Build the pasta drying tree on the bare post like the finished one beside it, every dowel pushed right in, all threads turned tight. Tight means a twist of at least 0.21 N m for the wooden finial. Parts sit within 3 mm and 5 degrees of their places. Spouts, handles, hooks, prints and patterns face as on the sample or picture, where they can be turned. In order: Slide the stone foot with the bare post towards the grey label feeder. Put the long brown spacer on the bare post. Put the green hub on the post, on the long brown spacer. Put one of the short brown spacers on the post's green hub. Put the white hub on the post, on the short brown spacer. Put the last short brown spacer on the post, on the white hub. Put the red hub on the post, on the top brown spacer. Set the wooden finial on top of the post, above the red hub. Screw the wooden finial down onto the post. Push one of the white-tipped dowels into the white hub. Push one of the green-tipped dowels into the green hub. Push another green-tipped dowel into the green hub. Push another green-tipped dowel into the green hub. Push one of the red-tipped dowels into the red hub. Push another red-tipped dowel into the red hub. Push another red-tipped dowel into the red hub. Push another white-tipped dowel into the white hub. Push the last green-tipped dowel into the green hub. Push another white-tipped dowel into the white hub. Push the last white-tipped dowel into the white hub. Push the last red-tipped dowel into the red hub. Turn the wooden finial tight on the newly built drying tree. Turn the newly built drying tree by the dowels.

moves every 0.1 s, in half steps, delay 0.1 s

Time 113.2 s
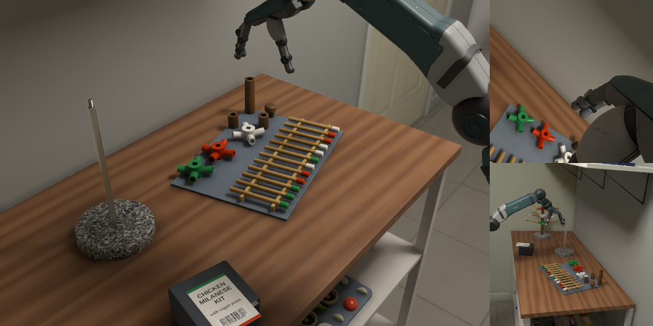C535 R510607494500600500420500560096t515488623i521606624m504606625e595604435

hold
B500500506
B500500520
R498500499 B500500539
R498500496 B500500555
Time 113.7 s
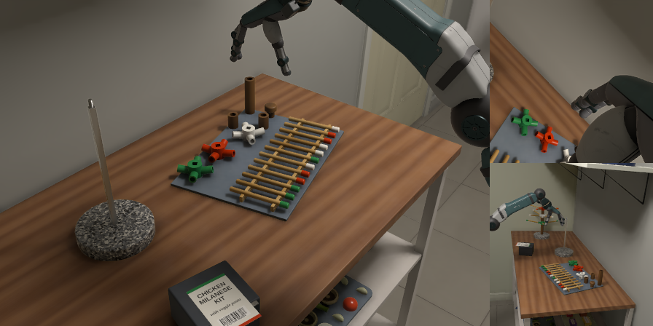C535 R507607490500600500418500557096t515488623i521606624m504606625e594604434

B500500564
B500500565
R500500500 B500500557
B500500544
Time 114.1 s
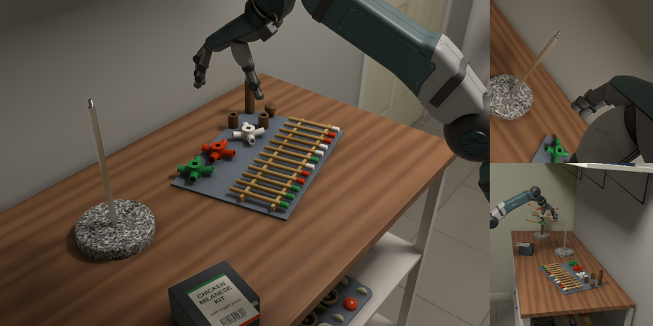C535 R492608463500600500409500542096t515488623i521606624m504606625e588604424

B500500525
R501498502 B504500508
R501500504 B517500499
R498502504 B533500498
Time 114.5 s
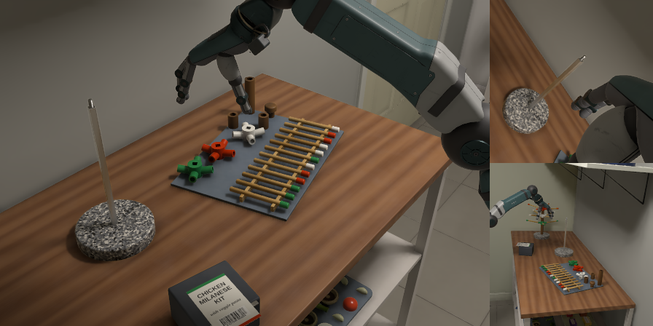C535 R488607453500600500407500536096t515488623i521606624m504606625e586604419

B547500499
B552500499
B548500499
B537500500
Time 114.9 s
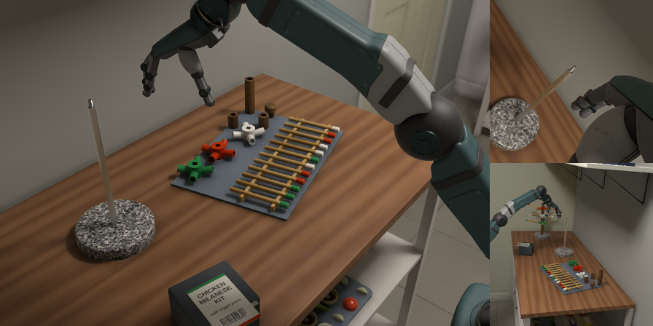C535 R470608461500600500407500536096t515488623i521606624m504606625e570604425

B520500500
hold
hold
hold
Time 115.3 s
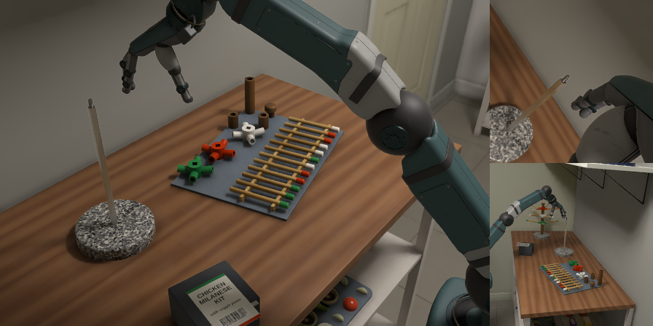C535 R463608463500600500407500536096t515488623i521606624m504606625e560604429

hold
hold
hold
hold
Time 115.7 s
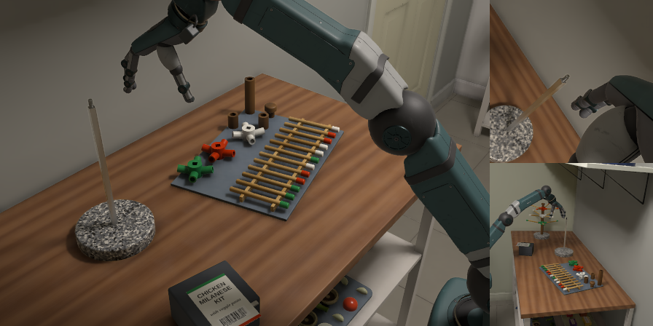C535 R464608463500600500407500536096t515488623i521606624m504606625e561604429

hold
Re508488497
R500502500e514478495
Re517472493
Re517470493
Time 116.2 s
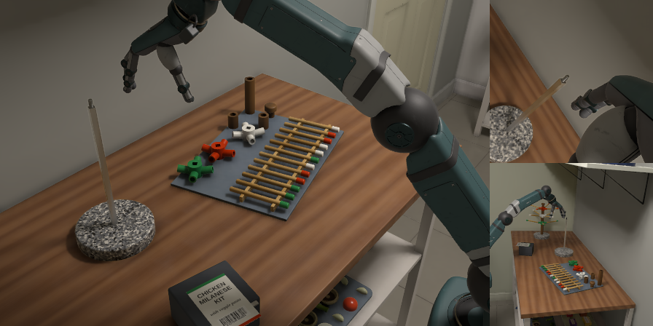C535 R463608463500600500407500536096t515488623i521606624m504606625e562602428

Re517466493
Re519462492
Re519458492
Re519456492
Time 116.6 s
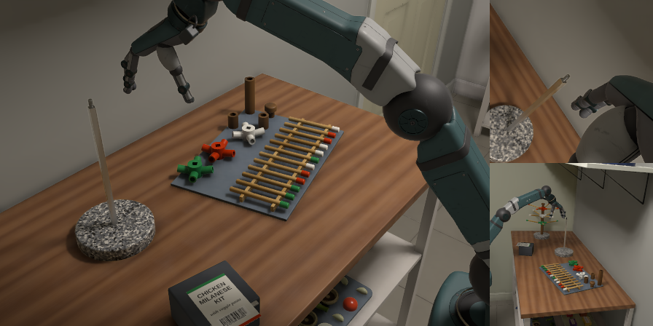C535 R463608463500600500407500536096t515488623i521606624m504606625e565595427

Re519452492
Re517452493
Re517450493
Re515450494
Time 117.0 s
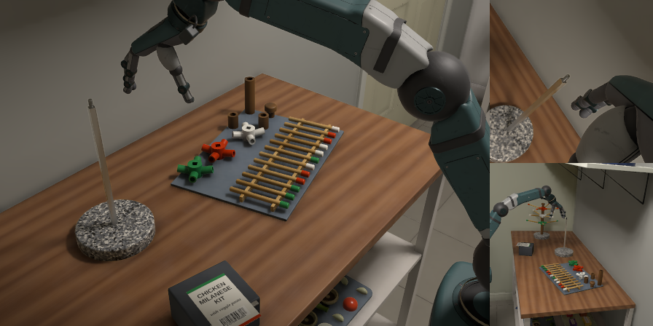C535 R463608463500600500407500536096t515488623i521606624m504606625e569586425

Re514448495
Re514448495
Re511450495
Re509452496
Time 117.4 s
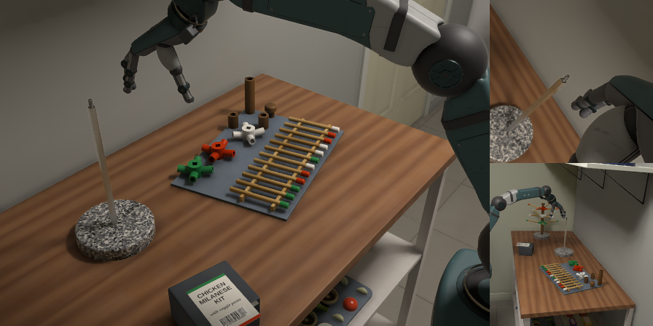C535 R463608463500600500407500536096t515488623i521606624m504606625e572575424

Re508452497
Re506452498
Re504452499
Re503454498
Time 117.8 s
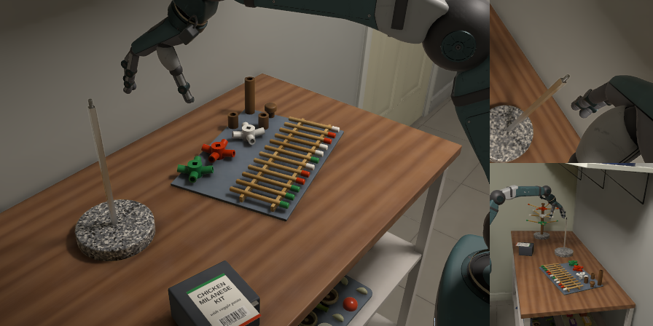C535 R463608463500600500407500536096t515488623i521606624m504606625e573566424

Re502456499
Re502456499
Re500456500
Re500456500
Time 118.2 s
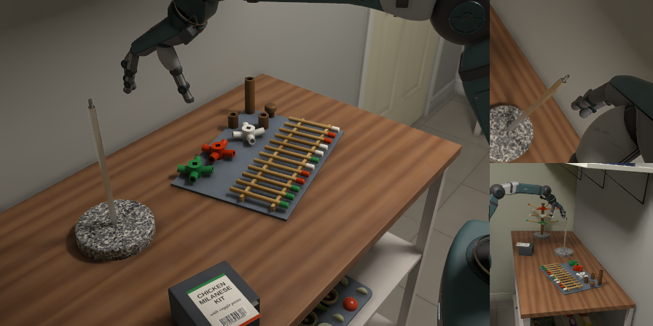C535 R463608463500600500407500536096t515488623i521606624m504606625e574556423

Re498458501
Re498458501
Re497458502
Re496458501
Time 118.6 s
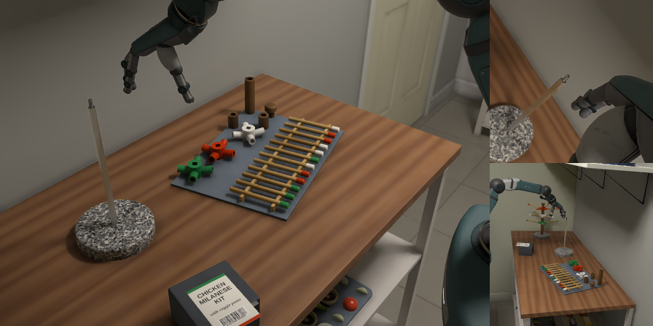C535 R463608463500600500407500536096t515488623i521606624m504606625e574547424

Re494460502
Re494464502
Re496470501
Re497476502
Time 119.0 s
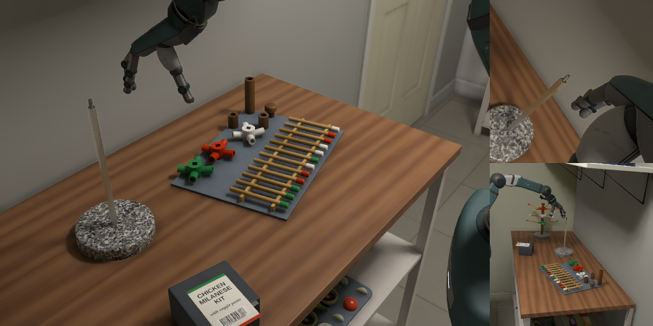C535 R463608463500600500407500536096t515488623i521606624m504606625e572539424

R500498500e497480502
Re497482502
hold
R500498500e498490501
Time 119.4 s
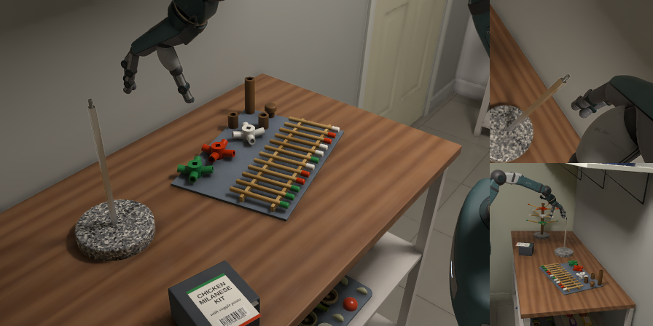C535 R463608463500600500407500536096t515488623i521606624m504606625e572535424

Re498492501
hold
hold
hold
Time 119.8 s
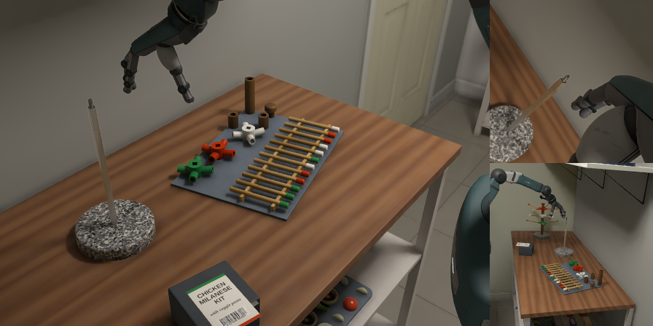C535 R463608463500600500407500536096t515488623i521606624m504606625e571533425

hold
R493514497503494500500t500508501i500493501m500492500
R485530493508488501500t500512501i500488501m500488500
R479548490513482501500t500512501i500486501m500488500
R475558488517476503500t500512500i500489500m500488500
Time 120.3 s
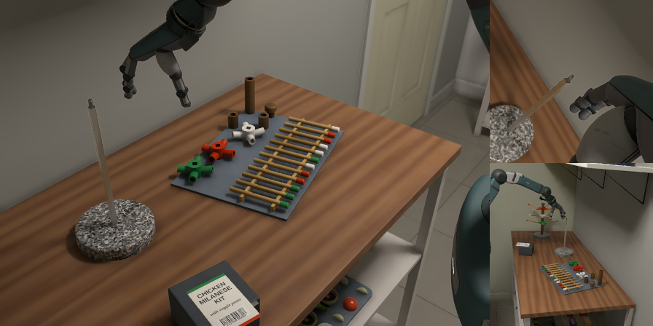C535 R462611463500600503406499533089t515495624i521598626m504600625e570534425

R474570487521470502500t500512500i500489500m500488500
R473574485524466500500t500512500i500489500m500488500
R473580482528462498500t500512500i500489500m500488500
R472584481530460498500t500511500i500488500m500488500
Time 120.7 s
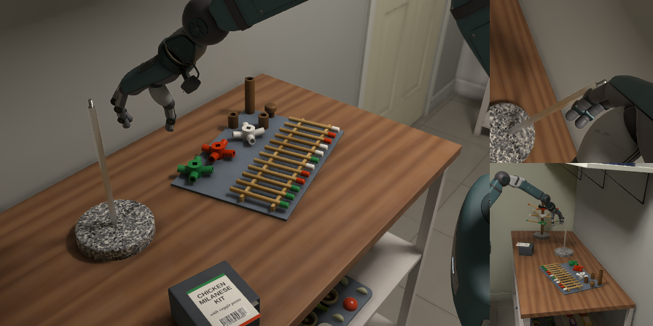C535 R457624461497598517401495513060t515509624i521584626m504585625e564538425

R473590482529462499500t500510500i500489500m500488500
R472592481529466499500t500508500i500494500m500495500
R470594482526468502500t500502500i500496500m500496500
R467592481525472504500t500503500
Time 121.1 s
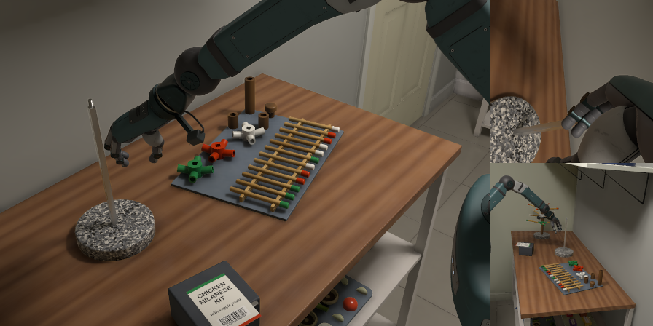C535 R451642458492593536401497485034t515521625i521571626m504571625e554545426

R466590482523474506500t500504499i500495499m500497499
R467586481522476507500t500502500i500499500m500499500
R471576483522478507500i500501500
R475564486519482506500
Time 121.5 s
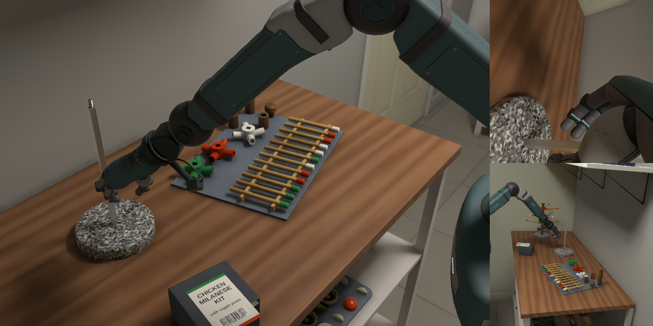C535 R443661455481585549406498466028t515525624i521567625m504569625e544556426

R480550492515486504500
R484536499512490504500
R487524506509494503500
R491516511507496503500
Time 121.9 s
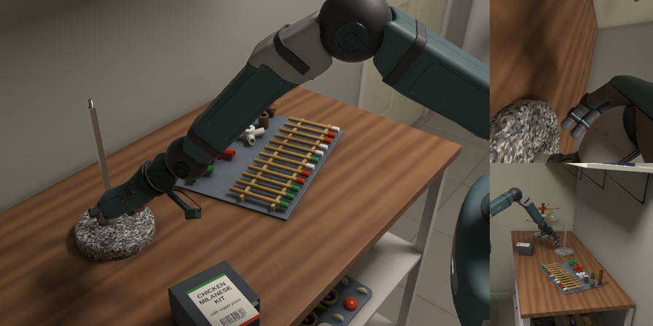C535 R439671454472578556410500456030t515524624i521569626m504569625e538565426

R490510517503500500500
R491510518500502500500
hold
R498502504
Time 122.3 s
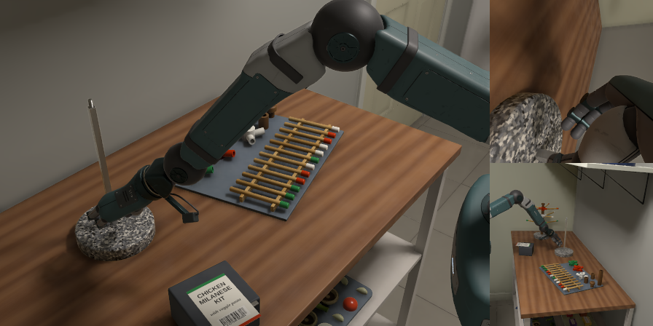C535 R436674457471577558411500455030t515524624i521569626m504569625e536569428

hold
hold
R495500511500502500500
R489500520
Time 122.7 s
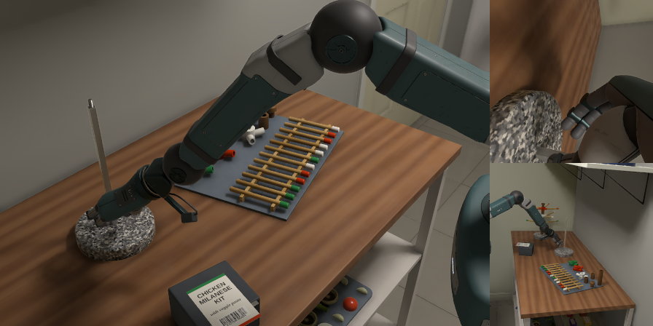C535 R436675457471577558410500455030t515524624i521569626m504569625e536569428

R488500525500504500500
R488500525
R487498524500504500500
R490500521
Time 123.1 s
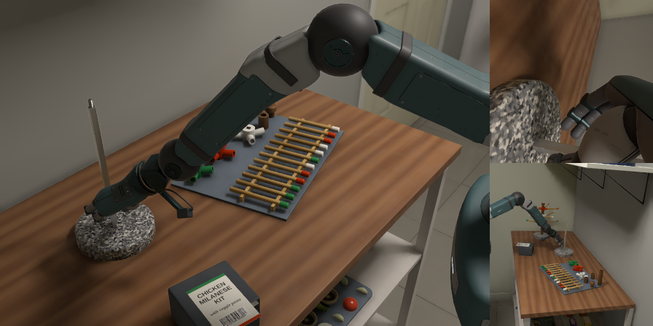C535 R434675462473577558410500457030t515524624i521569626m504569625e535571430

R495500513
hold
hold
hold
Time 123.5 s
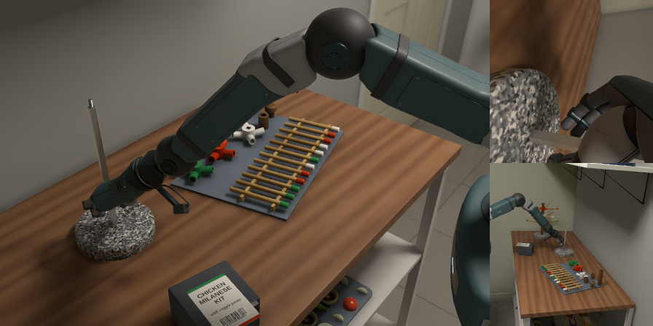C535 R433675465474577558409500458030t515524624i521569626m504569625e535573431

Rt500505500i500495500m500495500
hold
Rt500505500i500494500m500495500
Rt500505500i500494500m500495500
Rt500504500i500494500m500495500
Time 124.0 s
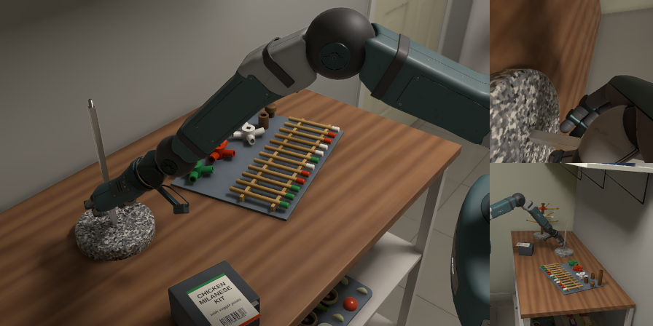C535 R433675465474577559409500458021t515529624i521565626m504565625e535573431

Rt500504500i500494500m500495500
Rt500505500i500494500m500495500
Rt500505500i500499500m500494500
Rt500505500i500500499m500499499
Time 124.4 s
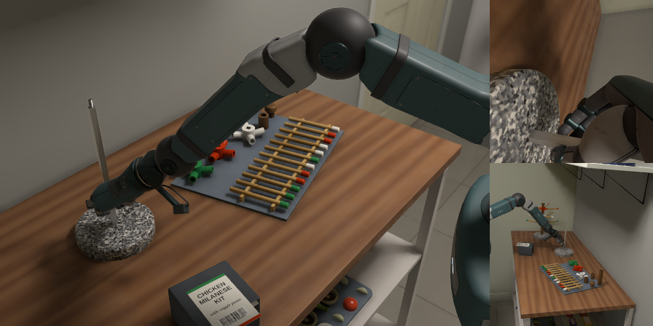C535 R433675465474577559409500458010t515534625i521559626m504559626e535573431

Rt500504499i500495499m500498499
Rt501510496i499489497m500496497
Rt501516494i499485495m500493497
R500500500t502517493i499485494m500492497
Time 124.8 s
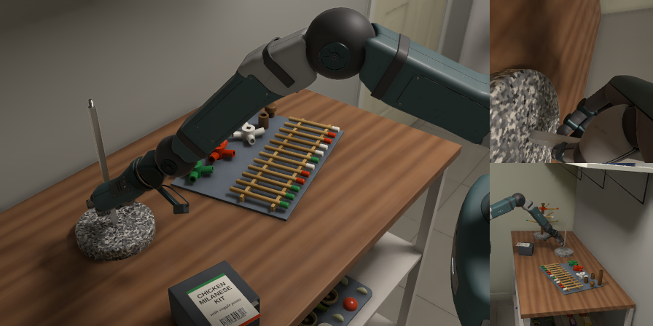C535 R433675465474577559409500458007t515536625i521558626m504559626e535573431

Rt502518493
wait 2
R510500498
R523500494
R538500491500500500500
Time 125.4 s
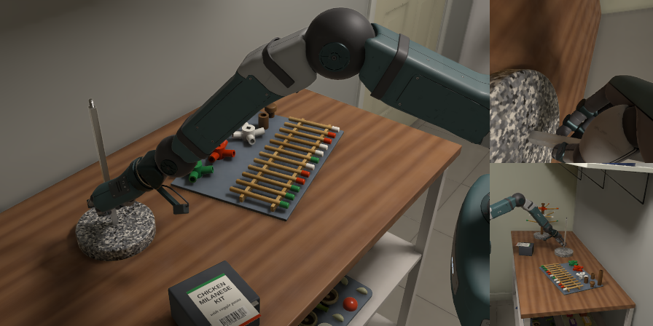C535 R433675465473577559409500458005t515536624i522557626m503557626e535573431

R551500489
R554500489
R555500491500502500500
R555500491
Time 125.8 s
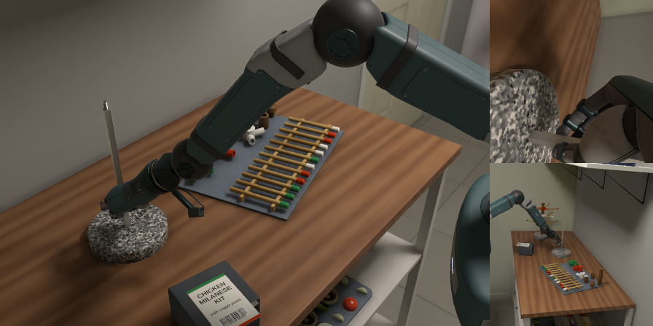C535 R441675463473576559409500459005t515536624i522557626m503557626e538567430

R556500490
R555500488
R554500489
R554500489
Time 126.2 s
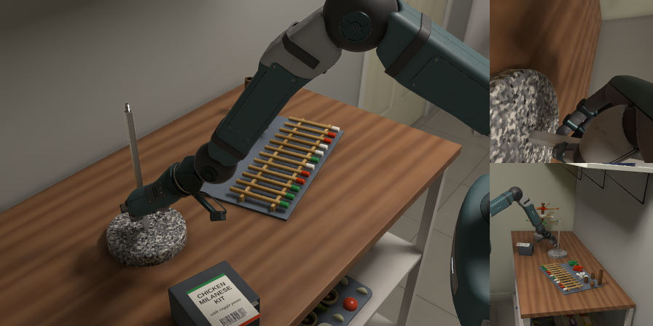C535 R451675460473576559409499459005t515536624i522557626m503557626e541561429

R555500491
R556500490
R556500490
R555500491
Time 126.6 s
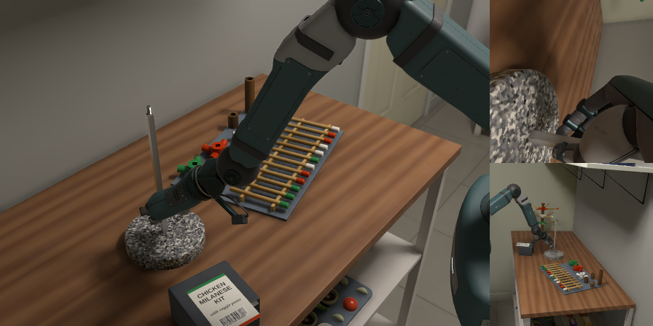C535 R461675458473576559409499459005t515536624i522557626m503557626e544557429

R555500491500502500500
R555500491
R554500489
R546500492
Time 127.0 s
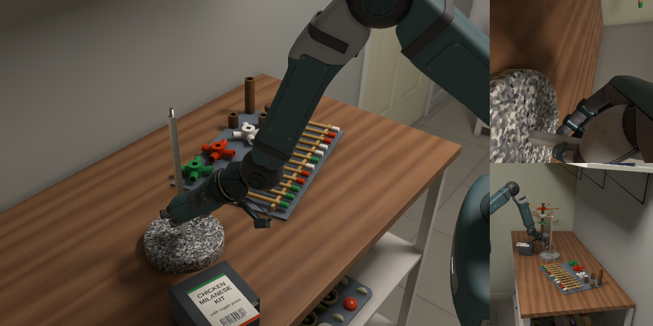C535 R471675456473576559408499460005t515537624i522557626m503557626e547553428

R535500495
R520500498
hold
hold
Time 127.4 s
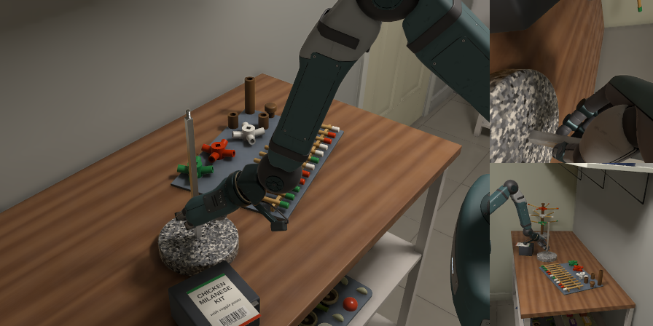C535 R477675454473576559408499460005t515536624i522557626m503557626e549551428

R500500500500500500500
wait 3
Rt502515495i499488495m501495497
Rt501506498i499495498m500498499
Rt500499500i500501500m500501500
Rt500497500i500503500m500503500
Rt500496500i500505500m500505500
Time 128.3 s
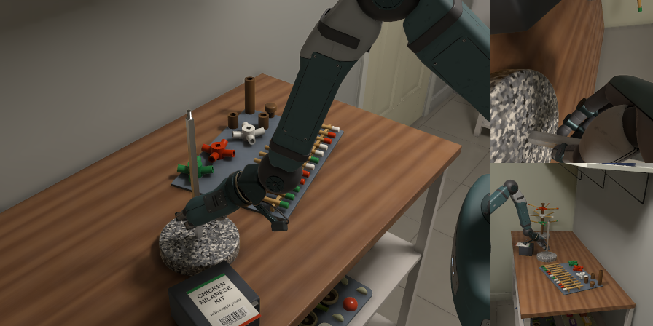C535 R477675454473576559408499460008t515534624i522558626m503558626e549551428

Rt500488500i500513500m500513500
Rt500491500i500511500m500511500
Rt500494500i500507500m500507500
hold
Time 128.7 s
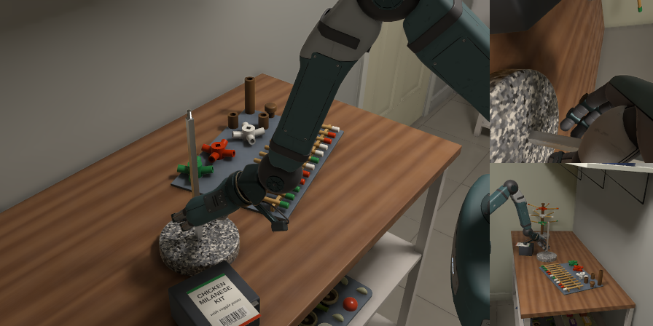C535 R477675454473576559408499460029t515525624i522569626m504569625e549551428

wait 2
Rm501500500
R502498499
R508500490500498500500
R516500477499496498500
R520496466499494498500
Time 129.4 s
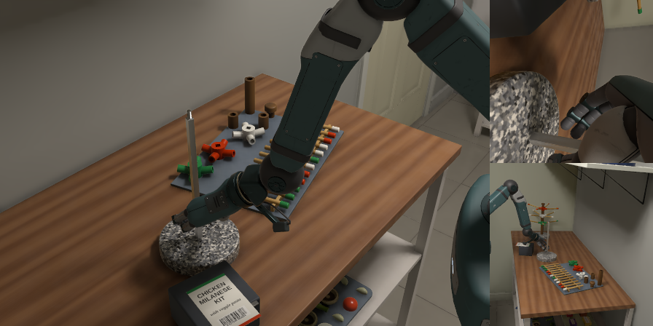C535 R478675453473576559409499459030t515524624i522570626m504570625e549551427

R521490461500492500500
R518488463
R512488472500496500500
R506494484
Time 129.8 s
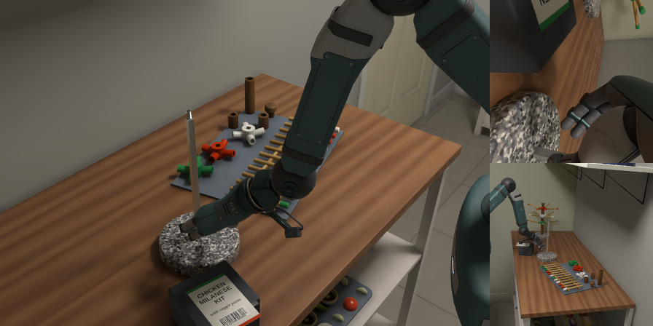C535 R482673446471576558410499455030t515524624i522570626m504570625e551548424

R503498493500498500500
hold
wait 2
Rt500498501i499503501m500497499
Rt500488502i498514502m500485489
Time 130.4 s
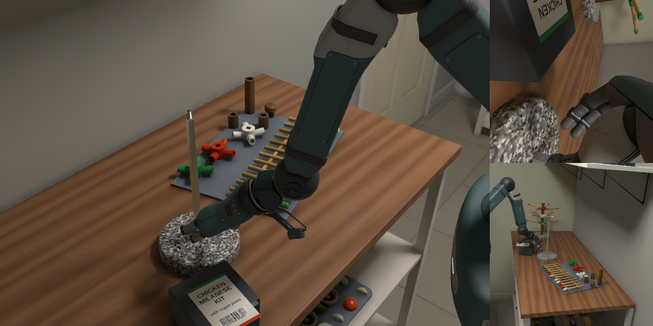C535 R483672444470576557411499454030t515524624i522570626m504570625e552547423

Rt500475501i496526500m501476472
Rt500469498i495530497m501477461
Rt500475497i495522496m502489462
Ri497512497m501499478
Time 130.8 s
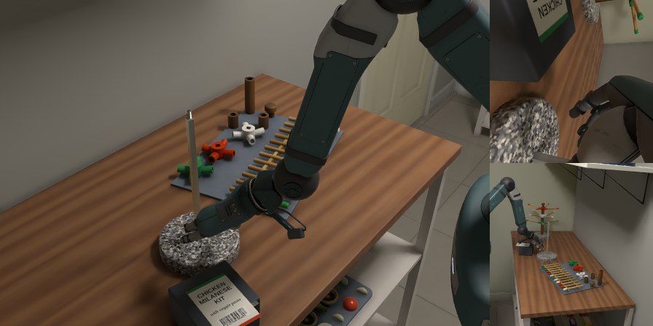C535 R483672444470576557411499454058t515498625i517599626m506544592e552547423

Ri499504499m500500489
Rm500500496
Rt500506501i500496501
R513494508497506502500t500511501i500488502
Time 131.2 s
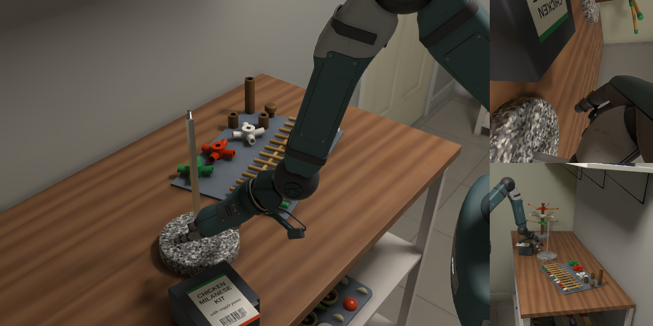C535 R483672444470576557411499454071t515488623i515606624m506544575e552547423

R530488515492512506500t500515501i500488501
R548480534487522509500t500512500i500486500
R561476553482532513500t500512500i500488500
R563470576476542514500t500513500i500487500
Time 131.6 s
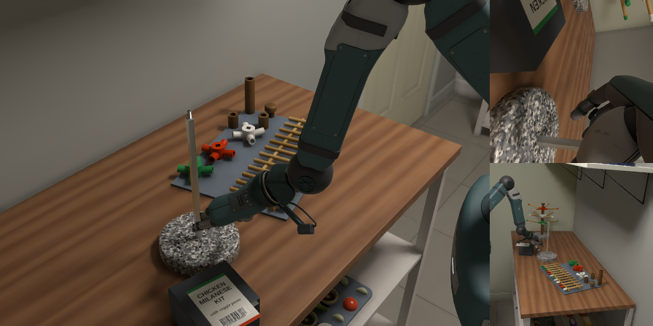C535 R490669449473579555407492465047t515504624i515590625m506544574e555544425

R560466593474548516500t500508500
R552464605471552515500t500505500
R542464612471552515500t500500499i500498500
R532466619471552515500t500502500i500496500
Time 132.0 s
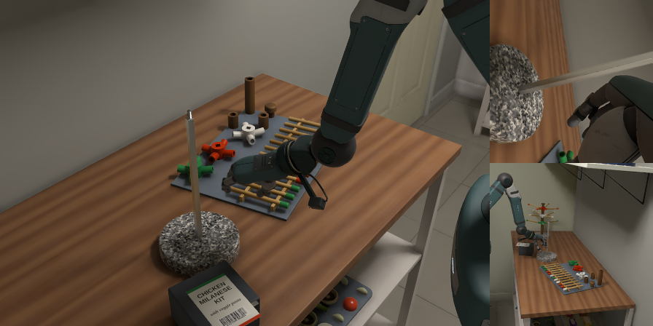C535 R501663467481586547402478501032t515514624i515579625m506544574e564539431

R525466624473550514500t500503500
R519468628473548514500t500504500
R515470631473548514500t500507499i500494499m500500499
R509474632473548517500t500501500i500499500m500500501
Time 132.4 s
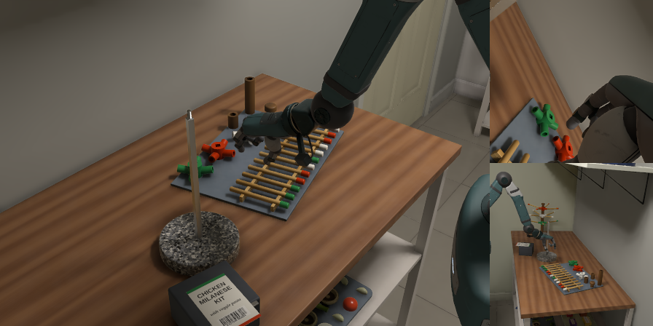C535 R506656490486593534412472539027t515517624i515576625m506544574e572537438

R508476634474546518500t500504500i500495500m500500499
R505480633475544517500t500499501i500502501m500500501
R503484634475542517500i500502500
R502488635475542520500
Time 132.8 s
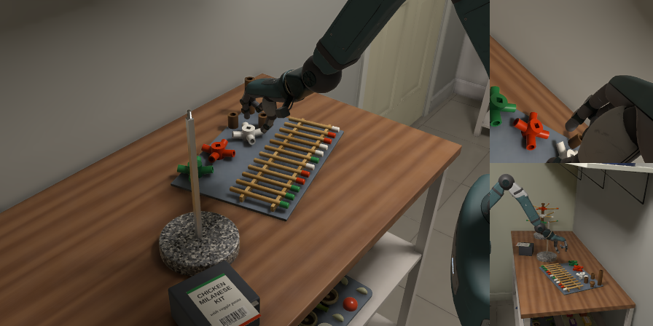C535 R507652516483596521433473570023t515520624i515573626m506543574e575539446

R501490634476542522500
R501494634478540520500
R501498634479540522500
R501502634480540524500
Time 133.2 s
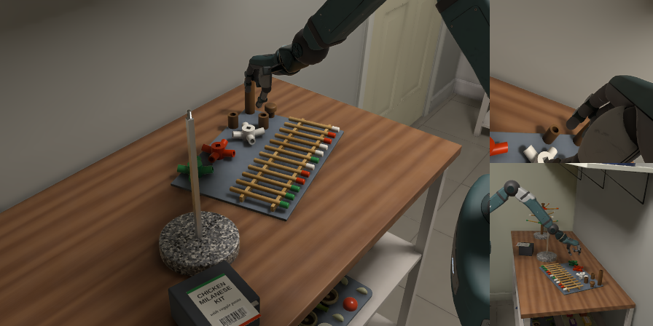C535 R506650542474596510460480590026t515518625i515575625m506543575e574547457

R502506633479540527500
R504512631479540527500
R507518629482540527500
R511524617485538528500
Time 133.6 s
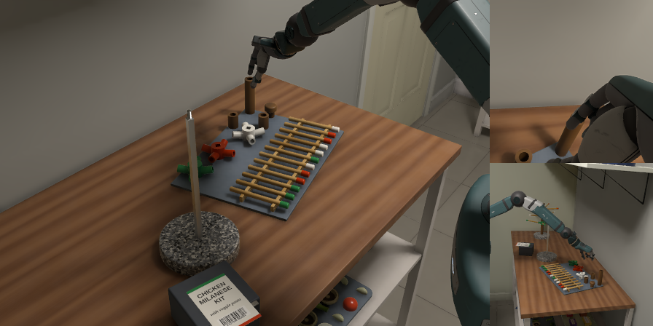C535 R505651569459591505491490599026t515518625i515575625m506544575e572561470

R513528603487536526500
R514526580492528523500
R511524558495520518500
R508524533500512510500
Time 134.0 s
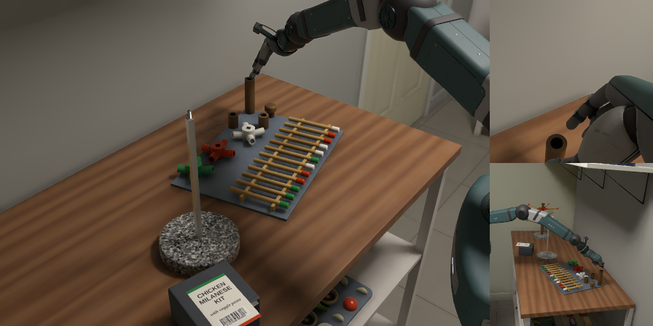C535 R507656588446584509515499599026t515518625i515575625m506544575e572580481

R504526512
R501520502
R500510500500500500500
hold
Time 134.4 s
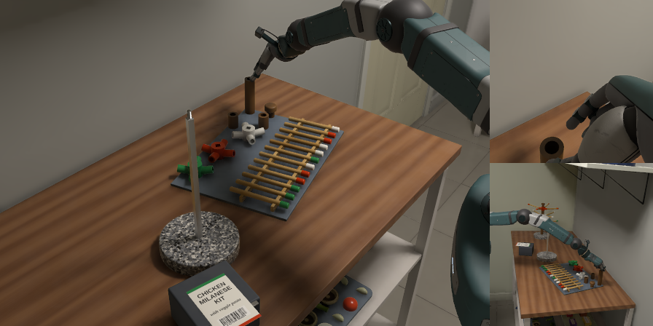C535 R508660591444582510518500598026t515518625i515575625m506544575e572587483

hold
R497514502
R492530503
R487544502500498500500
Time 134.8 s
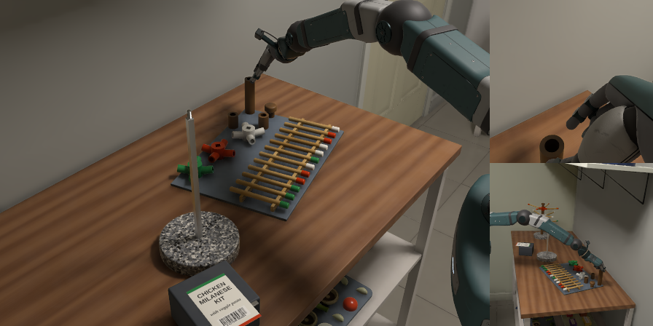C535 R508663591444582510518500598026t515518625i515575625m506544575e572588483

R487544502
R487538502
R490528502
R494516502
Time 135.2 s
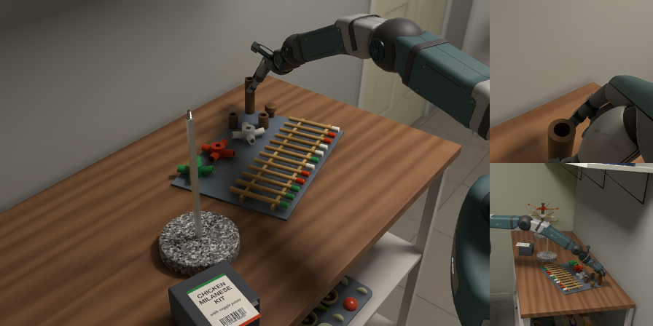C535 R505671591444582509517500599026t515518625i515575625m506544575e571597484

hold
R502500499
hold
hold
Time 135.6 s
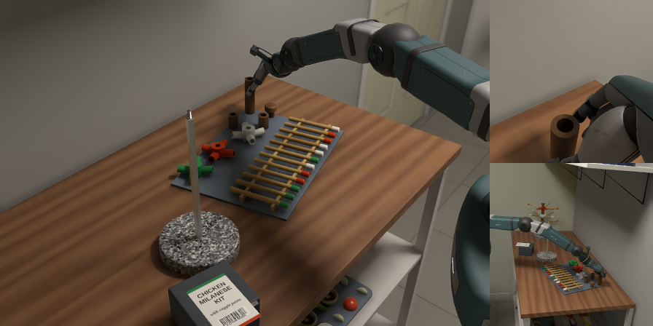C535 R504672591443582509517500599026t515518625i515575625m506544575e570599484

Rt500506500i500496500
hold
Rt500506500i500496500
Rt500505500i500496500
Rt500505500i500496500
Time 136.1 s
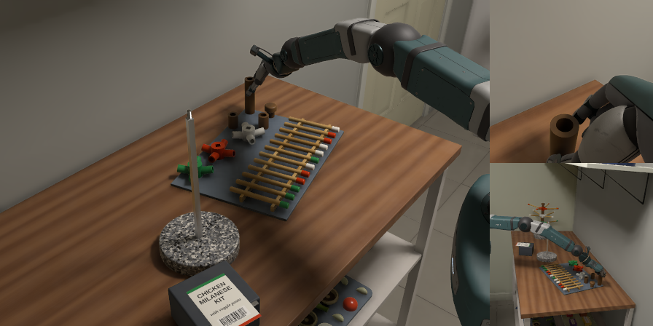C535 R505672591443582509517500599018t515524625i515572625m506543575e570599485

Rt500505500i500496500
Rt500505500i500496500
Rt500503499i500498500m500500499
Rt500506498i500494499m500500497
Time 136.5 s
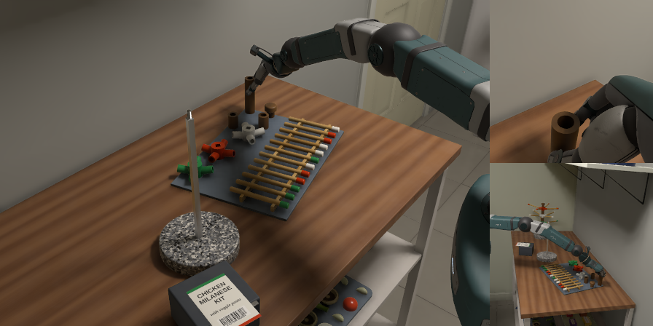C535 R504672591443582509517500599013t515528625i515569626m506544575e570599485

Rt501507497i501492498
Rt501509498i501491498m500500497
Rm500500497
Rm500500497
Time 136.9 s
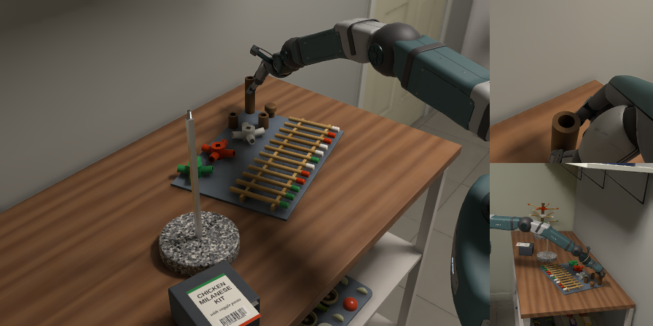C535 R505672591443582509517500599012t515529624i515568625m506544572e570599485

Rm500500497
hold
R500496500t500508498m500500497
R500482500
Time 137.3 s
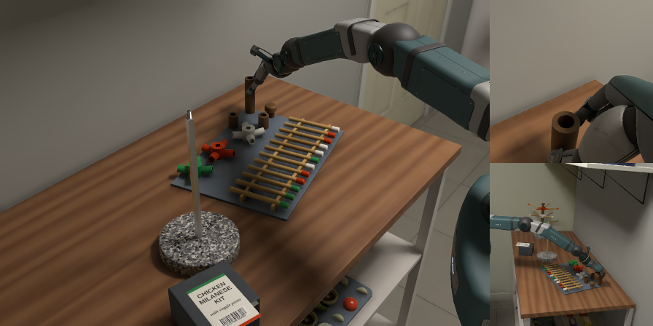C535 R504672591443582509517500599012t515529624i515568625m506544568e570599485

R499468498m500500497
R498464494501500502500
R498470487502500503500m500501497
R495470469506502508500
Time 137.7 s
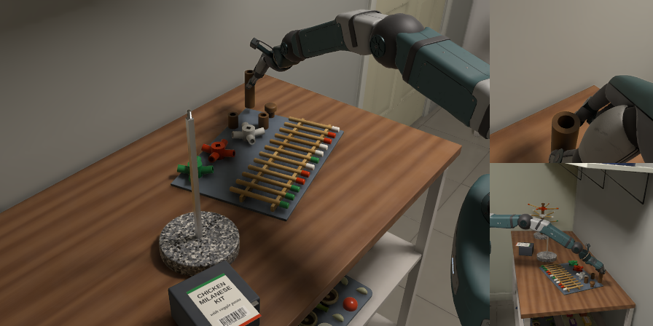C535 R504666591443581510517500599012t515529624i515568625m506544565e570594484

R491464448508502514500
R488454423510502518500
R486444407508500519500
R485436398507500520500
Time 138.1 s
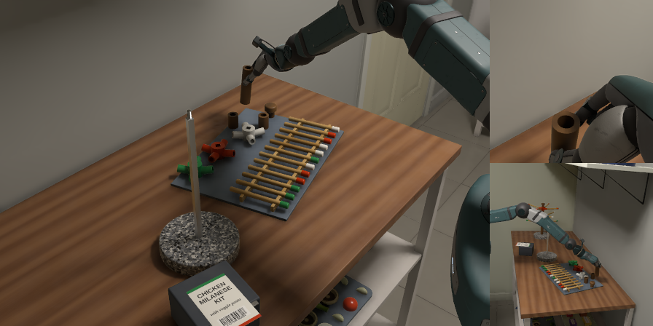C535 R502658579435574516518496598012t515529624i515568625m506545563e570578479

R482432398505498518500
R482430398502496513500
R482426401500494510500
R482424401499492506500
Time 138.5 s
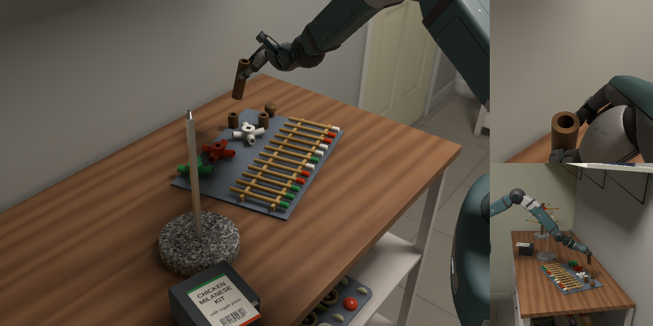C535 R500644559427566517518495598012t515529624i515568625m506545563e572558467

R482422401498490501500
R480422402495488496500
R480420402493486493500
R481418403491484487500
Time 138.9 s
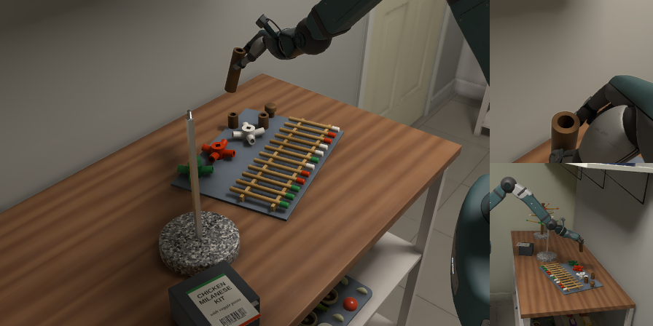C535 R497628539425565511511496599012t515529624i515568625m506545563e576543453

R481418403491482484500
R479420403491480480500
R477422401491476477500
R475424398493474476500
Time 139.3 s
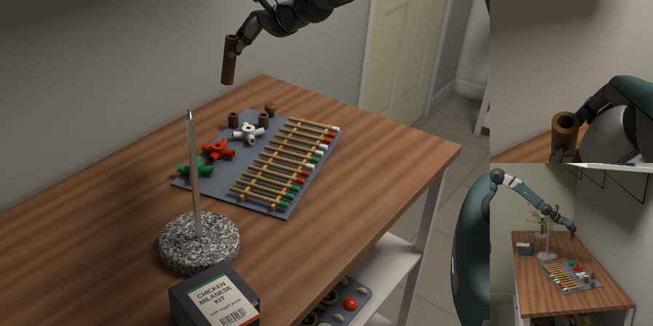C535 R494612519433574498498501600012t515529624i515568625m506545563e584532437

R473428395494472477500
R471434391495472479500
R468442388496470481500
R466450385500470486500
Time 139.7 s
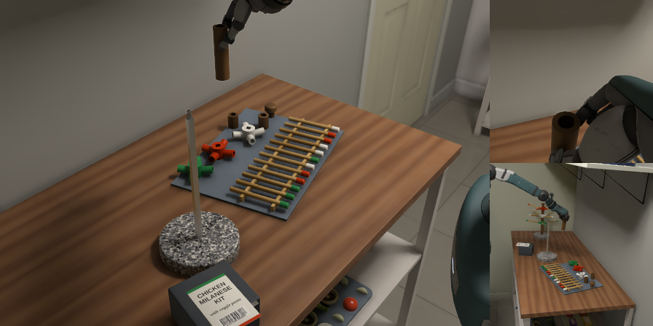C535 R490599498446583484480506598012t515529624i515568625m506545563e590526426

R465456380500470490500
R465466380502472496500
R465472380502474503500
R467480389503478508500
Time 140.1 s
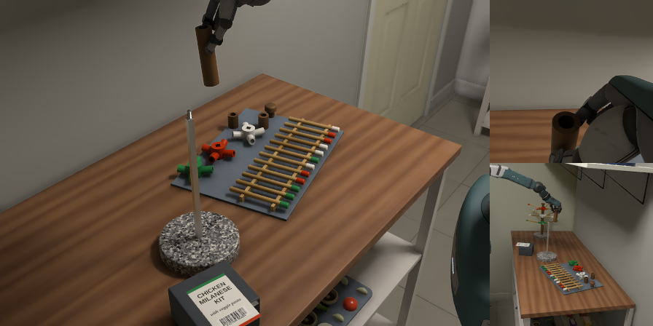C535 R484591474454586475461506592012t515529624i515568625m506545563e595524418

R471488403502482510500
R477496428502488510500
R483504451501492509500
R491514472
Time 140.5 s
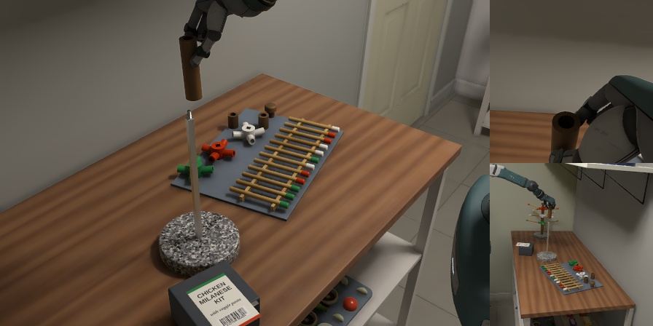C535 R479589457451583472451501587012t515529624i515568625m506545563e599523414

R496522488
R498518497
R499508498500500500500
hold
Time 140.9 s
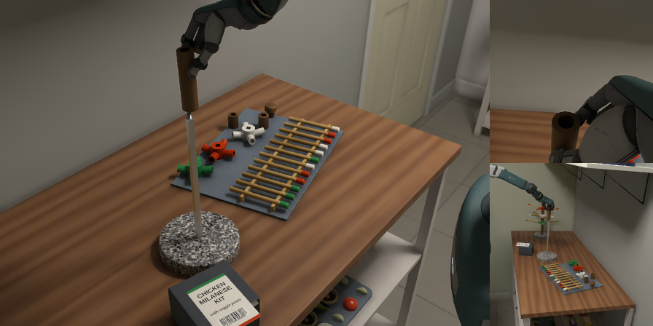C535 R479592455451582471450500587012t515529624i515568625m506545563e599523414

hold
R498506501501500502500
R497516502502498503500
R498524501
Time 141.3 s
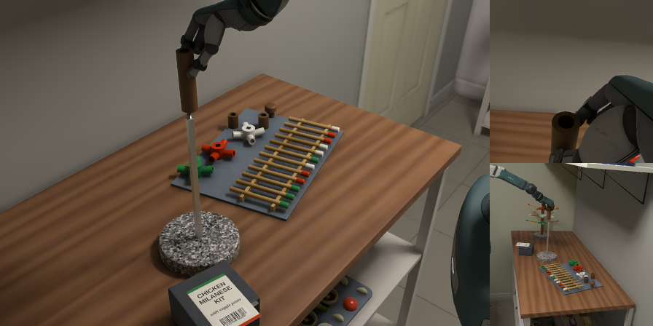C535 R478593455450582472450499587012t515529624i515568625m506545563e599523414

R500528500501500502500
R500534500
R500544500
R500562500
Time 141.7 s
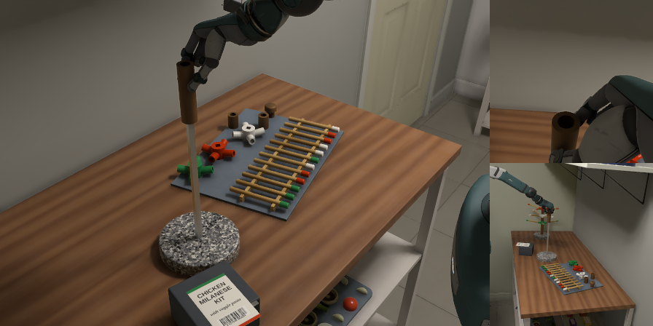C535 R478599455449582472450498586012t515529624i515568625m506545563e597524415

R500576500
R500588500
R498592501
R501594502
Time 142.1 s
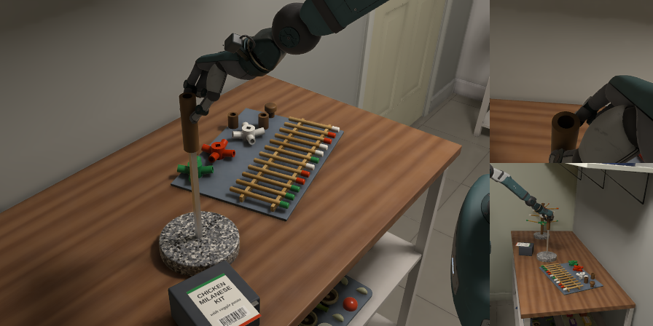C535 R478615455449582472450498586012t515529624i515568625m506545563e590525417

R501592502
R501592502
R500592500
R500592500
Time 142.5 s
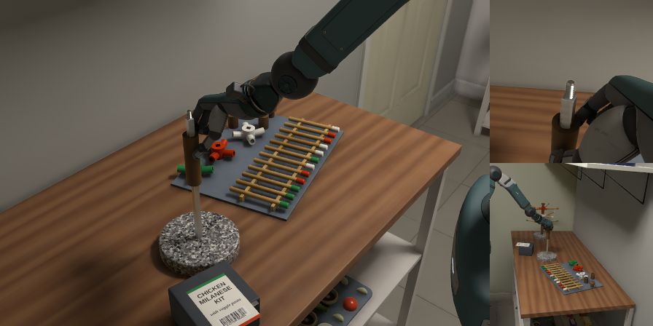C535 R478634455449582472450498586012t515529624i515568625m506545563e579529422

R501592502
R501592502
R500590503
R498580501t502508498
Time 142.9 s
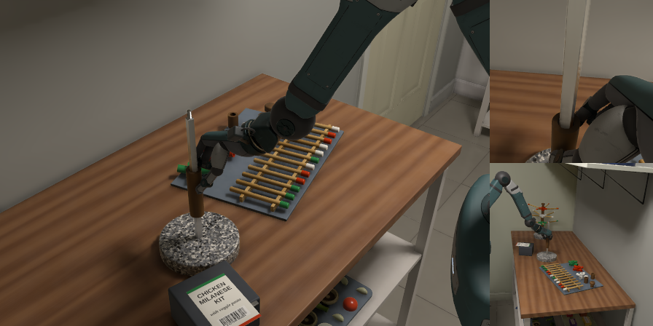C535 R478654455449582472450498586012t515529624i515568625m506545563e566537428

R501566502
R501546502
R500528500
R500512500
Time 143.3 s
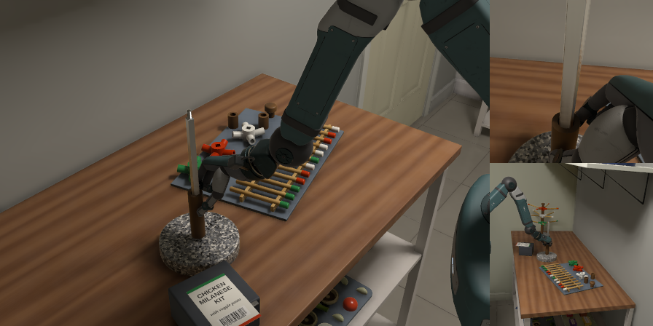C535 R478666455449582472450498586012t516529624i515568625m506545563e556545432

hold
hold
Rt500506499i500494499
R500500500t500502500i500498500
Rt500499500i500501500
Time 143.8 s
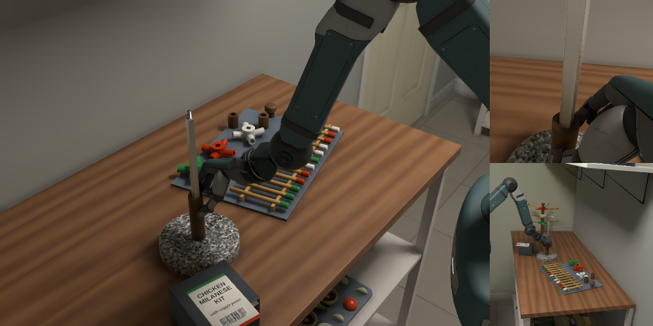C535 R478667455449582472450498586012t516529624i515568625m506545563e555546432

Rt500497500i500503500
Rt500495500i500505500
Rt500481499i500517499m500499505
Rt500472500i500526500m500498507
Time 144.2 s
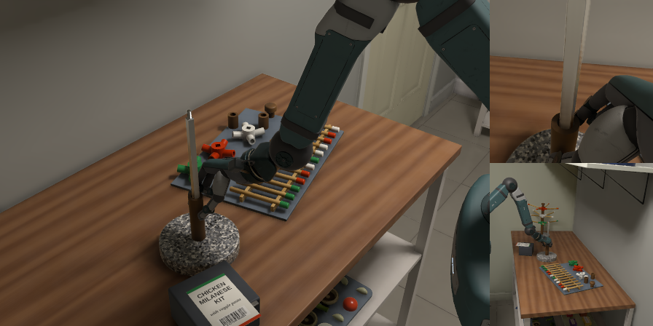C535 R478667455449582472450498586019t515524625i515572626m506545563e555546432

Rt500468499i501527499m500499509
Rm500500506
Ri500509498m500501504
Ri500504499
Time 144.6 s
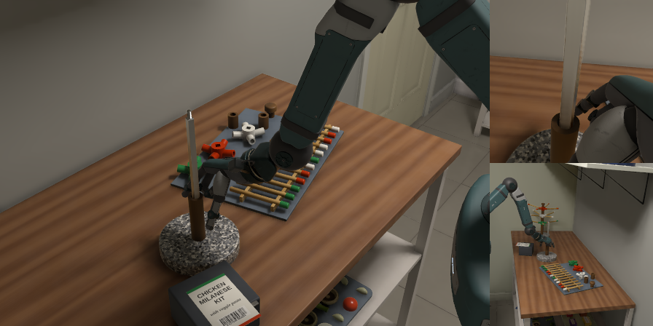C535 R478667455449582472450498586066t515491624i516601625m506543572e555546432

hold
Rm500500501
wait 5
R501496502
R508484504500502500500
R516470509
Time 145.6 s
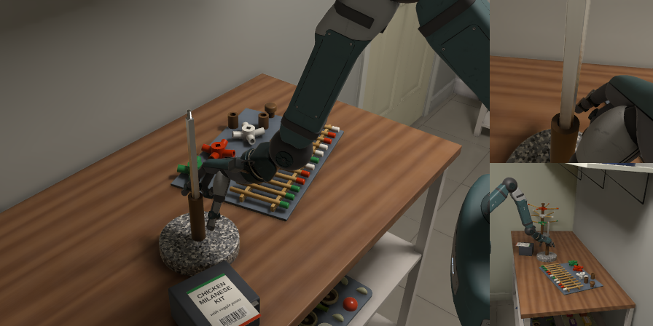C535 R478667455449582472450498586069t515490624i515605624m506544574e555546432

R522462511500504500500
R524460513500504500500
R518474519503502500500
R511492526510500500500
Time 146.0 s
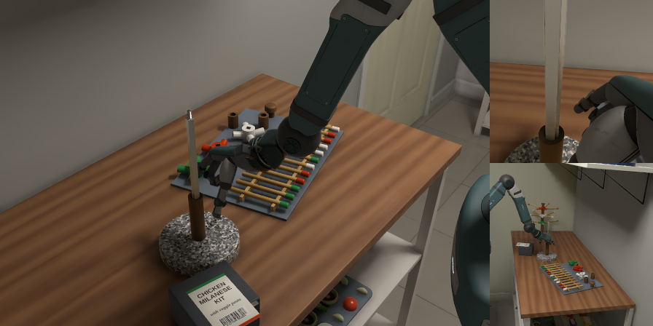C535 R482660457448581474452498588069t515490624i515605624m506544574e562541431

R503506542519492496500
R496510561530486491500
R489510578540476480500
R483508585545468471500
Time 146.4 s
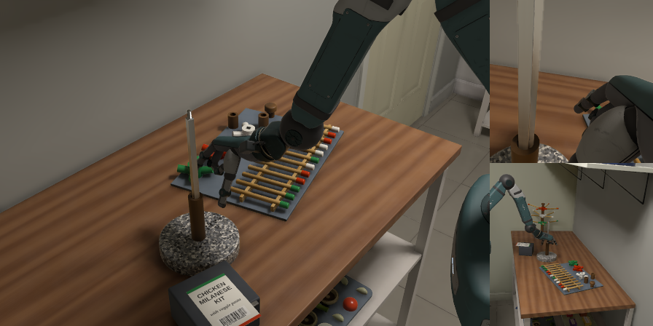C535 R483660466452586482448488584069t515490624i515605624m506544574e562542434

R477506586549462466500
R475506586549460461500
R475510583546456461500
R474516582545456459500
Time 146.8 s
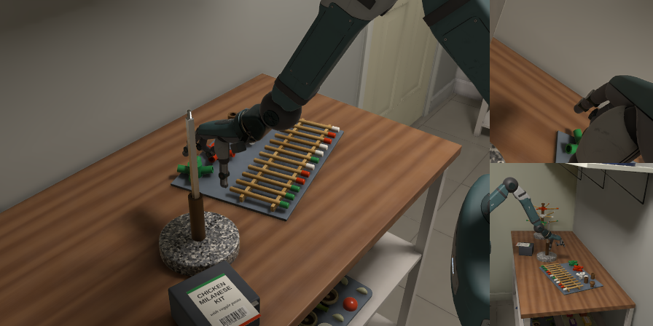C535 R479662484475597503425479562069t515490624i515605624m506544574e560546440

R471524581544454462500
R471532581543454463500
R473540577539458468500
R478544569533464474500
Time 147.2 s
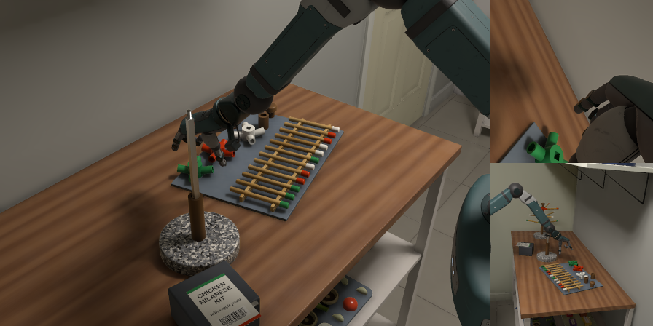C535 R474666501497596529405489529069t515490624i515605624m506544574e555555447

R483542556526472482500
R489538540519482489500
R495532521511490495500
R497528507
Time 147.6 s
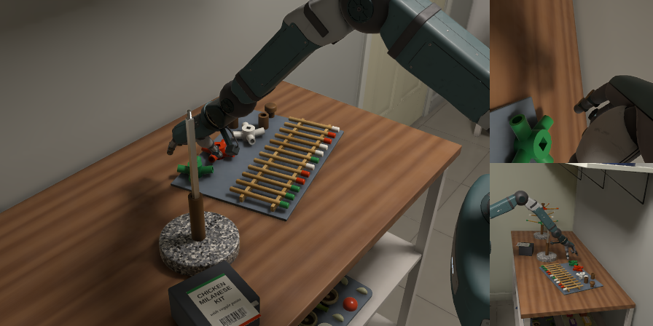C535 R471675514503588547400500507069t515490624i515605624m506544574e550566453

R500518500
hold
hold
hold
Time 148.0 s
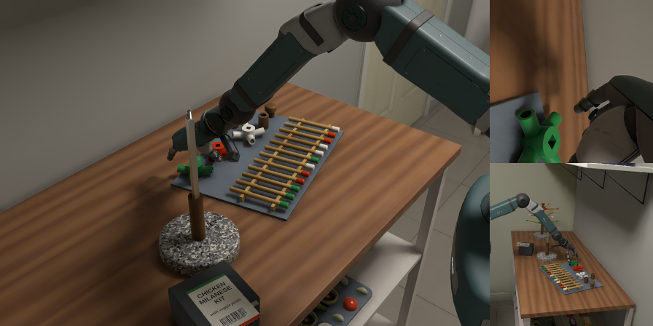C535 R470679515503587549400500506069t515490624i515605624m506544574e548569454

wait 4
R500516500
R500532500
R500538500
R500532500
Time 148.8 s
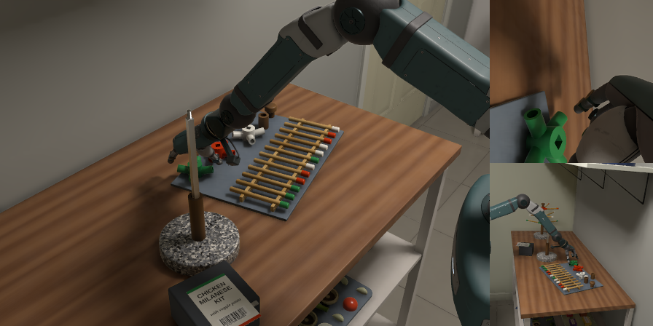C535 R470682515503587548400500506069t515490624i515605624m506544574e548571455

R502520499
hold
R500500500
hold
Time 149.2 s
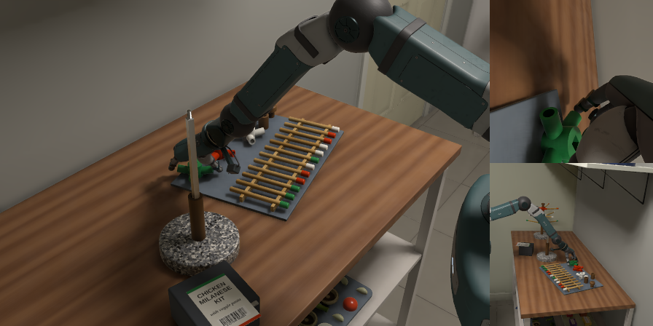C535 R470686515503587549400500506069t515490624i515605624m506544574e546574455

Rt500507501i500493502
Ri500490502
Rt500506500i500491501
Rt500504500
Rt500504500i500497500
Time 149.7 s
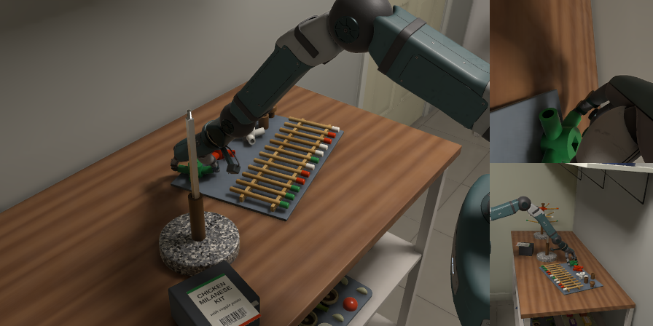C535 R470686515503587549400500506057t516497624i516595626m506544574e546574455

Rt500505500i500496500
Rt500501500i500499500
Rt500505501i500495501m500500499
Rt500507501i500493501m500500497
hold
Rm500500497
Rt500507501m500500497
Rm500500497
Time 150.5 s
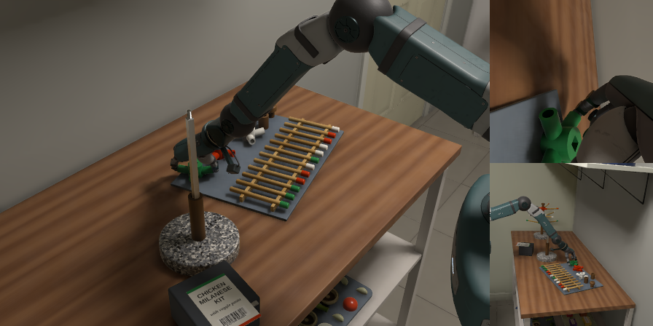C535 R470686515503587549400500506054t516499625i515593626m506544571e546574455

R500498500
R500484500m500500497
R500468500
R500460497
R500462490496500498500m500501498
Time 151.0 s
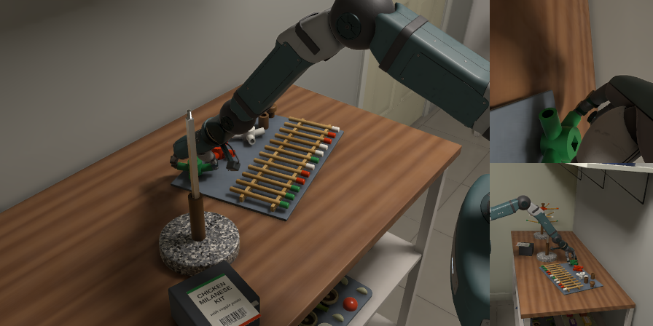C535 R470683515503587549400500506053t516500625i515593626m506544567e547572455

R500454476493500493500
R501438460488498489500
R503414449485498486500
R507398444484498484500
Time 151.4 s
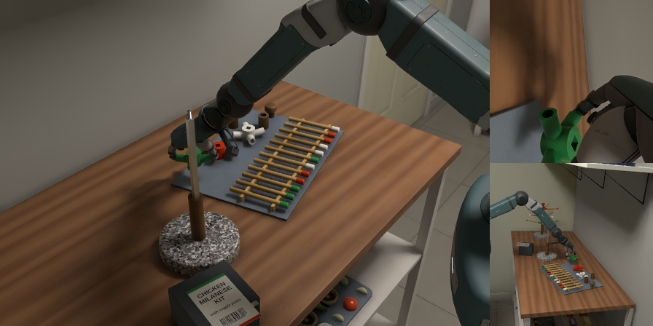C535 R471673510506589544400505505054t516500625i515593626m506545565e550564451

R512388443487498485500
R514384444488496486500
R515380445490496490500
R518378446493496493500
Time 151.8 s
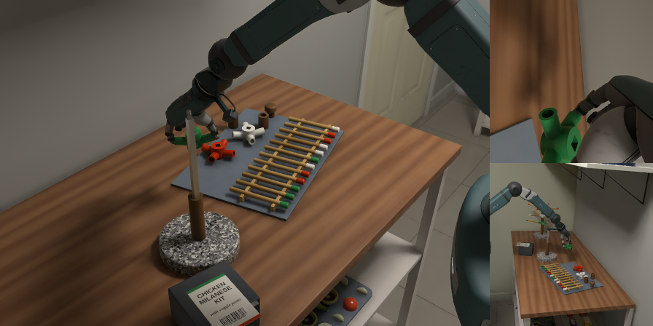C535 R473652498514592536401515502054t516500625i515593626m506545565e557550443

R520378445498496497500
R520380445500494500500
R520384437503490505500
R517388430507488510500
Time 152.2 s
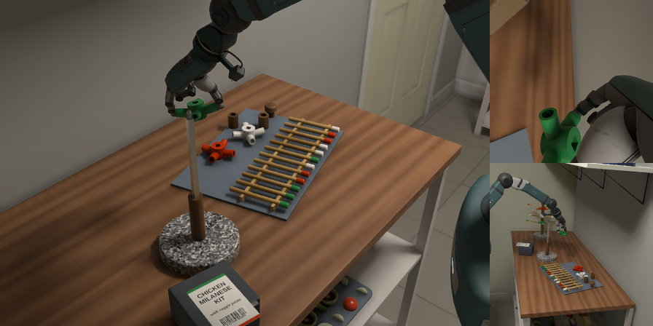C535 R477627487515593535401517498054t516500625i515593626m506545565e568537433

R513402418509484513500
R509418411511480516500
R501442407511478516500
R494464407510478515500
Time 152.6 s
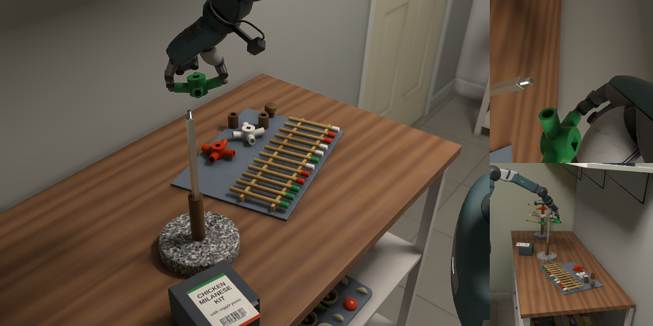C535 R479607471502591542401508488054t516500625i515593626m506545565e583528422

R489486422508482511500
R492500442504486509500
R494514467
R495522486501496502500
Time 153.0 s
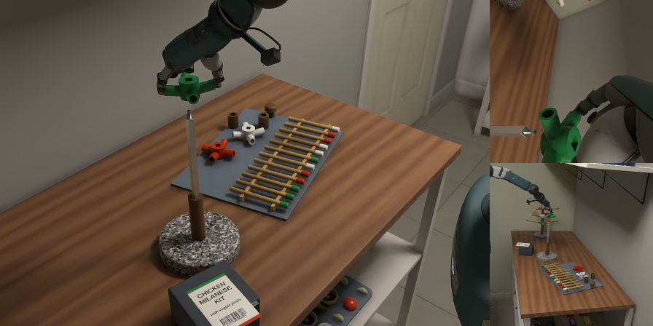C535 R478602456488587547403500475054t516500625i515593626m506545565e590525416

R498520497
hold
hold
hold
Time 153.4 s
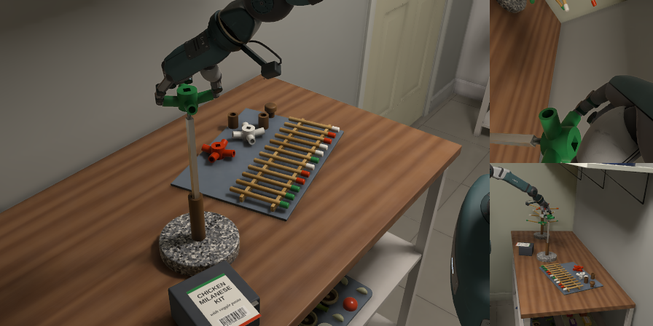C535 R477605455487587547404500473054t516500625i515593626m506545565e589525416

R500508500497502500500
R500518500
R502522499500500500500t499506500
R502520499503496500500
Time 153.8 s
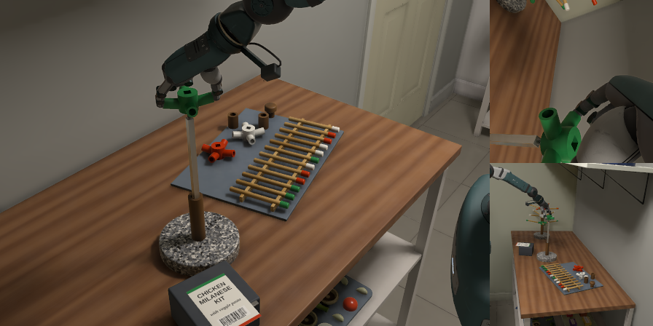C535 R477607454487588547403500474054t516500625i515593626m506545565e589525416

R502514499511490502500i500495500
R502510499519484506500t500505501m500500501
R503506500527478511500
R503504500535476515500
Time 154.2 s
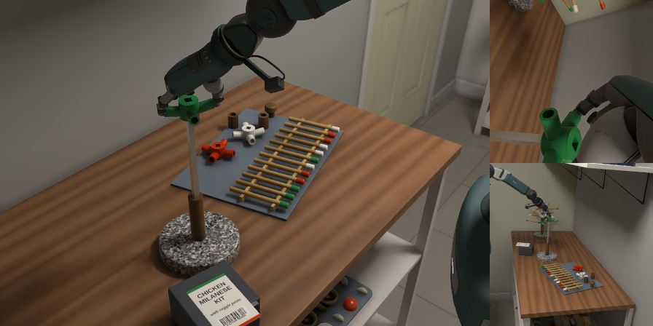C535 R477610454483584552405500468054t515500624i515593625m506545565e589526416

R503504500539476517500
R503506500537478518500
R503506500531484517500
R501504502525488514500
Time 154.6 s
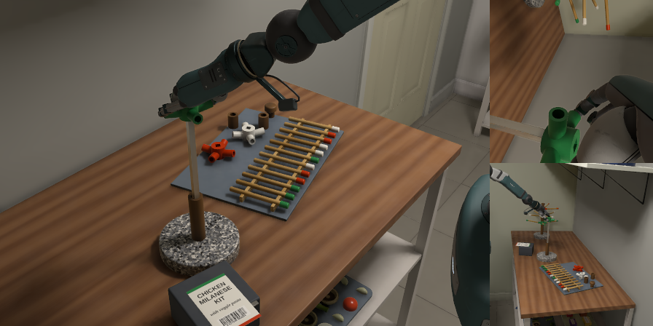C535 R477611455464566566412500453054t515499625i515593625m506545566e591525415

R500502503516492509500
R500502503511496505500
hold
R500500503500500500500
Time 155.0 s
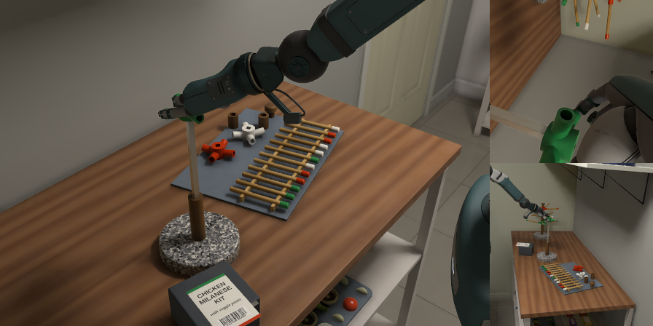C535 R477611455455554572415500447054t516499625i516593625m506545566e591525415

R500498500495502496500
R500498497491504494500
R502498496489504495500
R504500495492502496500
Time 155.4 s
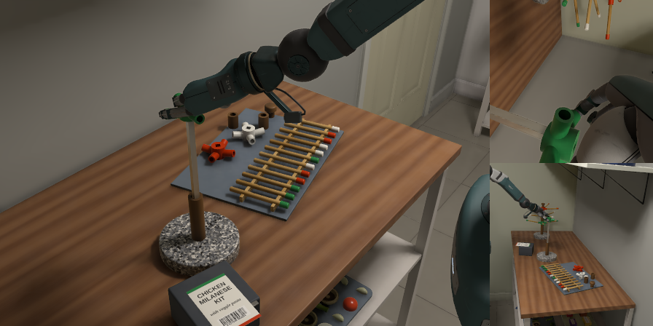C535 R477611455457556571415500448054t516499625i515593625m506545566e591525415

R502500496
hold
hold
R500498497499500498500
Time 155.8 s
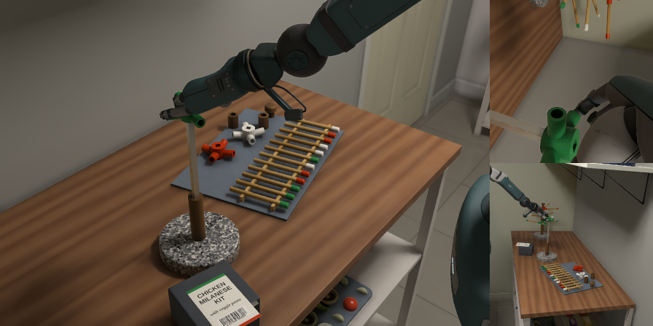C535 R478611454459559569414500449054t515500625i515593625m506545566e592525415

hold
R500498497
hold
hold
hold
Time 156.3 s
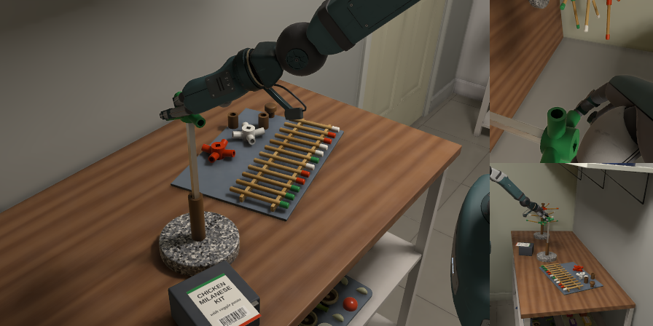C535 R478611453459560569414500449054t515500625i515593625m506545566e592525414

R503504500499500498500
R501510502
R500516503
R500518503
R500518503
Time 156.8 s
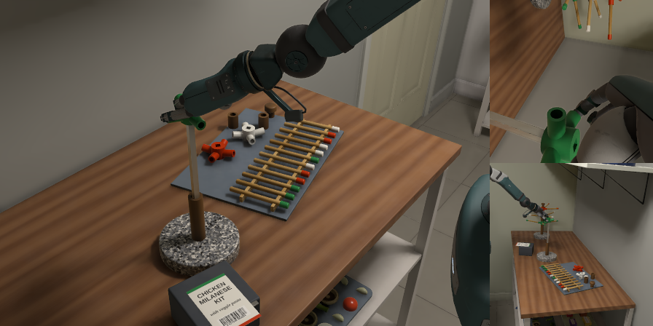C535 R478612454460560569414501449054t515500625i515593625m506545566e591525415

R500516503501500502500
R500514503
hold
hold
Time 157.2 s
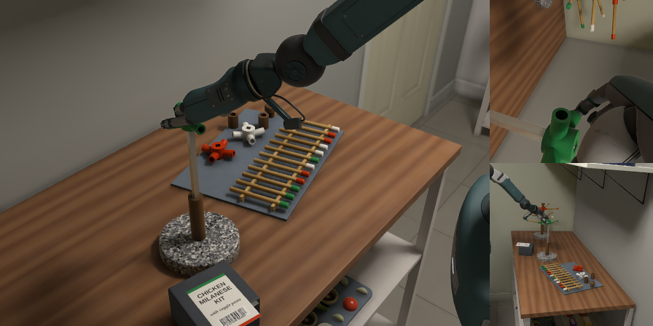C535 R478616454460560569414501449054t515500625i515593625m506545566e588525415

hold
R500516500
R500534500
R500552500
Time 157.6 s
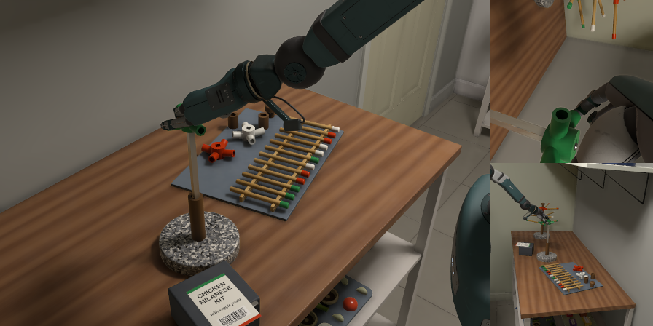C535 R478617454459560569414501449054t515500625i515593625m506545566e588526416

R500564500
R500568500
R500568500
R502568499
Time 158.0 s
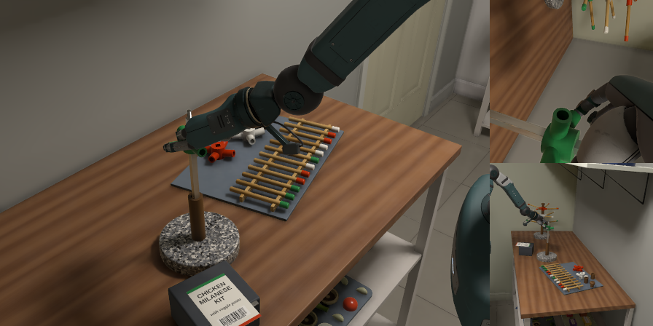C535 R478629454460560569414501449054t515500625i515593625m506545566e579529418

R502568499
R500570500
R500568500
R500558500
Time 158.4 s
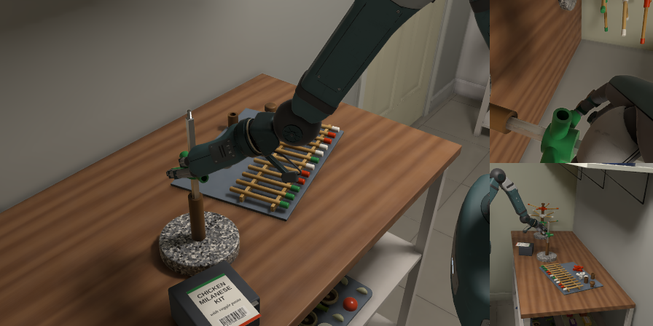C535 R478643454460560569414501449054t515500625i515593625m506545566e568534421

R502544499
R502530499
R500518500
R500510500
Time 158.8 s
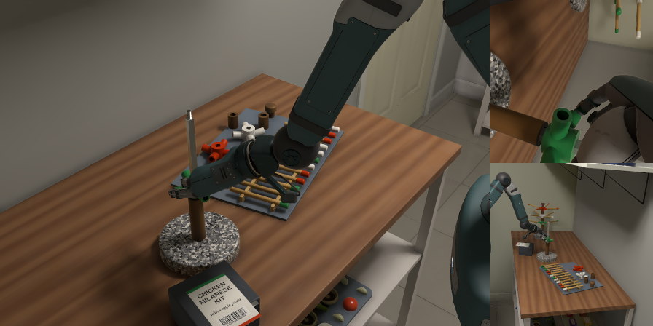C535 R478653454459560569414501449054t515500625i515593625m506545566e561539424

hold
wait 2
Rt500502500i500497500
Rt501500500i500500501
Rt500498500i500502500
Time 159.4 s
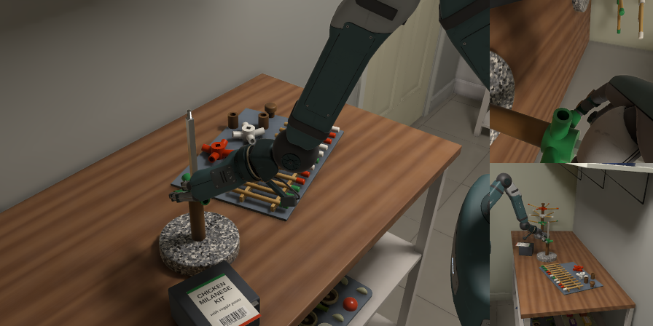C535 R478654454460560569414501449054t515499625i515593625m506545566e560540424

Rt500496500i500504500
Rt500491499i500510499m500499502
Rt500493499m500499505
Rt500497499i500504499m500500506
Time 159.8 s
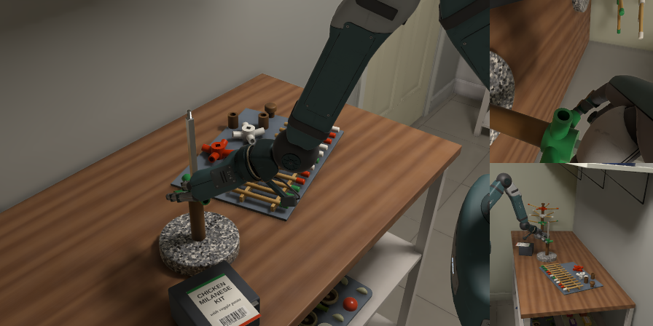C535 R478654454460560569414501449065t515492624i515602625m506544567e560540424

Rm500500506
R503490498
R506476491t500499500
R512464482501498502500
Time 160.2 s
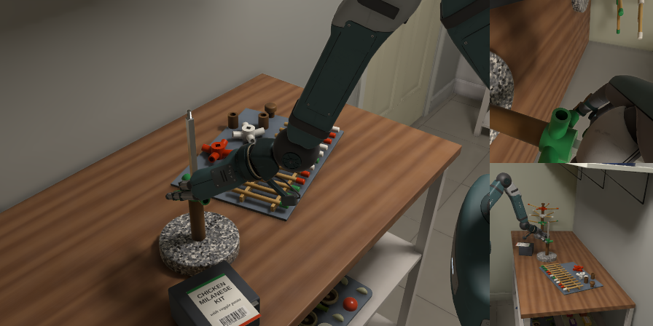C535 R478653454459560569414501449065t515491624i515599626m506544573e560540424

R518462470501494502500i500504499m500500501
R520468466500494500500
R517474471
R510482483500498500500
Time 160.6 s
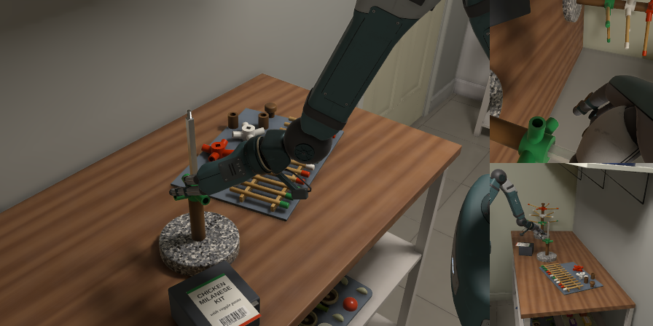C535 R481646448457559568416500446067t515490624i515602625m506544574e567535420

R504492492500498500500
hold
R500502500
hold
R501490502496502501500t500514501i500488501
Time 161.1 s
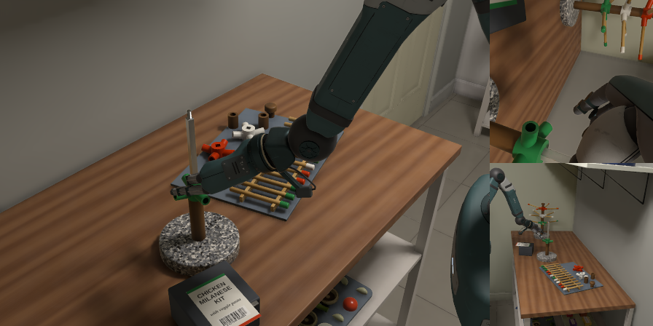C535 R482645446456559567416500445068t515490624i515603625m506544574e570533419

R501474502491506501500
R506452501481512504500t500512500i500489500
R511432502473518507500t500509499i500491499
R523416506464526511500t500510500i500490500
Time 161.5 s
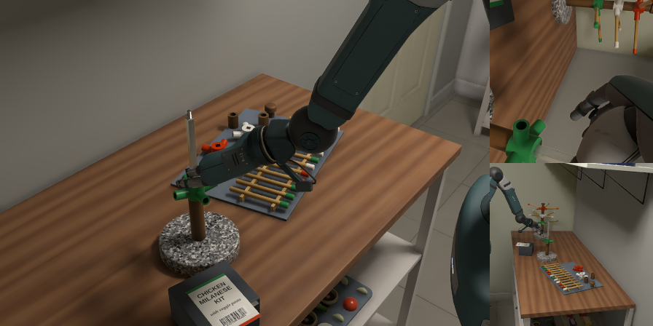C535 R483640447458563565414496449048t515504625i515590626m506544574e575531418

R540410511454534515500t500513500i500489500
R554416521453538516500t500503500i500498500
R563430531457538515500t500504500i500496500m500500497
R565450545463538514500t500502500i500496500m500499500
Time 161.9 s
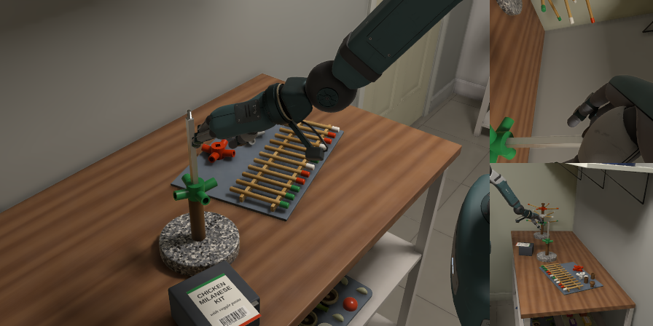C535 R490623448464577552407475473031t515515625i515579626m506544574e595524414

R563468559469538512500
R558488576475538506500t500499500i500499500m500500501
R554504594478538500500t500505499i500495499m500501499
R545518610481538497500t501500500i500499500m500501500
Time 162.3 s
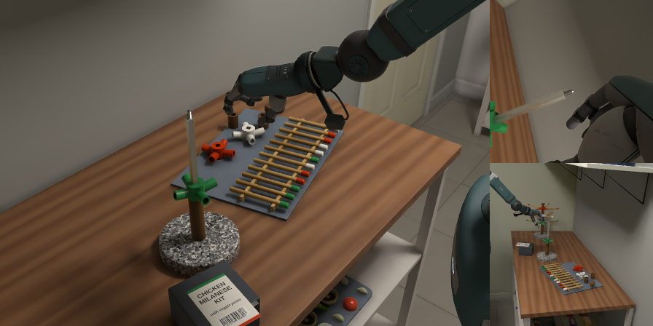C535 R503616458470586542407465506028t515516625i515576626m506543574e608523410

R537532620484538494500t500504499i500495499m500500499
R528542627484536494500t500500501i500501500m500500501
R520548627484534494500t500501500
R515552626483534497500t500499500
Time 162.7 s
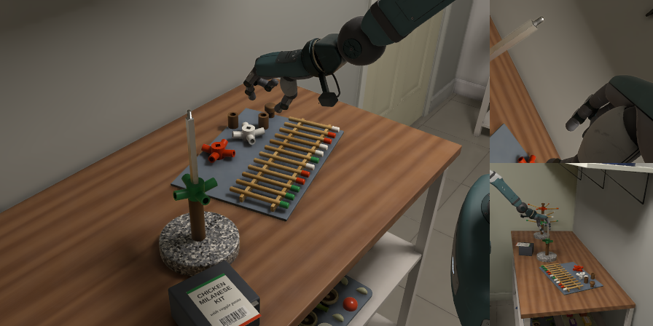C535 R511621480483592536411470535024t515519624i515573625m506544573e601523416

R512556626481534501500
R511558624482536505500
R508560624481536508500
R507564622481536511500
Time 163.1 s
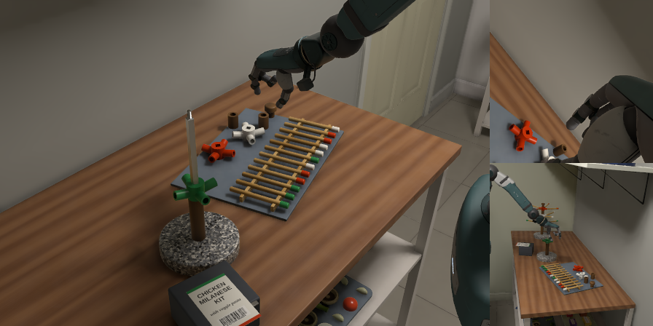C535 R513632504490596525423476559026t515518624i515575625m506544574e589528431

R507566619480538514500
R509568618478540518500
R508570616479542522500
R507570612480544524500
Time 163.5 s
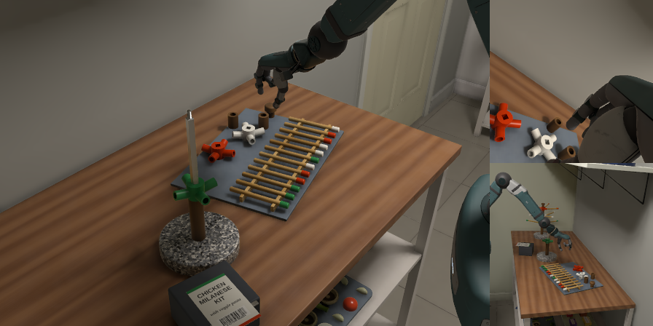C535 R514645527486598513444481581026t515518624i515575625m506544574e580538448

R509572608481544528500
R510572605481546533500
R512572601481548535500
R514570593484548536500
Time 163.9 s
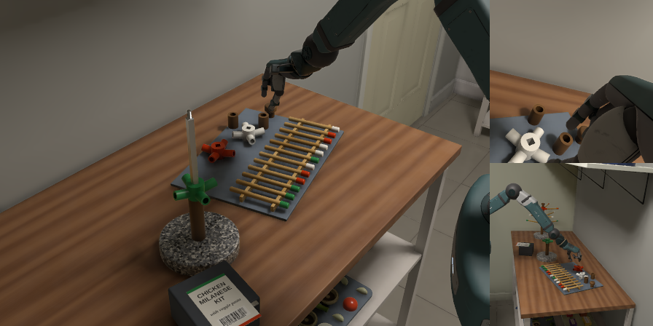C535 R515659549470595505476487596026t515518624i515575625m506544574e575553465

R514566583485544535500
R512556567488538532500
R510544549491530526500
R509536530495518518500
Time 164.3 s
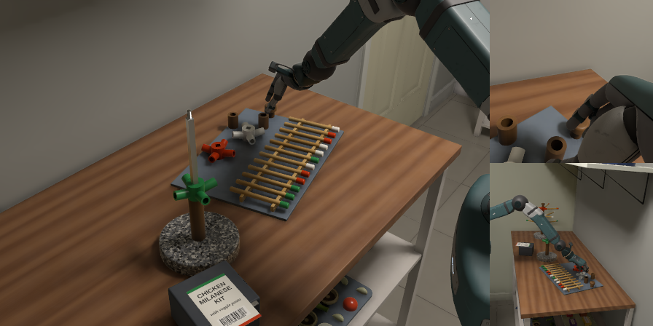C535 R516671565449586507509497600026t515518624i515575625m506544574e574568476

R506532515499508508500
R503524505
hold
R502504499
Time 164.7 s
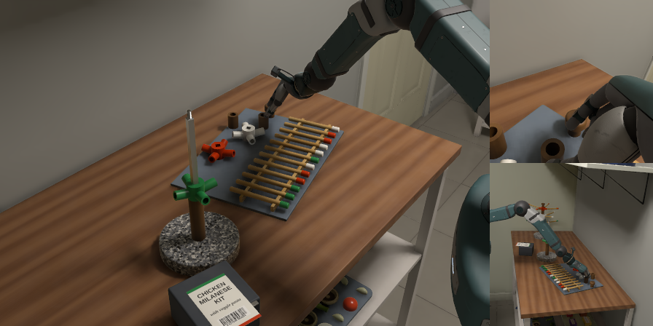C535 R517677570443582510518500598026t515518624i515575625m506544574e573575479

hold
R500500500500500500500
R494508502
R487522502500498500500
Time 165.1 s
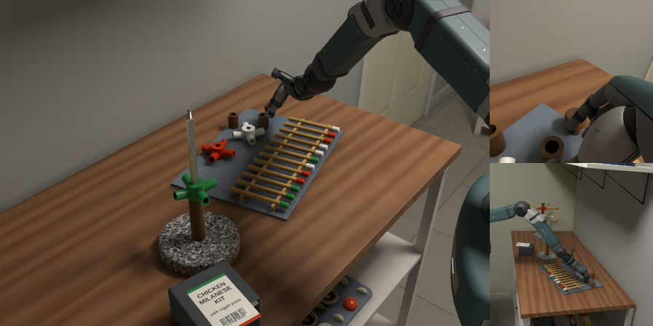C535 R517677570443582510517500598026t515518624i515575625m506544574e574575479

R482532503
R485534503500498500500
R492526503
hold
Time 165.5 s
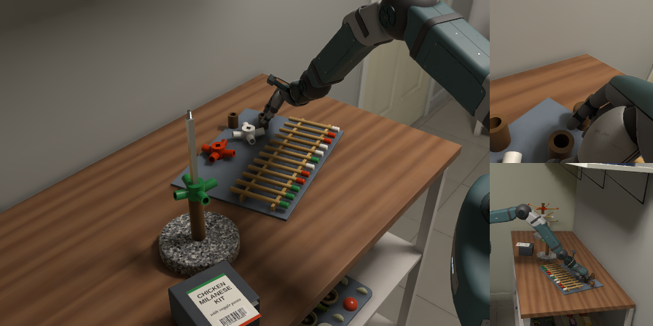C535 R514683570443582509516500599026t515518624i515575625m506544574e572580481

R500502500
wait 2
R500500500t500505500i500496500
hold
Rt500505500i500496500
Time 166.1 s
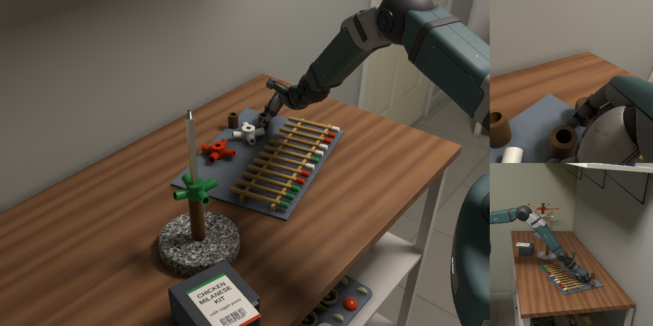C535 R514684570443582509516500599025t515519624i515574625m506544574e571582481

Rt500504500i500496500
Rt500504500i500496500
Ri500496500
Rt500504500i500496500
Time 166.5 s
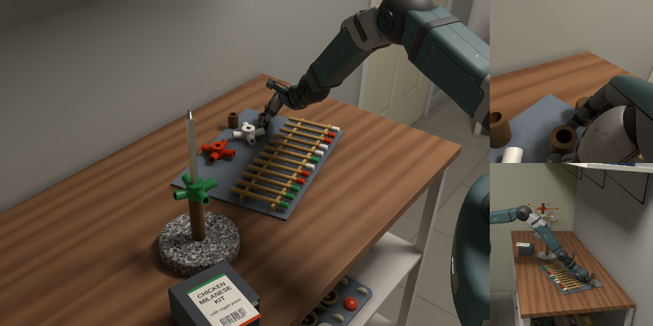C535 R514684570443582509516500599016t515525624i515569625m506544574e571582481

Rt500504500i500496500
Ri500496500
Rt500502499i500498499
Rt500505498i501494498m500500497
Rt500507498i501493498
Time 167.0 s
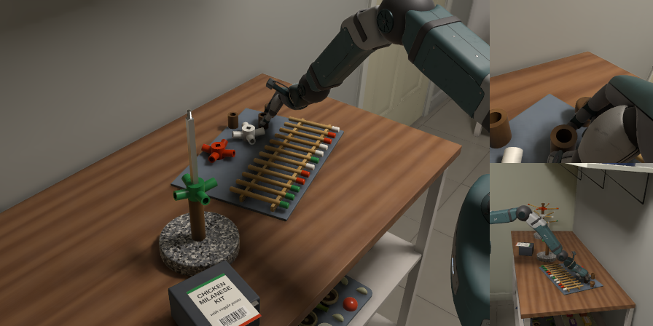C535 R514684570443582509516500599013t515527624i515566625m506544574e571582481

Rm500500497
Rm500500497
Rm500500497
Rm500500497
hold
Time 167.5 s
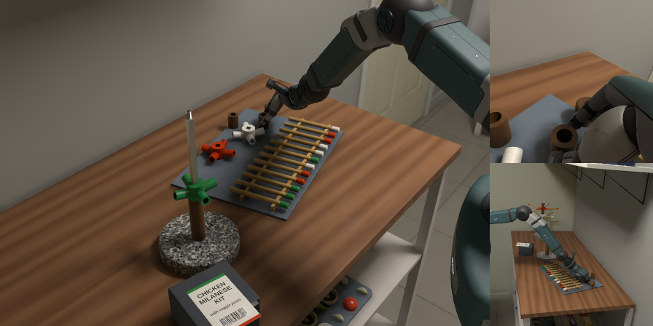C535 R514684570443582509516500599012t515528624i516565625m507544569e571582481

R500490500t501507499m500500497
R500474500
R498454497502498499500
R495438489499496496500m500500497
R485426471499490491500
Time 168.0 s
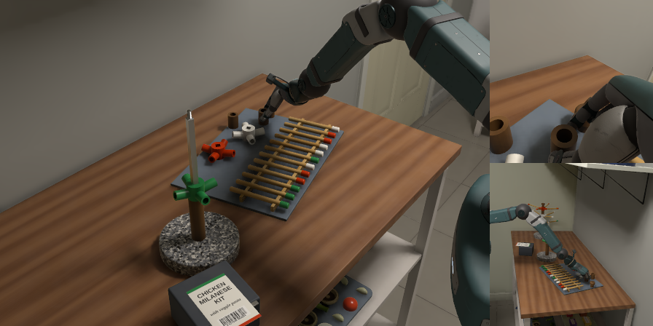C535 R514680570443582509516500599011t515528624i516565625m507544566e572578480

R474414452496484488500
R467408435497480485500
R463408426495480486500
R463410419496480488500
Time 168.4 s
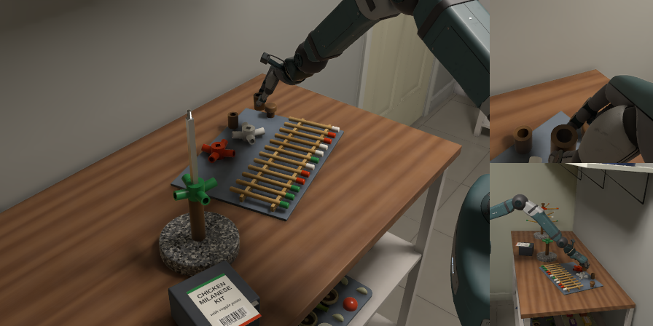C535 R510663561449586503506500600011t515528624i515565625m507544563e572564472

R462412414497480492500
R461414410498482494500
R463416409498484497500
R464418406497486500500
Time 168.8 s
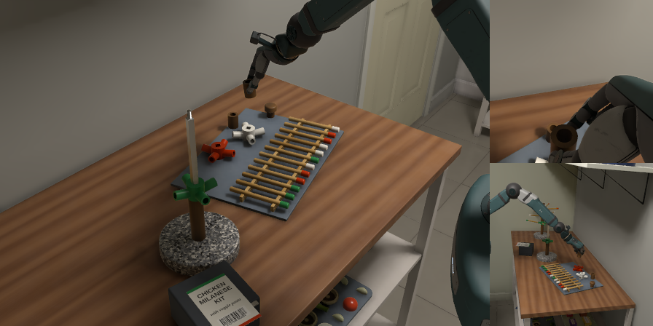C535 R503645544455589495493502600011t515528624i515565625m507544563e574549459

R464420403498486501500
R465426400498486501500
R463428399498488504500
R465430398497488507500
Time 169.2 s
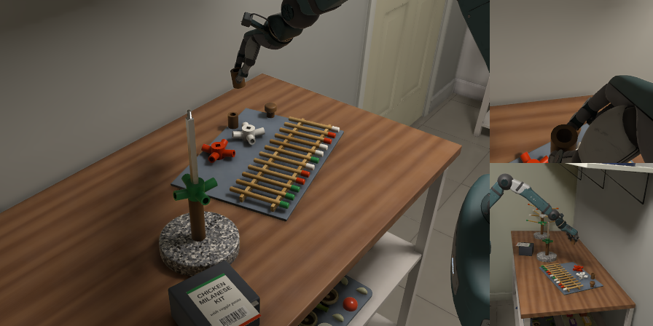C535 R496629525456589491483502599011t515528624i515565625m507544563e578538446

R466434395497488507500
R468438391499488508500
R468442388499486508500
R468448388499486508500
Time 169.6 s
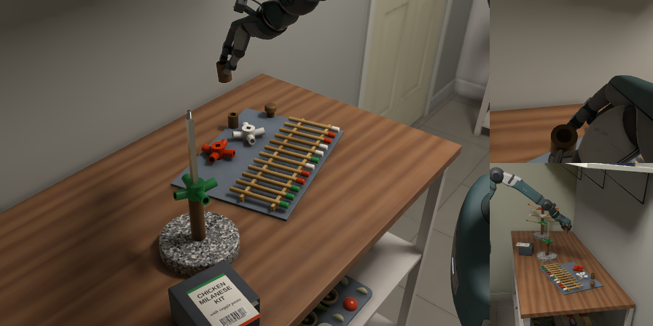C535 R490615504452587486475502597011t515528624i515565625m507544563e584530432

R468452384497484507500
R466458382497484507500
R467464379497482507500
R469474385497480507500
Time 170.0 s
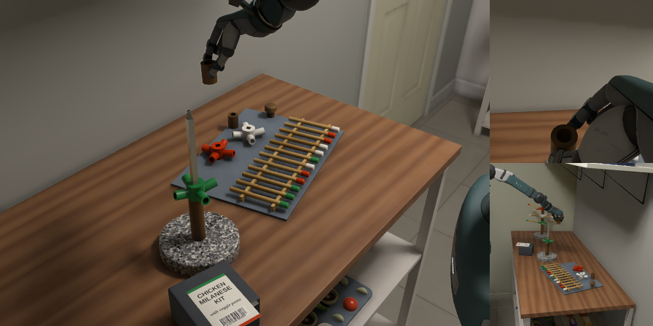C535 R484605481449584480465501594011t515528624i515565625m507544563e591526422

R471482396499482506500
R478492416500484503500
R483498437500486500500
R489510459
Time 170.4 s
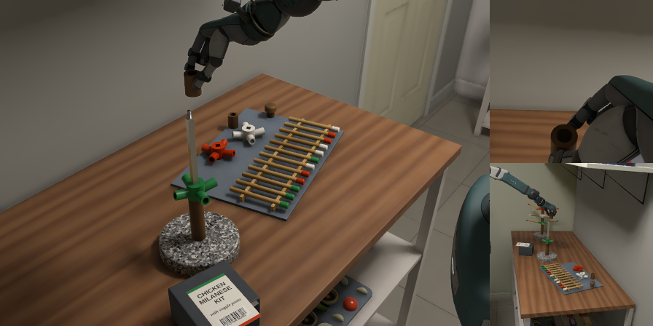C535 R479601461449582474454500589011t515528624i515565625m507544563e595524416

R493522480
R497522492
R499512498
R500502500500500500500
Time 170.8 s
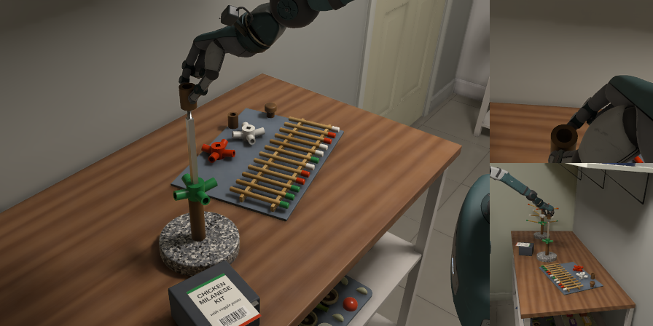C535 R478604456451582471450500587011t515528624i515565625m507544563e594524416

hold
R500500500
R500506500
R500516500
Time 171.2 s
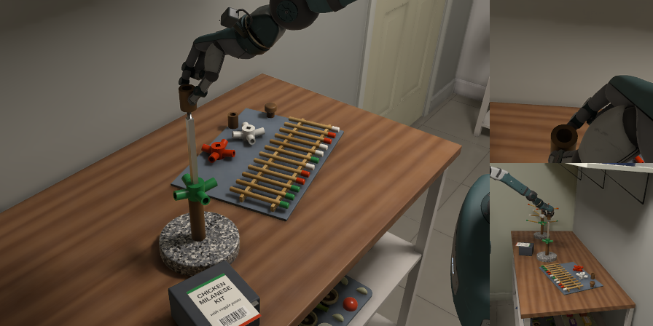C535 R478605455451582471450500587011t515528624i515565625m507544563e594524416

R500524500
R500528500498502501500
R501536502
R501546502500500500500
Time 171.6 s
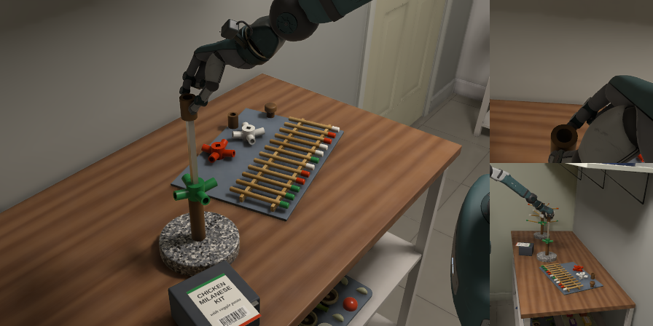C535 R478610455450582471451501587011t515528624i515565625m507544563e592525417

R500564500
R498580501
R498590501
R501594502
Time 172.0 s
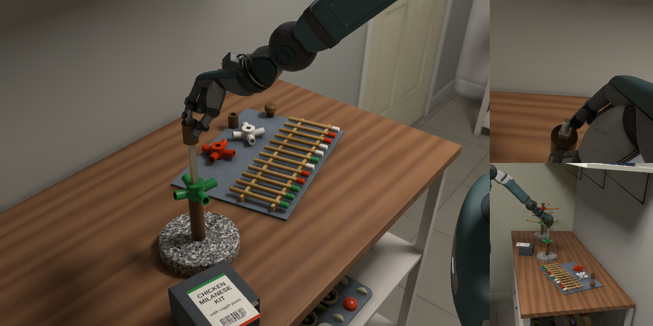C535 R478624455451582471451501587011t515528624i515565625m507544563e585527420

R501588502
R501576502
R500558500
R500538500
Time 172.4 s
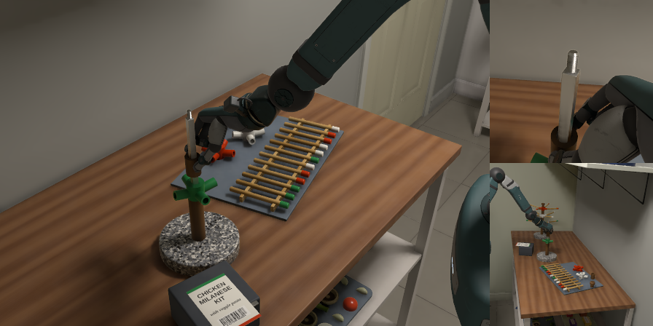C535 R478641456450582471451501587012t515528624i515565625m507544563e574532424

R501520502
R501508502
hold
hold
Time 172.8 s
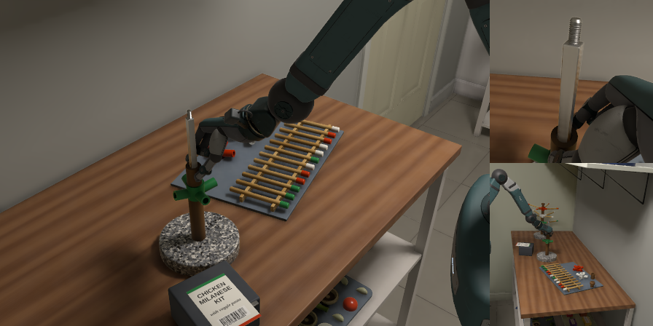C535 R478645456450582471451501587012t515528624i515565625m507544563e571534426

Rt501505499i500495499m500501499
Rt500502500i500498500m500501500
Rt500499500i500501500m500499500
Rt500497500i501503500m500499501
Rt500495500i500505500
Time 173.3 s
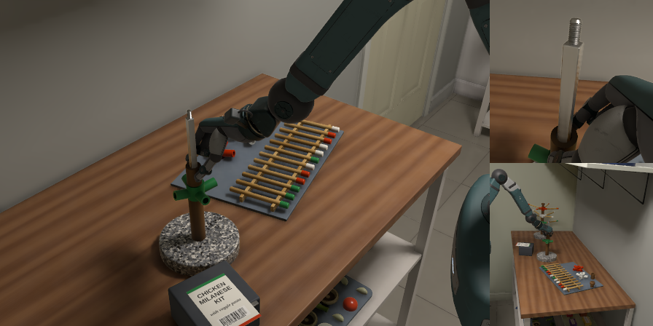C535 R478644456450582471451500587013t515527624i515567625m507544563e571534426

Rt500488500i500512500m500500505
Rt500491500i500509500m500500506
Ri500506500m500499507
Rm500500506
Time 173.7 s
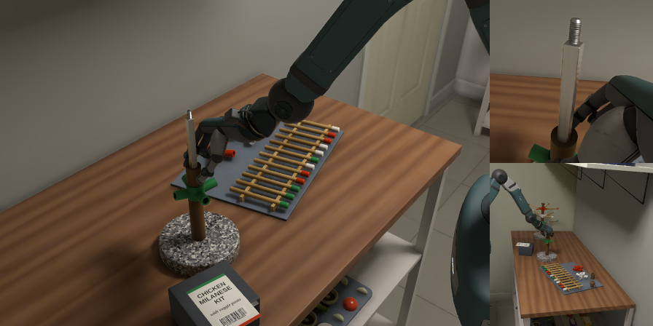C535 R478645456450582471451501587028t515517624i515577625m507543568e571534426

hold
R503496500m500501503
R508484504500502500500
R516470509500504500500
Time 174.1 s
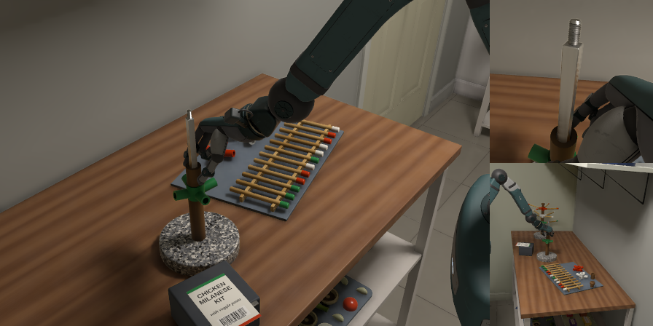C535 R478644456450582471451501587029t515516624i515578625m507544574e571534426

R524460513500504500500
R526456516500506500500
R527462525500508503500
R528474537500512507500
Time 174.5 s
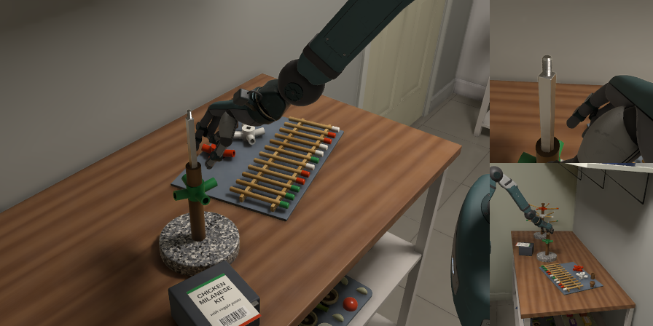C535 R483636459449582473454500589030t515516624i515578625m507544574e578530424

R532488560500518510500
R537500584500526514500
R538516603500530517500
R536530614498532518500
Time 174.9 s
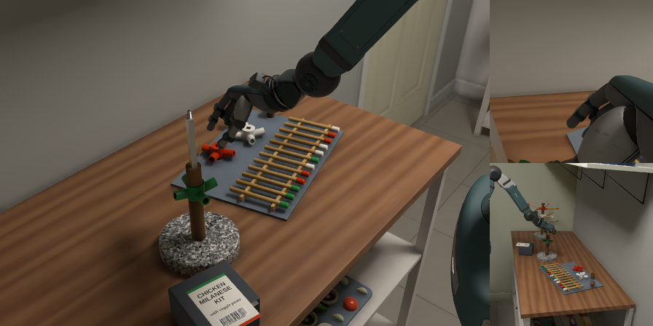C535 R489634472439577481467497594030t515516624i515578625m507544574e582529425

R532542619498532514500
R529548619498530514500
R526554618498528511500
R524558618498526511500
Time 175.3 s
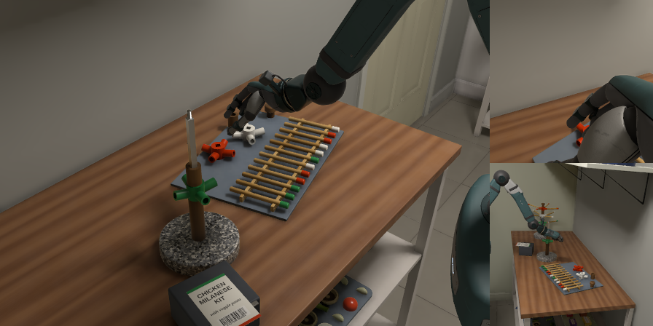C535 R494642496428569494488497599030t515516624i515578625m507544574e576535437

R522562616497524509500
R521564614499522508500
R520564613499520506500
R518566614498518504500
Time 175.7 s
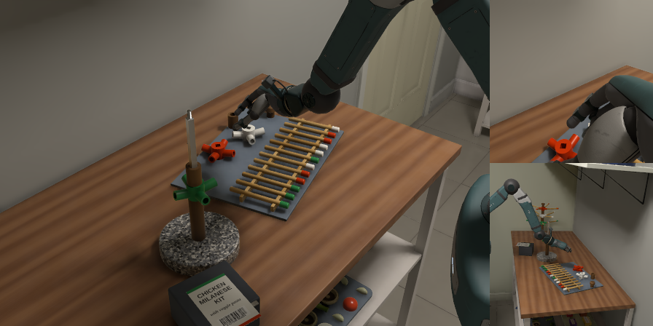C535 R498654519424565504505499600030t515516624i515578625m507544574e570546452

R520568613498518504500
R521566610498516501500
R522562604499514498500
R522554594500510497500
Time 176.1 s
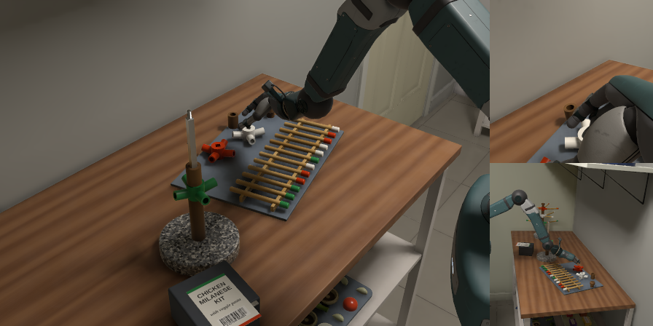C535 R501667541424564512516501599030t515516624i515578625m507544574e567561466

R519542577500508497500
R516532557500506497500
R510528532500502497500
R506528513
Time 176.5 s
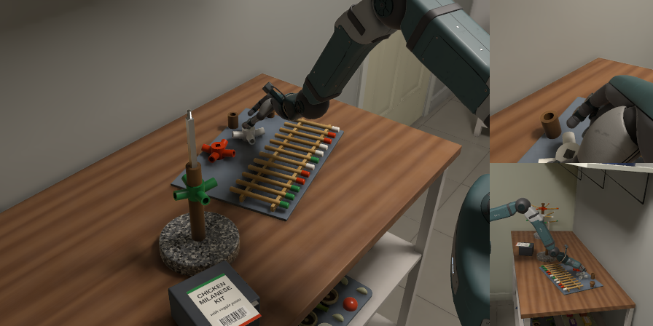C535 R504676555426565516521501598030t515516624i515578625m507544574e567572474

R504518502
hold
R501498502
hold
R498502501
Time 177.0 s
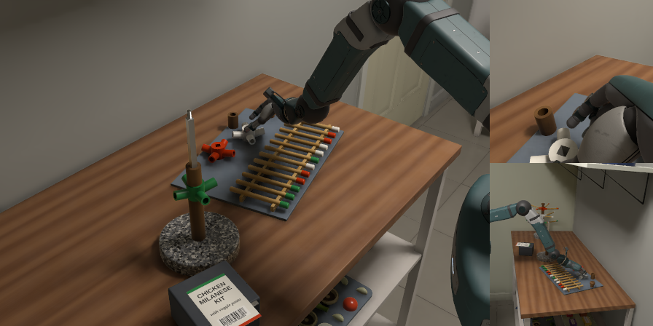C535 R504679556426566516521500598030t515516624i515578625m507544574e567575476

R498512501
R497522502
R497526502
R497524500
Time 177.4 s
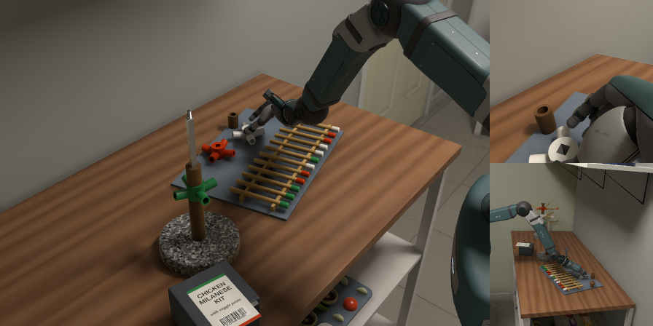C535 R504681556426566516521500598030t515516624i515578625m507544574e566577476

R500512500501500502500
R502506499
hold
R500500500
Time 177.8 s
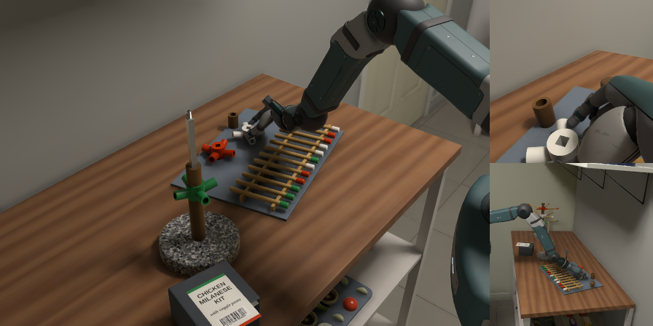C535 R504684556426565516521500598030t515516624i515578625m507544574e566580477

Rt500505500i500495500
hold
Rt500505500i500495500
Rt500504500i500495500
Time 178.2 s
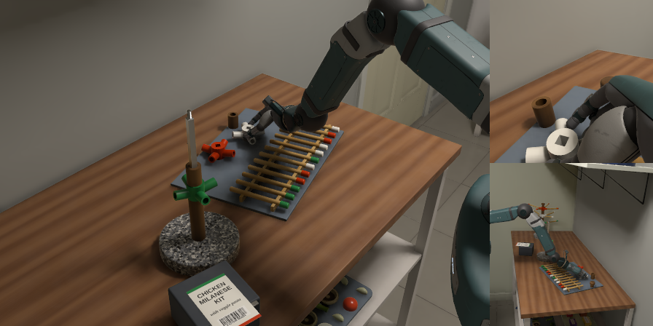C535 R504684556426565516521500598025t515519624i515574625m507544574e566580477

Rt500504500i500495500
Rt500504500i500495500
Rt500504500i500495500
Rt500501500i500498500
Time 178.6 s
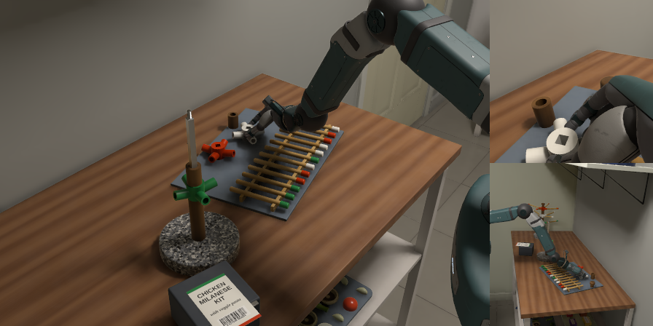C535 R504684556426565516521500598018t516523625i515569626m507544574e566580477

Rt500505499i501495499m500500499
Rt500507498i501494498m500500497
Rt500509498i501492498
Rm500500497
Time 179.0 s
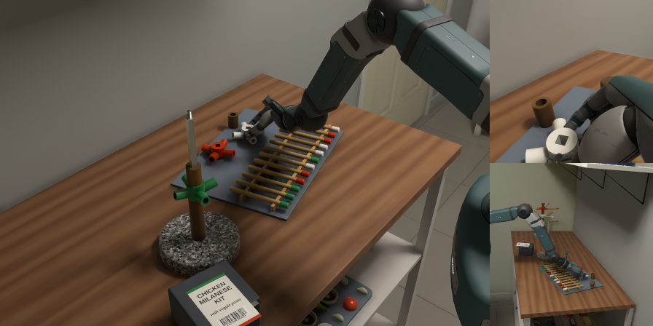C535 R504684556426565516521500598017t515524624i516568625m507544572e566580477

Rt500507499m500500497
Rm500500497
hold
R500496500m500500497
R500482500
R499466498
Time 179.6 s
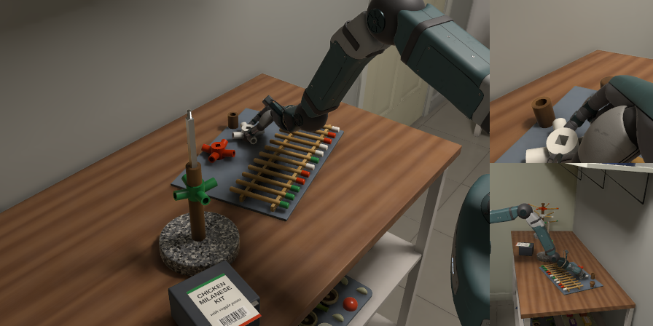C535 R504684556426565516521500598017t515524624i516568625m507544568e566580477

R498462494t501508499m500501498
R495466486498500504500
R489466466495500506500
R481456448494500509500
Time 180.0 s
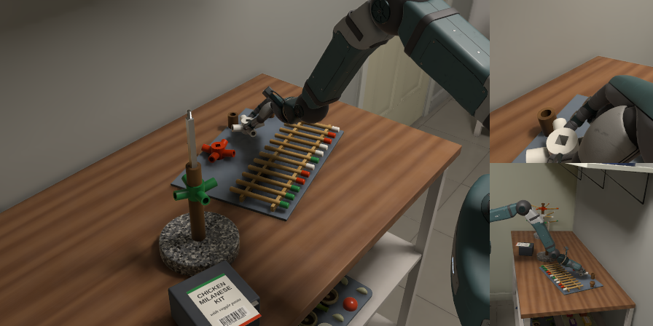C535 R503677555425565516521501598017t515524625i516568625m507545565e567574475

R474440428494498512500
R469428414494496512500
R469420407494492509500
R467416404493490507500
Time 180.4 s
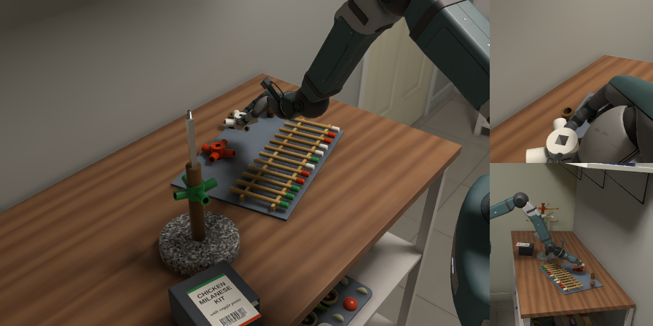C535 R499666541420559512520506598017t515524625i516568625m507545565e566562467

R467414404495488503500
R470412404496486501500
R471410406498484497500
R471408406499482496500
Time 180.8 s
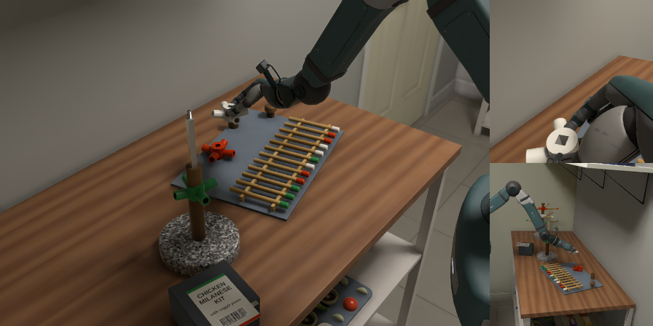C535 R493648522418557504512510599017t515524625i516568625m507545565e569547453

R471408406501480492500
R472406407503478491500
R474406406506476488500
R475406405508474487500
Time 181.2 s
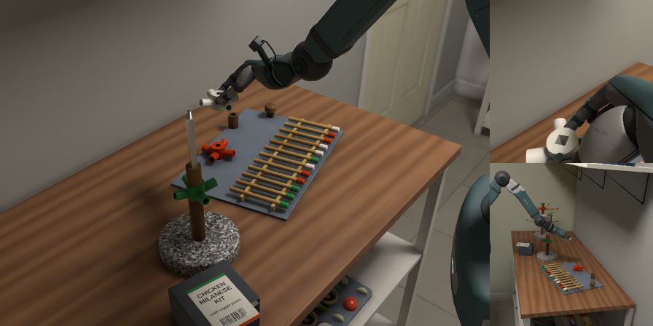C535 R488630504421561494500509600017t515524625i516568625m507545565e578534437

R476408402508472487500
R475410401511470488500
R476416395510470490500
R476426392510470493500
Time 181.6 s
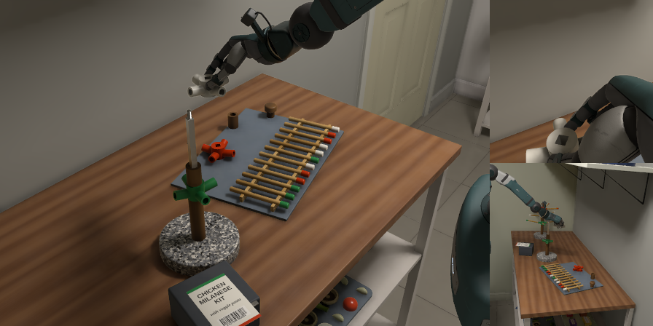C535 R484611484429569484481503598017t515524625i516568625m507545565e589526423

R476446395506476501500
R476468402500482507500t502508498
R478490420495488511500
R483504444492494510500
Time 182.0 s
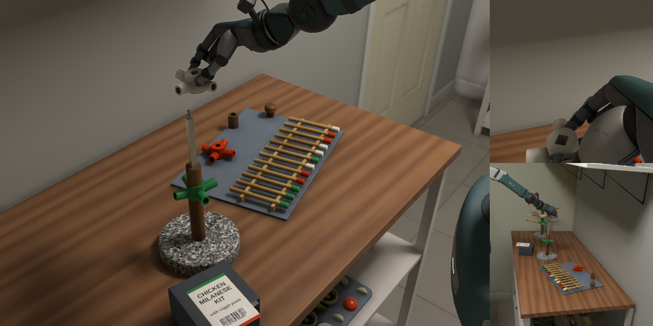C535 R480600464432570476466499594017t515524625i516568625m507545565e597524416

R490518468
R495524486
R498518497
hold
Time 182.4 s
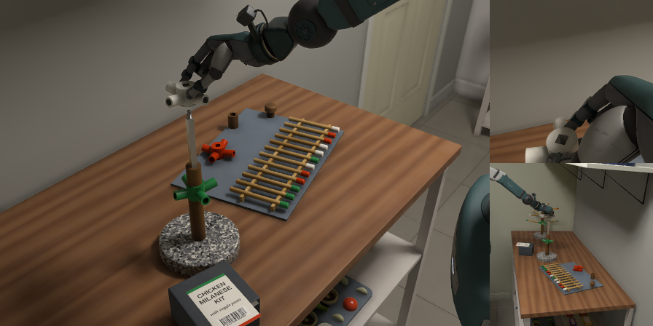C535 R478602456430566472463500593017t516524624i516568625m507545565e596524415

hold
R502500499
R500502500
R502508499t500507499i500493499
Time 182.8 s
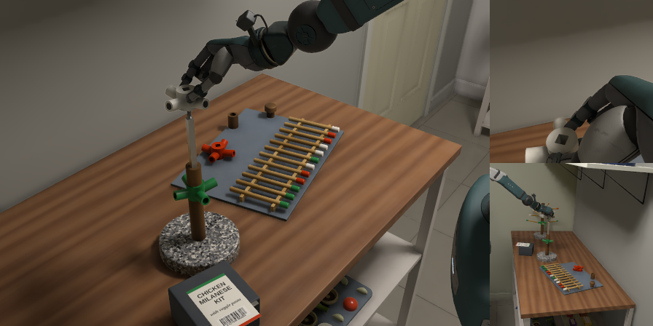C535 R478603456430566472463500593017t516524624i516568625m507545565e596524415

R503516500t500506499
R503522500502498499500m500499500
R501522502502498496500
R500514500506494488500m500499501
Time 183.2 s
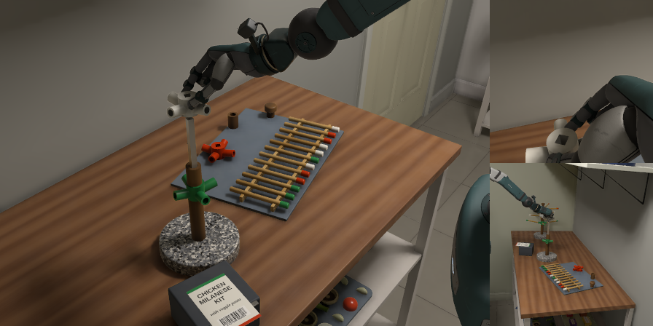C535 R478607456431566472463500593017t516524624i515568626m507545565e595524416

R500506500510488479500
R500498500514482471500
R500496503518478466500
R498494504517476469500
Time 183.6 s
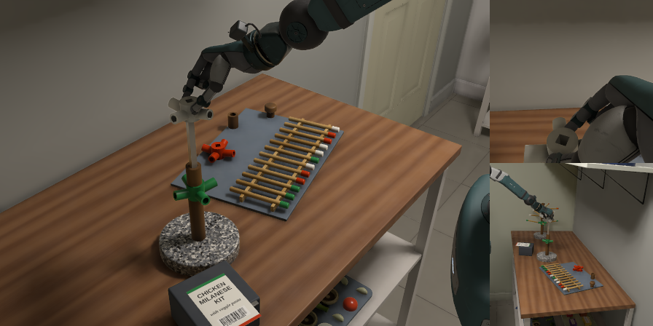C535 R479608456445579472454500589017t516524624i515568626m507544565e593524416

R500496503514480475500
R501498502510486486500
R501498502504492492500
R501498502
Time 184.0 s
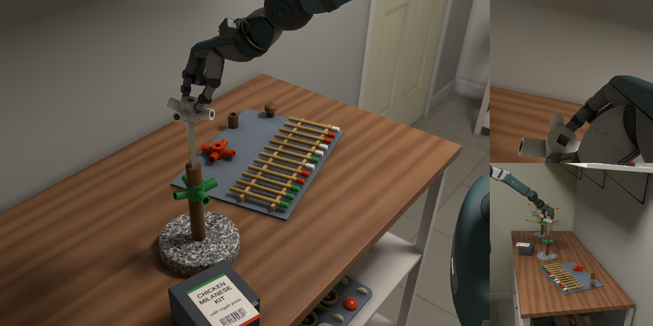C535 R479608456461588473443500582016t517524624i515568626m507544565e592525417

R501498502500500500500t498506499
R500500500497506507500
R498500497492510510500
R498500497491510511500
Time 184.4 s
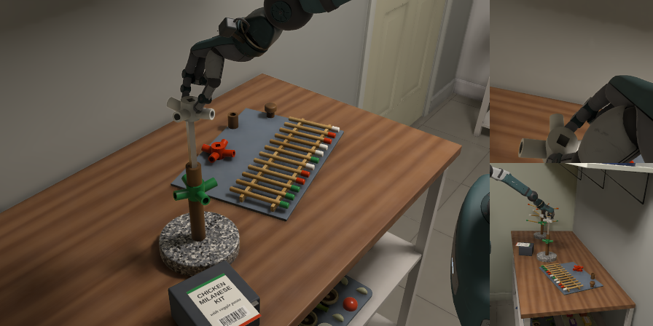C535 R479608456459587473444500583017t515524625i515568626m507544565e591525417

R498500497492508510500
R499500498497504507500
R499500498500502503500
R500500500
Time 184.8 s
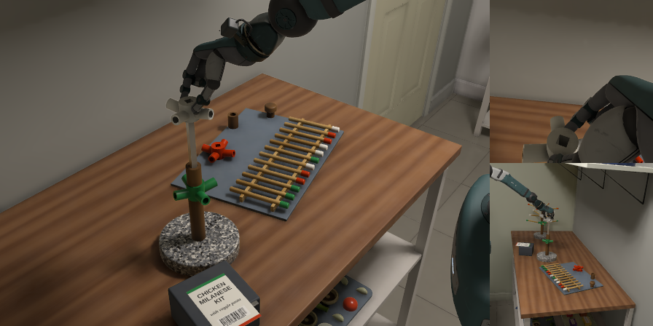C535 R478608456453584472449500586017t514524624i515568626m507544565e592525417

hold
hold
R500500500498502501500
R501502502498504504500
R501506502498504504500
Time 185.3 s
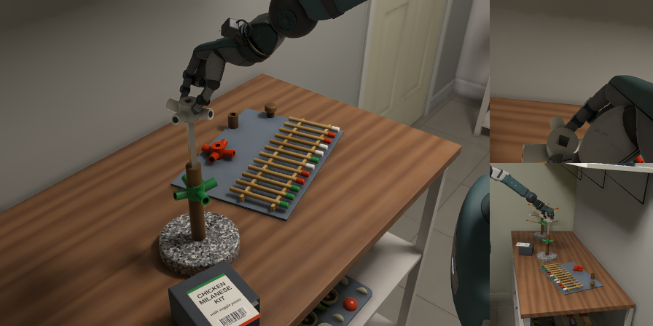C535 R478608456452583472449500586017t514524624i515568626m507544565e592525417

R501508502498504504500
R500514500
R500518500
R500518500
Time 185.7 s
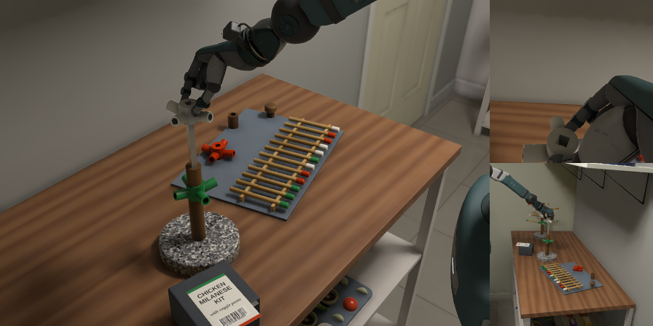C535 R478610456449581472451500587017t514524624i515568626m507544565e592525417

R500516500t502505499i501495499m500500501
R500512500m500500502
Rt501505499
hold
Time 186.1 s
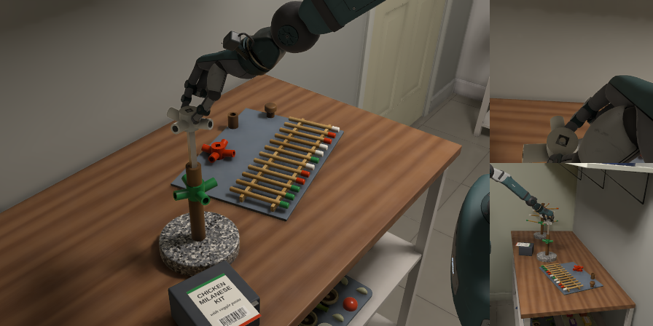C535 R478613456449581472451500587017t515524624i515568626m507544566e590525418

hold
R500518500
R500540500
R500562500502498499500
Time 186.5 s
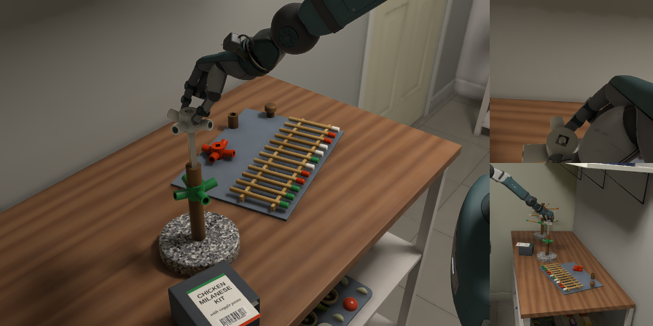C535 R478615456449581472451500587017t515524624i515568626m507544567e589526418

R500570500
R500568500
R500558500
R501540502
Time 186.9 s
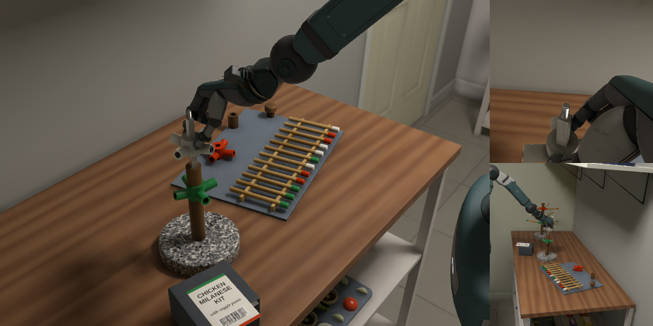C535 R478628456450582472450500587017t515524624i515568626m507544567e582528421

R501524502
R501512502
R500504500
hold
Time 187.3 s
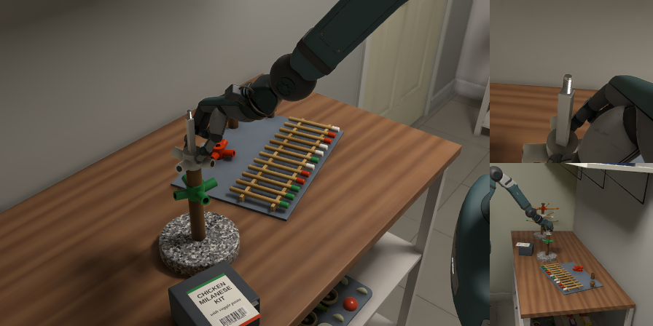C535 R478634456450582472450500587017t515524624i515568626m507544567e578530423

hold
Rt500502500i500498500
Rt501500500i500499500
Rt500498500i500502500
Rt500496500i500504500
Rt500493500i500508500m500500502
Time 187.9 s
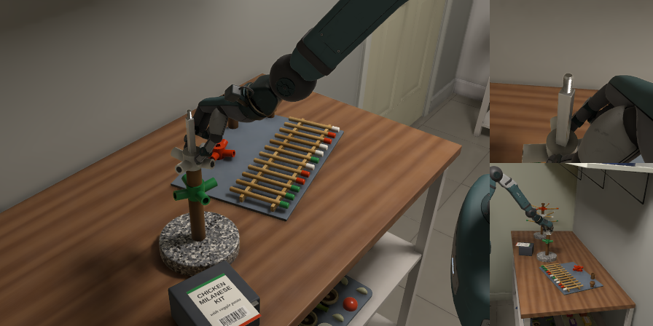C535 R478634456450582472450500587019t515522625i515569626m507544567e578530423

Rt500496500m500500504
Rt500499500i500503500m499500505
Rm499500504
R503492500m500500503
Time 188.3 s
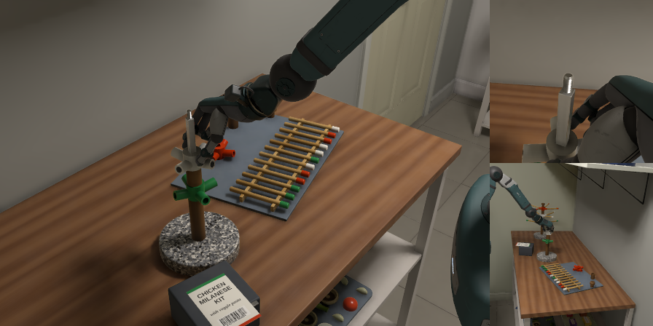C535 R478634456450582472450500587027t515518625i515576626m507544571e578530423

R505476504m500500502
R512462506500502500500
R520456511501504502500
R525458512500504500500
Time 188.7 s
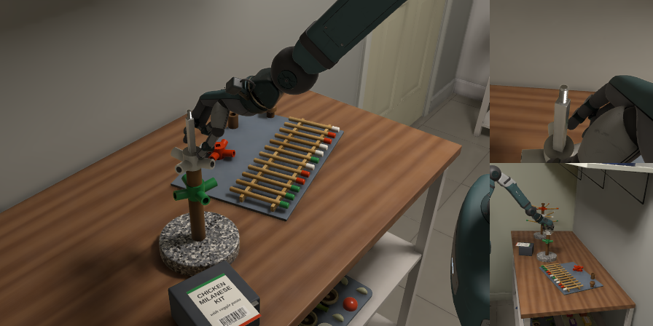C535 R479630457450582472451499587026t515518625i515576626m506543574e581529422

R524462513500504500500
R521474520503504505500
R522494531511504512500
R525512551517508520500
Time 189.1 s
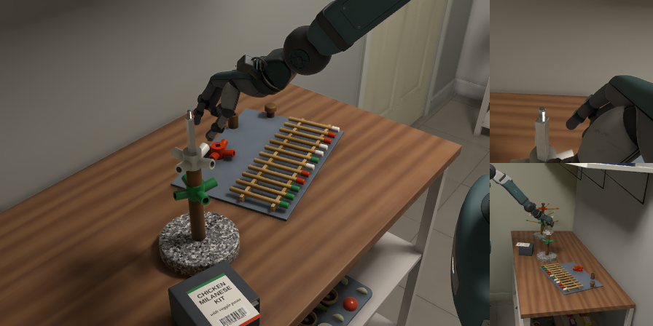C535 R484622459448581475454498589026t515518625i515576626m506543574e588526419

R530524571523512526500
R534532591526514523500
R536536607524518517500
R532540616518520509500
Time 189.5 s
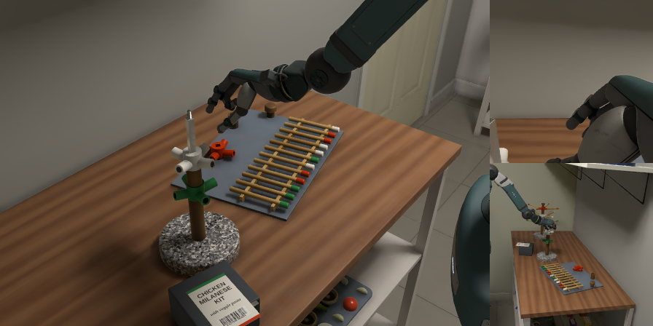C535 R489626473434575490462478590026t515518625i515576626m506544574e585528424

R527544620511520502500
R521546622504518495500
R514548622498518490500
R508550624490518485500
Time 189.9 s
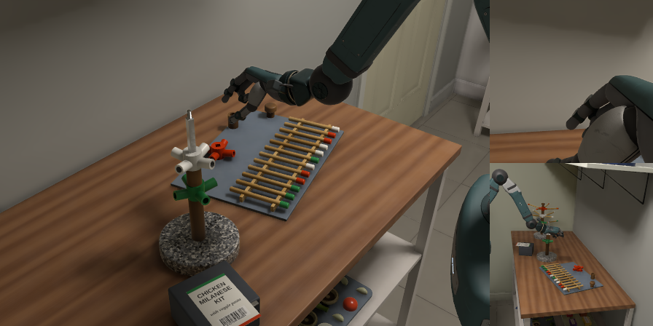C535 R494635497432573505474469592026t515518625i515576626m506544574e577534437

R505552623483518483500
R504554624479518483500
R503556623477518484500
R500558622478518486500
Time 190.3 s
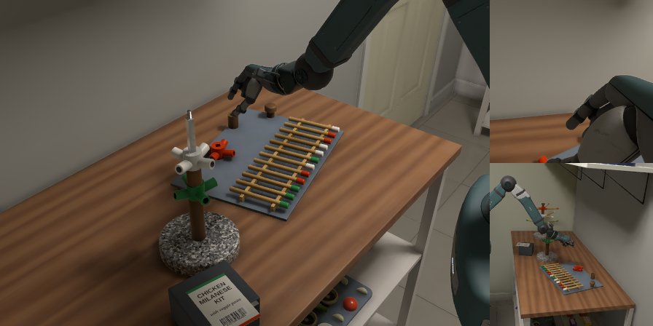C535 R495646521441581505483482597026t515518625i515576626m506544574e572543450

R499560620479518490500
R500562619481518494500
R502564618486518498500
R502562611491516501500
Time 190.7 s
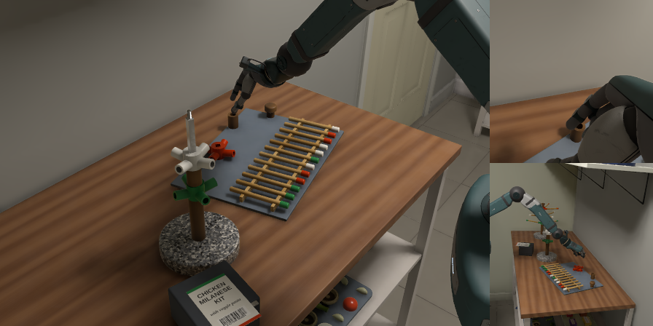C535 R494658545448585499494498600026t515518625i515576626m506544574e567558464

R505558601496516505500
R506550586501514509500
R505540567504512509500
R504532544505508507500
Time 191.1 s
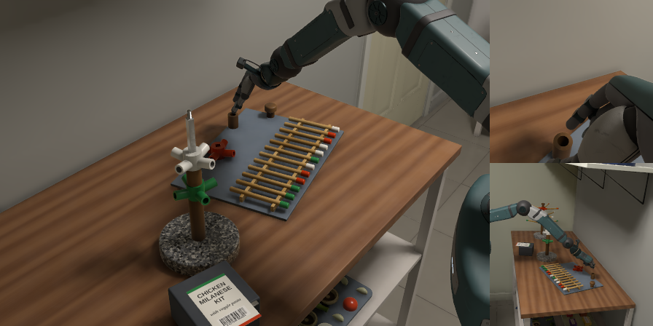C535 R495670566445584501505501600026t515518625i515576626m506544574e565577476

R503528522
R503522508
R501510502501500502500
hold
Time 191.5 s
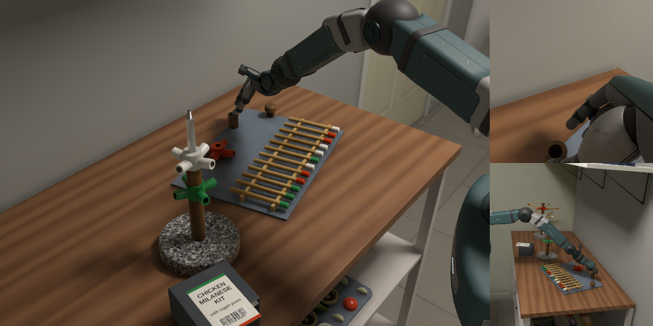C535 R495676572443582504508500600026t515518625i515576626m506544574e565586479

hold
hold
R496518498
R492534499
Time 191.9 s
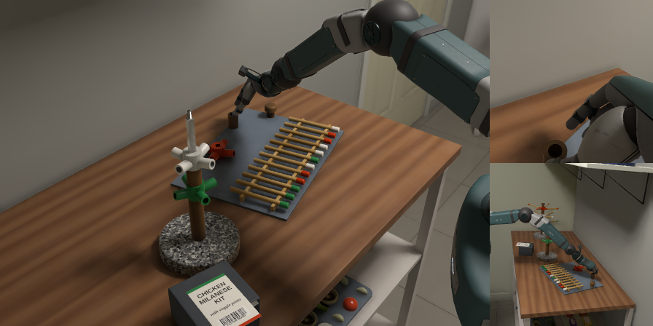C535 R495677572443582505508499600026t515518625i515576626m506544574e565586479

R490542500499498498500
R490532502
R494518499
R499506498
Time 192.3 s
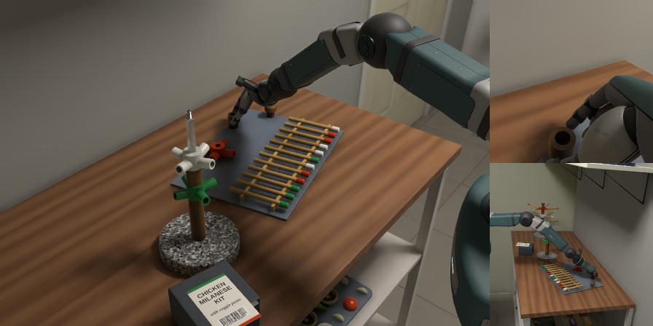C535 R493684572443582504507500600026t515518625i515576626m506544574e564592480

hold
hold
Rt500505500i500492500
hold
Rt500505500i500492499
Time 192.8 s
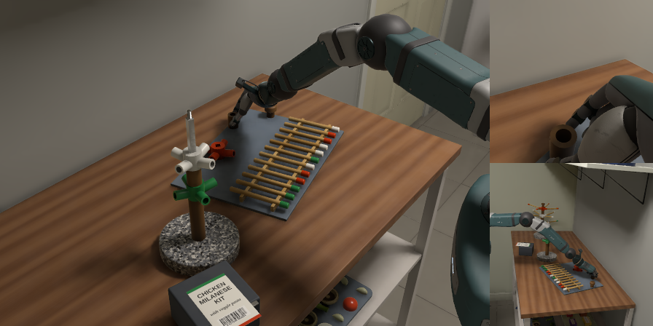C535 R493684571443582504507500600022t515521625i515572626m506544574e564593480

Rt500505500i500492499
Rt500505500i500493500
Rt500505500i500497500
Rt500504499i501497499
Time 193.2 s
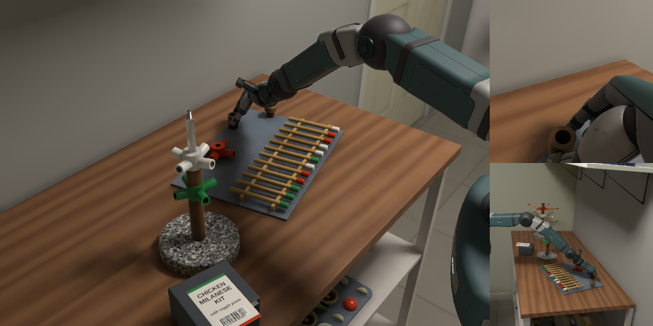C535 R493684571443582504507500600015t515524625i515565626m506544574e564593480

Rt500507498i501493497m500500497
Rt500508498
Rt500509498i501491498m500500497
Rm500500497
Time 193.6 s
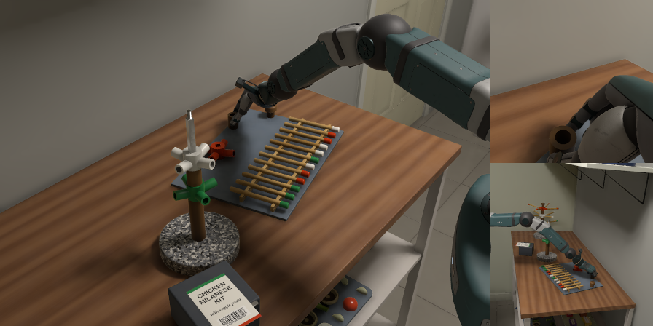C535 R493684571443582504507500600014t515525625i515565625m506544572e564593480

Rm500500497
Rt501509498m500500497
R500490500
R500474500m500500497
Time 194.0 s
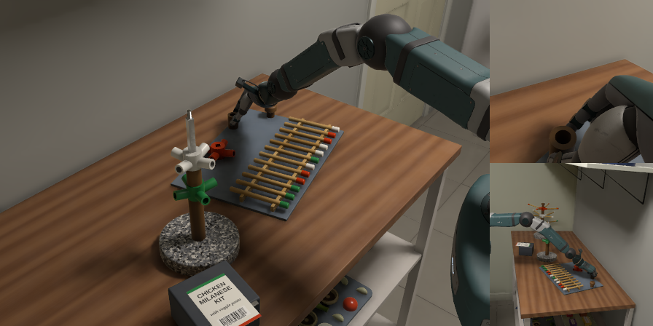C535 R493684571443582504507500600013t515525624i515564626m506544568e564593480

R499464496
R500468490500502503500
R496468476497502507500m500500497
R494466456496504508500
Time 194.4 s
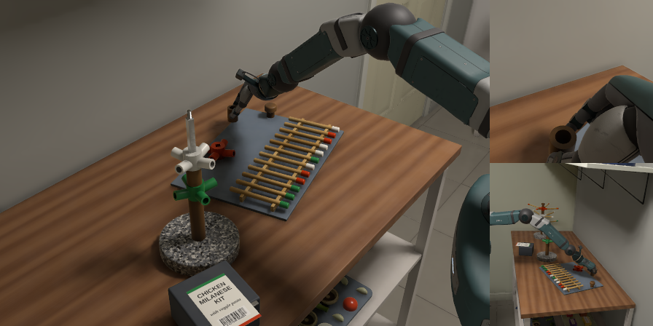C535 R493678570442581504508500600013t516526624i515565626m506544566e564588479

R490456434495504511500
R488444413495502513500m500501499
R485434401494500512500
R485426398492498510500
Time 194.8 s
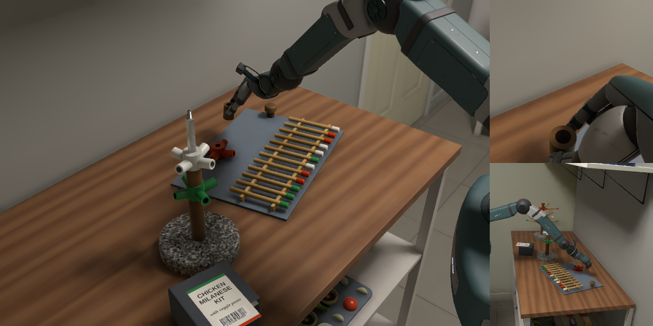C535 R491668556435576503510504599014t516526624i515565626m506544563e564573473

R482422398493496507500
R481422399495492503500
R479418400497490502500
R479416400497486500500
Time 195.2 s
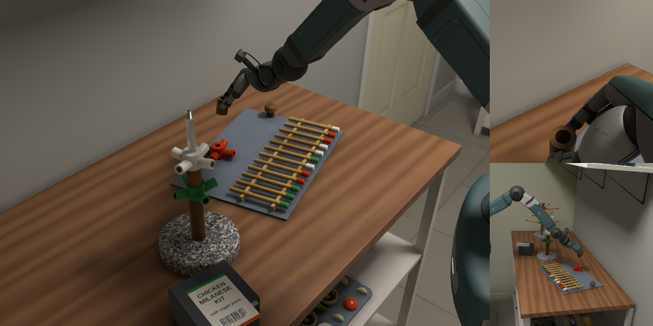C535 R488652535432573498506508600014t516526624i515565626m506545563e566555460

R480414402499484496500
R481414403500482493500
R480412402501480492500
R480412402503476491500
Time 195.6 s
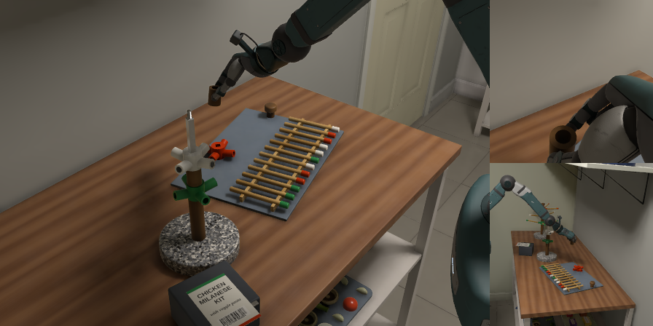C535 R485635516434575491495508600014t516526624i515565626m506545563e572541446

R480412402505474489500
R480414402506472488500
R480416397509470489500
R480420394509470489500
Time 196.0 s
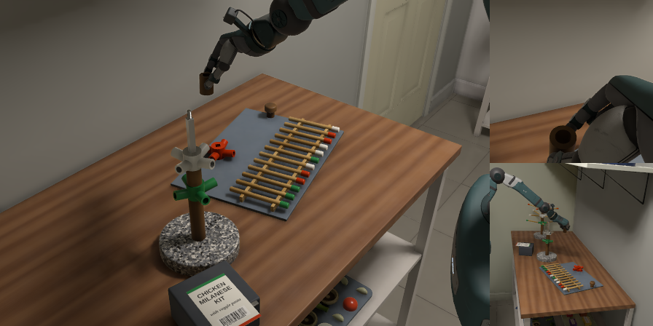C535 R482617496442580484478504598014t516526624i515565626m506545563e580531433

R479428390508470490500
R480436384507470493500
R483448385505472497500
R488464392501478502500
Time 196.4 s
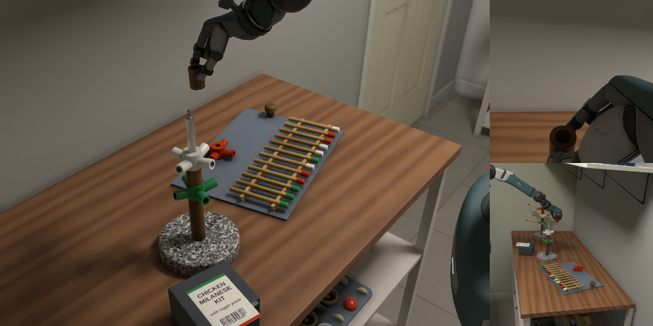C535 R480603474451584477459500591014t516526624i515565626m506545563e589526422

R490480409498486504500
R491494431496492505500
R494508456496496505500
R495522479
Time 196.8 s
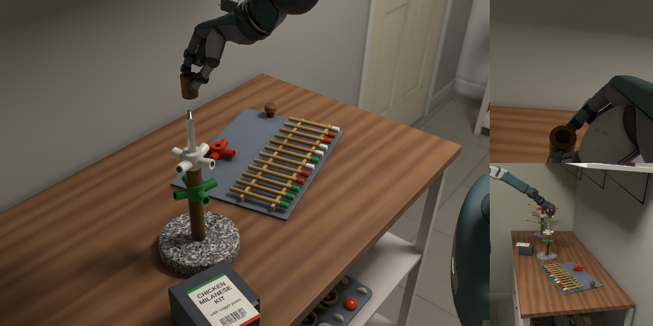C535 R478600458451583472451500587014t516526624i515565626m506545563e595524416

R497522492
hold
R499502498
hold
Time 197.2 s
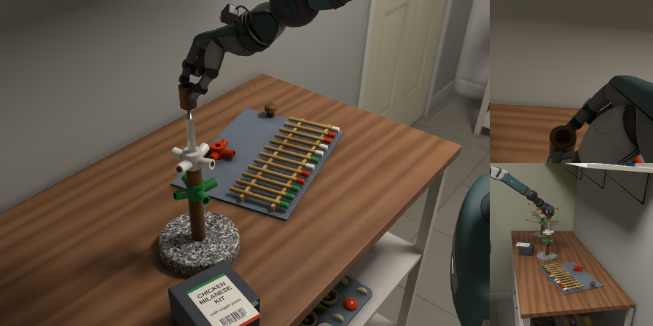C535 R478603456450582472451500587014t516526624i515565626m506545563e594524416

hold
R500510500500498500500
R502518499502498499500
R502524499
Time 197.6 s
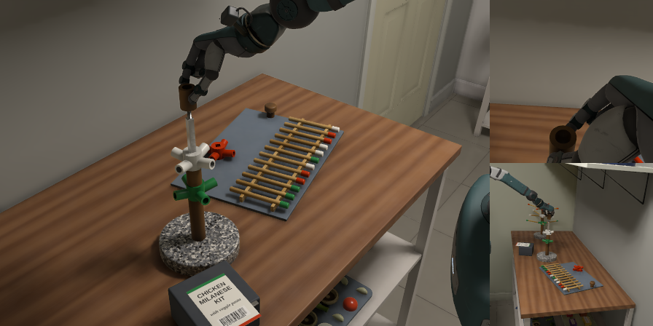C535 R478605456450582472450500587014t516526624i515565626m506545563e594524416

R500526500
R500530500
R500534500
R500546500
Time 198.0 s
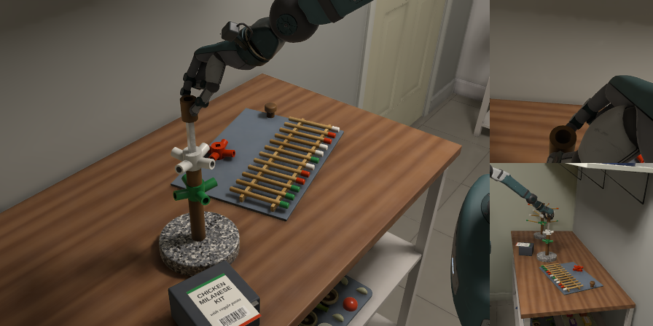C535 R478610456451582472450500587014t516526624i515565626m506545563e591525417

R500560500
R500564500
R500556500
R501540502
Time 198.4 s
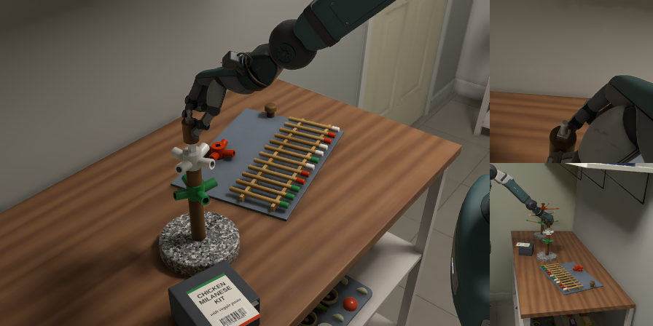C535 R478622456451582472450500587014t516526624i515565626m506545563e586527419

R501524502
hold
R500504500
R500500500
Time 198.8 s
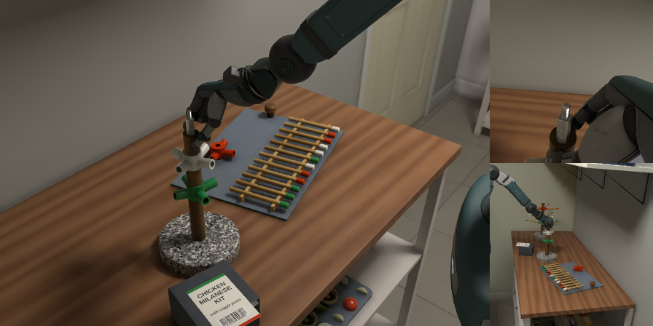C535 R478627456451582472450500587014t516526624i515565626m506545563e582528421

hold
Rt500507499i501493498
Rt500502500i500498500
Rt500499500i500501500
Rt500497500i500503500
Rt500495500i500505500
Rt500489499i500514499m500499505
Rt500493500i500511500m500498507
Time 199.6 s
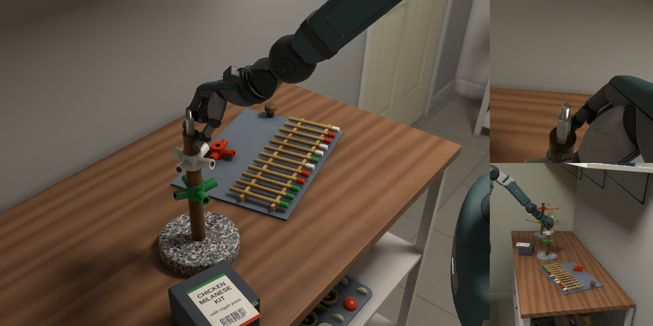C535 R478627456451582472450500587018t515522625i515568626m506545563e582528421

Ri500507500m500498508
Ri500501500m500500506
Rm500501504
R503498500t500501500m500501503
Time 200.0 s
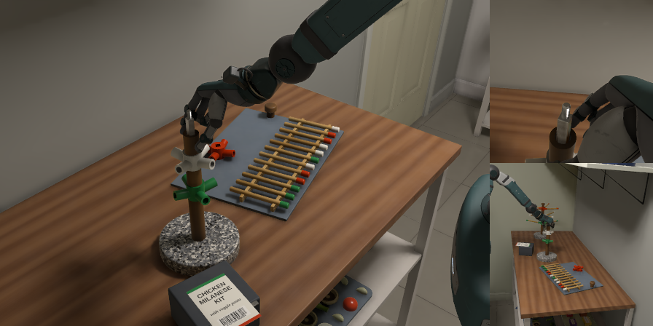C535 R478627456451582472450500587030t515515625i515578626m506543571e582528421

R508484504500502500500
R517468510
R524458513500504500500
R525460514500504500500
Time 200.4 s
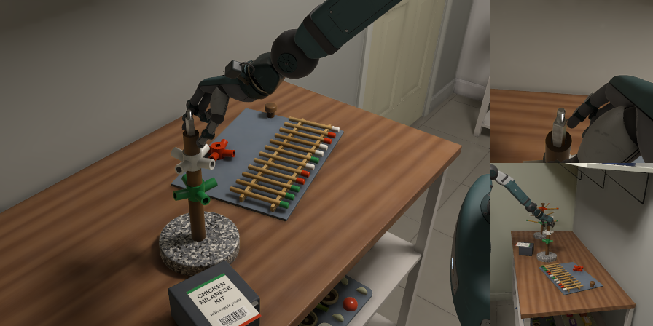C535 R479623457451582472451500587029t515516625i515578625m506544574e585527420

R520474518503502498500
R520496525507500495500
R524516544509502496500
R529534565513502494500
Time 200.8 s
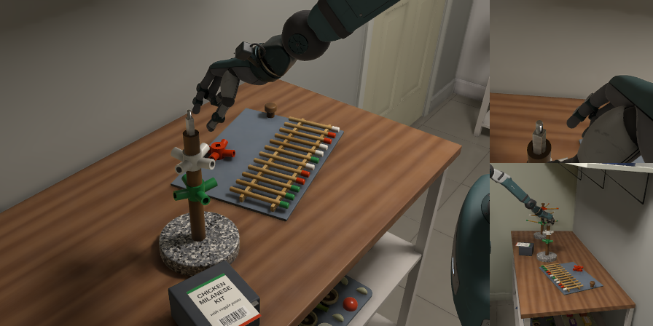C535 R484618461451584475452498588029t515516625i515578625m506544574e590525419

R522550587515502490500
R512562601515500487500
R497572607516500484500
R487578607513498484500
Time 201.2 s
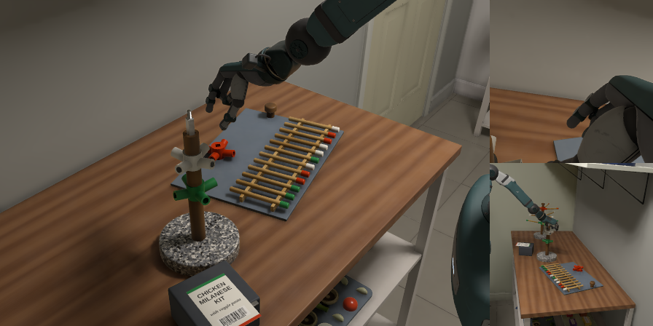C535 R488628477457589484453493588029t515516625i515578625m506544574e584528425

R478582605510498483500
R477584604506498484500
R480584604504500485500
R484584604502502486500
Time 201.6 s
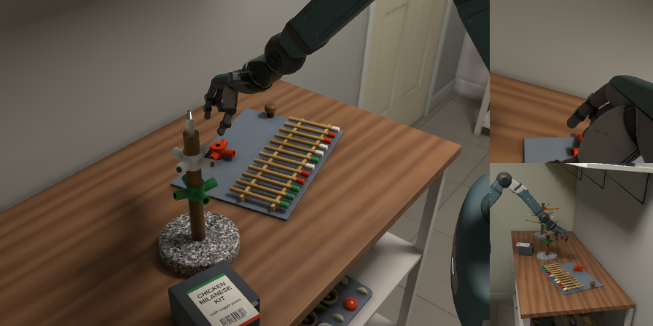C535 R485644498468594489450493587029t515516625i515578625m506544574e570539440

R490584605501502487500
R494584604500504490500
R499580600500506493500
R506572593501506494500
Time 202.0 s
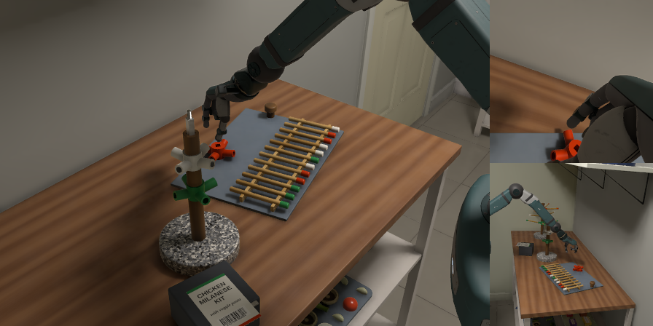C535 R482662518477597490451498587029t515516625i515578625m506544574e560555455

R508558575501506494500
R506544554
R505534531
R504528512
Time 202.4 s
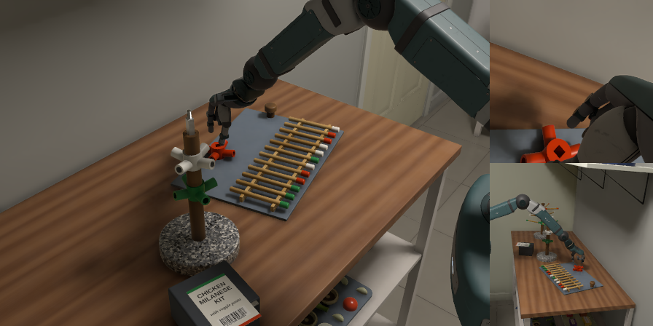C535 R483674534481598490454500589029t515516625i515578625m506544574e557569465

R502516503
hold
R501500502
hold
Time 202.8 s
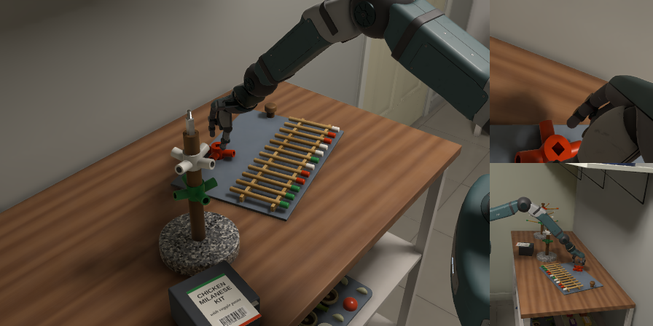C535 R484678535480598491455499589029t515516625i515578625m506544574e557572466

R500502500
R500512500
R500522500497502500500
R501526502
R503524500
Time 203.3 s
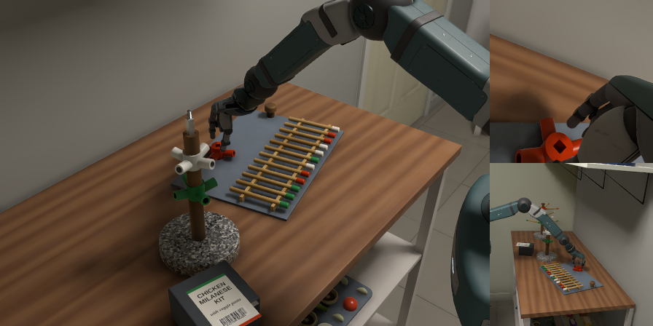C535 R484681536481598490455500589029t515516625i515578625m506544574e556574467

R500514500
hold
hold
hold
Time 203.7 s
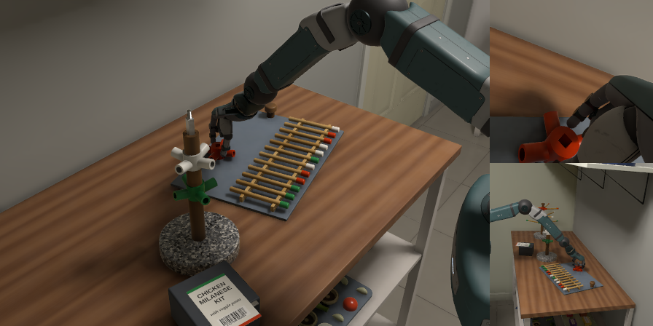C535 R484684536481598490455501590029t515516625i515578625m506544574e556576467

Rt500505500i500495500
hold
Rt500505500i500495500
Rt500505500i500495500
Rt500505500i500495500
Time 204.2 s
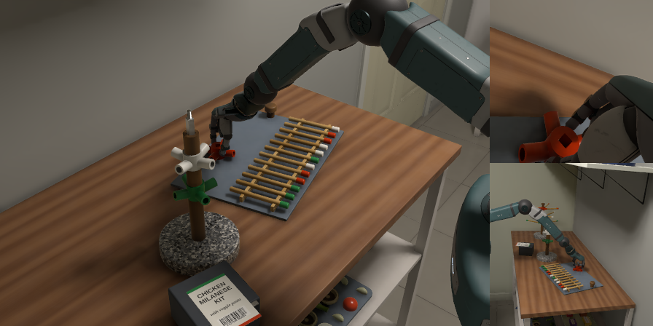C535 R484684536481598490455501590022t516521625i515573625m506544574e556576467

Rt500505500i500495500
Rt500505500i500495500
Rt500503499i500497499
Rt500507498i501494498m500500497
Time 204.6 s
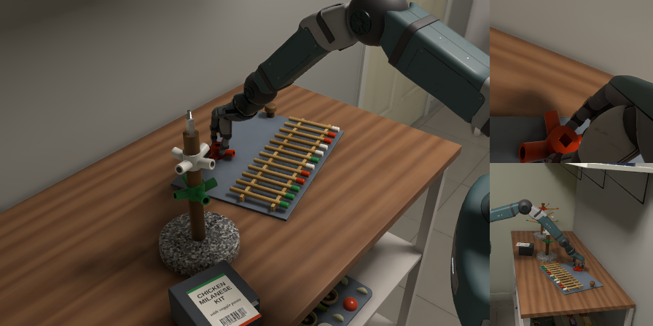C535 R484684536481598490455501590017t516524625i515569626m506544574e556576467

hold
Rt500508499i501493499m500500497
Rt500507499m500500497
Rm500500497
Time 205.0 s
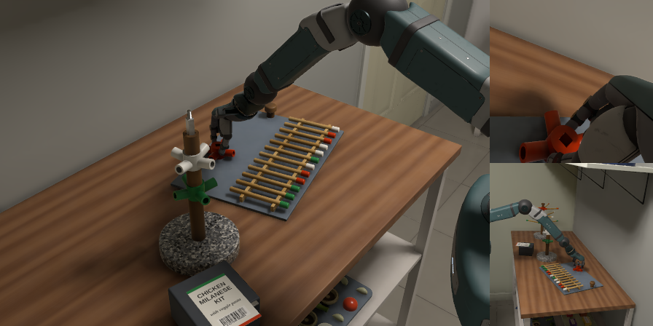C535 R484684536481598490455501590016t515525625i516569625m507544571e556576467

Rm500500497
hold
R500490500m500500497
R500474500
R500464497
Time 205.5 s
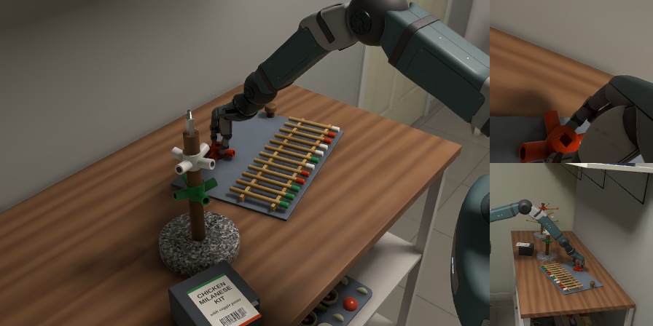C535 R484683536481598490455501590016t515525625i516569626m507544567e556576467

R500464493m500501498
R501462480496500498500
R499454464492498496500
R498438445489498495500
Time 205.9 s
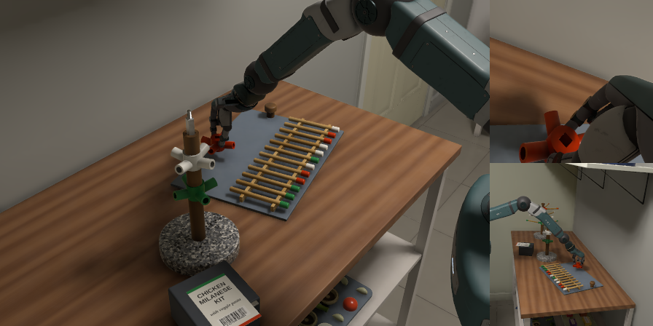C535 R484676534481598489455501589016t515525625i516569626m507545565e557570465

R498420431488498494500
R499406425488496494500
R499400422490494492500
R499398422491492494500
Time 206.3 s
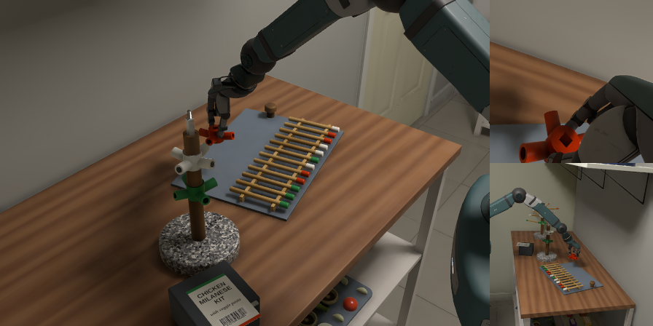C535 R484661521485597482454510588016t515525625i516569626m507545564e560557457

R499396422493492493500
R499394422494490495500
R497392422497488495500
R497394422499486498500
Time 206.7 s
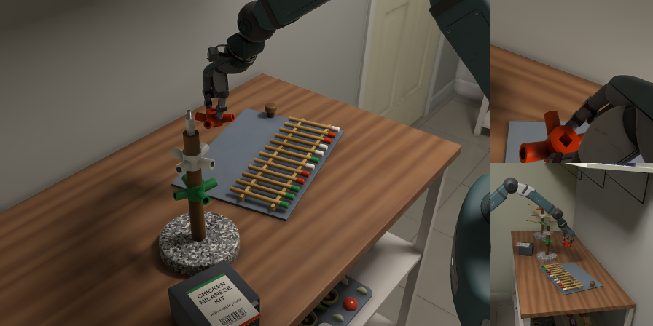C535 R484640505490597476450515585016t515525625i516569626m507545564e567543445

R497396419502486499500
R495400413503484500500
R491402411504480502500
R487410404506478505500
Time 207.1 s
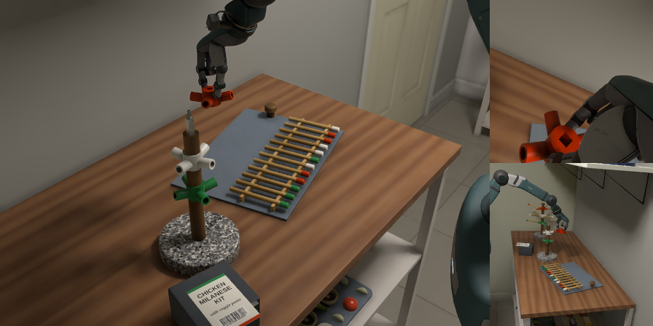C535 R484619489492597476441515580016t515525625i516569626m507545564e576533433

R483420395509476509500
R482438393509476509500
R480458397507476510500
R478478413505480511500
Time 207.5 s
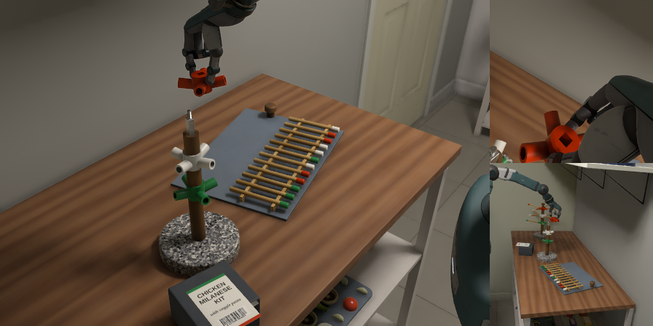C535 R482603469491598481429507570016t515525625i516569626m507545564e585527422

R481494435503486508500
R489508459501492504500
R493520480
R495522493t501507498
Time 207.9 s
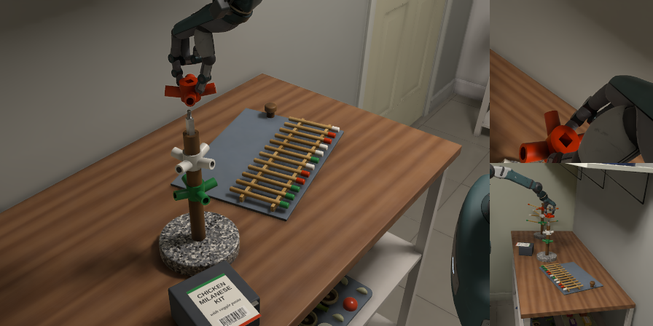C535 R478600456487598483421501562016t515525625i516569626m507545564e589526418

hold
R499504498
hold
hold
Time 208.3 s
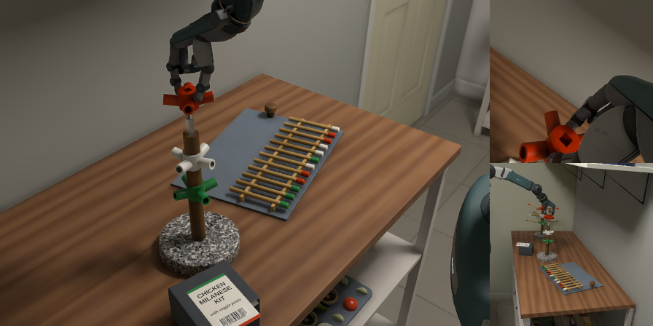C535 R478603455487598483421501562016t516525624i516569626m507545564e588526418

R501500502500502503500
R501502502498506504500
R504506502496510508500
R504508502494512509500
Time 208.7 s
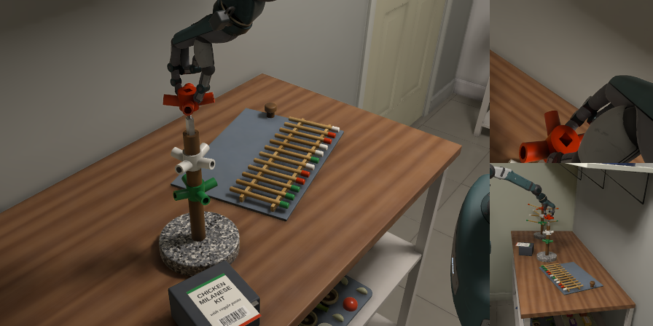C535 R478604455485597482423500564016t516525624i516569626m507545564e588526418

R502508503496508508500
R501508502
R501510502
R501512502500500500500
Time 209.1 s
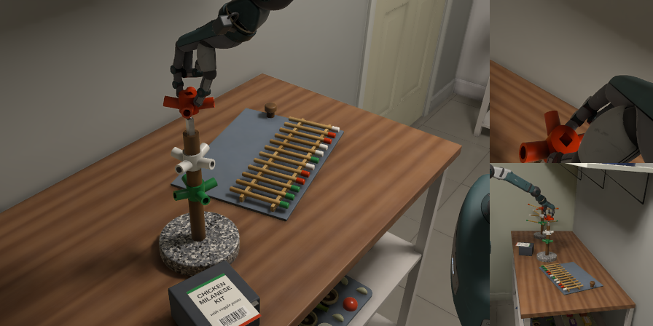C535 R478605456480596481426498567016t516525624i516569626m507545564e589526418

R501512502
R500512500
R500512500
R500512500
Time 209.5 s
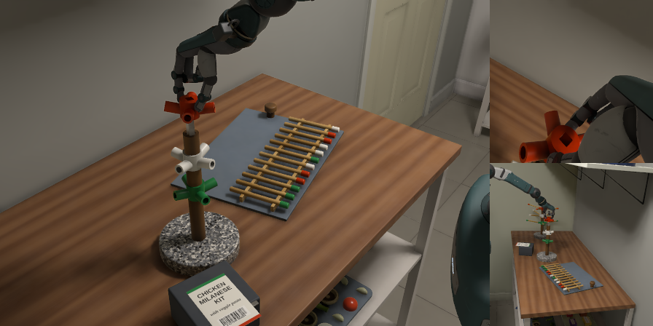C535 R478608456480596481426498567016t516525624i516569626m507545564e588526418

R500516500
R499520498
R499522498
R499518498
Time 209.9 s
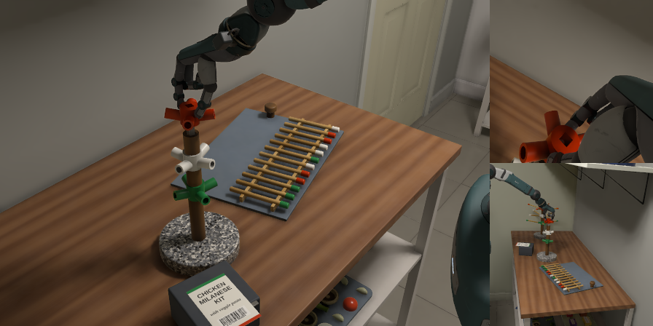C535 R478612455480596480426498567016t516525624i516569626m507545564e587526419

R500510500
R500504500
hold
hold
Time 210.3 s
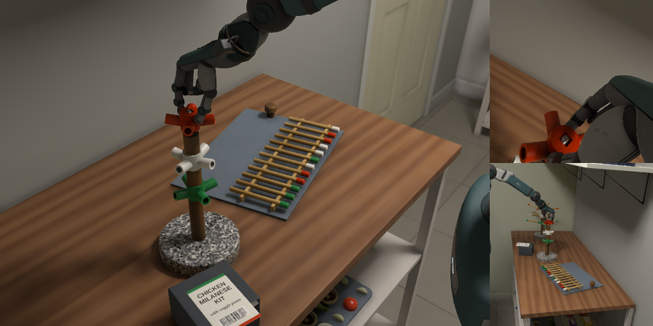C535 R478614455480596480426498567016t516525624i516569626m507545564e586527419

R499508498502498499500
R497514500504494495500
R497514500504492495500
R499510498503494498500
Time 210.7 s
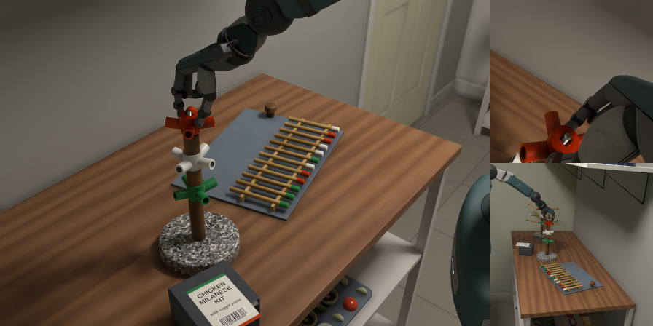C535 R478616455482597481424498565016t516525624i516569626m507545564e585527419

hold
hold
hold
Rt501503500i500496499
Rt500501500i500500501
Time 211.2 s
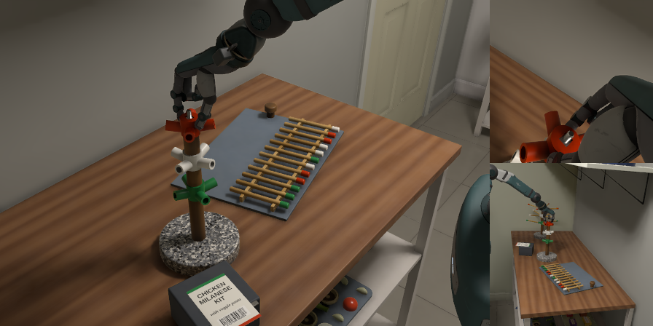C535 R478617455483597482423498564016t516525624i515569626m507545564e584527420

Rt500498500i500502500
Rt500496500i501504500
Rt500491500i501509499m500499502
Ri500508500m500499505
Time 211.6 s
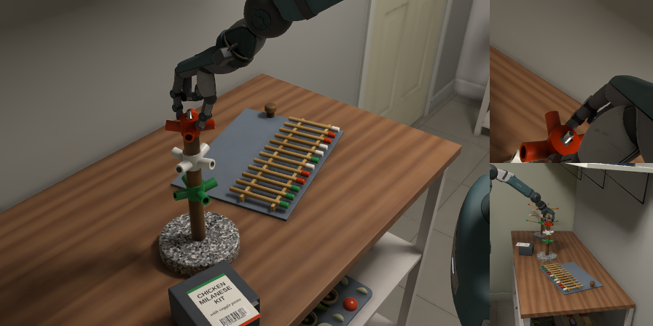C535 R478616455483597482423498564021t516522624i516572626m507545564e584527420

Rt499495500i499505500m500499507
Ri499501500m500500506
R501490502m500500505
R501472502i500499500
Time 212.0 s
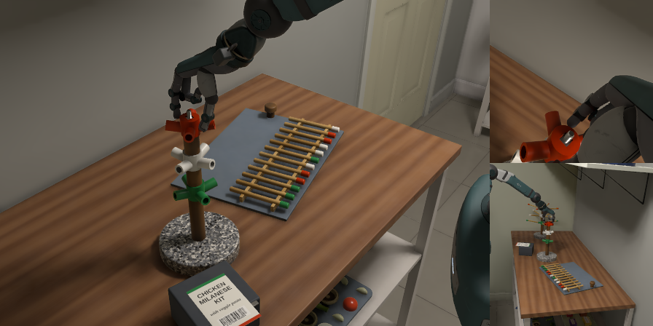C535 R478616455483597482423498564030t515516624i515579626m507544572e584527420

R503456505500500500500
R507450507499502498500
R509450509
R507456510500502500500
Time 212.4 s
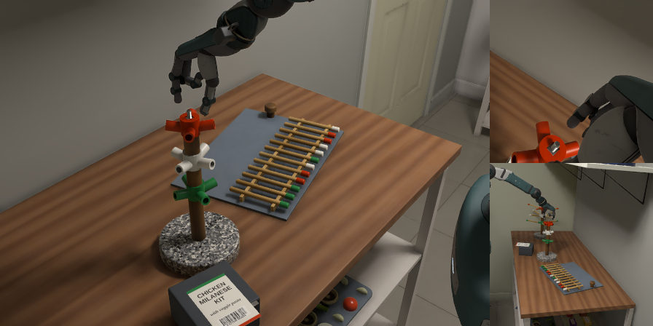C535 R479608456483597482424498564030t515516624i515578626m507544574e587526418

R510476515504502502500
R517500527509502509500
R525522546515502511500
R534538566519502513500
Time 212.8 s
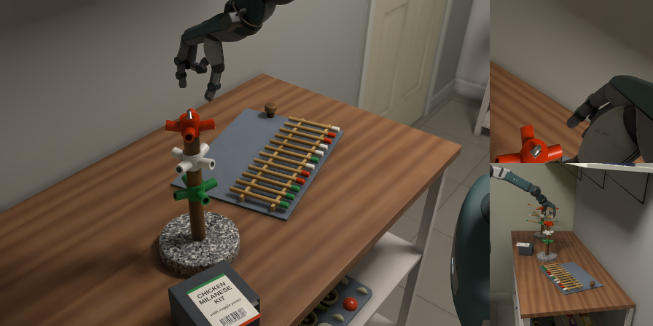C535 R481604460479597486424493565030t515516624i515578626m507544574e591525418

R538546583524502510500
R540554596525502504500
R539556605525502497500
R537558609522500490500
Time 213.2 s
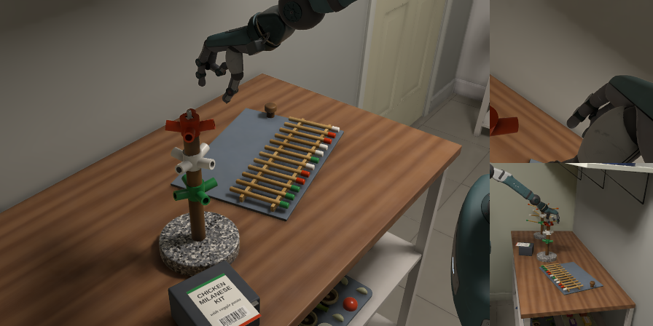C535 R488614478474597502426479564030t515516624i515578626m507544574e591525420

R534558608520498483500
R531558610518498480500
R529558611517496479500
R527560613513496476500
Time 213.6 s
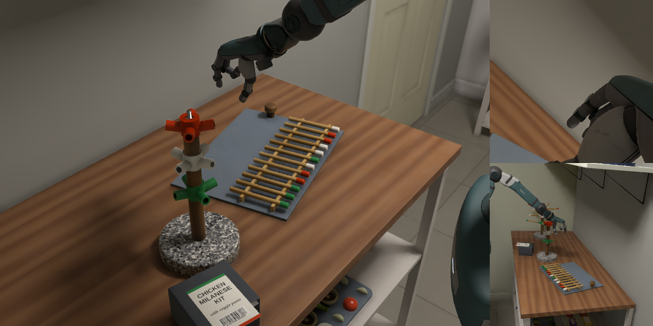C535 R495626500485598515423479560030t515516624i515578626m507544574e584529430

R526560611512494475500
R526560611511494478500
R527560608511492478500
R527562608512492479500
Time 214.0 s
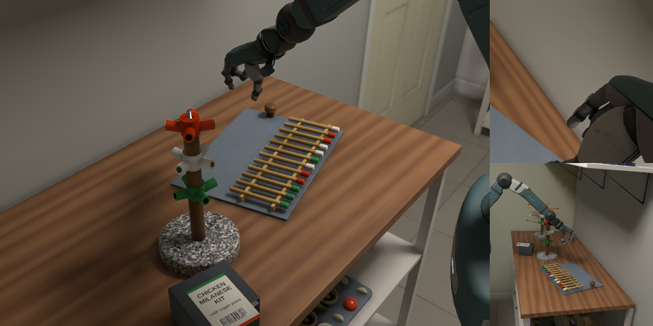C535 R500638523501597523418488555030t515516624i515578626m507544574e576538444

R527562608512492479500
R527562608512492482500
R527562605513490484500
R527564605516490484500
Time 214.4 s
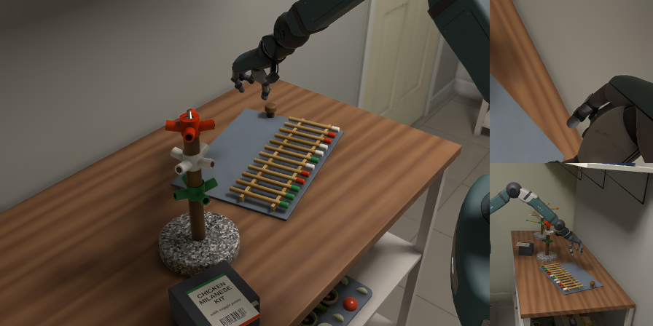C535 R506651545513594530413496549030t515516624i515578626m507544574e571550458

R529564604517490486500
R529564604518492487500
R530562599519492489500
R527558591518492490500
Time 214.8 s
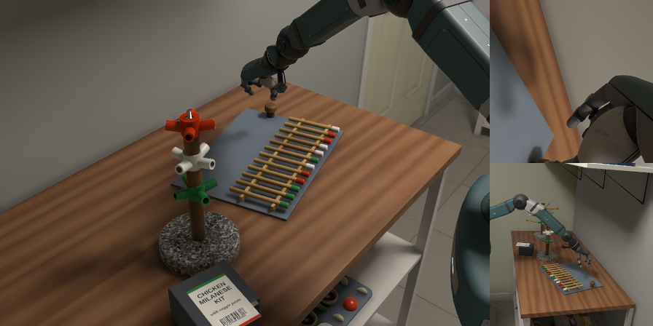C535 R512664567520589542410500543030t515516624i515578626m507544574e569566471

R523550574517494493500
R517538556514496495500
R511530536510496498500
R504526517
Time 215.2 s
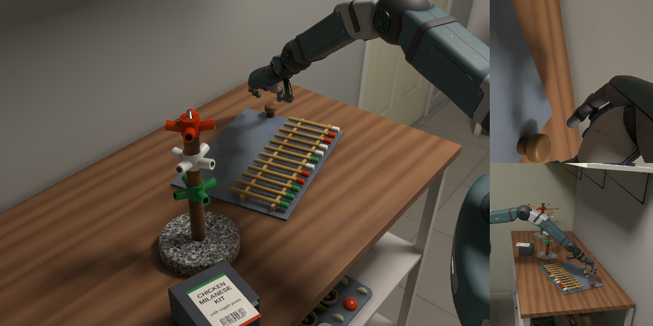C535 R516674581523583551408501540030t515516624i515578626m507544574e569581480

R501522504
hold
hold
hold
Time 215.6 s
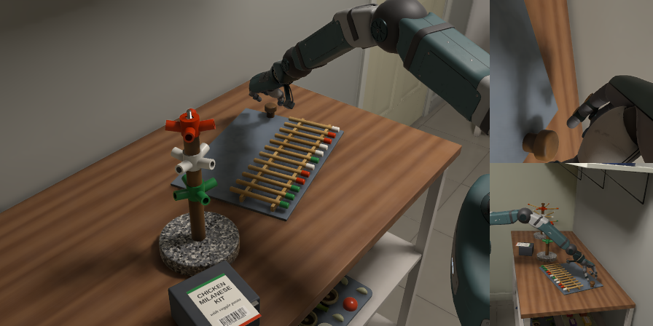C535 R517678583523582553408501539030t515516624i515578626m507544574e569586481

R500500500500500500500
R500502500
R502516503
R503528508501502502500
R504534509
R504528509
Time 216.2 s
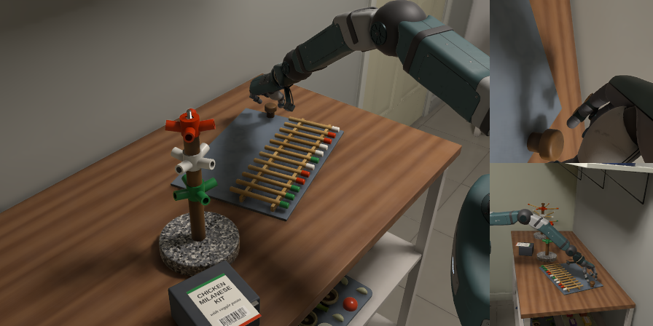C535 R517680583523582553408500540030t515516624i515578626m507544574e569588482

R503518505
hold
hold
hold
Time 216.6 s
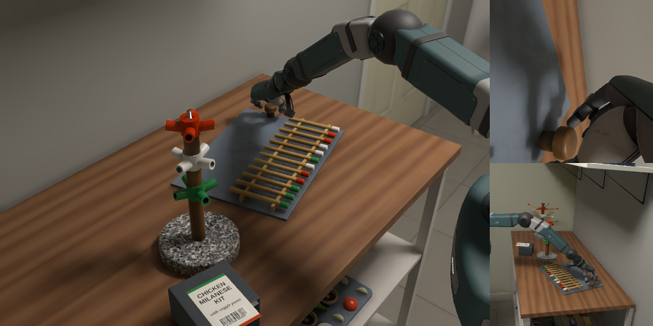C535 R518684585523582553409500540030t515516624i515578626m507544574e569592483

Rt500505500i500494500
hold
Rt500505500i500494500
Rt500504500i500494500
Rt500504500i500494500
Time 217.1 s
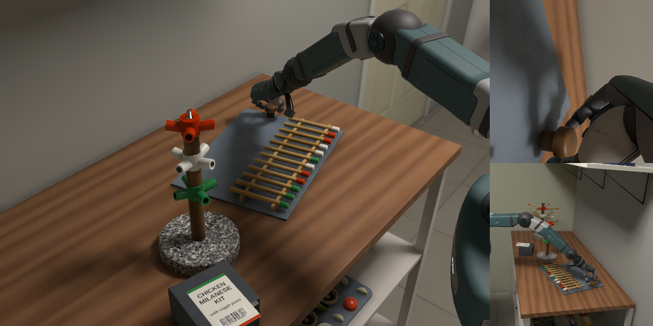C535 R518684585523582553409500540022t515521624i515572626m507544574e569592483

Rt500504500i500494500
Rt500500499i500498500
Rt500504499i500495498
Rt501508498i501491497m500500497
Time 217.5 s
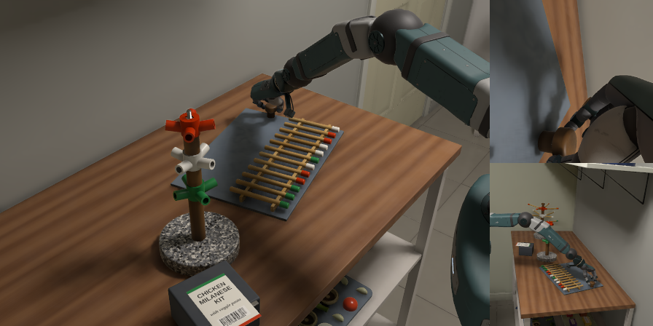C535 R518684585523582553409500540019t515522624i515568626m507544574e569592483

Ri501492498
Rt501509499m500500497
Rm500500497
Rm500500497
Rt500507499m500500497
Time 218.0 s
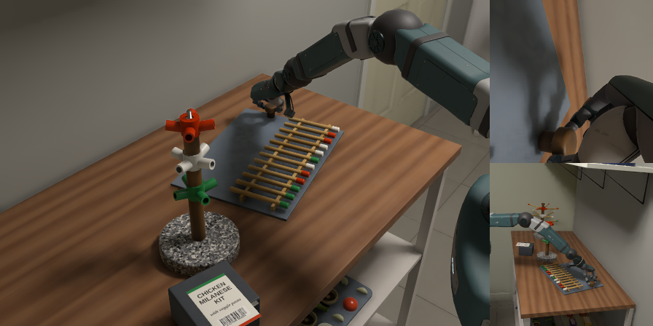C535 R518684585523582553409500540017t515523624i515567625m507544570e569592483

hold
R500490500m500500497
R500474500
R499462496498502501500
R498464490498502504500m500500497
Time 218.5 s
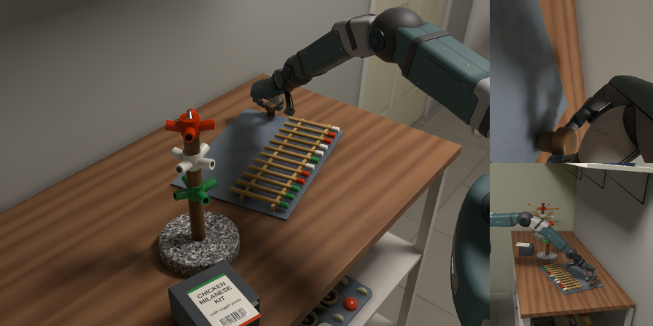C535 R518682585523582553409500540017t515523624i515567625m507544566e569590482

R494468475497504507500
R492466454496506512500
R488454430493510517500m500501499
R483444409491510518500
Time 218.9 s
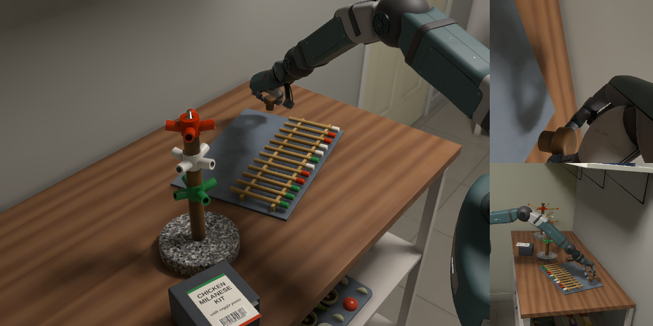C535 R517675579521584551410496543017t515523624i515567625m507544563e570581480

R478436398491508518500
R476432392490504517500
R474428393489502512500
R473426395490498510500
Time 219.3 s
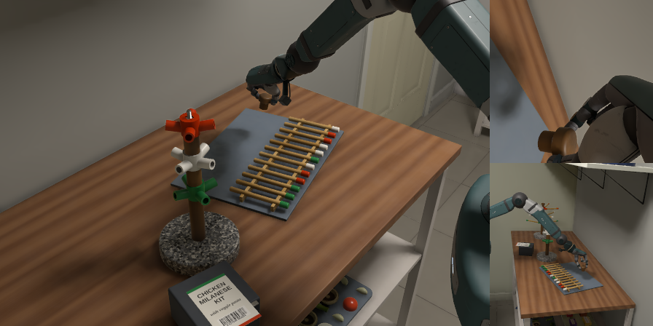C535 R512663559512589545413487548018t515523624i515567625m507545562e570561469

R470426397492494506500
R470426397494490502500
R468424398494486499500
R465422398495484496500
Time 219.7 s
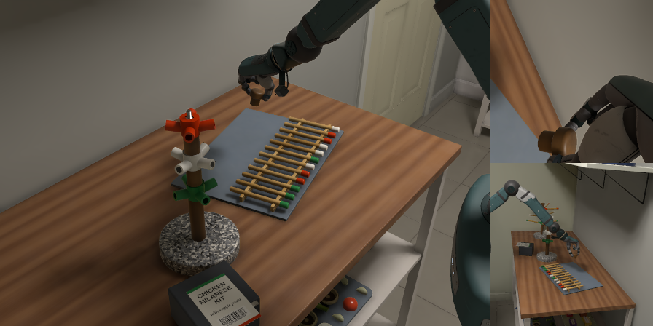C535 R507648538505591541412485546018t515523624i515567625m507545562e573546455

R461422398498480494500
R461422398500476490500
R459422399502470486500
R458422398504468485500
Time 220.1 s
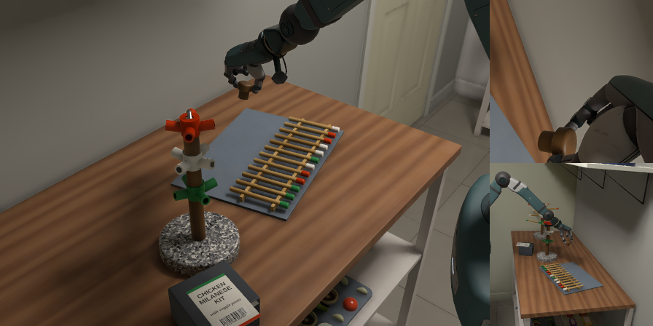C535 R500632518503591540406489533018t515523624i515567625m507545562e578535440

R455422397507464485500
R456424394509460484500
R454426393513458484500
R454432393514456485500
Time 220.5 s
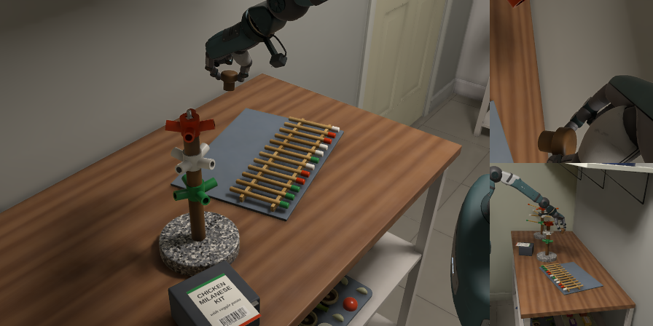C535 R492617497502589546400498509018t515523624i515567625m507545562e584529428

R455438387514456488500
R456446382514458492500
R459456382512464499500
R465470390506474505500
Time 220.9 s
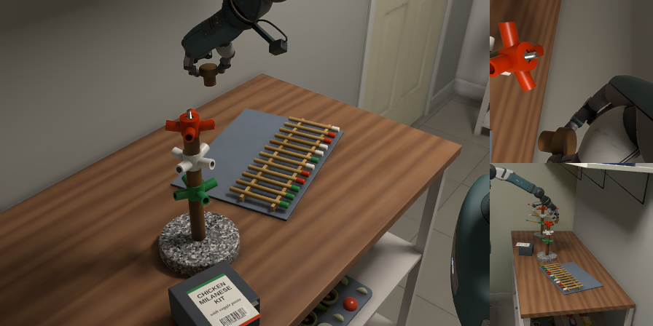C535 R483604476494584554402507479018t515523624i515567625m507545562e588526420

R474484406500482510500
R482496429498490511500
R490508454497496509500
R494520477
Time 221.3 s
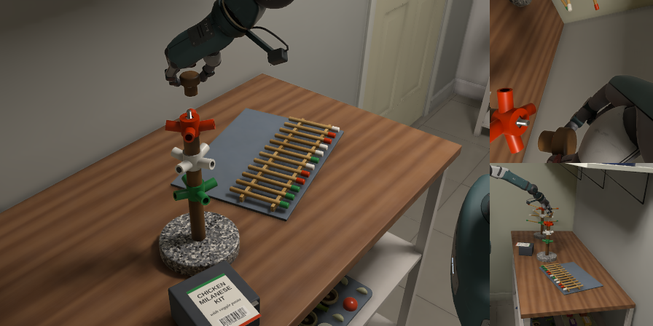C535 R478600457482582555406502466018t515523624i515567625m507545562e592525415

R497522492
hold
R500504500
hold
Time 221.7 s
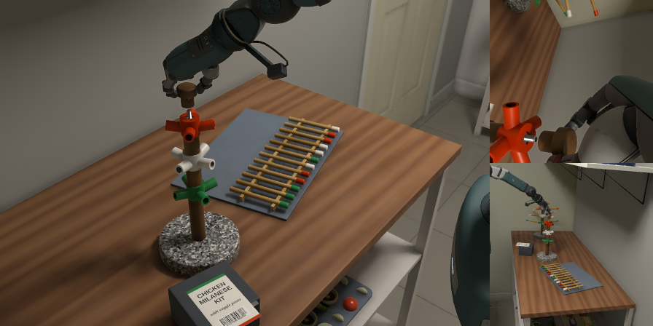C535 R477603455480582554406500466018t515523624i515567625m507545562e591525415

hold
R502508499
R503516498499500498500
R502518499
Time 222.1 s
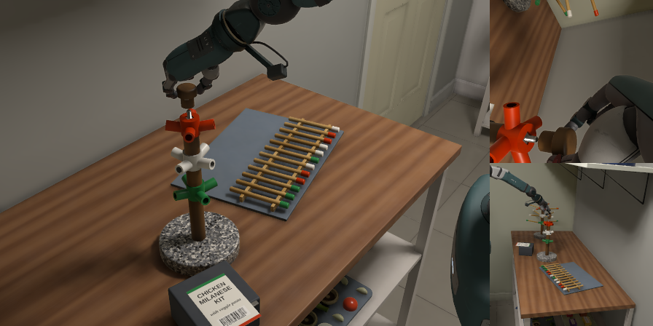C535 R477604455480582554406500466018t515523624i515567625m507545562e591525415

R500516500
R500514500
R500512500
hold
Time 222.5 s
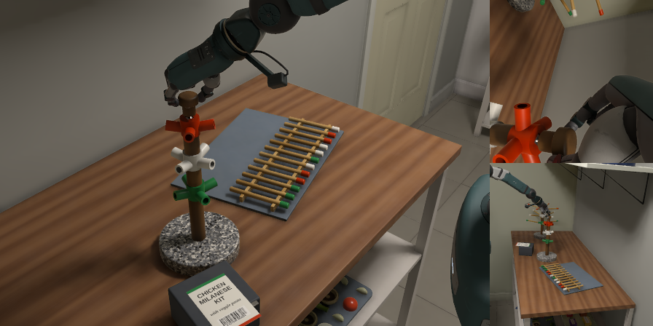C535 R477607454481582554406500466018t515523624i515567625m507545562e590525415

hold
hold
R500500500492508499500
R500500503482516495500
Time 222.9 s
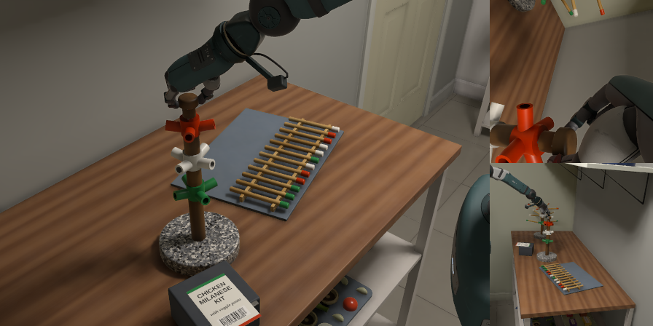C535 R477608454481582554406500466018t515523624i515567625m507545562e590525416

R496500505471526493500
R497500507463536492500t502508498
R497500507458544493500
R497500509458548495500
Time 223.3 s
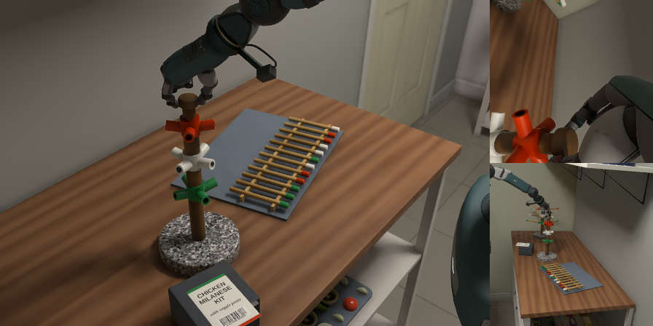C535 R477608455492591540402499483017t514523624i515567625m507545562e587526417

R499500508460550501500
R501500509462552505500
R501502509462552509500
R503502508464554511500
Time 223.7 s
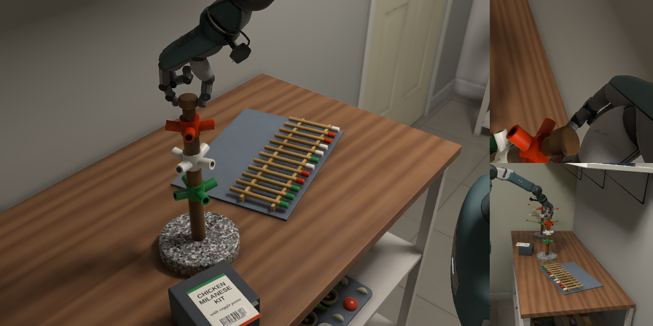C535 R477608455501599513402499518017t514524624i515567625m507545562e584527419

R505502507464554515500t503507499
R505504507465552517500
R506504505468552520500
R506504505468550525500
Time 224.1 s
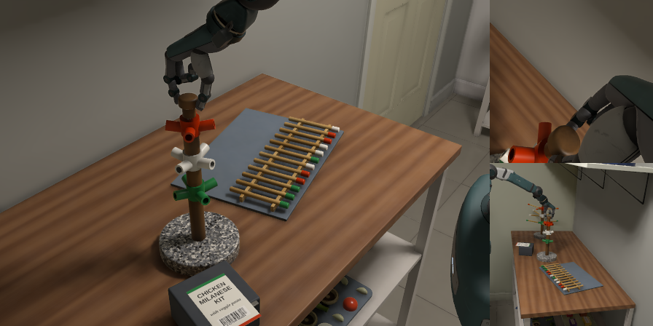C535 R477608456492599488415499553017t514523624i515567625m507545562e585527419

R508504504469550529500
R509504503470546533500
R509506503474540536500
R508506501478534535500
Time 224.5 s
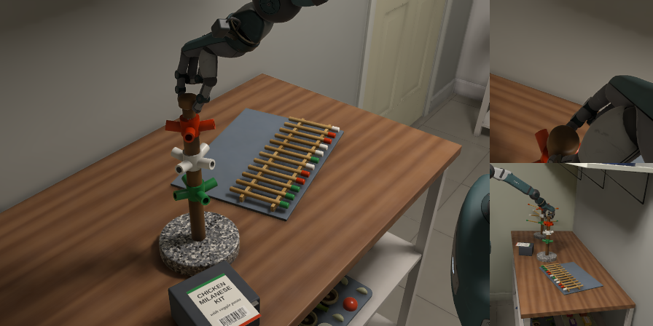C535 R478608456466590474439500579018t515523624i515567625m507545562e590525418

R506504501483526529500
R503504500488516521500
R503504500492508510500
hold
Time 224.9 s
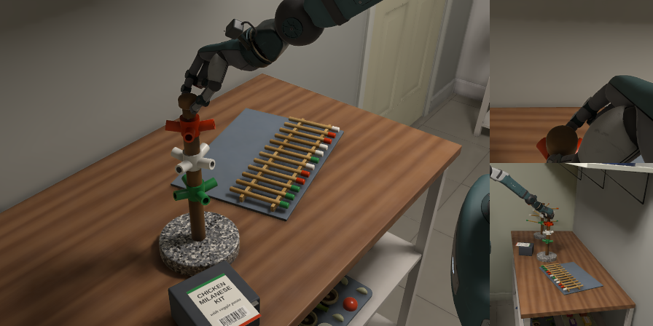C535 R478608456444578472455500589018t515523624i515567625m507545562e593525417

R500502500500500500500
hold
Rt501506499i501494499
Rt500502500i500498500
Rt500499500i500501500
Rt500497500i500503500
Rt500495500i500505500
Rt500491500i500510500m500499505
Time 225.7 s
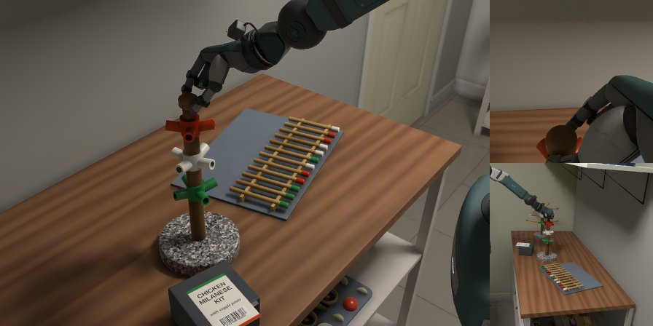C535 R478609456442576472456500590020t516522624i515569626m507545562e593525417

Rt500495500i500508500m500499506
Rt500498500i500504499m499501507
Rm499500506
Rm500500505
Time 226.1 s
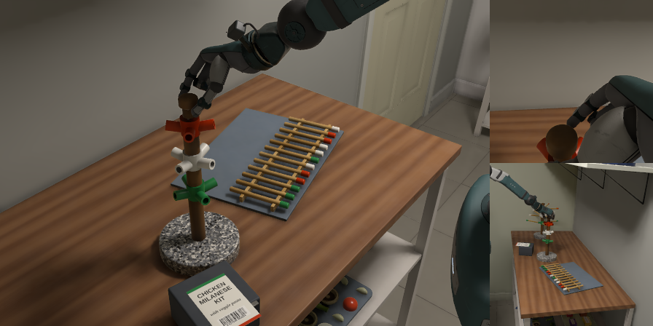C535 R478609456442576471456500590030t516515624i515578625m507544568e593525417

R500498500m500499504
R504490502
R511480505500502500500
R516470509
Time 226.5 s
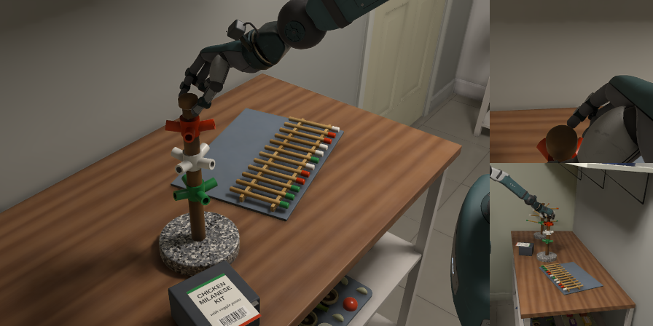C535 R478608456442577472456500590029t516516624i515577625m506544574e593525416

R518466509500504500500
R515472507
R509480506
R505490504
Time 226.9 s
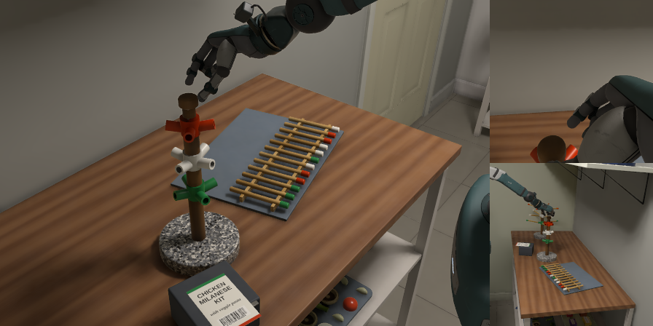C535 R482602458442576473458500591029t516516624i515577625m506543574e598524415

hold
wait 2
Rt499499500i500502501m500500501
Rt499494501i501509502m500501512
Rt499484501i503518501m499510532
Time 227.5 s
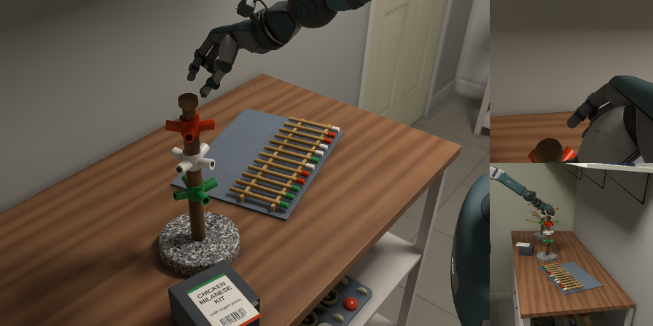C535 R482601458442577473458500591030t516516624i515578625m506543574e599523414

Rt500476500i505520500m498538547
Rt500478498i505519498m498559538
Rm499545520
Rm500527502
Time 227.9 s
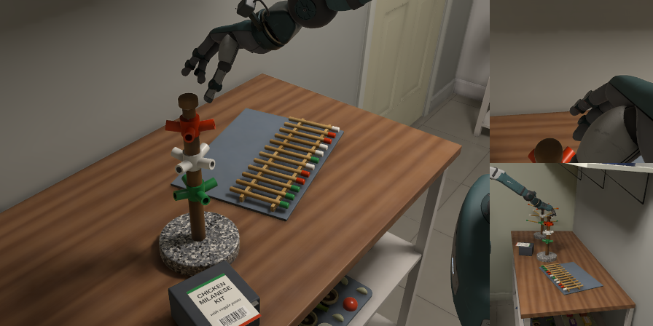C535 R482601458442577473458500591080t515493624i520601626m504576623e599523414

Rm500512499
hold
R497500500505496497500t500511501i500489500m500488500
R497498500512488489500m500488500
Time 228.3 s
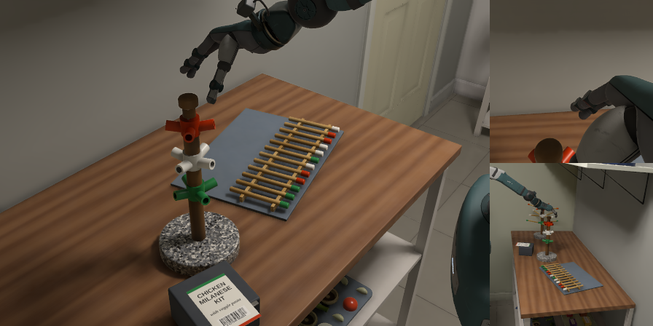C535 R482601458442577473458500591096t515488623i521604625m504605625e599523414

R493498497524474478500t500515501i500489500m500489500
R489496495538456466500t500512500i500490500m500488500
R487496495550440456500t500512500i500488500m500488500
R485498493556426451500t500512500i500489500m500488500
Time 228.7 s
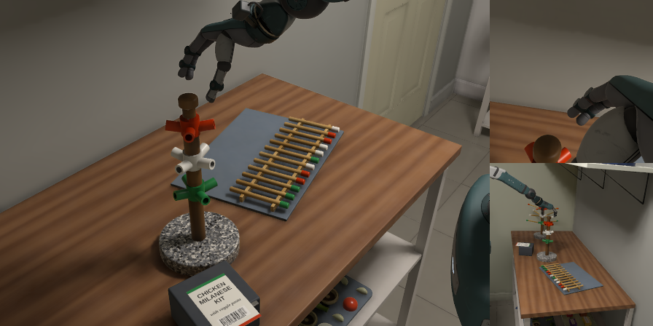C535 R482601458458588477442493581071t515503624i521590626m504590626e597524415

R486498490558416450500t500503500i500499500m500500499
R486500488556410451500t501507500i500498500m500499500
R488502486554406452500t500503500i500497500m500498500
R490506485550404453500t500502500i500496500m500497500
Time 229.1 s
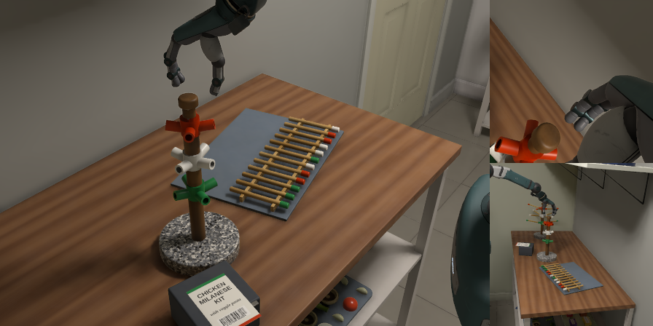C535 R480601457498600504406497534054t515512624i521582626m504582625e589526418

R492508486547402455500t500501500m500497500
R495510486545398459500t500504500i500498500
R498510490541396461500t500501500i501500500
R502514489536396460500i501500500
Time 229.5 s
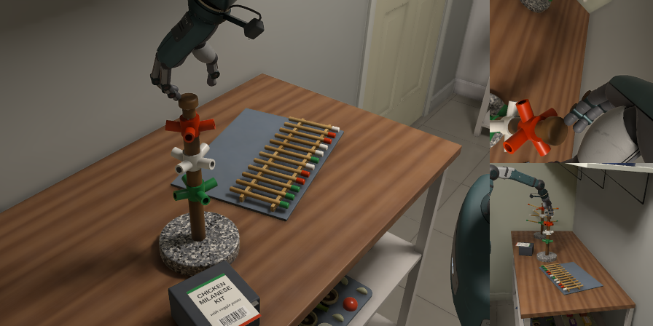C535 R479602456512590542409527469047t515516624i520578625m504579625e581528419

R505520494531396461500t500498500
R504516499529394465500i501498500
R506512501525394466500
R505512504519394467500i501497500
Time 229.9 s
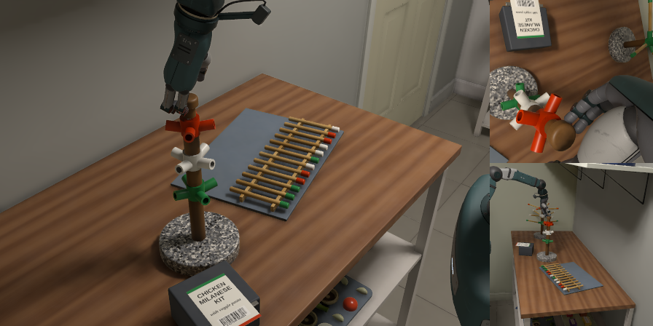C535 R479604455492576565461557428048t515516625i521580625m504578625e575531419

R503512505515394470500i500497500
R502512506511394470500i500499500
R502510506506402474500i499500500
R500508507501414477500
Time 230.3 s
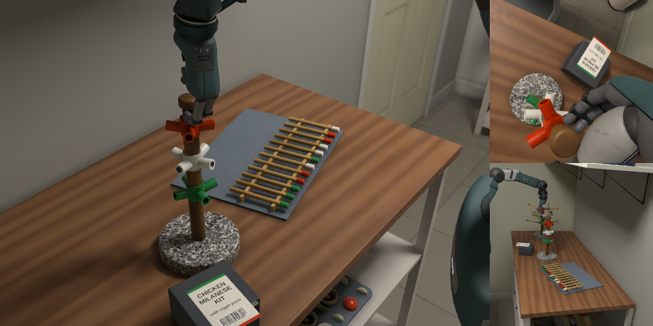C535 R478606455461574555531567433047t515516624i522577626m504578625e571533420

R501508504499434484500
R500504503498458490500i500501500
R500502503499478496500
hold
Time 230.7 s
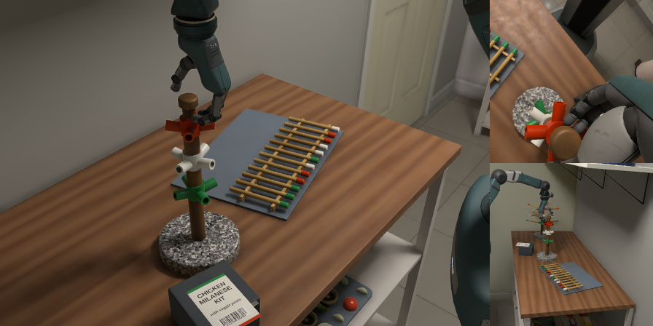C535 R478608455449579533567561457047t515515624i521577625m504578625e568535422

R500500500500498500500
hold
hold
Rt500505500i500495500m500495500
R501498502500502500500
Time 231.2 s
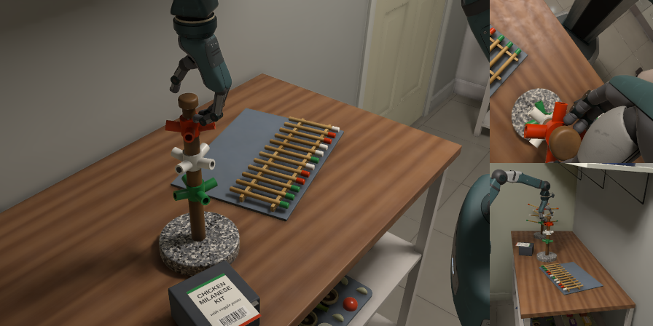C535 R478608455448580531569560459047t515515624i521578625m504578625e567535422

R500498500500512500500t500505500i500495500m500495500
R499500498500528500500t500504500i500495500m500495500
R497502495500550500500t500504500i500495500m500495500
R495500493500572500500t500504500i500495500m500495500
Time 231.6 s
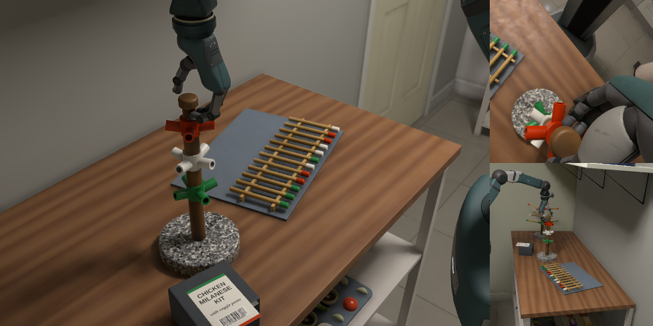C535 R478608455451580535565560453036t515521625i521572625m504572625e567535422

R493500493500590500500t500505500i500495500m500495500
R489500495500600500500t500500499i500494500m500495500
R489500498500606500500t500503499i500498499m500499499
R488502501500610500500t501507499i500497499m500498499
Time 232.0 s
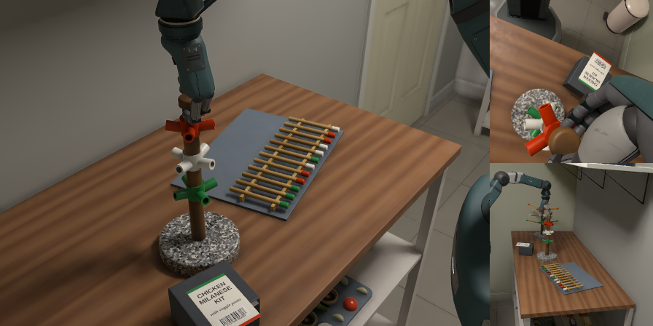C535 R478608454479580557527560425029t515523625i521567626m504568626e562538422

R488502504500612500500t501509498i500496498
R489500505500612500500t501508499m500497499
R490502507501614502500
R491502509501614502500m500496499
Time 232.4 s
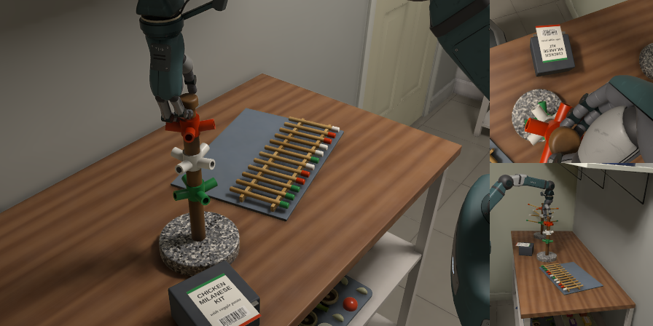C535 R477608454526580554467560428028t515525624i522567625m504568625e555544424

R494502512500616500500
R495502513500616500500
R498502514500616500500
R502500513501616502500
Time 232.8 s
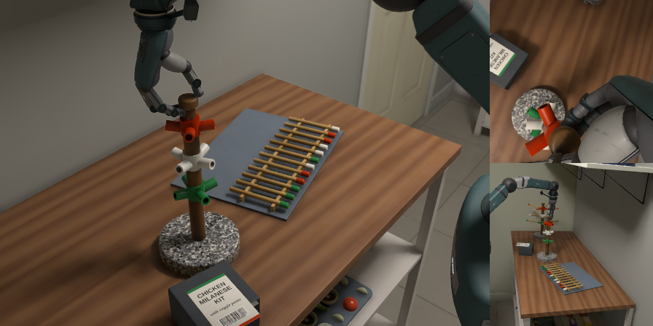C535 R477608455558580519424560475028t515524624i522567625m504568625e552548428

R505500514501616502500
R506502513500618500500
R508502511500616500500
R510500510500614500500
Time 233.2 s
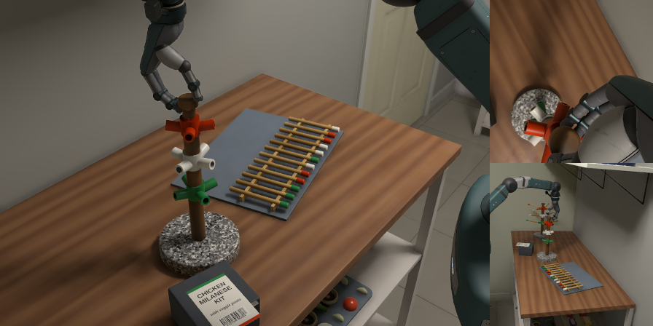C535 R477608455553580471430560539028t515524624i522567625m504568625e554547431

R512500506500614500500
R513500505500612500500
R514500502500612500500
R513500501500610500500
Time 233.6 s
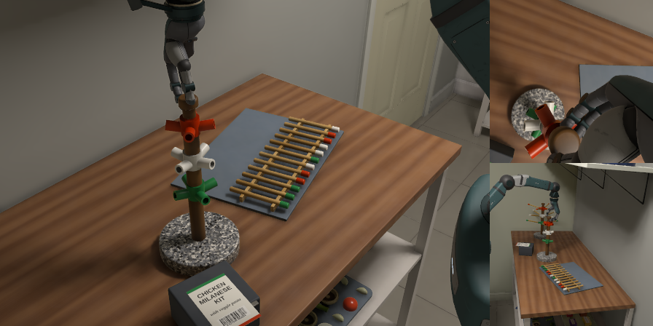C535 R477608456515580442480560577027t515524624i522567625m504567625e560541430

R512502499500608500500
R509502496500606500500
R508500494500604500500
R507500493500604500500
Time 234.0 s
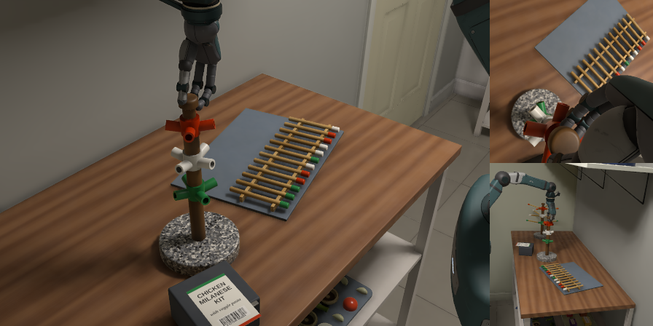C535 R478608456470580448539560569027t515524624i522567625m504566625e567537427

R506502491500604500500
R504500492500600500500
R503502493499590498500
R501502494499576498500
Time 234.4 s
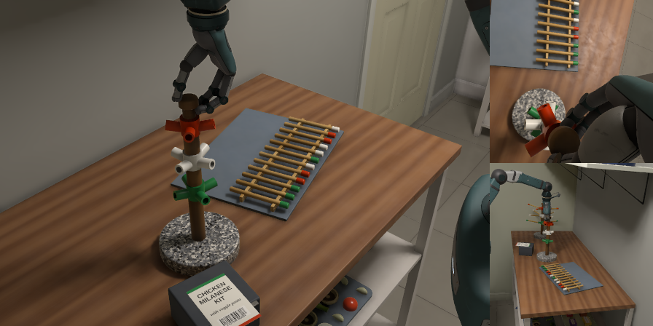C535 R478608455442580481575561526027t515524624i522567625m504567625e570534424

R499500496499552498500
R500500497500532500500
Rt501506499i499497500m501499500
R500502500500504500500
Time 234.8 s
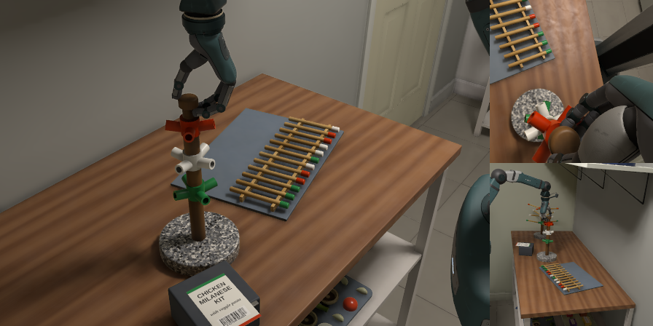C535 R478608455440580505580560493027t515524624i522567625m504567625e569534423

Rt501505499
Rt501506499m501499499
Rt501505499
Rt500502500i500499500m500499500
Rt500499500i500501500m500501500
Rt500497500i500504500m500503500
Rt500495500i500506500m500506500
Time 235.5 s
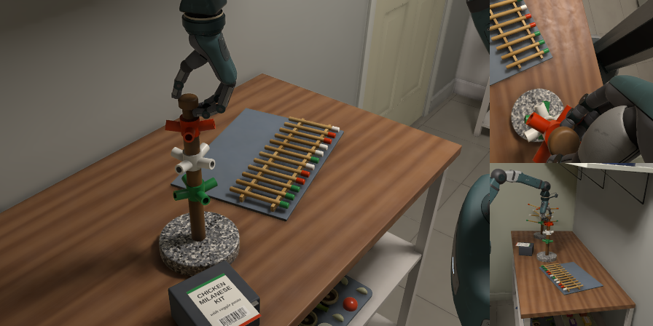C535 R478608455440580506579560492029t515523625i522567626m504567625e569534423

Rt500490500i500512500m500511501
Rt500494500i500508500
Rm500506500
hold
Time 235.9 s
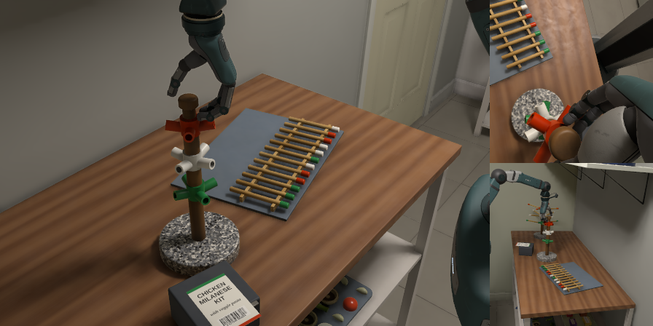C535 R478608455440580506579560492047t515515625i522578626m504577626e569534423

hold
Rt501501500
hold
R501498502500498500500
R501498502500488500500
R500500503500474500500
R499500506500452500500
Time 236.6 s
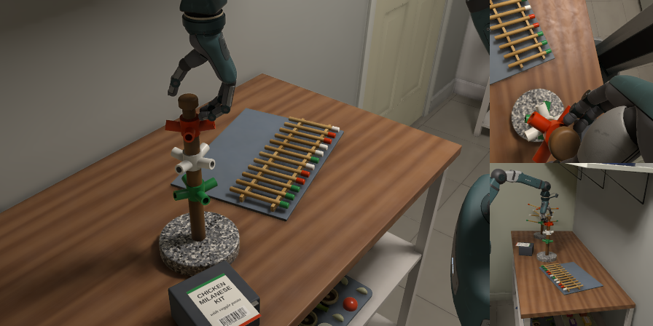C535 R478608455440580503580560497047t515516625i522578626m504579625e569534423

R499500508500430500500
R497500509500412500500
R495500511500402500500
R494500509500398500500
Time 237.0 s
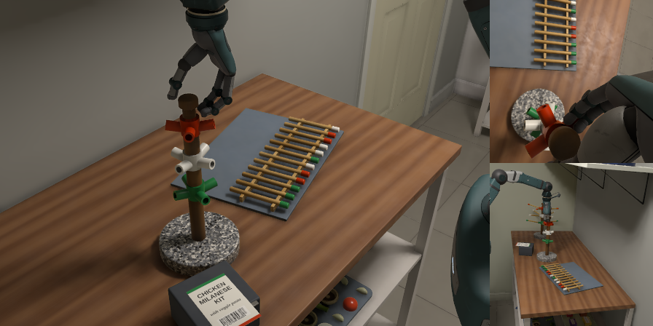C535 R478608456447580472571560537047t515516625i522578626m504579625e569534424

R493502507500396500500
R491500504500396500500
R491500504500394500500
R490500502501392502500
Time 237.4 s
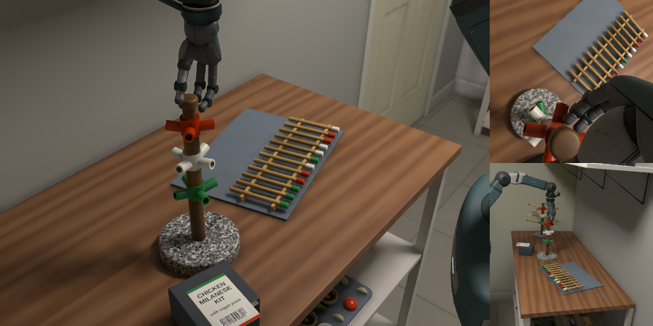C535 R477608456479580443528560575047t515516625i522578626m504579625e566537428

R488500501501390502500
R489500498500390500500
R489500495500390500500
R490500492500386500500
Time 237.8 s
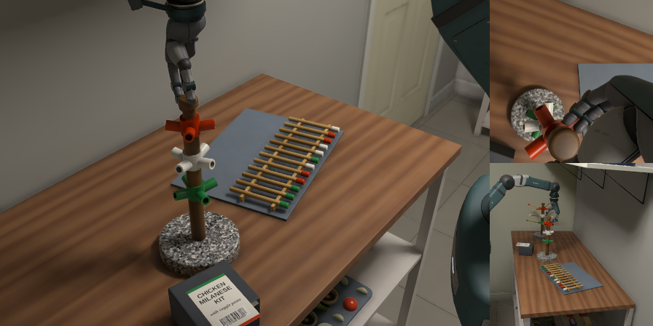C535 R477608456525580445468560573047t515516625i522578626m504579625e560542431

R493500490500386500500
R496500491500384500500
R498500490500384500500
R499500488500384500500
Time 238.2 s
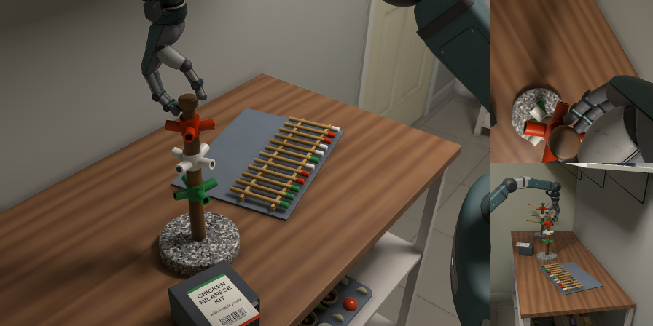C535 R477608456557580480424560526047t515516625i522578626m504579625e554547431

R501500487500384500500
R502500489500384500500
R506500491500384500500
R509500491500384500500
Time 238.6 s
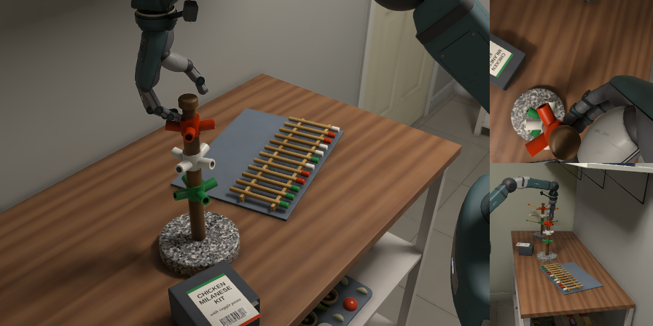C535 R477608455553580528429560463047t515516625i522578626m504579625e552547428

R510500493500384500500
R511500495500386500500
R510500498500388500500
R512498499499390498500
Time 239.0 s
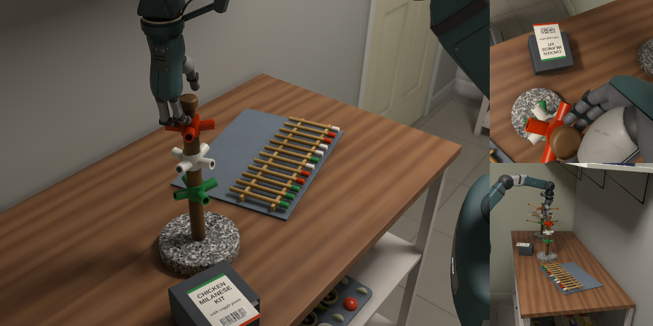C535 R477608455515580558479560423047t515516625i522578626m504579625e557543424

R511500502499390498500
R511500505500392500500
R509500506500396500500
R507498507500406500500
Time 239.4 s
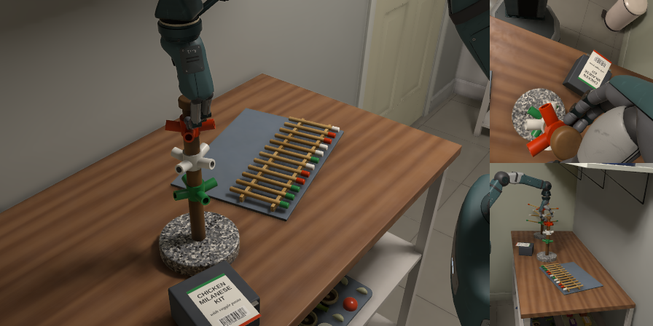C535 R478608455470580553539560430047t515516625i522578626m504579625e563538422

R506500505499422498500
R503500505500446500500
R501500502500468500500
R501498502500486500500
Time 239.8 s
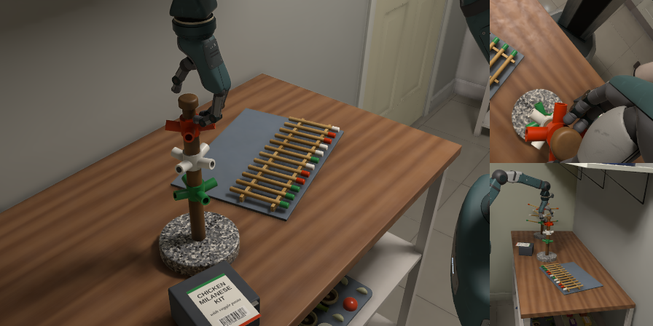C535 R478608455449580532567560457047t515516625i522578626m504579625e567535422

R500500500
hold
hold
R500498500t500505500i500495500m500495500
R500498500500502500500
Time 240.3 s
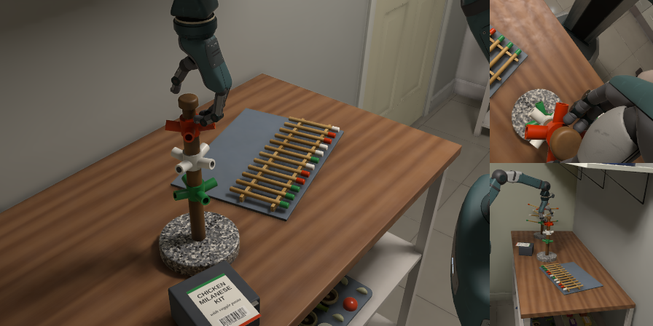C535 R478608455448580530569560459047t515516625i522578626m504578625e567535422

R499498498500512500500t500505500i500495500m500495500
R499500498500528500500t500505500i500494500m500495500
R497500495500550500500t500504500i500494500m500495500
R494500495500572500500t500504500i500494500m500495500
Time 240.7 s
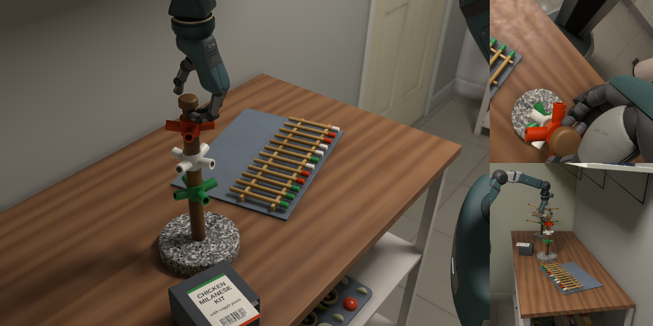C535 R478608455453580537563560450034t516522625i522571626m504572625e567535422

R491500494500590500500t500505500i500494500m500495500
R489500495500600500500t500505500i500499500m500499500
R489502498501606502500t500504499i499497499
R488502501501610502500t500507498i499495498m500497499
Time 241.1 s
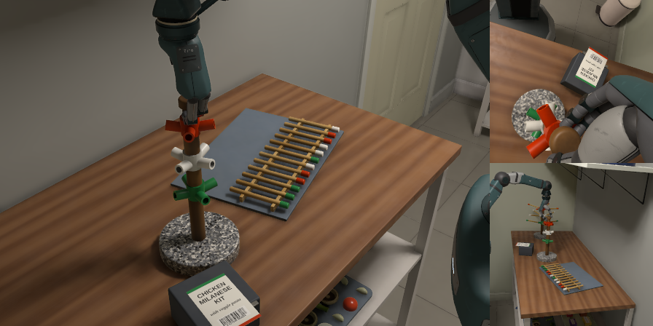C535 R478608455485580558520560423029t515525625i522568626m504570626e562538422

R487502502500612500500t500507498i499493498
R487502506500612500500
R489502508501612502500i499494499
R490502510501614502500
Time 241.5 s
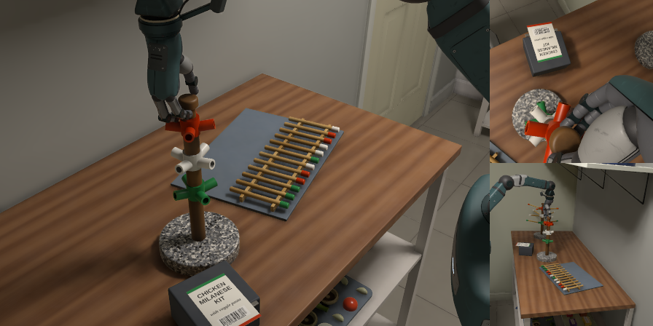C535 R477608454531580552460560431028t516525624i521567625m504569625e555544425

R492500513500616500500
R493502515500618500500
R497502517501618502500
R500500517501618502500
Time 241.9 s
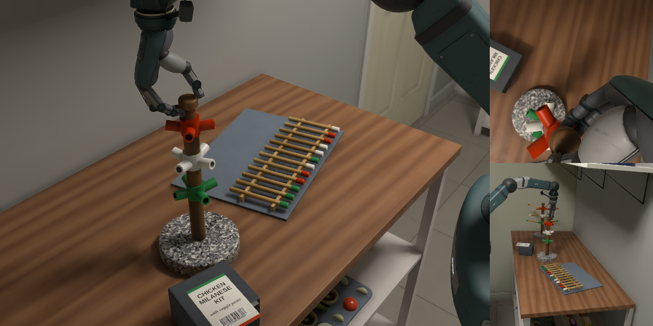C535 R477608455559580513422560483028t515524624i521567626m504569625e552548428

R504500517500616500500
R506500515500616500500
R508500514500616500500
R511500512500616500500
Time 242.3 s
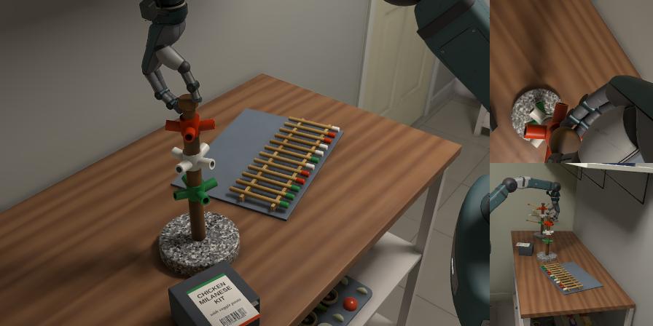C535 R476608455549580466435560546028t516524625i521567626m504568625e554547431

R512500511500614500500
R513500508500612500500
R515500504500612500500
R514500502500610500500
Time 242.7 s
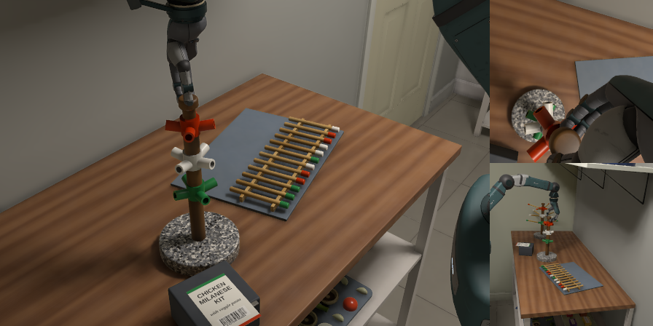C535 R477608456509580441488560579028t515524625i521566626m504568625e560542430

R514500500500608500500
R512500496500606500500
R511500495499604498500
R510500493499604498500i500497499m500499500
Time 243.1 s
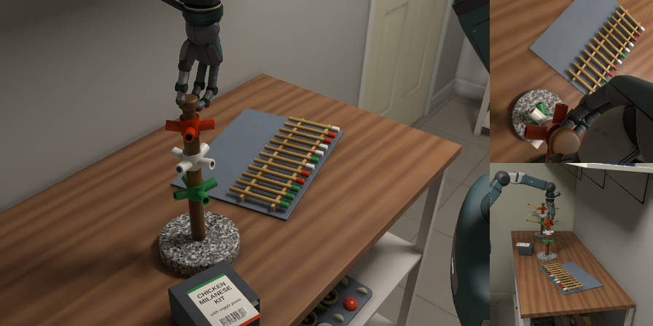C535 R477608456465580451545560566028t515524625i521566626m504568625e566537427

R509500491500604500500t500506499
R506500491500602500500i500498499
R503500491499590498500m500499499
R501500492499576498500i500497499
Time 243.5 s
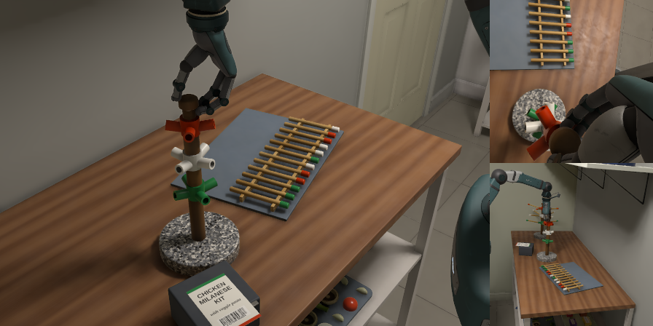C535 R478608456441580486577560519028t515524625i521567625m504568625e570534424

R501500494500552500500
R500500497500532500500
R500500500500514500500
R500500500
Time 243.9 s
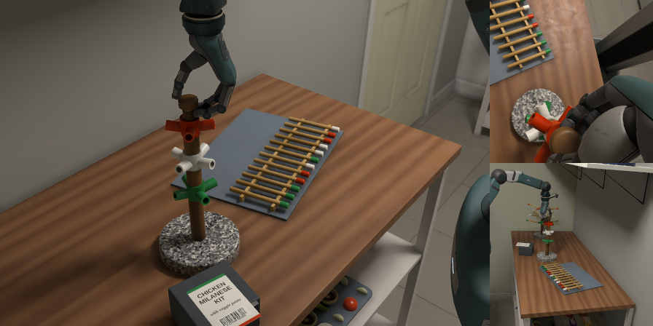C535 R478608455440580506579560492028t515524624i522567625m504569625e569534423

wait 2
Rt500503500i500498500m500499500
Rt499500500i500499500m500500501
Rt500498500i500502500m500502500
Rt500496500i500504500m500505500
Rt500491500i500511500m500509500
Rt501493500
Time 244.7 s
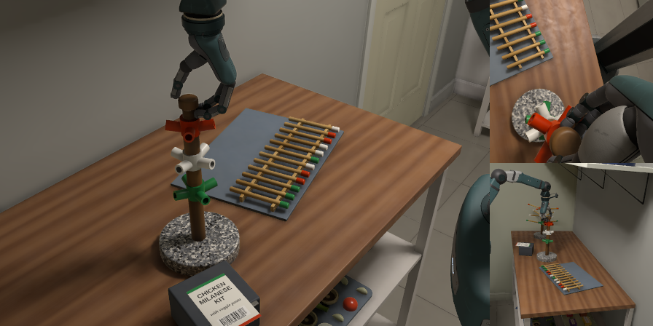C535 R478608455440580506579560492034t514521625i522570625m504572625e569534423

hold
hold
Ri499500500
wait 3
R500500500500494500500
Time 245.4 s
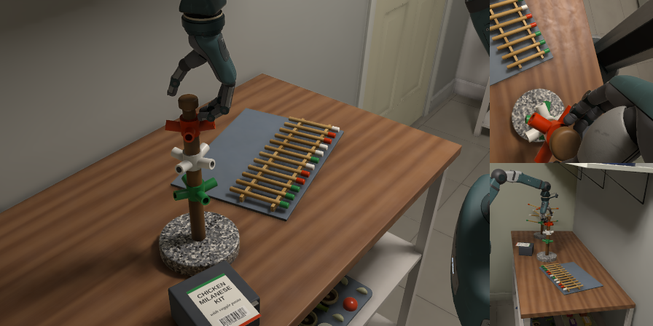C535 R478608455440580506579560492048t515515625i521578626m504578625e569534423

R501500502500482500500
R501500504500462500500
R500500507500440500500
R497500509500420500500
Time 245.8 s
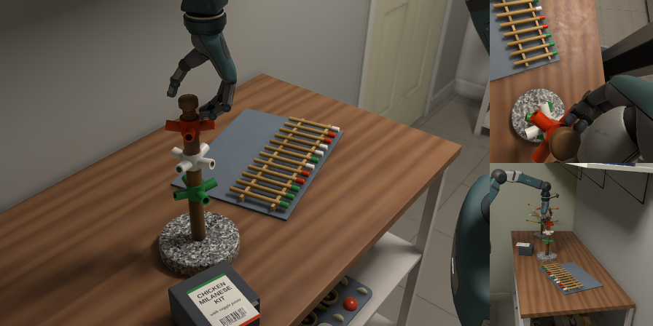C535 R478608455440580495580560507048t515515625i521578626m504578625e569534423

R496500508500408500500
R494500509500400500500
R493500507500396500500
R492500506500396500500
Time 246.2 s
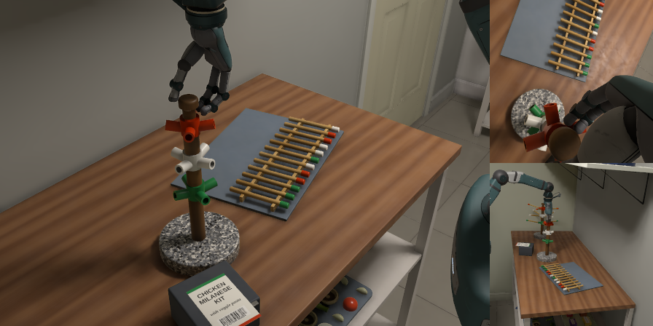C535 R478608456456580459559560554048t515515625i521578626m504578625e568535426

R491500504500394500500
R491500504501392502500
R490500502501392502500
R489500498500392500500
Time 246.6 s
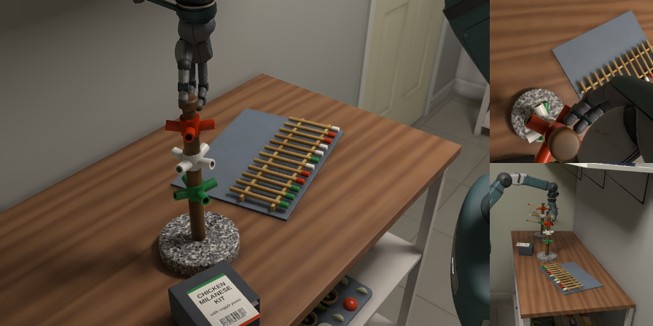C535 R477608456496580440505560580048t515515625i521578626m504578625e564539429

R489500495500388500500
R490502492500386500500
R491500491500386500500
R493500490500386500500
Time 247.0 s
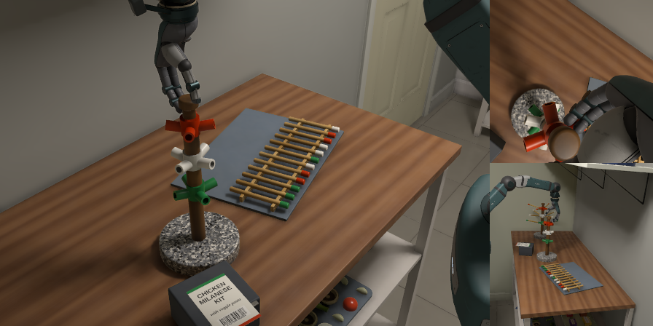C535 R477608456540580455447560560048t515515625i521578626m504578625e557544431

R496500491500384500500
R498500490500384500500
R501500487500384500500
R504500488500382500500
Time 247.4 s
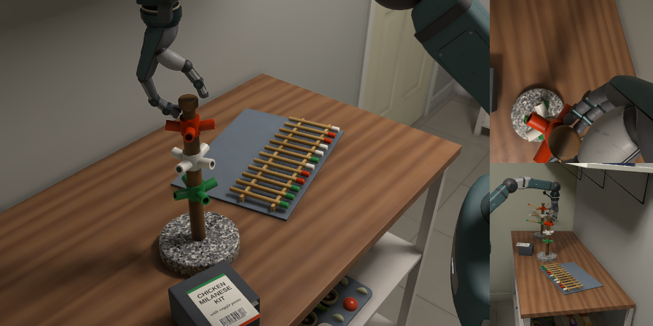C535 R477608455560580498420560502048t515515625i521578626m504578625e553548430

R505500489500382500500
R506500491500384500500
R509500491500386500500
R511498495500386500500
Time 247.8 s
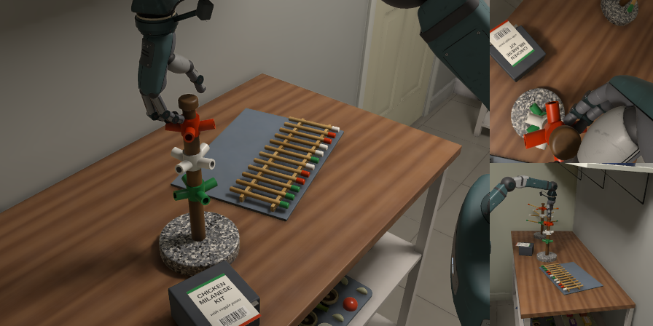C535 R477608455541580544444560442048t515515625i521578626m504578625e553546426

R512498496500388500500
R510500498500388500500
R510500500499390498500
R511500502499392498500
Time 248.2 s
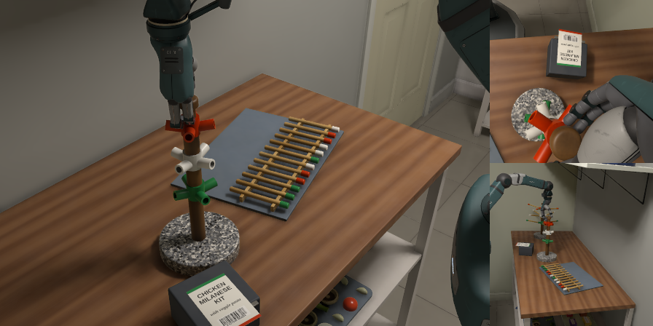C535 R477608455498580560502560420048t515515625i521578626m504578625e559541423

R511500505500392500500
R509500506500400500500
R507498507500414500500
R503500505500434500500
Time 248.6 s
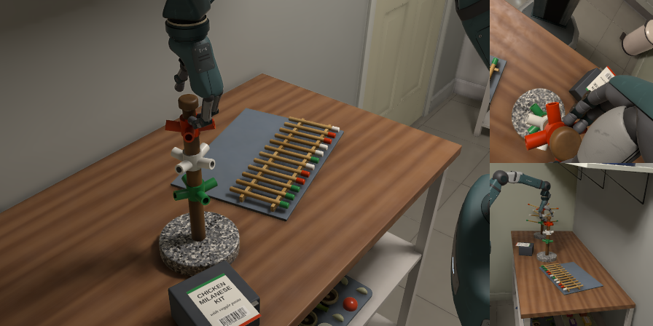C535 R478608455458580544555560442048t515515625i521578626m504578625e565536422

R502500503500458500500
R501500502500478500500
hold
hold
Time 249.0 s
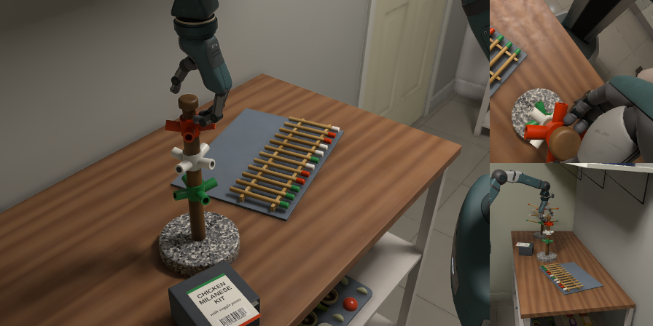C535 R478608455448580531569560459048t515515625i521578626m504578625e567535422

hold
Rt500506500i500495500m500495500
R500498503499502498500
R498498501499512498500i500495500m500495500
R499500498500526500500t500505500i500494500m500495500
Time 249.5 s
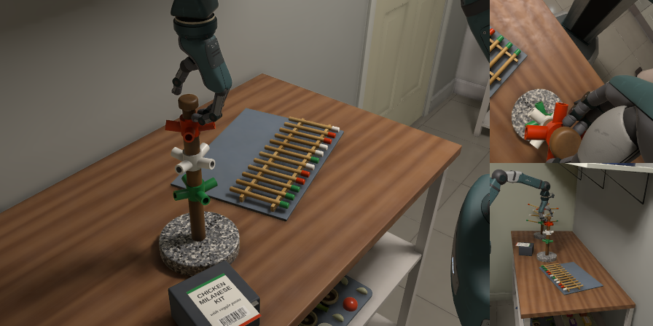C535 R478608455449580531569560458039t515519625i521574626m504574625e567535422

R497500495500550500500t500505500i500494500m500495500
R495500493500572500500t500505500i500494500m500495500
R491500494500590500500t500505500i500494500m500495500
R489500495500600500500t500502500i500498500m500499500
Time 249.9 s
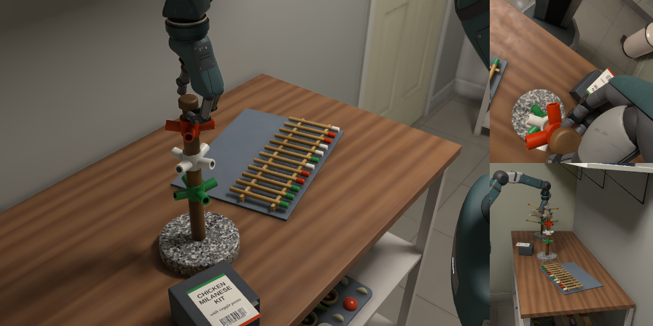C535 R478608455465580549547560435030t515524625i521568626m504569626e565536422

R487502499500608500500t500506499i500496499m500498499
R487502502501610502500t501509498i500495498m501497499
R488502504501610502500
R487502506500612500500
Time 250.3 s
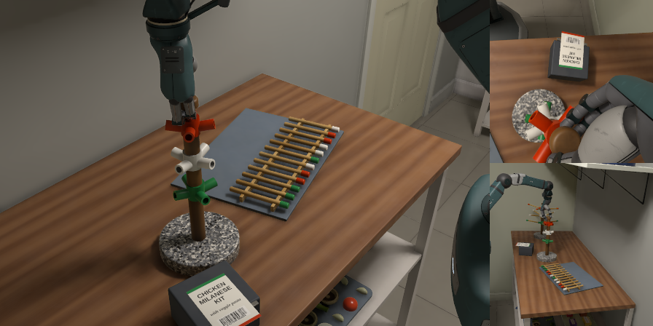C535 R477608454508580560490560421028t515525625i521567626m504569626e559541423

R489502508500614500500t500507498m500496499
R491502511501616502500
R492502513501616502500
R495500513500616500500
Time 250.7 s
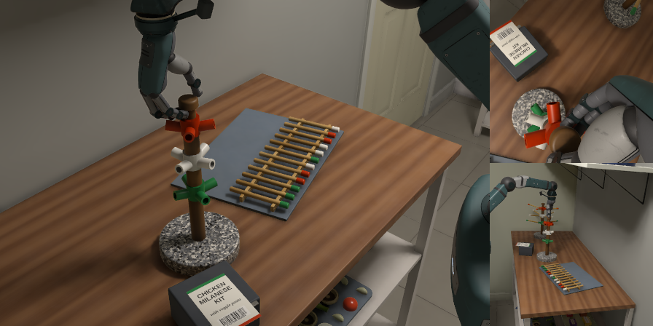C535 R477608455549580535435560453028t516525624i522567625m504569625e553546426

R497500517500616500500
R500500517500616500500
R503500515500618500500
R506500515500618500500
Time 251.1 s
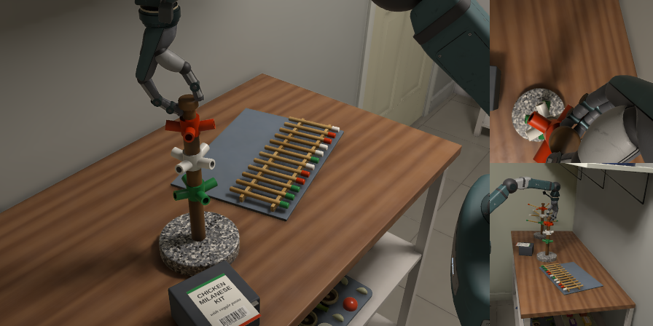C535 R477608455559580488422561515028t516524624i522567625m504569625e552548430

R508500514500616500500
R511500512500614500500
R511500509500614500500
R513500508500612500500
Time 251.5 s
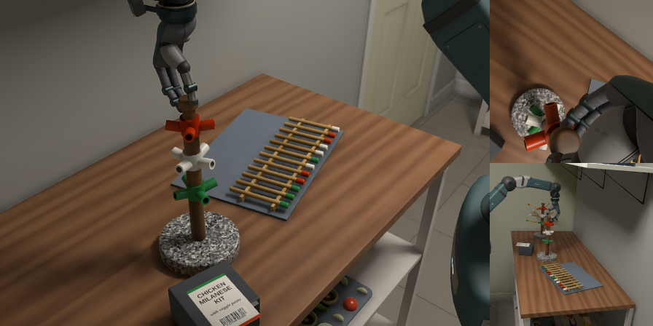C535 R477608456532580449458560568028t516524624i522567625m504568625e557545431

R513500505500612500500
R514500502500610500500
R513500501500608500500
R512500496500606500500
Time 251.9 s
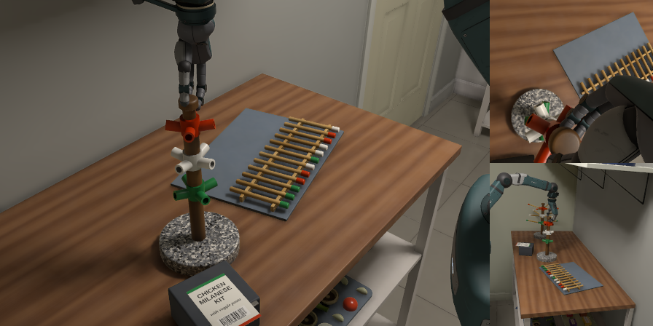C535 R477608456486580442519560578028t516524624i522566625m504568625e563539429

R511500495500604500500
R510500493499604498500
R507500493499604498500
R506500491500602500500
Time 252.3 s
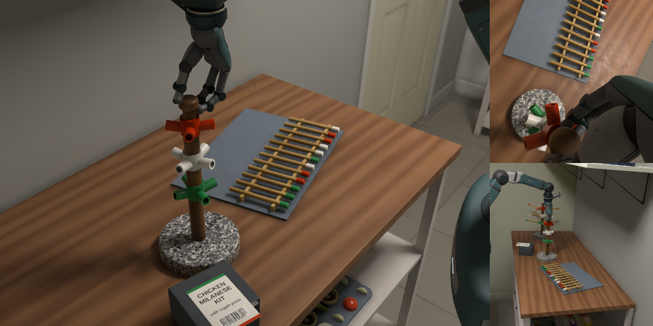C535 R478608456450580466567560544028t515524624i521566625m504568625e568535426

R504500492500590500500
R503500493500576500500
R499500496499552498500
R500500497500530500500
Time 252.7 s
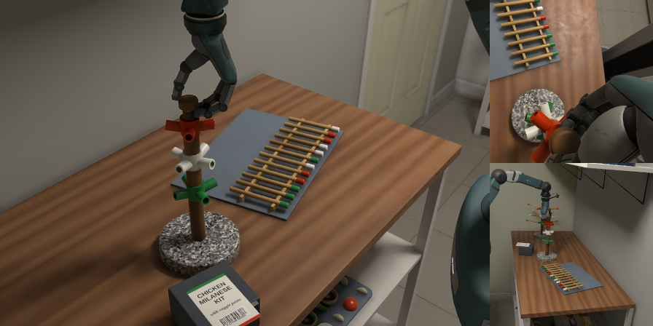C535 R478608455440580501580560499028t515524624i521566625m504568625e569534423

R500500500500514500500t502509498
hold
hold
Rt501507499i499497499m500498499
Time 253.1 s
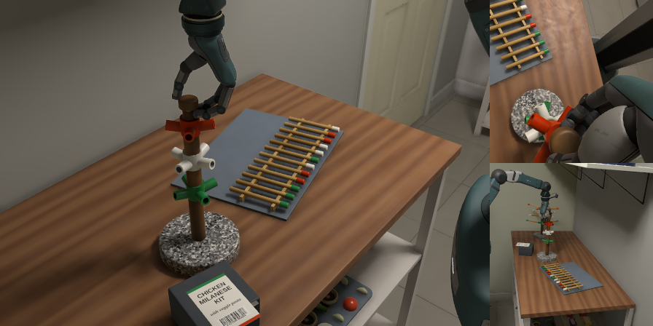C535 R478608455440580506580560492028t515524624i521566625m504568625e569534423

Rt500502500i500499500m500499500
Rt500499500i500501500m500501500
Rt500497500i500503500m500503500
Rt500495500i500505500m500506500
Rt500491500i500511500m500509500
Rt500494500i500509500
hold
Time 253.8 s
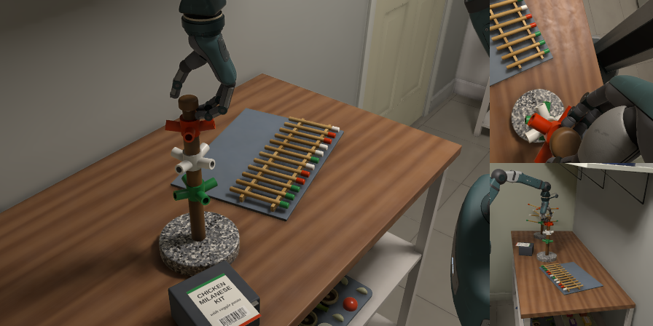C535 R478609456440580506580560492039t515519625i521572625m504574625e569534423

hold
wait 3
R500500500500498500500
R500500500500488500500
R500500503500474500500
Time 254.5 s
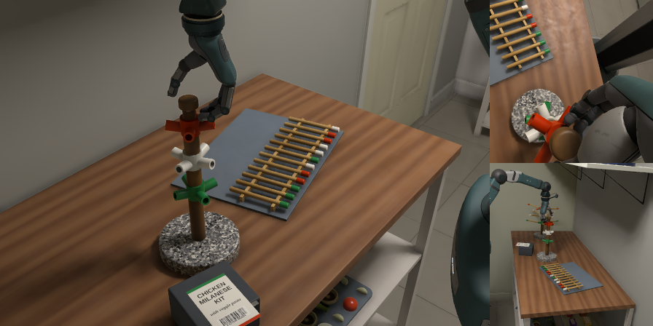C535 R478609455440580505580560493048t515515625i521578625m504578625e569534423

R500500507500452500500
R499500508500430500500
R497500509500414500500
R496500508500404500500
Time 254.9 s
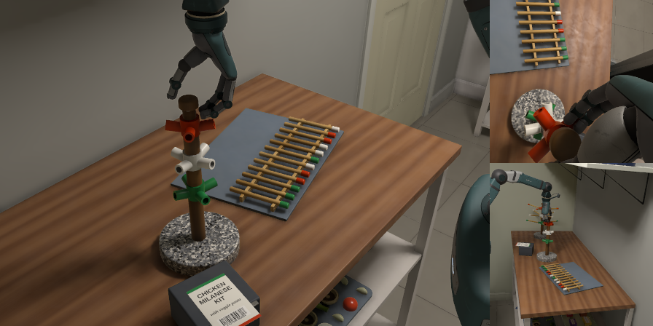C535 R478609456443580482577560523048t515515625i521578625m504578625e569534424

R494500509500400500500
R493500507500398500500
R492500506500396500500
R491500504501396502500
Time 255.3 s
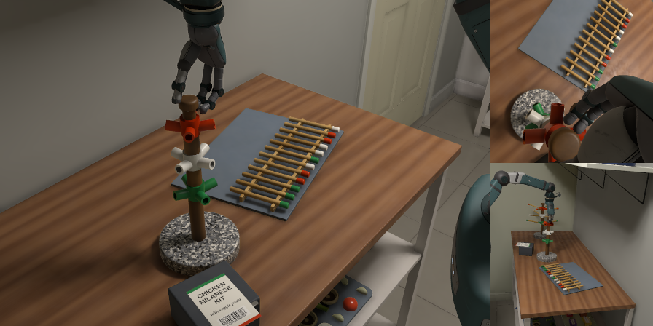C535 R478609456469580449543560567048t515515625i521578625m504578625e567536427

R488500501501394502500
R489500498500392500500
R489500498500390500500
R489500495500390500500
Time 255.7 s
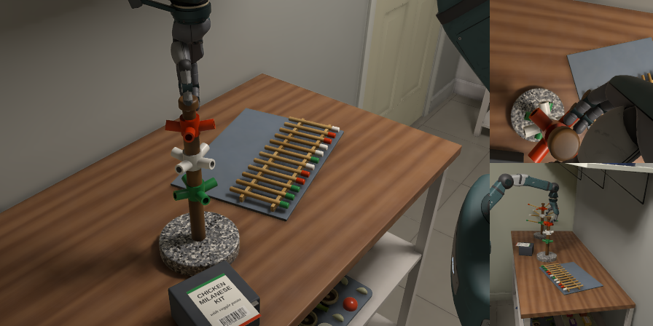C535 R477609456512580441485560578048t515515625i521578625m504578625e561541430

R491500494500388500500
R493500493500390500500
R494500492500400500500
R497500492500416500500
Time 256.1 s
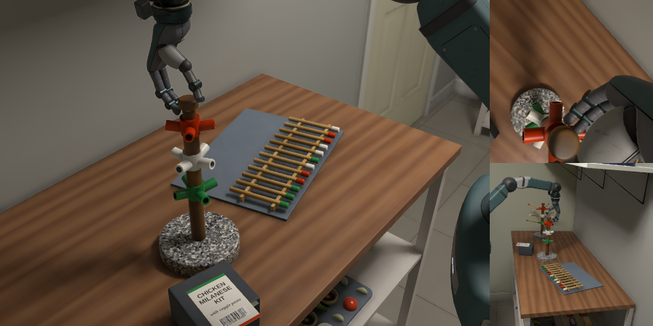C535 R477609456550580466434561544048t515515625i521578625m504578625e555546431

R498498494501440502500
R500500497500464500500
R500500500500484500500
hold
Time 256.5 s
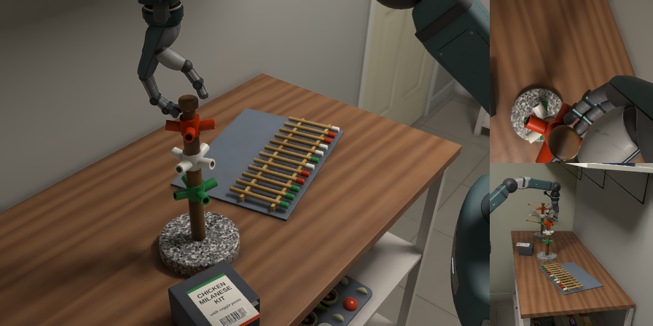C535 R477608456559580487422560517048t515515625i521578625m504578625e553548430

hold
hold
R496490501
R492480503
R491468501
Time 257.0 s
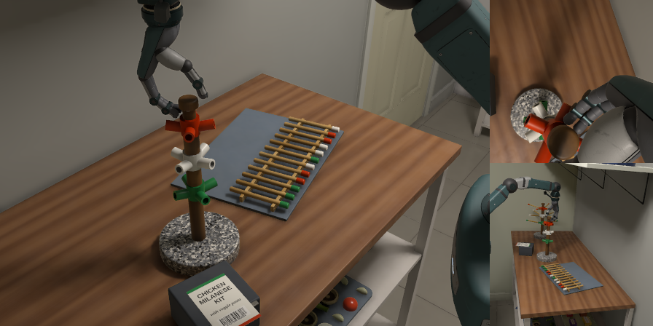C535 R476608456559580488422560516048t515515625i521578625m504578625e553548430

R494460502
R496462501
R498470501
R500484500
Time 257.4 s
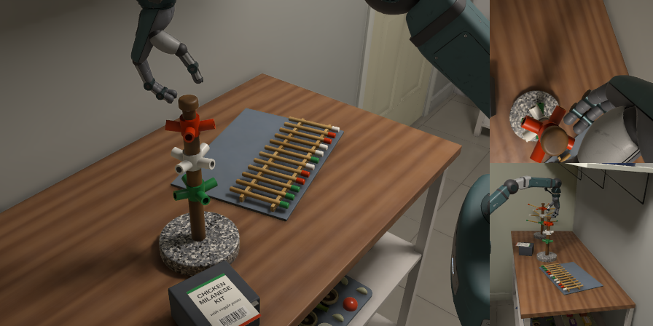C535 R475601456559580488422560516048t515515625i521578625m504578625e551550431

hold
hold
hold
R512488514500506500500t500514500i500488500m500488500
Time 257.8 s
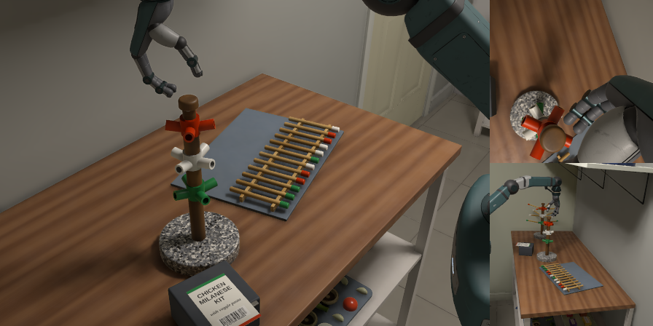C535 R475599456559580488422560516048t515515625i521578625m504578625e551550431

R525480529501514502500
R544484552501528504500t500513500i500488500m500488500
R556496570501542504500t500503499i500498499m500499499
R566514588501554504500t500506498i500496499m501498499
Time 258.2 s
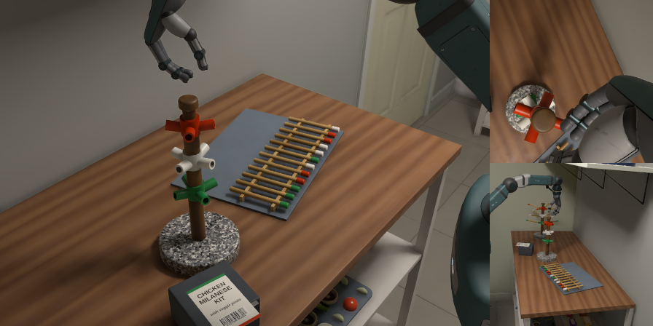C535 R481596463555581480424559527022t515529625i521566625m504566625e555547432

R569528596501558504500t500500499i500499500m500499500
R571542599501558504500t500504499i500496500m500497500
R571548599501558504500t500504499i500496499m500497499
R570554597501556504500m500498499
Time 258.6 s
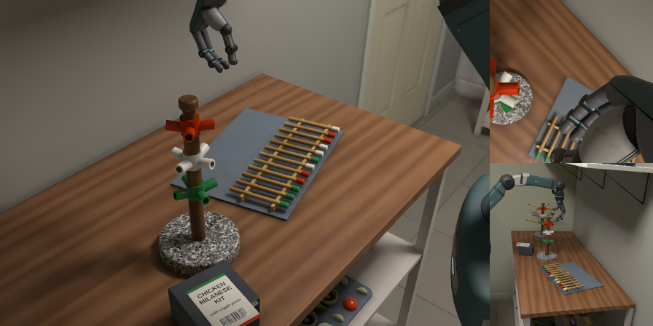C535 R495602482541582461440557556017t515531623i521563625m504564625e566541438

R567560597501554504500t500498502i500500501m500499501
R567564597501550504500t500497501i500501501m500501501
R566568595500548503500t500502500i500498500m500499500
R565570594500546503500t500499500i500501500m501500500
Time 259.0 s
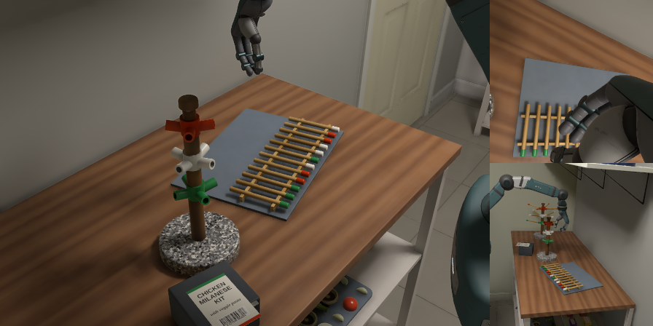C535 R508615501521583449464555575016t515532624i521562625m504563625e572540445

R564574592501544502500m500500501
R564576592501542502500m500500501
R563576590501538502500
R562576589501536502500
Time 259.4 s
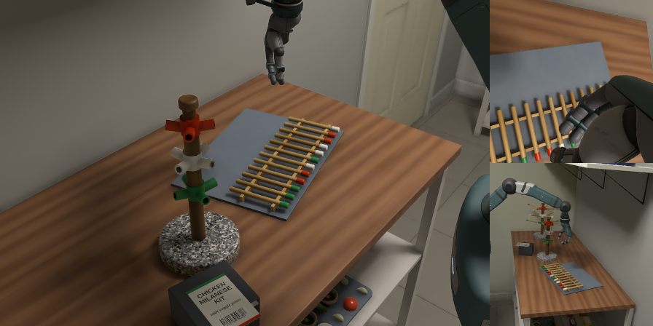C535 R520630520504583445489555583016t515531624i521563625m504563626e575544455

R561578587501534502500
R559582585500532500500
R558582586500530500500
R558584586500530500500
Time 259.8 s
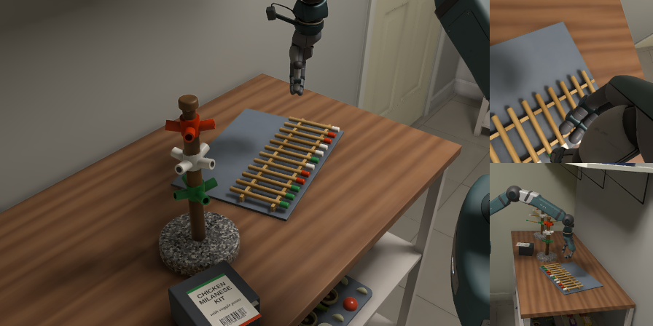C535 R532646537490583445508556583017t515531624i521563625m504563626e578554467

R557584585501528502500
R556584583500526500500
R553582583500524500500
R548578576500522500500
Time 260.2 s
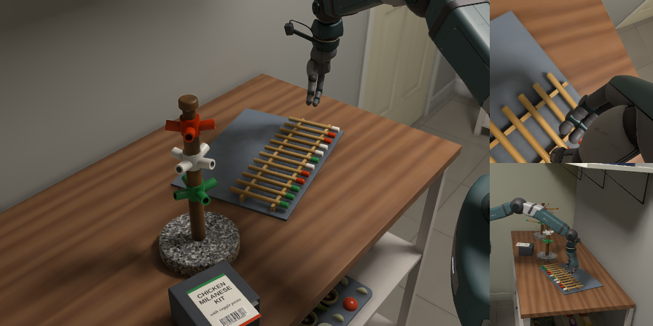C535 R543663555479582448524556579017t515531624i521563625m504563626e581569480

R542568563500520500500
R529552545500518500500
R518536529501514502500
R508530514501508502500
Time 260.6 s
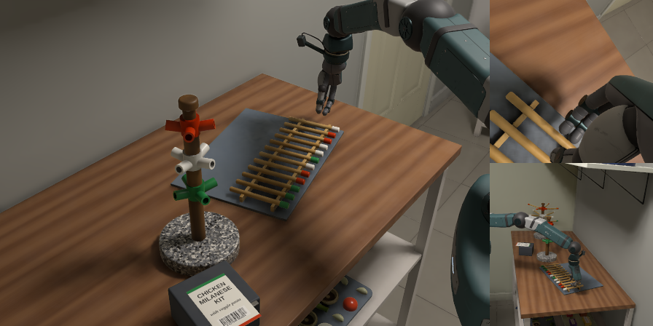C535 R551676567472582450535557574017t515531624i521563625m504563626e584589489

R502528503
R500518500
hold
R500500500
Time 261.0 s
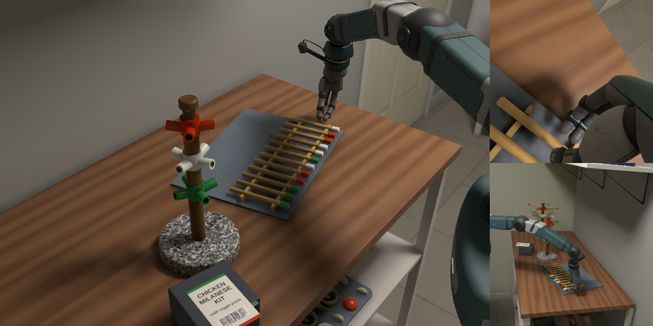C535 R551681568470582451537557574017t515531624i521563625m504563626e585594490

R500500500500500500500
R500500500
R500502500
R499510498
R499518498
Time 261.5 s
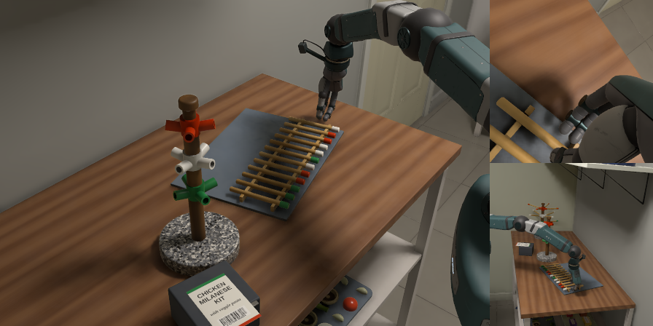C535 R551681568470582451537557574017t515531624i521563625m504563626e585594490

R497522495
R495522493
R494518492
R494514492
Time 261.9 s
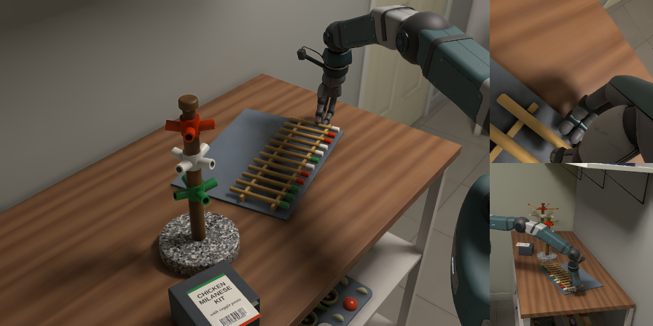C535 R551685567470582451537557574017t515531624i521563625m504563626e584596490

R497508495
hold
R498504497500500500500
hold
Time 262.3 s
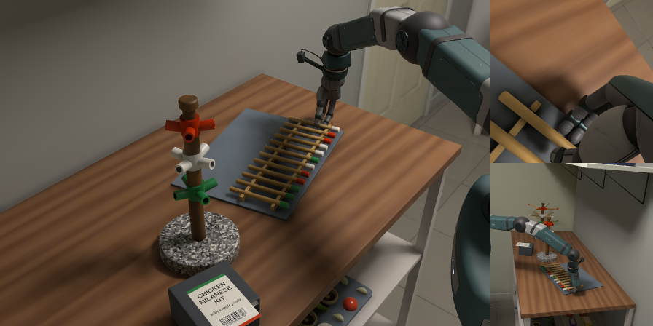C535 R550686567470582452536557574016t515531624i521563625m504562625e584595490

hold
R499504498t500504501i500496501m500495500
hold
R500506500t500505500i500495500m500495500
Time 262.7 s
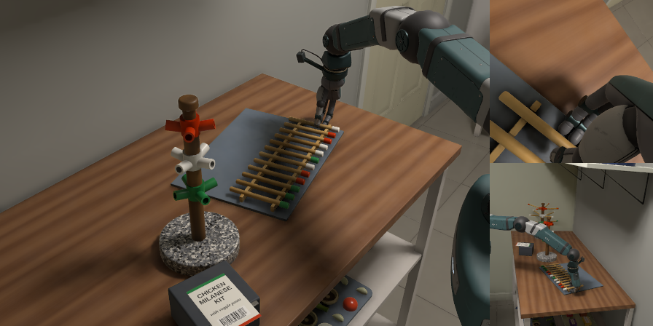C535 R550687567470582452536556574013t515532625i521562626m504560625e584595490

Rt500506500i500493500m500500499
R500502500t500502500i500493500m500501500
hold
Rt500506498i499496498m500498500
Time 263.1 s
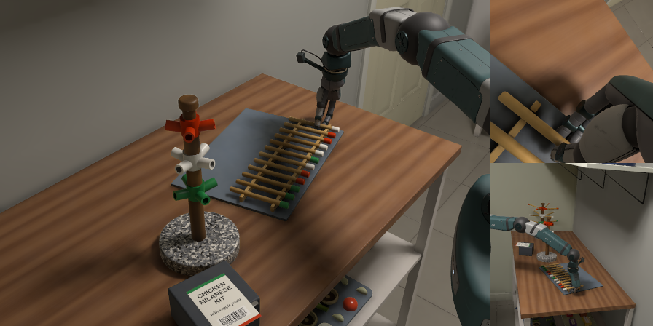C535 R550687567470582452536557574008t515534626i522557627m504558625e584596490

Rt501511496i499494496m500497499
Rt501513496i499493497m500496499
Ri500493497
R500498500t501514496i499491497
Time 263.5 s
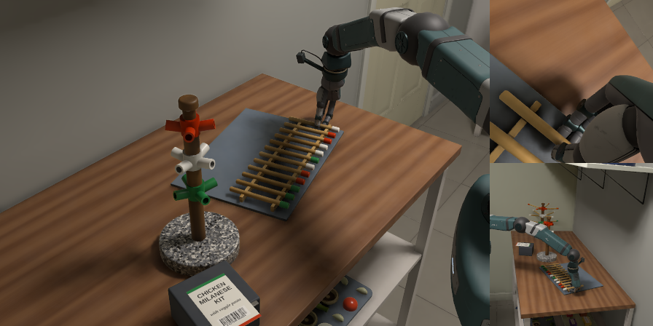C535 R550687567470582452536557574006t515535625i521557626m504557625e584596490

R499484498t502519493i499488495m500495497
R498466497503498500500i499488495m500494497
R490448485509492503500t502519493
R480438468518482505500i499487495
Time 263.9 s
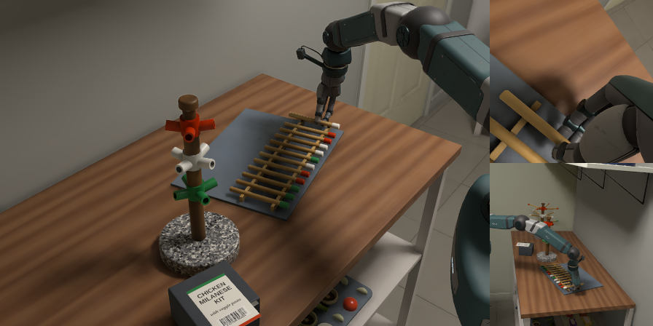C535 R550683566470583452536556575006t515536625i521556626m504557625e584593489

R462430446526470506500
R452426428532460507500
R444428417533454506500
R438434411534452503500
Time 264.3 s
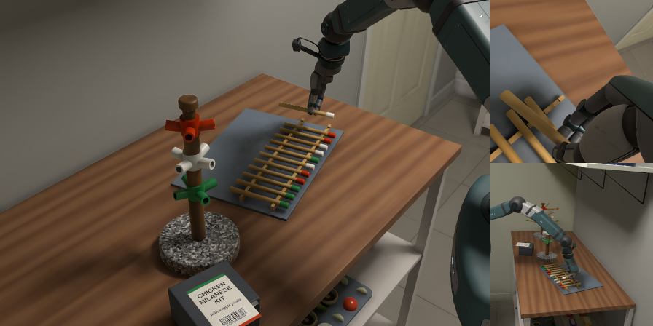C535 R542669555476590464514540590006t515536625i521557626m504557625e582567479

R433440408533450502500
R432442406532450500500
R430446403529448499500
R430450403529450499500
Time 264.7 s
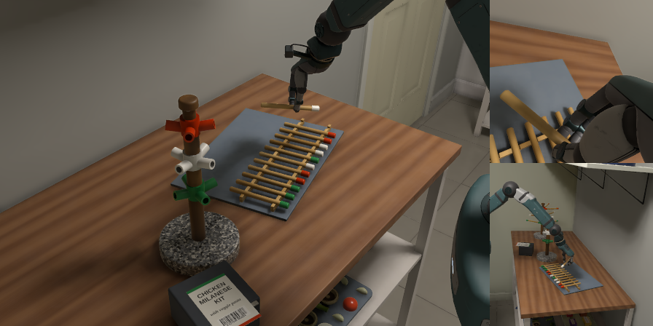C535 R530656537486597480480517596005t515536625i521557626m504557625e581548463

R427452402529450499500
R427452399529452499500
R428452397530452501500
R430454396531452503500
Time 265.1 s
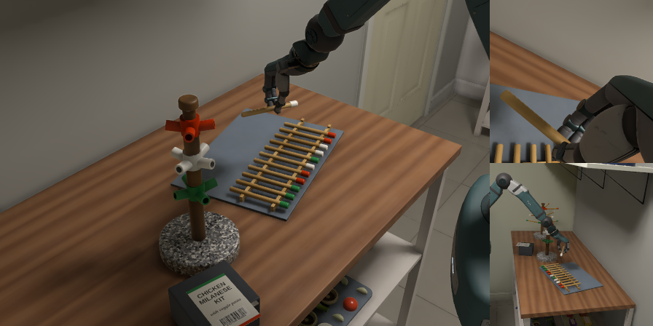C535 R516646518491600497447497585005t515536625i521557626m504557625e580537447

R431456394532454504500
R434456395532456507500
R442460404530460508500
R451464415527466508500
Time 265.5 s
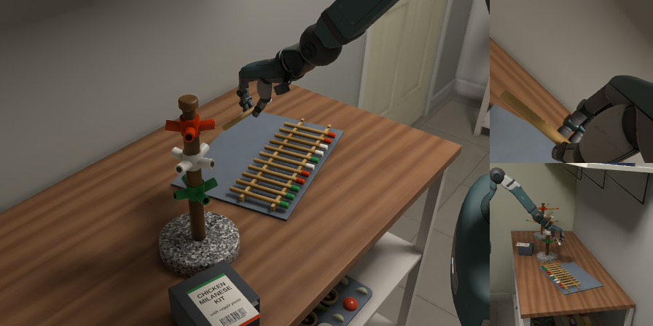C535 R503637498485597517424478561005t515536625i521556626m504557625e582531434

R463474436520476508500
R472484453515482507500
R479494466508490504500
R481502472501494502500
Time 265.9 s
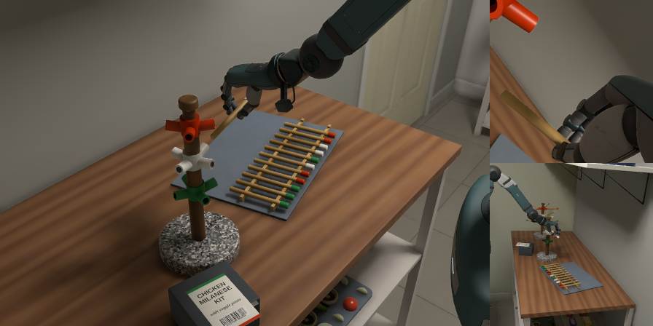C535 R496632487477593528416466543005t515536625i521556626m504557625e584529428

R489504484498498501500
hold
R499502498498500501500
R499500498
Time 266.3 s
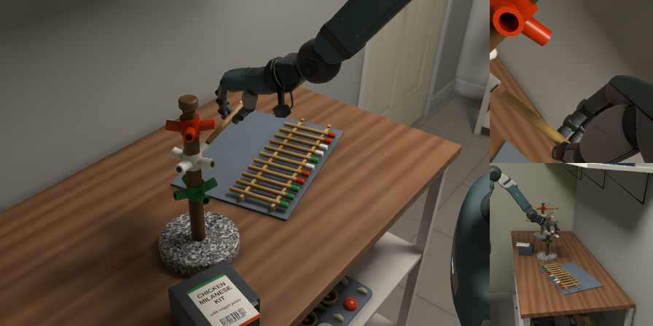C535 R494632484476593527416466542005t515536625i521556626m504557625e583529427

hold
hold
R500500497504498502500
R498502494505496504500
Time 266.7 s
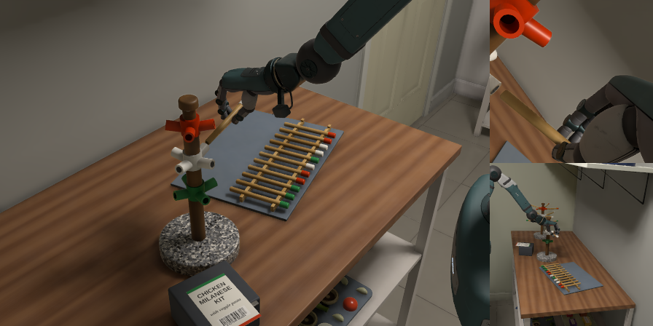C535 R494632484475593527416465542005t515536625i521556626m504557625e583529427

R497502492506496505500
R498502494505498504500
hold
R499500498501500502500
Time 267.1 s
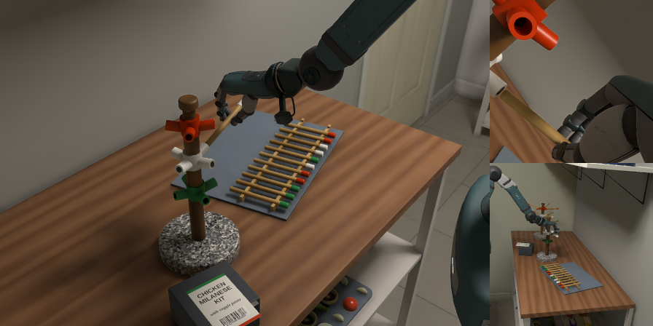C535 R493632483472591530416462539005t515536625i521556626m504557625e583529427

hold
hold
R499500498
R496502498
R494502495498500501500
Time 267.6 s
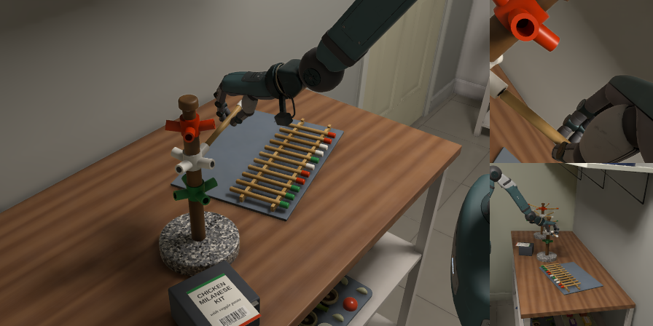C535 R493633482472591531416461538005t515536625i521556626m504557625e583529427

R495502493
R497500495500498500500
R499500498
hold
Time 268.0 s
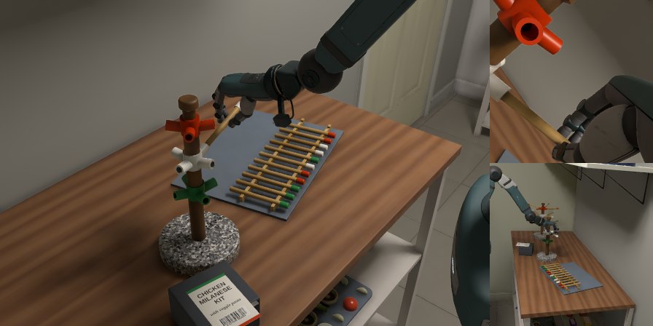C535 R492633482471591530416461538005t515536625i521556626m504557625e582529427

hold
R498502494t502522491i499484493m501492497
R495504489498498501500t502523491
R491504487
R490504485498498501500
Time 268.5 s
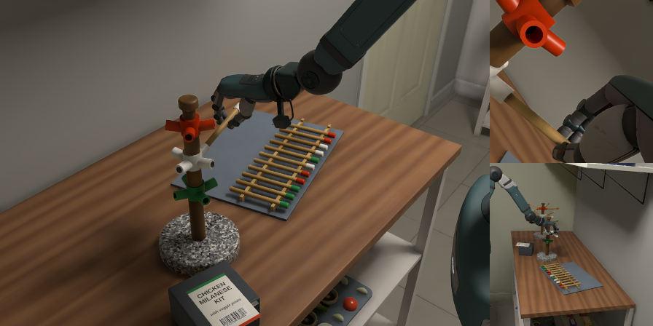C535 R492633481471591529416461538005t514536624i521556626m504557625e582529427

hold
hold
hold
hold
R495502493
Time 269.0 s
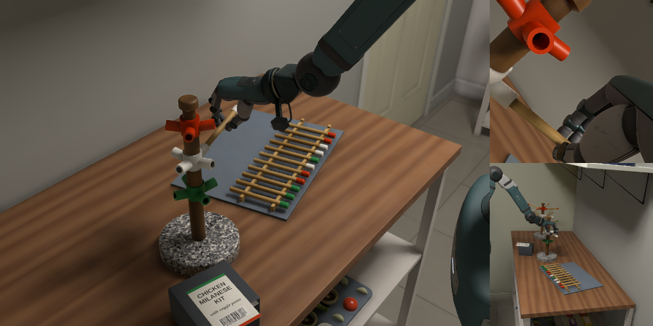C535 R491634479470591529416461538005t514536624i521556626m504557625e581529427

R493502490500498500500
R491504487
R490504485498498501500
R490504485498498501500
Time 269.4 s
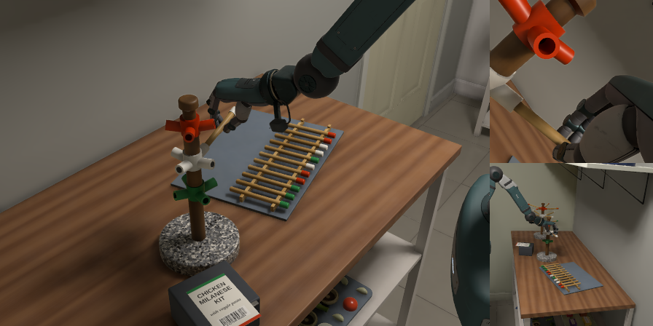C535 R490634478470591528416460537005t514536624i521556626m504557625e580530427

R491504487
R494502487499498498500t504524491m500492496
R496502491
hold
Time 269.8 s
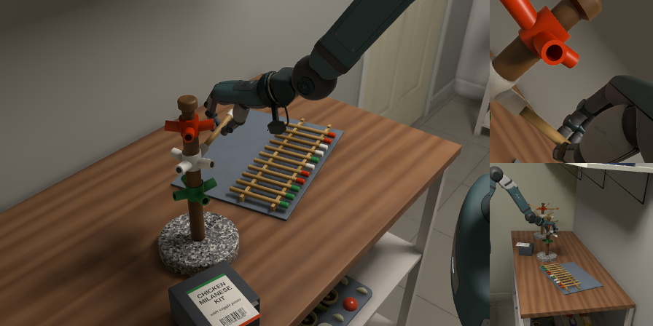C535 R489634477469591527415461536005t514536625i521556626m504557625e580530427

hold
hold
R492502486497498502500
R487502475495498503500
R485502469492498503500t504522491
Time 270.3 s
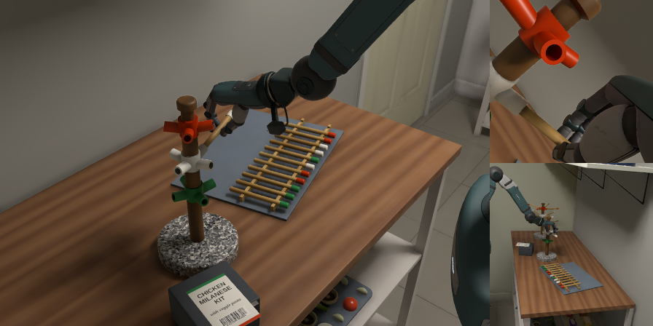C535 R488634476469591526416461536005t514536625i521556626m503557625e580530426

R487502470492498503500
R491498480
R495496489t504522492i499486494m501493497
R498494494
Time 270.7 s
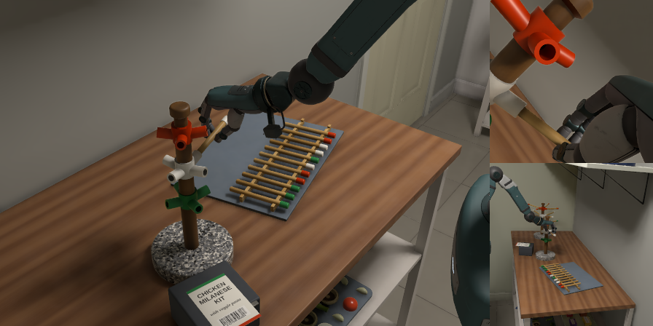C535 R486634471467592522416461537005t514536625i521556625m503556625e579530425

hold
hold
R499500498
Rt504521492
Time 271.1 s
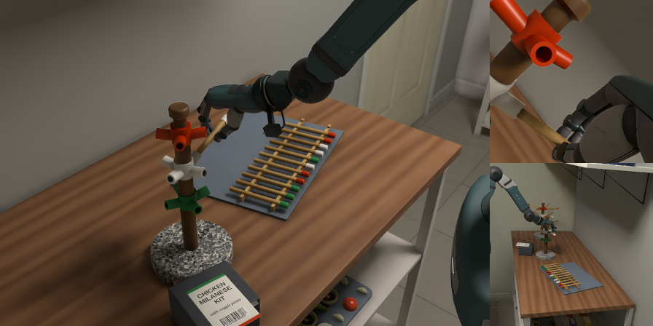C535 R486634470467592522416461537005t515536625i521556625m504556625e580530425

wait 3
Rt503518493i499488495m500494497
Rt501508498i499495498m500498499
Rt500499500i500501500m500501500
Rt500497500i500503500m500503500
Rt500496500i500505500m500505500
Rt501495499i500506499m500506500
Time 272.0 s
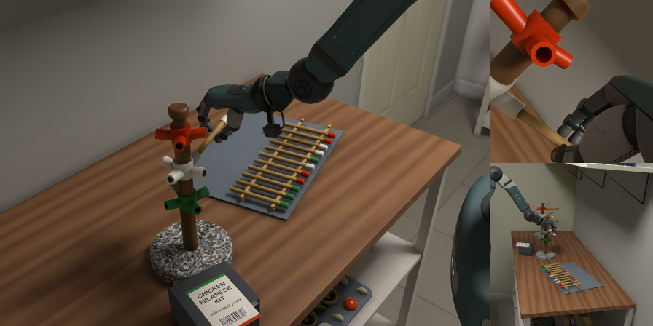C535 R486634470467592522416461537010t515533625i521558626m504559625e580530425

Rt501497500i500505500m500504501
Rt500499500i500502500
R501498502500500500500
R507488503t500501500
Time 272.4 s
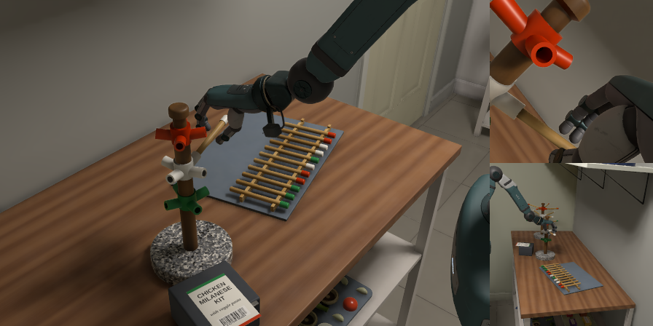C535 R486634470467592522416461537019t515529625i521563625m504563626e580530425

R514474502500502500500
R518468502504498492500
R517470503511490480500
R524476503518482466500
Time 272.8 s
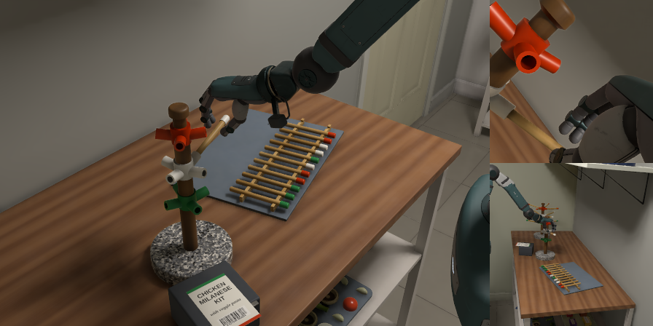C535 R489629471470592524414463536018t515530625i521563625m504563626e584528423

R538480505521474456500
R557496504523468450500
R567514505524462447500
R562536505523458445500
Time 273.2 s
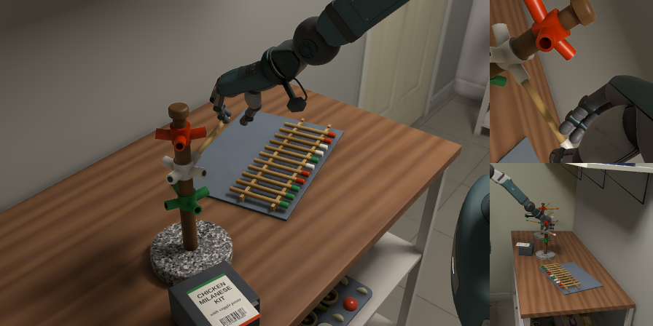C535 R498627472494594535402488513018t515530625i521563625m504563626e591525420

R552554508518454446500
R538570510515450448500
R528582515512448450500
R518590519508448453500
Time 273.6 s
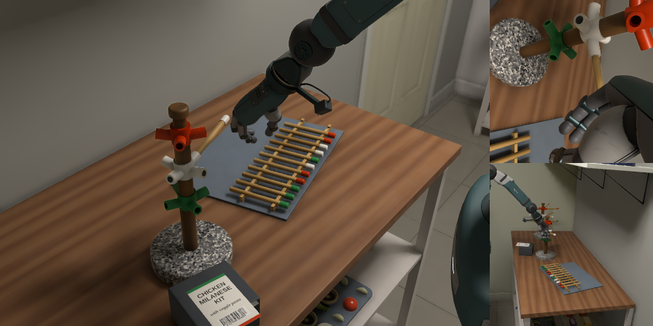C535 R509638474514586548405526481018t515530625i521563625m504563626e588526422

R512596524506448457500
R507602527501448460500
R502604528498450462500
R499598527496452466500
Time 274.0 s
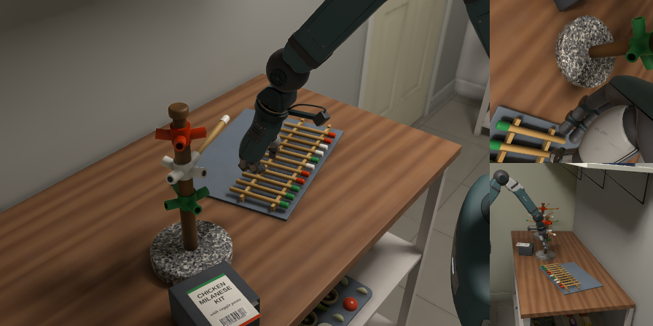C535 R512658479520580557430552451018t515530625i521563625m504563626e573535432

R499588523494454470500
R499570516493460476500
R500552510495468482500
R501538504496480491500
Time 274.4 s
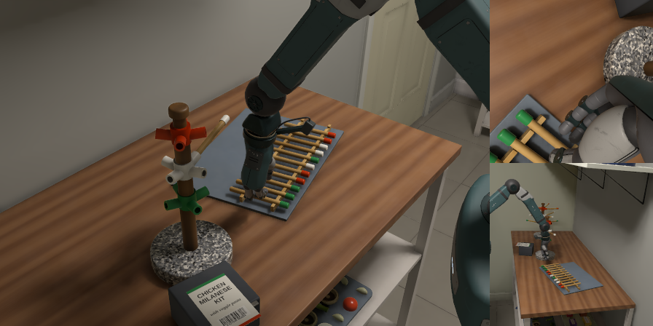C535 R511675483518578560460561431018t515530625i521563625m504563626e559547442

R501532502
R500520500
hold
hold
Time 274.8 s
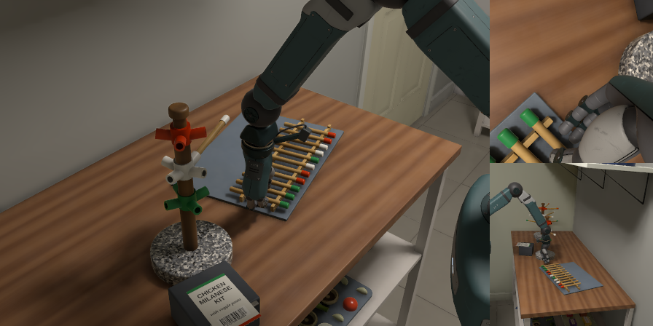C535 R511681484516579560466561429018t515530625i521563625m504563626e555552444

hold
R501510502
R502520503
R502522506500502500500
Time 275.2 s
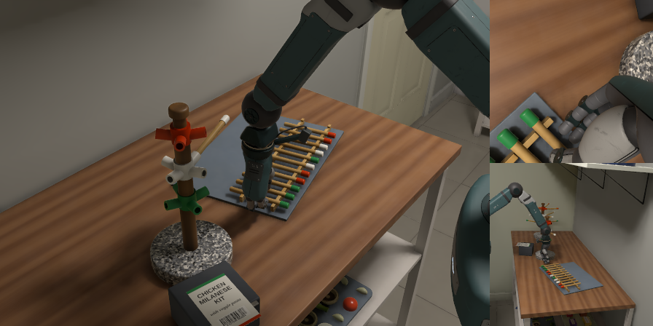C535 R511682484516578560466561429018t515530625i521563625m504563626e555553445

R502520510
R502516510500502500500
R502514510500502500500
R502508506
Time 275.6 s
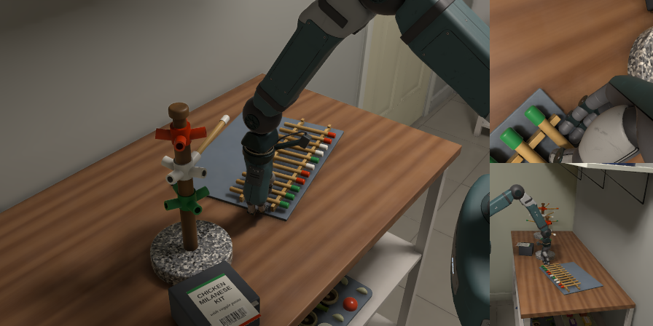C535 R512686486517579559465561429018t515530625i521563625m504563626e554556447

hold
hold
R500504500t500506500i500495500m500495500
R500506500
R500508500t500506500i500495500m500495500
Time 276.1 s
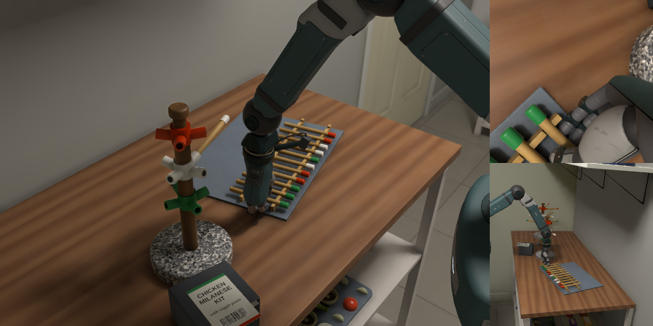C535 R512687486517579559465561429012t515533625i521561625m504560625e553556447

R500506500t500501500i500495500
Ri500495500m500501500
hold
R501504502t500508498i500498499m500499500
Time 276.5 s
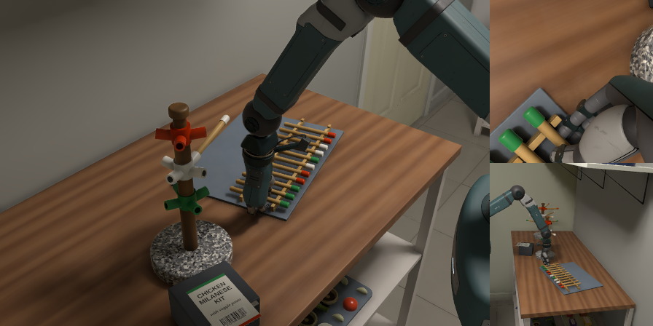C535 R512687486517578560465561429008t515533625i521556626m504556625e553557447

Rt501512497i499497498m500498500
Rt501514496i499495498
Ri499495498
R501502502t501515495i500493497m501497498
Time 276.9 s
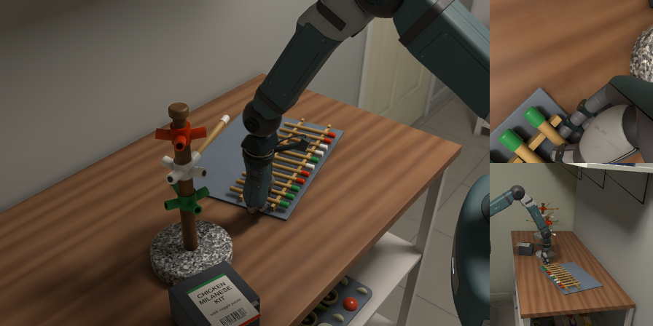C535 R512687486517578560465561429007t515534625i521556625m504556625e553557447

R501490502t502520493i500490496m501495498
R502476499500498500500t502520493
R501468492501492502500m500494497
R501466484503482500500i499489496m500493497
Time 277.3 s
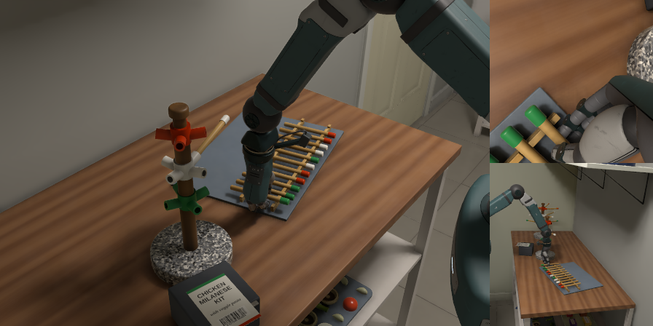C535 R512684486517578560466561429006t515535625i522556625m504557625e554555447

R498458477502468499500
R499448471501454494500
R499436464499442491500
R497428461496434488500
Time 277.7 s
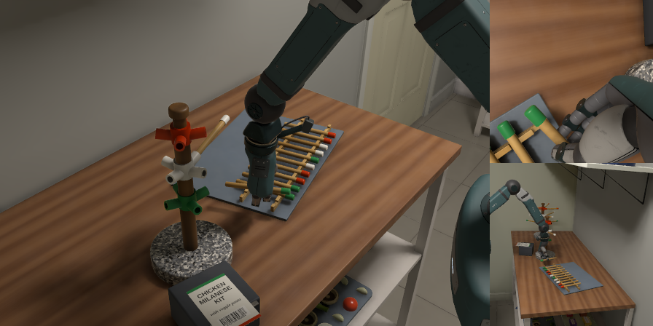C535 R511675481502578563486563423006t515535625i522556625m504557625e558549442

R491424460494432485500
R490424461492434486500
R489428466492440486500
R488436469492450489500
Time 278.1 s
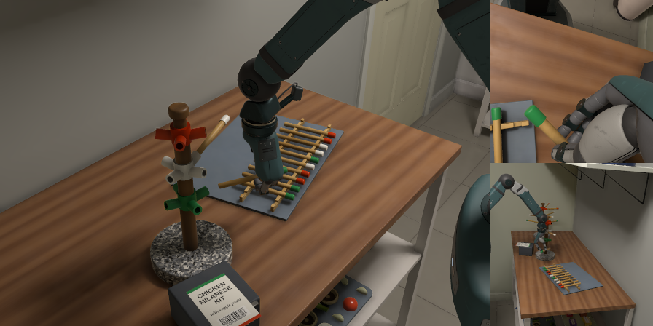C535 R509659472480581556529559425006t515535625i522556625m504557625e564540434

R491452477493464490500
R490470482495474493500
R485488486498486497500
R481500487
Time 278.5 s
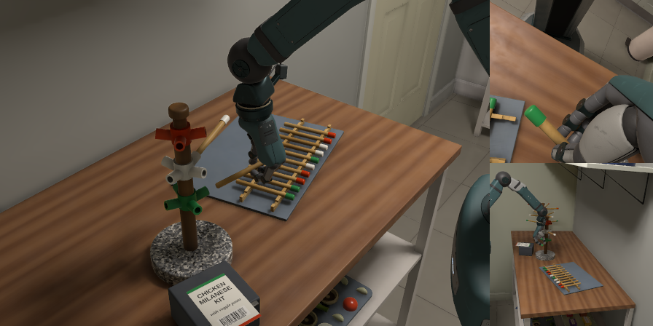C535 R506651467472584546550554432006t515535625i522556625m504557625e567537430

R486504490
hold
hold
hold
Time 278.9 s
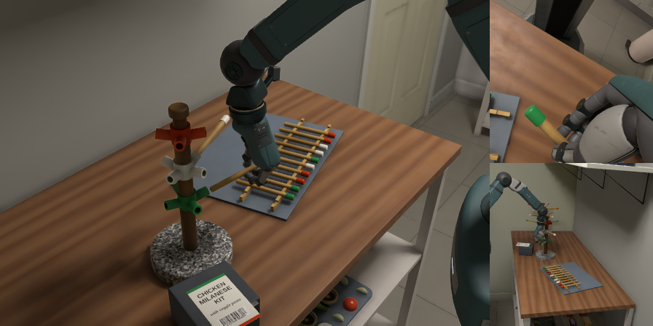C535 R504651465473584546551553432006t515535625i522556625m504557625e565538429

hold
R496498501501498502500
R493496497501496504500
hold
R497498500
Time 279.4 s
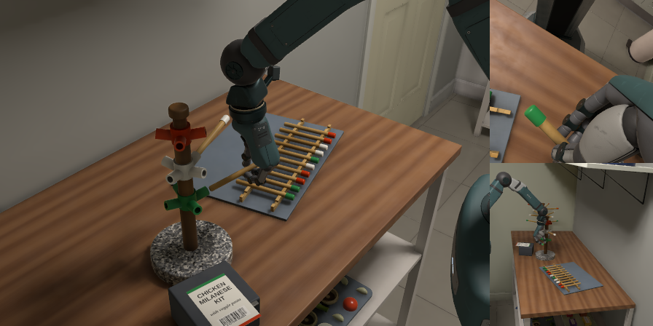C535 R503651465471584546551554433006t515535625i522556625m504557625e565538429

R498500501500500500500
hold
hold
R499502498
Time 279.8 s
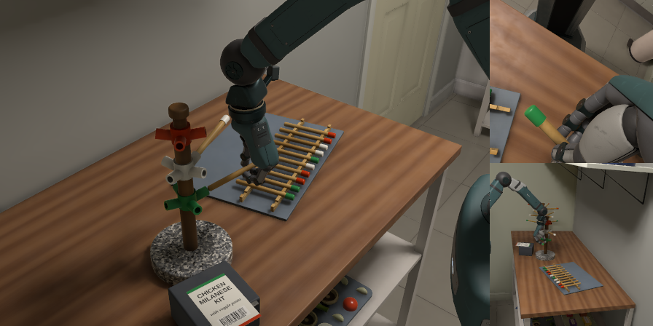C535 R503651465470584546551555434006t515535625i522556625m504557625e565538429

R498502497
R496502498501498502500
R496500498
R495500496500500500500
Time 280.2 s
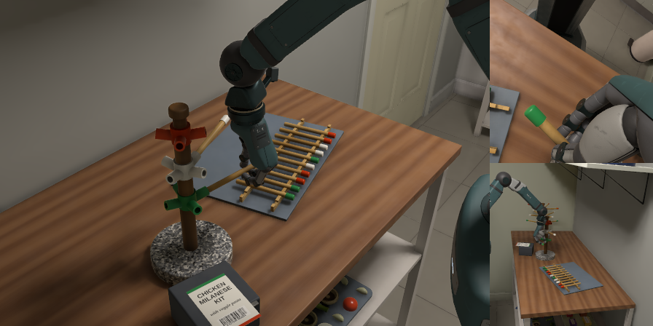C535 R502651465469583546551555434006t515535625i522556625m504557625e565538429

R495502496
R496502498
hold
hold
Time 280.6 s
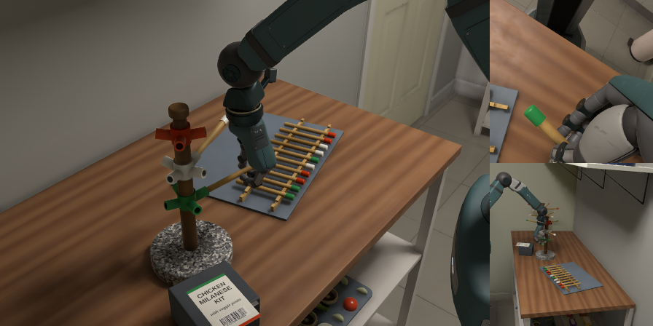C535 R501651464470583546551555434006t515535625i522556625m504557625e564538429

hold
R495500496t503523491i498486494m500492496
R491502494t503524490i498485493m500491495
R487504492
R483504490
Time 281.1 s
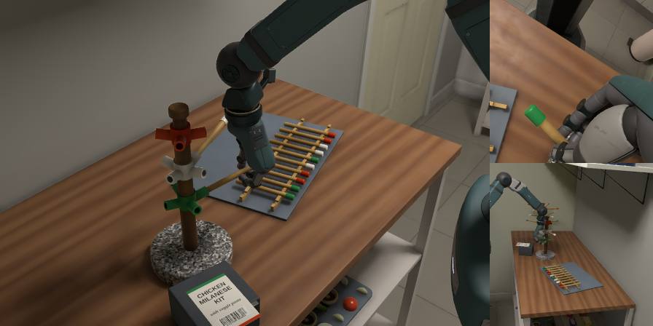C535 R501651464470583546551555434005t516536625i521556625m504556625e564538429

R480502489
R480502489
R481504491
R484504491
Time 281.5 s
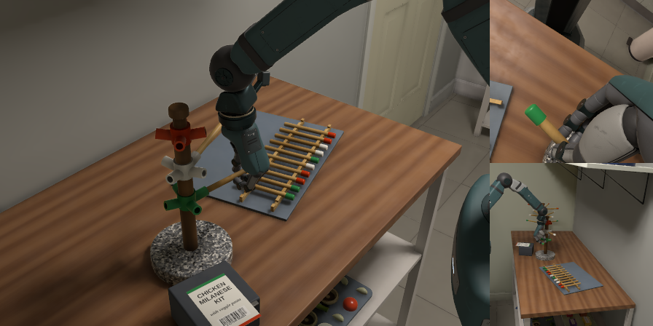C535 R498652462470583546551555434005t516536624i521556625m503556625e562540428

R488502494
hold
hold
hold
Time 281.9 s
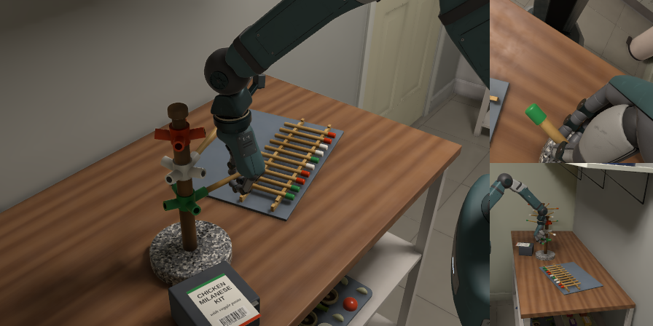C535 R496652460470583546551555434005t516536624i521556625m503556624e561540428

hold
R485502496501500502500
R473504489502498503500t501523491m501492497
R468504486501496504500
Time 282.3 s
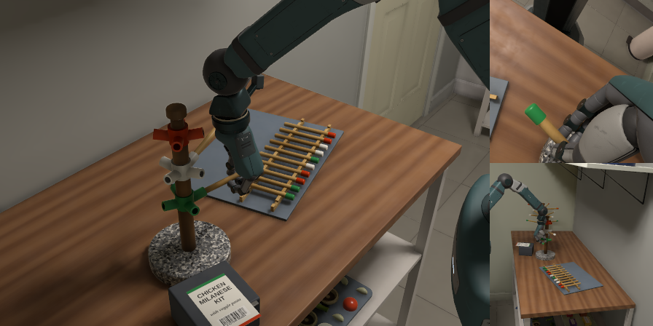C535 R495652460469583547551556434005t516536624i521556625m503556624e561541428

R470504485502496503500t501522492i499486494
R480498489
R489496495
R496496501
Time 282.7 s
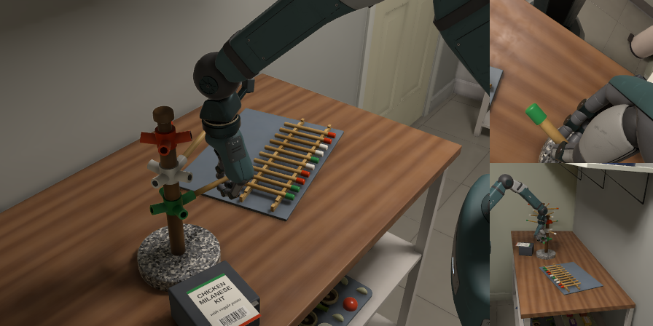C535 R491652458467582546551557436005t516535625i520556625m504556625e558542427

Rt500521492
R497498500
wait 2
R497498502
R497498502500498500500
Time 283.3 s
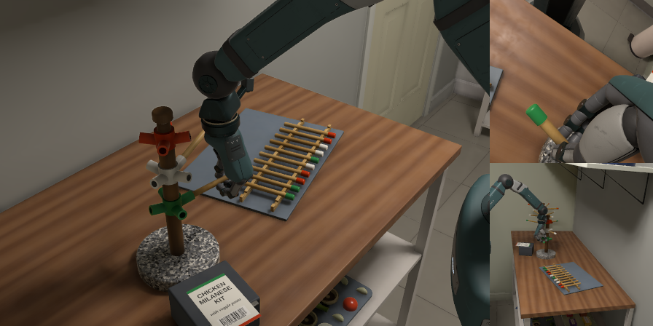C535 R491652458467582546551557436005t515535625i520556625m504556625e559542426

R497498502
hold
hold
hold
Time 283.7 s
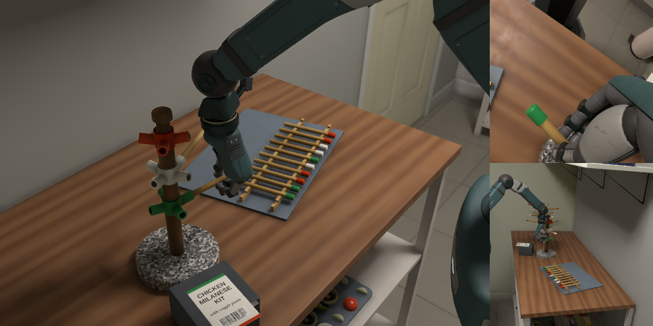C535 R490652458467582546552557436005t515535625i520556625m504556625e558542427

Rt500511497i500493498m500496498
Rt501500500i500499500m500499500
Rt500498500i500502500m500502500
Rt500496500i500504500m500504500
Rt500496499i500506499m500507499
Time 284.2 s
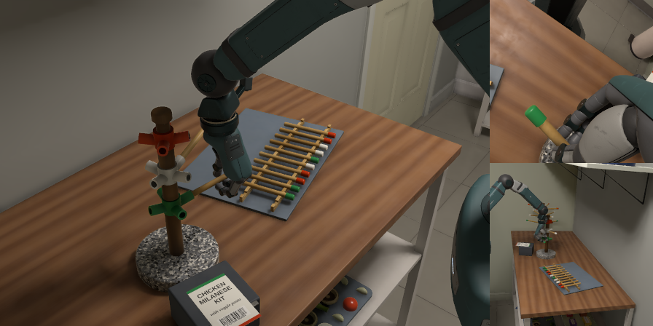C535 R490652458467582546552557436009t515533625i520557625m504558625e558542427

Ri500506500m500506500
Rt500499499i500503500m501503500
hold
R506492498t500501500
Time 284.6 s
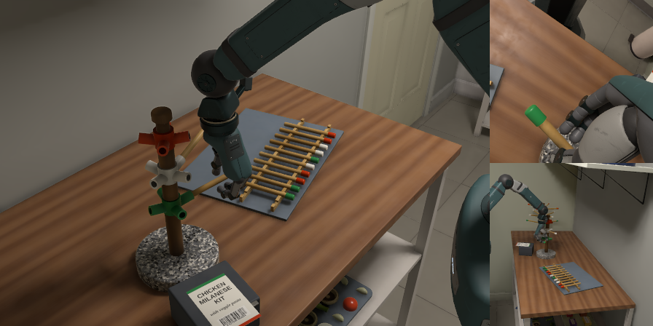C535 R490652458467582546552557436018t515530624i521563625m504564625e558542427

R517478493
R535468490502506503500i501500500
R555466488503518508500
R571478494505534511500
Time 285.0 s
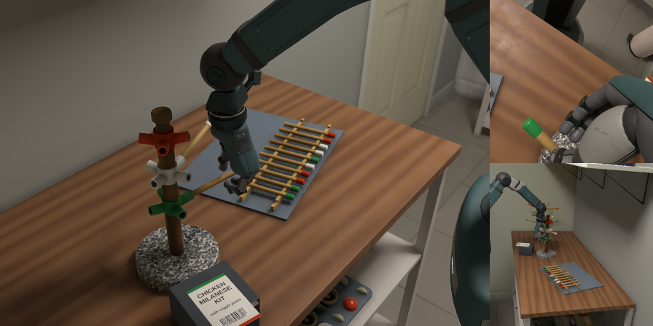C535 R495647457467581548549558435017t515531624i521563625m504563625e563539425

R579496506504546512500
R578516521501552509500
R568530535501554504500
R551546552498554501500
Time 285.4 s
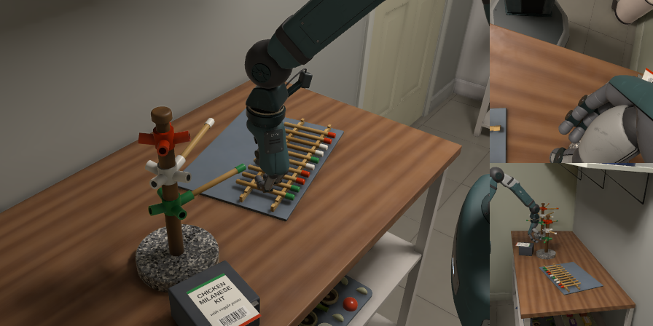C535 R511647459478578559522563425017t515531624i521563625m504563625e575531423

R535560568497556500500
R517572583497554500500
R501582592497550500500
R490582590498544501500
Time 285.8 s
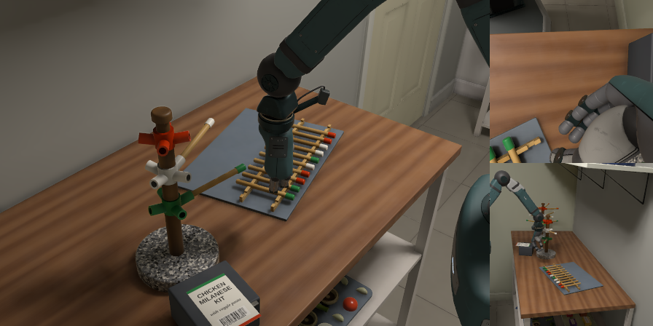C535 R518660474502579562491562422017t515531624i521563625m504563625e570536432

R481576581500536503500
R481562564502530503500
R482546544502524503500
R488534525502516503500
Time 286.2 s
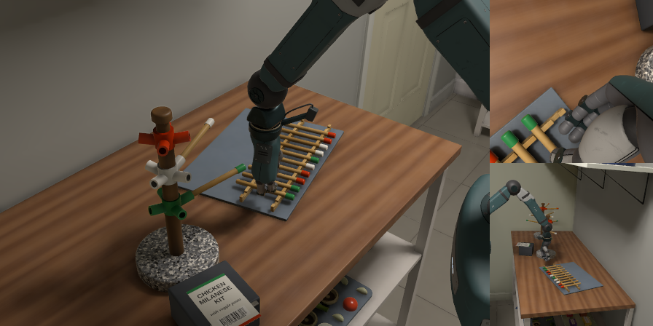C535 R515675489517579559471561426017t515531624i521563625m504563625e560549445

R494530509502508503500
R500524503
R498512501
hold
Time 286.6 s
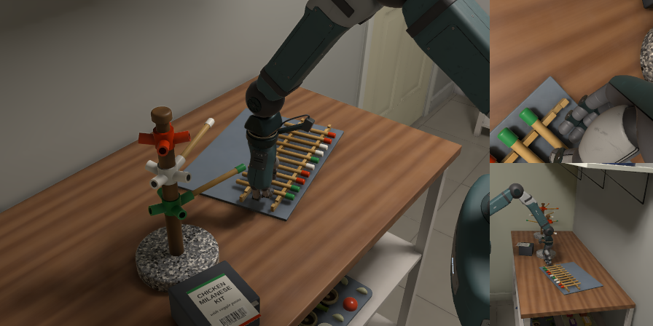C535 R514680491519579559466561429017t515531624i521563625m504563625e557554448

hold
hold
R502510499
R503520500499500498500
R505524504
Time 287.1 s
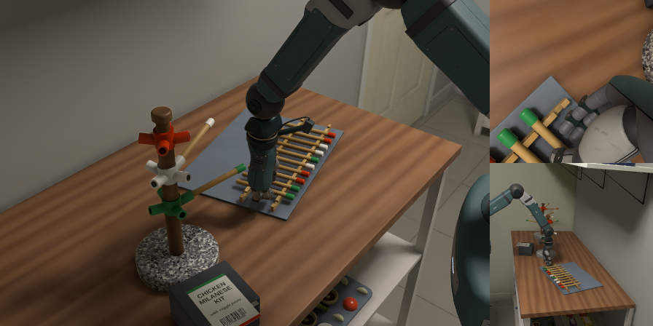C535 R515682491519579559466561429017t515531624i521563625m504563625e556554449

R503520508
R504518509500502500500
R504514509
R502508506500502500500
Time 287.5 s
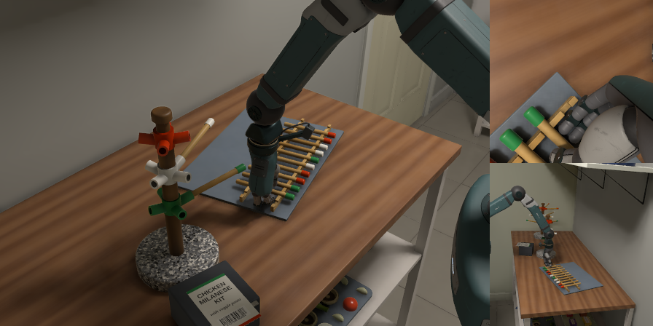C535 R515686493520579558466561429017t515531624i521563625m504563625e555557451

hold
hold
R500504500t500504500i500496500m500497501
R500506500
R500508500t500504500i500496500m500496500
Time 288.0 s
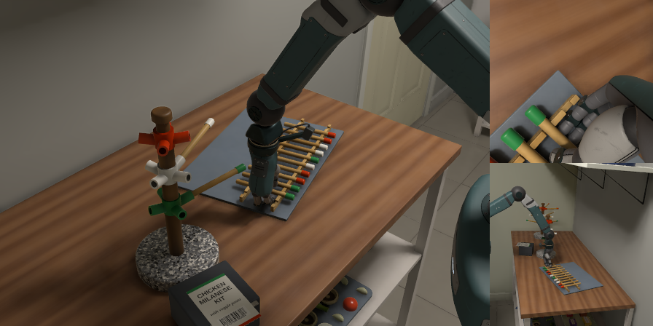C535 R515686493520579558465561429015t515531624i521562625m505561625e555558451

R500506500t500504500i500496500m500496500
R500506500t500499500i500496500m500502500
Ri500496500
Ri500495500
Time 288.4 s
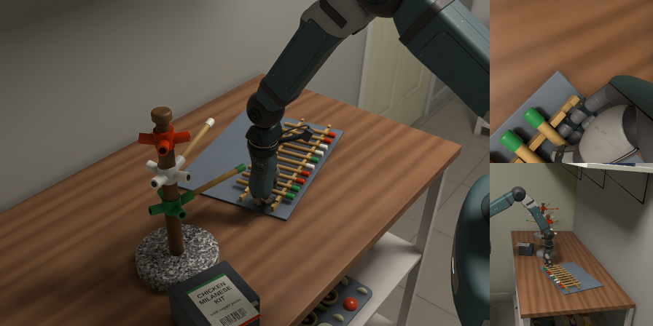C535 R515687493520579558465561429008t515533625i522557625m505556625e554558451

Rt500507498i499499499m500501501
Rt501511497i499497498m500500501
Rt501513497i499496498
R501500502t501514496i500493497m500499500
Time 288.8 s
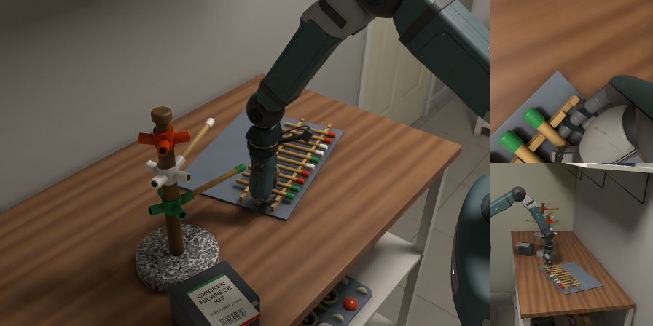C535 R515687493520579558465561429007t515533624i521556625m505555624e554558451

R501486502t502519494i499489496m500496499
R501472502500504500500t502519493i499488495m500495498
R498460501500520503500t502519493
R494458502500538503500m500494497
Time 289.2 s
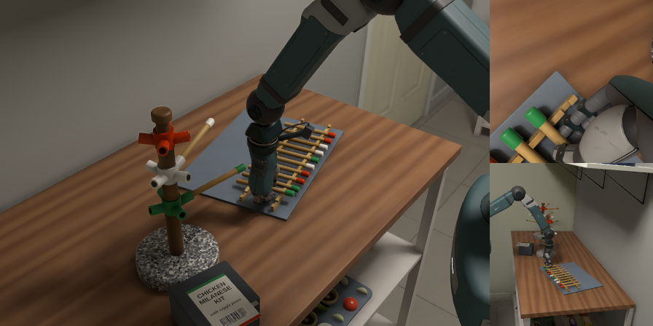C535 R515685493521579558465561429006t515535624i521556625m505557625e555557451

R485454503499556506500
R479448505500570510500
R475446506500578514500
R470450509500578514500
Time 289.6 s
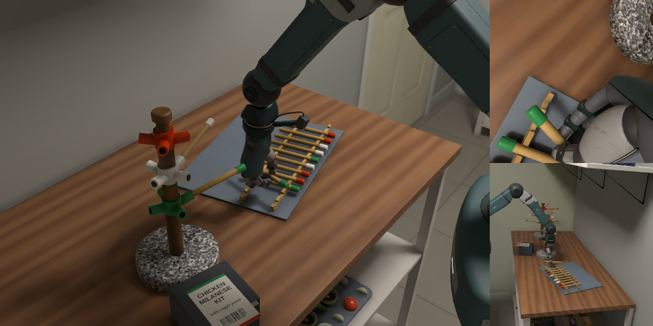C535 R513675493537580547439559447006t515535624i521556625m504556625e558552449

R462454512500578517500
R458458513498580518500
R451462514497580519500
R448468517495578521500
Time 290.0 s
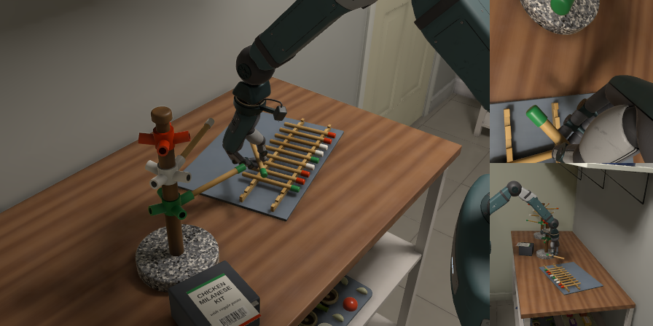C535 R506665494547586522414550489006t515535624i521556625m504556624e560550447

R442472518492576520500
R436474520490578521500
R429478520489576520500
R423482522485576518500
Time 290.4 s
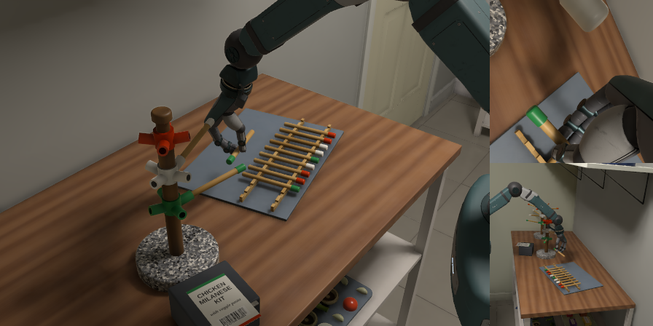C535 R494659497538592493415538536006t515535624i521556625m504556624e559552448

R420486522483574514500
R418490518482574513500
R418492511481574511500
R419492506479576508500
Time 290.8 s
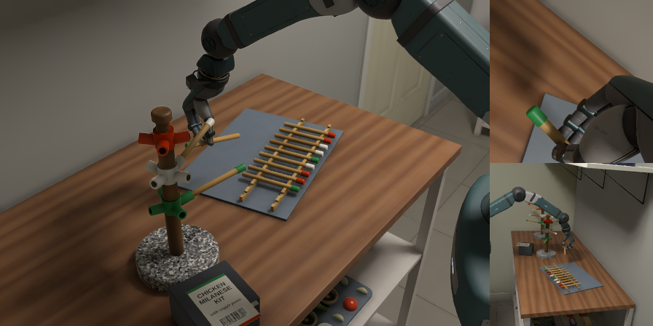C535 R477656500518593467440537571006t515535624i521556625m504556624e553560451

R422492496477576506500
R428492487478576503500
R437490476480578502500
R444488466480578502500
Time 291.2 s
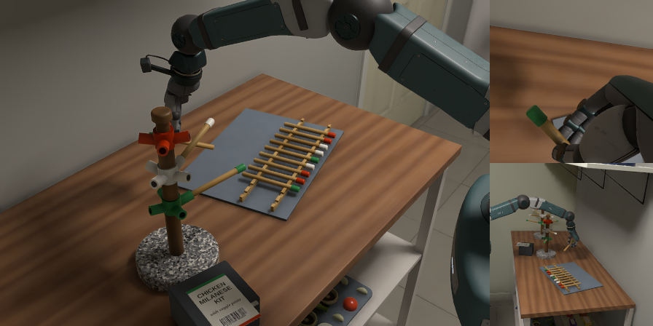C535 R460654499491586450482548586006t515535624i521556625m504556624e545573453

R452486456482578503500
R461486447484578501500
R474486438485576503500
R485488433488572504500
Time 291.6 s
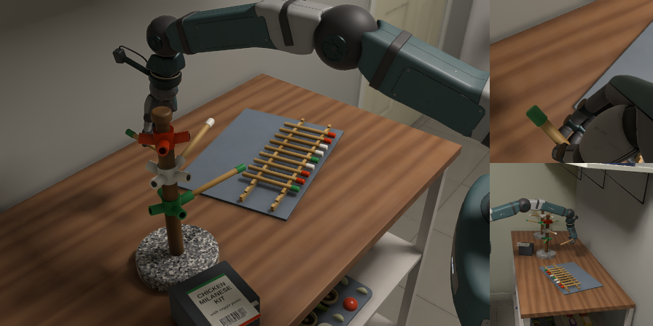C535 R449652491462579452527559576006t515535624i521556625m504556624e540578449

R499492435490558502500
R512498443492544503500
R517502459496524501500
R518504470
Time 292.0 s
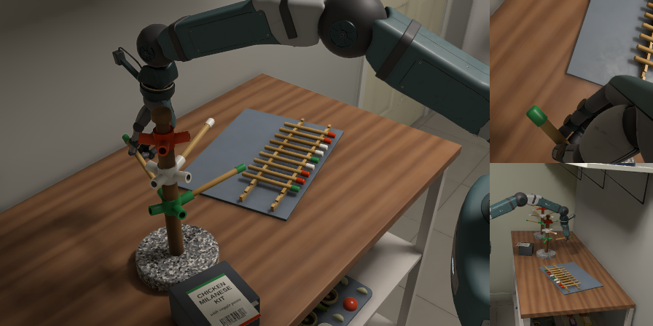C535 R447650478443575467554565554006t515535624i521556625m504556624e541568441

R511504485t501518494m500493497
hold
hold
hold
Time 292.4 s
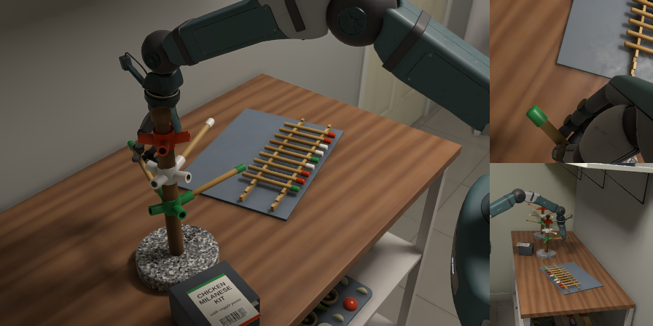C535 R449651474442575468556565551006t515535624i521556625m504556624e543564439

R500500500499498496500
R499500498496494491500
R499500498496494491500
R499498498497494492500
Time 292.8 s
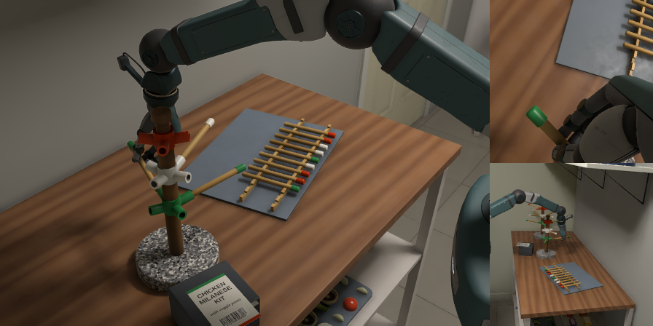C535 R450651474445576466557564552006t515535624i521556625m504556624e542566439

hold
hold
hold
R502502499499500498500
R504502495
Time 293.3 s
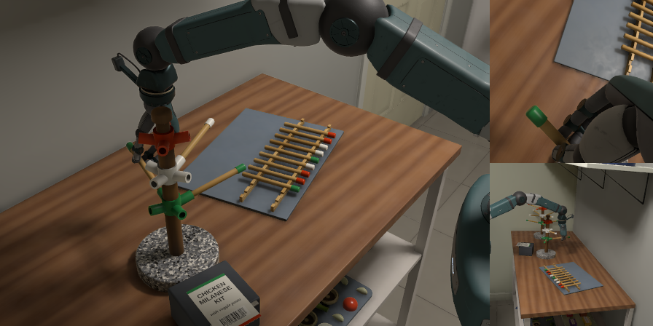C535 R450650474449578464558562552006t515535624i521556625m504556624e540568440

R505502494
R504502492
hold
hold
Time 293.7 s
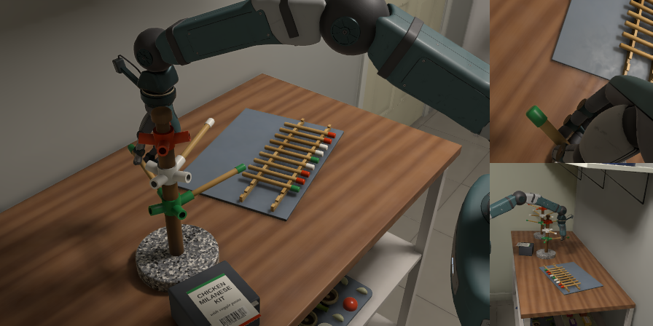C535 R450651473449578464559562552006t515535624i521556625m504556624e541568439

hold
R503500498t502523491i499485493m501492496
R507500493t502524490
R508502487t502525490i499484493m501491496
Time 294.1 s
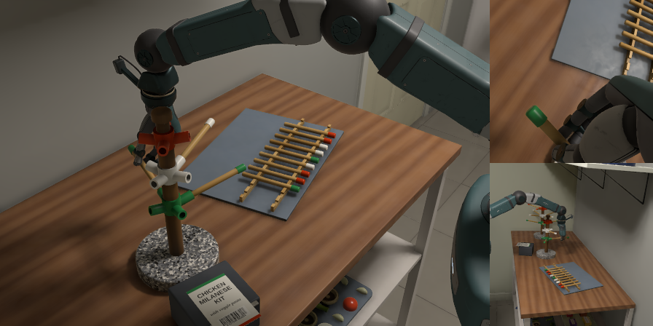C535 R451651472449578464558562552005t515535624i520555625m504556624e541567439

R510504483
R512504482499502498500
R512502482
R511502485
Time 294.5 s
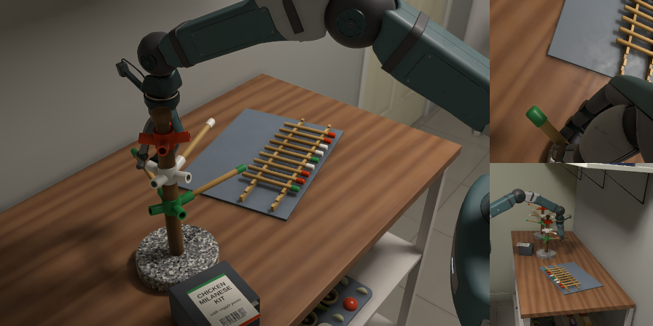C535 R453652470449578464559562551005t515535624i518555625m505555624e542564438

R510502486
hold
hold
R502502496
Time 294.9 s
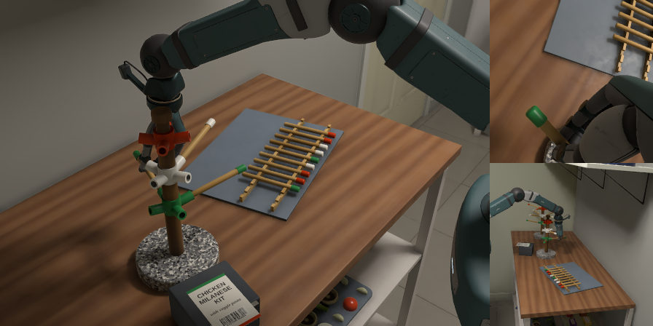C535 R454652468449578464559562551005t515535624i518555625m505555624e543562437

hold
R502498499
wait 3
Rt501521492i501486495m500493497
Rt500509497i501494498m500497499
Rt500499500i500501500m500501500
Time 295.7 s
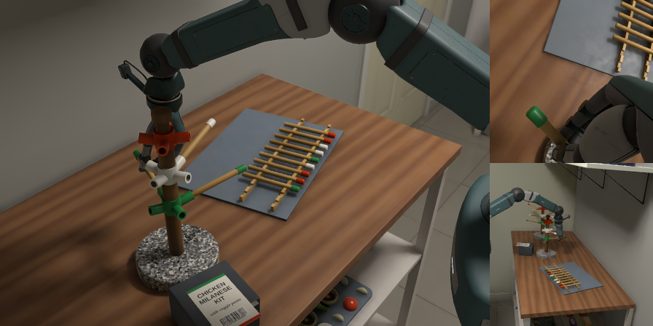C535 R454652468449578464559562551005t514535624i519555625m505555624e543562437

Rt500497500i499503500m500503500
Rt500496500i499505500m500505500
hold
Rm500503500
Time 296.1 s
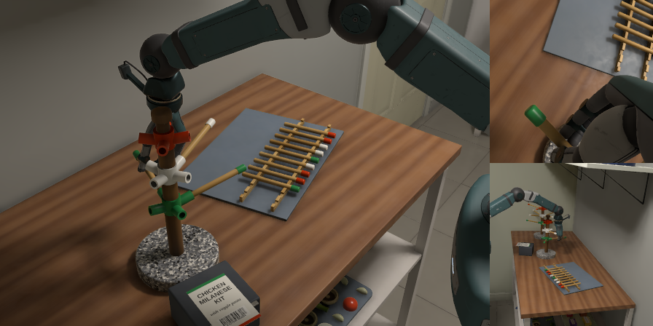C535 R454652467449578464559562551013t514531625i518559625m505559624e543562437

Ri501502500m500502500
Rt501500500i502502500m500502501
R503492508
R508482514500502500500
R513478518500500500500i501501500m499501500
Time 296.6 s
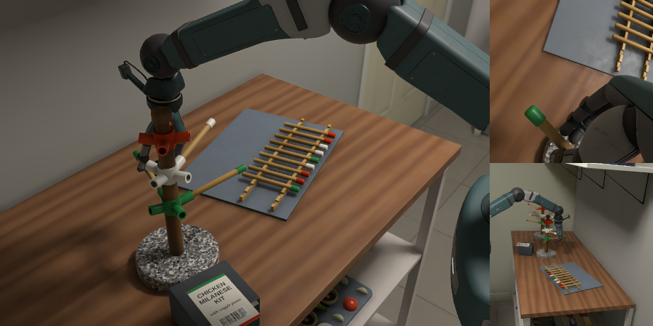C535 R454651468449578464559562551017t515530625i520562625m505562625e543562437

R517482517500492500500
R522488524502478499500
R528492534503462500500
R537494543504446499500t500501500
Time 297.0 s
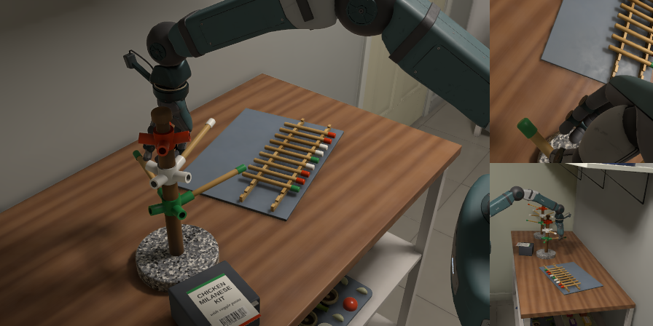C535 R457647472452579461556562555018t515530625i521563625m504563625e546560439

R543496548506434501500
R546498548507428500500
R548500547507426500500
R549502542506424498500
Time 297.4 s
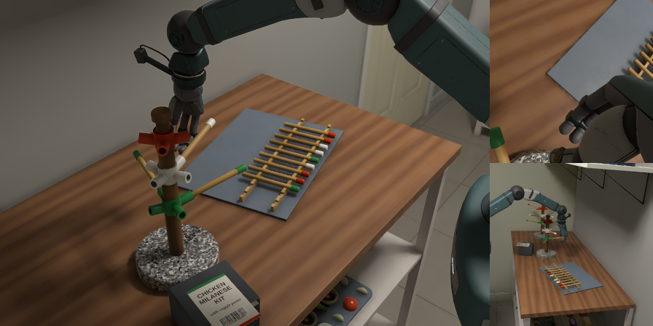C535 R467647481472580447527559576017t515531625i521563625m504563625e550558443

R550504536508422497500
R549506532508422497500
R549506529507422495500
R550508523507422495500
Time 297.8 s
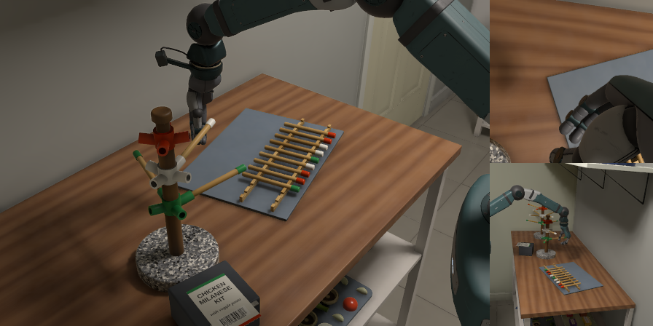C535 R478648488503583445483555582017t515531625i521563625m504563625e553557448

R551510521507422495500
R550512516504422495500
R550516512503422493500
R548518510503422493500
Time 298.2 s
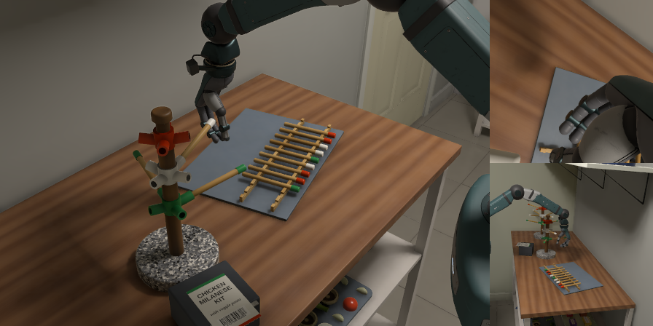C535 R489650493534585459444553563017t515531625i521563625m504563625e556555450

R549518507504422495500
R549520505504422495500
R549524505501422494500
R547528504501422494500
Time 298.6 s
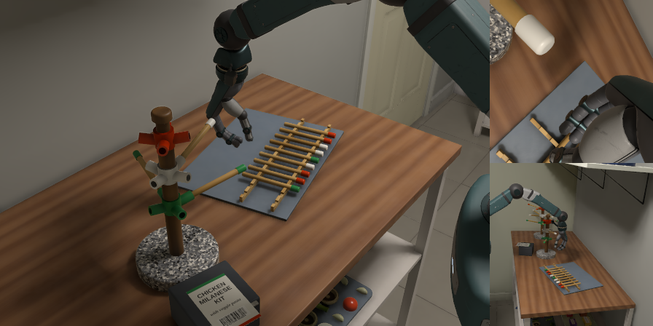C535 R500654496553584486421555526017t515531625i521563625m504563625e558553450

R544530501501422494500
R543532499501422494500
R542536497499422496500
R538544498499422496500
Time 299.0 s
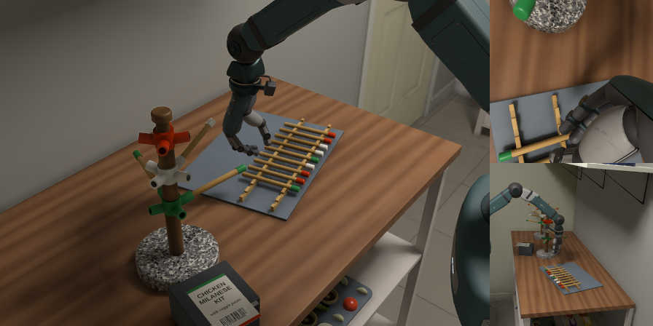C535 R510660497555581517421558482017t515531625i521563625m504563625e560552450

R534548496499422496500
R529550497499426496500
R522552497499430496500
R515548497499442498500
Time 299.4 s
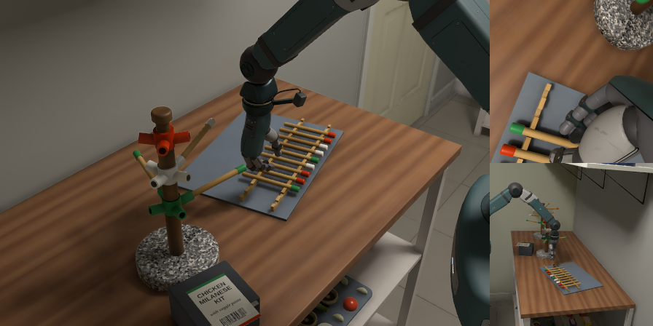C535 R516669498541580544444560443017t515531625i521563625m504563625e560552451

R509540499499456498500
R504536499500474500500
R502532499
R500522500500498500500
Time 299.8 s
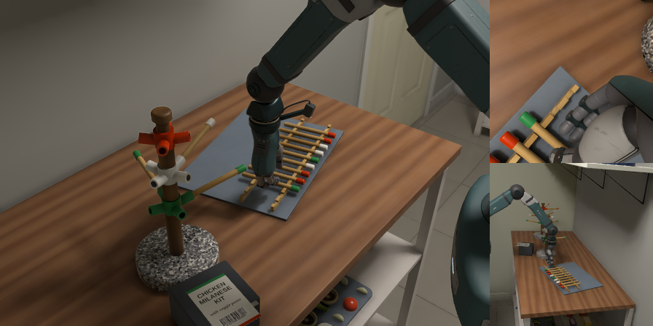C535 R518678498525580555465560428017t515531625i521563625m504563625e558555452

hold
hold
hold
R500508503
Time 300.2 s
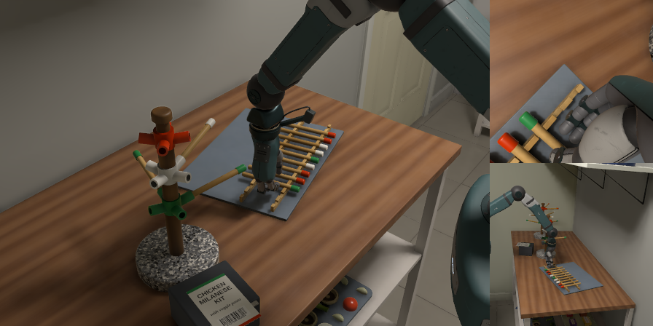C535 R518681498525580555466560428017t515531625i521563625m504563625e557557453

R501518504
R501522509500502500500
R502520510
R504516509500502500500
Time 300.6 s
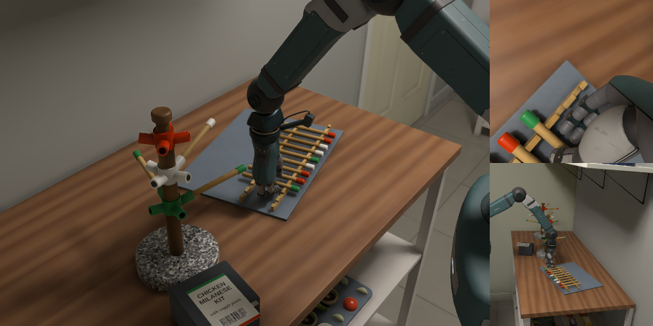C535 R518684499525580555466560428017t515531625i521563625m504563625e556559454

R506514508500502500500
hold
hold
hold
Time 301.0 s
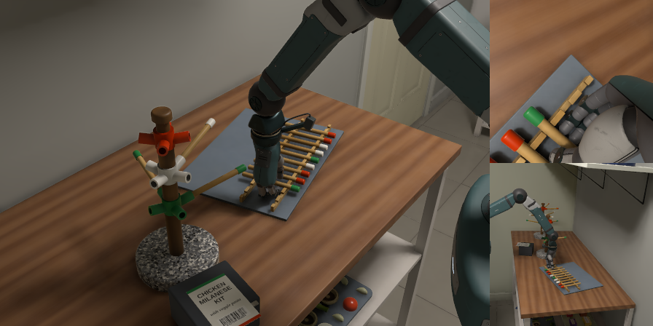C535 R519686500526580555465560428016t515531625i521563625m504562625e556561456

R500504500t500505500i500496501m500496501
R500506500
R499506498t500505500i500495500m500496501
R499506498t500505500i500493500m500501500
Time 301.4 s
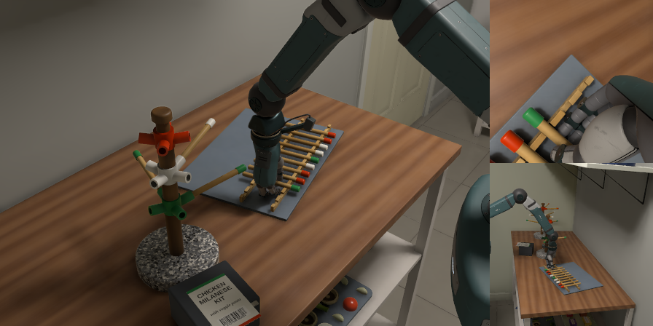C535 R519687500526580555465560428010t515534625i521560626m504558625e556561456

Rt500501500i500493500
Rt500501499i500495500
Rt500507498i500497498m500499500
Rt501512497i500495497m500498500
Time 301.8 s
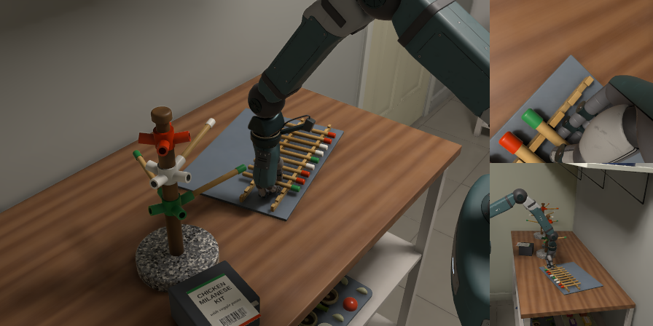C535 R519687500526580555465560428008t515533625i521556627m504557624e556561456

Rt501514496i499494497
hold
R501500502t501515495i499492497m500497499
R501488502t502520493i499488495m500495498
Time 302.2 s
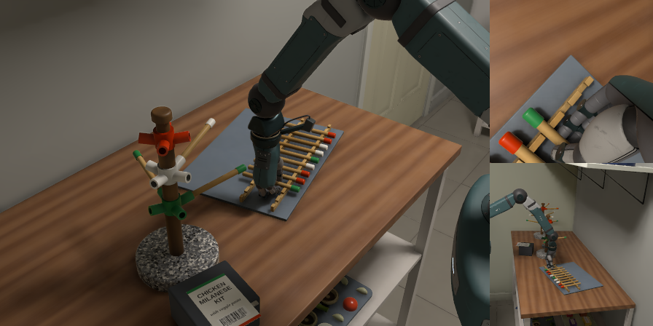C535 R519687500526580555465560428006t515535625i521557626m504556625e556561456

R500476500i499487495
R502470489500506500500t502520493m501493497
R505470472499514498500
R511464449500516500500
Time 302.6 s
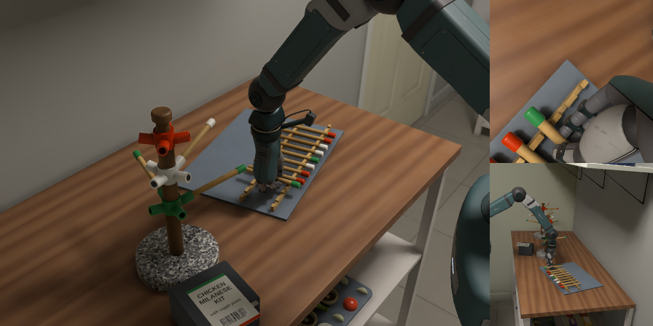C535 R519682499527580554463560429006t515536625i520557626m504557625e557558455

R515456424500514500500
R518450400501512502500
R515452385502512503500
R509458379502512503500
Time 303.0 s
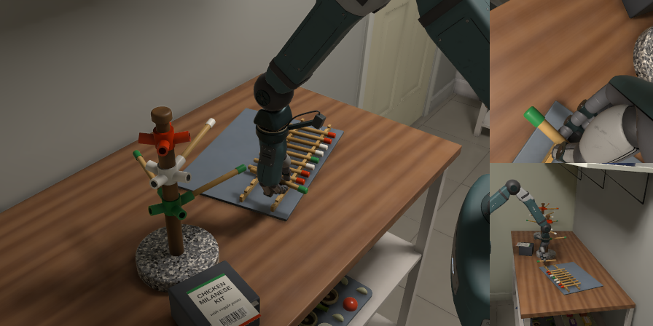C535 R522673482532580551456560434006t515536625i520557626m504557625e561548445

R502462377500512503500
R491466375497510500500
R481468374498512497500
R467472376497512495500
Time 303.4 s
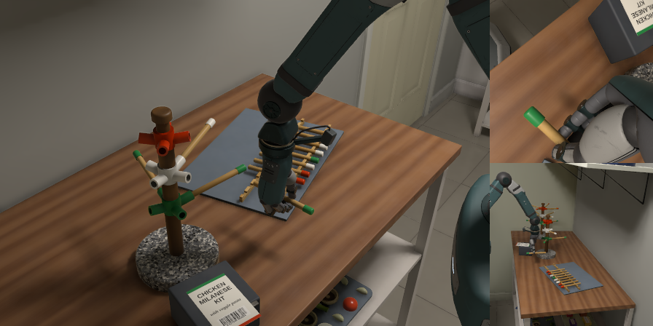C535 R522666456534580549450560437006t515536625i520557626m504557625e566538430

R455472380497514492500
R441472387496516488500
R428472394499518484500
R415472406500520478500
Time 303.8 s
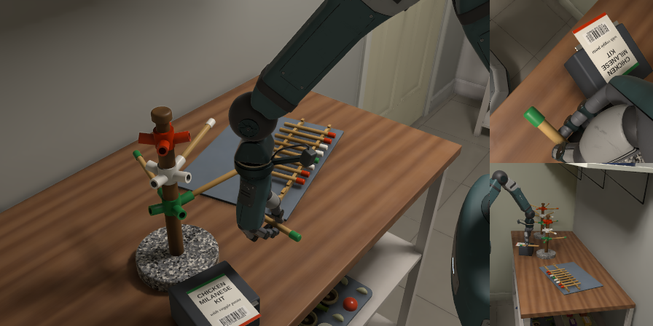C535 R513660432544579543447562442006t515536625i520557626m504557625e564537419

R407470416503522476500
R407470433503520476500
R415472452504518478500
R432478472505514482500
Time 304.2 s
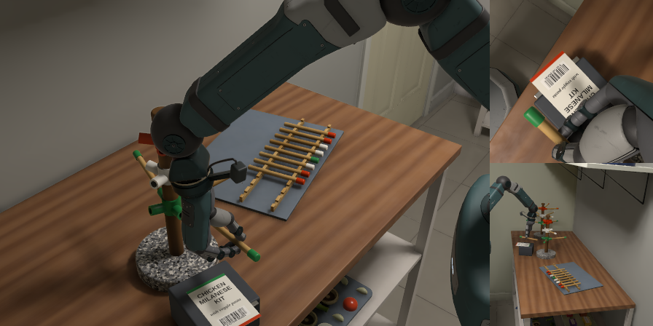C535 R495653415562569537451571450006t515536625i520557626m504557625e551546412

R450484488504510488500
R469492507501506494500
R479500519
R490502517
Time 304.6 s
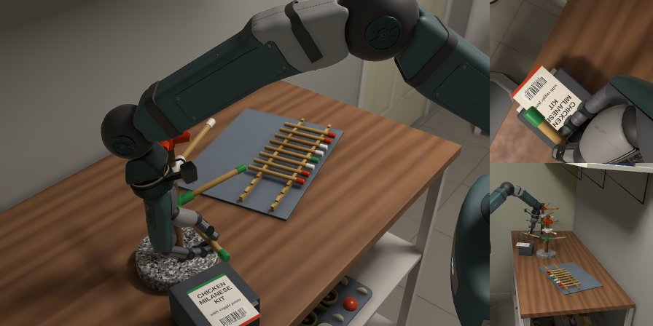C535 R486650413570564534453576455006t515536625i520557626m504557625e541557410

R496502508
hold
hold
R500500500498498501500
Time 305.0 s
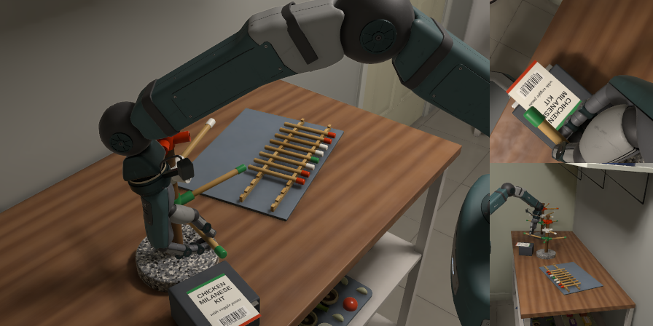C535 R485650415569564533453575454006t515536625i520557626m504557625e540558411

R500502503500496503500
R498502504500494503500
hold
R500500503498498501500
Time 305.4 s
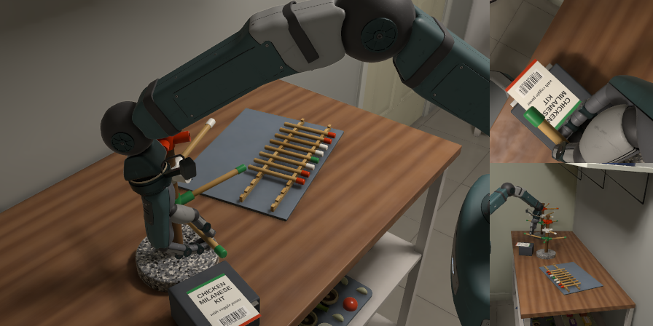C535 R484651416567565535453574452006t515536625i520557626m504557625e541558411

Rt502519493i500486494
R500500500
R500500500500500500500
hold
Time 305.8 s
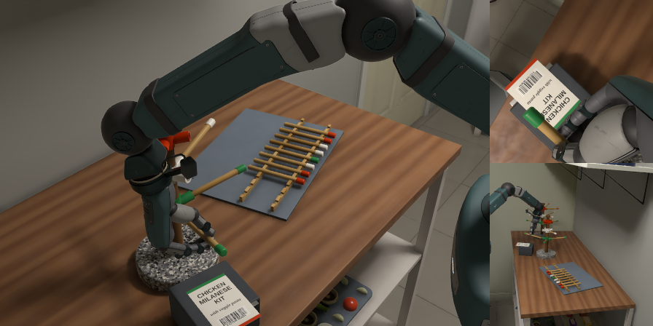C535 R484651416567565535453574452005t515536625i521556626m504557625e541557412

R498500501
R495500503501502502500
R495500503
R498500504
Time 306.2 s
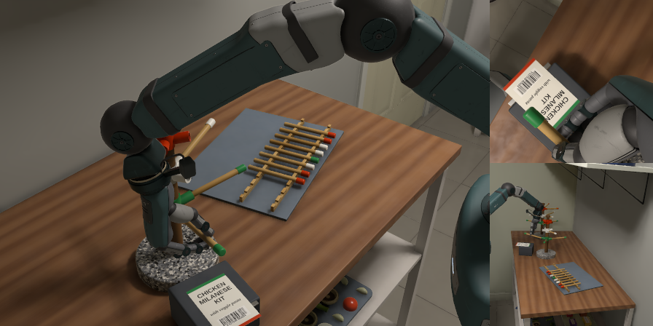C535 R484651416567566535452574452005t515536625i521556625m504557625e541558412

R498500504500500500500
R497500507
R496500505
hold
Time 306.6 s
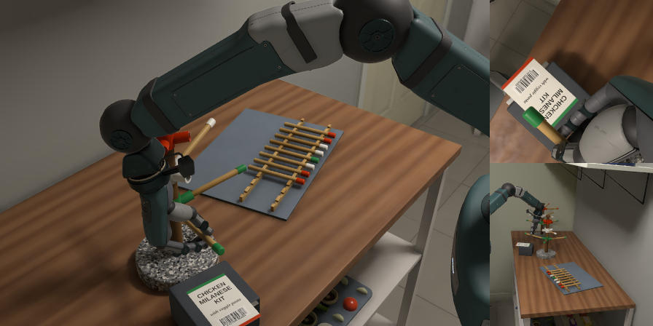C535 R483651417567566535452574452006t516536625i521556625m504557625e540558412

hold
hold
R500500500
R502500496500498500500
hold
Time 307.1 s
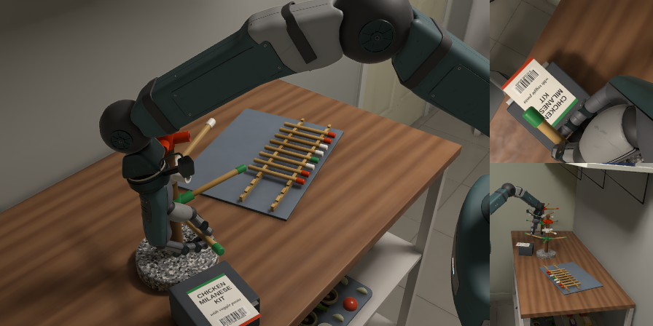C535 R483651417567566535452574452006t515536625i521556626m505557625e540558412

hold
hold
R503498500501502504500
R503498500500502507500
R503498500500502507500
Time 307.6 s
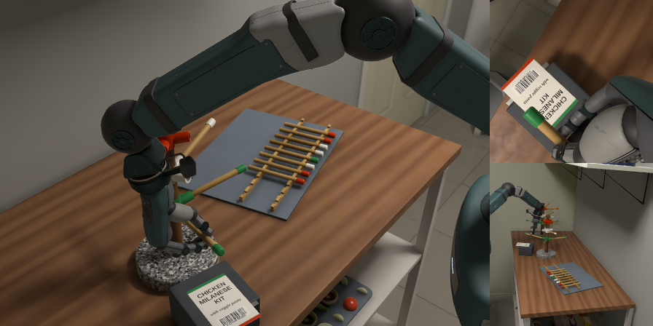C535 R484651416566567535451573452005t515536625i521556626m504557625e541557412

R500498500500502507500
hold
hold
hold
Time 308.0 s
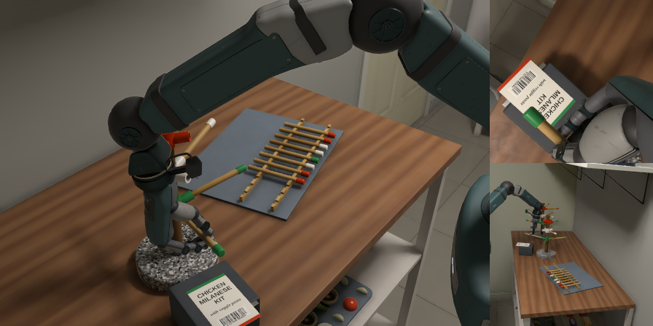C535 R484651416564569534448571453005t515536625i521556626m504557625e543555412

hold
R500500500499500498500
R500502503
hold
R496502505500500500500
R496500505
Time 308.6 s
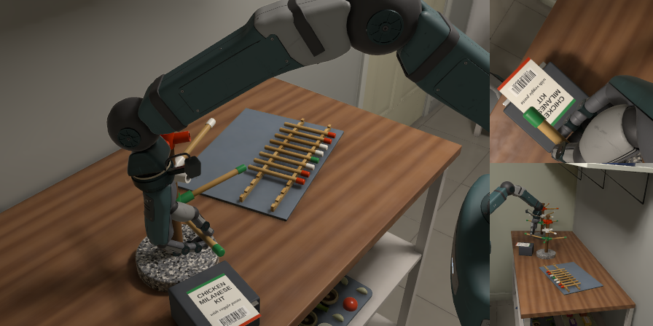C535 R483651417564569534448572453005t515536625i521556626m504557625e542555412

hold
R500500503i499487495m500492496
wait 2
R496500505t502521492i499485494
R494502509t502523491i499484493m500491496
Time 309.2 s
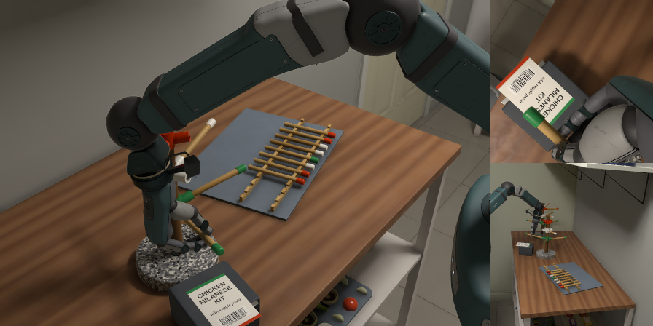C535 R483651417564569534449572453005t515536625i521556626m504557625e542556412

R490502514
R490502517
R488502518500500500500
R488504518
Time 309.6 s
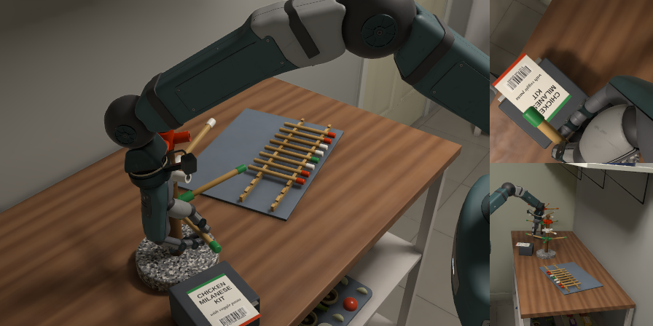C535 R482651419564569534448572453005t515536625i521556625m503557625e541557413

R490504517
R490502514
R492500510
R496500505500500500500
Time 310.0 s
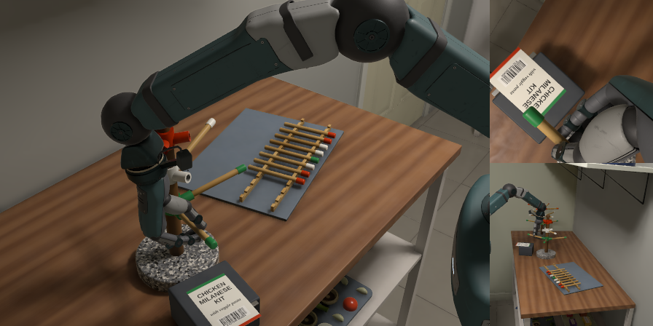C535 R480652422564569534449572453005t516536625i521556625m503557625e540559415

hold
hold
R500500503500498507500
R501500504500494514500t501522492i499485494
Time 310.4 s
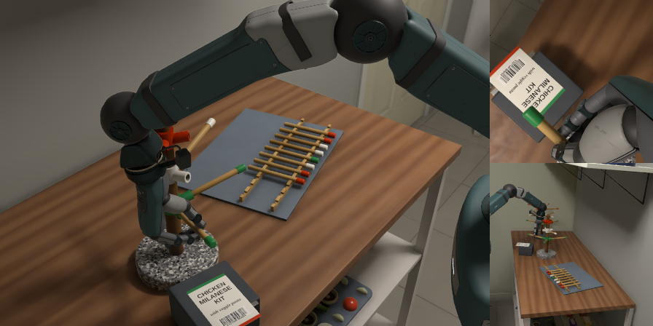C535 R480652422564569534449571452005t516536625i521556625m503557625e540560415

R502498503501490526500
R502498503501490533500
R491502497502504535500t501521492m501492496
R477506492502520530500t501520492i499486494
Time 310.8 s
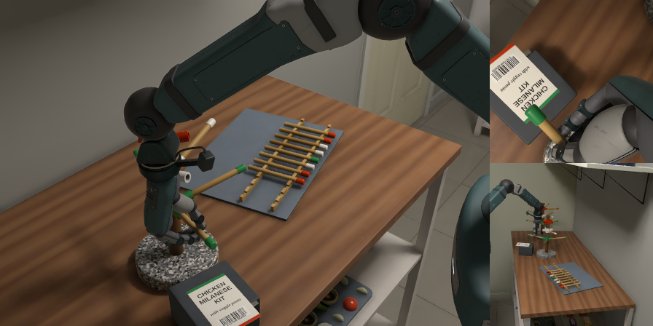C535 R480652422549579538439562450005t516536625i521556626m503557625e546552414

R458506488499532520500
R446504486498540511500
R439506486497540507500
R445504487497536502500i499489496m500496498
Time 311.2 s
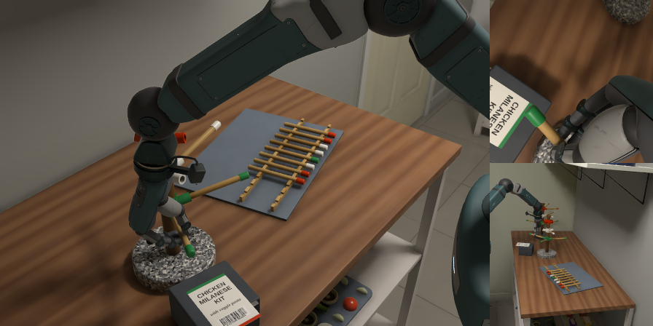C535 R472653419547585526422553467005t516534625i521554625m504554624e547550414

R460504491497528502500
R475504496
R502502499501486502500
R523500501504462499500
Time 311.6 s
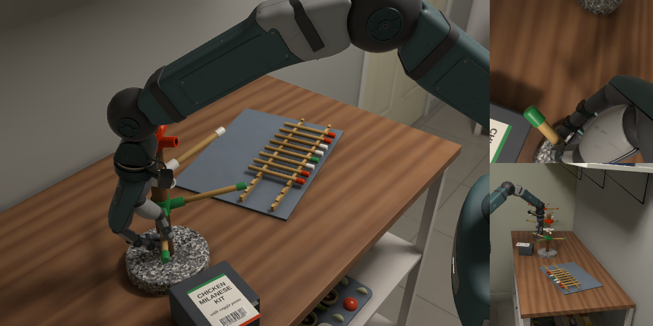C535 R466653418549585518418552478005t516534625i521554625m504554624e542555413

R524500503503466500500
hold
R500498500500502500500
R492496499500508500500
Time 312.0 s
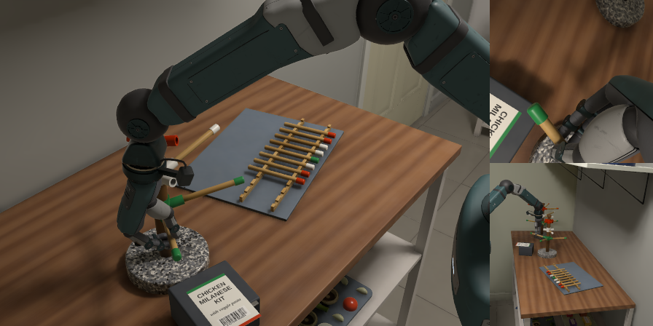C535 R469652418545585528423552464005t516535625i521556626m503555624e545553413

R494496499500508500500t499522492i499487494
hold
R500498500
R500498500500500500500
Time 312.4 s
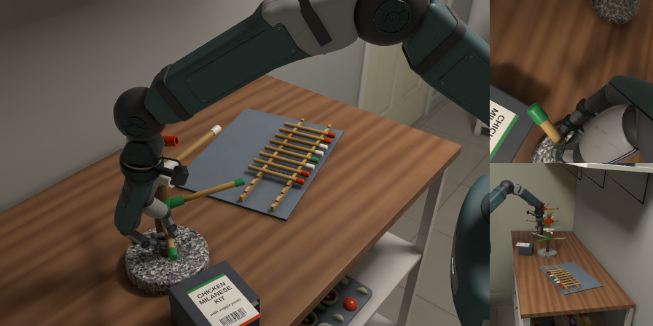C535 R468652418546585525421552468005t516536625i522556625m503555624e544553413

hold
hold
R500498500500498500500
R501496502
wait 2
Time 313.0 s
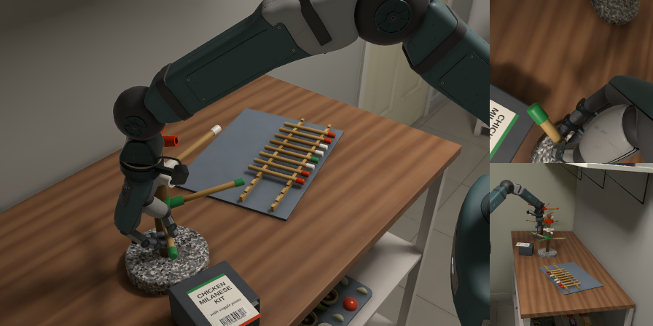C535 R468651418546585526421552467005t516536625i522556625m503555624e545553413

hold
Rt500510497i499493498m501497499
Rt501500500i500499500m500499500
Rt500498500i500502500m500502500
Rt500496500i500504500m499504500
Rt499494499i500508499m500509499
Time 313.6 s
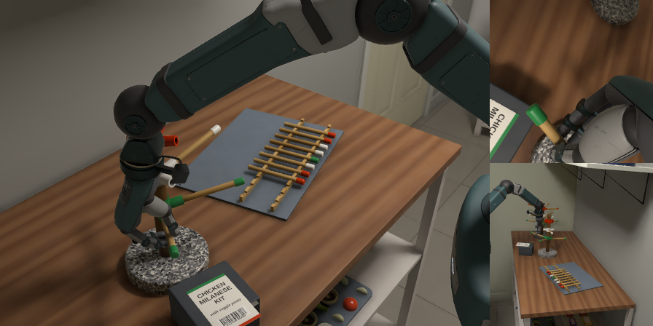C535 R468651418546585526421552467008t516534625i522557626m503556625e545553413

Ri499508499m500507500
Rt499497500i499505500
Rm501502501
hold
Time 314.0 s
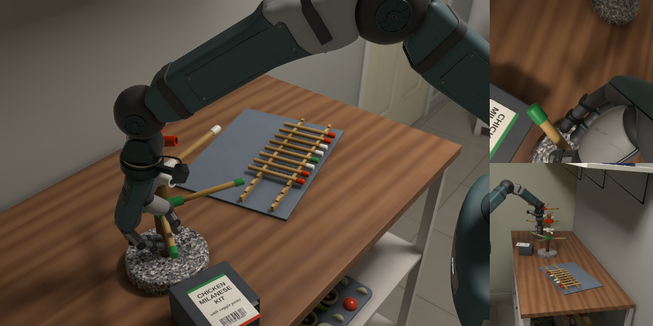C535 R468651418546585526421552467022t515528625i521566626m504565625e545553413

Ri500499500
R498494497
R496486491500498500500
R492478486500496500500
R492476486
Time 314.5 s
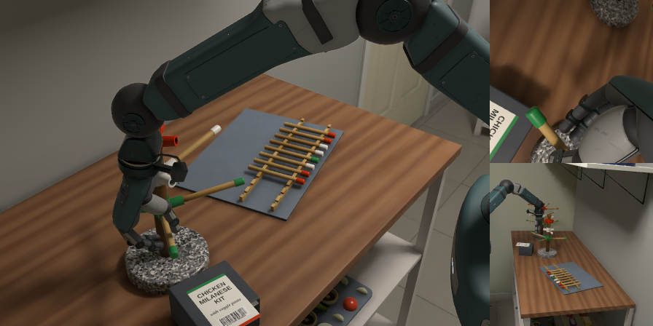C535 R468650417546585526422552466021t515528625i521565625m504565625e545552413

R493482490500498500500
hold
hold
hold
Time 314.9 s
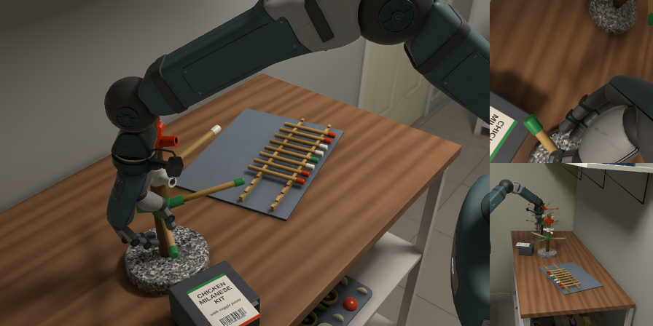C535 R467647415545585527422553465021t515528625i521565625m504565625e545552412

R504486502500492500500t500504499i500498499
R511472505503482500500t501509498i500495499m500498500
R530456515504474502500t500504499i500498500m500499500
R549450529504472502500t501507498i499496499m500498499
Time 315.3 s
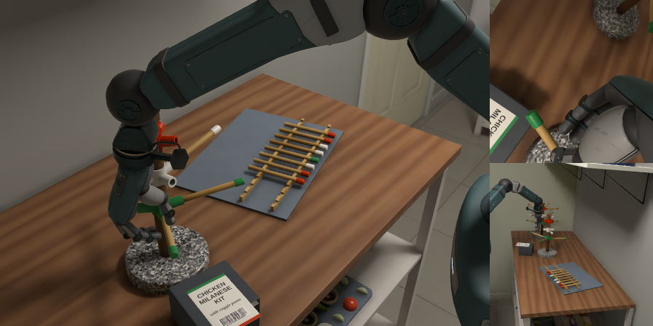C535 R468643416543585531425553459014t515533624i521562625m504564625e547550412

R568450552504470502500t500496501i500501501m500499500
R581460570506470501500
R584472585506472498500
R580484593505474494500i500501500
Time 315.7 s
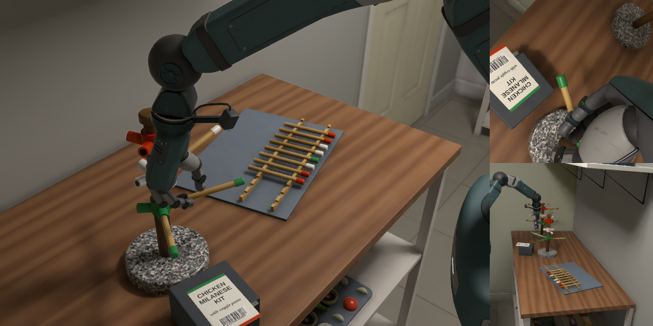C535 R482634428533584542434553446016t516532624i521562626m504563625e559539414

R574496602503474491500
R567508607502476489500
R561520611502478489500
R555530613499480488500
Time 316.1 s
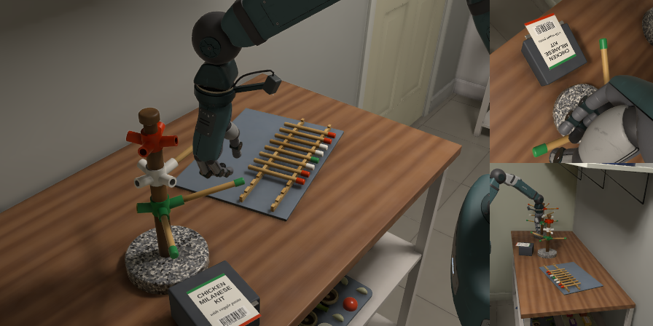C535 R496633449530581550448558437017t515530624i521563625m504563625e569534420

R549542612498480490500
R544552608498482490500
R542560605497486492500
R539566602497488495500
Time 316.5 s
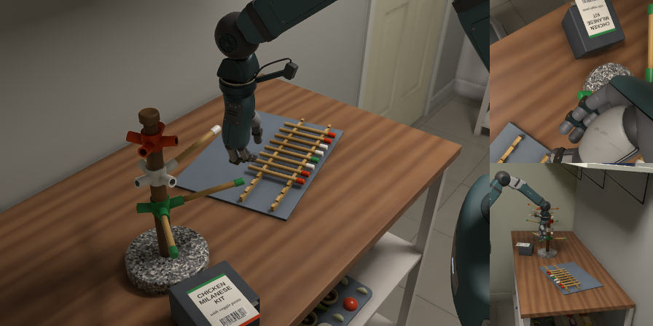C535 R506642471528580553461560430017t515530624i521563625m504563625e568537429

R538574596498490497500
R537582591499492498500
R535586585
R535588578502498503500
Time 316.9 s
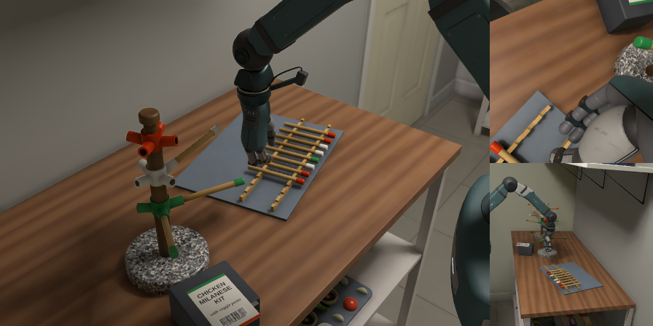C535 R514658491527580554467560427017t515530624i521563625m504563625e564544442

R533584565503500505500
R529574553505500507500
R522556536505498504500
R515542521503496505500
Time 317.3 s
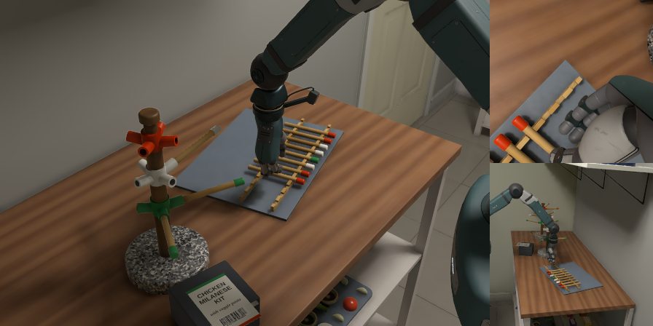C535 R520674504524580555465561428017t515530624i521563625m504563625e561553453

R507532510
R502528503
R500518500500500500500
hold
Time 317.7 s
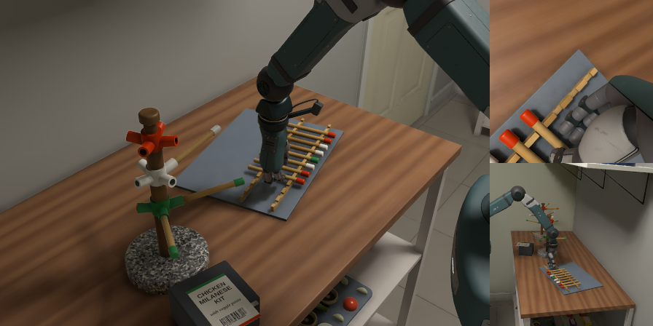C535 R522681505523579557466561428017t515530624i521563625m504563625e560556456

hold
hold
R500510500
R500520503
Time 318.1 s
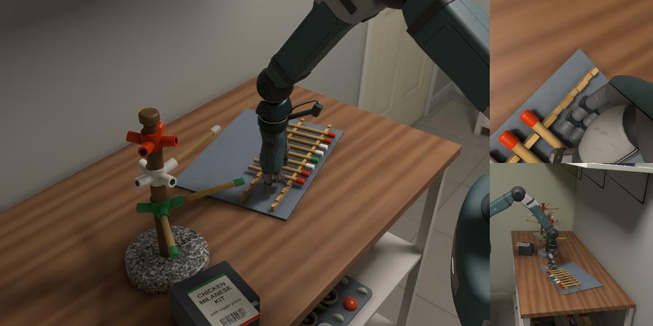C535 R522681505523579557466561429017t515530624i521563625m504563625e560557456

R502522506
R503520508
R504516509500502500500
R504514509
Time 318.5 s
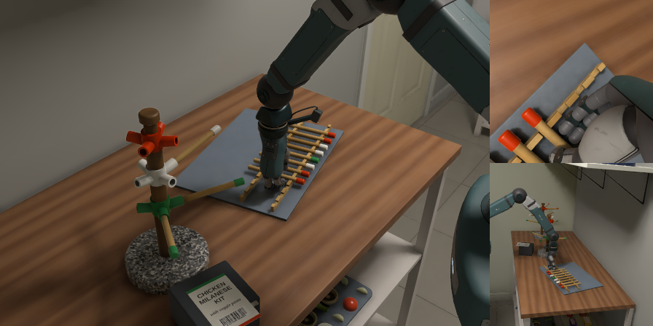C535 R522685507523579557466561429017t515530624i521563625m504563625e559560458

hold
hold
Rm500502501
hold
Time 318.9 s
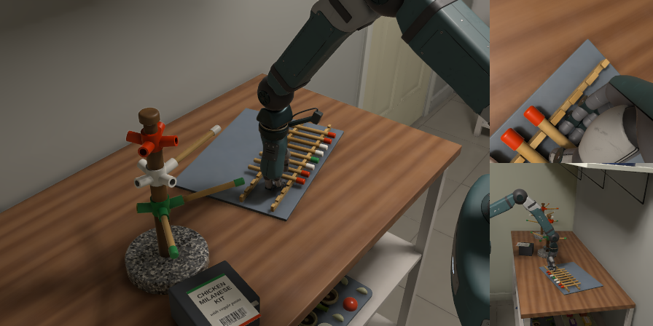C535 R522686508523579557465561429016t515530624i521563625m504561625e559561459

Rt500505500i500495500m500497501
R500504500
R500506500i500494500m500496500
R499506498t500504500i500494500m500501500
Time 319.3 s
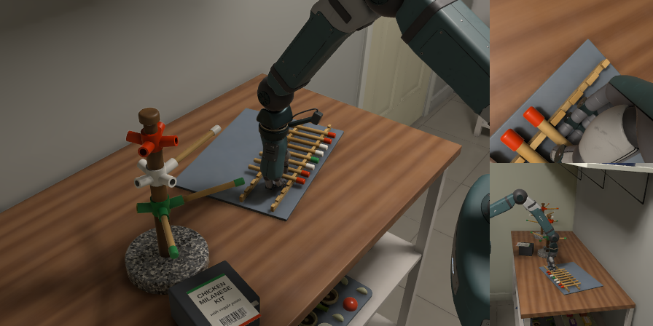C535 R522687507523579557465561429009t516534624i521559626m504559625e559561459

Rt500501500i500499500m499500500
Rt500505498i500498499
Rt501510497i499496498m500499500
Rt501512497i499495498
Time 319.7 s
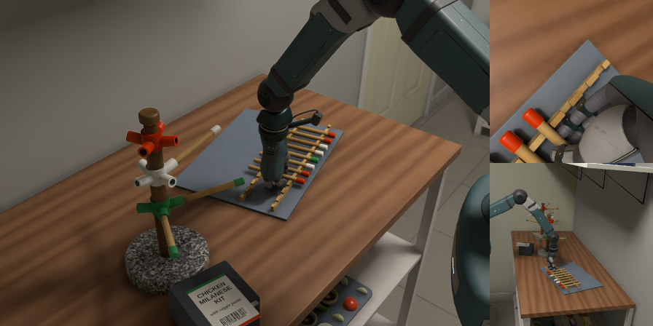C535 R522687507523579557465561429008t515534625i521557626m504557625e558561459

Rt501511497i500494498m500498500
hold
Rm500498499
Rt501512496i499494498
R500490500t501518493i499490496m501496498
R500474500500504500500t502520492i499489495
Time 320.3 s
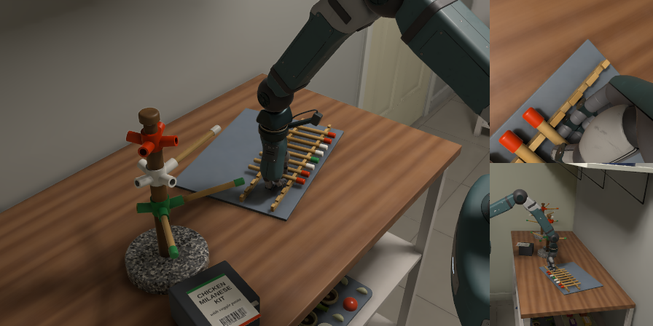C535 R522687507523579557465561429007t515535625i521556625m504556625e558561459

R498460501501518502500t502519493i499488495m500494498
R497456502502538503500m500493497
R493450505502556506500i499487495
R489442505500568507500
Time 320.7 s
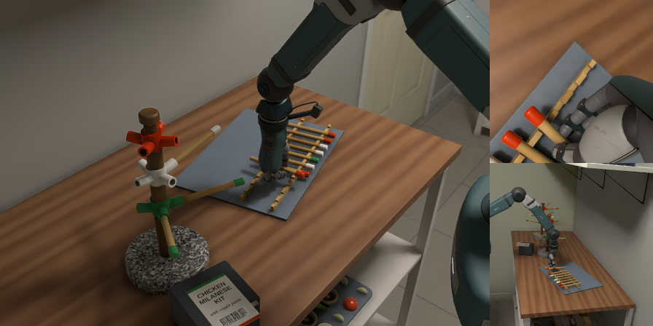C535 R522680507529579554456561434006t515536624i521557625m504557625e560557457

R487436506500576507500
R485438506500578510500
R483440507500580510500
R480440509500580510500
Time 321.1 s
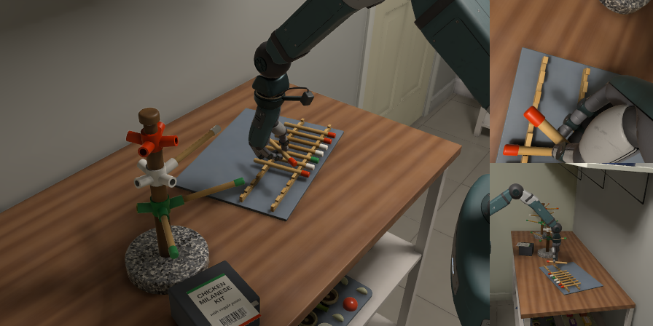C535 R520668508548581534426558466006t515536624i521557625m504557625e564552455

R479442508497580509500
R477442509498578511500
R474444508496578512500
R473444507498578514500
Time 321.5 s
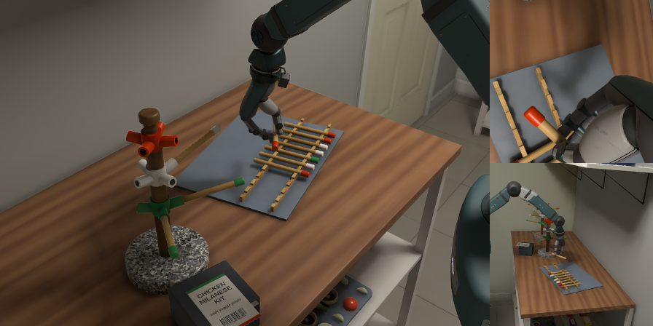C535 R516656508552585503415552511006t515536624i521557625m504557625e566549453

R472446505496578515500
R472446505496578515500
R471446503494578516500
R468446500495578518500
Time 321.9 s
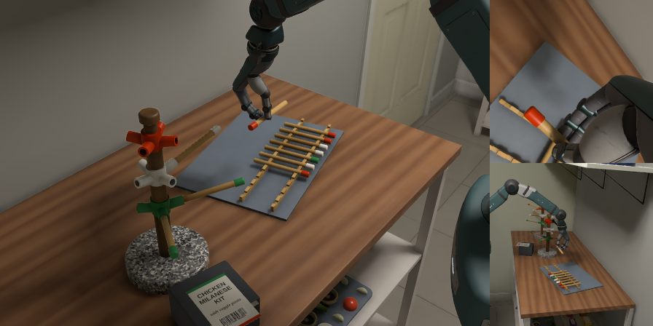C535 R510645508537590476429544555006t515536624i521557625m504557625e569546451

R466448497495578521500
R467446494493578522500
R466448490492576523500
R464448486492574523500
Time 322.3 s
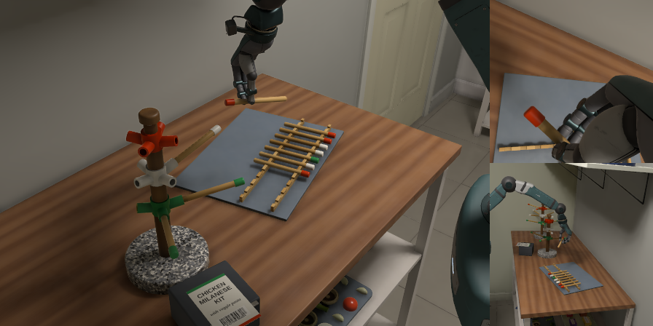C535 R502634507506591459463540584006t515536624i521557625m504557625e571542448

R460450481490574524500
R458452478487574526500
R455454470485572527500
R453456464483570529500
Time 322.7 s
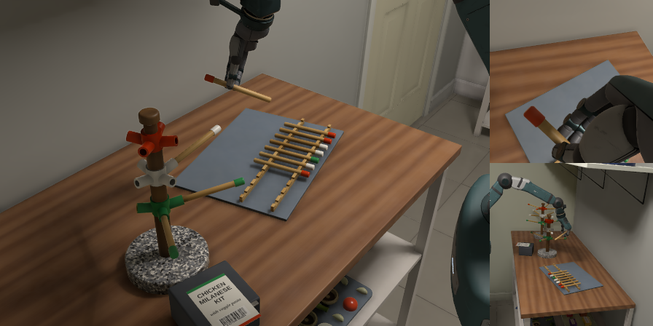C535 R492623504468586460502543590006t515536624i521557625m504557625e574538442

R453464457481570528500
R454472452479570529500
R455482446475570530500
R460490443472570529500
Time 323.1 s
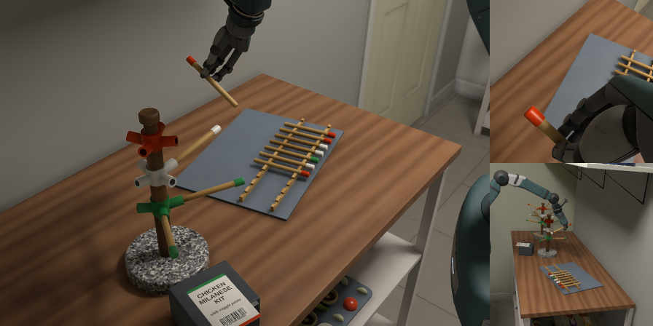C535 R482615496435571474534558574006t515536624i521557625m504557625e575534435

R467498445471568528500
R473502448468568527500
R481506455471562525500
R486506463474554523500
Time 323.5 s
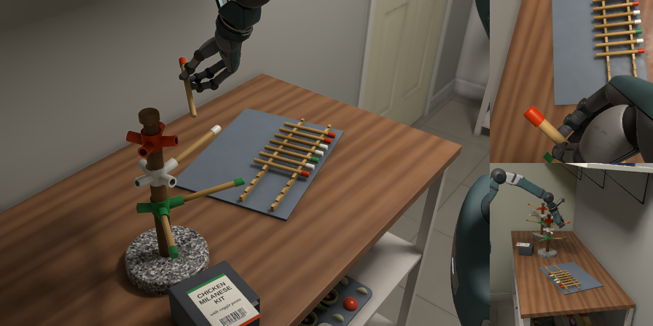C535 R474613486415553499549578539006t515536624i521557625m504557625e576532429

R492506471478542518500
R494504477484530511500
R494506477490516507500
R493506476495506503500
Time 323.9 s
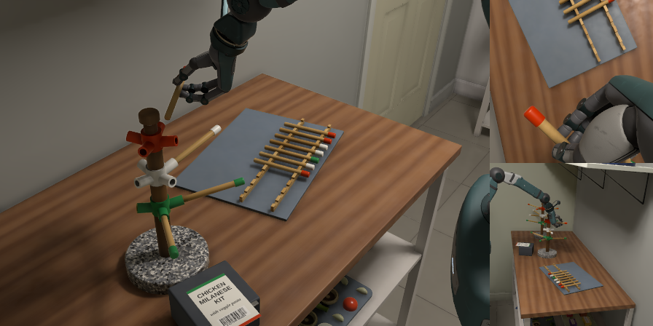C535 R472614481412543519546588511006t515536624i521557625m504557625e576531427

R495504482
R499502491
hold
hold
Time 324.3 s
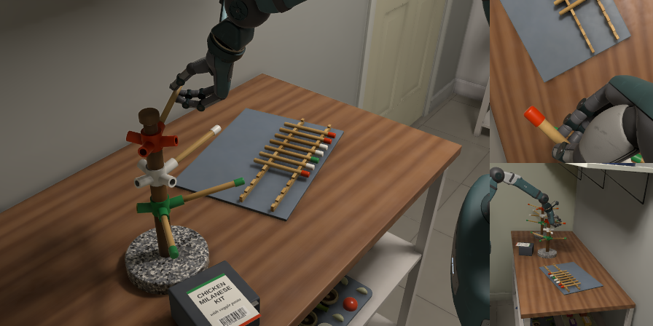C535 R471615477412542521545589508006t515536624i521557625m504557625e576531426

R499498498498498497500
R498498497498498494500
R497498495497498492500
R497500495498498494500
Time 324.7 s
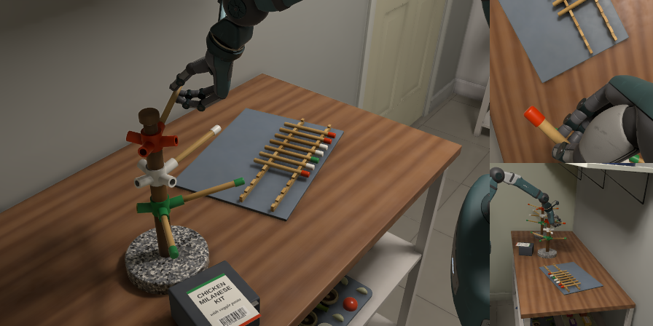C535 R471615477413544520546588507006t515536624i521557625m504557625e576531426

hold
hold
hold
R499500498499500498500m500492496
R498500494
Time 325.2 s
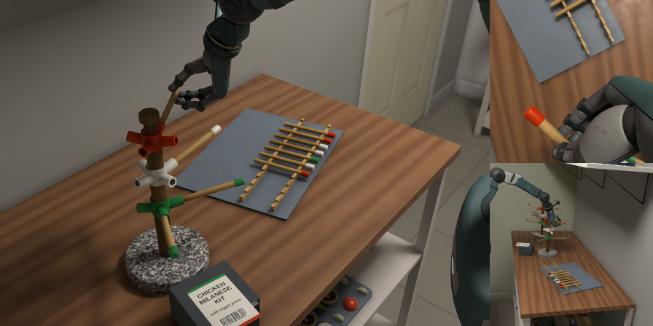C535 R470615476414547519549587507006t515536624i521557625m504557625e575532426

R497502492
R499502491
hold
hold
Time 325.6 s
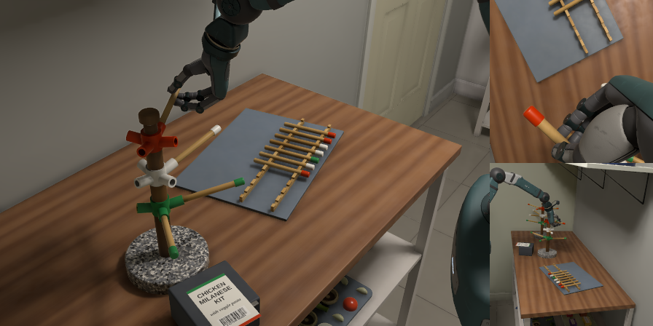C535 R470615475414547518549587506005t516536624i521557625m504557625e574532426

R499500496500500500500
hold
R499500498
R498498501
R501498504
R501498504500502500500
hold
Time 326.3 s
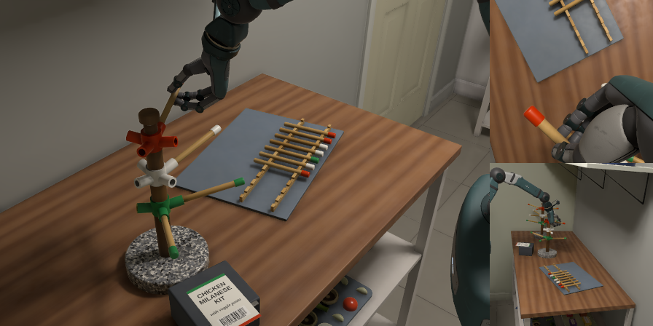C535 R470615476414547518549587506005t516536624i521557625m504557625e574532426

hold
hold
R502502499503500505500
R504502499504500509500
R506504498506500513500
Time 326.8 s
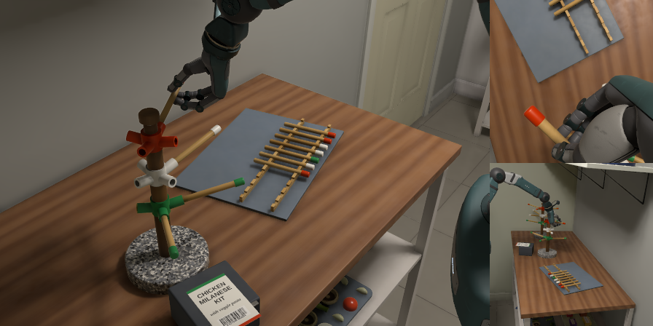C535 R470615476413546519548587506005t516536624i521557625m504557625e575532426

R506504498506500515500
R506504498506500513500
R504502499504500509500
Rt500518494
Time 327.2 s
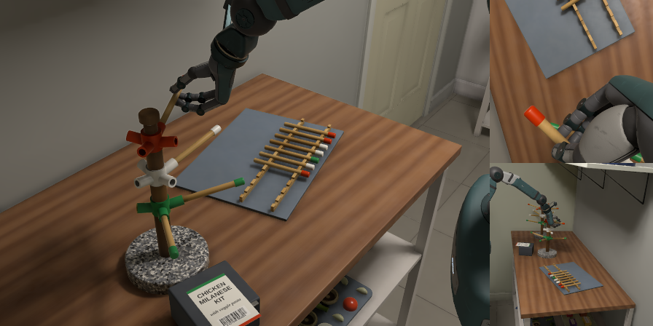C535 R471616476410537521540591510005t516536624i521557625m504557625e578530424

hold
hold
R500500500498502501500
R500498500
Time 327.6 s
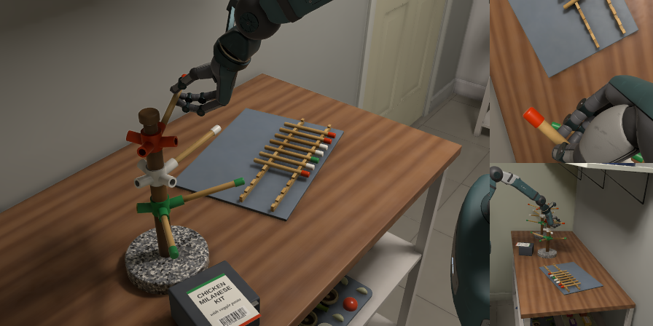C535 R471616476409535521538592511006t515536624i521556625m504557625e578530424

hold
R499500498
R498502494
R497502492
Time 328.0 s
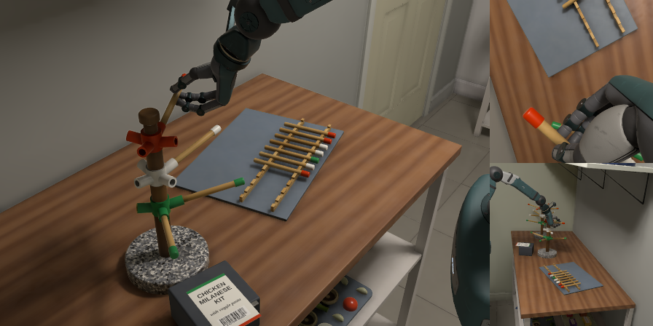C535 R471616476409535522538592510006t515536624i521556625m504557625e578530424

hold
hold
R500500500
R502500503500502500500
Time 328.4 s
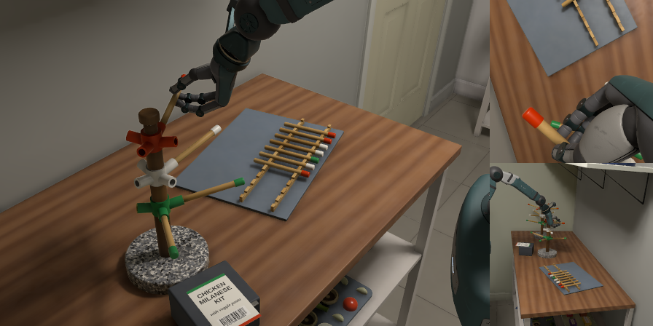C535 R471616475409535522538592510006t515536624i521556625m504557625e578530424

R502500503
hold
hold
hold
R500498500498500497500t502519493
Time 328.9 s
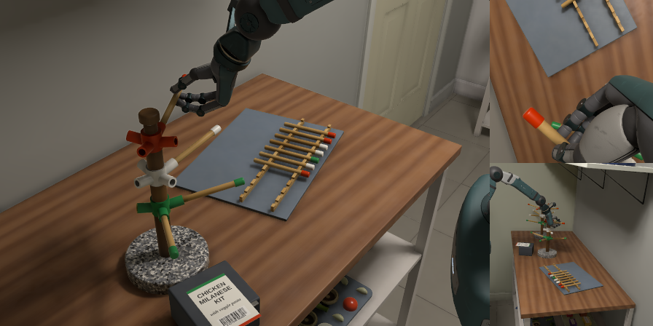C535 R471616476409535523538592509006t515536624i521556625m504557625e578530424

R500496500495502493500
R500496500494502492500
R500498500495502493500
hold
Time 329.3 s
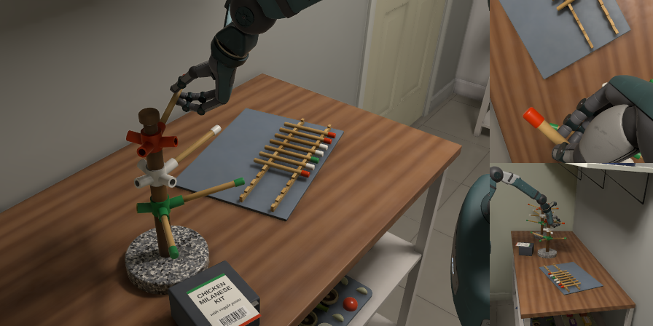C535 R471615476411539522542591506006t515536624i521556625m504557625e578530424

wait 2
R500502497
R498502494500500503500
R498502494
R499500496
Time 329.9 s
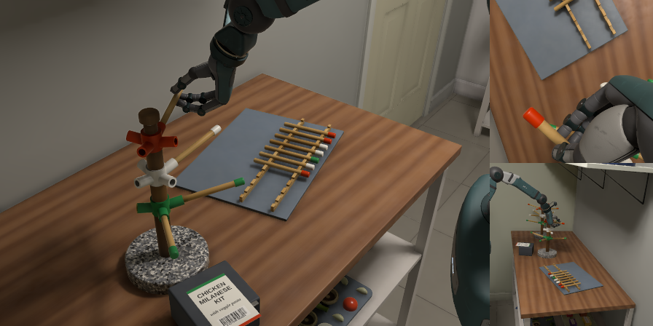C535 R471616475411540523542591506006t515536624i521556625m504557625e577530424

hold
hold
R497502492t502521492i499487495
R496504488t503523490i499485494m501491496
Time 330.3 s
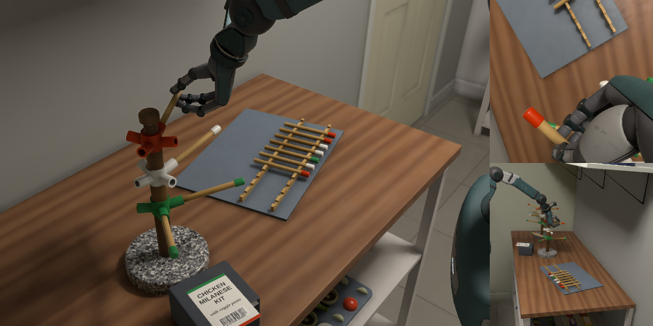C535 R471616475411539523541591505006t515536624i521556625m504557625e577530424

R496504483497500500500
R497504482
R498502487t501523491
Ri498484493
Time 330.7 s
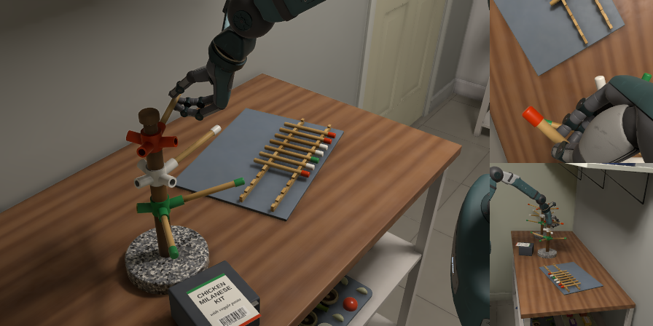C535 R471616472411539522541591504005t516536624i522557625m504557625e577530424

hold
hold
R497502492t501521491i498486494m500492496
R496502488500498500500t501520492
R497504485i498487495
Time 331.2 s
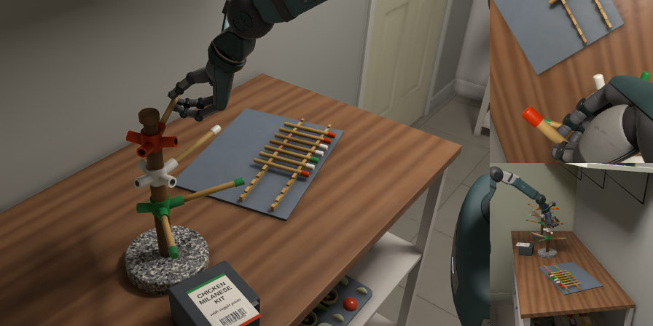C535 R470617471411539522541591504005t516536624i522556625m504557625e577530423

R496504483t501519493
R495504482498498501500m501493497
R494502485t501518493i499488495
hold
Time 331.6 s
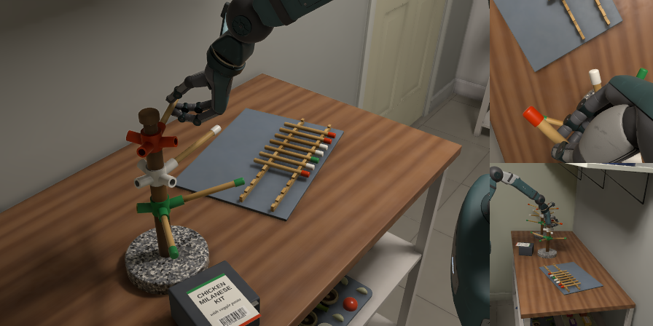C535 R470617469410539521541591504005t516536624i521557625m504557625e577530423

R497500492t500518493
hold
hold
R500498497502498499500
R502496499502496499500
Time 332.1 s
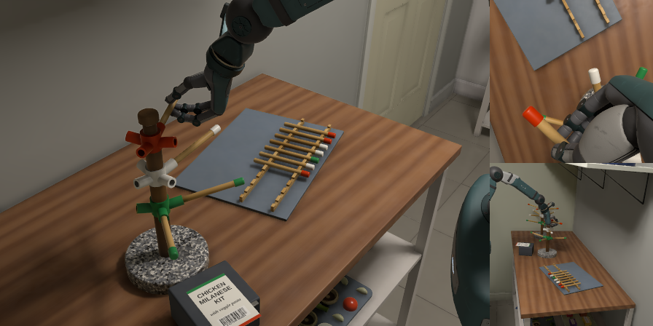C535 R470617468410539521541591504005t516536624i521556625m505557625e577530423

hold
hold
hold
R499500498500500500500
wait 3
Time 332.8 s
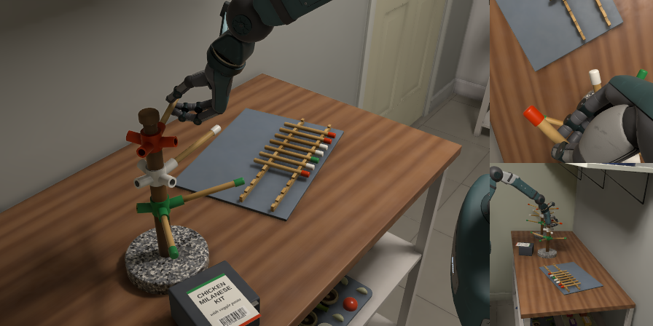C535 R470617469410540520541591506006t516536624i521557626m505557625e577530423

Rt500516494i499489496m500494497
Rt500507498i500495499m500497499
Rt500499500i500501500m500501500
Rt500497500i500502500m500502500
Rt500496500i500504500m500504500
Rm500504500
Ri500503500
Rt499499500m500502500
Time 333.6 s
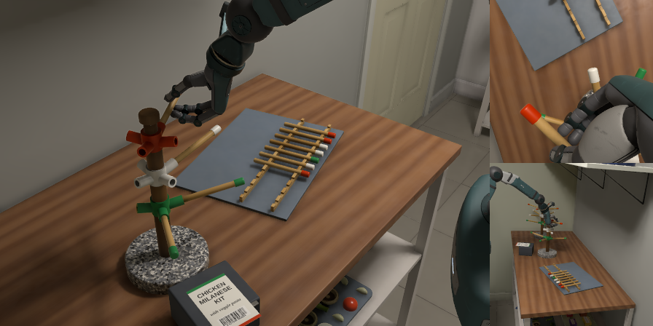C535 R470617468410540520541591506014t516532624i521561626m505561625e577530423

hold
R513494501i500501500
R529486504500502500500
R548484513502502499500
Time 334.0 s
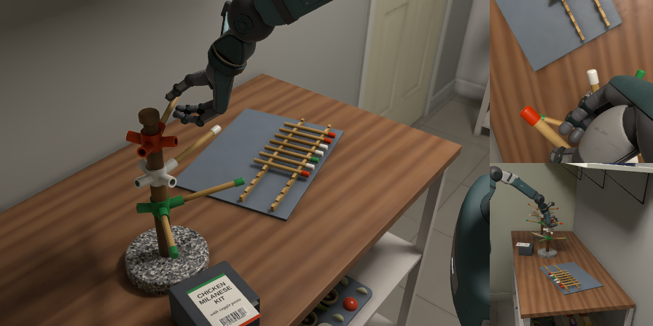C535 R471616468410539520541591506016t515531624i521563626m505563625e578530422

R560488527507498495500
R569502550512492489500
R576514574516484484500
R579526589517480479500
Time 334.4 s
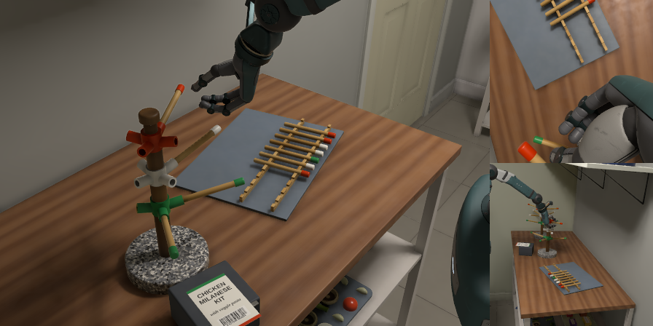C535 R484615475412542519545588512016t515531624i521563626m505563625e585527421

R579534596516476474500
R574542599514472471500
R570546600511470470500
R568552601505470469500
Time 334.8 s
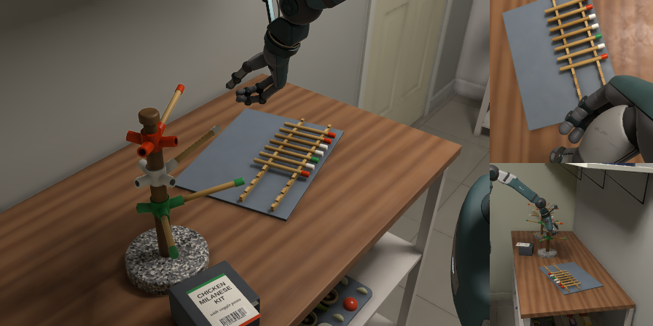C535 R499623493418557509556577531016t515531624i521563626m505563625e586528427

R565556601502470472500
R564560599501470473500
R563562597497468475500
R562564596496468476500
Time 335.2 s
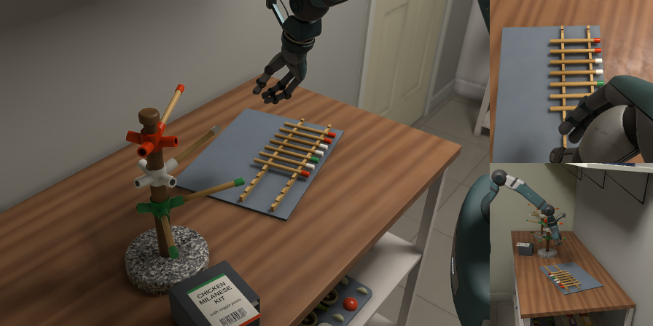C535 R512635512431572493562564545016t515531624i521563626m505563625e582533440

R559568595492466479500
R558570594492466481500
R558572591491468484500
R559574588491468487500
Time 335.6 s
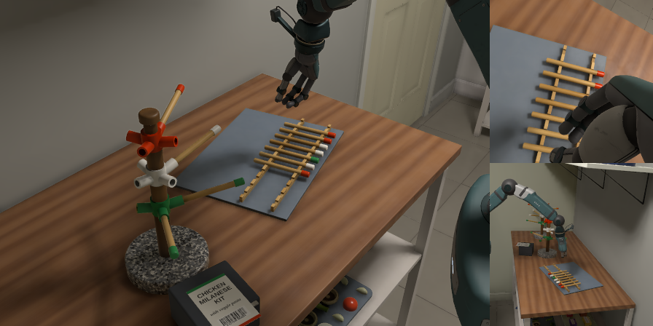C535 R525649531446580473559558556016t515531624i521563626m505563625e579545458

R558574586492468489500
R555574586491466491500
R556574583491466494500
R550570575492468496500
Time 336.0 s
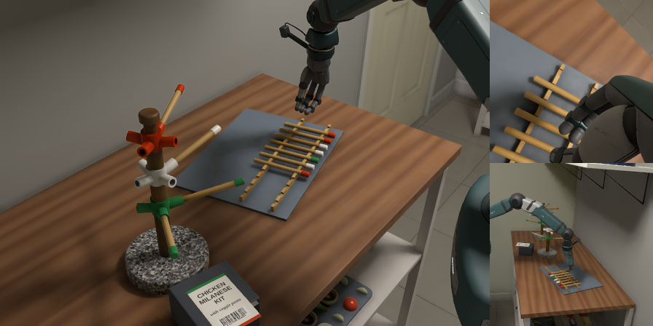C535 R537664548461581456549559565016t515531624i521563626m505563625e579563475

R543560565493472497500
R533546550496478498500
R523534533497482500500
R513526518
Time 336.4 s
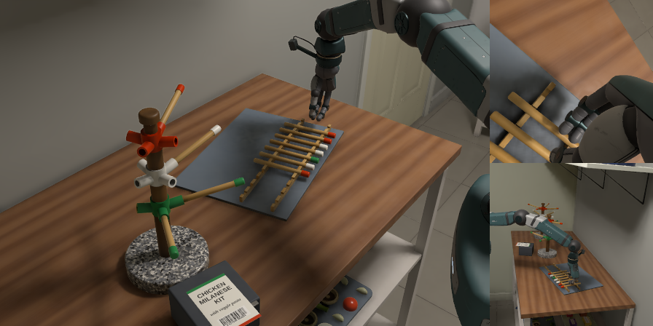C535 R546676560472579446537561570016t515531624i521563626m505563625e581586487

R505526507500496500500
R500520503
hold
hold
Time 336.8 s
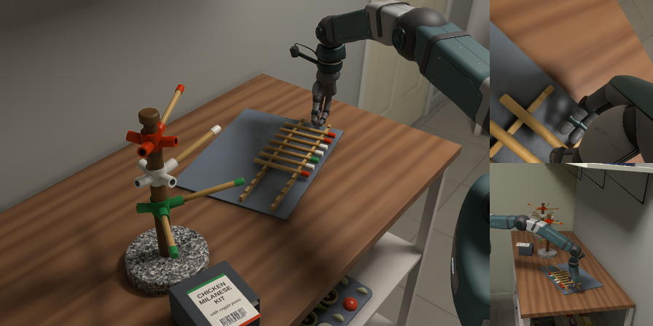C535 R547681561474579444535561571016t515531624i521563626m505563625e582593489

hold
R502510499
R500520497
R501524494
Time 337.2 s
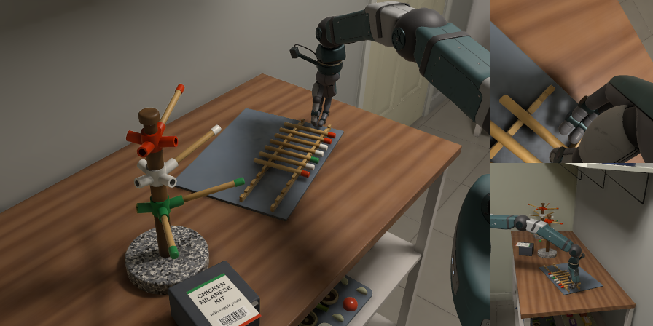C535 R547682561474579444535561571016t515531624i521563626m505563625e582594489

R497520492
R495516489
R495514489
hold
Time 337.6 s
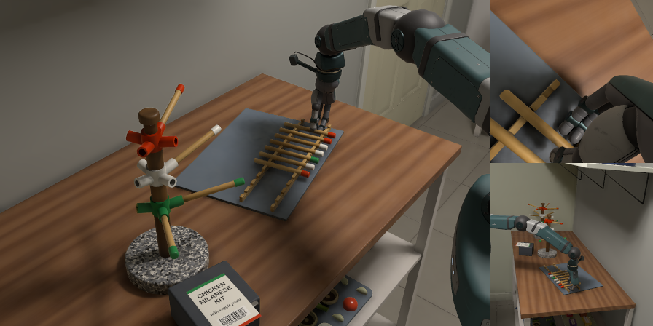C535 R547686560474579445535561571016t515531624i521563626m505563625e581594489

hold
Rm499502501
hold
R499504498t500505500i500494500m499497501
R500506500m500496501
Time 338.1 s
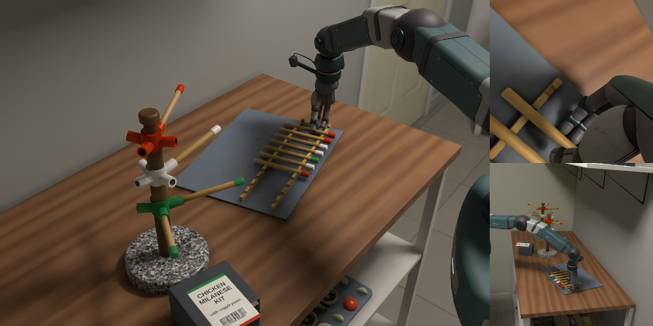C535 R547686559474579445535561571016t515531624i521563626m504561625e581594489

Ri500493499m500501500
R502506499t500504500i500499499
R500506500t500503499i500497499m500499500
R500506500t500507497i500494498m500498500
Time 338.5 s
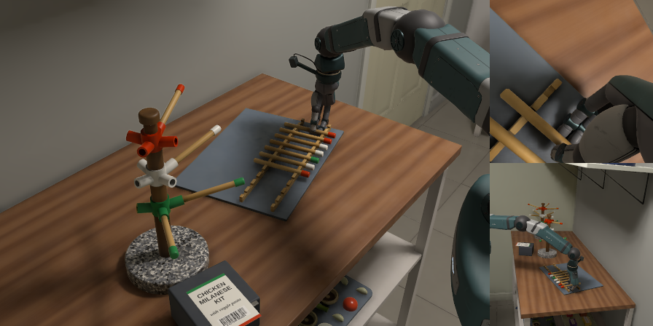C535 R547687560474579445535561571008t515535625i521558626m504558624e581594489

Rt501510497i499492498m500497500
Rt501511497
Rt501511497i499495498m500499500
hold
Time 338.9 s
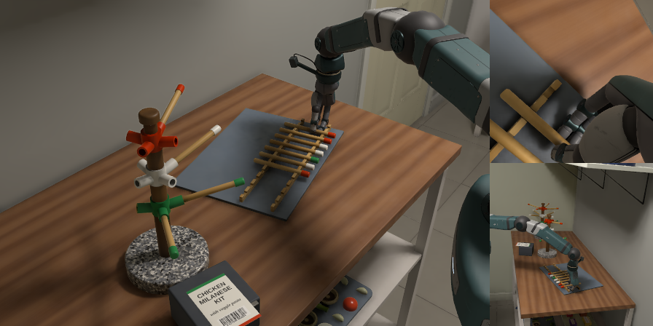C535 R547687560474579445535561571007t515535624i521556625m504557625e581595489

Rt501510497
R500502497t501512496i500493498m500498499
R500488497t501515495i500492497
R499470496i500491497m500497499
R495450482497502500500t501515495i499490497m501495499
R489438464493504497500m501495498
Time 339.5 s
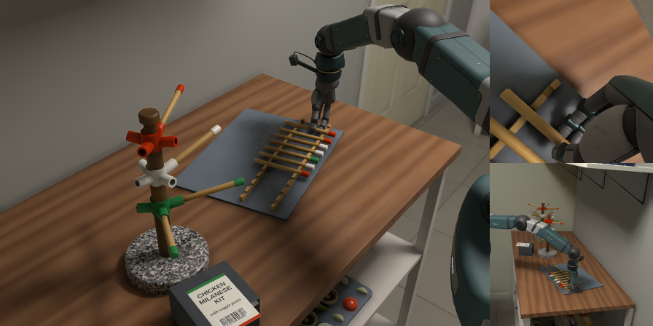C535 R547684559474579445535561571006t515536624i521557625m504558625e581593488

R483432437489504495500
R479428417488504494500
R477430404489504495500
R477434397491504494500
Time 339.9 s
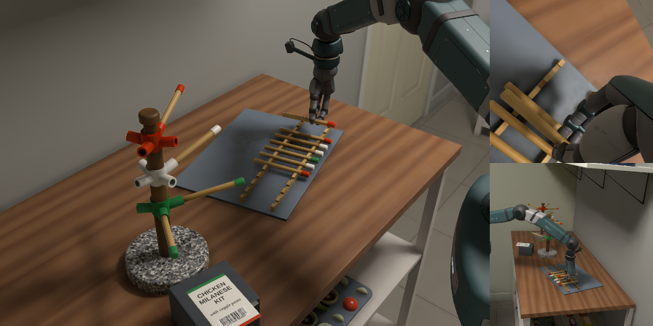C535 R544671548475577441539564566006t515536624i521557626m505557625e580576483

R476438392492502496500
R475440391494500495500
R472442390495498496500
R472444390497498495500
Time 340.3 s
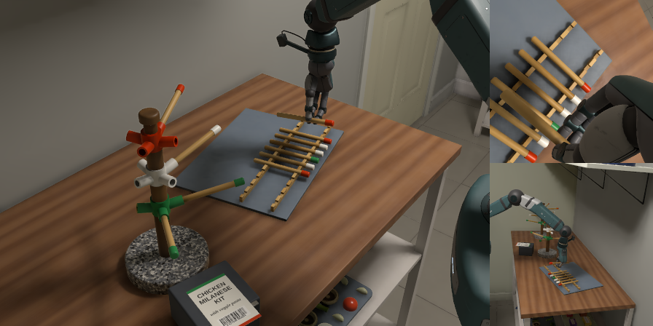C535 R539658526476575438542566563006t515536624i521557626m505557625e578556470

R471446391498496497500
R468446391500494497500
R466448392500492497500
R463448391500490497500
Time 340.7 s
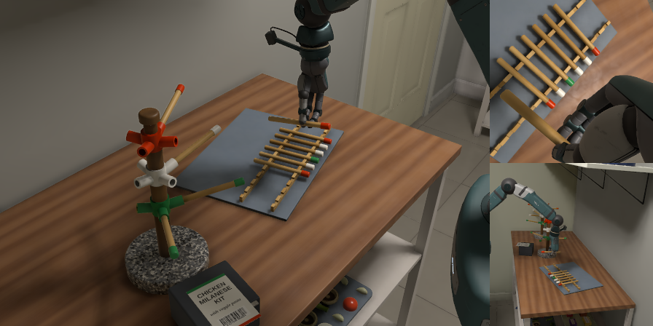C535 R532647503479575437542565563006t515536624i521557626m505557625e578542454

R462450393502490499500
R458450395502488499500
R456448394502486499500
R452448397502486499500
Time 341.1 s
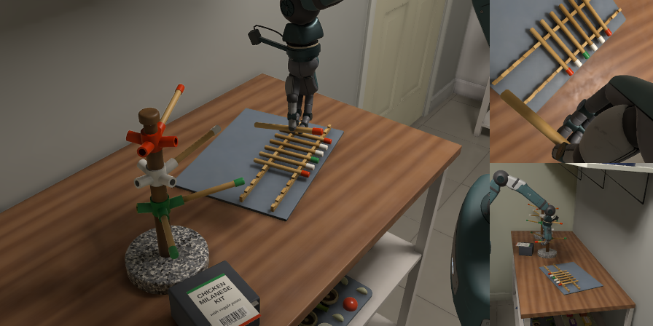C535 R525637481484576437538564567006t515536624i521557626m505557625e580534439

R447450400502486499500
R444450402502486499500
R441450405502486499500
R438450407500488497500
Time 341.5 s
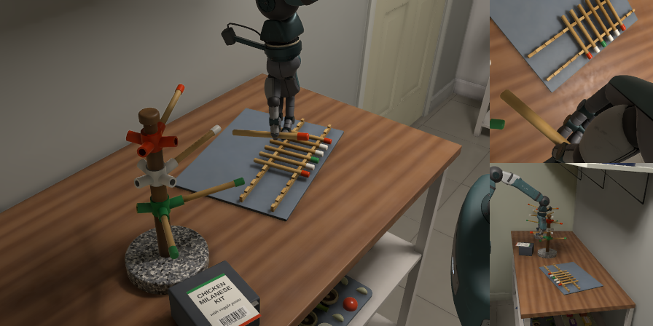C535 R514627459491577437532562571006t515536624i521557626m505557625e581530427

R438454419499490496500t502515495i500490496
R442460431499492496500
R453470450500494497500
R464478466500496497500
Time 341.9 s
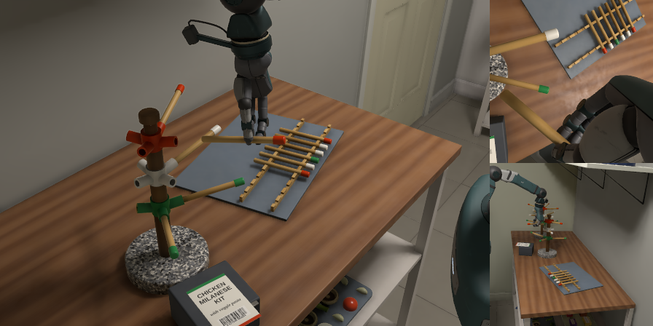C535 R502617441497578437528561574006t515536624i521557626m505557625e578530422

R472490488
R475500503
R483504507
hold
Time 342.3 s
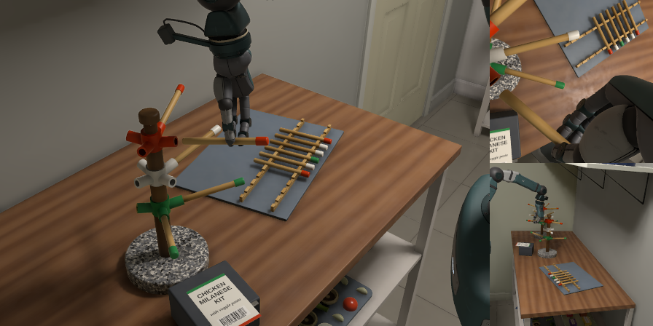C535 R496615437499578437527561575006t515536624i522557626m505557625e573532421

hold
hold
hold
R495500503498502497500
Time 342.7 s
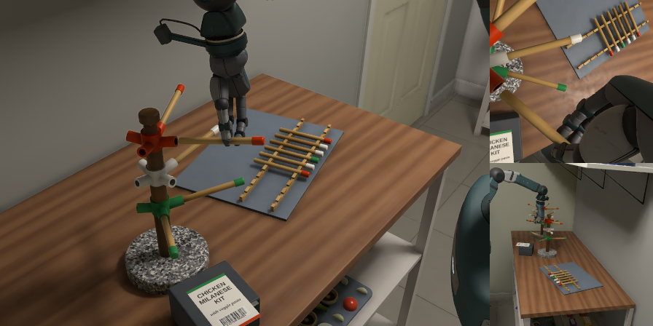C535 R495615437499578437527561575006t515536624i522557626m505557625e572532421

R492498503498502494500
hold
R498500501
Rt503515495
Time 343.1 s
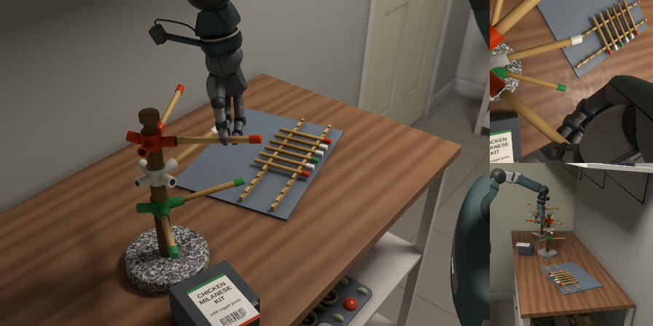C535 R494615438501577437530560574006t515536624i522557626m505557625e570533422

hold
hold
R497502500499500498500
R497502500
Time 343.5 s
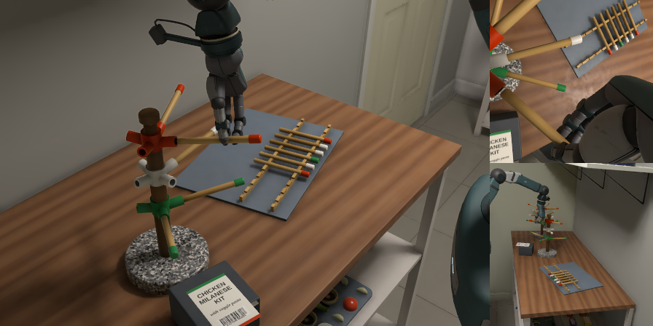C535 R494615438501577437530560574006t516536624i522557626m505557625e570533422

R496502501
R496500501
R496500501
R494500502
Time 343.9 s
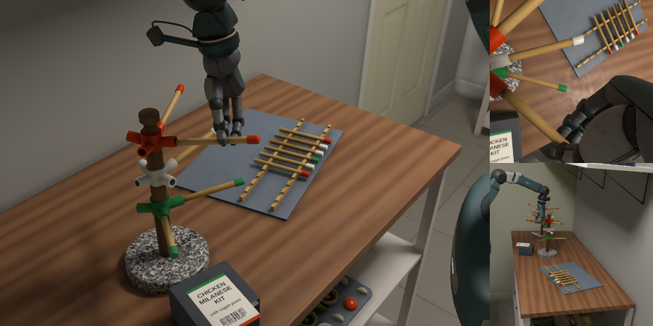C535 R493615438502577436530560574006t516536624i522557626m505557625e569534422

hold
hold
R496502501
hold
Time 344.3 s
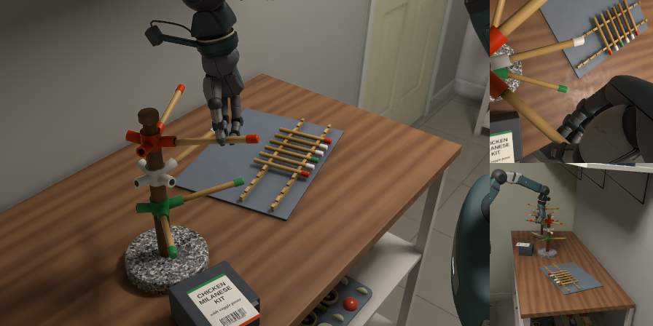C535 R493615438502577436530560574006t516536624i522557626m505557625e569534423

hold
hold
hold
R498500501
hold
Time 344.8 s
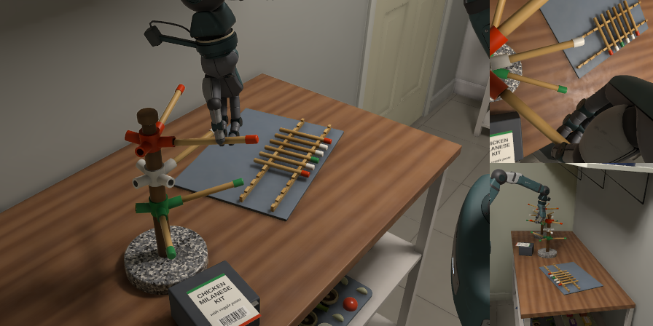C535 R492615438502577436530560574006t516536624i522557626m505557625e568534423

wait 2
R504500499
R507500500
R507498500
hold
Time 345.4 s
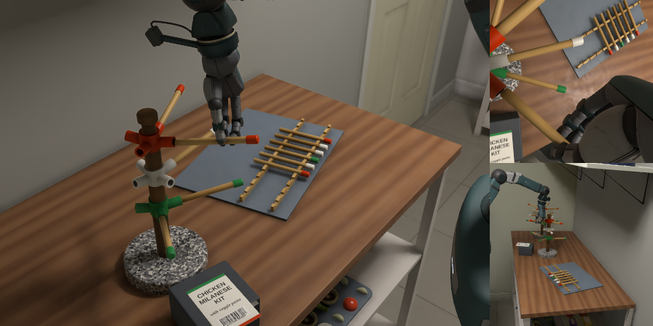C535 R493615438502577436530560574006t516536624i522557626m505557625e569534422

hold
hold
R498498494
R497496492
R498496494501500502500
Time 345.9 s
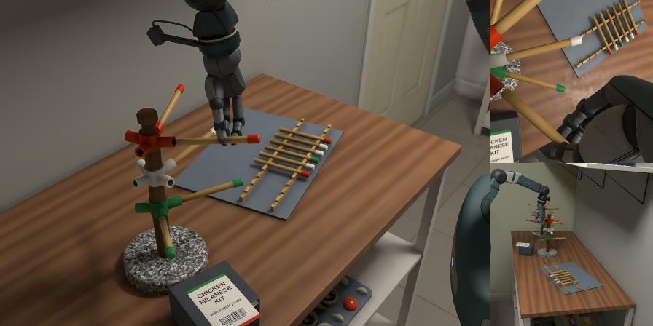C535 R493615438502577436530560574006t516536624i522557626m505557625e569534422

R499498498
hold
hold
R498500501
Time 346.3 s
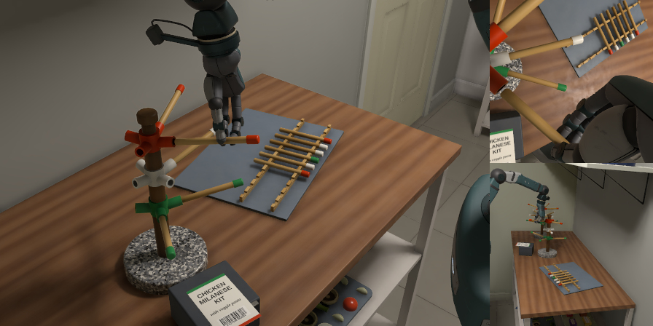C535 R493615437501577437530560574006t516536624i522557626m505557625e570534422

R497500502499500498500
R497500502
R495502503
R494502502
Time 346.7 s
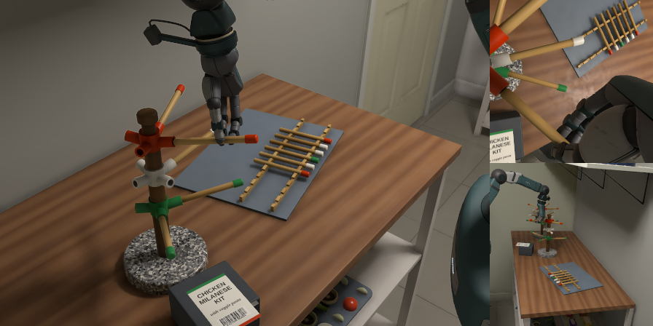C535 R492615437502577437530560574006t516536624i522557626m505557625e569534422

R494502502
hold
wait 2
R498500501t504522491i499487494m500493497
R496500501t504523490i499486494
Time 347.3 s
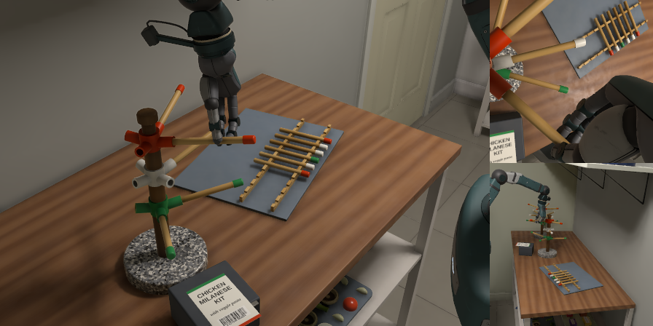C535 R491615437502577437530560574006t516536624i522557626m505557625e568535422

R496500501t504524490i498485494
R494500502
R494500502m500492497
R494502502
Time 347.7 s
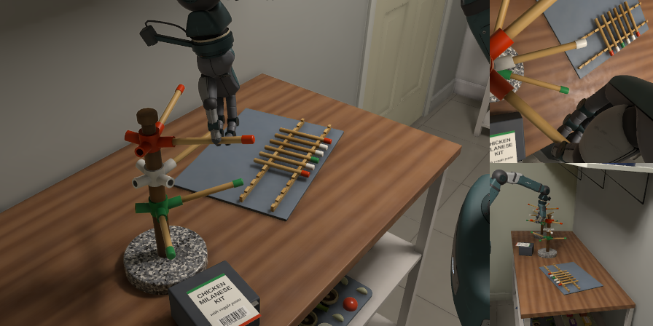C535 R491615438502577437530560574005t516537624i521557626m504557625e567535423

R490502502500502500500
R483504504
R482504505
R480504507
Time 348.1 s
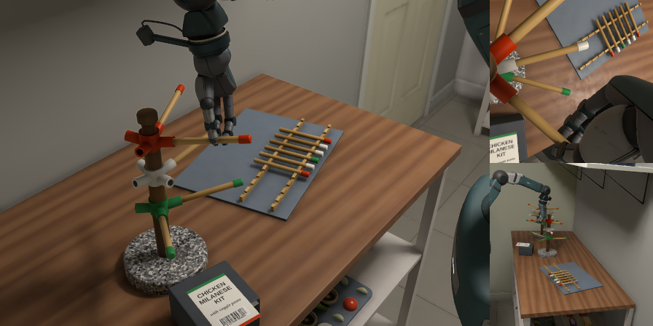C535 R489615438501577437531560574005t515537624i520557626m504557626e566536423

R482504505
R483504504
hold
hold
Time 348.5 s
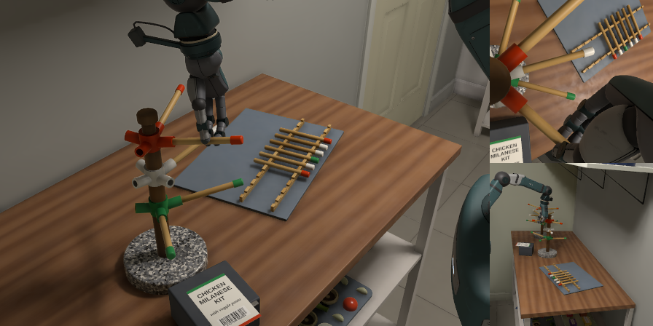C535 R486616439502577437531560574005t515537624i520557626m504558626e563538424

R497500502
hold
R498500501
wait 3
R500500500
hold
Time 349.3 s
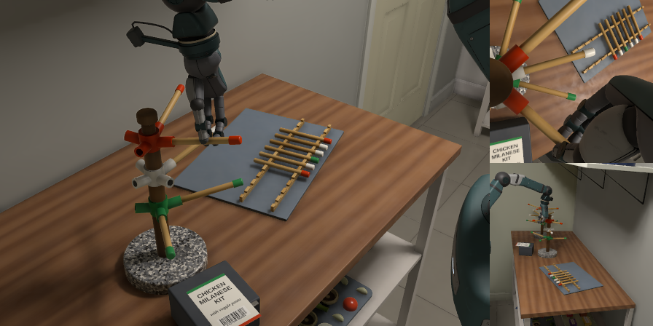C535 R486616439501577437531560574005t515537624i520557626m504557626e563538424

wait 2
Rt504521491i500485494m500492496
Rt502511496i500493497m500496498
Rt500499500i499500500m500501500
Rt500498500i499503500m500503500
Rt500496500i499504500m500505500
Rt500495500i500506500m500505500
hold
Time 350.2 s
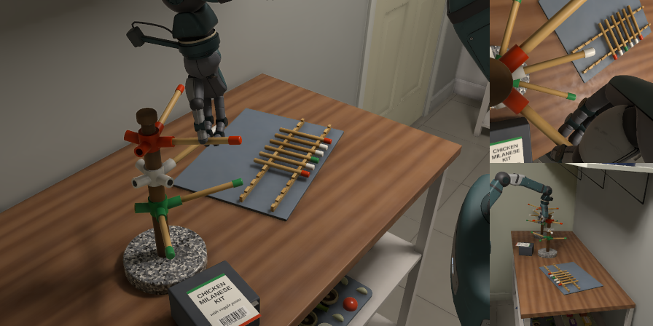C535 R486616439501577437531560574012t515533624i520560626m504561626e563538424

Rt500498501i501502500
hold
R502492506t500501500m501499499
R506480515500504500500
R509478523500502500500
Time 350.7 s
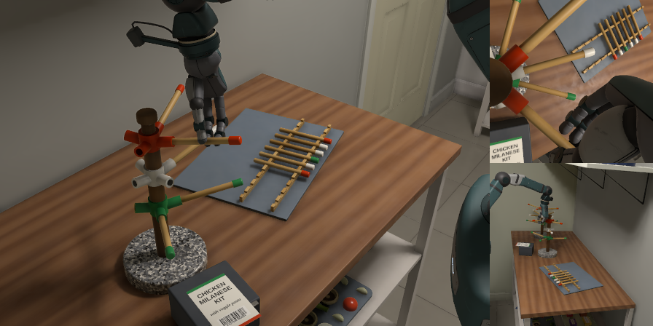C535 R486616439501577437531560574018t515530625i521563626m504564626e563538424

R511486529498496501500
R513498542497486502500
R513508561493476505500
R519514579490462507500
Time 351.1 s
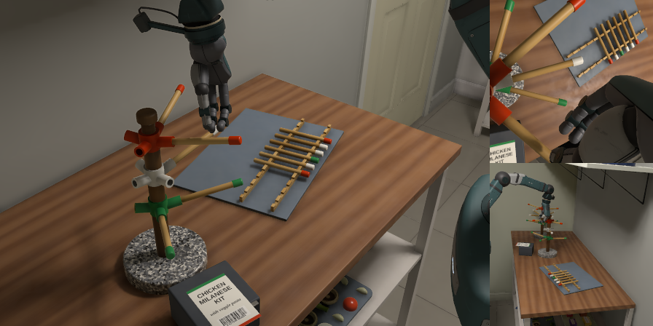C535 R488612445502576436528561574017t515531624i521563626m505563625e564538426

R524520590490450510500
R526526594488440511500
R527528588489434512500
R526532579491430511500
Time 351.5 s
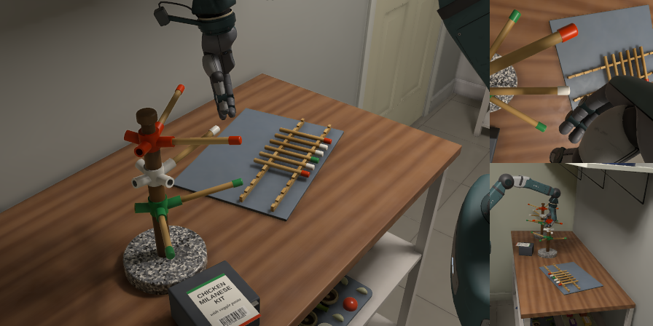C535 R493616463520572434499568574017t515531624i521563626m505563625e563541435

R526534572492428513500
R527538564494426512500
R528542558494426512500
R529546553495426511500
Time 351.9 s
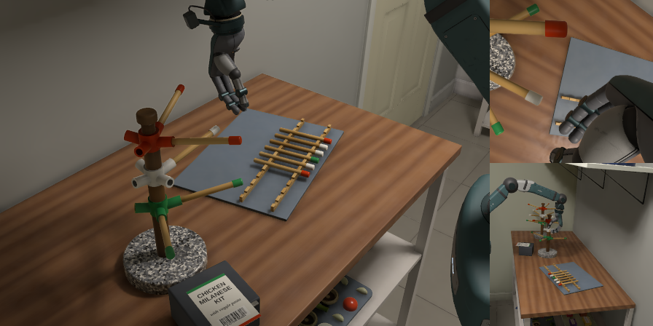C535 R500623479545571446459570558017t515531624i521563626m505563625e562546443

R530548550495426511500
R531554544497426509500
R531558542497426509500
R532562539499426508500
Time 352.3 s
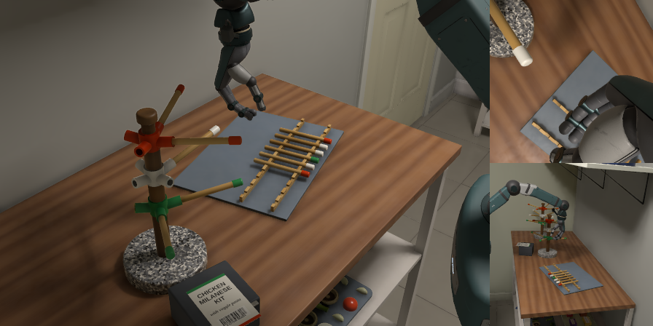C535 R506633491562574472431568527017t515531624i521563626m505563625e562549448

R534566538499426508500
R535572536500426507500
R537576535501428509500
R536580534503428508500
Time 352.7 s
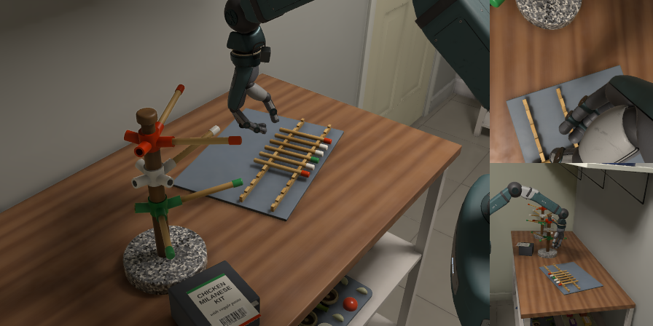C535 R513647500563577505424563487017t515531624i521563626m505563625e562551452

R537584533503430508500
R535584532505430507500
R533582530505430507500
R529572524505434504500
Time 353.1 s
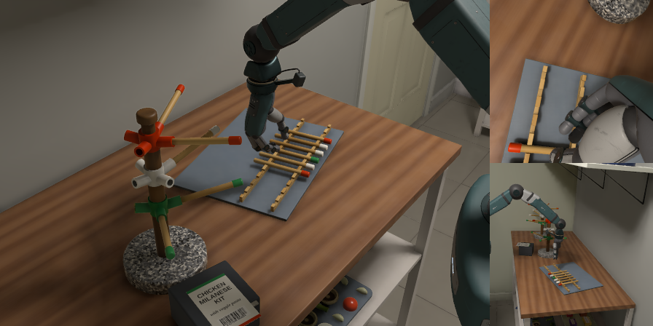C535 R520664508549580535436560452017t515531624i521563626m505563625e562554456

R523554518504440502500
R515534511504452502500
R508520504504464502500
R503516500503478500500
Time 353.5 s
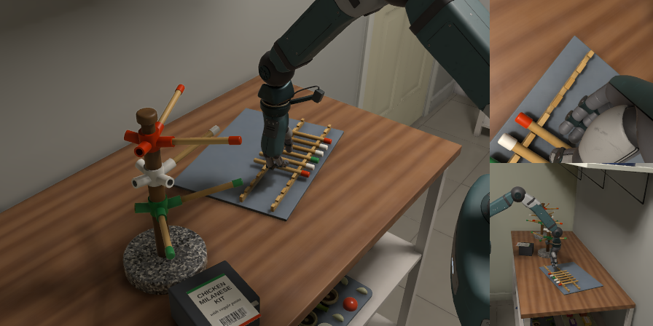C535 R524676513528579554460561432017t515531624i521563626m505563625e563557459

R500522500
R500522500
hold
hold
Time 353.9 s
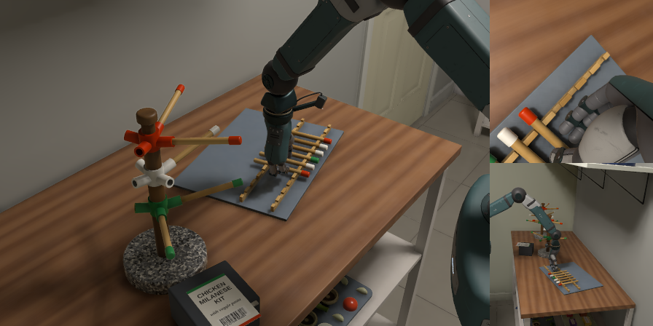C535 R525681513523579557466561429017t515531624i521563626m505563625e562559460

hold
R500502500500500500500
R502510499
R504518499
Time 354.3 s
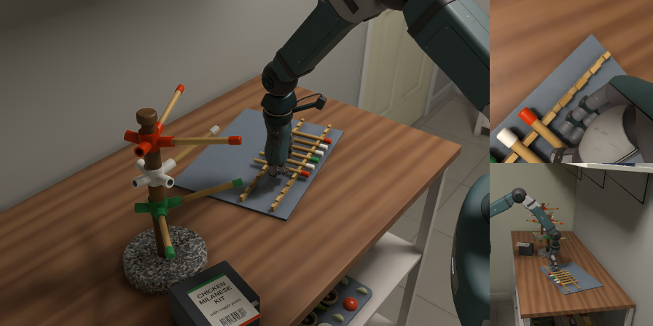C535 R525681513523579557466561429017t515531624i521563626m505563625e562559460

R504520502500502500500
R505520507
R504518509500502500500
R504514509500502500500
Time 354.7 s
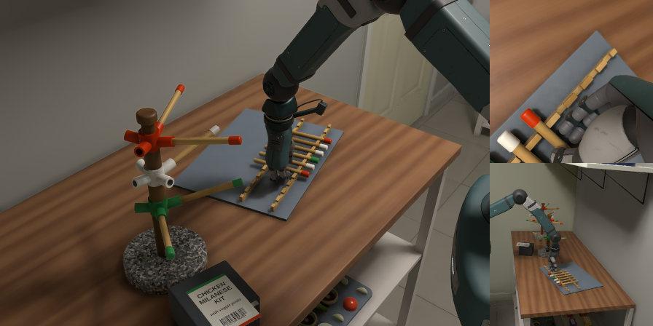C535 R525685514523579557465561429017t515531624i521563626m505563625e561561461

R502508506
hold
Rm499502501
hold
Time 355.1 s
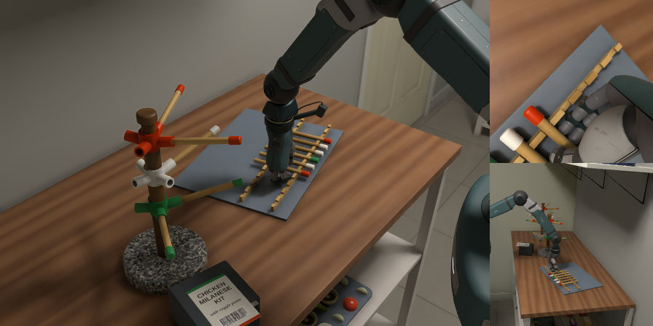C535 R526686515524579557465561429016t515531624i521563626m505562624e561562463

Rt500504500i500494500m499498501
R501504502m500497501
R500506500t500504500i500494499m500496500
R500506500t500504500i500498499m500501500
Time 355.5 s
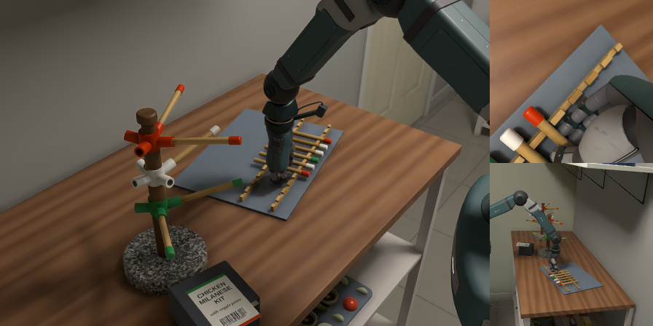C535 R526687515524579557465561429011t515533624i521560626m504560625e561563463

R502506499t500501499i500498499m500501500
Rt500505498i500496499m500501500
Rt501509497i500494498m500499500
Rt501511497i500494498
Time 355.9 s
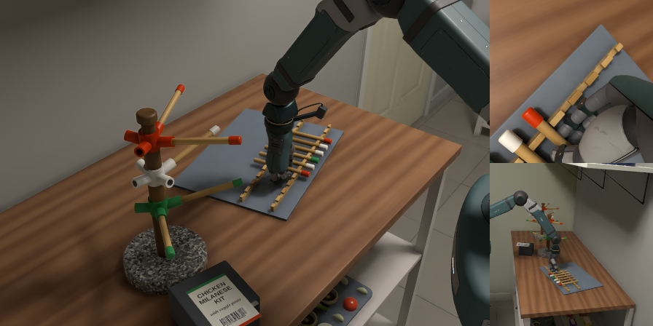C535 R526687514523579557465561429008t515534624i521557625m504557624e561563463

Rt501510497
hold
hold
R501488502t501511497i499493498m500499500
R500468500500504500500t501514495i499492497m500498499
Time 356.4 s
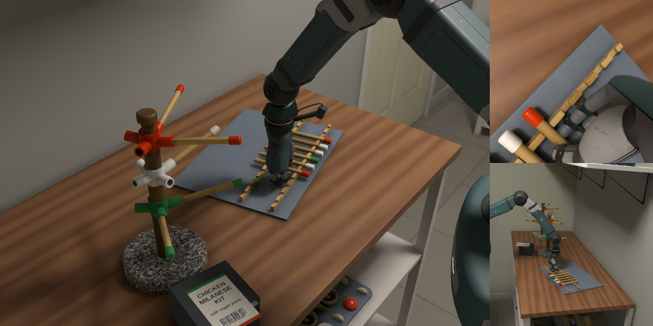C535 R526687514523579557465561429007t515535624i522557625m504557624e561563463

R496444498502518503500i499491497
R491428491506532508500m501496498
R482410481508542511500t502513496i499490497
R473396468506548513500
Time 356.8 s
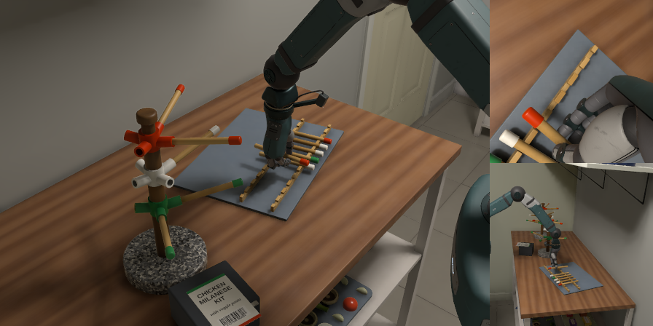C535 R525675513529578555452561437006t515536624i521557625m504558625e563556459

R464390455505546514500
R459392448503542515500
R453396440501538516500
R453402436500534514500
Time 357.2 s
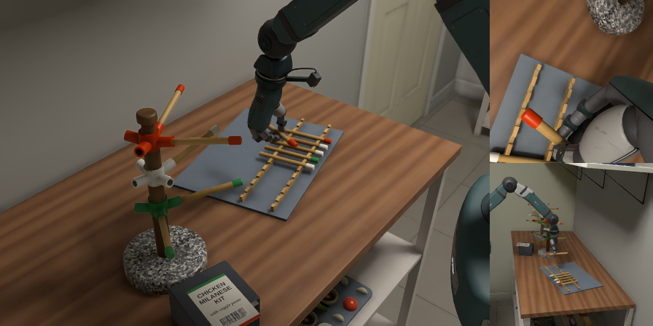C535 R517653504537580547429557458006t515536624i521557626m505558625e569543447

R452406428498528514500
R450408425496524512500
R448410422496522512500
R447414420495520511500
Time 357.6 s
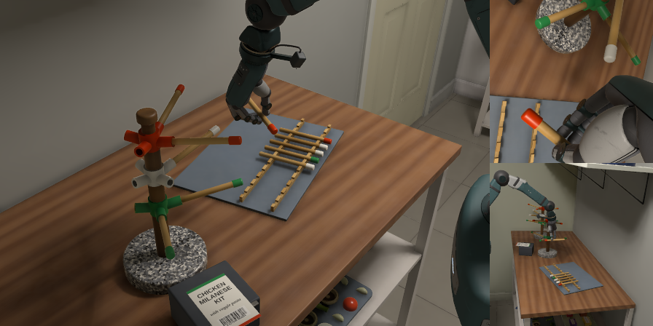C535 R507633489537584539417549473006t515536624i521557626m505558625e574535435

R448420415495518511500
R447424413492516510500
R444426410492516510500
R445430407491514509500
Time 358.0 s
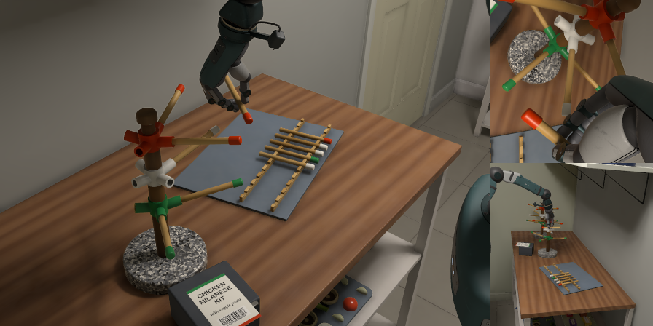C535 R497617471535589531411541482006t515536624i521557626m505558625e578531426

R442436404491512509500
R443442401491512509500
R441448397490512510500
R440454396490512510500
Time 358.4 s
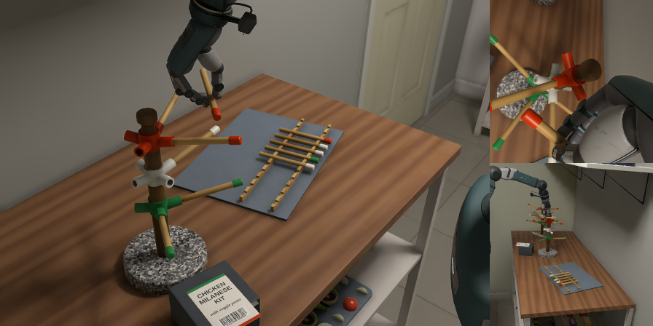C535 R485604452531592522407535488006t515536624i521557626m505558625e578530420

R437464393488514511500
R436476391486516512500
R433488390486518515500
R433502393484520516500
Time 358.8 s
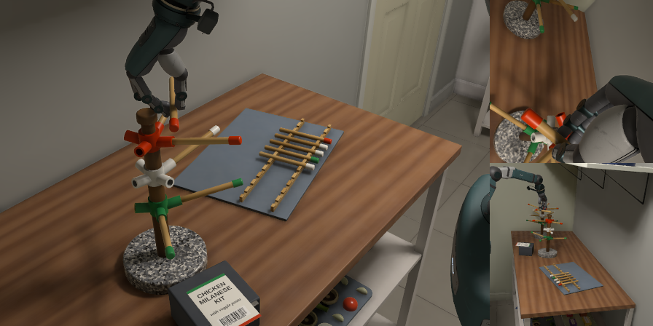C535 R472597430526596511404527495006t515536624i521557626m505558625e574531416

R432520399483522517500
R434538409480524521500t503514495
R440554432480528524500
R452562456479528522500
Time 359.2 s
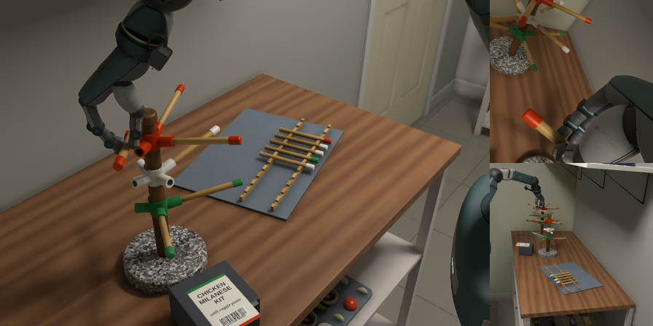C535 R458602410514599496401515508006t515536624i521557626m505558625e567534411

R469556487484524519500
R486544515489518512500
R499528530496512508500
R505514531500506503500
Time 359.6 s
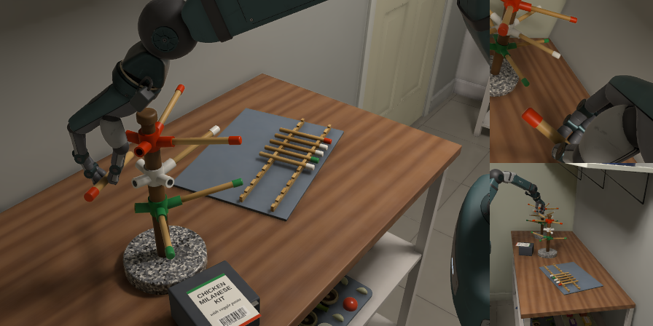C535 R452613408502599485403506523006t516536624i521557626m505558625e565535410

R504504519
hold
hold
R501500502
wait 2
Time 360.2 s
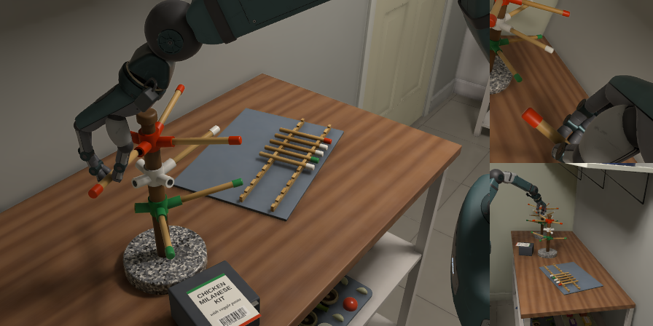C535 R452614411501599485403505524006t516536624i521557626m505558625e565535411

R502502503500502500500
R503504508
R502504506500502500500
hold
hold
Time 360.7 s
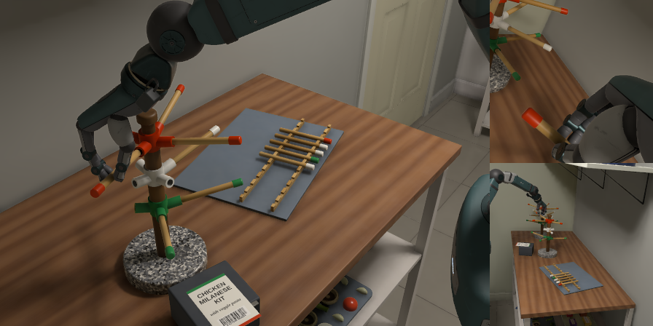C535 R453614412501599485403505525006t516536624i521557626m505558625e565535412

hold
R501500502
R502500503500502500500
R502500503
R502500503
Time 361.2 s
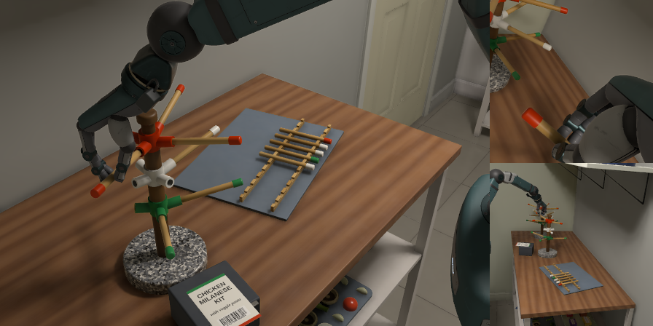C535 R453614412501599485404505526006t516536624i521557626m505558625e565535412

R502500506
R502500506
R501500504
hold
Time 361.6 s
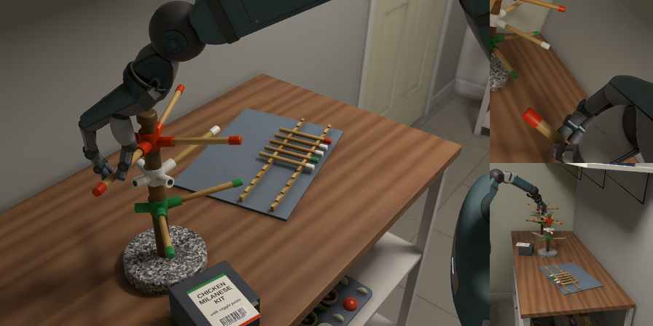C535 R453614413501599485404505526006t516536624i521557626m505558625e566535412

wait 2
R502500503t503516494i499488495m499495498
R501500504t504522491i499484493m500493497
R502502506
R502502506t504523491i499484493m500493497
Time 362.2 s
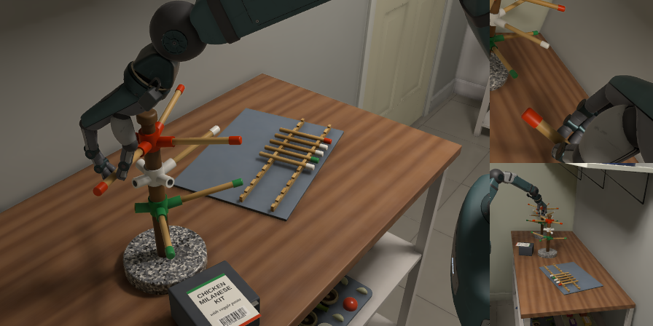C535 R453615414501599485404505526006t516536624i521556626m504558625e566535412

R502500506m500493497
R502500506500500500500
R501502512
R503504518502502499500
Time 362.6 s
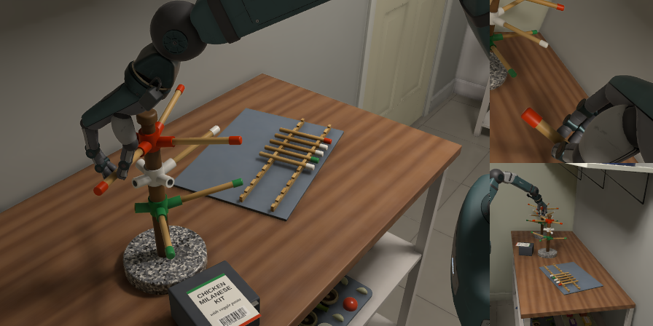C535 R453615414501599485404505526005t516536624i521556626m504557625e566535412

R505506521
R505506521
R505504521
R504504517
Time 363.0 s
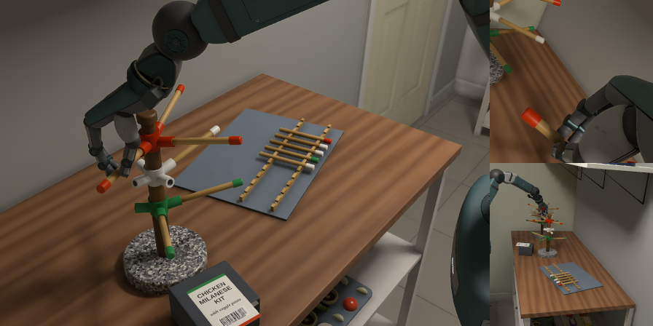C535 R454616417501599486404505527005t516536624i521556626m504557625e566535413

R504504512501500502500
hold
R502502506500500500500
Rt502523491
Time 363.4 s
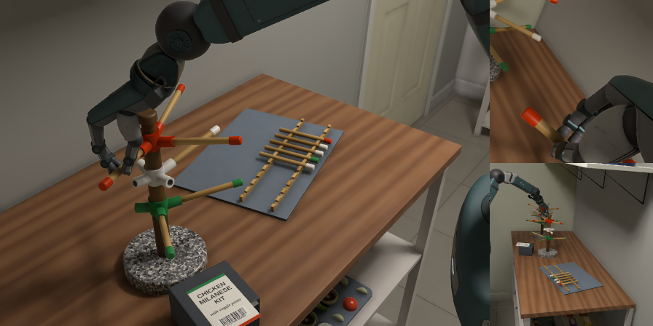C535 R454616419500599487404504527005t517536624i521556626m504557625e566535414

hold
R503502505501498494500t501522491
R502502503504492488500
R504504502507486478500t501521492i499485494m500494498
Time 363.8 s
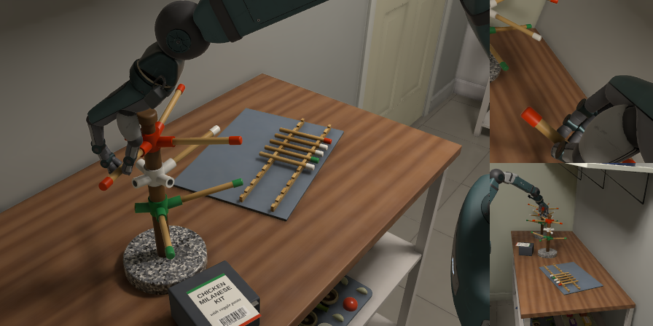C535 R454616419502599487404505527005t516536624i521556626m504557625e566535414

R507504500509478472500
R524506496513466474500
R541506493520456479500t501521492i498486494
R559504493520448479500
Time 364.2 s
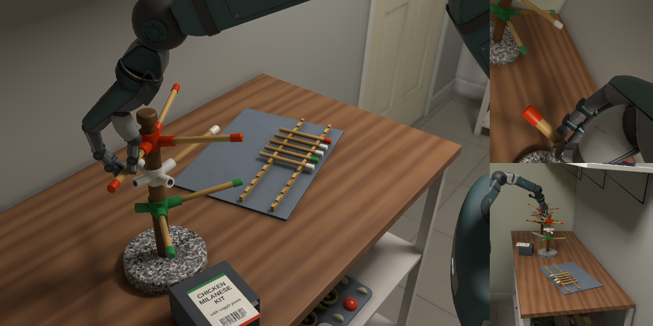C535 R456616418519598495403519513005t517536624i523556626m504557625e561538414

R565504496518446477500m501495498
R563506500516448474500t500520492
R562504505514448471500
R564504511511448470500
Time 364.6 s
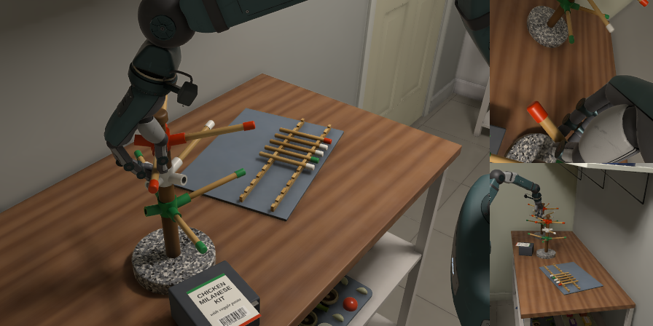C535 R468616418531594517408533481005t517536624i522557625m504556625e564536412

R566504517508450470500
R565504520507452475500
R564502526505452479500
R565502533504454485500
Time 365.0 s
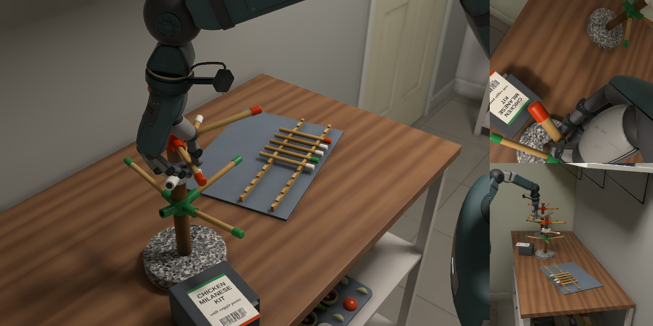C535 R481616421538586535427551455005t518536624i522556625m504556625e566534412

R560502541504456488500
R555502544503456491500
R553502544503454493500t499520492
R549502546502454496500
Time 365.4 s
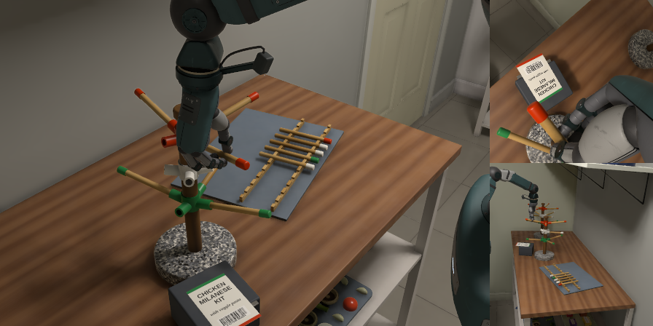C535 R493616428531581549449558436005t517536624i522556625m504556625e573531413

R544502550502456499500
R532502546502466499500
R518500533502476499500
R501502512500502500500
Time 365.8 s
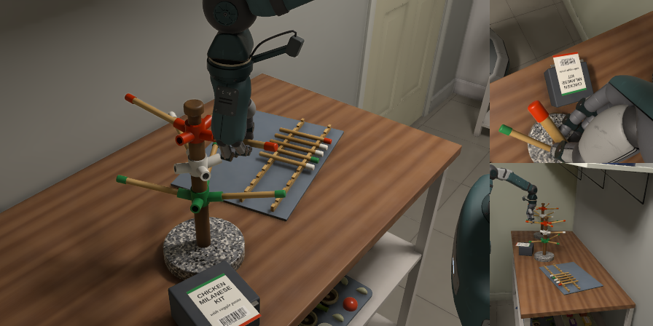C535 R502616437517580557471560425005t517536624i522556625m504556625e580528415

R486502490498526501500
R482502485498528501500t498520492
hold
R498500501500500500500
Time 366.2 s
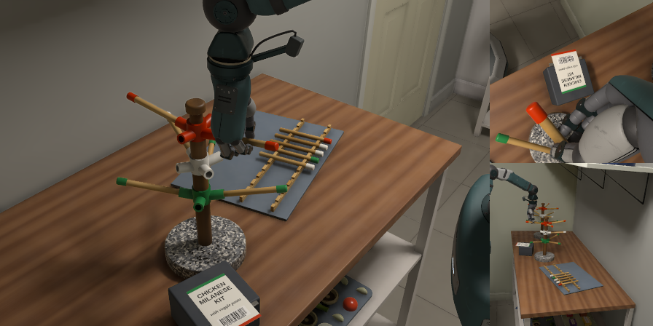C535 R501617436522580555464559428005t517536624i522556625m504556625e580528415

R502496506500492500500
R502496506500492500500
hold
hold
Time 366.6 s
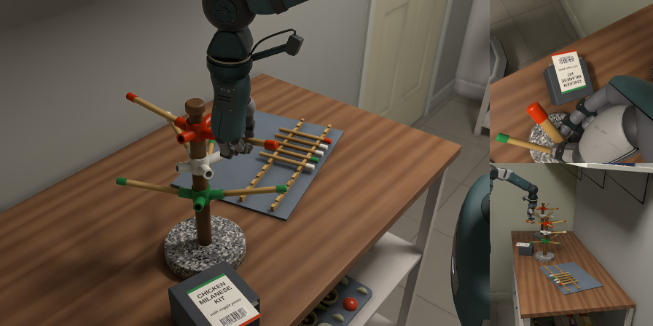C535 R502616437520580556466559427005t517536624i522556625m504556625e580528415

Rt499518493i498488495m500496498
Rt499507497i499495498m500498499
Rt500499500i500501500m500501500
Rt500497500i501503500m500503500
Rt500496500i501505500m500505500
R500500500t499494500i500508500m500508500
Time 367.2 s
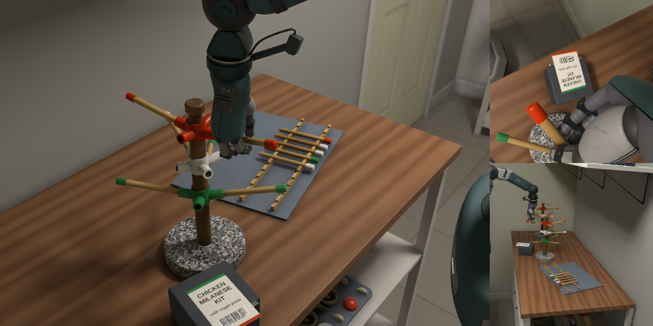C535 R501616437520580556466559427010t517533624i522559625m504558625e580528415

Ri499506500m500506500
Rt499498500i499503500
hold
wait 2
R501492494500498500500
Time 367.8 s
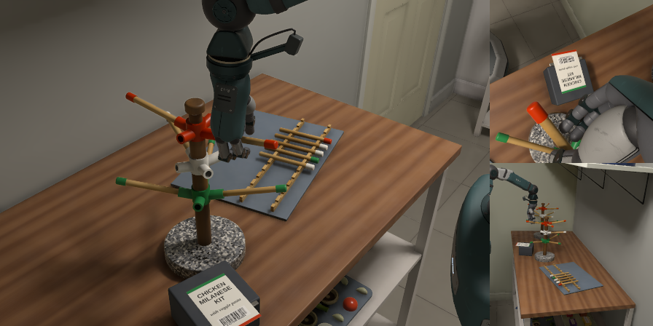C535 R501616437520580556466559427021t515529624i522565625m504565625e580528415

R502484486500496500500
R503478481500494500500
R503480483
R502486489500498500500
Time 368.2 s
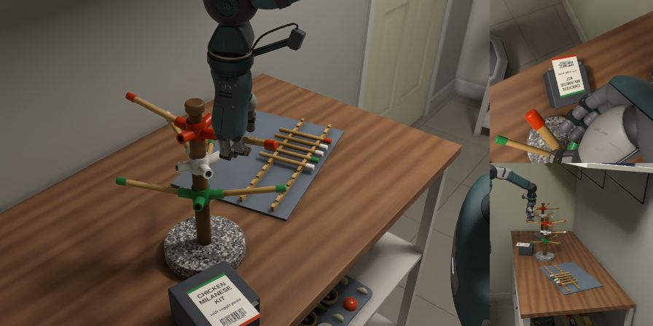C535 R502613434518580557469559426021t515529624i522565625m504565625e581528414

hold
hold
hold
R501482504501498502500t500502500i499499500
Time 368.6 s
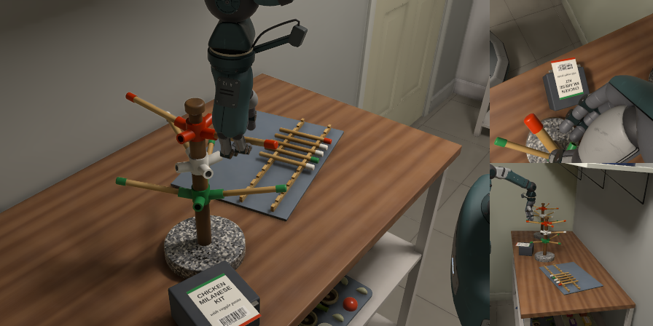C535 R502612433518580557469559426021t515529624i522565625m504565625e582527413

R502466510501496504500t500507499i499496499m500499500
R509458528502502510500t500503499i500498499m500499500
R517468549504508517500t500508498i500495499m500497500
R528490575504512517500t500499500i500501500m500501500
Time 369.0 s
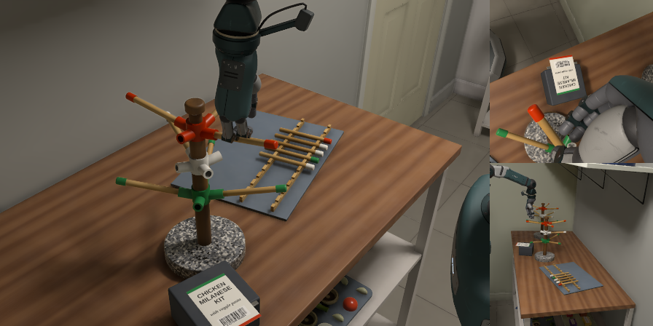C535 R503605437514581558466559427014t516533623i521562624m504564625e586526413

R536516594506510513500t500505499i500497499m500499499
R538538603505504504500t500495501i500502501m500500501
R536552604504496495500i500502501
R535564602502492489500
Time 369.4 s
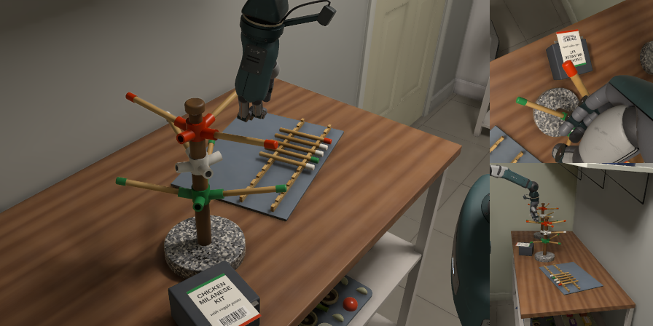C535 R510609455512579560458558431013t515534623i521561625m504564625e592525415

R535570600498490487500
R533574596497490485500
R531578593495490486500
R529584590494490487500
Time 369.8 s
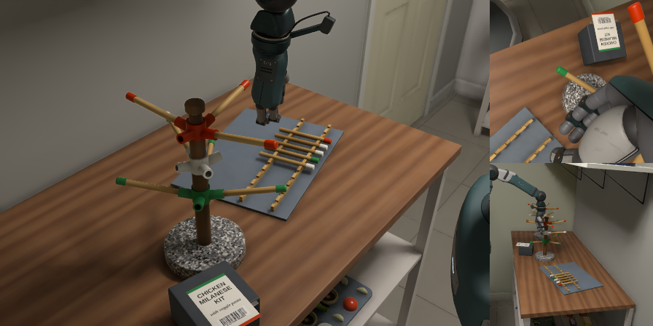C535 R517623475515579560468561427017t515531624i521563625m504563626e585527423

R527586588495492489500
R525588585494496492500
R523590582494500492500
R520592578497502495500
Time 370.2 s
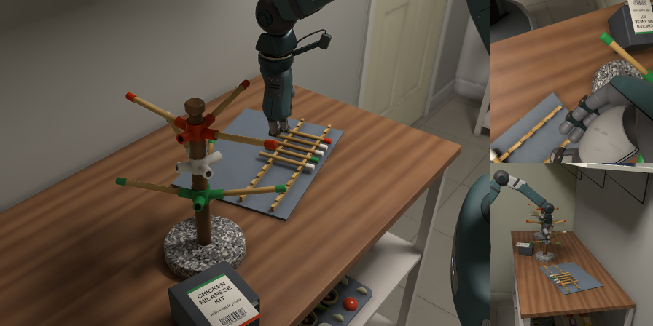C535 R522641493519580557476560424017t515531624i521563625m504563626e575535436

R518594578498504497500
R517596573500508500500
R513596571501510502500
R510590564502512503500
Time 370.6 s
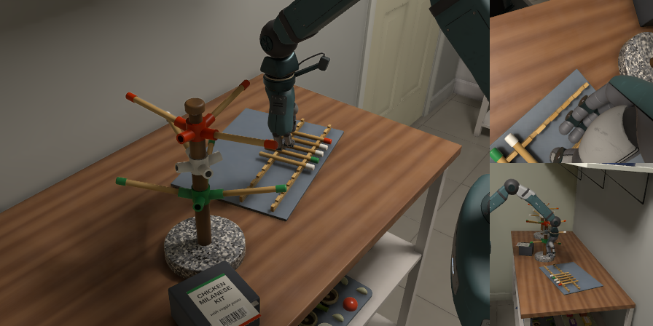C535 R526660508523581554474559424017t515531624i521563625m504563626e568546451

R509580555505512504500
R509562540505510504500
R505548528505506504500
R502536513
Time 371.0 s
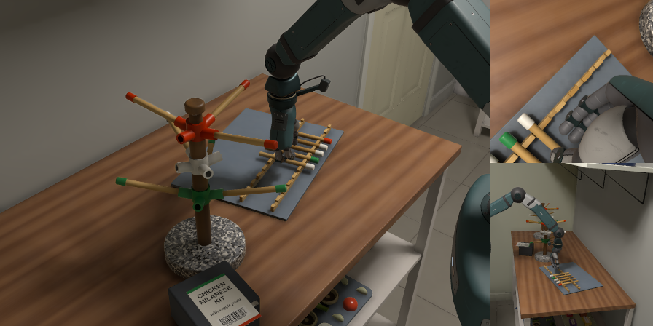C535 R528675519526580554467560427017t515531624i521563625m504563626e565558461

R500530503
R499518498
hold
hold
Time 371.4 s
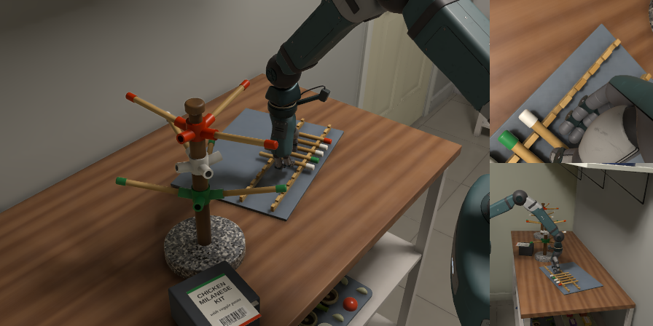C535 R528681520525580555466560428017t515531624i521563625m504563626e563561464

hold
R501510502
R501520502
R503522505500502500500
R505520507
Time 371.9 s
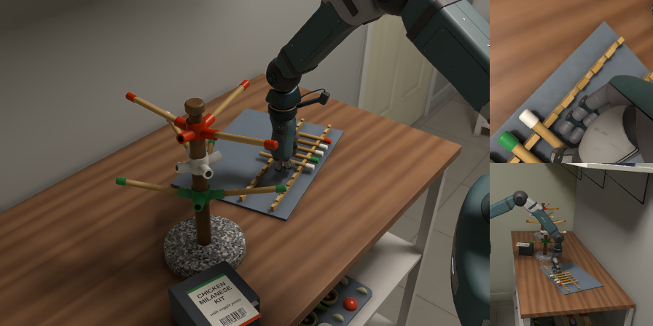C535 R528683520525580555466560428017t515531624i521563625m504563626e563563465

R504516509500502500500
R504514509500502500500
hold
R501504502
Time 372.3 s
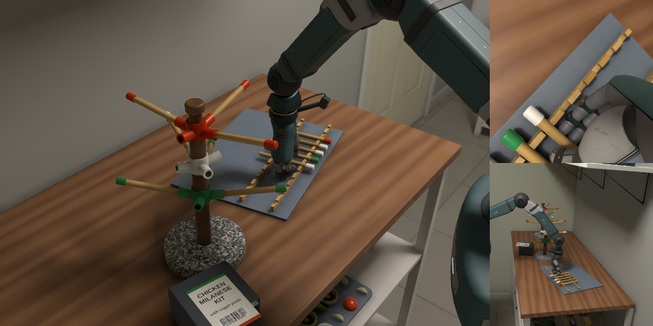C535 R529686522526580554465560429016t515531624i521563625m504562625e563565466

Rm500501500
hold
Rt500503500i500496500m500496500
R501504502
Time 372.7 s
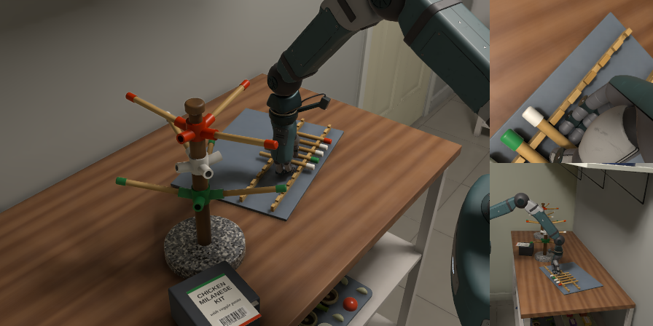C535 R529686522526580555465560429016t515531624i521563625m504561625e563566467

R502506499i500495500m500496500
Rt500503500i500495500m500502500
R500506500i500495500
Rt500499500i500499499m500501500
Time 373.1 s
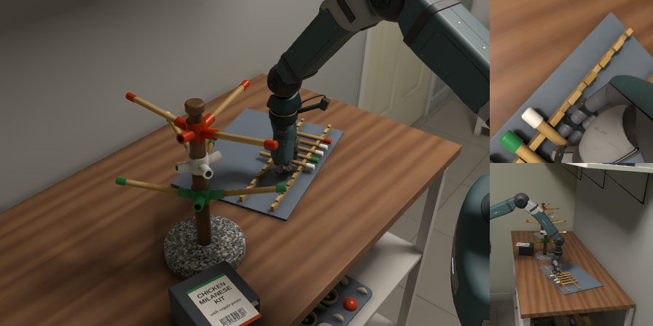C535 R529687522526580555465560429009t516534624i521558626m504558624e562566467

Rt500502499i500497498m500500501
Rt500507498i500495498m500499501
Rt501510497m500499500
hold
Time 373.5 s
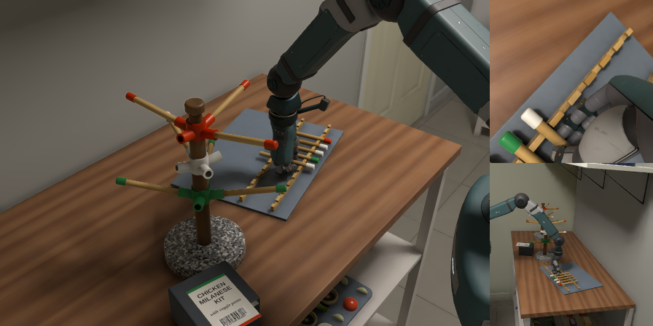C535 R529687521526580555465560429007t515534624i521556625m504556625e562566467

Ri499495498m500498499
R501502502t501510497i499494498
R501488502t501513496i499492497m500497499
R502474499
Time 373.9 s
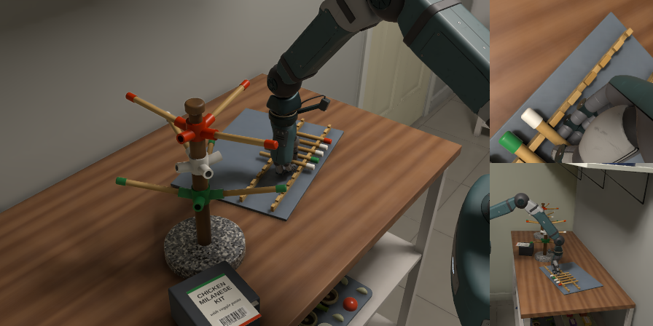C535 R529687521526580555465560428007t516534624i521556625m504556624e562566467

R504464485t501513496m500496499
R510464466500502500500i500491497
R514458444499504498500
R518450424498506497500
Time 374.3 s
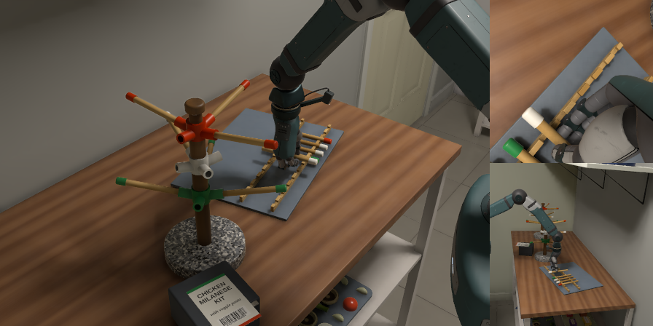C535 R531680517526580554464560429006t515535624i521556625m504557625e564560463

R521442407499508498500
R520438396499510498500
R521436390499510498500
R519438391500510500500
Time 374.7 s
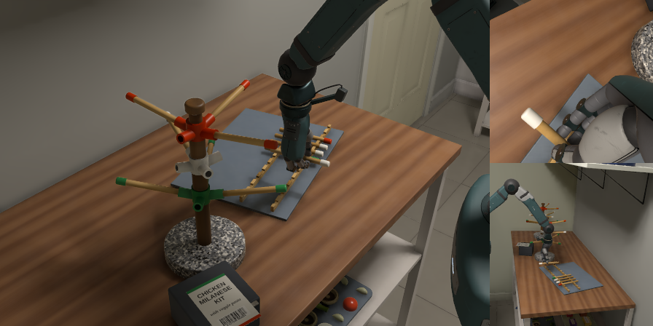C535 R535668498530580552461560430006t515535624i522556625m504557625e569546451

R517438391501510502500
R514438390501510502500
R510438388500510500500
R507438388500508500500
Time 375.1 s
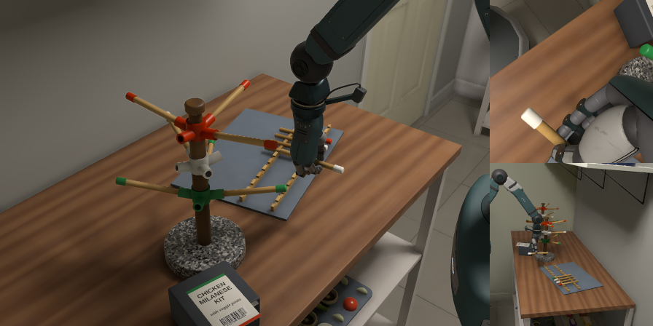C535 R538655475532580551455560434006t515535624i522556625m504557625e578533435

R502440387501508502500m500495498
R496440386500508503500
R489442386498508501500
R480444387498508501500
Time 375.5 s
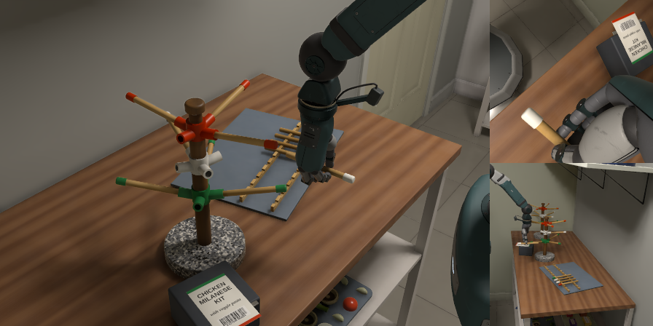C535 R538643452533580550451560437006t515535624i522556625m504556625e590525419

R465448390499510498500
R452452392497512495500
R434462402498518490500
R421472414498522487500
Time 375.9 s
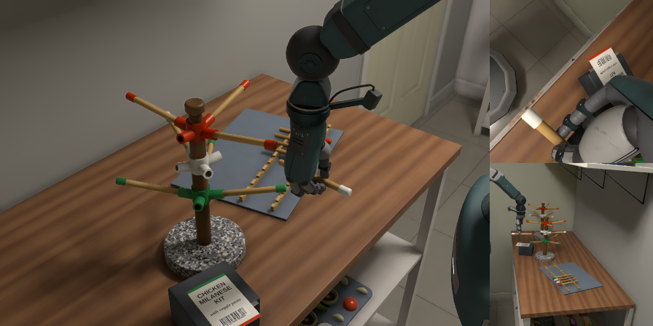C535 R531633430538580546447560439006t515535624i522556625m504556625e596524412

R404484433501526480500
R394496450502530474500
R390508472504530471500
R394516491504528471500
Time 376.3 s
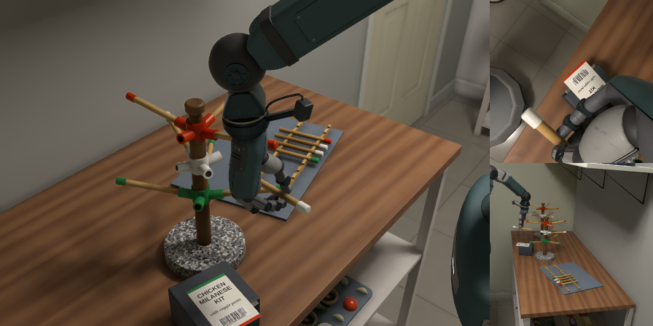C535 R512630416558573537447568450006t515535624i522556625m504556625e577529411

R413516512503524476500
R437516525503520483500
R463510531501512492500
R481506525
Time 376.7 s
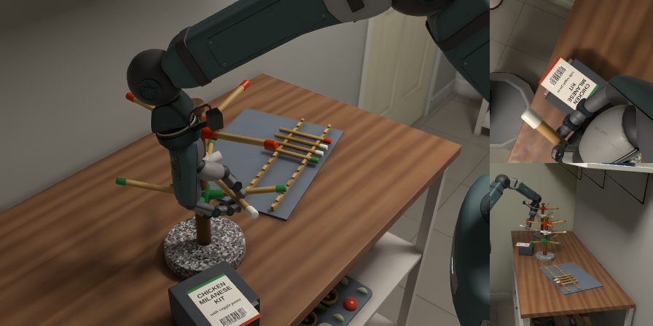C535 R496632418574561528451577460006t515535624i522556625m504556625e554544413

R491502516
hold
hold
hold
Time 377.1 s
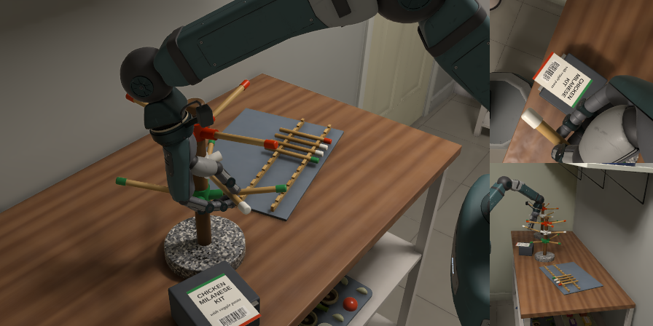C535 R495633421574561527451577460006t515535624i522556625m504556625e551546415

R502498499500500500500
hold
R498500501501498504500
R497500502500498507500
R498498501500498507500
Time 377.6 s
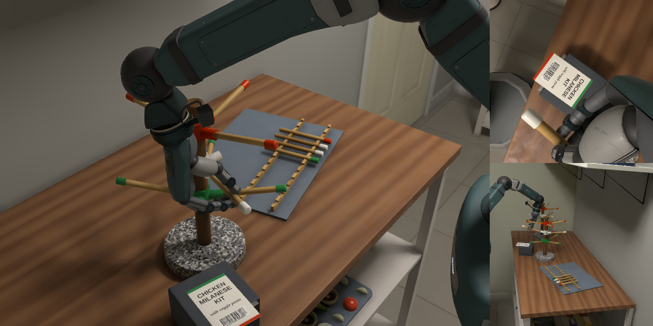C535 R495633421574562527450577460006t515535624i522556625m504556625e551546414

R498498501500498507500t502513496m501495497
hold
hold
hold
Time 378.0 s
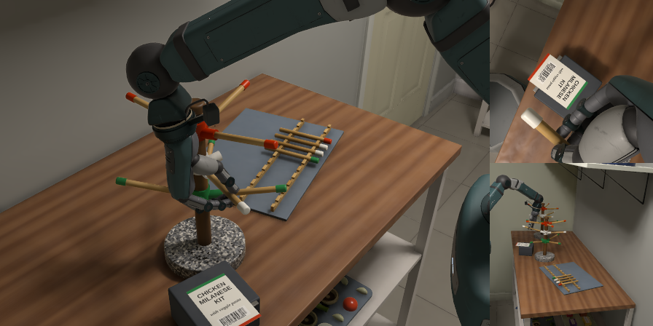C535 R494633421570565528447574459006t516535624i522556625m504556625e553544414

R501502504
R500504507499502498500
R497502507
R496500505
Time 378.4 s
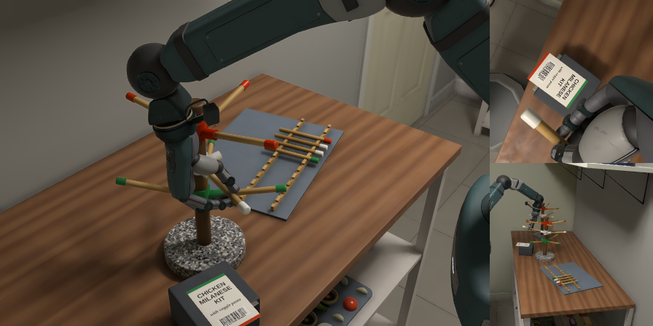C535 R494633422571565528448575459006t516535624i522556625m505556624e553545415

R496500505
R497502507
hold
hold
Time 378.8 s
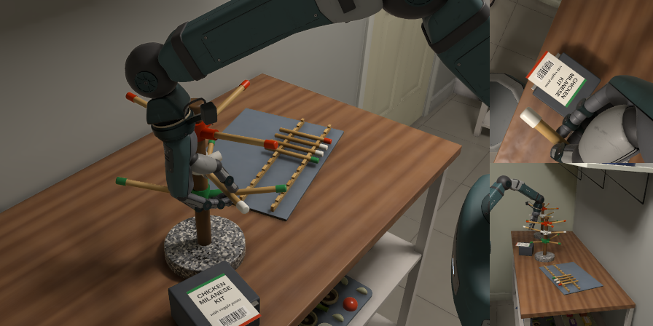C535 R494633423571565527448575459006t517535624i522556625m505556624e552545415

hold
R500500500
R502498496500498500500
R502498496
hold
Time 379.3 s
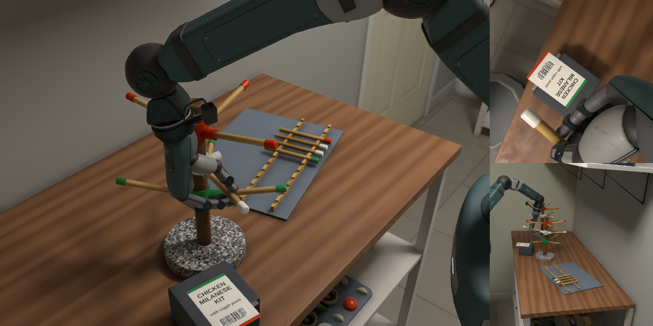C535 R494633422571565528448575459006t516535624i522556625m505556624e552545415

hold
hold
R500502500500500497500
R500502500500500493500
R499502498500500493500
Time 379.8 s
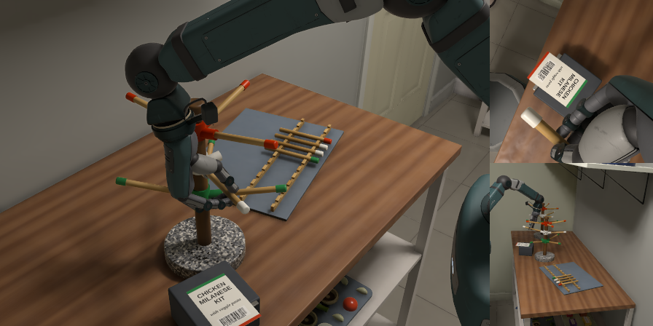C535 R494633422571564528448575459006t516535624i522556625m505556624e552545415

R500502500499500496500
R500500500500500497500
hold
hold
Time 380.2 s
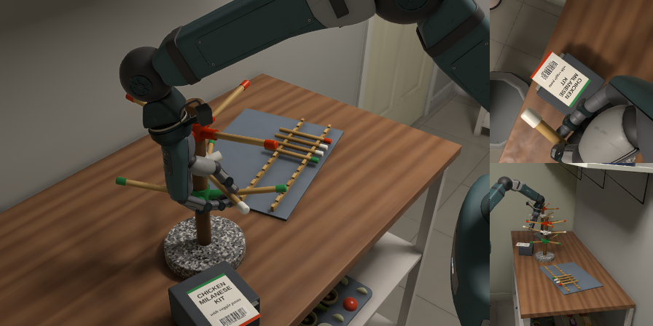C535 R494633422574562528451577459006t516535624i522556625m505556624e550547415

hold
R500500503500500500500
hold
R496502505
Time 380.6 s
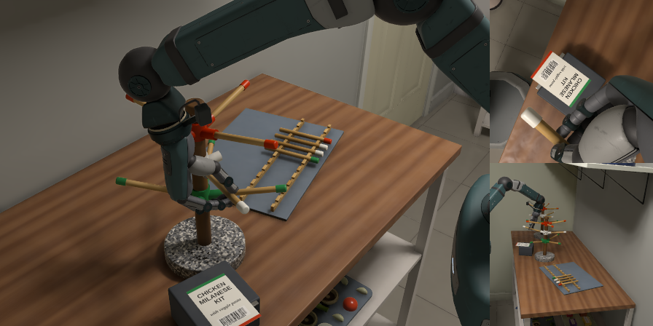C535 R494633422574561528451577459006t516535624i522556625m505556624e550547415

R496502505
hold
R500500503
hold
hold
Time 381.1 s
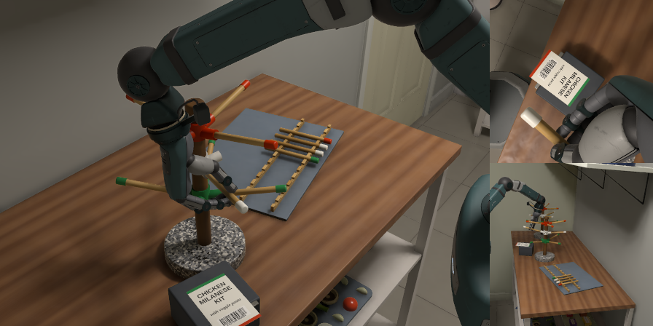C535 R493634423574561527451577459006t517535624i522556625m505556624e549548415

R500500503t500516494i498490496
R498500504t500518494i498489496m500495498
R498500504500500500500t501519493i499488495m500494498
R496500505
R497500507m500493497
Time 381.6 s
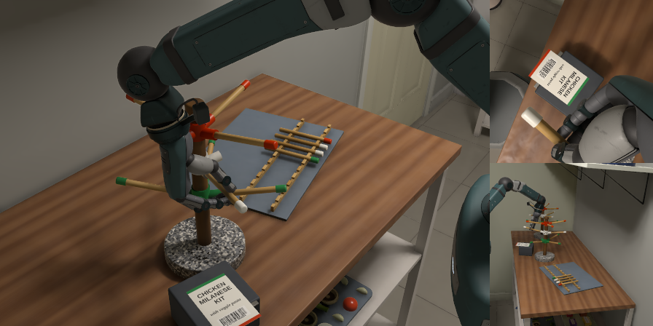C535 R493634424574562527451577458005t516536624i521556625m505556625e549548416

R497502507
R495502511
R493502515
R491504518500502500500
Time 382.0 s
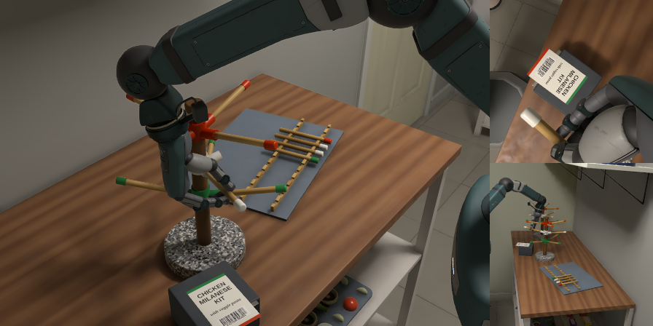C535 R492634425574562527451577458005t517535624i522556625m504556625e549549416

R491504518
R490504517
R493502515500500500500
R495502511
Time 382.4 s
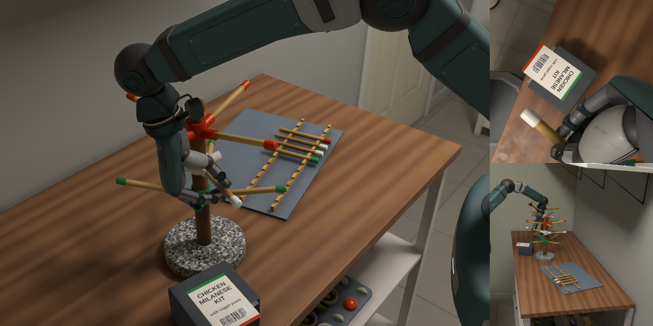C535 R491635428574562526451577458005t517535624i522556625m504556625e547550418

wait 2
Rt499518493
R498500504500500500500
R495498503500502500500
R495498503502506499500
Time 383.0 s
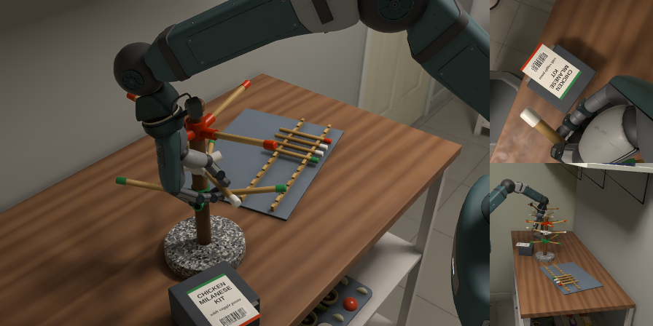C535 R490635429574562526451577458005t517535624i522556625m504556625e547551418

hold
hold
hold
hold
hold
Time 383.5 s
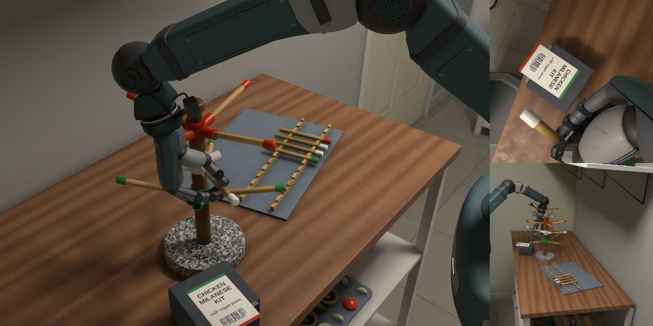C535 R490634429575561525450577460006t516535624i521556625m504556625e546551419

hold
Rt499515495i498490496m500494498
Rt500506498i499496498m500498499
Rt500499500i500501500m500501500
Rt500497500i501503500m500503500
Rt500496500i501504500m500505500
R502500499t499494500i500508500m500507500
Rt499496500i499506500
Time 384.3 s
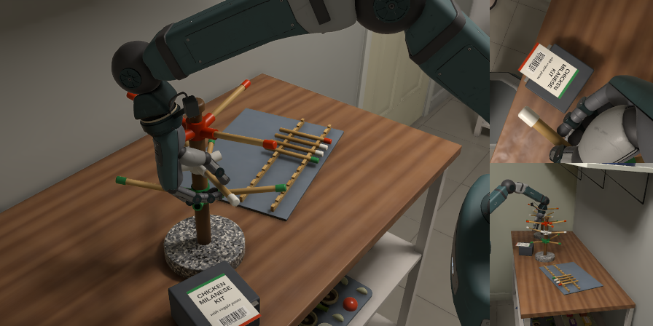C535 R490634429575561524450577460013t517532624i522560625m504560625e546551419

Rt499498500
hold
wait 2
R495494496
R487486492500498500500
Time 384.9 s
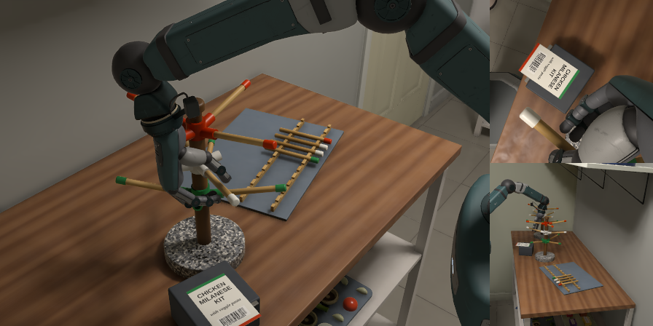C535 R490634429575561525450577460021t515529624i521565625m504565625e547551419

R484482487500496500500
R486484488
R491490491500498500500
hold
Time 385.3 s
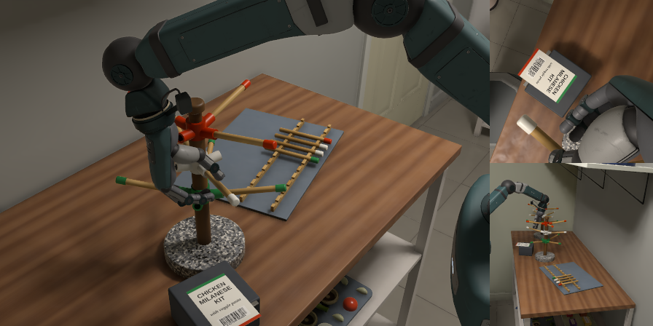C535 R487631427575561526451577459021t515529624i521565625m504565625e545552417

hold
hold
R501480502500498503500t500501500i500499500
R501458502500494503500t500507498i500496499m500498499
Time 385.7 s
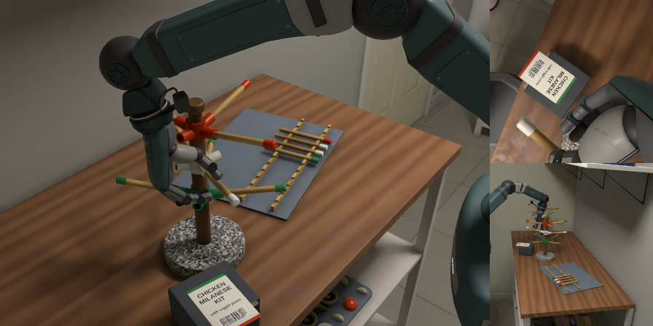C535 R487631426575561526451577459021t515529624i521565625m504565625e545553417

R509430506498492504500t500503500i500498500m500499500
R517414510496490505500t500509498i500495498m500497499
R529410521496488508500t501513496i499491497m500495498
R542418532496488508500t500499500i500499500m500499500
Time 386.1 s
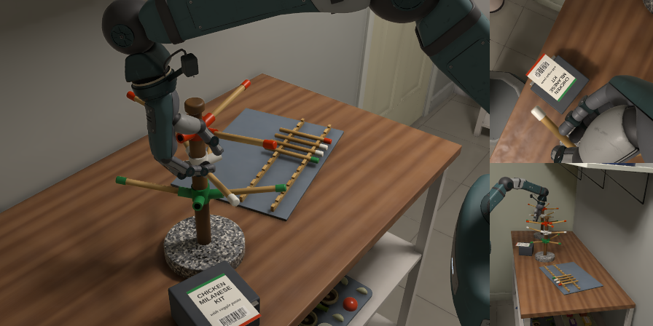C535 R489616428570565530451574455011t516535623i521560624m504563624e550547417

R552436547495488511500t500502500i500498500m500499500
R560454561496488512500t499490504i501507503m500503502
R568478577496488512500t499493502
R575496589498486514500i500504501
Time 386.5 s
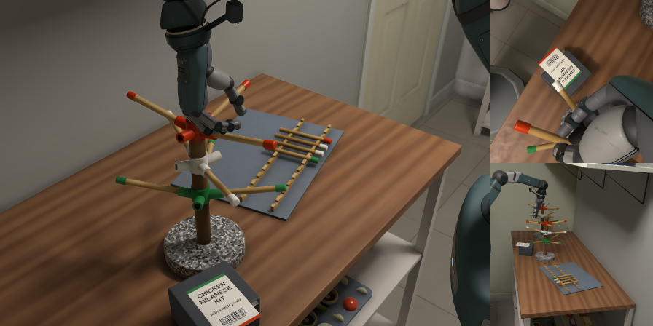C535 R500604439562571534449569448011t515535624i521560625m504562625e564537419

R573516598498484514500
R569530603500484514500
R559542605500484514500
R553550607501484512500
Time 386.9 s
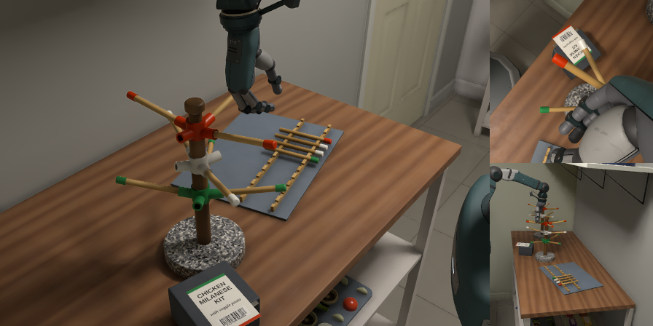C535 R514609460550577539448563442017t515531624i521563625m504563625e578530423

R546556607502484510500
R538562607504482509500
R533566606504482509500
R530572606505482507500
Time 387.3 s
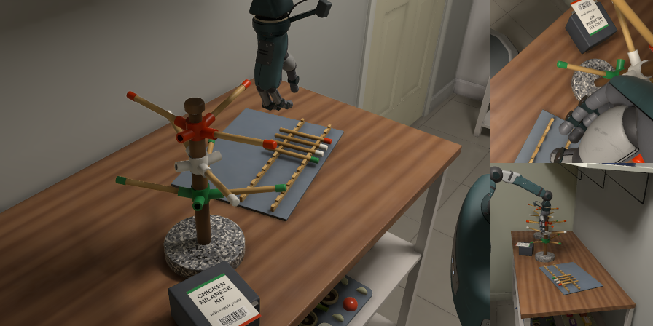C535 R523620482540580545451560437017t515531624i521563625m504563625e581530429

R526576604505482507500
R522582602506482505500
R520588598506482505500
R516592593505484504500
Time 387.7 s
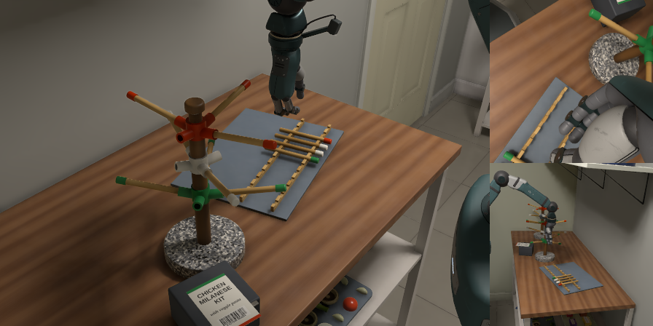C535 R528636503531580552457561433017t515531624i521563625m504563625e578535440

R515600587505486504500
R513608579505486504500
R511614565507486503500
R508614550505488504500
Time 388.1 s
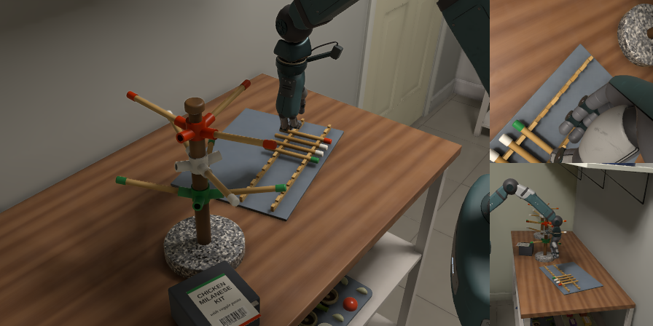C535 R531656521524578558463562431017t515531624i521563625m504563625e573545454

R504604534504490502500
R501590516503492500500
R499568506503494500500
R498546501
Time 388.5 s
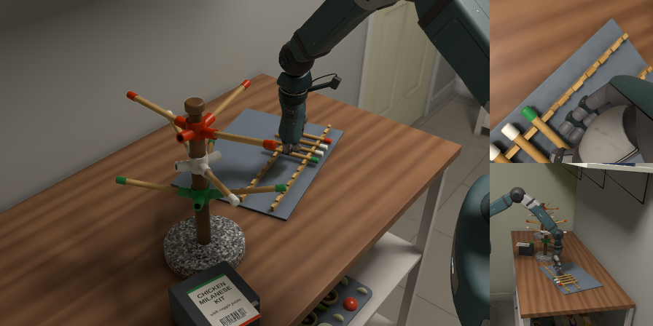C535 R532676527519577561467563430017t515531624i521563625m504563625e568557464

R499522498
hold
hold
R500500500
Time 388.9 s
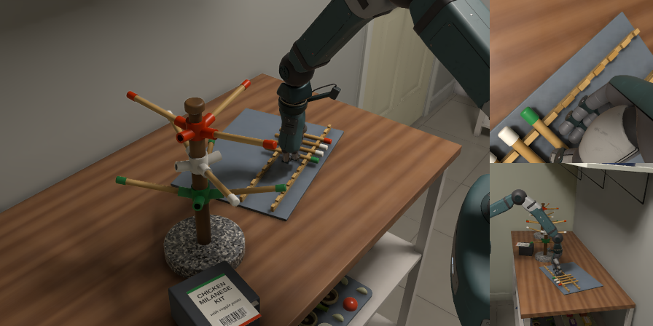C535 R532680527518577561467564430017t515531624i521563625m504563625e567560466

R500502500
R501512502
R501520502
R502522503500502500500
R503520508
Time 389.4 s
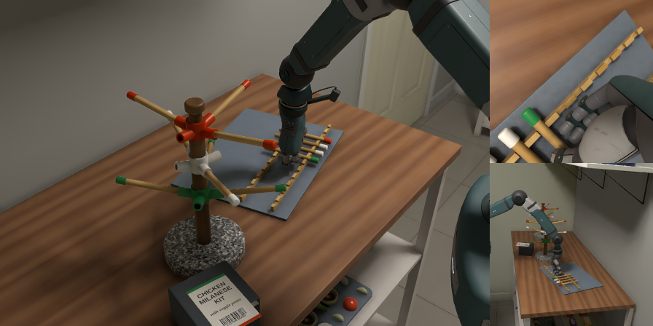C535 R532683527518577561467564430017t515531624i521563625m504563625e567561466

R504518509500502500500
R502514510
R500508507500502500500
hold
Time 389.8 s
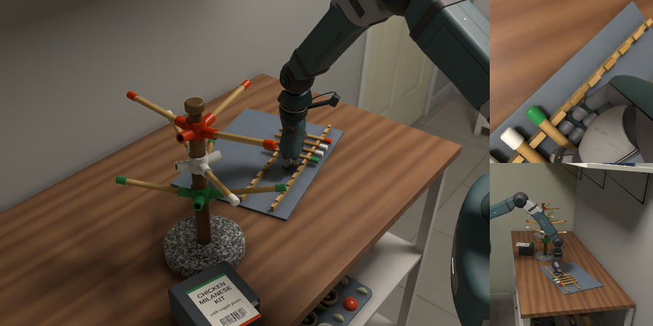C535 R533686529519577561466564431016t515531624i521563625m504562625e566564468

R501504502
hold
Rt500504500i500496500m499497501
R501506502t500505500
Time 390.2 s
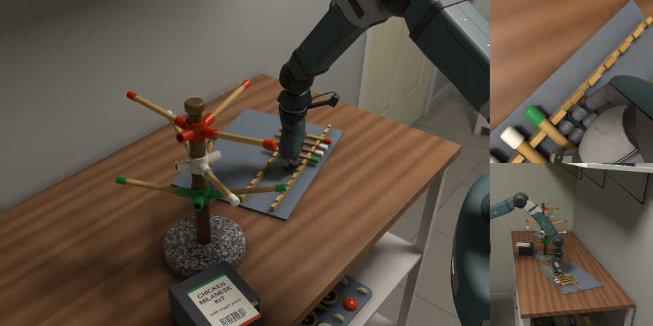C535 R533686529520577561465563431016t515531624i521563625m504561625e566565468

R500508500i500496500m500496500
R500508500t500504500i500495500m500502500
R500510500t500499500i500495500
Ri500497500
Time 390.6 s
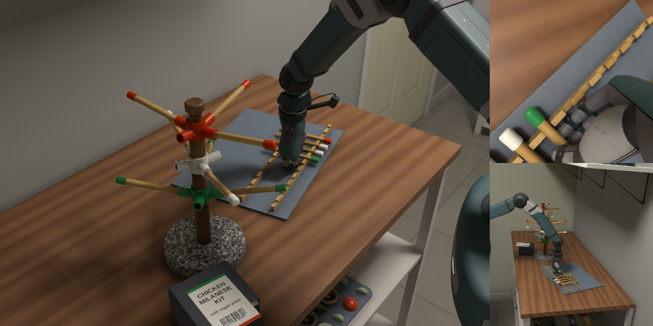C535 R533687529520577561465564431008t515534625i521558625m504557625e566565469

Rt501505499i500499499m500501501
Rt501511497i500498498m500501501
Rt501513496i500496498m500501501
hold
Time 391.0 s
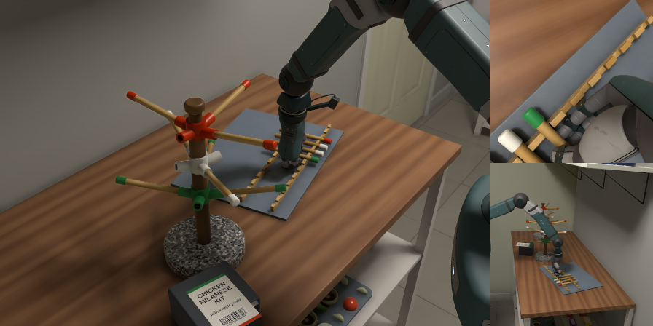C535 R533687528519577561465564431007t515533625i521556625m504555624e566565469

Rm500500501
Rt501513496i499495498
R504492502t501516495i499493497m500499500
R503474500
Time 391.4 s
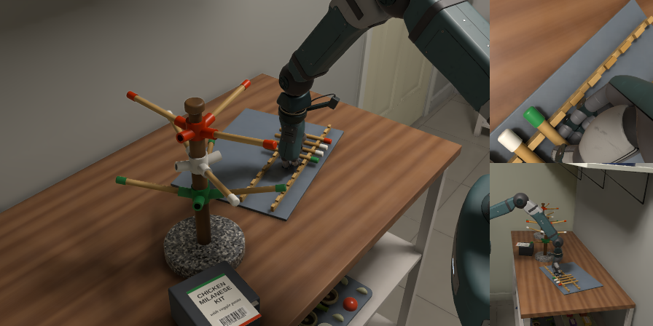C535 R533687528519577561465564431006t515534624i521556625m504555624e566565469

R500446497m500497498
R498424490500502500500i500492497m500495498
R496406476500506500500
R491396462500510503500
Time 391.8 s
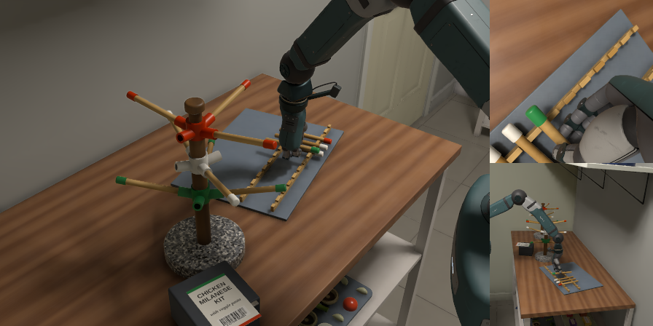C535 R533678528520577561465564431006t514536624i521557625m504557625e568559465

R489388449500514503500
R488390440500516503500
R486394434500516503500
R485398430501518504500
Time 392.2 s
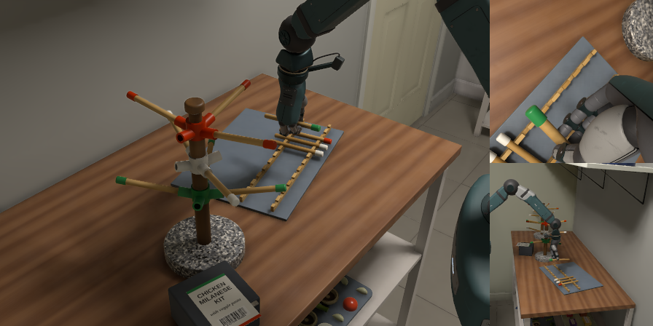C535 R531656518523577559458563435006t515536624i522557625m504557625e573544453

R485400425501518504500
R482404422499516506500
R480406419498516504500
R479410414498516504500
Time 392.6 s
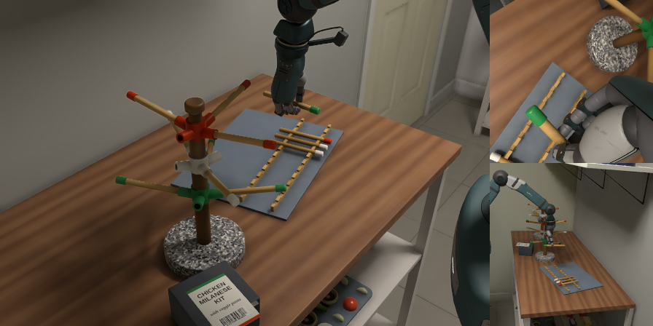C535 R528635503527578557448561440006t515536624i522557625m504557625e580533438

R479412410498514504500
R478416406498512504500
R475422405495512503500
R472428400495510503500
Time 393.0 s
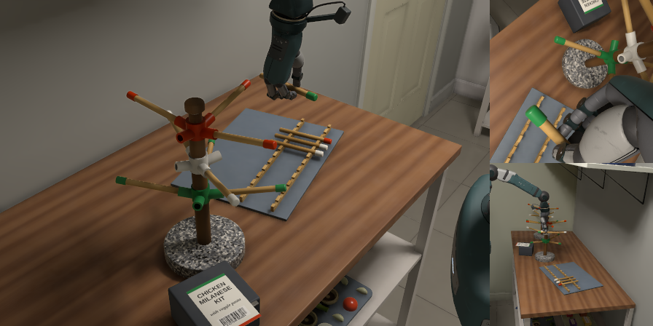C535 R524617485530579553441559445006t515536624i522557625m504557625e589527425

R468436395494508502500
R465442390493508500500
R459456389493506497500t503513496i499491497m501495498
R454470386492506496500
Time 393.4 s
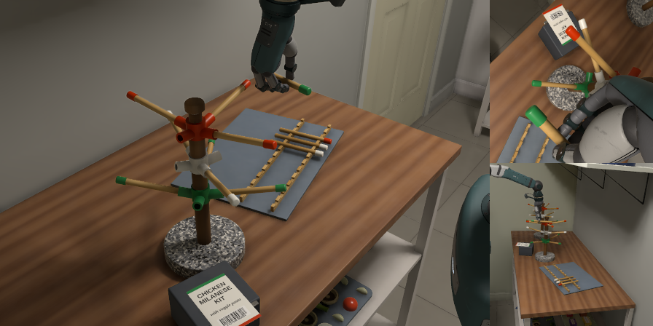C535 R518603464532582548436556447006t515536624i522557625m504557625e594524417

R450490383493504493500
R446508384493504490500
R441530390494506487500
R436548398495508482500
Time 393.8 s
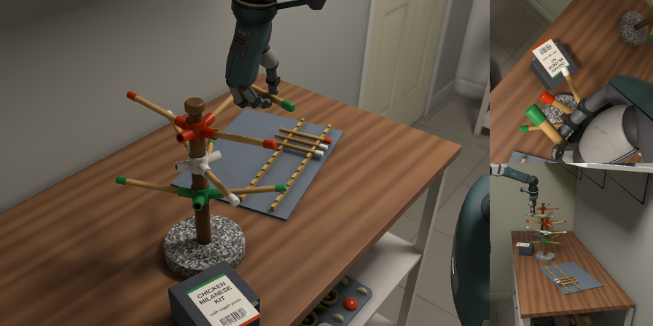C535 R509600441537582543437556446006t516535624i521557625m505557625e590525414

R435566406496512481500
R436580415498514480500
R437590427501518477500
R437598437503520476500
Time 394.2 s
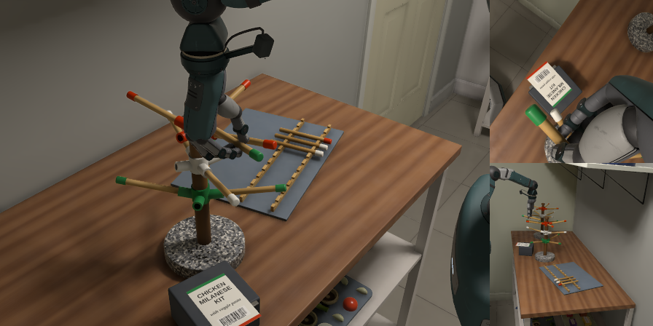C535 R497611421550578538441563449006t516535624i521557625m505557625e571532412

R436606450504526475500
R438610460507530475500
R444608478509534474500t501514495i499492497
R449604494512538475500
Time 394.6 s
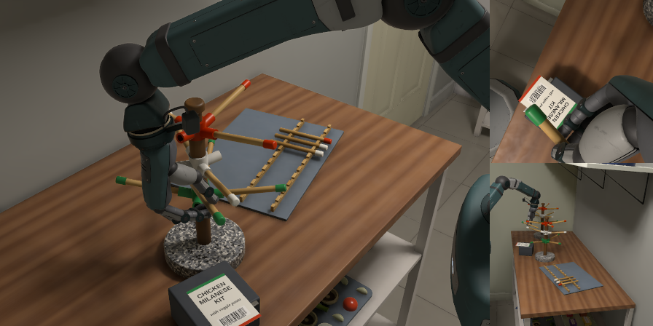C535 R485631409570566529446575461006t516535624i521557625m505557625e548549409

R459588511512540479500
R472568527513540484500
R485542537511536488500
R494526543509532491500
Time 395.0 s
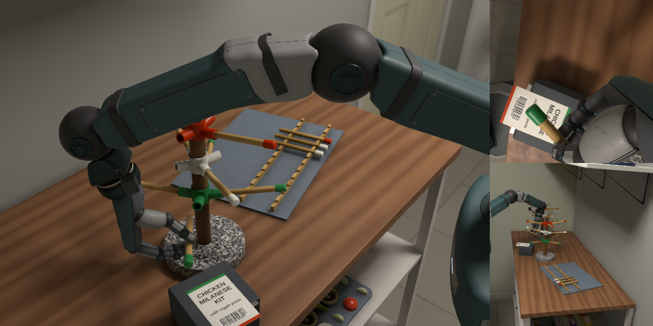C535 R477649410585551512451585483006t515536624i521557625m505557625e532573411

R499514540504520495500
R501506533
R503502518500502500500
R501500504
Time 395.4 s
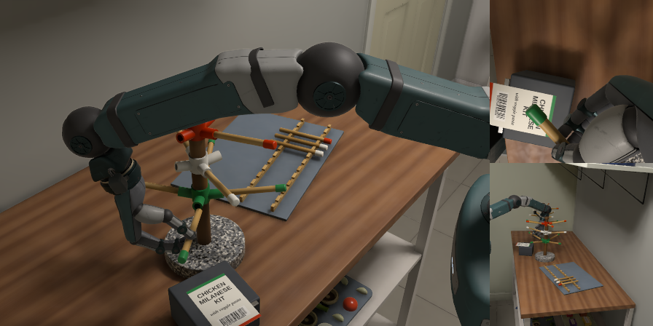C535 R476652418588547501453588493006t515536624i521557625m505557625e529579416

hold
hold
hold
hold
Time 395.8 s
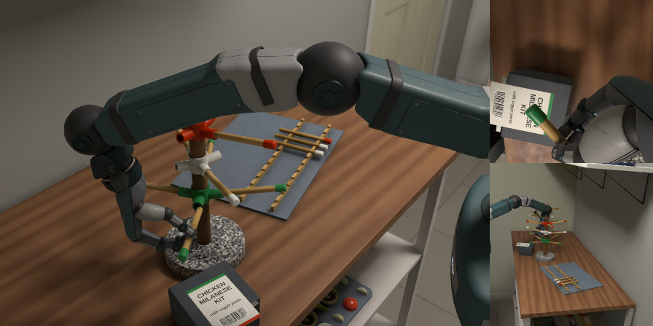C535 R476652418588547500453588493006t515536624i521557625m505557625e530579416

R501498502498496501500
R500496503498492504500
R500494503496492505500
R501494502498492504500
R501496502498496501500
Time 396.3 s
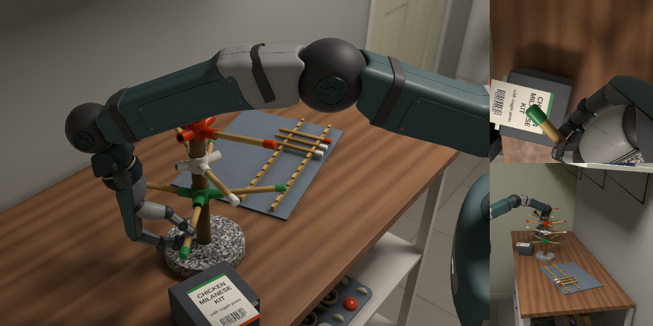C535 R476652419587549503451587490006t515536624i521557625m505557625e530578416

hold
hold
hold
R500500503
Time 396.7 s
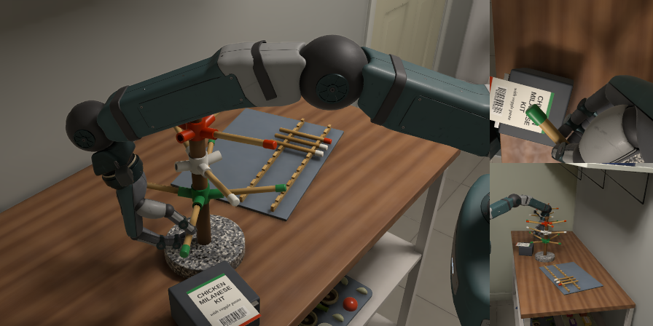C535 R476651419587550504451586489006t515536624i521557625m505557625e530577416

R500502507
R501502509
R501502509
R501500504500500500500
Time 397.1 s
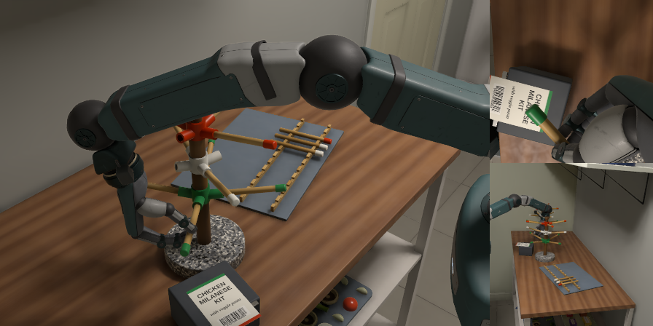C535 R476652420587550504451586488006t516536624i521557625m505557625e530577417

hold
Rt500513496m500495498
hold
Rt500516494i499490496m500494497
R500500503t501522491i499486494m500492496
R501500504t502523490
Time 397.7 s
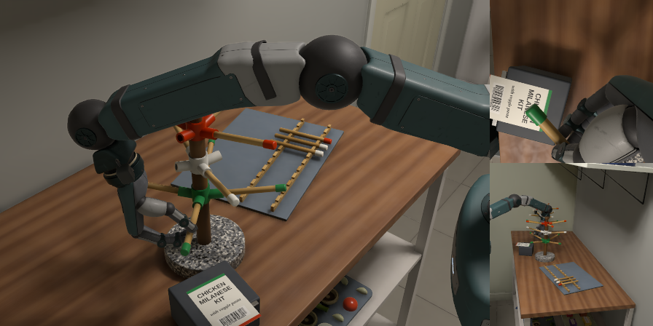C535 R476652420587550504451586488006t515536624i521557625m504556624e530577417

R502500506t502523490i500485494m500492496
R502500506
R500500507t501523491i499485494
R500500507500500500500
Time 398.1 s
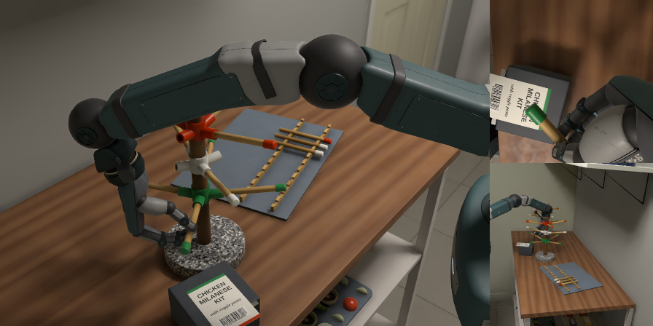C535 R476652421587550504451586488005t516536624i523557625m504556624e530577418

R501502512498500501500
R503502518
R502502520
R500502522
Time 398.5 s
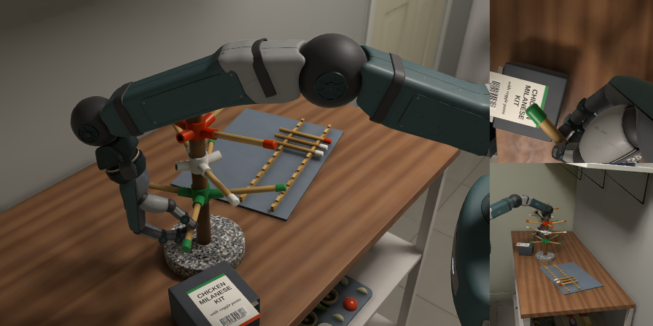C535 R477652423587550503451586488005t516536624i521557625m504556624e531577419

R501504519497500500500
R503502518
hold
R500500507
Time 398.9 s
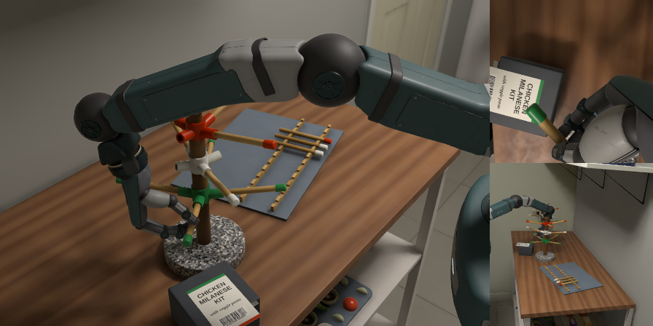C535 R477652427587550503451586487005t516536624i521557625m504556624e530578420

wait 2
R501500502
hold
R500500503
hold
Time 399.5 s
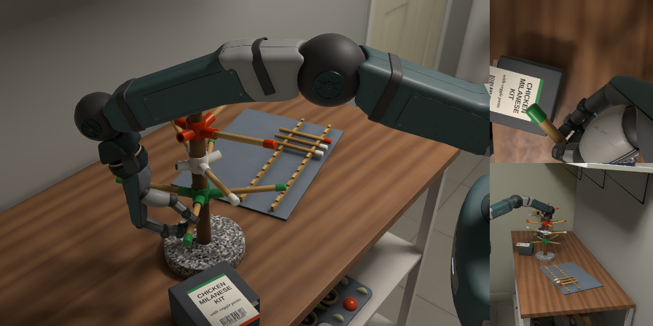C535 R477652427587550503451586487005t516536624i521557625m504556624e530578421

R501500502
hold
R500500500
hold
Rt500522491i499486494
Rt500511497i499493498m500496499
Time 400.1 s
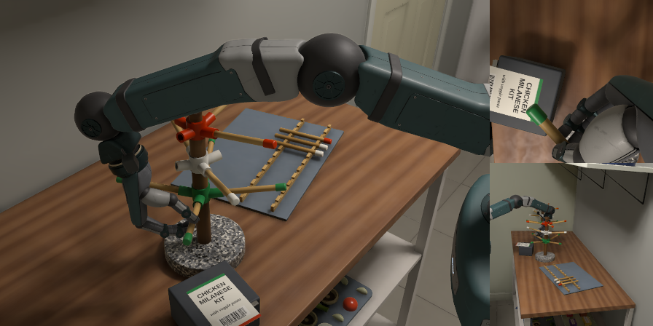C535 R477652427587550503451586487005t515536624i521557625m504556624e530578421

Rt501500500i500501500m500501500
Rt500498500i500502500m500502500
Rt500496500i500504500m500505500
Ri500504500
hold
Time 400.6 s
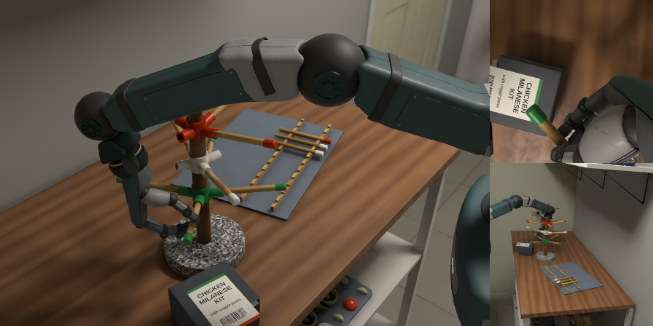C535 R477652427587550503451586487010t515533624i521559625m504558624e530578421

hold
Ri500501500m500501500
R492494499
R477486492500498500500m501501501
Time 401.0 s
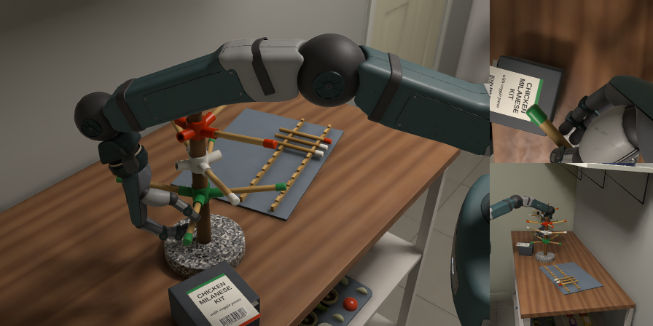C535 R477652427587550503451586487016t515531624i521562625m504562625e530578421

R471478486499490506500
R475470481495478513500
R487448482494472526500
R503422483497472541500
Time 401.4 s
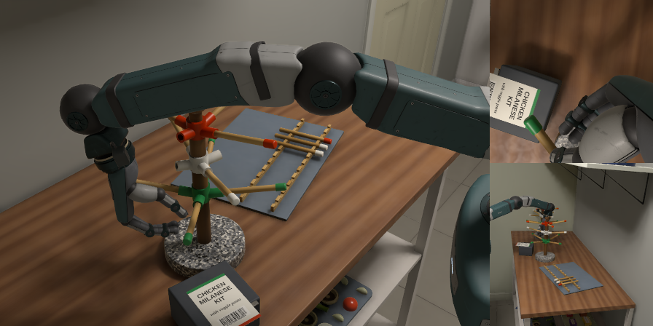C535 R471648424583555510447583480016t515531624i521563625m504563626e529581419

R524398493501474553500
R546386502504478558500
R560386519504478555500
R568394535509474548500
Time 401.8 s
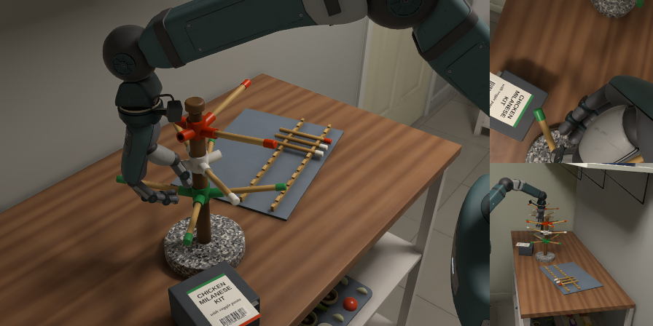C535 R476628424554581523425559469016t515531624i521563625m504563626e549549415

R575406552511470536500m500501500
R577420566514466524500
R578438580516462513500
R577456593518462502500
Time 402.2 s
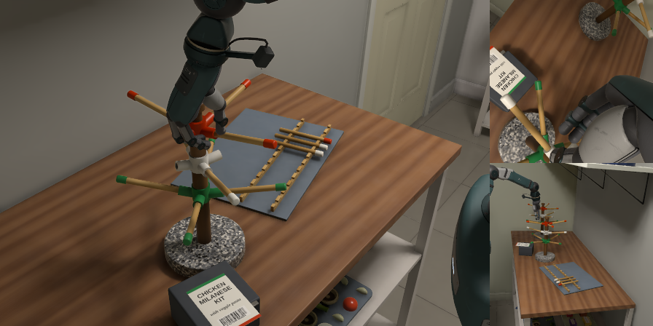C535 R490610435526588540421543456017t515531625i521563625m504563626e578529415

R575474604517464493500
R571490612515464487500
R565506618512468482500
R562518620507472478500
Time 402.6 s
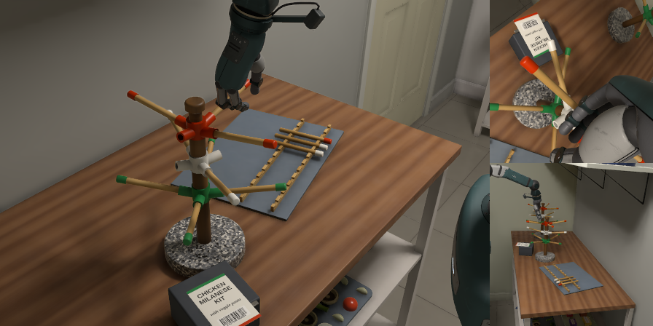C535 R504605456516582555437552442017t515531625i521563625m504563626e591525416

R559532620503476476500
R556542619498478477500
R552552617495484479500
R547560616493488483500
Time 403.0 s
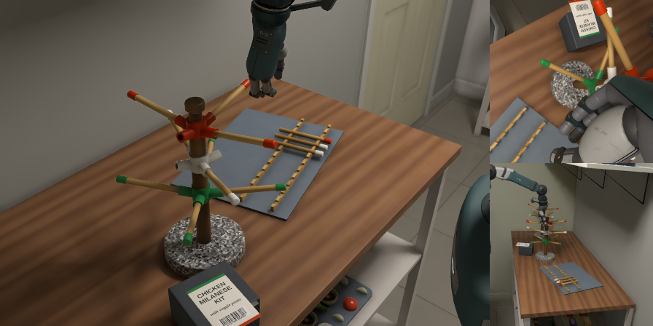C535 R516612479519578559456561434017t515531625i521563625m504563626e588526422

R543568611491492484500
R541574608491496487500
R538580603490500490500
R534588598491504491500
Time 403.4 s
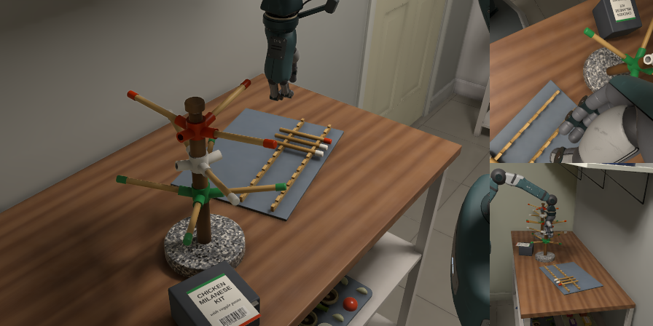C535 R525625501524579556465561429017t515531625i521563625m504563626e580532436

R531594590493506493500
R528598585495508496500
R526604579496510498500
R523610574500510500500
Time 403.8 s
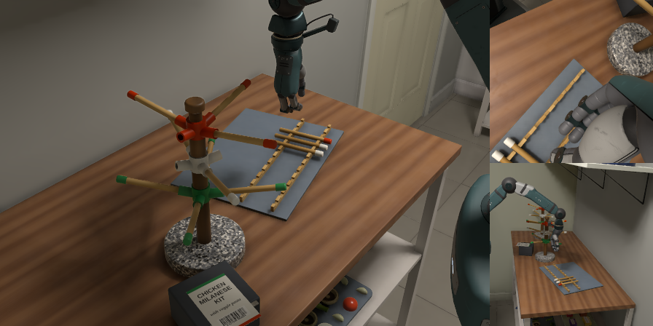C535 R531644520529581551465559427017t515531625i521563625m504563626e574543452

R520616564504506502500
R518618553505502504500
R514608537506494505500
R510594522509486506500
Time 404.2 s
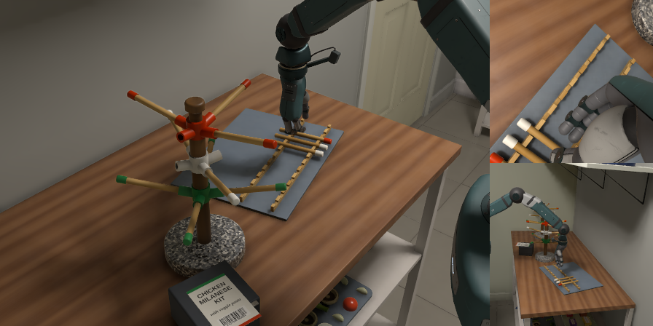C535 R535667532530580552462560430017t515531625i521563625m504563626e570557465

R506574508508484504500
R501552502
R500532500
hold
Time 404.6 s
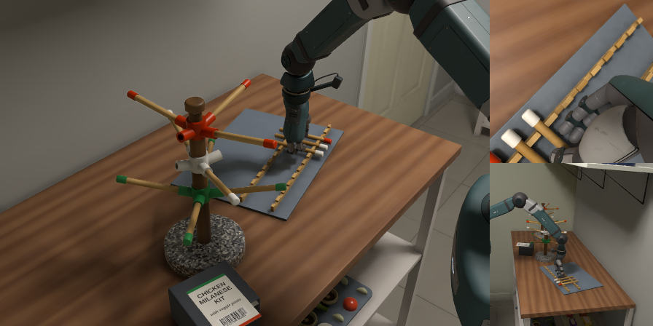C535 R536680534523579557466562429017t515531625i521563625m504563626e569564470

hold
hold
R499502498
R497510500
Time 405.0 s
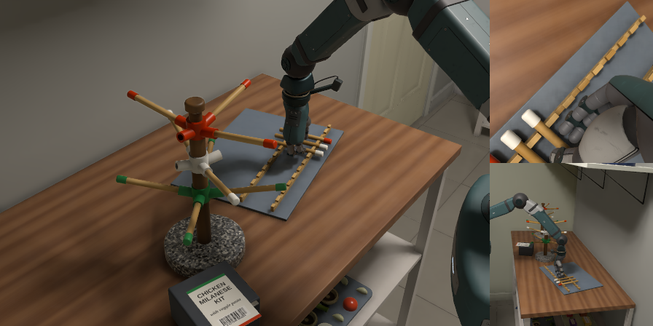C535 R536681534523579557466562429017t515531625i521563625m504563626e568565470

R497518500
R500522503
R501520509
R502516510
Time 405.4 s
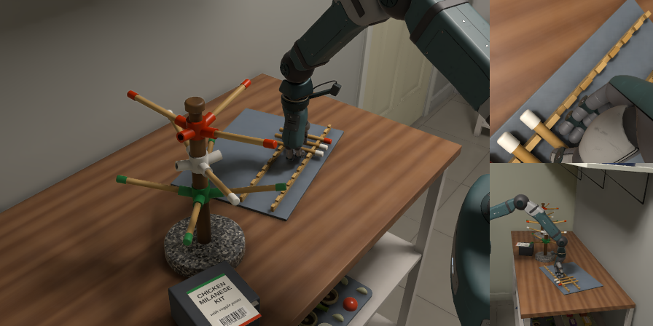C535 R536684535524579557466562429017t515531625i521563625m504563626e568567471

R504512509500502500500
R503508505
hold
hold
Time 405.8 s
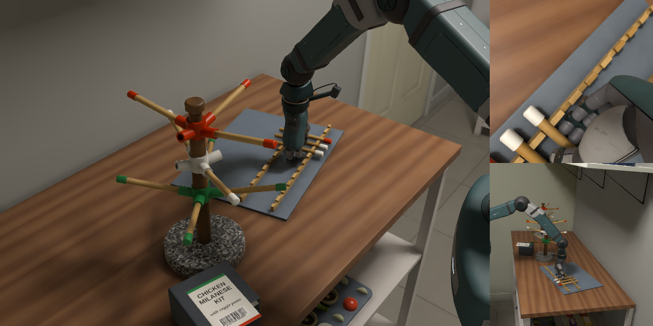C535 R536686536524579557465562429016t515531625i521563625m504562625e567569473

R501506502t500506500i500495500m500496500
R500508500
R500508500i500495500m500496501
R500508500t500501500i500495500m500502501
Ri500495500
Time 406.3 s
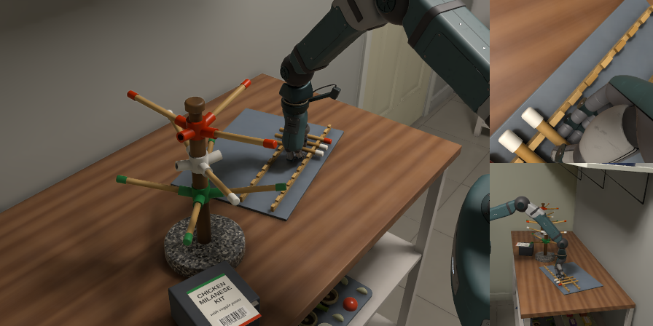C535 R536687536524579557465562429009t515534625i521558625m505557625e567570473

Rt500503499i500497500m500501500
Rt501508498i500498499m500500501
Rt501512496i500496497m500499500
Rt501514496i499494497
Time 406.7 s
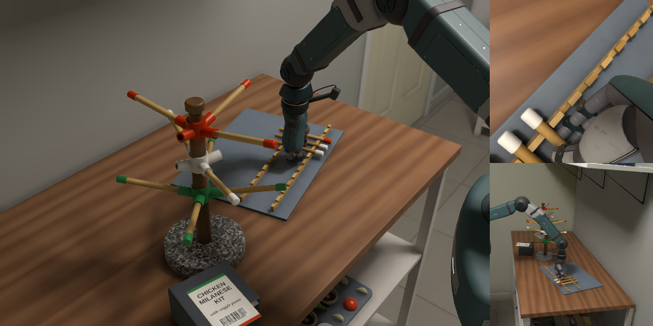C535 R536687536524579557465562429008t515533625i521556626m505556625e567570473

hold
R503502500t501515496i499493498m500498500
R503492500t502517494i500492497m500497499
R502478499500498500500i500491497
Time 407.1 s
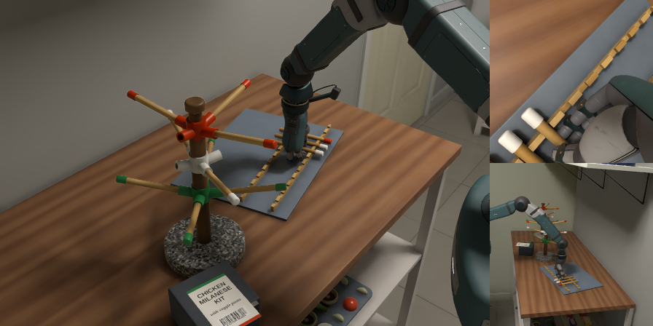C535 R536687536524579557465562429006t515535625i521556625m504557625e567570473

R498468490501496502500
R494464477503492500500i499490496m500495498
R490456461503484500500
R487444446503476500500
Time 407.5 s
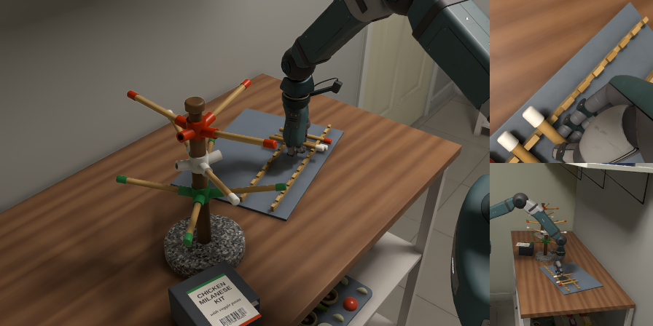C535 R535681533521578559468562429006t515536624i521557626m504557625e568565470

R484430428499468498500
R482422418497464495500
R480420412491460491500
R479422410488458489500
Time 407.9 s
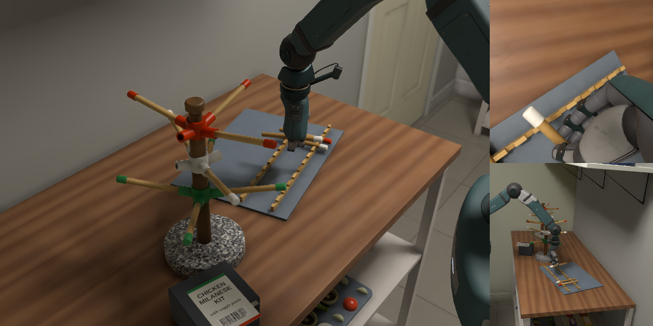C535 R531666518508578562486562423006t515536624i521557625m504557625e570551459

R476424407486458488500
R474426406486460488500
R471428406485462486500
R469430407485464486500
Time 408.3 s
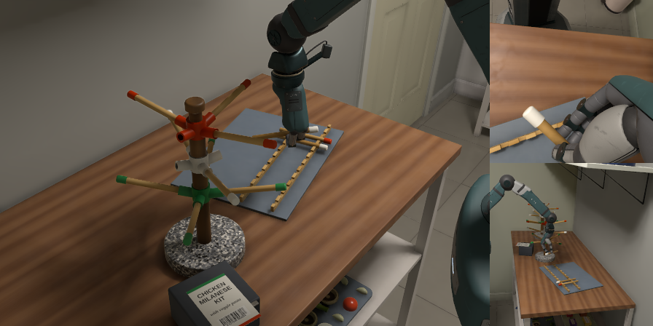C535 R526651498497583555514555418006t515536624i521557625m504557625e572540445

R466434406488468486500
R465438408490470490500
R466446416494476492500
R471456430495482493500t501515495m500494497
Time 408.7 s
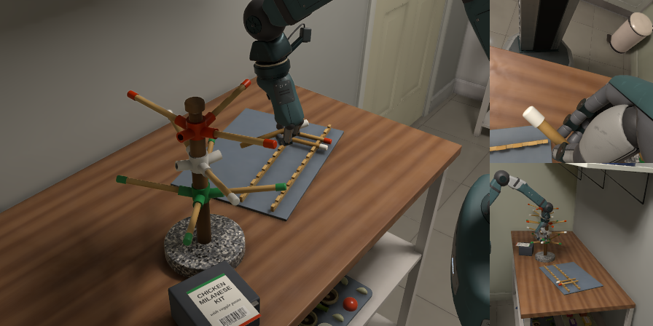C535 R519638479492588547537547420006t515536624i521557625m504557625e573535434

R477470450497488495500
R482480467498490497500
R481492479
R479500488500498500500
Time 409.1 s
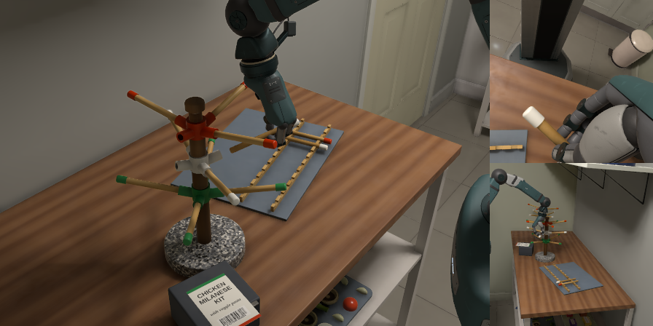C535 R514632468491589545545544423006t515535624i521556625m504557625e573533429

R487504495
hold
hold
hold
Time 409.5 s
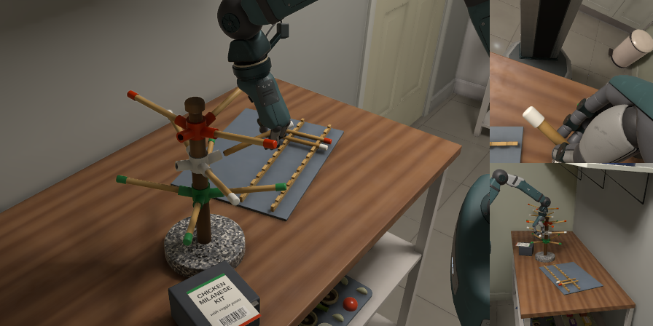C535 R512632467491588546545545423006t515535624i521556625m504557625e571534428

R497500500500498503500
R496500498502496506500
R496500498503496508500
R499500498502498506500
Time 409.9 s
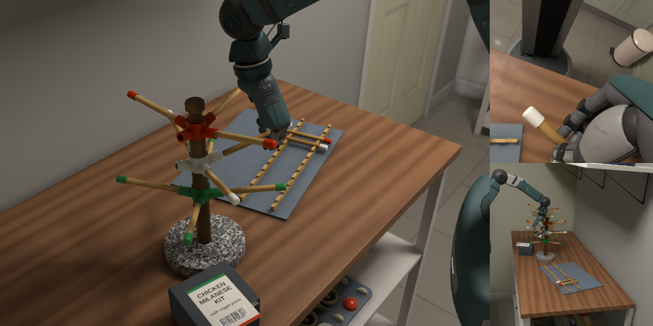C535 R511632467488588546546546424006t515535624i521556625m504557625e572534428

hold
hold
hold
R497500500
R493502497501498502500
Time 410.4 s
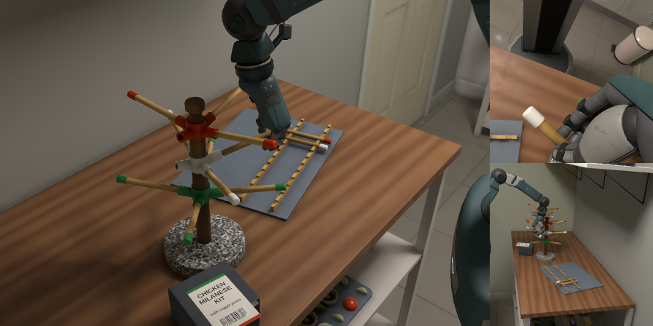C535 R511632467486587547545548425006t515535624i521556625m504557625e573533427

R491502497
R492502496500500500500
hold
R497500500
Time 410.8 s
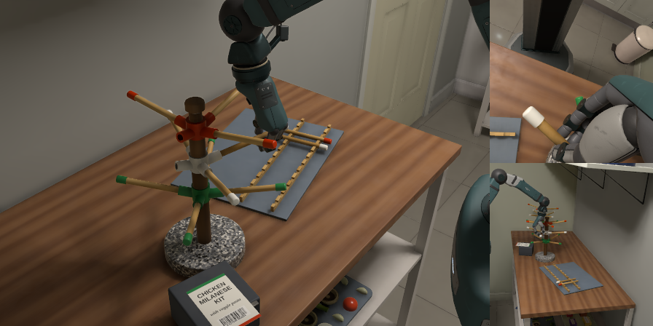C535 R509633466485587547546548425006t515535624i521556625m504557625e572533427

hold
hold
Rt501516495i499489496m500494497
R497500500t502517494i499488495
R496500498m501493497
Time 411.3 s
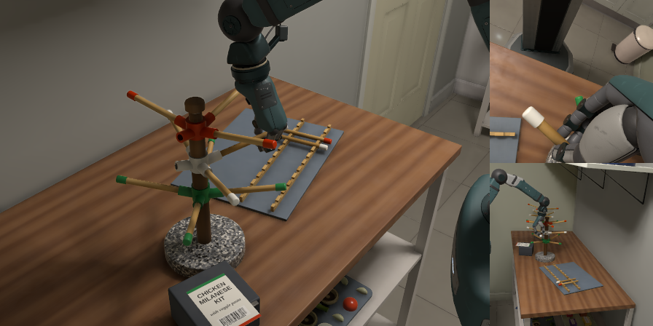C535 R509633466485587547546548425006t515535624i521556625m504556625e572534427

R495502496t502518494
R493502497
R493500497
R489500495
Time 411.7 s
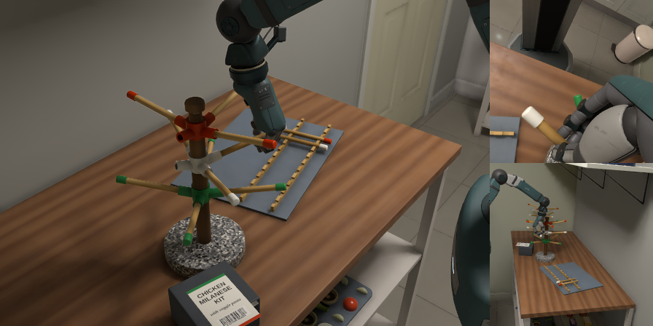C535 R508633466486587547546548425006t515535625i521556625m505556625e571534427

R485502493
R482504491500500500500
R481504491
R483504493
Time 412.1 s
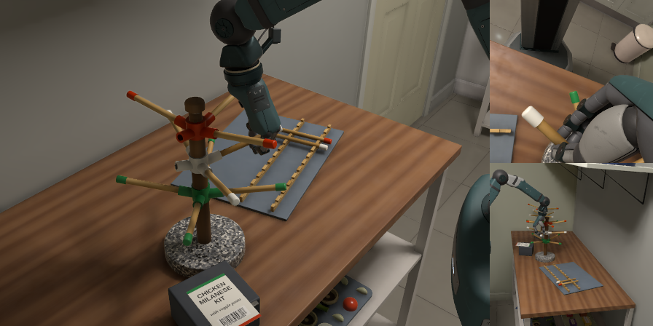C535 R506633464486587547546548425006t515535625i521556625m505556625e570535427

R485504493
R489502495500500500500
hold
hold
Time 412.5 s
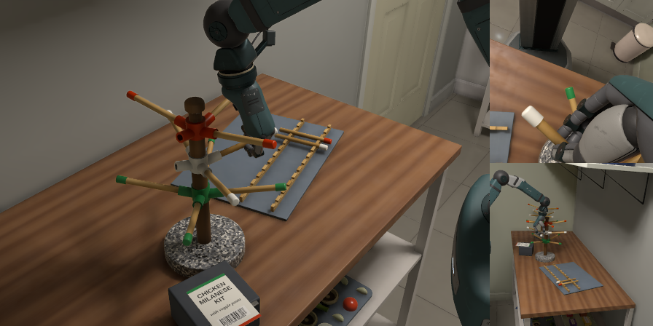C535 R504634463486587548546548425006t516535625i521556625m505556625e568536427

hold
R499500498
hold
Rt500518494
hold
Rt500511496i500493497m500496498
Rt500502500i500499500m500499500
Rt500498500i500502500m500502500
Rt500496500i500504500m500504500
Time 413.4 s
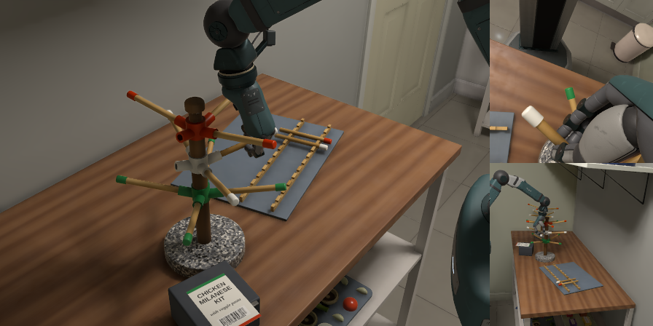C535 R504634463486587548546548425008t516534625i521557625m505557625e568535427

Rt500496500i500505500m500505500
hold
Rt500498500
Rt500500499i500501500m500502500
Ri500501500m499501500
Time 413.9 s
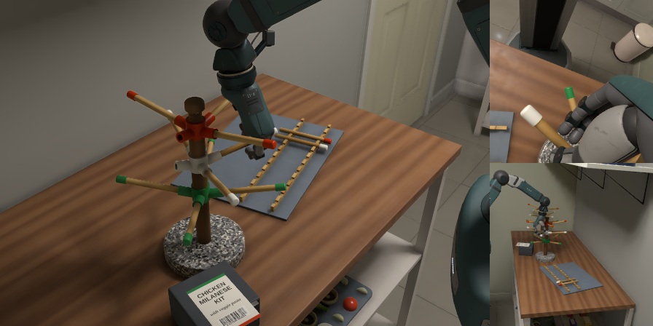C535 R504634463486587548546548425017t516530625i521562625m505562625e568536427

hold
R503494500
R508480494
R519464489
R534452489500502500500
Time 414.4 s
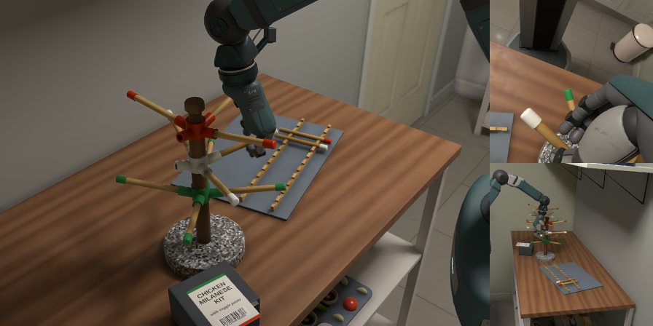C535 R505631462486587548546548425017t516530624i521563625m504563625e569535426

R544452496500506500500
R552460512500510500500
R555474527499514498500
R558490545499518498500
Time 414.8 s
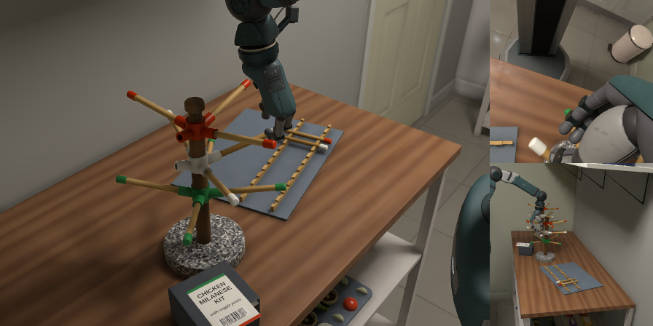C535 R514622463488587549542549424017t516530624i521563625m504563625e578530423

R554508560500520500500
R547530577501522502500
R539548590502524503500
R528562595505524507500
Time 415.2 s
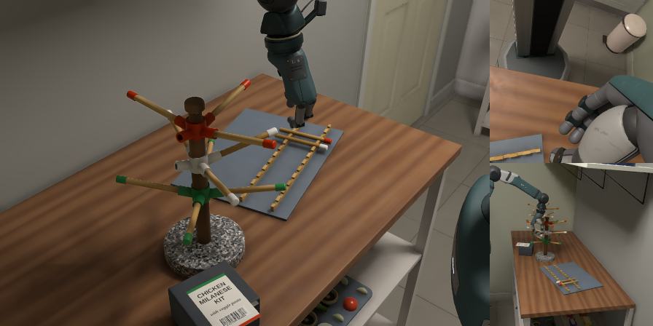C535 R525625477495587550530549418017t516530624i521563625m504563625e583529427

R520570598506524508500
R511576597507522507500
R510580598506524505500
R509582596506526505500
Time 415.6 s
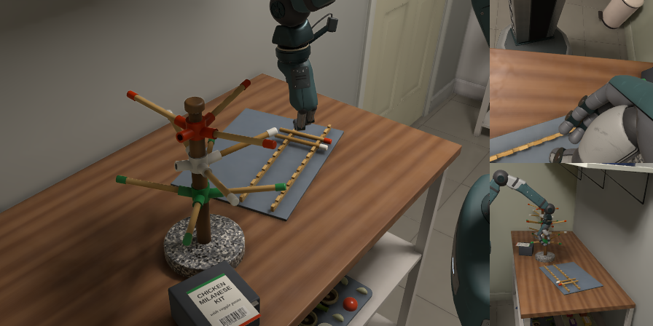C535 R530640497499585553514553416017t516530624i521563625m504563625e578534438

R509582596507526507500
R510582595509528506500
R513582596509530506500
R515582595509534506500
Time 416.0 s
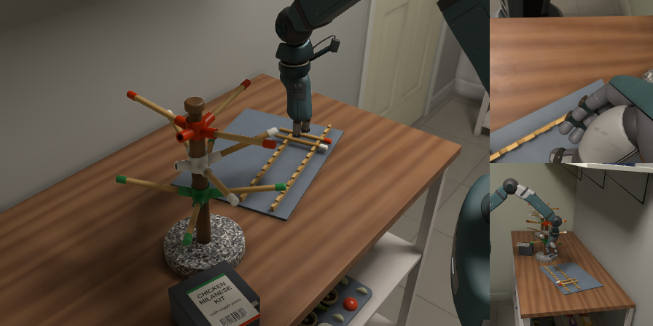C535 R533656517508582556496557418017t516530624i521563625m504563625e573545453

R515580592509534506500
R517574583508534504500
R515562570508530504500
R511548551506526505500
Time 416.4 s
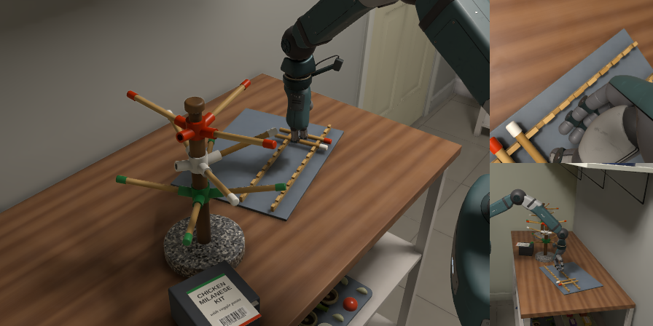C535 R537672535519580557475560424017t516530624i521563625m504563625e570559467

R507536531505518504500
R503530515504508502500
R501526504
hold
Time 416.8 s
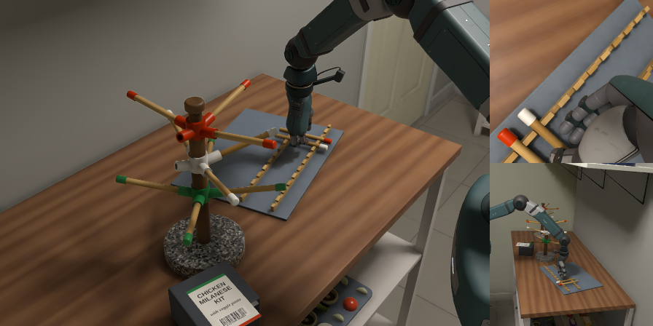C535 R539680541523579557466562429017t516530624i521563625m504563625e570567473

R499504498
hold
hold
R501510502
R504518502
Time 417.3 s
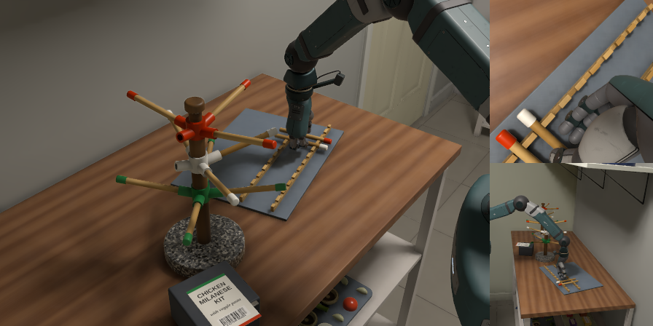C535 R538681541523579557466562429017t516530624i521563625m504563625e570568473

R506522505
R506520508500502500500
R504518509
R504512509
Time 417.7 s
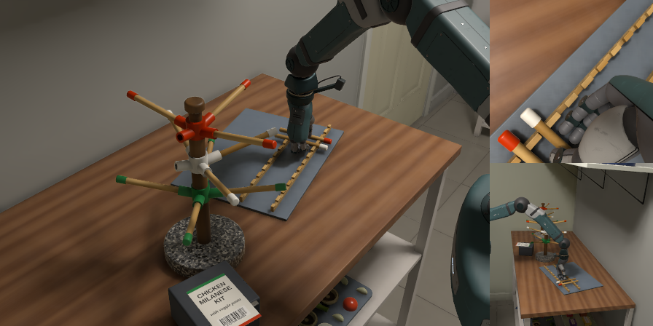C535 R539685542524579557466562429017t516530624i521563625m504563625e570571475

R503508505
R501504502
Rm500502501
hold
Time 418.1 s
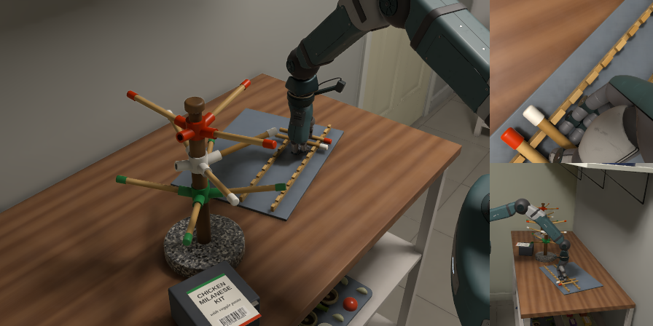C535 R540686543524578557465562430016t516530624i521563625m504561625e570572476

Rt499504500i500495500m500497501
R500504500
R500506500i500494500m500496500
R499506498t500504501i500499500m500501500
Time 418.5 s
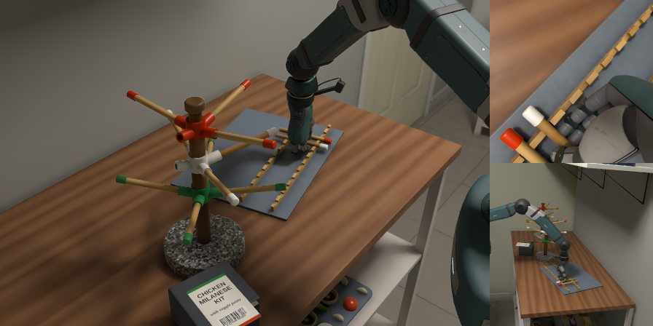C535 R540687543524579557465562430010t515533624i521559626m504559625e570572476

R500508500t500504500
Rt501502499i500497499m500499500
Rt501506497i500494498m500499500
Rt501509497i499492498m500498500
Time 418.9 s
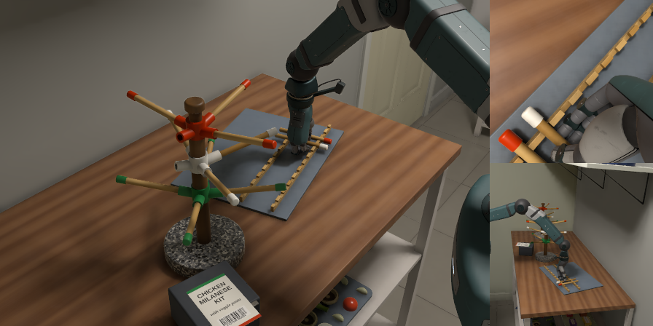C535 R539687543524578557465562430008t515534625i521558625m504557625e569573476

Rt501510497i499494498
Rt501510497
R501504502
R501502502t501512497i500494498
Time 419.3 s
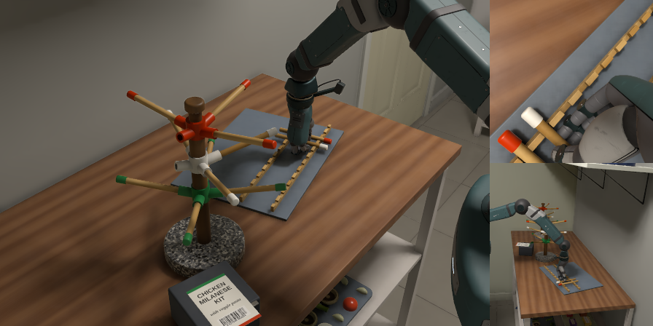C535 R539687543524578557465562430007t515534624i521556625m504556625e569573476

R501486502500502500500t501514495i500492497m500498499
R501466502500504500500t501515495
R499440498500516500500i499491497m500495498
R497422492498530501500i499490497
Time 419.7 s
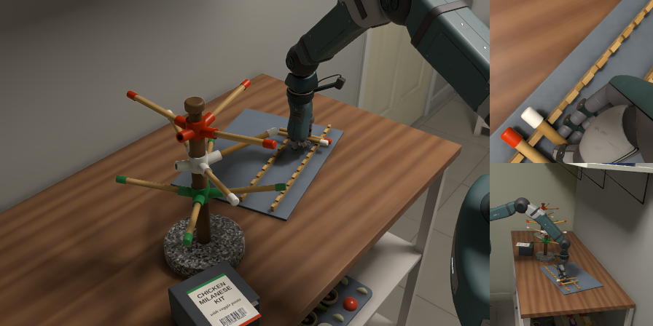C535 R540683543525579557464562430006t514535624i521556625m504557625e570571475

R492402481498542501500
R488390472498550501500
R481382459498552501500
R477384450498552501500
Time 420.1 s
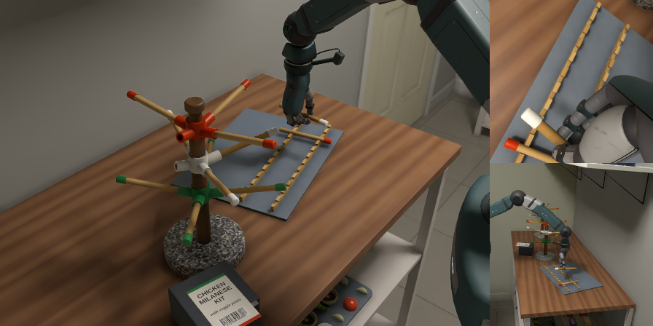C535 R538662538540579546443561444006t514535624i521556626m504557625e572560469

R472388442498548501500
R465394436498544501500
R459398434500540503500
R455402432500536503500
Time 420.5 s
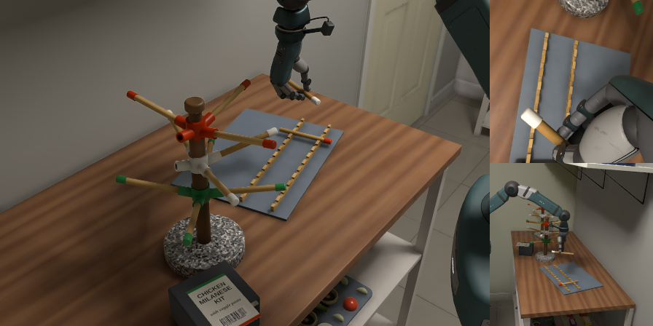C535 R532639525551580530428560465006t514535624i521556626m504557625e574548458

R449404431501534504500
R442408428502532506500
R437414427503528508500
R432418428504526509500
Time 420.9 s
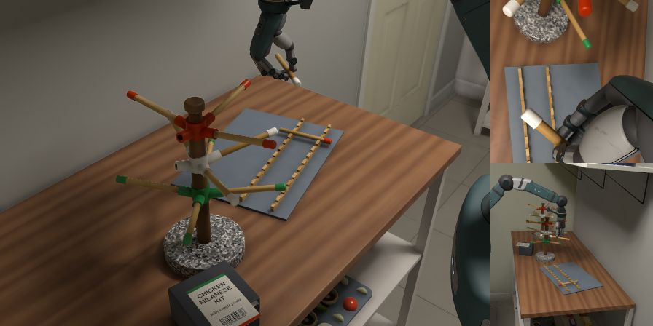C535 R522620510554582519419557484006t514535624i521556626m504557625e575540447

R427424427502526510500
R421430426502524510500
R416436425501524512500
R411442425502524513500
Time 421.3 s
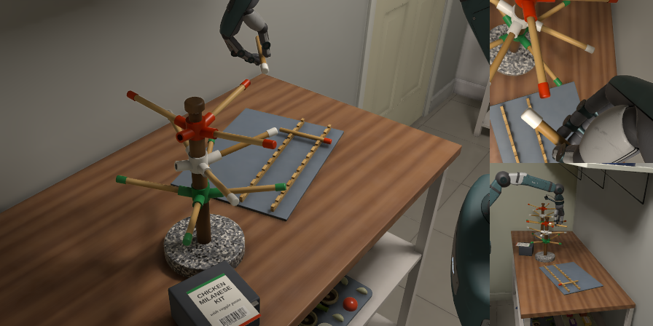C535 R506604495550586511414551500006t514535624i521556626m504557625e574536439

R409450425500524514500
R405460423498524514500
R402470422496526515500
R397480423496528515500
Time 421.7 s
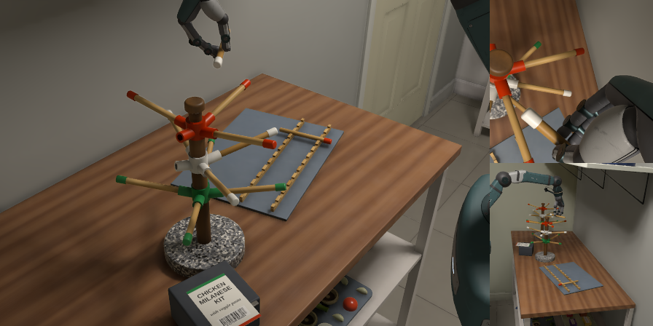C535 R487595479543590503411542515006t514535624i521556626m504557625e569537434

R397492423493530515500
R397506423489532512500
R397520423488534511500
R400532423487536509500
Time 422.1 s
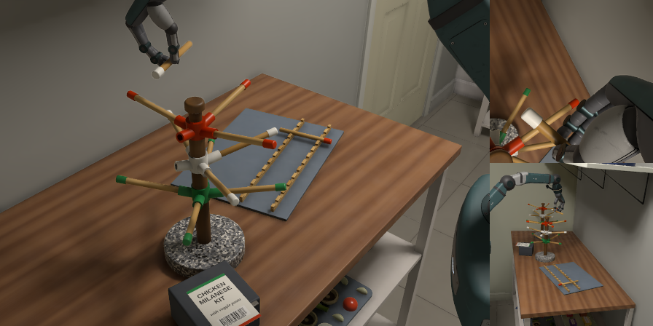C535 R466594463534593489412536532006t514535624i521556626m504557625e558543431

R407546426486538508500
R414558429485542506500
R423572432482544503500
R435584435483546500500
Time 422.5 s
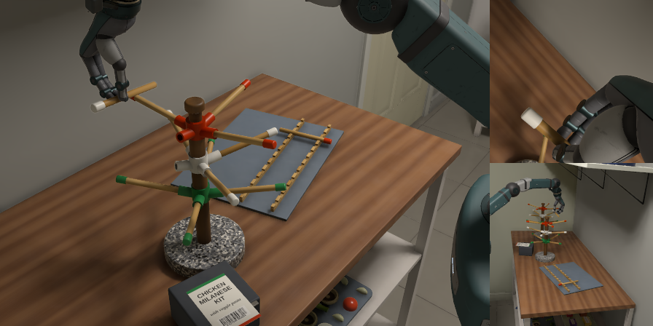C535 R447604448524592471423537552006t514535624i521556626m504557625e545555428

R455588446485544496500
R474584459487540495500
R501578477489536495500
R520568491491530494500
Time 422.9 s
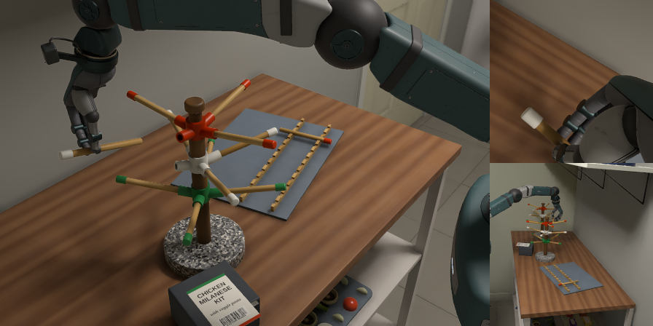C535 R438621437516588455442545568006t514535624i521556626m504557625e537566425

R538548505495522496500
R546532517498514497500
R544516518499508498500
R535508515
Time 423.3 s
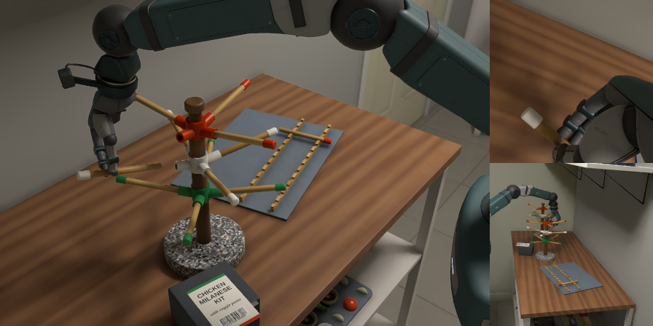C535 R446631438511586450454549574006t514535624i521556626m504557625e541560425

R518504509
hold
hold
hold
R501502502499502498500
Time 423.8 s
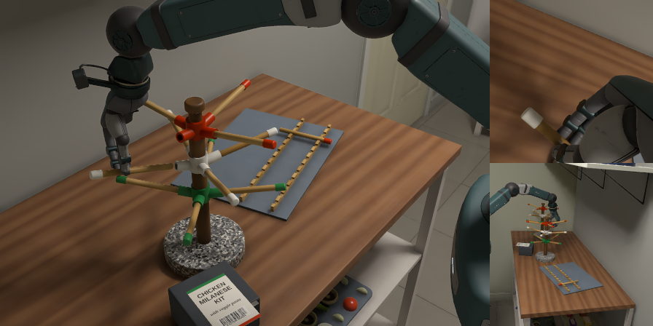C535 R449632439511586450454549574006t514535624i521556626m504557625e544556425

R504504502499502496500
R504504502499502496500
R501502502
hold
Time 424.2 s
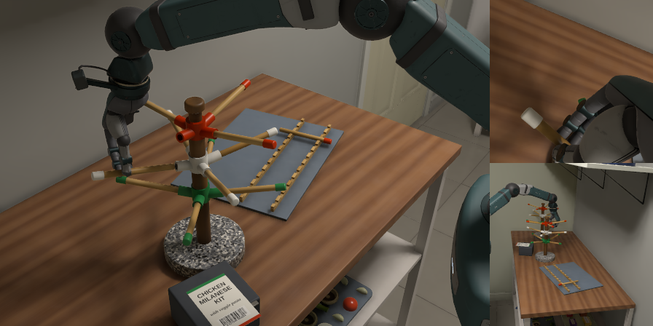C535 R449632440512585449456551574006t514535624i521556626m504557625e544556426

hold
R503500500
hold
R504500502
R504502502
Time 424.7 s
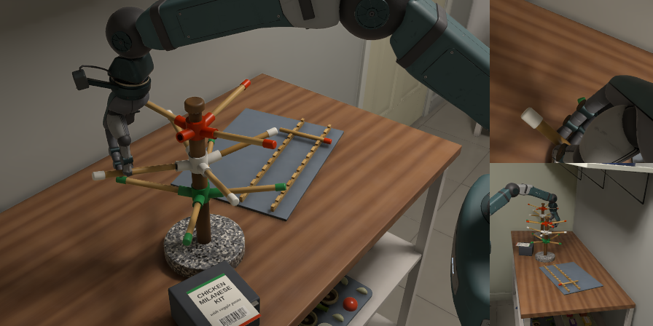C535 R450632440512585449456551574006t514535624i521556626m504557625e544556426

R507502503
R507500503
R504500502
hold
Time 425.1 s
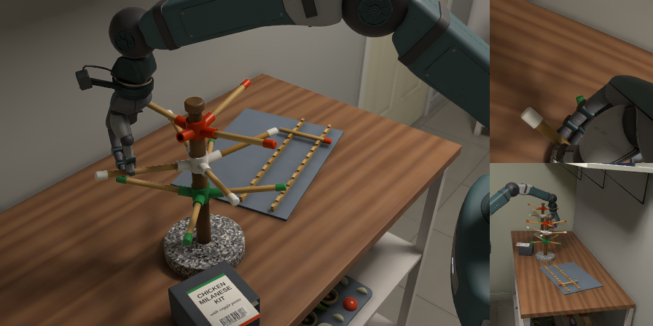C535 R451633440512585449456551574006t514535624i521556626m504557625e544555426

hold
hold
R503500500t503516495i499487495m501494498
R504500502t503522492i499484493m501492497
R504500502m501492496
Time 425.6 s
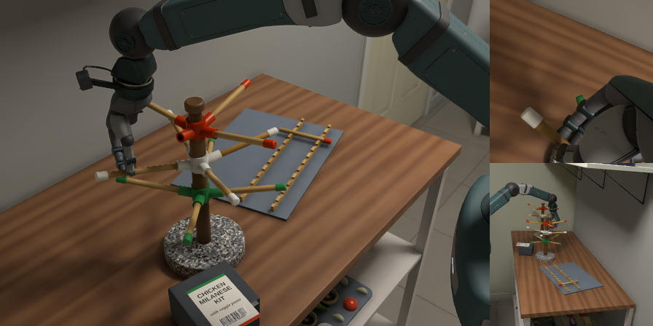C535 R451633440512585449456551574006t515535624i521556626m504557625e545555426

R507500503t503524491i499483493m500491496
hold
R507500503
R511502505i498483492
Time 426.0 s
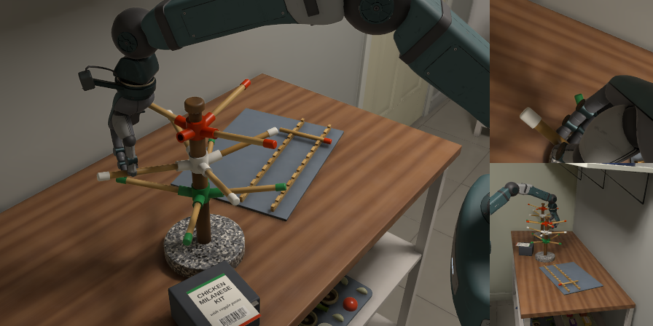C535 R452633441512585449456551574005t515535624i522555626m504556625e545555426

R516502509
R518504509
R520504511500502500500
R520504511
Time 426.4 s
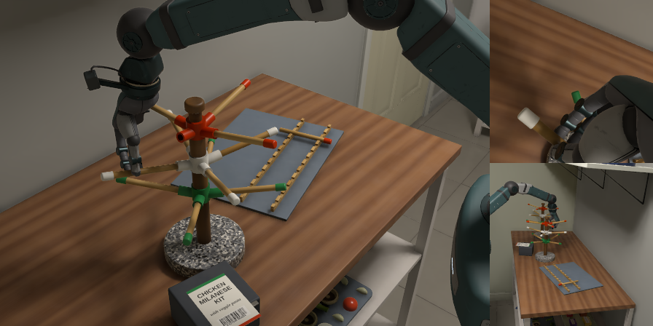C535 R454633442512585449456550575005t516535625i524554625m504555625e547553426

R517502510
R512502506
hold
hold
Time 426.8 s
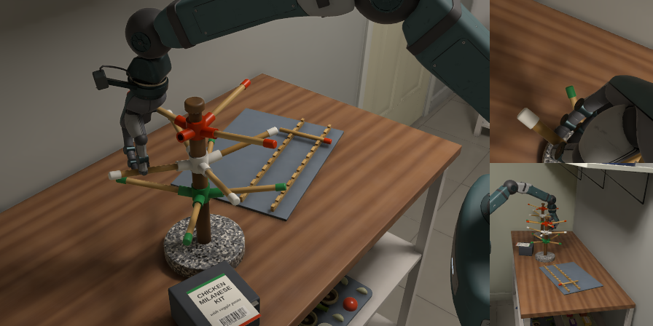C535 R456634443512585449457550575005t517535625i524554625m504555625e548551426

R505502504t501524491i496485494m501493497
R508502504500502500500t500522491i496486494
R509502506t500521492m500494497
R509502506499502498500i496486494m500494497
R509502506499502498500t500520492
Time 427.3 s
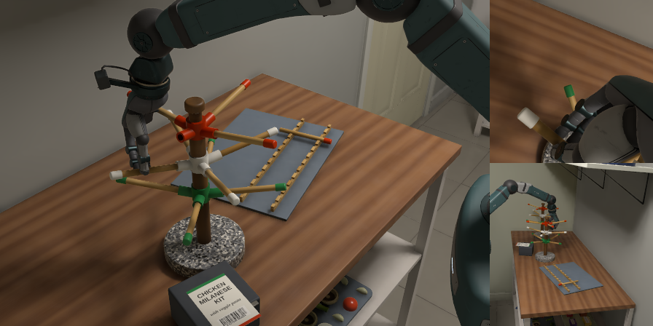C535 R457634443511585449457550575005t517535624i523555626m505556625e549551427

Ri498487494
Rt501519493
hold
R501500502t500519493
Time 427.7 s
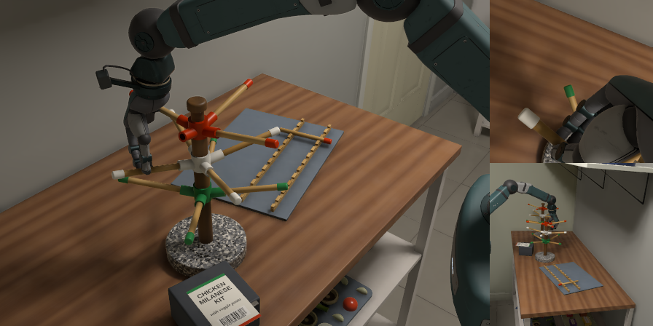C535 R457634444511585449458551576005t516535624i522555625m504556625e549551427

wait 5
R500500500
hold
hold
Rt500511497i499493498m500497499
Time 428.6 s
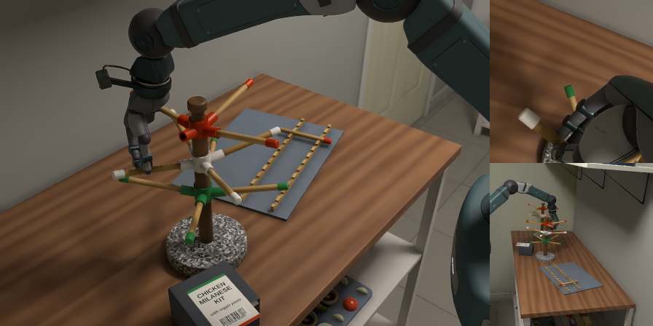C535 R457634444511585449459551575005t516535624i522555625m504556625e549551427

Rt500501500i500499500m500499500
Rt500498500i500502500m500502500
Rt500497500i500504500m500504500
Rt500496499i500508499m500507499
Rt500496499m500506500
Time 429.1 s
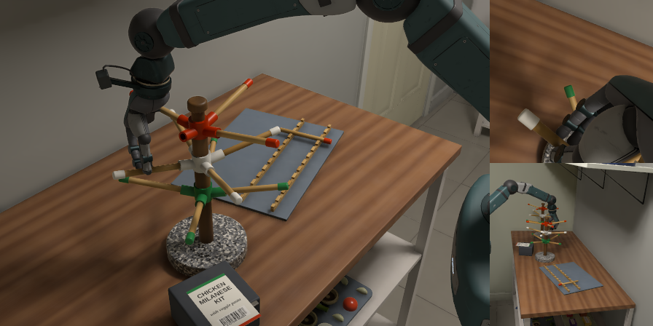C535 R457634444511585449459551575010t516532625i522557626m504557625e549551427

Rt500499500i499504500
Rt500501500
R498492504
R492476510
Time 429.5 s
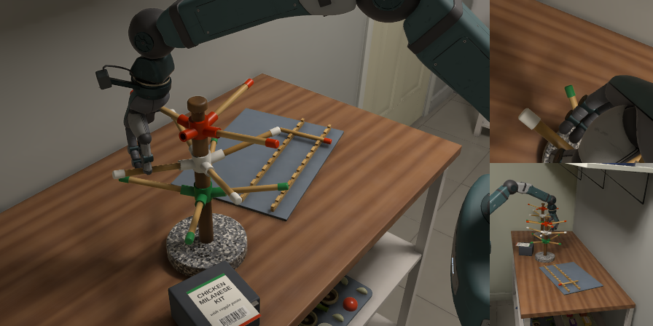C535 R457634444511585449459551575019t515529624i521563625m504563625e549551427

R484458516503494500500
R476442522504478499500
R475428530508464501500
R483418539512456506500
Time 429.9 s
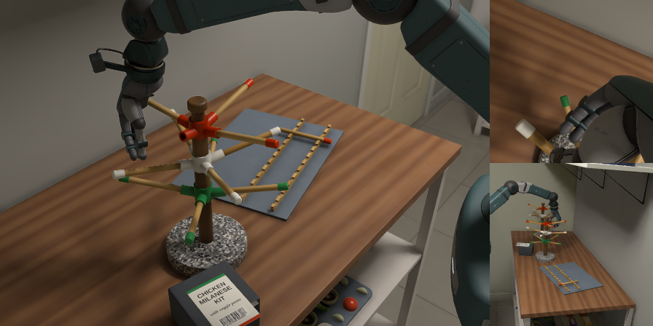C535 R454627447514586451454550573017t515530624i521563625m504563625e547553428

R503414547515456511500
R527418557519462516500
R550432568519468516500
R569454581520472511500
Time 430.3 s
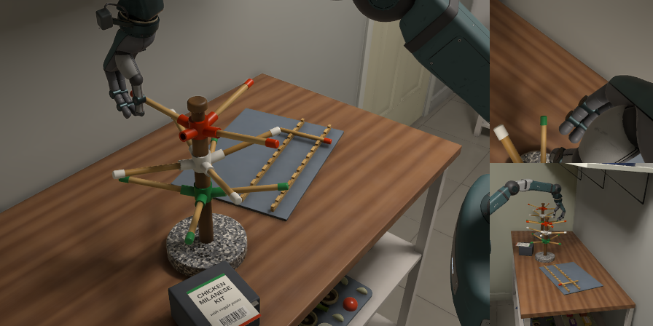C535 R455610457521592466430538561017t515530624i521563625m504563625e550550430

R576480591518474502500
R577504597514474492500
R575522601510470483500
R571536602508464477500
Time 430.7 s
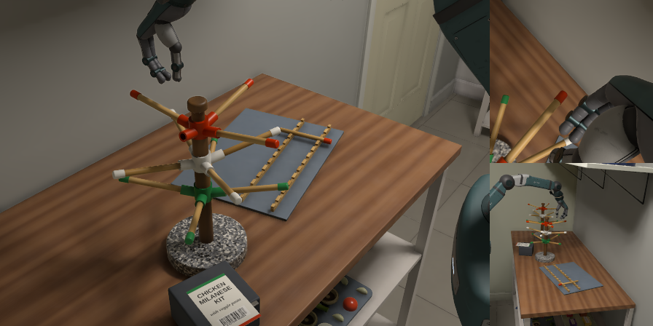C535 R469605475523596482419529550017t515530624i521563625m504563625e562542433

R567546600504460475500
R565556596501456473500
R564562592498452472500
R565566586494450475500
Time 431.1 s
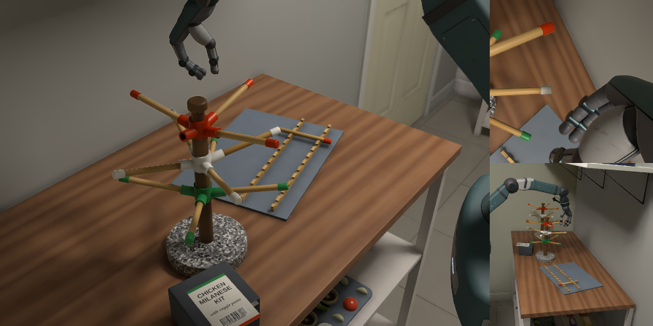C535 R484613495543590494414542528017t515530624i521563625m504563625e560547443

R564570582495448479500
R567572578493446483500
R567574575491446484500
R569578571491446487500
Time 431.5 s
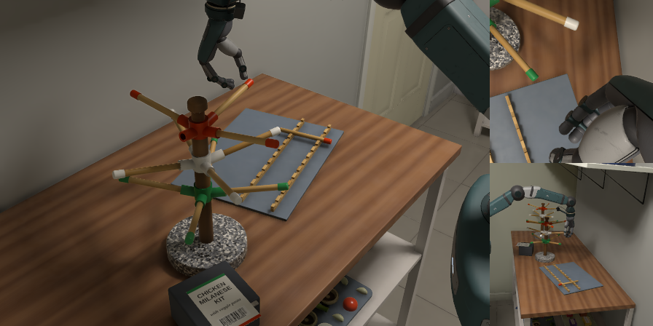C535 R498627513556582509418556495017t515530624i521563625m504563625e558557455

R570580568491446491500
R573580563494446495500
R576582559493446497500
R577584558494446499500
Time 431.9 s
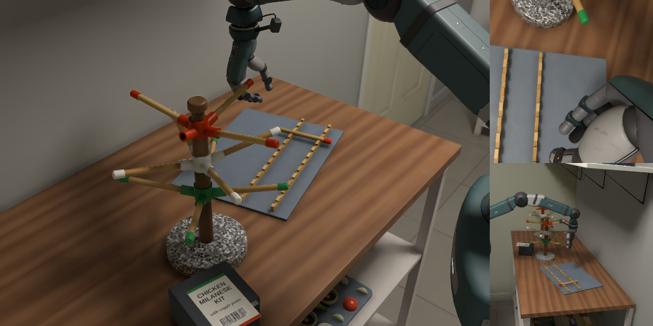C535 R512644528555579526430561462017t515530624i521563625m504563625e560565464

R581586556496448501500
R583586552500450503500
R581582546502454506500
R575576538503458505500
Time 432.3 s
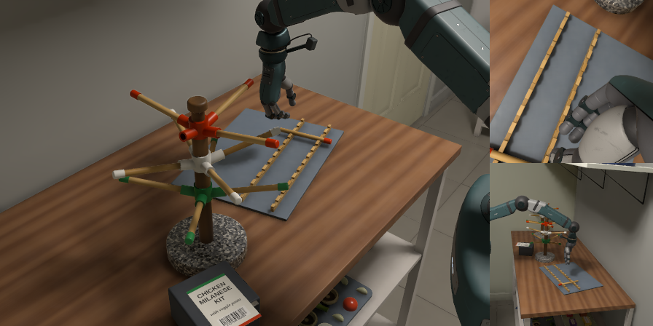C535 R529661540542580542449559438017t515530624i521563625m504563625e566569472

R563566531505466504500
R548550523505476504500
R531538513505484504500
R515534504
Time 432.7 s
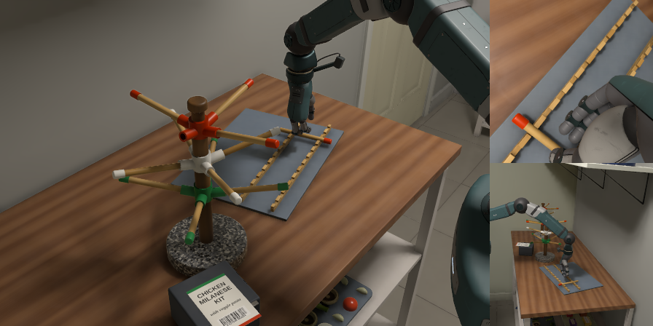C535 R541675548528580553464560429017t515530624i521563625m504563625e572571476

R504526499
R500514500
hold
hold
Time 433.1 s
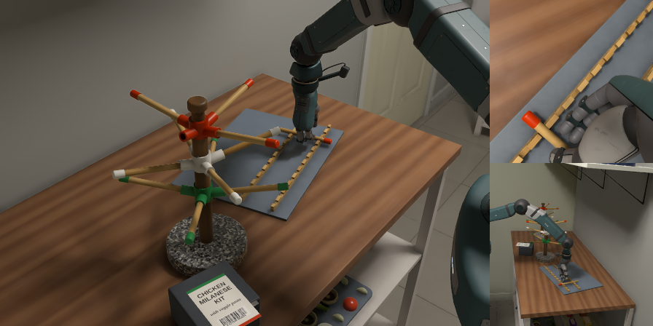C535 R543681548526580555466560428017t515530624i521563625m504563625e572572477

R497508500
R494518502
R496524505
R500522507500502500500
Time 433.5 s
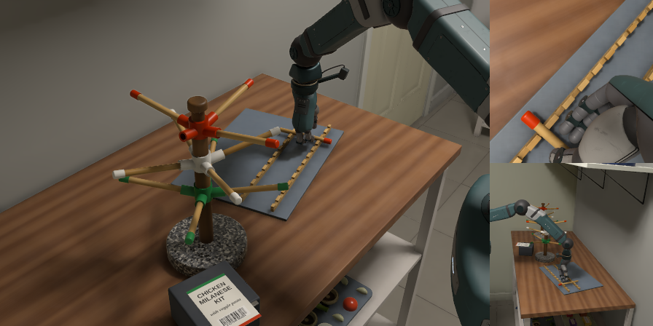C535 R543682549526580555466560428017t515530624i521563625m504563625e572574478

R504516509
R504514509
hold
hold
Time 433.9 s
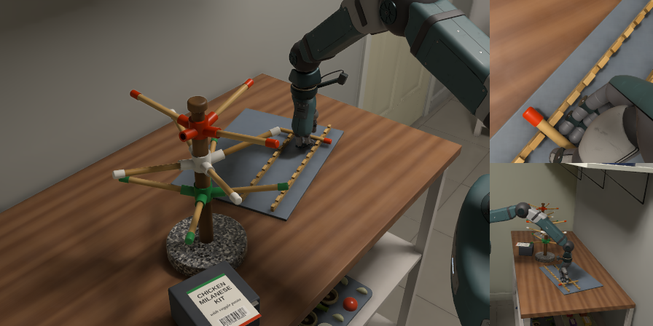C535 R543686550526580554465560428017t515530624i521563625m504563625e571578479

hold
R500504500t500505500i500495500m500497501
R500506500
R500506497i500494500m500496501
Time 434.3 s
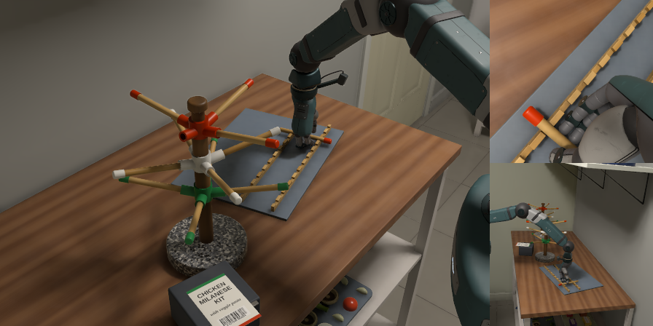C535 R543686550526580555465560428015t515531624i521562626m504561625e571578479

R500506497t500504500i500494500m500496500
Rt500499500i500494500m500501500
hold
Rt500506498i500498499m500499500
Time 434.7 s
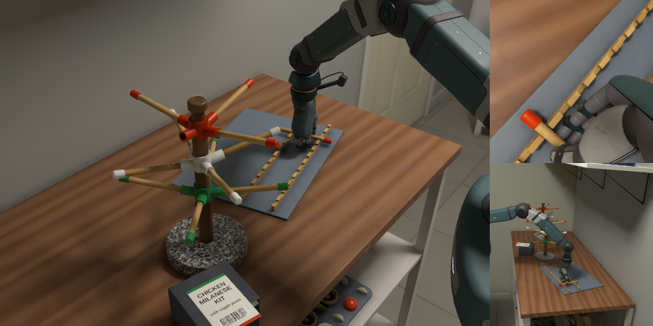C535 R543687550526580555465561429008t515532625i521556626m504556625e571578479

Rt501512497i500497498m500499500
Rt501514496i500495497m500498500
hold
R500500500t501514496i499493497
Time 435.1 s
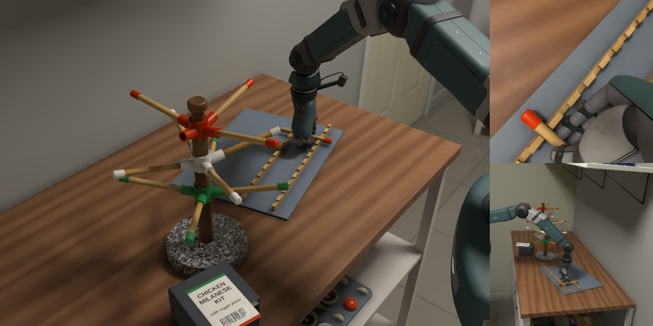C535 R543687550526580555465561429007t515533625i521555625m504556625e571578479

R500486500t501516495i499491497m500497499
R500466500500502500500
R497438495501510502500i499490496m500495498
R494418487501520502500
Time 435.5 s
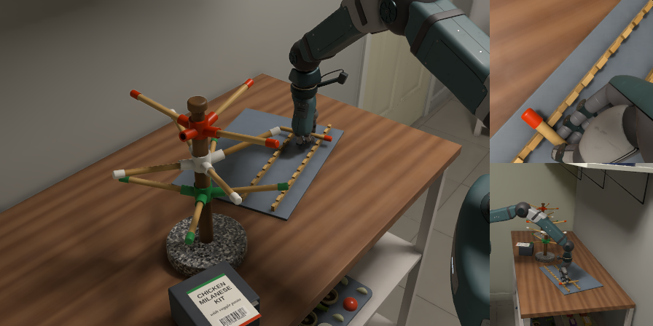C535 R543684550526580555465561429006t515535624i521556626m504556625e572576479

R484400474501526502500
R476390463501530502500
R468386451502532503500
R464388445502532503500
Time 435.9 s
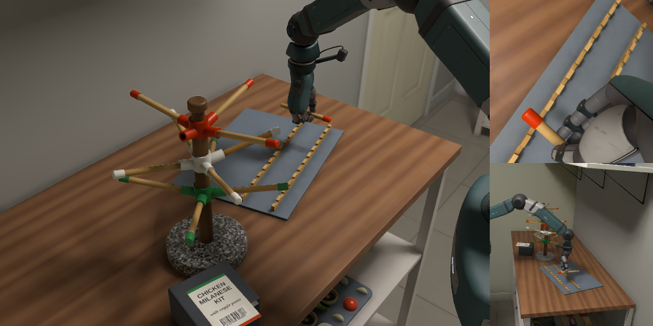C535 R540665545534579551453561437006t515535624i521555625m504556625e573563472

R460394440501530502500
R455398436500528503500
R450402432500526503500
R448404429500526503500
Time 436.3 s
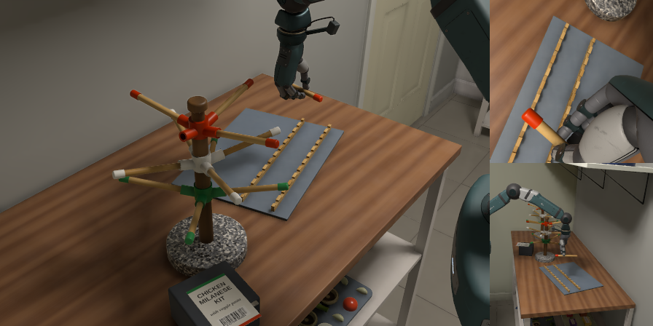C535 R533642533542579544439561449006t515535624i521555625m504556625e573550460

R444410427500524503500
R442414424501524504500
R438418421501524504500
R437420420501524504500
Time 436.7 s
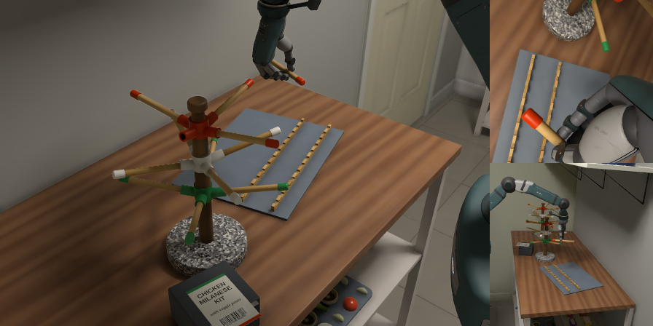C535 R522623517547580536429559461006t515535624i521555625m504556625e573542449

R433426418498522504500
R432430416499522506500
R429436413499522506500
R428440411499522506500
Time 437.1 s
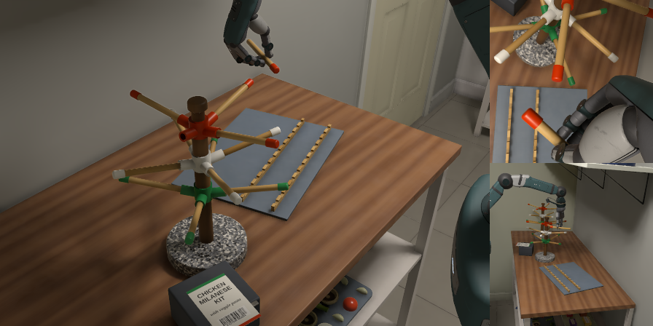C535 R508608500550582528422556473006t515535624i521555625m504556625e572538441

R426446408497522507500
R423452407499522508500
R424458405499524508500
R424466402497526509500
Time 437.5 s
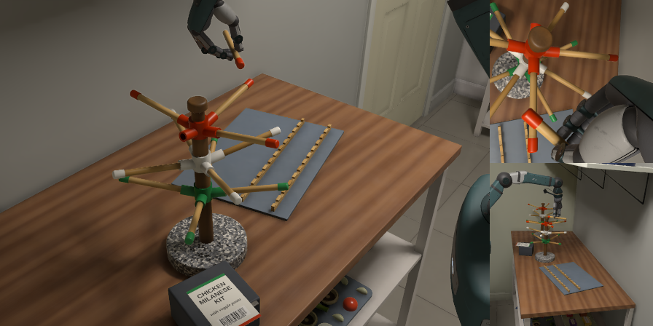C535 R493596481549585519416552485006t515535624i521555625m504556625e568538434

R423474400495526511500
R422482398495528511500
R426494398494530512500
R430504396493532515500
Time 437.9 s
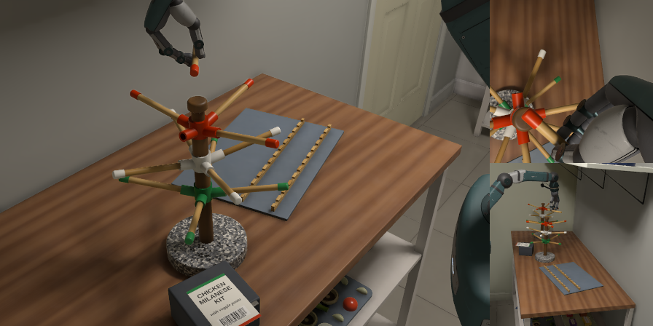C535 R477591461546589508411546500006t515535624i521555625m504556625e561540428

R433516393491536516500
R437528395489538515500
R445546400487540516500
R458560408485542518500
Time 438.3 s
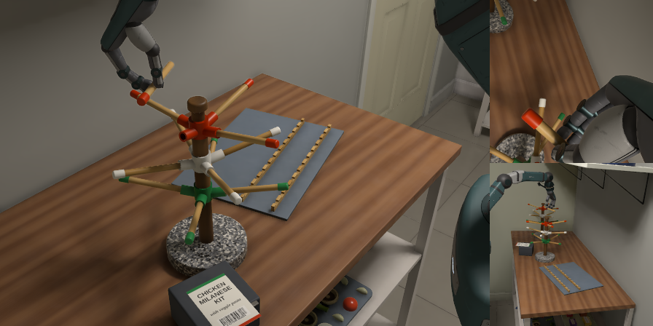C535 R463594439537593492410538520006t515535624i521555625m504556625e557542421

R477570426485542518500
R495572447486540515500
R511562480488532511500
R522544507493524507500
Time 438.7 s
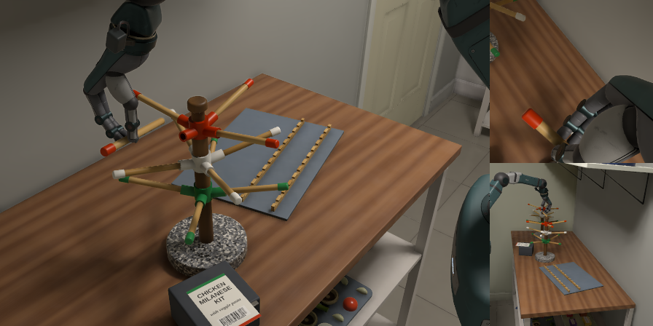C535 R457607423522594474415531542006t515535624i521555625m504556625e559540416

R523526523
R520512525501504502500
R511506516
R505500507
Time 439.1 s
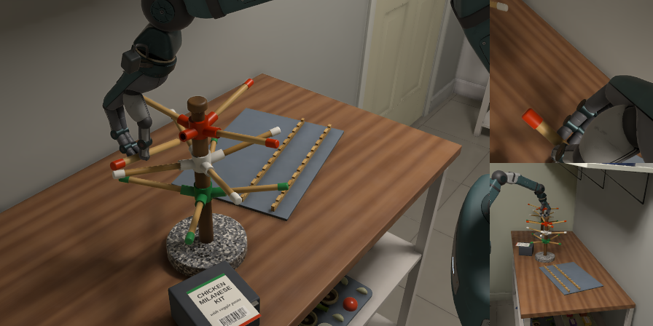C535 R460614425516594469419530550006t515535624i521555625m504556625e563537417

hold
hold
R501500504499500496500
R499500506500498493500
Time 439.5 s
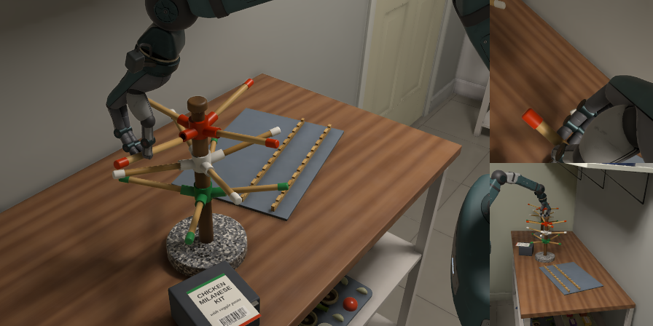C535 R461614426516594470419530550006t515535624i521555625m504556625e564536417

R497500507500498493500
R499502506500498493500
hold
hold
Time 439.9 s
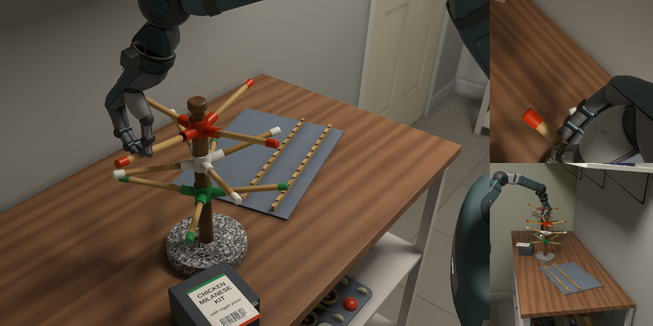C535 R461614427521593470420534549006t515535624i521555625m504556625e561538417

Rt502515495i500491497m500494497
hold
hold
R502500503
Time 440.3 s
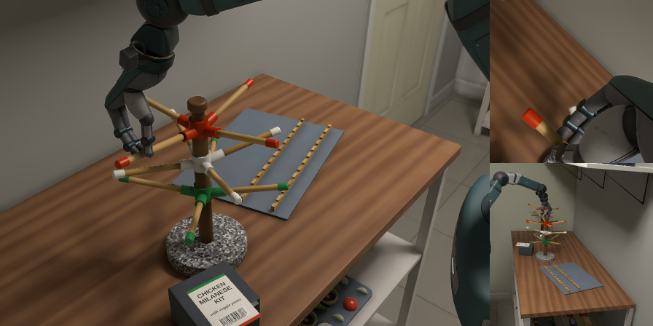C535 R461614427521593470420534549006t515535624i521556626m504556625e561538418

R503500505
R505500507
R505500507
R503500505
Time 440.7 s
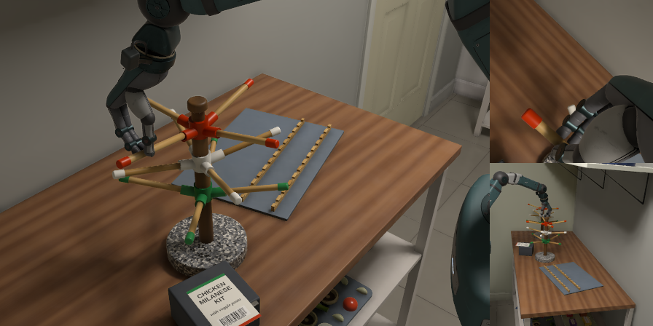C535 R462614428521593470420534549006t516535624i522556626m504556625e561538418

hold
hold
R500500500500498500500
R498500497
R498500497500498500500
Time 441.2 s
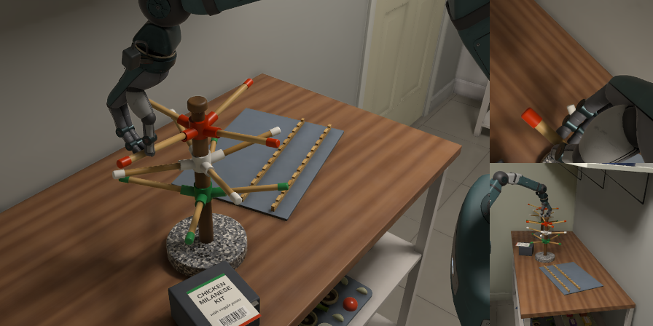C535 R462614428521593470420534549006t516535624i522556626m504555625e561538418

hold
hold
hold
R502498499500500503500
R503500498502500506500
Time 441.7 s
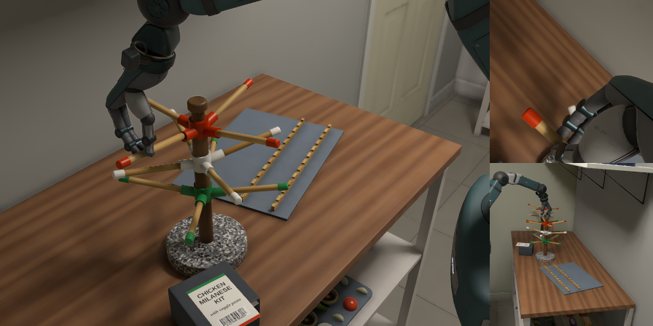C535 R461614428522593470419534548006t516535624i522556626m504555625e561538418

R503500498501498509500
hold
hold
R500500500501500502500
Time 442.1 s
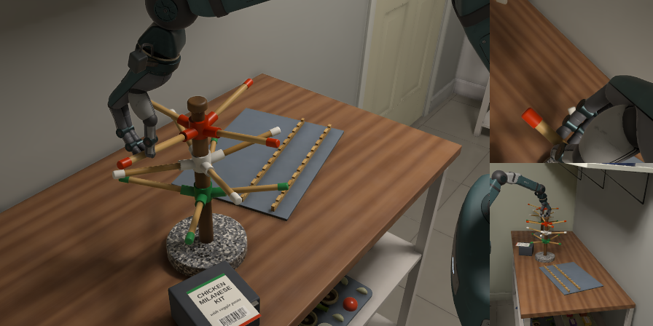C535 R462614427518594471418530548006t516535624i522556626m504555625e563537417

hold
hold
R501500502
R502500503
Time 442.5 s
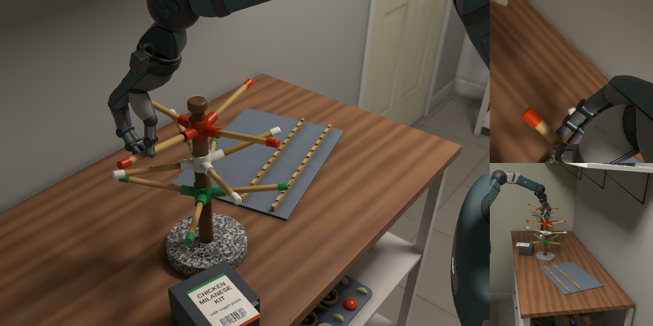C535 R462614427517594472417529548006t516535624i522556626m504555625e564536417

R503500505
R505500507t500515495i498490496
hold
R501502502
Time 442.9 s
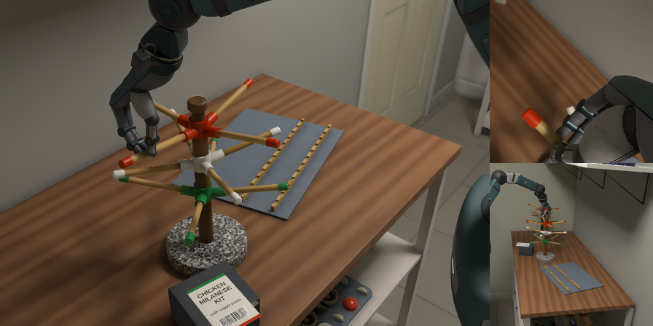C535 R462614428517594472417529548006t516535624i521556626m504555625e564536417

hold
hold
R503500505
R506502508
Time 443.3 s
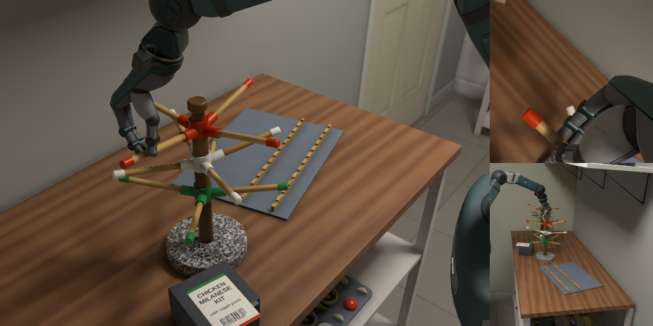C535 R462614428517594472417529548006t515535624i520556626m504555625e564536417

R507502510t500514495i500491496m501495497
R506502508
R505500507
hold
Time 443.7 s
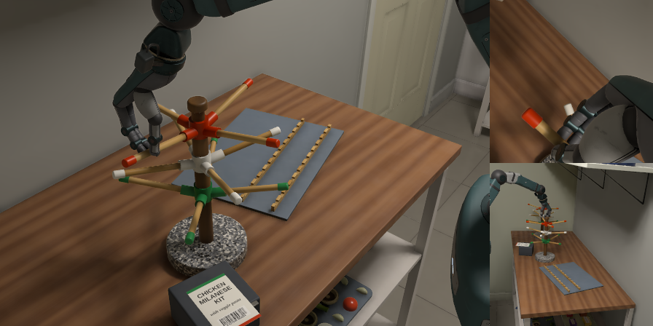C535 R463615429517595472417529548006t515535624i520556625m504555625e565536418

hold
Rt500513496i500491497m500496498
Rt500515495i500490496m500495498
R502502503500500500500t500517494i499488496m500494498
Rt500518493i499488495m500494497
Rt500518494
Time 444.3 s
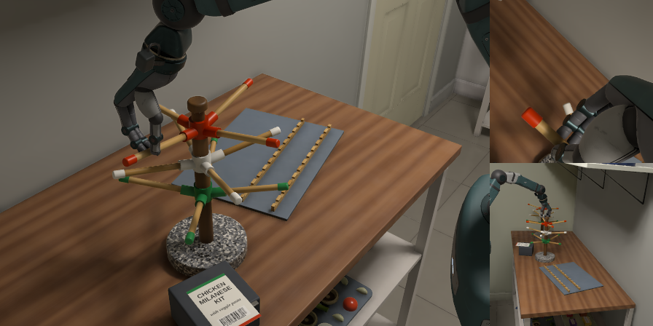C535 R463615430517595472417529548006t516535624i521556625m504556625e565536418

R502500503
R505500507
R507502510
R510504515500502500500
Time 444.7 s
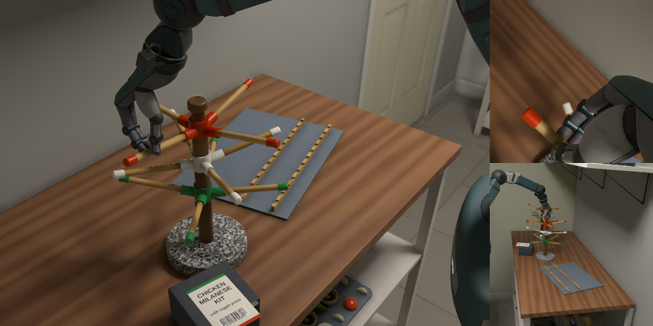C535 R464615430517595472418529549005t516535624i521555625m504555624e565536418

R511504519
R511504519
R509504516502500499500
R507502510
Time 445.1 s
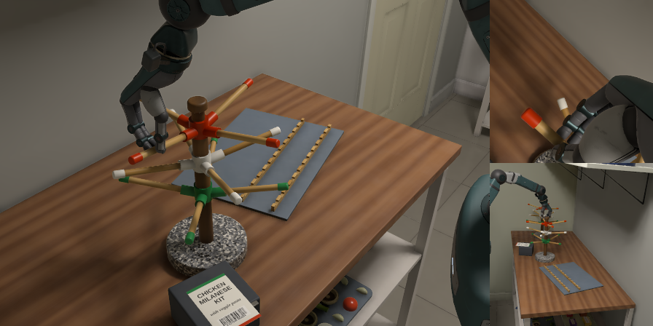C535 R465616433517595472418529549005t516535624i521555625m504555624e566535418

hold
hold
R510502500504490499500t500520492i499487494
R515504494506482498500t500521492m500494497
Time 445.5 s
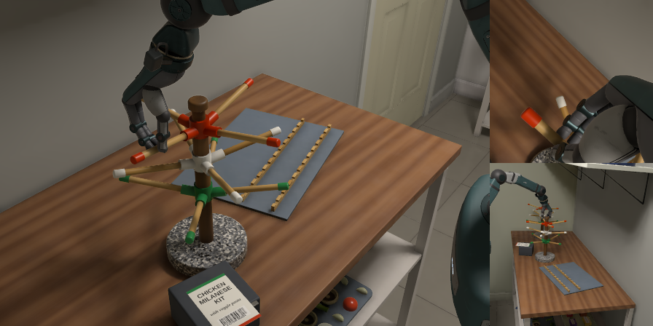C535 R466616433517595473418529549005t516535624i521555625m504555624e566535419

R513504494504486499500
R507502500502494499500
R502500506499502498500
R500498507497506500500
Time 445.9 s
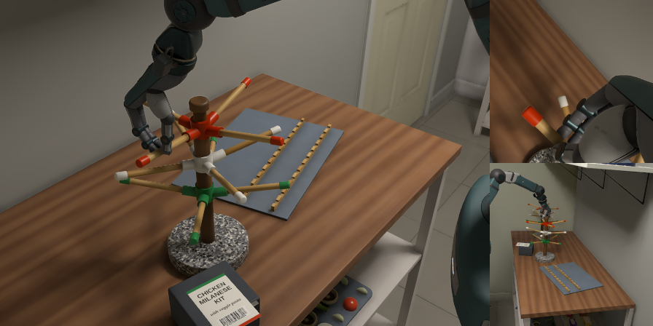C535 R468616432519595477414528543005t516535624i521556625m504555624e567534418

hold
hold
R502500503500502500500
hold
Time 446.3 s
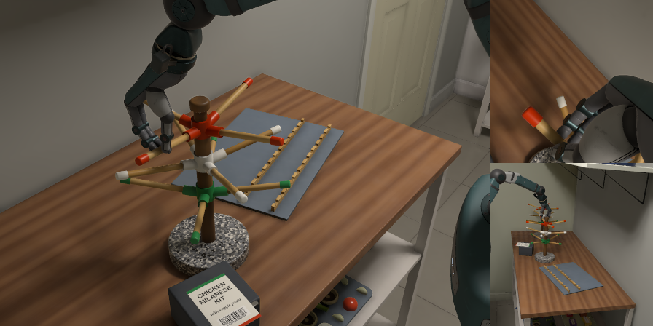C535 R467616433519595475415528545005t516535624i521556625m504555624e567534418

R502500503500500500500
R501500502500498500500
R508502497504490499500
R514502492506480498500
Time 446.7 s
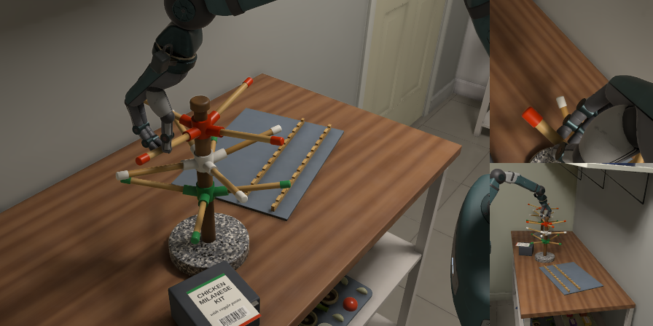C535 R467616433519595475416528546005t516535624i521555625m504555624e567534418

R514502492506484498500
R507500500
R499498506498506501500
R496498508496512501500
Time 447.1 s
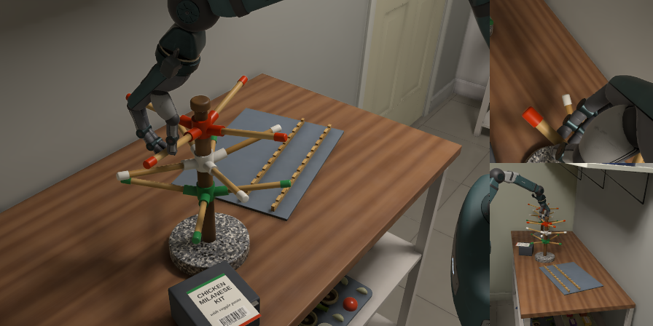C535 R469616432521596480412528538005t516535624i521555625m504555624e569534418

hold
R500498503
hold
hold
R500496503500502500500
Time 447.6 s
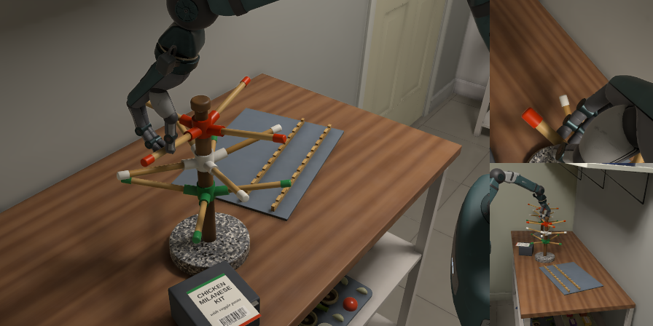C535 R469616432520595477414528542005t515535624i521555625m504556624e568534418

R500494503498504501500
R500496503
hold
hold
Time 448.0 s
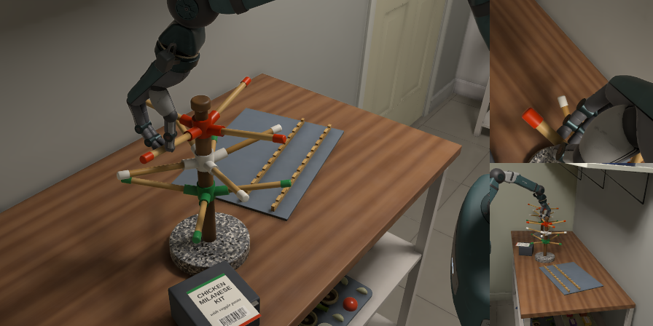C535 R469615432519595476415528544005t515535624i521555625m504556624e569534418

Rt500510497i499493498m501496499
Rt501500500i500499500m500499500
Rt500498500i500502500m500502500
Rt500496500i500504500m499504500
Rt500491500i500512500m500512500
Rt500481500i500521500m500521500
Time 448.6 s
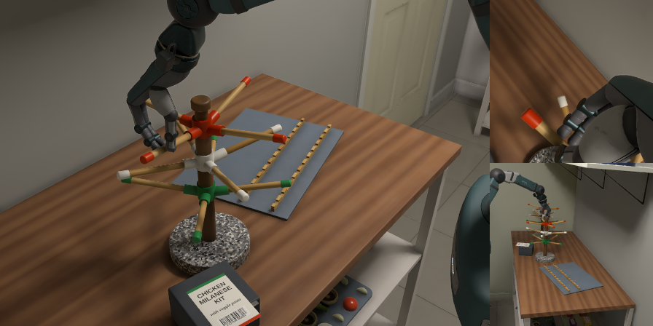C535 R469615433519595476415528544010t515532625i521558625m504558625e569534418

Rt500485500
Ri500511500
hold
hold
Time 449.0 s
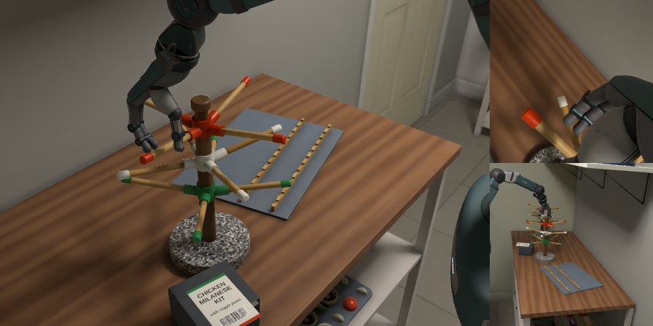C535 R469615433519595476415528544046t515516625i521578625m504578625e569534418

hold
hold
R497492500
R492476499
R494468502500496497500
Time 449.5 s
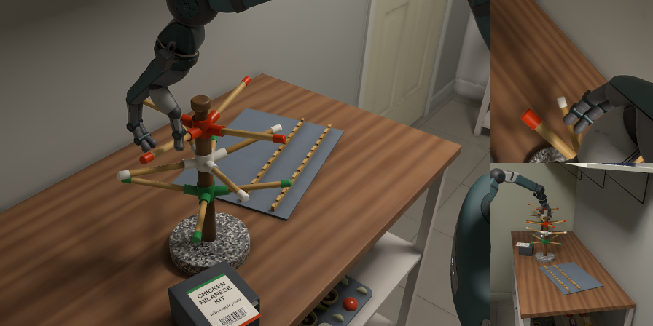C535 R468614432519595476415528544048t515515625i521578625m504579625e569534418

R500470507502492496500
R510476515506480491500
R518476522511466485500
R521478527512450479500
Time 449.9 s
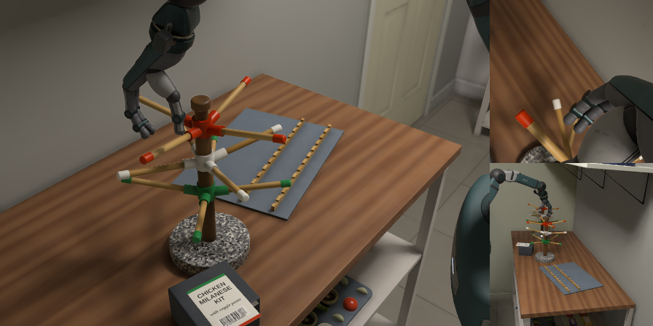C535 R469608435526595482412531536048t515515625i521578625m504579625e568534418

R523478530514436475500
R524480534513428474500
R524480537511424473500
R525482539506426474500
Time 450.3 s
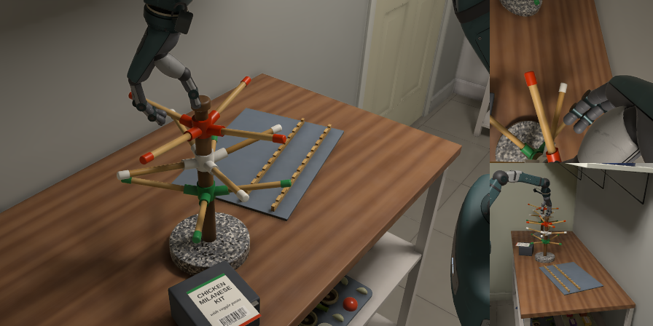C535 R475603442544589507410544498048t515515625i521578625m504579625e564537421

R524482542503432476500
R521484541500442478500
R518486536497456482500
R513498525496472488500
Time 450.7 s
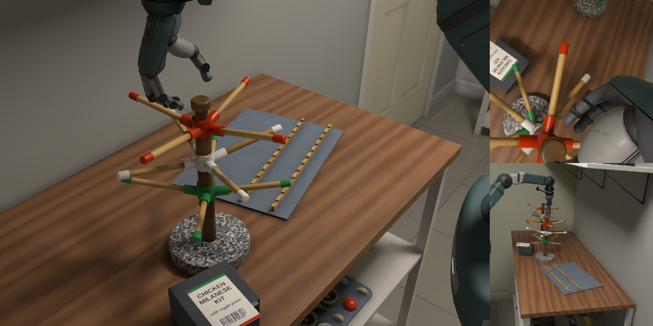C535 R480600451549582530428558462048t515515625i521578625m504579625e559541424

R506510513498486494500
R502516503
hold
hold
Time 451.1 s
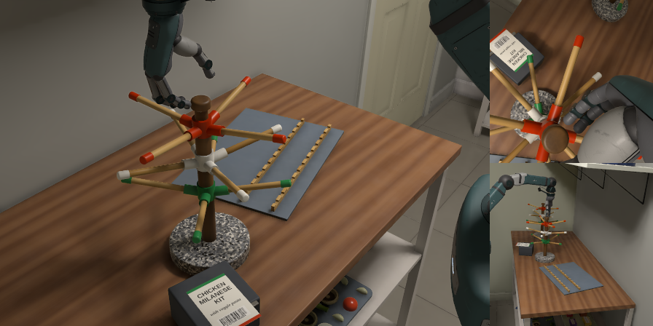C535 R481601454550580534434560455048t515515625i521578625m504579625e557543426

hold
R502510499
R503522500
R504530502500502500500
R507530503
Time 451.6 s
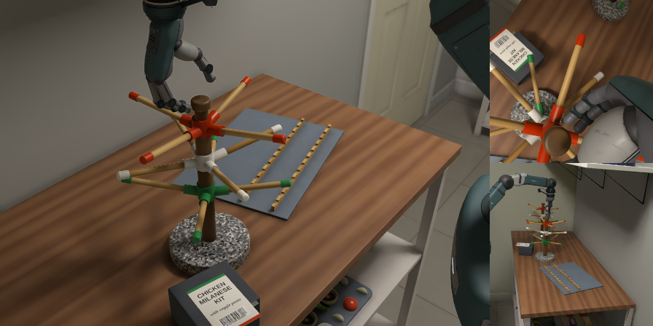C535 R481603453550580534434560455048t515515625i521578625m504579625e557543426

R508524504
R508518504
R505510504500502500500
hold
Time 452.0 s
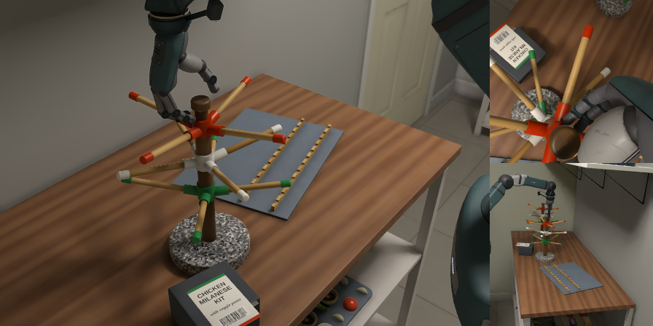C535 R482608454550580534434560455048t515515625i521578625m504579625e558542426

hold
hold
Rt500506500i500495500m501496500
R498500501501502502500
R498500501501514502500t500506500i500495500m500496500
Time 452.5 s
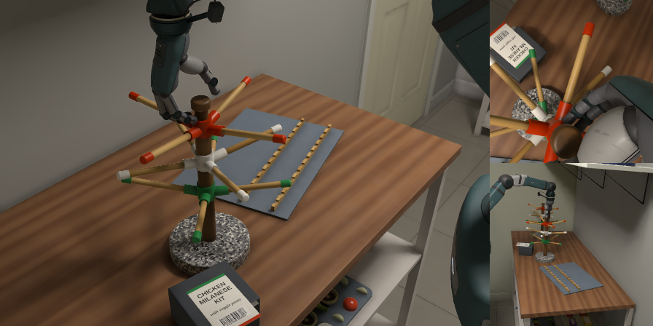C535 R483609454550580533433560456044t515518625i521576625m504578625e558542426

R500498503500530500500t500505500i500501500m500502500
R499500506500556500500t500504500i500501500
R497500509500580500500t500504500
R498500511500600500500t500504500
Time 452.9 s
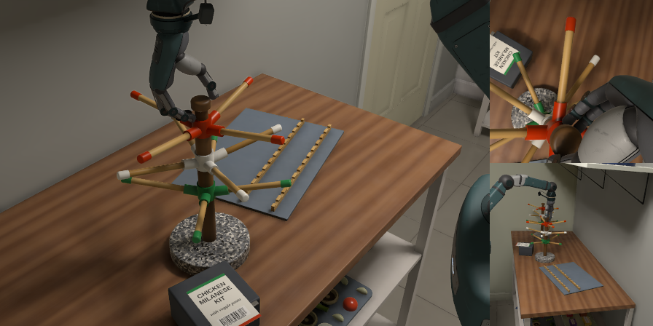C535 R482609454557580518423560477038t515523625i521575625m504578625e558543427

R501500512500612500500t500501500i500499500
R504500509500618500500t501504499i500496500m500498500
R504500509500618500500t501507498i499494499m500497500
R505500507500616500500t501507498
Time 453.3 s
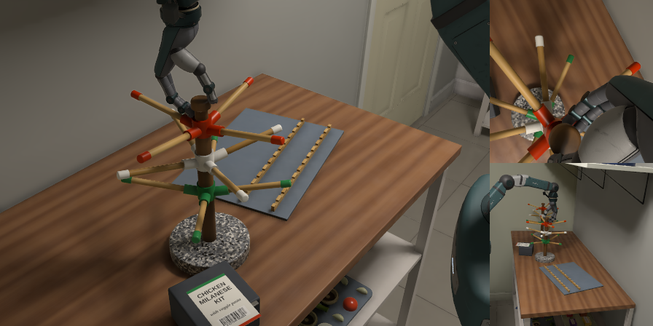C535 R483609455553580471430560538035t515525624i521573625m504577625e559542429

R506500505501614502500t502508498i500496499m500497499
R506500505501614502500m500498500
R508500504500612500500
R507500503500600500500
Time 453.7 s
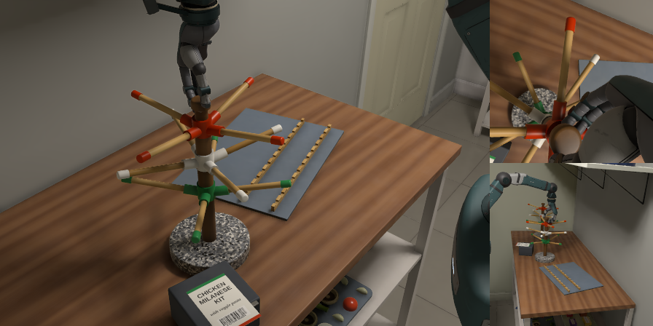C535 R483609455515580442479560577032t514525624i521571625m504574625e564538429

R506500501500582500500
R504500502500556500500
R501500502500534500500
R500500503
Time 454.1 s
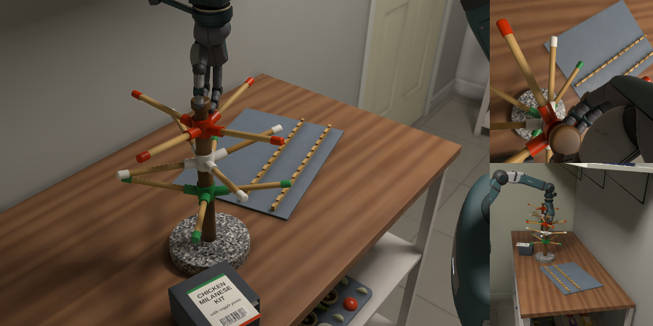C535 R483609455485580442520560578032t513525624i522571625m504574625e569535427

R500500503500504500500t504508499
Ri499497500
hold
Rt504512497i499495499m500499499
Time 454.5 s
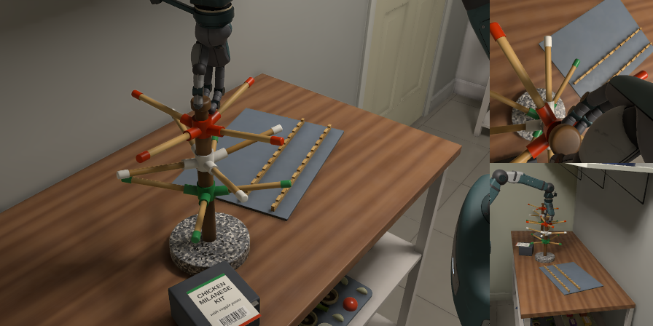C535 R483609455482580443523560577032t513525624i521571625m504574625e570534427

Rt506524492i499487496m500495498
Rt507537485i499478493m500490497
Rt508539482i499477492m500490497
Rt508540482i499474491m500492498
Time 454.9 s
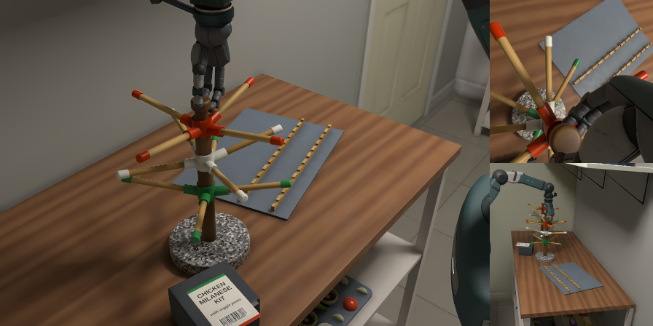C535 R483609454482580443523560577027t513527624i521571625m504568623e570534427

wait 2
R496504505499500498500
R497504507
R497506507499504498500
R498508504499514498500
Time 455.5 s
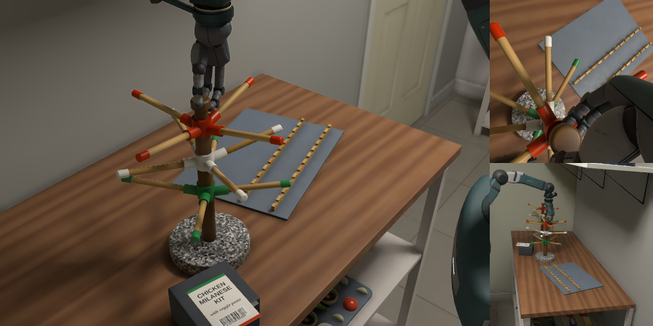C535 R483609455482580443523560576026t513527624i521570625m504566623e569535427

R501508502499538498500
R504508499499562498500
R504508499499580498500
R506508498499588498500
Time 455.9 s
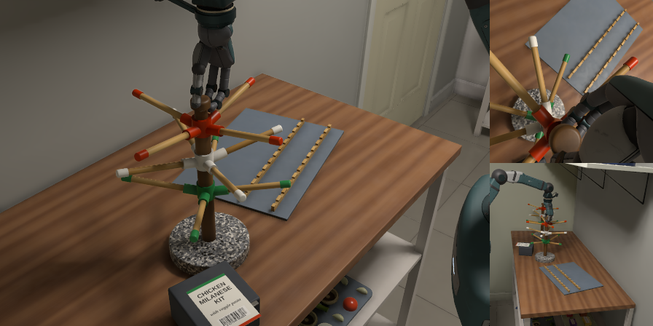C535 R483609455468580449542560568026t513527624i521570625m504566623e571534426

R505508497499590498500
R503506498499590498500
R502506496500590500500t511540481m501496499
R502508496500584500500
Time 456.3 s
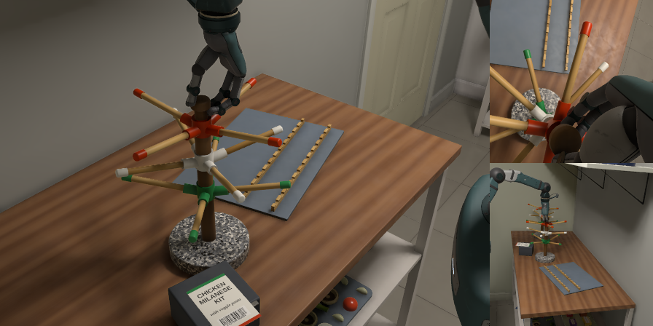C535 R483609455445580477574560531026t510527624i522569625m504566623e573532423

R503508498500554500500
Rt515540481
hold
hold
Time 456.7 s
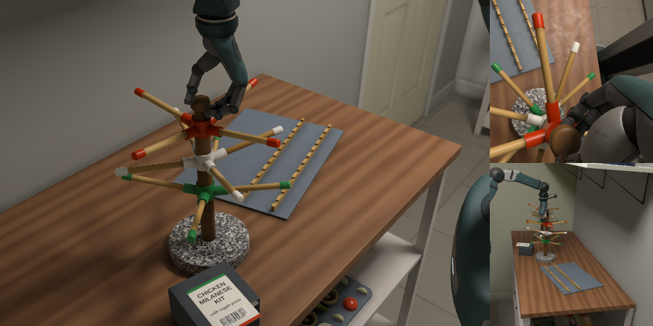C535 R483609455440580500580560500025t508527624i522568625m504567623e573532422

R501500502t517540481m500495498
hold
Rt518540481
hold
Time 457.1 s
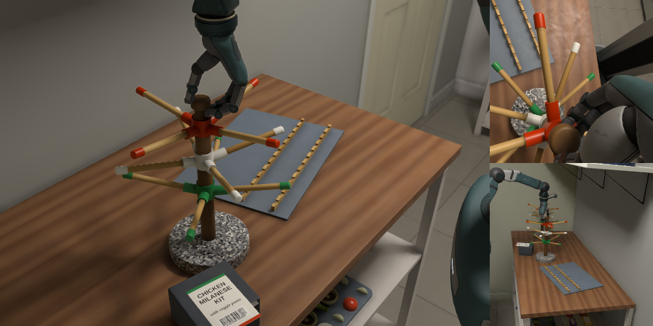C535 R482609455440580500580560500024t509528624i522569625m504566623e573532422

R501500502500500500500
hold
hold
hold
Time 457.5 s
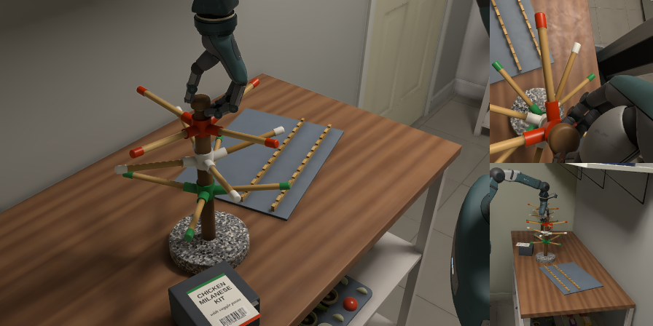C535 R482609455441580500580559500024t511528624i522569625m504566623e573532422

Rt517540480
Rt510522493i498487496m500497499
Rt499500500i500499500m500499500
Rt500498500i500502500m500502500
Rt500496500i501504500m500504500
Rt502488500i500511501m500512501
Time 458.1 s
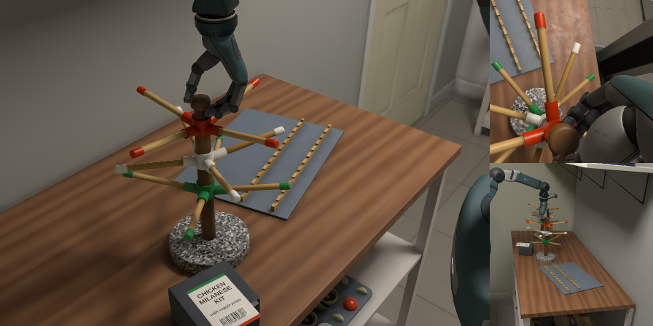C535 R483609455440580500580560500028t510525624i522570625m504567623e573532422

Rt505487500i499512501m500512502
Rt504491500i499505500m500506502
Rt503498500i499499499m500501501
hold
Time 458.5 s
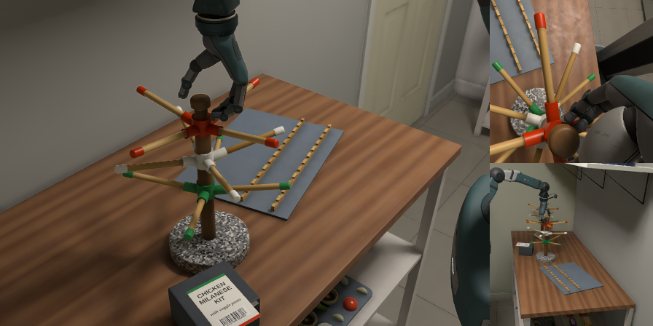C535 R483609455440580500580560500051t514514624i522581626m504579625e573532422

Rt501502500i500498500
hold
Rm500501500
hold
R500502500500494500500
R501506502500482500500
R501508504500464500500
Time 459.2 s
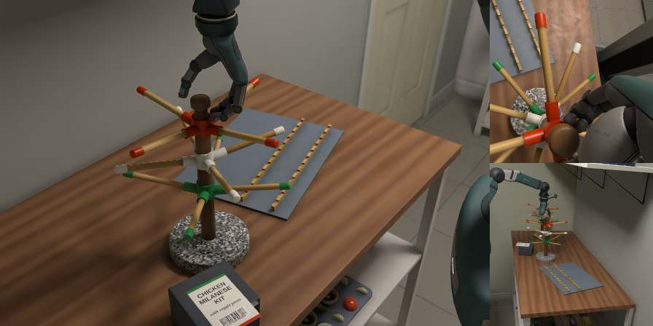C535 R483609455440580499580560501047t515515624i521578625m504578625e573532422

R500504507500440500500
R499502508500420500500
R495500511500408500500
R492502510500400500500
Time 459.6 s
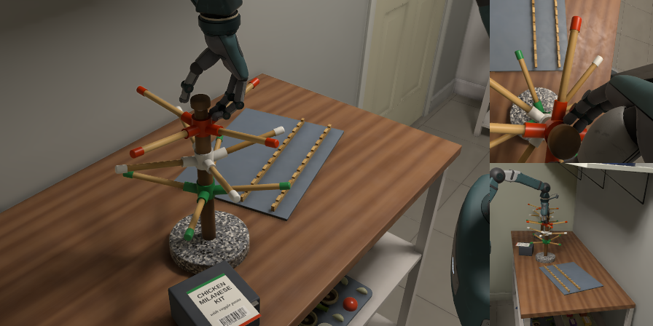C535 R483610455445580476574560531048t515515624i521578625m504578625e573532424

R491502509501398502500
R492502506501396502500
R490498502501394502500
R491500501500392500500
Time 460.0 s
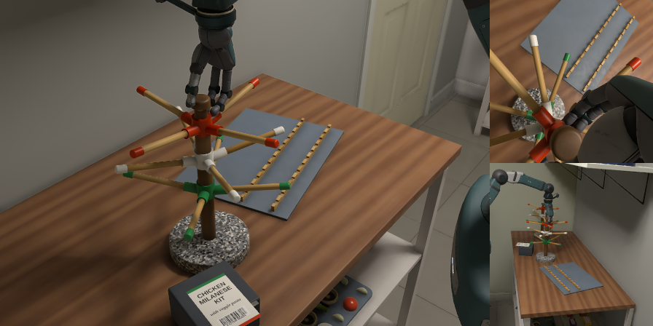C535 R482610456474580446535560572048t515515624i521578625m504578625e570535427

R490502500500392500500
R490502500500390500500
R492500496500388500500i499500500
R493500493500386500500
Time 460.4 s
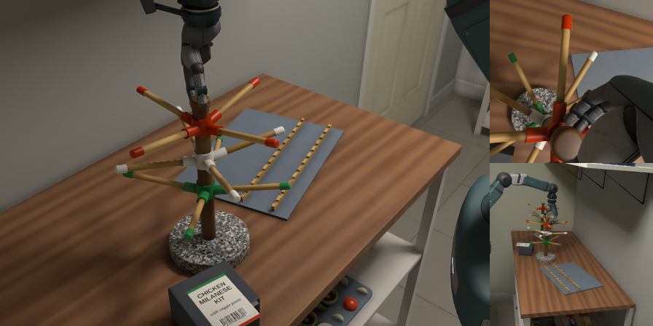C535 R482610456519580443475560576048t515515624i521578625m504578625e564539430

R494500492501386502500
R494500492500392500500i500499500
R497500492500406500500i501499500
R499502496500426500500
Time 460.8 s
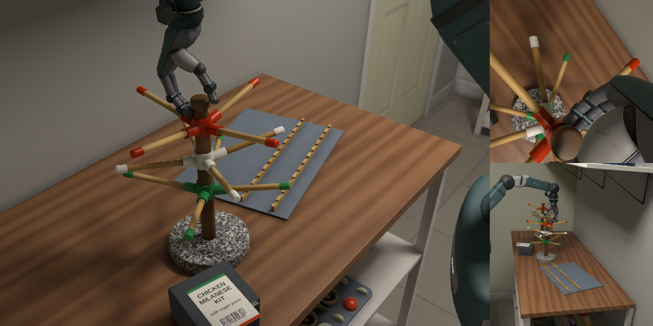C535 R482610456554580474428560535048t515515624i520579625m504578625e559543430

R500500497500452500500
R502500499500476500500
R502500499500490500500
hold
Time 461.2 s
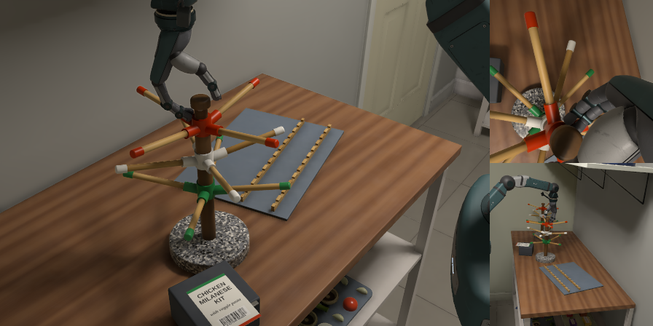C535 R482610456560580496420560506048t515515624i521578625m504578625e557544429

hold
R500496500i500499500
R500492500
R500492500500502500500
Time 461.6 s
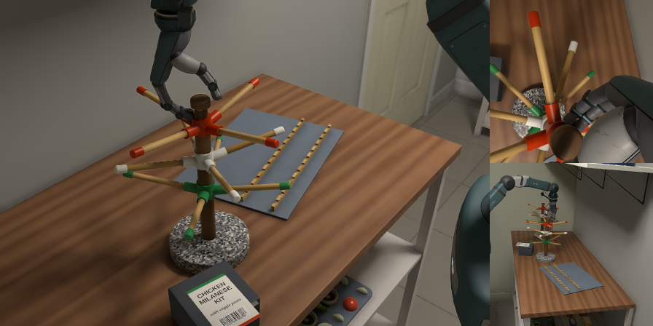C535 R482610456560580497420560505048t515515624i521579625m504578625e557543429

hold
hold
hold
Rt500505500i500495500m500495500
hold
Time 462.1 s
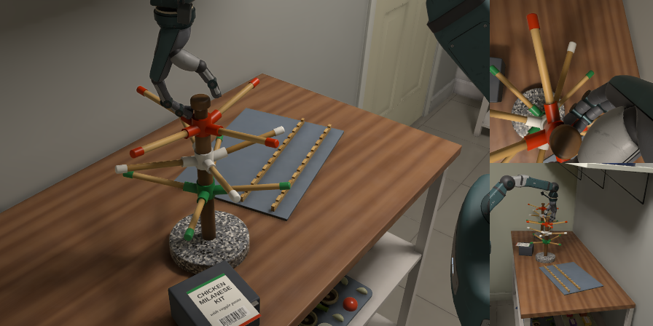C535 R482609456560580496420560505047t515515624i521578625m504578625e557543429

Ri500495500
Rt500504500i499500500m500495500
Ri500502500
Rt500503500m500495500
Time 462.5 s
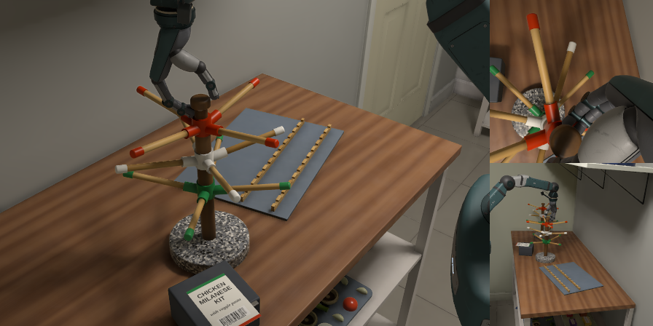C535 R482609456560580496420560505037t515521624i521574625m504572625e557543429

Rt500503500m500495500
Rt500504500m500495500
Rm500501500
Rt500505499i500495499m500498499
Rt502521494i499485497m500493497
Rt502527491i499481495m500489496
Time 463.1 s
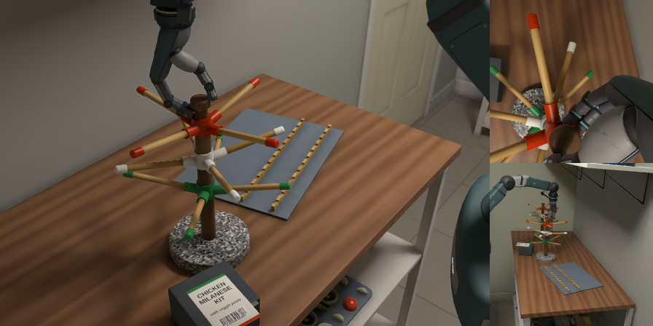C535 R482609456560580496420560505032t515524624i521574625m504569625e557543429

Rt502522493i500488497m500490497
Rt502526491i500487496m501490496
Ri500487497m501490497
Rt502529489i499484496m501489496
Rt503533487i499482495m501488496
R500504500t503536484i499479493m501486494
R500506500498498497500t504539483i499476492m501483494
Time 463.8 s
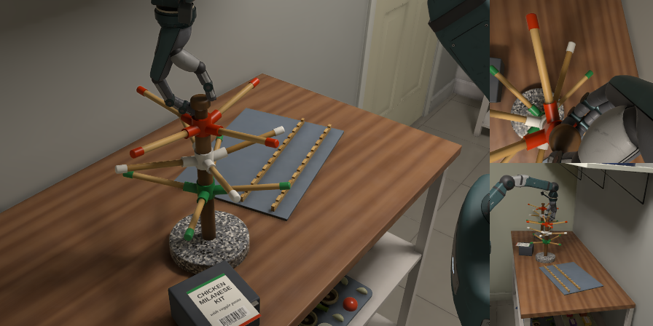C535 R482609456559580496420559506026t516527624i521569625m504567625e558543429

R500508500498502497500i499477492
R500512500498508497500
R502512503499526498500
R503512505499552498500
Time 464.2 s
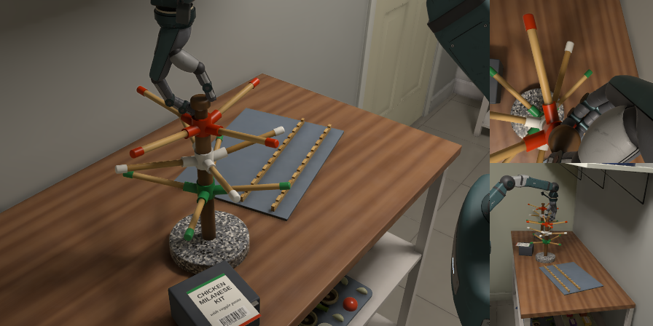C535 R482609456559580494420559509026t515525624i521567624m504566625e557543429

R505512507498574497500
R507512507498586497500
R506512505498572497500
R507512503498540497500t510541482i499481493m500485495
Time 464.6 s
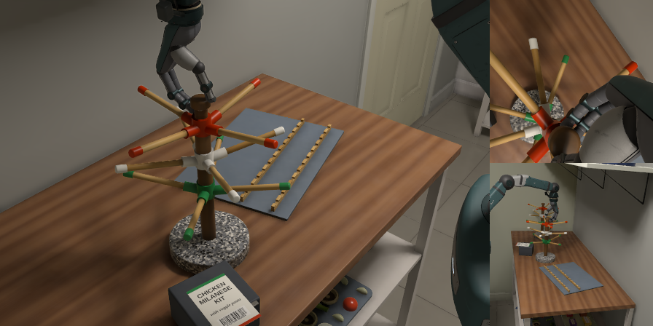C535 R482609456548581466434559546026t510525624i522566624m504566625e559542430

R504512499
hold
hold
R498500501500500500500t513541481m501489496
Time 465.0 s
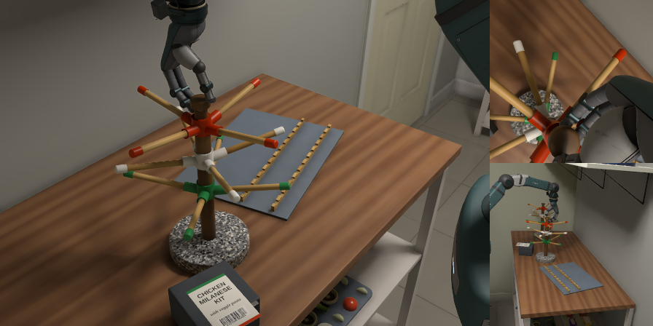C535 R482609456544581461438559552023t510526624i523566624m503563625e560541430

hold
hold
Rt513540482i497479492m501489495
hold
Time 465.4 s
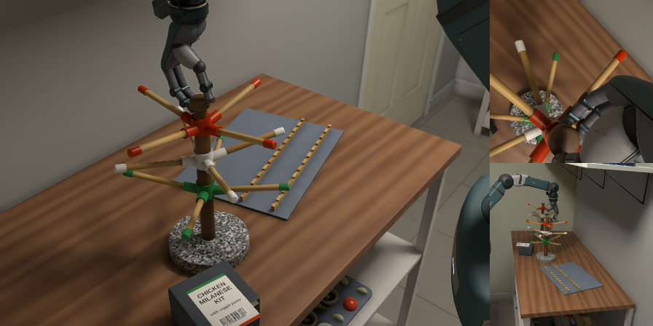C535 R482609456544581462438558552023t511527624i523567625m503563625e561541430

R498500501500500500500
hold
hold
hold
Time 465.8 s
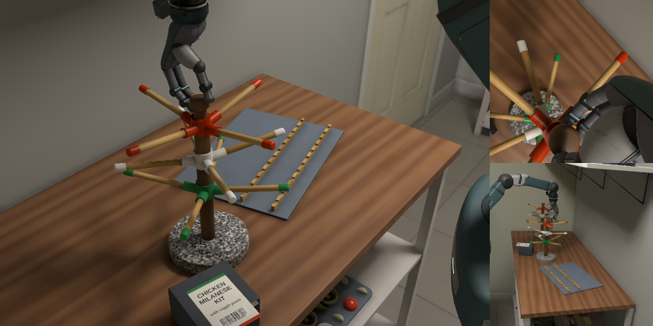C535 R482609456544582462437558552023t511527624i523568625m503564625e561541430

R500500500500500500500t514539481i497477491
hold
hold
hold
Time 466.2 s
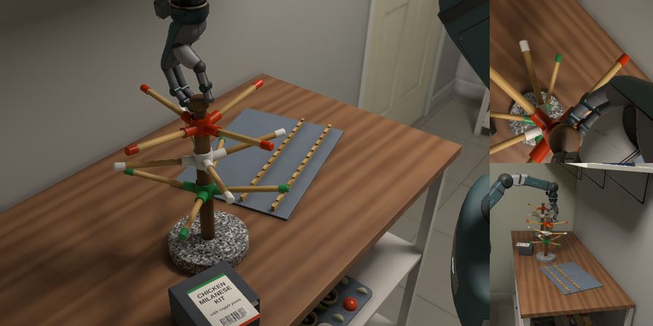C535 R482608456543582463436557552023t512528624i522568625m503564625e562540429

Rt513536485i498478492
Rt506517495i499490497m501495498
Rt500499500i500501500m500501500
Rt500498500i500503500m500503500
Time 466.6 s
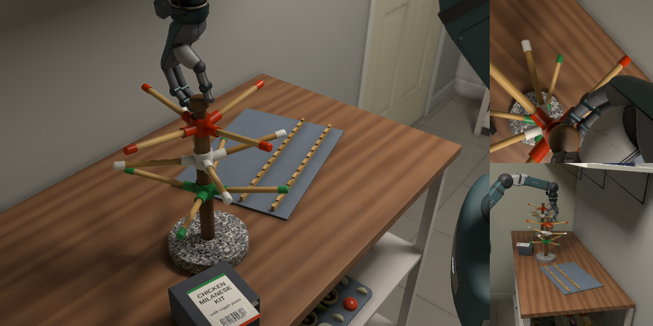C535 R482608456543582463436557552024t512527624i521568625m503564626e562540429

Rt500496500i500505500m500504500
Rt502487500i500513501m500514500
Rt503487500i500512501m501512500
Rt502492500i500505500
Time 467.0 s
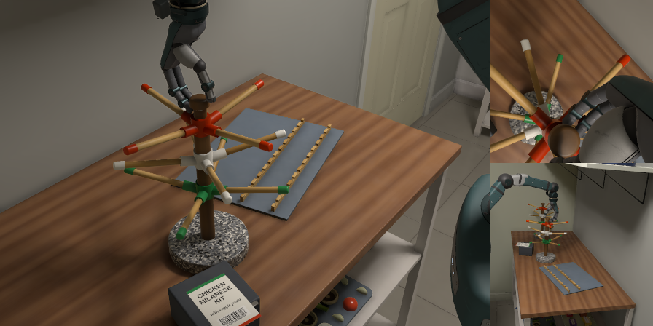C535 R482609456544582462437558552042t513519624i522578625m503574626e561541430

Rt501499501i500498500m501502500
hold
Rt501502500
hold
hold
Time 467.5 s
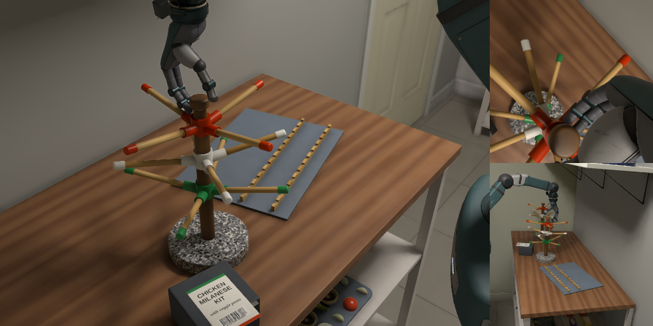C535 R482609456544582462437558552047t515516624i521578626m504578626e561541430

R500508500498494494500
R500514497497480492500
R497514495497458492500
R498508494498440497500
R500504493498434497500
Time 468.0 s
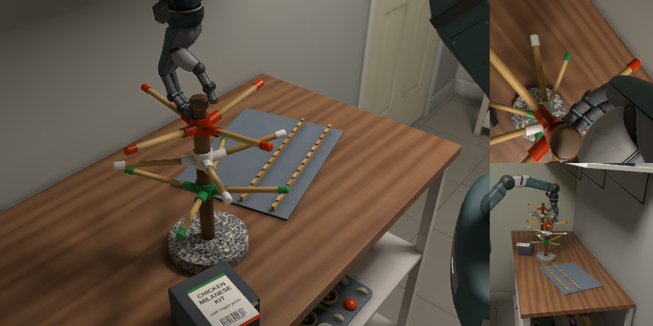C535 R482610456552579468433561542047t515516624i521578626m504578626e558543430

R499504491498436497500i500499500m501502500
R497506492498452497500m501503500
R501502494499470498500
hold
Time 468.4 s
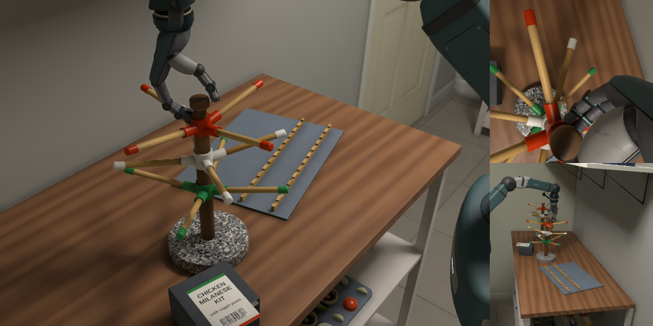C535 R482611456562578491422562510047t515516624i521579626m504576625e556545430

R503500498499496498500i500498499m501503500
R502502499
hold
R503500500i499497500m500502501
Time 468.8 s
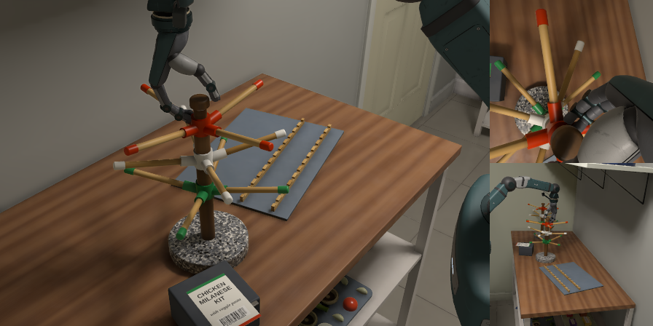C535 R482611456562578495422562505047t515516624i521579625m505578625e555545430

R503494500501498502500
R503488500502496506500
Ri500497500m500500501
R502494499m500499500
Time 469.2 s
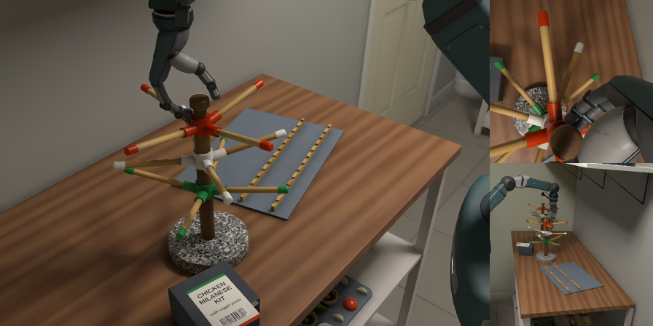C535 R482609456560580496421560505048t515516624i520578625m505580626e556544429

R500500500
Rm500499499
Rt500504500m500494499
Rm500495500
Rt500504500i501500500m499500500
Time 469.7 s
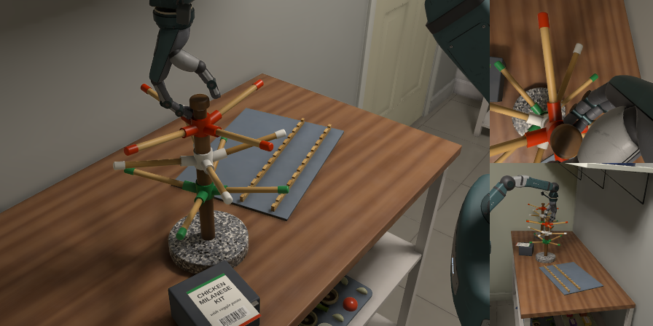C535 R482609456560580496420560505045t515517624i521577625m504578625e557544429

Rt500504500m500501500
Ri500501500
Rt500503500
Rt500503500
Rt500503500
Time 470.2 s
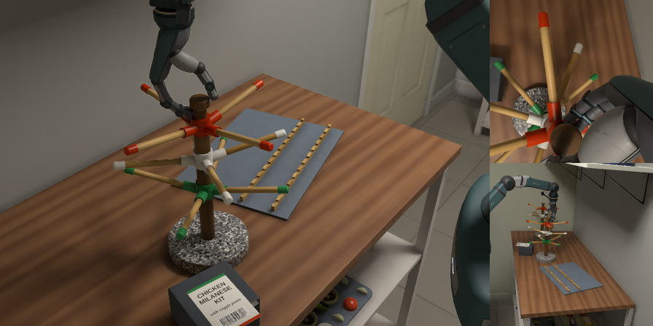C535 R482609456560580496420560505039t515523624i521577625m504579625e557544429

Rt500503500
Rt500503500
Rt500499500
Rt500507498i500494499m500496499
Rt502521494i500485498m500492498
Rt503534487i499476495m500487497
Rt504537484i499474493m500487496
Rt504537484i499471492m500490498
Rt504537484i499469491m500492498
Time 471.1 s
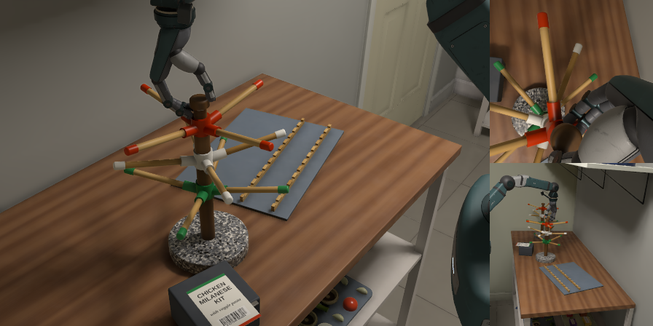C535 R482609456560580497420560505030t516528624i521577626m504570623e557543429

Rm501494499
Rt504537483
hold
hold
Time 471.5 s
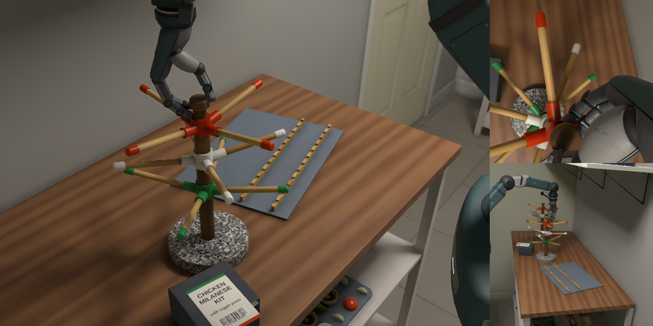C535 R482609456559581497419559505029t516528624i522577626m504568623e558543429

R497504500
R497506500
R498508501498506497500
R498510501498516497500
R498512504498540497500
R499510506498564497500
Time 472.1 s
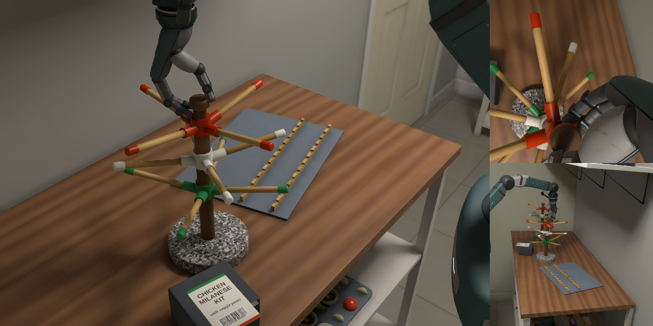C535 R482609456558581492420559511029t515527624i523575626m504567623e558543429

R503510508497582495500
R503510508497584495500i498479493m500495498
R502510506498556497500
R500510503498524497500
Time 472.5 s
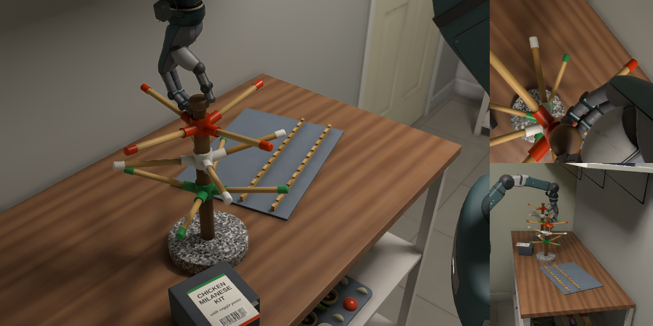C535 R482609456546581463437559550024t507529623i523568625m504568623e560542430

Rt514536484m500493498
hold
R497502502500500500500t516537483
hold
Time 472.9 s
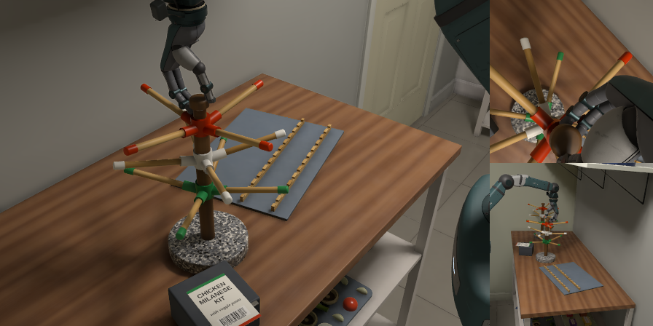C535 R482609456545581461439559552024t506529623i523568624m504568623e560542430

hold
Rt516536484i496479493m500495499
R498502501500500500500
hold
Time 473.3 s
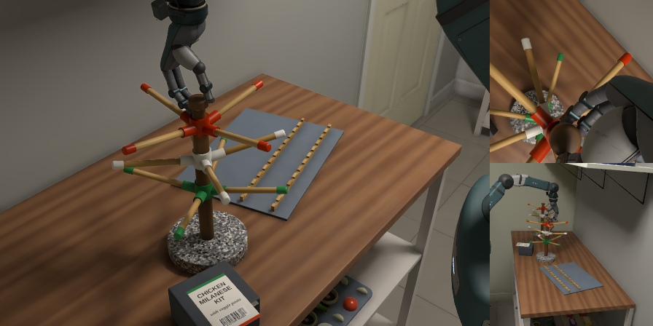C535 R482609456544581462438558552023t507530623i523569625m504566623e561541430

Rt517536483i497478492m501496498
hold
Rt517534485
Rt508517495i498489497m500498499
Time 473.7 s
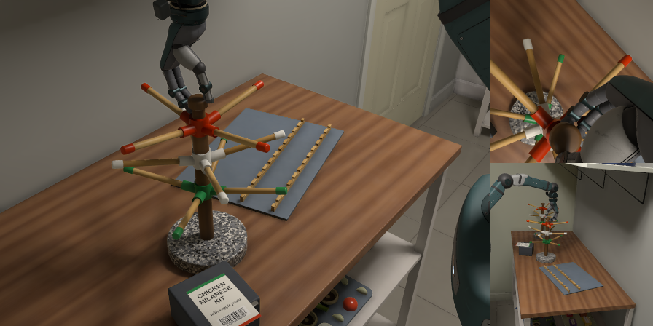C535 R482609456543582463437557552023t508530623i522570625m504566623e561540429

Rt499500500i500500501m499500500
Rt499498500i500502500m500502500
Rt500496500i500505500m500505500
Rt503487500i500512500m500512501
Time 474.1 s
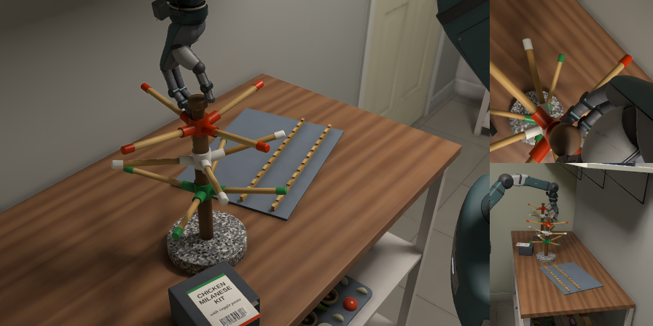C535 R482609456543582462437558552027t507527623i523571625m503567623e561541430

Rt507485501i499512500m500508502
Rt507489501i499508500m500506502
Rt505497501
Ri499497500
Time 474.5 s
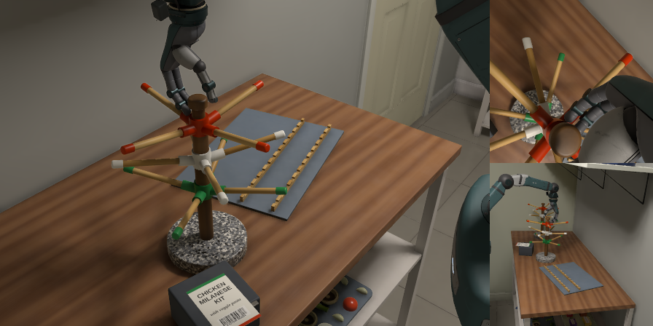C535 R482609456544581462438558553051t514514624i522582625m503577625e561541430

R500498500t501502500i500496500
Ri500496500
Rm501501500
hold
R500498503499500498500
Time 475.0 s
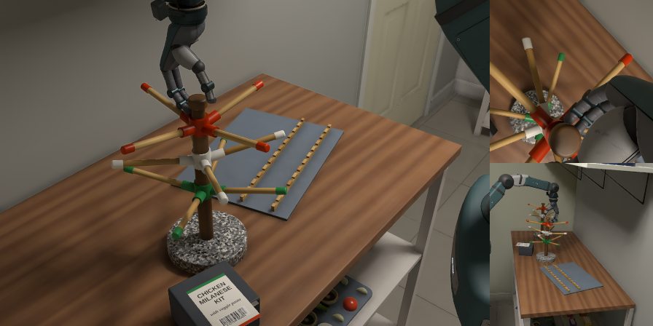C535 R482609456544581462438558552047t515515624i521578625m504578625e561541430

R496492505498502497500
R493480507498502497500
R492468506498502497500
R495464503
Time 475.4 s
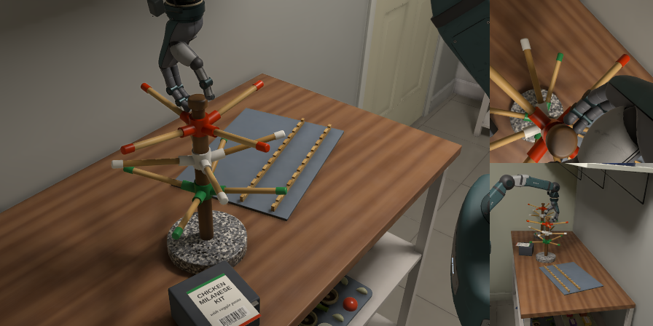C535 R481607457545580461439560553047t515516624i521578625m504578625e559542431

R498466501
R501476502500500500500
hold
hold
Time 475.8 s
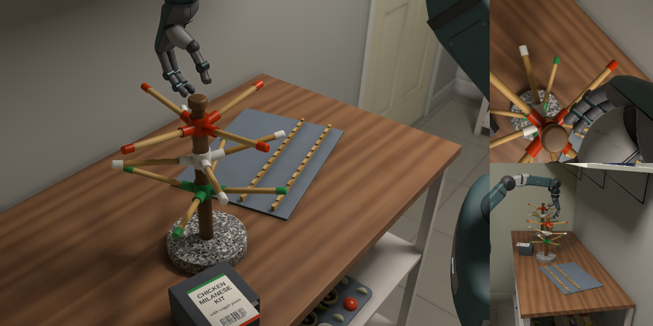C535 R480601458545580460440560553047t515516624i521578625m504578625e558543431

hold
R499512498
R498524497
R498532497
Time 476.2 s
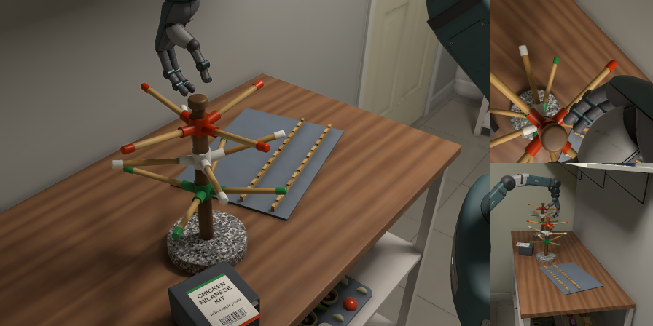C535 R480601458545580460440560553047t515516624i521578625m504578625e558543431

R499534496
R504528495501498502500
R508522494
R507510495
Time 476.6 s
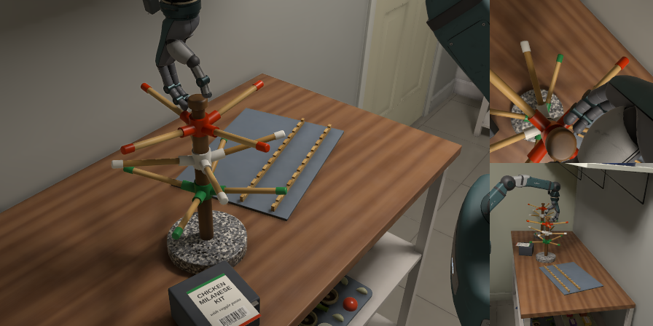C535 R480608457545580460440560552047t515516624i521578625m504578625e558543431

hold
hold
hold
Rt500505500i500495500m500495500
hold
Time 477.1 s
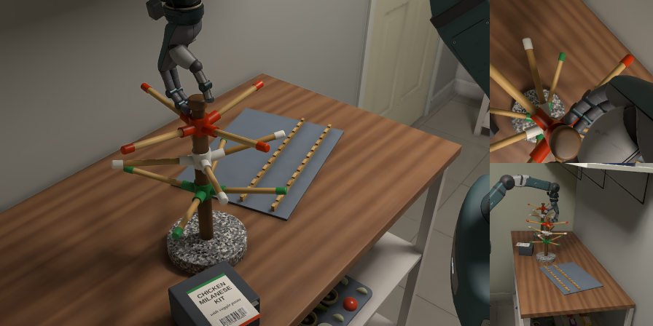C535 R481609456545580461439560552047t515516624i521578625m504578625e559542430

Rm500495500
Rt500504500i500496500m500495500
Ri500496500m500495500
Rt500504500i500496500m500495500
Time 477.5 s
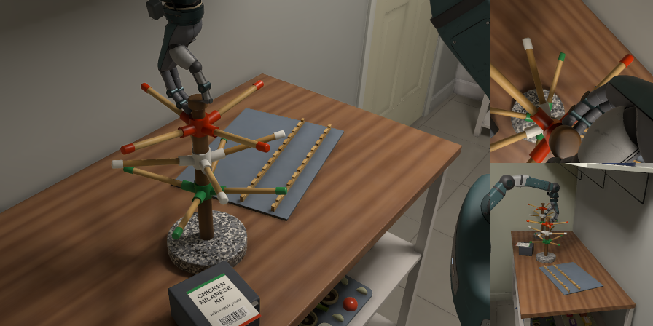C535 R481609456545580461439560552037t515520624i521573625m504572625e559542430

Rt500504500i500496500m500495500
Rt500504500i500496500m500495500
Rt500501500i499500500m500499500
Rt501515496i499492498m500495498
Rt503530490i499483495m500490496
Rt504540483i499476491m500486494
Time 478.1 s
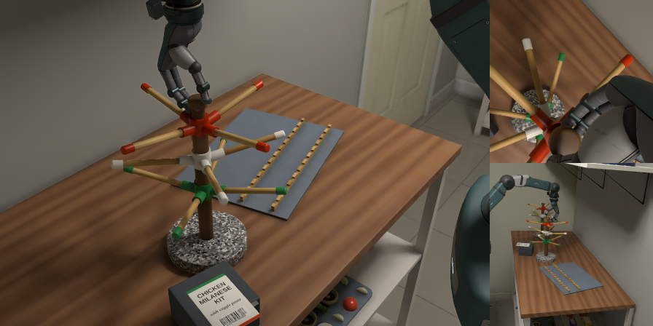C535 R481609456545580461439560552029t515524624i521568625m504568626e559542430

R500502500t504538484
Rt504535486i499477492m501485494
Rt504538483i500475490m501484493
hold
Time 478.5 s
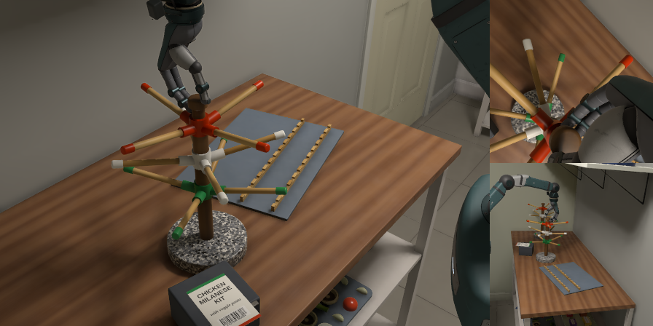C535 R481609456545581461439559552027t515526624i520568625m504568625e559542430

Rt504539483m501484494
Ri497476491m501485494
R500506500
R502506499498502497500
R503508500498506497500
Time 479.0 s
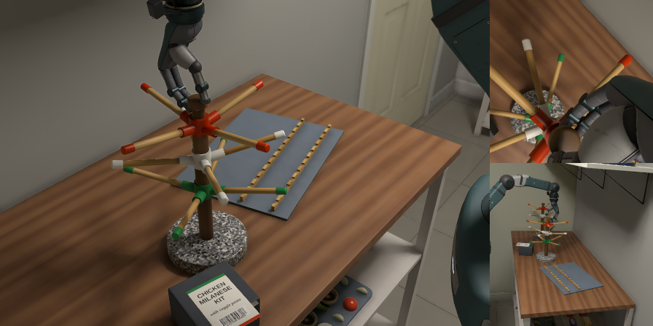C535 R481609456544581461439559553025t515526624i522566625m503567625e559542430

R504510502498516497500
R507510503499546498500
R509510506499578498500
R513510505498598497500
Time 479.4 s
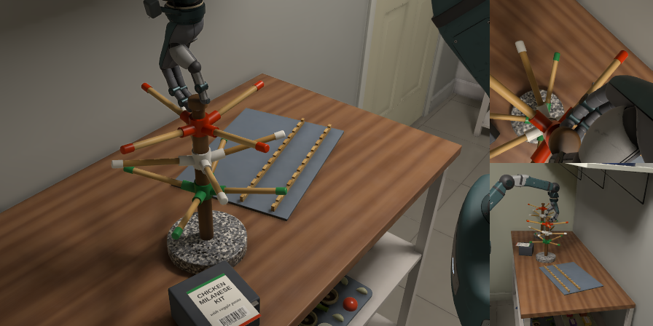C535 R480609456539581455447559561025t512525624i521565625m504566624e560542430

R514510502498600497500t510540482i499479491m501486495
R513510501498568497500
Rt515540483
hold
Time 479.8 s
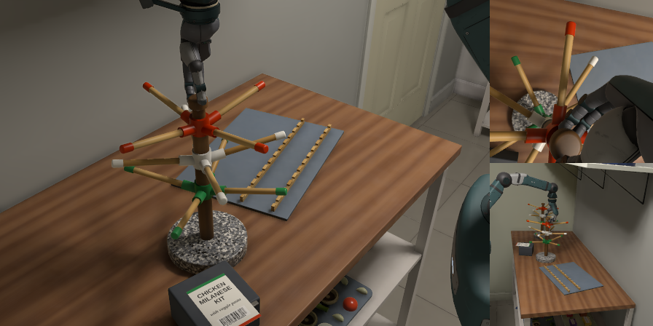C535 R481609457506580441490560580025t507525623i523563625m505567624e565538429

hold
R500500500500500500500t517540483
Rt518541482
hold
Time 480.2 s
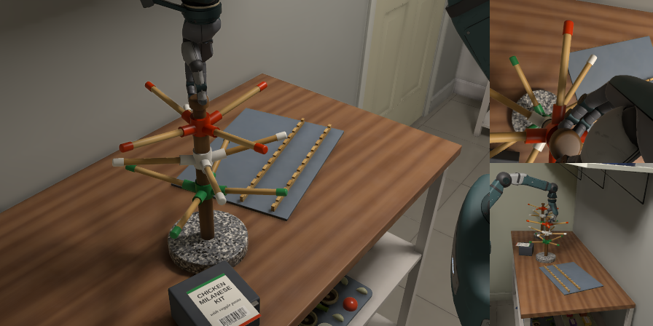C535 R481609457506580440491560580025t507525623i523563625m505568624e565538429

hold
R500500500500500500500t518541481i497479491
hold
Rt519541481
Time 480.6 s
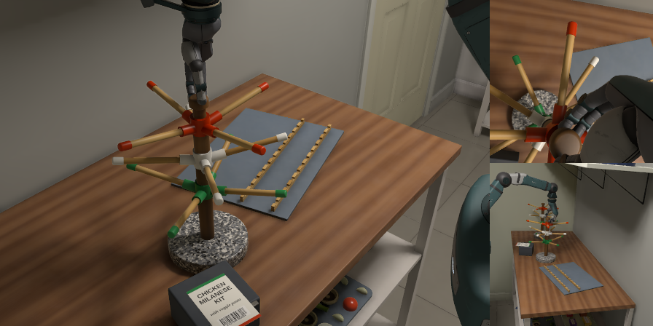C535 R481609457506580441490560580025t508526623i523564625m505568624e565538429

hold
Rt514529490i498484494m500489497
Rt504509498i499495498m500497499
Rt499499500i500501500m500501500
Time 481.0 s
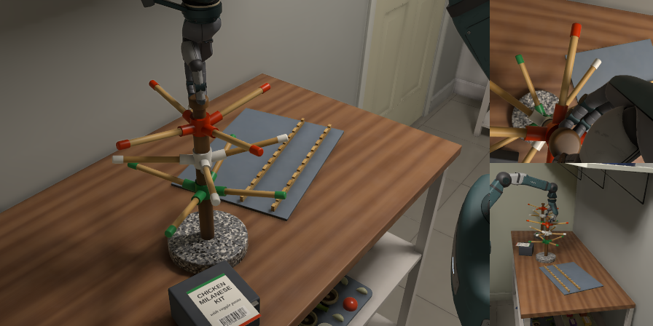C535 R481609457506580441489560580025t510526624i522565625m505568625e565538429

Rt499497500i500503500m500504500
Rt500494500i500505500m500506500
Rt504488500i500513500m500511501
Rt506490500i499511500m500507500
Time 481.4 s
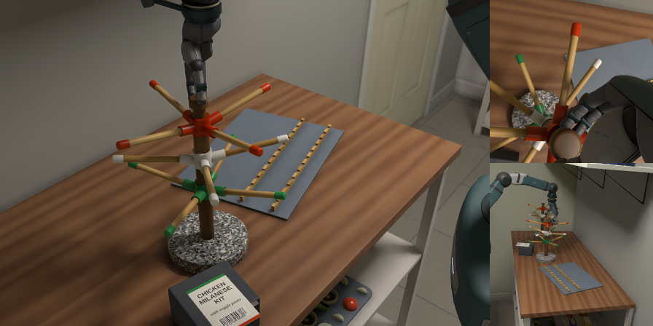C535 R481609457506580441490560580032t508522624i522568625m505571624e565538429

Rt505496500i499507500
Rm499501500
hold
Rt501501501
hold
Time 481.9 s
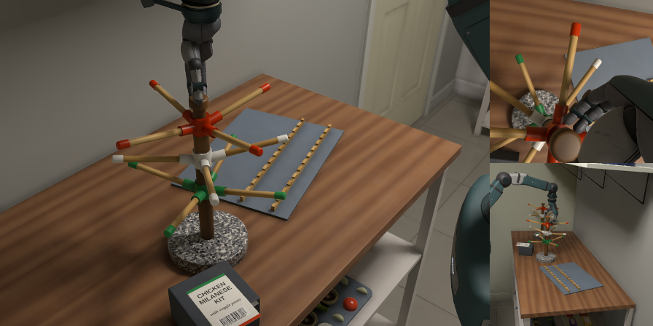C535 R481609457506580441491560580048t515515624i521578625m504578625e565538429

hold
R501496504499504498500
R502488506499508498500
R500474507499506498500
R501464504
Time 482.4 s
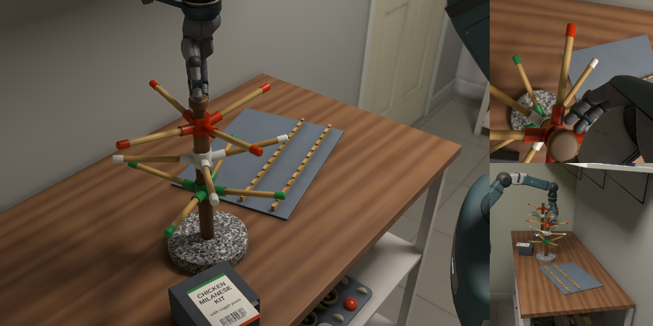C535 R481607458504580440494560580048t515515625i521578625m504578625e565538430

R500464503
R500470503
R500482503
hold
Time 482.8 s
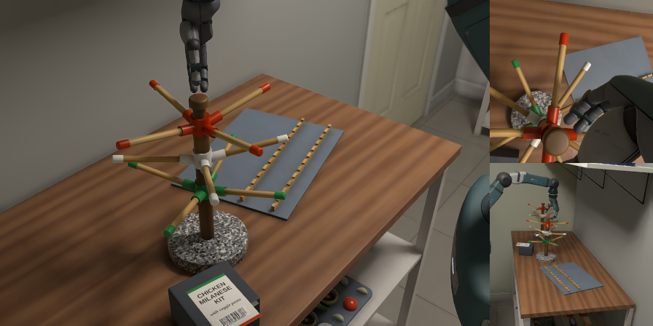C535 R481600459504580440494560580048t515515625i521578625m504578625e565538430

hold
hold
R500482493501498502500t500512500i500488500m500489500
R500468483502492506500
R500468458505480511500t500512500i500488500m500488500
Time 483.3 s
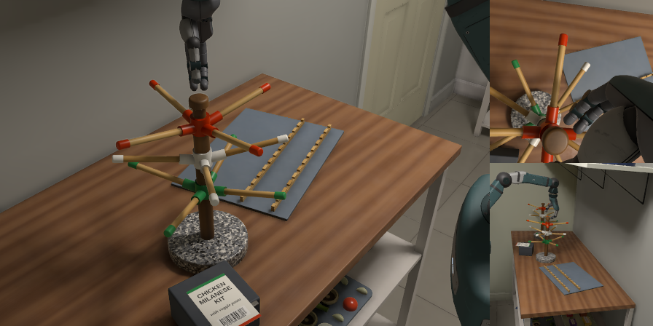C535 R481599458505580440494560580044t515517625i521576625m504576625e565538430

R500484434506470513500t500505499i500497500m500499500
R499502411506456513500t502517495i499490497m501495498
R497520397508446511500t500504499i500497500m500498500
R495532391509438509500t501513496i500490497m500494498
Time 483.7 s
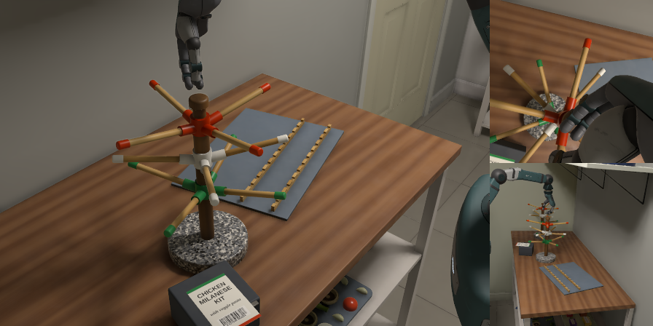C535 R481595446510583445472556578020t515531624i521564625m504567625e571533423

R494540390507432507500t499496502i500502501m500501501
R491548396508430504500t501508498i500495498m500497499
R489554403509430503500t499491503i500506502m500501502
R488562416509432503500
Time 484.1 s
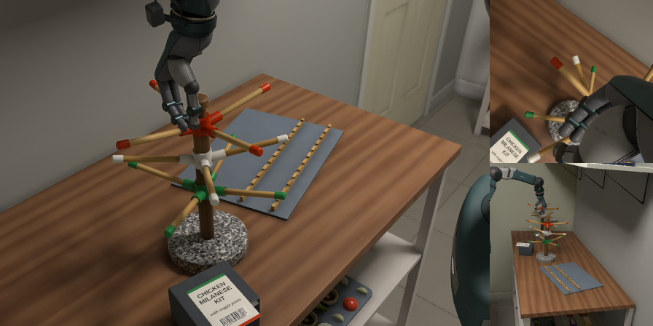C535 R481603425528587459436549559009t516537623i521559624m504564624e573531416

R485568430508436504500
R481574455509446506500
R478578479509458509500
R475584510508472514500
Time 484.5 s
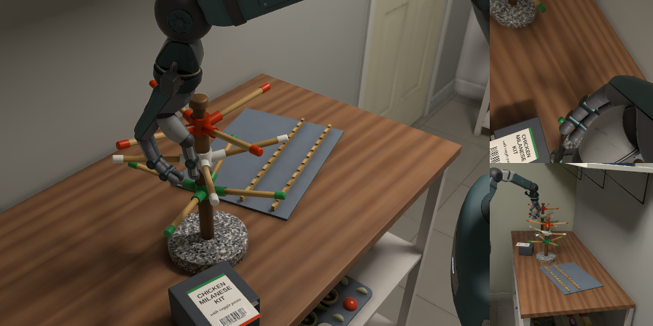C535 R478617412540590481415544528018t515530625i521563625m504564626e568533412

R472588534505486518500
R472584554505502521500
R474576564502512520500
R482556559500514517500
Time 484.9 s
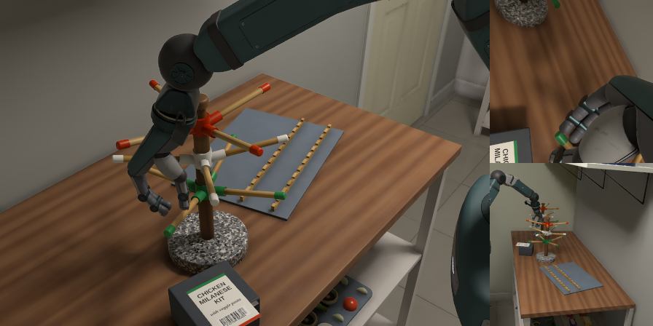C535 R472635417532594489408533519019t515530625i521564625m504564626e562537414

R490538548499514513500
R498530533500510507500
R505528518500506503500
R506518508
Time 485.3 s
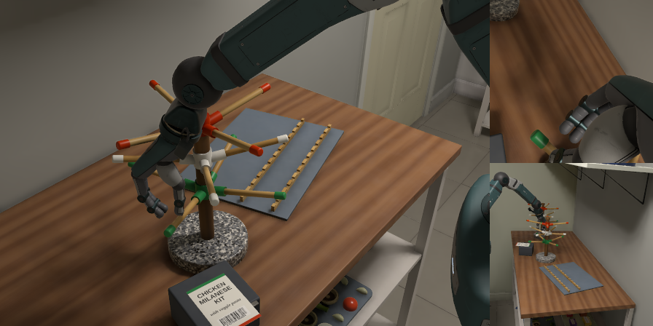C535 R469644427522597487407525527019t515530625i521564625m504564626e559540417

hold
hold
hold
R503508500
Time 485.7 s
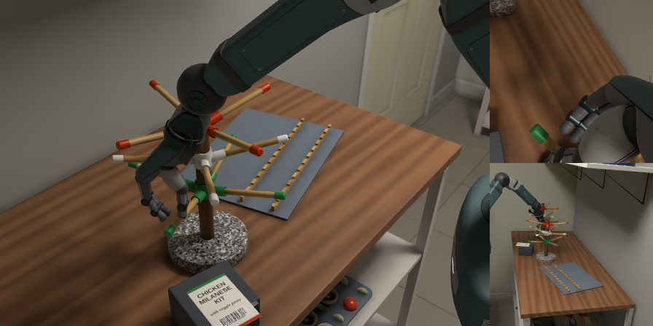C535 R470647428522597487407525528019t515530625i521564625m504564626e559540418

R507516500
R507520500
R504518499
R502512499
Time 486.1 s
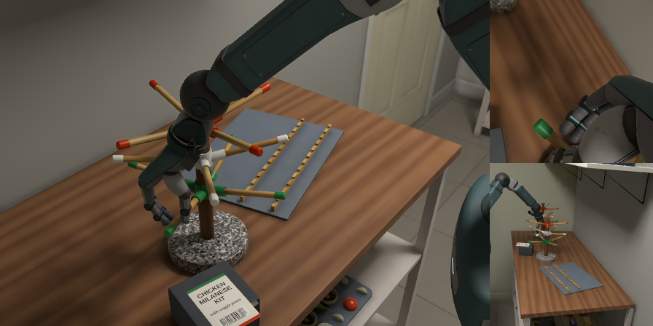C535 R471650428522597487407525528019t515530625i521564625m504564626e558540418

hold
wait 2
Rt500506500i500495500m500494500
hold
Rt500506500i500495500m500494500
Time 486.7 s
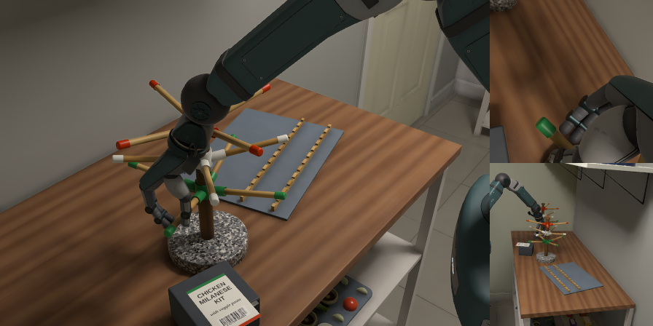C535 R471651427522597487407525528017t515530625i521563625m504563626e558541418

Rt500506500i500495500m500494499
Rt500501499i500495500m500498499
Rt500503499i500499500m500498499
Rt501508497i500497498m500497498
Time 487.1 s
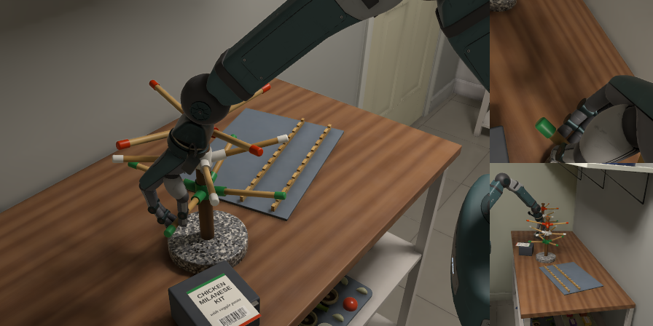C535 R471651427522597487407525528008t515534625i521558626m504558626e558541418

Rt501513496i500495497m500496498
Rt502514495i499493497m500495498
Rt501513496
Rm501495498
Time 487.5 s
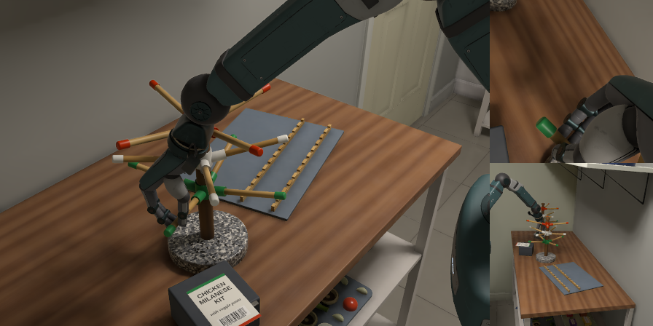C535 R471651427522597487407525528006t515536624i521557625m504558626e558541418

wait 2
R506502498503494500500t502518494i500489496m500493497
R514504495504488499500t502520492i500488495m500492496
R521506492507482500500
R526506492507480500500i499487495m501491496
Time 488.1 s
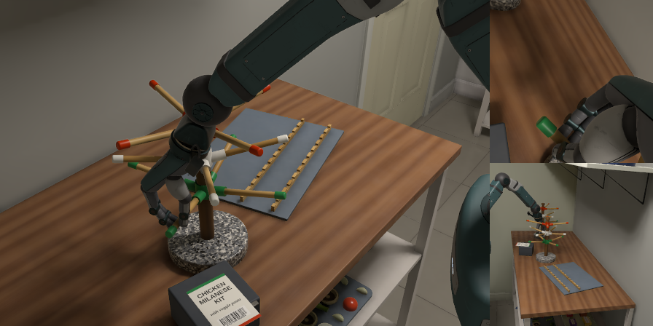C535 R472651427522597489406524525006t515537624i521557625m504558626e558540418

R528506491506482498500t502519493
R520502493503488498500
R508500497502496499500
R502496499499504498500
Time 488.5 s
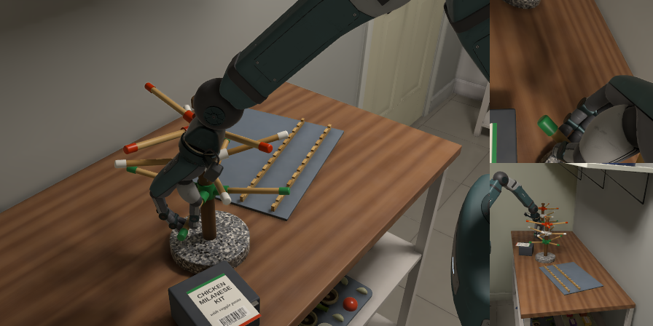C535 R476651426523597497404523515005t515537624i521558625m505558626e561538417

hold
hold
R500500500500500500500
hold
hold
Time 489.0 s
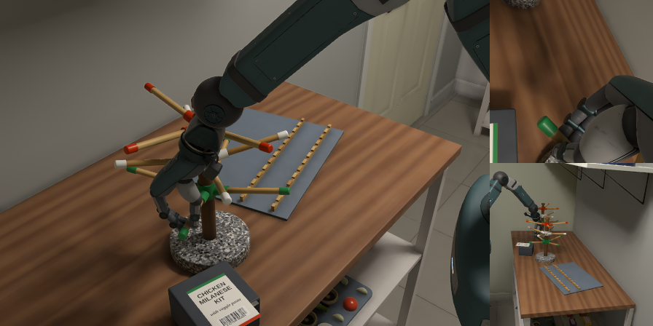C535 R476651426523597495404524516005t515537624i521557625m505558626e561538417

R498498501500502500500
R497496502
R497496502500502500500
R498498501
hold
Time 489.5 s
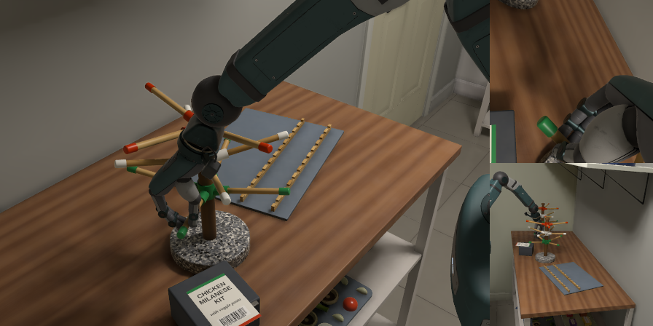C535 R476651426523597495404524517005t515537624i521557625m505558626e561538417

hold
Rt501510497i499494498m500495498
Rt501500500i500499500m500499500
Rt500498500i500502500m500502500
Rt500496500i500504500m500504500
Rt500495499i500506499m500507499
Rt500495500i500506500m500505499
Rt500497500i500503500
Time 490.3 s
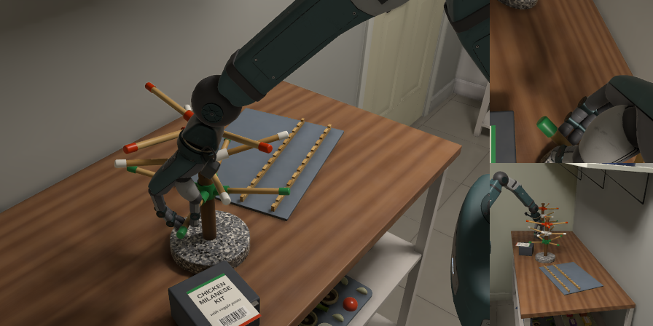C535 R476650426523597495404524517014t515532624i521561625m505562626e561538417

hold
R498490497
R493474493500500500500
R496454488500496500500
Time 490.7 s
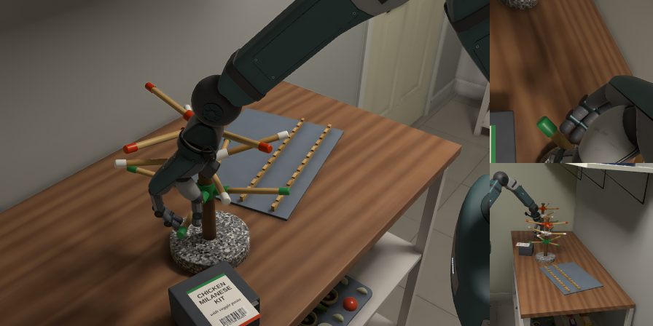C535 R475650426523597495404524517020t515529624i521564625m505565625e561538417

R506438484503492500500
R524422486506488501500
R544406494506486501500
R557396504505488497500
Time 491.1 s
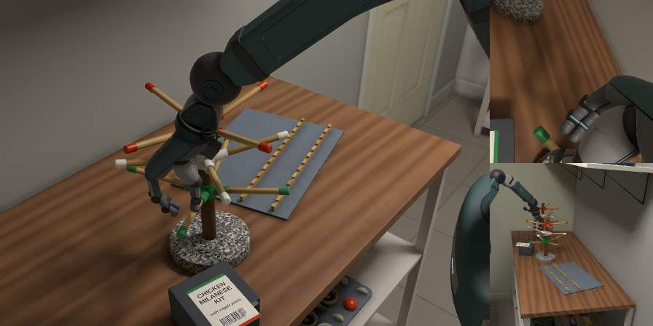C535 R477638423523597497403523512020t515529624i521564625m505565625e568534415

R561394518504492492500
R557400533502498486500
R553406548500506483500
R545416561497514478500
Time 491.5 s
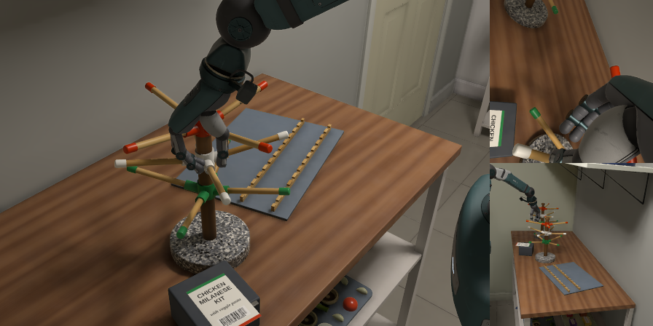C535 R489617426527596502404526507020t515529624i521564625m505565625e584527414

R537428574494520477500
R529442587492528474500
R523456596489536474500
R517472605487544470500
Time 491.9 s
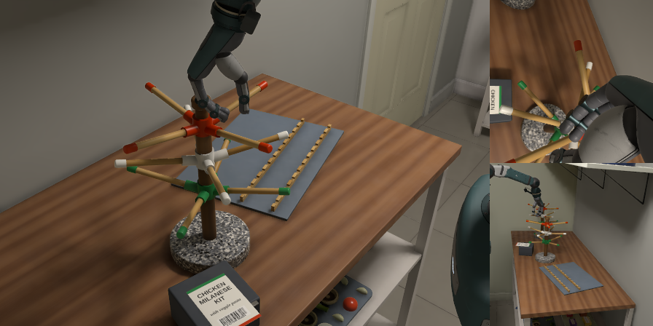C535 R497601440540591494411541519020t515529624i521564625m505565625e586526416

R511488617485550469500
R503508623483554468500
R497530622484558470500
R493546605487554475500
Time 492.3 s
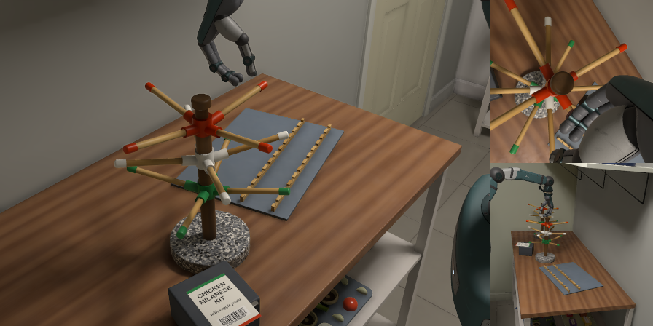C535 R500597461552580469432561541020t515529624i521564625m505565625e573533428

R491556585491548480500
R490556556494536485500
R492550530498526490500
R495538506499514496500
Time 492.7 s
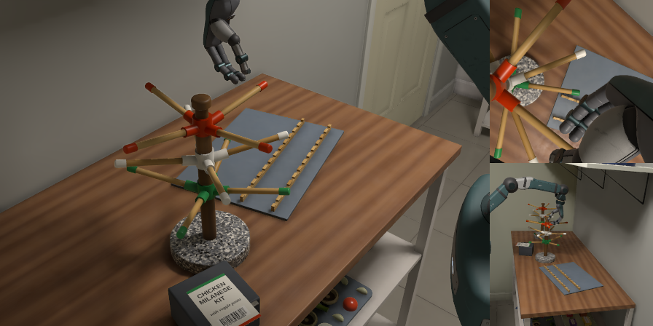C535 R499607479549568446459573555020t515529624i521564625m505565625e561546443

R499528488500504497500
R500516483500498500500
R500508490
hold
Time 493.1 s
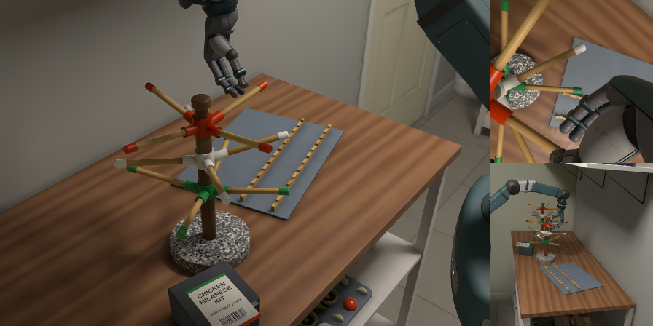C535 R498613478548567443464574556020t515529624i521564625m505565625e560548444

hold
hold
R503504493500498500500
R506510488
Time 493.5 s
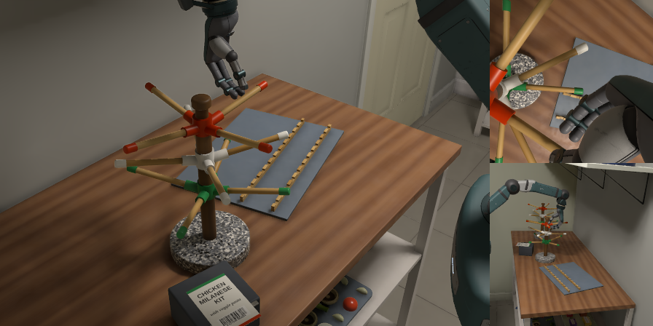C535 R498614478548567443463574556020t515529624i521564625m505565625e560548443

R510514486500498500500
R509512489
R505508494
hold
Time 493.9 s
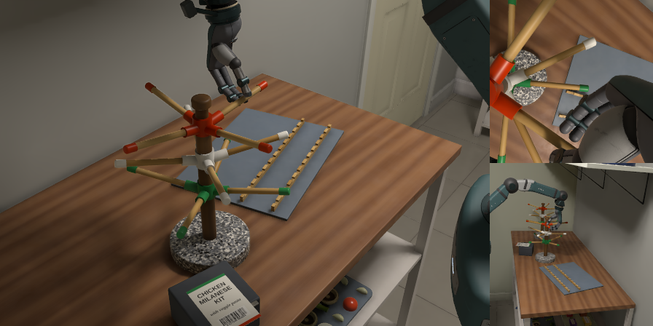C535 R500616475549567444463574556020t515529624i521564625m505565625e561546442

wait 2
Rt500505500i500497500m500496500
hold
Rt500505500i500497500m500495500
Rt500505500i500496500m499495500
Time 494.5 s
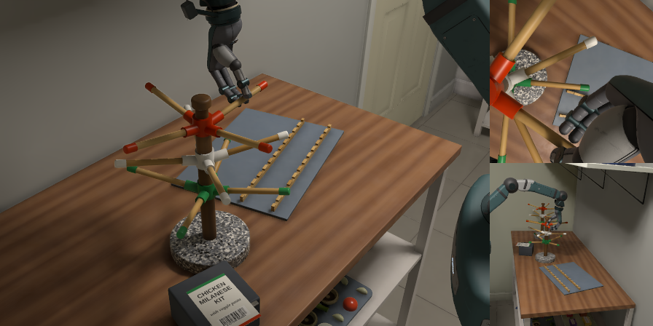C535 R500616475549567444463574556014t515533624i521562625m505562625e561546442

Rt500499500m499495500
Ri500496500m500495500
Ri500496501m500501500
hold
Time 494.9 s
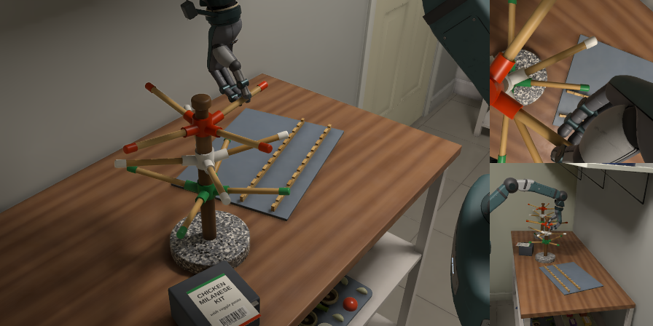C535 R500616475549567444463574556010t515533625i521558625m504557626e561546442

Ri500495500
Rt501505499i500497498m500497499
Rt501509498i500495498m500495499
Rt501514496i499493497m500494498
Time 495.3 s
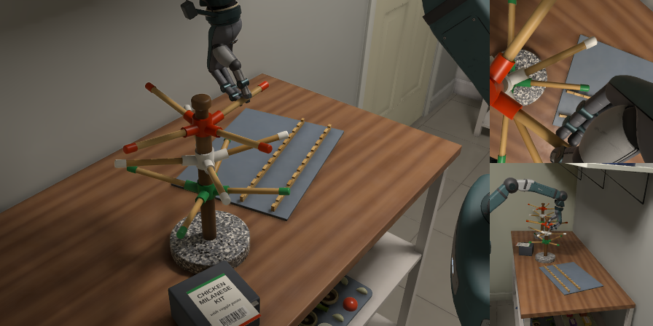C535 R500617475549567444463574556010t515532625i521555626m504559625e561546442

Ri499492497
Rm501495498
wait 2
R502498499505500507500t502517494i499488495m500494497
R503498498510500515500t502520493i499487494m500493497
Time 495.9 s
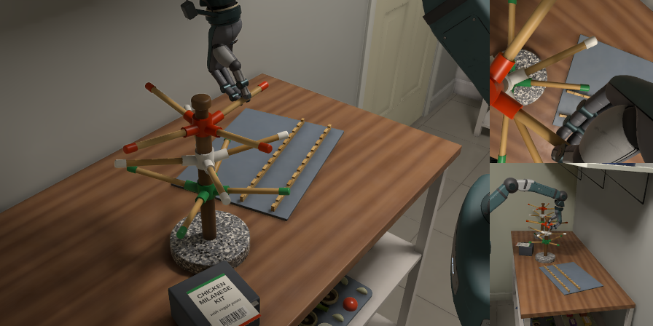C535 R500617475549567444463574556006t515534624i521555625m505556625e561546442

R505496497517502525500
R503496498521500530500
R493502505518488526500
R484508511514478520500
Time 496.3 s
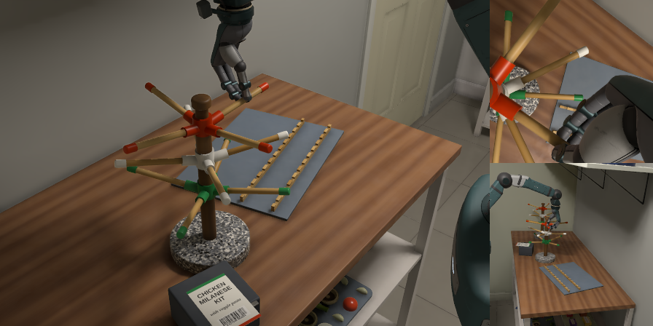C535 R500616475536580453451559564005t515535624i521555625m504556625e569538436

R479510515510478510500
R481506515506484505500t503522492i500490496
R488502511502494503500i500494498m500497499
R495496503500502500500
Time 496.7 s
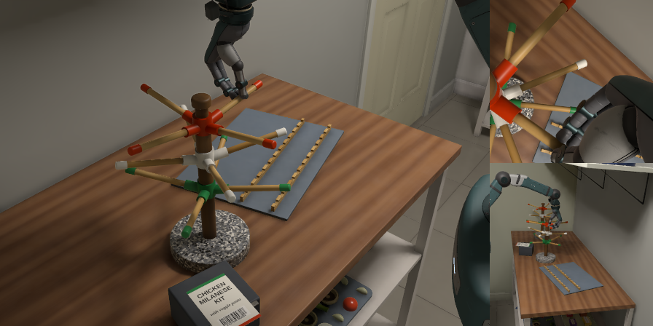C535 R497617478536586463438552559004t514532625i521551623m504553624e570537435

R499494498500504500500
Rt504523491i499493497m500495497
Rt504522492i499491496m500493496
hold
Rt503516495i500493498m501494498
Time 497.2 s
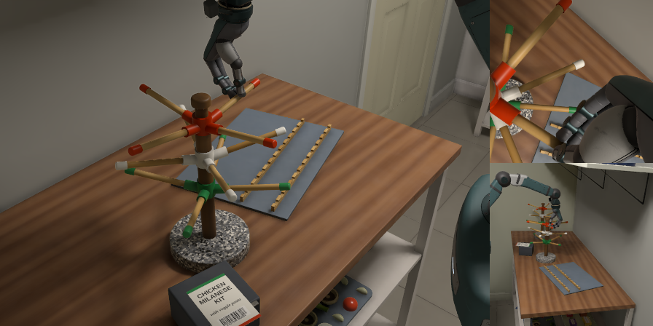C535 R497616478535586462439552560004t514535624i521553625m504555625e571536435

Rt501506498i500498499m501498499
Rt500499500i500501500m500501500
Rt500497500i500503500m500503500
Rt500496500i500505500m500505500
Rt501496500i500509500m500507500
hold
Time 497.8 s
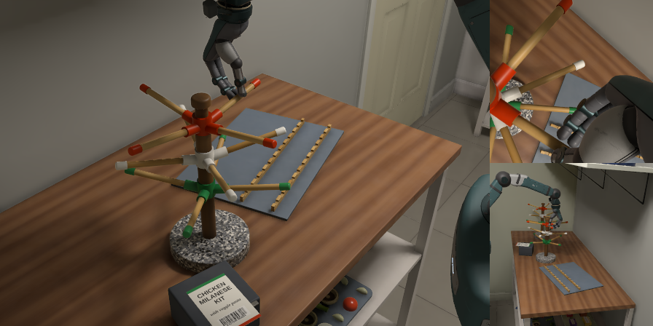C535 R497616478535586462439552560012t514531624i521556625m504559625e571537435

Rt501500500i500505501
hold
Rt501502500
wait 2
R506502501
R512504499500498500500
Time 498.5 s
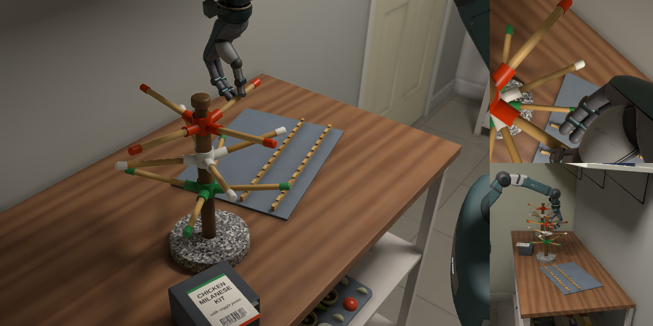C535 R497616478535586462439552560017t515531624i521563626m504563625e571537435

hold
hold
hold
Rt500505500i500494500m500495500
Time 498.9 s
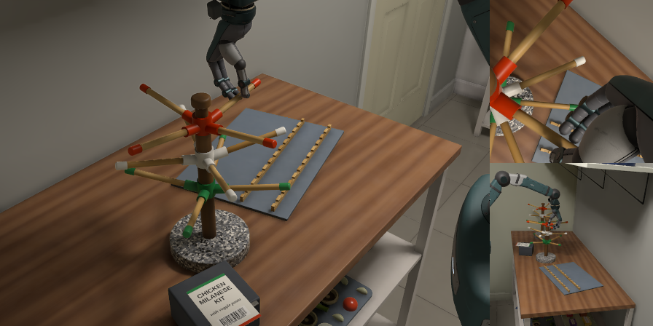C535 R498616478535586462439552560017t515531624i521563626m504563625e572536435

hold
Rt500505500i500494500m500495500
Rt500499500i500494500m500495500
Rt500499500i500499500m500495500
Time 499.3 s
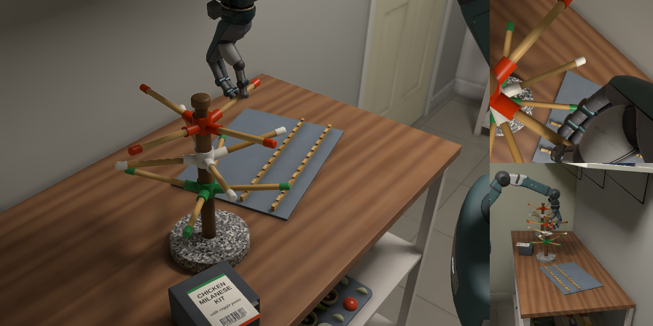C535 R498616478535586462439552560009t515534625i521558626m504559625e572536435

Rt500504499i500497499m500499500
Rt501511497i500496498m500500499
Rt501515495i500493497m501499498
Rt501514496i500492497m501497498
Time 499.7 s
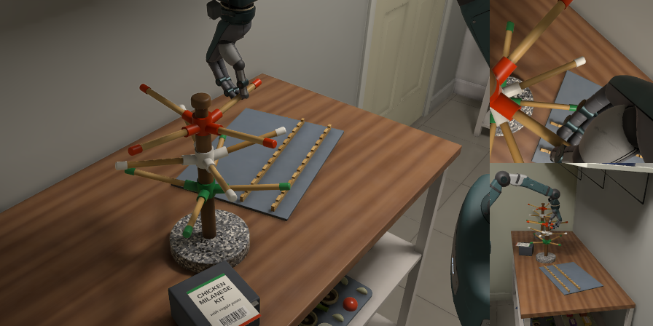C535 R498617478535586462439552560008t515533625i521556626m504557626e572536435

hold
Ri499491497
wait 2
R502500499503500505500t502518494i499488495m500494498
R505498497508502511500t502520492i499486494m500494497
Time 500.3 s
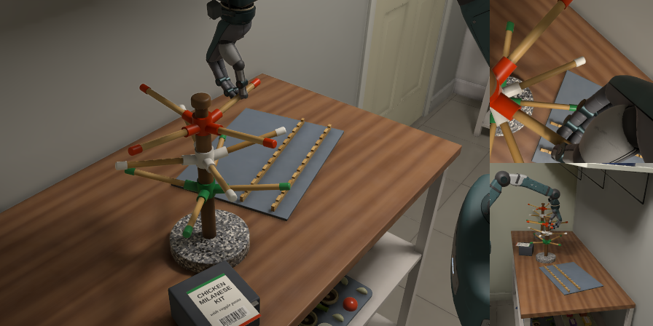C535 R498617478535586462439551560006t515535624i521556626m505557625e572536435

R508494494513504522500t502521492m500493497
R508494494519502528500
R499500498522490528500
R487506506523478523500
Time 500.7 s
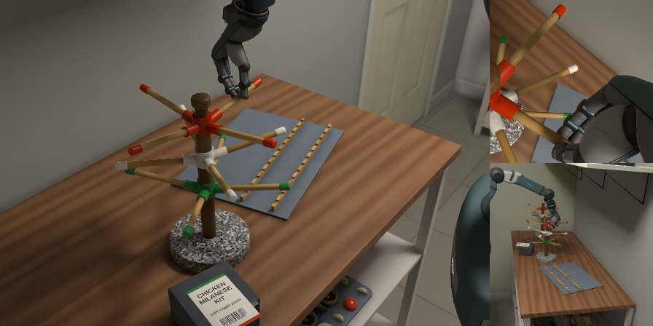C535 R499616477520594472432534565005t515536624i521556626m504557625e579531430

R470510516524466513500
R456512521523456501500
R444512522520454493500
R443510520518454490500
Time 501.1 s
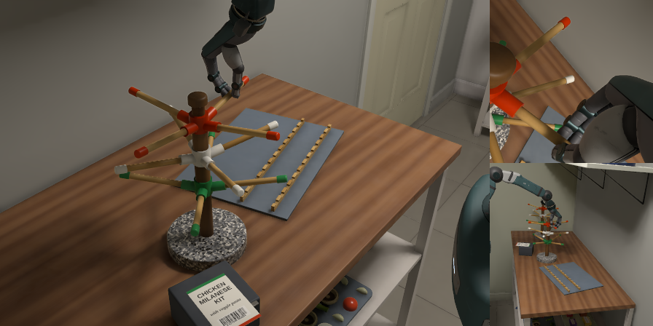C535 R493617481518598492415520549005t515535624i520555625m504556625e580530429

R447510515516458491500
R454510510513464494500
R465510505508476494500
R477510502505484497500
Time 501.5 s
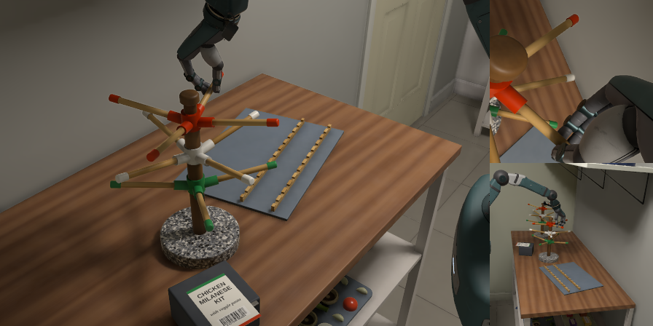C535 R483617485524597508406521527005t515535624i520555625m504556625e572535432

R490502500502494499500
R499494498497502500500
R500494500497504500500
hold
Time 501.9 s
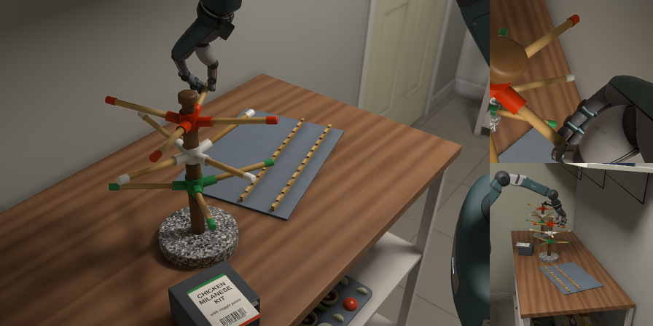C535 R482616485524597509406521525005t515535624i520555625m504556625e570536433

hold
hold
R502500499498504501500
R502500499498506501500
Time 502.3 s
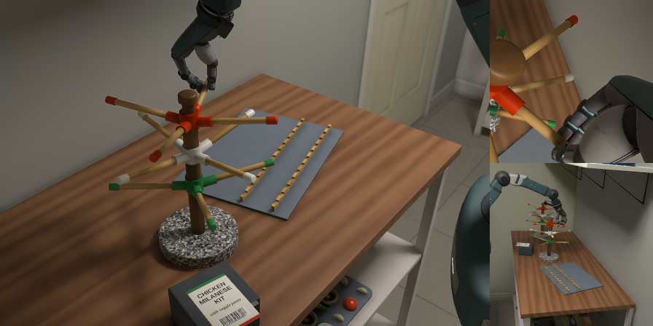C535 R482616485524597509406521525005t515535624i520555625m504556625e570536433

Rt504522492m500495497
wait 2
Rt502511497i500493498m500497499
Rt500499500i500499500m500499500
Rt500497500i500502500m500502500
Rt500496500i500504500m500504500
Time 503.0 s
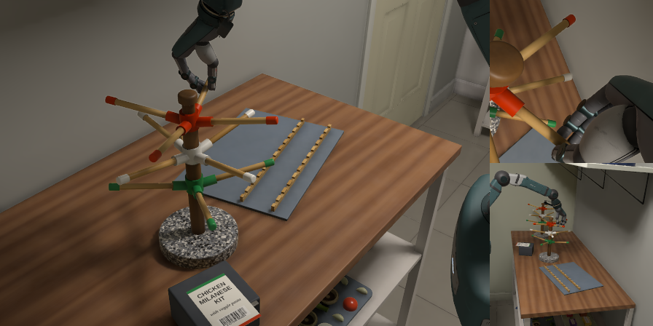C535 R482616485524597507406521527007t515534624i521556626m504557625e571536433

Rt500496500i500504500m500505500
Ri500503500
Rt500499500i500503500
Rt501501500m500501500
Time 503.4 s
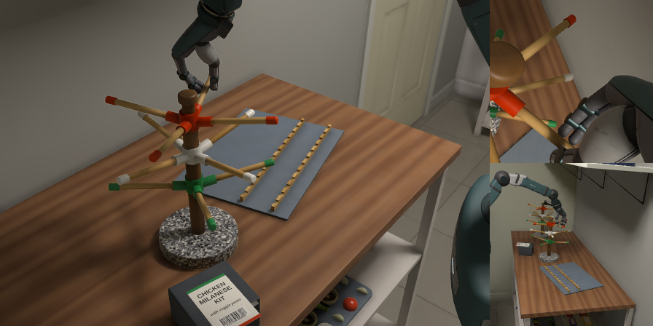C535 R482616485524597507406521527016t514529625i521560626m504562625e571536433

R501492502i500502500
R498482504500502500500
R497476507
R497478507
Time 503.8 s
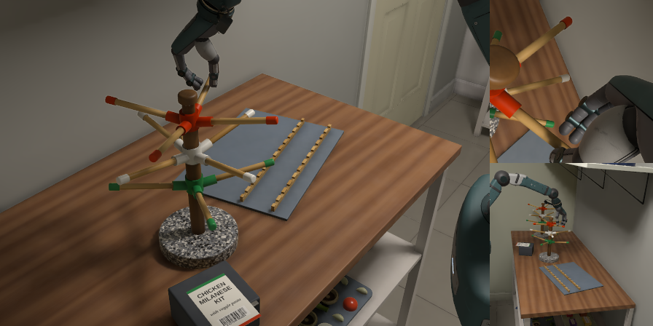C535 R482614485524597507406521528017t515531625i521563626m504562625e571536433

R499484506
R500492503
hold
hold
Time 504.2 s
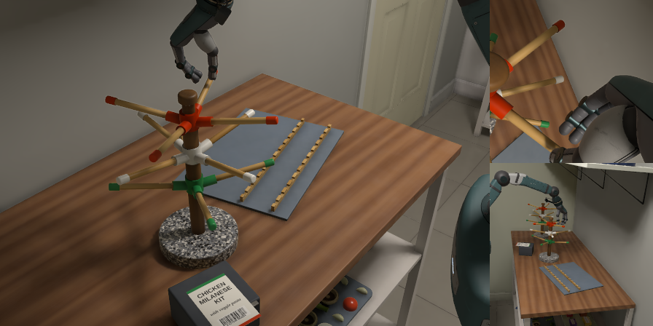C535 R481611486524597507406521528017t515531625i521563626m504563625e571536433

R499488498503496500500t500495500i500505500m500506500
R500474497507492503500t500484500i500517500m500517500
R501462494504494502500
R502458496
R500456497496502498500
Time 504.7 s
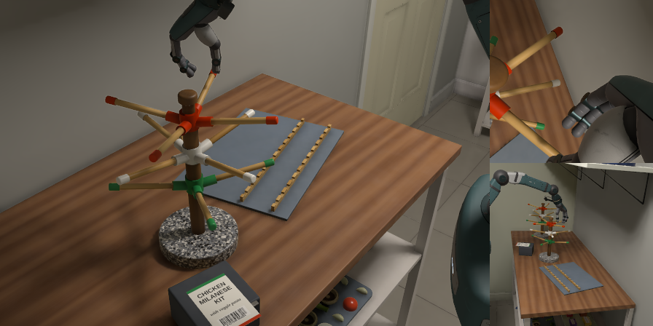C535 R481606486522597510405519525042t515519625i521576626m504576625e573534432

R502458499495504496500
R502464499496504498500t500499500
R502472499498504501500
R502482499
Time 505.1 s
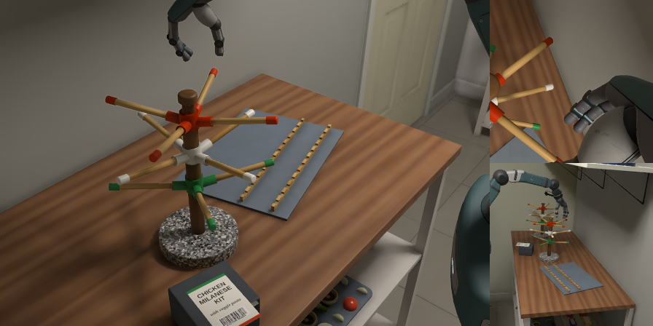C535 R482598485524597508406521527049t515515625i521580626m504579625e573534431

hold
hold
hold
hold
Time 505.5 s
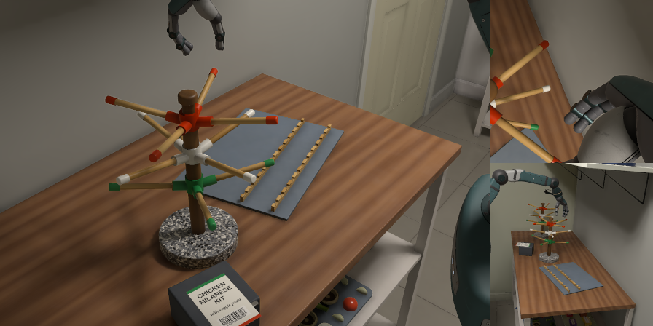C535 R482596485524597507406521528050t515514625i521580626m504579625e573534431

hold
hold
hold
hold
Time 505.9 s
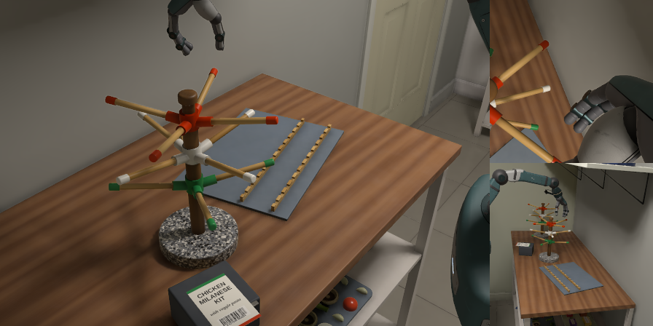C535 R482596485524597507406521528050t515514625i521580626m504579625e573534431

hold
hold
hold
hold
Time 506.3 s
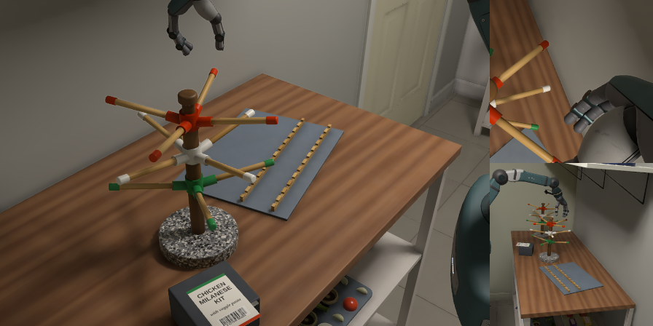C535 R482596485524597507406521528050t515514625i521580626m504579625e573534431

done
